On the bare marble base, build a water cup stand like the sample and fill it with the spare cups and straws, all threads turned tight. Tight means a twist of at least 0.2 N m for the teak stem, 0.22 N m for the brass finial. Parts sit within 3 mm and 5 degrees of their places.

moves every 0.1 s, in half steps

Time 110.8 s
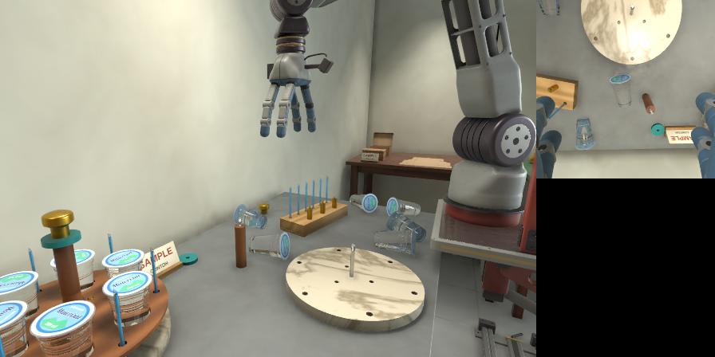C513 R515512412501600500448501414126t518426647i518574647m482574647r482426647e604421428

hold
R501504504500506500500t500504500i500496500m500496500r500504500
R506510511499518499500t500507500i500493500m500493500r500507500
R515520525499536499500t500510500i500491500m500491500r500509500
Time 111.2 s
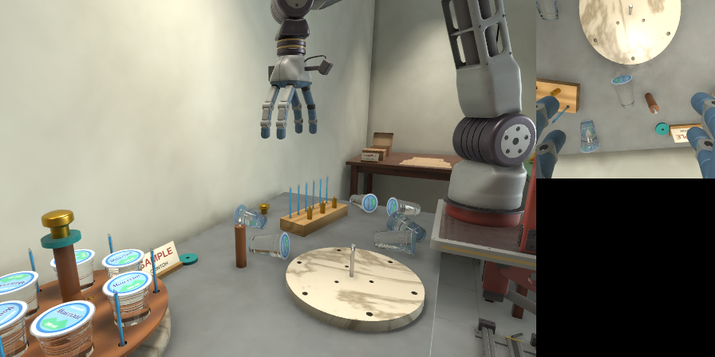C513 R516513413501600500444501417123t518430647i518569647m482569647r482431647e604421428

R520528536499554496500t500510500i500490500m500490500r500510500
R526536548500568494500t500508500i500490500m500490500r500510500
R528540552500574494500t500506500i500490500m500490500r500510500
R530540555500576494500t500505500i500489500m500489500r500511500
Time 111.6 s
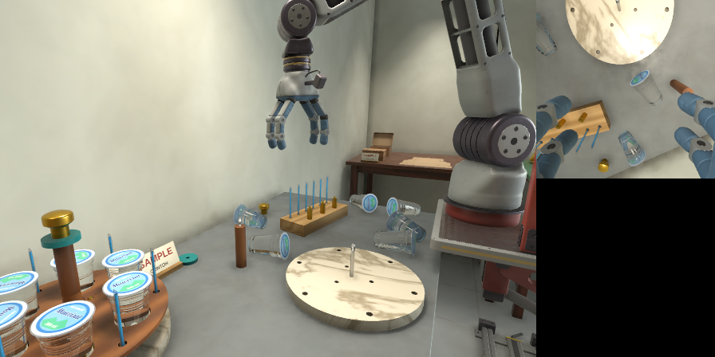C513 R521519421504600499414503449099t518442647i518557647m482557647r482443647e605420431

R529542553500578494500t500506500i500489500m500489500r500511500
R529544553501578493500t500507500i500489500m500489500r500511500
R529544553501578493500t500507500i500489500m500489500r500511500
R528544555504578493500t500508500i500489500m500489500r500511500
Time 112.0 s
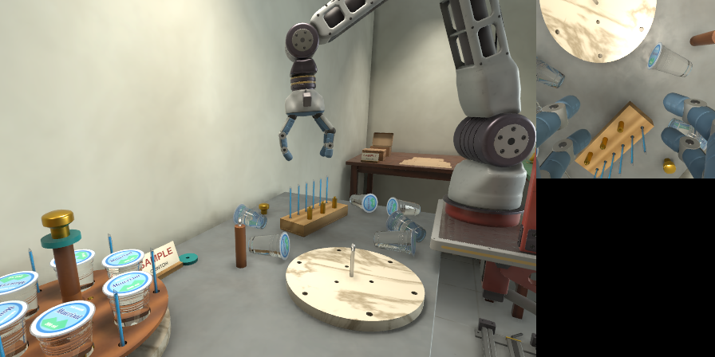C513 R527529433507600496401508507074t518451647i518542647m482542647r482458647e606420435

R529544553504578493500t500508500i500489500m500489500r500511500
R529544553506578491500t500509500i500489500m500489500r500511500
R529544553506578491500t500508500i500489500m500489500r500511500
R529544553506578491500t500509500i500488500m500488500r500512500
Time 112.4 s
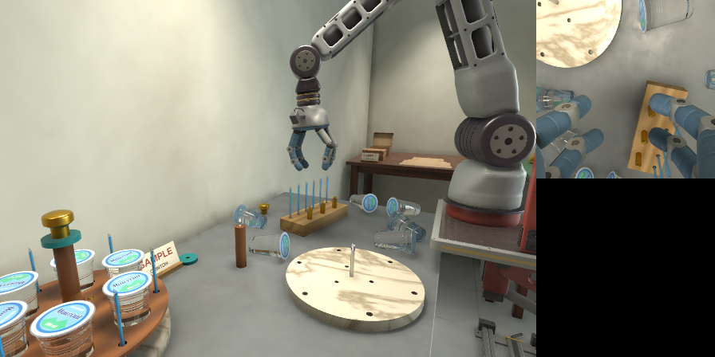C513 R533538444511599495420512558050t518462647i518528647m482528647r482472647e604421438

R529544553506578491500t500510499i500494499m500494499r500506499
R529546553506578491500t500511499i500494499m500494499r500506499
R529548553507578490500t500511500
R530546555508578489500t500501500
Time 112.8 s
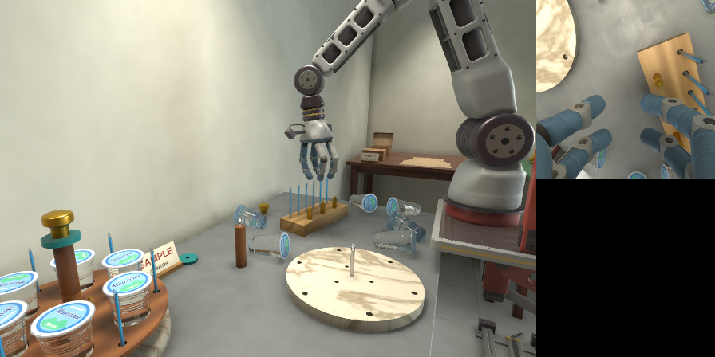C513 R539546453513599492456513589032t518474646i518522646m482522646r482478646e601422443

R529546553508578489500t500506498i500487496m500487496r500513496
R529548553508576489500t500502500i500499500m500499500r500501500
R528550555510576490500t500504500i500502501m500502501
R528548555511574489500t500500501i500502501m500502501r500498501
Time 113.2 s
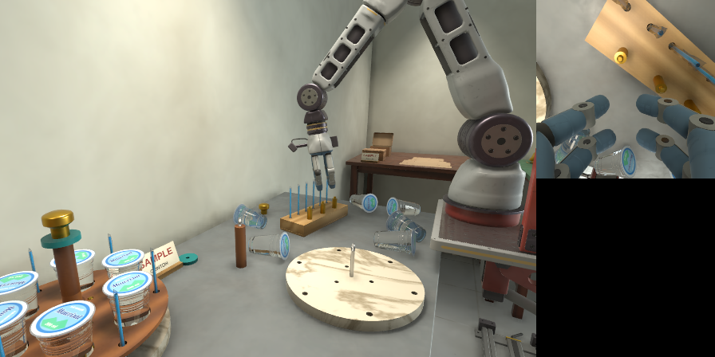C513 R545556464516598490509508599024t518478646i518518646m482518646r482482646e596425450

R525544552511570489500t500508497i500488496m500488496r500512496
R520538542507556490500t500501501i500502501m500502501r500498501
R515528531506540494500
R507516518504522496500
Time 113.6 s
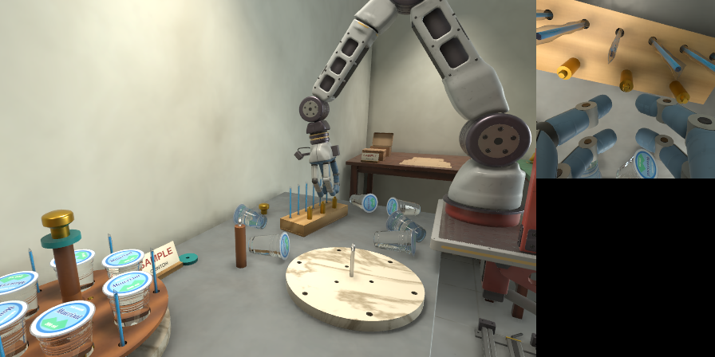C513 R549564473519598488550501587023t518480647i518519646m482519646r482482646e592429456

Rt500499500
Ri500501500m500501500
R501498499500500500500
hold
R500502500
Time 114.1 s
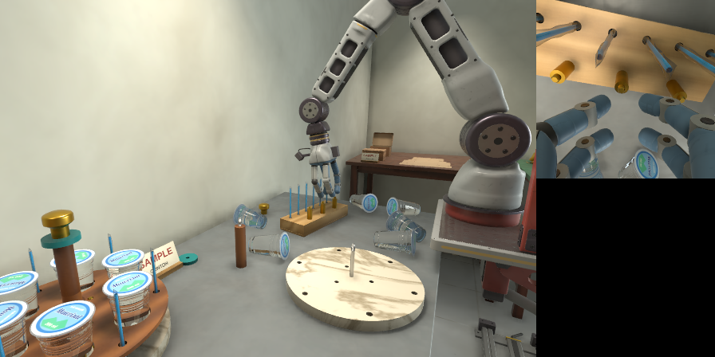C513 R550564474519597489552500586025t518479647i518520647m482520647r482480647e591429457

R499516496
R497532494
R498540493
R500538497t500502500i500498500m500498500r500502500
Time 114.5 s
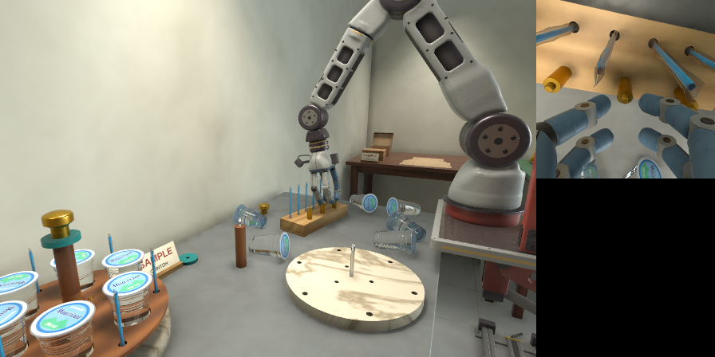C513 R549570473520597488551500586025t518479647i518520647m482520647r482480647e588431458

R500530500t500505500i500495500m500495500r500505500
R500522500i500495500m500495500r500505500
R500510500t500505500i500495500m500495500r500505500
Rt500505500i500495500m500495500r500505500
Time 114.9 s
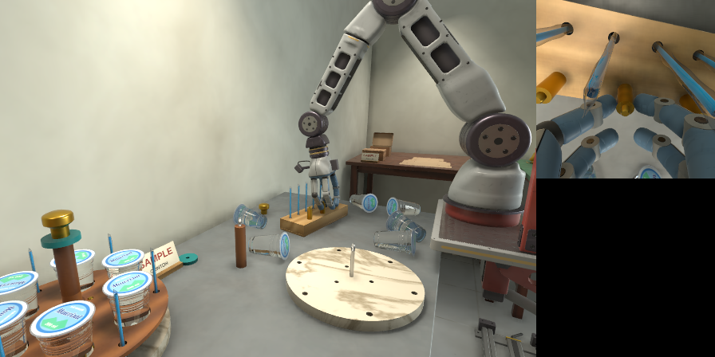C513 R549574473519597488551500586015t518484647i518516647m482515647r482485647e585434459

Rt500505500i500495500m500495500r500505500
Rt500499500i500500499m500495500r500506500
Ri500500499m500494500r500506500
Rt500499499m500494500r500506500
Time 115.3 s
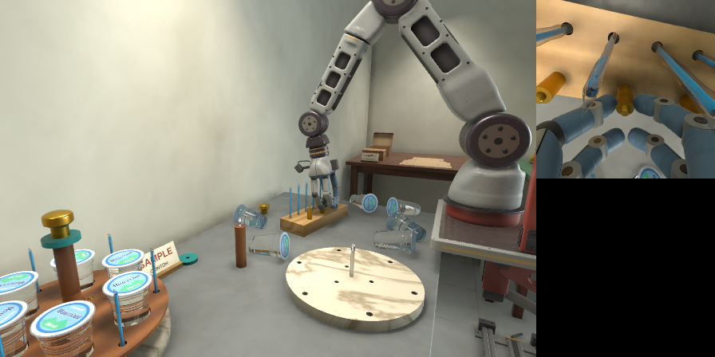C513 R549574473519597489551500586015t518484647i518515647m482508647r482492647e585434459

Rt500502499m500497499r500503499
Rt500507498i500491497m500493496r500507496
Rt500512495i500484493m500486492r500514492
Rt500514494i500479491m500482490r500518490
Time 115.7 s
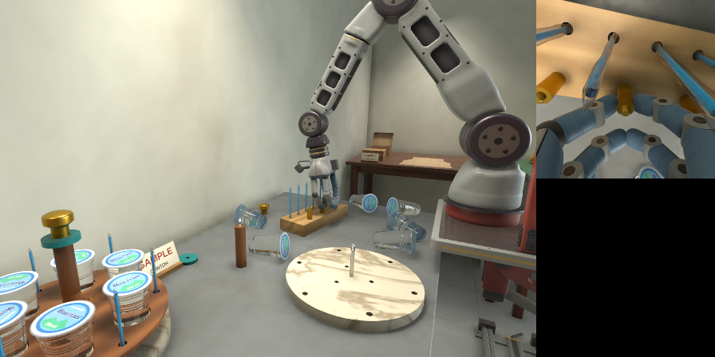C513 R549574473519597489551500586011t518487646i518514646m482506646r482494646e585434459

hold
hold
R500482500
R500462494499496501500
R498440473500480506500
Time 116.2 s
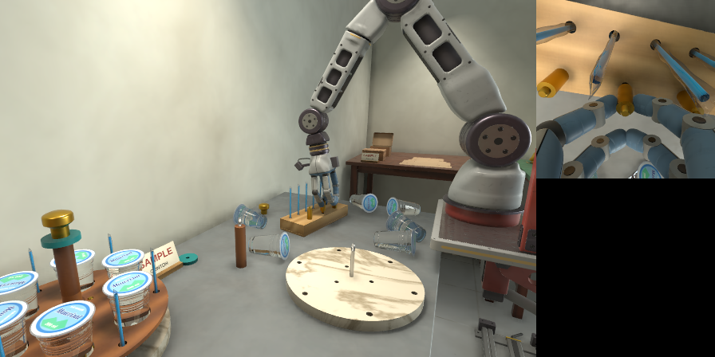C513 R549572473520597488551500586010t518487646i518513646m482505645r482495645e587432458

R498432445500462506500
R496440418500444508500
R497460402500432508500
R498476395502424507500
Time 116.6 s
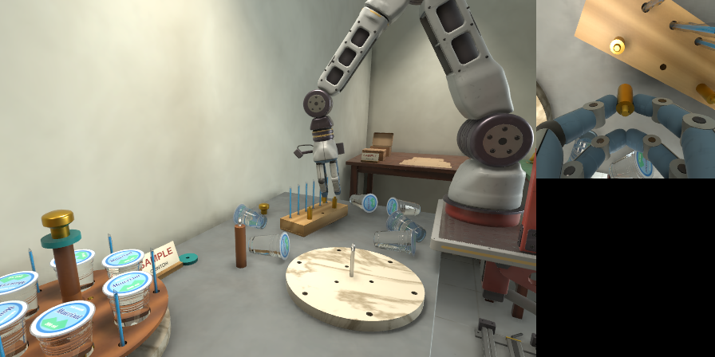C513 R549560461517598494524502597010t518487646i518513646m482505645r482495645e596425446

R498486395502424507500
R496494395501424504500
R496498395503424503500
R496502395504424501500
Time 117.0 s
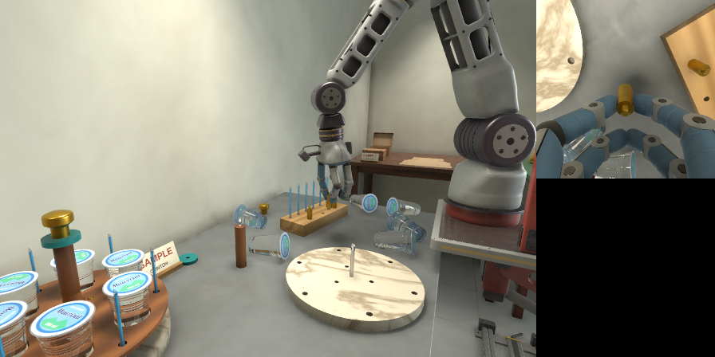C513 R548558437513599506465499594010t518487646i518513646m482505645r482495645e600422435

R498506395503426500500
R498512395503426497500
R496520395504426496500
R496532398506428494500
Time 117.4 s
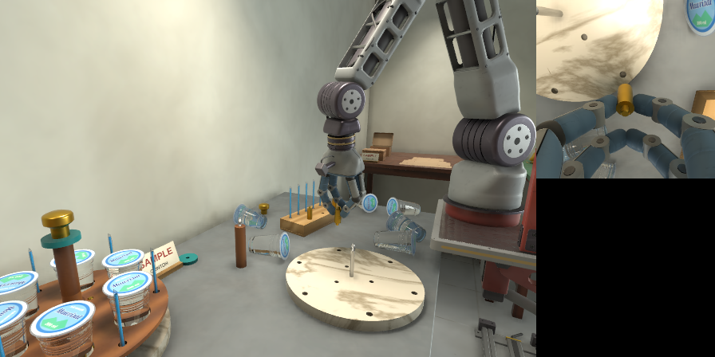C513 R547559419510599514427498568010t518487646i518513646m482505645r482495645e598424423

R497544405506432494500
R500552431506450494500
R499552458501470496500
R498542484
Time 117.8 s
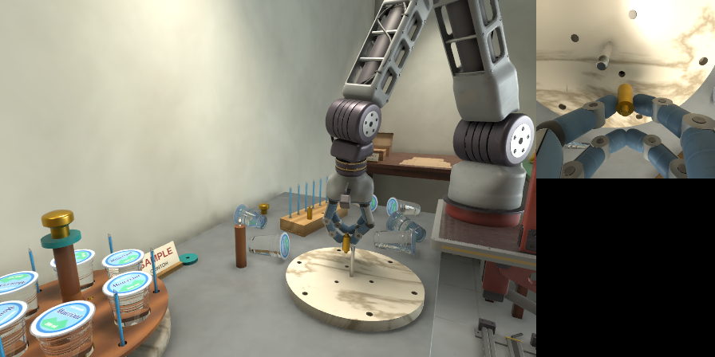C513 R546570402507597522405500531010t518487646i518513646m482505645r482495645e590430411

R499526496
R500512500500500500500
R500504500500500500500
hold
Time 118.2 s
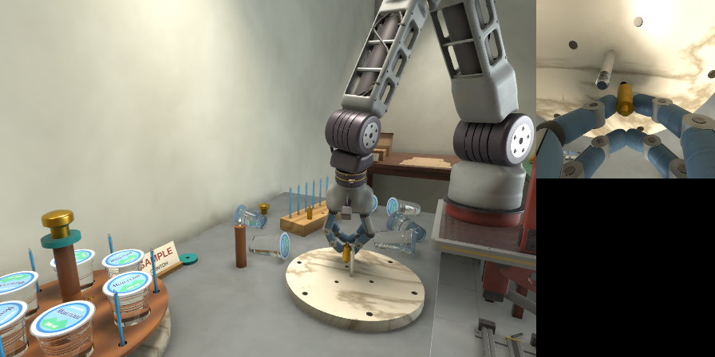C513 R546573401507597521404500530010t518487646i518513646m482505645r482495645e587432410

hold
hold
R503500503
R504504504
R506506506
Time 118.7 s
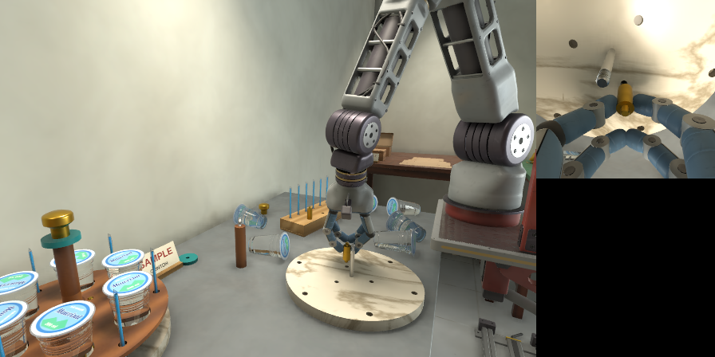C513 R547573402507597521405500530010t518487646i518513646m482505645r482495645e588432410

R504510501
R503510500
R500512500
R499510501
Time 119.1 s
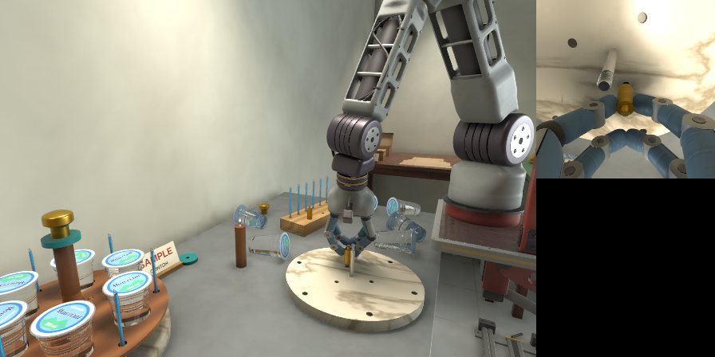C513 R547576402507597521405500530010t518487646i518513646m482505645r482495645e586433410

R500512500
R500508500
R500506500
hold
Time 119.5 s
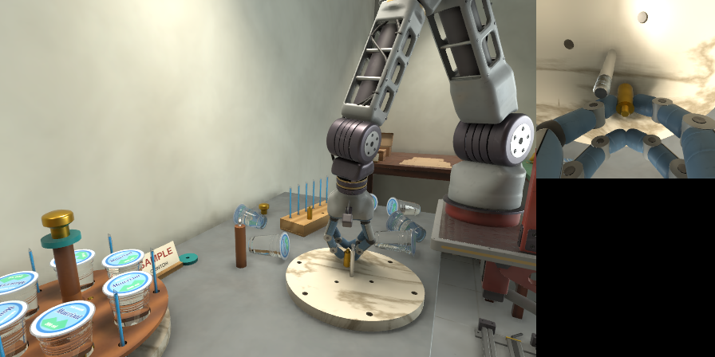C513 R547577402507597521405500530010t518487646i518513646m482505645r482495645e585434409

hold
hold
Rt500510496i500486494m500487494r500513494
R500502500t500503499i500495498m500496498r500505498
Rt500499500i500501500m500501500r500499500
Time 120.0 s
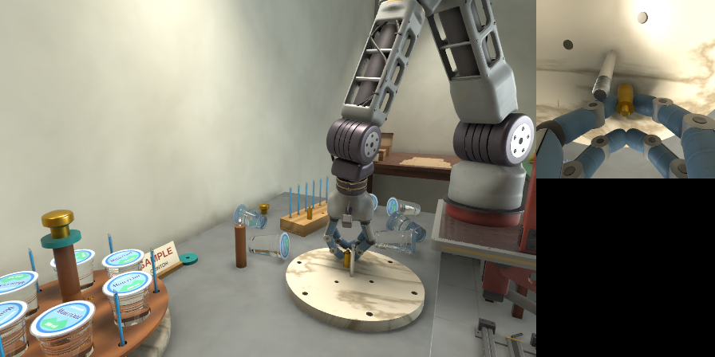C513 R547578402507597521405500530011t518486646i518514646m482506645r482494646e585434409

hold
Rt500499500r500499500
Ri500501500m500501500
Rt500497500i500503500m500503500r500498500
R500496500t500493500i500507500m500509500r500491500
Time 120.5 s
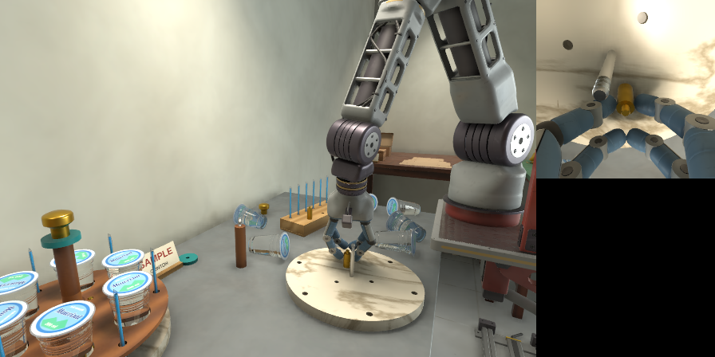C513 R547578402507597521405500530015t518485646i518516647m482508646r482493646e585434409

R500480500i500506500m500511500r500488500
R500460503500502500500t500497500i500503500m500509501r500490501
R503440517497514503500t500501500i500499500
R506430537497530506500i500499500m500503501
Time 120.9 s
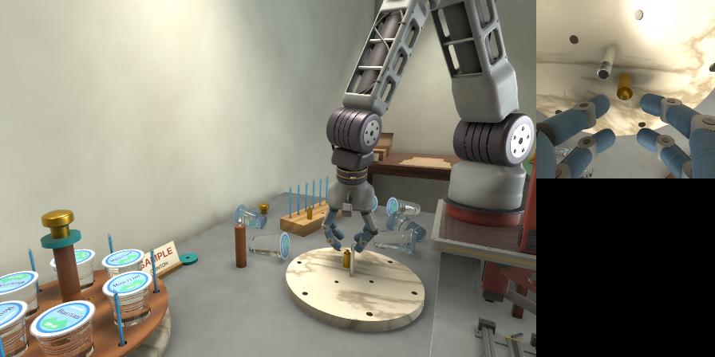C513 R547571403507598520406500533026t518479646i518521646m482519646r482481647e590430412

R508438564494550509500t500501500
R511458583493566510500m500501500r500499500
R513476596492574509500
R516486596493576507500
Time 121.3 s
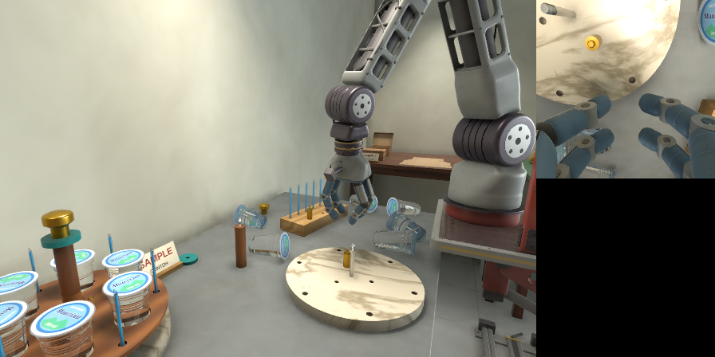C513 R550561418507599513427497568025t518480646i518520646m482520647r482480647e600423424

R513494596494576506500
R514498595493578504500
R513502596494578503500
R514504597494578500500
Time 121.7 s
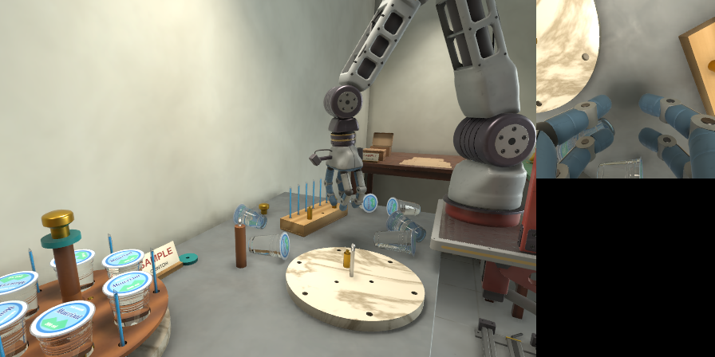C513 R552560437508600503473499596025t518480646i518520646m482520647r482480647e603421435

R514506597496576499500
R516506596494576497500
R514506595496576496500
R514508595494576494500
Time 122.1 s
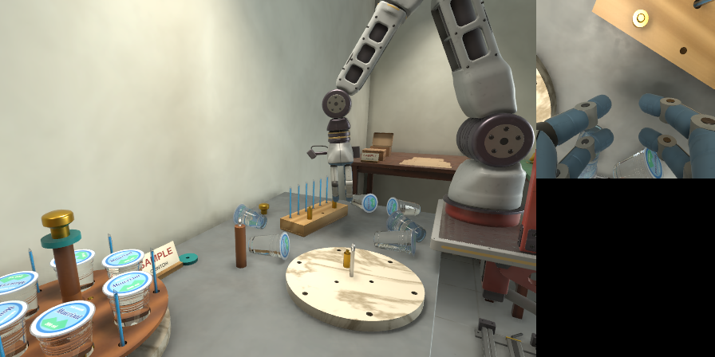C513 R555561454509599495520503598025t518480646i518520646m482520647r482480647e602422446

R513508596494576492500
R514508595496576490500
R513508590497572489500
R514508580497564489500
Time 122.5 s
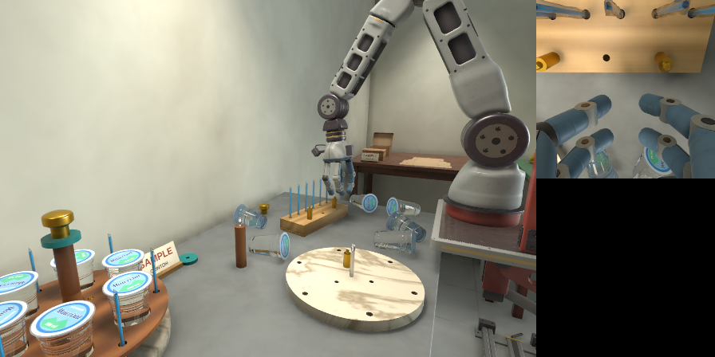C513 R558563473510598486568504574025t518480646i518520646m482520647r482480647e601425457

R509506562497548492500
R506504540498532493500
R502502518500516494500
hold
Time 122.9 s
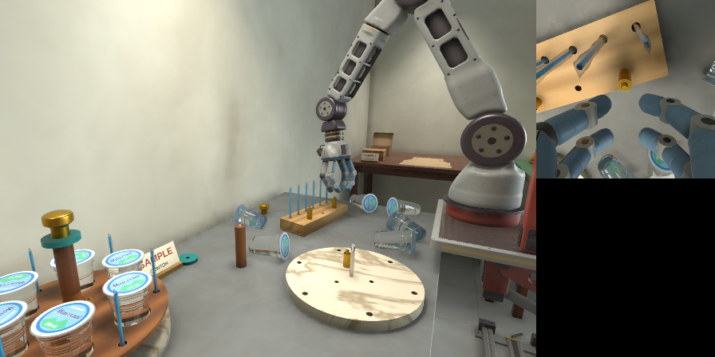C513 R560564484511597480587500549025t518480646i518520646m482520647r482480647e599427464

R500500500
hold
hold
R500516500
R500532500500500503500
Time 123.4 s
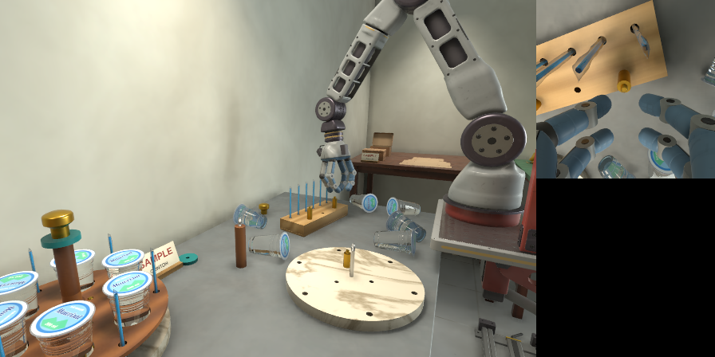C513 R560565484511597481587500549025t518480646i518520646m482520647r482480647e599427464

R499542501
R500538500t500501500i500499500m500498500r500502500
R497532500t500505500i500495500m500495500r500505500
R500522500r500505500
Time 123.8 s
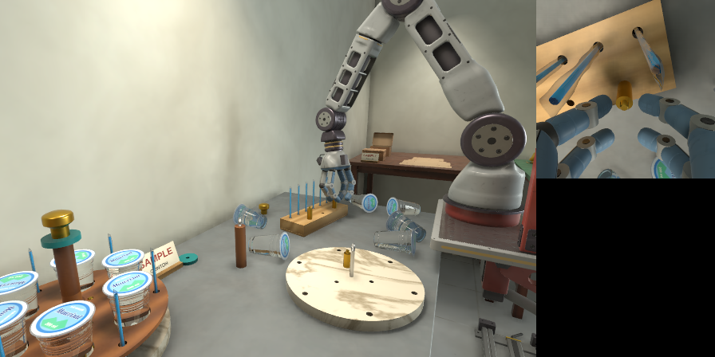C513 R560572484510598480587501549024t518480646i518520646m482519647r482481647e594431468

R500512500t500505500i500495500m500495500r500505500
Rt500505500i500495500m500495500r500505500
Rt500505500i500495500m500495500r500505500
R500500500t500499500i500500499m500495500r500505500
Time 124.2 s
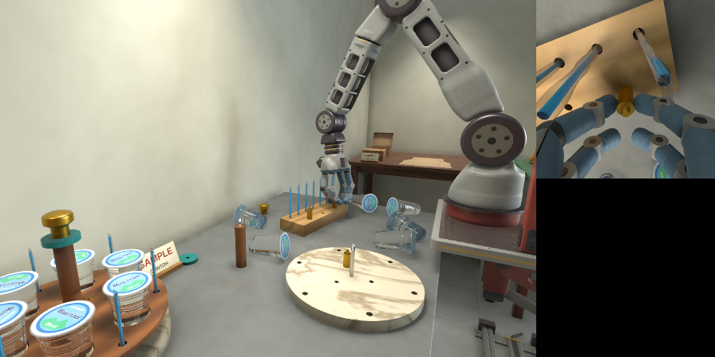C513 R560574484510598480587501549013t518486647i518515647m482513647r482487647e593432468

Rm500495500r500506500
Rm500495500r500506500
Rm500495500r500505500
Rt500505499i500495499m500495498r500505498
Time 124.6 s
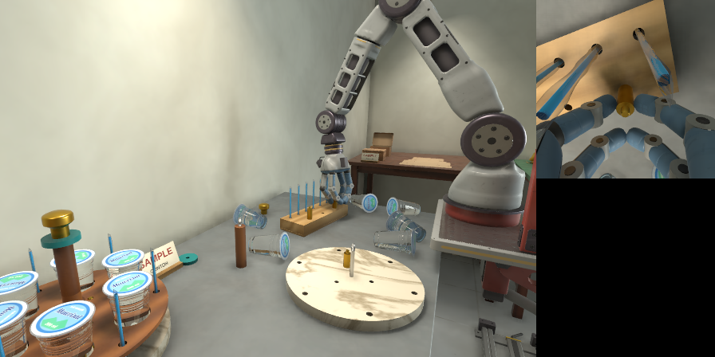C513 R560574484510598480587501549015t518485647i518516646m482507647r482493647e593432469

Rt500510497i500487496m500488494r500512494
Rt500515494i500481492m500482490r500518489
Ri500481492m500482490r500518490
Rt500514494i500480492m500481490r500518490
Rm500482490
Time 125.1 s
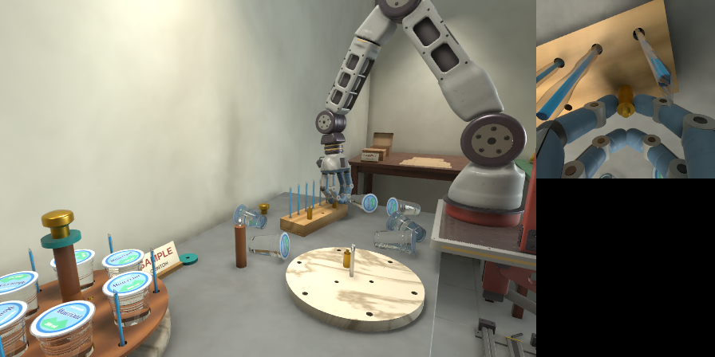C513 R560574484510598480587501549011t518487646i518514646m482506646r482495646e593432469

R500490500
R500472497
R500450480
R499434449500498500500
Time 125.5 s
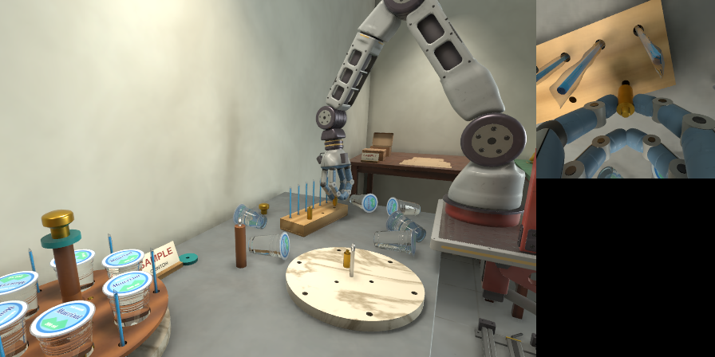C513 R560569483510598480587501549010t518487647i518514646m482506646r482495646e596429466

R499436415500494500500
R498450390500492500500
R497468374500492500500
R498480367499492499500
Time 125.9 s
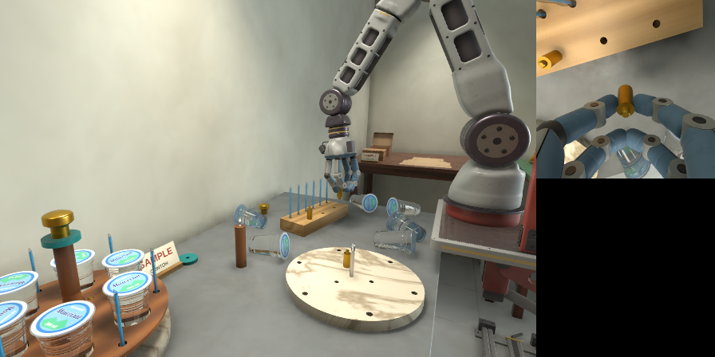C513 R559559463511598482585500553010t518487647i518514646m482506646r482495646e605422451

R498488364497490500500
R499494366497490500500
R497498366499492501500
R497502366499492501500
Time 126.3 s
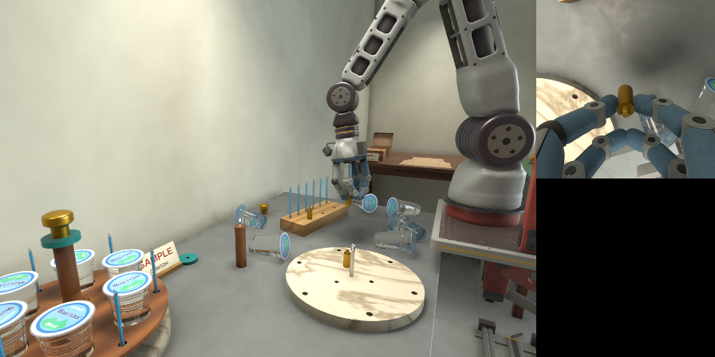C513 R559557439512598482582500558010t518487647i518514646m482506646r482495646e607420439

R498504364499492501500
R499508366497492500500
R497512366497492500500
R497518366497492500500
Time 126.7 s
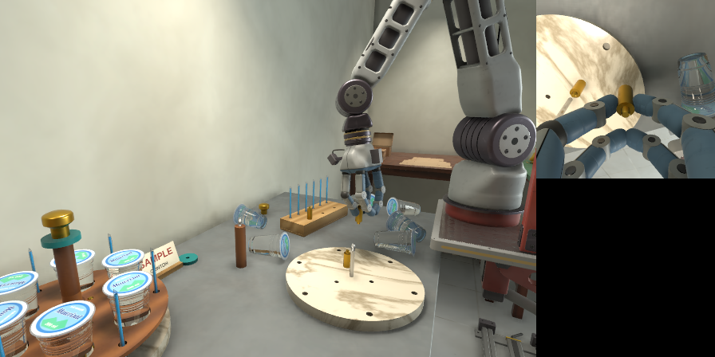C513 R559558409513598483578500563010t518487647i518514646m482506646r482495646e605420429

R494528369497492500500
R494542377497492500500
R491552400499494501500
R492558434500496500500
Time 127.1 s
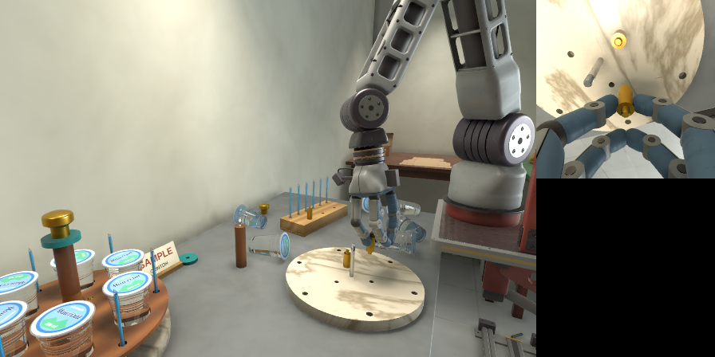C513 R558566385514598484574501567010t518487647i518514646m482506646r482495646e597425416

R492552465
R494538486
R500520497
hold
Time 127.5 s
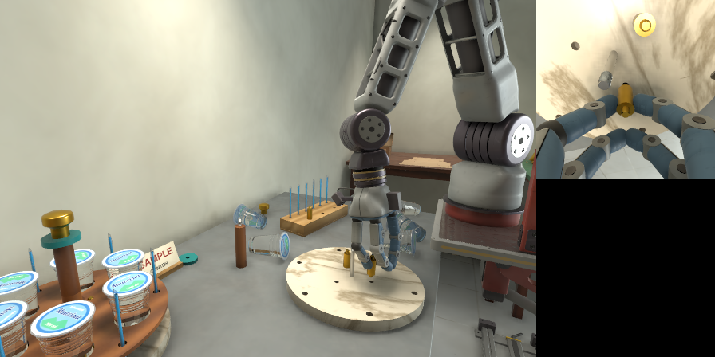C513 R557574380514598484574500568010t518487647i518514646m482506646r482495646e590430411

R500502500
hold
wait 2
R501502499500500497500
R501504496
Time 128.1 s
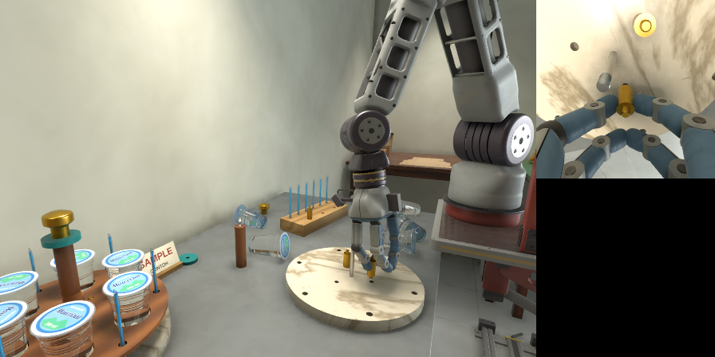C513 R557574380514598484574500568010t518487647i518514646m482506646r482495646e590430411

R501508496500500497500
R500508497
R500510500
R500508500
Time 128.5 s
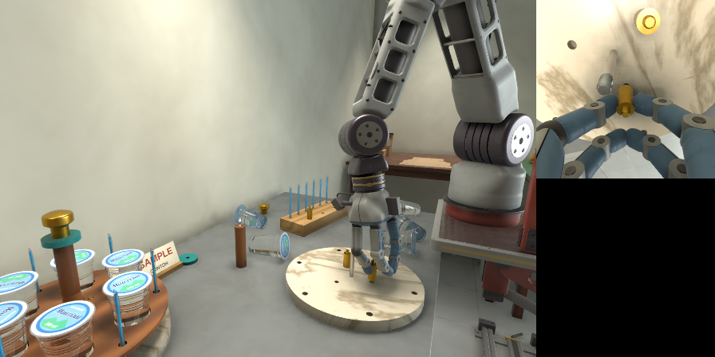C513 R557576379516597484574499568010t518487647i518514646m482506646r482495646e588432410

R500510500
R500508500
Ri500480490
hold
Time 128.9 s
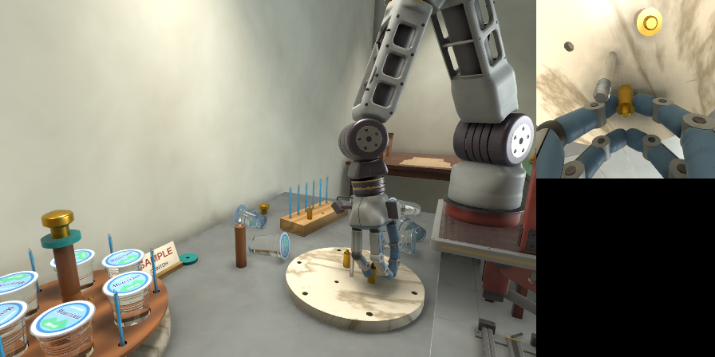C513 R557577379516597484574499568010t518487647i518514646m482506646r482495646e587432409

R500500500
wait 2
R500502500t500507497i500490496m500491496r500509496
Rt500501500i500499500m500499500r500501500
R500502500t500499500i500501500m500501500r500499500
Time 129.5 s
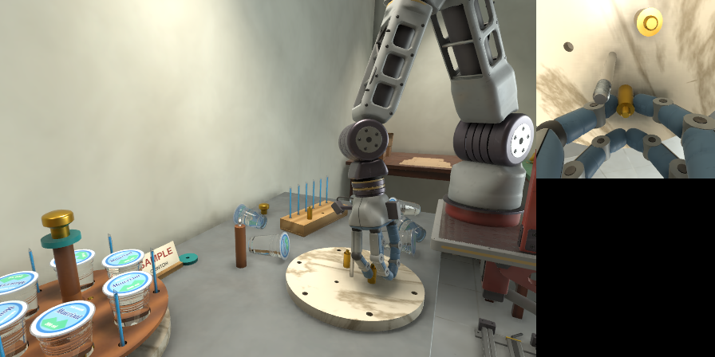C513 R557578379516597484574499568011t518487647i518514646m482506646r482495646e587433409

hold
Rt500499499m500500499r500500499
Rt500499500i500501500m500501500r500499500
Rt500495500i500504500m500505500r500495500
R500498500t500493500i500509500m500511500r500489500
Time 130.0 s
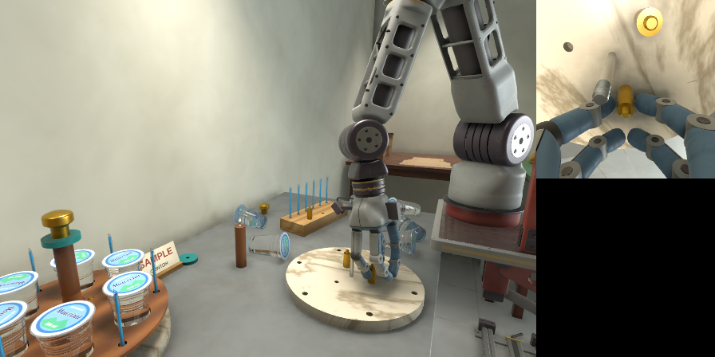C513 R557578379516597484574499568020t518482647i518518646m482510646r482490646e586433409

R500480500i500507500m500511500r500488500
R500458503500498500500t500498500i500503500
R502434518501494501500t500501500i500499500
R502422541501492504500i500498500
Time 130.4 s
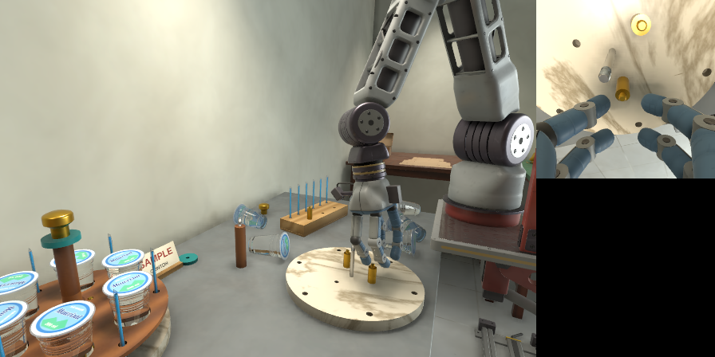C513 R557568382515598485572500570027t518479647i518522646m482520646r482480646e592429412

R498426574502486507500i500498500
R492444601502480510500
R480468618504476510500
R475484623506476511500
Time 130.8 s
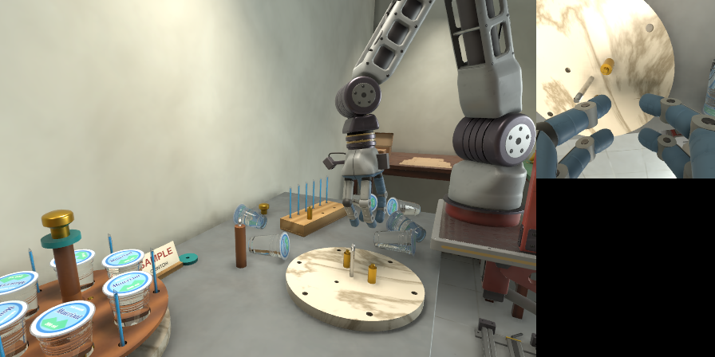C513 R555558402511599488562503579025t518480647i518521646m482520646r482480646e604421424

R468500625507476510500
R468508625507476510500
R465514625509476508500
R464516626509476508500
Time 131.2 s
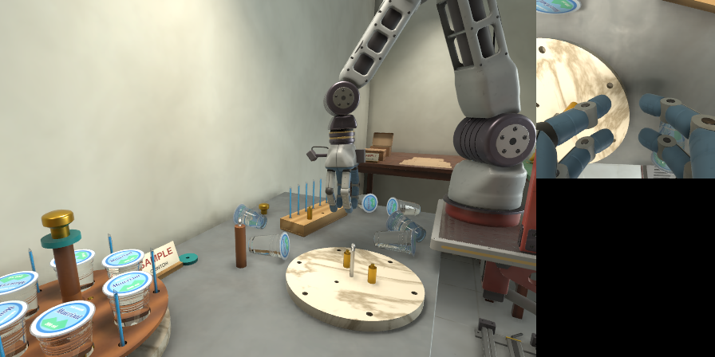C513 R548559427506600493548504588025t518480647i518521646m482520646r482480646e602421433

R461520624507476507500
R461522621507476507500
R462524617507478507500
R465522605507480507500
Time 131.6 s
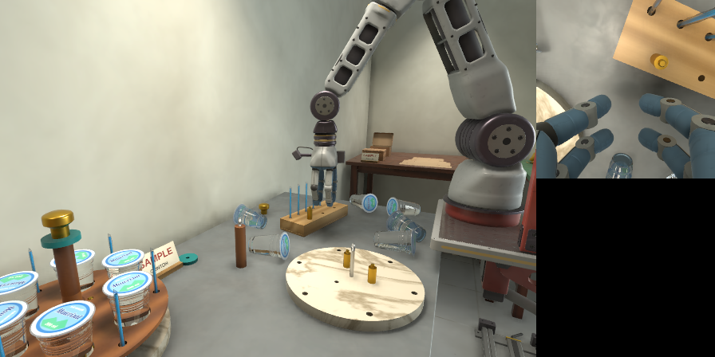C513 R541564451502600497534502594025t518480647i518521646m482520646r482480646e596424442

R473518580506484506500
R481510551504490504500
R492506526
R496502510503498500500
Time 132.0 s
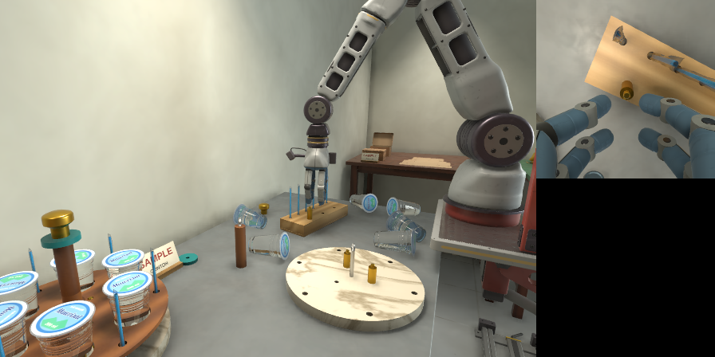C513 R538566461500600499528501596025t518480647i518521646m482520646r482480646e592427447

hold
hold
hold
R503516500
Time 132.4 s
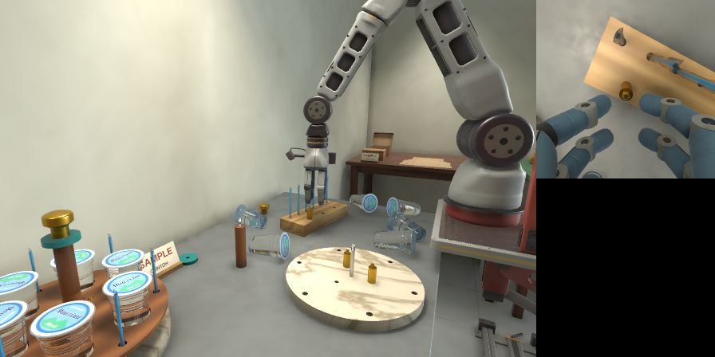C513 R538566461500600500527500596025t518480647i518521646m482520646r482480646e592427447

R504532499501502501500
R503542500
R501538499t500502500i500499500m500499500r500501500
R500532500t500505500i500496500m500496500r500504500
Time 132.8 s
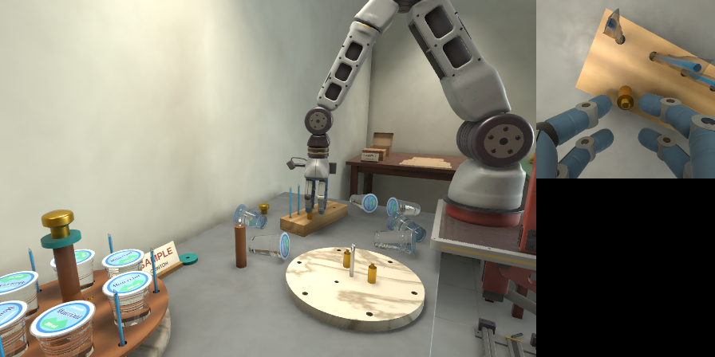C513 R538573461500600500528500596023t518481647i518520646m482519646r482480646e587430449

R500520500t500505500i500496500
R500510500t500505500i500496500m500496500r500504500
Rt500505500i500495500m500496500r500504500
Rt500505500m500496500r500504500
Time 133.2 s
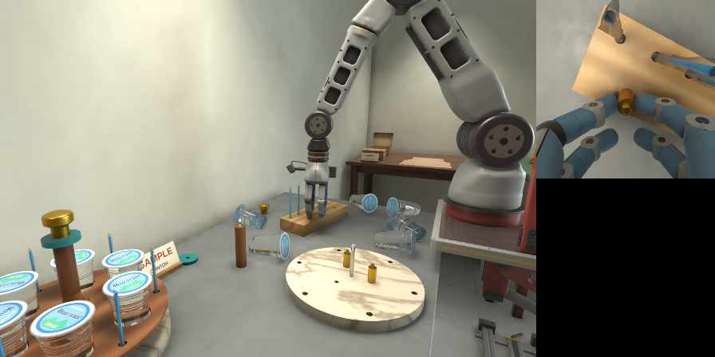C513 R538575461500600500528500596013t518487647i518516647m482514646r482485646e585431449

Rt500500499i500501500m500496500r500504500
Rt500499499m500496500r500504500
Rm500496500r500504500
Ri500499500m500496500r500505500
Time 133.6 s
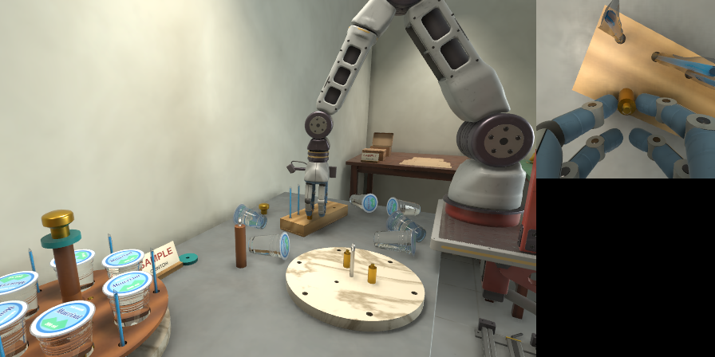C513 R538575461500600500528500596015t518486646i518517647m482510646r482490646e585431449

Rt500499500m500496500r500505500
Rm500496500r500505500
Rt500501500i500498499m500499499r500501499
Rt500506498i500490496m500492496r500508496
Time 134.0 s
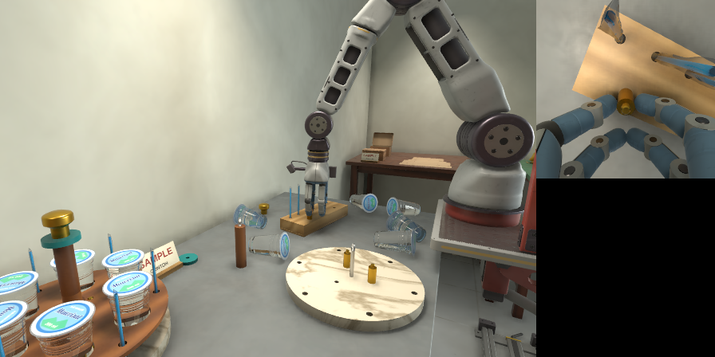C513 R538575461500600500528500596014t518486646i518516646m482507646r482493646e585431449

Rt500511495i500483493m500485492r500515492
Rt500514494i500480491m500482490r500518490
R500490500i500482492m500483491
R501472499500498500500r500517491
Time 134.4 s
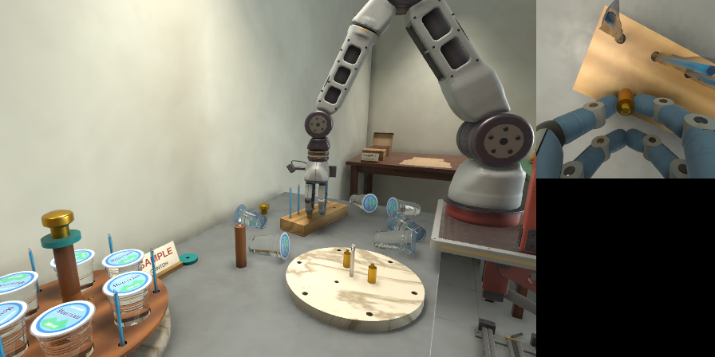C513 R538574461500600500528500596010t518487646i518514646m482506645r482495645e585431449

R500452489500486500500t500512495
R498438470500464500500
R495440451500442500500
R496454438500428500500
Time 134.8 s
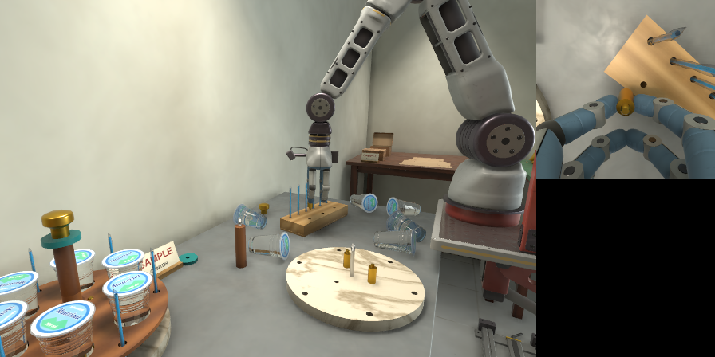C513 R537563454499600500500500600010t518487646i518514646m482506645r482495645e594425444

R496472432500422500500
R496482432500420500500
R495488431500420500500
R495492431501420499500
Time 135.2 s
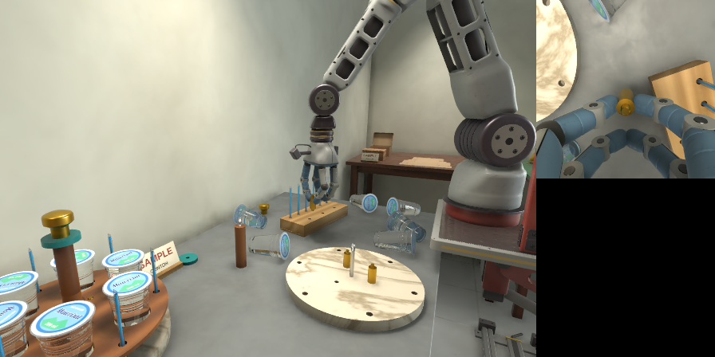C513 R537559440499600500447499585010t518487646i518514646m482506645r482495645e597423438

R495494431501420499500
R493498432500420500500
R495500431499420499500
R495500431499420499500
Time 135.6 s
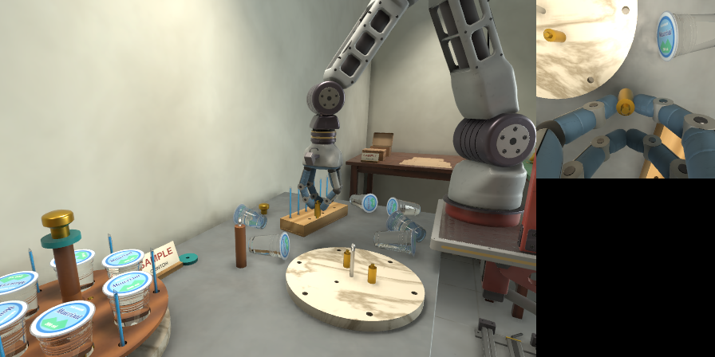C513 R536559426500600500410500543010t518487646i518514646m482506645r482495645e597424432

R495500431500420500500
R496502432500420500500
R496504432500420500500
R495506434500420500500
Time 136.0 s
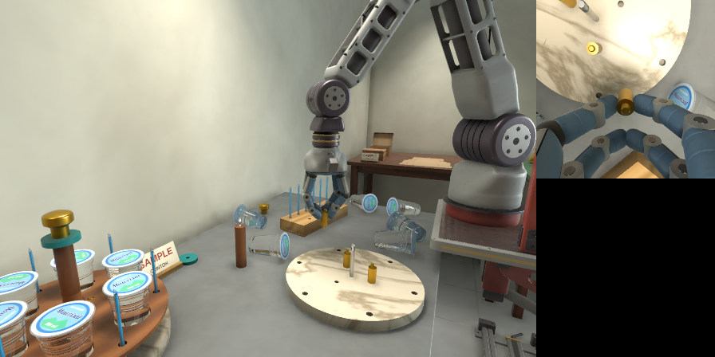C513 R535559412500600501401500488010t518487646i518514646m482506645r482495645e595425426

R495506431500420500500
R495510431499420499500
R495512431499420499500
R493516432500420500500
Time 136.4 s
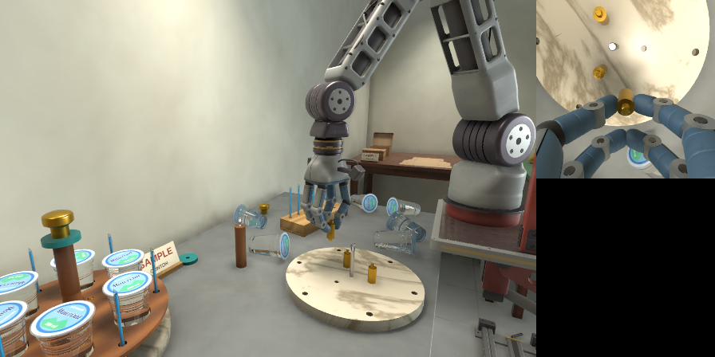C513 R533562399501600501422501437010t518487646i518514646m482506645r482495645e592427419

R496522432499420501500
R495532434499422501500
R496544443499432499500
R497554458500450500500
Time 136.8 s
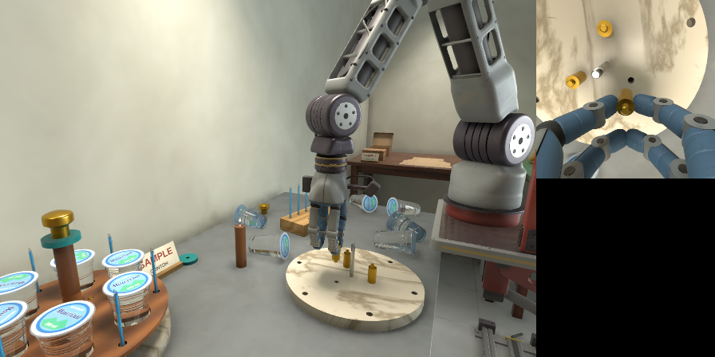C513 R533567387500600500458500409010t518487646i518514646m482506645r482495645e587431412

R498550476500470500500
R500536489
R499518499
R500508500
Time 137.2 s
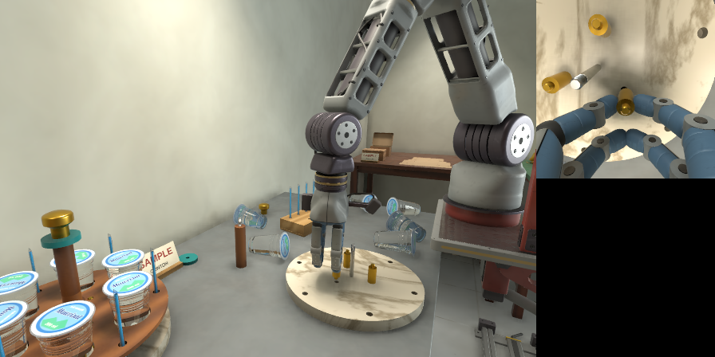C513 R532575384500600500471500404010t518487646i518514646m482506645r482495645e582436408

hold
R500500500
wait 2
R501502501500500497500
R501504504501500496500
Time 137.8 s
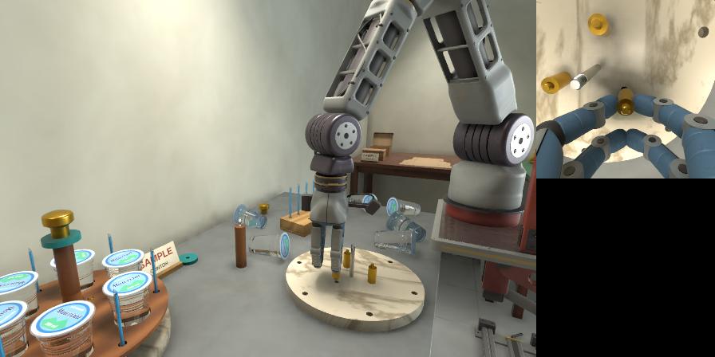C513 R532576384500600500470500404010t518487646i518514646m482506645r482495645e582436408

R501508504
R501510501
R500512500
R500510500
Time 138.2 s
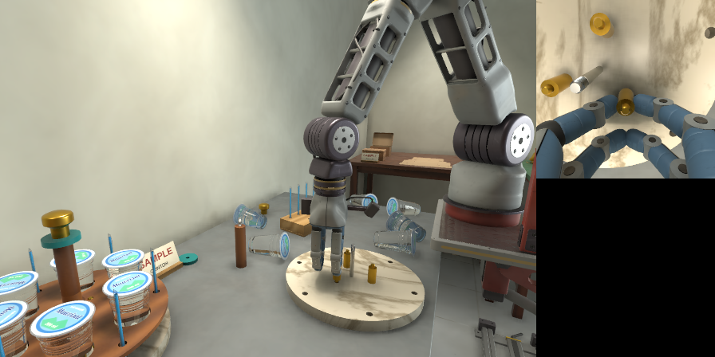C513 R533578385502600501470501404010t518487646i518514646m482506645r482495645e580437407

R500506500
hold
hold
R500502500t500509496i500487495m500487494r500513494
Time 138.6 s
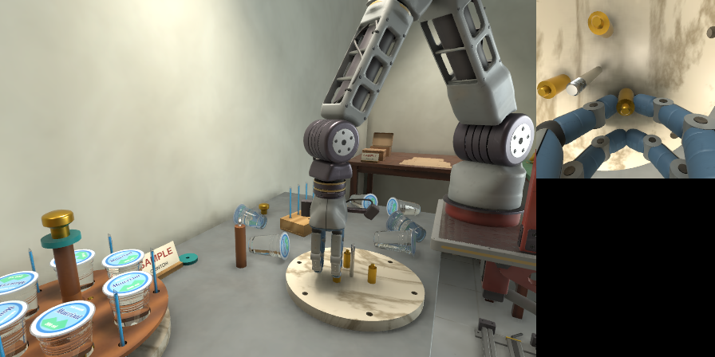C513 R533578385502600501470501404010t518487646i518514646m482506645r482495645e580438407

R500504500t500503499i500495499m500495498r500505498
Rt500499500i500501500m500501500r500499500
hold
Rt500499500
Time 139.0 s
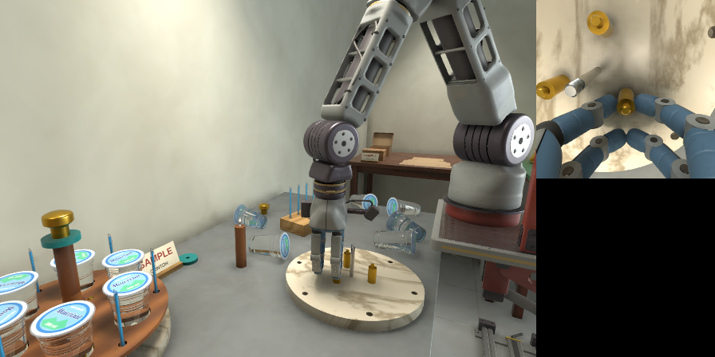C513 R533579385502600501470501404014t518486646i518516646m482507646r482493646e580438407

Rt500499500i500500499m500501500r500499500
Rt500497500i500503500m500503500r500498500
R500496500t500494500i500507500m500508500r500492500
R500478500m500511501r500488501
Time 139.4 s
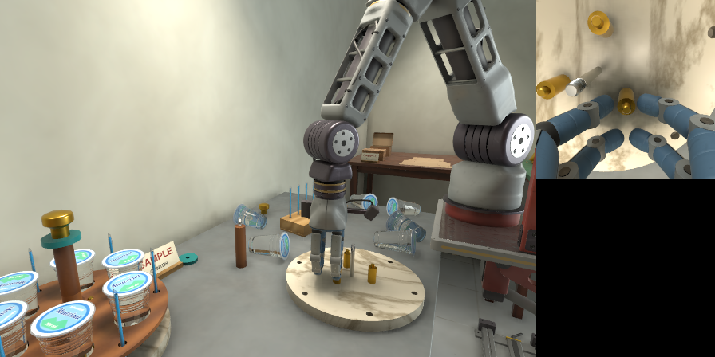C513 R533578385502600501470502404023t518481646i518520646m482512645r482489646e580438407

R500454500i500504501
R500424500i500501501m500506501
R500408500t500499500i500501500m500505500r500495500
R500416500t500495500i500504500m500507500r500493500
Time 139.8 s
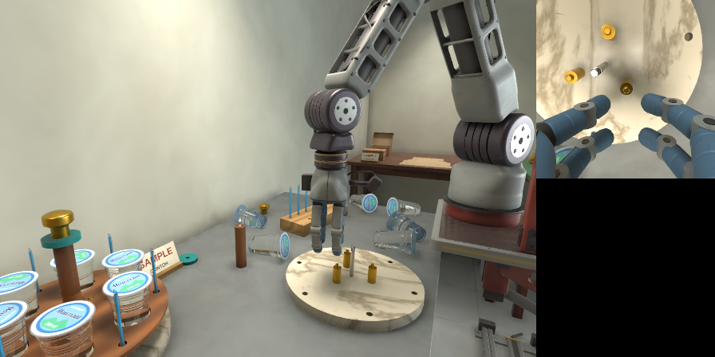C513 R533563385502600501470501404028t518479646i518523646m482521646r482479647e588431411

R500440500t500492500i500507500m500509500r500491500
R500468500
Ri500503500
hold
hold
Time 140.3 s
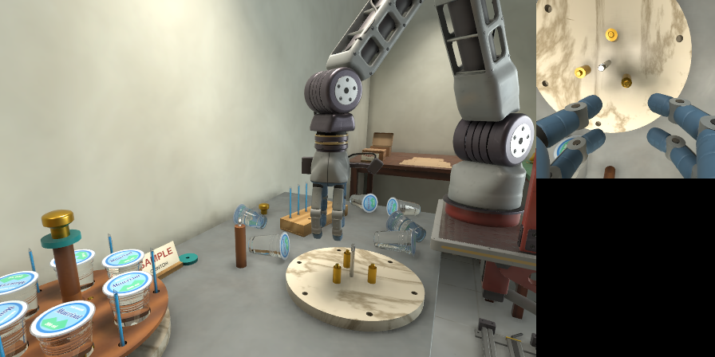C513 R533557385502600501470501404042t518471646i518529647m482529647r482471647e593428413

hold
B500502500
B500508500
B500517500
B500528500
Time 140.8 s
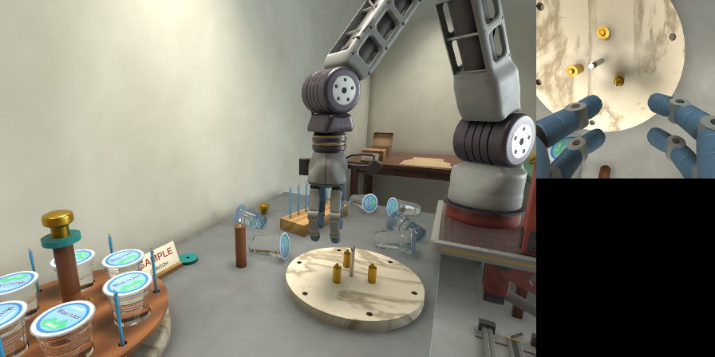C513 R530557381502600501470501404042t518471646i518529647m482529647r482471647e591428410

B500537501
B500546501
B500553501
B500560500
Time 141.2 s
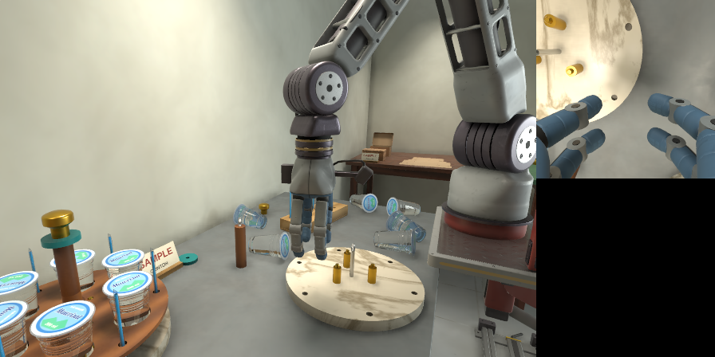C513 R521557364502600501471501404042t518471646i518529647m482529647r482471647e582428395

B500565501
B500570501
B500573501
B501575501
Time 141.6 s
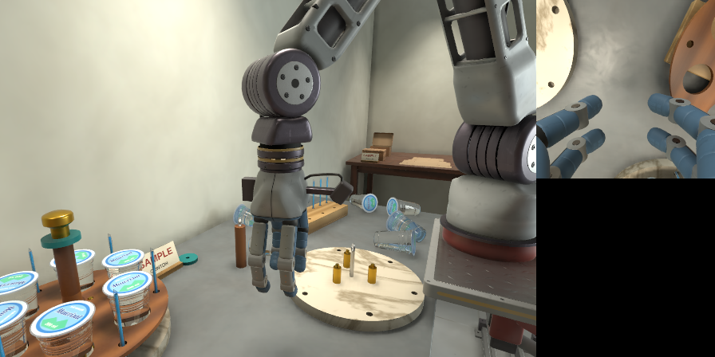C513 R508557343502600501471501404042t518471646i518529647m482529647r482471647e568428371

B501575501
B500574501
B500572501
B501569501
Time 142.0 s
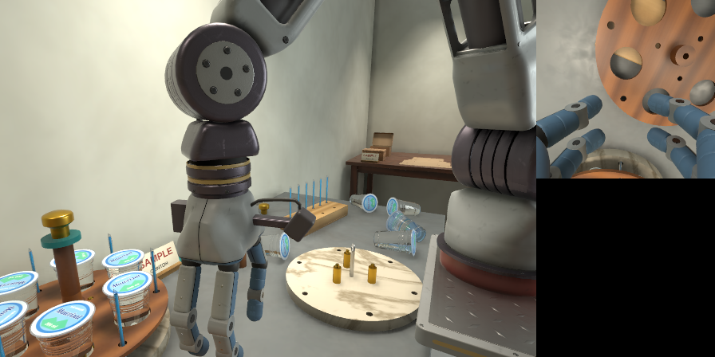C513 R493557317502600501471502404042t518471646i518529647m482529647r482471647e552428345

B501564501
B500559501
B500552500
B501544500
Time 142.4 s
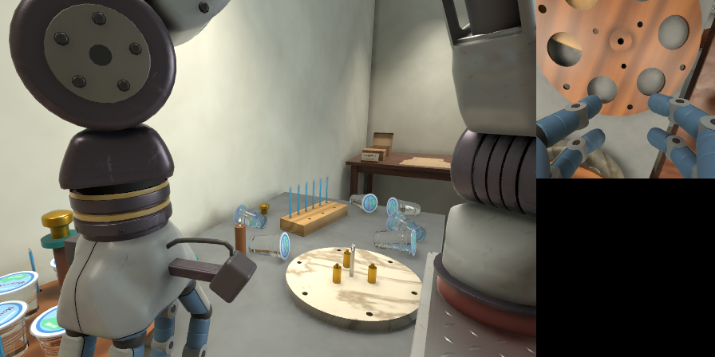C513 R479557294502600501471502404042t518471646i518529647m482529647r482471647e540428324

B501535500
B500526501
B500517501
hold
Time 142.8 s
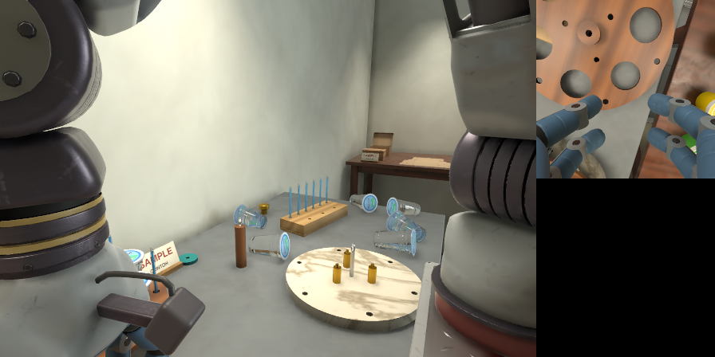C513 R474557285502600501472502404042t518471646i518529647m482529647r482471647e534428314

hold
hold
hold
hold
R511510503501498499500
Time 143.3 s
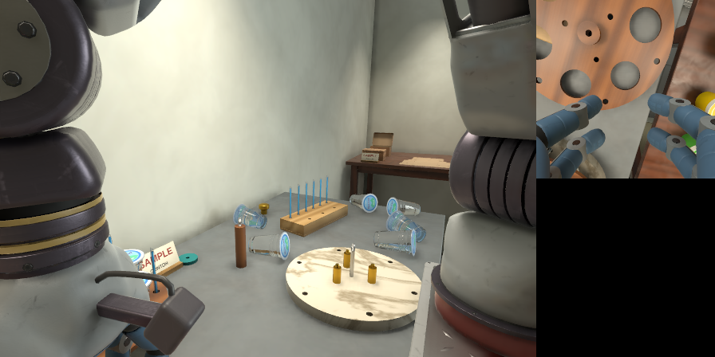C513 R474557285502600501472501404042t518471646i518529647m482529647r482471647e534428314

R526522508503496497500
R545538513504494496500
R561550518506492497500
R568558519507490496500
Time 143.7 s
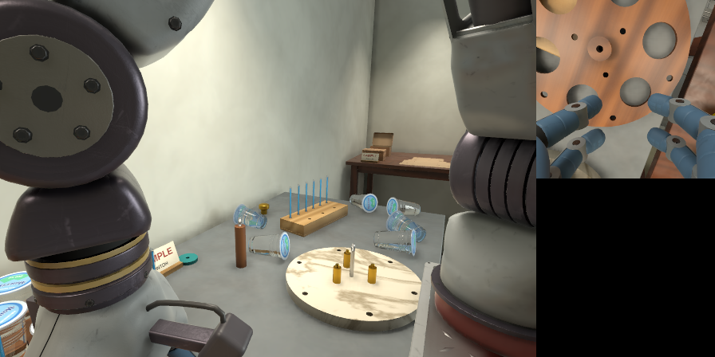C513 R480563287504600503475504403042t518471646i518529647m482529647r482471647e533429313

R567556520507490496500
R553544515504492496500
R535528509503496497500
R516514504
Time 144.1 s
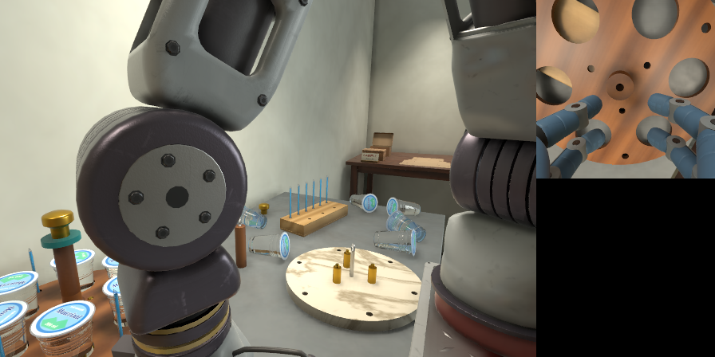C513 R492573290506600507481508402042t518471646i518529647m482529647r482471647e532430310

R506504503
hold
hold
hold
R503514503501498499500
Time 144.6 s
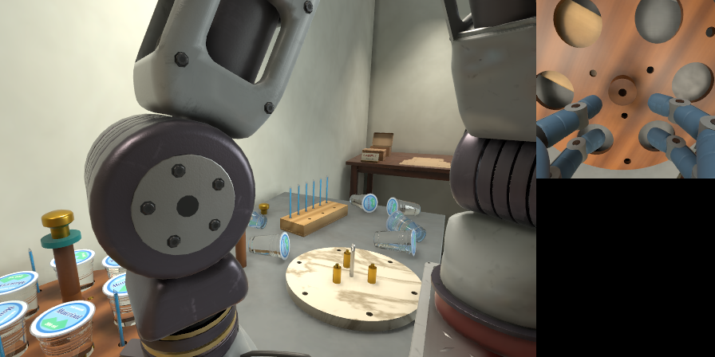C513 R493574291507599508481509402042t518471646i518529647m482529647r482471647e532430310

R506530506t500501500i500498500m500498500r500502500
R506538506t500504500i500495500m500495500r500505500
R503534506501500499500r500505500
R501528504t500504500i500495500m500495500r500505500
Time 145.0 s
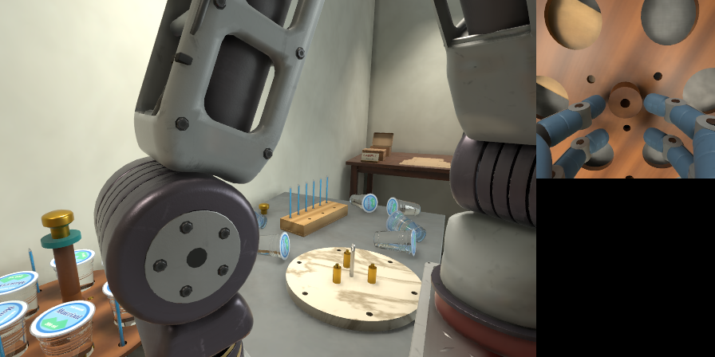C513 R494581292508599509482510402034t518475646i518524647m482525646r482476647e527433308

R501520501t500504501i500495500m500495500r500505500
Rt500504501i500495500m500495500r500505500
Rt500504500i500495500m500495500r500505500
R500500500t500501500i500501500m500495500r500505500
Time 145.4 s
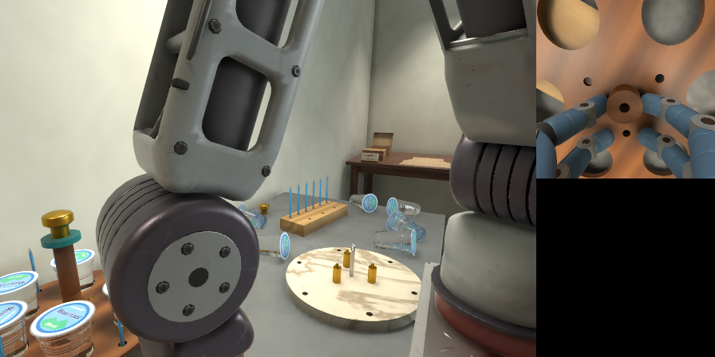C513 R495582292508599509482510402027t518478647i518521647m482519647r482481647e526435307

Rm500495500r500505500
Rm500495500r500505500
Rm500495500r500505500
Rm500495500r500505500
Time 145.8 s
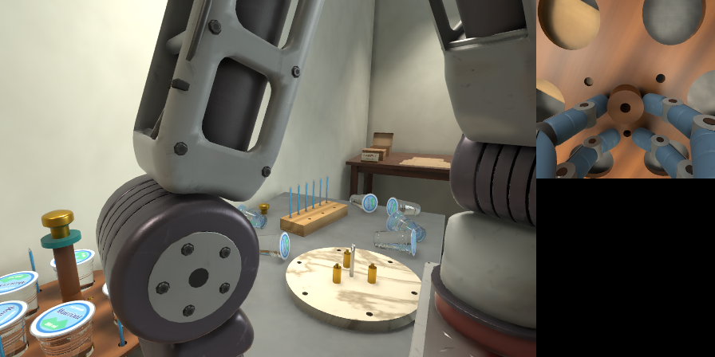C513 R495583292508599509482510402029t518478647i518523647m482513647r482487647e526435307

Ri500499500m500495500r500505500
Rm500495500r500505500
Rm500495500r500506500
Rm500495500r500505500
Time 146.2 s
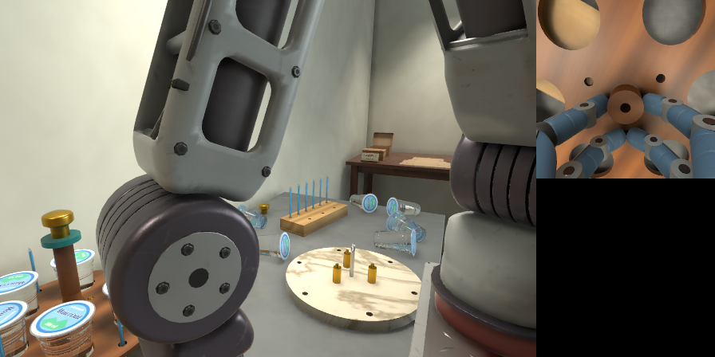C513 R495583292508599509482510402029t518478647i518523647m482508647r482493647e526435307

Rt500506498i500492498m500494497r500506497
Rt500514495i500481493m500484491r500516491
Rt500520491i500472487m500475484r500525483
Rt500521491i500470486m500474484r500526483
hold
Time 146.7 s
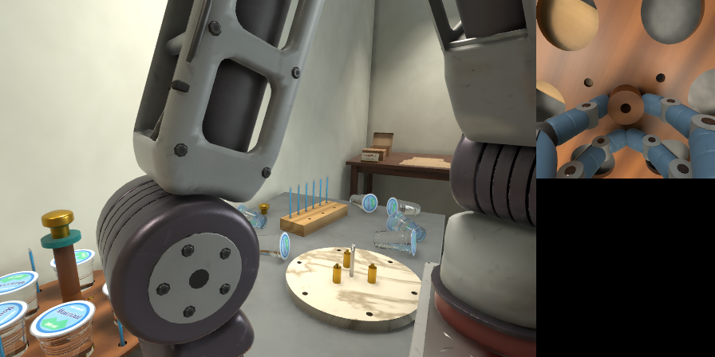C513 R495583292508599509482510402024t518481646i518520646m482505645r482495645e526435306

hold
R500480500
R499460501
R499436507497490500500
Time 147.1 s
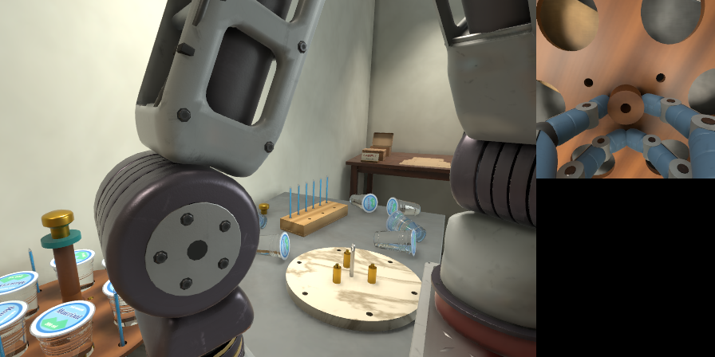C513 R495579292508599509482510402024t518481646i518520646m482505645r482495645e528433308

R497424514494476500500
R496414527493454502500
R493418538492436503500
R494430544490430504500
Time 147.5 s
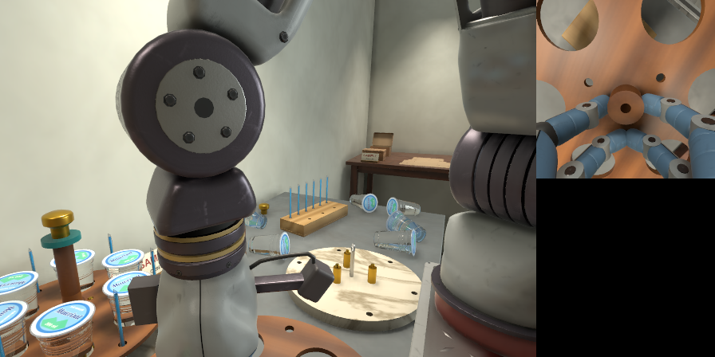C513 R493561298504600505516504401024t518481646i518520646m482505645r482495645e541424318

R491444541490434504500
R495462531494448503500
R496476521497466503500
R499488510499482501500
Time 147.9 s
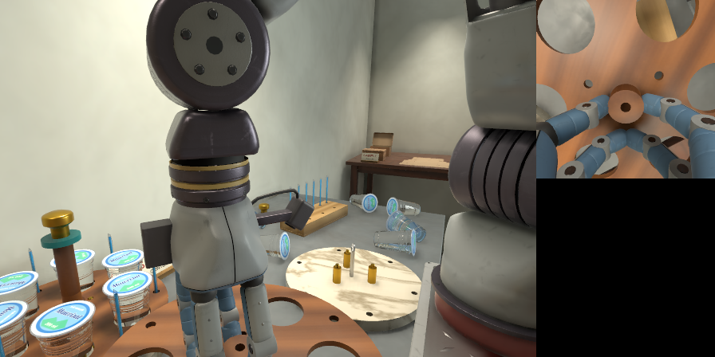C513 R492554304501600501546501411023t518481646i518520646m482505645r482495645e549420325

R499496504500494500500
hold
hold
hold
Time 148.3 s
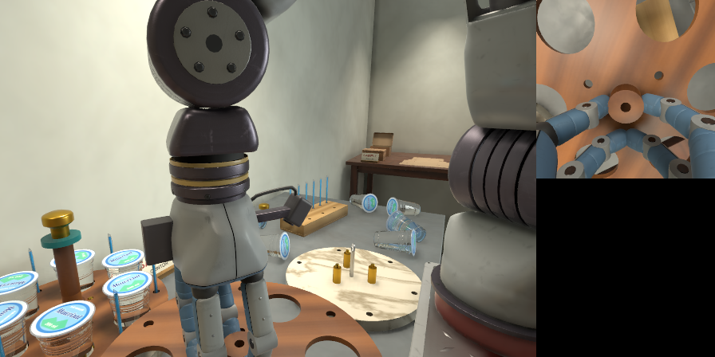C513 R492554304501600501547501412023t518481646i518520646m482505645r482495645e550420325

B500497500
B499490500
B499480500
B500469500
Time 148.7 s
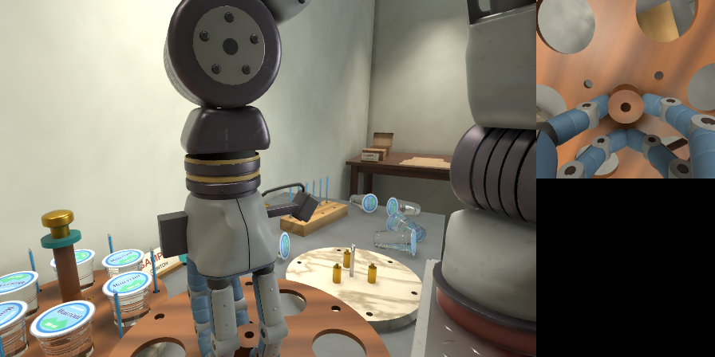C513 R494554307501600501547501412023t518481646i518520646m482505645r482495645e552420328

B500459500
B499450500
B499442500
B500435500
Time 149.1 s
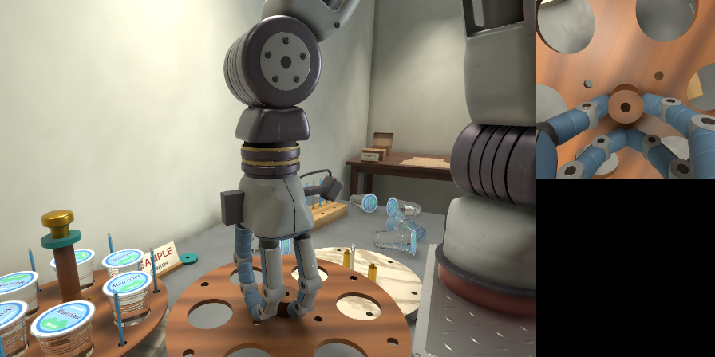C513 R504554323501600501547501412023t518481646i518520646m482505645r482495645e561420344

B499431500
B499428500
B499427499
B499427499
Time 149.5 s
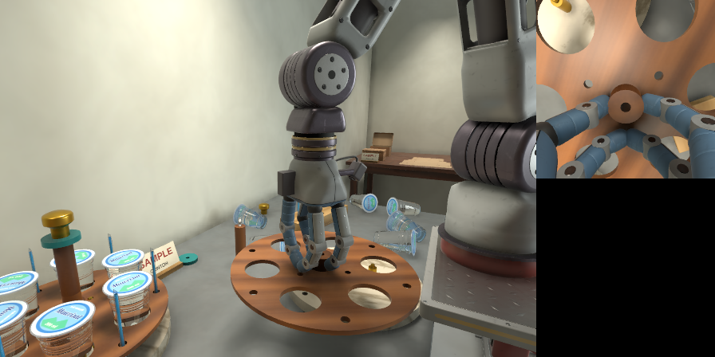C513 R521554351501600501547501412023t518481646i518520646m482505645r482495645e576420369

B499430500
B500433500
B500439500
B499446500
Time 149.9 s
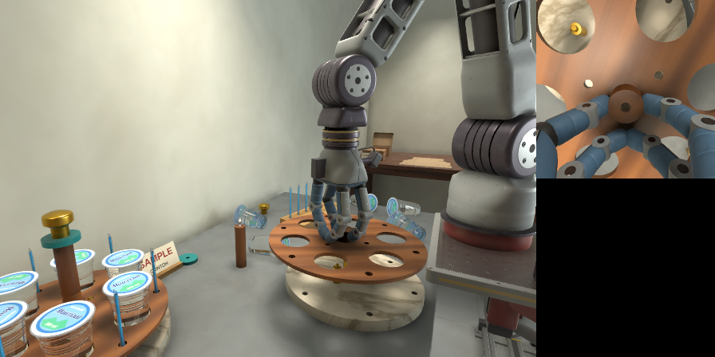C513 R534554374501600501547501412023t518481646i518520646m482505645r482495645e590420392

B499454500
B500463500
B500473500
B500485500
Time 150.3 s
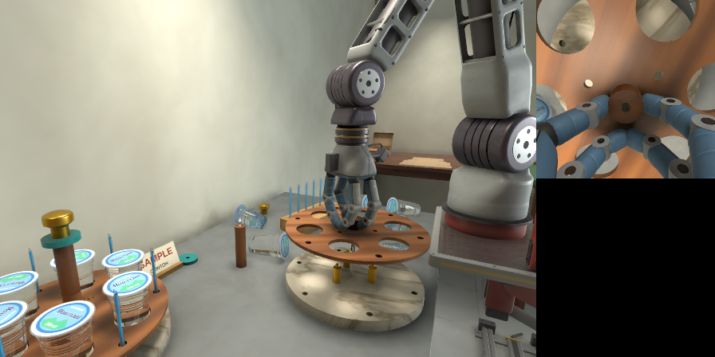C513 R541554385501600501547501412023t518481646i518520646m482505645r482495645e599420406

hold
hold
hold
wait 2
R500502497
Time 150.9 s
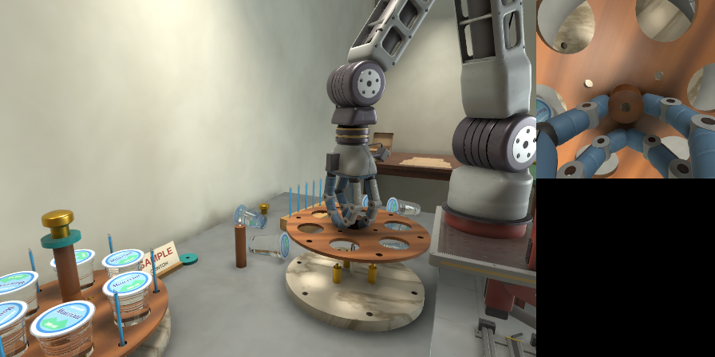C513 R542554386501600501547501412023t518481646i518520646m482505645r482495645e599420407

R499508496
R499520496
R500528497
R501528499
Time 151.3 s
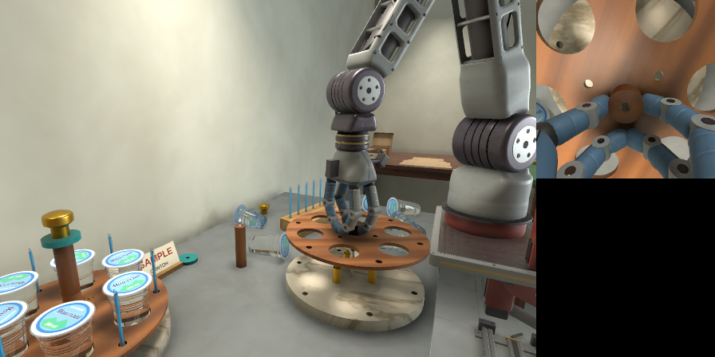C513 R542558386501600501547501412023t518481646i518520646m482505645r482495645e596421406

R500518500
hold
R500502500
hold
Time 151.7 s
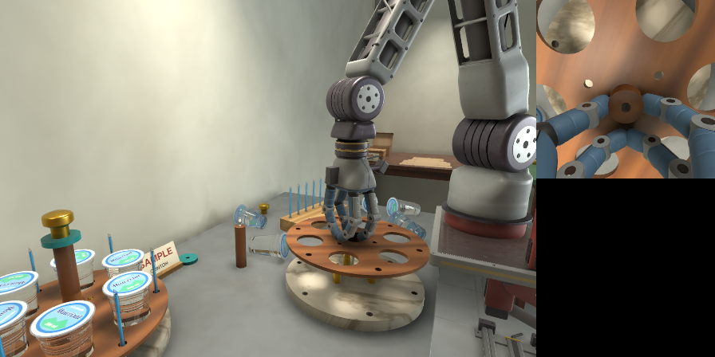C513 R542560385501600501547501412023t518481646i518520646m482505645r482495645e594422405

hold
hold
R501498501500502500500
R500500503499506501500
R500502503499510501500
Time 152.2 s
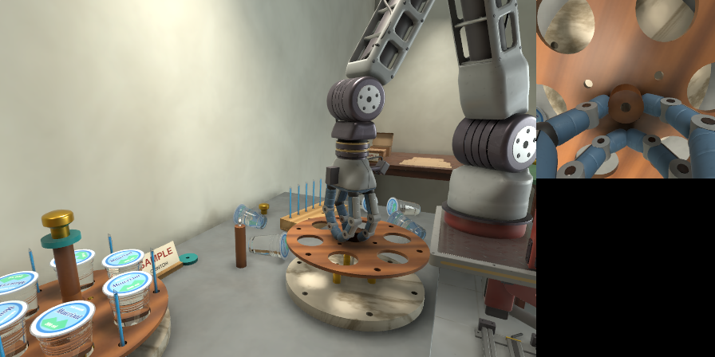C513 R542561386500600501546501411023t518481646i518520646m482505645r482495645e594422405

R500502503499512501500
R500504503499510501500
R500506503
R500510500
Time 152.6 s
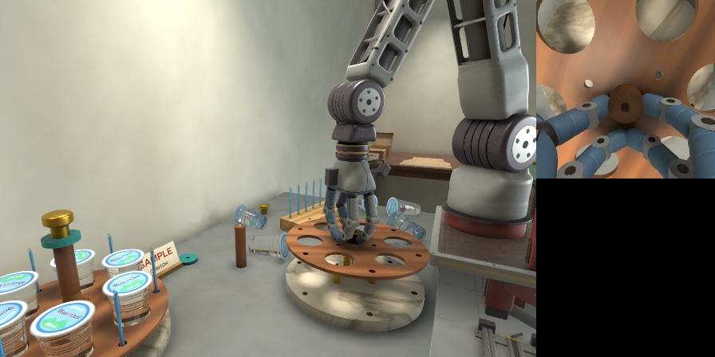C513 R542562386499600500540500408023t518481646i518520646m482505645r482495645e594422405

R500510500
R500510500
R500510500
R500510500
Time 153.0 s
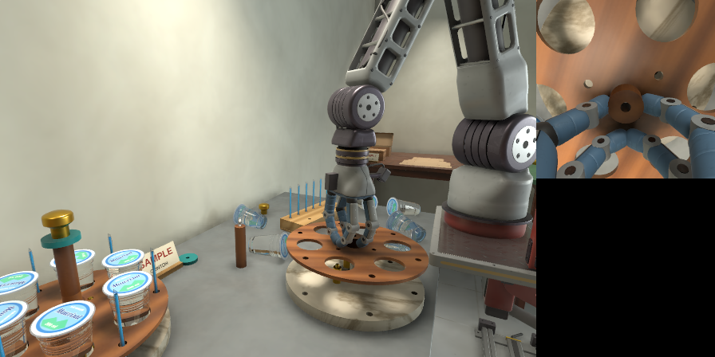C513 R542564386499600500540500408023t518481646i518520646m482505645r482495645e592423405

R500512500
R500510500
R500510500
R500510500
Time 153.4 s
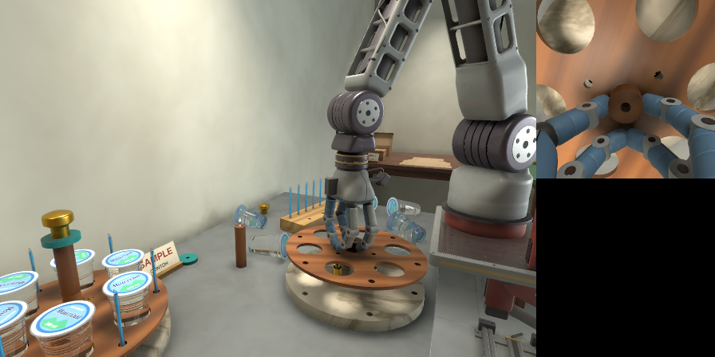C513 R542566386499600500540500408023t518481646i518520646m482505645r482495645e590424404

R500512500
R500512500
R500510500
R500510500
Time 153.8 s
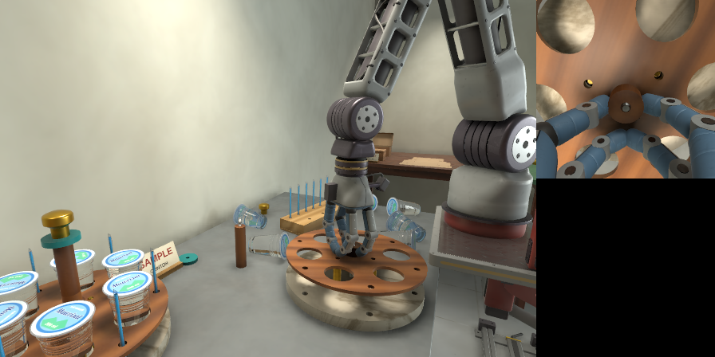C513 R542569386499600500540500408023t518481646i518520646m482505645r482495645e587425403

R500510500
R500510500
R501510499
R500508500
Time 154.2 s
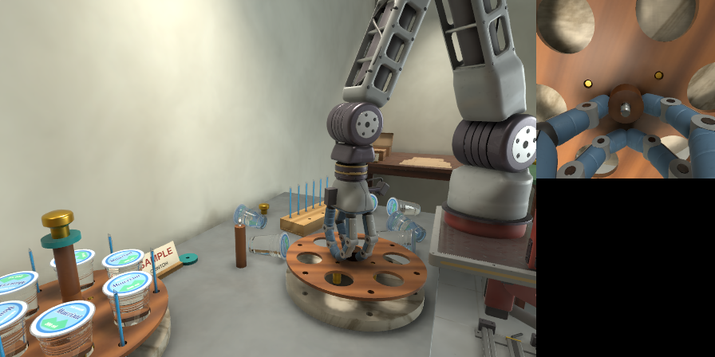C513 R542571386500600500540500408023t518481646i518520646m482505645r482495645e585426402

R500504500
hold
hold
R500500500t500510496i500484494m500486493r500514493
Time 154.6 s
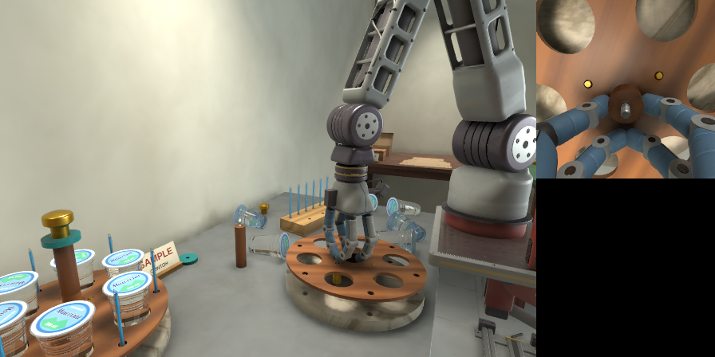C513 R542572386499600500540500408024t518481646i518520646m482505645r482495645e585426402

R500502500t500501500i500499500m500499500r500501500
Rt500499500i500501500m500501500r500499500
hold
Rt500500499i500500499m500500499r500500499
Rt500499500i500501500m500501500
Rt500495500i500504500m500504500r500496500
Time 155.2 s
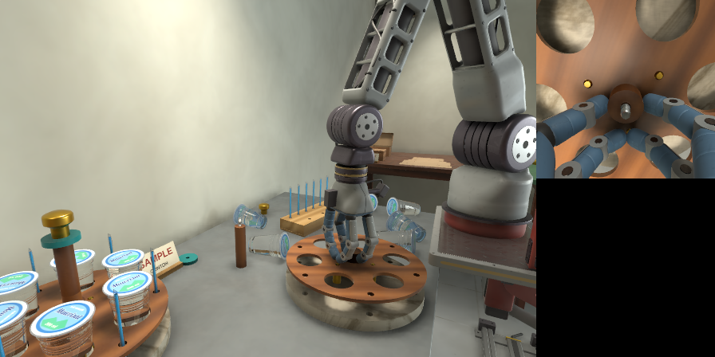C513 R542572386499600500540500408029t518478646i518523646m482508646r482493646e585426402

Rt500491500i500509500m500512500r500488500
Rt500490500i500510500m500518501r500481501
R500498500t500494500i500506500m500517501r500482501
R500482500t500499500i500502500
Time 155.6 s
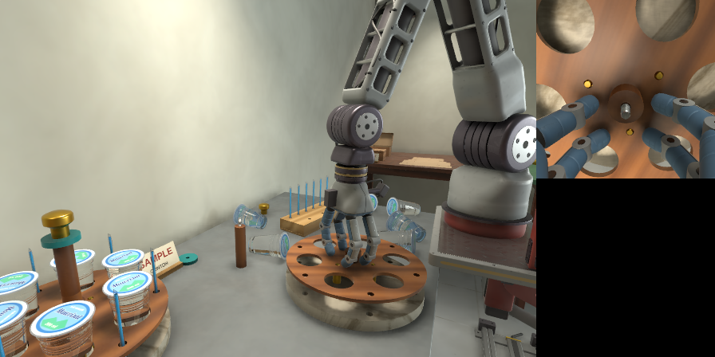C513 R542572386500600500540500408048t518468646i518532646m482524647r482477646e585426402

R496460501500498500500i500499500
R475438509500490500500t500502500i500498500
R449430518500480500500t500501500i500499500m500498500r500502500
R417438528501468501500t500504500i500496500
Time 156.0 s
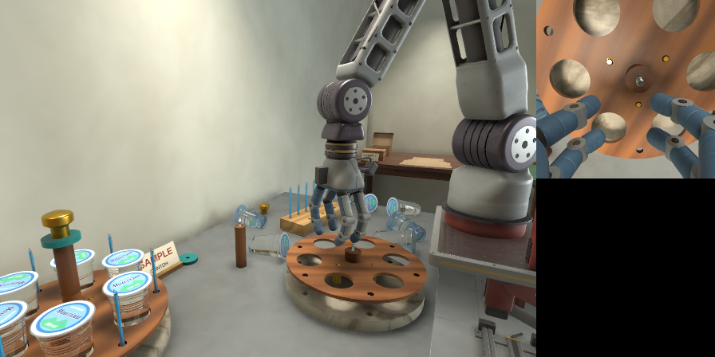C513 R537561388500600500546500411045t518469646i518531646m482528647r482472647e591423406

R396454535503458500500t500504500i500496500
R382472541503454500500t500500501i500499500
R380482543501452501500t500505499i500493499m500491498r500509498
R379492541501452501500t500501500i500499500m500499500r500501500
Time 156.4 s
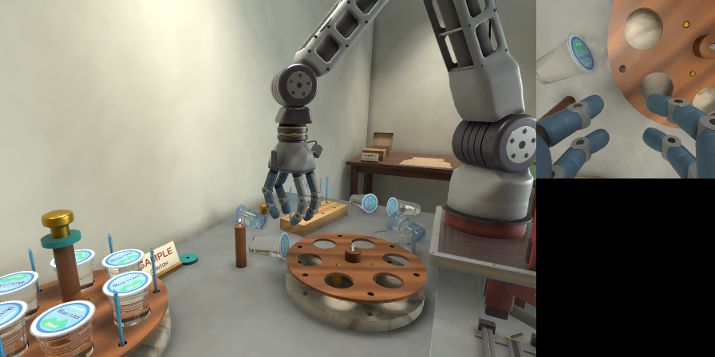C513 R512554397499600500574501432035t518474646i518526646m482522646r482477646e583426409

R379498541503452500500t500503499i500496499m500497499r500503499
R386504540500454500500t500499501i500501501m500504501r500496501
R397508537500458500500
R424510527500468500500
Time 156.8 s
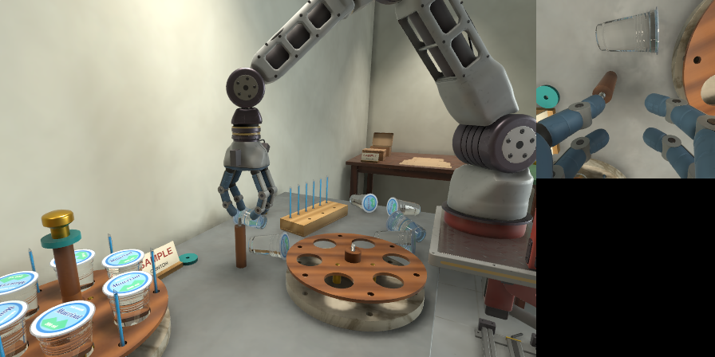C513 R490555405500600500591500458036t518474647i518526647m482525647r482475647e567435412

R448510516501480501500
R476504507500490503500
R492502503
hold
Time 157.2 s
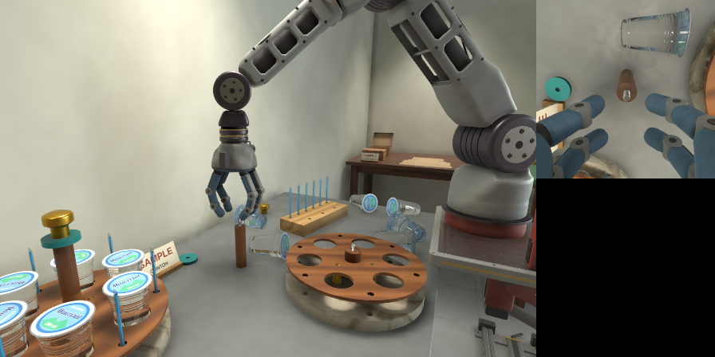C513 R485556406500600500593500464037t518474647i518526647m482526647r482474647e563439413

hold
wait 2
R500520497
R501540496500500497500
R501554496
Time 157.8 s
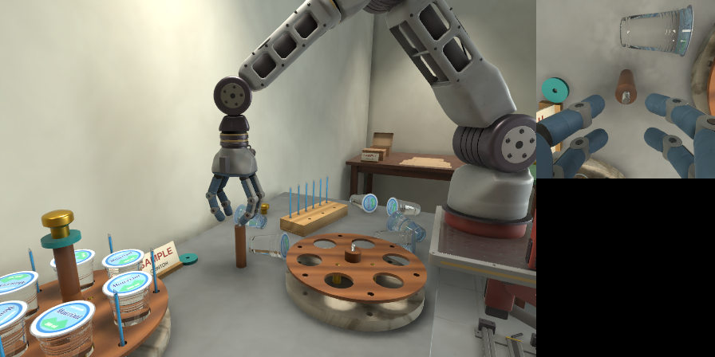C513 R485559406500600500593500464037t518474647i518526647m482526647r482474647e561440413

R501550499t500503500i500498500m500498500r500502500
R501540499t500506500i500494500m500495500r500505500
R501528499t500506500m500495500r500505500
R501514499t500506500i500494500m500495500r500505500
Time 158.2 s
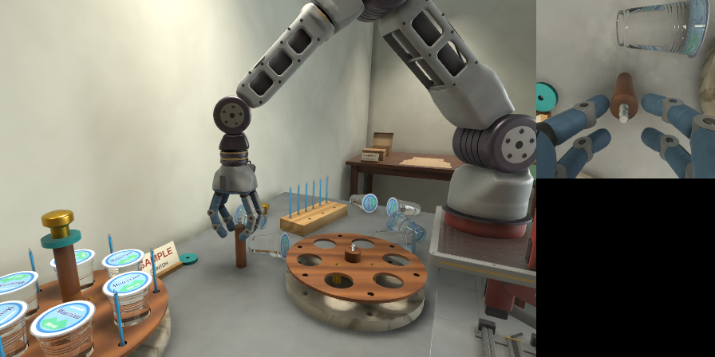C513 R485568405501600500593499464027t518479647i518522647m482522647r482478647e557444412

R500506500t500506500i500494500m500495500r500505500
Rt500506500i500494500m500495500r500505500
Rt500501500i500499500m500495500r500505500
Rt500500499m500495500r500505500
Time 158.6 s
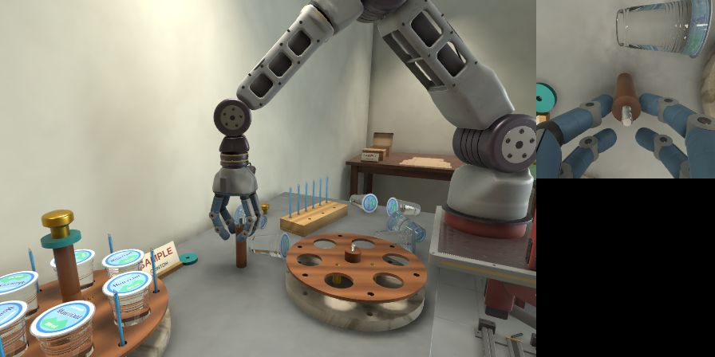C513 R485568405501600500593499464021t518482648i518520648m482517647r482483647e557444412

Rm500494500r500505500
Ri500499499m500494500r500505500
Rm500494500r500505500
Rm500494500r500505500
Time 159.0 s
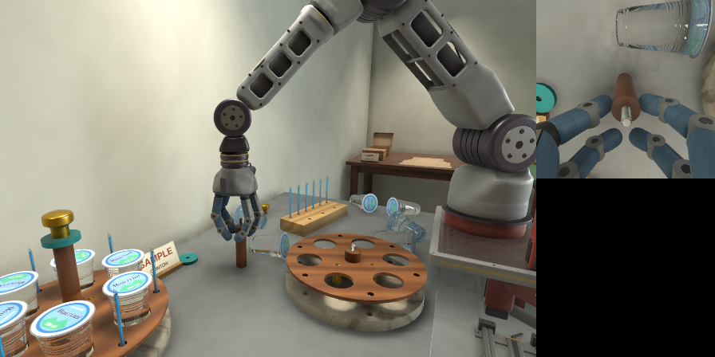C513 R485568405501600500593499464023t518481647i518520647m482510647r482489647e557444412

Rm500494500r500505500
Rt500502499i500498499m500498499r500501499
Rt500508497i500489496m500491495r500509495
Rt500514494i500480492m500482489r500518490
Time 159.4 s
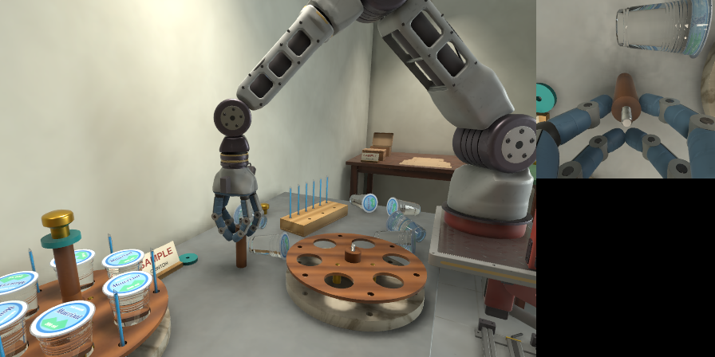C513 R485568405501600500593499464022t518482647i518520647m482506647r482492647e557444412

Rt500518493i500474489m500477487r500523487
hold
Rm500479488
hold
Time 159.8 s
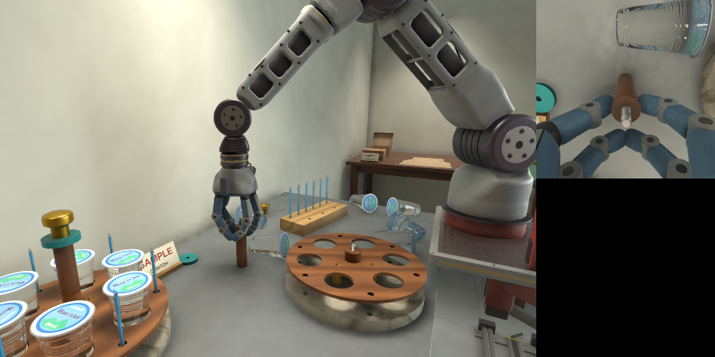C513 R485568405501600500593499464019t518483646i518518646m482504645r482494645e557444412

hold
R503480500
R508456497500498500500
R531428488500492500500
R558414478500486500500
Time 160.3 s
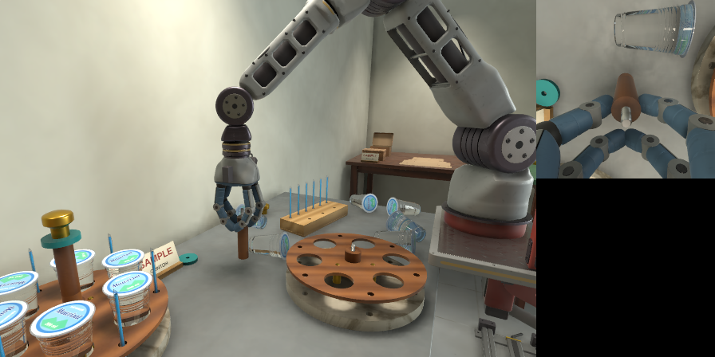C513 R488561404501600500594499466019t518483646i518518646m482504645r482494645e562440412

R586410469500482500500
R604418465500478500500
R615430459501474499500
R620440457501472499500
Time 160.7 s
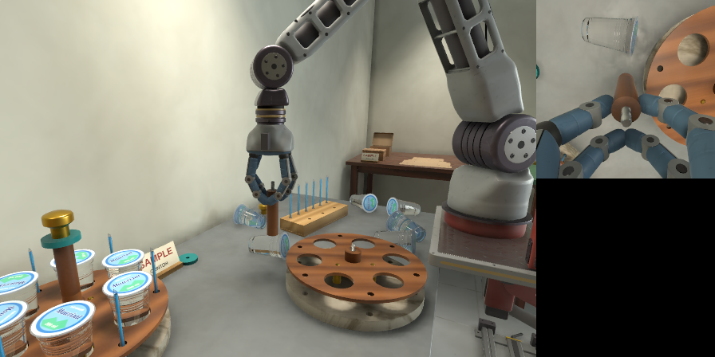C513 R504546399500600500598500478019t518483646i518518646m482504645r482494645e583426410

R622450454500472497500
R625458454499472499500
R625472454499472499500
R620490457500474497500
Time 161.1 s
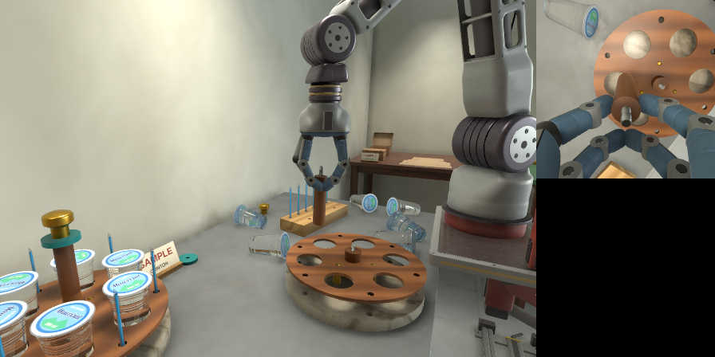C513 R529536389500600500600500497019t518483646i518518646m482504645r482494645e606417411

R593516468500480497500
R561536478500486497500
R530538490
R511528494
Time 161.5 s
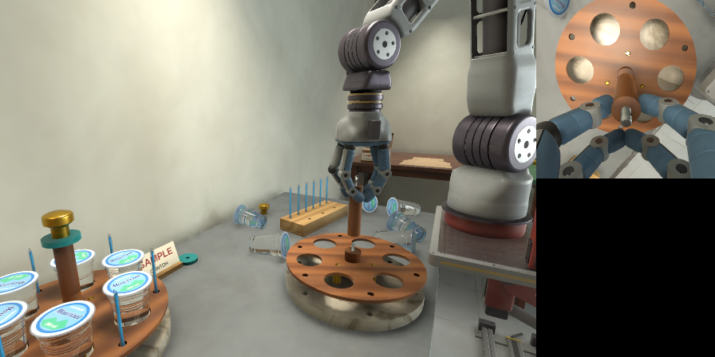C513 R546540384501600501599499510019t518483646i518518646m482504645r482494645e612416411

R500514500
hold
hold
hold
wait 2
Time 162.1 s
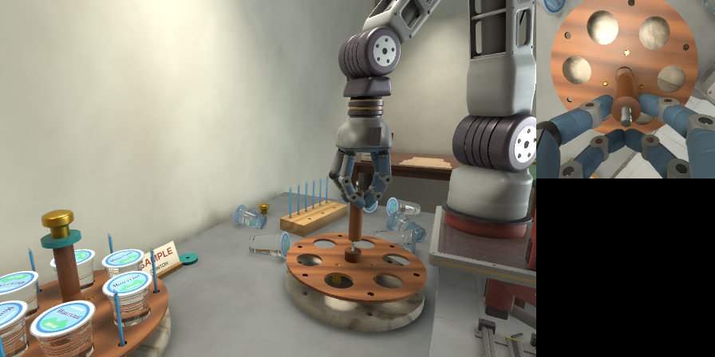C513 R546542383501600500599499510019t518483646i518518646m482504645r482494645e611416410

R499502501499500501500
R497506503
R499508501
R499510499
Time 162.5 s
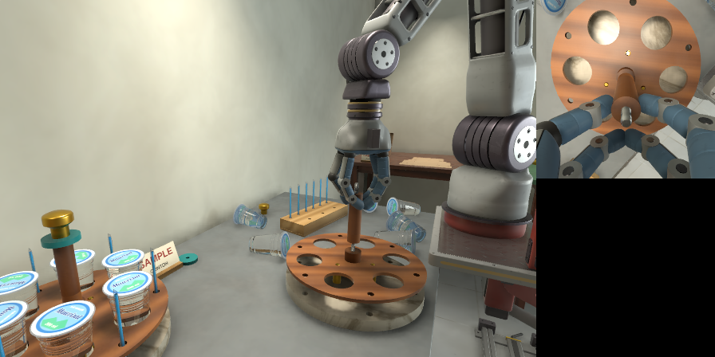C513 R546543384501600500599499510019t518483646i518518646m482504645r482494645e610417410

R500510500
R500512500
R500512500
R499512499
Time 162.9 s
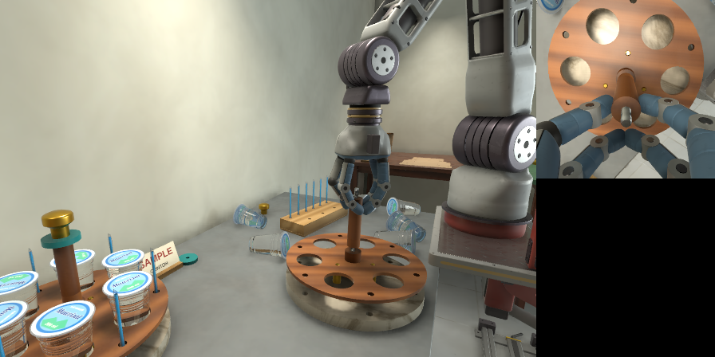C513 R546546383501600500599499510019t518483646i518518646m482504645r482494645e608417409

R500508500
R500506500
R500504500
R500504500
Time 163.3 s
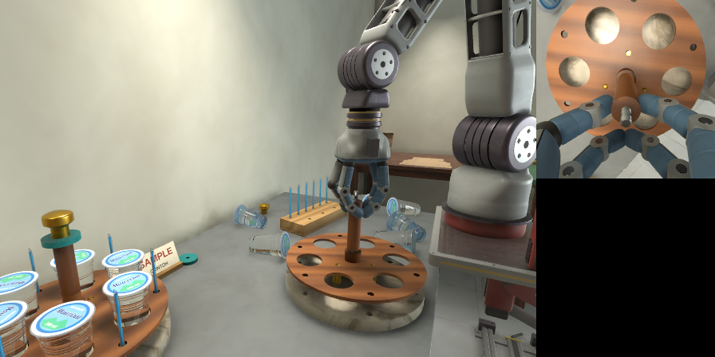C513 R546547383501600500599499510019t518483646i518518646m482504645r482494645e607417409

R500502500
R500504500
R500500500
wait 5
R493500502500548500500i500477491r500521489
R486500503499596499500t500516493i500478491m500481489r500520489
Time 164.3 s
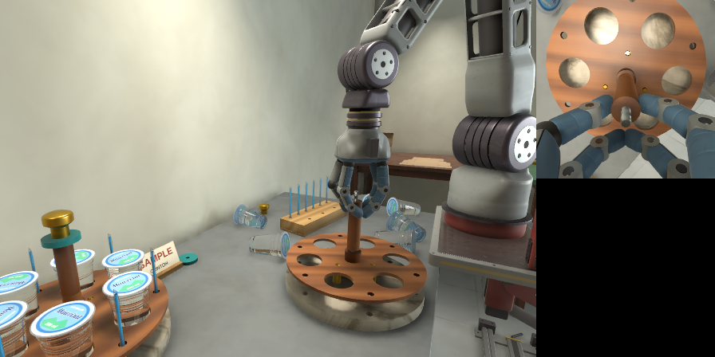C513 R546547383501600500600499509019t518483646i518518646m482504645r482494645e607417409

R483500506499622499500t500515493i500479491r500519490
R485500510500626500500i500479492m500482490
R487500513500626500500t500515494i500480492r500518491
R490500516499626499500
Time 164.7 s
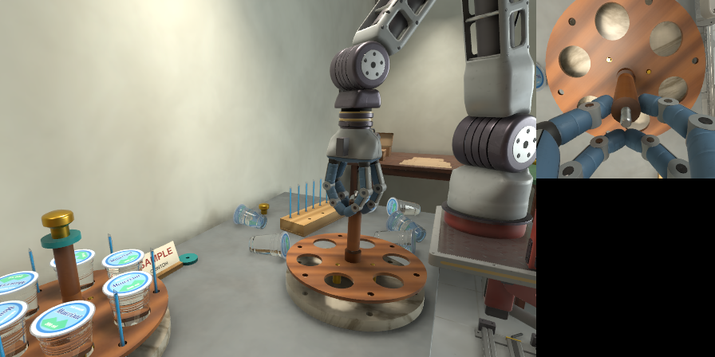C513 R542547385500600500573499432019t518483646i518518646m482504645r482494645e605418409

R495502517499626499500
R497502517500626497500
R502500518500626497500t500514494m500483491
R506500517500626497500
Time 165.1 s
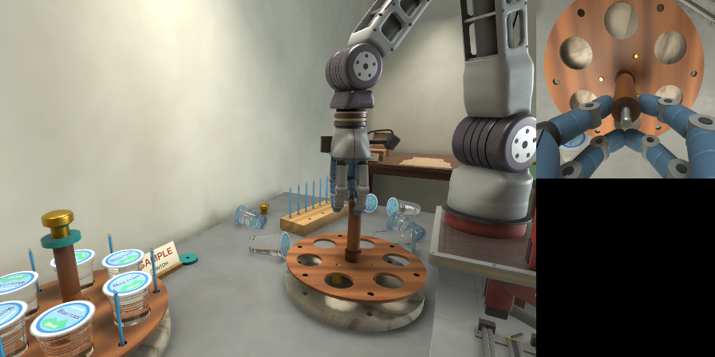C513 R541547388501600499495499400019t518483646i518518646m482504645r482494645e605418410

R510500515500626500500
R514500514500626500500
R517500511500626500500
R518500507500626497500
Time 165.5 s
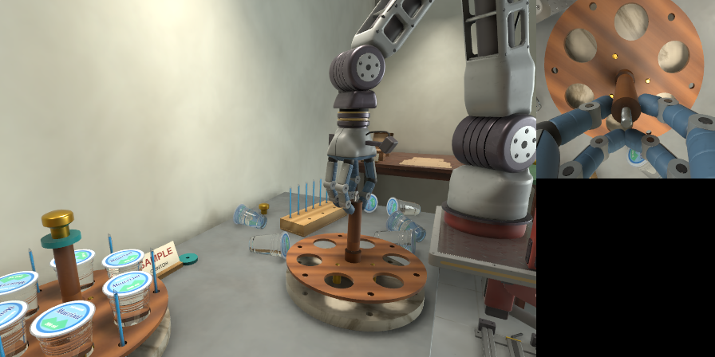C513 R544547392500600499414500449019t518483646i518518646m482504645r482494645e607417411

R520500503500626497500
R518500498499626499500
R520500494500626500500i499481493r500517491
R518500490499626499500
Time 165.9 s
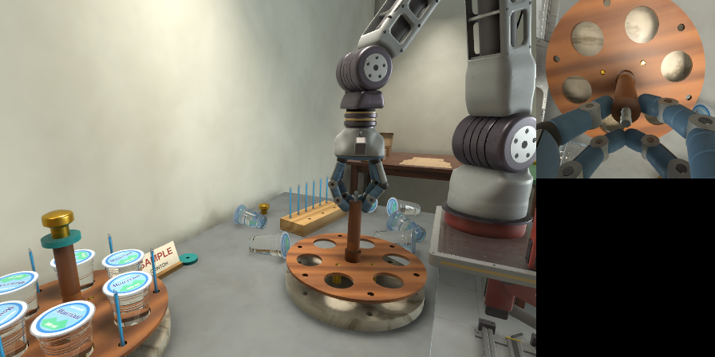C513 R547547392501600499403501522019t518483646i518518646m482504645r482494645e610417412

R515500487499626499500
R511500486499618499500
R505500489500576500500
R503500494500532500500
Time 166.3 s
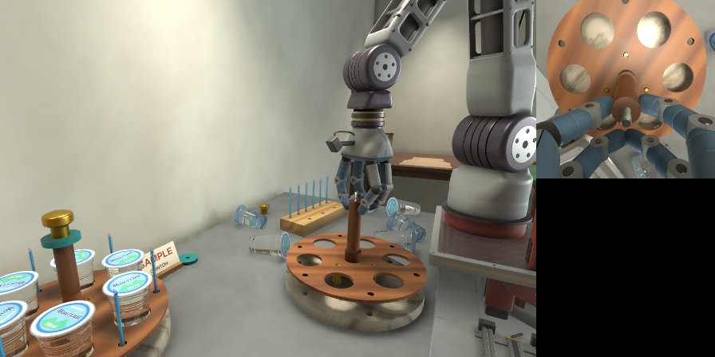C513 R550547390500600499451501587019t518483646i518519646m482504645r482494645e611416412

Ri499480492
Ri499480492
Ri499480492
R500500500500494500500t500507498i499490497m500491496r500509496
R499500501500486500500t499500500i500499500m500499500r500501500
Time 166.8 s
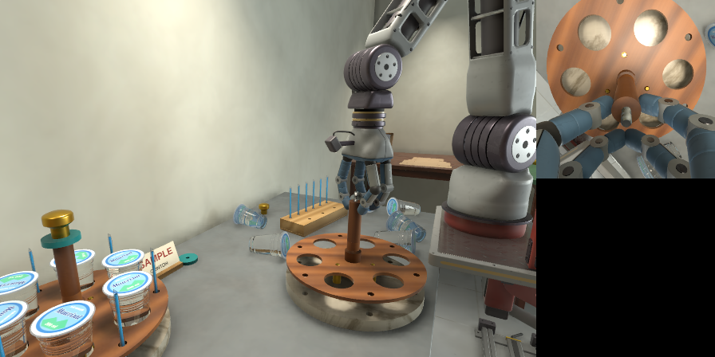C513 R550547390500600500456500590019t518483646i518519646m482504645r482494645e611416412

R500500503500484500500t500499500i500501500m500501500r500499500
R500500503499486499500
R497500506500466500500t500499499m500500499r500500499
R492502509500426500500t500499500i500501500m500501500r500499500
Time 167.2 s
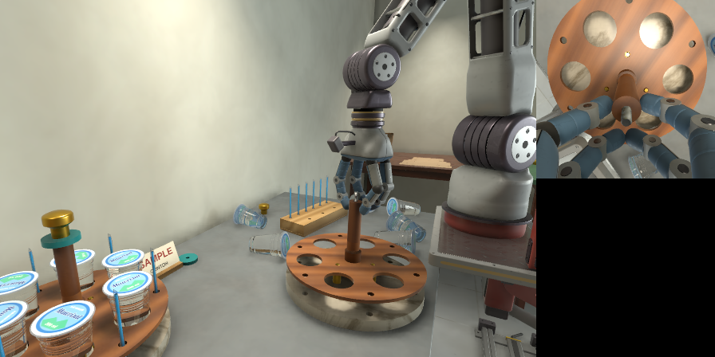C513 R549547390501600499443501582023t518481646i518521647m482506646r482492646e611416412

R487502510501392501500t500495500i500504500m500505500r500495500
R485500510500380500500t501493500i500508499m500511500r500488500
R482498507501376501500i500505500m500514501r500487501
R480500503501376501500t501498500i500502500m500512501r500490501
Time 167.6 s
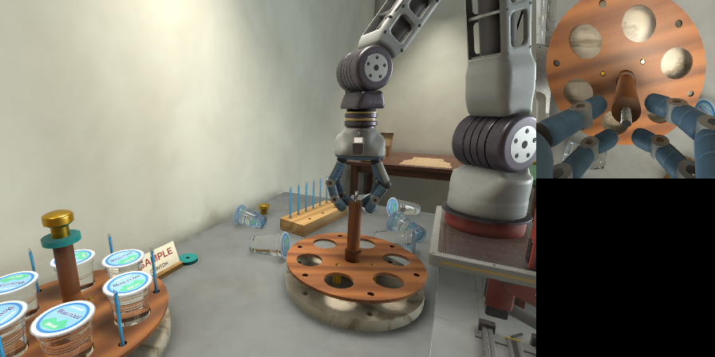C513 R547547392501600499404501528034t518476646i518526646m482513646r482484646e609417412

R482500499501376501500t500501500i500499500
R482500496500378500500t500502500i500498500m500504500
R483500492500378500500i500497500
R487502487500376500500r500499500
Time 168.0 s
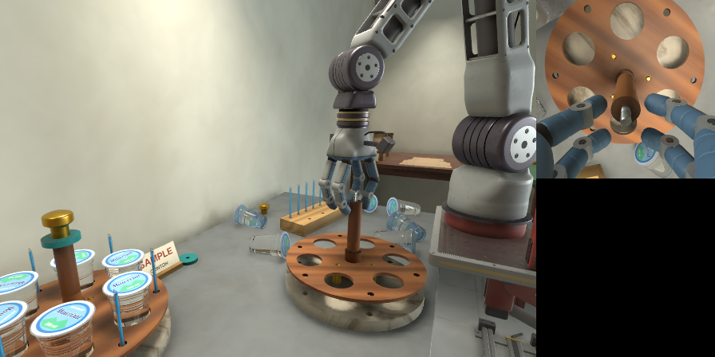C513 R543548392501600500422500438033t518476646i518525646m482523647r482477647e606417411

R490500485499376501500t500502500i500498500m500496500r500503500
R491500483499376501500t500504500i500495500m500495500r500505500
R495500482500378503500m500495500
R500500480501378501500t500504500i500495500m500495500r500505500
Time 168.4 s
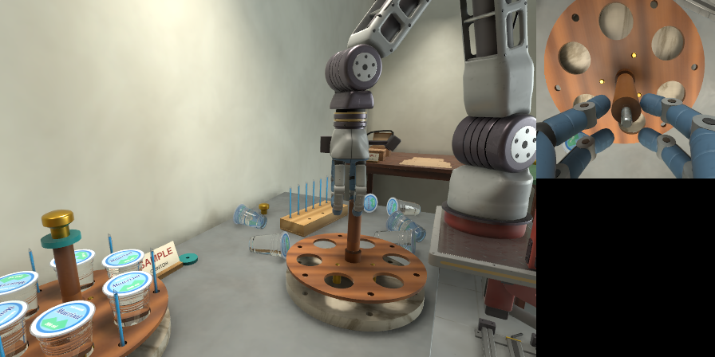C513 R541548388501600499496499400025t518480646i518521646m482519647r482481647e604418410

R504500482501376501500t500504500i500495500m500495500r500505500
R507500484500376500500t500504500i500495500m500495500r500505500
R511500486500376500500t500499500i500500499m500495500r500505500
R513500487500378500500t500498500i500500499m500495500r500505500
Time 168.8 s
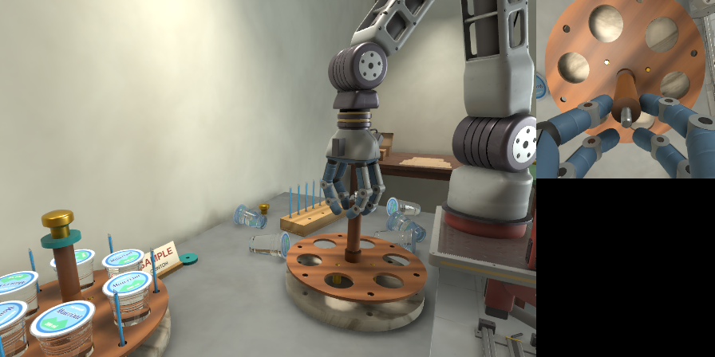C513 R542548385501600499565499424022t518482647i518520647m482514647r482486647e605418409

R515500490500378503500m500495500r500505500
R518500495499378501500m500495500r500505500
R517500497500402500500m500495500r500505500
R507500498500446500500t500501500m500499500r500501500
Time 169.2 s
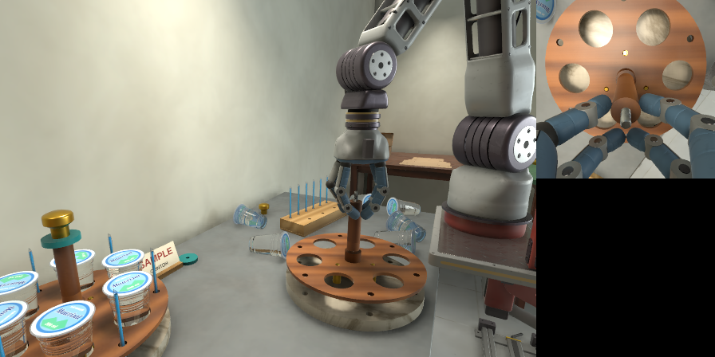C513 R546548383501600499600499504025t518480647i518520646m482508647r482492647e607417409

Rt500507498i500491497m500492496r500508496
Rt500512496i500483494m500485492r500515492
Rt500514495i500479492m500481490r500519490
R499498501500510500500
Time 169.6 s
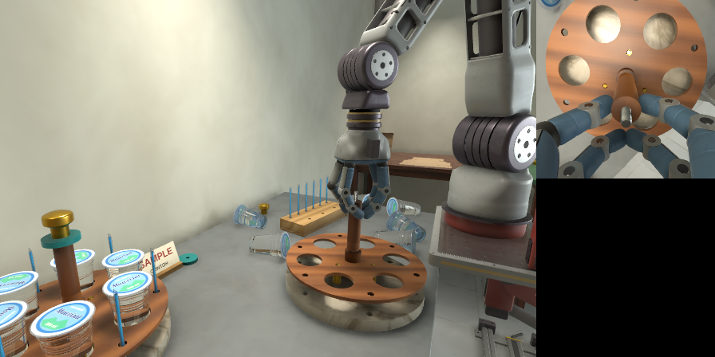C513 R546548383501600499599499512020t518483646i518519646m482505646r482495645e607417409

R493498502500550500500
R486500503500594500500
R482500507501620499500
R482500510500628497500
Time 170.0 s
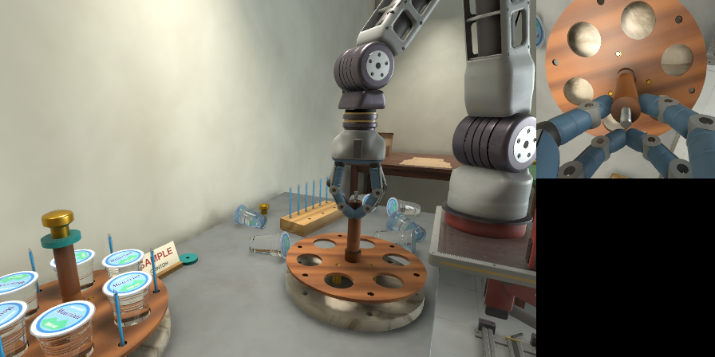C513 R544548384500600499592499460019t518483646i518518646m482505645r482495645e605418409

R486500514499628499500
R489500517500628500500
R493500518501628499500
R497500520500628497500
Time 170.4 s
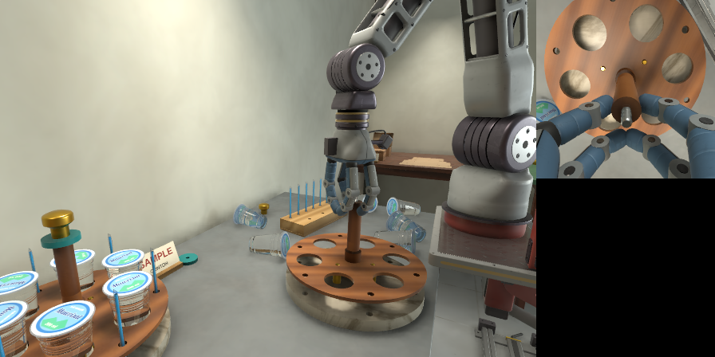C513 R541548387500600500526499404019t518483646i518519646m482505645r482495645e604418409

R503500520499628499500
R507500518500628500500
R510500515501628499500
R513500515500628497500
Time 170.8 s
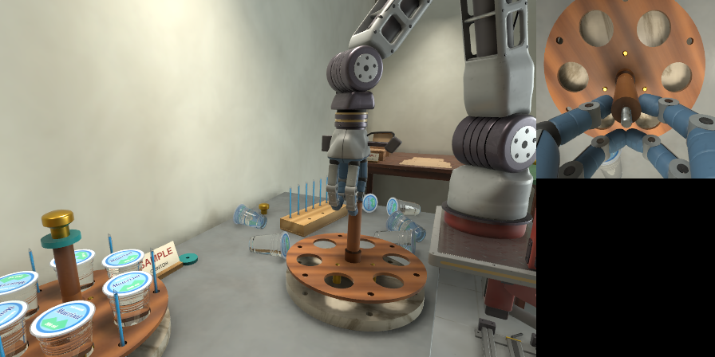C513 R542548391500600500442500419019t518483646i518519646m482505645r482495645e605418411

R517500511499628499500
R518500507500628500500
R520500503500626500500
R518500498499626499500
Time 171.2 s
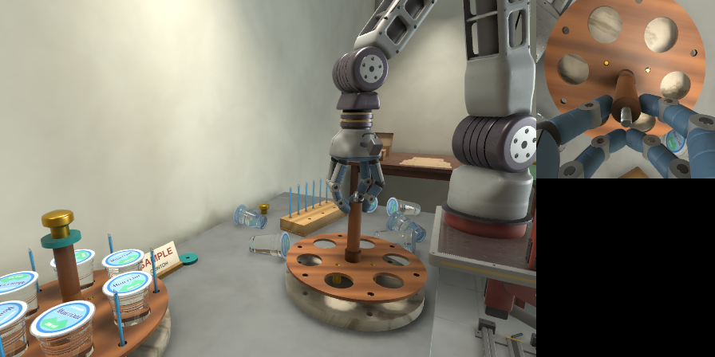C513 R545548392500600500400500493019t518483646i518519646m482505645r482495645e608417412

R520498494499628499500
R518498490499628499500
R514500486500628500500
R511500483499628499500
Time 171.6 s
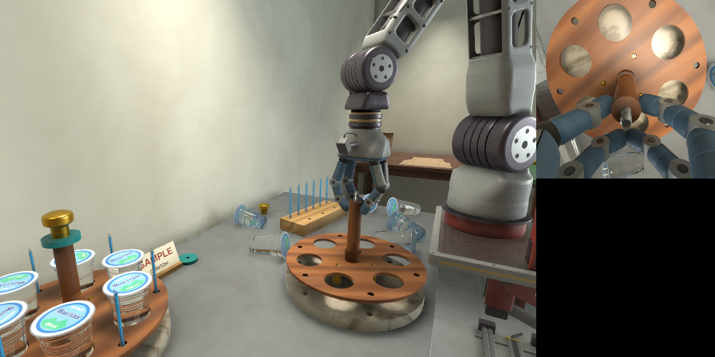C513 R549548391500600500432501573019t518483646i518519646m482505645r482495645e611416412

R507498482499628499500
R503498480499628499500
R498500479501628499500
R494500480500628500500
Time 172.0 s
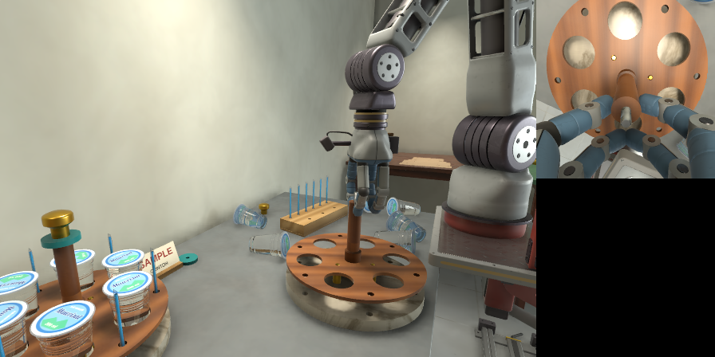C513 R550548387501600500513500599019t518483646i518519646m482505645r482495645e610416411

R490500482499628499500
R488498486499618499500t500509496i499485494m500486493r500513493
R491500492500570500500t500503499i500495499m500495498r500505498
R499500499500518500500t500499500i500501500m500501500r500499500
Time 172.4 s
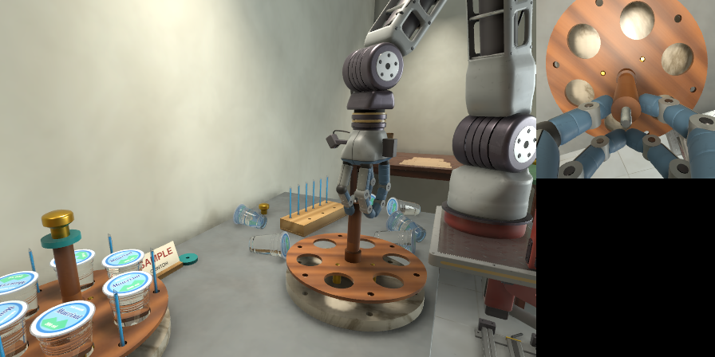C513 R548548384501600500577500564020t518483646i518519646m482506646r482494646e609417410

R501500501500492500500
R503500503500482500500t500499500
R506500506500446500500i500501500m500501500r500499500
R509500511500406500500t500497500i500503500m500503500r500498500
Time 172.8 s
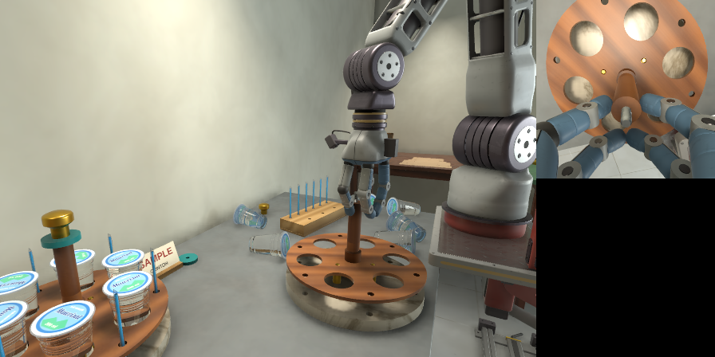C513 R549548385501600500565500576024t518481646i518521647m482507646r482492646e609417410

R509500517500380503500t500493500i500507500m500509500r500491500
R506500520500374503500m500513500r500487500
R500500520501374501500t500497500i500503500m500513501r500487501
R496500518500374500500t500501500
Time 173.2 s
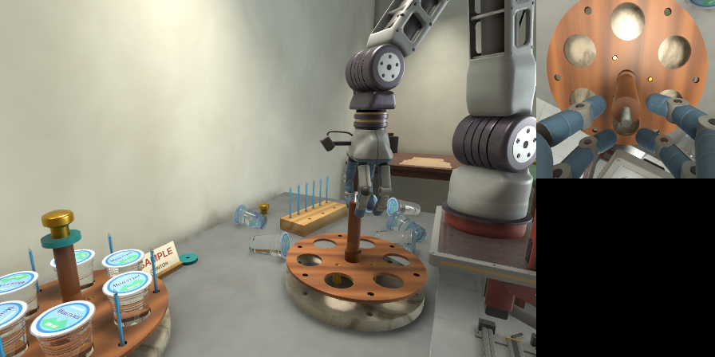C513 R550548388500600500487500599036t518475646i518527647m482519646r482481646e611416411

R495500517500374500500i500498500
R490500516501374501500r500498500
R486500514501374501500i500497500
R483500512500376500500
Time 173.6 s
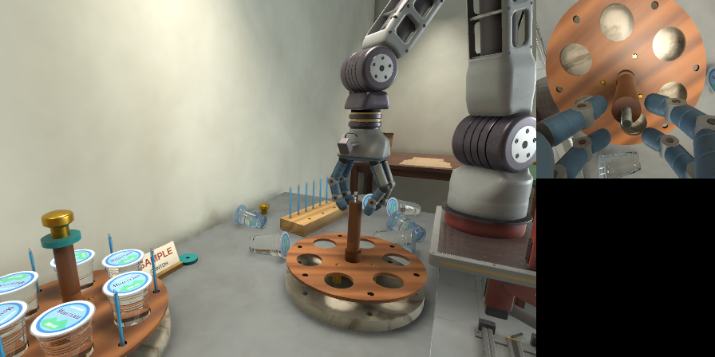C513 R548548392500600500416501554033t518476646i518525647m482523647r482477647e610416412

R482500505500376500500
R482500502500374503500
R482500499500374503500
R482500496501374501500
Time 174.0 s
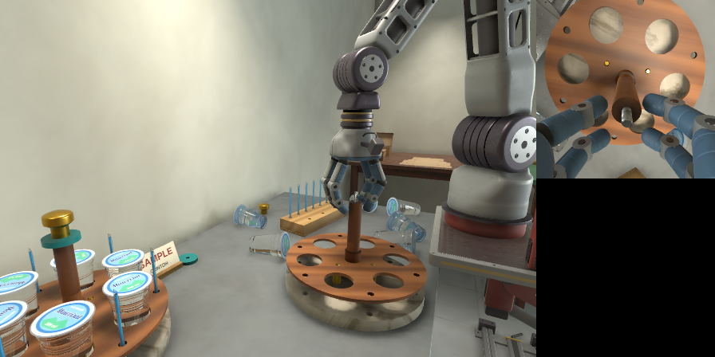C513 R545548392500600499405500470032t518476646i518524647m482523647r482477647e608417412

R483500489501374501500
R486500486500374500500t500501500i500498500m500498500r500502500
R490500485500374500500t500505500i500495500m500494500r500505500
R493500482501374501500
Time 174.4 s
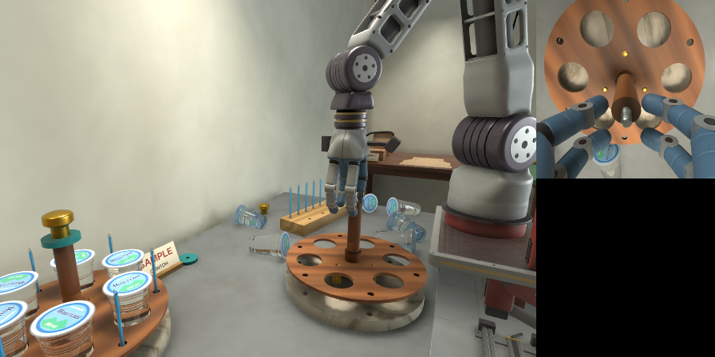C513 R541548390501600499461500408028t518478646i518522647m482521647r482479647e605418410

R498500482500374503500t500505500i500495500m500494500r500505500
R501500482500376500500t500505500i500500499m500494500r500505500
R505500483500376500500t501500500i500501500m500494500r500505500
R508500483501374501500t500499500m500494500r500505500
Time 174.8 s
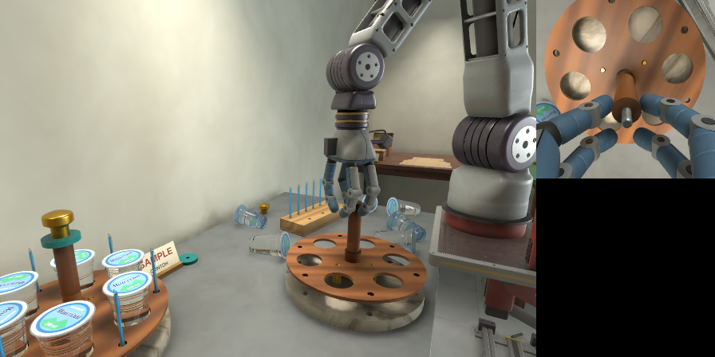C513 R542548386501600500545499411023t518482647i518521647m482514647r482485647e604418409

R513500484500374503500m500494500r500505500
R515500487499374501500m500494500r500505500
R518500493500376500500m500494500r500505500
R518500495500382500500r500505500
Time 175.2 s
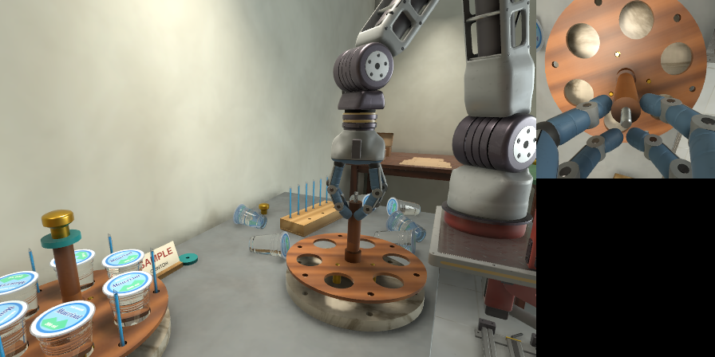C513 R544548384501600499597499477024t518481647i518521647m482507647r482490647e606418409

R511500497500422500500r500505500
Rt500504498i500494498m500494497r500505497
Rt500510497i500486496m500486493r500512494
R500500500500500500500t500515495i500480493m500479489r500518490
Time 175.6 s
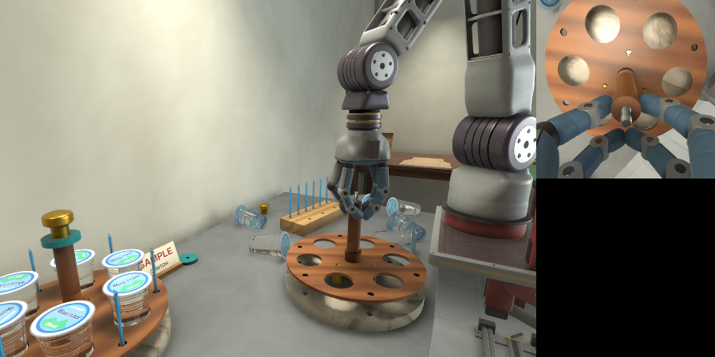C513 R546548383501600499599499512020t518483646i518519646m482504646r482493646e607417409

Rt500514495i500480492m500480489r500519490
R496500501500526500500
R489500503500574500500
R483500506500612500500
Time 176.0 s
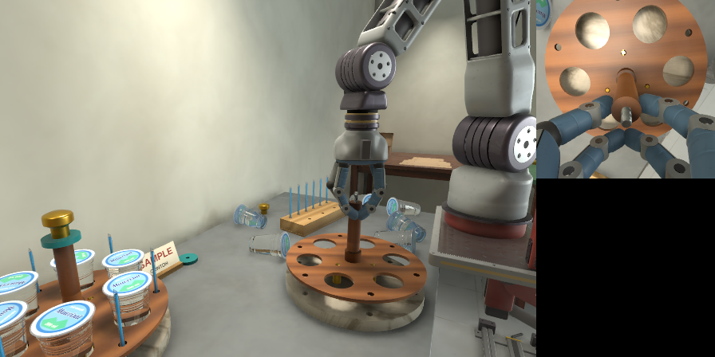C513 R544548383501600499598499480019t518483646i518519646m482504646r482493646e606418409

R483500509500626500500
R485500513500628497500
R487500516500628497500
R492500517500628497500
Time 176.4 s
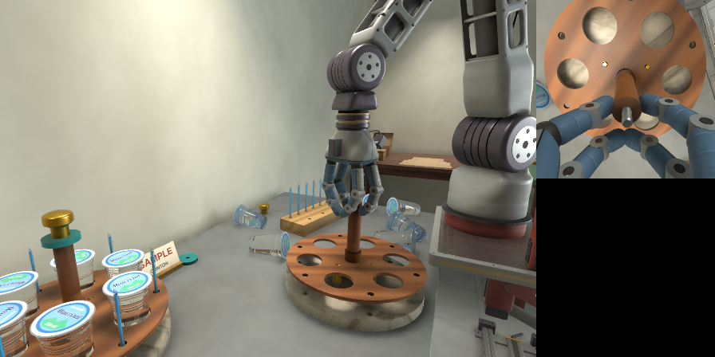C513 R541548386501600499547499412019t518483646i518519646m482504646r482493646e604418409

R496500518500628500500
R500500520500628500500
R505500518500628500500
R509500517500628497500
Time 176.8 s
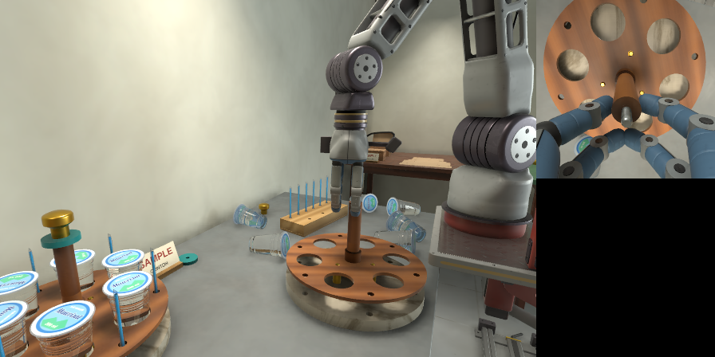C513 R541548390500600500461500408019t518483646i518519646m482504646r482493646e604418410

R513500515499628499500
R516500513499628499500
R519500510500628500500
R518500504500628497500
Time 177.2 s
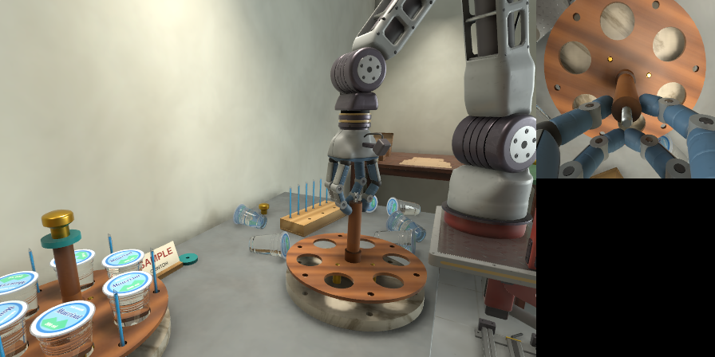C513 R544548392500600500408500461019t518483646i518519646m482504646r482493646e607417411

R520500500499628499500
R518500495499628499500
R518500493500628500500
R515500487500628500500
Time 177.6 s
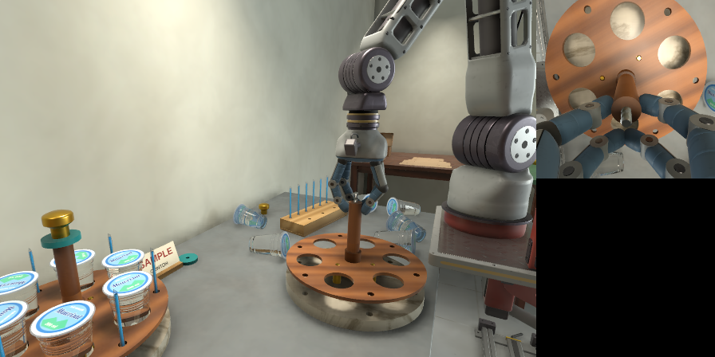C513 R548548392500600500418501557019t518483646i518519646m482504646r482493646e610417412

R513500484500628500500
R508500483499628499500
R504500482499628499500
R500500480499628499500
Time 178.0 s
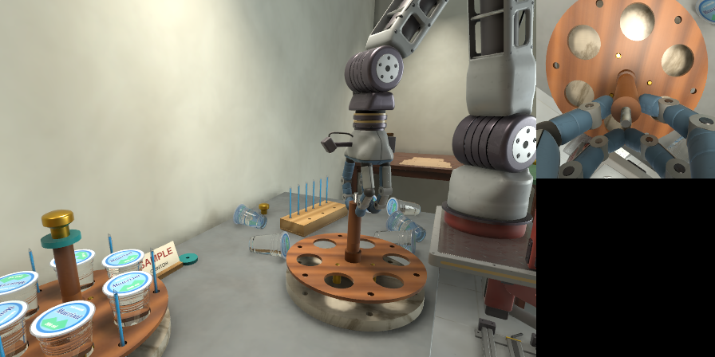C513 R550548388501600500492501600019t518483646i518519646m482504646r482493646e611416411

R497500480499628499500
R493500482499628499500
R488500483500628500500
R490500487501596499500t500507498i500490497m500490496r500510496
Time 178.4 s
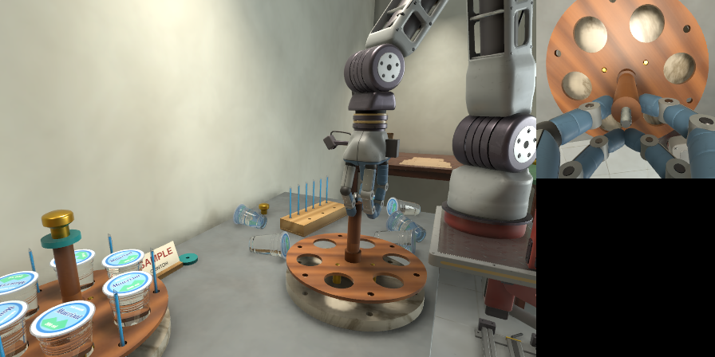C513 R549548384500600500571500570019t518483646i518519646m482504646r482493646e609417410

R496500496500542500500t500499500i500499500m500499500r500501500
R500500500500500500500i500501500m500501500r500499500
R501500501500488500500t500499500
R503500506500466500500m500500499r500500499
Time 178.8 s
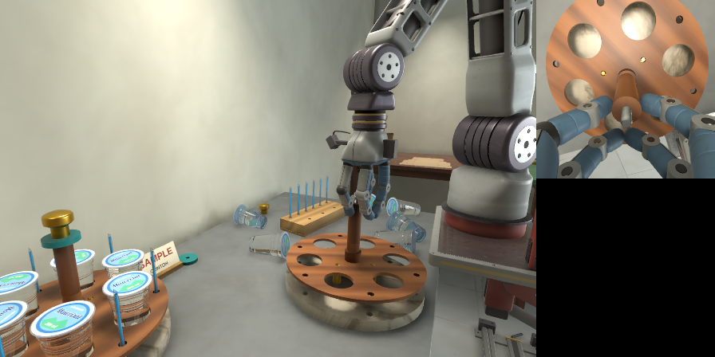C513 R548548384500600500573500568023t518481647i518521646m482506647r482491646e609417409

R507500510500426500500t500499500i500501500m500501500r500499500
R509500514500390500500t500495500i500504500m500504500r500495500
R509500517500376500500t501491500i500508500m500511500r500489500
R503500520499374501500t501494500m500514500r500487500
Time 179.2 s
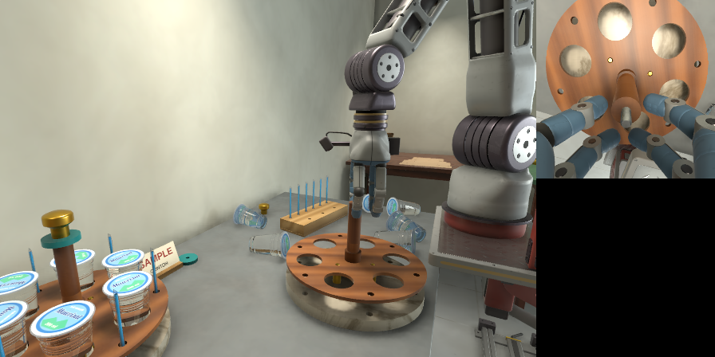C513 R550548387501600499508501600035t518475647i518526647m482512647r482484646e610417411

R499500518500374503500t500498500i500503500m500514500
R496500518501374501500t500502500
R492500517501374501500i500498500
R487500516500376500500t500502500i500497500r500499500
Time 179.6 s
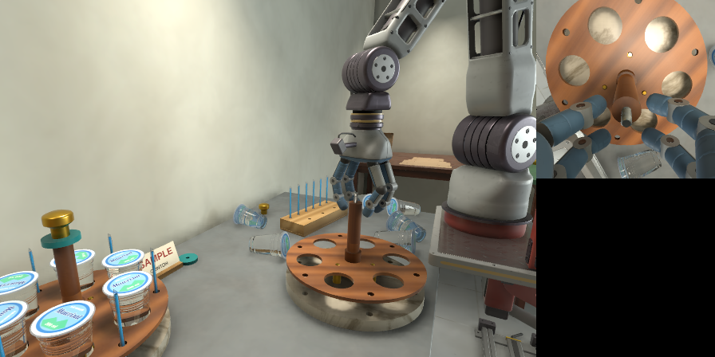C513 R549548391501600499429501571035t518475647i518527646m482523647r482477646e610416412

R485500513500376500500i500497500
R482500507501374501500i500497500
R480500503500374503500
R482500499500374503500
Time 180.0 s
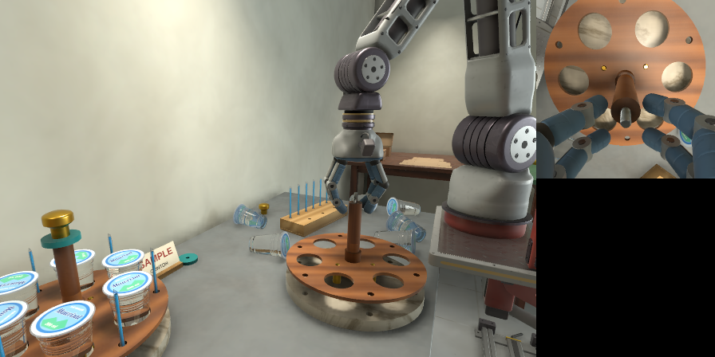C513 R545548392500600499400500492031t518476647i518524646m482524647r482477646e608417412

R483500497500374500500
R483500492501374501500
R484500487501374501500
R488500486501374501500t500504500i500497500m500496500r500503500
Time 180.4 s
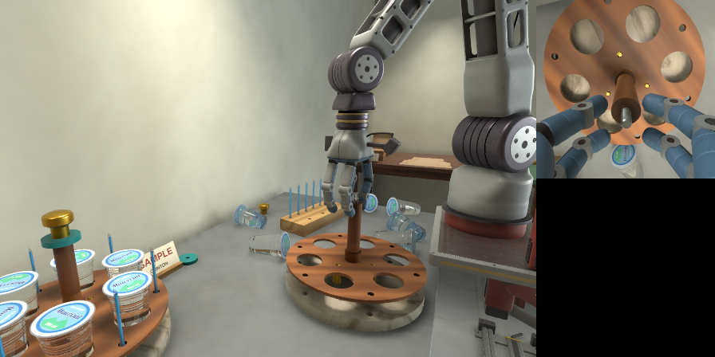C513 R542548390500600500443500418031t518476647i518523646m482524647r482477646e605418411

R491500483500374500500t500505500i500495500m500495500r500505500
R495500482500376500500t500505500m500495500
R500500480500376500500t500505500i500495500m500495500r500505500
R504500482500374503500t500501500i500499500m500495500r500505500
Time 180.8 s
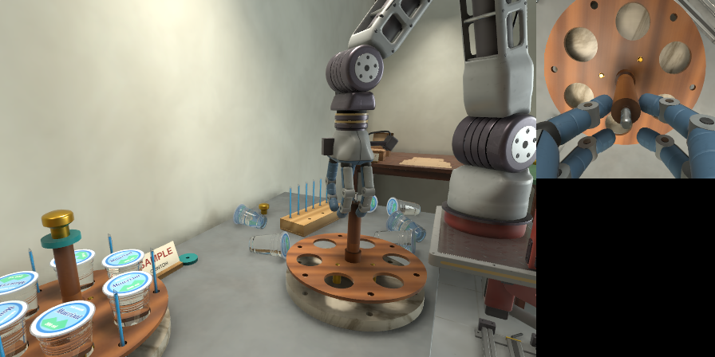C513 R541548387501600500525499403022t518481647i518520647m482518647r482483647e604418409

R505500483499374501500m500495500r500505500
R510500484500374500500m500495500r500505500
R513502487501374501500m500495500r500505500
R517500491500374503500m500495500r500505500
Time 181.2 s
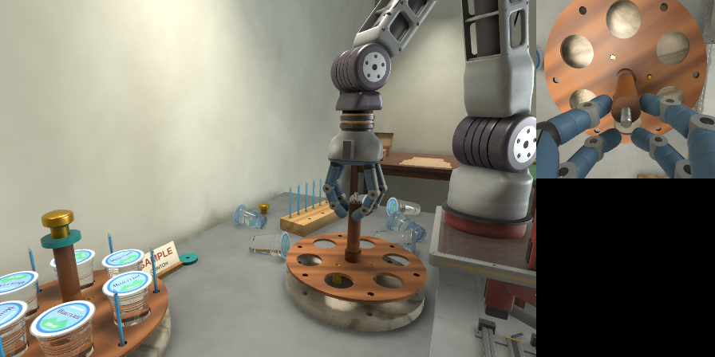C513 R543548384500600500590500457023t518481647i518520647m482512647r482488647e605418409

R518500495499374501500m500494500r500505500
R515500496500402500500m500494500r500505500
R508500497500448500500m500495500r500505500
R503500500500484500500t500505499i500494498m500495498r500504498
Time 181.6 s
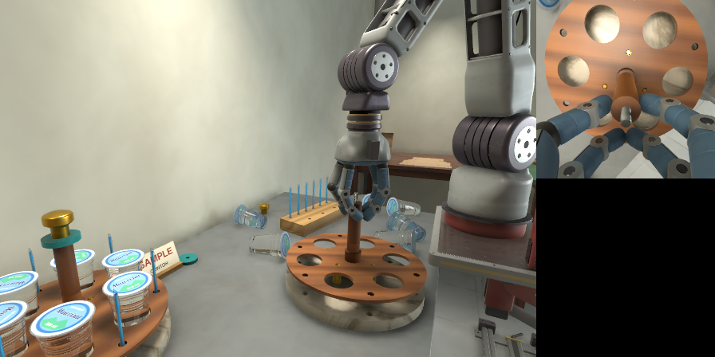C513 R546548383501600499599499512023t518481647i518520647m482507647r482493647e607417409

Rt500510496i500486495m500489493r500511494
Rt500514494i500479492m500482489r500517490
R499500501500508500500t500514494r500517490
R493498502500550500500i500479492m500483491r500517491
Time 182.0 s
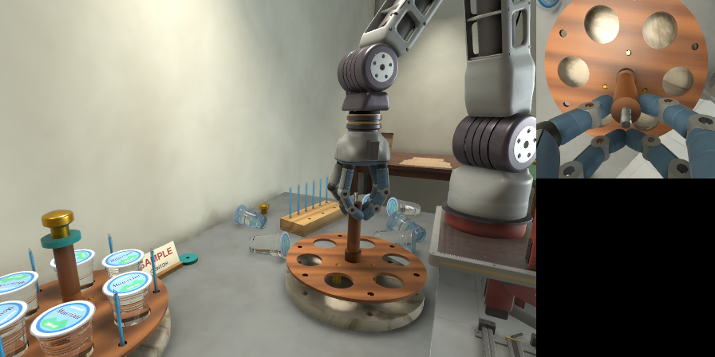C513 R546548383501600499600499508019t518483646i518518646m482505645r482495645e606417409

R486498503501594499500i500480492
R482500507501622499500t500514494
R482500510500628500500
R486498514500628500500
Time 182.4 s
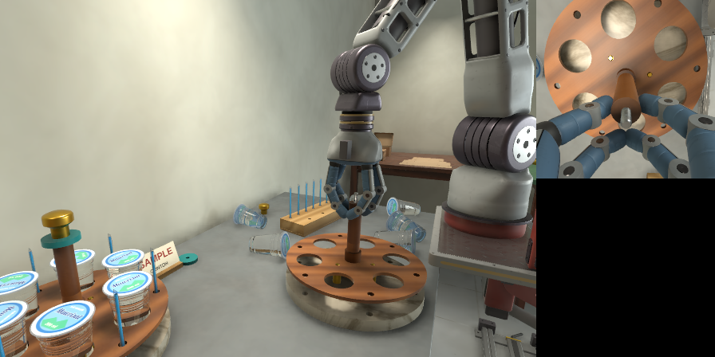C513 R542548385500600499573500432019t518483646i518518646m482505645r482495645e604418409

R489500517499628499500
R493500518500628497500
R497500520500628497500
R503500520501628499500
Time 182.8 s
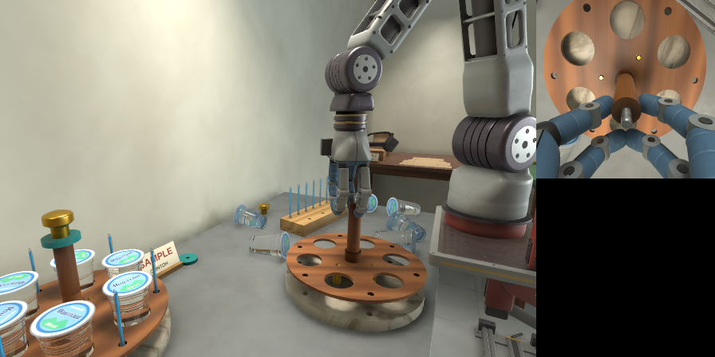C513 R541549388501600499493499400019t518483646i518519646m482505645r482495645e604418410

R506498520500628500500
R510498518500628500500
R513500515499628499500
R517500511499626499500
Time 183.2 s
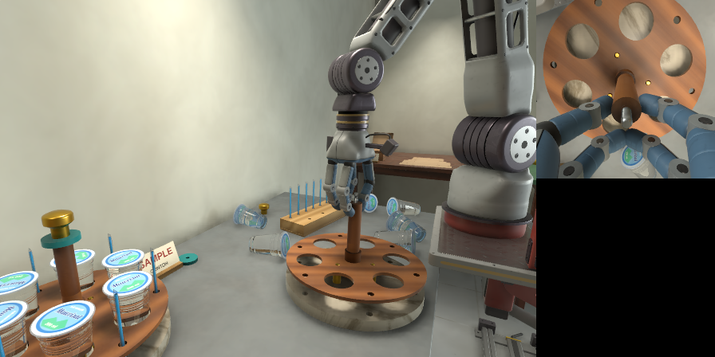C513 R543549391500600499425500434019t518483646i518519646m482505645r482495645e605418411

R518498507499626499500
R520498503500628497500
R520500500500628497500
R520498494500628500500
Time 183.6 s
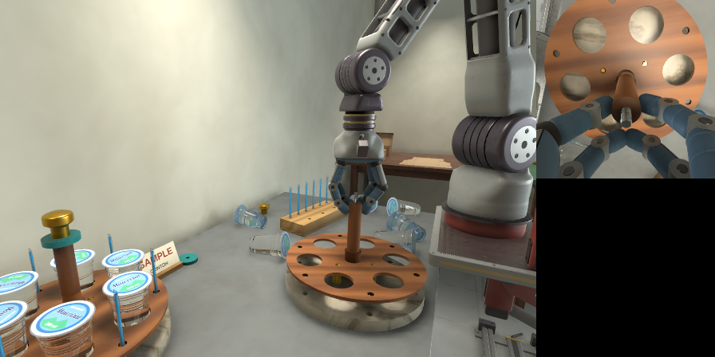C513 R547549392501600500404501526019t518483646i518519646m482505645r482495645e608417412

R517498491500628500500
R515498487499628499500
R511498483499628499500
R507498482499628499500
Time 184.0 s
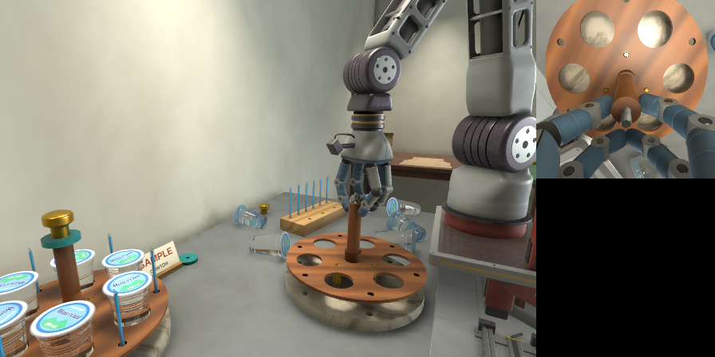C513 R550549390501600500459500591019t518483646i518519646m482505645r482495645e610416411

R504500482499628499500
R500500480499628499500
R494498480500628500500
R491498483500628500500i499480492
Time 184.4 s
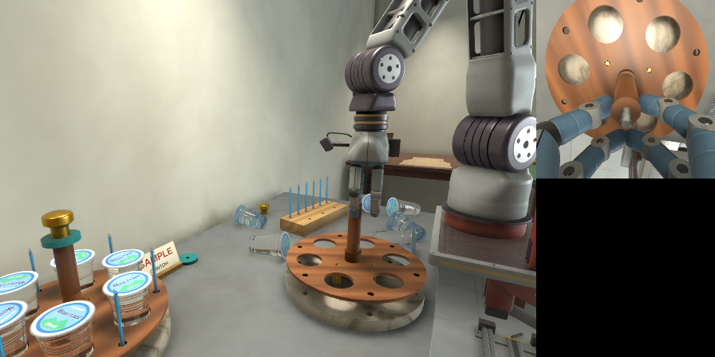C513 R550549386501600500535500594019t518483646i518518646m482505645r482495645e610417410

R488498486499618499500t501510497i499484495m500487494r500513494
R491498492499570499500t500504499i500495498m500495498r500505498
R499500499500518500500t500500499i500501500m500501500r500499500
R501500501501492501500t500499500
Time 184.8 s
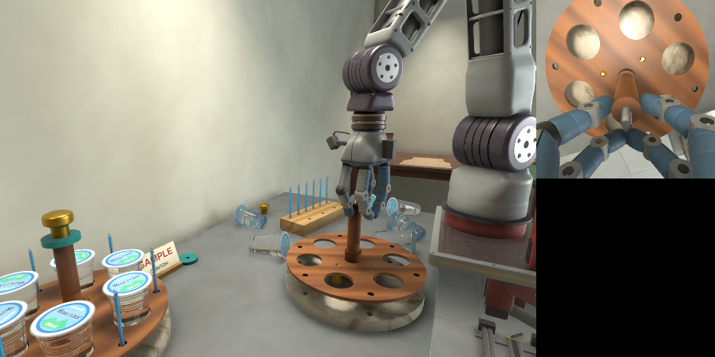C513 R548549384501600499576500565022t518482646i518520647m482507646r482493646e608417409

R503500503500482500500
R506500506500446500500t500499500i500501500m500500499r500500499
R510500513500404500500t500497500i500502500m500502500r500498500
R509500517501380501500t500493499i500507499m500509500r500491500
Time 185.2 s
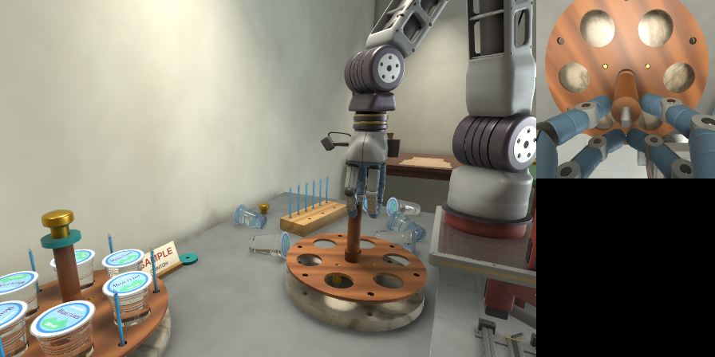C513 R550549386501600500540500592027t518479647i518522647m482508646r482491645e609417410

R505500518500376503500t500494500i500506500m500513501r500486501
R502500518499376501500t500497500i500503500m500513501r500487501
R497500520500374500500t500501500
R493500518501374501500i500498500m500505500
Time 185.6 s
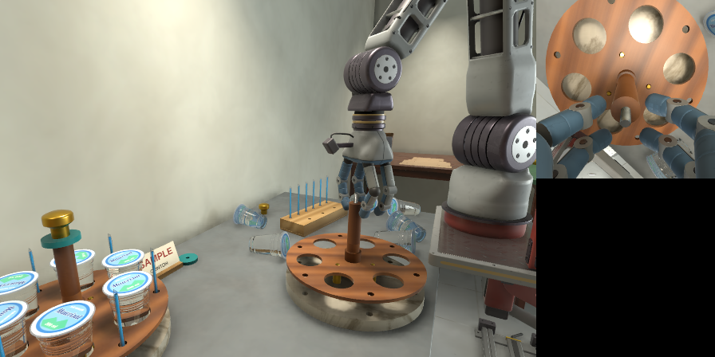C513 R550548390501600499456501590035t518475646i518526647m482522647r482478647e610416411

R490500516501374501500i500497500
R487500513501374501500r500499500
R483500509500374500500
R480500506500374500500
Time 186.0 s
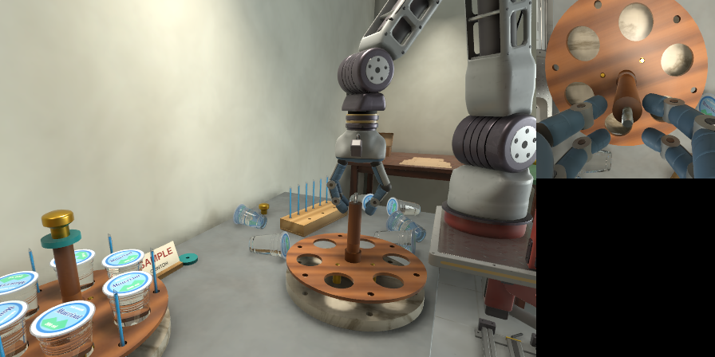C513 R547548392501600499403501524032t518476646i518524646m482523646r482477647e609417412

R480500503501374501500
R482500499500374503500
R483500495499374501500
R484500490500376500500
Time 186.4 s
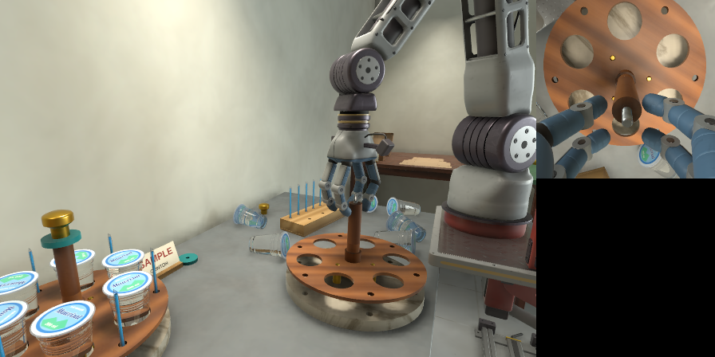C513 R543548392501600499419500441031t518476646i518523646m482523646r482477647e606417411

R486500486501376501500t500501500i500499500m500499500r500502500
R488500483501374501500t500504500i500495500m500495500r500505500
R493500482501374501500
R498500482500374500500t500504500i500495500m500495500r500505500
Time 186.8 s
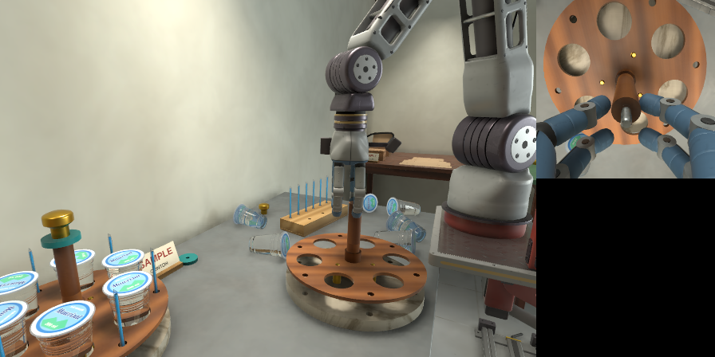C513 R541548388501600500493500400025t518480646i518520647m482519646r482481647e604418410

R501500482500374500500t500504500i500500499m500495500r500505500
R505500483499374501500t500504500i500501500m500495500r500505500
R508500483500374503500t500499500m500495500r500505500
R514500486500376503500m500495500r500505500
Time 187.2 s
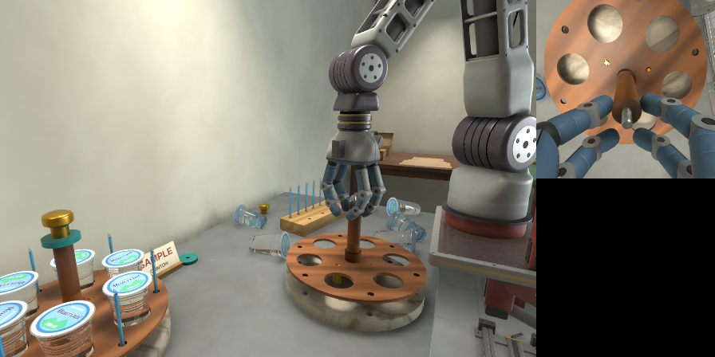C513 R542548385500600500572500431024t518481647i518521647m482514647r482486647e604418409

R515500487500376500500m500495500r500505500
R518500493500374500500m500495500r500505500
R515500496500382500500m500495500r500505500
R513500498501422501500m500495500r500505500
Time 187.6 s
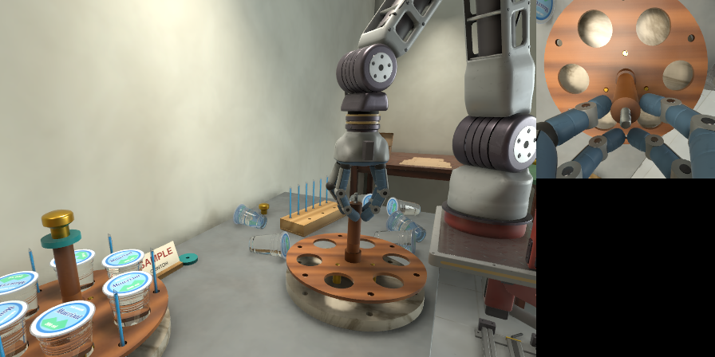C513 R546548383501600499600499506025t518480646i518521647m482508647r482492647e606418409

R504500499500468500500t500501500i500498499m500499499r500502499
Rt500506498i500490497m500492496r500508496
R499500501t500501500i500499500m500498500r500502500
Ri500499500m500499500r500501500
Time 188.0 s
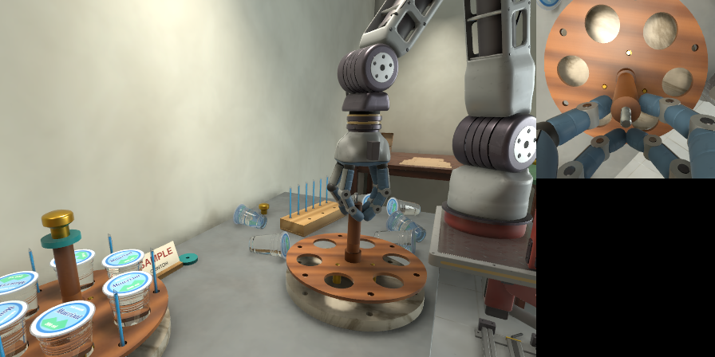C513 R546549383501600499599499512023t518481646i518520646m482507647r482493647e606418409

R496500501500526500500t500508497i500487496m500488494r500513494
R489500503500572500500t500518493i500474489m500475486r500525485
R485500504500608500500t500525488i500465481m500467477r500534476
R482500507500624500500r500533477
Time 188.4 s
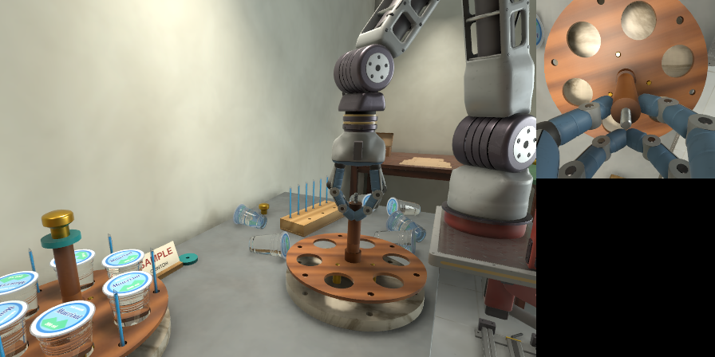C513 R544549384500600499592499461018t518483646i518518646m482505645r482496645e605418409

R483500512499626499500t501524488i500465481m500467478r500533477
R486500514500626497500
R492500517500624497500
R496500518501624499500
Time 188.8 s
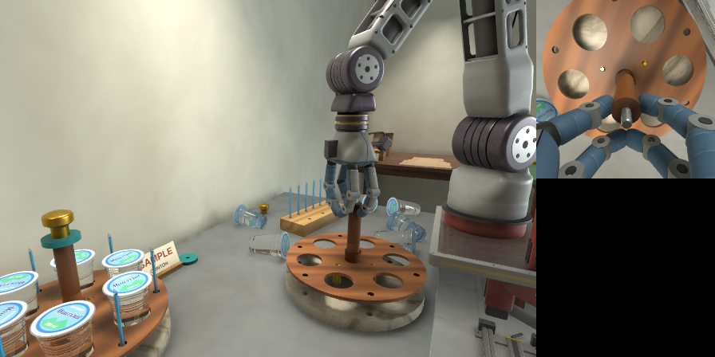C513 R541549386501600499539499408018t518484646i518518646m482505645r482495645e603418409

R499500518500626500500
R503500520500626500500
R507500518499626499500
R512500517500624497500
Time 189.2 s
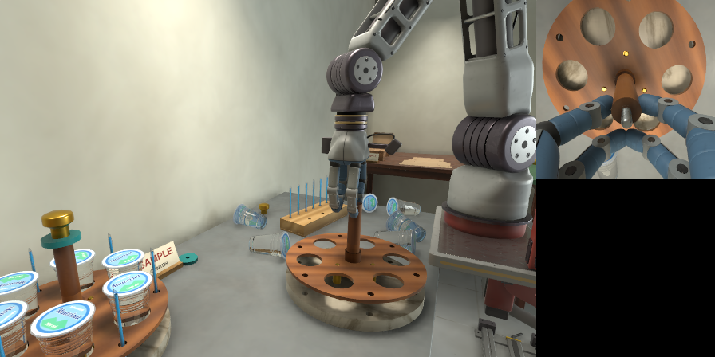C513 R542549391500600499445499416018t518484646i518518646m482505645r482495645e604418410

R514500514500624497500
R517500511500624500500
R518500507500626500500
R520500503499626499500
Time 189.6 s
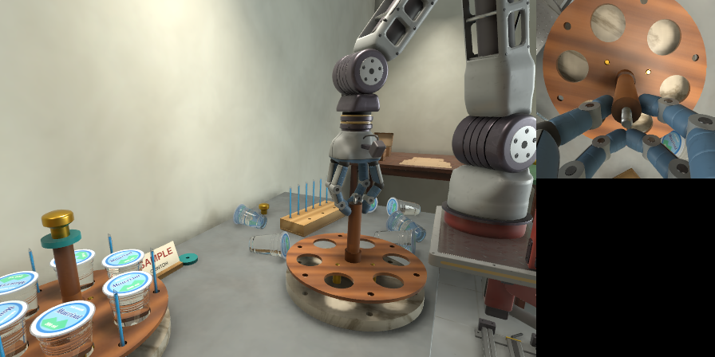C513 R545549392500600500401500487018t518484645i518518646m482505645r482495645e607417411

R518500498499626499500
R518500495499626499500
R517498491500618497500
R513500490499604499500
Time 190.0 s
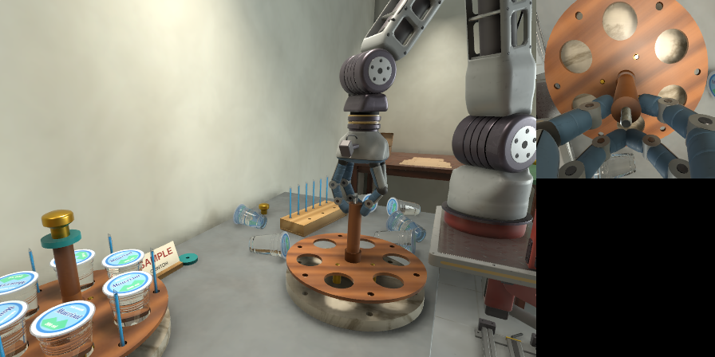C513 R549549391501600499424501565018t519484646i518518646m482505645r482495645e609417412

R510500490500590500500
R507498490500580500500
R506500491499568499500
R503500491499554499500
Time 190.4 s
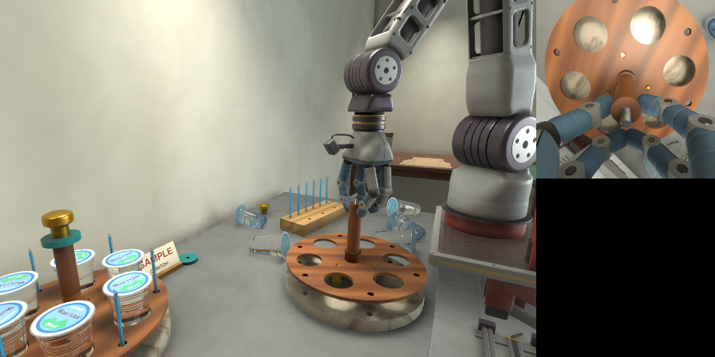C513 R550549389500600499462501593018t518484646i518518646m482505645r482495645e610416411

R501498496500536500500
R501498499500518500500
hold
R500500500
hold
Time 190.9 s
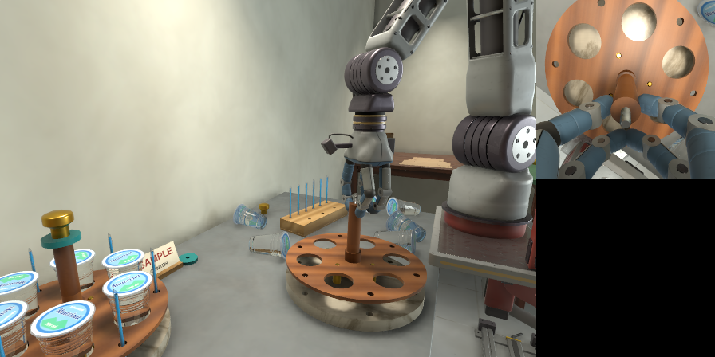C513 R550549389500600499478501598018t518484646i518518646m482505645r482495645e610416411

R500498500500504500500
R500498497500524500500
R501500493500546500500
R500500492500558500500
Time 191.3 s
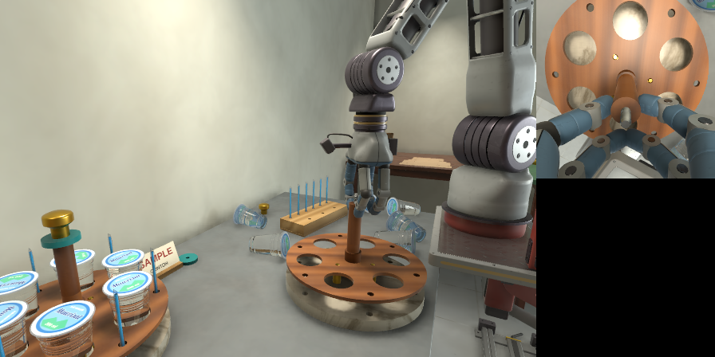C513 R550549388500600499493501600018t518484646i518518646m482505645r482495645e610417411

R500498492500556500500
R500498494500538500500
hold
hold
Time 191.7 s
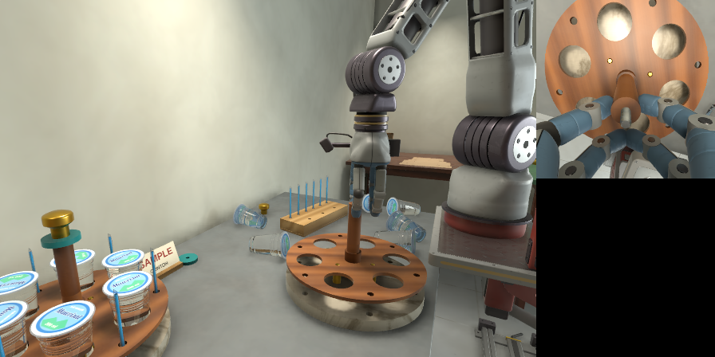C513 R550549387500600500519500598018t518484646i518518646m482505645r482495645e610417410

hold
R500500500499512499500
R500500497499522499500
R500498497500518500500
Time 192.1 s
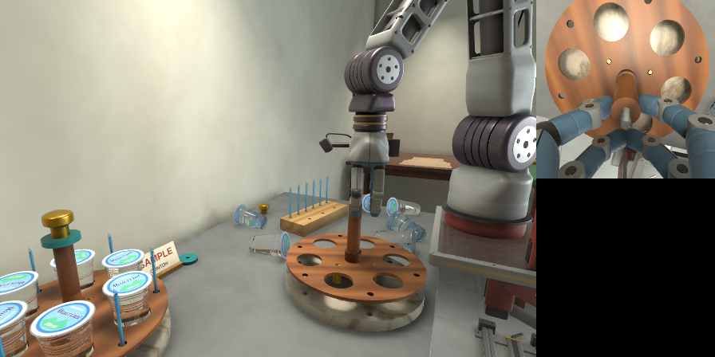C513 R550549387501600499528500596018t518484646i518518646m482505645r482495645e609417410

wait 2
Rt501519491i501470486m500471482r500530481
Rt501513496i501479492m500480490r500520490
Rt501490505i500503503m500510504r500490504
R500500500t501462506i500531505m500548506r500463507
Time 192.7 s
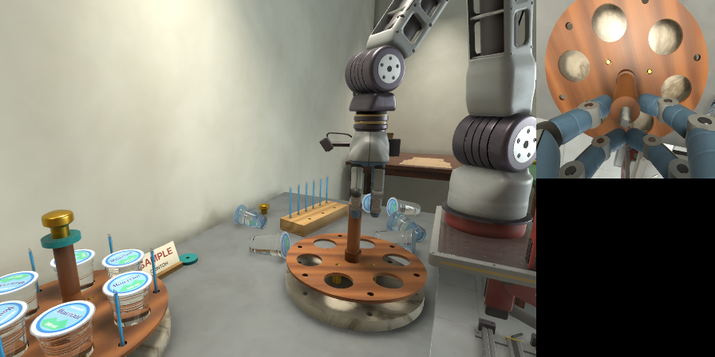C513 R550549387501600500529500596026t518478649i518520648m482510648r482491648e610417410

Rt501452502i500545503m500556504r500445504
Rt500460497i500545498m500555496r500442497
Rt500478495i500530495
Rt500490496
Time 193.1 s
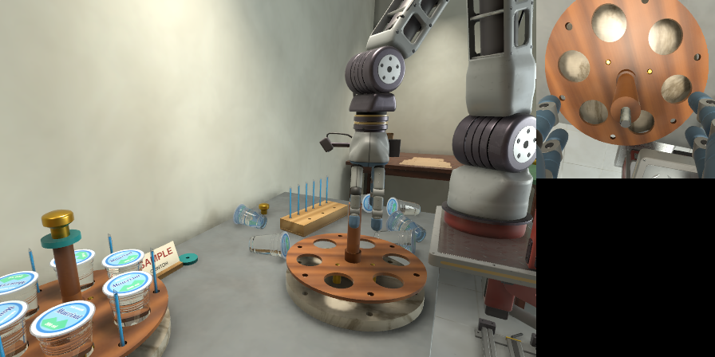C513 R550549386501600499529500596125t519429648i518570648m482571648r482430648e610417410

Rt500494498r500494497
hold
hold
R500482500
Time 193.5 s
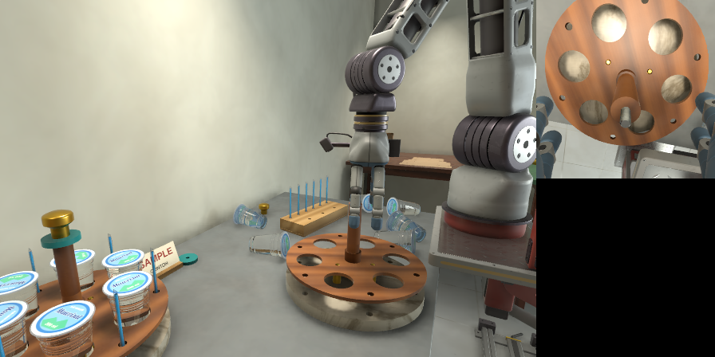C513 R550549386501600499529500596126t519425647i518573647m482573647r482427647e610417410

R497462500t500503500i500499499m500499500r500502500
R483450506500494500500t500507500i500495499m500495500r500505500
R461454512500486500500t500509500i500492500m500492500r500508500
R428478522500476500500t500510500i500491500m500490500r500510500
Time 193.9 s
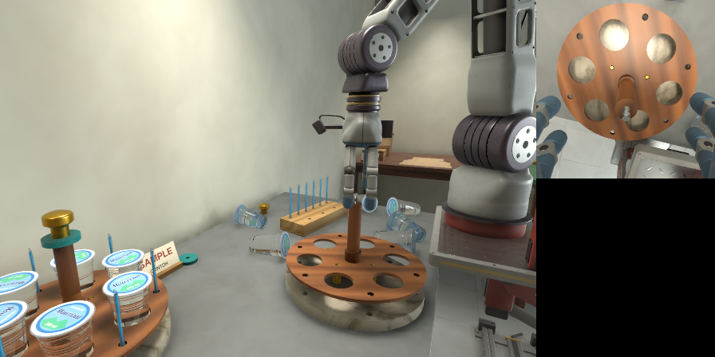C513 R545539388500600499523501597117t519433647i518566647m482566647r482434647e614416412

R403504528500468500500t500510500i500490500m500490500r500510500
R386532534501462501500t500507500i500490500m500490500r500510500
R385542536501460501500t500505500i500490500m500489500r500511500
R385552536501460501500t500505500i500489500m500489500r500511500
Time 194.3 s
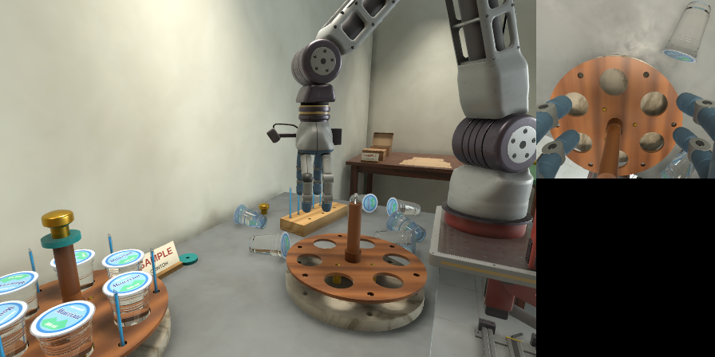C513 R522546395501600499497501600095t519443647i518554647m482553647r482447647e595421411

R386556534501462501500t500506500i500489500m500489500r500511500
R387558533500462503500t500507499i500489495m500489495r500511494
R387560533500462503500t500508500i500489491m500489491r500511490
R387560533500462503500t500509499i500490488m500490487r500511487
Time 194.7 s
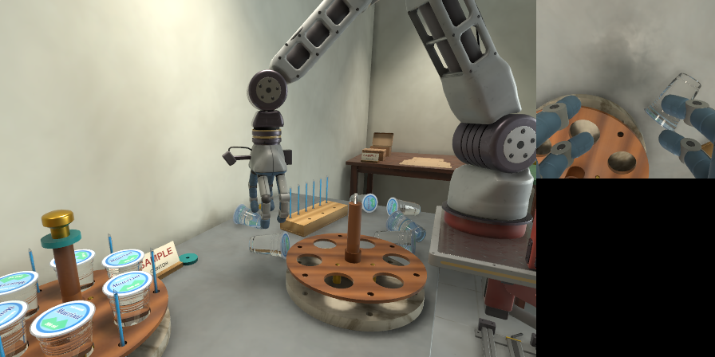C513 R500557402501600499471501596070t519452647i518538640m482538640r482462639e573431411

R387560533501462501500t500509495i500490488m500491488r500509489
R389560534501462501500t500509491i500496493m500496493r500504493
R390562533500462503500t500508488i500497496m500497497r500503497
R390562533500462503500t500509489
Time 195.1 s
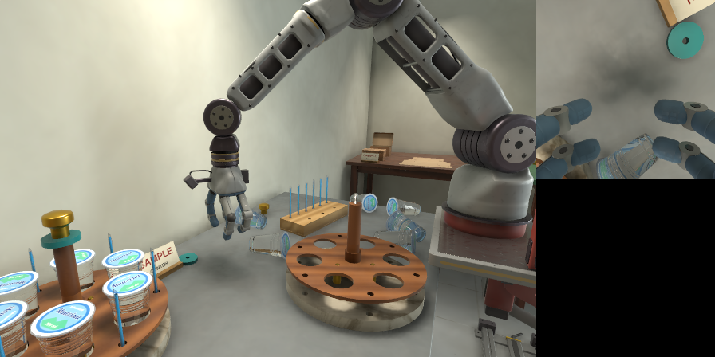C513 R480568408501600500449501586052t519464638i518531631m482531631r482469630e554447414

R390560533500462503500t500507497i500497498m500497498r500504499
R396558530501464501500t500505503i500488496m500488496r500512496
R406554528501468501500t500497501i500500501m500500501r500499500
R428540519500476503500t500500496m500503502
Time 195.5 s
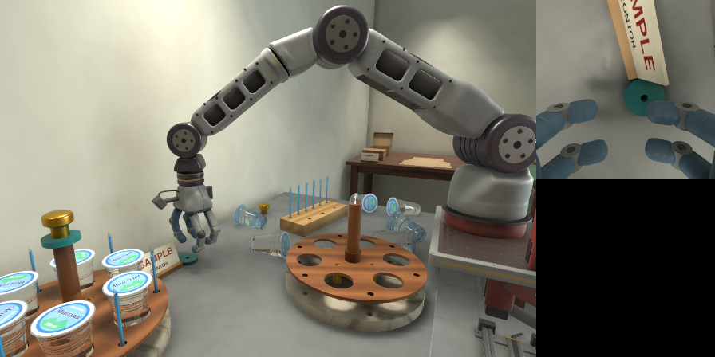C513 R457581415501600500428501569042t519468634i518526630m482526630r482474629e539467417

R452526515500484503500r500494502
R477510506
R492506503i500501500m500501500
hold
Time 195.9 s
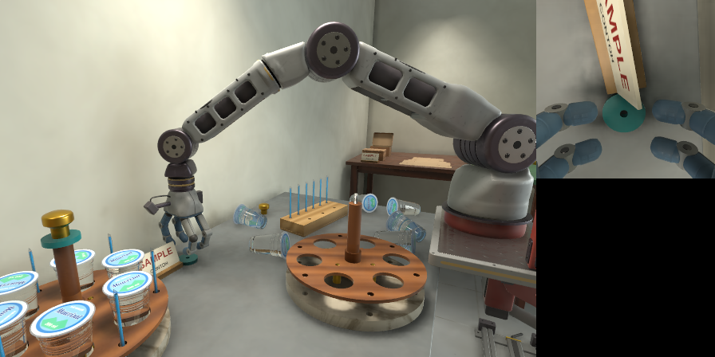C513 R453583416500600500424500565044t519470631i518530631m482530631r482471630e535474418

hold
hold
R503512500
R506526500
R506536500
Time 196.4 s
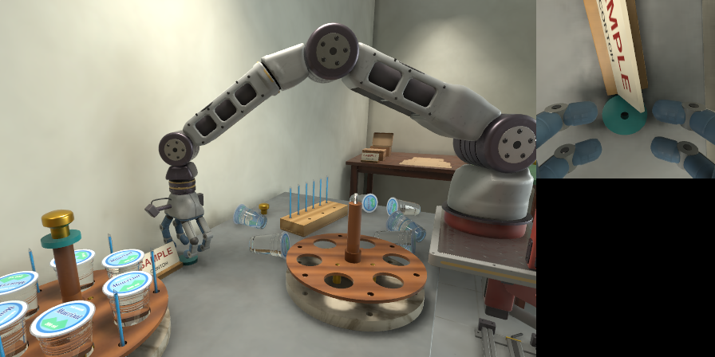C513 R453586416500600500425500566044t519470631i518530631m482530631r482471630e535475418

R503534500t500503500i500498500m500498500r500501501
R501528501t500506500i500495500m500495500r500505501
R500520500i500495500m500495500r500505500
R500510500i500495500m500495500r500505500
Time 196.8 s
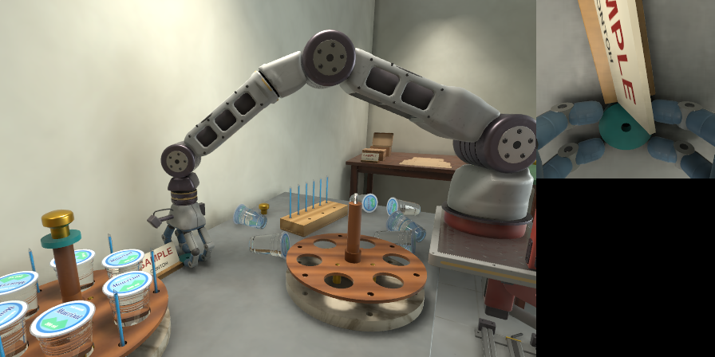C513 R454591416500600500425500566037t519474631i518527631m482527631r482473631e533477418

Rt500502500i500495500m500495500r500505500
Ri500499500m500495500r500502500
Rt500502500m500494500r500500499
Rt500499499i500496498m500497498r500504498
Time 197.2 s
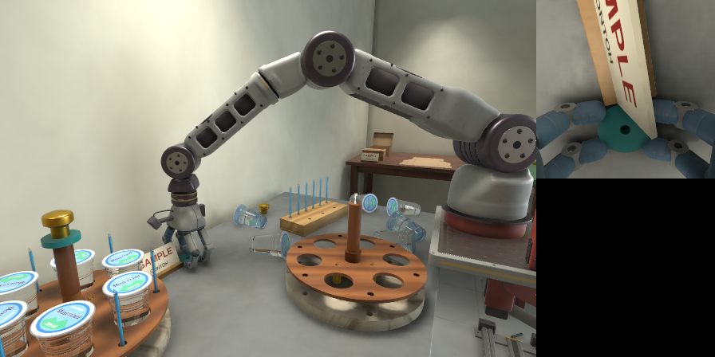C513 R454592416500600500425500566032t519476631i518525631m482522632r482475631e533478418

Rt500501498i500492497m500495497r500508497
Rt500504498i500490496m500492496r500511496
Ri500492497
hold
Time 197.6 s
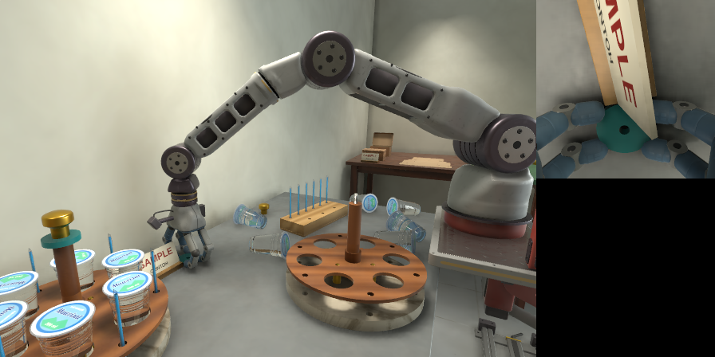C513 R454592416500600500425500566031t519476630i518523630m482521631r482476631e533478418

Rt500504498
hold
hold
R503484500
R506466500
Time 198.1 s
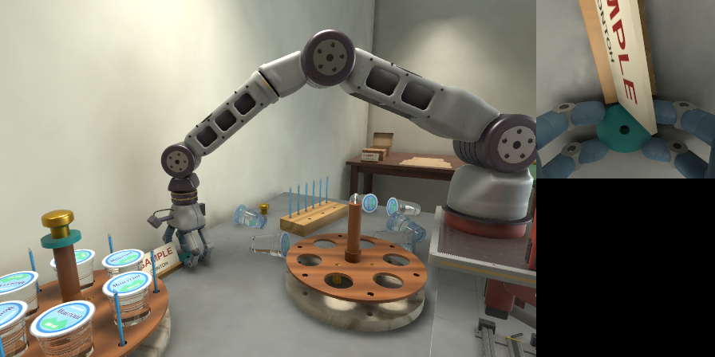C513 R454590416500600500425500566031t519476630i518523630m482521631r482476631e534477418

R517448497500496500500
R531440494500494500500
R552428487500488500500
R569422481501484499500
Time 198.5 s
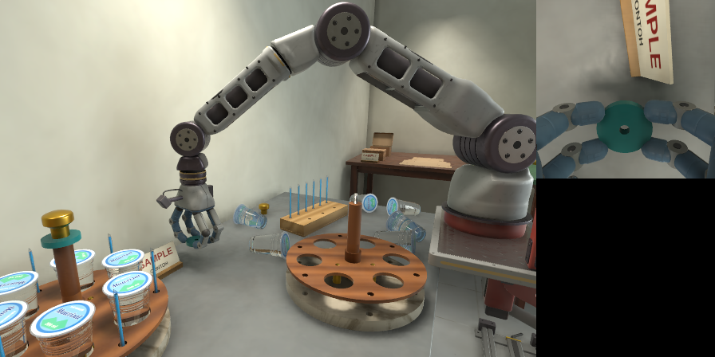C513 R462578414499600500421500561031t519476630i518523630m482521631r482476631e540465417

R587420473501478499500
R597422469501476499500
R604424467499474499500
R606428466499474499500
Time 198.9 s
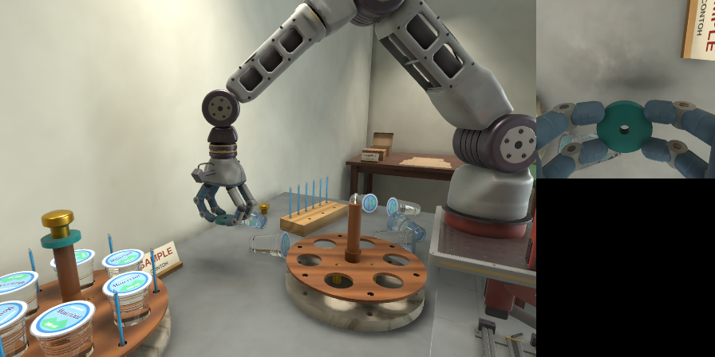C513 R481562408499600500412499547031t519476630i518523630m482521631r482476631e555445414

R608430466500474497500
R608432466501472499500
R610434467500472497500
R610436464500472497500
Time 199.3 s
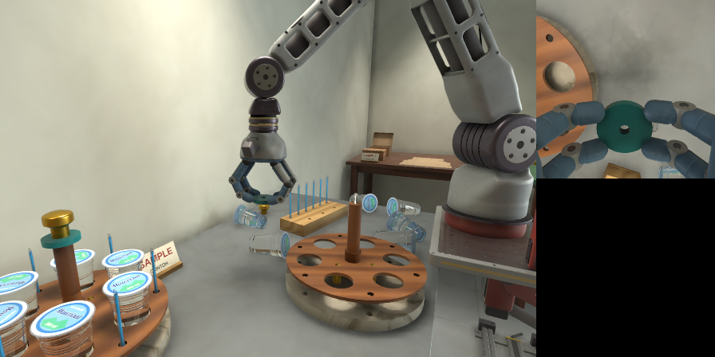C513 R503548401500600500404500529031t519476630i518523630m482521631r482476631e576430412

R610438464500472497500
R611440466500472500500
R614444466499472499500
R617448466500472497500
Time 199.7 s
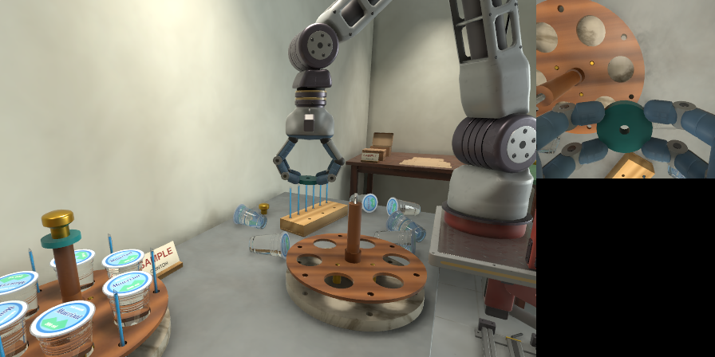C513 R526537394499600500400499510031t519476630i518523630m482521631r482476631e598419412

R613462467500474497500
R603478469499476499500
R576506476499482499500
R551526485500488497500
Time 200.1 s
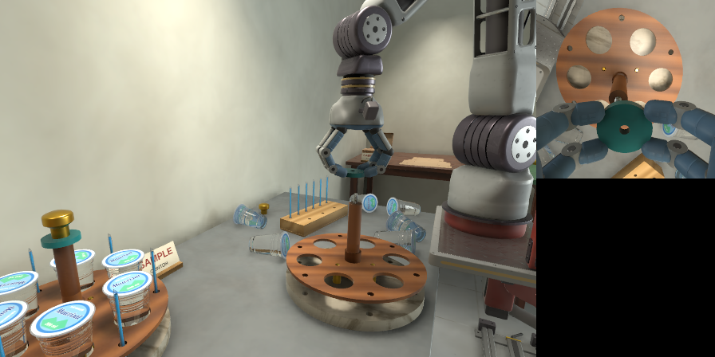C513 R544534389499600500400499495031t519476630i518523630m482521631r482476631e617415414

R521534493
R507524498
R500512500500500500500
R500504500
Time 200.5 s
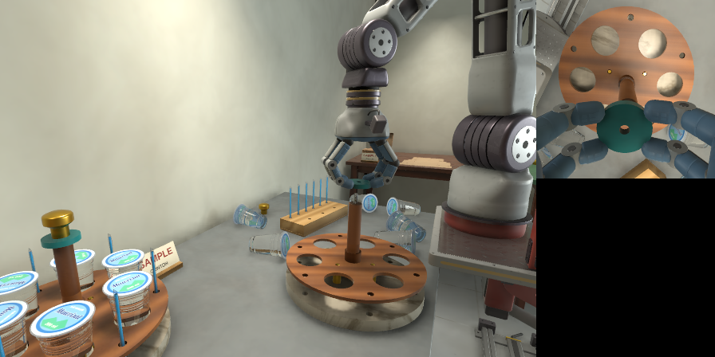C513 R546538388501600500400501493031t519476630i518523630m482521631r482476631e615416413

hold
hold
hold
R497500500499500499500
R494504500497500497500
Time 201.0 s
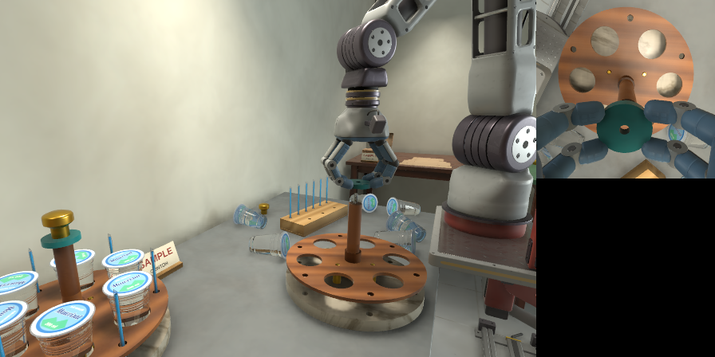C513 R546538388501600499400501493031t519476630i518523630m482521631r482476631e615416413

R493506502
R496510501
R500510500
R500512500
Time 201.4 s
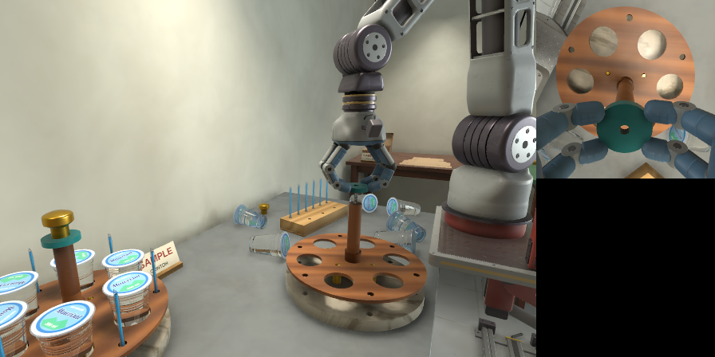C513 R545540388502600499400502493031t519476630i518523630m482521631r482476631e612416412

R500510500
R500510500
R503510500
R500512500
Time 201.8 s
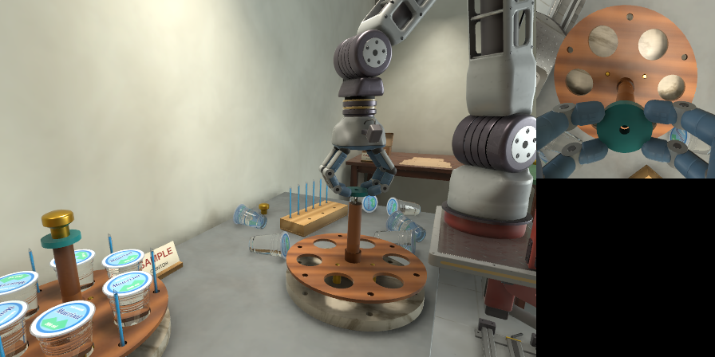C513 R545542388502600499400502493031t519476630i518523630m482521631r482476631e611416412

R500512500
R500510500
R500510500
R500510500
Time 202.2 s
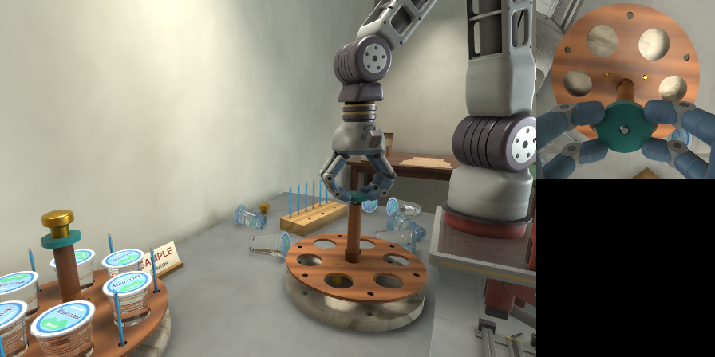C513 R545545388502600499400502493031t519476630i518523630m482521631r482476631e609417411

R500510500
R500510500
R500510500
hold
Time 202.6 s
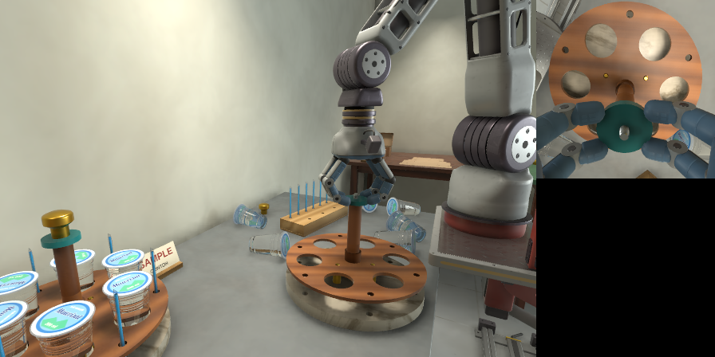C513 R545547388502600499400501493031t519476630i518523630m482521631r482476631e608417411

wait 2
Rt500502499i500496499m500496498r500505498
R500502500t500501500i500499500m500499500r500501500
Rt500499500i500501500m500501500r500499500
hold
Rt500498500i500501500m500501500r500499500
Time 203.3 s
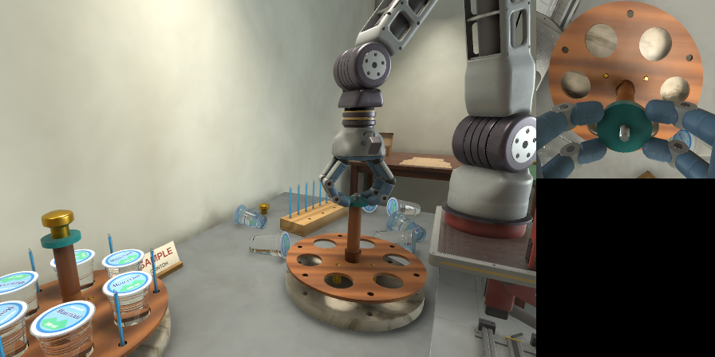C513 R545547388502600499400502493033t519475630i518524631m482522631r482475631e608417411

R500496500t500498500i500501500m500502500r500499500
R499480501t500495500i500505500m500505500r500495500
R497462509501498499500t500497500m500504500
R486450534500494497500i500503500m500505500r500498500
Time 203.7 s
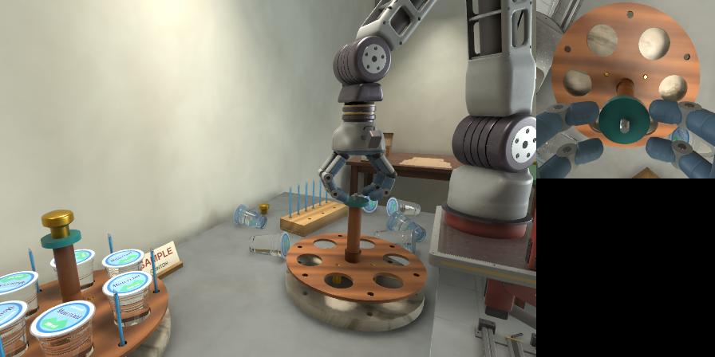C513 R545545388502600499400502493040t519471630i518527631m482525631r482472631e610416412

R474452567500490497500t500504501i500497500m500499500r500503500
R462468597500486497500t500505500i500497499m500497499r500503499
R456486614501482496500t500506499i500495498m500493498r500505498
R452504624501482496500t500501500i500499500m500499500r500502500
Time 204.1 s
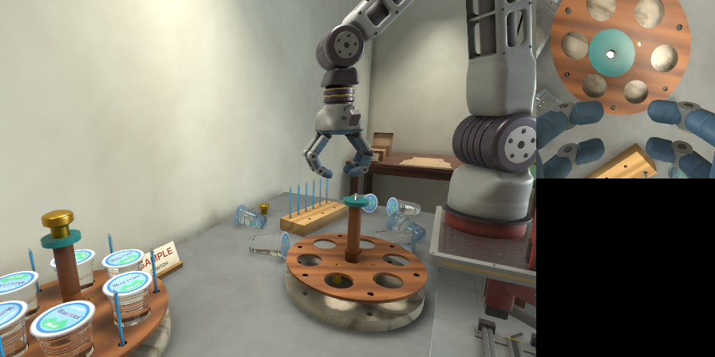C513 R539536406504600499401504484034t519476630i518525630m482524630r482474630e611416416

R451514625501482496500t500499500i500497500m500498500r500503500
R449522624500482497500i500500501m500502501r500500501
R451528622501482499500
R452530621501484499500
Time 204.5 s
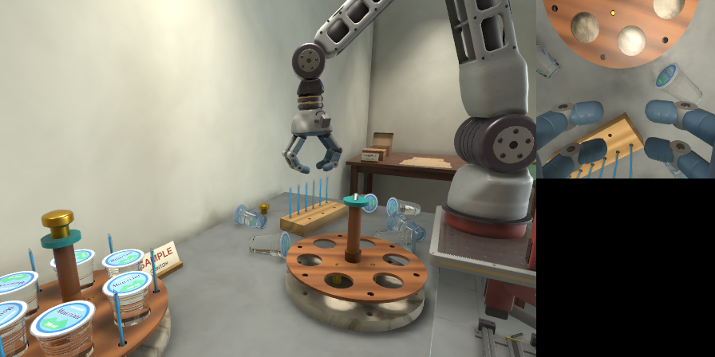C513 R529540431507600498404506472033t519475630i518524630m482524631r482475631e599419423

R451536620501484499500
R451540620501486499500
R451542620501486501500
R451546617501486501500
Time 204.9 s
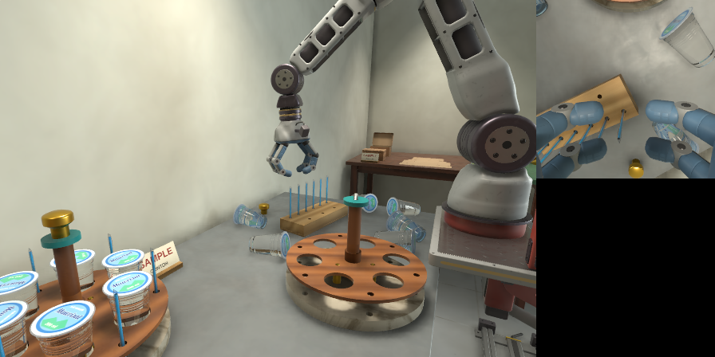C513 R520547455508600498408507462034t519475630i518524630m482525631r482475631e585426433

R451552614501488501500
R449560610500490503500
R452564607501492504500
R453570603502492507500
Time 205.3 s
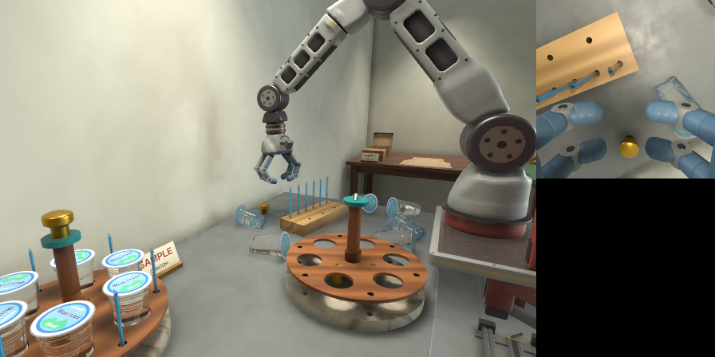C513 R510559477507600498411505455034t519475630i518524630m482525631r482475631e572436447

R453576597503494508500
R455578590503496508500
R460572578502496507500
R471556558502498507500
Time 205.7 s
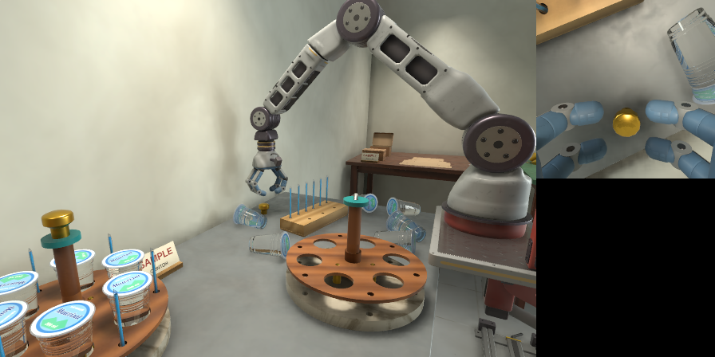C513 R501573496502600499412501452034t519475630i518524630m482525631r482475631e562450459

R481538537
R490518519503500503500
hold
hold
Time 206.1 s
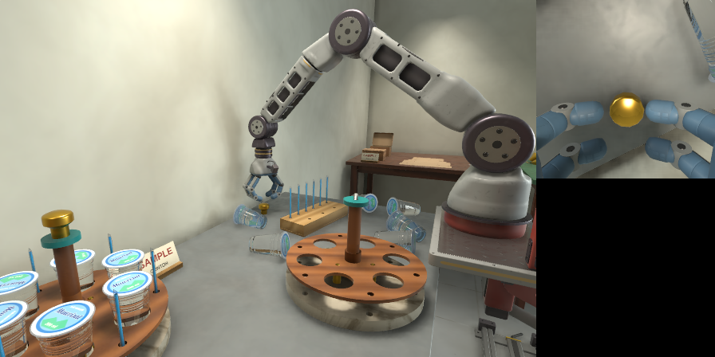C513 R498579501500600500413500452034t519475630i518524630m482525631r482475631e560455463

hold
hold
hold
R500516497
R499530496
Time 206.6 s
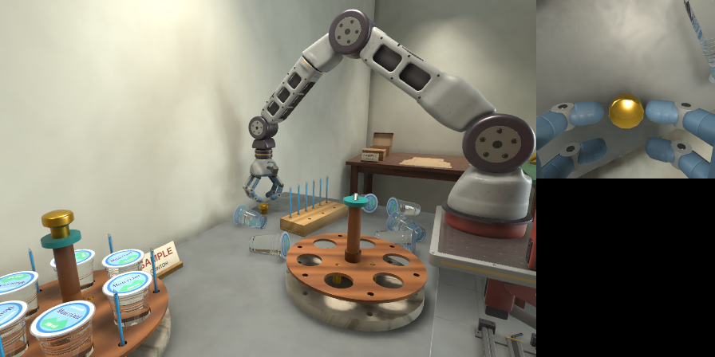C513 R498580501500600500412500452034t519475630i518524630m482525631r482475631e560455463

R499540496
R499536499t500502500i500498500m500498500r500502500
R500530500t500505500i500495500m500495500r500505500
R500520500t500505500m500495500r500505500
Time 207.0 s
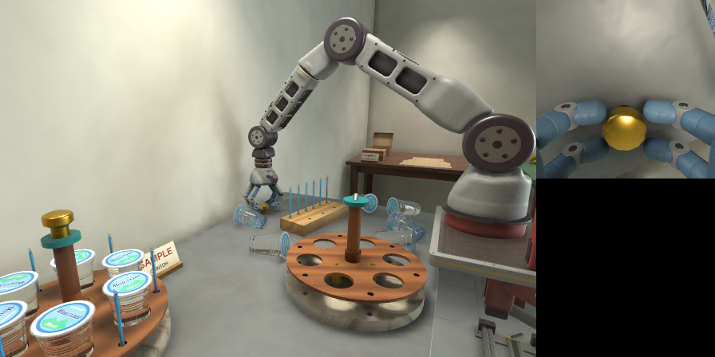C513 R498587500500600500412500452027t519478630i518521630m482522631r482478631e557459464

Ri500495500m500495500r500505500
R500504500t500502500i500495500m500495500r500505500
Rt500502500i500495500m500495500r500505500
Rt500503500i500495500m500495500r500505500
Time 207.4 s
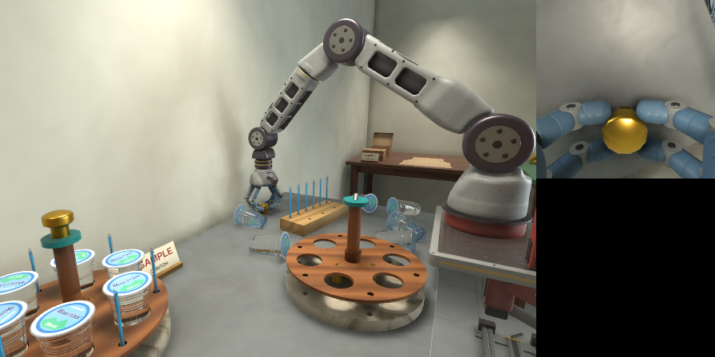C513 R498588500500600500412500452020t519481630i518517631m482517631r482482631e557460465

Rt500504500i500501500m500495500r500500499
Rt500499500i500499499m500499499r500502499
Rt500501498i500495497m500496497r500506497
Rt500503498i500491496m500493496r500510496
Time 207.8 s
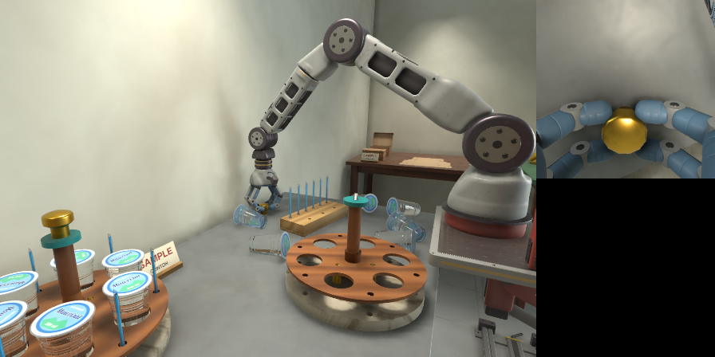C513 R498588500500600500412500452017t519482630i518515630m482515630r482484631e557460465

Ri500493497m500494497r500508496
Rr500507497
hold
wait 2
R501482499500498500500m500494497
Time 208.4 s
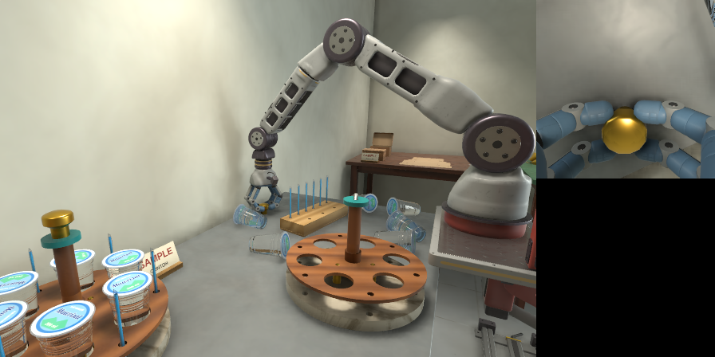C513 R498588500500600500413500452016t519483630i518515630m482514630r482484631e557460465

R504458490500494500500t500503498
R509430470499480501500i500493497r500508496
R518412447497464500500m500493497
R527406423497448500500t500504498i500492496m500492496r500509495
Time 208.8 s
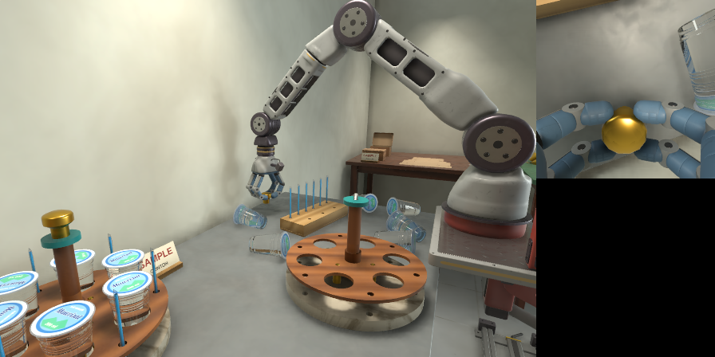C513 R501574493500600499422499437015t519483630i518514630m482514630r482484631e562451459

R531410408497436500500r500510495
R535418398497430500500
R538424395497428500500
R541430392497426500500
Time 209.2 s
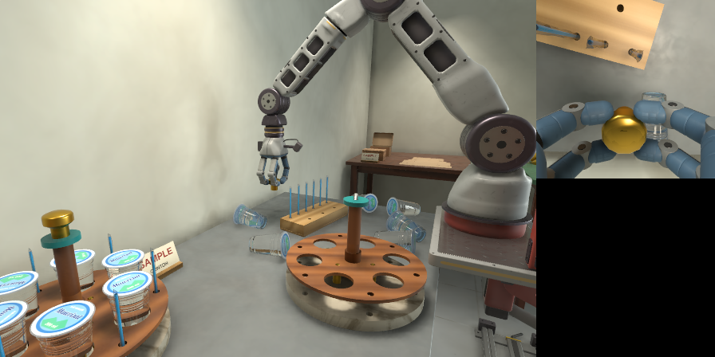C513 R508558472500600497461497408015t519483630i518514630m482514630r482484630e573436446

R542434390496424501500
R546438389497424503500
R548440388499422501500
R549444386499422501500
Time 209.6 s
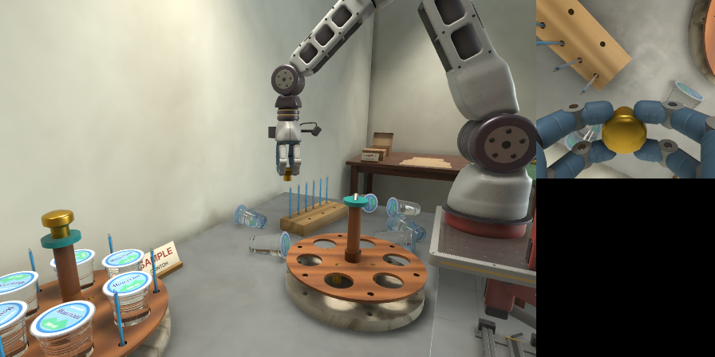C513 R517545450500600496514496401015t519483630i518514630m482514630r482484630e587425433

R551448385499422501500
R554450385500420503500
R554452385500420503500
R554454385500420503500
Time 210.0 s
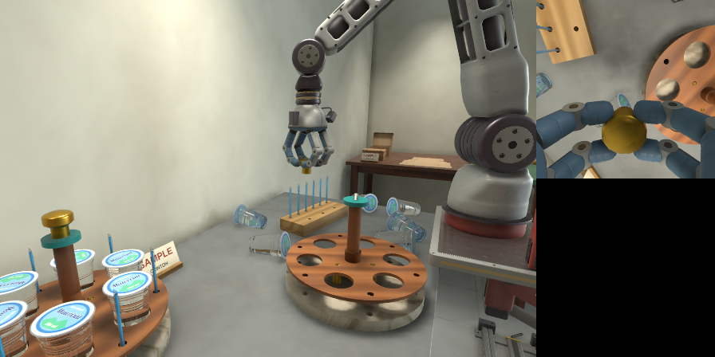C513 R528536427500600496564497423015t519483630i518514630m482514630r482484630e603418422

R554458385501420501500
R554464385501420501500i500492496
R554472385501420501500
R554482387501420501500
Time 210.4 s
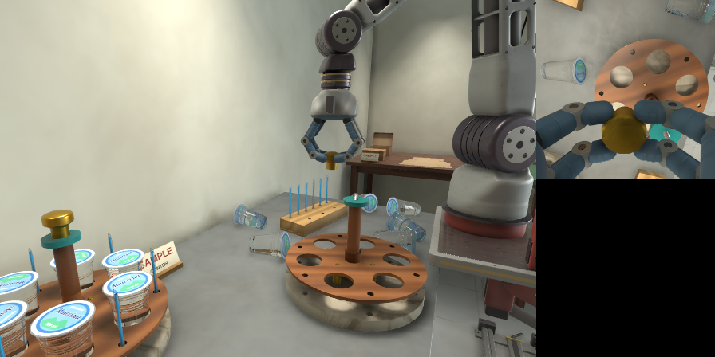C513 R539529404500600498595500469015t519483630i518514630m482514630r482485630e616415417

R551496393503426500500
R538518417501442499500
R523534445501462499500
R511536474499482499500
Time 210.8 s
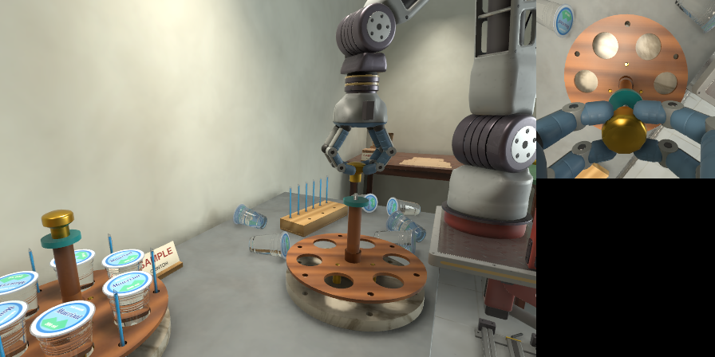C513 R546533389500600501600499505015t519483630i518514630m482514630r482485630e619415414

R504524490
R500512500
R499504499500500500500
hold
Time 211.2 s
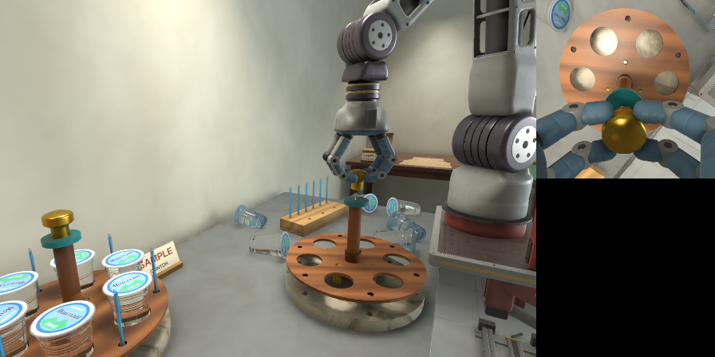C513 R546536388501600500600499506015t519483630i518514630m482514630r482485630e617415414

hold
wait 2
R499502499
R497504497
R499508499
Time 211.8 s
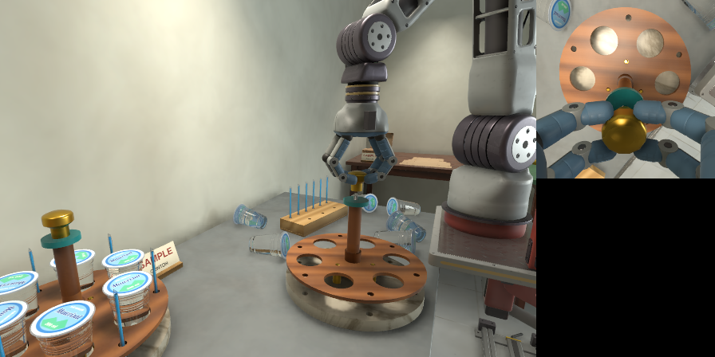C513 R546536388501600500600499506015t519483630i518514630m482514630r482485630e616415413

R500508500
R500508500
R500506500
R500508500
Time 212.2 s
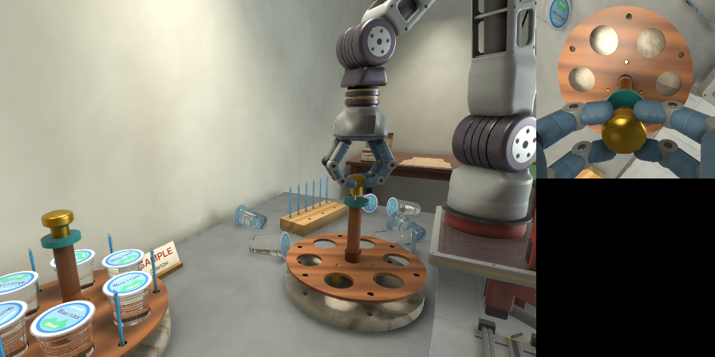C513 R546538388501600500600499506015t519483630i518514630m482514630r482485630e615416413

R500506500
R500506500
R500504500
R500504500
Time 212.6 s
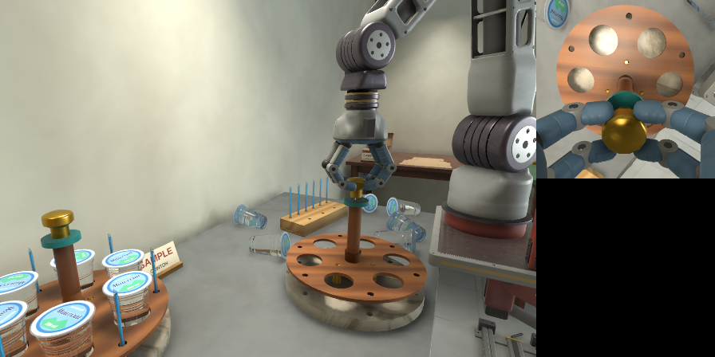C513 R546539388501600500600499506015t519483630i518514630m482514630r482485630e614416412

R500502500
R500498500
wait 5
R499498501500546500500
R499498501500592500500
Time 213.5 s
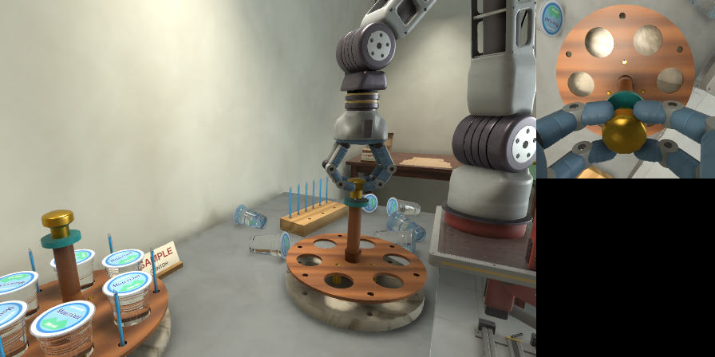C513 R546540388501600500599499487015t519483629i518514630m482514630r482485630e614416412

R499498501500618500500
R499498501500620500500m500493497
R499498501500620500500
R500498503499620499500
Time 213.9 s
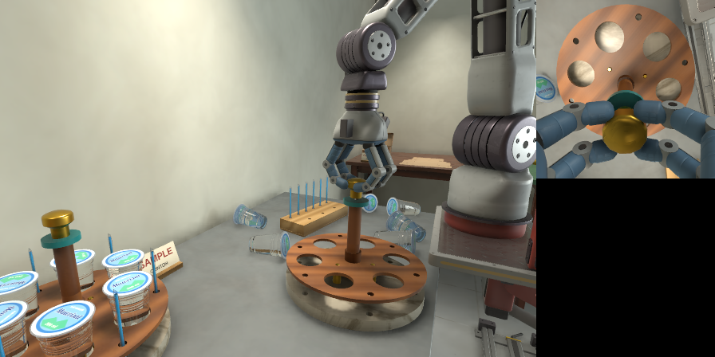C513 R546540388500600500558500418015t519484629i518515630m482514630r482485630e614416412

R500498503499620499500
R500498503501622499500
R500500503501620499500m500492496
R500500503500620500500
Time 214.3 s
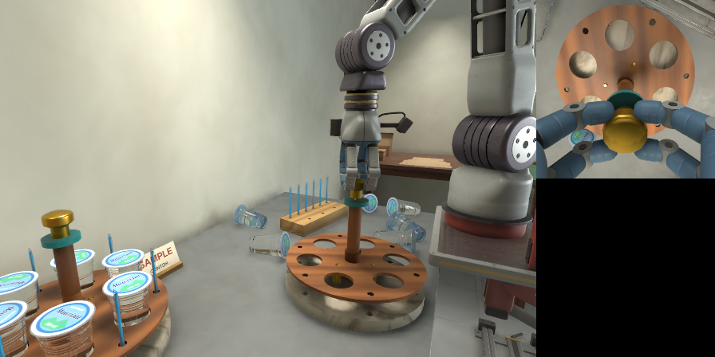C513 R545540388501600500479501402015t519484629i518515630m482514630r482485630e613416412

R500498503500620500500
R503498503500622500500
R503500503500622500500
R503500503500620500500
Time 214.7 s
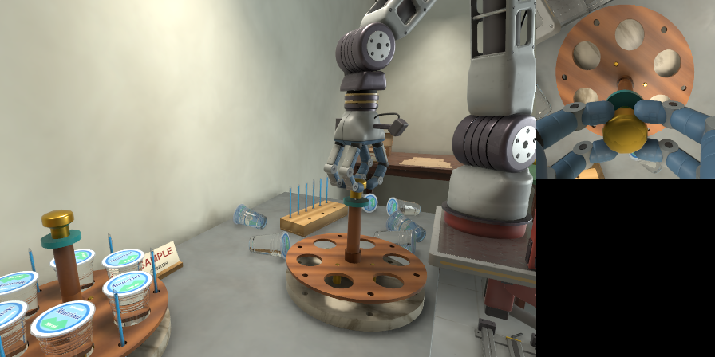C513 R545540388501600500413501450015t519484629i518515630m482514630r482485630e613416412

R503498503499620499500
R503498503499620499500
R503500503500620500500
R503500503500620500500
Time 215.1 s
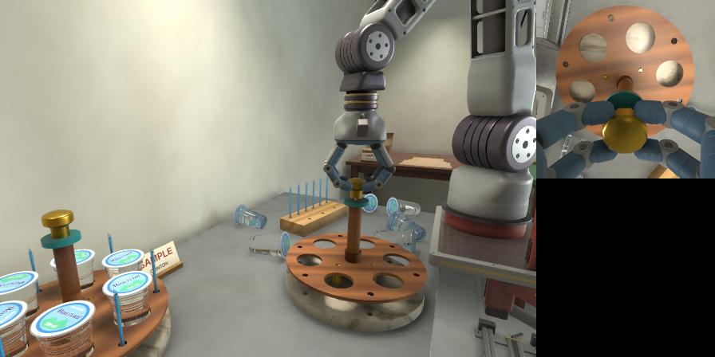C513 R545540388501600500402501520015t519484629i518515630m482514630r482485630e613416412

R504498501500622500500
R503498500500622500500
R503500500500620500500
R503500500500610500500t500502499i500493497m500494498r500506497
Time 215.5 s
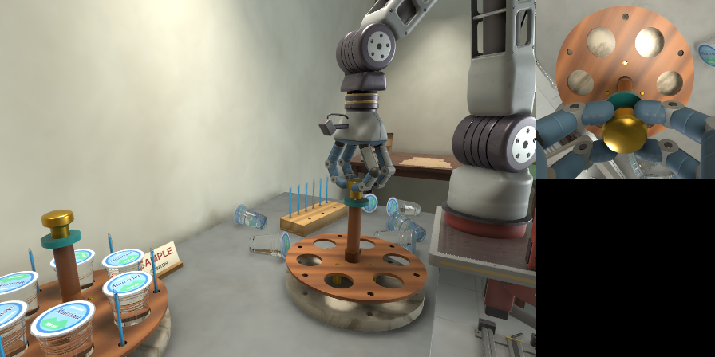C513 R546540388500600500449500586015t519484629i518515630m482514630r482485630e613416412

R503500500499566499500t500501499i500498499m500498499r500502499
R501500501499516499500t500499500i500501500m500501500r500500501
R501500501500490500500r500499500
Rt500499500i500501500m500501500
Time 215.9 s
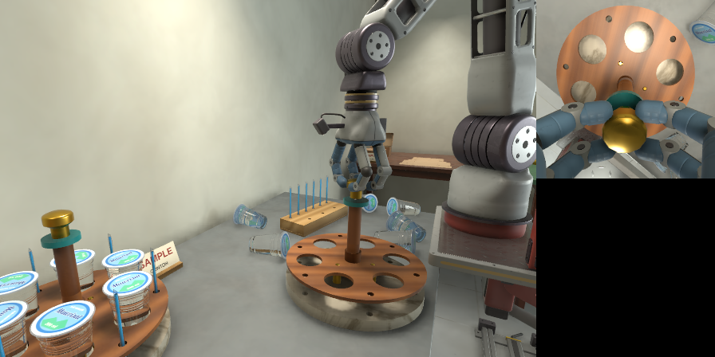C513 R546540388501600500472500596018t519483630i518516630m482515630r482484631e613416412

R503500500500494500500t500499500i500501500m500501500r500500499
R503500500500490500500t500497500i500503500m500503500r500498499
R501500501500454500500t500494500i500507500m500508500r500494499
R500502500500414500500t500493501i500507500r500494500
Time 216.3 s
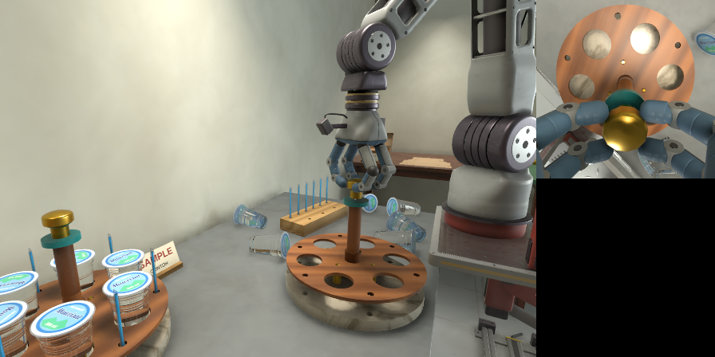C513 R546540388501600500452500588027t519478630i518521631m482520630r482480630e614416413

R500502500500388500500t500497501m500504500r500496500
R499500499500384500500t500501501i500501500
R499498501500382500500i500499500
R497500500500382500500
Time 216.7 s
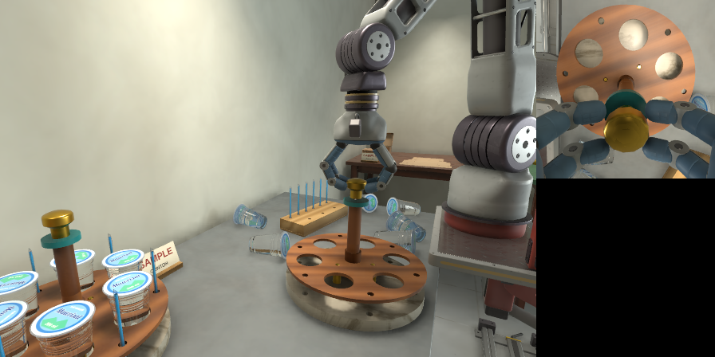C513 R546540388501600500407501535031t519477631i518524631m482522630r482477630e613416412

R500500500500382500500
R500500500500384500500
R500500500500384500500
R499500499500382500500
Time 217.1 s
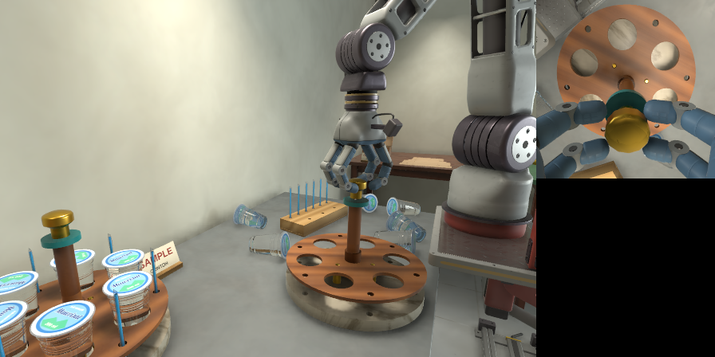C513 R546540388501600500410501457030t519477631i518523631m482522630r482477630e613416412

R499500499500382500500
R500500500500382500500
R500500500500384500500
R500500500500384500500
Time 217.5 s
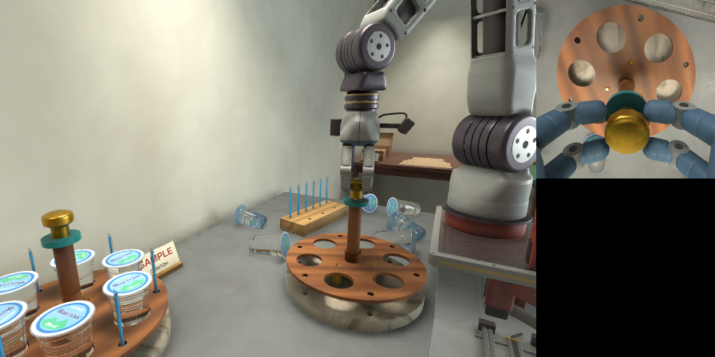C513 R546540388501600500480501402030t519477631i518523631m482522630r482477630e613416412

R500500500500382500500
R500500500500382500500
R501500499500382500500
R501500499500384500500t499501500i500498500m500499500r500501500
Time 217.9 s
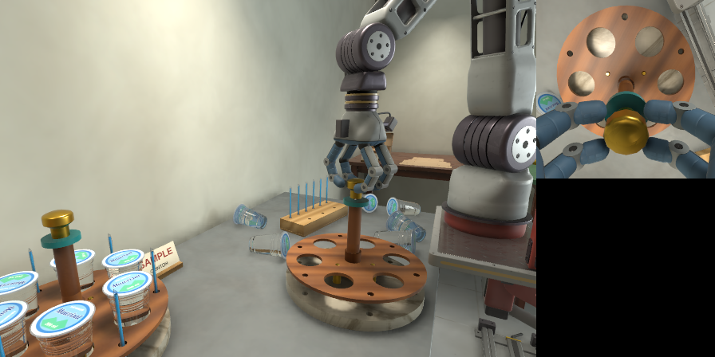C513 R546540388501600500558500418029t519477631i518523631m482522630r482477630e613416412

R501500499500384500500t499505500i500495500m500495500r500505500
R500500500500382500500i500495500
R500500500500382500500i500495500m500495500r500505500
R500500500500390500500t500498500i500495500m500495500r500505500
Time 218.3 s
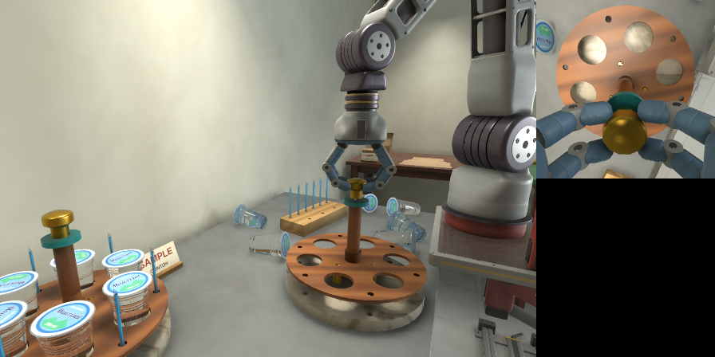C513 R546540388501600500599499485019t518482631i518517631m482517630r482482631e613416412

R500500500500428500500i500495500m500495500r500499500
R500500500500470500500i500498500m500501500r500499500
Rt500503498i500497498m500498498r500504498
Rt500506498i500493496m500494497r500509497
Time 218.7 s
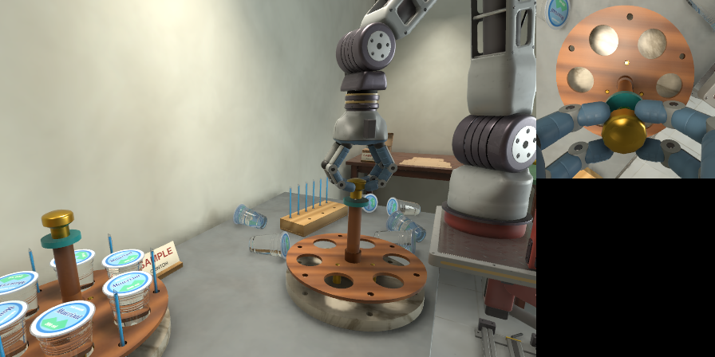C513 R546540388501600500600499508018t518481630i518515631m482515630r482482630e613416412

Rm500494497r500508497
R500500500500526500500t500503499
R500500500500572500500
R500500500500610500500
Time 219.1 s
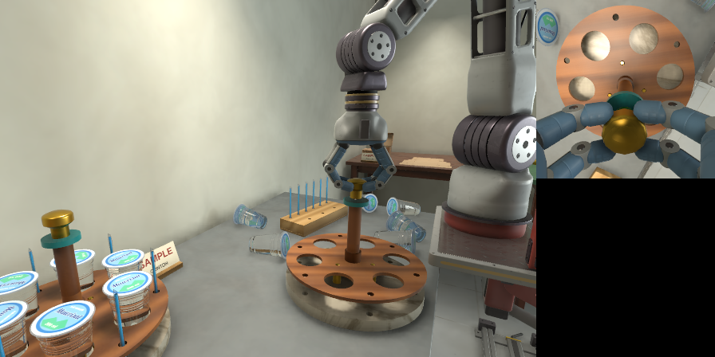C513 R546540388501600500597499477016t518483630i518515630m482515630r482484630e613416412

R500500500500626500500m500494497
R499500501500628500500i500493497m500493497r500507497
R499500501500628500500t500504498i500492496m500492496r500508496
R500500503500628500500
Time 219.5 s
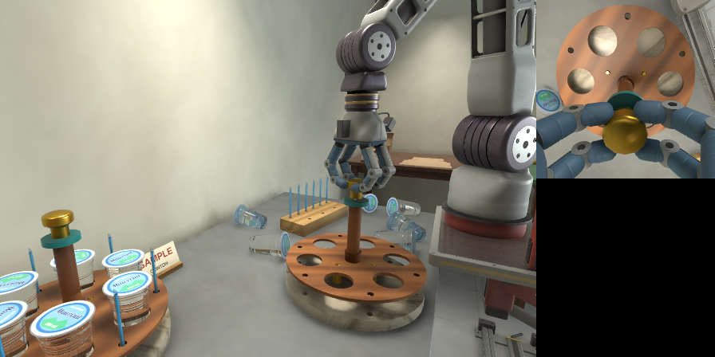C513 R546540388501600500553500415015t518483630i518514630m482515630r482484630e613416412

R500500503499628499500
R500500503499628499500
R500500503500628500500
R500500503500628500500
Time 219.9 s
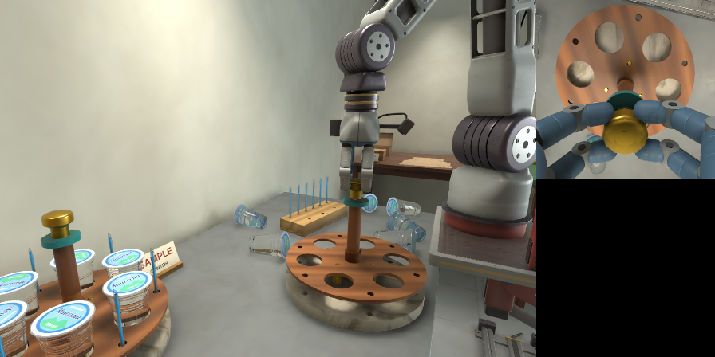C513 R545540388501600500458501409015t518483630i518515630m482515630r482485630e613416412

R500500503500628500500
R501500504500628500500
R503500503500628500500
R503500503499628499500
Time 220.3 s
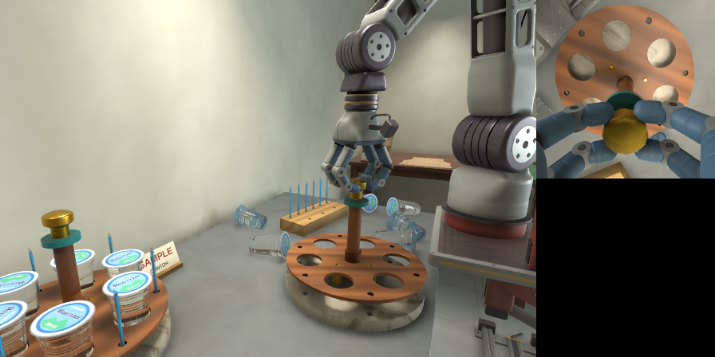C513 R545540388500600500403501475015t518483630i518515630m482515630r482485630e613416412

R503500503499628499500
R503500503500628500500
R503500503500628500500
R503500503500628500500
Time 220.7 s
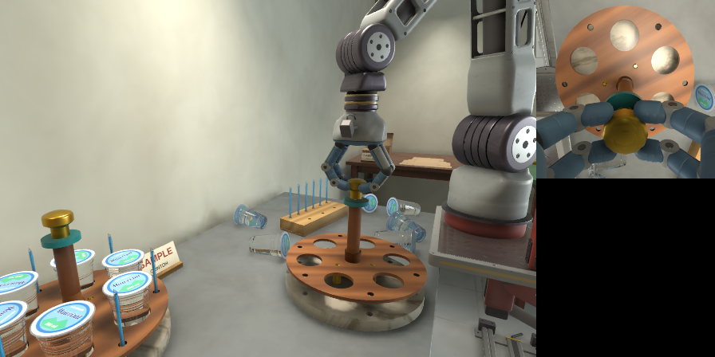C513 R545540388500600500413500550015t518483630i518515630m482515630r482485630e613416412

R504500501499628499500
R504500501500628500500
R504500501501628499500
R503500500501628499500
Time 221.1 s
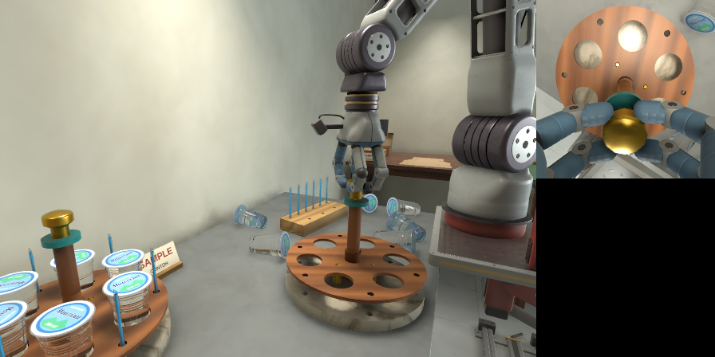C513 R546540388501600500495500600015t518483630i518514630m482514629r482485630e613416412

R503500500499628499500
R503500500500628500500
R503500500500628500500
R501500499500598500500t500502499i500496498m500496498r500504498
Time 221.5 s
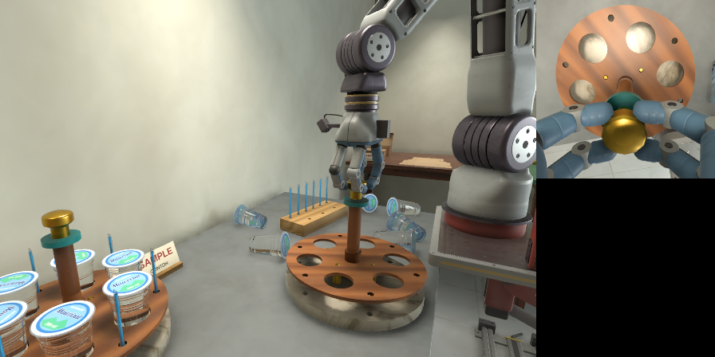C513 R546540388501600500574500568015t518483630i518514630m482514629r482484630e613416412

R500500500500542500500t500501500i500500501m500500501r500501500
R500500500500500500500t500499500i500501500m500501500r500499500
R501500501500488500500
Rt500499500i500501500m500501500
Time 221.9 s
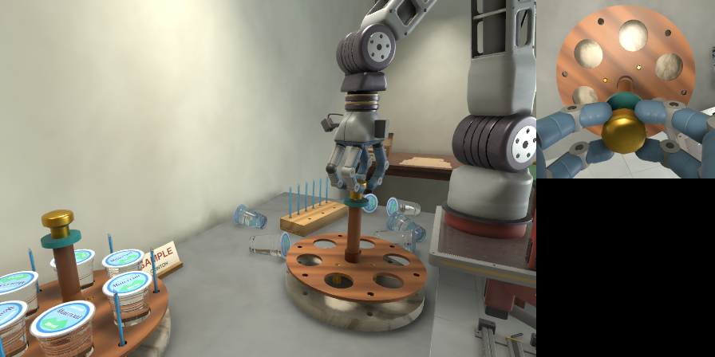C513 R546540388501600500577500564018t518482630i518516630m482515630r482482630e613416412

Rt500498500i500501500m500502500r500500499
R500500500500472500500t500495500i500506500m500506500r500496500
R500500500500426500500t500494501i500508500m500508500r500495500
R500500500500390500500i500506500m500505501r500495500
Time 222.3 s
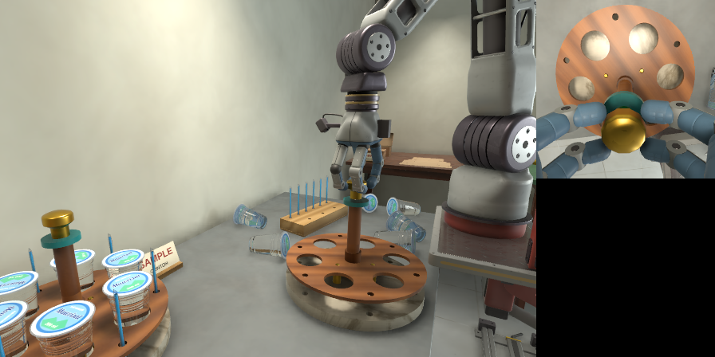C513 R546540388501600500553500585029t518476630i518522630m482521630r482478630e613416412

R500500500500378500500t501500500i500502500r500498500
R500500500500376500500t500502500
R500500500500374500500
R500500500500374500500
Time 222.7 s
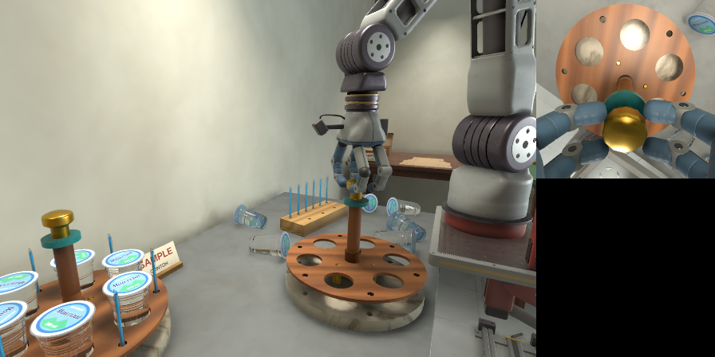C513 R546540388501600500480500598029t518477631i518523630m482522631r482477630e613416412

R500500500499374501500
R500500500499374501500
R499500501500374500500
R499500501500376500500
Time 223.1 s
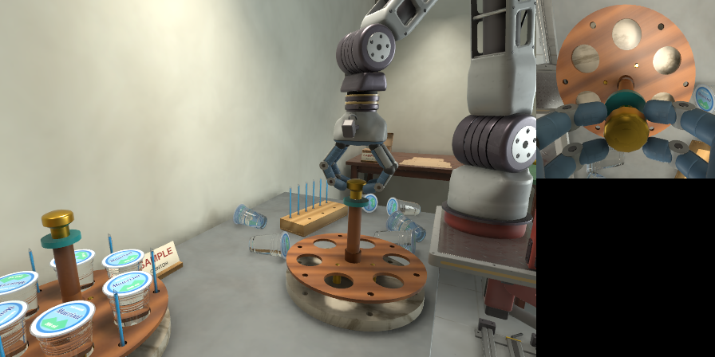C513 R546540388501600500412501548029t518478631i518523630m482522631r482477630e613416412

R500500500500376500500
R500500500500374500500
R499500499500374500500
R499500499500374500500
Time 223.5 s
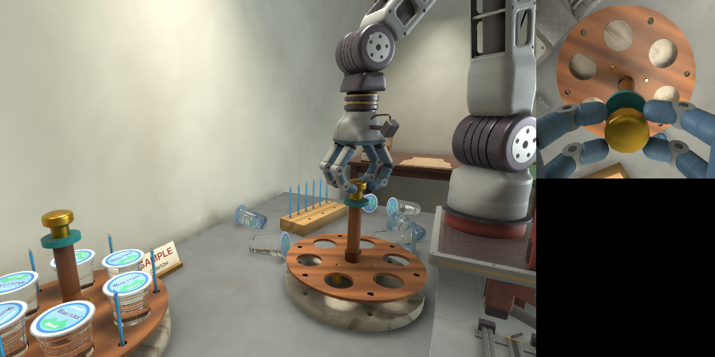C513 R546540388501600500411501454029t518478631i518523630m482522631r482477630e613416412

R500500500500374500500
R500500500500374500500
R500500500500376500500
R500500500500376500500
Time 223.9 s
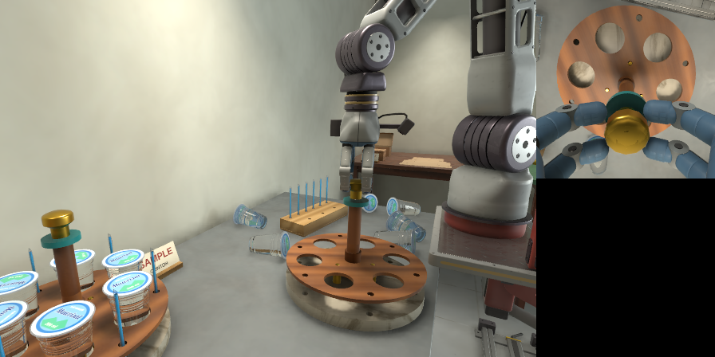C513 R546540388501600500478501402029t518478631i518523630m482522631r482477630e613416412

R500500500500374500500
R500500500500374500500
R501500499500374500500
R501500499500374500500t500503500i500497500m500496500r500503500
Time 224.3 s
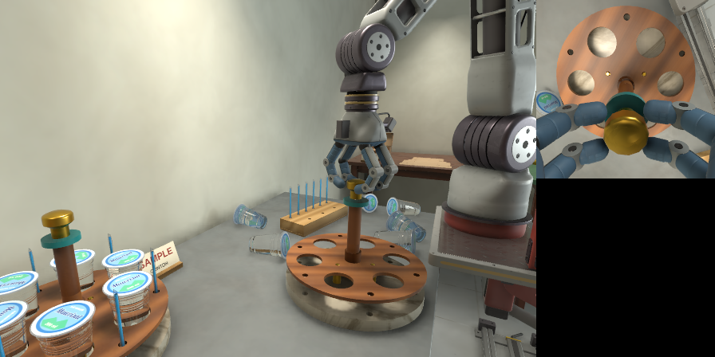C513 R546540388501600500561500421029t518478631i518523630m482522631r482477630e613416412

R501500499500374500500t500505500i500495500m500495500r500505500
R500500500500376500500i500495500m500495500
R500500500500376500500t500503500i500495500m500495500r500505500
R500500500500400500500t500497500i500495500m500495500r500499500
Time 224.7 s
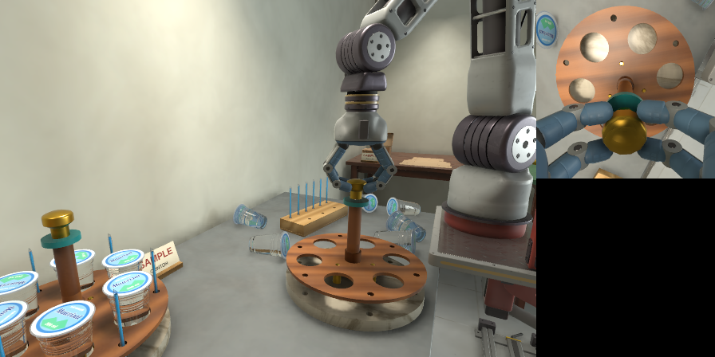C513 R546540388501600500600499494018t518483631i518517630m482517631r482481631e613416412

R500500500500446500500i500495500m500500499r500499500
Rt500499500i500499500m500499500r500501500
Rt500503499i500497498m500496498r500505498
Rt500506498i500494497m500492497r500508497
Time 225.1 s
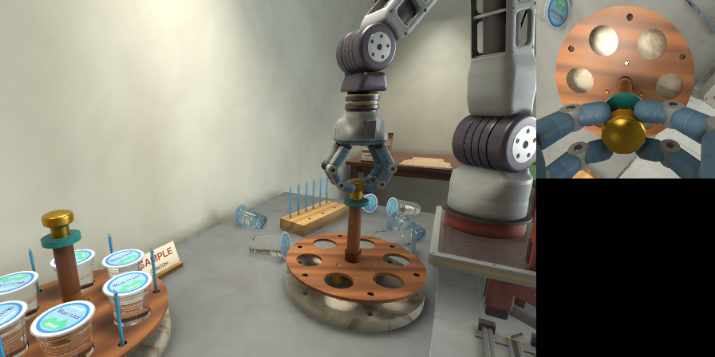C513 R546540388501600501600499508018t518481630i518515630m482515631r482482630e613416412

R500502500500508500500i500494497
R500500500500548500500
R500500500500594500500
R499500501500622500500i500495497
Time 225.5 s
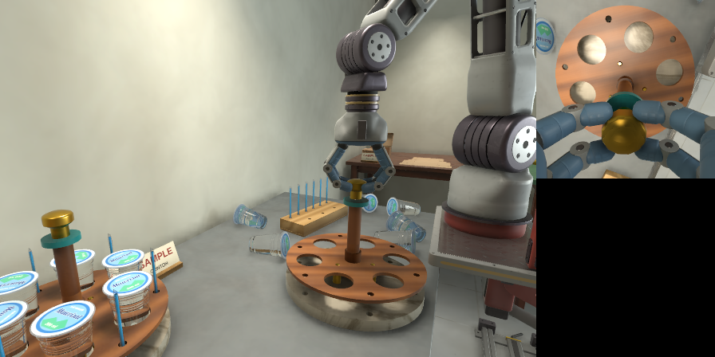C513 R546540388501600500597499477016t518482630i518514630m482514630r482483630e613416412

R499500501500628500500i500494497m500493496r500506497
R499500501500628500500t500504498m500492496r500507497
R499500501500628500500t500504498i500492496m500491495r500508497
R499500501500628500500
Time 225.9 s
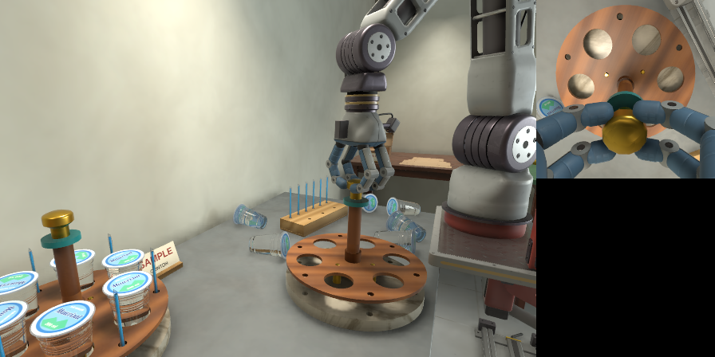C513 R546540388501600501533500406015t518483630i518514630m482514630r482484630e613416412

R500500503500628500500r500507497
R500500503500628500500
R500500503500628500500
R501500504499628499500
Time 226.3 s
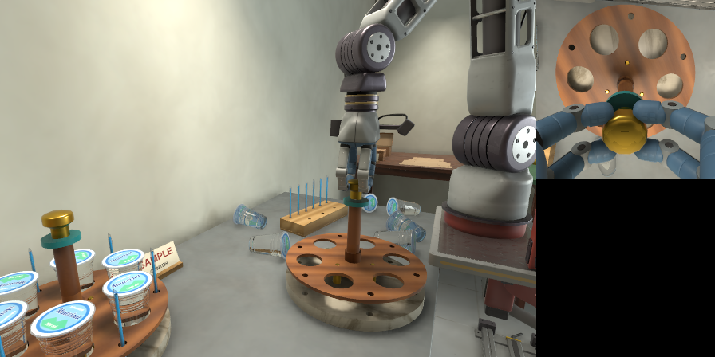C513 R545540388501600501448501415015t518483630i518514630m482514630r482484630e613416412

R501500504499628499500i500493496
R501500504500628500500
R503500503500628500500
R503500503500628500500
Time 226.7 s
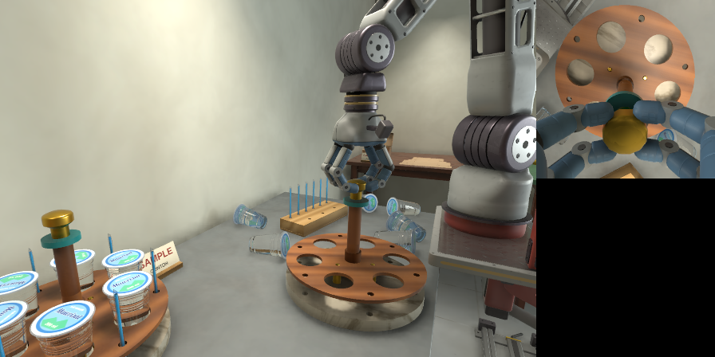C513 R545540388501600500401501486015t518483630i518514630m482514630r482485630e613416412

R503500503500628500500
R503500503500628500500
R503500503500628500500
R504500501500628500500
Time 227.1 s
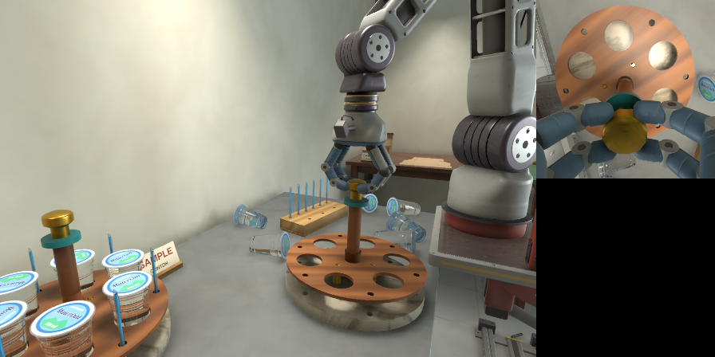C513 R545540388501600500427500568015t518483630i518514630m482514630r482484630e613416412

R504500501500628500500
R504500501500628500500
R504500501499628499500
R503500500500628500500
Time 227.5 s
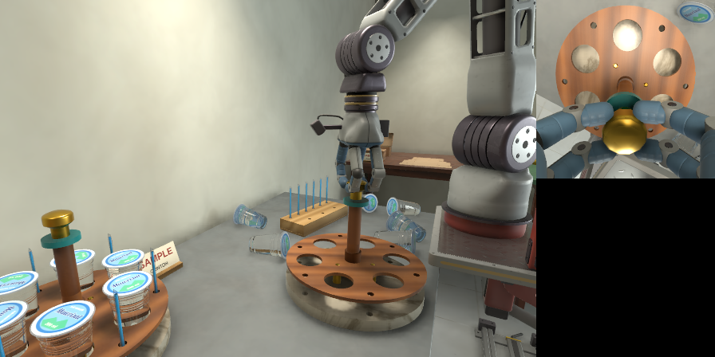C513 R546540388501600500506500600015t518483630i518514630m482514630r482484630e613416412

R503500500500628500500
R503500500500628500500
R503500500500620500500i500494497m500494497r500505497
R501500499501570499500t500501499i500498499m500498499r500502499
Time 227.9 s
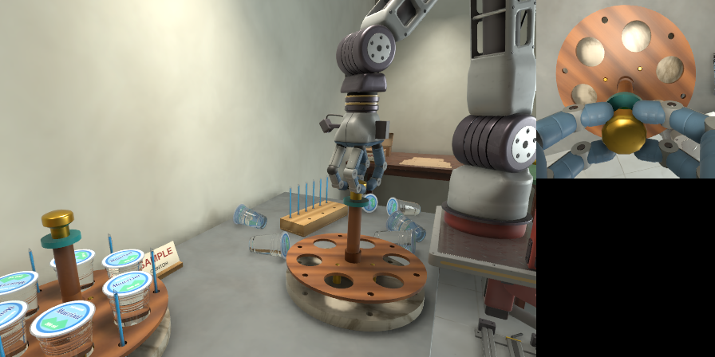C513 R546540388501600500573500568015t518483630i518514630m482514630r482484630e613416412

R501500499500518500500t500499500i500501500m500501500r500501500
R500500500500490500500r500499500
R501500501500490500500t500499500i500501500m500501500
Rt500499500i500501500r500499500
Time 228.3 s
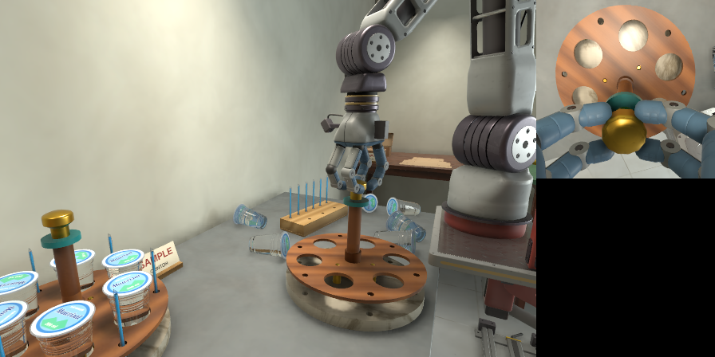C513 R546540388501600500577499564018t518481630i518516630m482516630r482482630e613416412

R501500499500490500500t500497500i500503500m500503500r500498500
R500500500500450500500t500494501i500507500m500507500r500495500
R500500500500406500500i500508500m500507500r500495500
R500500500500380500500t500498500r500497500
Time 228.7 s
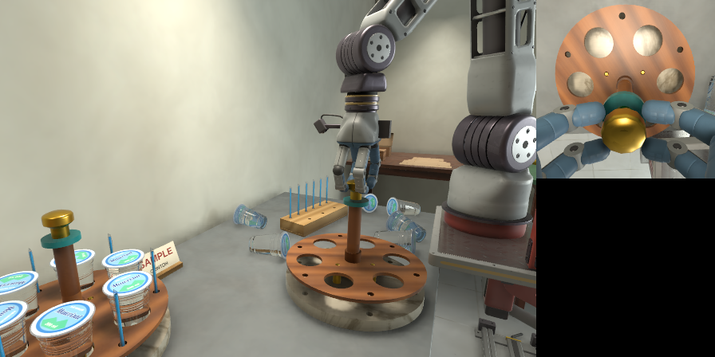C513 R546540388501600500544499590031t518476631i518522630m482522630r482477630e613416412

R500500500500376500500t500501500i500502501m500501501
R500500500500374500500i500499500
R499500501499374501500i500499500
R500500500499374501500
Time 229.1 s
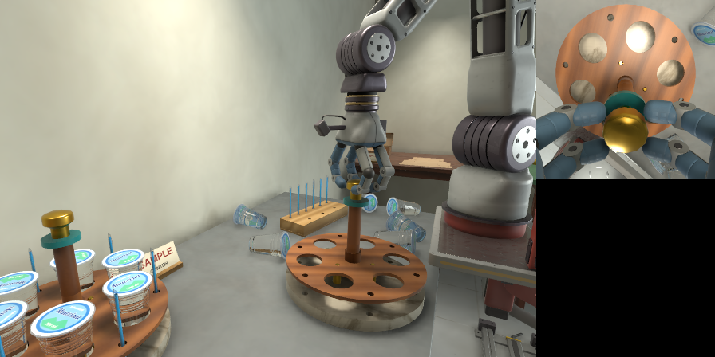C513 R546540388501600500459500591030t518477631i518523630m482522631r482477630e613416412

R500500500500376500500
R500500500500376500500
R499500501500374500500
R499500501500374500500
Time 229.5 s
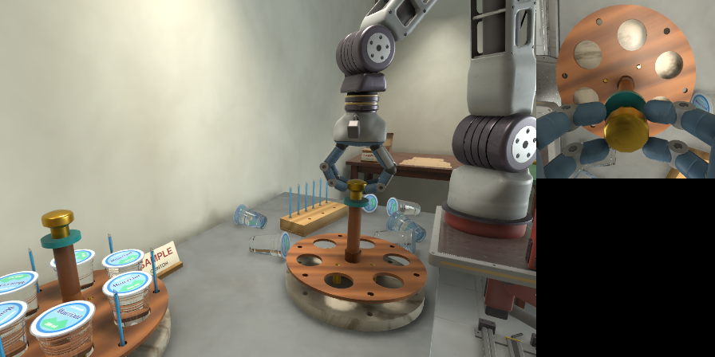C513 R546540388501600500404501528030t518477631i518523630m482522631r482477630e613416412

R500500500500374500500
R500500500500374500500
R500500500500374500500
R499500499500376500500
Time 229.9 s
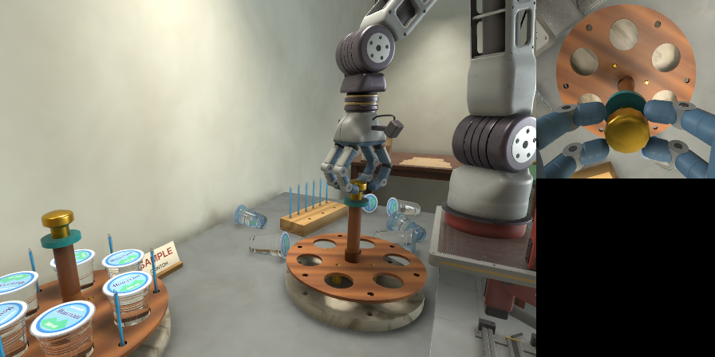C513 R546540388501600500417501444030t518477631i518523630m482522631r482477630e613416412

R500500500500376500500
R500500500500374500500
R500500500500374500500
R499500499500374500500
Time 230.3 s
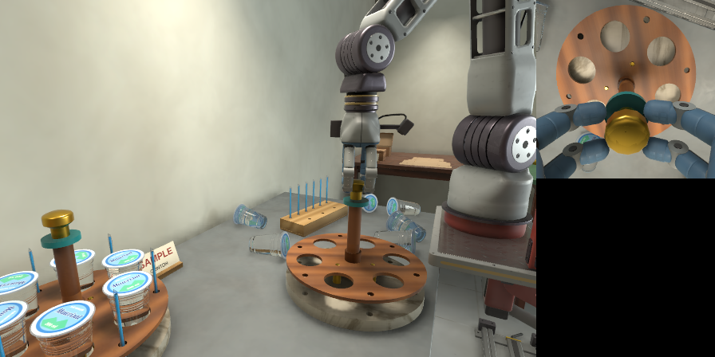C513 R546540388501600500489500401030t518477631i518523630m482522631r482477630e613416412

R501500499500374500500
R501500499500374500500
R500500500500376500500t500502500i500499500m500498500r500501500
R500500500500376500500t500505500i500495500m500495500r500505500
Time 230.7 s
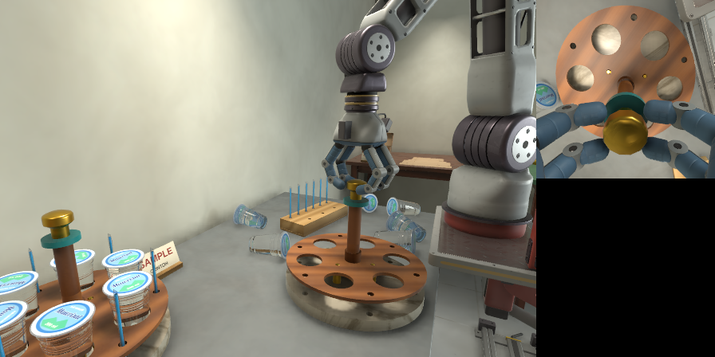C513 R546540388501600500569500427028t518478631i518522630m482521631r482478630e613416412

R500500500500374500500m500495500
R501500499500374500500t500504500i500495500m500495500r500505500
R500500500500382500500i500495500m500495500r500505500
R501500501500422500500t500497500i500495500m500500499r500499500
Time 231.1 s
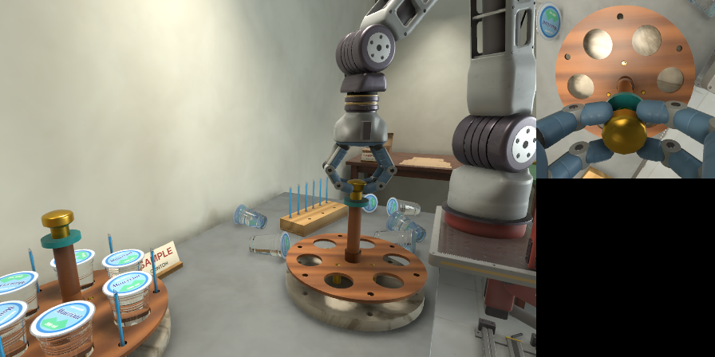C513 R546540388501600500600499502018t518482631i518516631m482516631r482482631e613416412

Ri500495500m500501500r500499500
Rt500501499i500498499m500496498r500503499
Rt500505498i500495497m500492497r500508497
Rt500506498r500509497
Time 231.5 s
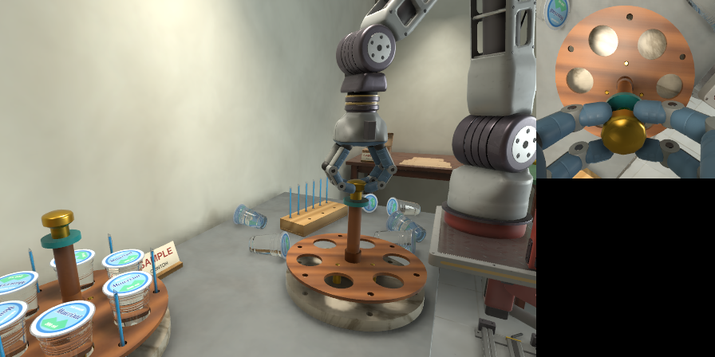C513 R546540388501600500600499508016t518482630i518514630m482515630r482482630e613416412

R500500500500526500500i500495497m500493497
R500500500500574500500i500495497
R500500500500612500500m500493497r500507497
R500500500500626500500i500494497m500492496r500508496
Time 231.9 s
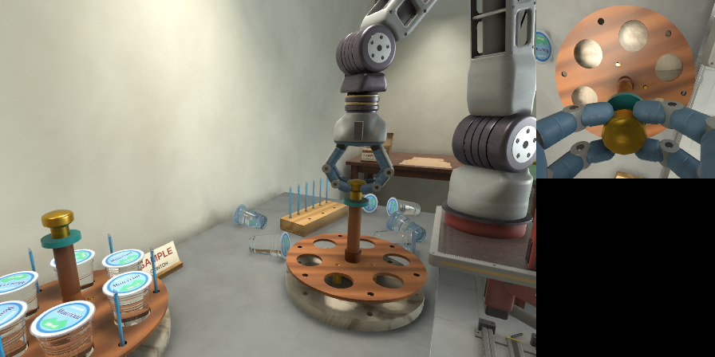C513 R546540388501600500590499455015t518483630i518514630m482515630r482483630e613416412

R499500501500626500500i500493496m500491496
R499500501500628500500t500504498i500492496m500490495r500509495
R499500501500628500500r500509496
R500500503500628500500
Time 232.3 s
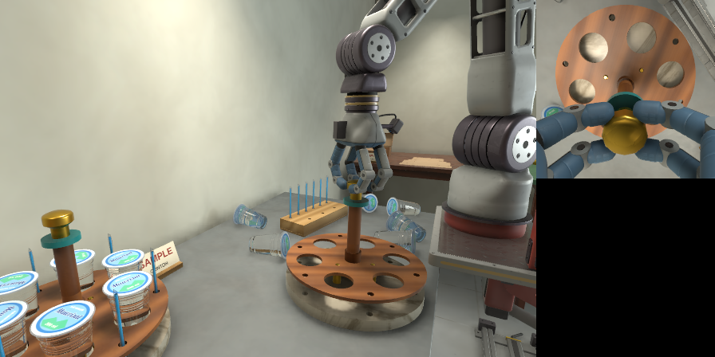C513 R546540388501600500533500406014t518484630i518514630m482515630r482484630e613416412

R500500503500628500500
R500500503500628500500
R500500503499628499500
R501500504499628499500i500493496
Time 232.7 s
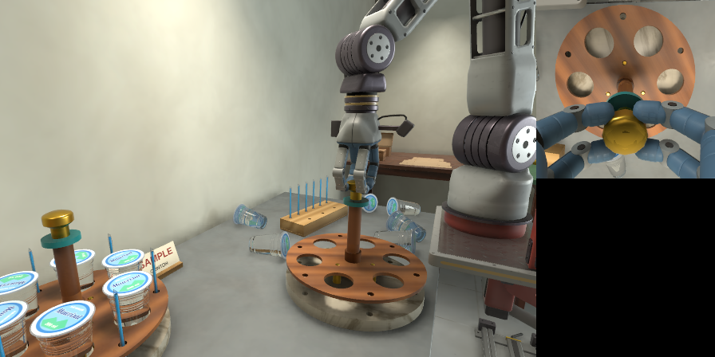C513 R546540388501600500448501415014t518484630i518514630m482515630r482484630e613416412

R501500504500628500500i500493497
R501500504500628500500
R503500503500628500500
R503500503500628500500
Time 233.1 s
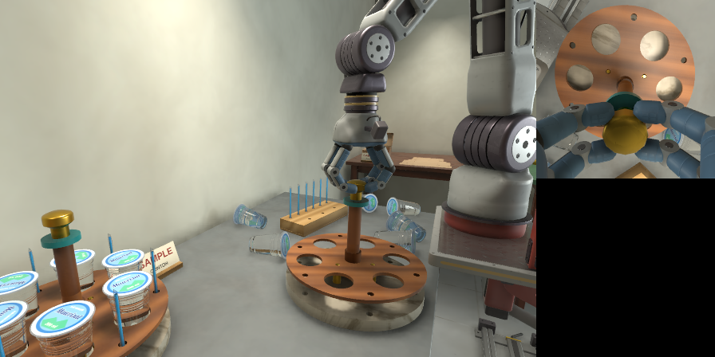C513 R545541388501600500400501497015t518484630i518514630m482515630r482484630e613416412

R503500503500628500500
R503500503500628500500
R503500503499628499500
R504500501499628499500
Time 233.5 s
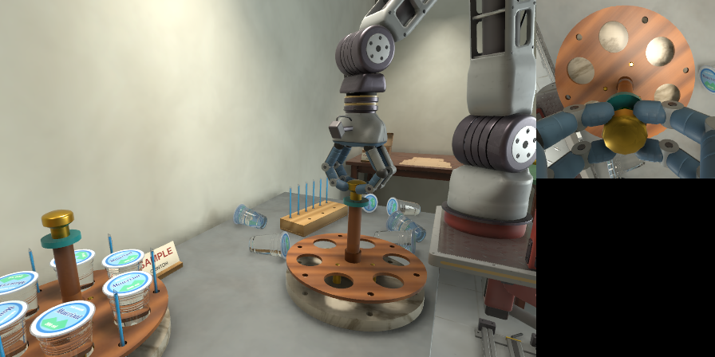C513 R545541388501600500427500568015t518484630i518514630m482514630r482484630e613416412

R504500501500628500500
R504500501500628500500
R504500501500628500500
R503500500500628500500
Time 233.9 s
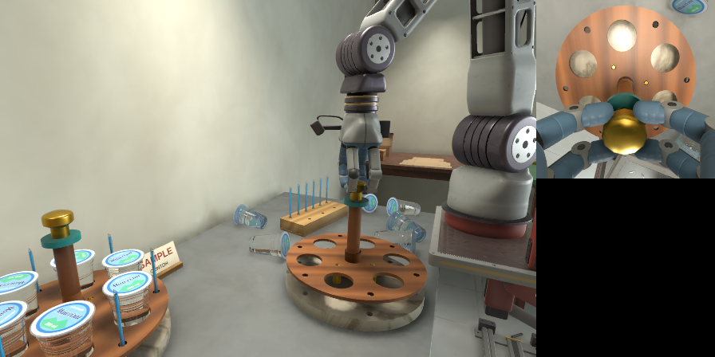C513 R546541388500600500518500598015t518483630i518514630m482514630r482484630e613416412

R503500500501628499500
R503500500499628499500
R503500500500596500500t500502499i500496498m500495498r500504498
R503500500500542500500t500500501i500500501m500499500r500501500
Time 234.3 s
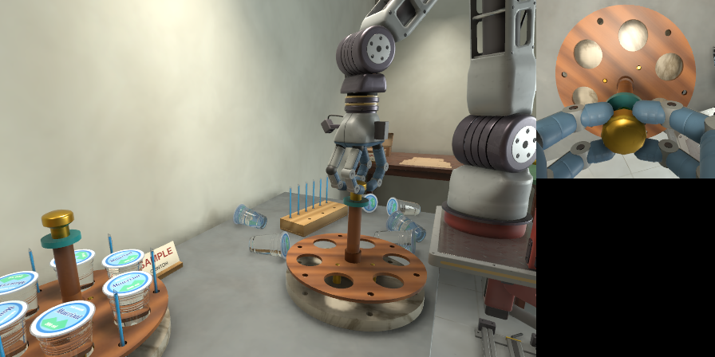C513 R546541388501600500578500563015t518483630i518514630m482514630r482483630e613416412

R501500499500500500500t500499500i500501500m500501500r500501500
R501502499500488500500i500501500r500500499
Rt500499499i500501499m500501499r500500499
Rt500499500i500501500m500501500r500499500
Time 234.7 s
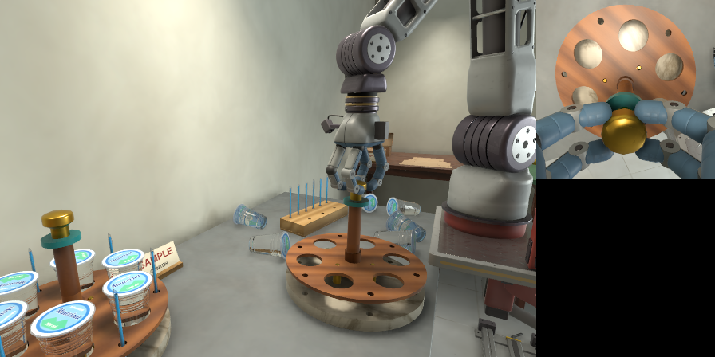C513 R546541388501600500577499564018t518481630i518516630m482515630r482482630e613416412

R500500500500472500500t500494501i500506500m500506500r500496500
R500500500500426500500t500494501i500508500m500509500r500494500
R500500500500390500500t500494501i500508500m500507500
R501500501500376500500t501500500i500503500m500503500r500499500
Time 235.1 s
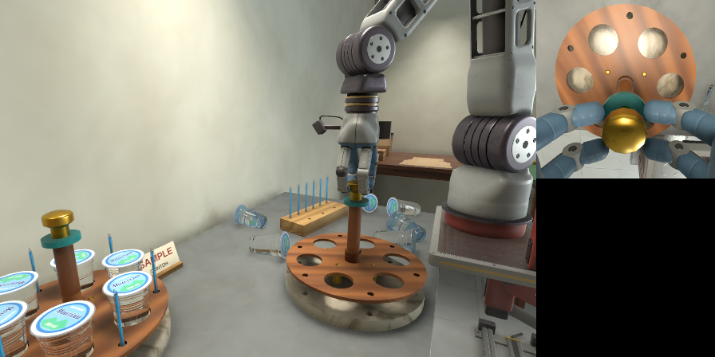C513 R546541388501600500534500594033t518475631i518524630m482523630r482476630e613416412

R500500500500374500500m500500501
R500500500500374500500
R500500500500374500500t500501500
R499500501500374500500
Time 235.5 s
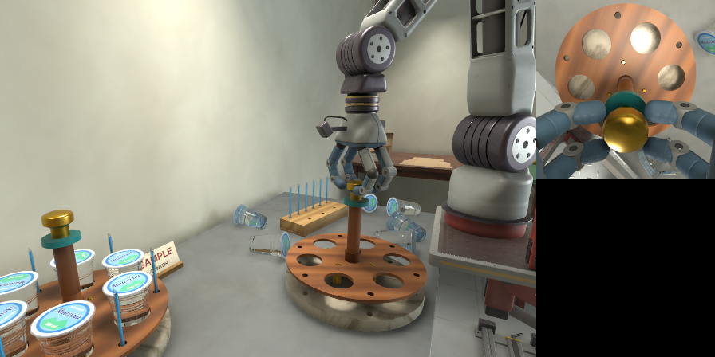C513 R546541388501600500450500586030t519477631i518523630m482523631r482478630e613416412

R499500501499374501500
R500500500499376501500i500499501
R500500500500376500500
R500500500500374500500
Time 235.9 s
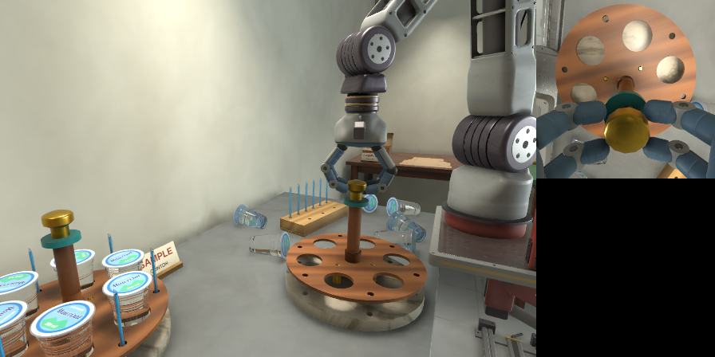C513 R546541388501600500402501517030t519477631i518523631m482523631r482478630e613416412

R500500500500374500500
R500500500500374500500
R497500500500374500500
R499500499500374500500
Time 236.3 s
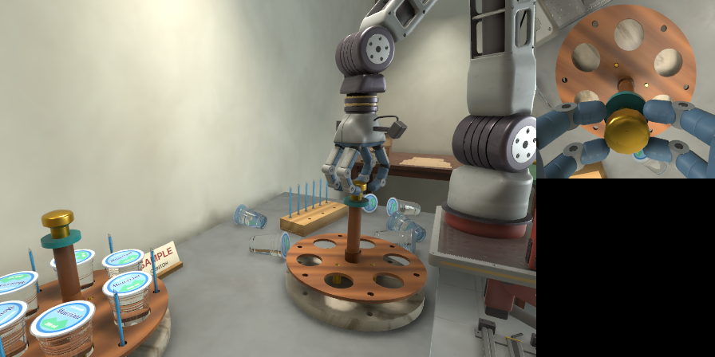C513 R546541388501600500424501436029t519477631i518523631m482523631r482478630e613416412

R500500500500376500500
R500500500500376500500
R500500500500374500500
R501500499500374500500
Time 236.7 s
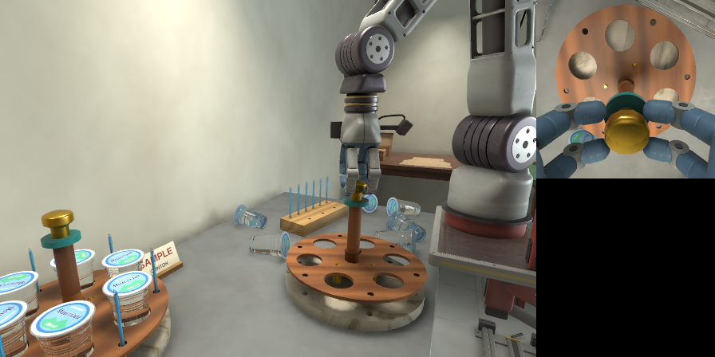C513 R546541388501600500500500400029t519477631i518523631m482523631r482478630e613416412

R501500499500374500500
R500500500500374500500
R500500500499374501500t500503500i500496500m500496500r500503501
R500500500499376501500t500505500i500495500m500495500r500505501
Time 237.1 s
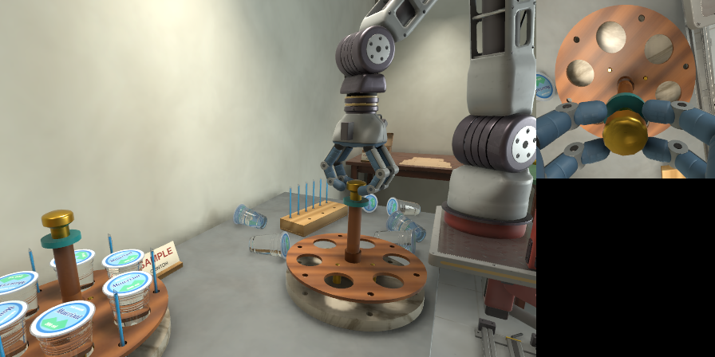C513 R546541388501600500576499436026t519479631i518521631m482521631r482479631e613416412

R500500500500376500500i500495500m500495500r500505500
R500500500500374500500t500503500i500495500m500495500r500506500
R500500500500400500500t500503500i500495500m500495500r500500499
R501500501500446500500t500498499i500499499m500499499r500501499
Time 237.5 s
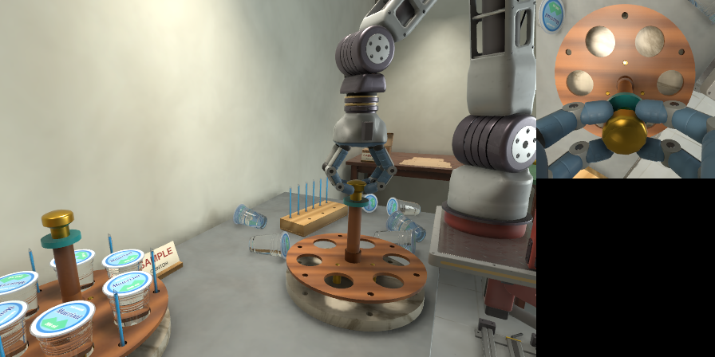C513 R546541388501600500600499505017t519483631i518516631m482516631r482481631e613416412

Rt500500499i500497498m500497498r500505497
Rt500502498i500493496m500494496r500510496
R500500500t500504498i500492496m500493496r500510496
R500500500500508500500
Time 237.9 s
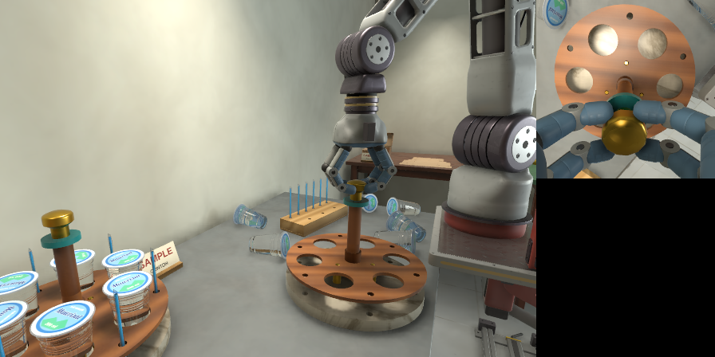C513 R546541388501600500600499508016t519483630i518514630m482515630r482483630e612416412

R500498500500548500500t500505497i500491495m500490495r500511494
R500498500500594500500i500490495r500512494
R500500500500620500500m500489495
R499498501500624500500t500505498i500489494m500488494r500513493
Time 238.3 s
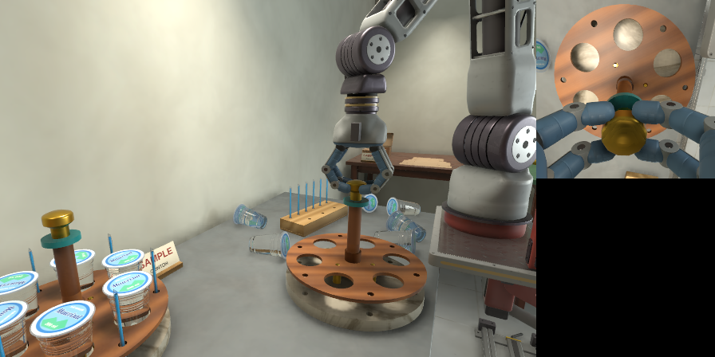C513 R546541388501600500585499447013t519484629i518513630m482514629r482484630e612416412

R499498501500624500500t500506497i500488493m500487493r500515492
R499498501500626500500t500507497i500487492m500486492r500516491
R500498503500626500500
R500498503500626500500t499505497
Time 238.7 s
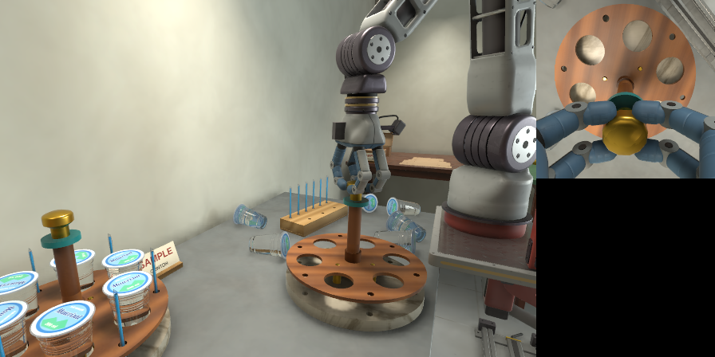C513 R546541388501600500525500403012t519486629i518513629m482514629r482485630e613416412

R500498503500626500500
R500498503499626499500
R500498503499624499500
R501498504500624500500r500514492
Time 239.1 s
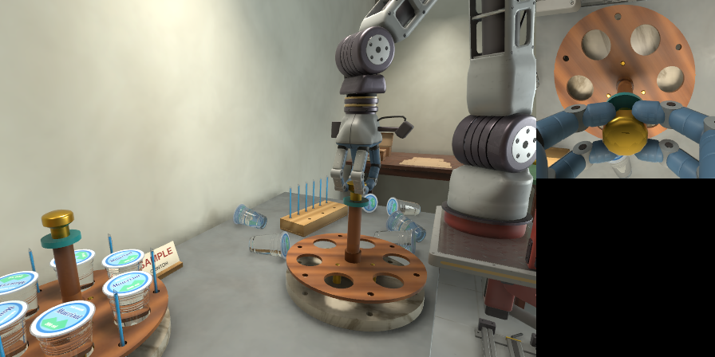C513 R546541388501600500434501425012t518485629i518513629m482514629r482485630e612416412

R501498504500626500500
R501498504500626500500
R503498503499626499500
R503498503499626499500
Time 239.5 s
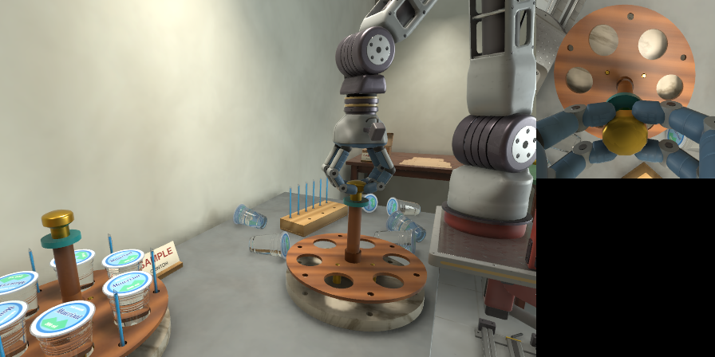C513 R545541388501600500400501502012t518485629i518513629m482514629r482485630e612416412

R503498503500626500500
R504498504500622500500
R504498504500612500500
R504498501499600499500
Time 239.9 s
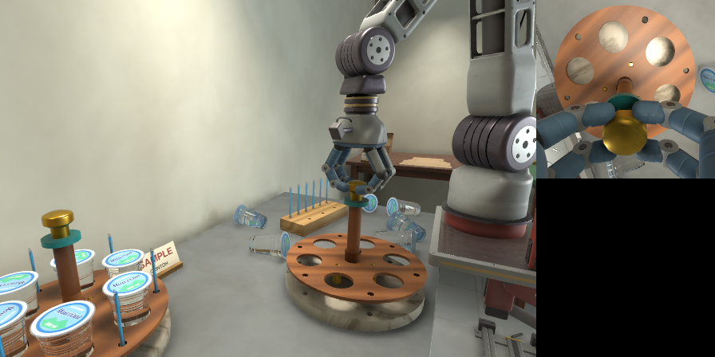C513 R545541388501600500433500574013t518484629i518513629m482514629r482485630e612416412

R504498501499586499500
R504498501500574500500
R504498501500558500500
R504498501500544500500
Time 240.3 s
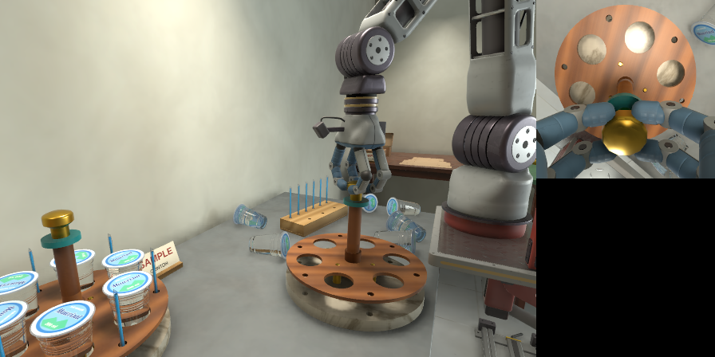C513 R546541388501600500471500596013t518484629i518513629m482514629r482485630e612416412

R504498501500526500500
hold
R504498501500502500500
hold
hold
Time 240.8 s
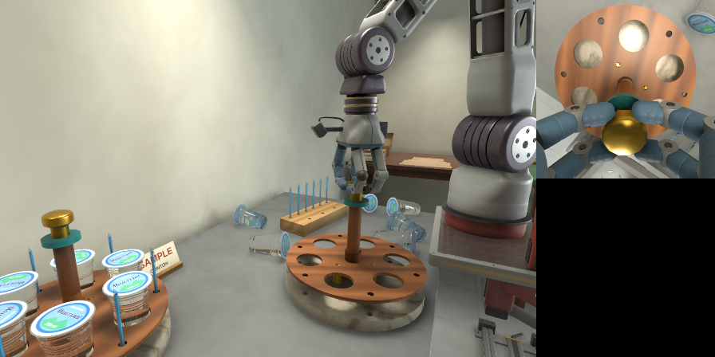C513 R546541388501600500482500598013t518484629i518513629m482514629r482485630e612416412

R503498500500518500500
R503498500500538500500
R503498500500548500500
R503498500500550500500
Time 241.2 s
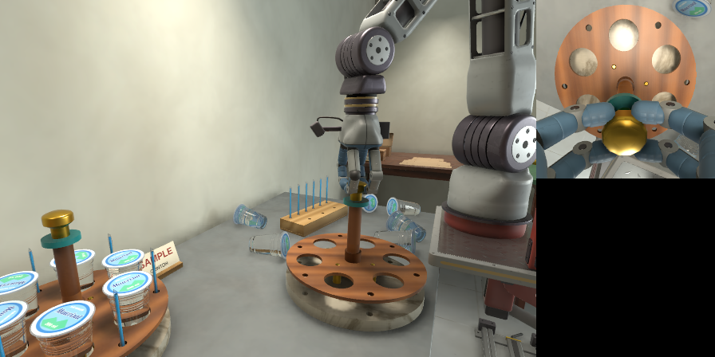C513 R546541388501600500507500600013t518484629i518513629m482514629r482485630e612416412

R503498500500550500500
R503498500500550500500
R503498500500550500500
R503498500500548500500
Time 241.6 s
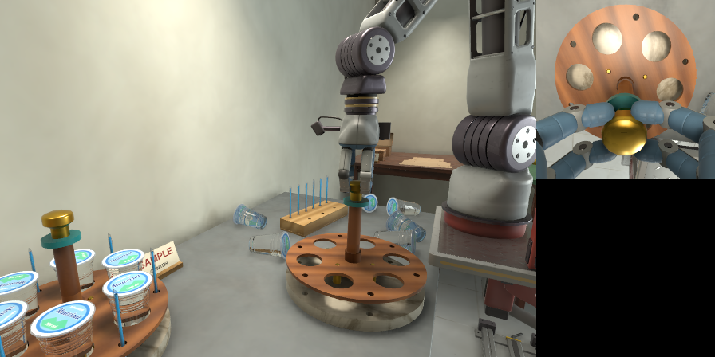C513 R546541388501600500540500592012t518484629i518512629m482513629r482485630e612416412

R503498500500532500500
hold
R503498500500504500500
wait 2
Rt500505499i499491496m499489496r499512494
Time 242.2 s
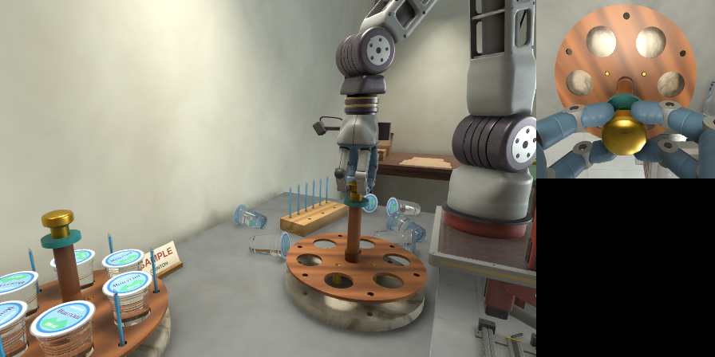C513 R546541388501600500548500588012t518484629i518512629m482513629r482485630e612416412

Rt500493511i499504510m499503510r499499509
Rt500472519i500532520m500530520r500471519
Rt500452517i500555517m500553517r500448517
Rt501455506i500553506m500553506r500448506
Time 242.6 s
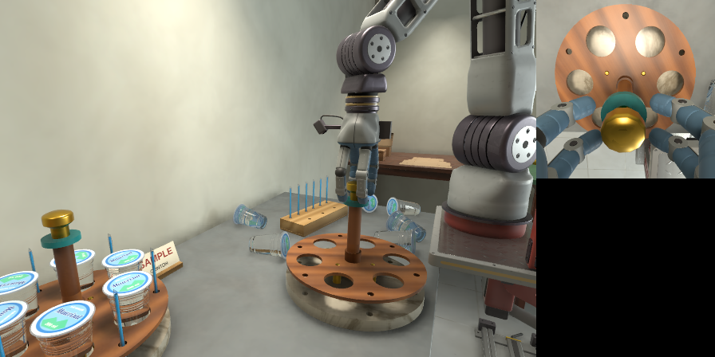C513 R546541388501600500549500587071t518455648i518542649m482541649r482458649e613416412

Rt501472498
Rt500487498r500487497
Rt500495499
Rt500497499
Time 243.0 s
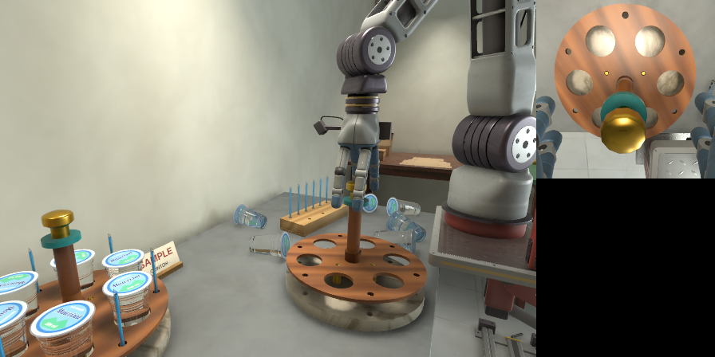C513 R546541388501600500549500587126t518426647i518573647m482574647r482426647e613416412

R500490500
R500470500t500501500
R506450508496492499500t500505500i500497500m500497500r500503500
R514438522490476496500t500508501i500494500m500493500r500507500
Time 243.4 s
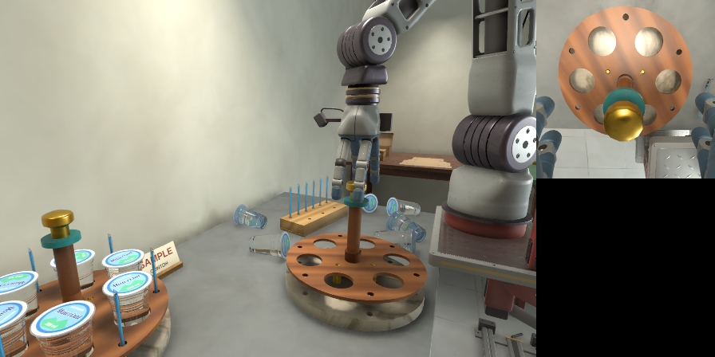C513 R546537388501600500549500587126t518426647i518573647m482574647r482426647e617415414

R525446541484460496500t500510500i500491500m500490500r500509500
R532466550482450496500t500510499i500490499m500490499r500510499
R536488557479444496500t500508499i500490499m500490499r500510499
R538504559477442497500t500506500i500490500m500490500r500510500
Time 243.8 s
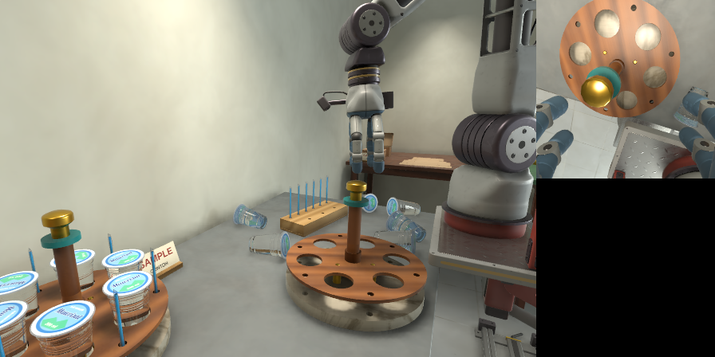C513 R552528396505599489523510597106t518439646i518561647m482561647r482439647e627414418

R538514559476442499500t500506500i500490500m500490500r500510500
R539522560476442502500t500506500i500495500m500495500r500505500
R538530562475440503500t500507500i500495500m500496500r500505500
R541534564475440503500t500507500i500495500m500495500r500505500
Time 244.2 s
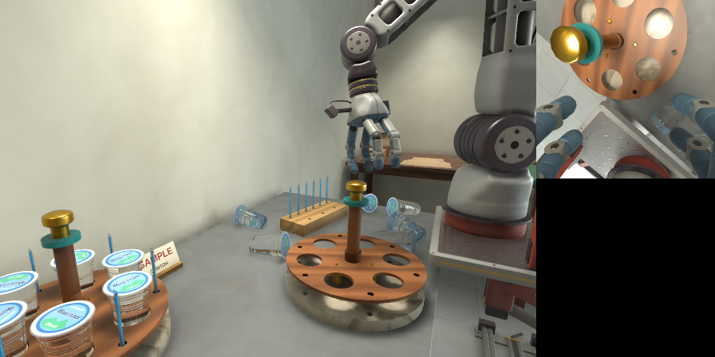C513 R560531407512596475483527595089t518447646i518552647m482551647r482448647e627414419

R539538566475440506500t500500501i500491500m500491500r500509500
R541542567472440509500t500497500i500499500m500499500r500501500
R541546570469440512500t500499500i500501500m500501500r500499500
R542550572469440515500i500499500m500499500r500501500
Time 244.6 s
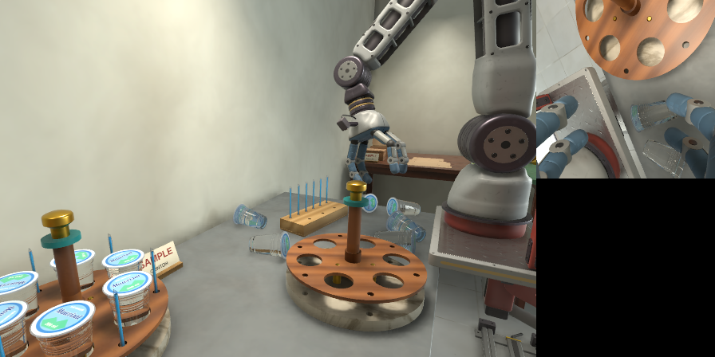C513 R569540422521589460442544569083t518448647i518547647m482547647r482453647e617415424

R543554573466440517500t500509500i500488499m500488499r500512499
R545558574465440519500t500503500i500501500m500500499r500499500
R548562580464438523500t500502500i500504500m500504500r500496500
R548566583461438529500
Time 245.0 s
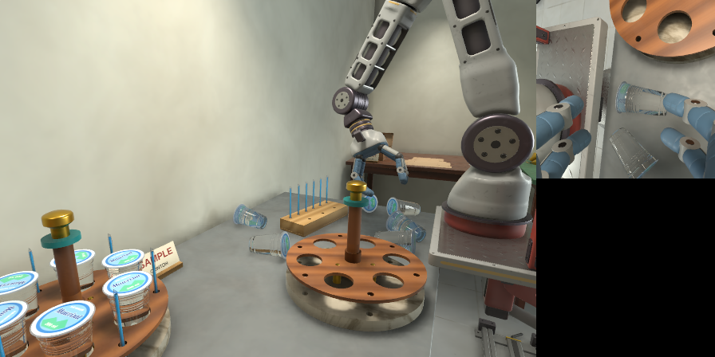C513 R578551437527581448416546527075t518453647i518545647m482544646r482455647e603420439

R548572586458438532500
R549576584457440533500
R548576580457444536500
R542576574458448537500
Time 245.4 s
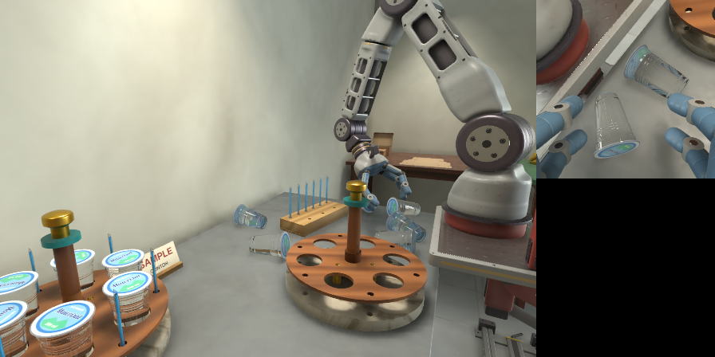C513 R589565453532570436405525480078t518453647i518547646m482547647r482453646e592434466

R535566559465458533500
R525550541475470526500
R514530522485482516500
R504514510
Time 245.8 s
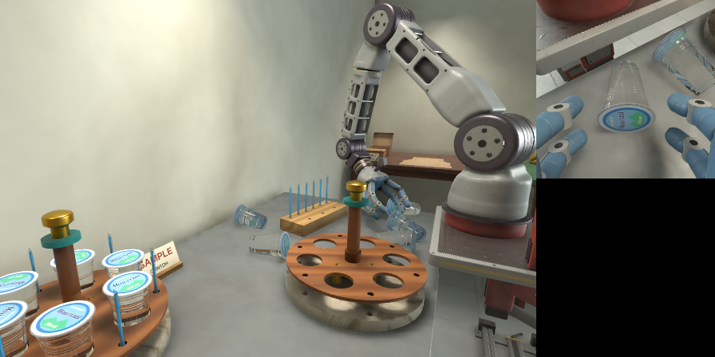C513 R594575462534563430410502457078t518453647i518547646m482547647r482453646e589446482

hold
hold
R503510489503500500500
R507520476
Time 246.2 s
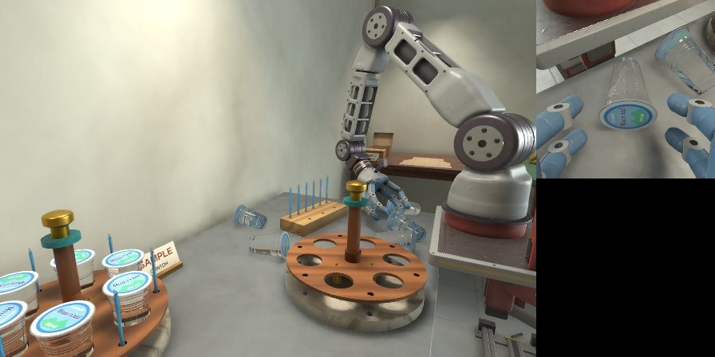C513 R594577462534563430410500456078t518453647i518547646m482547647r482453646e589446482

R511526466
R512526467t500502500i500498500m500498500r500502500
R511522474t500505500i500495500m500495500r500505500
R508516483i500495500m500495500r500505500
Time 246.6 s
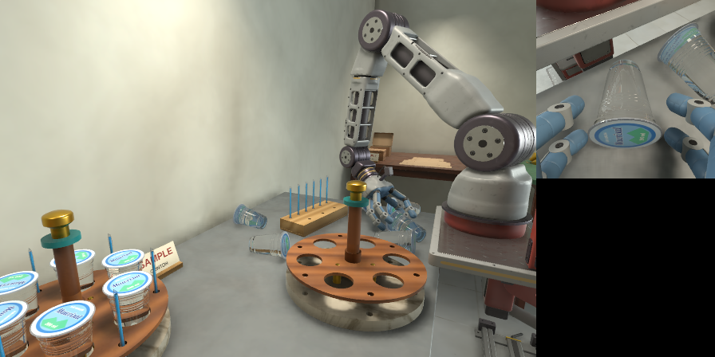C513 R597582455534563431410500456074t518455647i518545646m482545647r482455646e586449483

R506508491t500504500i500495500m500495500r500505500
Rt500504500i500495500m500495500r500505500
Rt500504500i500495500m500495500r500505500
Rt500505500i500495500m500495500r500505500
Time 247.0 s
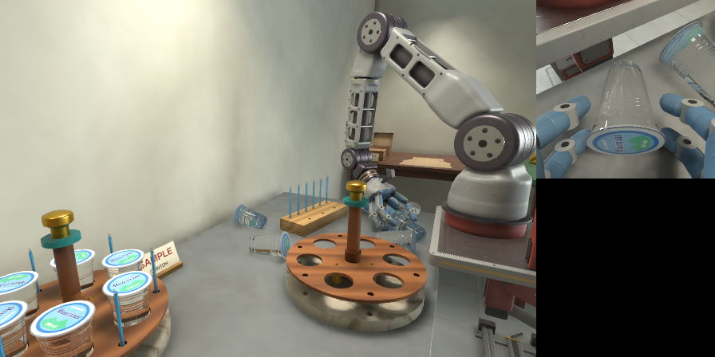C513 R597583454534563431410500456062t518461647i518539646m482539647r482461646e586450484

Rt500505500i500495500m500495500r500505500
Rt500505500i500495500m500495500r500505500
Rt500505500i500495500m500495500r500505500
Rt500505500i500495500m500495500r500505500
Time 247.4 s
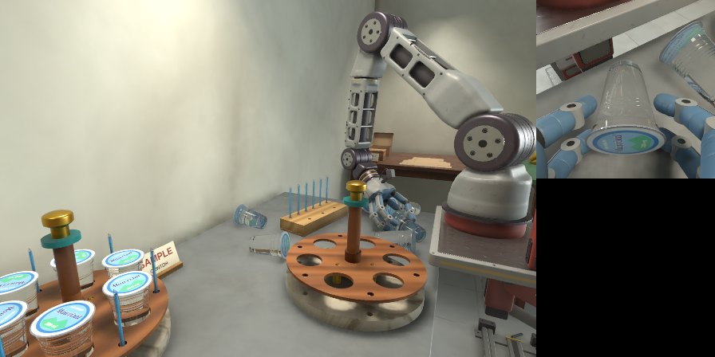C513 R597583454534563431410500456050t518467647i518533647m482534647r482466646e586450484

Rt500505500i500495500m500495500r500505500
Rt500505500i500495500m500499500r500500501
Rt500501500i500495500r500499500
Rt500503499i500496499m500495499r500505499
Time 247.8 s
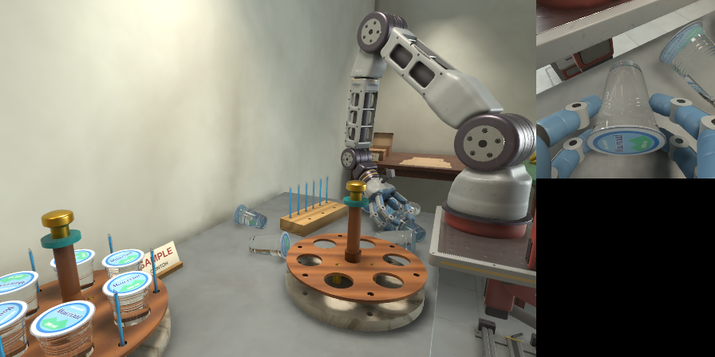C513 R597583454534563431410500456043t518471647i518530647m482532647r482467647e586450484

Rt500507498i500492498m500489498r500512497
Rt500511497i500487496m500485496r500516496
hold
R500488500m500486497
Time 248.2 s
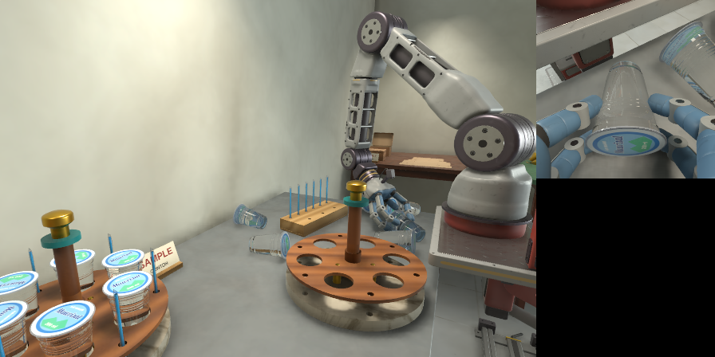C513 R597583454534563431410500456040t519472646i518528646m482530646r482470646e586450484

R499470501501500499500i500488497
R499440513511506491500
R500410531525516480500
R502396552541528470500
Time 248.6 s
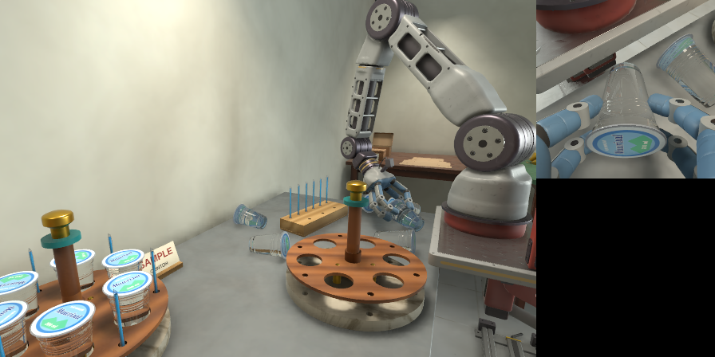C513 R597572457535567435409509460040t519472646i518528646m482530646r482470646e591440475

R501400571553538460500
R501410579560546458500
R500420581564548459500
R501428582565550462500
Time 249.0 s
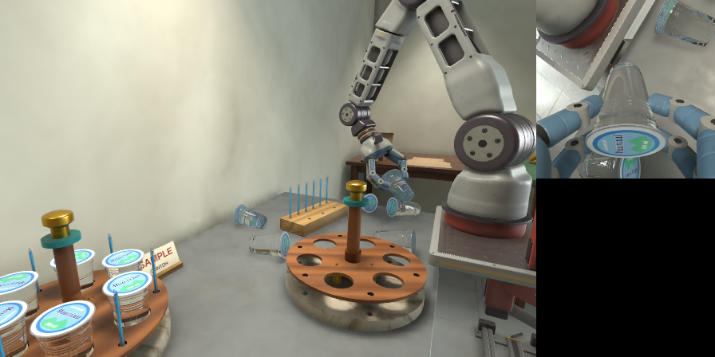C513 R598554473539579454410543499040t519472646i518528646m482530646r482470646e604426458

R498434582566552467500
R501436582566554472500
R501438579568556476500
R501440582569558481500
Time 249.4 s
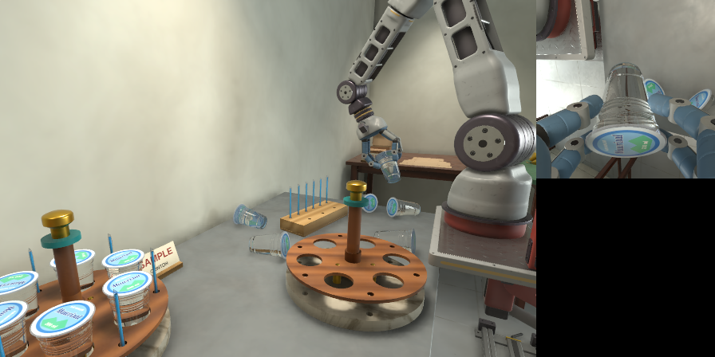C513 R598543488543586474426550545040t519472646i518528646m482530646r482470646e610421448

R500440581571556485500
R500444578569554489500
R501446574566552495500
R501456562555544498500
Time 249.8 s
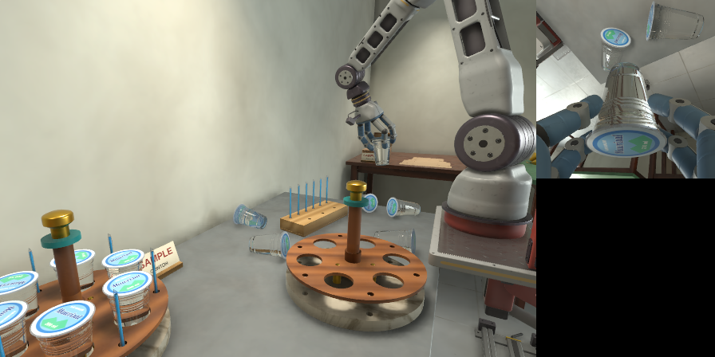C513 R599530507547588502461519590040t519472646i518528646m482530646r482470646e613419443

R501466545541532501500
R499482527524520501500
R500490511511508500500
hold
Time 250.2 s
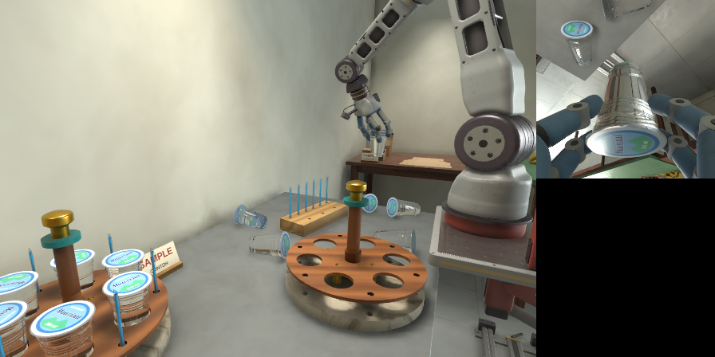C513 R599525514548587512476499597040t519472646i518528646m482530646r482470646e614418442

hold
hold
R500500500
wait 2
B500501500
hold
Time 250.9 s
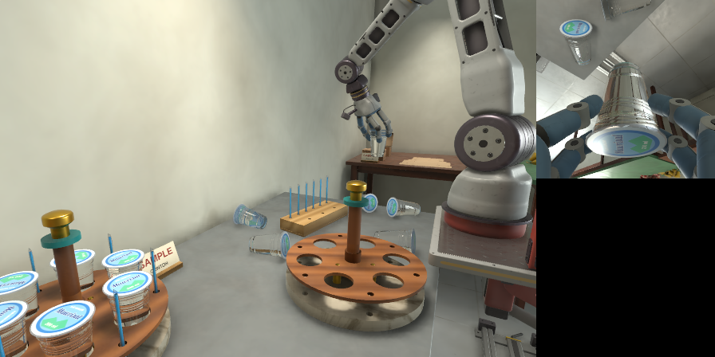C513 R599525514548587513476499597040t519472646i518528646m482530646r482470646e614418442

B500502500
B500502500
B500503500
B500503500
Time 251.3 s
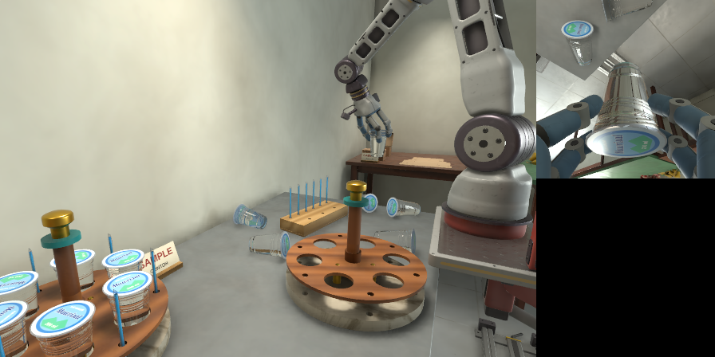C513 R598525513548587513476499597040t519472646i518528646m482530646r482470646e614418441

B500503500
B500504500
B500504500
B500504500
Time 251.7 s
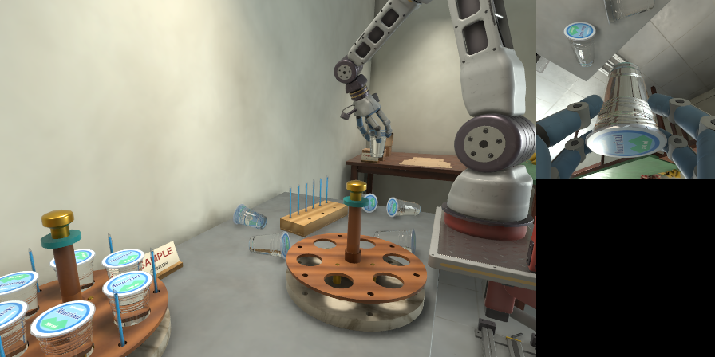C513 R598525512548587513476499597040t519472646i518528646m482530646r482470646e613418439

B500504500
B500505500
B500505500
B500505500
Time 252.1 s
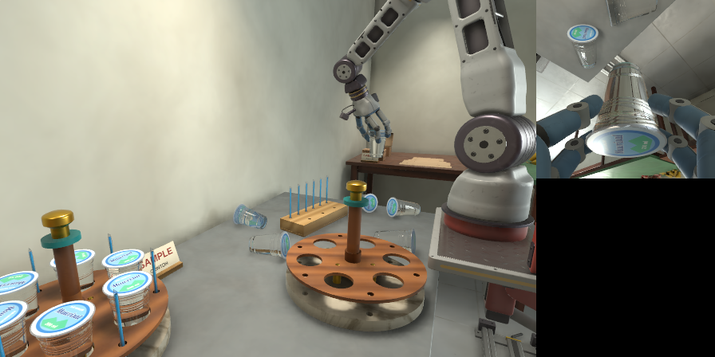C513 R597525510548587513476499597040t519472646i518528646m482530646r482470646e612418438

B500505500
B500506500
B500506500
B500506500
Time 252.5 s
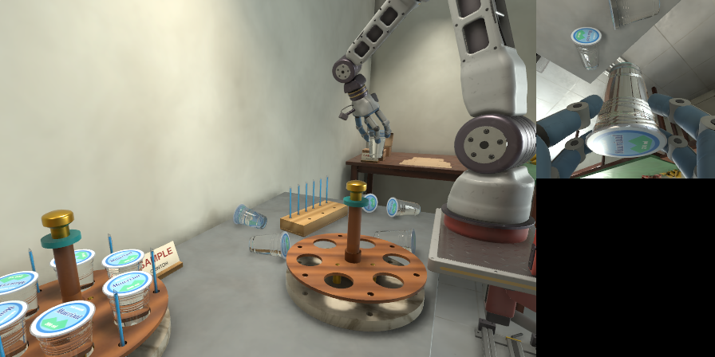C513 R595525508548587513476499597040t519472646i518528646m482530646r482470646e611418436

B500506500
B500506500
B500506500
B500506500
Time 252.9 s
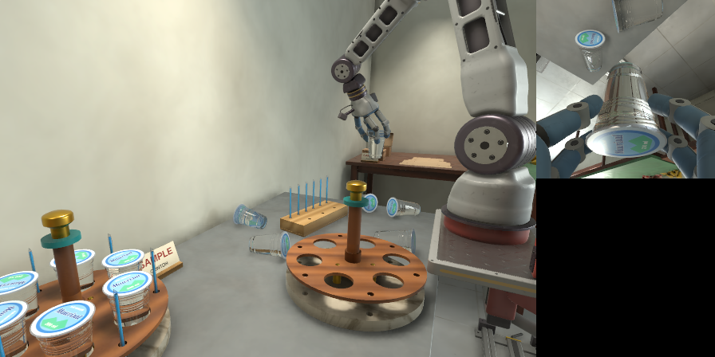C513 R594525506548587513476499597040t519472646i518528646m482530646r482470646e610418434

B500506500
B500499500
hold
hold
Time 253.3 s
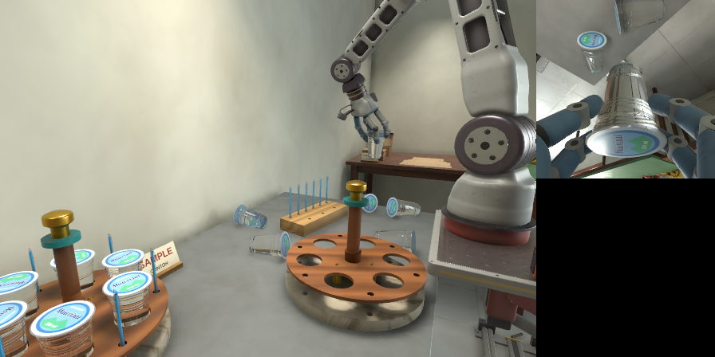C513 R594525506548587513476499597040t519472646i518528646m482530646r482470646e610418434

hold
hold
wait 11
B500498500
B500496500
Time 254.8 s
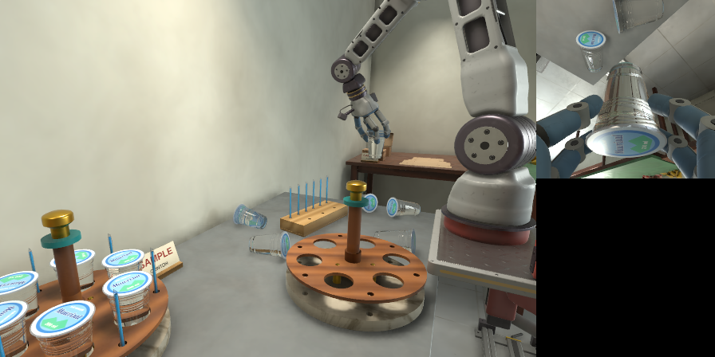C513 R594525506548587513476499597040t519472646i518528646m482530646r482470646e610418434

B500494500
B500495500
R500498500 B500501500
R501490499e501490499
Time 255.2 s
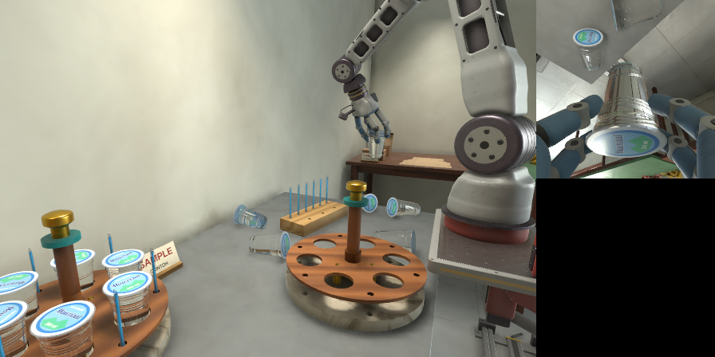C513 R595525507548587513476500597040t519472646i518528646m482530646r482470646e611418435

R503474497e506476497
R504458499e508464497
R501446499e511458494
R501446499e510458496
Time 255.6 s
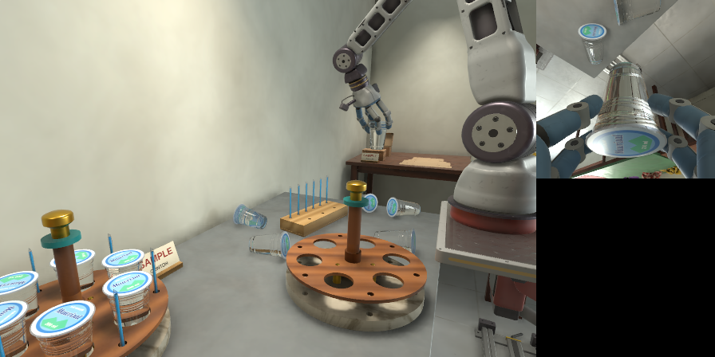C513 R595516506548587513476499597040t519472646i518528646m482530646r482470646e612412434

R501448499e510458498
R500454500e508460500
R500456500e507462501
R499458501e507464501
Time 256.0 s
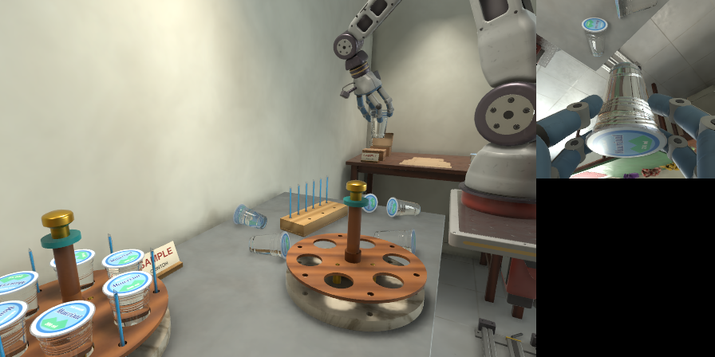C513 R595507506548587513476500597040t519472646i518528646m482530646r482470646e614404434

R500458500e507464501
R497460503e507464504
R496472501e502470510
R494486503
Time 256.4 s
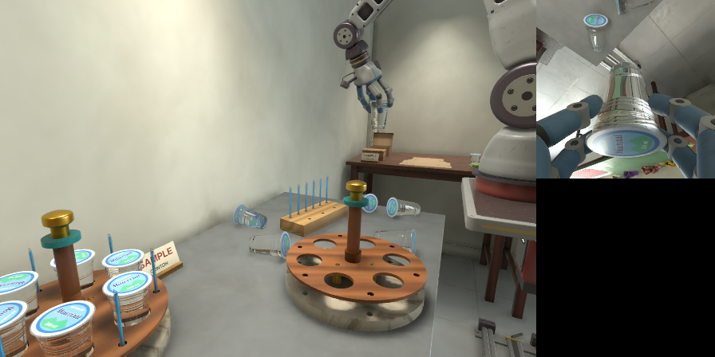C513 R595500506548587513476500597040t519472646i518528646m482530646r482470646e615397434

hold
hold
hold
hold
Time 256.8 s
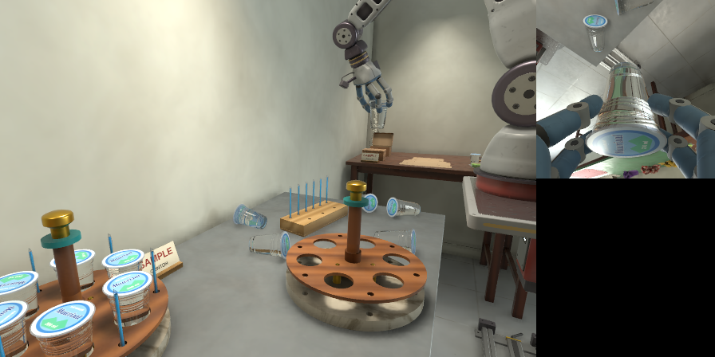C513 R594500507548587513476499597040t519472646i518528646m482530646r482470646e614397435

hold
B500503500
B500508500
B500517500
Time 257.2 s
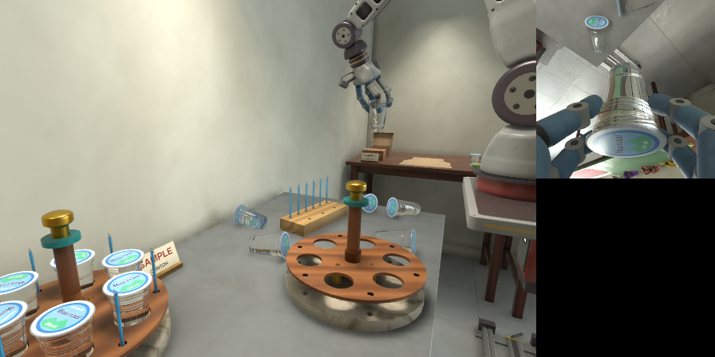C513 R594500505548587513476500597040t519472646i518528646m482530646r482470646e614397434

Ri501488497m501487497r501513497 B500526500
B501535500
B501543499
B500550499
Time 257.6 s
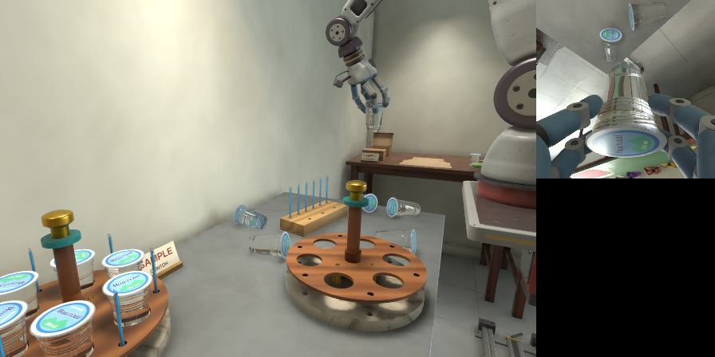C513 R586500493548587512476500597040t519472646i518528646m482530646r482470646e607397423

B500557499
B501563500
B501567500
B500571499
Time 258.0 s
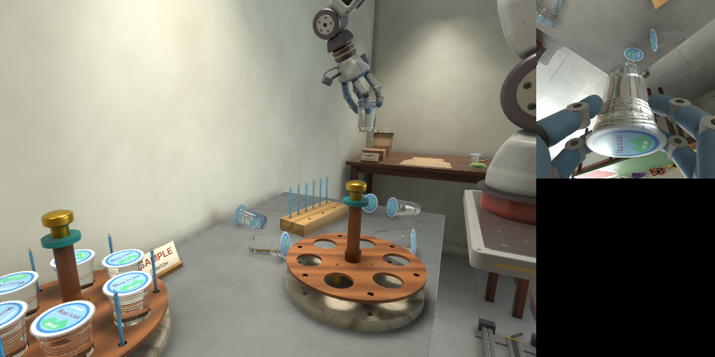C513 R575500474548587513476500597040t519472646i518528646m482530646r482470646e595397402

B500574499
B501576499
B501576499
B500576499
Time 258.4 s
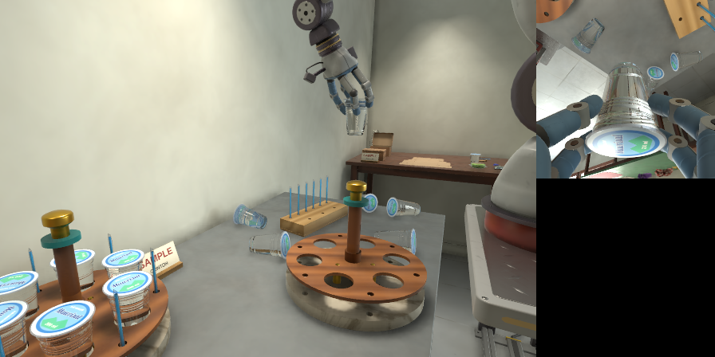C513 R558500445548587512476499597040t519472646i518528646m482530646r482470646e579397376

B500575499
B500572500
B500568500
B500564500
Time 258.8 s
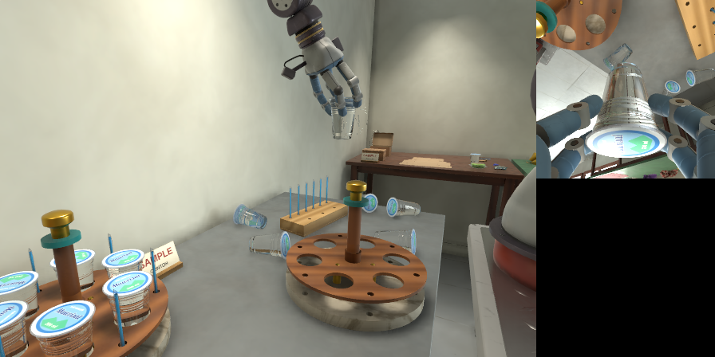C513 R543500420548587512476499597040t519472646i518528646m482530646r482470646e564396351

B501559499
Ri501488497m501487497r501513497 B501552499
Ri501488497m501487497r501513497 B500545499
Ri501488497m501487497r501513497 B499537500
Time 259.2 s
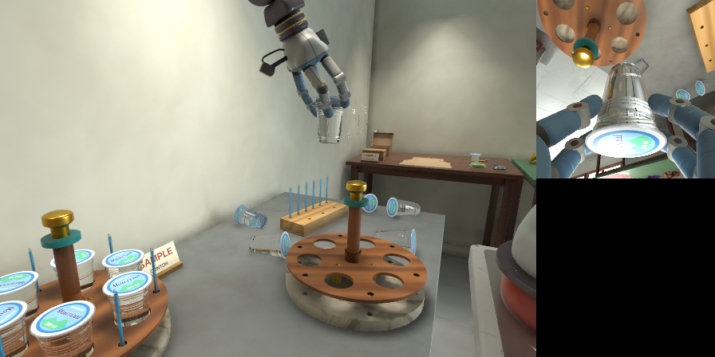C513 R533500403549587512476499597040t519472646i518528646m482530646r482470646e553397333

Ri501488497m501487497r501513497 B500529500
Ri501488497m501487497r501513497 B501521500
Ri501488497m501487497r501513497 B500512500
Ri501488497m501487497r501513497
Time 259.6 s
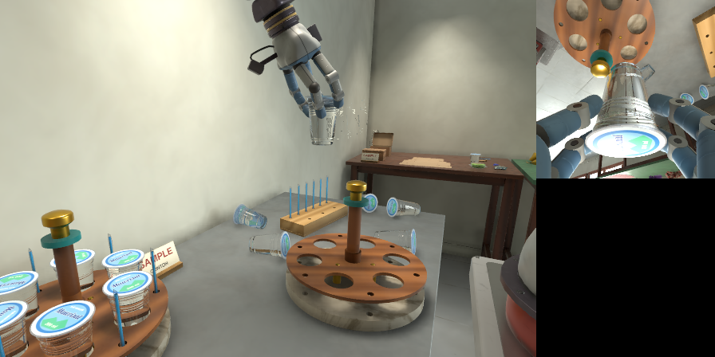C513 R529500396549587512476499597040t519472646i518528646m482530646r482470646e548397325

Ri501488497m501487497r501513497
Ri501488497m501487497r501513497
Ri501488497m501487497r501513497
Ri501488497m501487497r501513497
Ri501488497m501487497r501513497
Ri501488497m501487497r501513497
Ri501488497m501487497r501513497
Ri501488497m501487497r501513497
Ri501488497m501487497r501513497
R500502500i501488497m501487497r501513497
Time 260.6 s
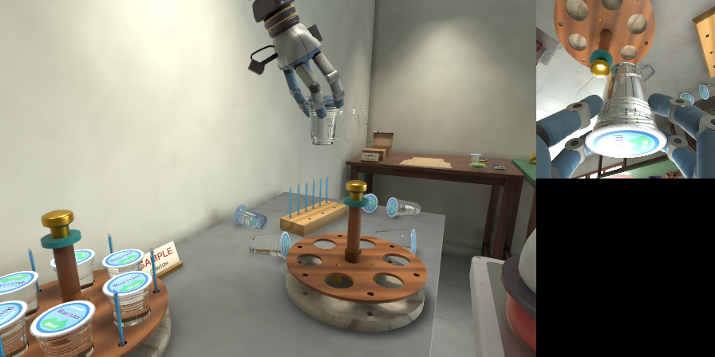C513 R529500396548587512476499597040t519472646i518528646m482530646r482470646e548396325

R499518496500496500500i501488497m501487497r501513497
R494540492500490500500i501488497m501487497r501513497
R488574483499482501500i501487497m501487497r501513497
R486604478499474501500i501488497m501487497r501513497
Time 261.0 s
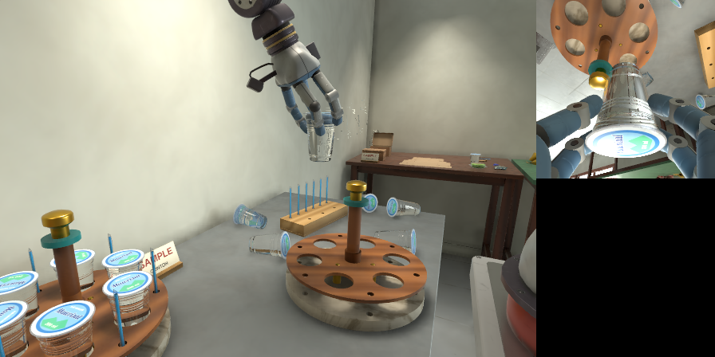C513 R527511394547587516468500595040t519472646i518528646m482530646r482470646e546397326

R484626473499470501500i501488497m501487497r501513497
R483632472499470501500i501488497m501487497r501513497
R485634475500474500500i501487497m502487497r501513497
R487632476500476500500i502487497m502487497r502513497
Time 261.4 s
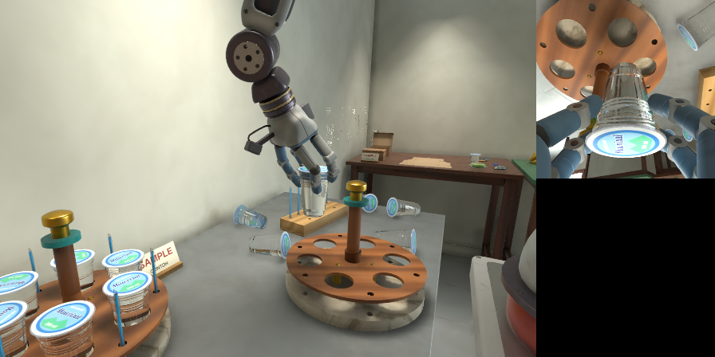C513 R524538390543587525450500587040t519472646i518528646m482530646r482470646e536404334

R491616483500482500500i502488497m502487497r502513497
R494590489499490501500i502488497m502487498r502513498
R497558494499496501500i502487497m502487498r502513498
R499534499i502487497m502487497r502513497
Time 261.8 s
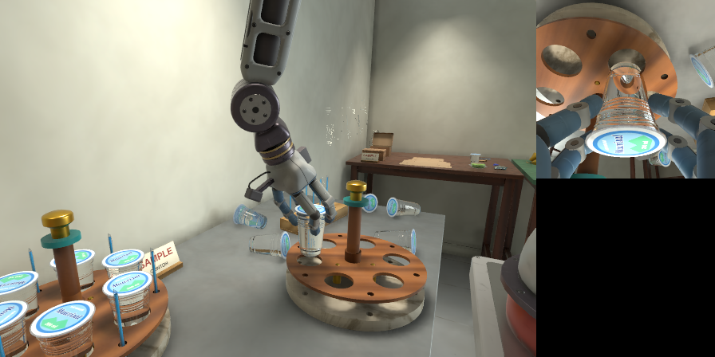C513 R523554388542587527444501583040t519472646i518528646m482530646r482470646e525413343

R500514500i502487497m502487497r502513497
Ri502487497m502487497r502513497
Ri502487497m502487497r502513497
Ri502487497m502487497r502513497
Ri502487497m502487497r502513497
R499504499501500499500i502487497m502487497r502513497
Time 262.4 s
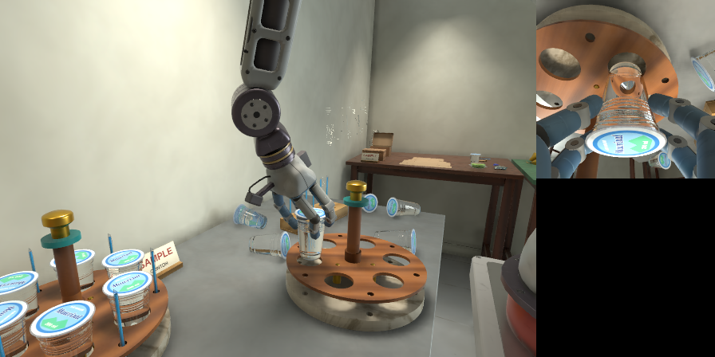C513 R523556388541587527444501583040t519472646i518528646m482530646r482470646e524414344

R496516499i502487497m502487497r502513497
R493528499501500499500i502487497m502487497r502513497
R494538500501500499500i502487497m502487497r502513497
R499540499i502487497m502487497r502513497
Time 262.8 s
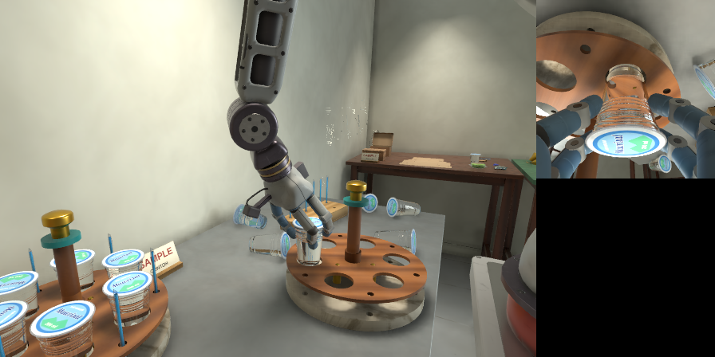C513 R522562388542586528444500583040t519472646i518528646m482530646r482470646e520418346

R500536500i502487497m502487497r502513497
R501526499i502487497m502487497r502513497
R500518500i502488497m502487497r502513497
R500512500t500505499i501493499m501493499r501507499
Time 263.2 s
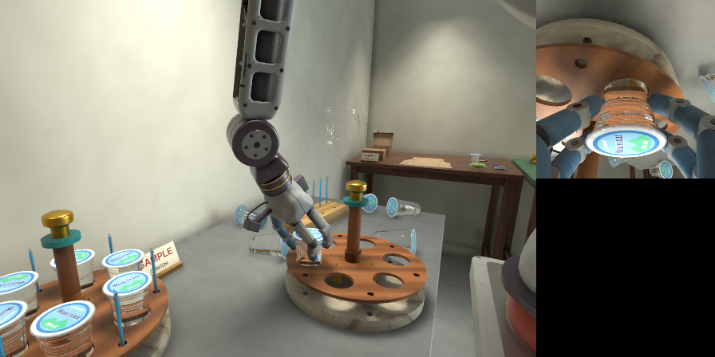C513 R522567388542586528444500583040t519472646i518528646m482530646r482470646e517423349

Rt500501500i500499500m500499500r500501500
Rt500499500i500501500m500501500r500499500
hold
Rt500499500i500501500r500499500
Rt500499500m500501500
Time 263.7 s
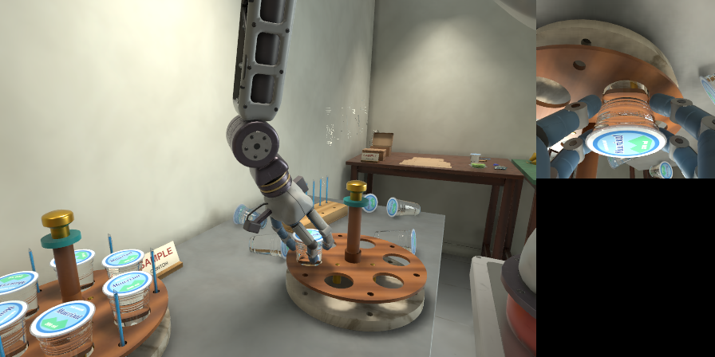C513 R522567388542586528444500583044t519470647i518530646m482532647r482468647e517423350

Rt500495500i500504500m500504500r500496500
Rt500491500i500508500m500509500r500491500
Rt500489500i500511500m500510500r500489500
Rt500489500i500512500m500511500r500489500
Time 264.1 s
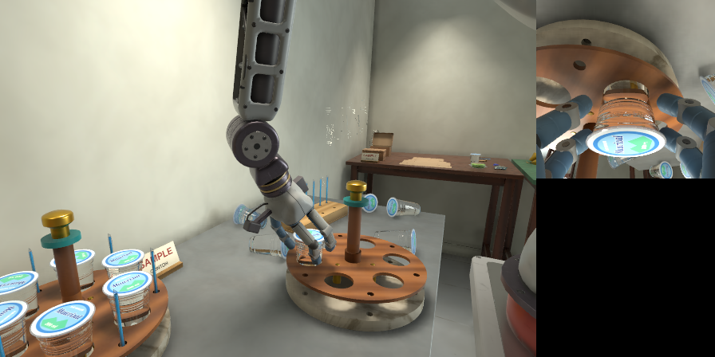C513 R522567388542586528444500583063t519460647i518539647m482541647r482459647e517423350

Rt500491500i500510500m500508500r500492500
Rm500504500r500496500
hold
hold
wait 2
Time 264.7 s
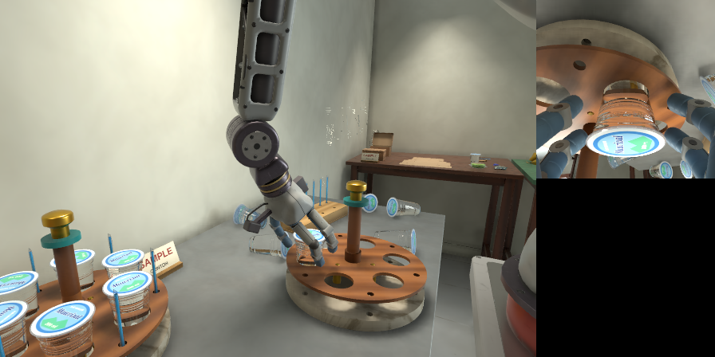C513 R522567388542586528444500583078t519453647i518547647m482546647r482454647e517423350

R506484503502508507500
R511464505504514515500
R523448505505522521500
R534446502503526525500
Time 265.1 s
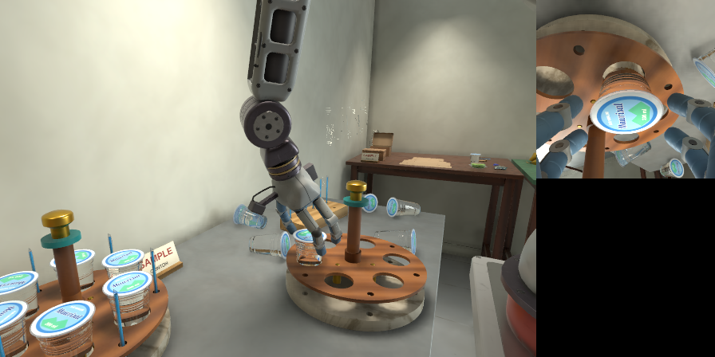C513 R525560388536590526454493589078t519453647i518547647m482546647r482454647e524417347

R558442498498532531500
R579444496492536534500
R592454503488532533500
R595466509486526528500
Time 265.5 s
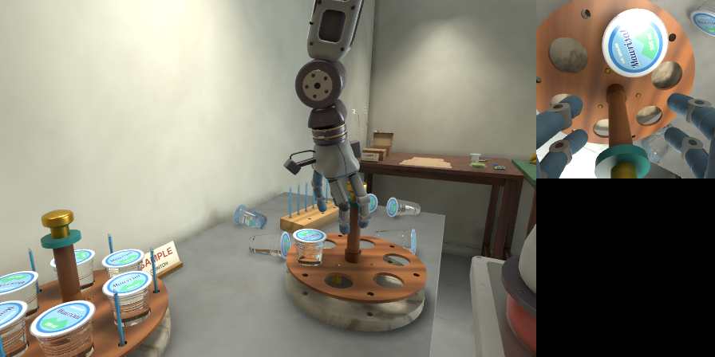C513 R538551388521596516475490596078t519453647i518547647m482546647r482453647e545405343

R592478511488522527500
R589490514489518526500
R585500519493518524500
R582506521495518523500
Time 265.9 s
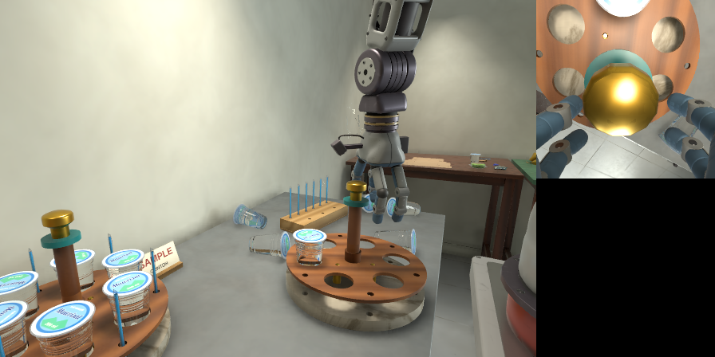C513 R558549390502600506492494600078t519453647i518547647m482546647r482453647e562402343

R575512523497520523500
R571518530499522524500
R567524532502524524500
R566530536503524523500
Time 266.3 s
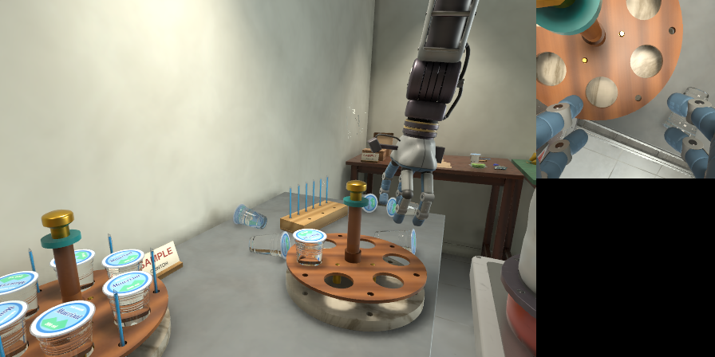C513 R571553396486599507509494599078t519453647i518547647m482546647r482453647e575405349

R561534540505526524500
R561540546506530528500
R566550556509534534500
R572560564512538537500
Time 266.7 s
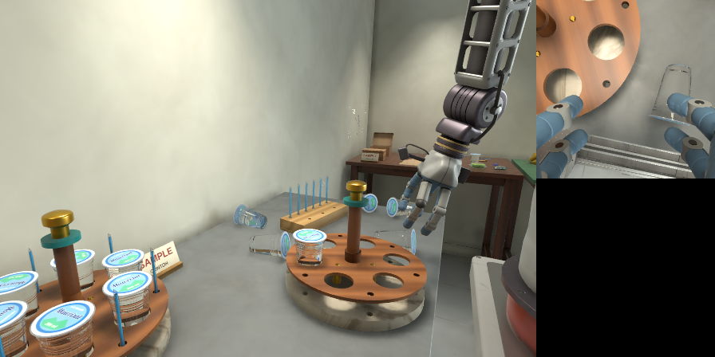C513 R584561407468593516532494595078t519453647i518547647m482546647r482453647e590414359

R569564570510538538500
R562560566510536538500
R545548552507526530500
R530534535506518520500
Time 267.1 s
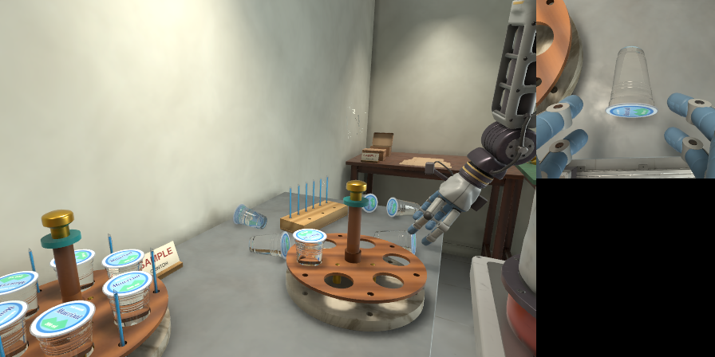C513 R594572419452583530552499585078t519453647i518547647m482546647r482453647e609430369

R512516517504508510500
R504506507501504504500
hold
hold
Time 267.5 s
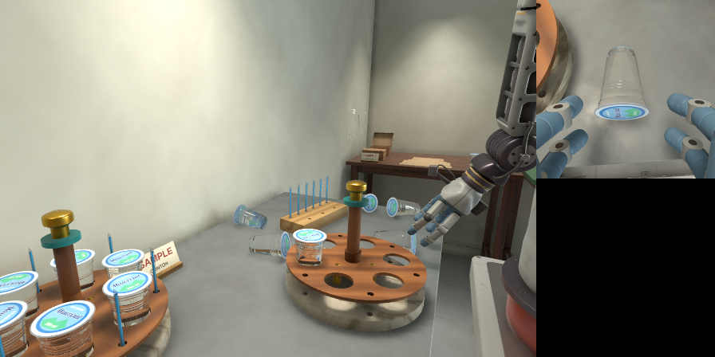C513 R595573420451581532555500584078t519453647i518547647m482546647r482453647e612434371

hold
R489506503
R477514506500498500500
R470526510
R475532512
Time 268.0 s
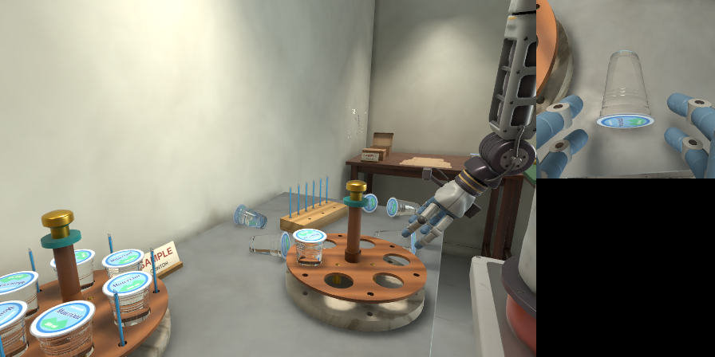C513 R592576422451581532554500584078t519453647i518547647m482546647r482453647e610436373

R478532512
R482528510t500502500i500498500m500499500r500501500
R486520509t500505500i500495500m500495500r500505500
R490514507i500495500
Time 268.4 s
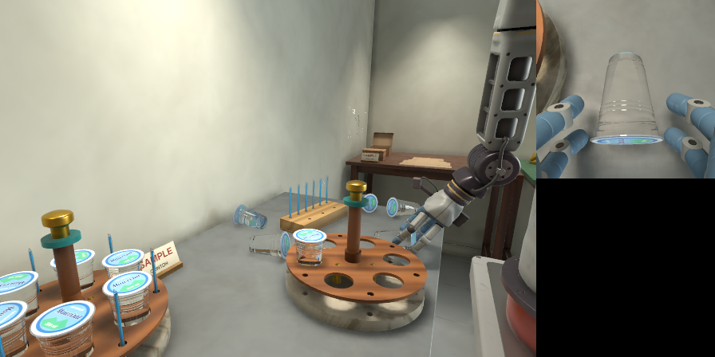C513 R588582424451581532554500584074t519455647i518545647m482545647r482455647e608441377

Rt500505500i500495500m500495500r500505500
Rt500505500i500495500m500495500r500505500
Rt500505500i500495500m500495500r500505500
Rt500505500i500495500m500495500r500505500
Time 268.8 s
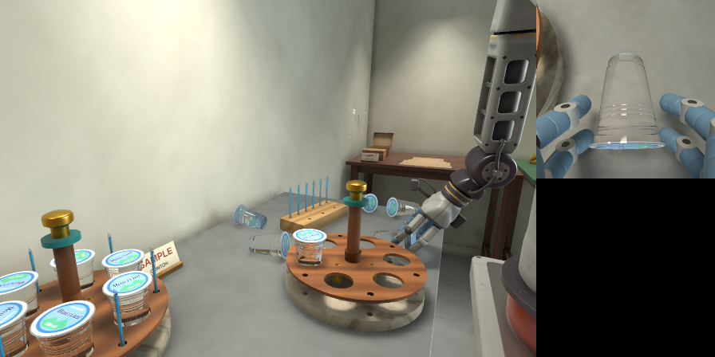C513 R587583424451581532554500584061t519462647i518539647m482539647r482461647e608441378

Rt500505500i500495500m500495500r500505500
Rt500505500i500495500m500495500r500505500
Rt500505500i500495500m500495500r500505500
Rt500505500i500495500m500499500r500501500
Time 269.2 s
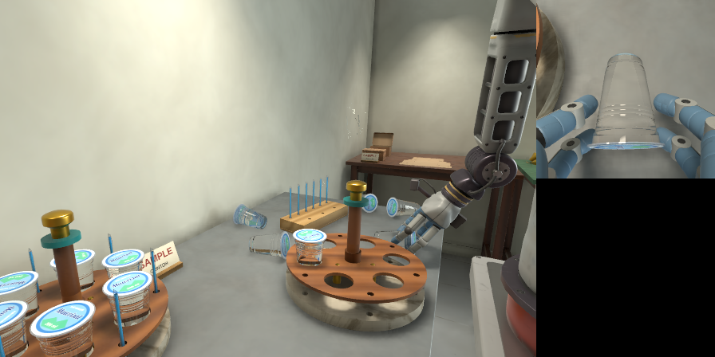C513 R587582424451581532554500584050t519468647i518533647m482534647r482466647e608441378

Rt500505500i500495500
Rt500505500i500495500
Rt500501500i500499500m500498500r500502500
Rt500504499i500494499m500492499r500508499
R500502500t500508497i500488497m500487497r500513497
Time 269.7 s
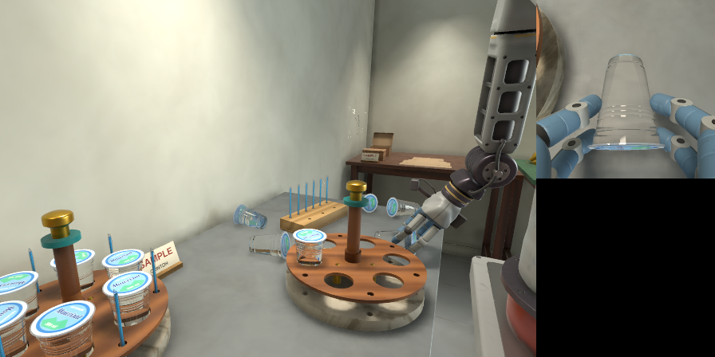C513 R587582424451581532554500584043t519471647i518530647m482534647r482467647e608441378

Rt500510497i500485496m500484496r500515496
Rr500514497
R500490500i500487497m500486497r500513497
R500474500
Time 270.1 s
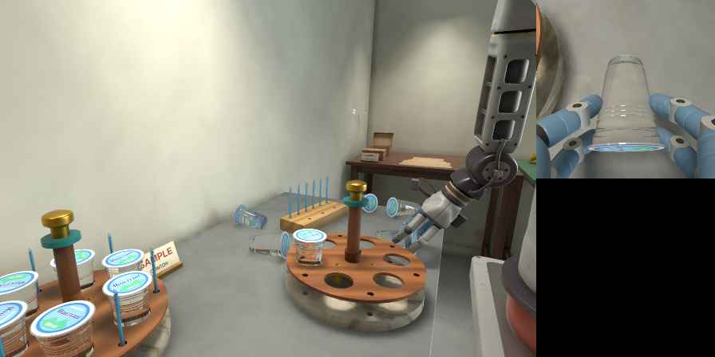C513 R587582424450581532554500584041t519472646i518529646m482532646r482468646e608441378

R500460500
R500456500
R500464500
R500480500
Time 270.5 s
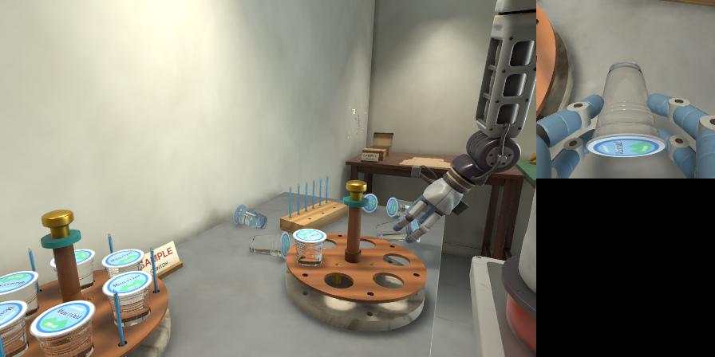C513 R587574424451581532554500584038t519473646i518528646m482532646r482469646e606435374

hold
hold
R487486499491504497500
R472470498484508493500
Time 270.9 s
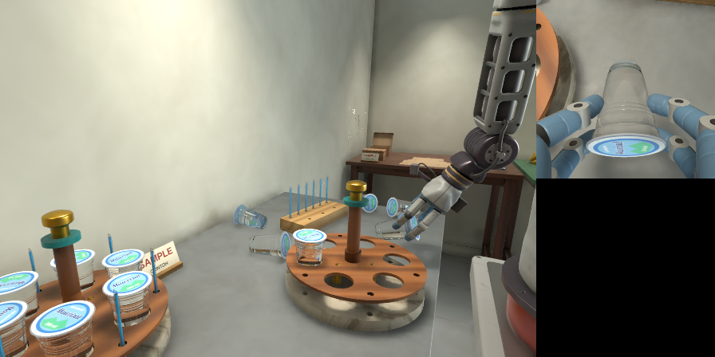C513 R587573424451582531555501584038t519473646i518528646m482532646r482469646e605433374

R458456498476514488500
R450452496472516486500
R448452497472516486500
R452456495472516486500
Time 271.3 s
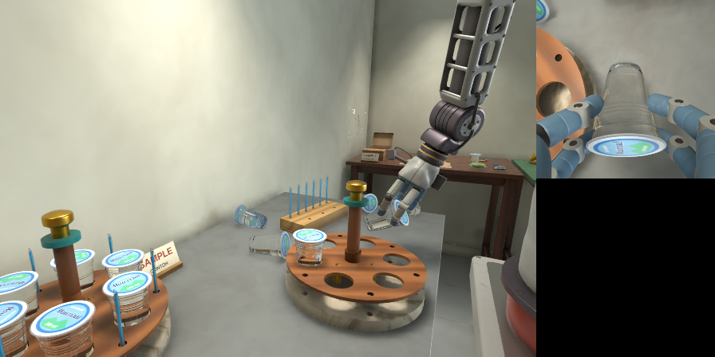C513 R577564423463591518564512576038t519473646i518528646m482532646r482469646e591423369

R453460494472516486500
R452462495473516485500
R449464492473516485500
R446464489470518482500
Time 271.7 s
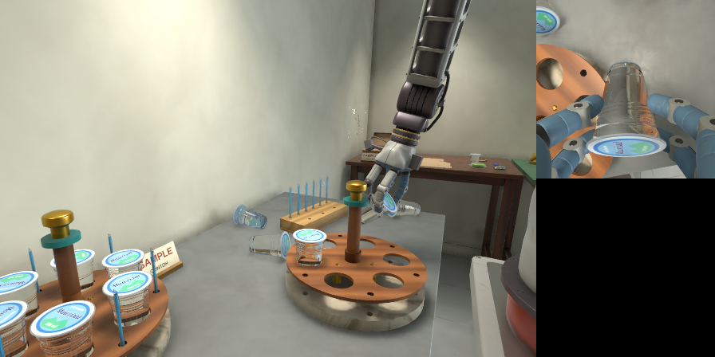C513 R567556421474597502573518565038t519473646i518528646m482532646r482469646e580418366

R439464485467520479500
R430466483464522474500
R418470476457524467500
R406474470451526458500
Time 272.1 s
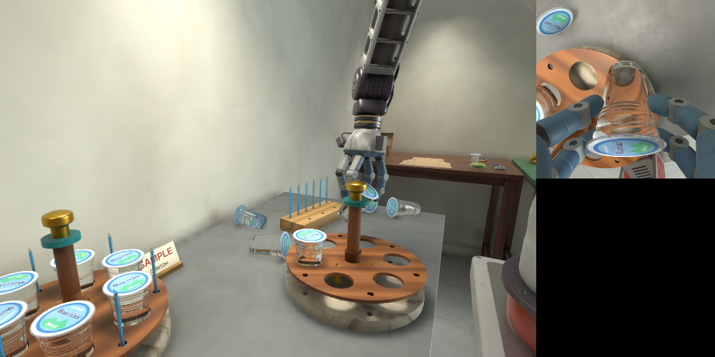C513 R553550416493597478586517549038t519473646i518528646m482532646r482469646e567417366

R399486466448528453500
R402502463451526450500
R425528471463520461500
R450542479477512475500
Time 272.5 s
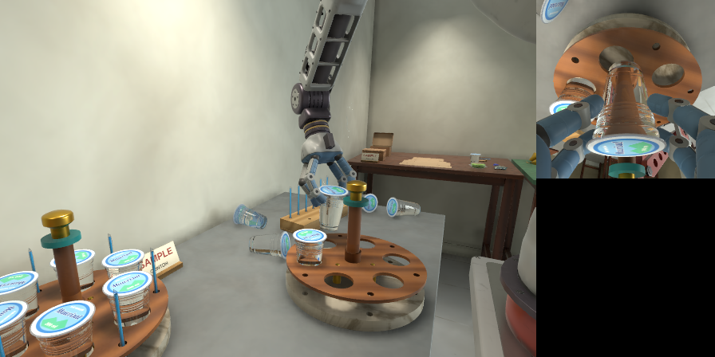C513 R537550409515587452594502533038t519473646i518528646m482532646r482469646e548430374

R479538490489506489500
R493526496
R501512499
R500504500
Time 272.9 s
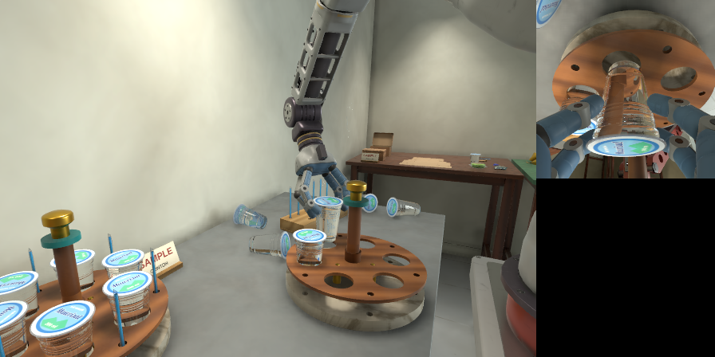C513 R535556408518583448595499530038t519473646i518528646m482532646r482469646e544436378

hold
hold
R496510501497500500500
R494524503
R494538503497500500500
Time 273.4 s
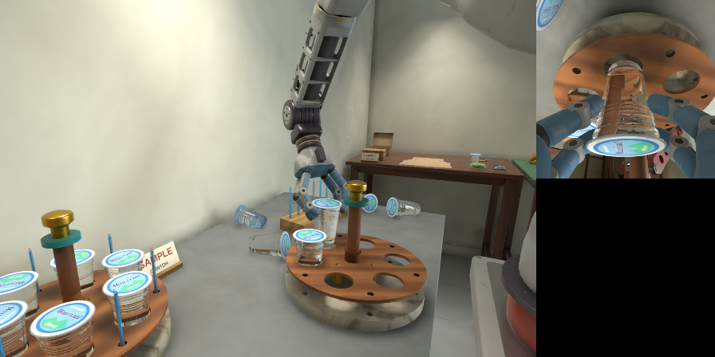C513 R534558408518583447595499530038t519473646i518528646m482532646r482469646e544438379

R497540500
R500538500
R500532500
R500522500
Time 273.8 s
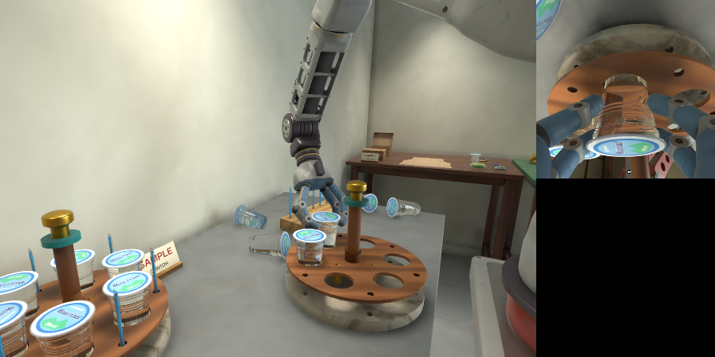C513 R534566408518582446595499530038t519473646i518528646m482532646r482469646e543443382

R500516500t499506499i500491498m500491499r500509499
Rt500502500i500497500m500497500r500503500
Rt500499500i500501500m500501500r500499500
hold
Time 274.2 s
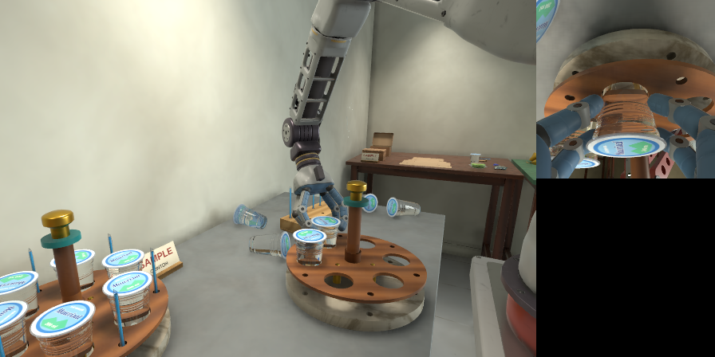C513 R534568408518582446595499530042t519472646i518529646m482533647r482467646e543445383

Rt500499500i500501500m500501500r500499500
Rt500499500r500499500
Rt500497500i500503500m500503500r500497500
Rt500492500i500508500m500507500r500494500
Rt500489500i500511500m500510500r500491500
Rt500488500i500512500m500511500r500489500
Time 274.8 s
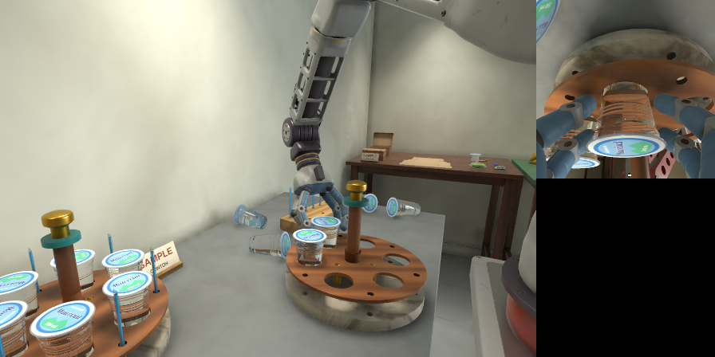C513 R534568408518582446595499530052t519466646i518534647m482538647r482463646e543445383

Rt500489500i500511500m500510500r500489500
Rm500505500r500493500
Rr500498500
Rm500499500
Rr500501500
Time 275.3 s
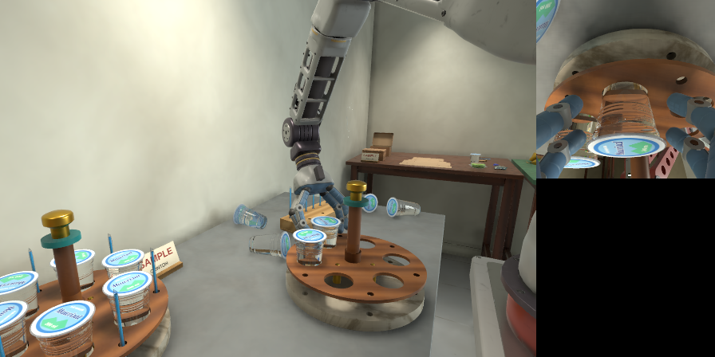C513 R534568408518582446595499530078t519453647i518547647m482547647r482453647e543445383

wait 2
R492500517504494507500
R481498534510486515500
R467494549520474531500
R457492553527464543500
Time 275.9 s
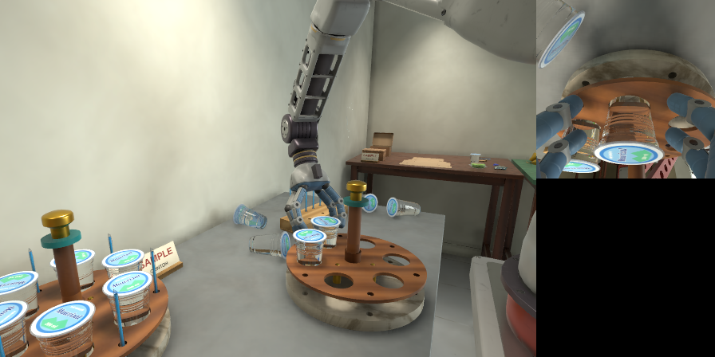C513 R530568414513587453592507539078t519453647i518547647m482547647r482453647e543443382

R451494545533458552500
R451500530536454555500
R454506513540454553500
R456512505539456549500
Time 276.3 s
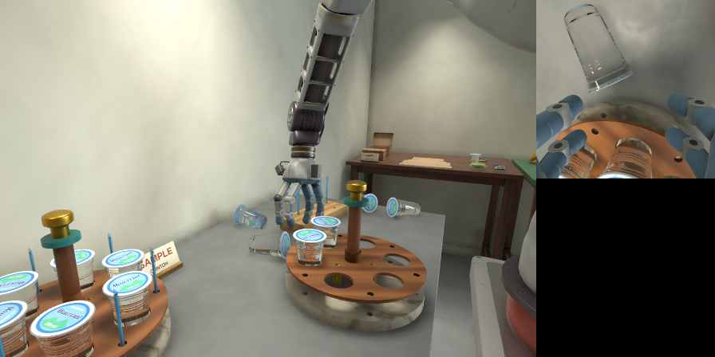C513 R520568422490597477569524569078t519453647i518547647m482547647r482453647e545435378

R462516496536462541500
R469518495533468535500
R479516493527476526500
R486514495521484518500
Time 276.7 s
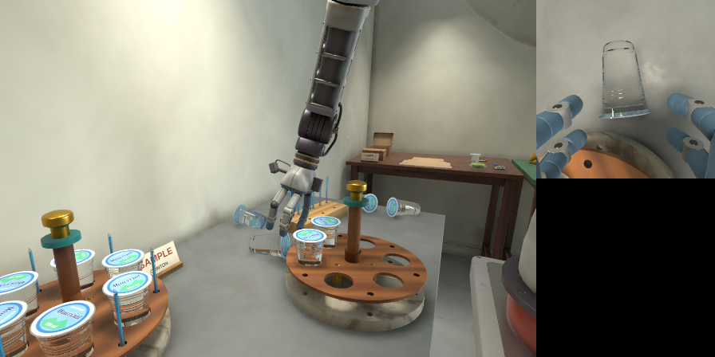C513 R513571421471595493547521586078t519453647i518547647m482547647r482453647e547432376

R493508496511490508500
R497502497504496504500
hold
R500500500
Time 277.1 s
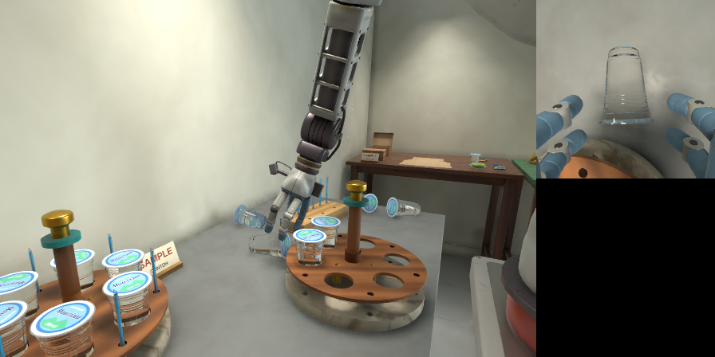C513 R511572421465594498541517590078t519453647i518547647m482547647r482453647e547432376

hold
R496508501
R489524500499498499500
R483538500
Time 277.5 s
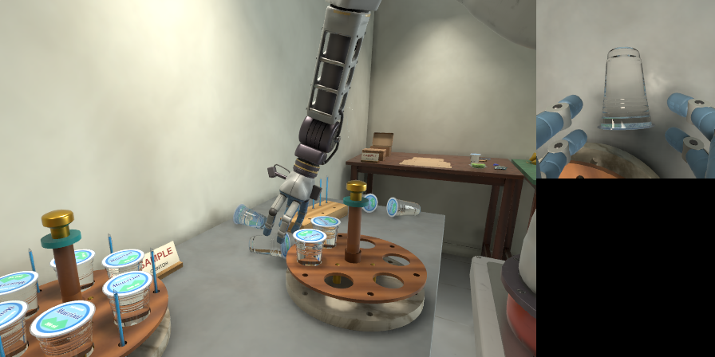C513 R510575421465594497540518590078t519453647i518547647m482547647r482453647e546434377

R482544499500498500500
R486540497t499503500i500496500m500497500r500504500
R490532499t499505500i500495500m500495500r500505500
R494518500i500495500r500505500
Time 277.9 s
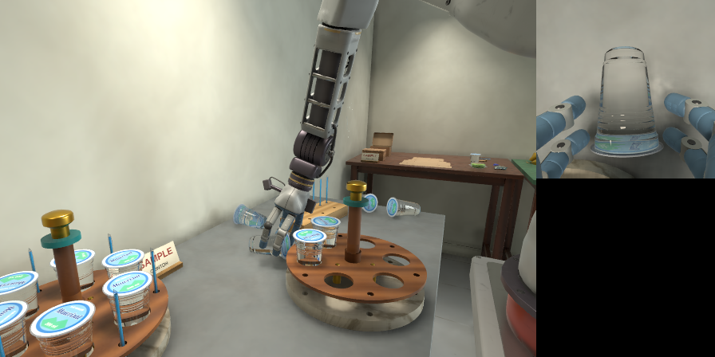C513 R507582421465594497540518590071t518456647i518543647m482544647r482456647e544440380

R497508500t500505500i500495500m500495500r500505500
Rt500505500i500495500m500495500r500505500
Rt500505500i500495500m500495500r500505500
R500500500t500505500i500495500m500495500r500505500
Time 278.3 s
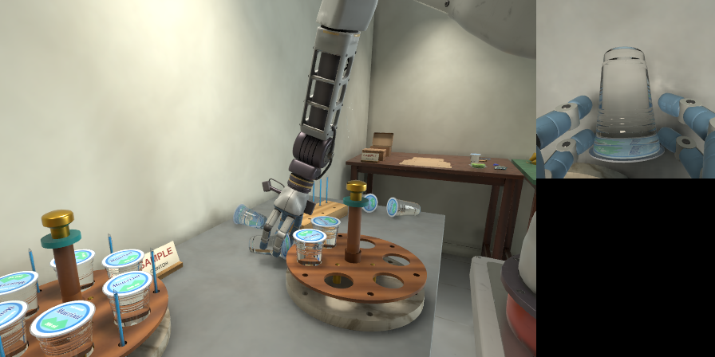C513 R507583421465594497540517590059t518462647i518538647m482539647r482462647e543441381

Rt500505500i500495500m500495500r500505500
Rt500505500i500495500m500495500r500505500
Rt500505500i500495500m500495500r500505500
Rt500505500i500495500m500500499r500500499
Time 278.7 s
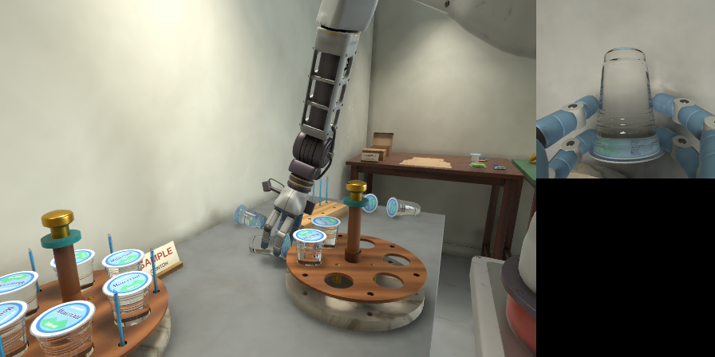C513 R507583421465594497540517590047t518469647i518532647m482535647r482465647e543441381

Rt500505500i500495500r500499500
Rt500502499i500497499m500496499r500504499
Rt500505499i500492498m500489499r500510499
Rt500508498i500486497m500484498r500514498
Rt500509498i500486497r500514498
Rt500509498
R500496500r500514497
R500482500
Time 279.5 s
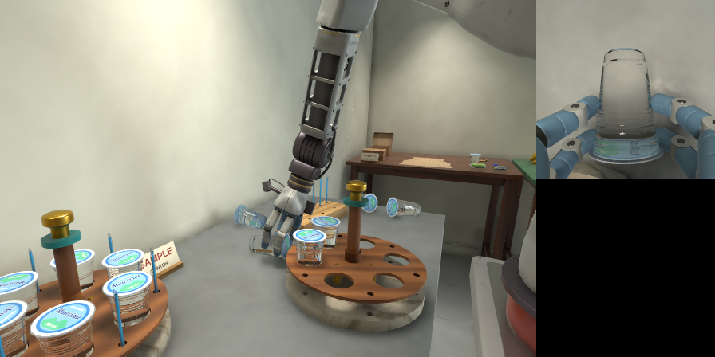C513 R507583421465594497540518590045t518470646i518530646m482534646r482466646e543440381

R500466500
R500456500
R499456501
R500472500
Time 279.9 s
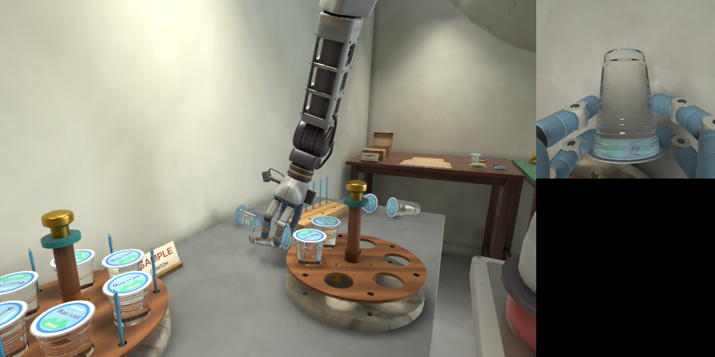C513 R507577421465594497540517590045t518470646i518530646m482534647r482467646e544435377

R500488500
hold
hold
R507492504499510501500
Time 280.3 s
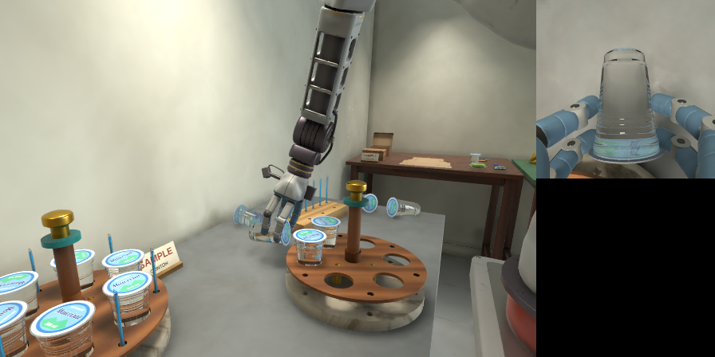C513 R507574421465594497540517590045t518470646i518530646m482534647r482467646e544434377

R514482508496524504500
R526468514492542509500
R533460515487556513500
R541454515483566517500
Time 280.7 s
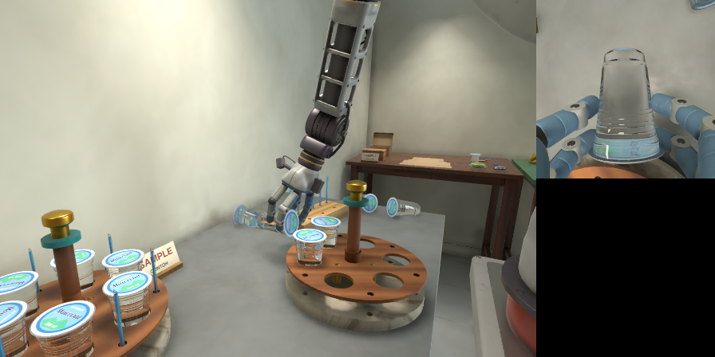C513 R511569423460592502560525576045t518470646i518530646m482534647r482467646e549430375

R544452515479570519500
R545454513478570520500
R545456511476570522500
R544458506475568523500
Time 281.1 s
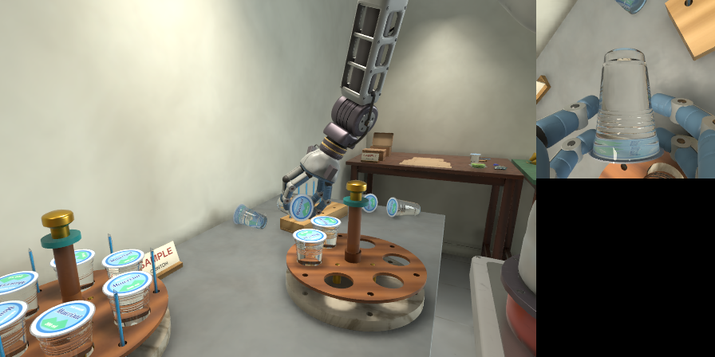C513 R521558427450586511584546528044t518470646i518530646m482534647r482467646e559424372

R544460504472568526500
R544466498469566526500
R545470494468564527500
R545472488466562529500
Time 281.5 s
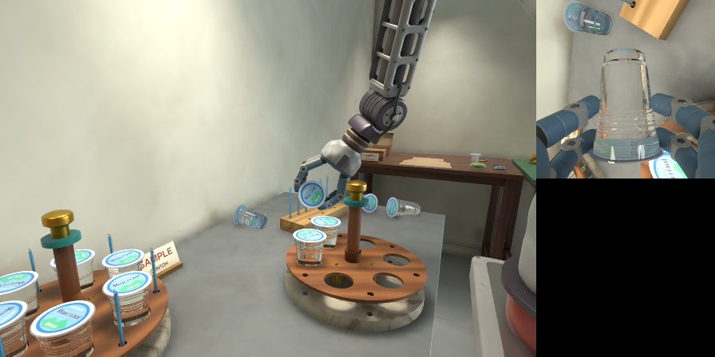C513 R529551426441579519576562478044t518470646i518530646m482534647r482467646e567420369

R546474484465562530500
R546480481464560532500
R546484478462558533500
R545486474459556536500
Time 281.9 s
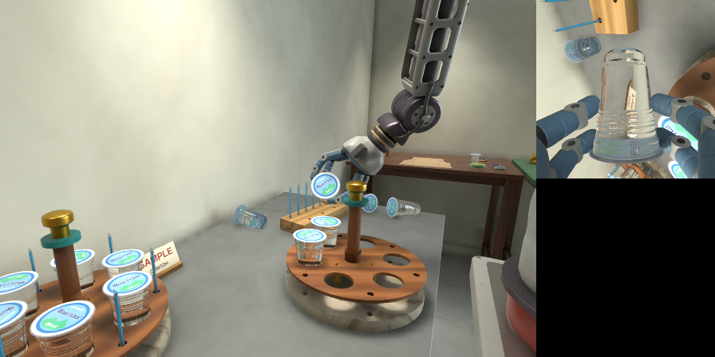C513 R538547423434570526543564436044t518470646i518530646m482534647r482467646e576418366

R545488471459554536500
R545492468457552536500
R545496468455550537500
R543502464454550539500
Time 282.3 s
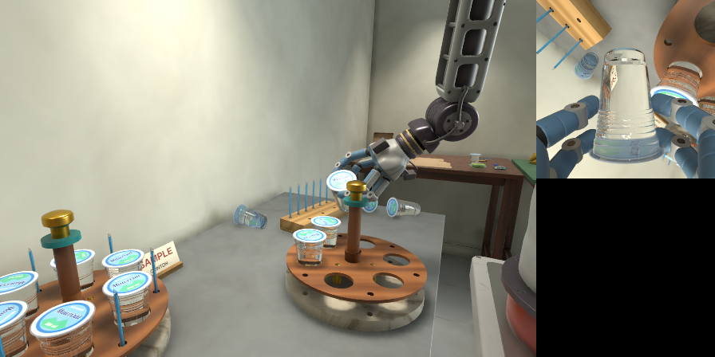C513 R546545417428562530505548413044t518470646i518530646m482534647r482467646e586418365

R543508461454548539500
R540516458455544540500
R538528458457540539500
R529540464464532532500
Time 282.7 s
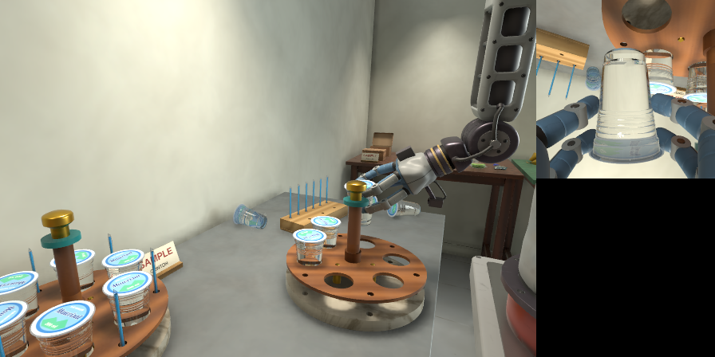C513 R555549408422550537463511408044t518470646i518530646m482534647r482467646e597423368

R519548474475520523500
R510542487487510510500
R504528496
R500512500500500500500
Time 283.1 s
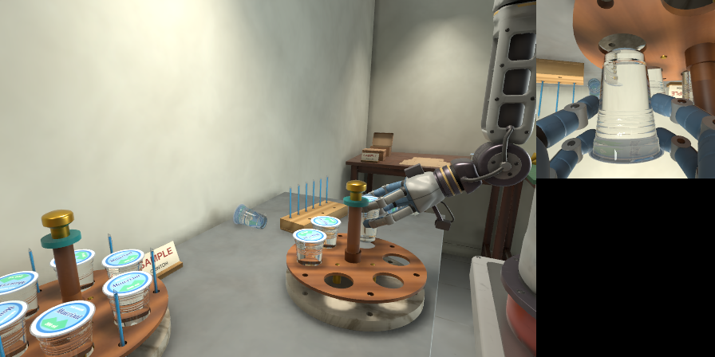C513 R557557406421548538456500410044t518470646i518530646m482534647r482467646e603432373

R500504500
hold
hold
hold
R501512501499500499500
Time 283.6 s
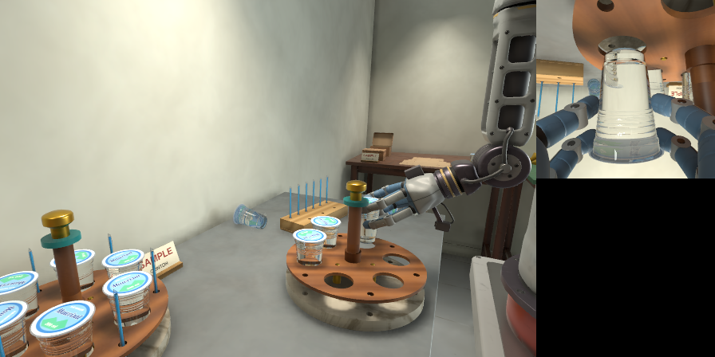C513 R557557406421548538457500410044t518470646i518530646m482534647r482467646e604433374

R503524503
R503536503499500499500
R500540500
R500540500
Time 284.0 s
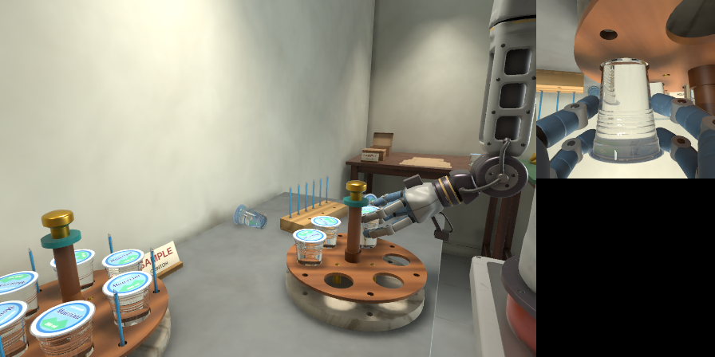C513 R557562406421549538457500410044t518470646i518530646m482534647r482467646e605438377

R500532500
R501522499
R500516500t500507498i500490498m500490498r500510498
Rt500502500i500497500m500496500r500504500
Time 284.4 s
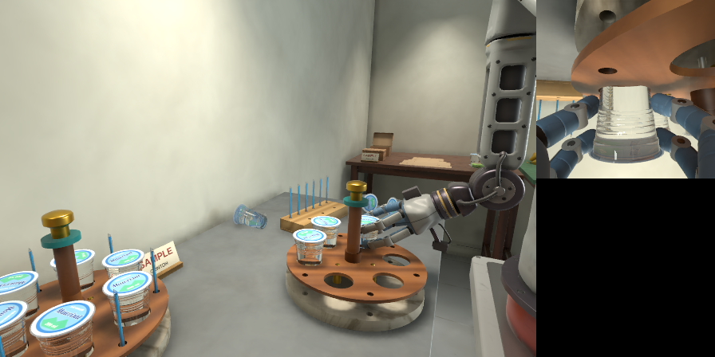C513 R557568406421548538457500410045t518470646i518530646m482534647r482467646e606443380

Rt500499500i500501500m500501500r500499500
hold
Rt500499500i500501500m500501500r500499500
Rt500499500m500501500r500499500
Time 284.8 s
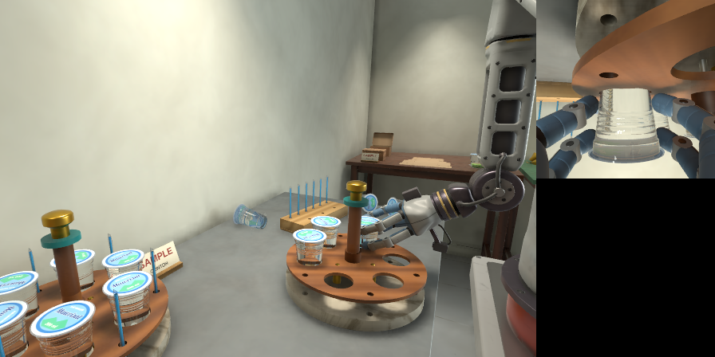C513 R557569406421549538457500410048t518468647i518532647m482535647r482465647e606444380

Rt500497500i500503500m500503500r500497500
Rt500493500i500507500m500506500r500494500
Rt500491500i500509500m500507500r500493500
Rt500494500m500504500r500495500
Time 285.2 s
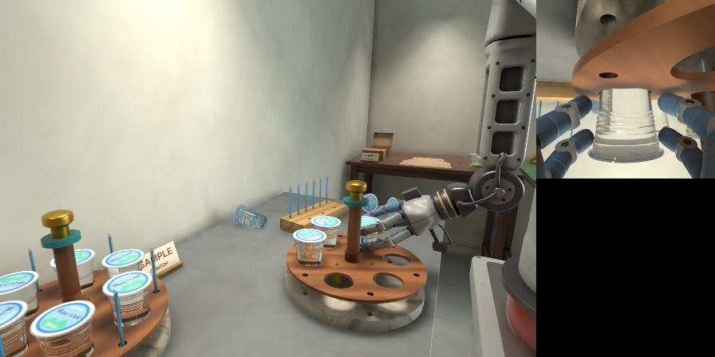C513 R557569406421549538457500410063t518460647i518539647m482541647r482459647e606444380

Rm500501500r500499500
hold
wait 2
R515496493504496496500
R532492490507490490500
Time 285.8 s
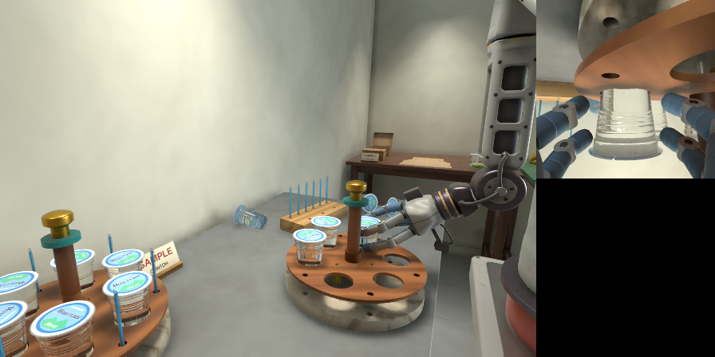C513 R559568406422549537458502409066t518459647i518541647m482542647r482459647e607443380

R548484491513484484500
R554478499518478479500t500498500i500502500m500501500r500498500
R564466517529470470500t500495500i500505500m500505500r500495500
R568462541538462461500t500494500i500505500r500495500
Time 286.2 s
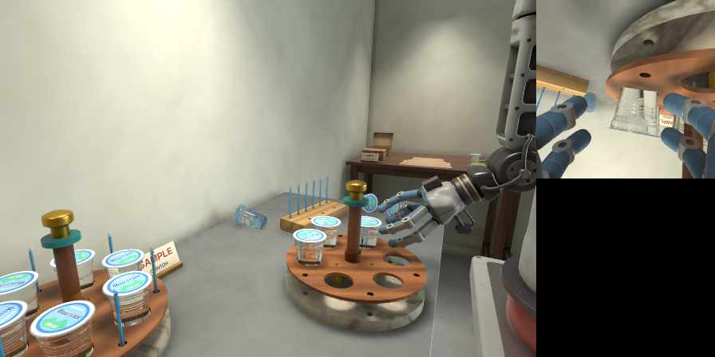C513 R571563407425557533476523406073t518456647i518544647m482544647r482456647e611436373

R563466570543456456500m500504500r500496500
R551476591547454451500
R536486610549452450500
R527492618550450448500
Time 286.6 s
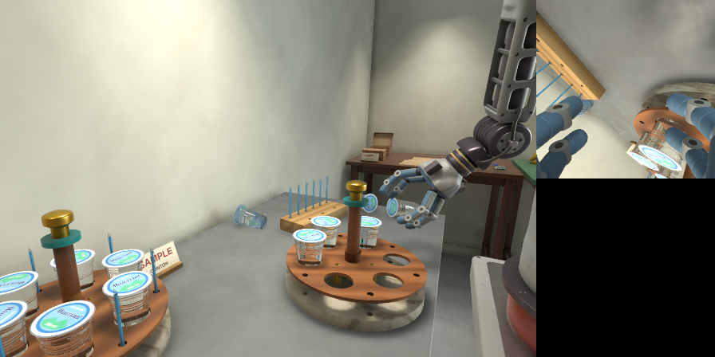C513 R581559426436571531519553418078t518453647i518546647m482547647r482453647e606429369

R522500627547450448500
R517506628546448447500
R513512633544448446500
R509514634542446446500
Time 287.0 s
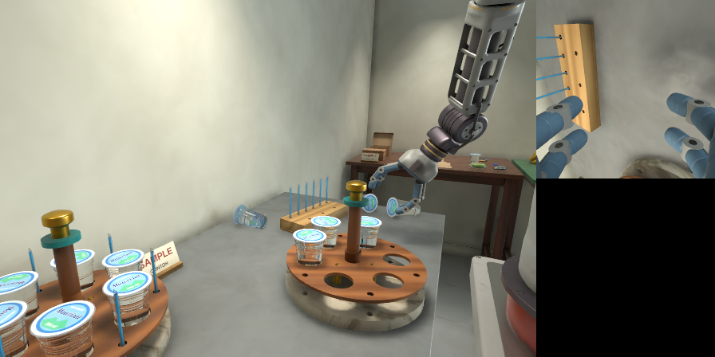C513 R585561452453581534566558452078t518453647i518546647m482547647r482453647e599433376

R508518636539446446500
R508520636537444444500
R509524634535444444500
R510526633529444444500
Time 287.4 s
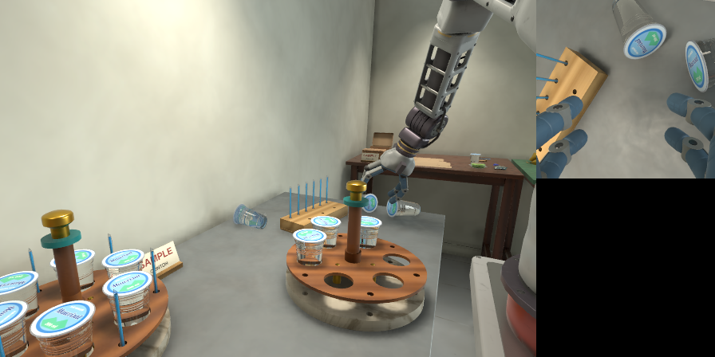C513 R587565479470587539594533497078t518453647i518546647m482547647r482453647e592444385

R515532626526446447500
R517534614522452452500
R517532583515466464500
R515524554510478479500
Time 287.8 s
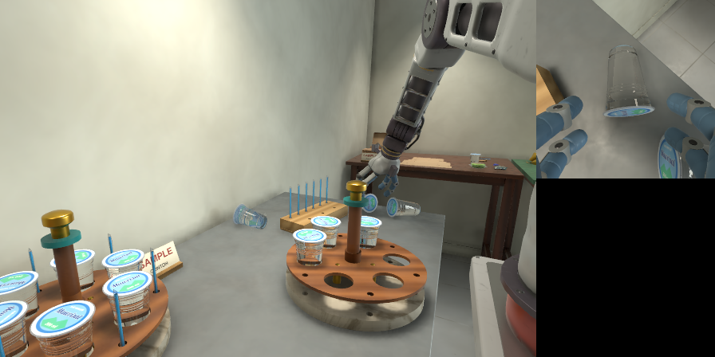C513 R591571500484589544596503529078t518453647i518546647m482547647r482453647e588462394

R510514524504490490500
R503508508
R499502501501500499500
hold
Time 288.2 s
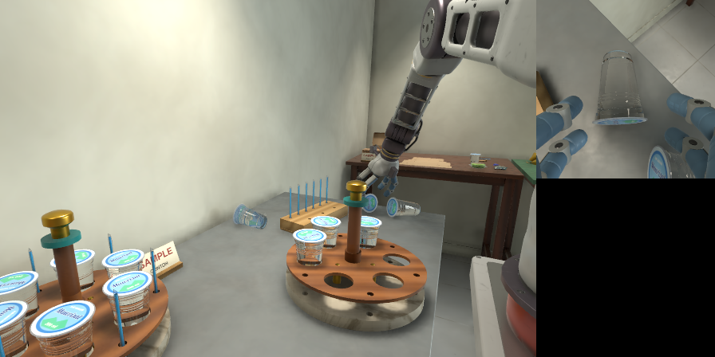C513 R592573502485588544595500532078t518453647i518546647m482547647r482453647e588466395

hold
R492514503501496501500
R485530507501492501500
R482544513
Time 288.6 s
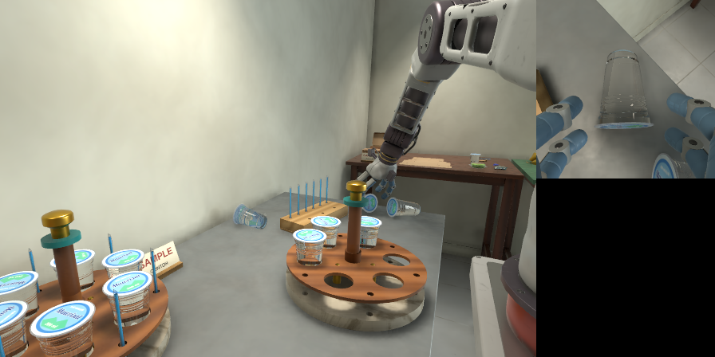C513 R590575502484588545594500534078t518453647i518546647m482547647r482453647e588469396

R488544519t500502500i500498500m500499500r500502500
R492536517t500505500i500495500m500495500r500505500
R497526511
R500512506t500504500i500495500m500495500r500505500
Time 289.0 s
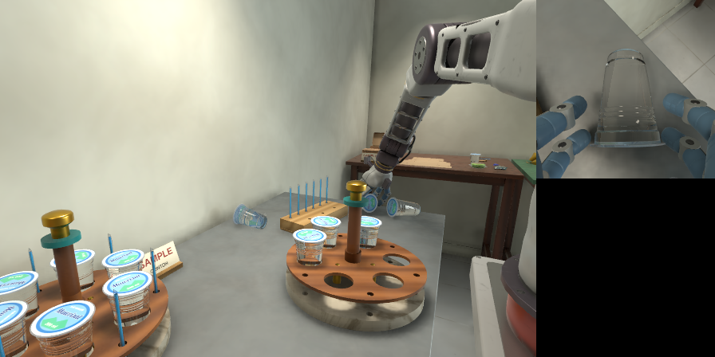C513 R588583506483588544594500535069t518457647i518542647m482543647r482457647e587477398

Rt500505500i500495500m500495500r500505500
Ri500495500m500495500r500505500
Rt500505500i500495500m500495500r500505500
Rt500505500i500495500m500495500r500505500
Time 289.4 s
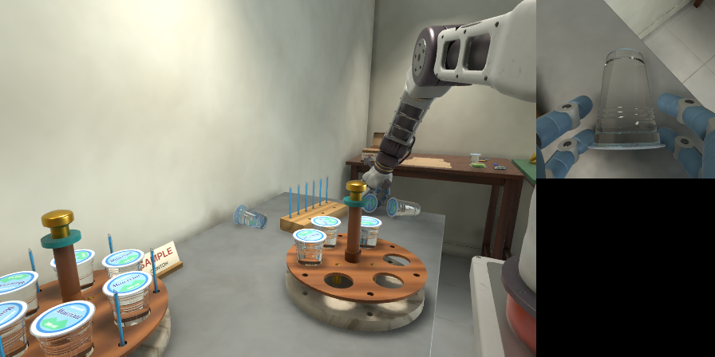C513 R588583506483588545594500535058t518463647i518537647m482537647r482463647e587478398

Rt500505500i500495500m500495500r500505500
Rt500505500i500495500m500495500r500505500
Rt500505500i500495500m500500499r500499500
Rt500505500i500495500m500501500r500499500
Rt500501500i500495500
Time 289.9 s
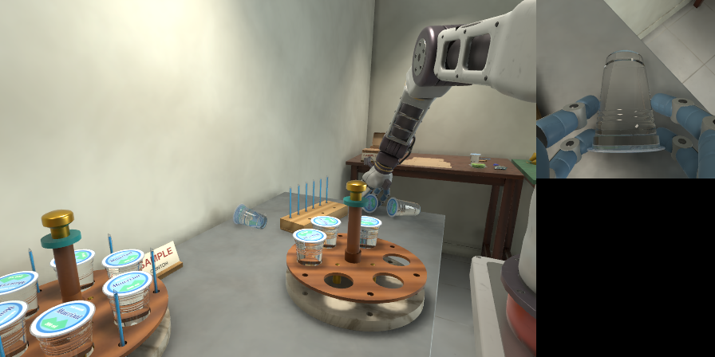C513 R588583506483588545594500535047t518469647i518531647m482535647r482465647e587478398

Rt500503499i500495499m500494499r500506499
Rt500507498i500490497m500488498r500511498
Rt500511497i500486496m500485497r500515497
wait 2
R499482501
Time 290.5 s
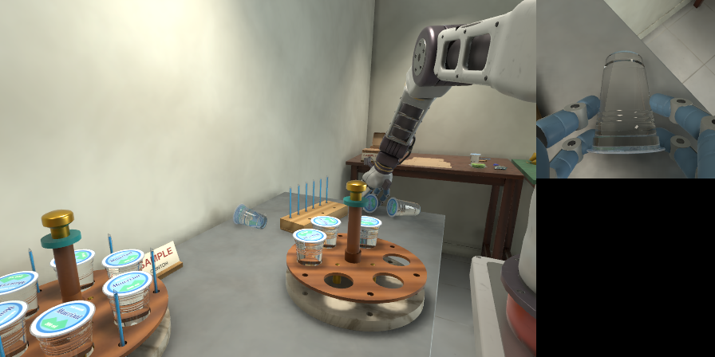C513 R588583506483588545594500535043t518470646i518529646m482533646r482467646e587478398

R500464500
R500452500
R500458500
R500472500
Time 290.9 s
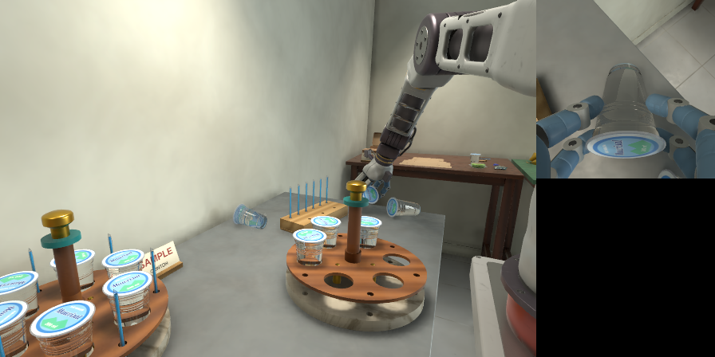C513 R588577506484588545594500535038t518473646i518527646m482532646r482468646e587473397

hold
hold
hold
R498494482497506506500
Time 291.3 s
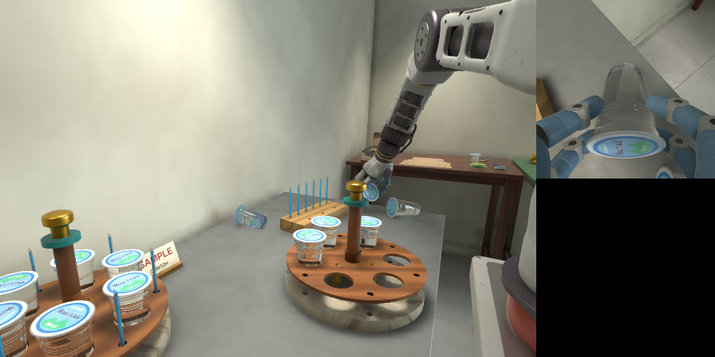C513 R588575506483588544594500535038t518473646i518526646m482532646r482468646e587472397

R497486460492516511500
R495476431488528519500
R492472408482538524500
R491466388478546529500
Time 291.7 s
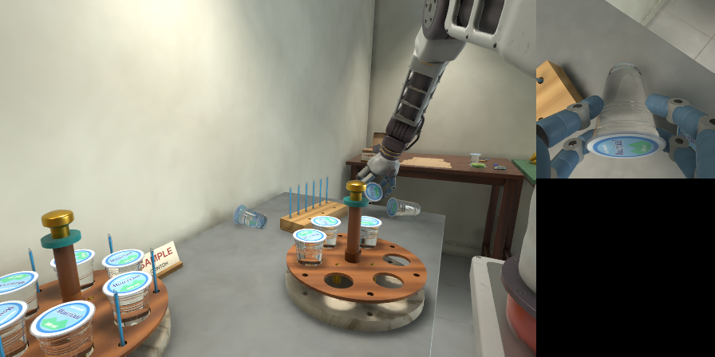C513 R587570490480590540598516514038t518473646i518526646m482532646r482468646e588458392

R488462380475550531500
R488462374472554532500
R488462374471554530500
R488464374471554527500
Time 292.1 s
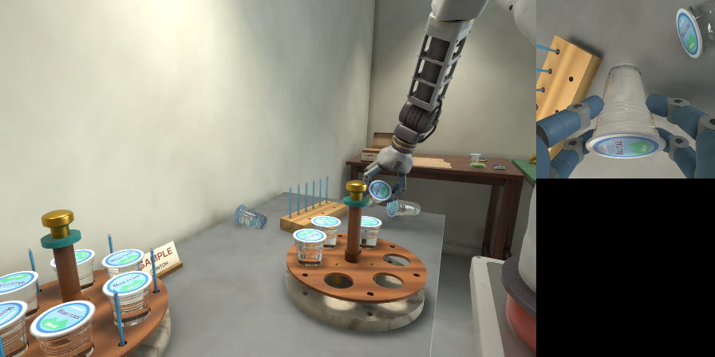C513 R584563465474591532590535473038t518473646i518527646m482532646r482468646e588439382

R488464374471554527500
R485464374469554526500
R487464376468554527500
R485466374466554526500
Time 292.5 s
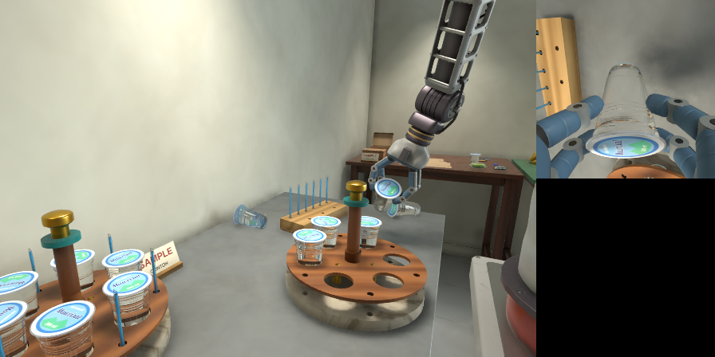C513 R581555440468592524565540435038t518473646i518527646m482532646r482468646e589424371

R485468374465554525500
R481470373465554522500
R481470373465554522500
R477476374462554522500
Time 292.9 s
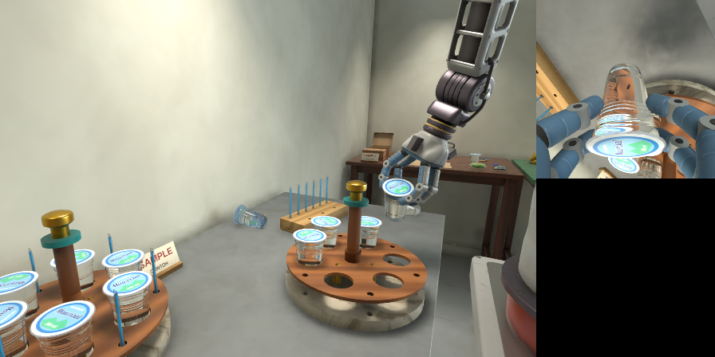C513 R578549414462591516530529409038t518473646i518527646m482532646r482468646e589413358

R471482377461554523500
R463496380461552523500
R460508389465546522500
R463528420472532517500
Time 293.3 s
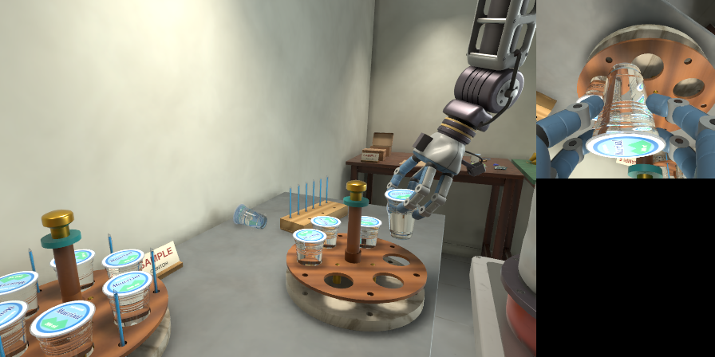C513 R570549391452587508494506400038t518473646i518527646m482532646r482468646e589407350

R475540451482520513500
R487538479t500506499i500491498r500513497
R497526492
R500512500500500500500
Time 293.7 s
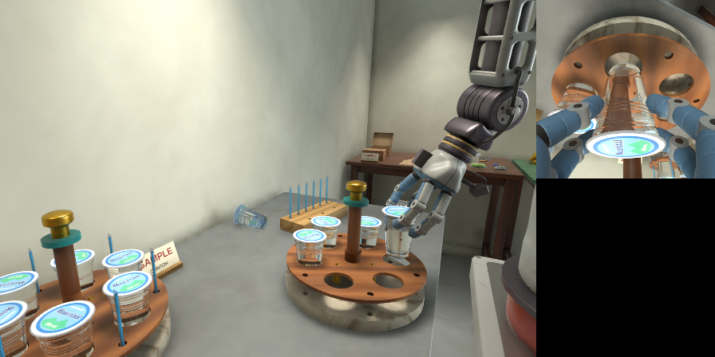C513 R567555387449586507488500401038t518473646i518527646m482532646r482468646e591411356

R500504500
hold
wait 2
R503510503499500501500
R504524504
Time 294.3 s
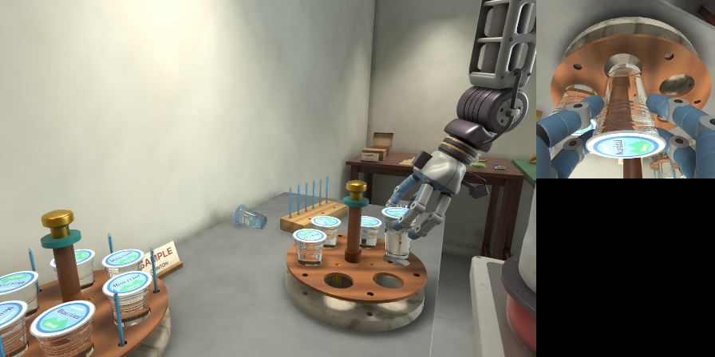C513 R567556387449586506487500401038t518473646i518527646m482532646r482468646e592412357

R504536504
R501540501
R501538499
R501532499
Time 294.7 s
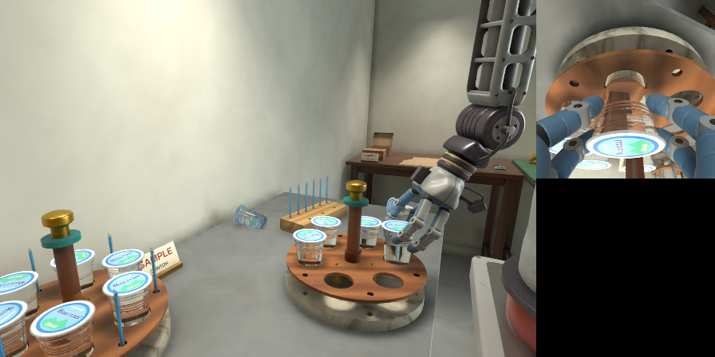C513 R568564388448585506487499401038t518473646i518527646m482532646r482468646e594418363

R500522500
R500516500t500504499i500493499m500491498r500509498
Rt500501500i500498500m500497500r500503500
R500502500t500499500i500501500m500501500r500499500
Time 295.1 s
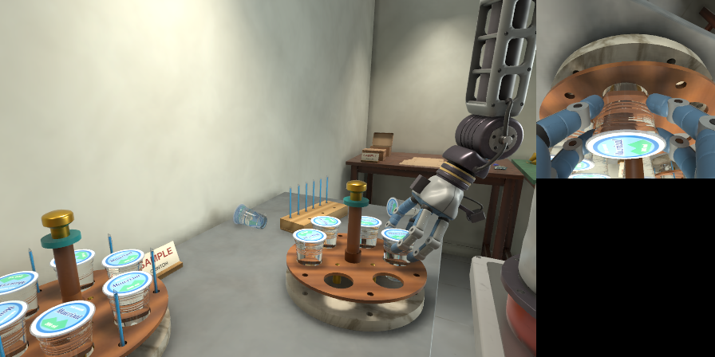C513 R568568387448585506487499401038t519473646i518527646m482532646r482468646e595421366

hold
Rt500499500m500501500r500499500
Rt500499500i500501500m500501500
Rt500497500i500503500m500503500r500497500
Rt500492500i500508500m500507500r500493500
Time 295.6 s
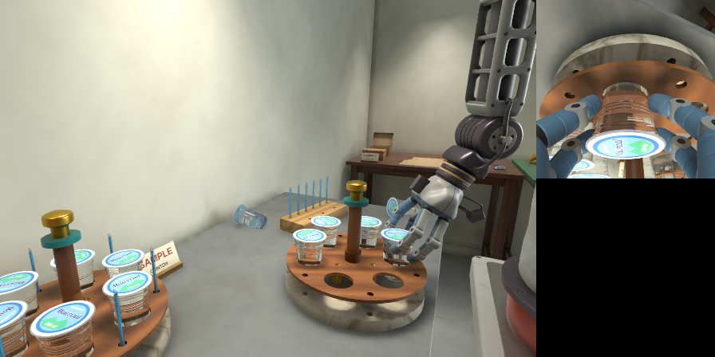C513 R568568388448585506487500401042t519471646i518529646m482534646r482466646e595421366

Rt500489500i500511500m500509500r500490500
Rt500488500i500513500m500511500r500489500
Rt500489500i500512500m500510500r500490500
Rm500506500r500495500
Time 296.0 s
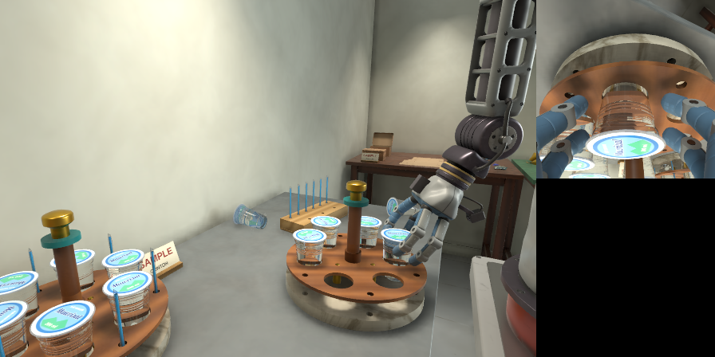C513 R568568388448585506487500401071t519456646i518543646m482546646r482454646e595421366

Rm500502500
Rm500499500r500501500
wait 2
R504486499
R507472498
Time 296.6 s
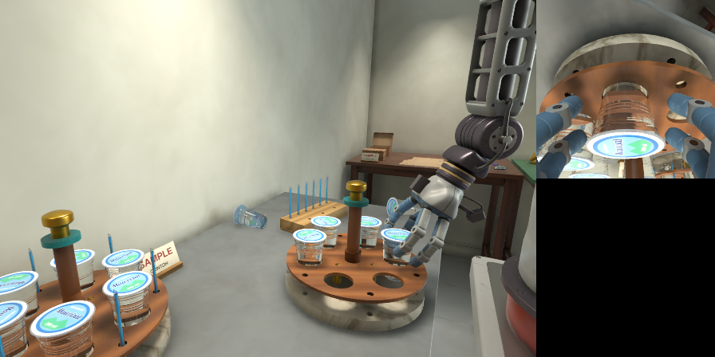C513 R568568388448585506487499401078t519453646i518547646m482547646r482453646e595421366

R510452498
R508438500
R503426500
R496426501
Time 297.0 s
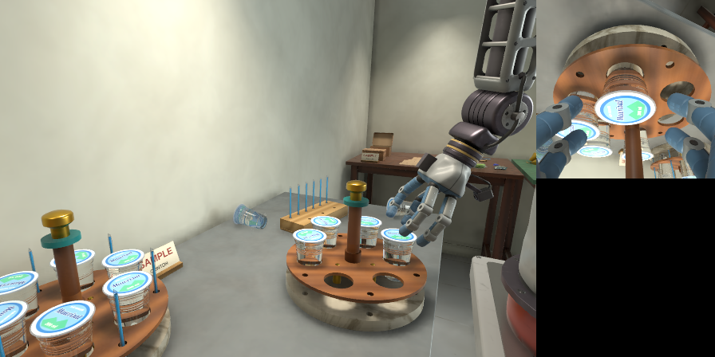C513 R570555387448585506487500401078t519453646i518547646m482547646r482453646e593411356

R490442502
R490462502
R493484502
R497494500
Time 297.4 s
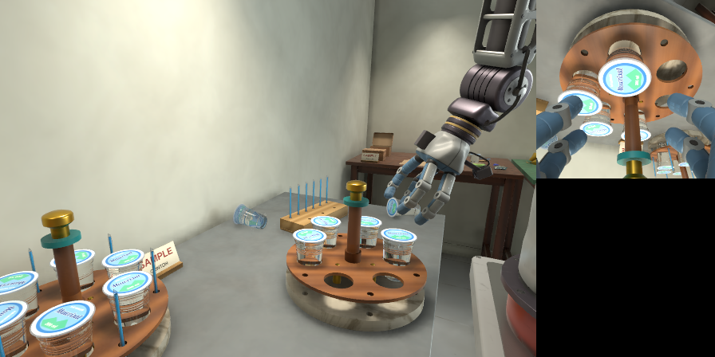C513 R568547387449586506487499401078t519453646i518547646m482547646r482453646e589406348

hold
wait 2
B500498500
B500492500
B500482500
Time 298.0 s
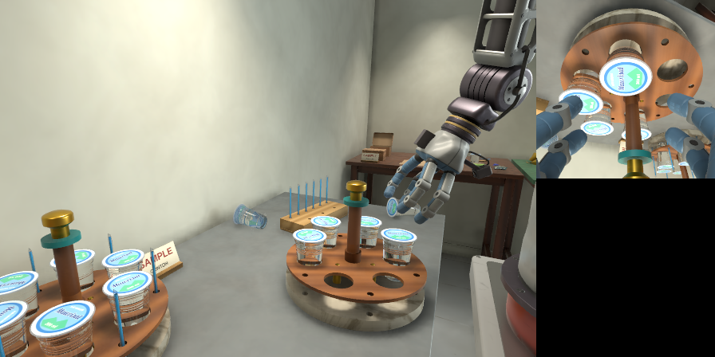C513 R568546388448585506487499401078t519453646i518547646m482547646r482453646e590406349

B500471500
B500461500
B500453500
B500446500
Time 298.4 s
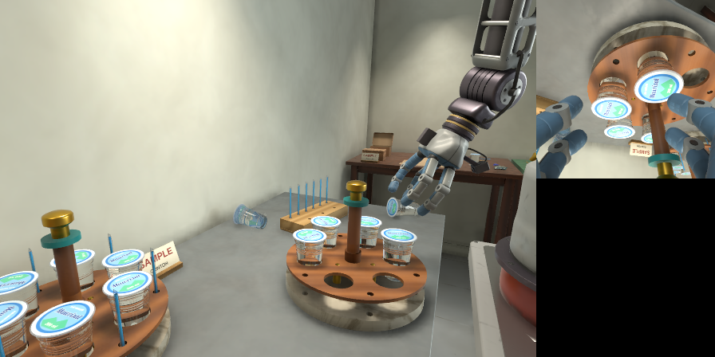C513 R576547400448585506487499401078t519453646i518547646m482547646r482453646e597406361

B500439500
B500434501
B500429501
B500427500
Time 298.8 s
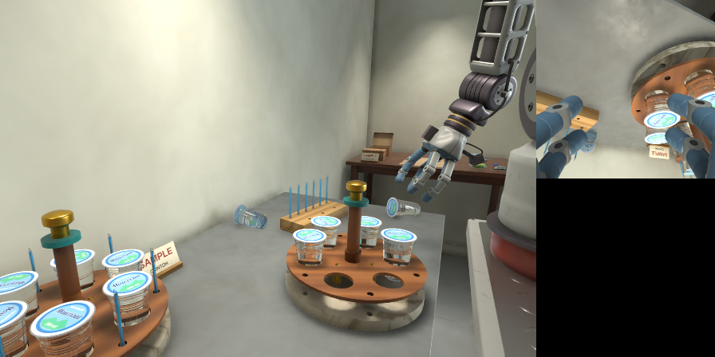C513 R589546423448585506487499401078t519453646i518547646m482547646r482453646e610406383

B500425500
B500426500
B499427501
B499430500
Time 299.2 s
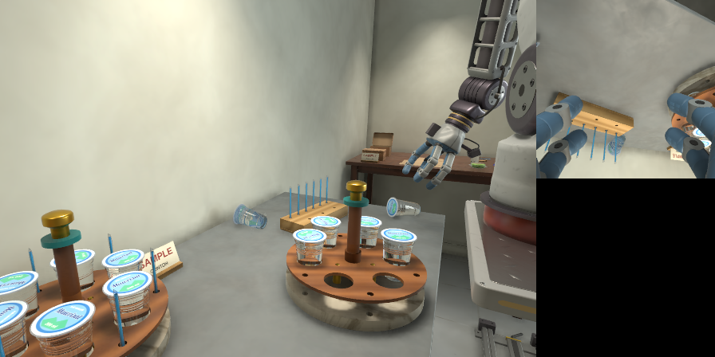C513 R604547448448585506487499401078t519453646i518547646m482547646r482453646e626406409

B500434500
B500440500
B500446500
B500454500
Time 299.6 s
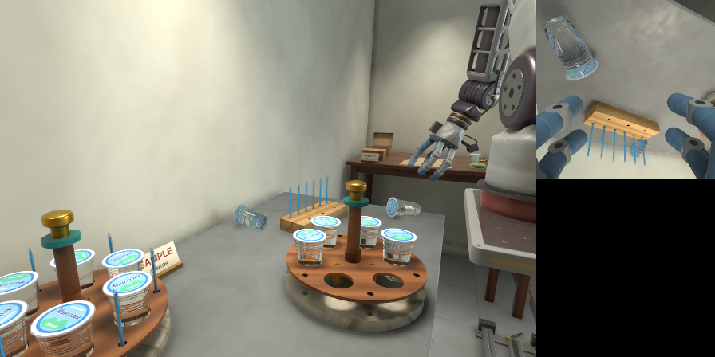C513 R617546470448585506488499401078t519453646i518547646m482547646r482453646e639406431

B500462500
B500472500
B500482500
B500492500
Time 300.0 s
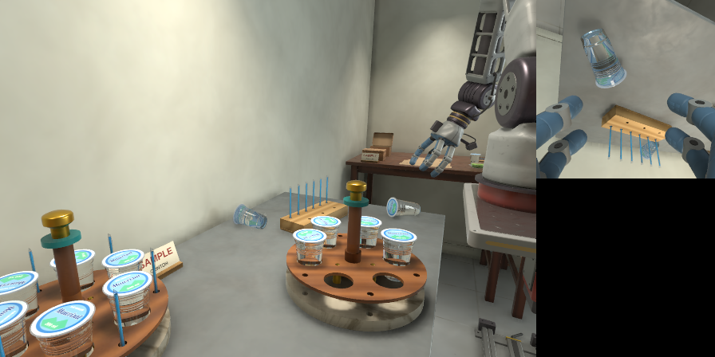C513 R624547481448585506488499401078t519453646i518547646m482547646r482453646e645406441

hold
R500500500
hold
hold
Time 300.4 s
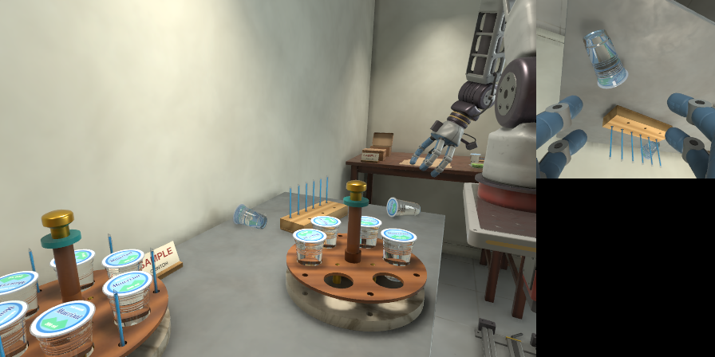C513 R624547481448585506488499401078t519453646i518547646m482547646r482453646e645406442

R499502501506490497500
R496502501511478494500
R493504502520460488500
R492506503527446484500
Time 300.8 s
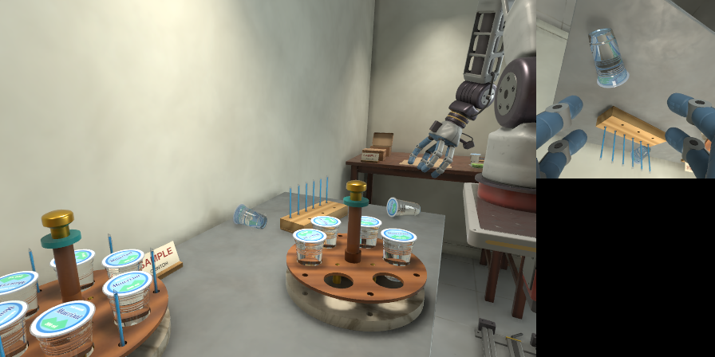C513 R623547481451587505502507400078t519453646i518547646m482547646r482453646e644405442

R490508504531434483500
R489508506531430480500
R489508506529428481500
R487508504529426481500
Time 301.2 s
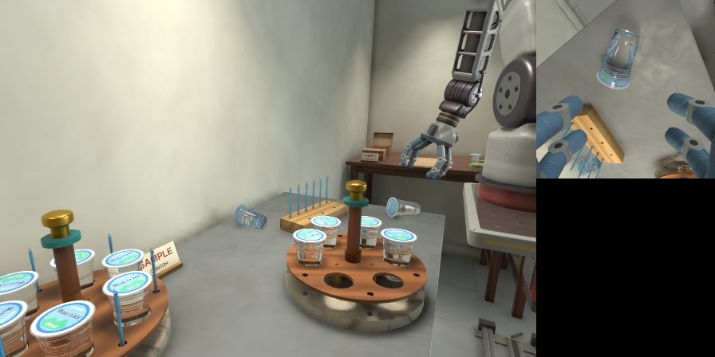C513 R622549482460591503543522412078t519453646i518547646m482547646r482453646e639405442

R490508504527426481500
R489508503524426481500
R489510506521424481500
R489510506520424483500
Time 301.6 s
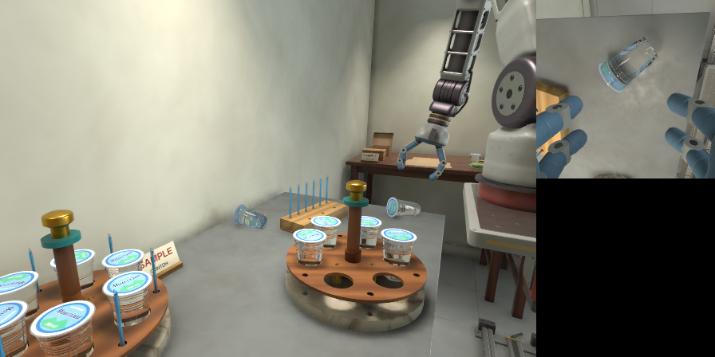C513 R620550483470595502583527451078t519453646i518547646m482547646r482453646e634405442

R489510506518424484500
R490508504515424484500
R489510503514422483500
R489510503513422484500
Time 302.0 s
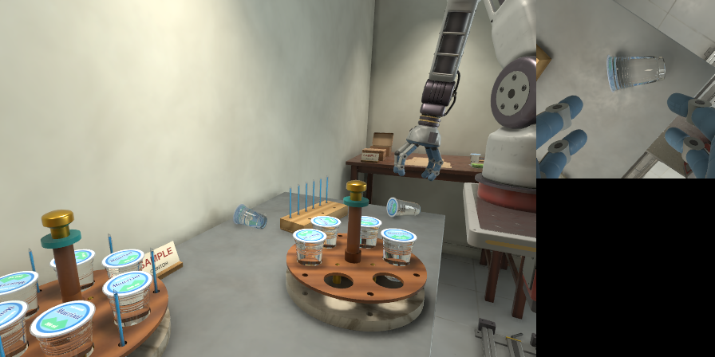C513 R618553484482598500598517511078t519453646i518547646m482547646r482453646e629405443

R487510504510422484500
R487510504508422483500
R487510504507420484500
R489510503504420484500
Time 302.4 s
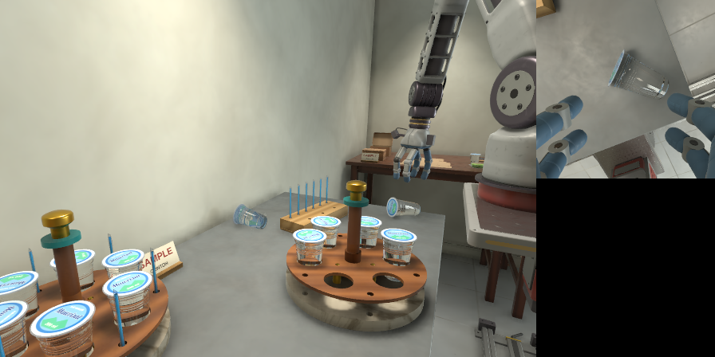C513 R616555484492600500582506557078t519453646i518547646m482547646r482453646e623406445

R490512504501422484500
R489512503501422484500
R489512503498422484500
R489510503498420484500
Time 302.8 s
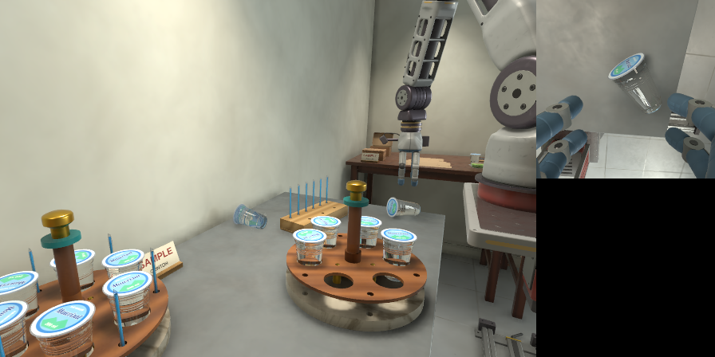C513 R614557485505600500533499594078t519453646i518547646m482547646r482453646e618408447

R487512504496420485500
R489512503493422485500
R489514503491422483500
R490512502488422483500
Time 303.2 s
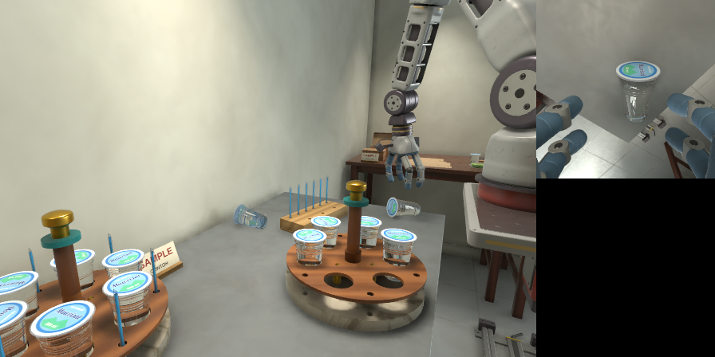C513 R612559486514599500485502599078t519453646i518547646m482547646r482453646e612411449

R489512503486422483500
R489512503486424483500
R489514503484424482500
R490514502481424482500
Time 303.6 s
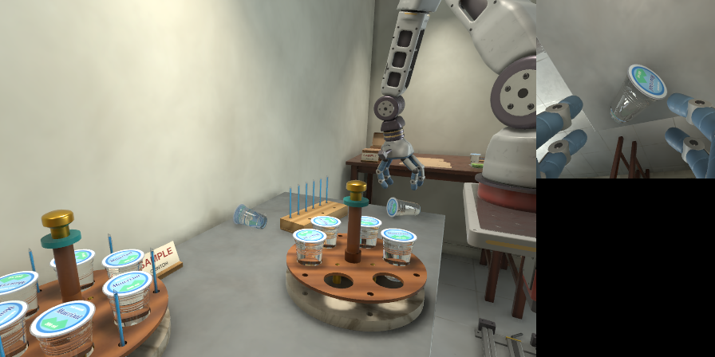C513 R611562487525597502437515576078t519453646i518547646m482547646r482453646e606414452

R489514503479424482500
R490514502477426483500
R489514503476426482500
R490514502474426481500
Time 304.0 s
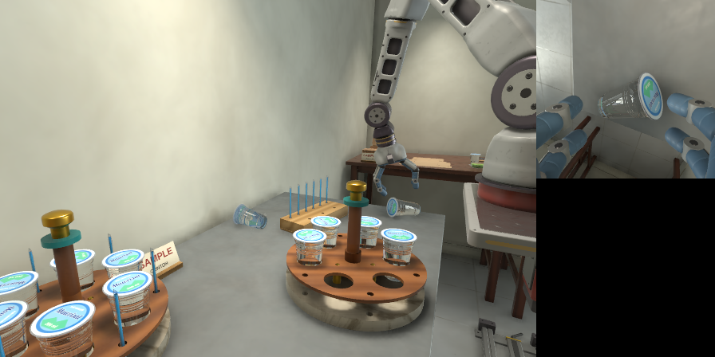C513 R609565487537593503409535524078t519453646i518547646m482547646r482453646e599418454

R490514502471426481500
R492514503469428481500
R490514504469430481500
R489516503466430481500
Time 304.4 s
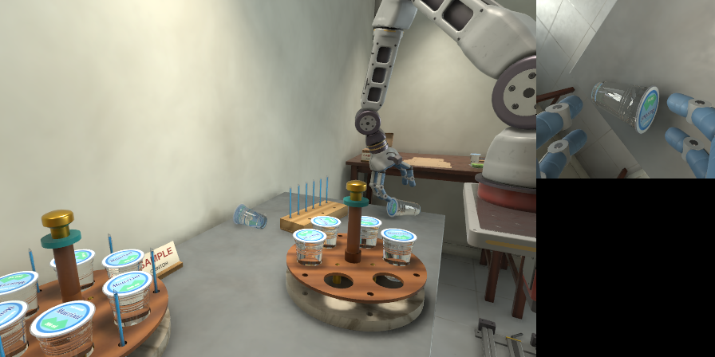C513 R607567488546589505414545476078t519453646i518547646m482547646r482453646e593423457

R490516502464430479500
R490516502462432479500
R490514502460434478500
R492516503459434479500
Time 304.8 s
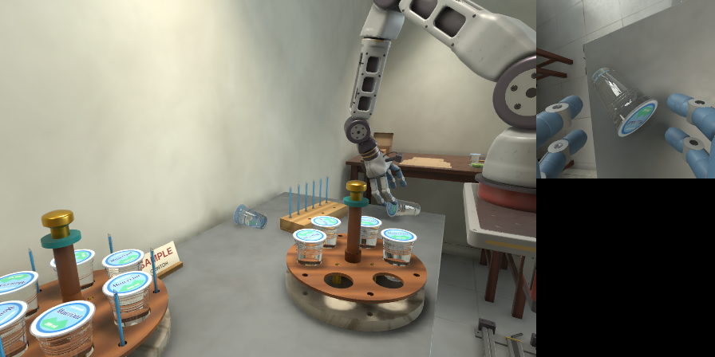C513 R605570488556582507449541425078t519453646i518547646m482547646r482453646e586429459

R492516503457434478500
R490516504456438479500
R490514502456442479500
R492514503459448479500
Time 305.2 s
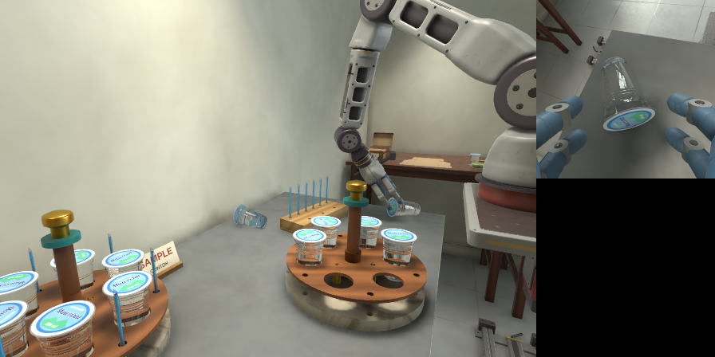C513 R604573489564576508492518402078t519453646i518547646m482547646r482453646e580435461

R493512502469458483500
R496508501477472489500
R500502500
R500500500496496499500
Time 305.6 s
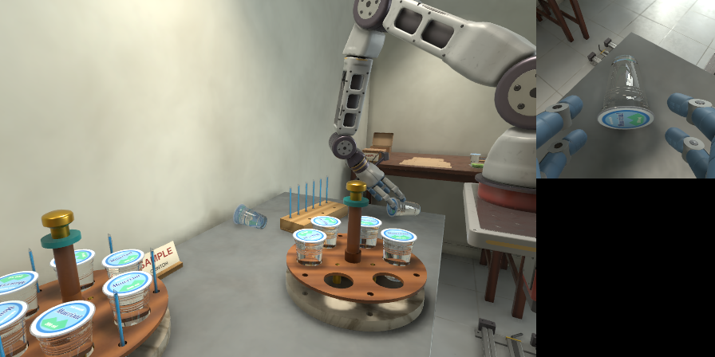C513 R603575489569572509514500401078t519453646i518547646m482547646r482453646e576439461

hold
R500500500
hold
R504508501
R516520501501502501500
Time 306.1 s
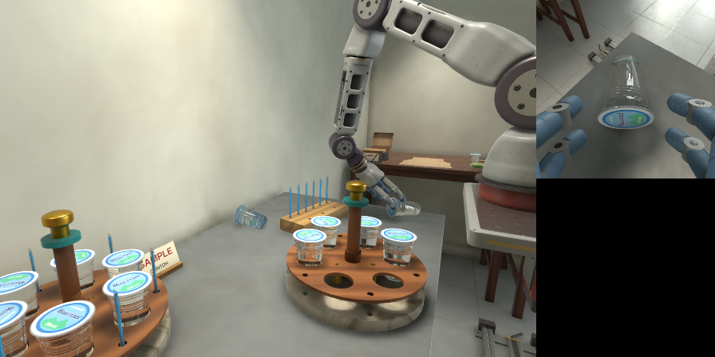C513 R603575489569572510514500401078t519453646i518547646m482547646r482453646e576439461

R525530502
R533532504
R527530504t500504500i500496500m500496500r500504500
R520522503t500505500i500494500m500495500r500505500
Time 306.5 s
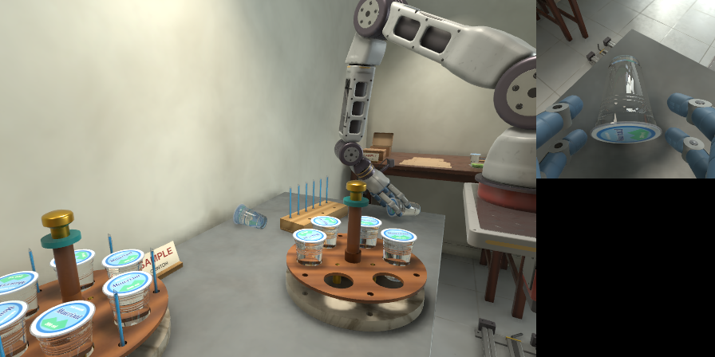C513 R609581490568572509513500401076t519454646i518546646m482546646r482454646e578444466

R511514503t500505500m500495500r500505500
Rt500505500i500495500m500495500r500505500
Rt500505500i500495500m500495500r500505500
Rt500505500i500495500m500495500r500505500
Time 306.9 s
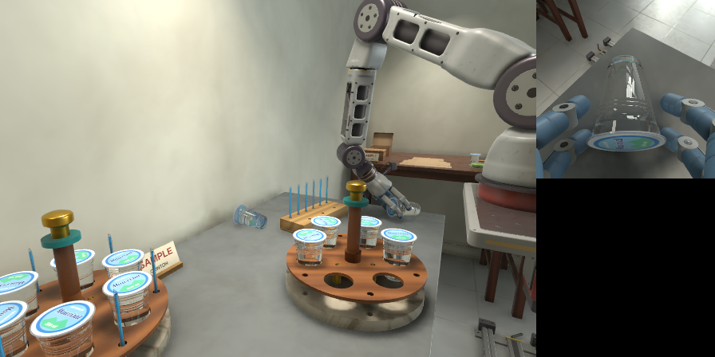C513 R610583491568572509513500401063t519461646i518539646m482540646r482460646e579445467

Rt500505500i500495500m500495500r500505500
Rt500505500i500495500m500495500r500505500
Rt500505500i500495500m500495500r500505500
Rt500505500i500495500m500495500r500505500
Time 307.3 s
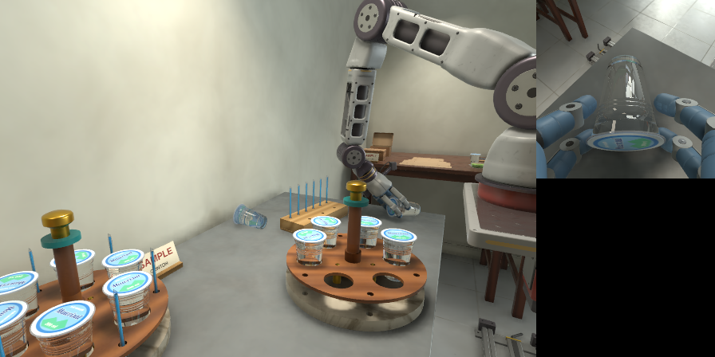C513 R610583491568572510513500401052t519466646i518534646m482535647r482465646e579445467

Rt500504500i500495500m500495500r500505500
Rt500505500i500495500m500501500r500499500
Rt500499500i500499500m500501500
Rt500503499i500496499m500494499r500506499
R501500499t500507499i500490498m500488498r500512498
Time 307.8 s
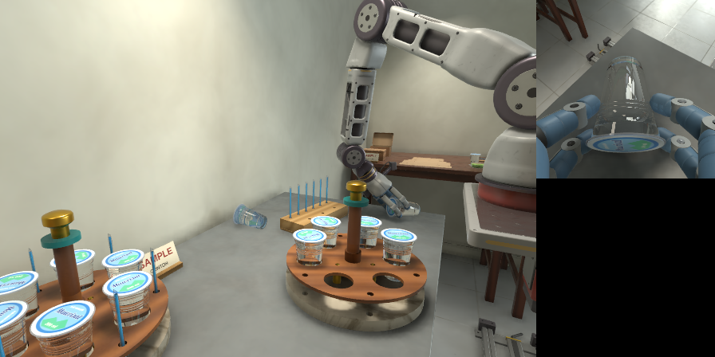C513 R610583491568572510513500401045t519469647i518530646m482534647r482466647e578445467

Rt500510498i500487497m500485497r500515497
Ri500487497
R500496500
R499480499
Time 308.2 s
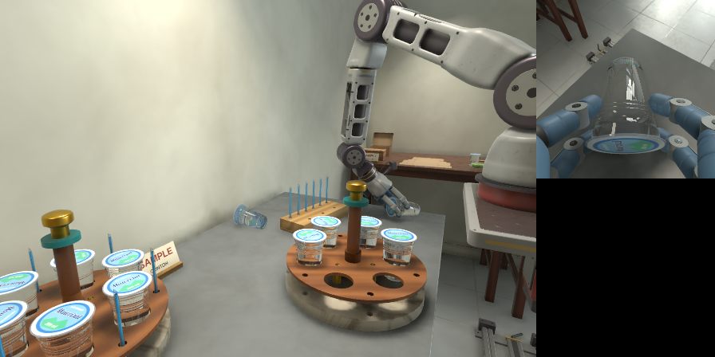C513 R610582490569572510513500401041t519471646i518529646m482531646r482469646e579445467

R497460492503504500500
R490438468513512498500
R481424437521522498500
R472426408530530498500
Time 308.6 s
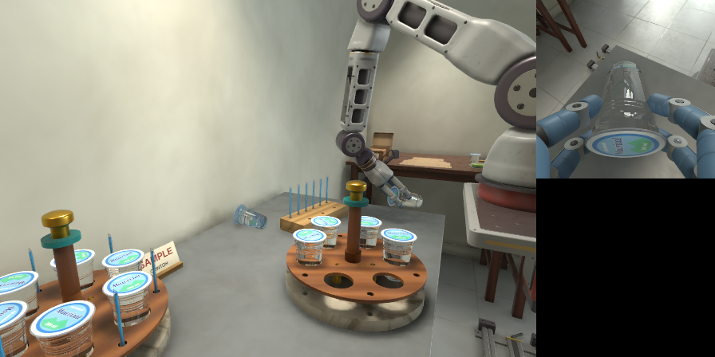C513 R608570482570571510503511401040t519472646i518528646m482530646r482470646e578435460

R469434392535536498500
R464446382538538498500
R463452377541538498500
R461460376542540499500
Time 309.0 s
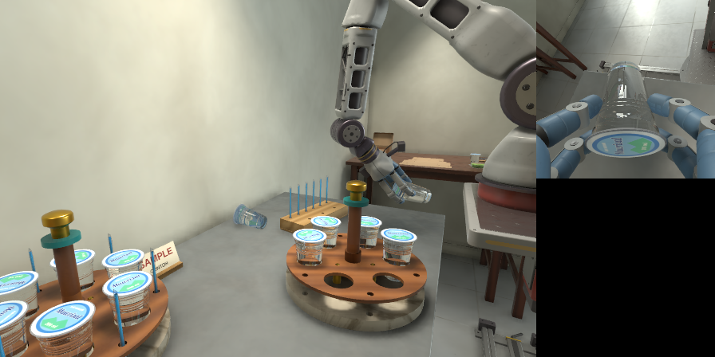C513 R601560461573568511482534408040t519472646i518528646m482530646r482470646e570425442

R463462375545540502500
R463464372545540505500
R463466372544540506500
R461470373544540509500
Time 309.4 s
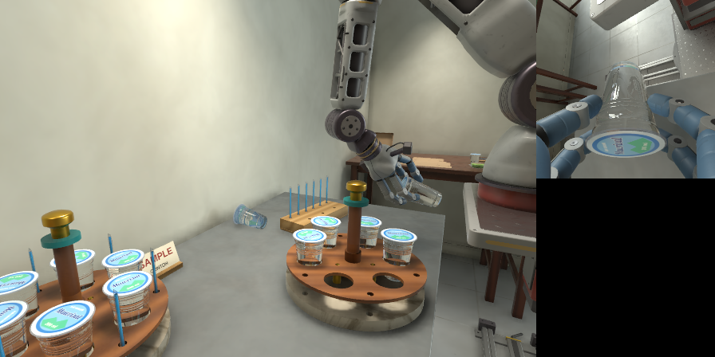C513 R593552433574566513456562435040t519472646i518528646m482530646r482470646e563418420

R461472373547540512500
R460472372548540513500
R460474372548540519500
R459478370548540525500
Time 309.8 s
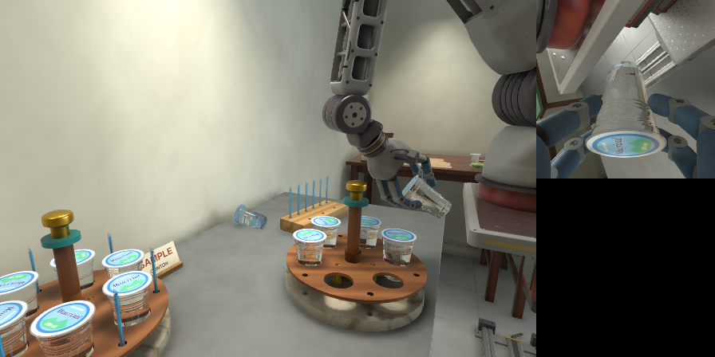C513 R585546408570569518436572473040t519472646i518528646m482530646r482470646e563412397

R460478369550542532500
R454482372549544539500
R450486376549546547500
R442496388547546552500
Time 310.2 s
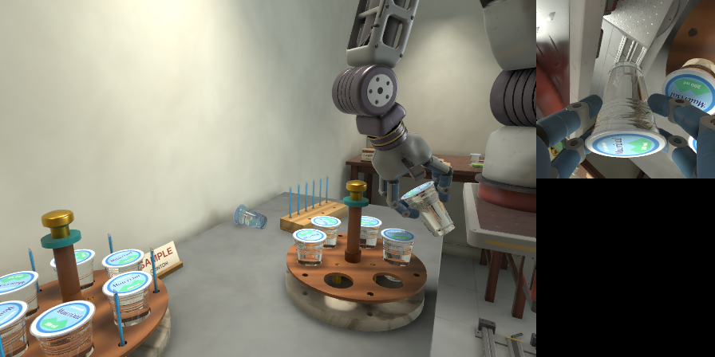C513 R577544386558578525419557512040t519472646i518528646m482530646r482470646e572406377

R435504403543546553500
R423518428540546553500
R417530450536544552500
R430546471529534542500
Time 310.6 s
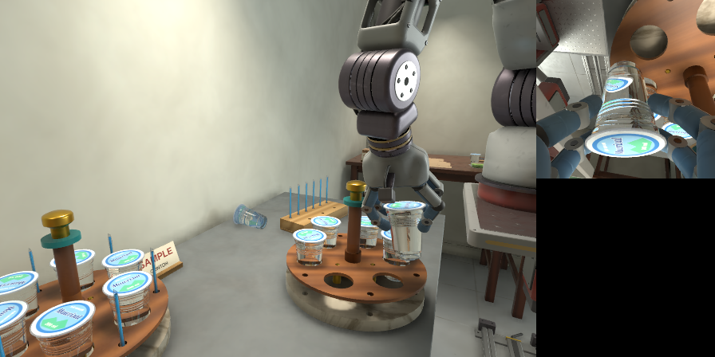C513 R560548370534586537416511553040t519472646i518528646m482530646r482470646e574407365

R452550487519522529500
R475542498507512515500
R489526500502504507500
R499512501
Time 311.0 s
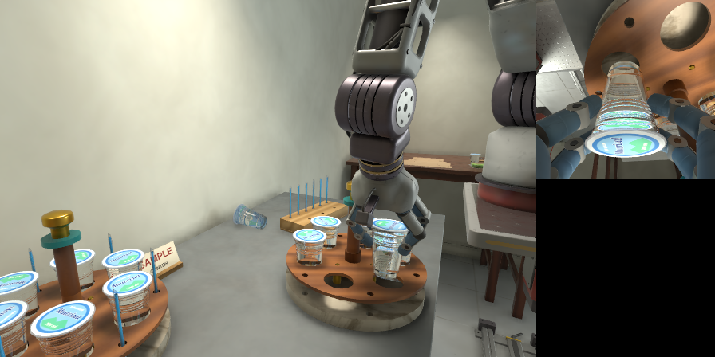C513 R555555370529587539419500559040t519472646i518528646m482530646r482470646e568412360

hold
hold
hold
R501508493504500496500
R503520489507500493500
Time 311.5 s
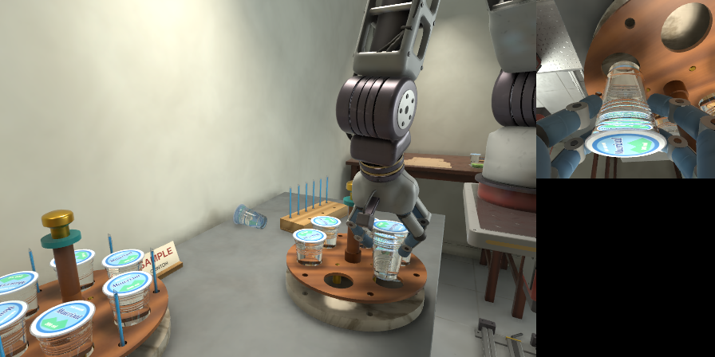C513 R555556370529587540419500559040t519472646i518528646m482530646r482470646e567413359

R501534490507500493500
R503540497
R500540500
R500534500
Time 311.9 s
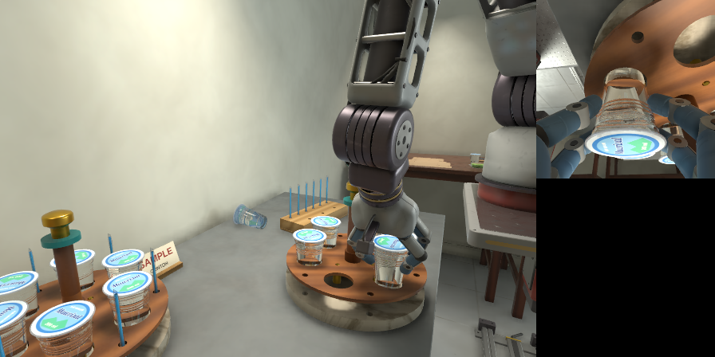C513 R556564368532584543419501559040t519472646i518528646m482530646r482470646e560420354

R499524499
R500516500t500506498i500492498m500491498r500509498
R500508500t500502500i500497500m500497500r500503500
Rt500499500i500501500m500501500r500499500
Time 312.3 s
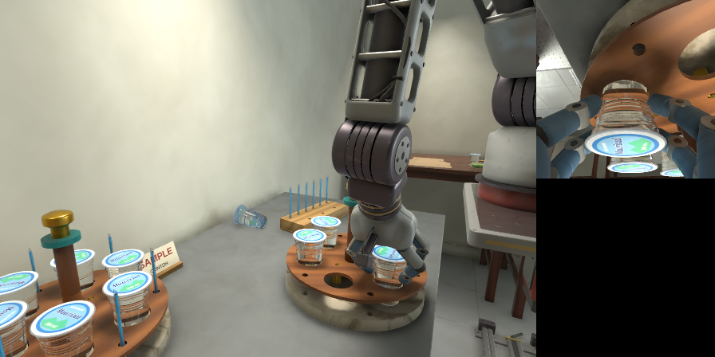C513 R556568368532585543419501559040t519472646i518528646m482530646r482469646e558423353

hold
Rt500499500i500501500m500501500
Rt500499500i500501500m500501500r500499500
Rt500497500i500503500m500503500r500497500
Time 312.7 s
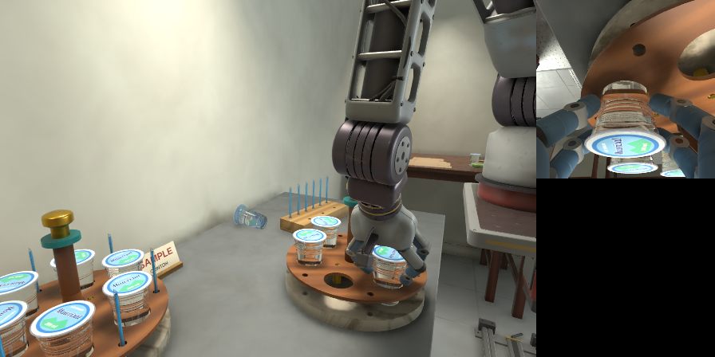C513 R556568368532585543419500559044t519470646i518530646m482532647r482467646e558423353

Rt500493500i500507500m500507500r500493500
Rt500490500i500510500m500509500r500490500
Rt500489500i500512500m500511500r500489500
Rt500490500i500511500m500510500r500490500
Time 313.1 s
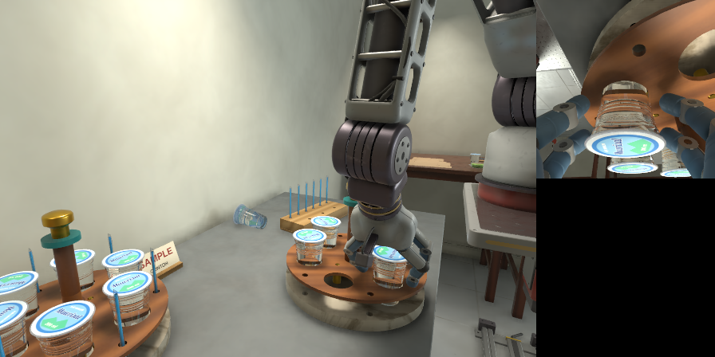C513 R556568368532585543419501559067t519458647i518541646m482543647r482456647e558423353

Rm500506500r500495500
hold
hold
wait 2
R496482493497500497500
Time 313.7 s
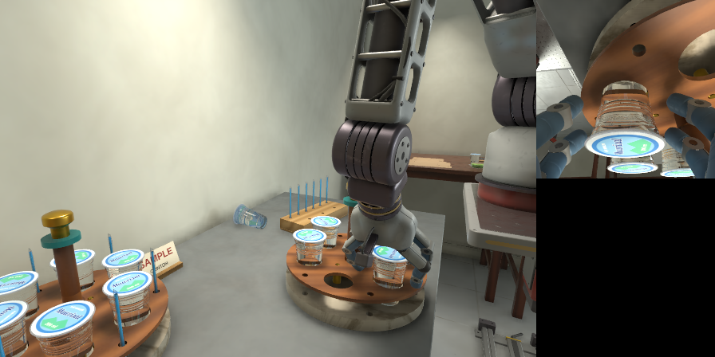C513 R556568368532585543419501559077t519453647i518546646m482547647r482453647e558423353

R486464486494498494500
R464446485490496493500
R442440491484492490500
R411442511479486490500
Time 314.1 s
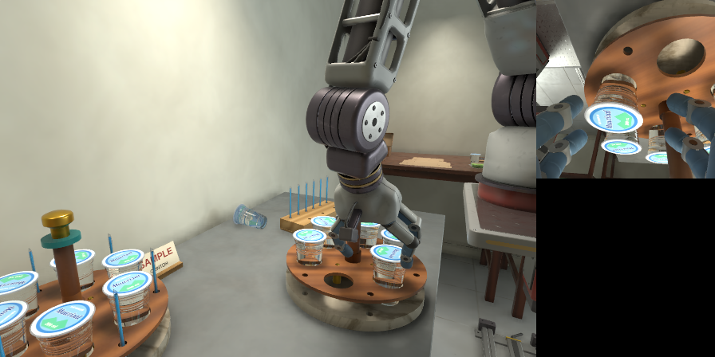C513 R547557365535586536417510555077t519453647i518546646m482547647r482453647e562418358

R390456536476478490500
R384476562474472492500
R389490579474468495500
R401504596475462498500
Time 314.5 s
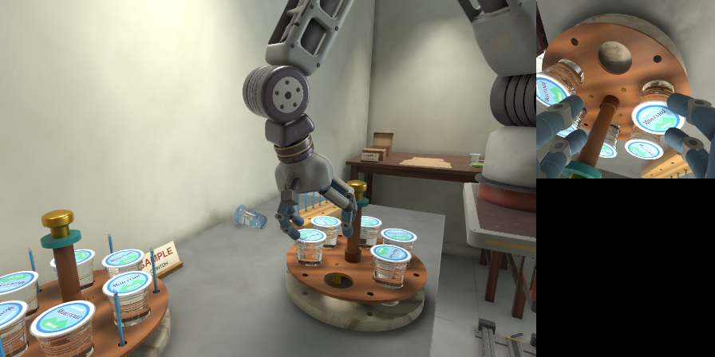C513 R527552376534590528410522538077t519453647i518546646m482547647r482453647e557418371

R412510607475458500500
R424516618475454500500
R434520623476452502500
R442524625477450503500
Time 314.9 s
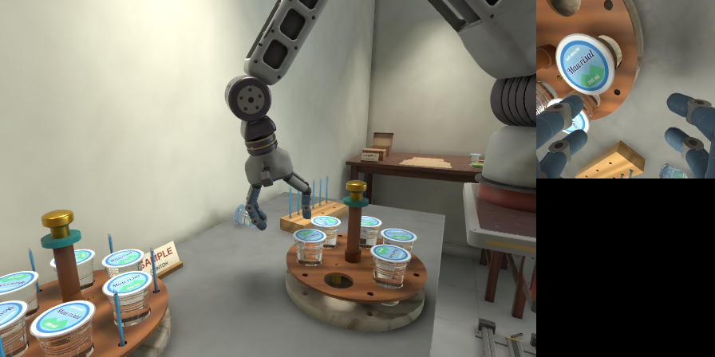C513 R509556402526595519404527501077t519453647i518546646m482547647r482453647e552421387

R448526628477448506500
R451528631479446507500
R457530631480446509500
R459532631482446507500
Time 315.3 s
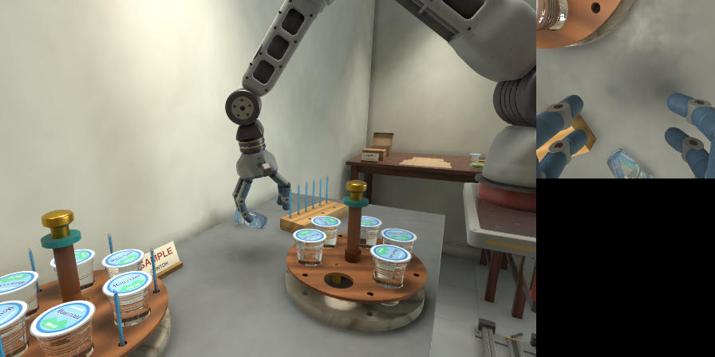C513 R500562428516598511409519463077t519453647i518546646m482547647r482453647e549427405

R462532631483444509500
R464534632485442510500
R468534631486442512500
R469536626489444511500
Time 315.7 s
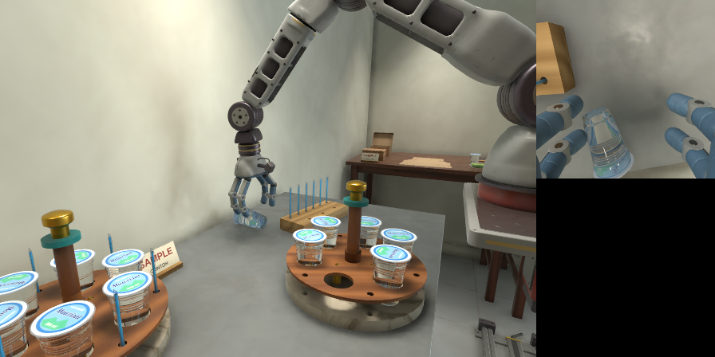C513 R493569454507600504430508429077t519453647i518546646m482547647r482453647e547436423

R473532616492450511500
R480524589494460509500
R487516560496472507500
R493508527
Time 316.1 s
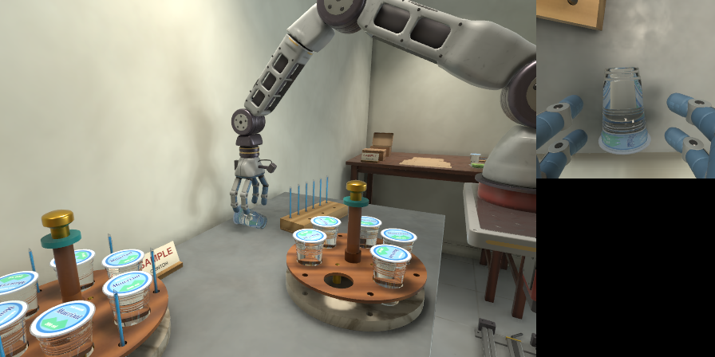C513 R489573469501600500449501414077t519453647i518546646m482547647r482453647e547445435

hold
hold
R499500499500498500500
hold
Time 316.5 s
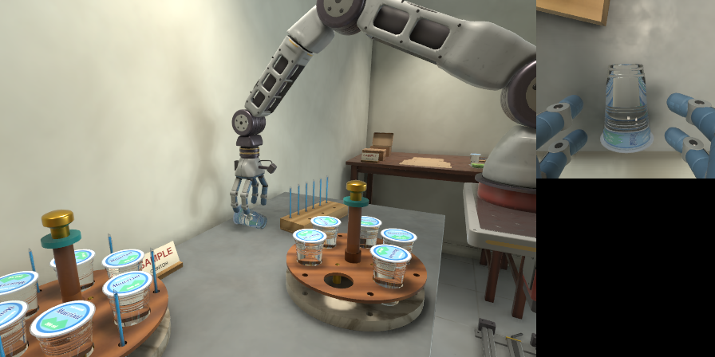C513 R488574471500600500451500413077t519453647i518546646m482547647r482453647e547445436

R500508500
R503522497
R503536497
R501540496
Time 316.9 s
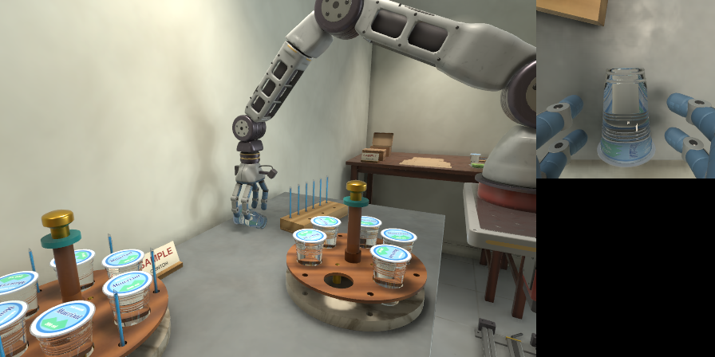C513 R489579470500600500451500413077t519453647i518546646m482547647r482453647e546448437

R499536499t500504500i500496500m500496500r500504500
R500528500t500505500i500495500m500495500r500505500
R500516500t500505500i500495500m500495500r500505500
R500506500t500505500i500495500m500495500r500505500
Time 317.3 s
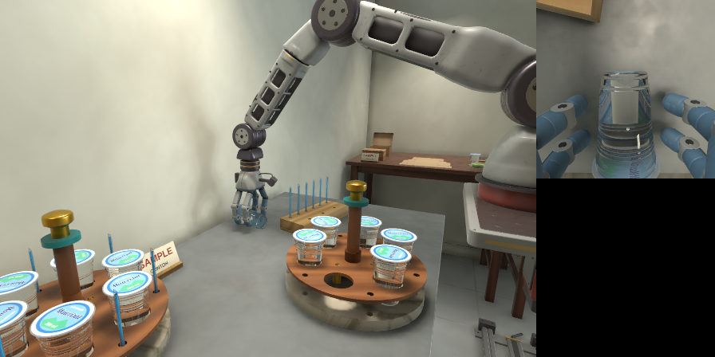C513 R489583470500600500451500413067t519459647i518542646m482542647r482458646e545451437

Rt500505500i500495500m500495500r500505500
Rt500505500i500495500m500495500r500505500
Rt500505500i500495500m500495500r500505500
Rt500505500i500495500m500495500r500505500
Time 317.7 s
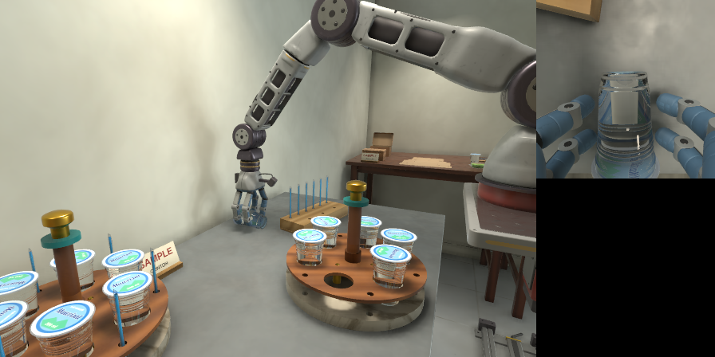C513 R489584470500600500451500413056t519464647i518537646m482537647r482463647e545452437

Rt500505500i500495500m500495500r500505500
Rt500505500i500495500m500495500r500505500
Rt500505500i500495500m500499500r500501500
Rt500505500i500495500r500499500
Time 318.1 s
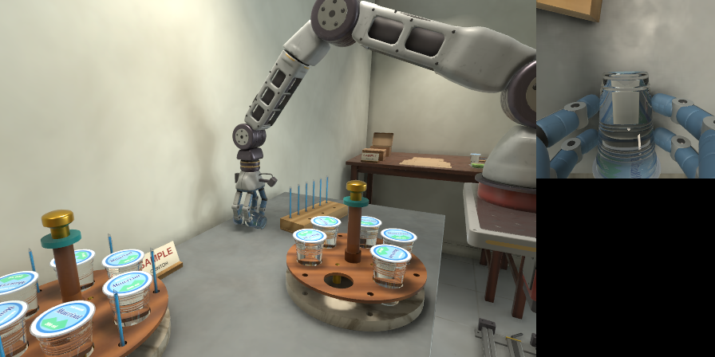C513 R489584470500600500451500413044t519470647i518531646m482534647r482466647e545452437

Rt499500500i500499500
Rt500503499i500496499m500493499r500507499
Rt500507498i500490498m500488498r500512498
Rt500511497i500486497m500485497r500515497
Ri500487497m500485497
Rt500509498
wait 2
R503494500500508500500
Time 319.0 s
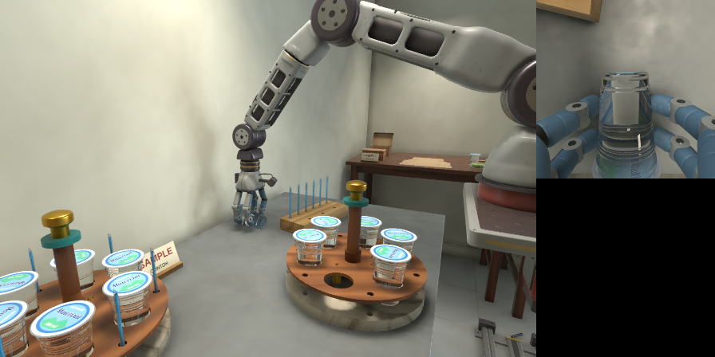C513 R489584470500600500451500413042t519472646i518529646m482533647r482467646e545452437

R504488499500518500500
R507488496500536500500
R508494494500556500500
R513498493499572501500
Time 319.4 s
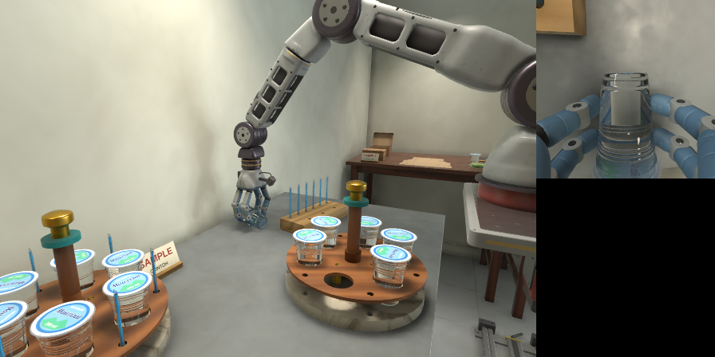C513 R490582469500600500432500427041t519472646i518529646m482533647r482467646e545450437

R514498491499578501500
R514498491500582500500
R513498493500580500500
R513498493500568500500
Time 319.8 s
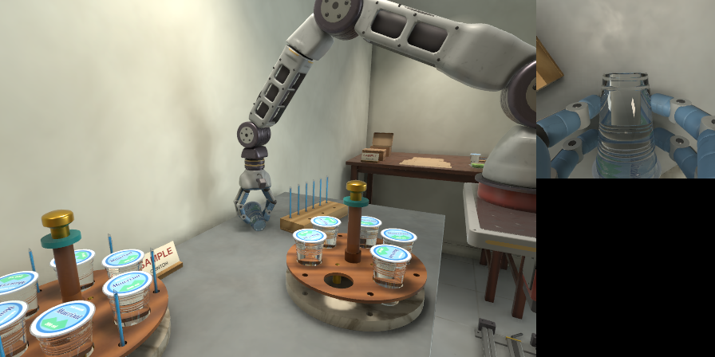C513 R492582468500600500405500467041t519472646i518529646m482533647r482467646e546448436

R511498494499552501500
R504504496500530500500
R503508500500514500500t500506499i500491498m500489498r500510498
R500510500t500502500i500497500m500496500r500504500
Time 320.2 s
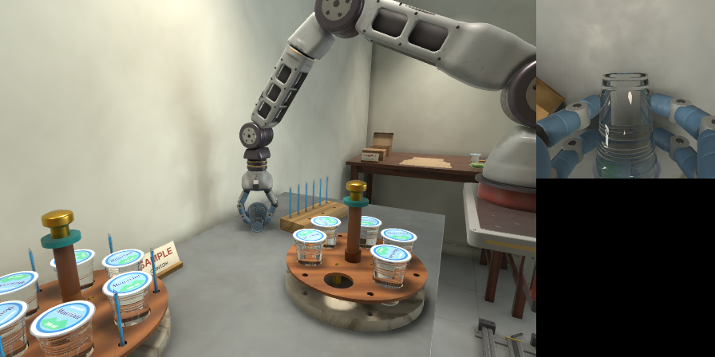C513 R494583467500600500400500499041t519472646i518529646m482533647r482467646e546447436

Rt500499500i500501500m500501500r500499500
hold
Rt500499500i500501500m500501500r500499500
Ri500501500
Rt500497500i500503500m500503500r500497500
Rt500492500i500507500m500506500r500494500
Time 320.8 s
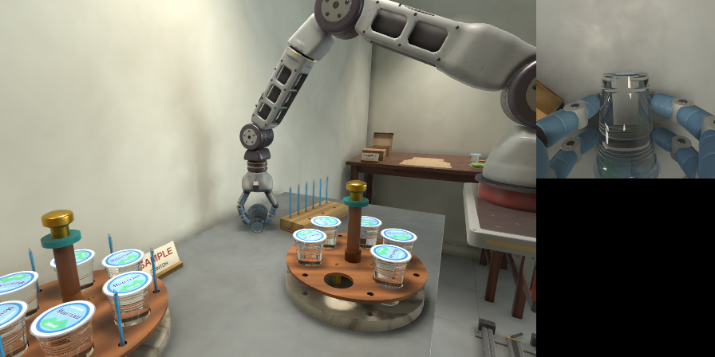C513 R494583467500600500400500499047t519469647i518532646m482535647r482465647e546448436

Rt500489500i500510500m500509500r500491500
Rt500488500i500511500m500510500r500489500
Rt500491500i500510500m500509500r500491500
Rm500505499r500495500
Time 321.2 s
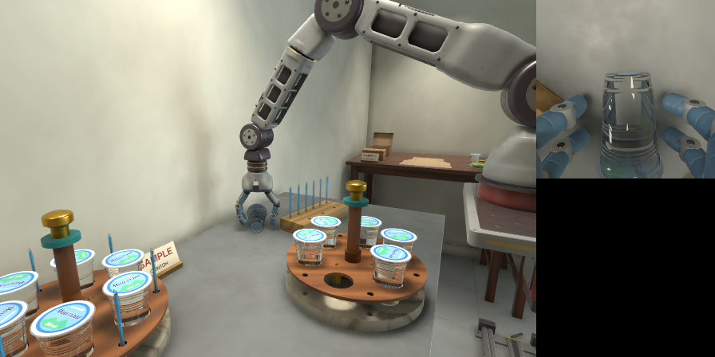C513 R494583467500600500400500499072t519456647i518543646m482546647r482454647e546448436

Rm500501499r500499500
R500492500t500499500
R500474500
R500454506493500502500
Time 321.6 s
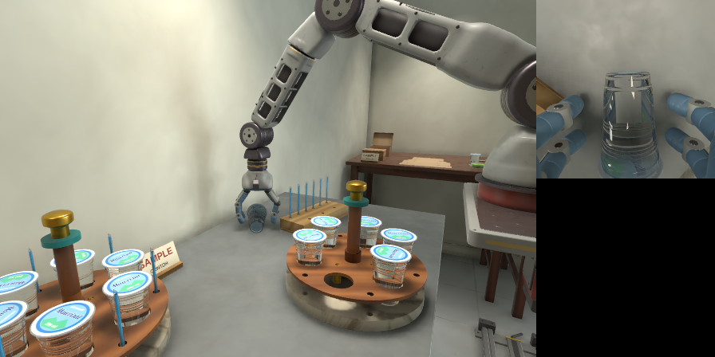C513 R494581467500600500400500499077t519453647i518547646m482547646r482452647e547446436

R503438517480498503500
R508442532465496505500
R509462545449494509500
R506492551439492514500
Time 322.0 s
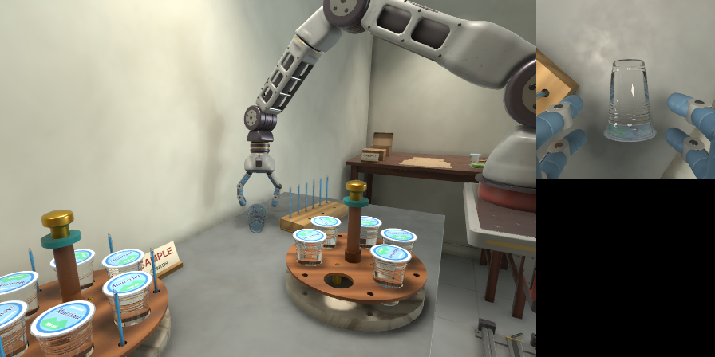C513 R495571472497598479400496497077t519453647i518547646m482547646r482452647e553445444

R505514552437492516500
R503522542446494515500
R503524531461496512500
R500514517476498507500
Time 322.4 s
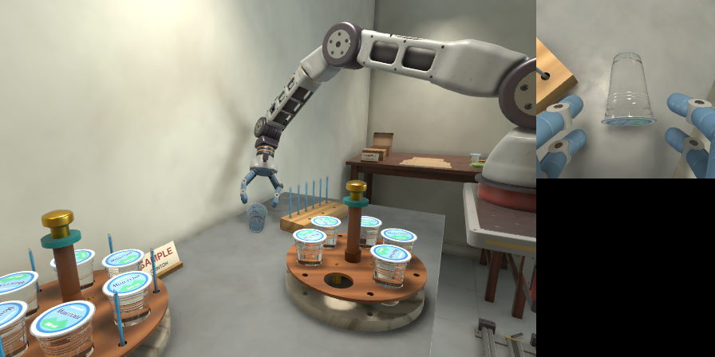C513 R496573479489583445401484497077t519453647i518547646m482547646r482452647e556464460

hold
hold
hold
R496516490500498500500
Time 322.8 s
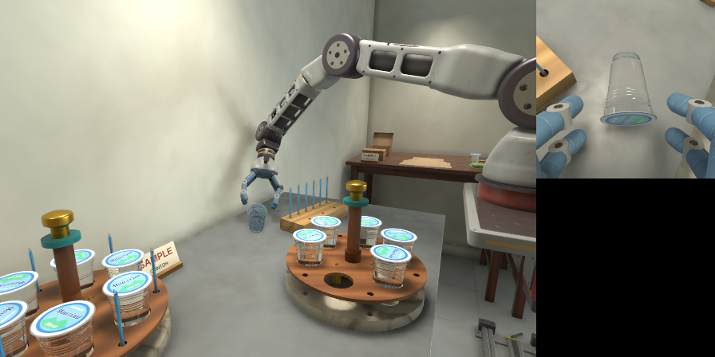C513 R496574480488580441402483497077t519453647i518547646m482547646r482452647e557468462

R491532480500496500500
R490542473
R493538473t500501500i500498500m500498500r500501500
R495532476t500505500i500495500m500494500r500504500
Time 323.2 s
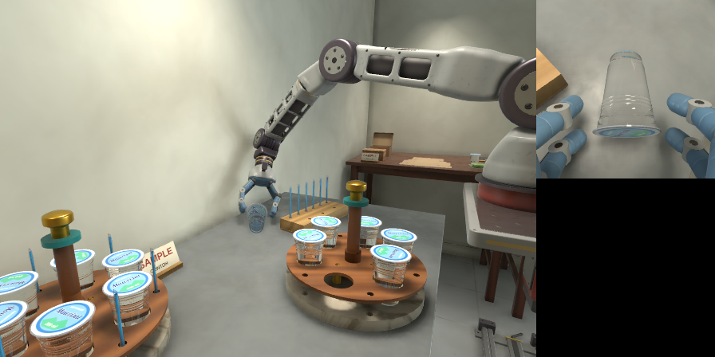C513 R494581476489580441402483495077t519453647i518546646m482547646r482452647e554472461

R497522483i500495500
R498510493t500504500i500495500m500495500r500504500
R500504497t500505500i500495500m500495500r500505500
Ri500495500m500495500r500505500
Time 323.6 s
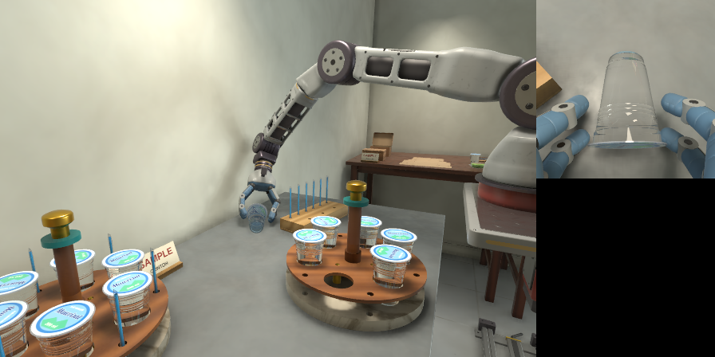C513 R494583474489580441402483495067t519459647i518541646m482541646r482455647e553473460

Rt500505500i500495500m500495500r500505500
Rt500505500i500495500m500495500r500505500
Rt500505500i500495500m500495500r500505500
Rt500505500i500495500m500495500r500505500
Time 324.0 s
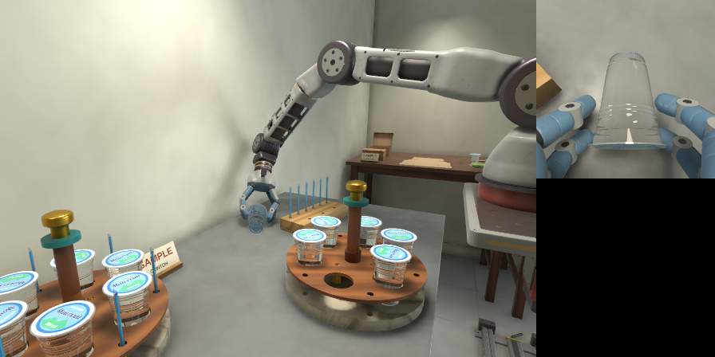C513 R494584473489580441402483495053t519466647i518535646m482535646r482461646e553473460

Rt500505500i500495500m500495500r500505500
Rt500505500i500495500m500495500r500505500
Rt500501500i500501500m500495500r500505500
Rt500502500i500498500m500498500r500502500
Rt500506498i500492498m500493498r500506499
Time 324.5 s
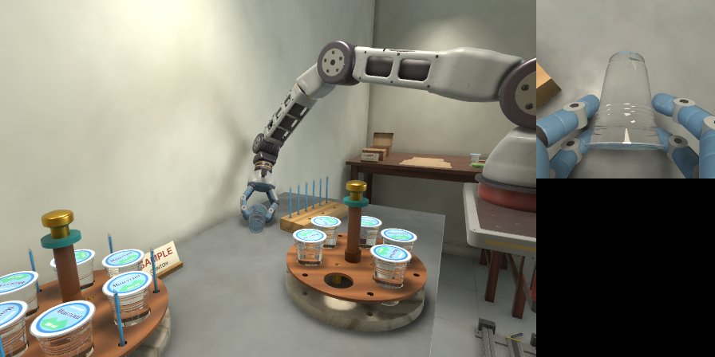C513 R494584473489580441402483495047t519469647i518532647m482531647r482465647e553473460

Rt500510498i500486497m500488497r500511498
Rt500511497i500485496m500486496r500513497
Ri500486497m500487497r500511498
R500490500
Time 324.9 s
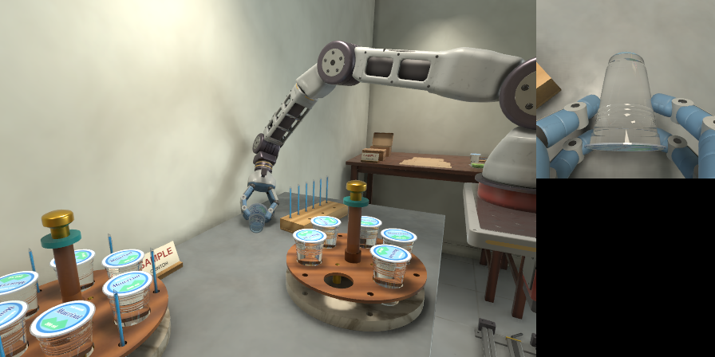C513 R494584473489580441402483495044t519470646i518531646m482530646r482468646e553473460

R499474499t500509498
R499460499
R500456500
R501464501m500492498r500505499
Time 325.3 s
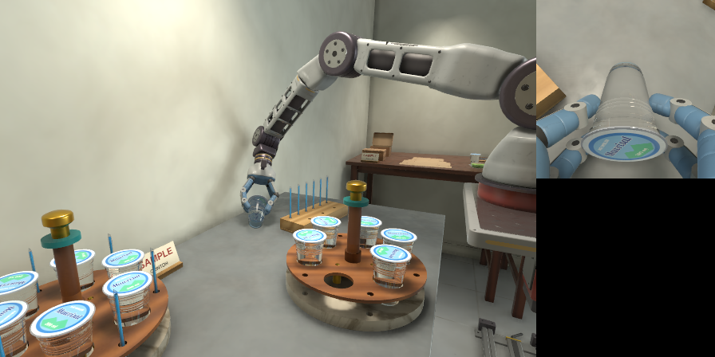C513 R493576473489580441402483495043t519470646i518529646m482526645r482471646e554468459

hold
R499494501
hold
hold
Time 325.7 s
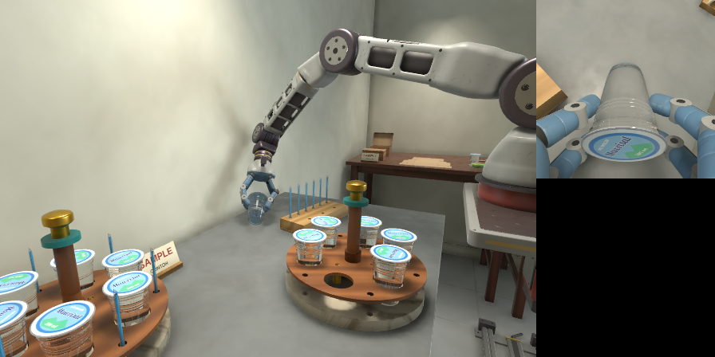C513 R493575473489580441402483495043t519470646i518529646m482526645r482471646e554466459

R504490484504500496500
R508476463510502493500
R515456433517504486500
R520446413522508480500
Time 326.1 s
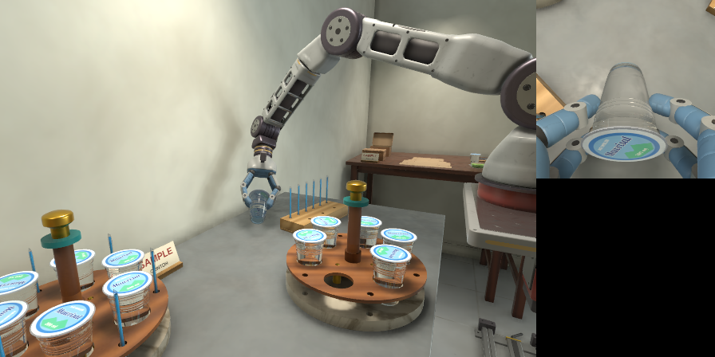C513 R496570465494585448401490496043t519470646i518529646m482526645r482471646e554456453

R525436394528510477500
R529434386531510477500
R534434385532512478500
R534438385532512478500
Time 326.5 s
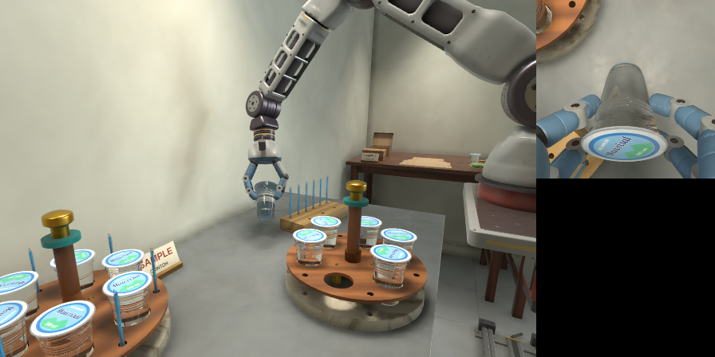C513 R502557443504595468400506504043t519470646i518529646m482526645r482471646e556432433

R536440382531514480500
R538442381531514480500
R539444382531516483500
R539448382531516485500
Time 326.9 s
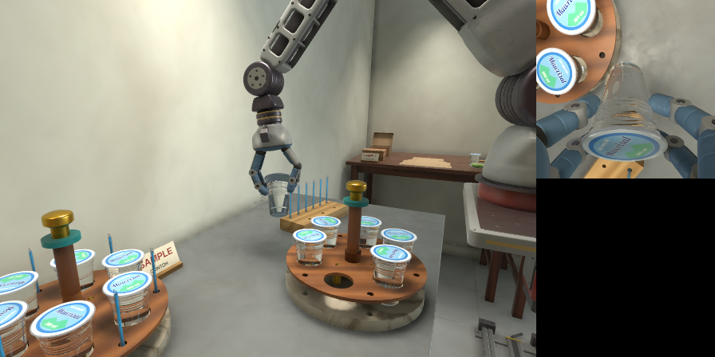C513 R509547422513598486402515515043t519470646i518529646m482526645r482471646e561416411

R542454379532518487500t499510497
R545460376534518488500
R546468375532518490500
R549478378534520491500
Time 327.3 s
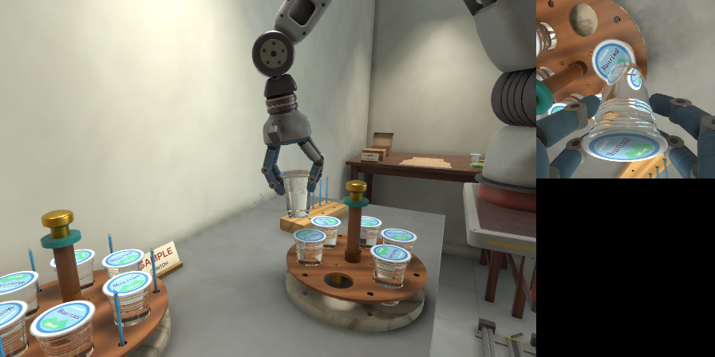C513 R519538395521597510407517532043t518470646i518529646m482526645r482471646e568407391

R552494378535520495500
R553512379535520498500
R554542393535520501500
R545568413533520504500
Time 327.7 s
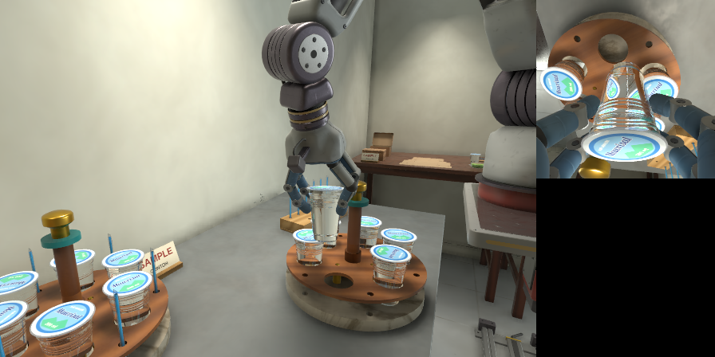C513 R530543373525591532412507547043t518470646i518529646m482526645r482471646e569408372

R532578444526514505500
R518568470514508505500
R507548490
R503528497
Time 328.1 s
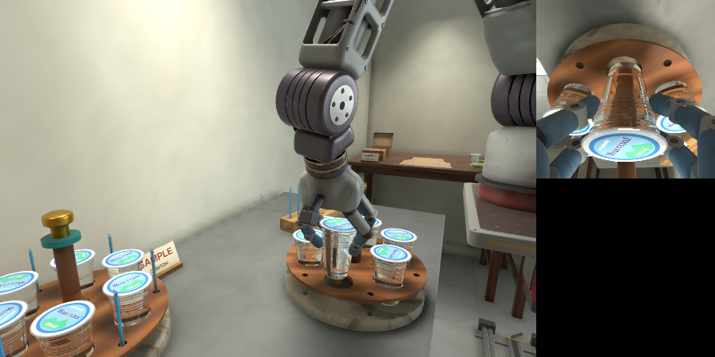C513 R533555368524589540414500552043t518470646i518529646m482526645r482471646e561417361

hold
hold
hold
R499500499
hold
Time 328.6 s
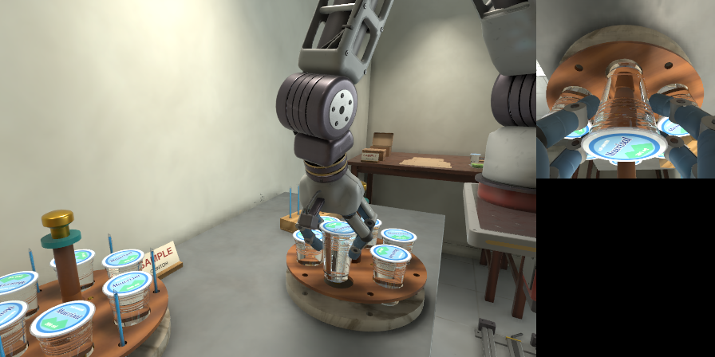C513 R533556368524589539414500552043t518470646i518529646m482526645r482471646e561418361

R501504501504500496500
R506510506511500491500
R507512507513500490500
hold
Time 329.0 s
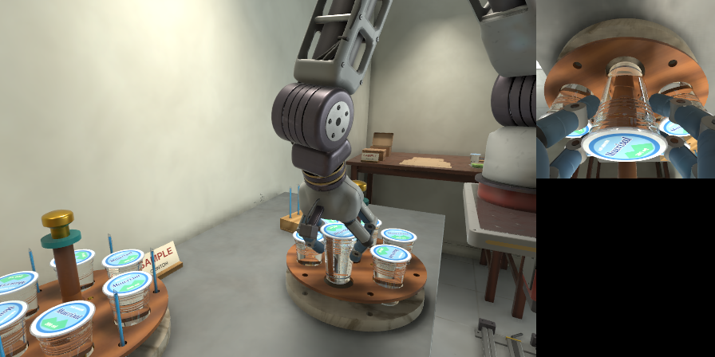C513 R534558369528585544415501552043t518470646i518529646m482526645r482471646e558421359

hold
hold
hold
R500508500497500500500
R500518500496500501500
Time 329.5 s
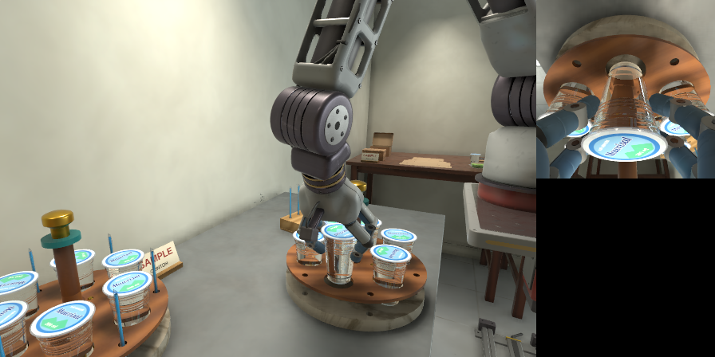C513 R534558369528585544415501552043t518470646i518529646m482526645r482471646e557421359

R499530501496500501500
R500538500
R500538500
R500532500
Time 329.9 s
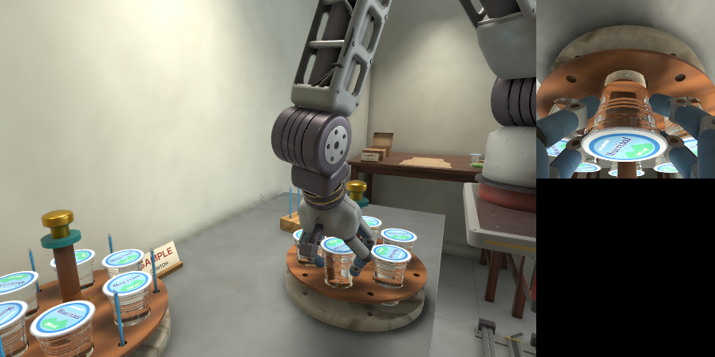C513 R534566369528586543414502552043t518470646i518529646m482526645r482471646e553426358

R500520500
R500514500t500508499i500491498m500494499r500503500
R500506500t500503500i500497500m500498500r500501500
Rt500499500i500501500m500501500r500499500
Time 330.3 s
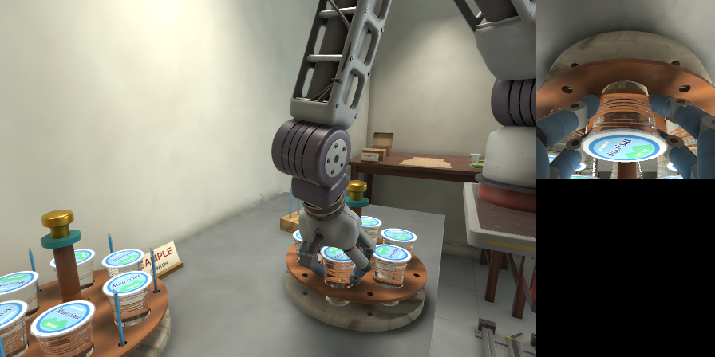C513 R534569369528586543415502552043t518470646i518529646m482527646r482471646e552428357

R500502500
Rt500499500i500501500m500501500r500499500
Ri500501500m500501500
Rt500497500i500503500m500503500r500497500
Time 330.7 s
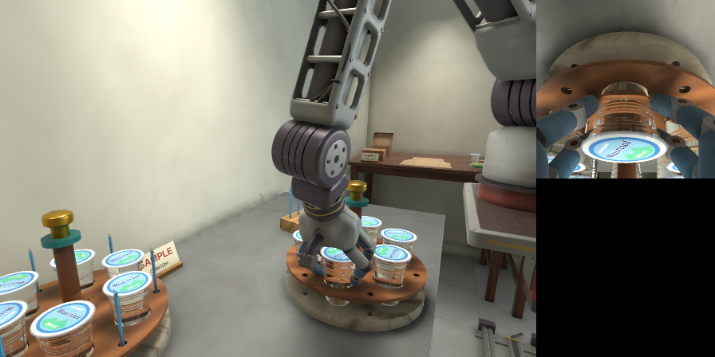C513 R534569369528586543415502552047t518468647i518531646m482528646r482469646e551428357

Rt500494500i500507500m500510500r500493500
Rt500491500i500510500m500512500r500490500
hold
hold
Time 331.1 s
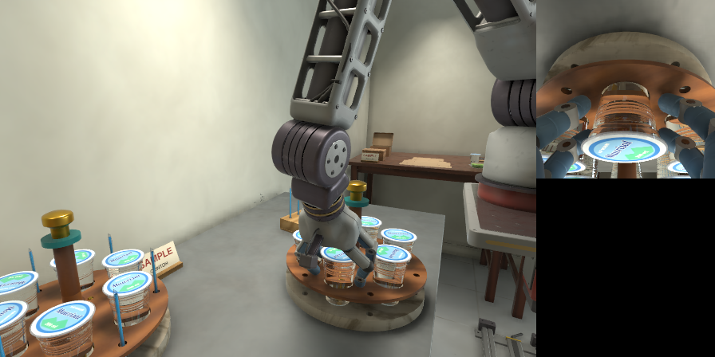C513 R534569369528586543415502552064t518460647i518539646m482539646r482461646e551428357

Rm500503501r500497501
Rm500503501
hold
Rr500499500
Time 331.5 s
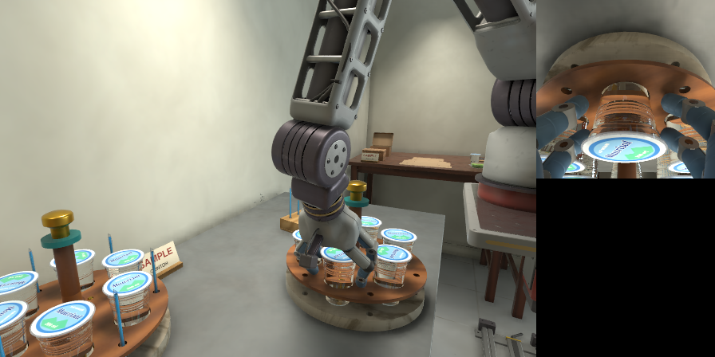C513 R534569369528586543415502552066t518458647i518541646m482542647r482458647e551428357

hold
hold
R497486497496506501500
R496468496494512503500
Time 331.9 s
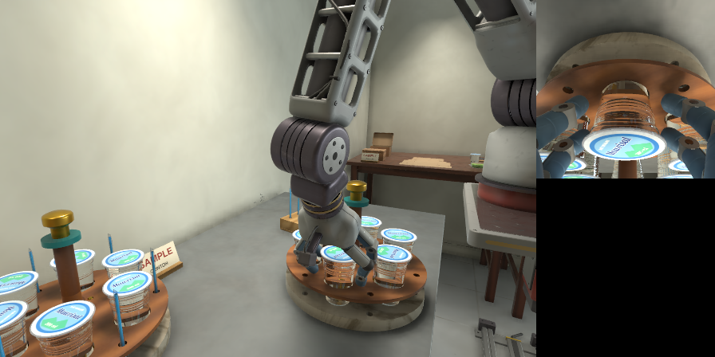C513 R534567369528587541416502554067t518458647i518541646m482542647r482458647e552427357

R493454496490518504500m500499500
R490450499490522507500t500502500i500498500r500502500
R486444514490532510500t500505500i500495500m500495500r500505500
R479442533492544511500t500508500i500491500m500492500r500508500
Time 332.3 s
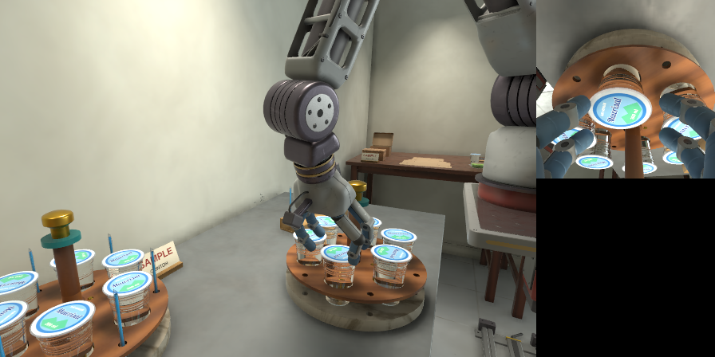C513 R532557370530591530427501568060t518462647i518538646m482540647r482461647e558419364

R474448564493558516500t500510500i500489501m500489500r500510500
R470458591497570520500t500511500i500489500m500489500r500511500
R476468616500576520500t500511500i500489500m500488500r500512500
R483478629502574518500t500511500i500489500m500488500r500512500
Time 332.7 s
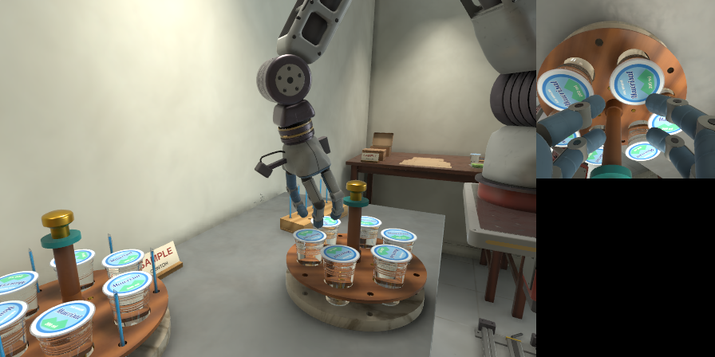C513 R527549388528595513468496595033t518476647i518525647m482526647r482474647e562412381

R493484636502570516500i500489500m500488500r500512500
R502486639503564514500t500505500i500495500m500494500r500506500
R509488640502560513500t500502500i500499500
R516490638502556510500t500505499i500494498m500494498r500506498
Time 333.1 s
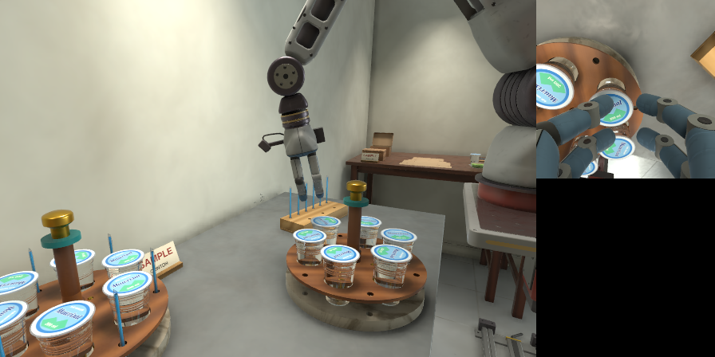C513 R527547412523597504507494600020t518482647i518518647m482518647r482482647e567409400

R522492638500552508500t500502500i500498500m500498500r500502500
R523492637499550507500t500502499i500497499m500496499r500504499
R527492635499548507500t500500501i500501501m500501501r500499501
R529494634499548504500m500501500
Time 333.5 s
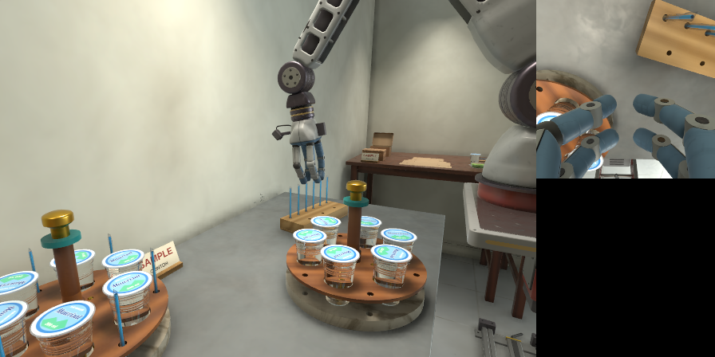C513 R532545443517598494546497589015t518484647i518515646m482515647r482485646e573409416

R530494630499544504500
R527494618499540501500
R521496590499530501500
R514498561499520501500t500500499
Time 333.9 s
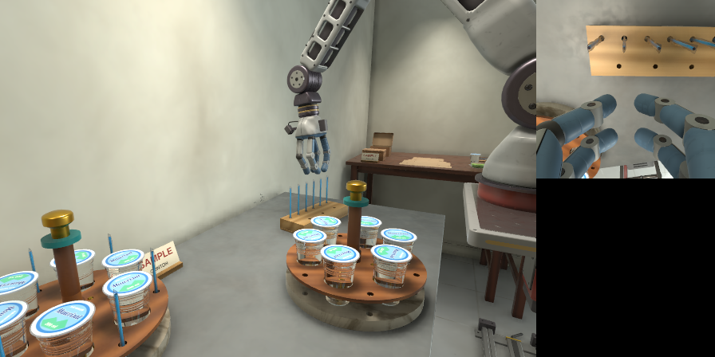C513 R537544464513598488567500574016t518484647i518516647m482516646r482484647e578412430

R507498530
hold
hold
hold
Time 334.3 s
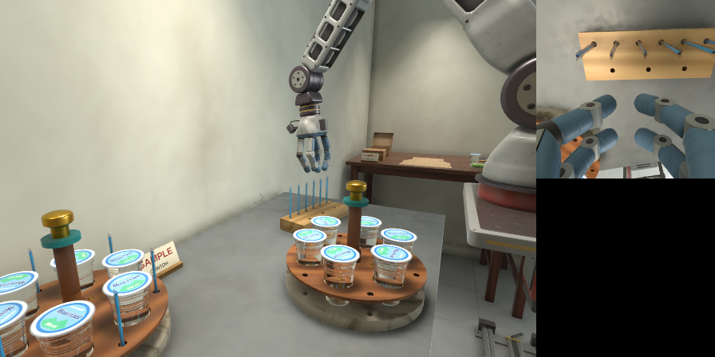C513 R538544467512599488569500572016t518484646i518516647m482516646r482484647e578412432

hold
hold
hold
R499500499
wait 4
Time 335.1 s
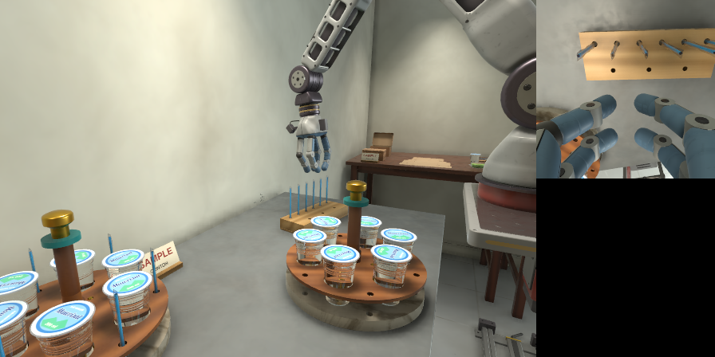C513 R537544467512599488569500573016t518484646i518516647m482516646r482484647e578412432

B500492500
B500477500
B500460500
B499447500
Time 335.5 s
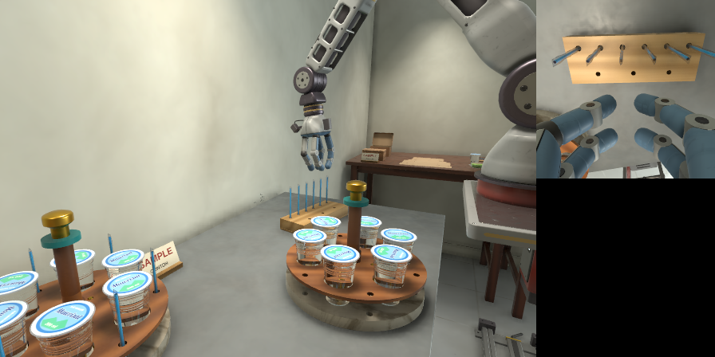C513 R543544475512599488569500573016t518484646i518516647m482516646r482484647e582412438

B499441500
B500441500
B500448500
B500461500
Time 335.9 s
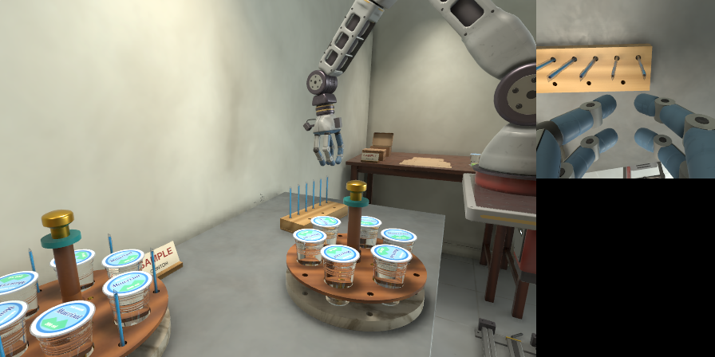C513 R554544493512599488569500573016t518484646i518516647m482516646r482484647e594412458

B500477500
hold
hold
hold
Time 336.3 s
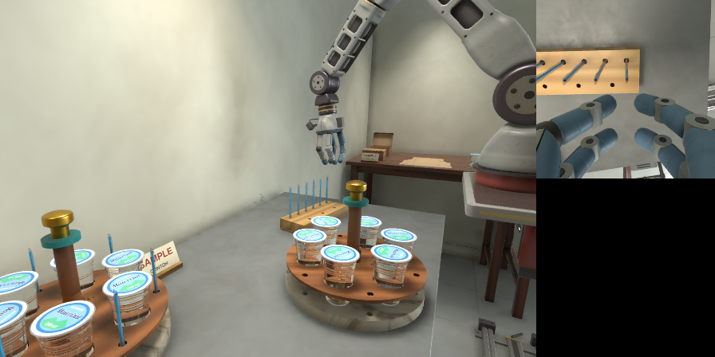C513 R556544498512599488569500573016t518484646i518516647m482516646r482484647e597412463

hold
hold
hold
R501514501
R501526504
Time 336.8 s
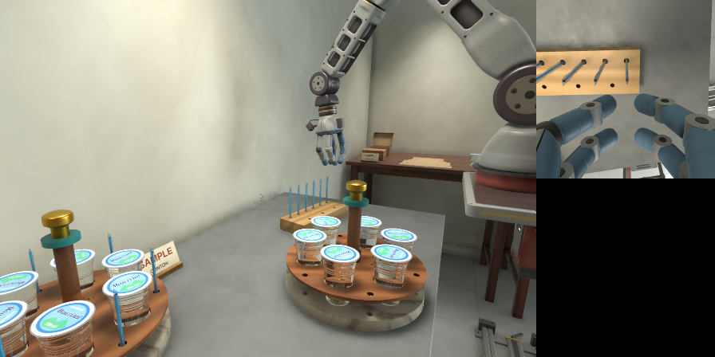C513 R557545498512599488569500573016t518484646i518516647m482516646r482484647e597413463

R503534506
R501528504
R501518501
hold
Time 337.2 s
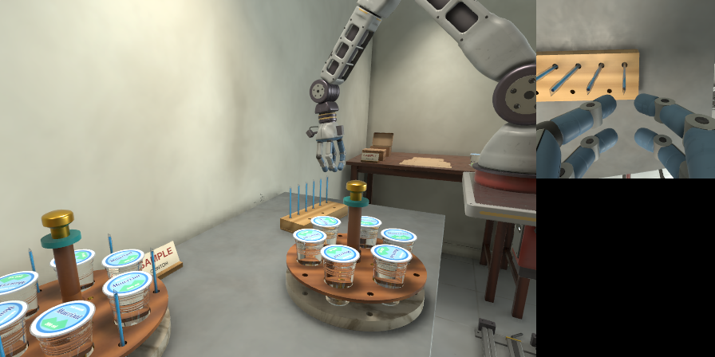C513 R557550499512599488569500573016t518484646i518516647m482516646r482484647e595416466

R501500501
hold
R500500500
R499508499
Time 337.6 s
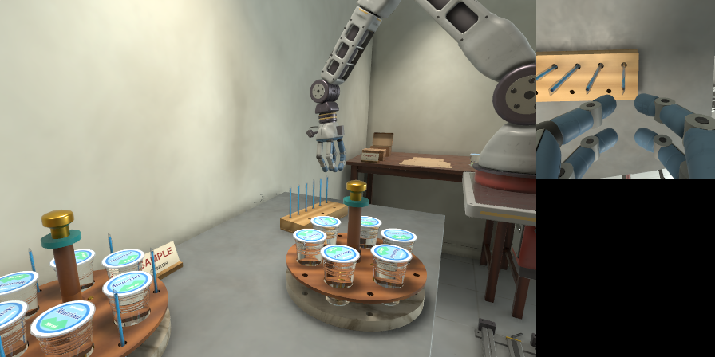C513 R557550499512599488569500573016t518484646i518516647m482516646r482484647e595416466

R497520500
R497532500t500503500i500496500m500497500r500504500
R497534500t500504500i500495500m500495500r500506500
R499530499t500504500i500494499
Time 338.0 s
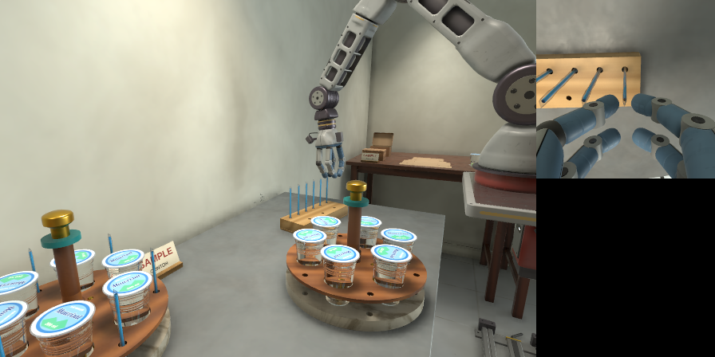C513 R557556499512599488569500573009t518487646i518512647m482513647r482488647e592419468

R500522500t500504500i500494499m500495500r500506499
R500514500t500504500i500495500m500495500r500506499
Rt500504500i500496500m500495500r500505500
Rt500499500i500501500m500495500r500504500
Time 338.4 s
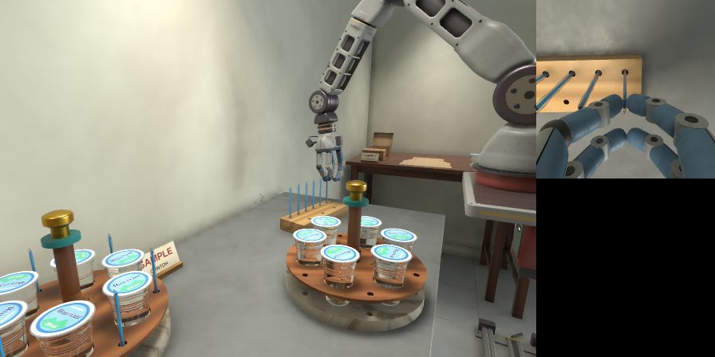C513 R556559499512599488569500573002t518491647i518509647m482508647r482493647e591420469

R500500500t500501499i500497498m500498499r500502499
Rt500505497i500491496m500493496r500507496
Rt500509497i500487495m500488494r500511494
Rt500509497i500487495m500488494r500512494
hold
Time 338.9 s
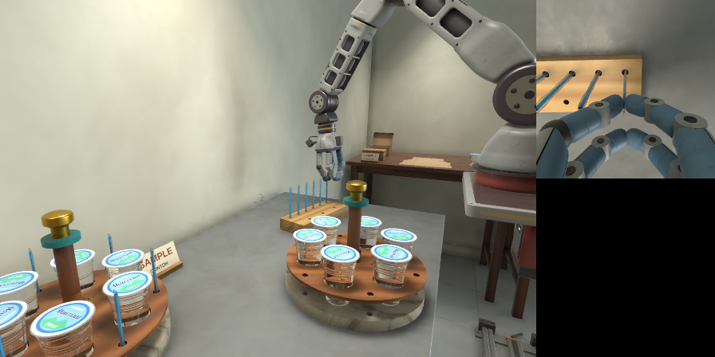C513 R556559499512599488569500573000t518492646i518506646m482506646r482495646e591420469

Rt500508496
R500496500
R500480500
R501460499
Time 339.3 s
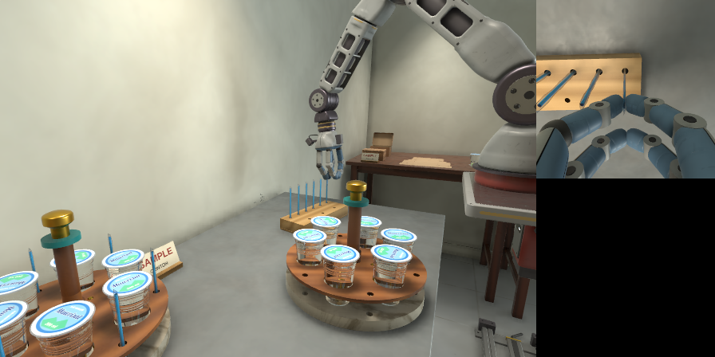C513 R556556499512599488569500573000t518492646i518506646m482506646r482495646e591420469

R500438492
R498424479499498499500
R494420444499496499500
R490428410500494500500
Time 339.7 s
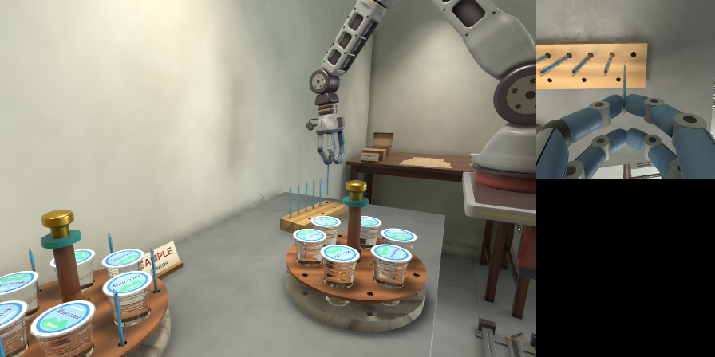C513 R556541491513598488568500574000t518492646i518506646m482506646r482495646e597411461

R490444381500492500500
R490458373500490500500
R490472367499490499500
R490478367497490500500
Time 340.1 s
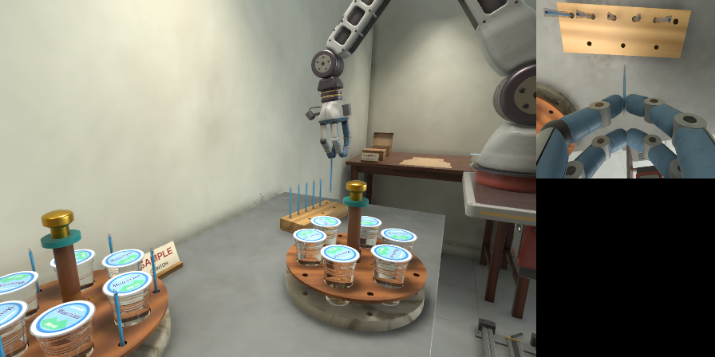C513 R554534469513599490563499578000t518492646i518506646m482506646r482495646e602403444

R488486366497490500500
R490490364497490500500
R488496363497490500500
R488502366497492500500
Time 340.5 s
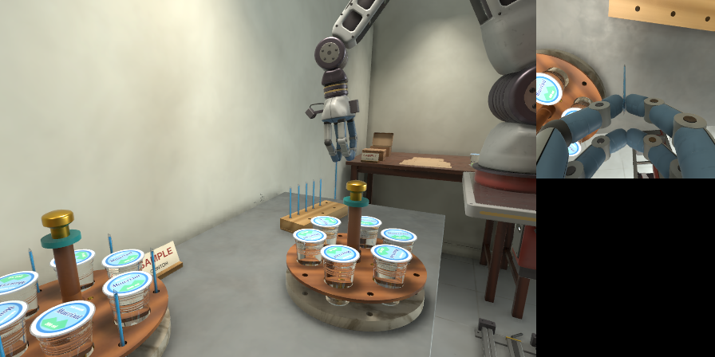C513 R552532442514598490557500582000t518492646i518506646m482506646r482495646e604399431

R488516369499492501500
R488530377499492501500
R493544407497494500500
R496550443499496499500
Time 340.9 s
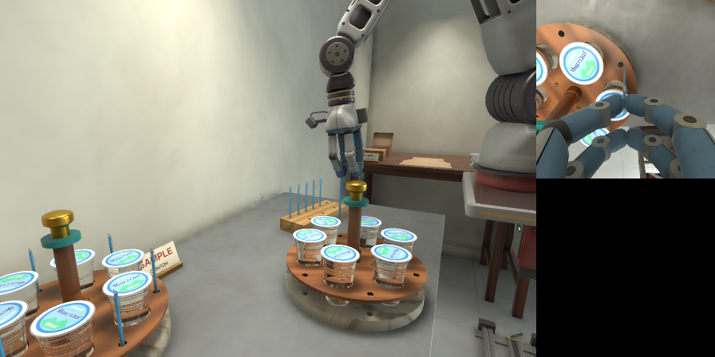C513 R550538417515598491552500585000t518492646i518506646m482506646r482495646e599400421

R498544476
R497528492
R499514501499500501500
hold
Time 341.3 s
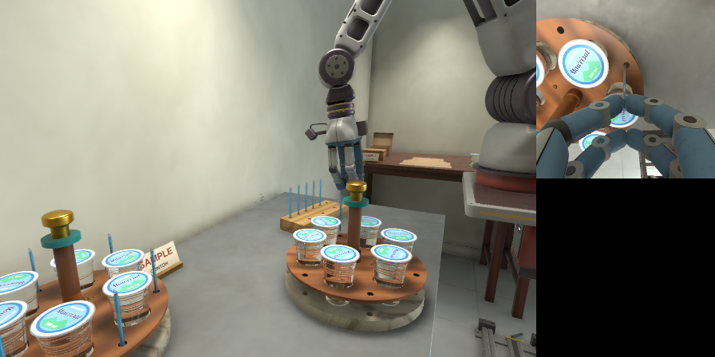C513 R549543415515598491552500586000t518492646i518506646m482506646r482495646e594403420

hold
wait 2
R500502500
R501504501503500500500
R501508501
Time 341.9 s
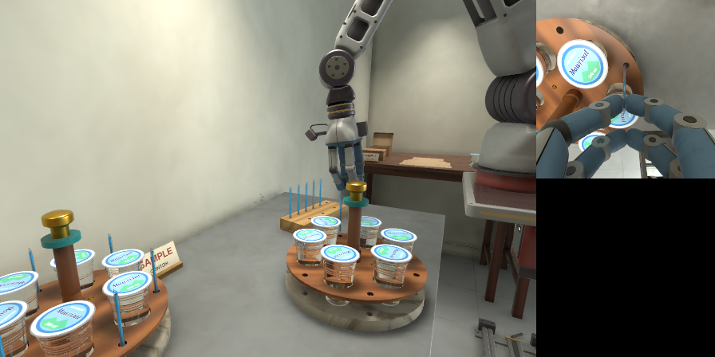C513 R549544415515598491552500585000t518492646i518506646m482506646r482495646e594404420

R501510501
R501512501
R500512500
R500512500
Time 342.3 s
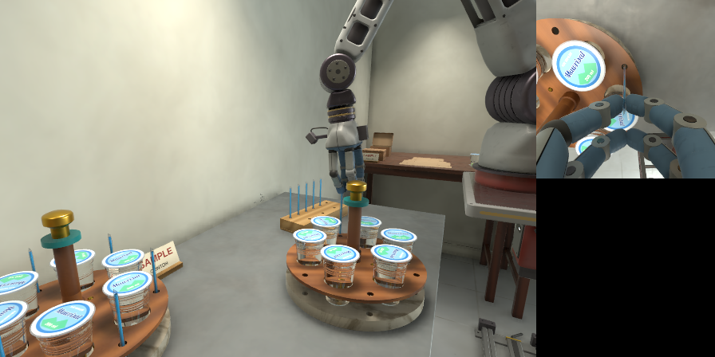C513 R550546415515599492552499585000t518492646i518506646m482506646r482495646e592405420

R500512500
R500512500
R500512500
R500510500
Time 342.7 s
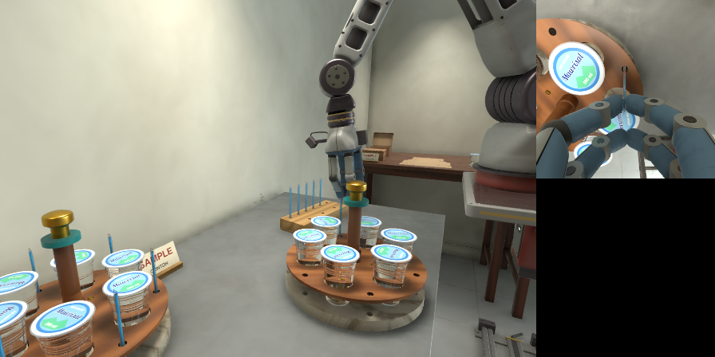C513 R550548415515599492552499586000t518492646i518506646m482506646r482495646e590406420

R500510500
R500512500
R500512500
R500512500
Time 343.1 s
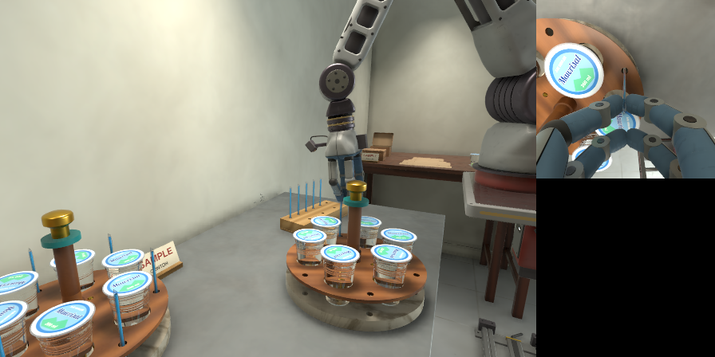C513 R550551415515599492552499586000t518492646i518506646m482506646r482495646e588407420

R500512500
R500512500
R500510500
R500510500
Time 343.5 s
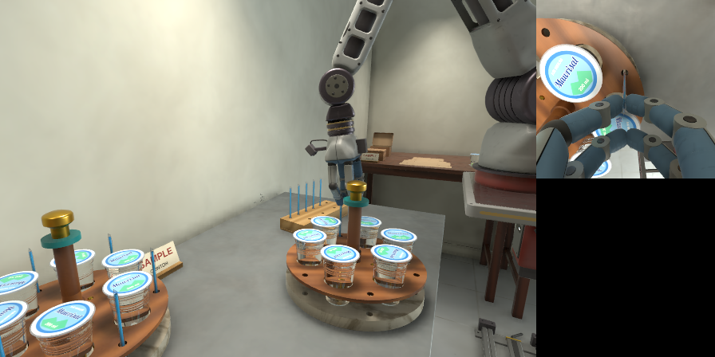C513 R550553415515599492552499586000t518492646i518506646m482506646r482495646e586408420

R500512500
R500512500
R500512500
R500510500
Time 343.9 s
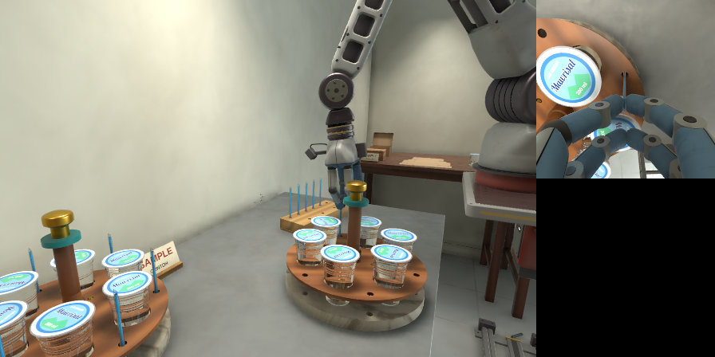C513 R550555415515599492552499586000t518492646i518506646m482506646r482495646e584410420

R500512500
R500508500
R500506500
R500504500
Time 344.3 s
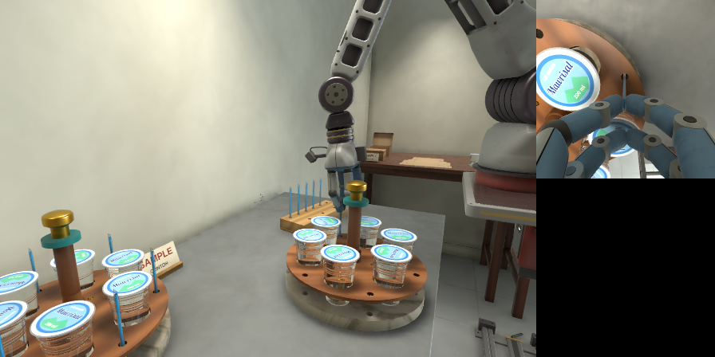C513 R550557415515599492552499586000t518492646i518506646m482506646r482495646e583410420

R500506500
hold
R500500500
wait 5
Rt500506498i500489495m500490496r500510496
Rt500503499i500495498m500496498r500504498
Rt500500499i500501500m500501500r500499500
Rt500500499
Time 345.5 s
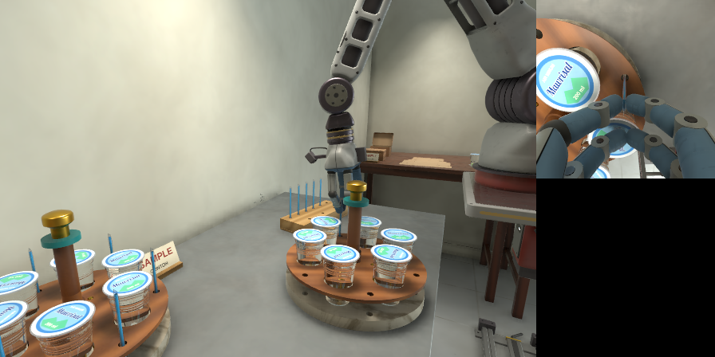C513 R550557415515599492552499586001t518491646i518508646m482508646r482494646e583411420

Rt500499500i500501500
Rt500499500m500501500r500499500
Rt500498500i500502500m500502500r500498500
Rt500494500i500507500m500506500r500493500
Rt500494500i500507500m500506500r500492500
Rm500505500
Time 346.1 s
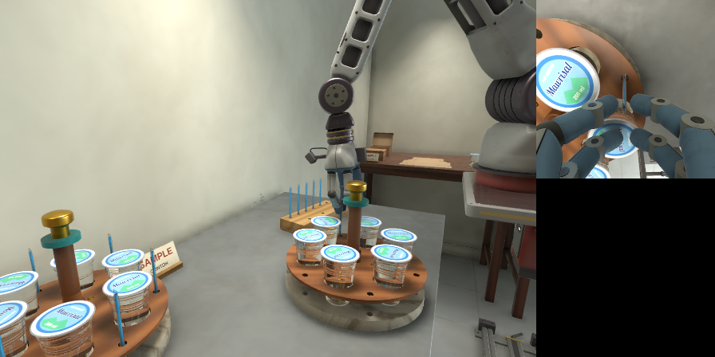C513 R550557415515599492552499586013t518485646i518514646m482513646r482488646e583411420

R501498499t500499500
R501484499m500502500
R501466501
R499446521500502500500
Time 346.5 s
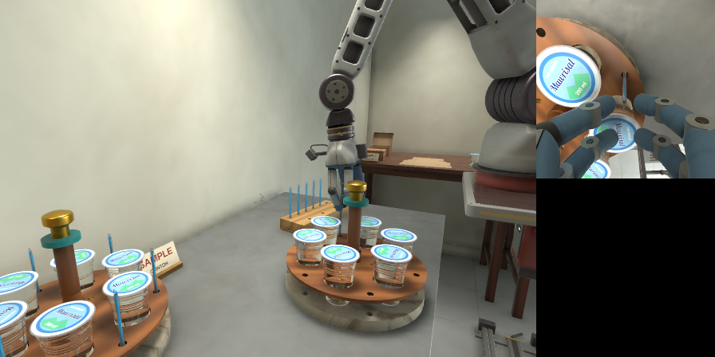C513 R550555415515599492552499586016t518484646i518516647m482515646r482485646e585409420

R498438545500504500500
R498446582500506500500
R500466612500508500500
R499486630500510500500
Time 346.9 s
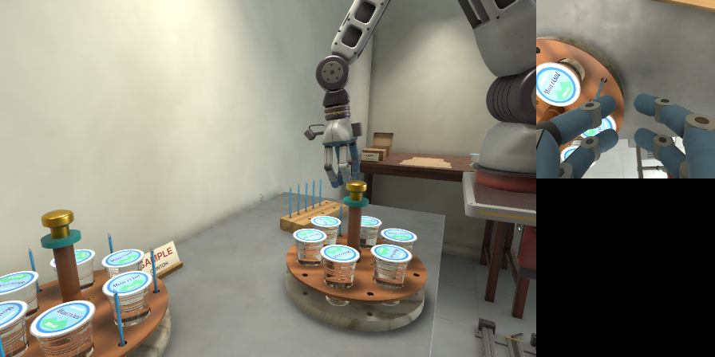C513 R550544430514599491555500583016t518484646i518516647m482516646r482485646e593404428

R499500633500510500500
R501508634500510500500
R499514636500512500500
R499516636501512499500
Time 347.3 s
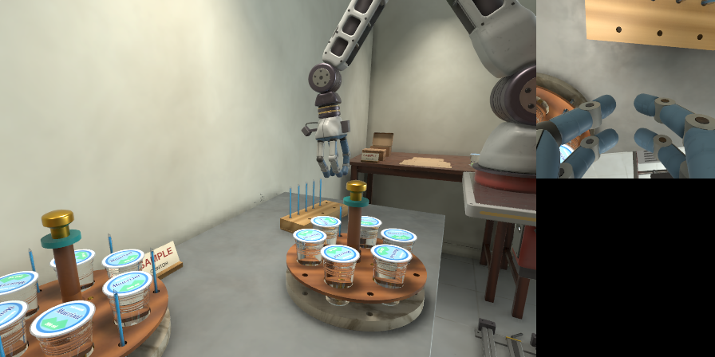C513 R550545457513598489562501579016t518484646i518516647m482516646r482485646e593407442

R499520633501510499500
R499518627503510500500
R500520617501510501500
R500516592
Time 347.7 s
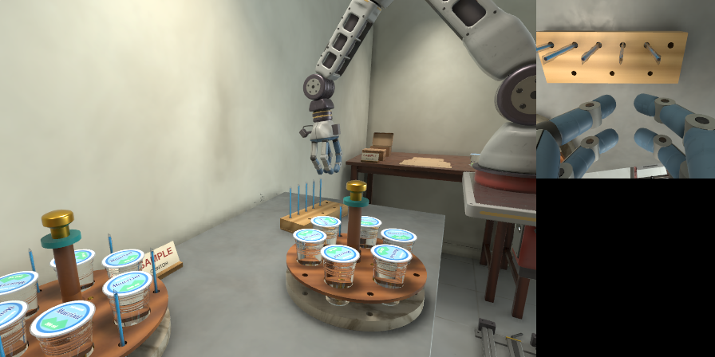C513 R550549482513598488567501574016t518484646i518516647m482516646r482485646e591413457

R499512564501504499500
R499504533
hold
R500500503501500501500
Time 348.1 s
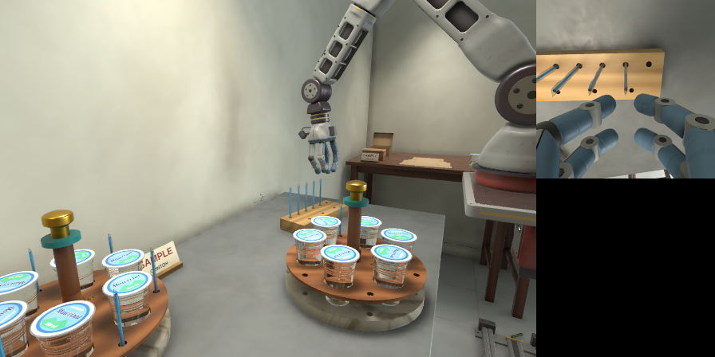C513 R550550491513598488569500573016t518484646i518516647m482516646r482485646e591416462

hold
R500500500
R501504499
R500518500
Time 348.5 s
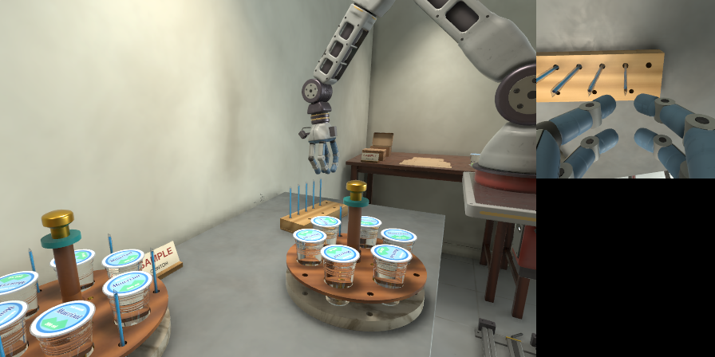C513 R550551491512599488569500573016t518484646i518516647m482516646r482485646e591416462

R500530500t500501500i500497500m500498500r500502500
R500536500t500504500i500495500m500496500r500504500
R500532500
R500524500t500504501i500495500m500496501r500504501
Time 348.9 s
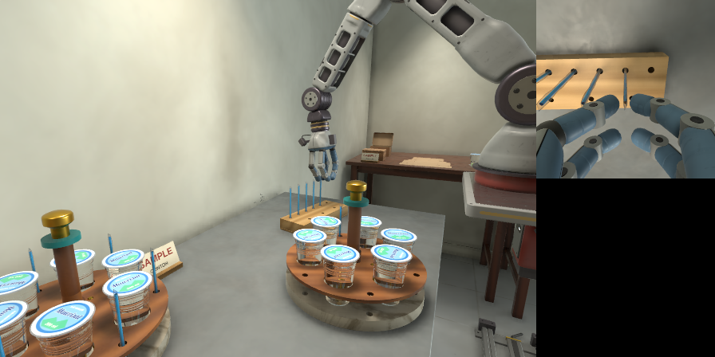C513 R550557491513598488569500573008t518488646i518512647m482512646r482488646e588420464

R500514500t500504501i500495500m500496501r500504501
R500506500t500504500i500495500m500495500r500505500
Rt500505500i500495500m500494500r500506500
Rt500502499i500497499m500497499r500503499
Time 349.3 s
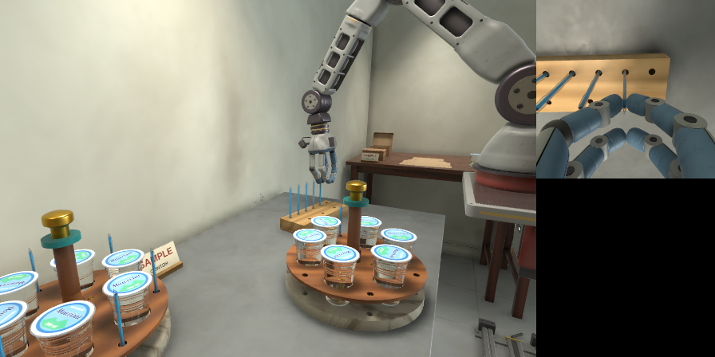C513 R550559491512599488569500573001t518491647i518508647m482508647r482493647e587421465

Rt500505498i500492496m500494497r500506497
Rt500508496i500487493m500489494r500510494
Rt500509495i500487493m500488494r500512494
Rt500510495i500487494m500488494
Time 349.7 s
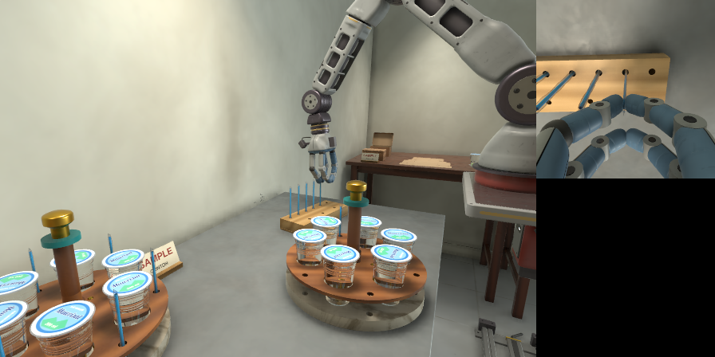C513 R550559491512599488569500573000t518492646i518506646m482506646r482494646e587421465

Rt500509496
hold
R500486500
R500466500
R500442494
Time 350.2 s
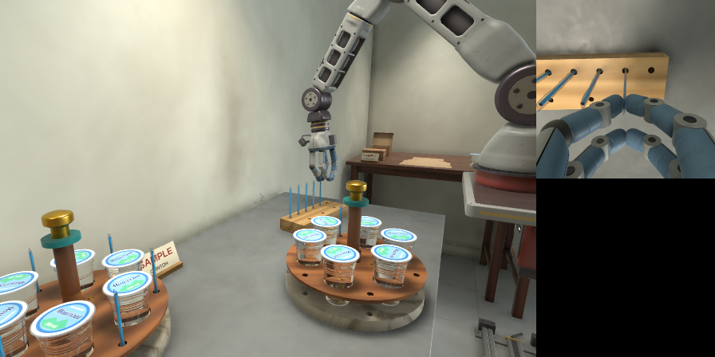C513 R550556491512599488569500573000t518492646i518506646m482506646r482494646e588419464

R498428484
R491420455499498499500
R482424424499496499500
R472438394499494499500
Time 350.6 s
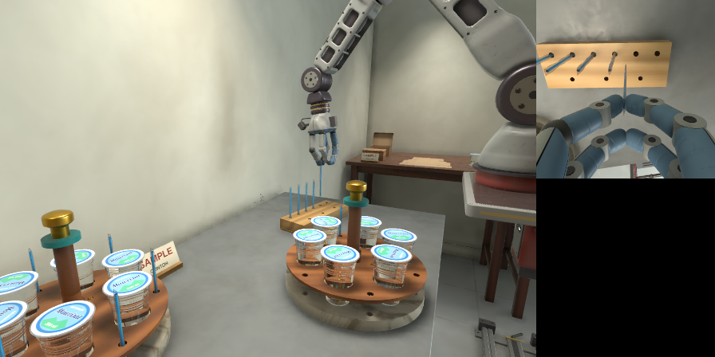C513 R549543486513598488568500573000t518492646i518506646m482506646r482494646e594410454

R467454382500492500500
R464468376499492501500
R463474375499492501500
R461482373499492501500
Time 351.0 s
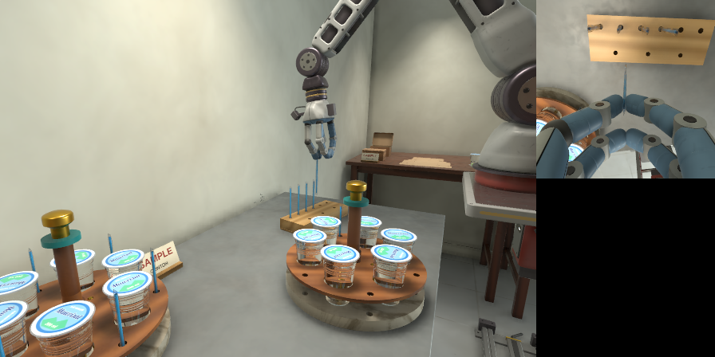C513 R541533459513599489564500577000t518492646i518506646m482506646r482494646e596405440

R460486372499490501500
R459490373500490503500
R459494373500492503500
R461500373499492501500
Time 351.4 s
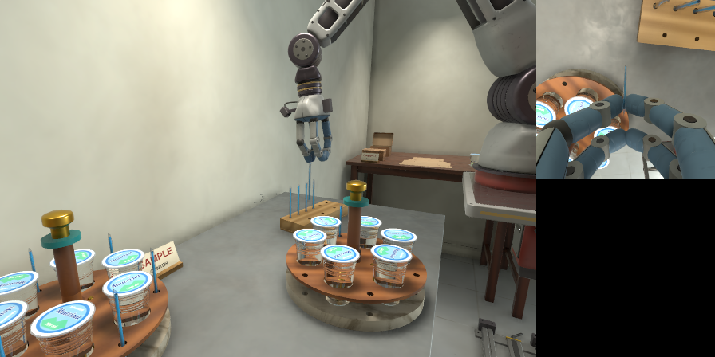C513 R533531433512599491558500581000t518492646i518506646m482506646r482494646e593404428

R463506372499492501500
R466520375497492500500
R470534382497492500500
R478546411496494499500
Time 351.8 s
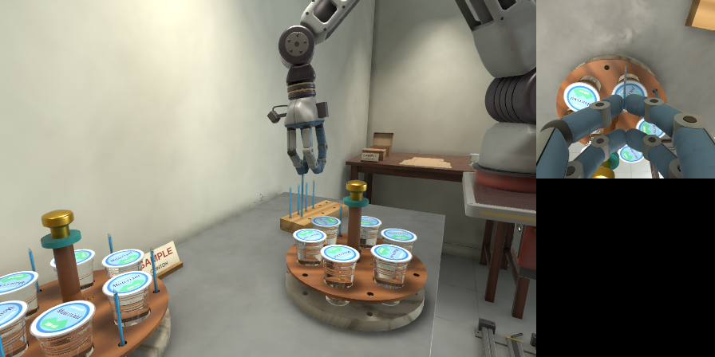C513 R526533411513599491554500584000t518492646i518506646m482506646r482494646e587408417

R486550442497496497500
R494544475
R498532490
R501516499
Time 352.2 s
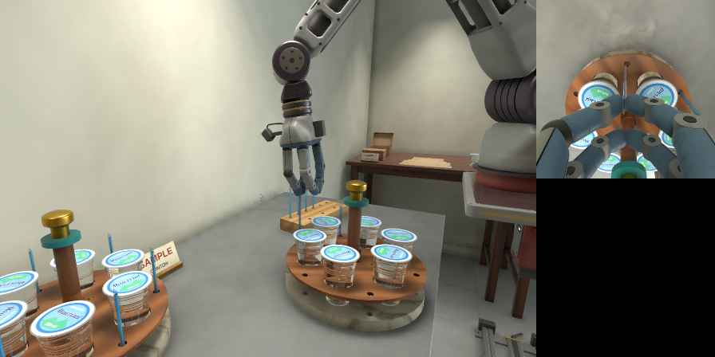C513 R524543400515598490552501585000t518492646i518506646m482506646r482494646e580413413

hold
hold
hold
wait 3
R500500503
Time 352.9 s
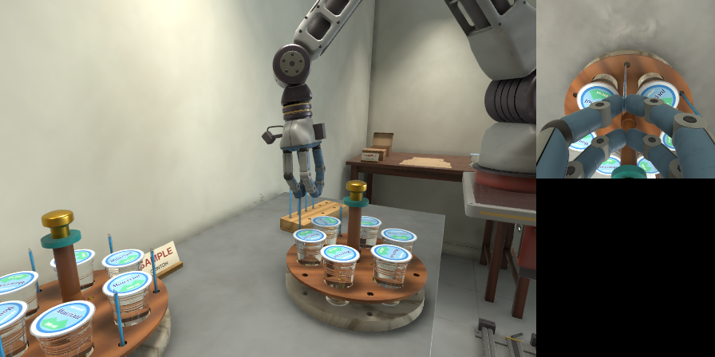C513 R524544400514598490552501585000t518492646i518506646m482506646r482494646e580413413

hold
hold
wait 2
R501502501
R503506500501500501500
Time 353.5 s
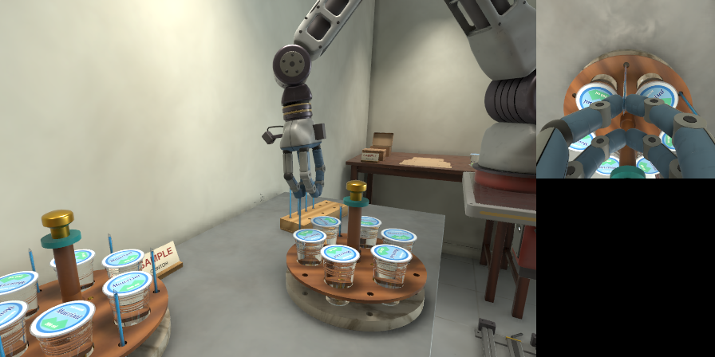C513 R524544401514598490552501585000t518492646i518506646m482506646r482494646e580413413

R503510500
R500512500
R499512501
R500512500
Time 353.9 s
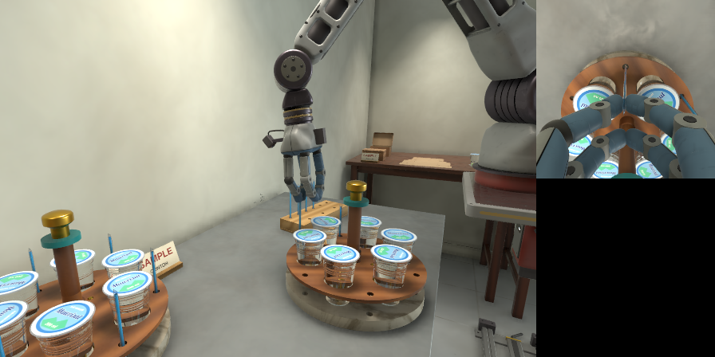C513 R524546401514599491552501585000t518492646i518506646m482506646r482494646e579414413

R500512500
R500512500
R500512500
R500512500
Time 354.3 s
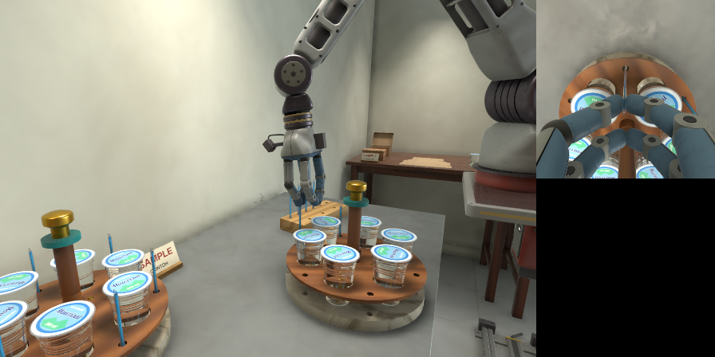C513 R524549401514599491552501585000t518492646i518506646m482506646r482494646e578415413

R500514500
R500512500
R500512500
R500512500
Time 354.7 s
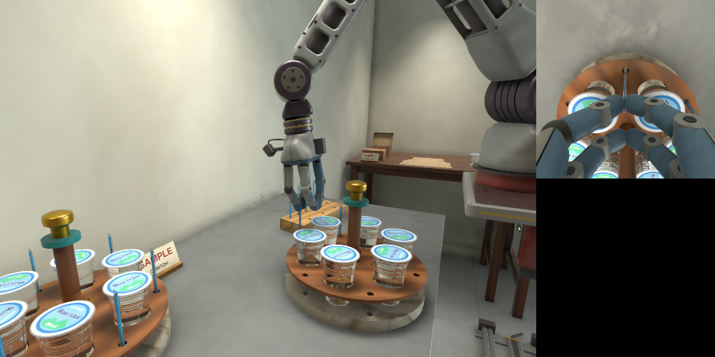C513 R524551401514599491552501585000t518492646i518506646m482506646r482494646e576416413

R500512500
R501512499
R501512499
R500514500
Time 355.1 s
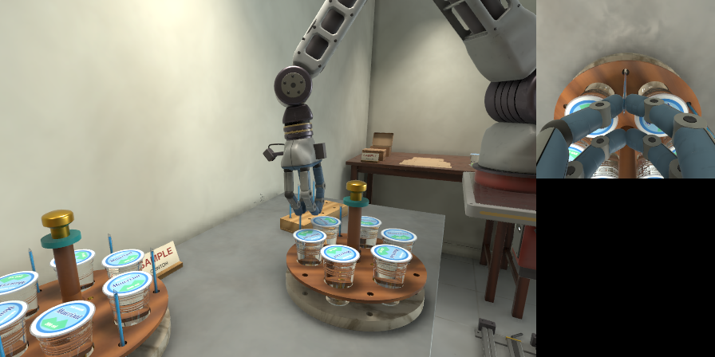C513 R524554401514599491552501585000t518492646i518506646m482506646r482494646e575418412

R499512501
R500512500
R500512500
R500512500
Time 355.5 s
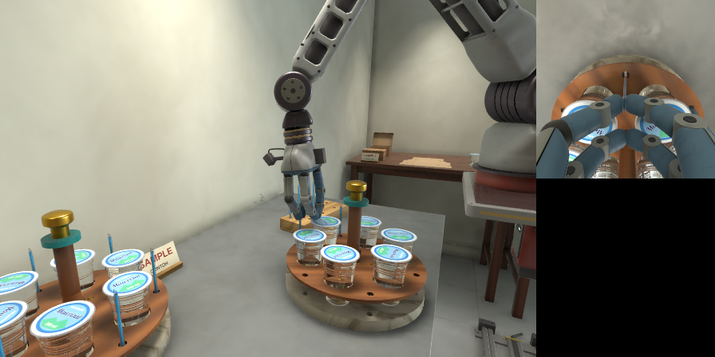C513 R524556401514599491552501585000t518492646i518506646m482506646r482494646e573419412

R500508500
R500504500
R500504500
R500504500
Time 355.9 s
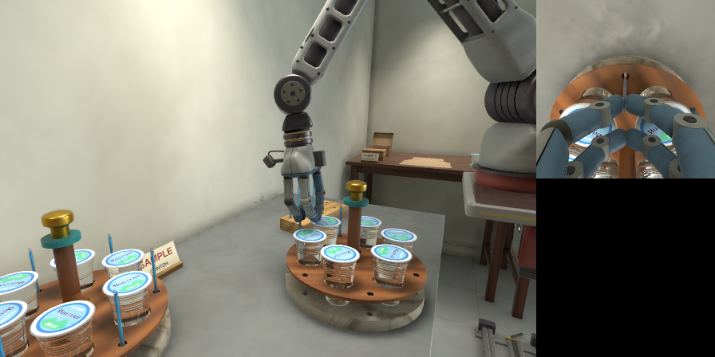C513 R524557401514599491552501585000t518492646i518506646m482506646r482494646e572420412

R500504500
hold
R500502500
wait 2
Rt500507497i500489495m500490496r500510496
Rt500503499i500495498m500496498r500504498
Rt500499500i500501500m500501500r500499500
hold
Rt500499500
Ri500501500m500501500r500499500
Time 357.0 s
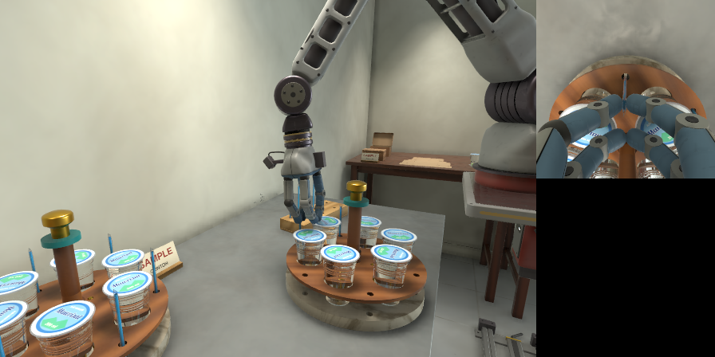C513 R524558401514599491552501585002t518490646i518508646m482507646r482493646e572420412

Rt500498500i500502500m500502500r500498500
Rt500494500i500507500m500506500r500493500
Rt500494500i500507500m500507500r500493500
hold
Rt500499500r500497501
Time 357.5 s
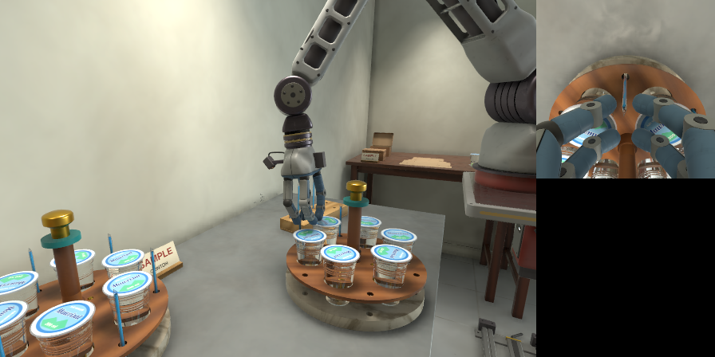C513 R524558401514599491552501585015t518484647i518515646m482514646r482486646e572420412

R500486500m500502501
R501466501
R503446517r500499500
R509438539499502499500
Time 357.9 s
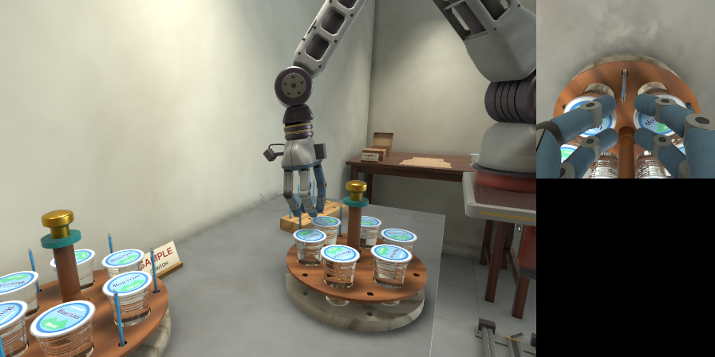C513 R524553401514599491552501585016t518484647i518516646m482516647r482484647e576417413

R515446573499506499500
R521462602499508499500
R524480621499508496500
R527494627499508496500
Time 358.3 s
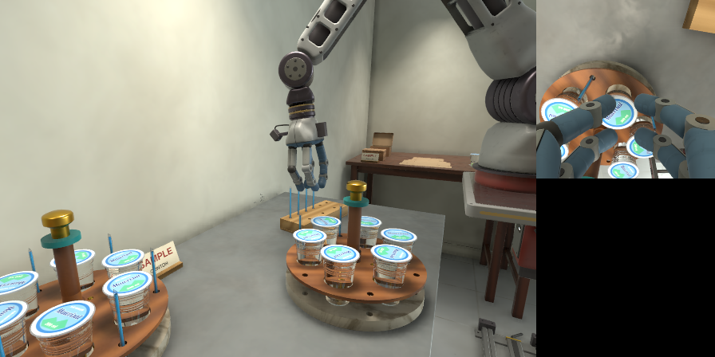C513 R528543420514598489556501583016t518484647i518516646m482516647r482484647e582411423

R529504628500510497500
R529508628500510497500
R527510627500508497500
R526514626499508496500
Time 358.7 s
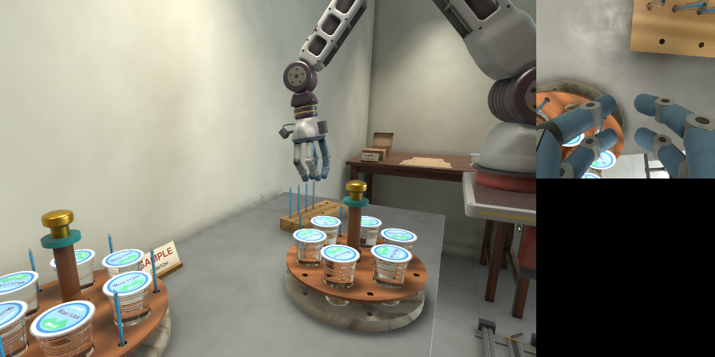C513 R534545446516598486561501579016t518484647i518516646m482516647r482484647e584412437

R526516626500510497500
R526518626500510497500
R526516620500508497500
R523516611500506497500
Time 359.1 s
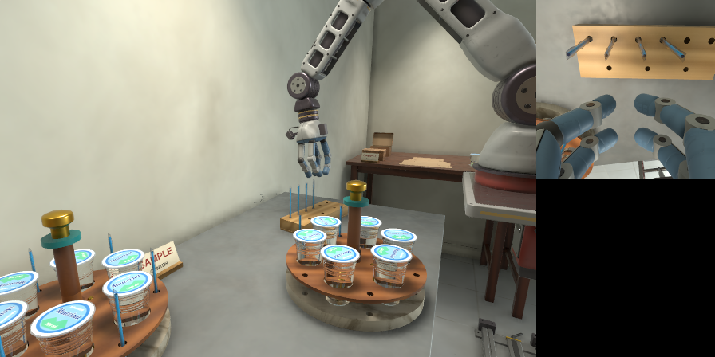C513 R540548471516597484566501575016t518484647i518516646m482516647r482484647e585416452

R518514587500506497500
R515508559
R507504530
hold
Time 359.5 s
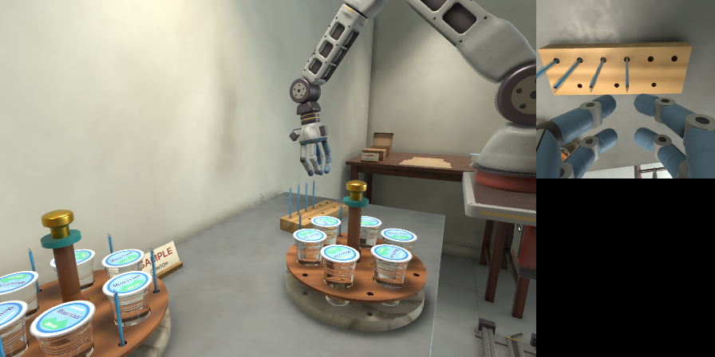C513 R543550484517597483568501573016t518484647i518516646m482516647r482484647e586419460

hold
hold
R500514500501502499500
R500526500t500502500i500499500m500498500r500502500
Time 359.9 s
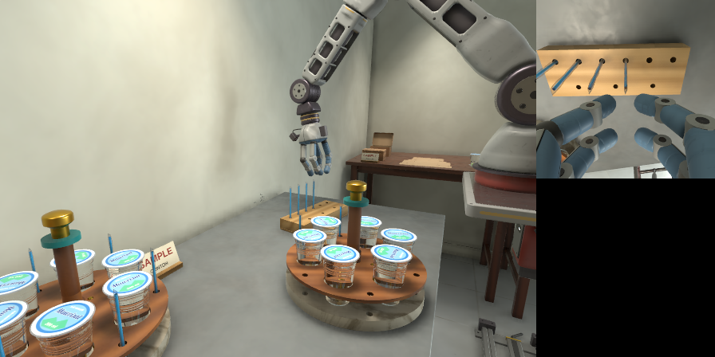C513 R543550484517597483568500573016t518484647i518516646m482516647r482484647e585419460

R499536501t500505500i500495500m500494500r500505500
R500532500t500505500r500505500
R500526500t500505500i500495500m500494500r500505500
R500518500t500505500i500495500m500494500r500505500
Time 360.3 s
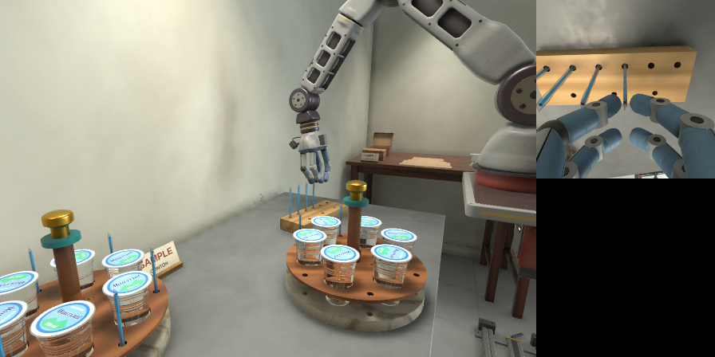C513 R543557484518597484569500572006t518490647i518511647m482510647r482489647e582423462

R500510500t500505500i500495500m500494500r500505500
Rt500505500i500495500r500506500
Rt500502499i500496498m500496498r500504498
Rt500505496i500490495m500491495r500508495
Rt500508495i500486493m500487493r500512493
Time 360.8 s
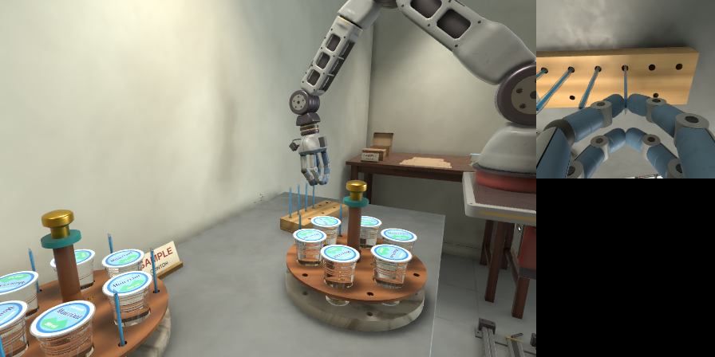C513 R543558484518597484569500572000t518492647i518508647m482505647r482493646e582424462

hold
hold
R500482500
R500462500
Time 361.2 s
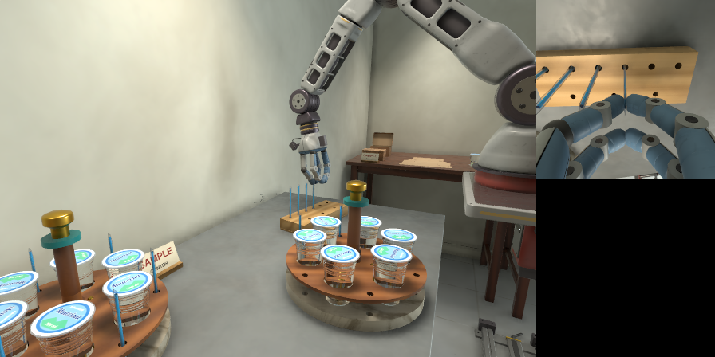C513 R543556484518597484569500572000t518493646i518507646m482505646r482494646e582423462

R503438494
R507428484
R518422456500498500500
R529428425501494499500
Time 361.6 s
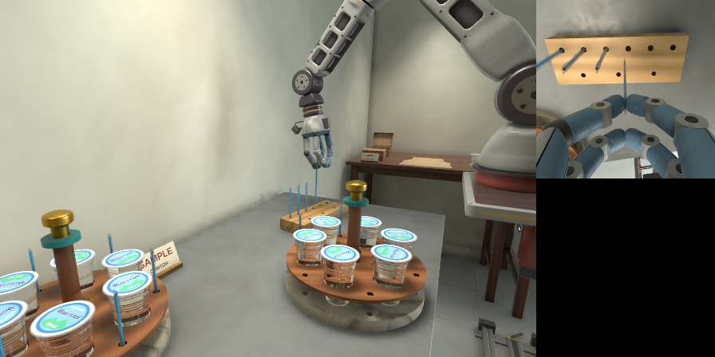C513 R545542479518597484568500573000t518493646i518507646m482505646r482494646e589414456

R540442399500492497500
R545456388500492497500
R546470383500494497500
R548476382501494496500
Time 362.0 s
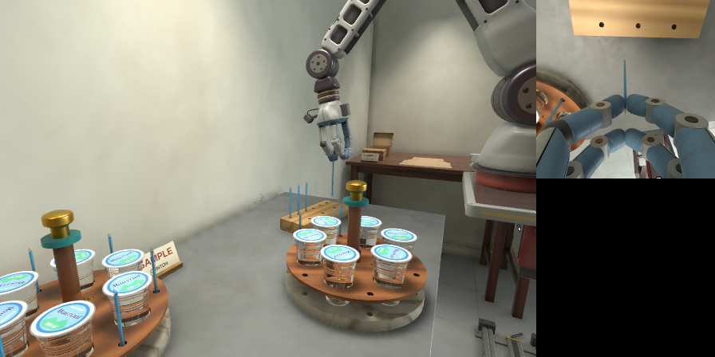C513 R554533456520597486564498577000t518493646i518507646m482505646r482494646e599403441

R548484382501492496500
R548486379500492497500
R548492379499492499500
R548496379499492499500
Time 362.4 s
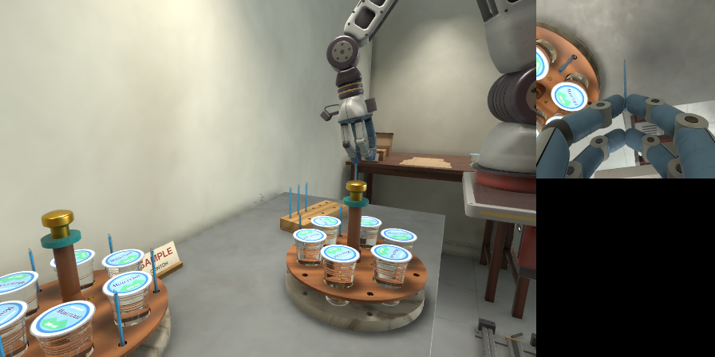C513 R564531432522597489560496580000t518493646i518507646m482505646r482494646e607397428

R546502381499492499500
R545508379499492499500
R539522385497492500500
R532536392494490503500
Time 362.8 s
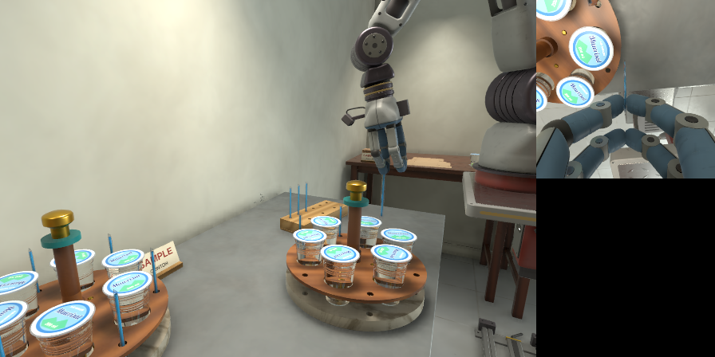C513 R572534408523597490555496584000t518493646i518507646m482505646r482494646e612395418

R520546422496492504500
R511548452496496504500
R503540480
R500528494
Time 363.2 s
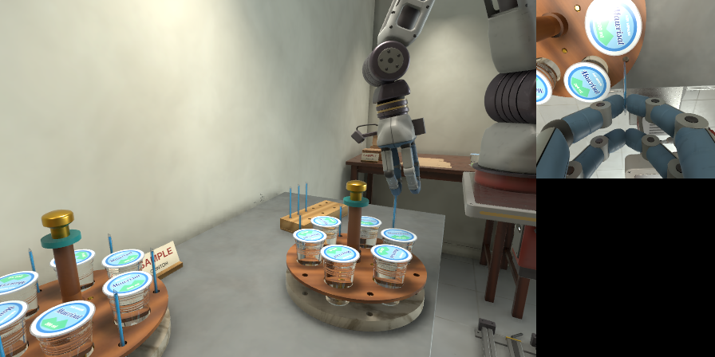C513 R574542399521597489552498585000t518493646i518507646m482505646r482494646e606398413

hold
R500504500500500500500
R500500500
hold
hold
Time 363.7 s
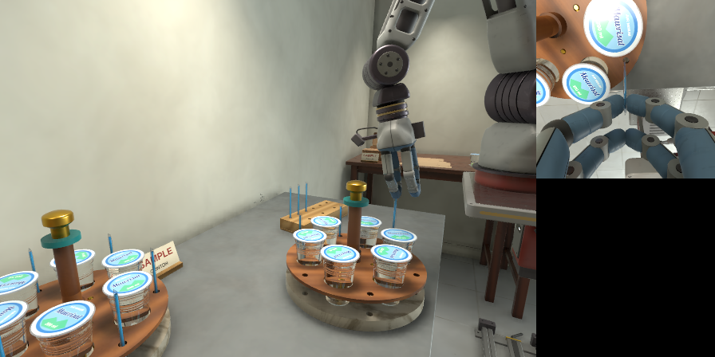C513 R575543399521597489552498585000t518493646i518507646m482505646r482494646e604398413

hold
R500504503
R501508504
R501510504
R501512501
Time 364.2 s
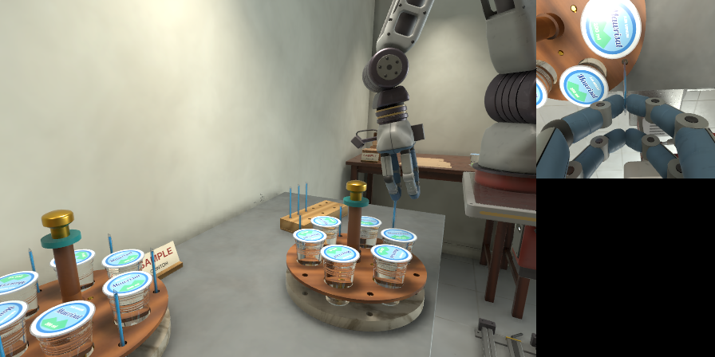C513 R575545400521597489552499585000t518493646i518507646m482505646r482494646e603399413

R500512500
R500512500
R500512500
R500512500
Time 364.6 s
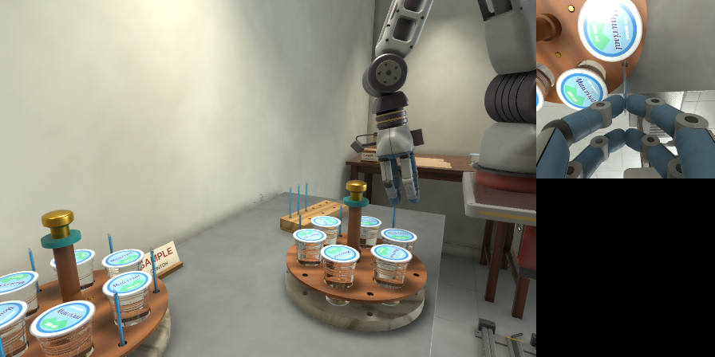C513 R575548400521597489552499585000t518493646i518507646m482505646r482494646e600400413

R500512500
R500512500
R500512500
R500512500
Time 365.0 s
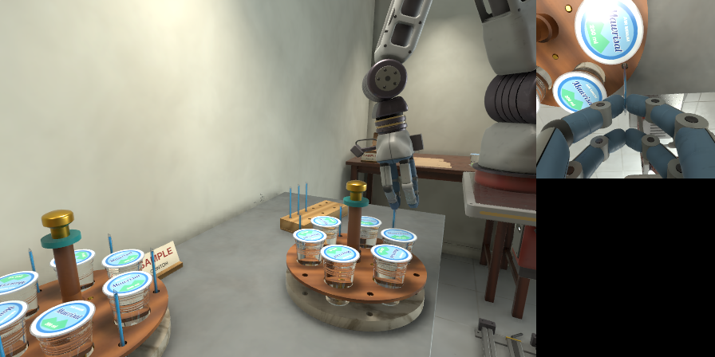C513 R575550400521597489552499585000t518493646i518507646m482505646r482494646e598401412

R500512500
R500512500
R500512500
R500512500
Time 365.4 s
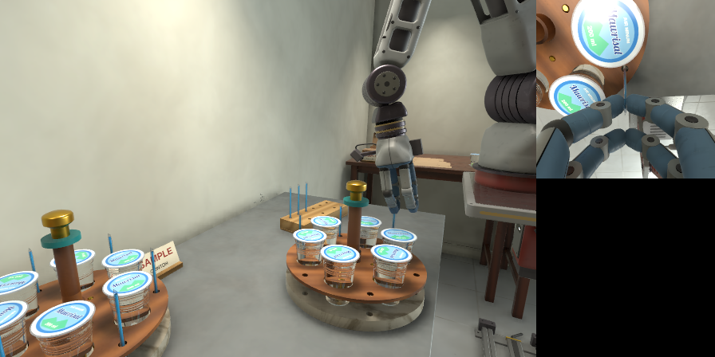C513 R575552400521597489552499585000t518493646i518507646m482505646r482494646e595403412

R500512500
R500512500
R500512500
R500512500
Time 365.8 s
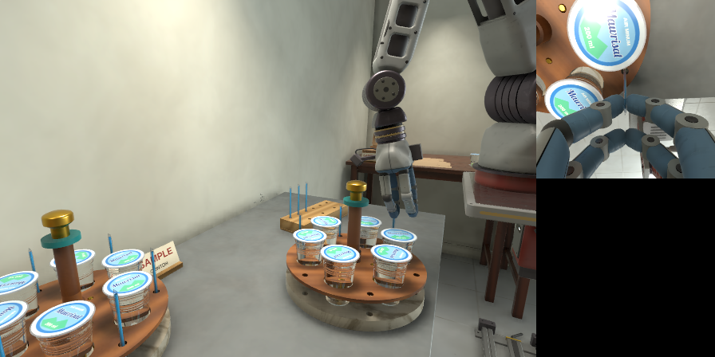C513 R575555400521597489552499585000t518493646i518507646m482505646r482494646e593404412

R500512500
R500512500
hold
R499504501
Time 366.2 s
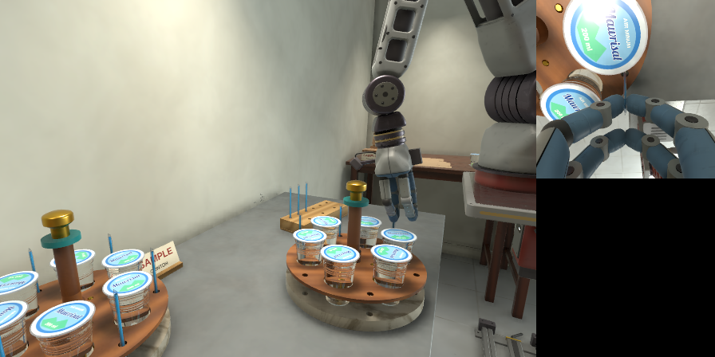C513 R575557400521597489552499585000t518493646i518507646m482505646r482494646e590406411

R500504500
R500504500
R500504500
R500500500
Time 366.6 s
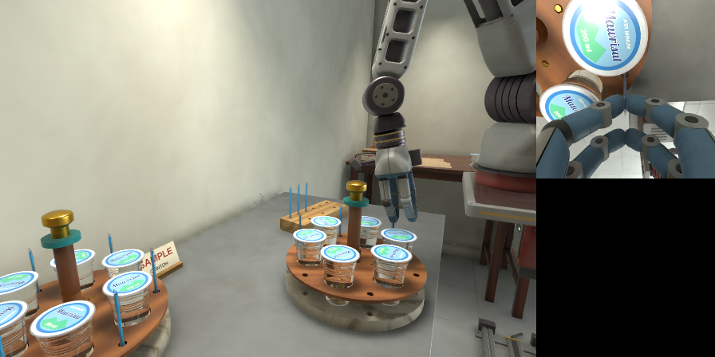C513 R575557400521597489552499585000t518493646i518507646m482505646r482494646e590406411

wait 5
Rt500504498i500494497m500494497r500506497
Rt500499500i500499500m500499500r500501500
Ri500501500m500501500r500499500
hold
Rt500499500i500501500m500501500r500499500
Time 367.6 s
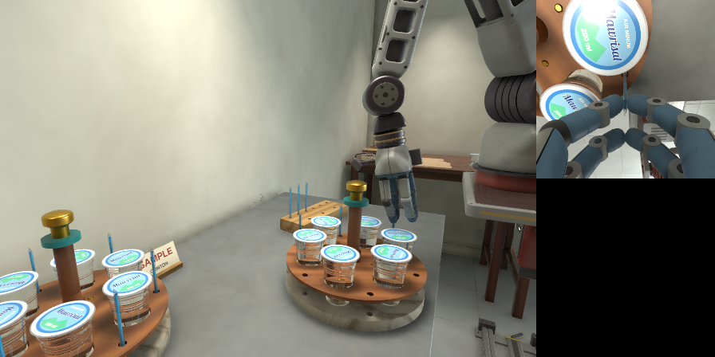C513 R575557400521597489552499585002t518491646i518509646m482506647r482492646e590406411

Ri500501500
Rt500495500i500505500m500505500r500496500
Rt500494500i500507500m500508500r500494500
Ri500505500m500508500r500494500
hold
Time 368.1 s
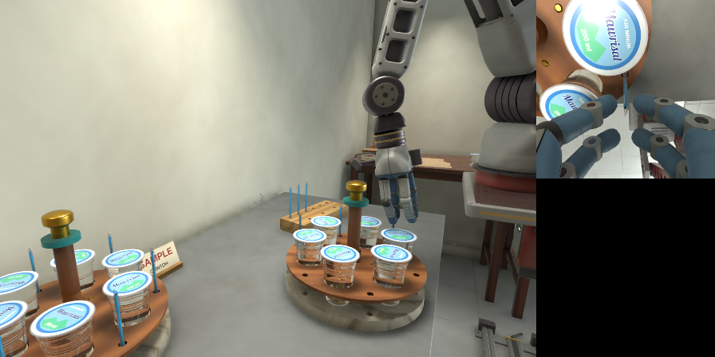C513 R575557400521597489552499585015t518485646i518515646m482514646r482486646e590406411

hold
Rr500499500
R500490500
R500472500
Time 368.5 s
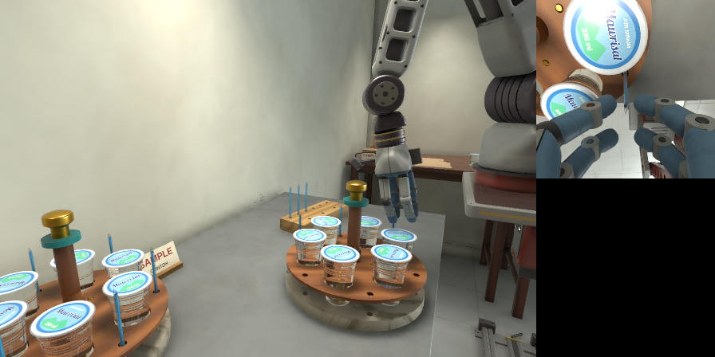C513 R575556400521597489552499585015t518485646i518516646m482516647r482485646e591406411

R495452511
R485440530500502497500
R468442558501504499500
R455458587501506501500
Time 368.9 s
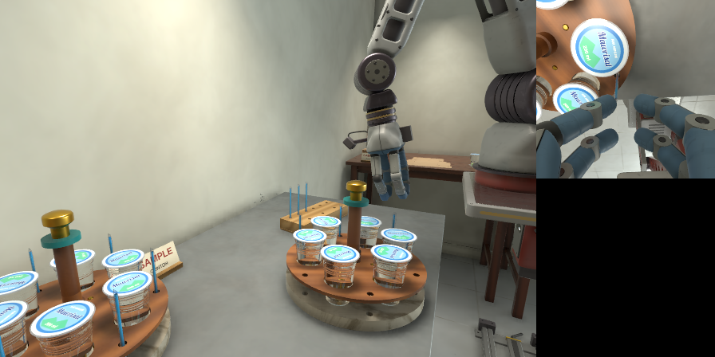C513 R570545408521597489554498584015t518485646i518516646m482516647r482485646e600400416

R446478607503508503500
R442492614503510503500
R441502615503508503500
R441508618501508504500
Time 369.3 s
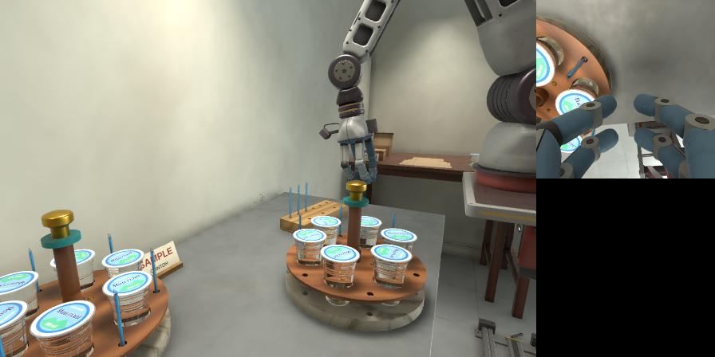C513 R559543431518598488559499581015t518485646i518516646m482516647r482485646e598401427

R442512617501508504500
R441514615503510503500
R441518615503510503500
R441520615503508503500
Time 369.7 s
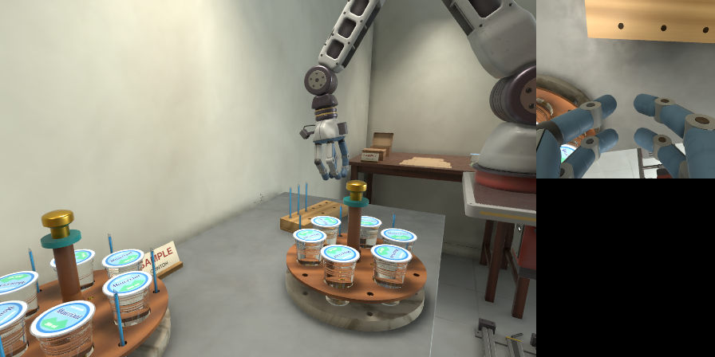C513 R549546451516598487564499577015t518485646i518516646m482516647r482485646e591408440

R445520611503508503500
R448518603503508503500
R456514585501506504500
R468510561501504504500
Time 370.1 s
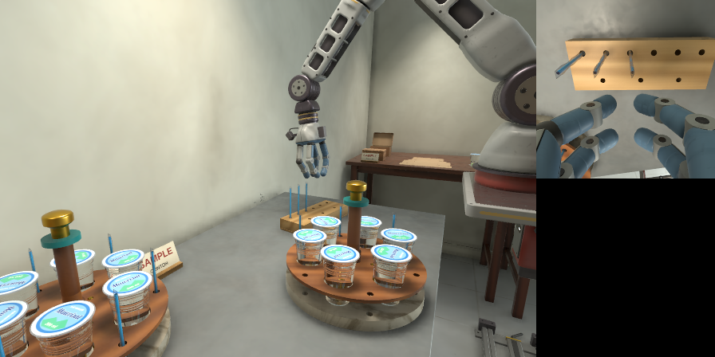C513 R538549472514598487568500574015t518485646i518516646m482516647r482485646e585416452

R482506536
hold
R497502503
hold
hold
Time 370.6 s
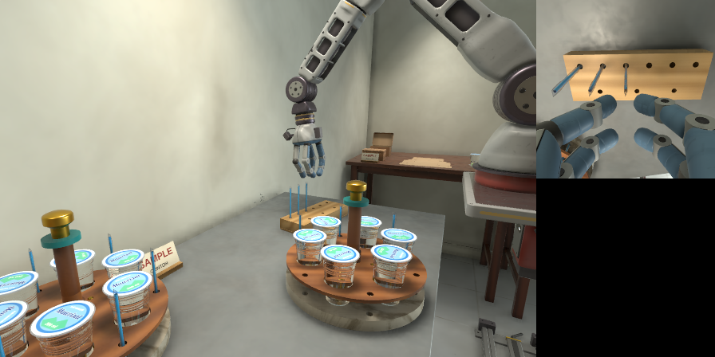C513 R536550477512598488568500573015t518485646i518516646m482516647r482485646e583418454

R501514499501502499500
R501526499t500501500i500499500m500498500r500501500
R501536499t500504500i500496500m500495500r500504500
R500534500
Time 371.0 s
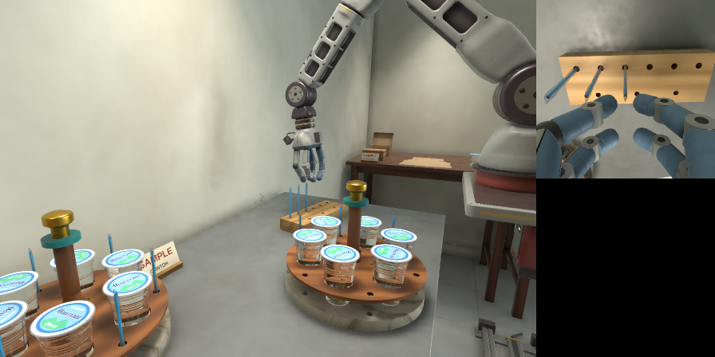C513 R536554477513598488569500573013t518486646i518514646m482514647r482486646e581420455

R500528500t500504500i500496500m500495500r500504500
R500518500501500501500t500504500i500496500m500495500r500504500
Rt500504500i500496500m500495500r500504500
Rt500504500i500496500m500495500r500504500
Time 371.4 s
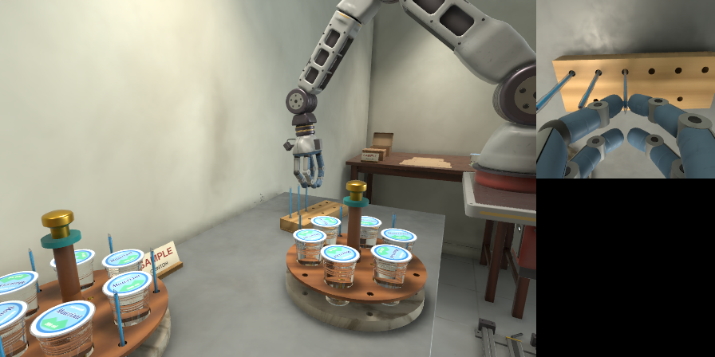C513 R536559477513599489569500573003t518491646i518510647m482508647r482491646e579422456

R500500500t500499500i500500501m500496500r500504500
Rt500501500i500498500m500499500r500501500
Rt500504498i500493497m500494497r500505497
Rt500508497i500488494m500489494r500510495
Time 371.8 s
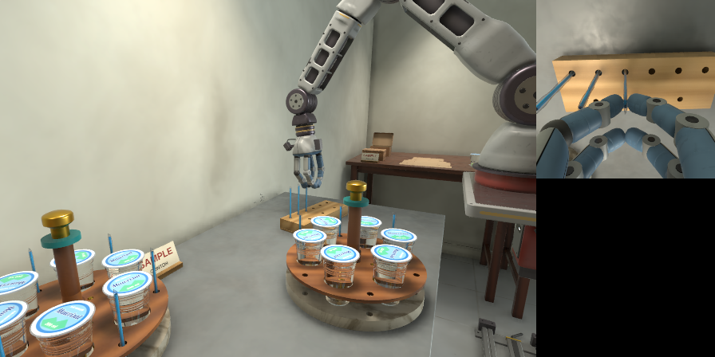C513 R536559477513599489569500573001t518492646i518509647m482506647r482492646e579422456

Rt500509496i500486493m500487493r500512494
Ri500488494
Rr500512495
R500488500i500488495
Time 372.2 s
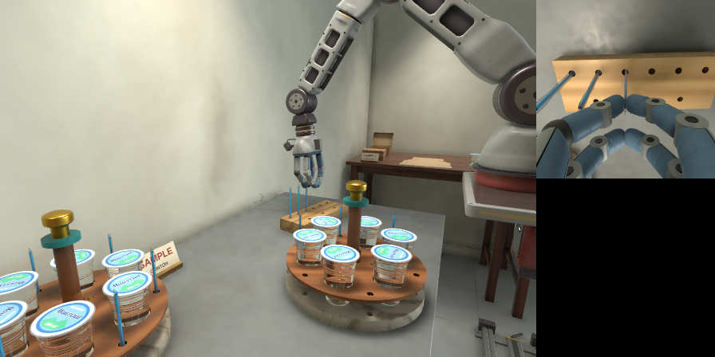C513 R536559477513599489569500573000t518493646i518508646m482505646r482493646e579422456

R500470500
R500446494
R497426486
R497414460499498499500
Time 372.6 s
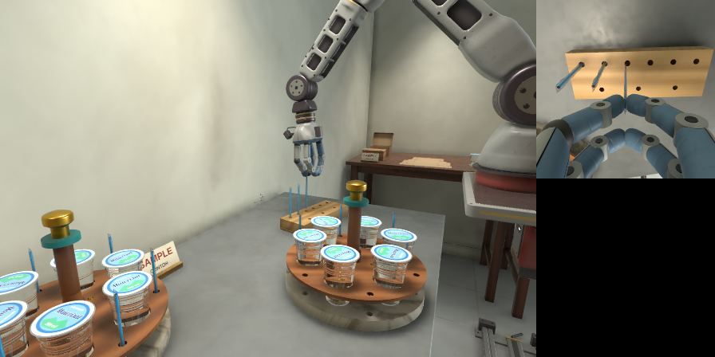C513 R536547475512599489569500573000t518493646i518508646m482505646r482493646e584417453

R496414427497496500500
R494424394496494499500
R493436378496492499500
R490448373496490499500
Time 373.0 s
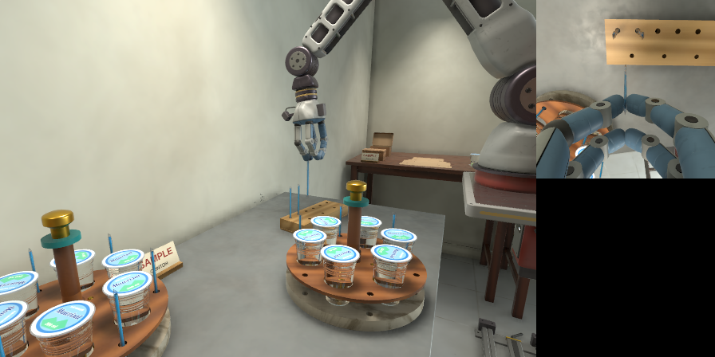C513 R534532454513598488565501576000t518493646i518507646m482505646r482493646e591407440

R491456369494492500500
R488464366494492500500
R490470364494492500500
R485474363494490500500
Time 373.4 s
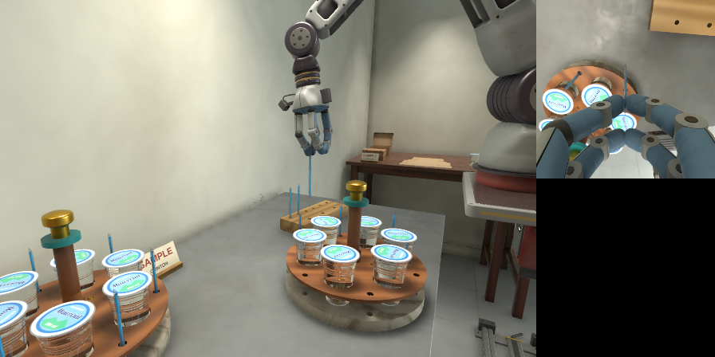C513 R532525427514598486561503580000t518493646i518507646m482505646r482493646e595403427

R484478364494492503500
R482486363494492503500
R482492363496492501500
R478506362496490501500
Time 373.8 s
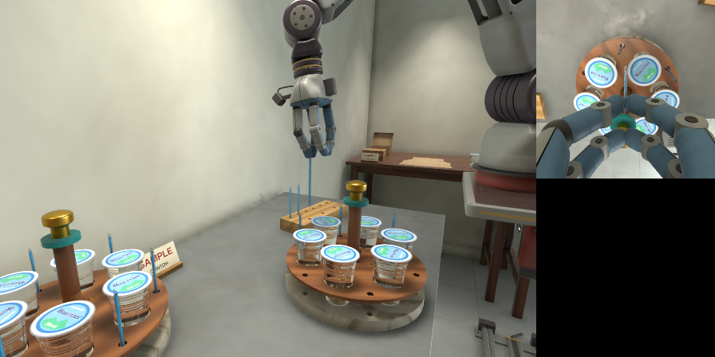C513 R529522402514598485556505583000t518493646i518507646m482505646r482493646e595403416

R477518366497490503500
R477542374503494503500
R479568390507496501500
R483582417508498500500
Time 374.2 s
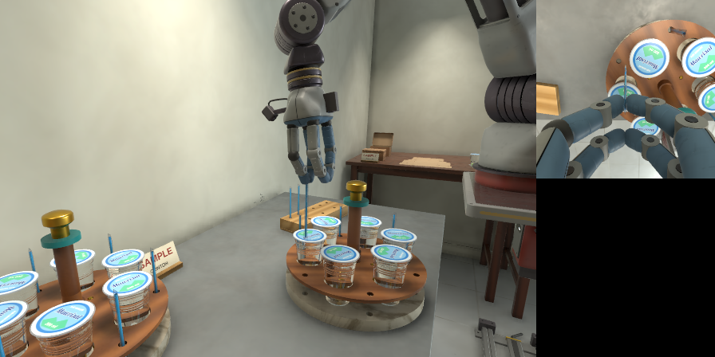C513 R524530377513598488552504586000t518493646i518507646m482505646r482493646e587409404

R488582452507500498500
R495566479504502499500
R499544496
R500522500
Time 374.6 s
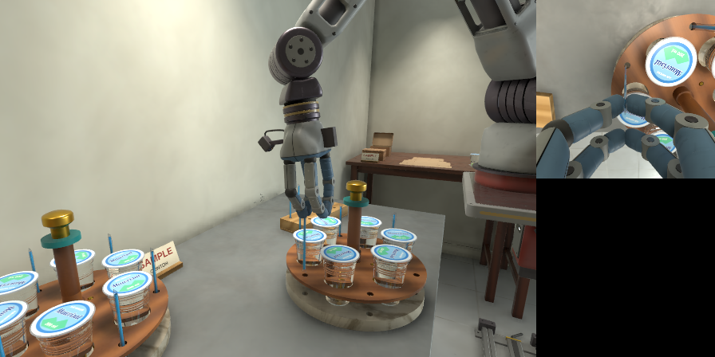C513 R523544371514599491552500585000t518493646i518507646m482505646r482493646e579416398

hold
hold
Rt500509496i500489495
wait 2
R504500501
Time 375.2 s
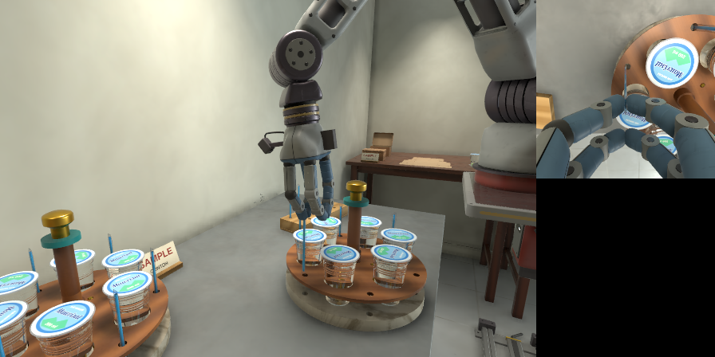C513 R523545371514599491552500585000t518493646i518508646m482505646r482493646e579417398

R507500504
hold
hold
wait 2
R499500501
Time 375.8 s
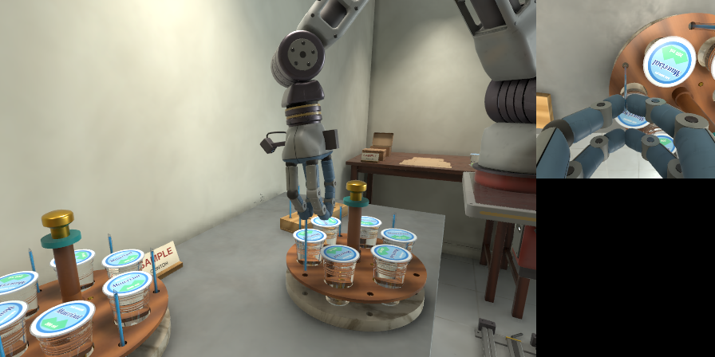C513 R524545371514599491552500585000t518493646i518508646m482505646r482493646e579416398

R499504501501500499500
R499508501
R499512499
R500512500
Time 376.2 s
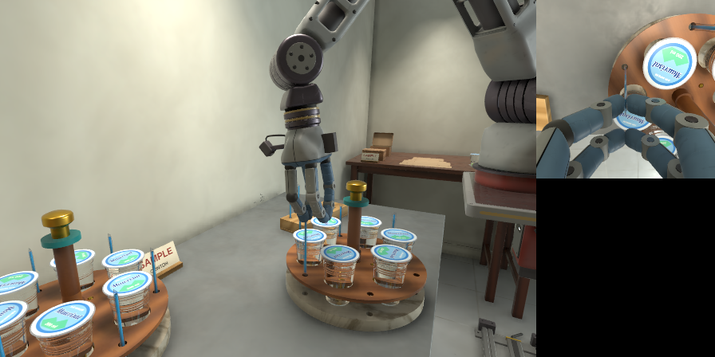C513 R524546371515599492552499585000t518493646i518508646m482505646r482493646e578417397

R500512500
R500512500
R500512500
R500512500
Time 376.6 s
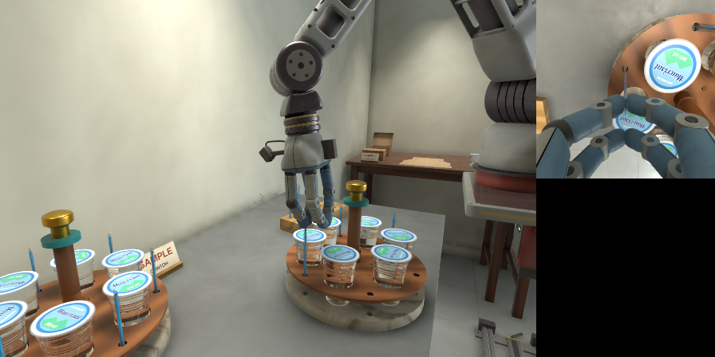C513 R523548372515599492552499585000t518493646i518508646m482505646r482493646e577418397

R501510499
R500512500
R500512500
R500512500
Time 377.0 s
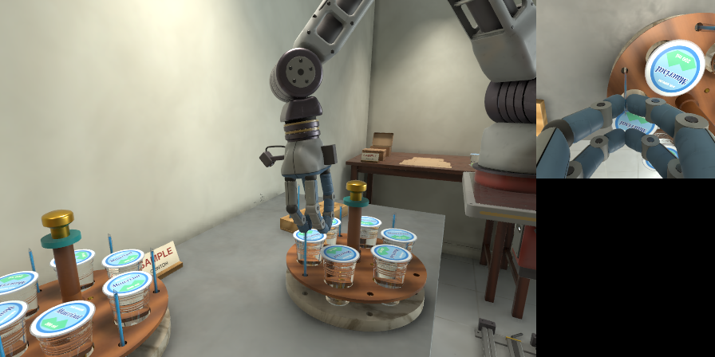C513 R524551372515599492552499585000t518493646i518508646m482505646r482493646e576420397

R501512499
R500512500
R500512500
R500512500
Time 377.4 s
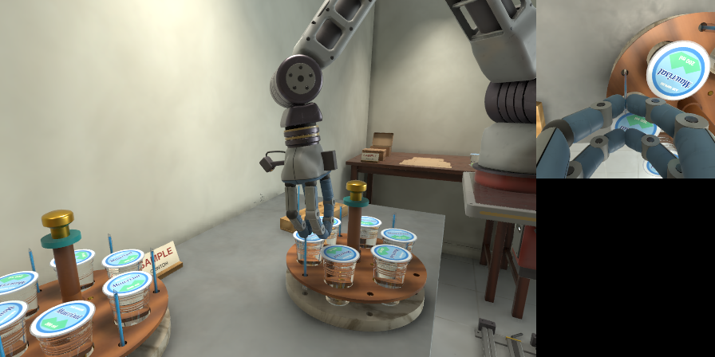C513 R524553371515599492552499585000t518493646i518508646m482505646r482493646e575421396

R500512500
R500512500
R500512500
R500512500
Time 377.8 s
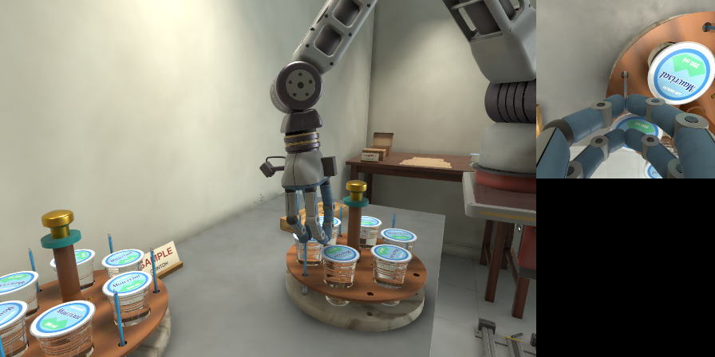C513 R524556371515599492552499585000t518493646i518508646m482505646r482493646e573422396

R500510500
R500508500
hold
R500504500
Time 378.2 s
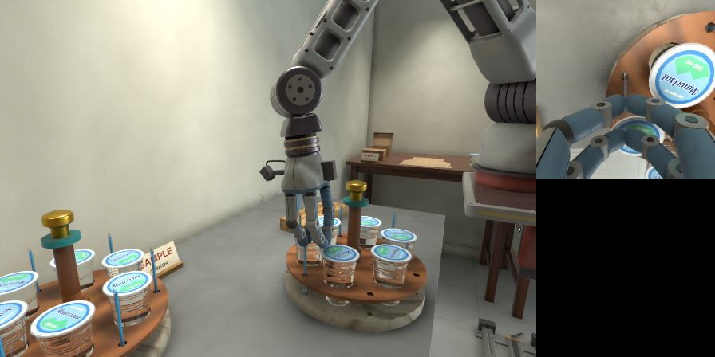C513 R524557371515599492552499585000t518493646i518508646m482505646r482493646e572423396

R500504500
R500504500
R500500500
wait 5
Rt500507497i500492497m500490496r500509496
Rt500503499i500497499m500496499r500504499
Rt500499500i500500499m500501500r500499500
Ri500500499
Rt500499500i500500499
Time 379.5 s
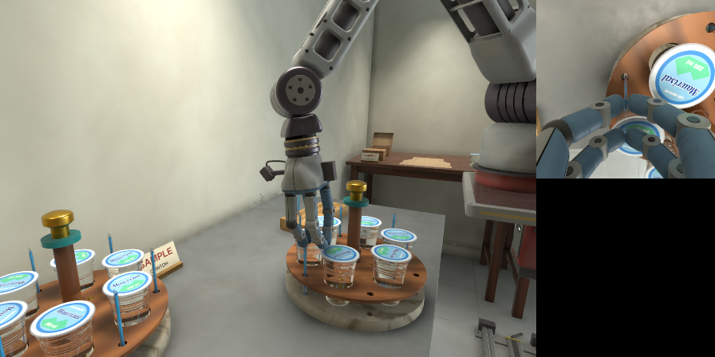C513 R524558371515599492552499585002t518492646i518510646m482506646r482492646e572423396

Ri500501500m500501499r500499499
Rt500497500i500502501m500502500r500498500
Rt500493500i500507500m500508500r500494500
Rt500493500i500506500m500508500r500494500
Rt500496500i500504500r500495500
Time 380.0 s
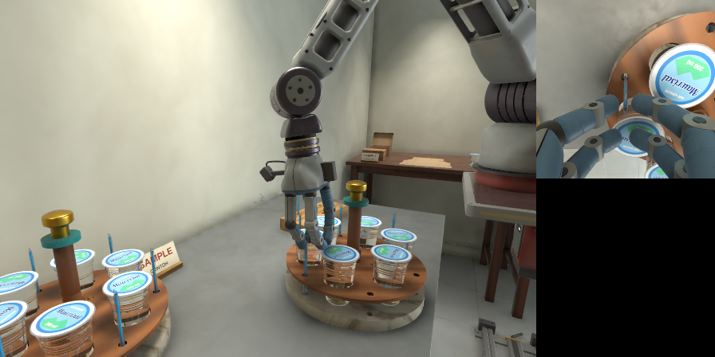C513 R524558371515599492552499585011t518487646i518514646m482511646r482488646e572423396

R500498500
R500484500m500502501r500498501
R500466503
R502446518500502500500
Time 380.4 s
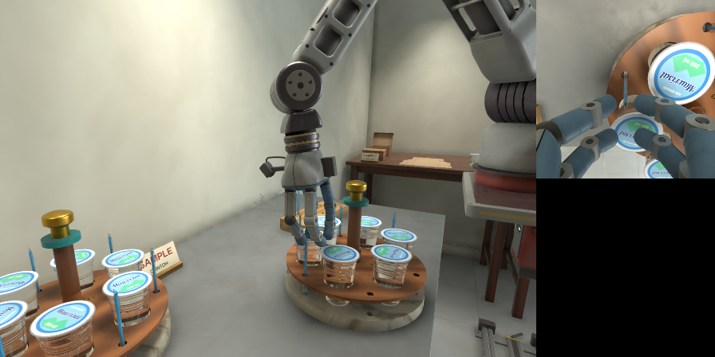C513 R524554372515599492552499585015t518484646i518516646m482516647r482484647e574421396

R503436542
R505444578500504500500
R504462607500506500500
R506482626500508500500
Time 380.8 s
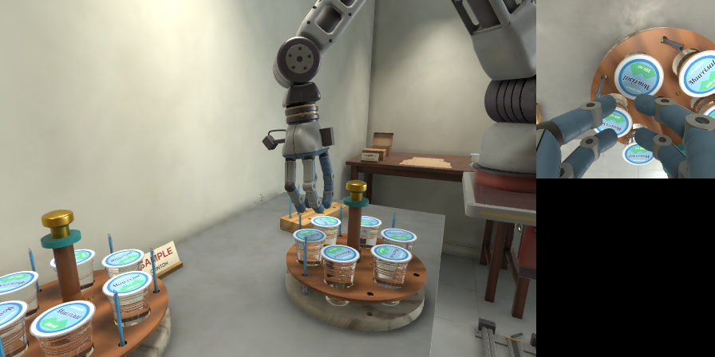C513 R524544385514599491554500584015t518484646i518516646m482516647r482484647e580414405

R508492630500508500500
R508502630501508499500
R508506630501508499500
R506510629503508500500
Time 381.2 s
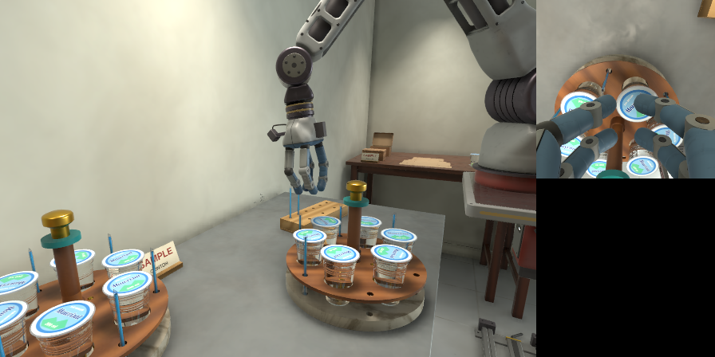C513 R526543411514598490559500581015t518484646i518516646m482516647r482484647e581412419

R506512629501508501500
R506514629500508500500
R508514630500508500500
R506516629503508500500
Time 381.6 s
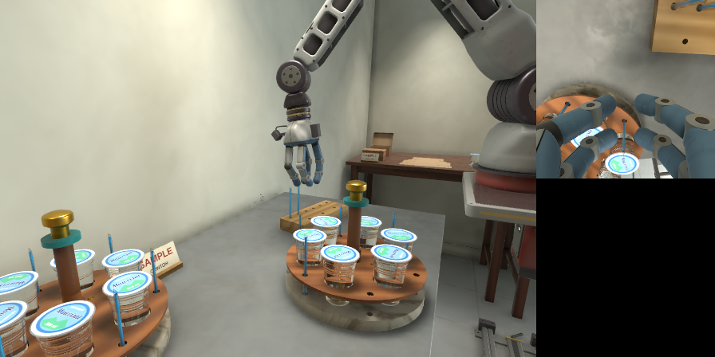C513 R527546434513598489563500578015t518484646i518516646m482516647r482484647e581413433

R507516627503508500500
R507514622501508499500
R507514610500506500500
R505512583500504500500
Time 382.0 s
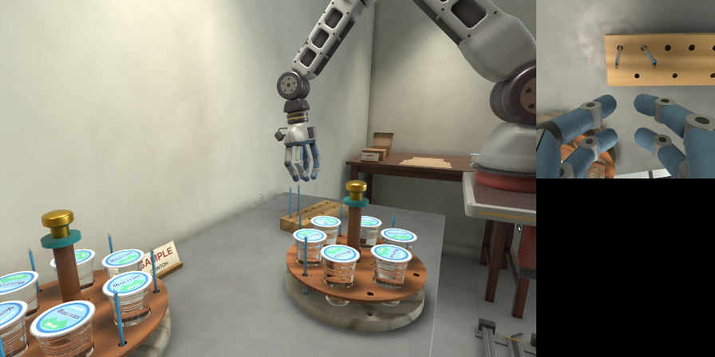C513 R529549462513598488568500574015t518484646i518516646m482516647r482484647e580417446

R504508557501504501500
R500504528
R500500511
hold
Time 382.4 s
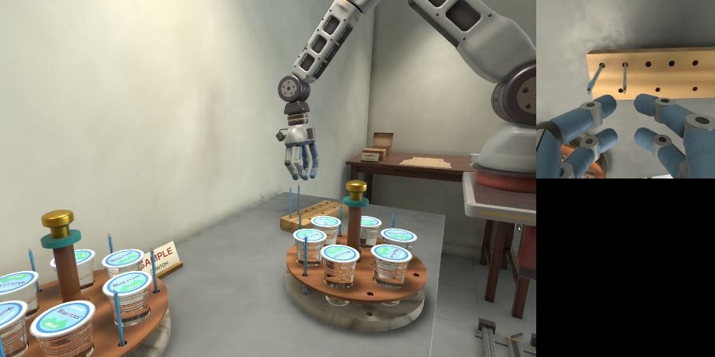C513 R530550470512599488569500572015t518484646i518516646m482516647r482484647e580419450

hold
R499514499
R497528500501498499500t500501500i500499500m500498500r500502500
R497536500t500504500i500495500m500494500r500505500
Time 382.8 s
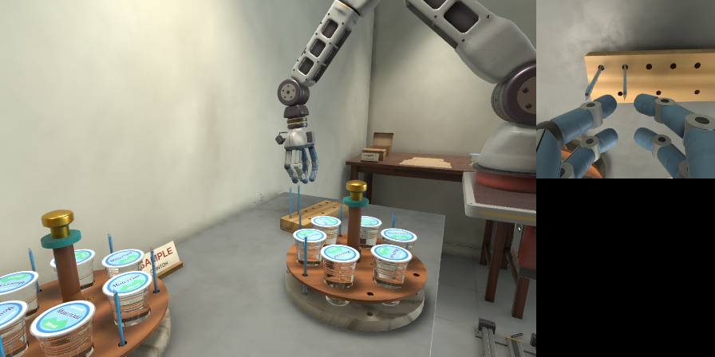C513 R529554470513599489568499573014t518485646i518515646m482515647r482485647e579420451

R500534500r500505500
R501526499t500504500i500495500m500494500r500505500
R501520499t500504500i500495500m500494500r500505500
R500508500t500504500i500495500m500494500r500505500
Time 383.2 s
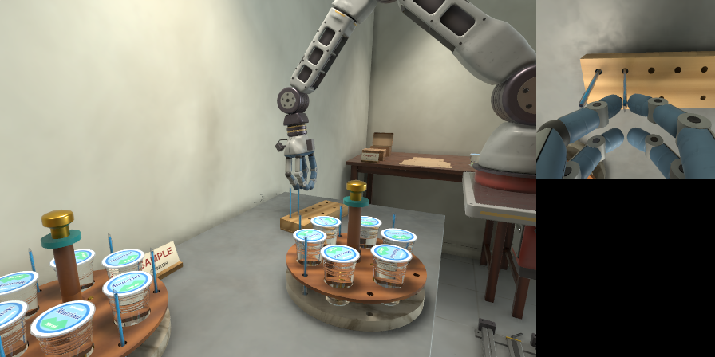C513 R529558469513599489568499573004t518490646i518510647m482509647r482490647e576423452

Rt500504500i500495500r500506499
Rt500501500i500497499m500497499r500503499
Rt500504498i500493496m500492496r500507496
Rt500507496i500488494m500487493r500511494
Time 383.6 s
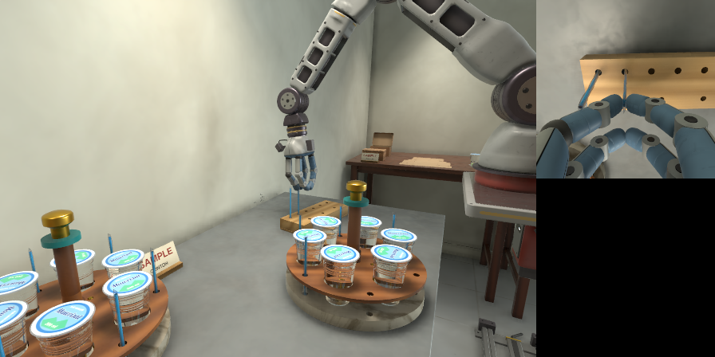C513 R529558470513599489568499573000t518491647i518507646m482505647r482493646e576423452

Rt500509496i500488494m500487493r500512494
Rt500509496i500488494m500487493r500513494
Rm500487494
hold
R500490500i500488495
R500474500
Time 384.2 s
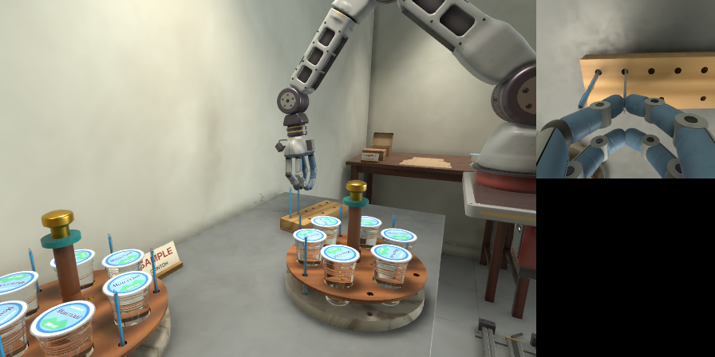C513 R529558470513599489568499573000t518492646i518507646m482505646r482494646e576423452

R503452497
R504434493
R514422474499500499500
R529418447499498499500
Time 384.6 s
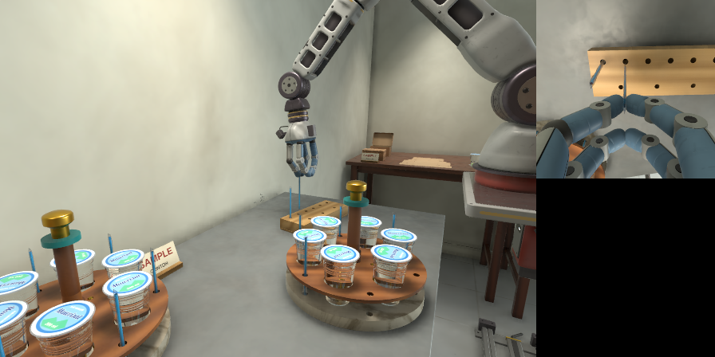C513 R530548469513599489568499573000t518493646i518507646m482505646r482494646e583416448

R544422420497496497500
R551434405497494497500
R554448396497494497500
R556456390497492497500
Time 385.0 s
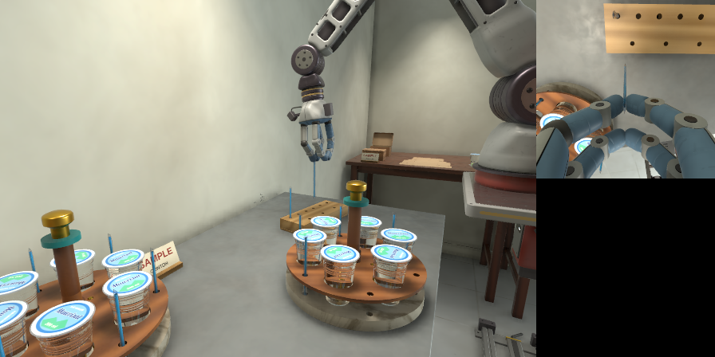C513 R539533452514598488566499575000t518493646i518507646m482505646r482494646e595404436

R556462387497492497500
R556466387494492497500
R556472385494494497500
R554476385494492500500
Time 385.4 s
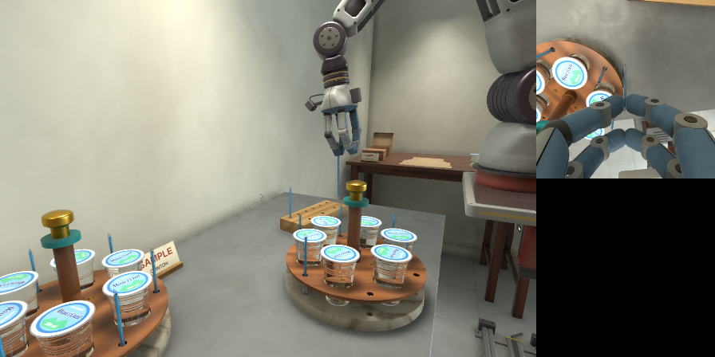C513 R551525427516598487562500579000t518493646i518507646m482505646r482494646e608397425

R552480380494492500500
R551484382493492502500
R549492380493492502500
R548498379494490503500
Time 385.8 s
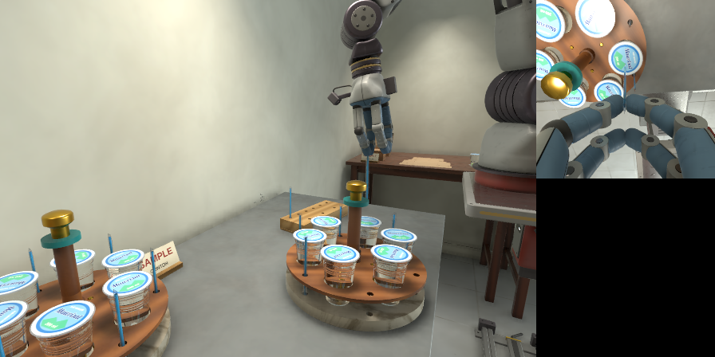C513 R560522406516598485558503582000t518493646i518507646m482505646r482494646e618393417

R545510376496490504500
R545524379497492503500
R542546390501494501500
R535570409506496500500
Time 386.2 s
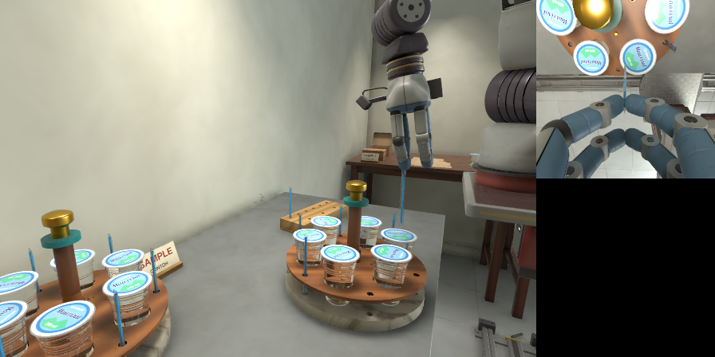C513 R570525382515598485552505585000t518492646i518507646m482505646r482494646e620393409

R527582435508500500500
R516578463508502500500
R508558486
R501538496
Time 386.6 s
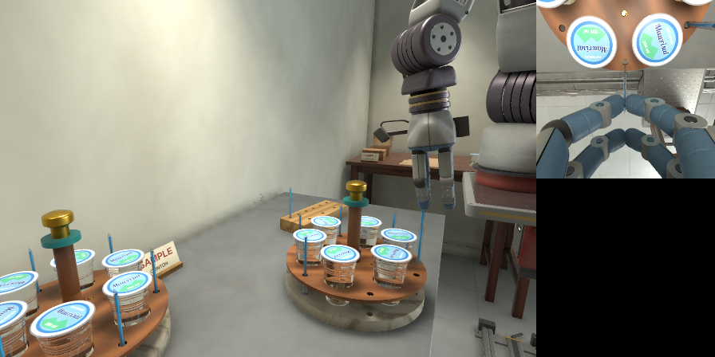C513 R575541370515598492552499586000t518493646i518507646m482505646r482494646e609398399

R500520500
hold
hold
hold
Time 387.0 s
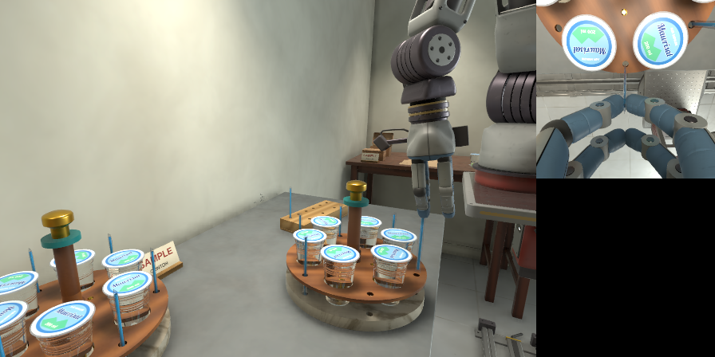C513 R575544370515598491552500586000t518493646i518507646m482505646r482494646e607399398

R499500501
R497502503
R496506501
R497510500
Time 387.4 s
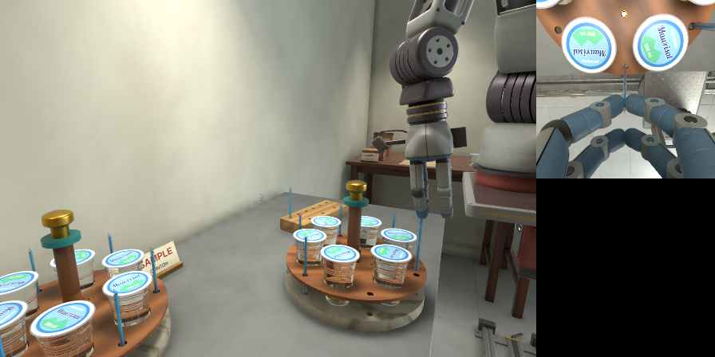C513 R574544371515598491552500586000t518493646i518507646m482505646r482494646e606400398

R500512500
R501512501
R500512500
R500512500
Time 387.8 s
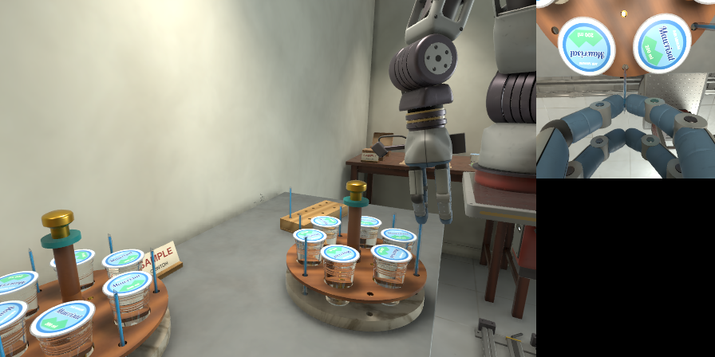C513 R574547371515598491552500586000t518493646i518507646m482505646r482494646e604401397

R500512500
R501512501
R500512500
R500512500
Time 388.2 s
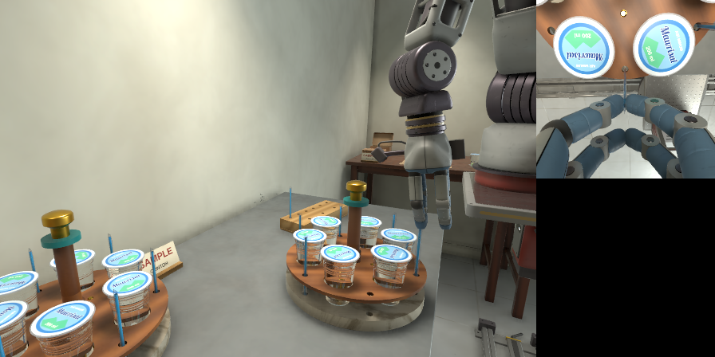C513 R575549371515598491552500586000t518493646i518507646m482505646r482494646e602402396

R500512500
R500512500
R500512500
R500512500
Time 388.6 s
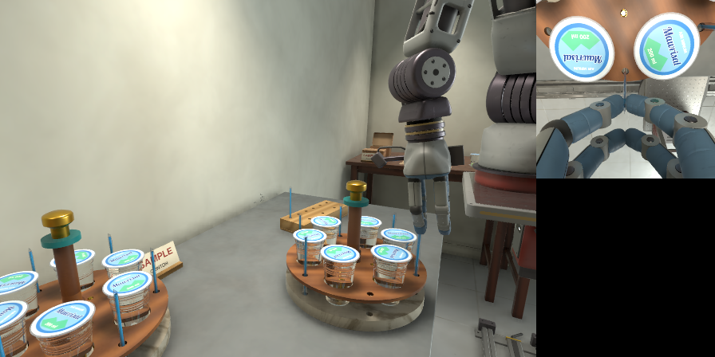C513 R575552371515598491552500586000t518493646i518507646m482505646r482494646e600403395

R500512500
R500512500
R500512500
R500512500
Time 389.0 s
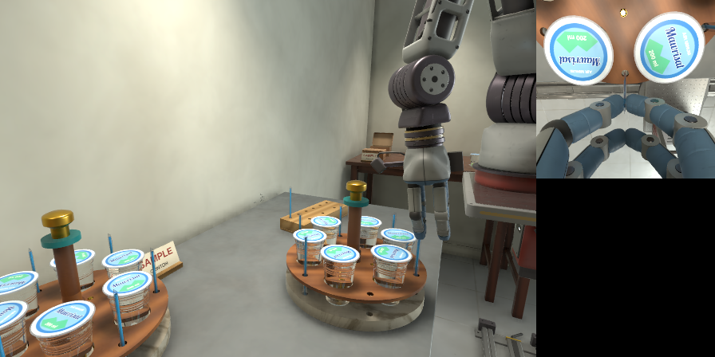C513 R575554371515598491552500586000t518493646i518507646m482505646r482494646e598405394

R500512500
R500512500
R500510500
R500508500
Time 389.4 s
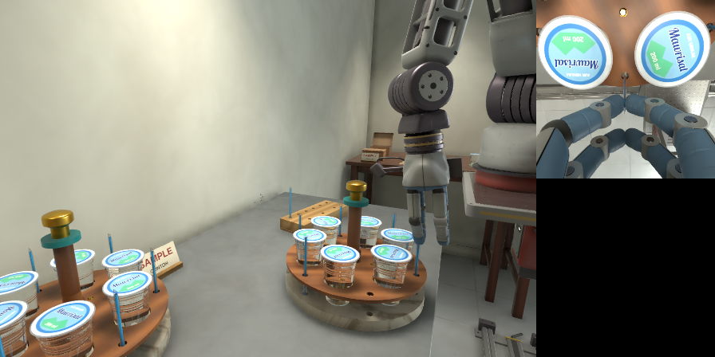C513 R575556371515598491552500586000t518493646i518507646m482505646r482494646e596406393

hold
R500504500
R500504500
R500504500
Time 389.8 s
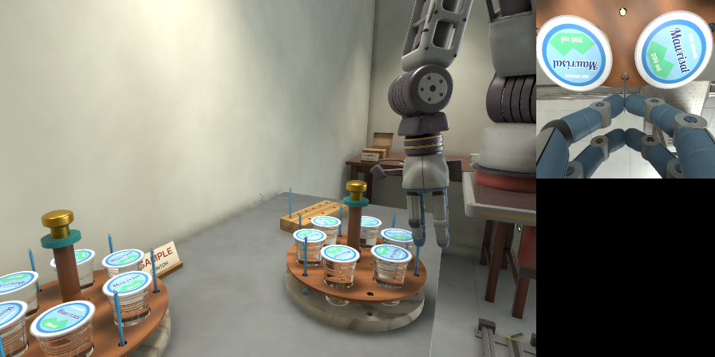C513 R575557371515598491552500586000t518493646i518507646m482505646r482494646e595407392

hold
R500502500
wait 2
Rt500504498i500494497m500493497r500506497
Rt500500501i500499500m500499500r500501500
Rt500499500i500501500m500501500r500499500
hold
Rt500499499i500501499m500501499r500499499
Ri500501500
Rt500495500i500505500m500505500r500495500
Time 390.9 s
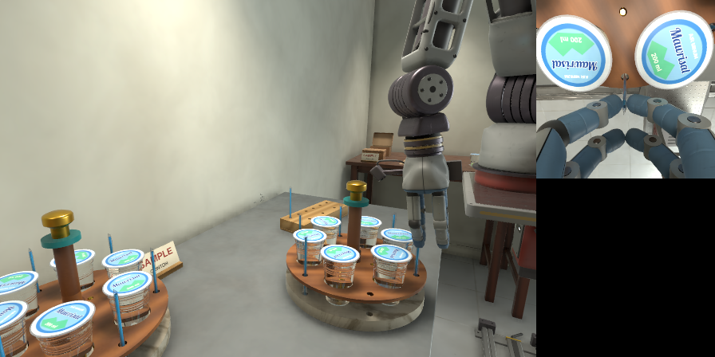C513 R575558371515598491552500586004t518490646i518509646m482507646r482491646e595407392

Rt500493500i500507500m500509500r500493500
Rt500495500i500506500r500494500
Rr500496500
R500490500r500498501
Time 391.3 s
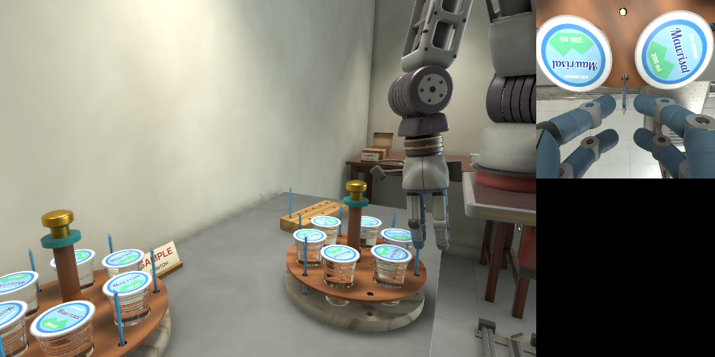C513 R575558371515598491552500586016t518484646i518516646m482515646r482485646e595407392

R501470501
R497446514t500500501
R491428538499502504500
R480428572497502506500
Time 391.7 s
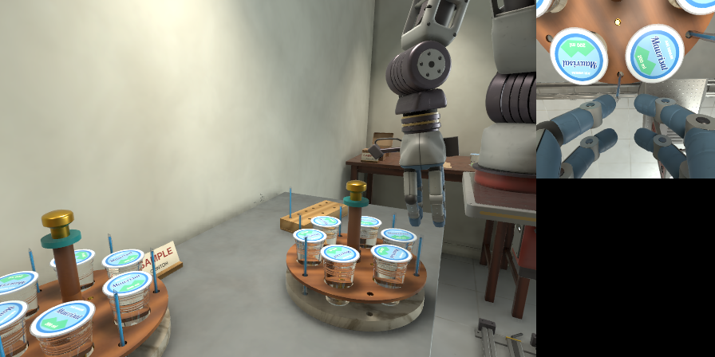C513 R574548374514599491552501585016t518484647i518516646m482516646r482484647e603401398

R470442602494504506500
R458466621494506503500
R449482627496506504500
R440496625499506501500
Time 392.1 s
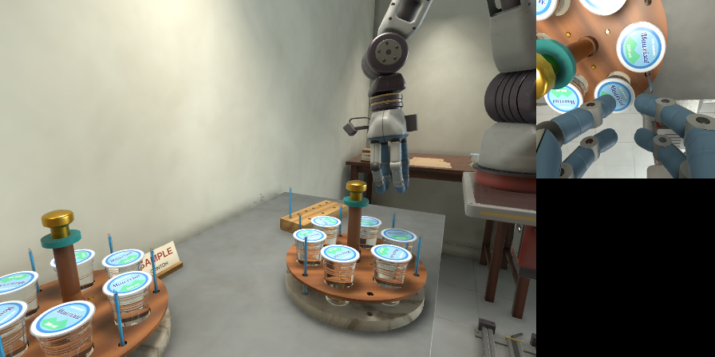C513 R565539399509598485555507583016t518484647i518516646m482516646r482484647e608397413

R434504623499508499500
R428512620500508497500
R425516617500508497500
R421520616501508496500
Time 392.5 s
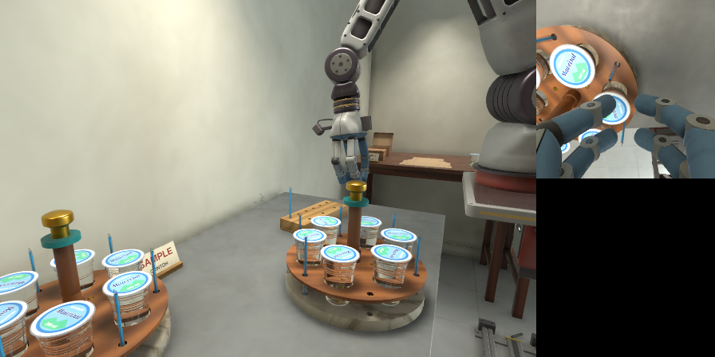C513 R553541420510598483560507580016t518484647i518516646m482516646r482484647e599401425

R420522614501508493500
R420522611501508493500
R418524610501510493500
R421524607503510494500
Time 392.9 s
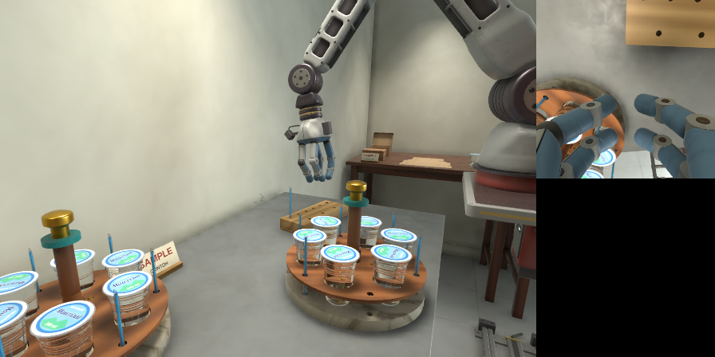C513 R534546446515597483565504576016t518484647i518516646m482516646r482484647e585411437

R424524602503508494500
R435518584503506494500
R451514562
R472508534501502499500
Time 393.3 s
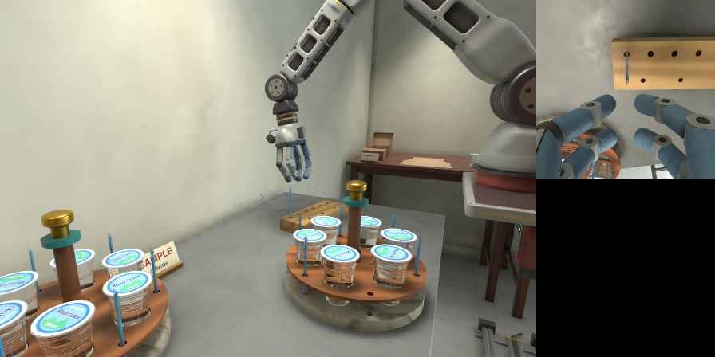C513 R524549461518597483568500573016t518484647i518516646m482516646r482484647e576422447

R489504514
hold
R500500497501500501500
R499500499
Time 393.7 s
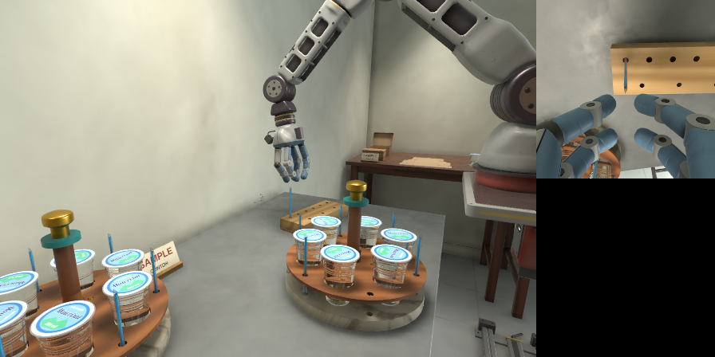C513 R522550462518597483568500573016t518484647i518516646m482516646r482484647e575423448

R500502500
R500514500
R500528500500502500500t500503500i500499501m500499501r500502500
R500534500t500506500i500496501m500496501r500505500
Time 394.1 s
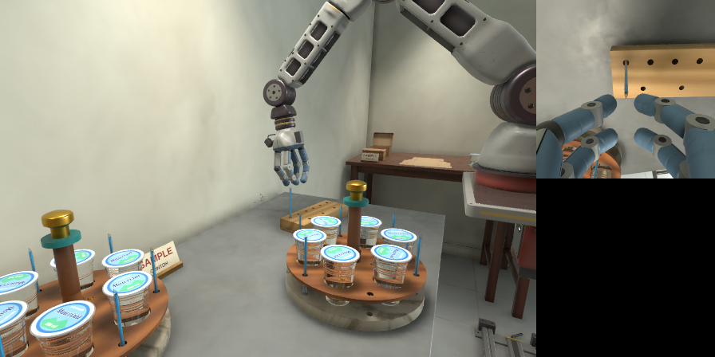C513 R522552462517597483569500573015t518485647i518516646m482516646r482484647e574424448

R501534501t500506500m500495500r500505500
R500528500t500506500i500494500m500494500r500505500
R500520500t500506500i500494500m500494500r500505500
Rt500505500i500494500m500494500r500505500
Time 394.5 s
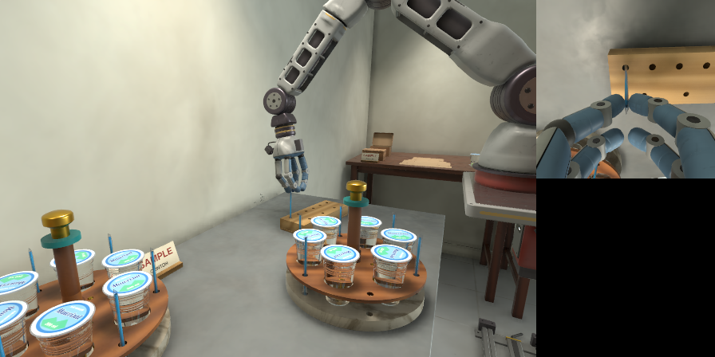C513 R522558462517597483569500572002t518493647i518510648m482509647r482491647e571427449

Rt500501499i500498499m500494499r500505499
R500500500t500504498i500494497m500496498
Rt500507496i500489495m500492496r500507496
Rt500511495i500485493m500488493r500512493
Rr500512494
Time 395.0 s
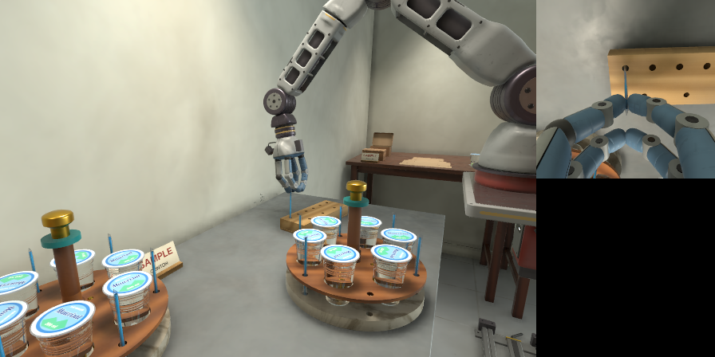C513 R522558462517597483569500572000t518494646i518509647m482505646r482494646e571427450

hold
Rm500489495
hold
R500490500
R500472500
R501450496
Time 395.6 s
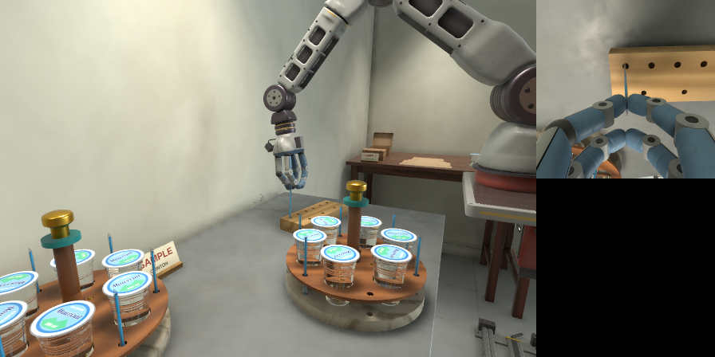C513 R522555462517597483569500572000t518495646i518509647m482505646r482494645e572426449

R501434490
R505422469500496500500
R509418439499494501500
R514424408496492501500
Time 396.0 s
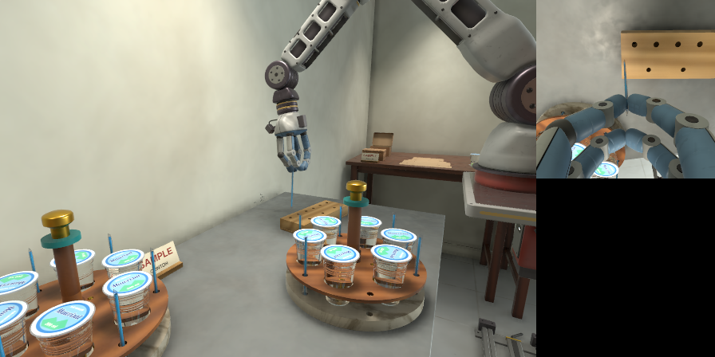C513 R523539454517597484567501574000t518495646i518509647m482505646r482494645e579417443

R515436389494492503500
R518450381494490503500
R521458378494490503500
R522466377493490502500
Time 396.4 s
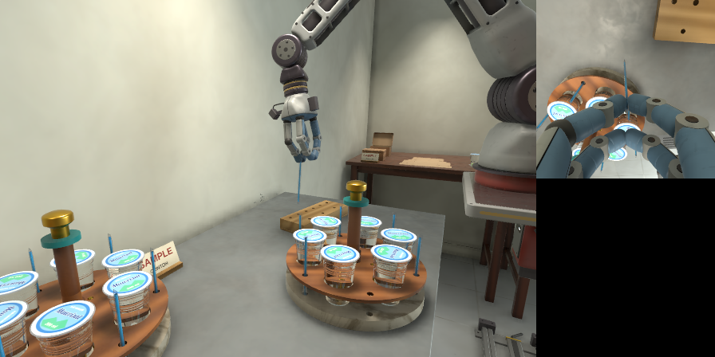C513 R527529430516597481562505578000t518495646i518509647m482505646r482494645e588408431

R522470374493490502500
R524474372494490500500
R525476374494490500500
R529480375494490500500
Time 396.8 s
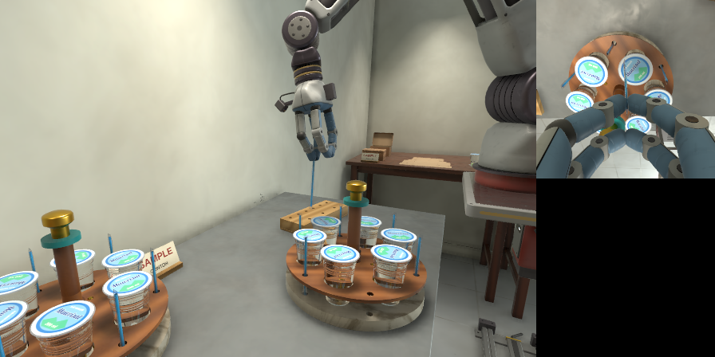C513 R532524404517596479556508583000t518495646i518509647m482505646r482494645e594403420

R531484374494492500500
R534492374497494497500
R538498375499494496500
R544510378503496494500
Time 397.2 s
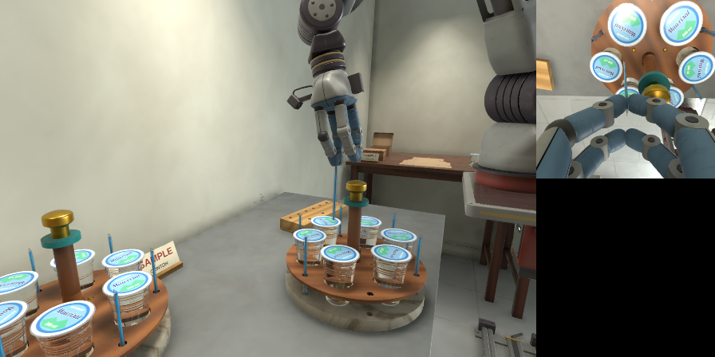C513 R539522379519596480552508585000t518495646i518509647m482505646r482494645e598402409

R546522381504496493500
R544546392508498494500
R535570409511500497500
R525582435511502500500
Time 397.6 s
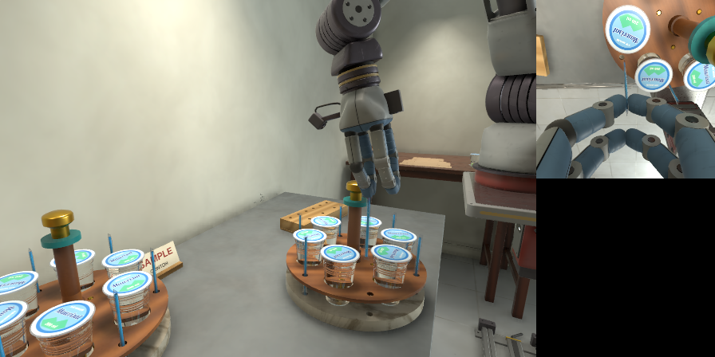C513 R547531360522596486551501586000t518495646i518509647m482505646r482494645e595405397

R511576463508502500500
R504556484504502501500
R501538496
R500520500
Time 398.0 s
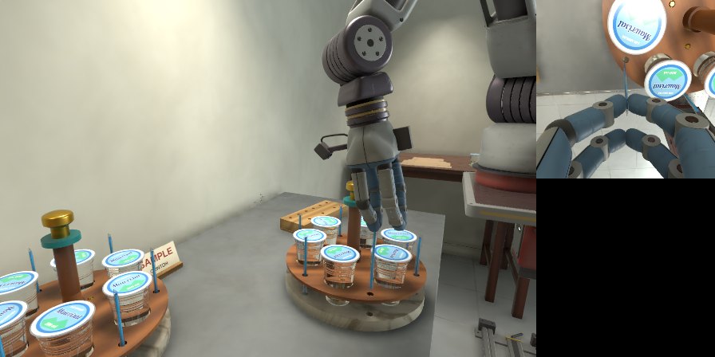C513 R548544355522597490552497585000t518495646i518509647m482505646r482494645e590411390

hold
hold
hold
R501500501
R504500504
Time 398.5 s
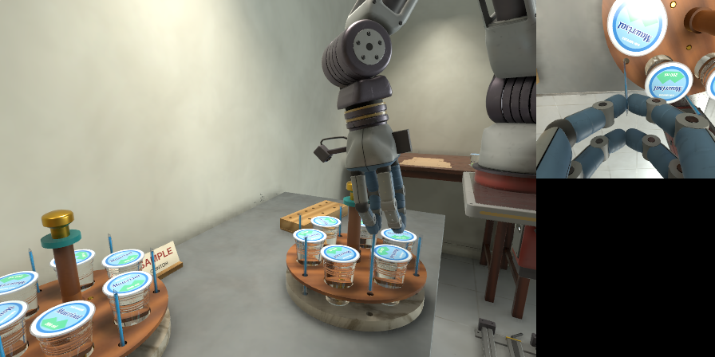C513 R548544356522597489552498585000t518495646i518509647m482505646r482494645e589411390

R504502504
R501506501
R500510500
R500512500
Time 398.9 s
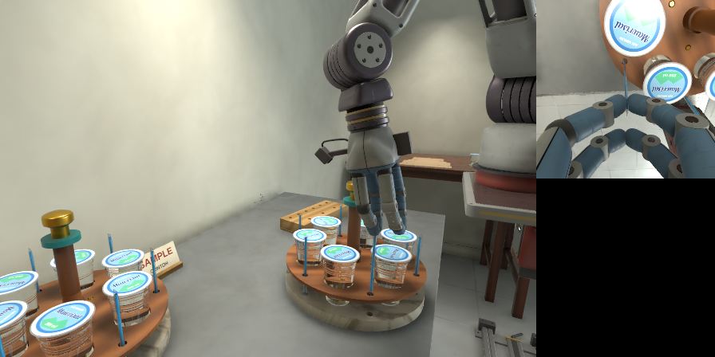C513 R549545356522597489552498585000t518495646i518509647m482505646r482494645e589411390

R500512500
R500512500
R500512500
R500512500
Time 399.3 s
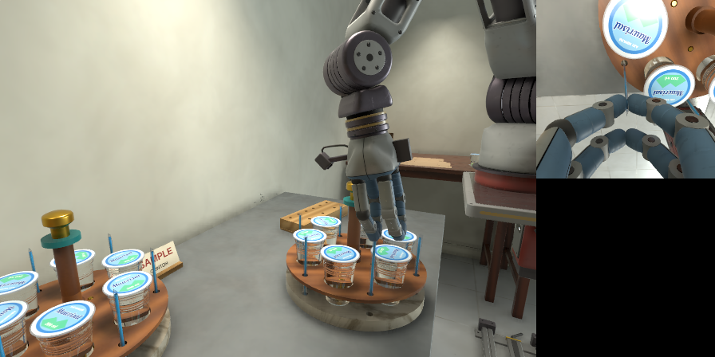C513 R549548356522597489552498585000t518495646i518509647m482505646r482494645e587412389

R500512500
R501512501
R501512501
R500512500
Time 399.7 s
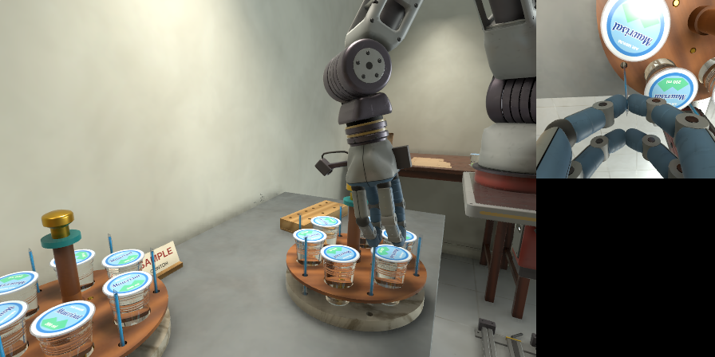C513 R549550356522597489552498585000t518495646i518509647m482505646r482494645e586414389

R500512500
R500512500
R500512500
R500512500
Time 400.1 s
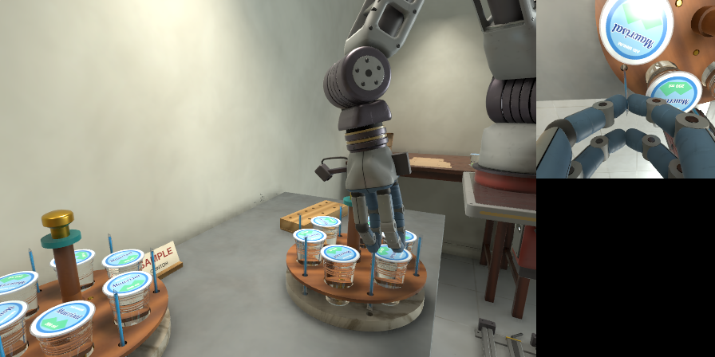C513 R549553356522597489552498585000t518495646i518509647m482505646r482494645e585415388

R500512500
R500512500
R500512500
R500510500
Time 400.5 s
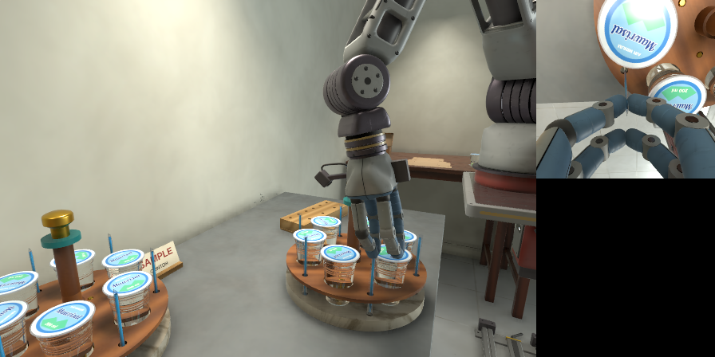C513 R549555356522597489552498585000t518495646i518509647m482505646r482494645e583416387

R500510500
R500508500
R500506500
R500504500
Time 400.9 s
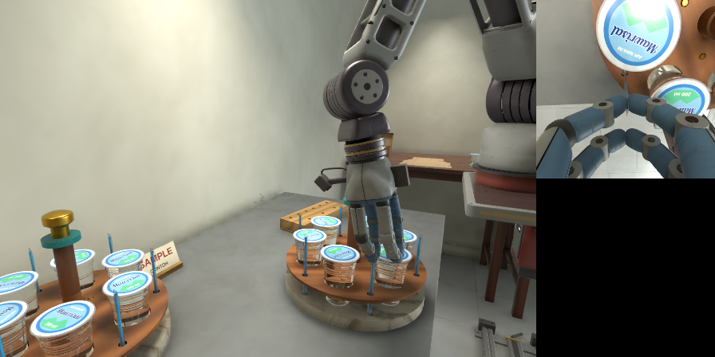C513 R549557356522597489552498585000t518495646i518509647m482505646r482494645e582417387

R500504500
R500504500
R500500500
hold
hold
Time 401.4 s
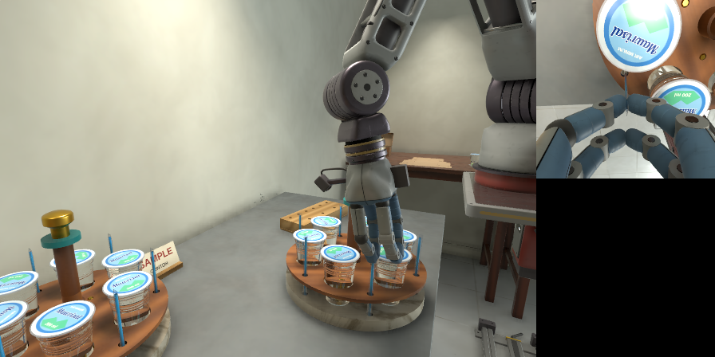C513 R549557356522597489552498585000t518495646i518509647m482505646r482494645e582417387

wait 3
Rt500507497i500488495m500490496r500509496
Rt500503499i500495498m500496498r500504498
Rt500499500i500501500m500500499r500499500
Rm500501500
hold
Rt500499500i500500499m500501500r500499500
Rt500498500i500502500m500502500r500498500
Rt500493500i500506500m500506500r500494500
Rt500492500i500507500m500507501r500493501
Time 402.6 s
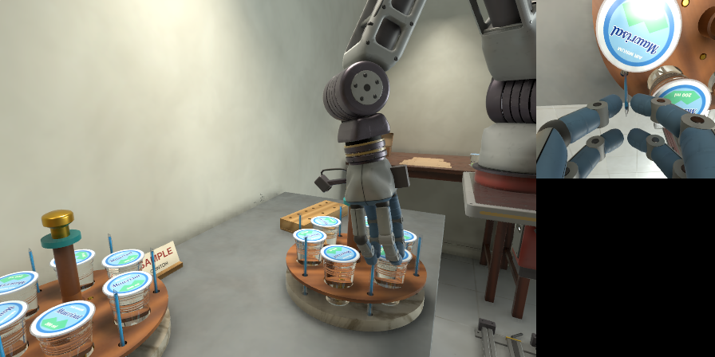C513 R549557356522597489552498585010t518488647i518514647m482510646r482489646e582417387

Ri500504500m500506501
Ri500501500
Rm500502500
R500498500m500502500
R500486500
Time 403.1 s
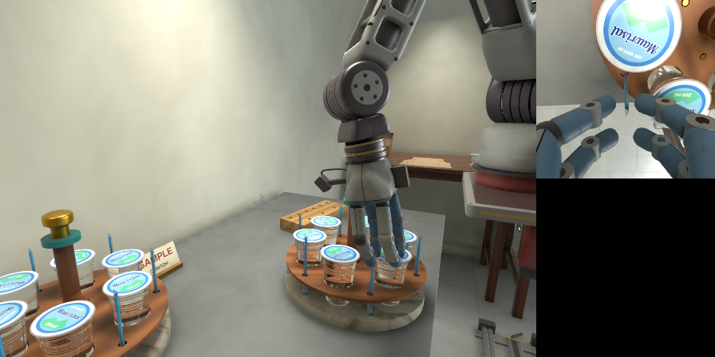C513 R549557356522597489552498585017t518484647i518516647m482515647r482485647e582417387

R500468500
R494440509501502501500
R485416521503502503500m500501500r500499500
R472404543506506506500t500496500i500504500m500504500r500495500
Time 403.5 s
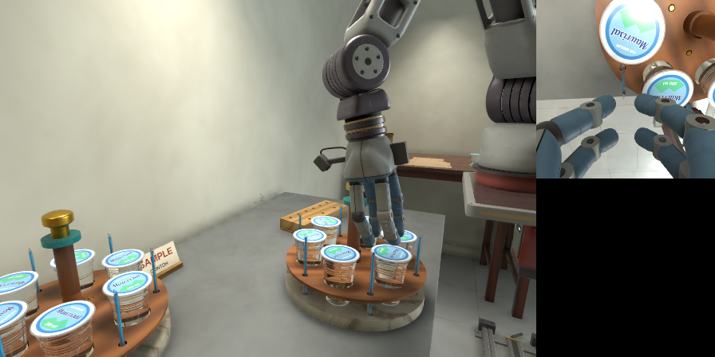C513 R548546358521597490553497585016t518484647i518516647m482516647r482485647e588411391

R463406561510510507500t500492500i500508500m500508500r500492500
R456416580510514510500t500490500i500510500m500510500r500489500
R455426590511514511500t500489500i500511500m500511500r500489500
R458438601510516513500t500489500i500511500m500511500r500488500
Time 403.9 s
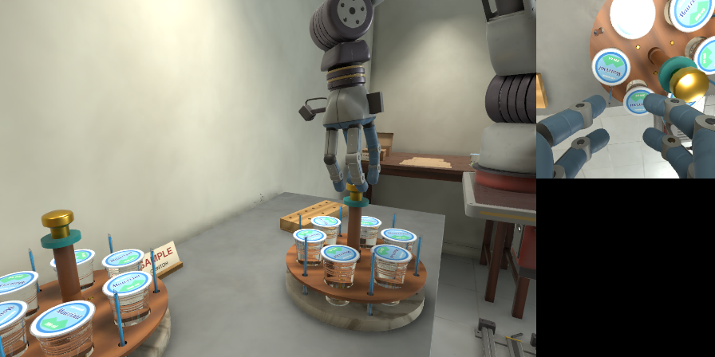C513 R540530371515599494559496581034t518475647i518524647m482525647r482476647e597403401

R459444605510518513500t500489500i500512500m500512500r500488500
R461452612510518513500t500490500i500512500m500512500r500488500
R461458612510518513500t500490500i500512500m500512500r500489500
R466464609507518513500t500489500i500512500m500511500r500489500
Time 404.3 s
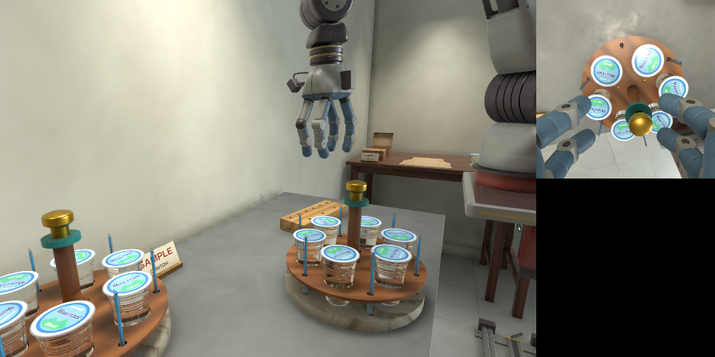C513 R531519395505600500570497571065t518459647i518540647m482540647r482460647e603399410

R470468602507518513500t500489500i500511500m500511500r500489500
R479476580506514511500t500489500i500511500m500511500r500488500
R484484554504510507500t500489500i500511500m500512500r500488500
R492492528t500489500i500512500m500512500r500488500
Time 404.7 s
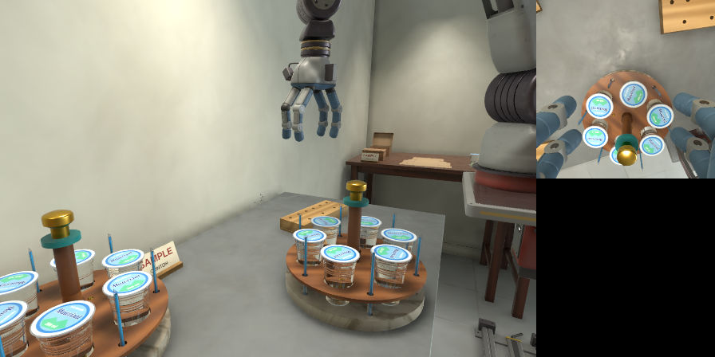C513 R526513412498600503577500564093t518445647i518554647m482554647r482445647e606398416

Rt500489499i500512499m500511499r500489499
Rt500490499i500511499m500511499r500489499
Rt500490500i500511500m500511500r500489500
Rt500495501i500509500m500509500r500491500
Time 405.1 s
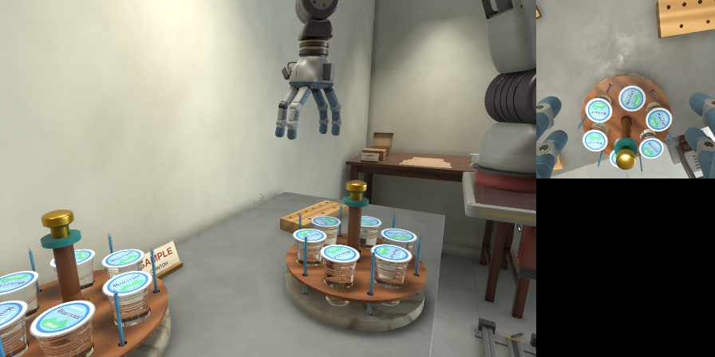C513 R526513413497600503577500563123t518431646i518569646m482569647r482430647e606398416

Rt500496500
Ri500501500
Rt500498500
Rt500499500
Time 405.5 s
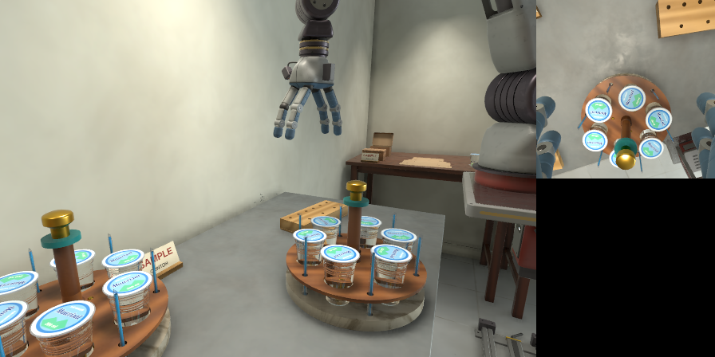C513 R526513413497600503577500563126t518426647i518574647m482574647r482426647e606398416

hold
hold
hold
hold
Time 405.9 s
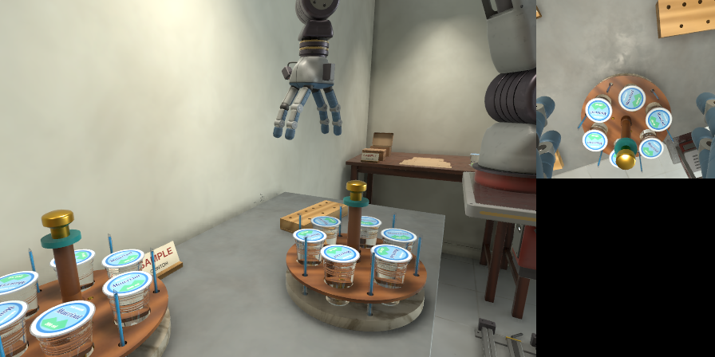C513 R526513413497600503577500563126t518426647i518574647m482574647r482426647e606398416

hold
hold
hold
hold
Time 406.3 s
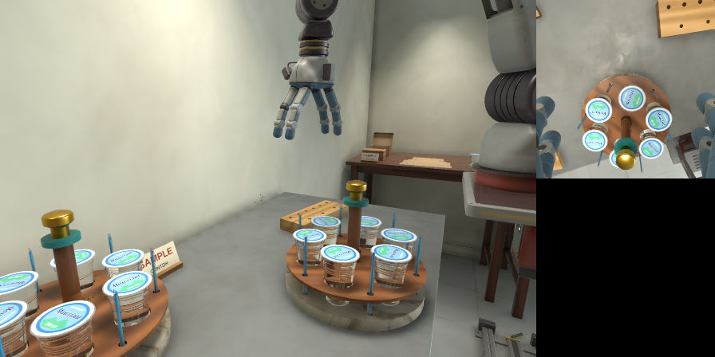C513 R526513413497600503577500563126t518426647i518574647m482574647r482426647e606398416

done
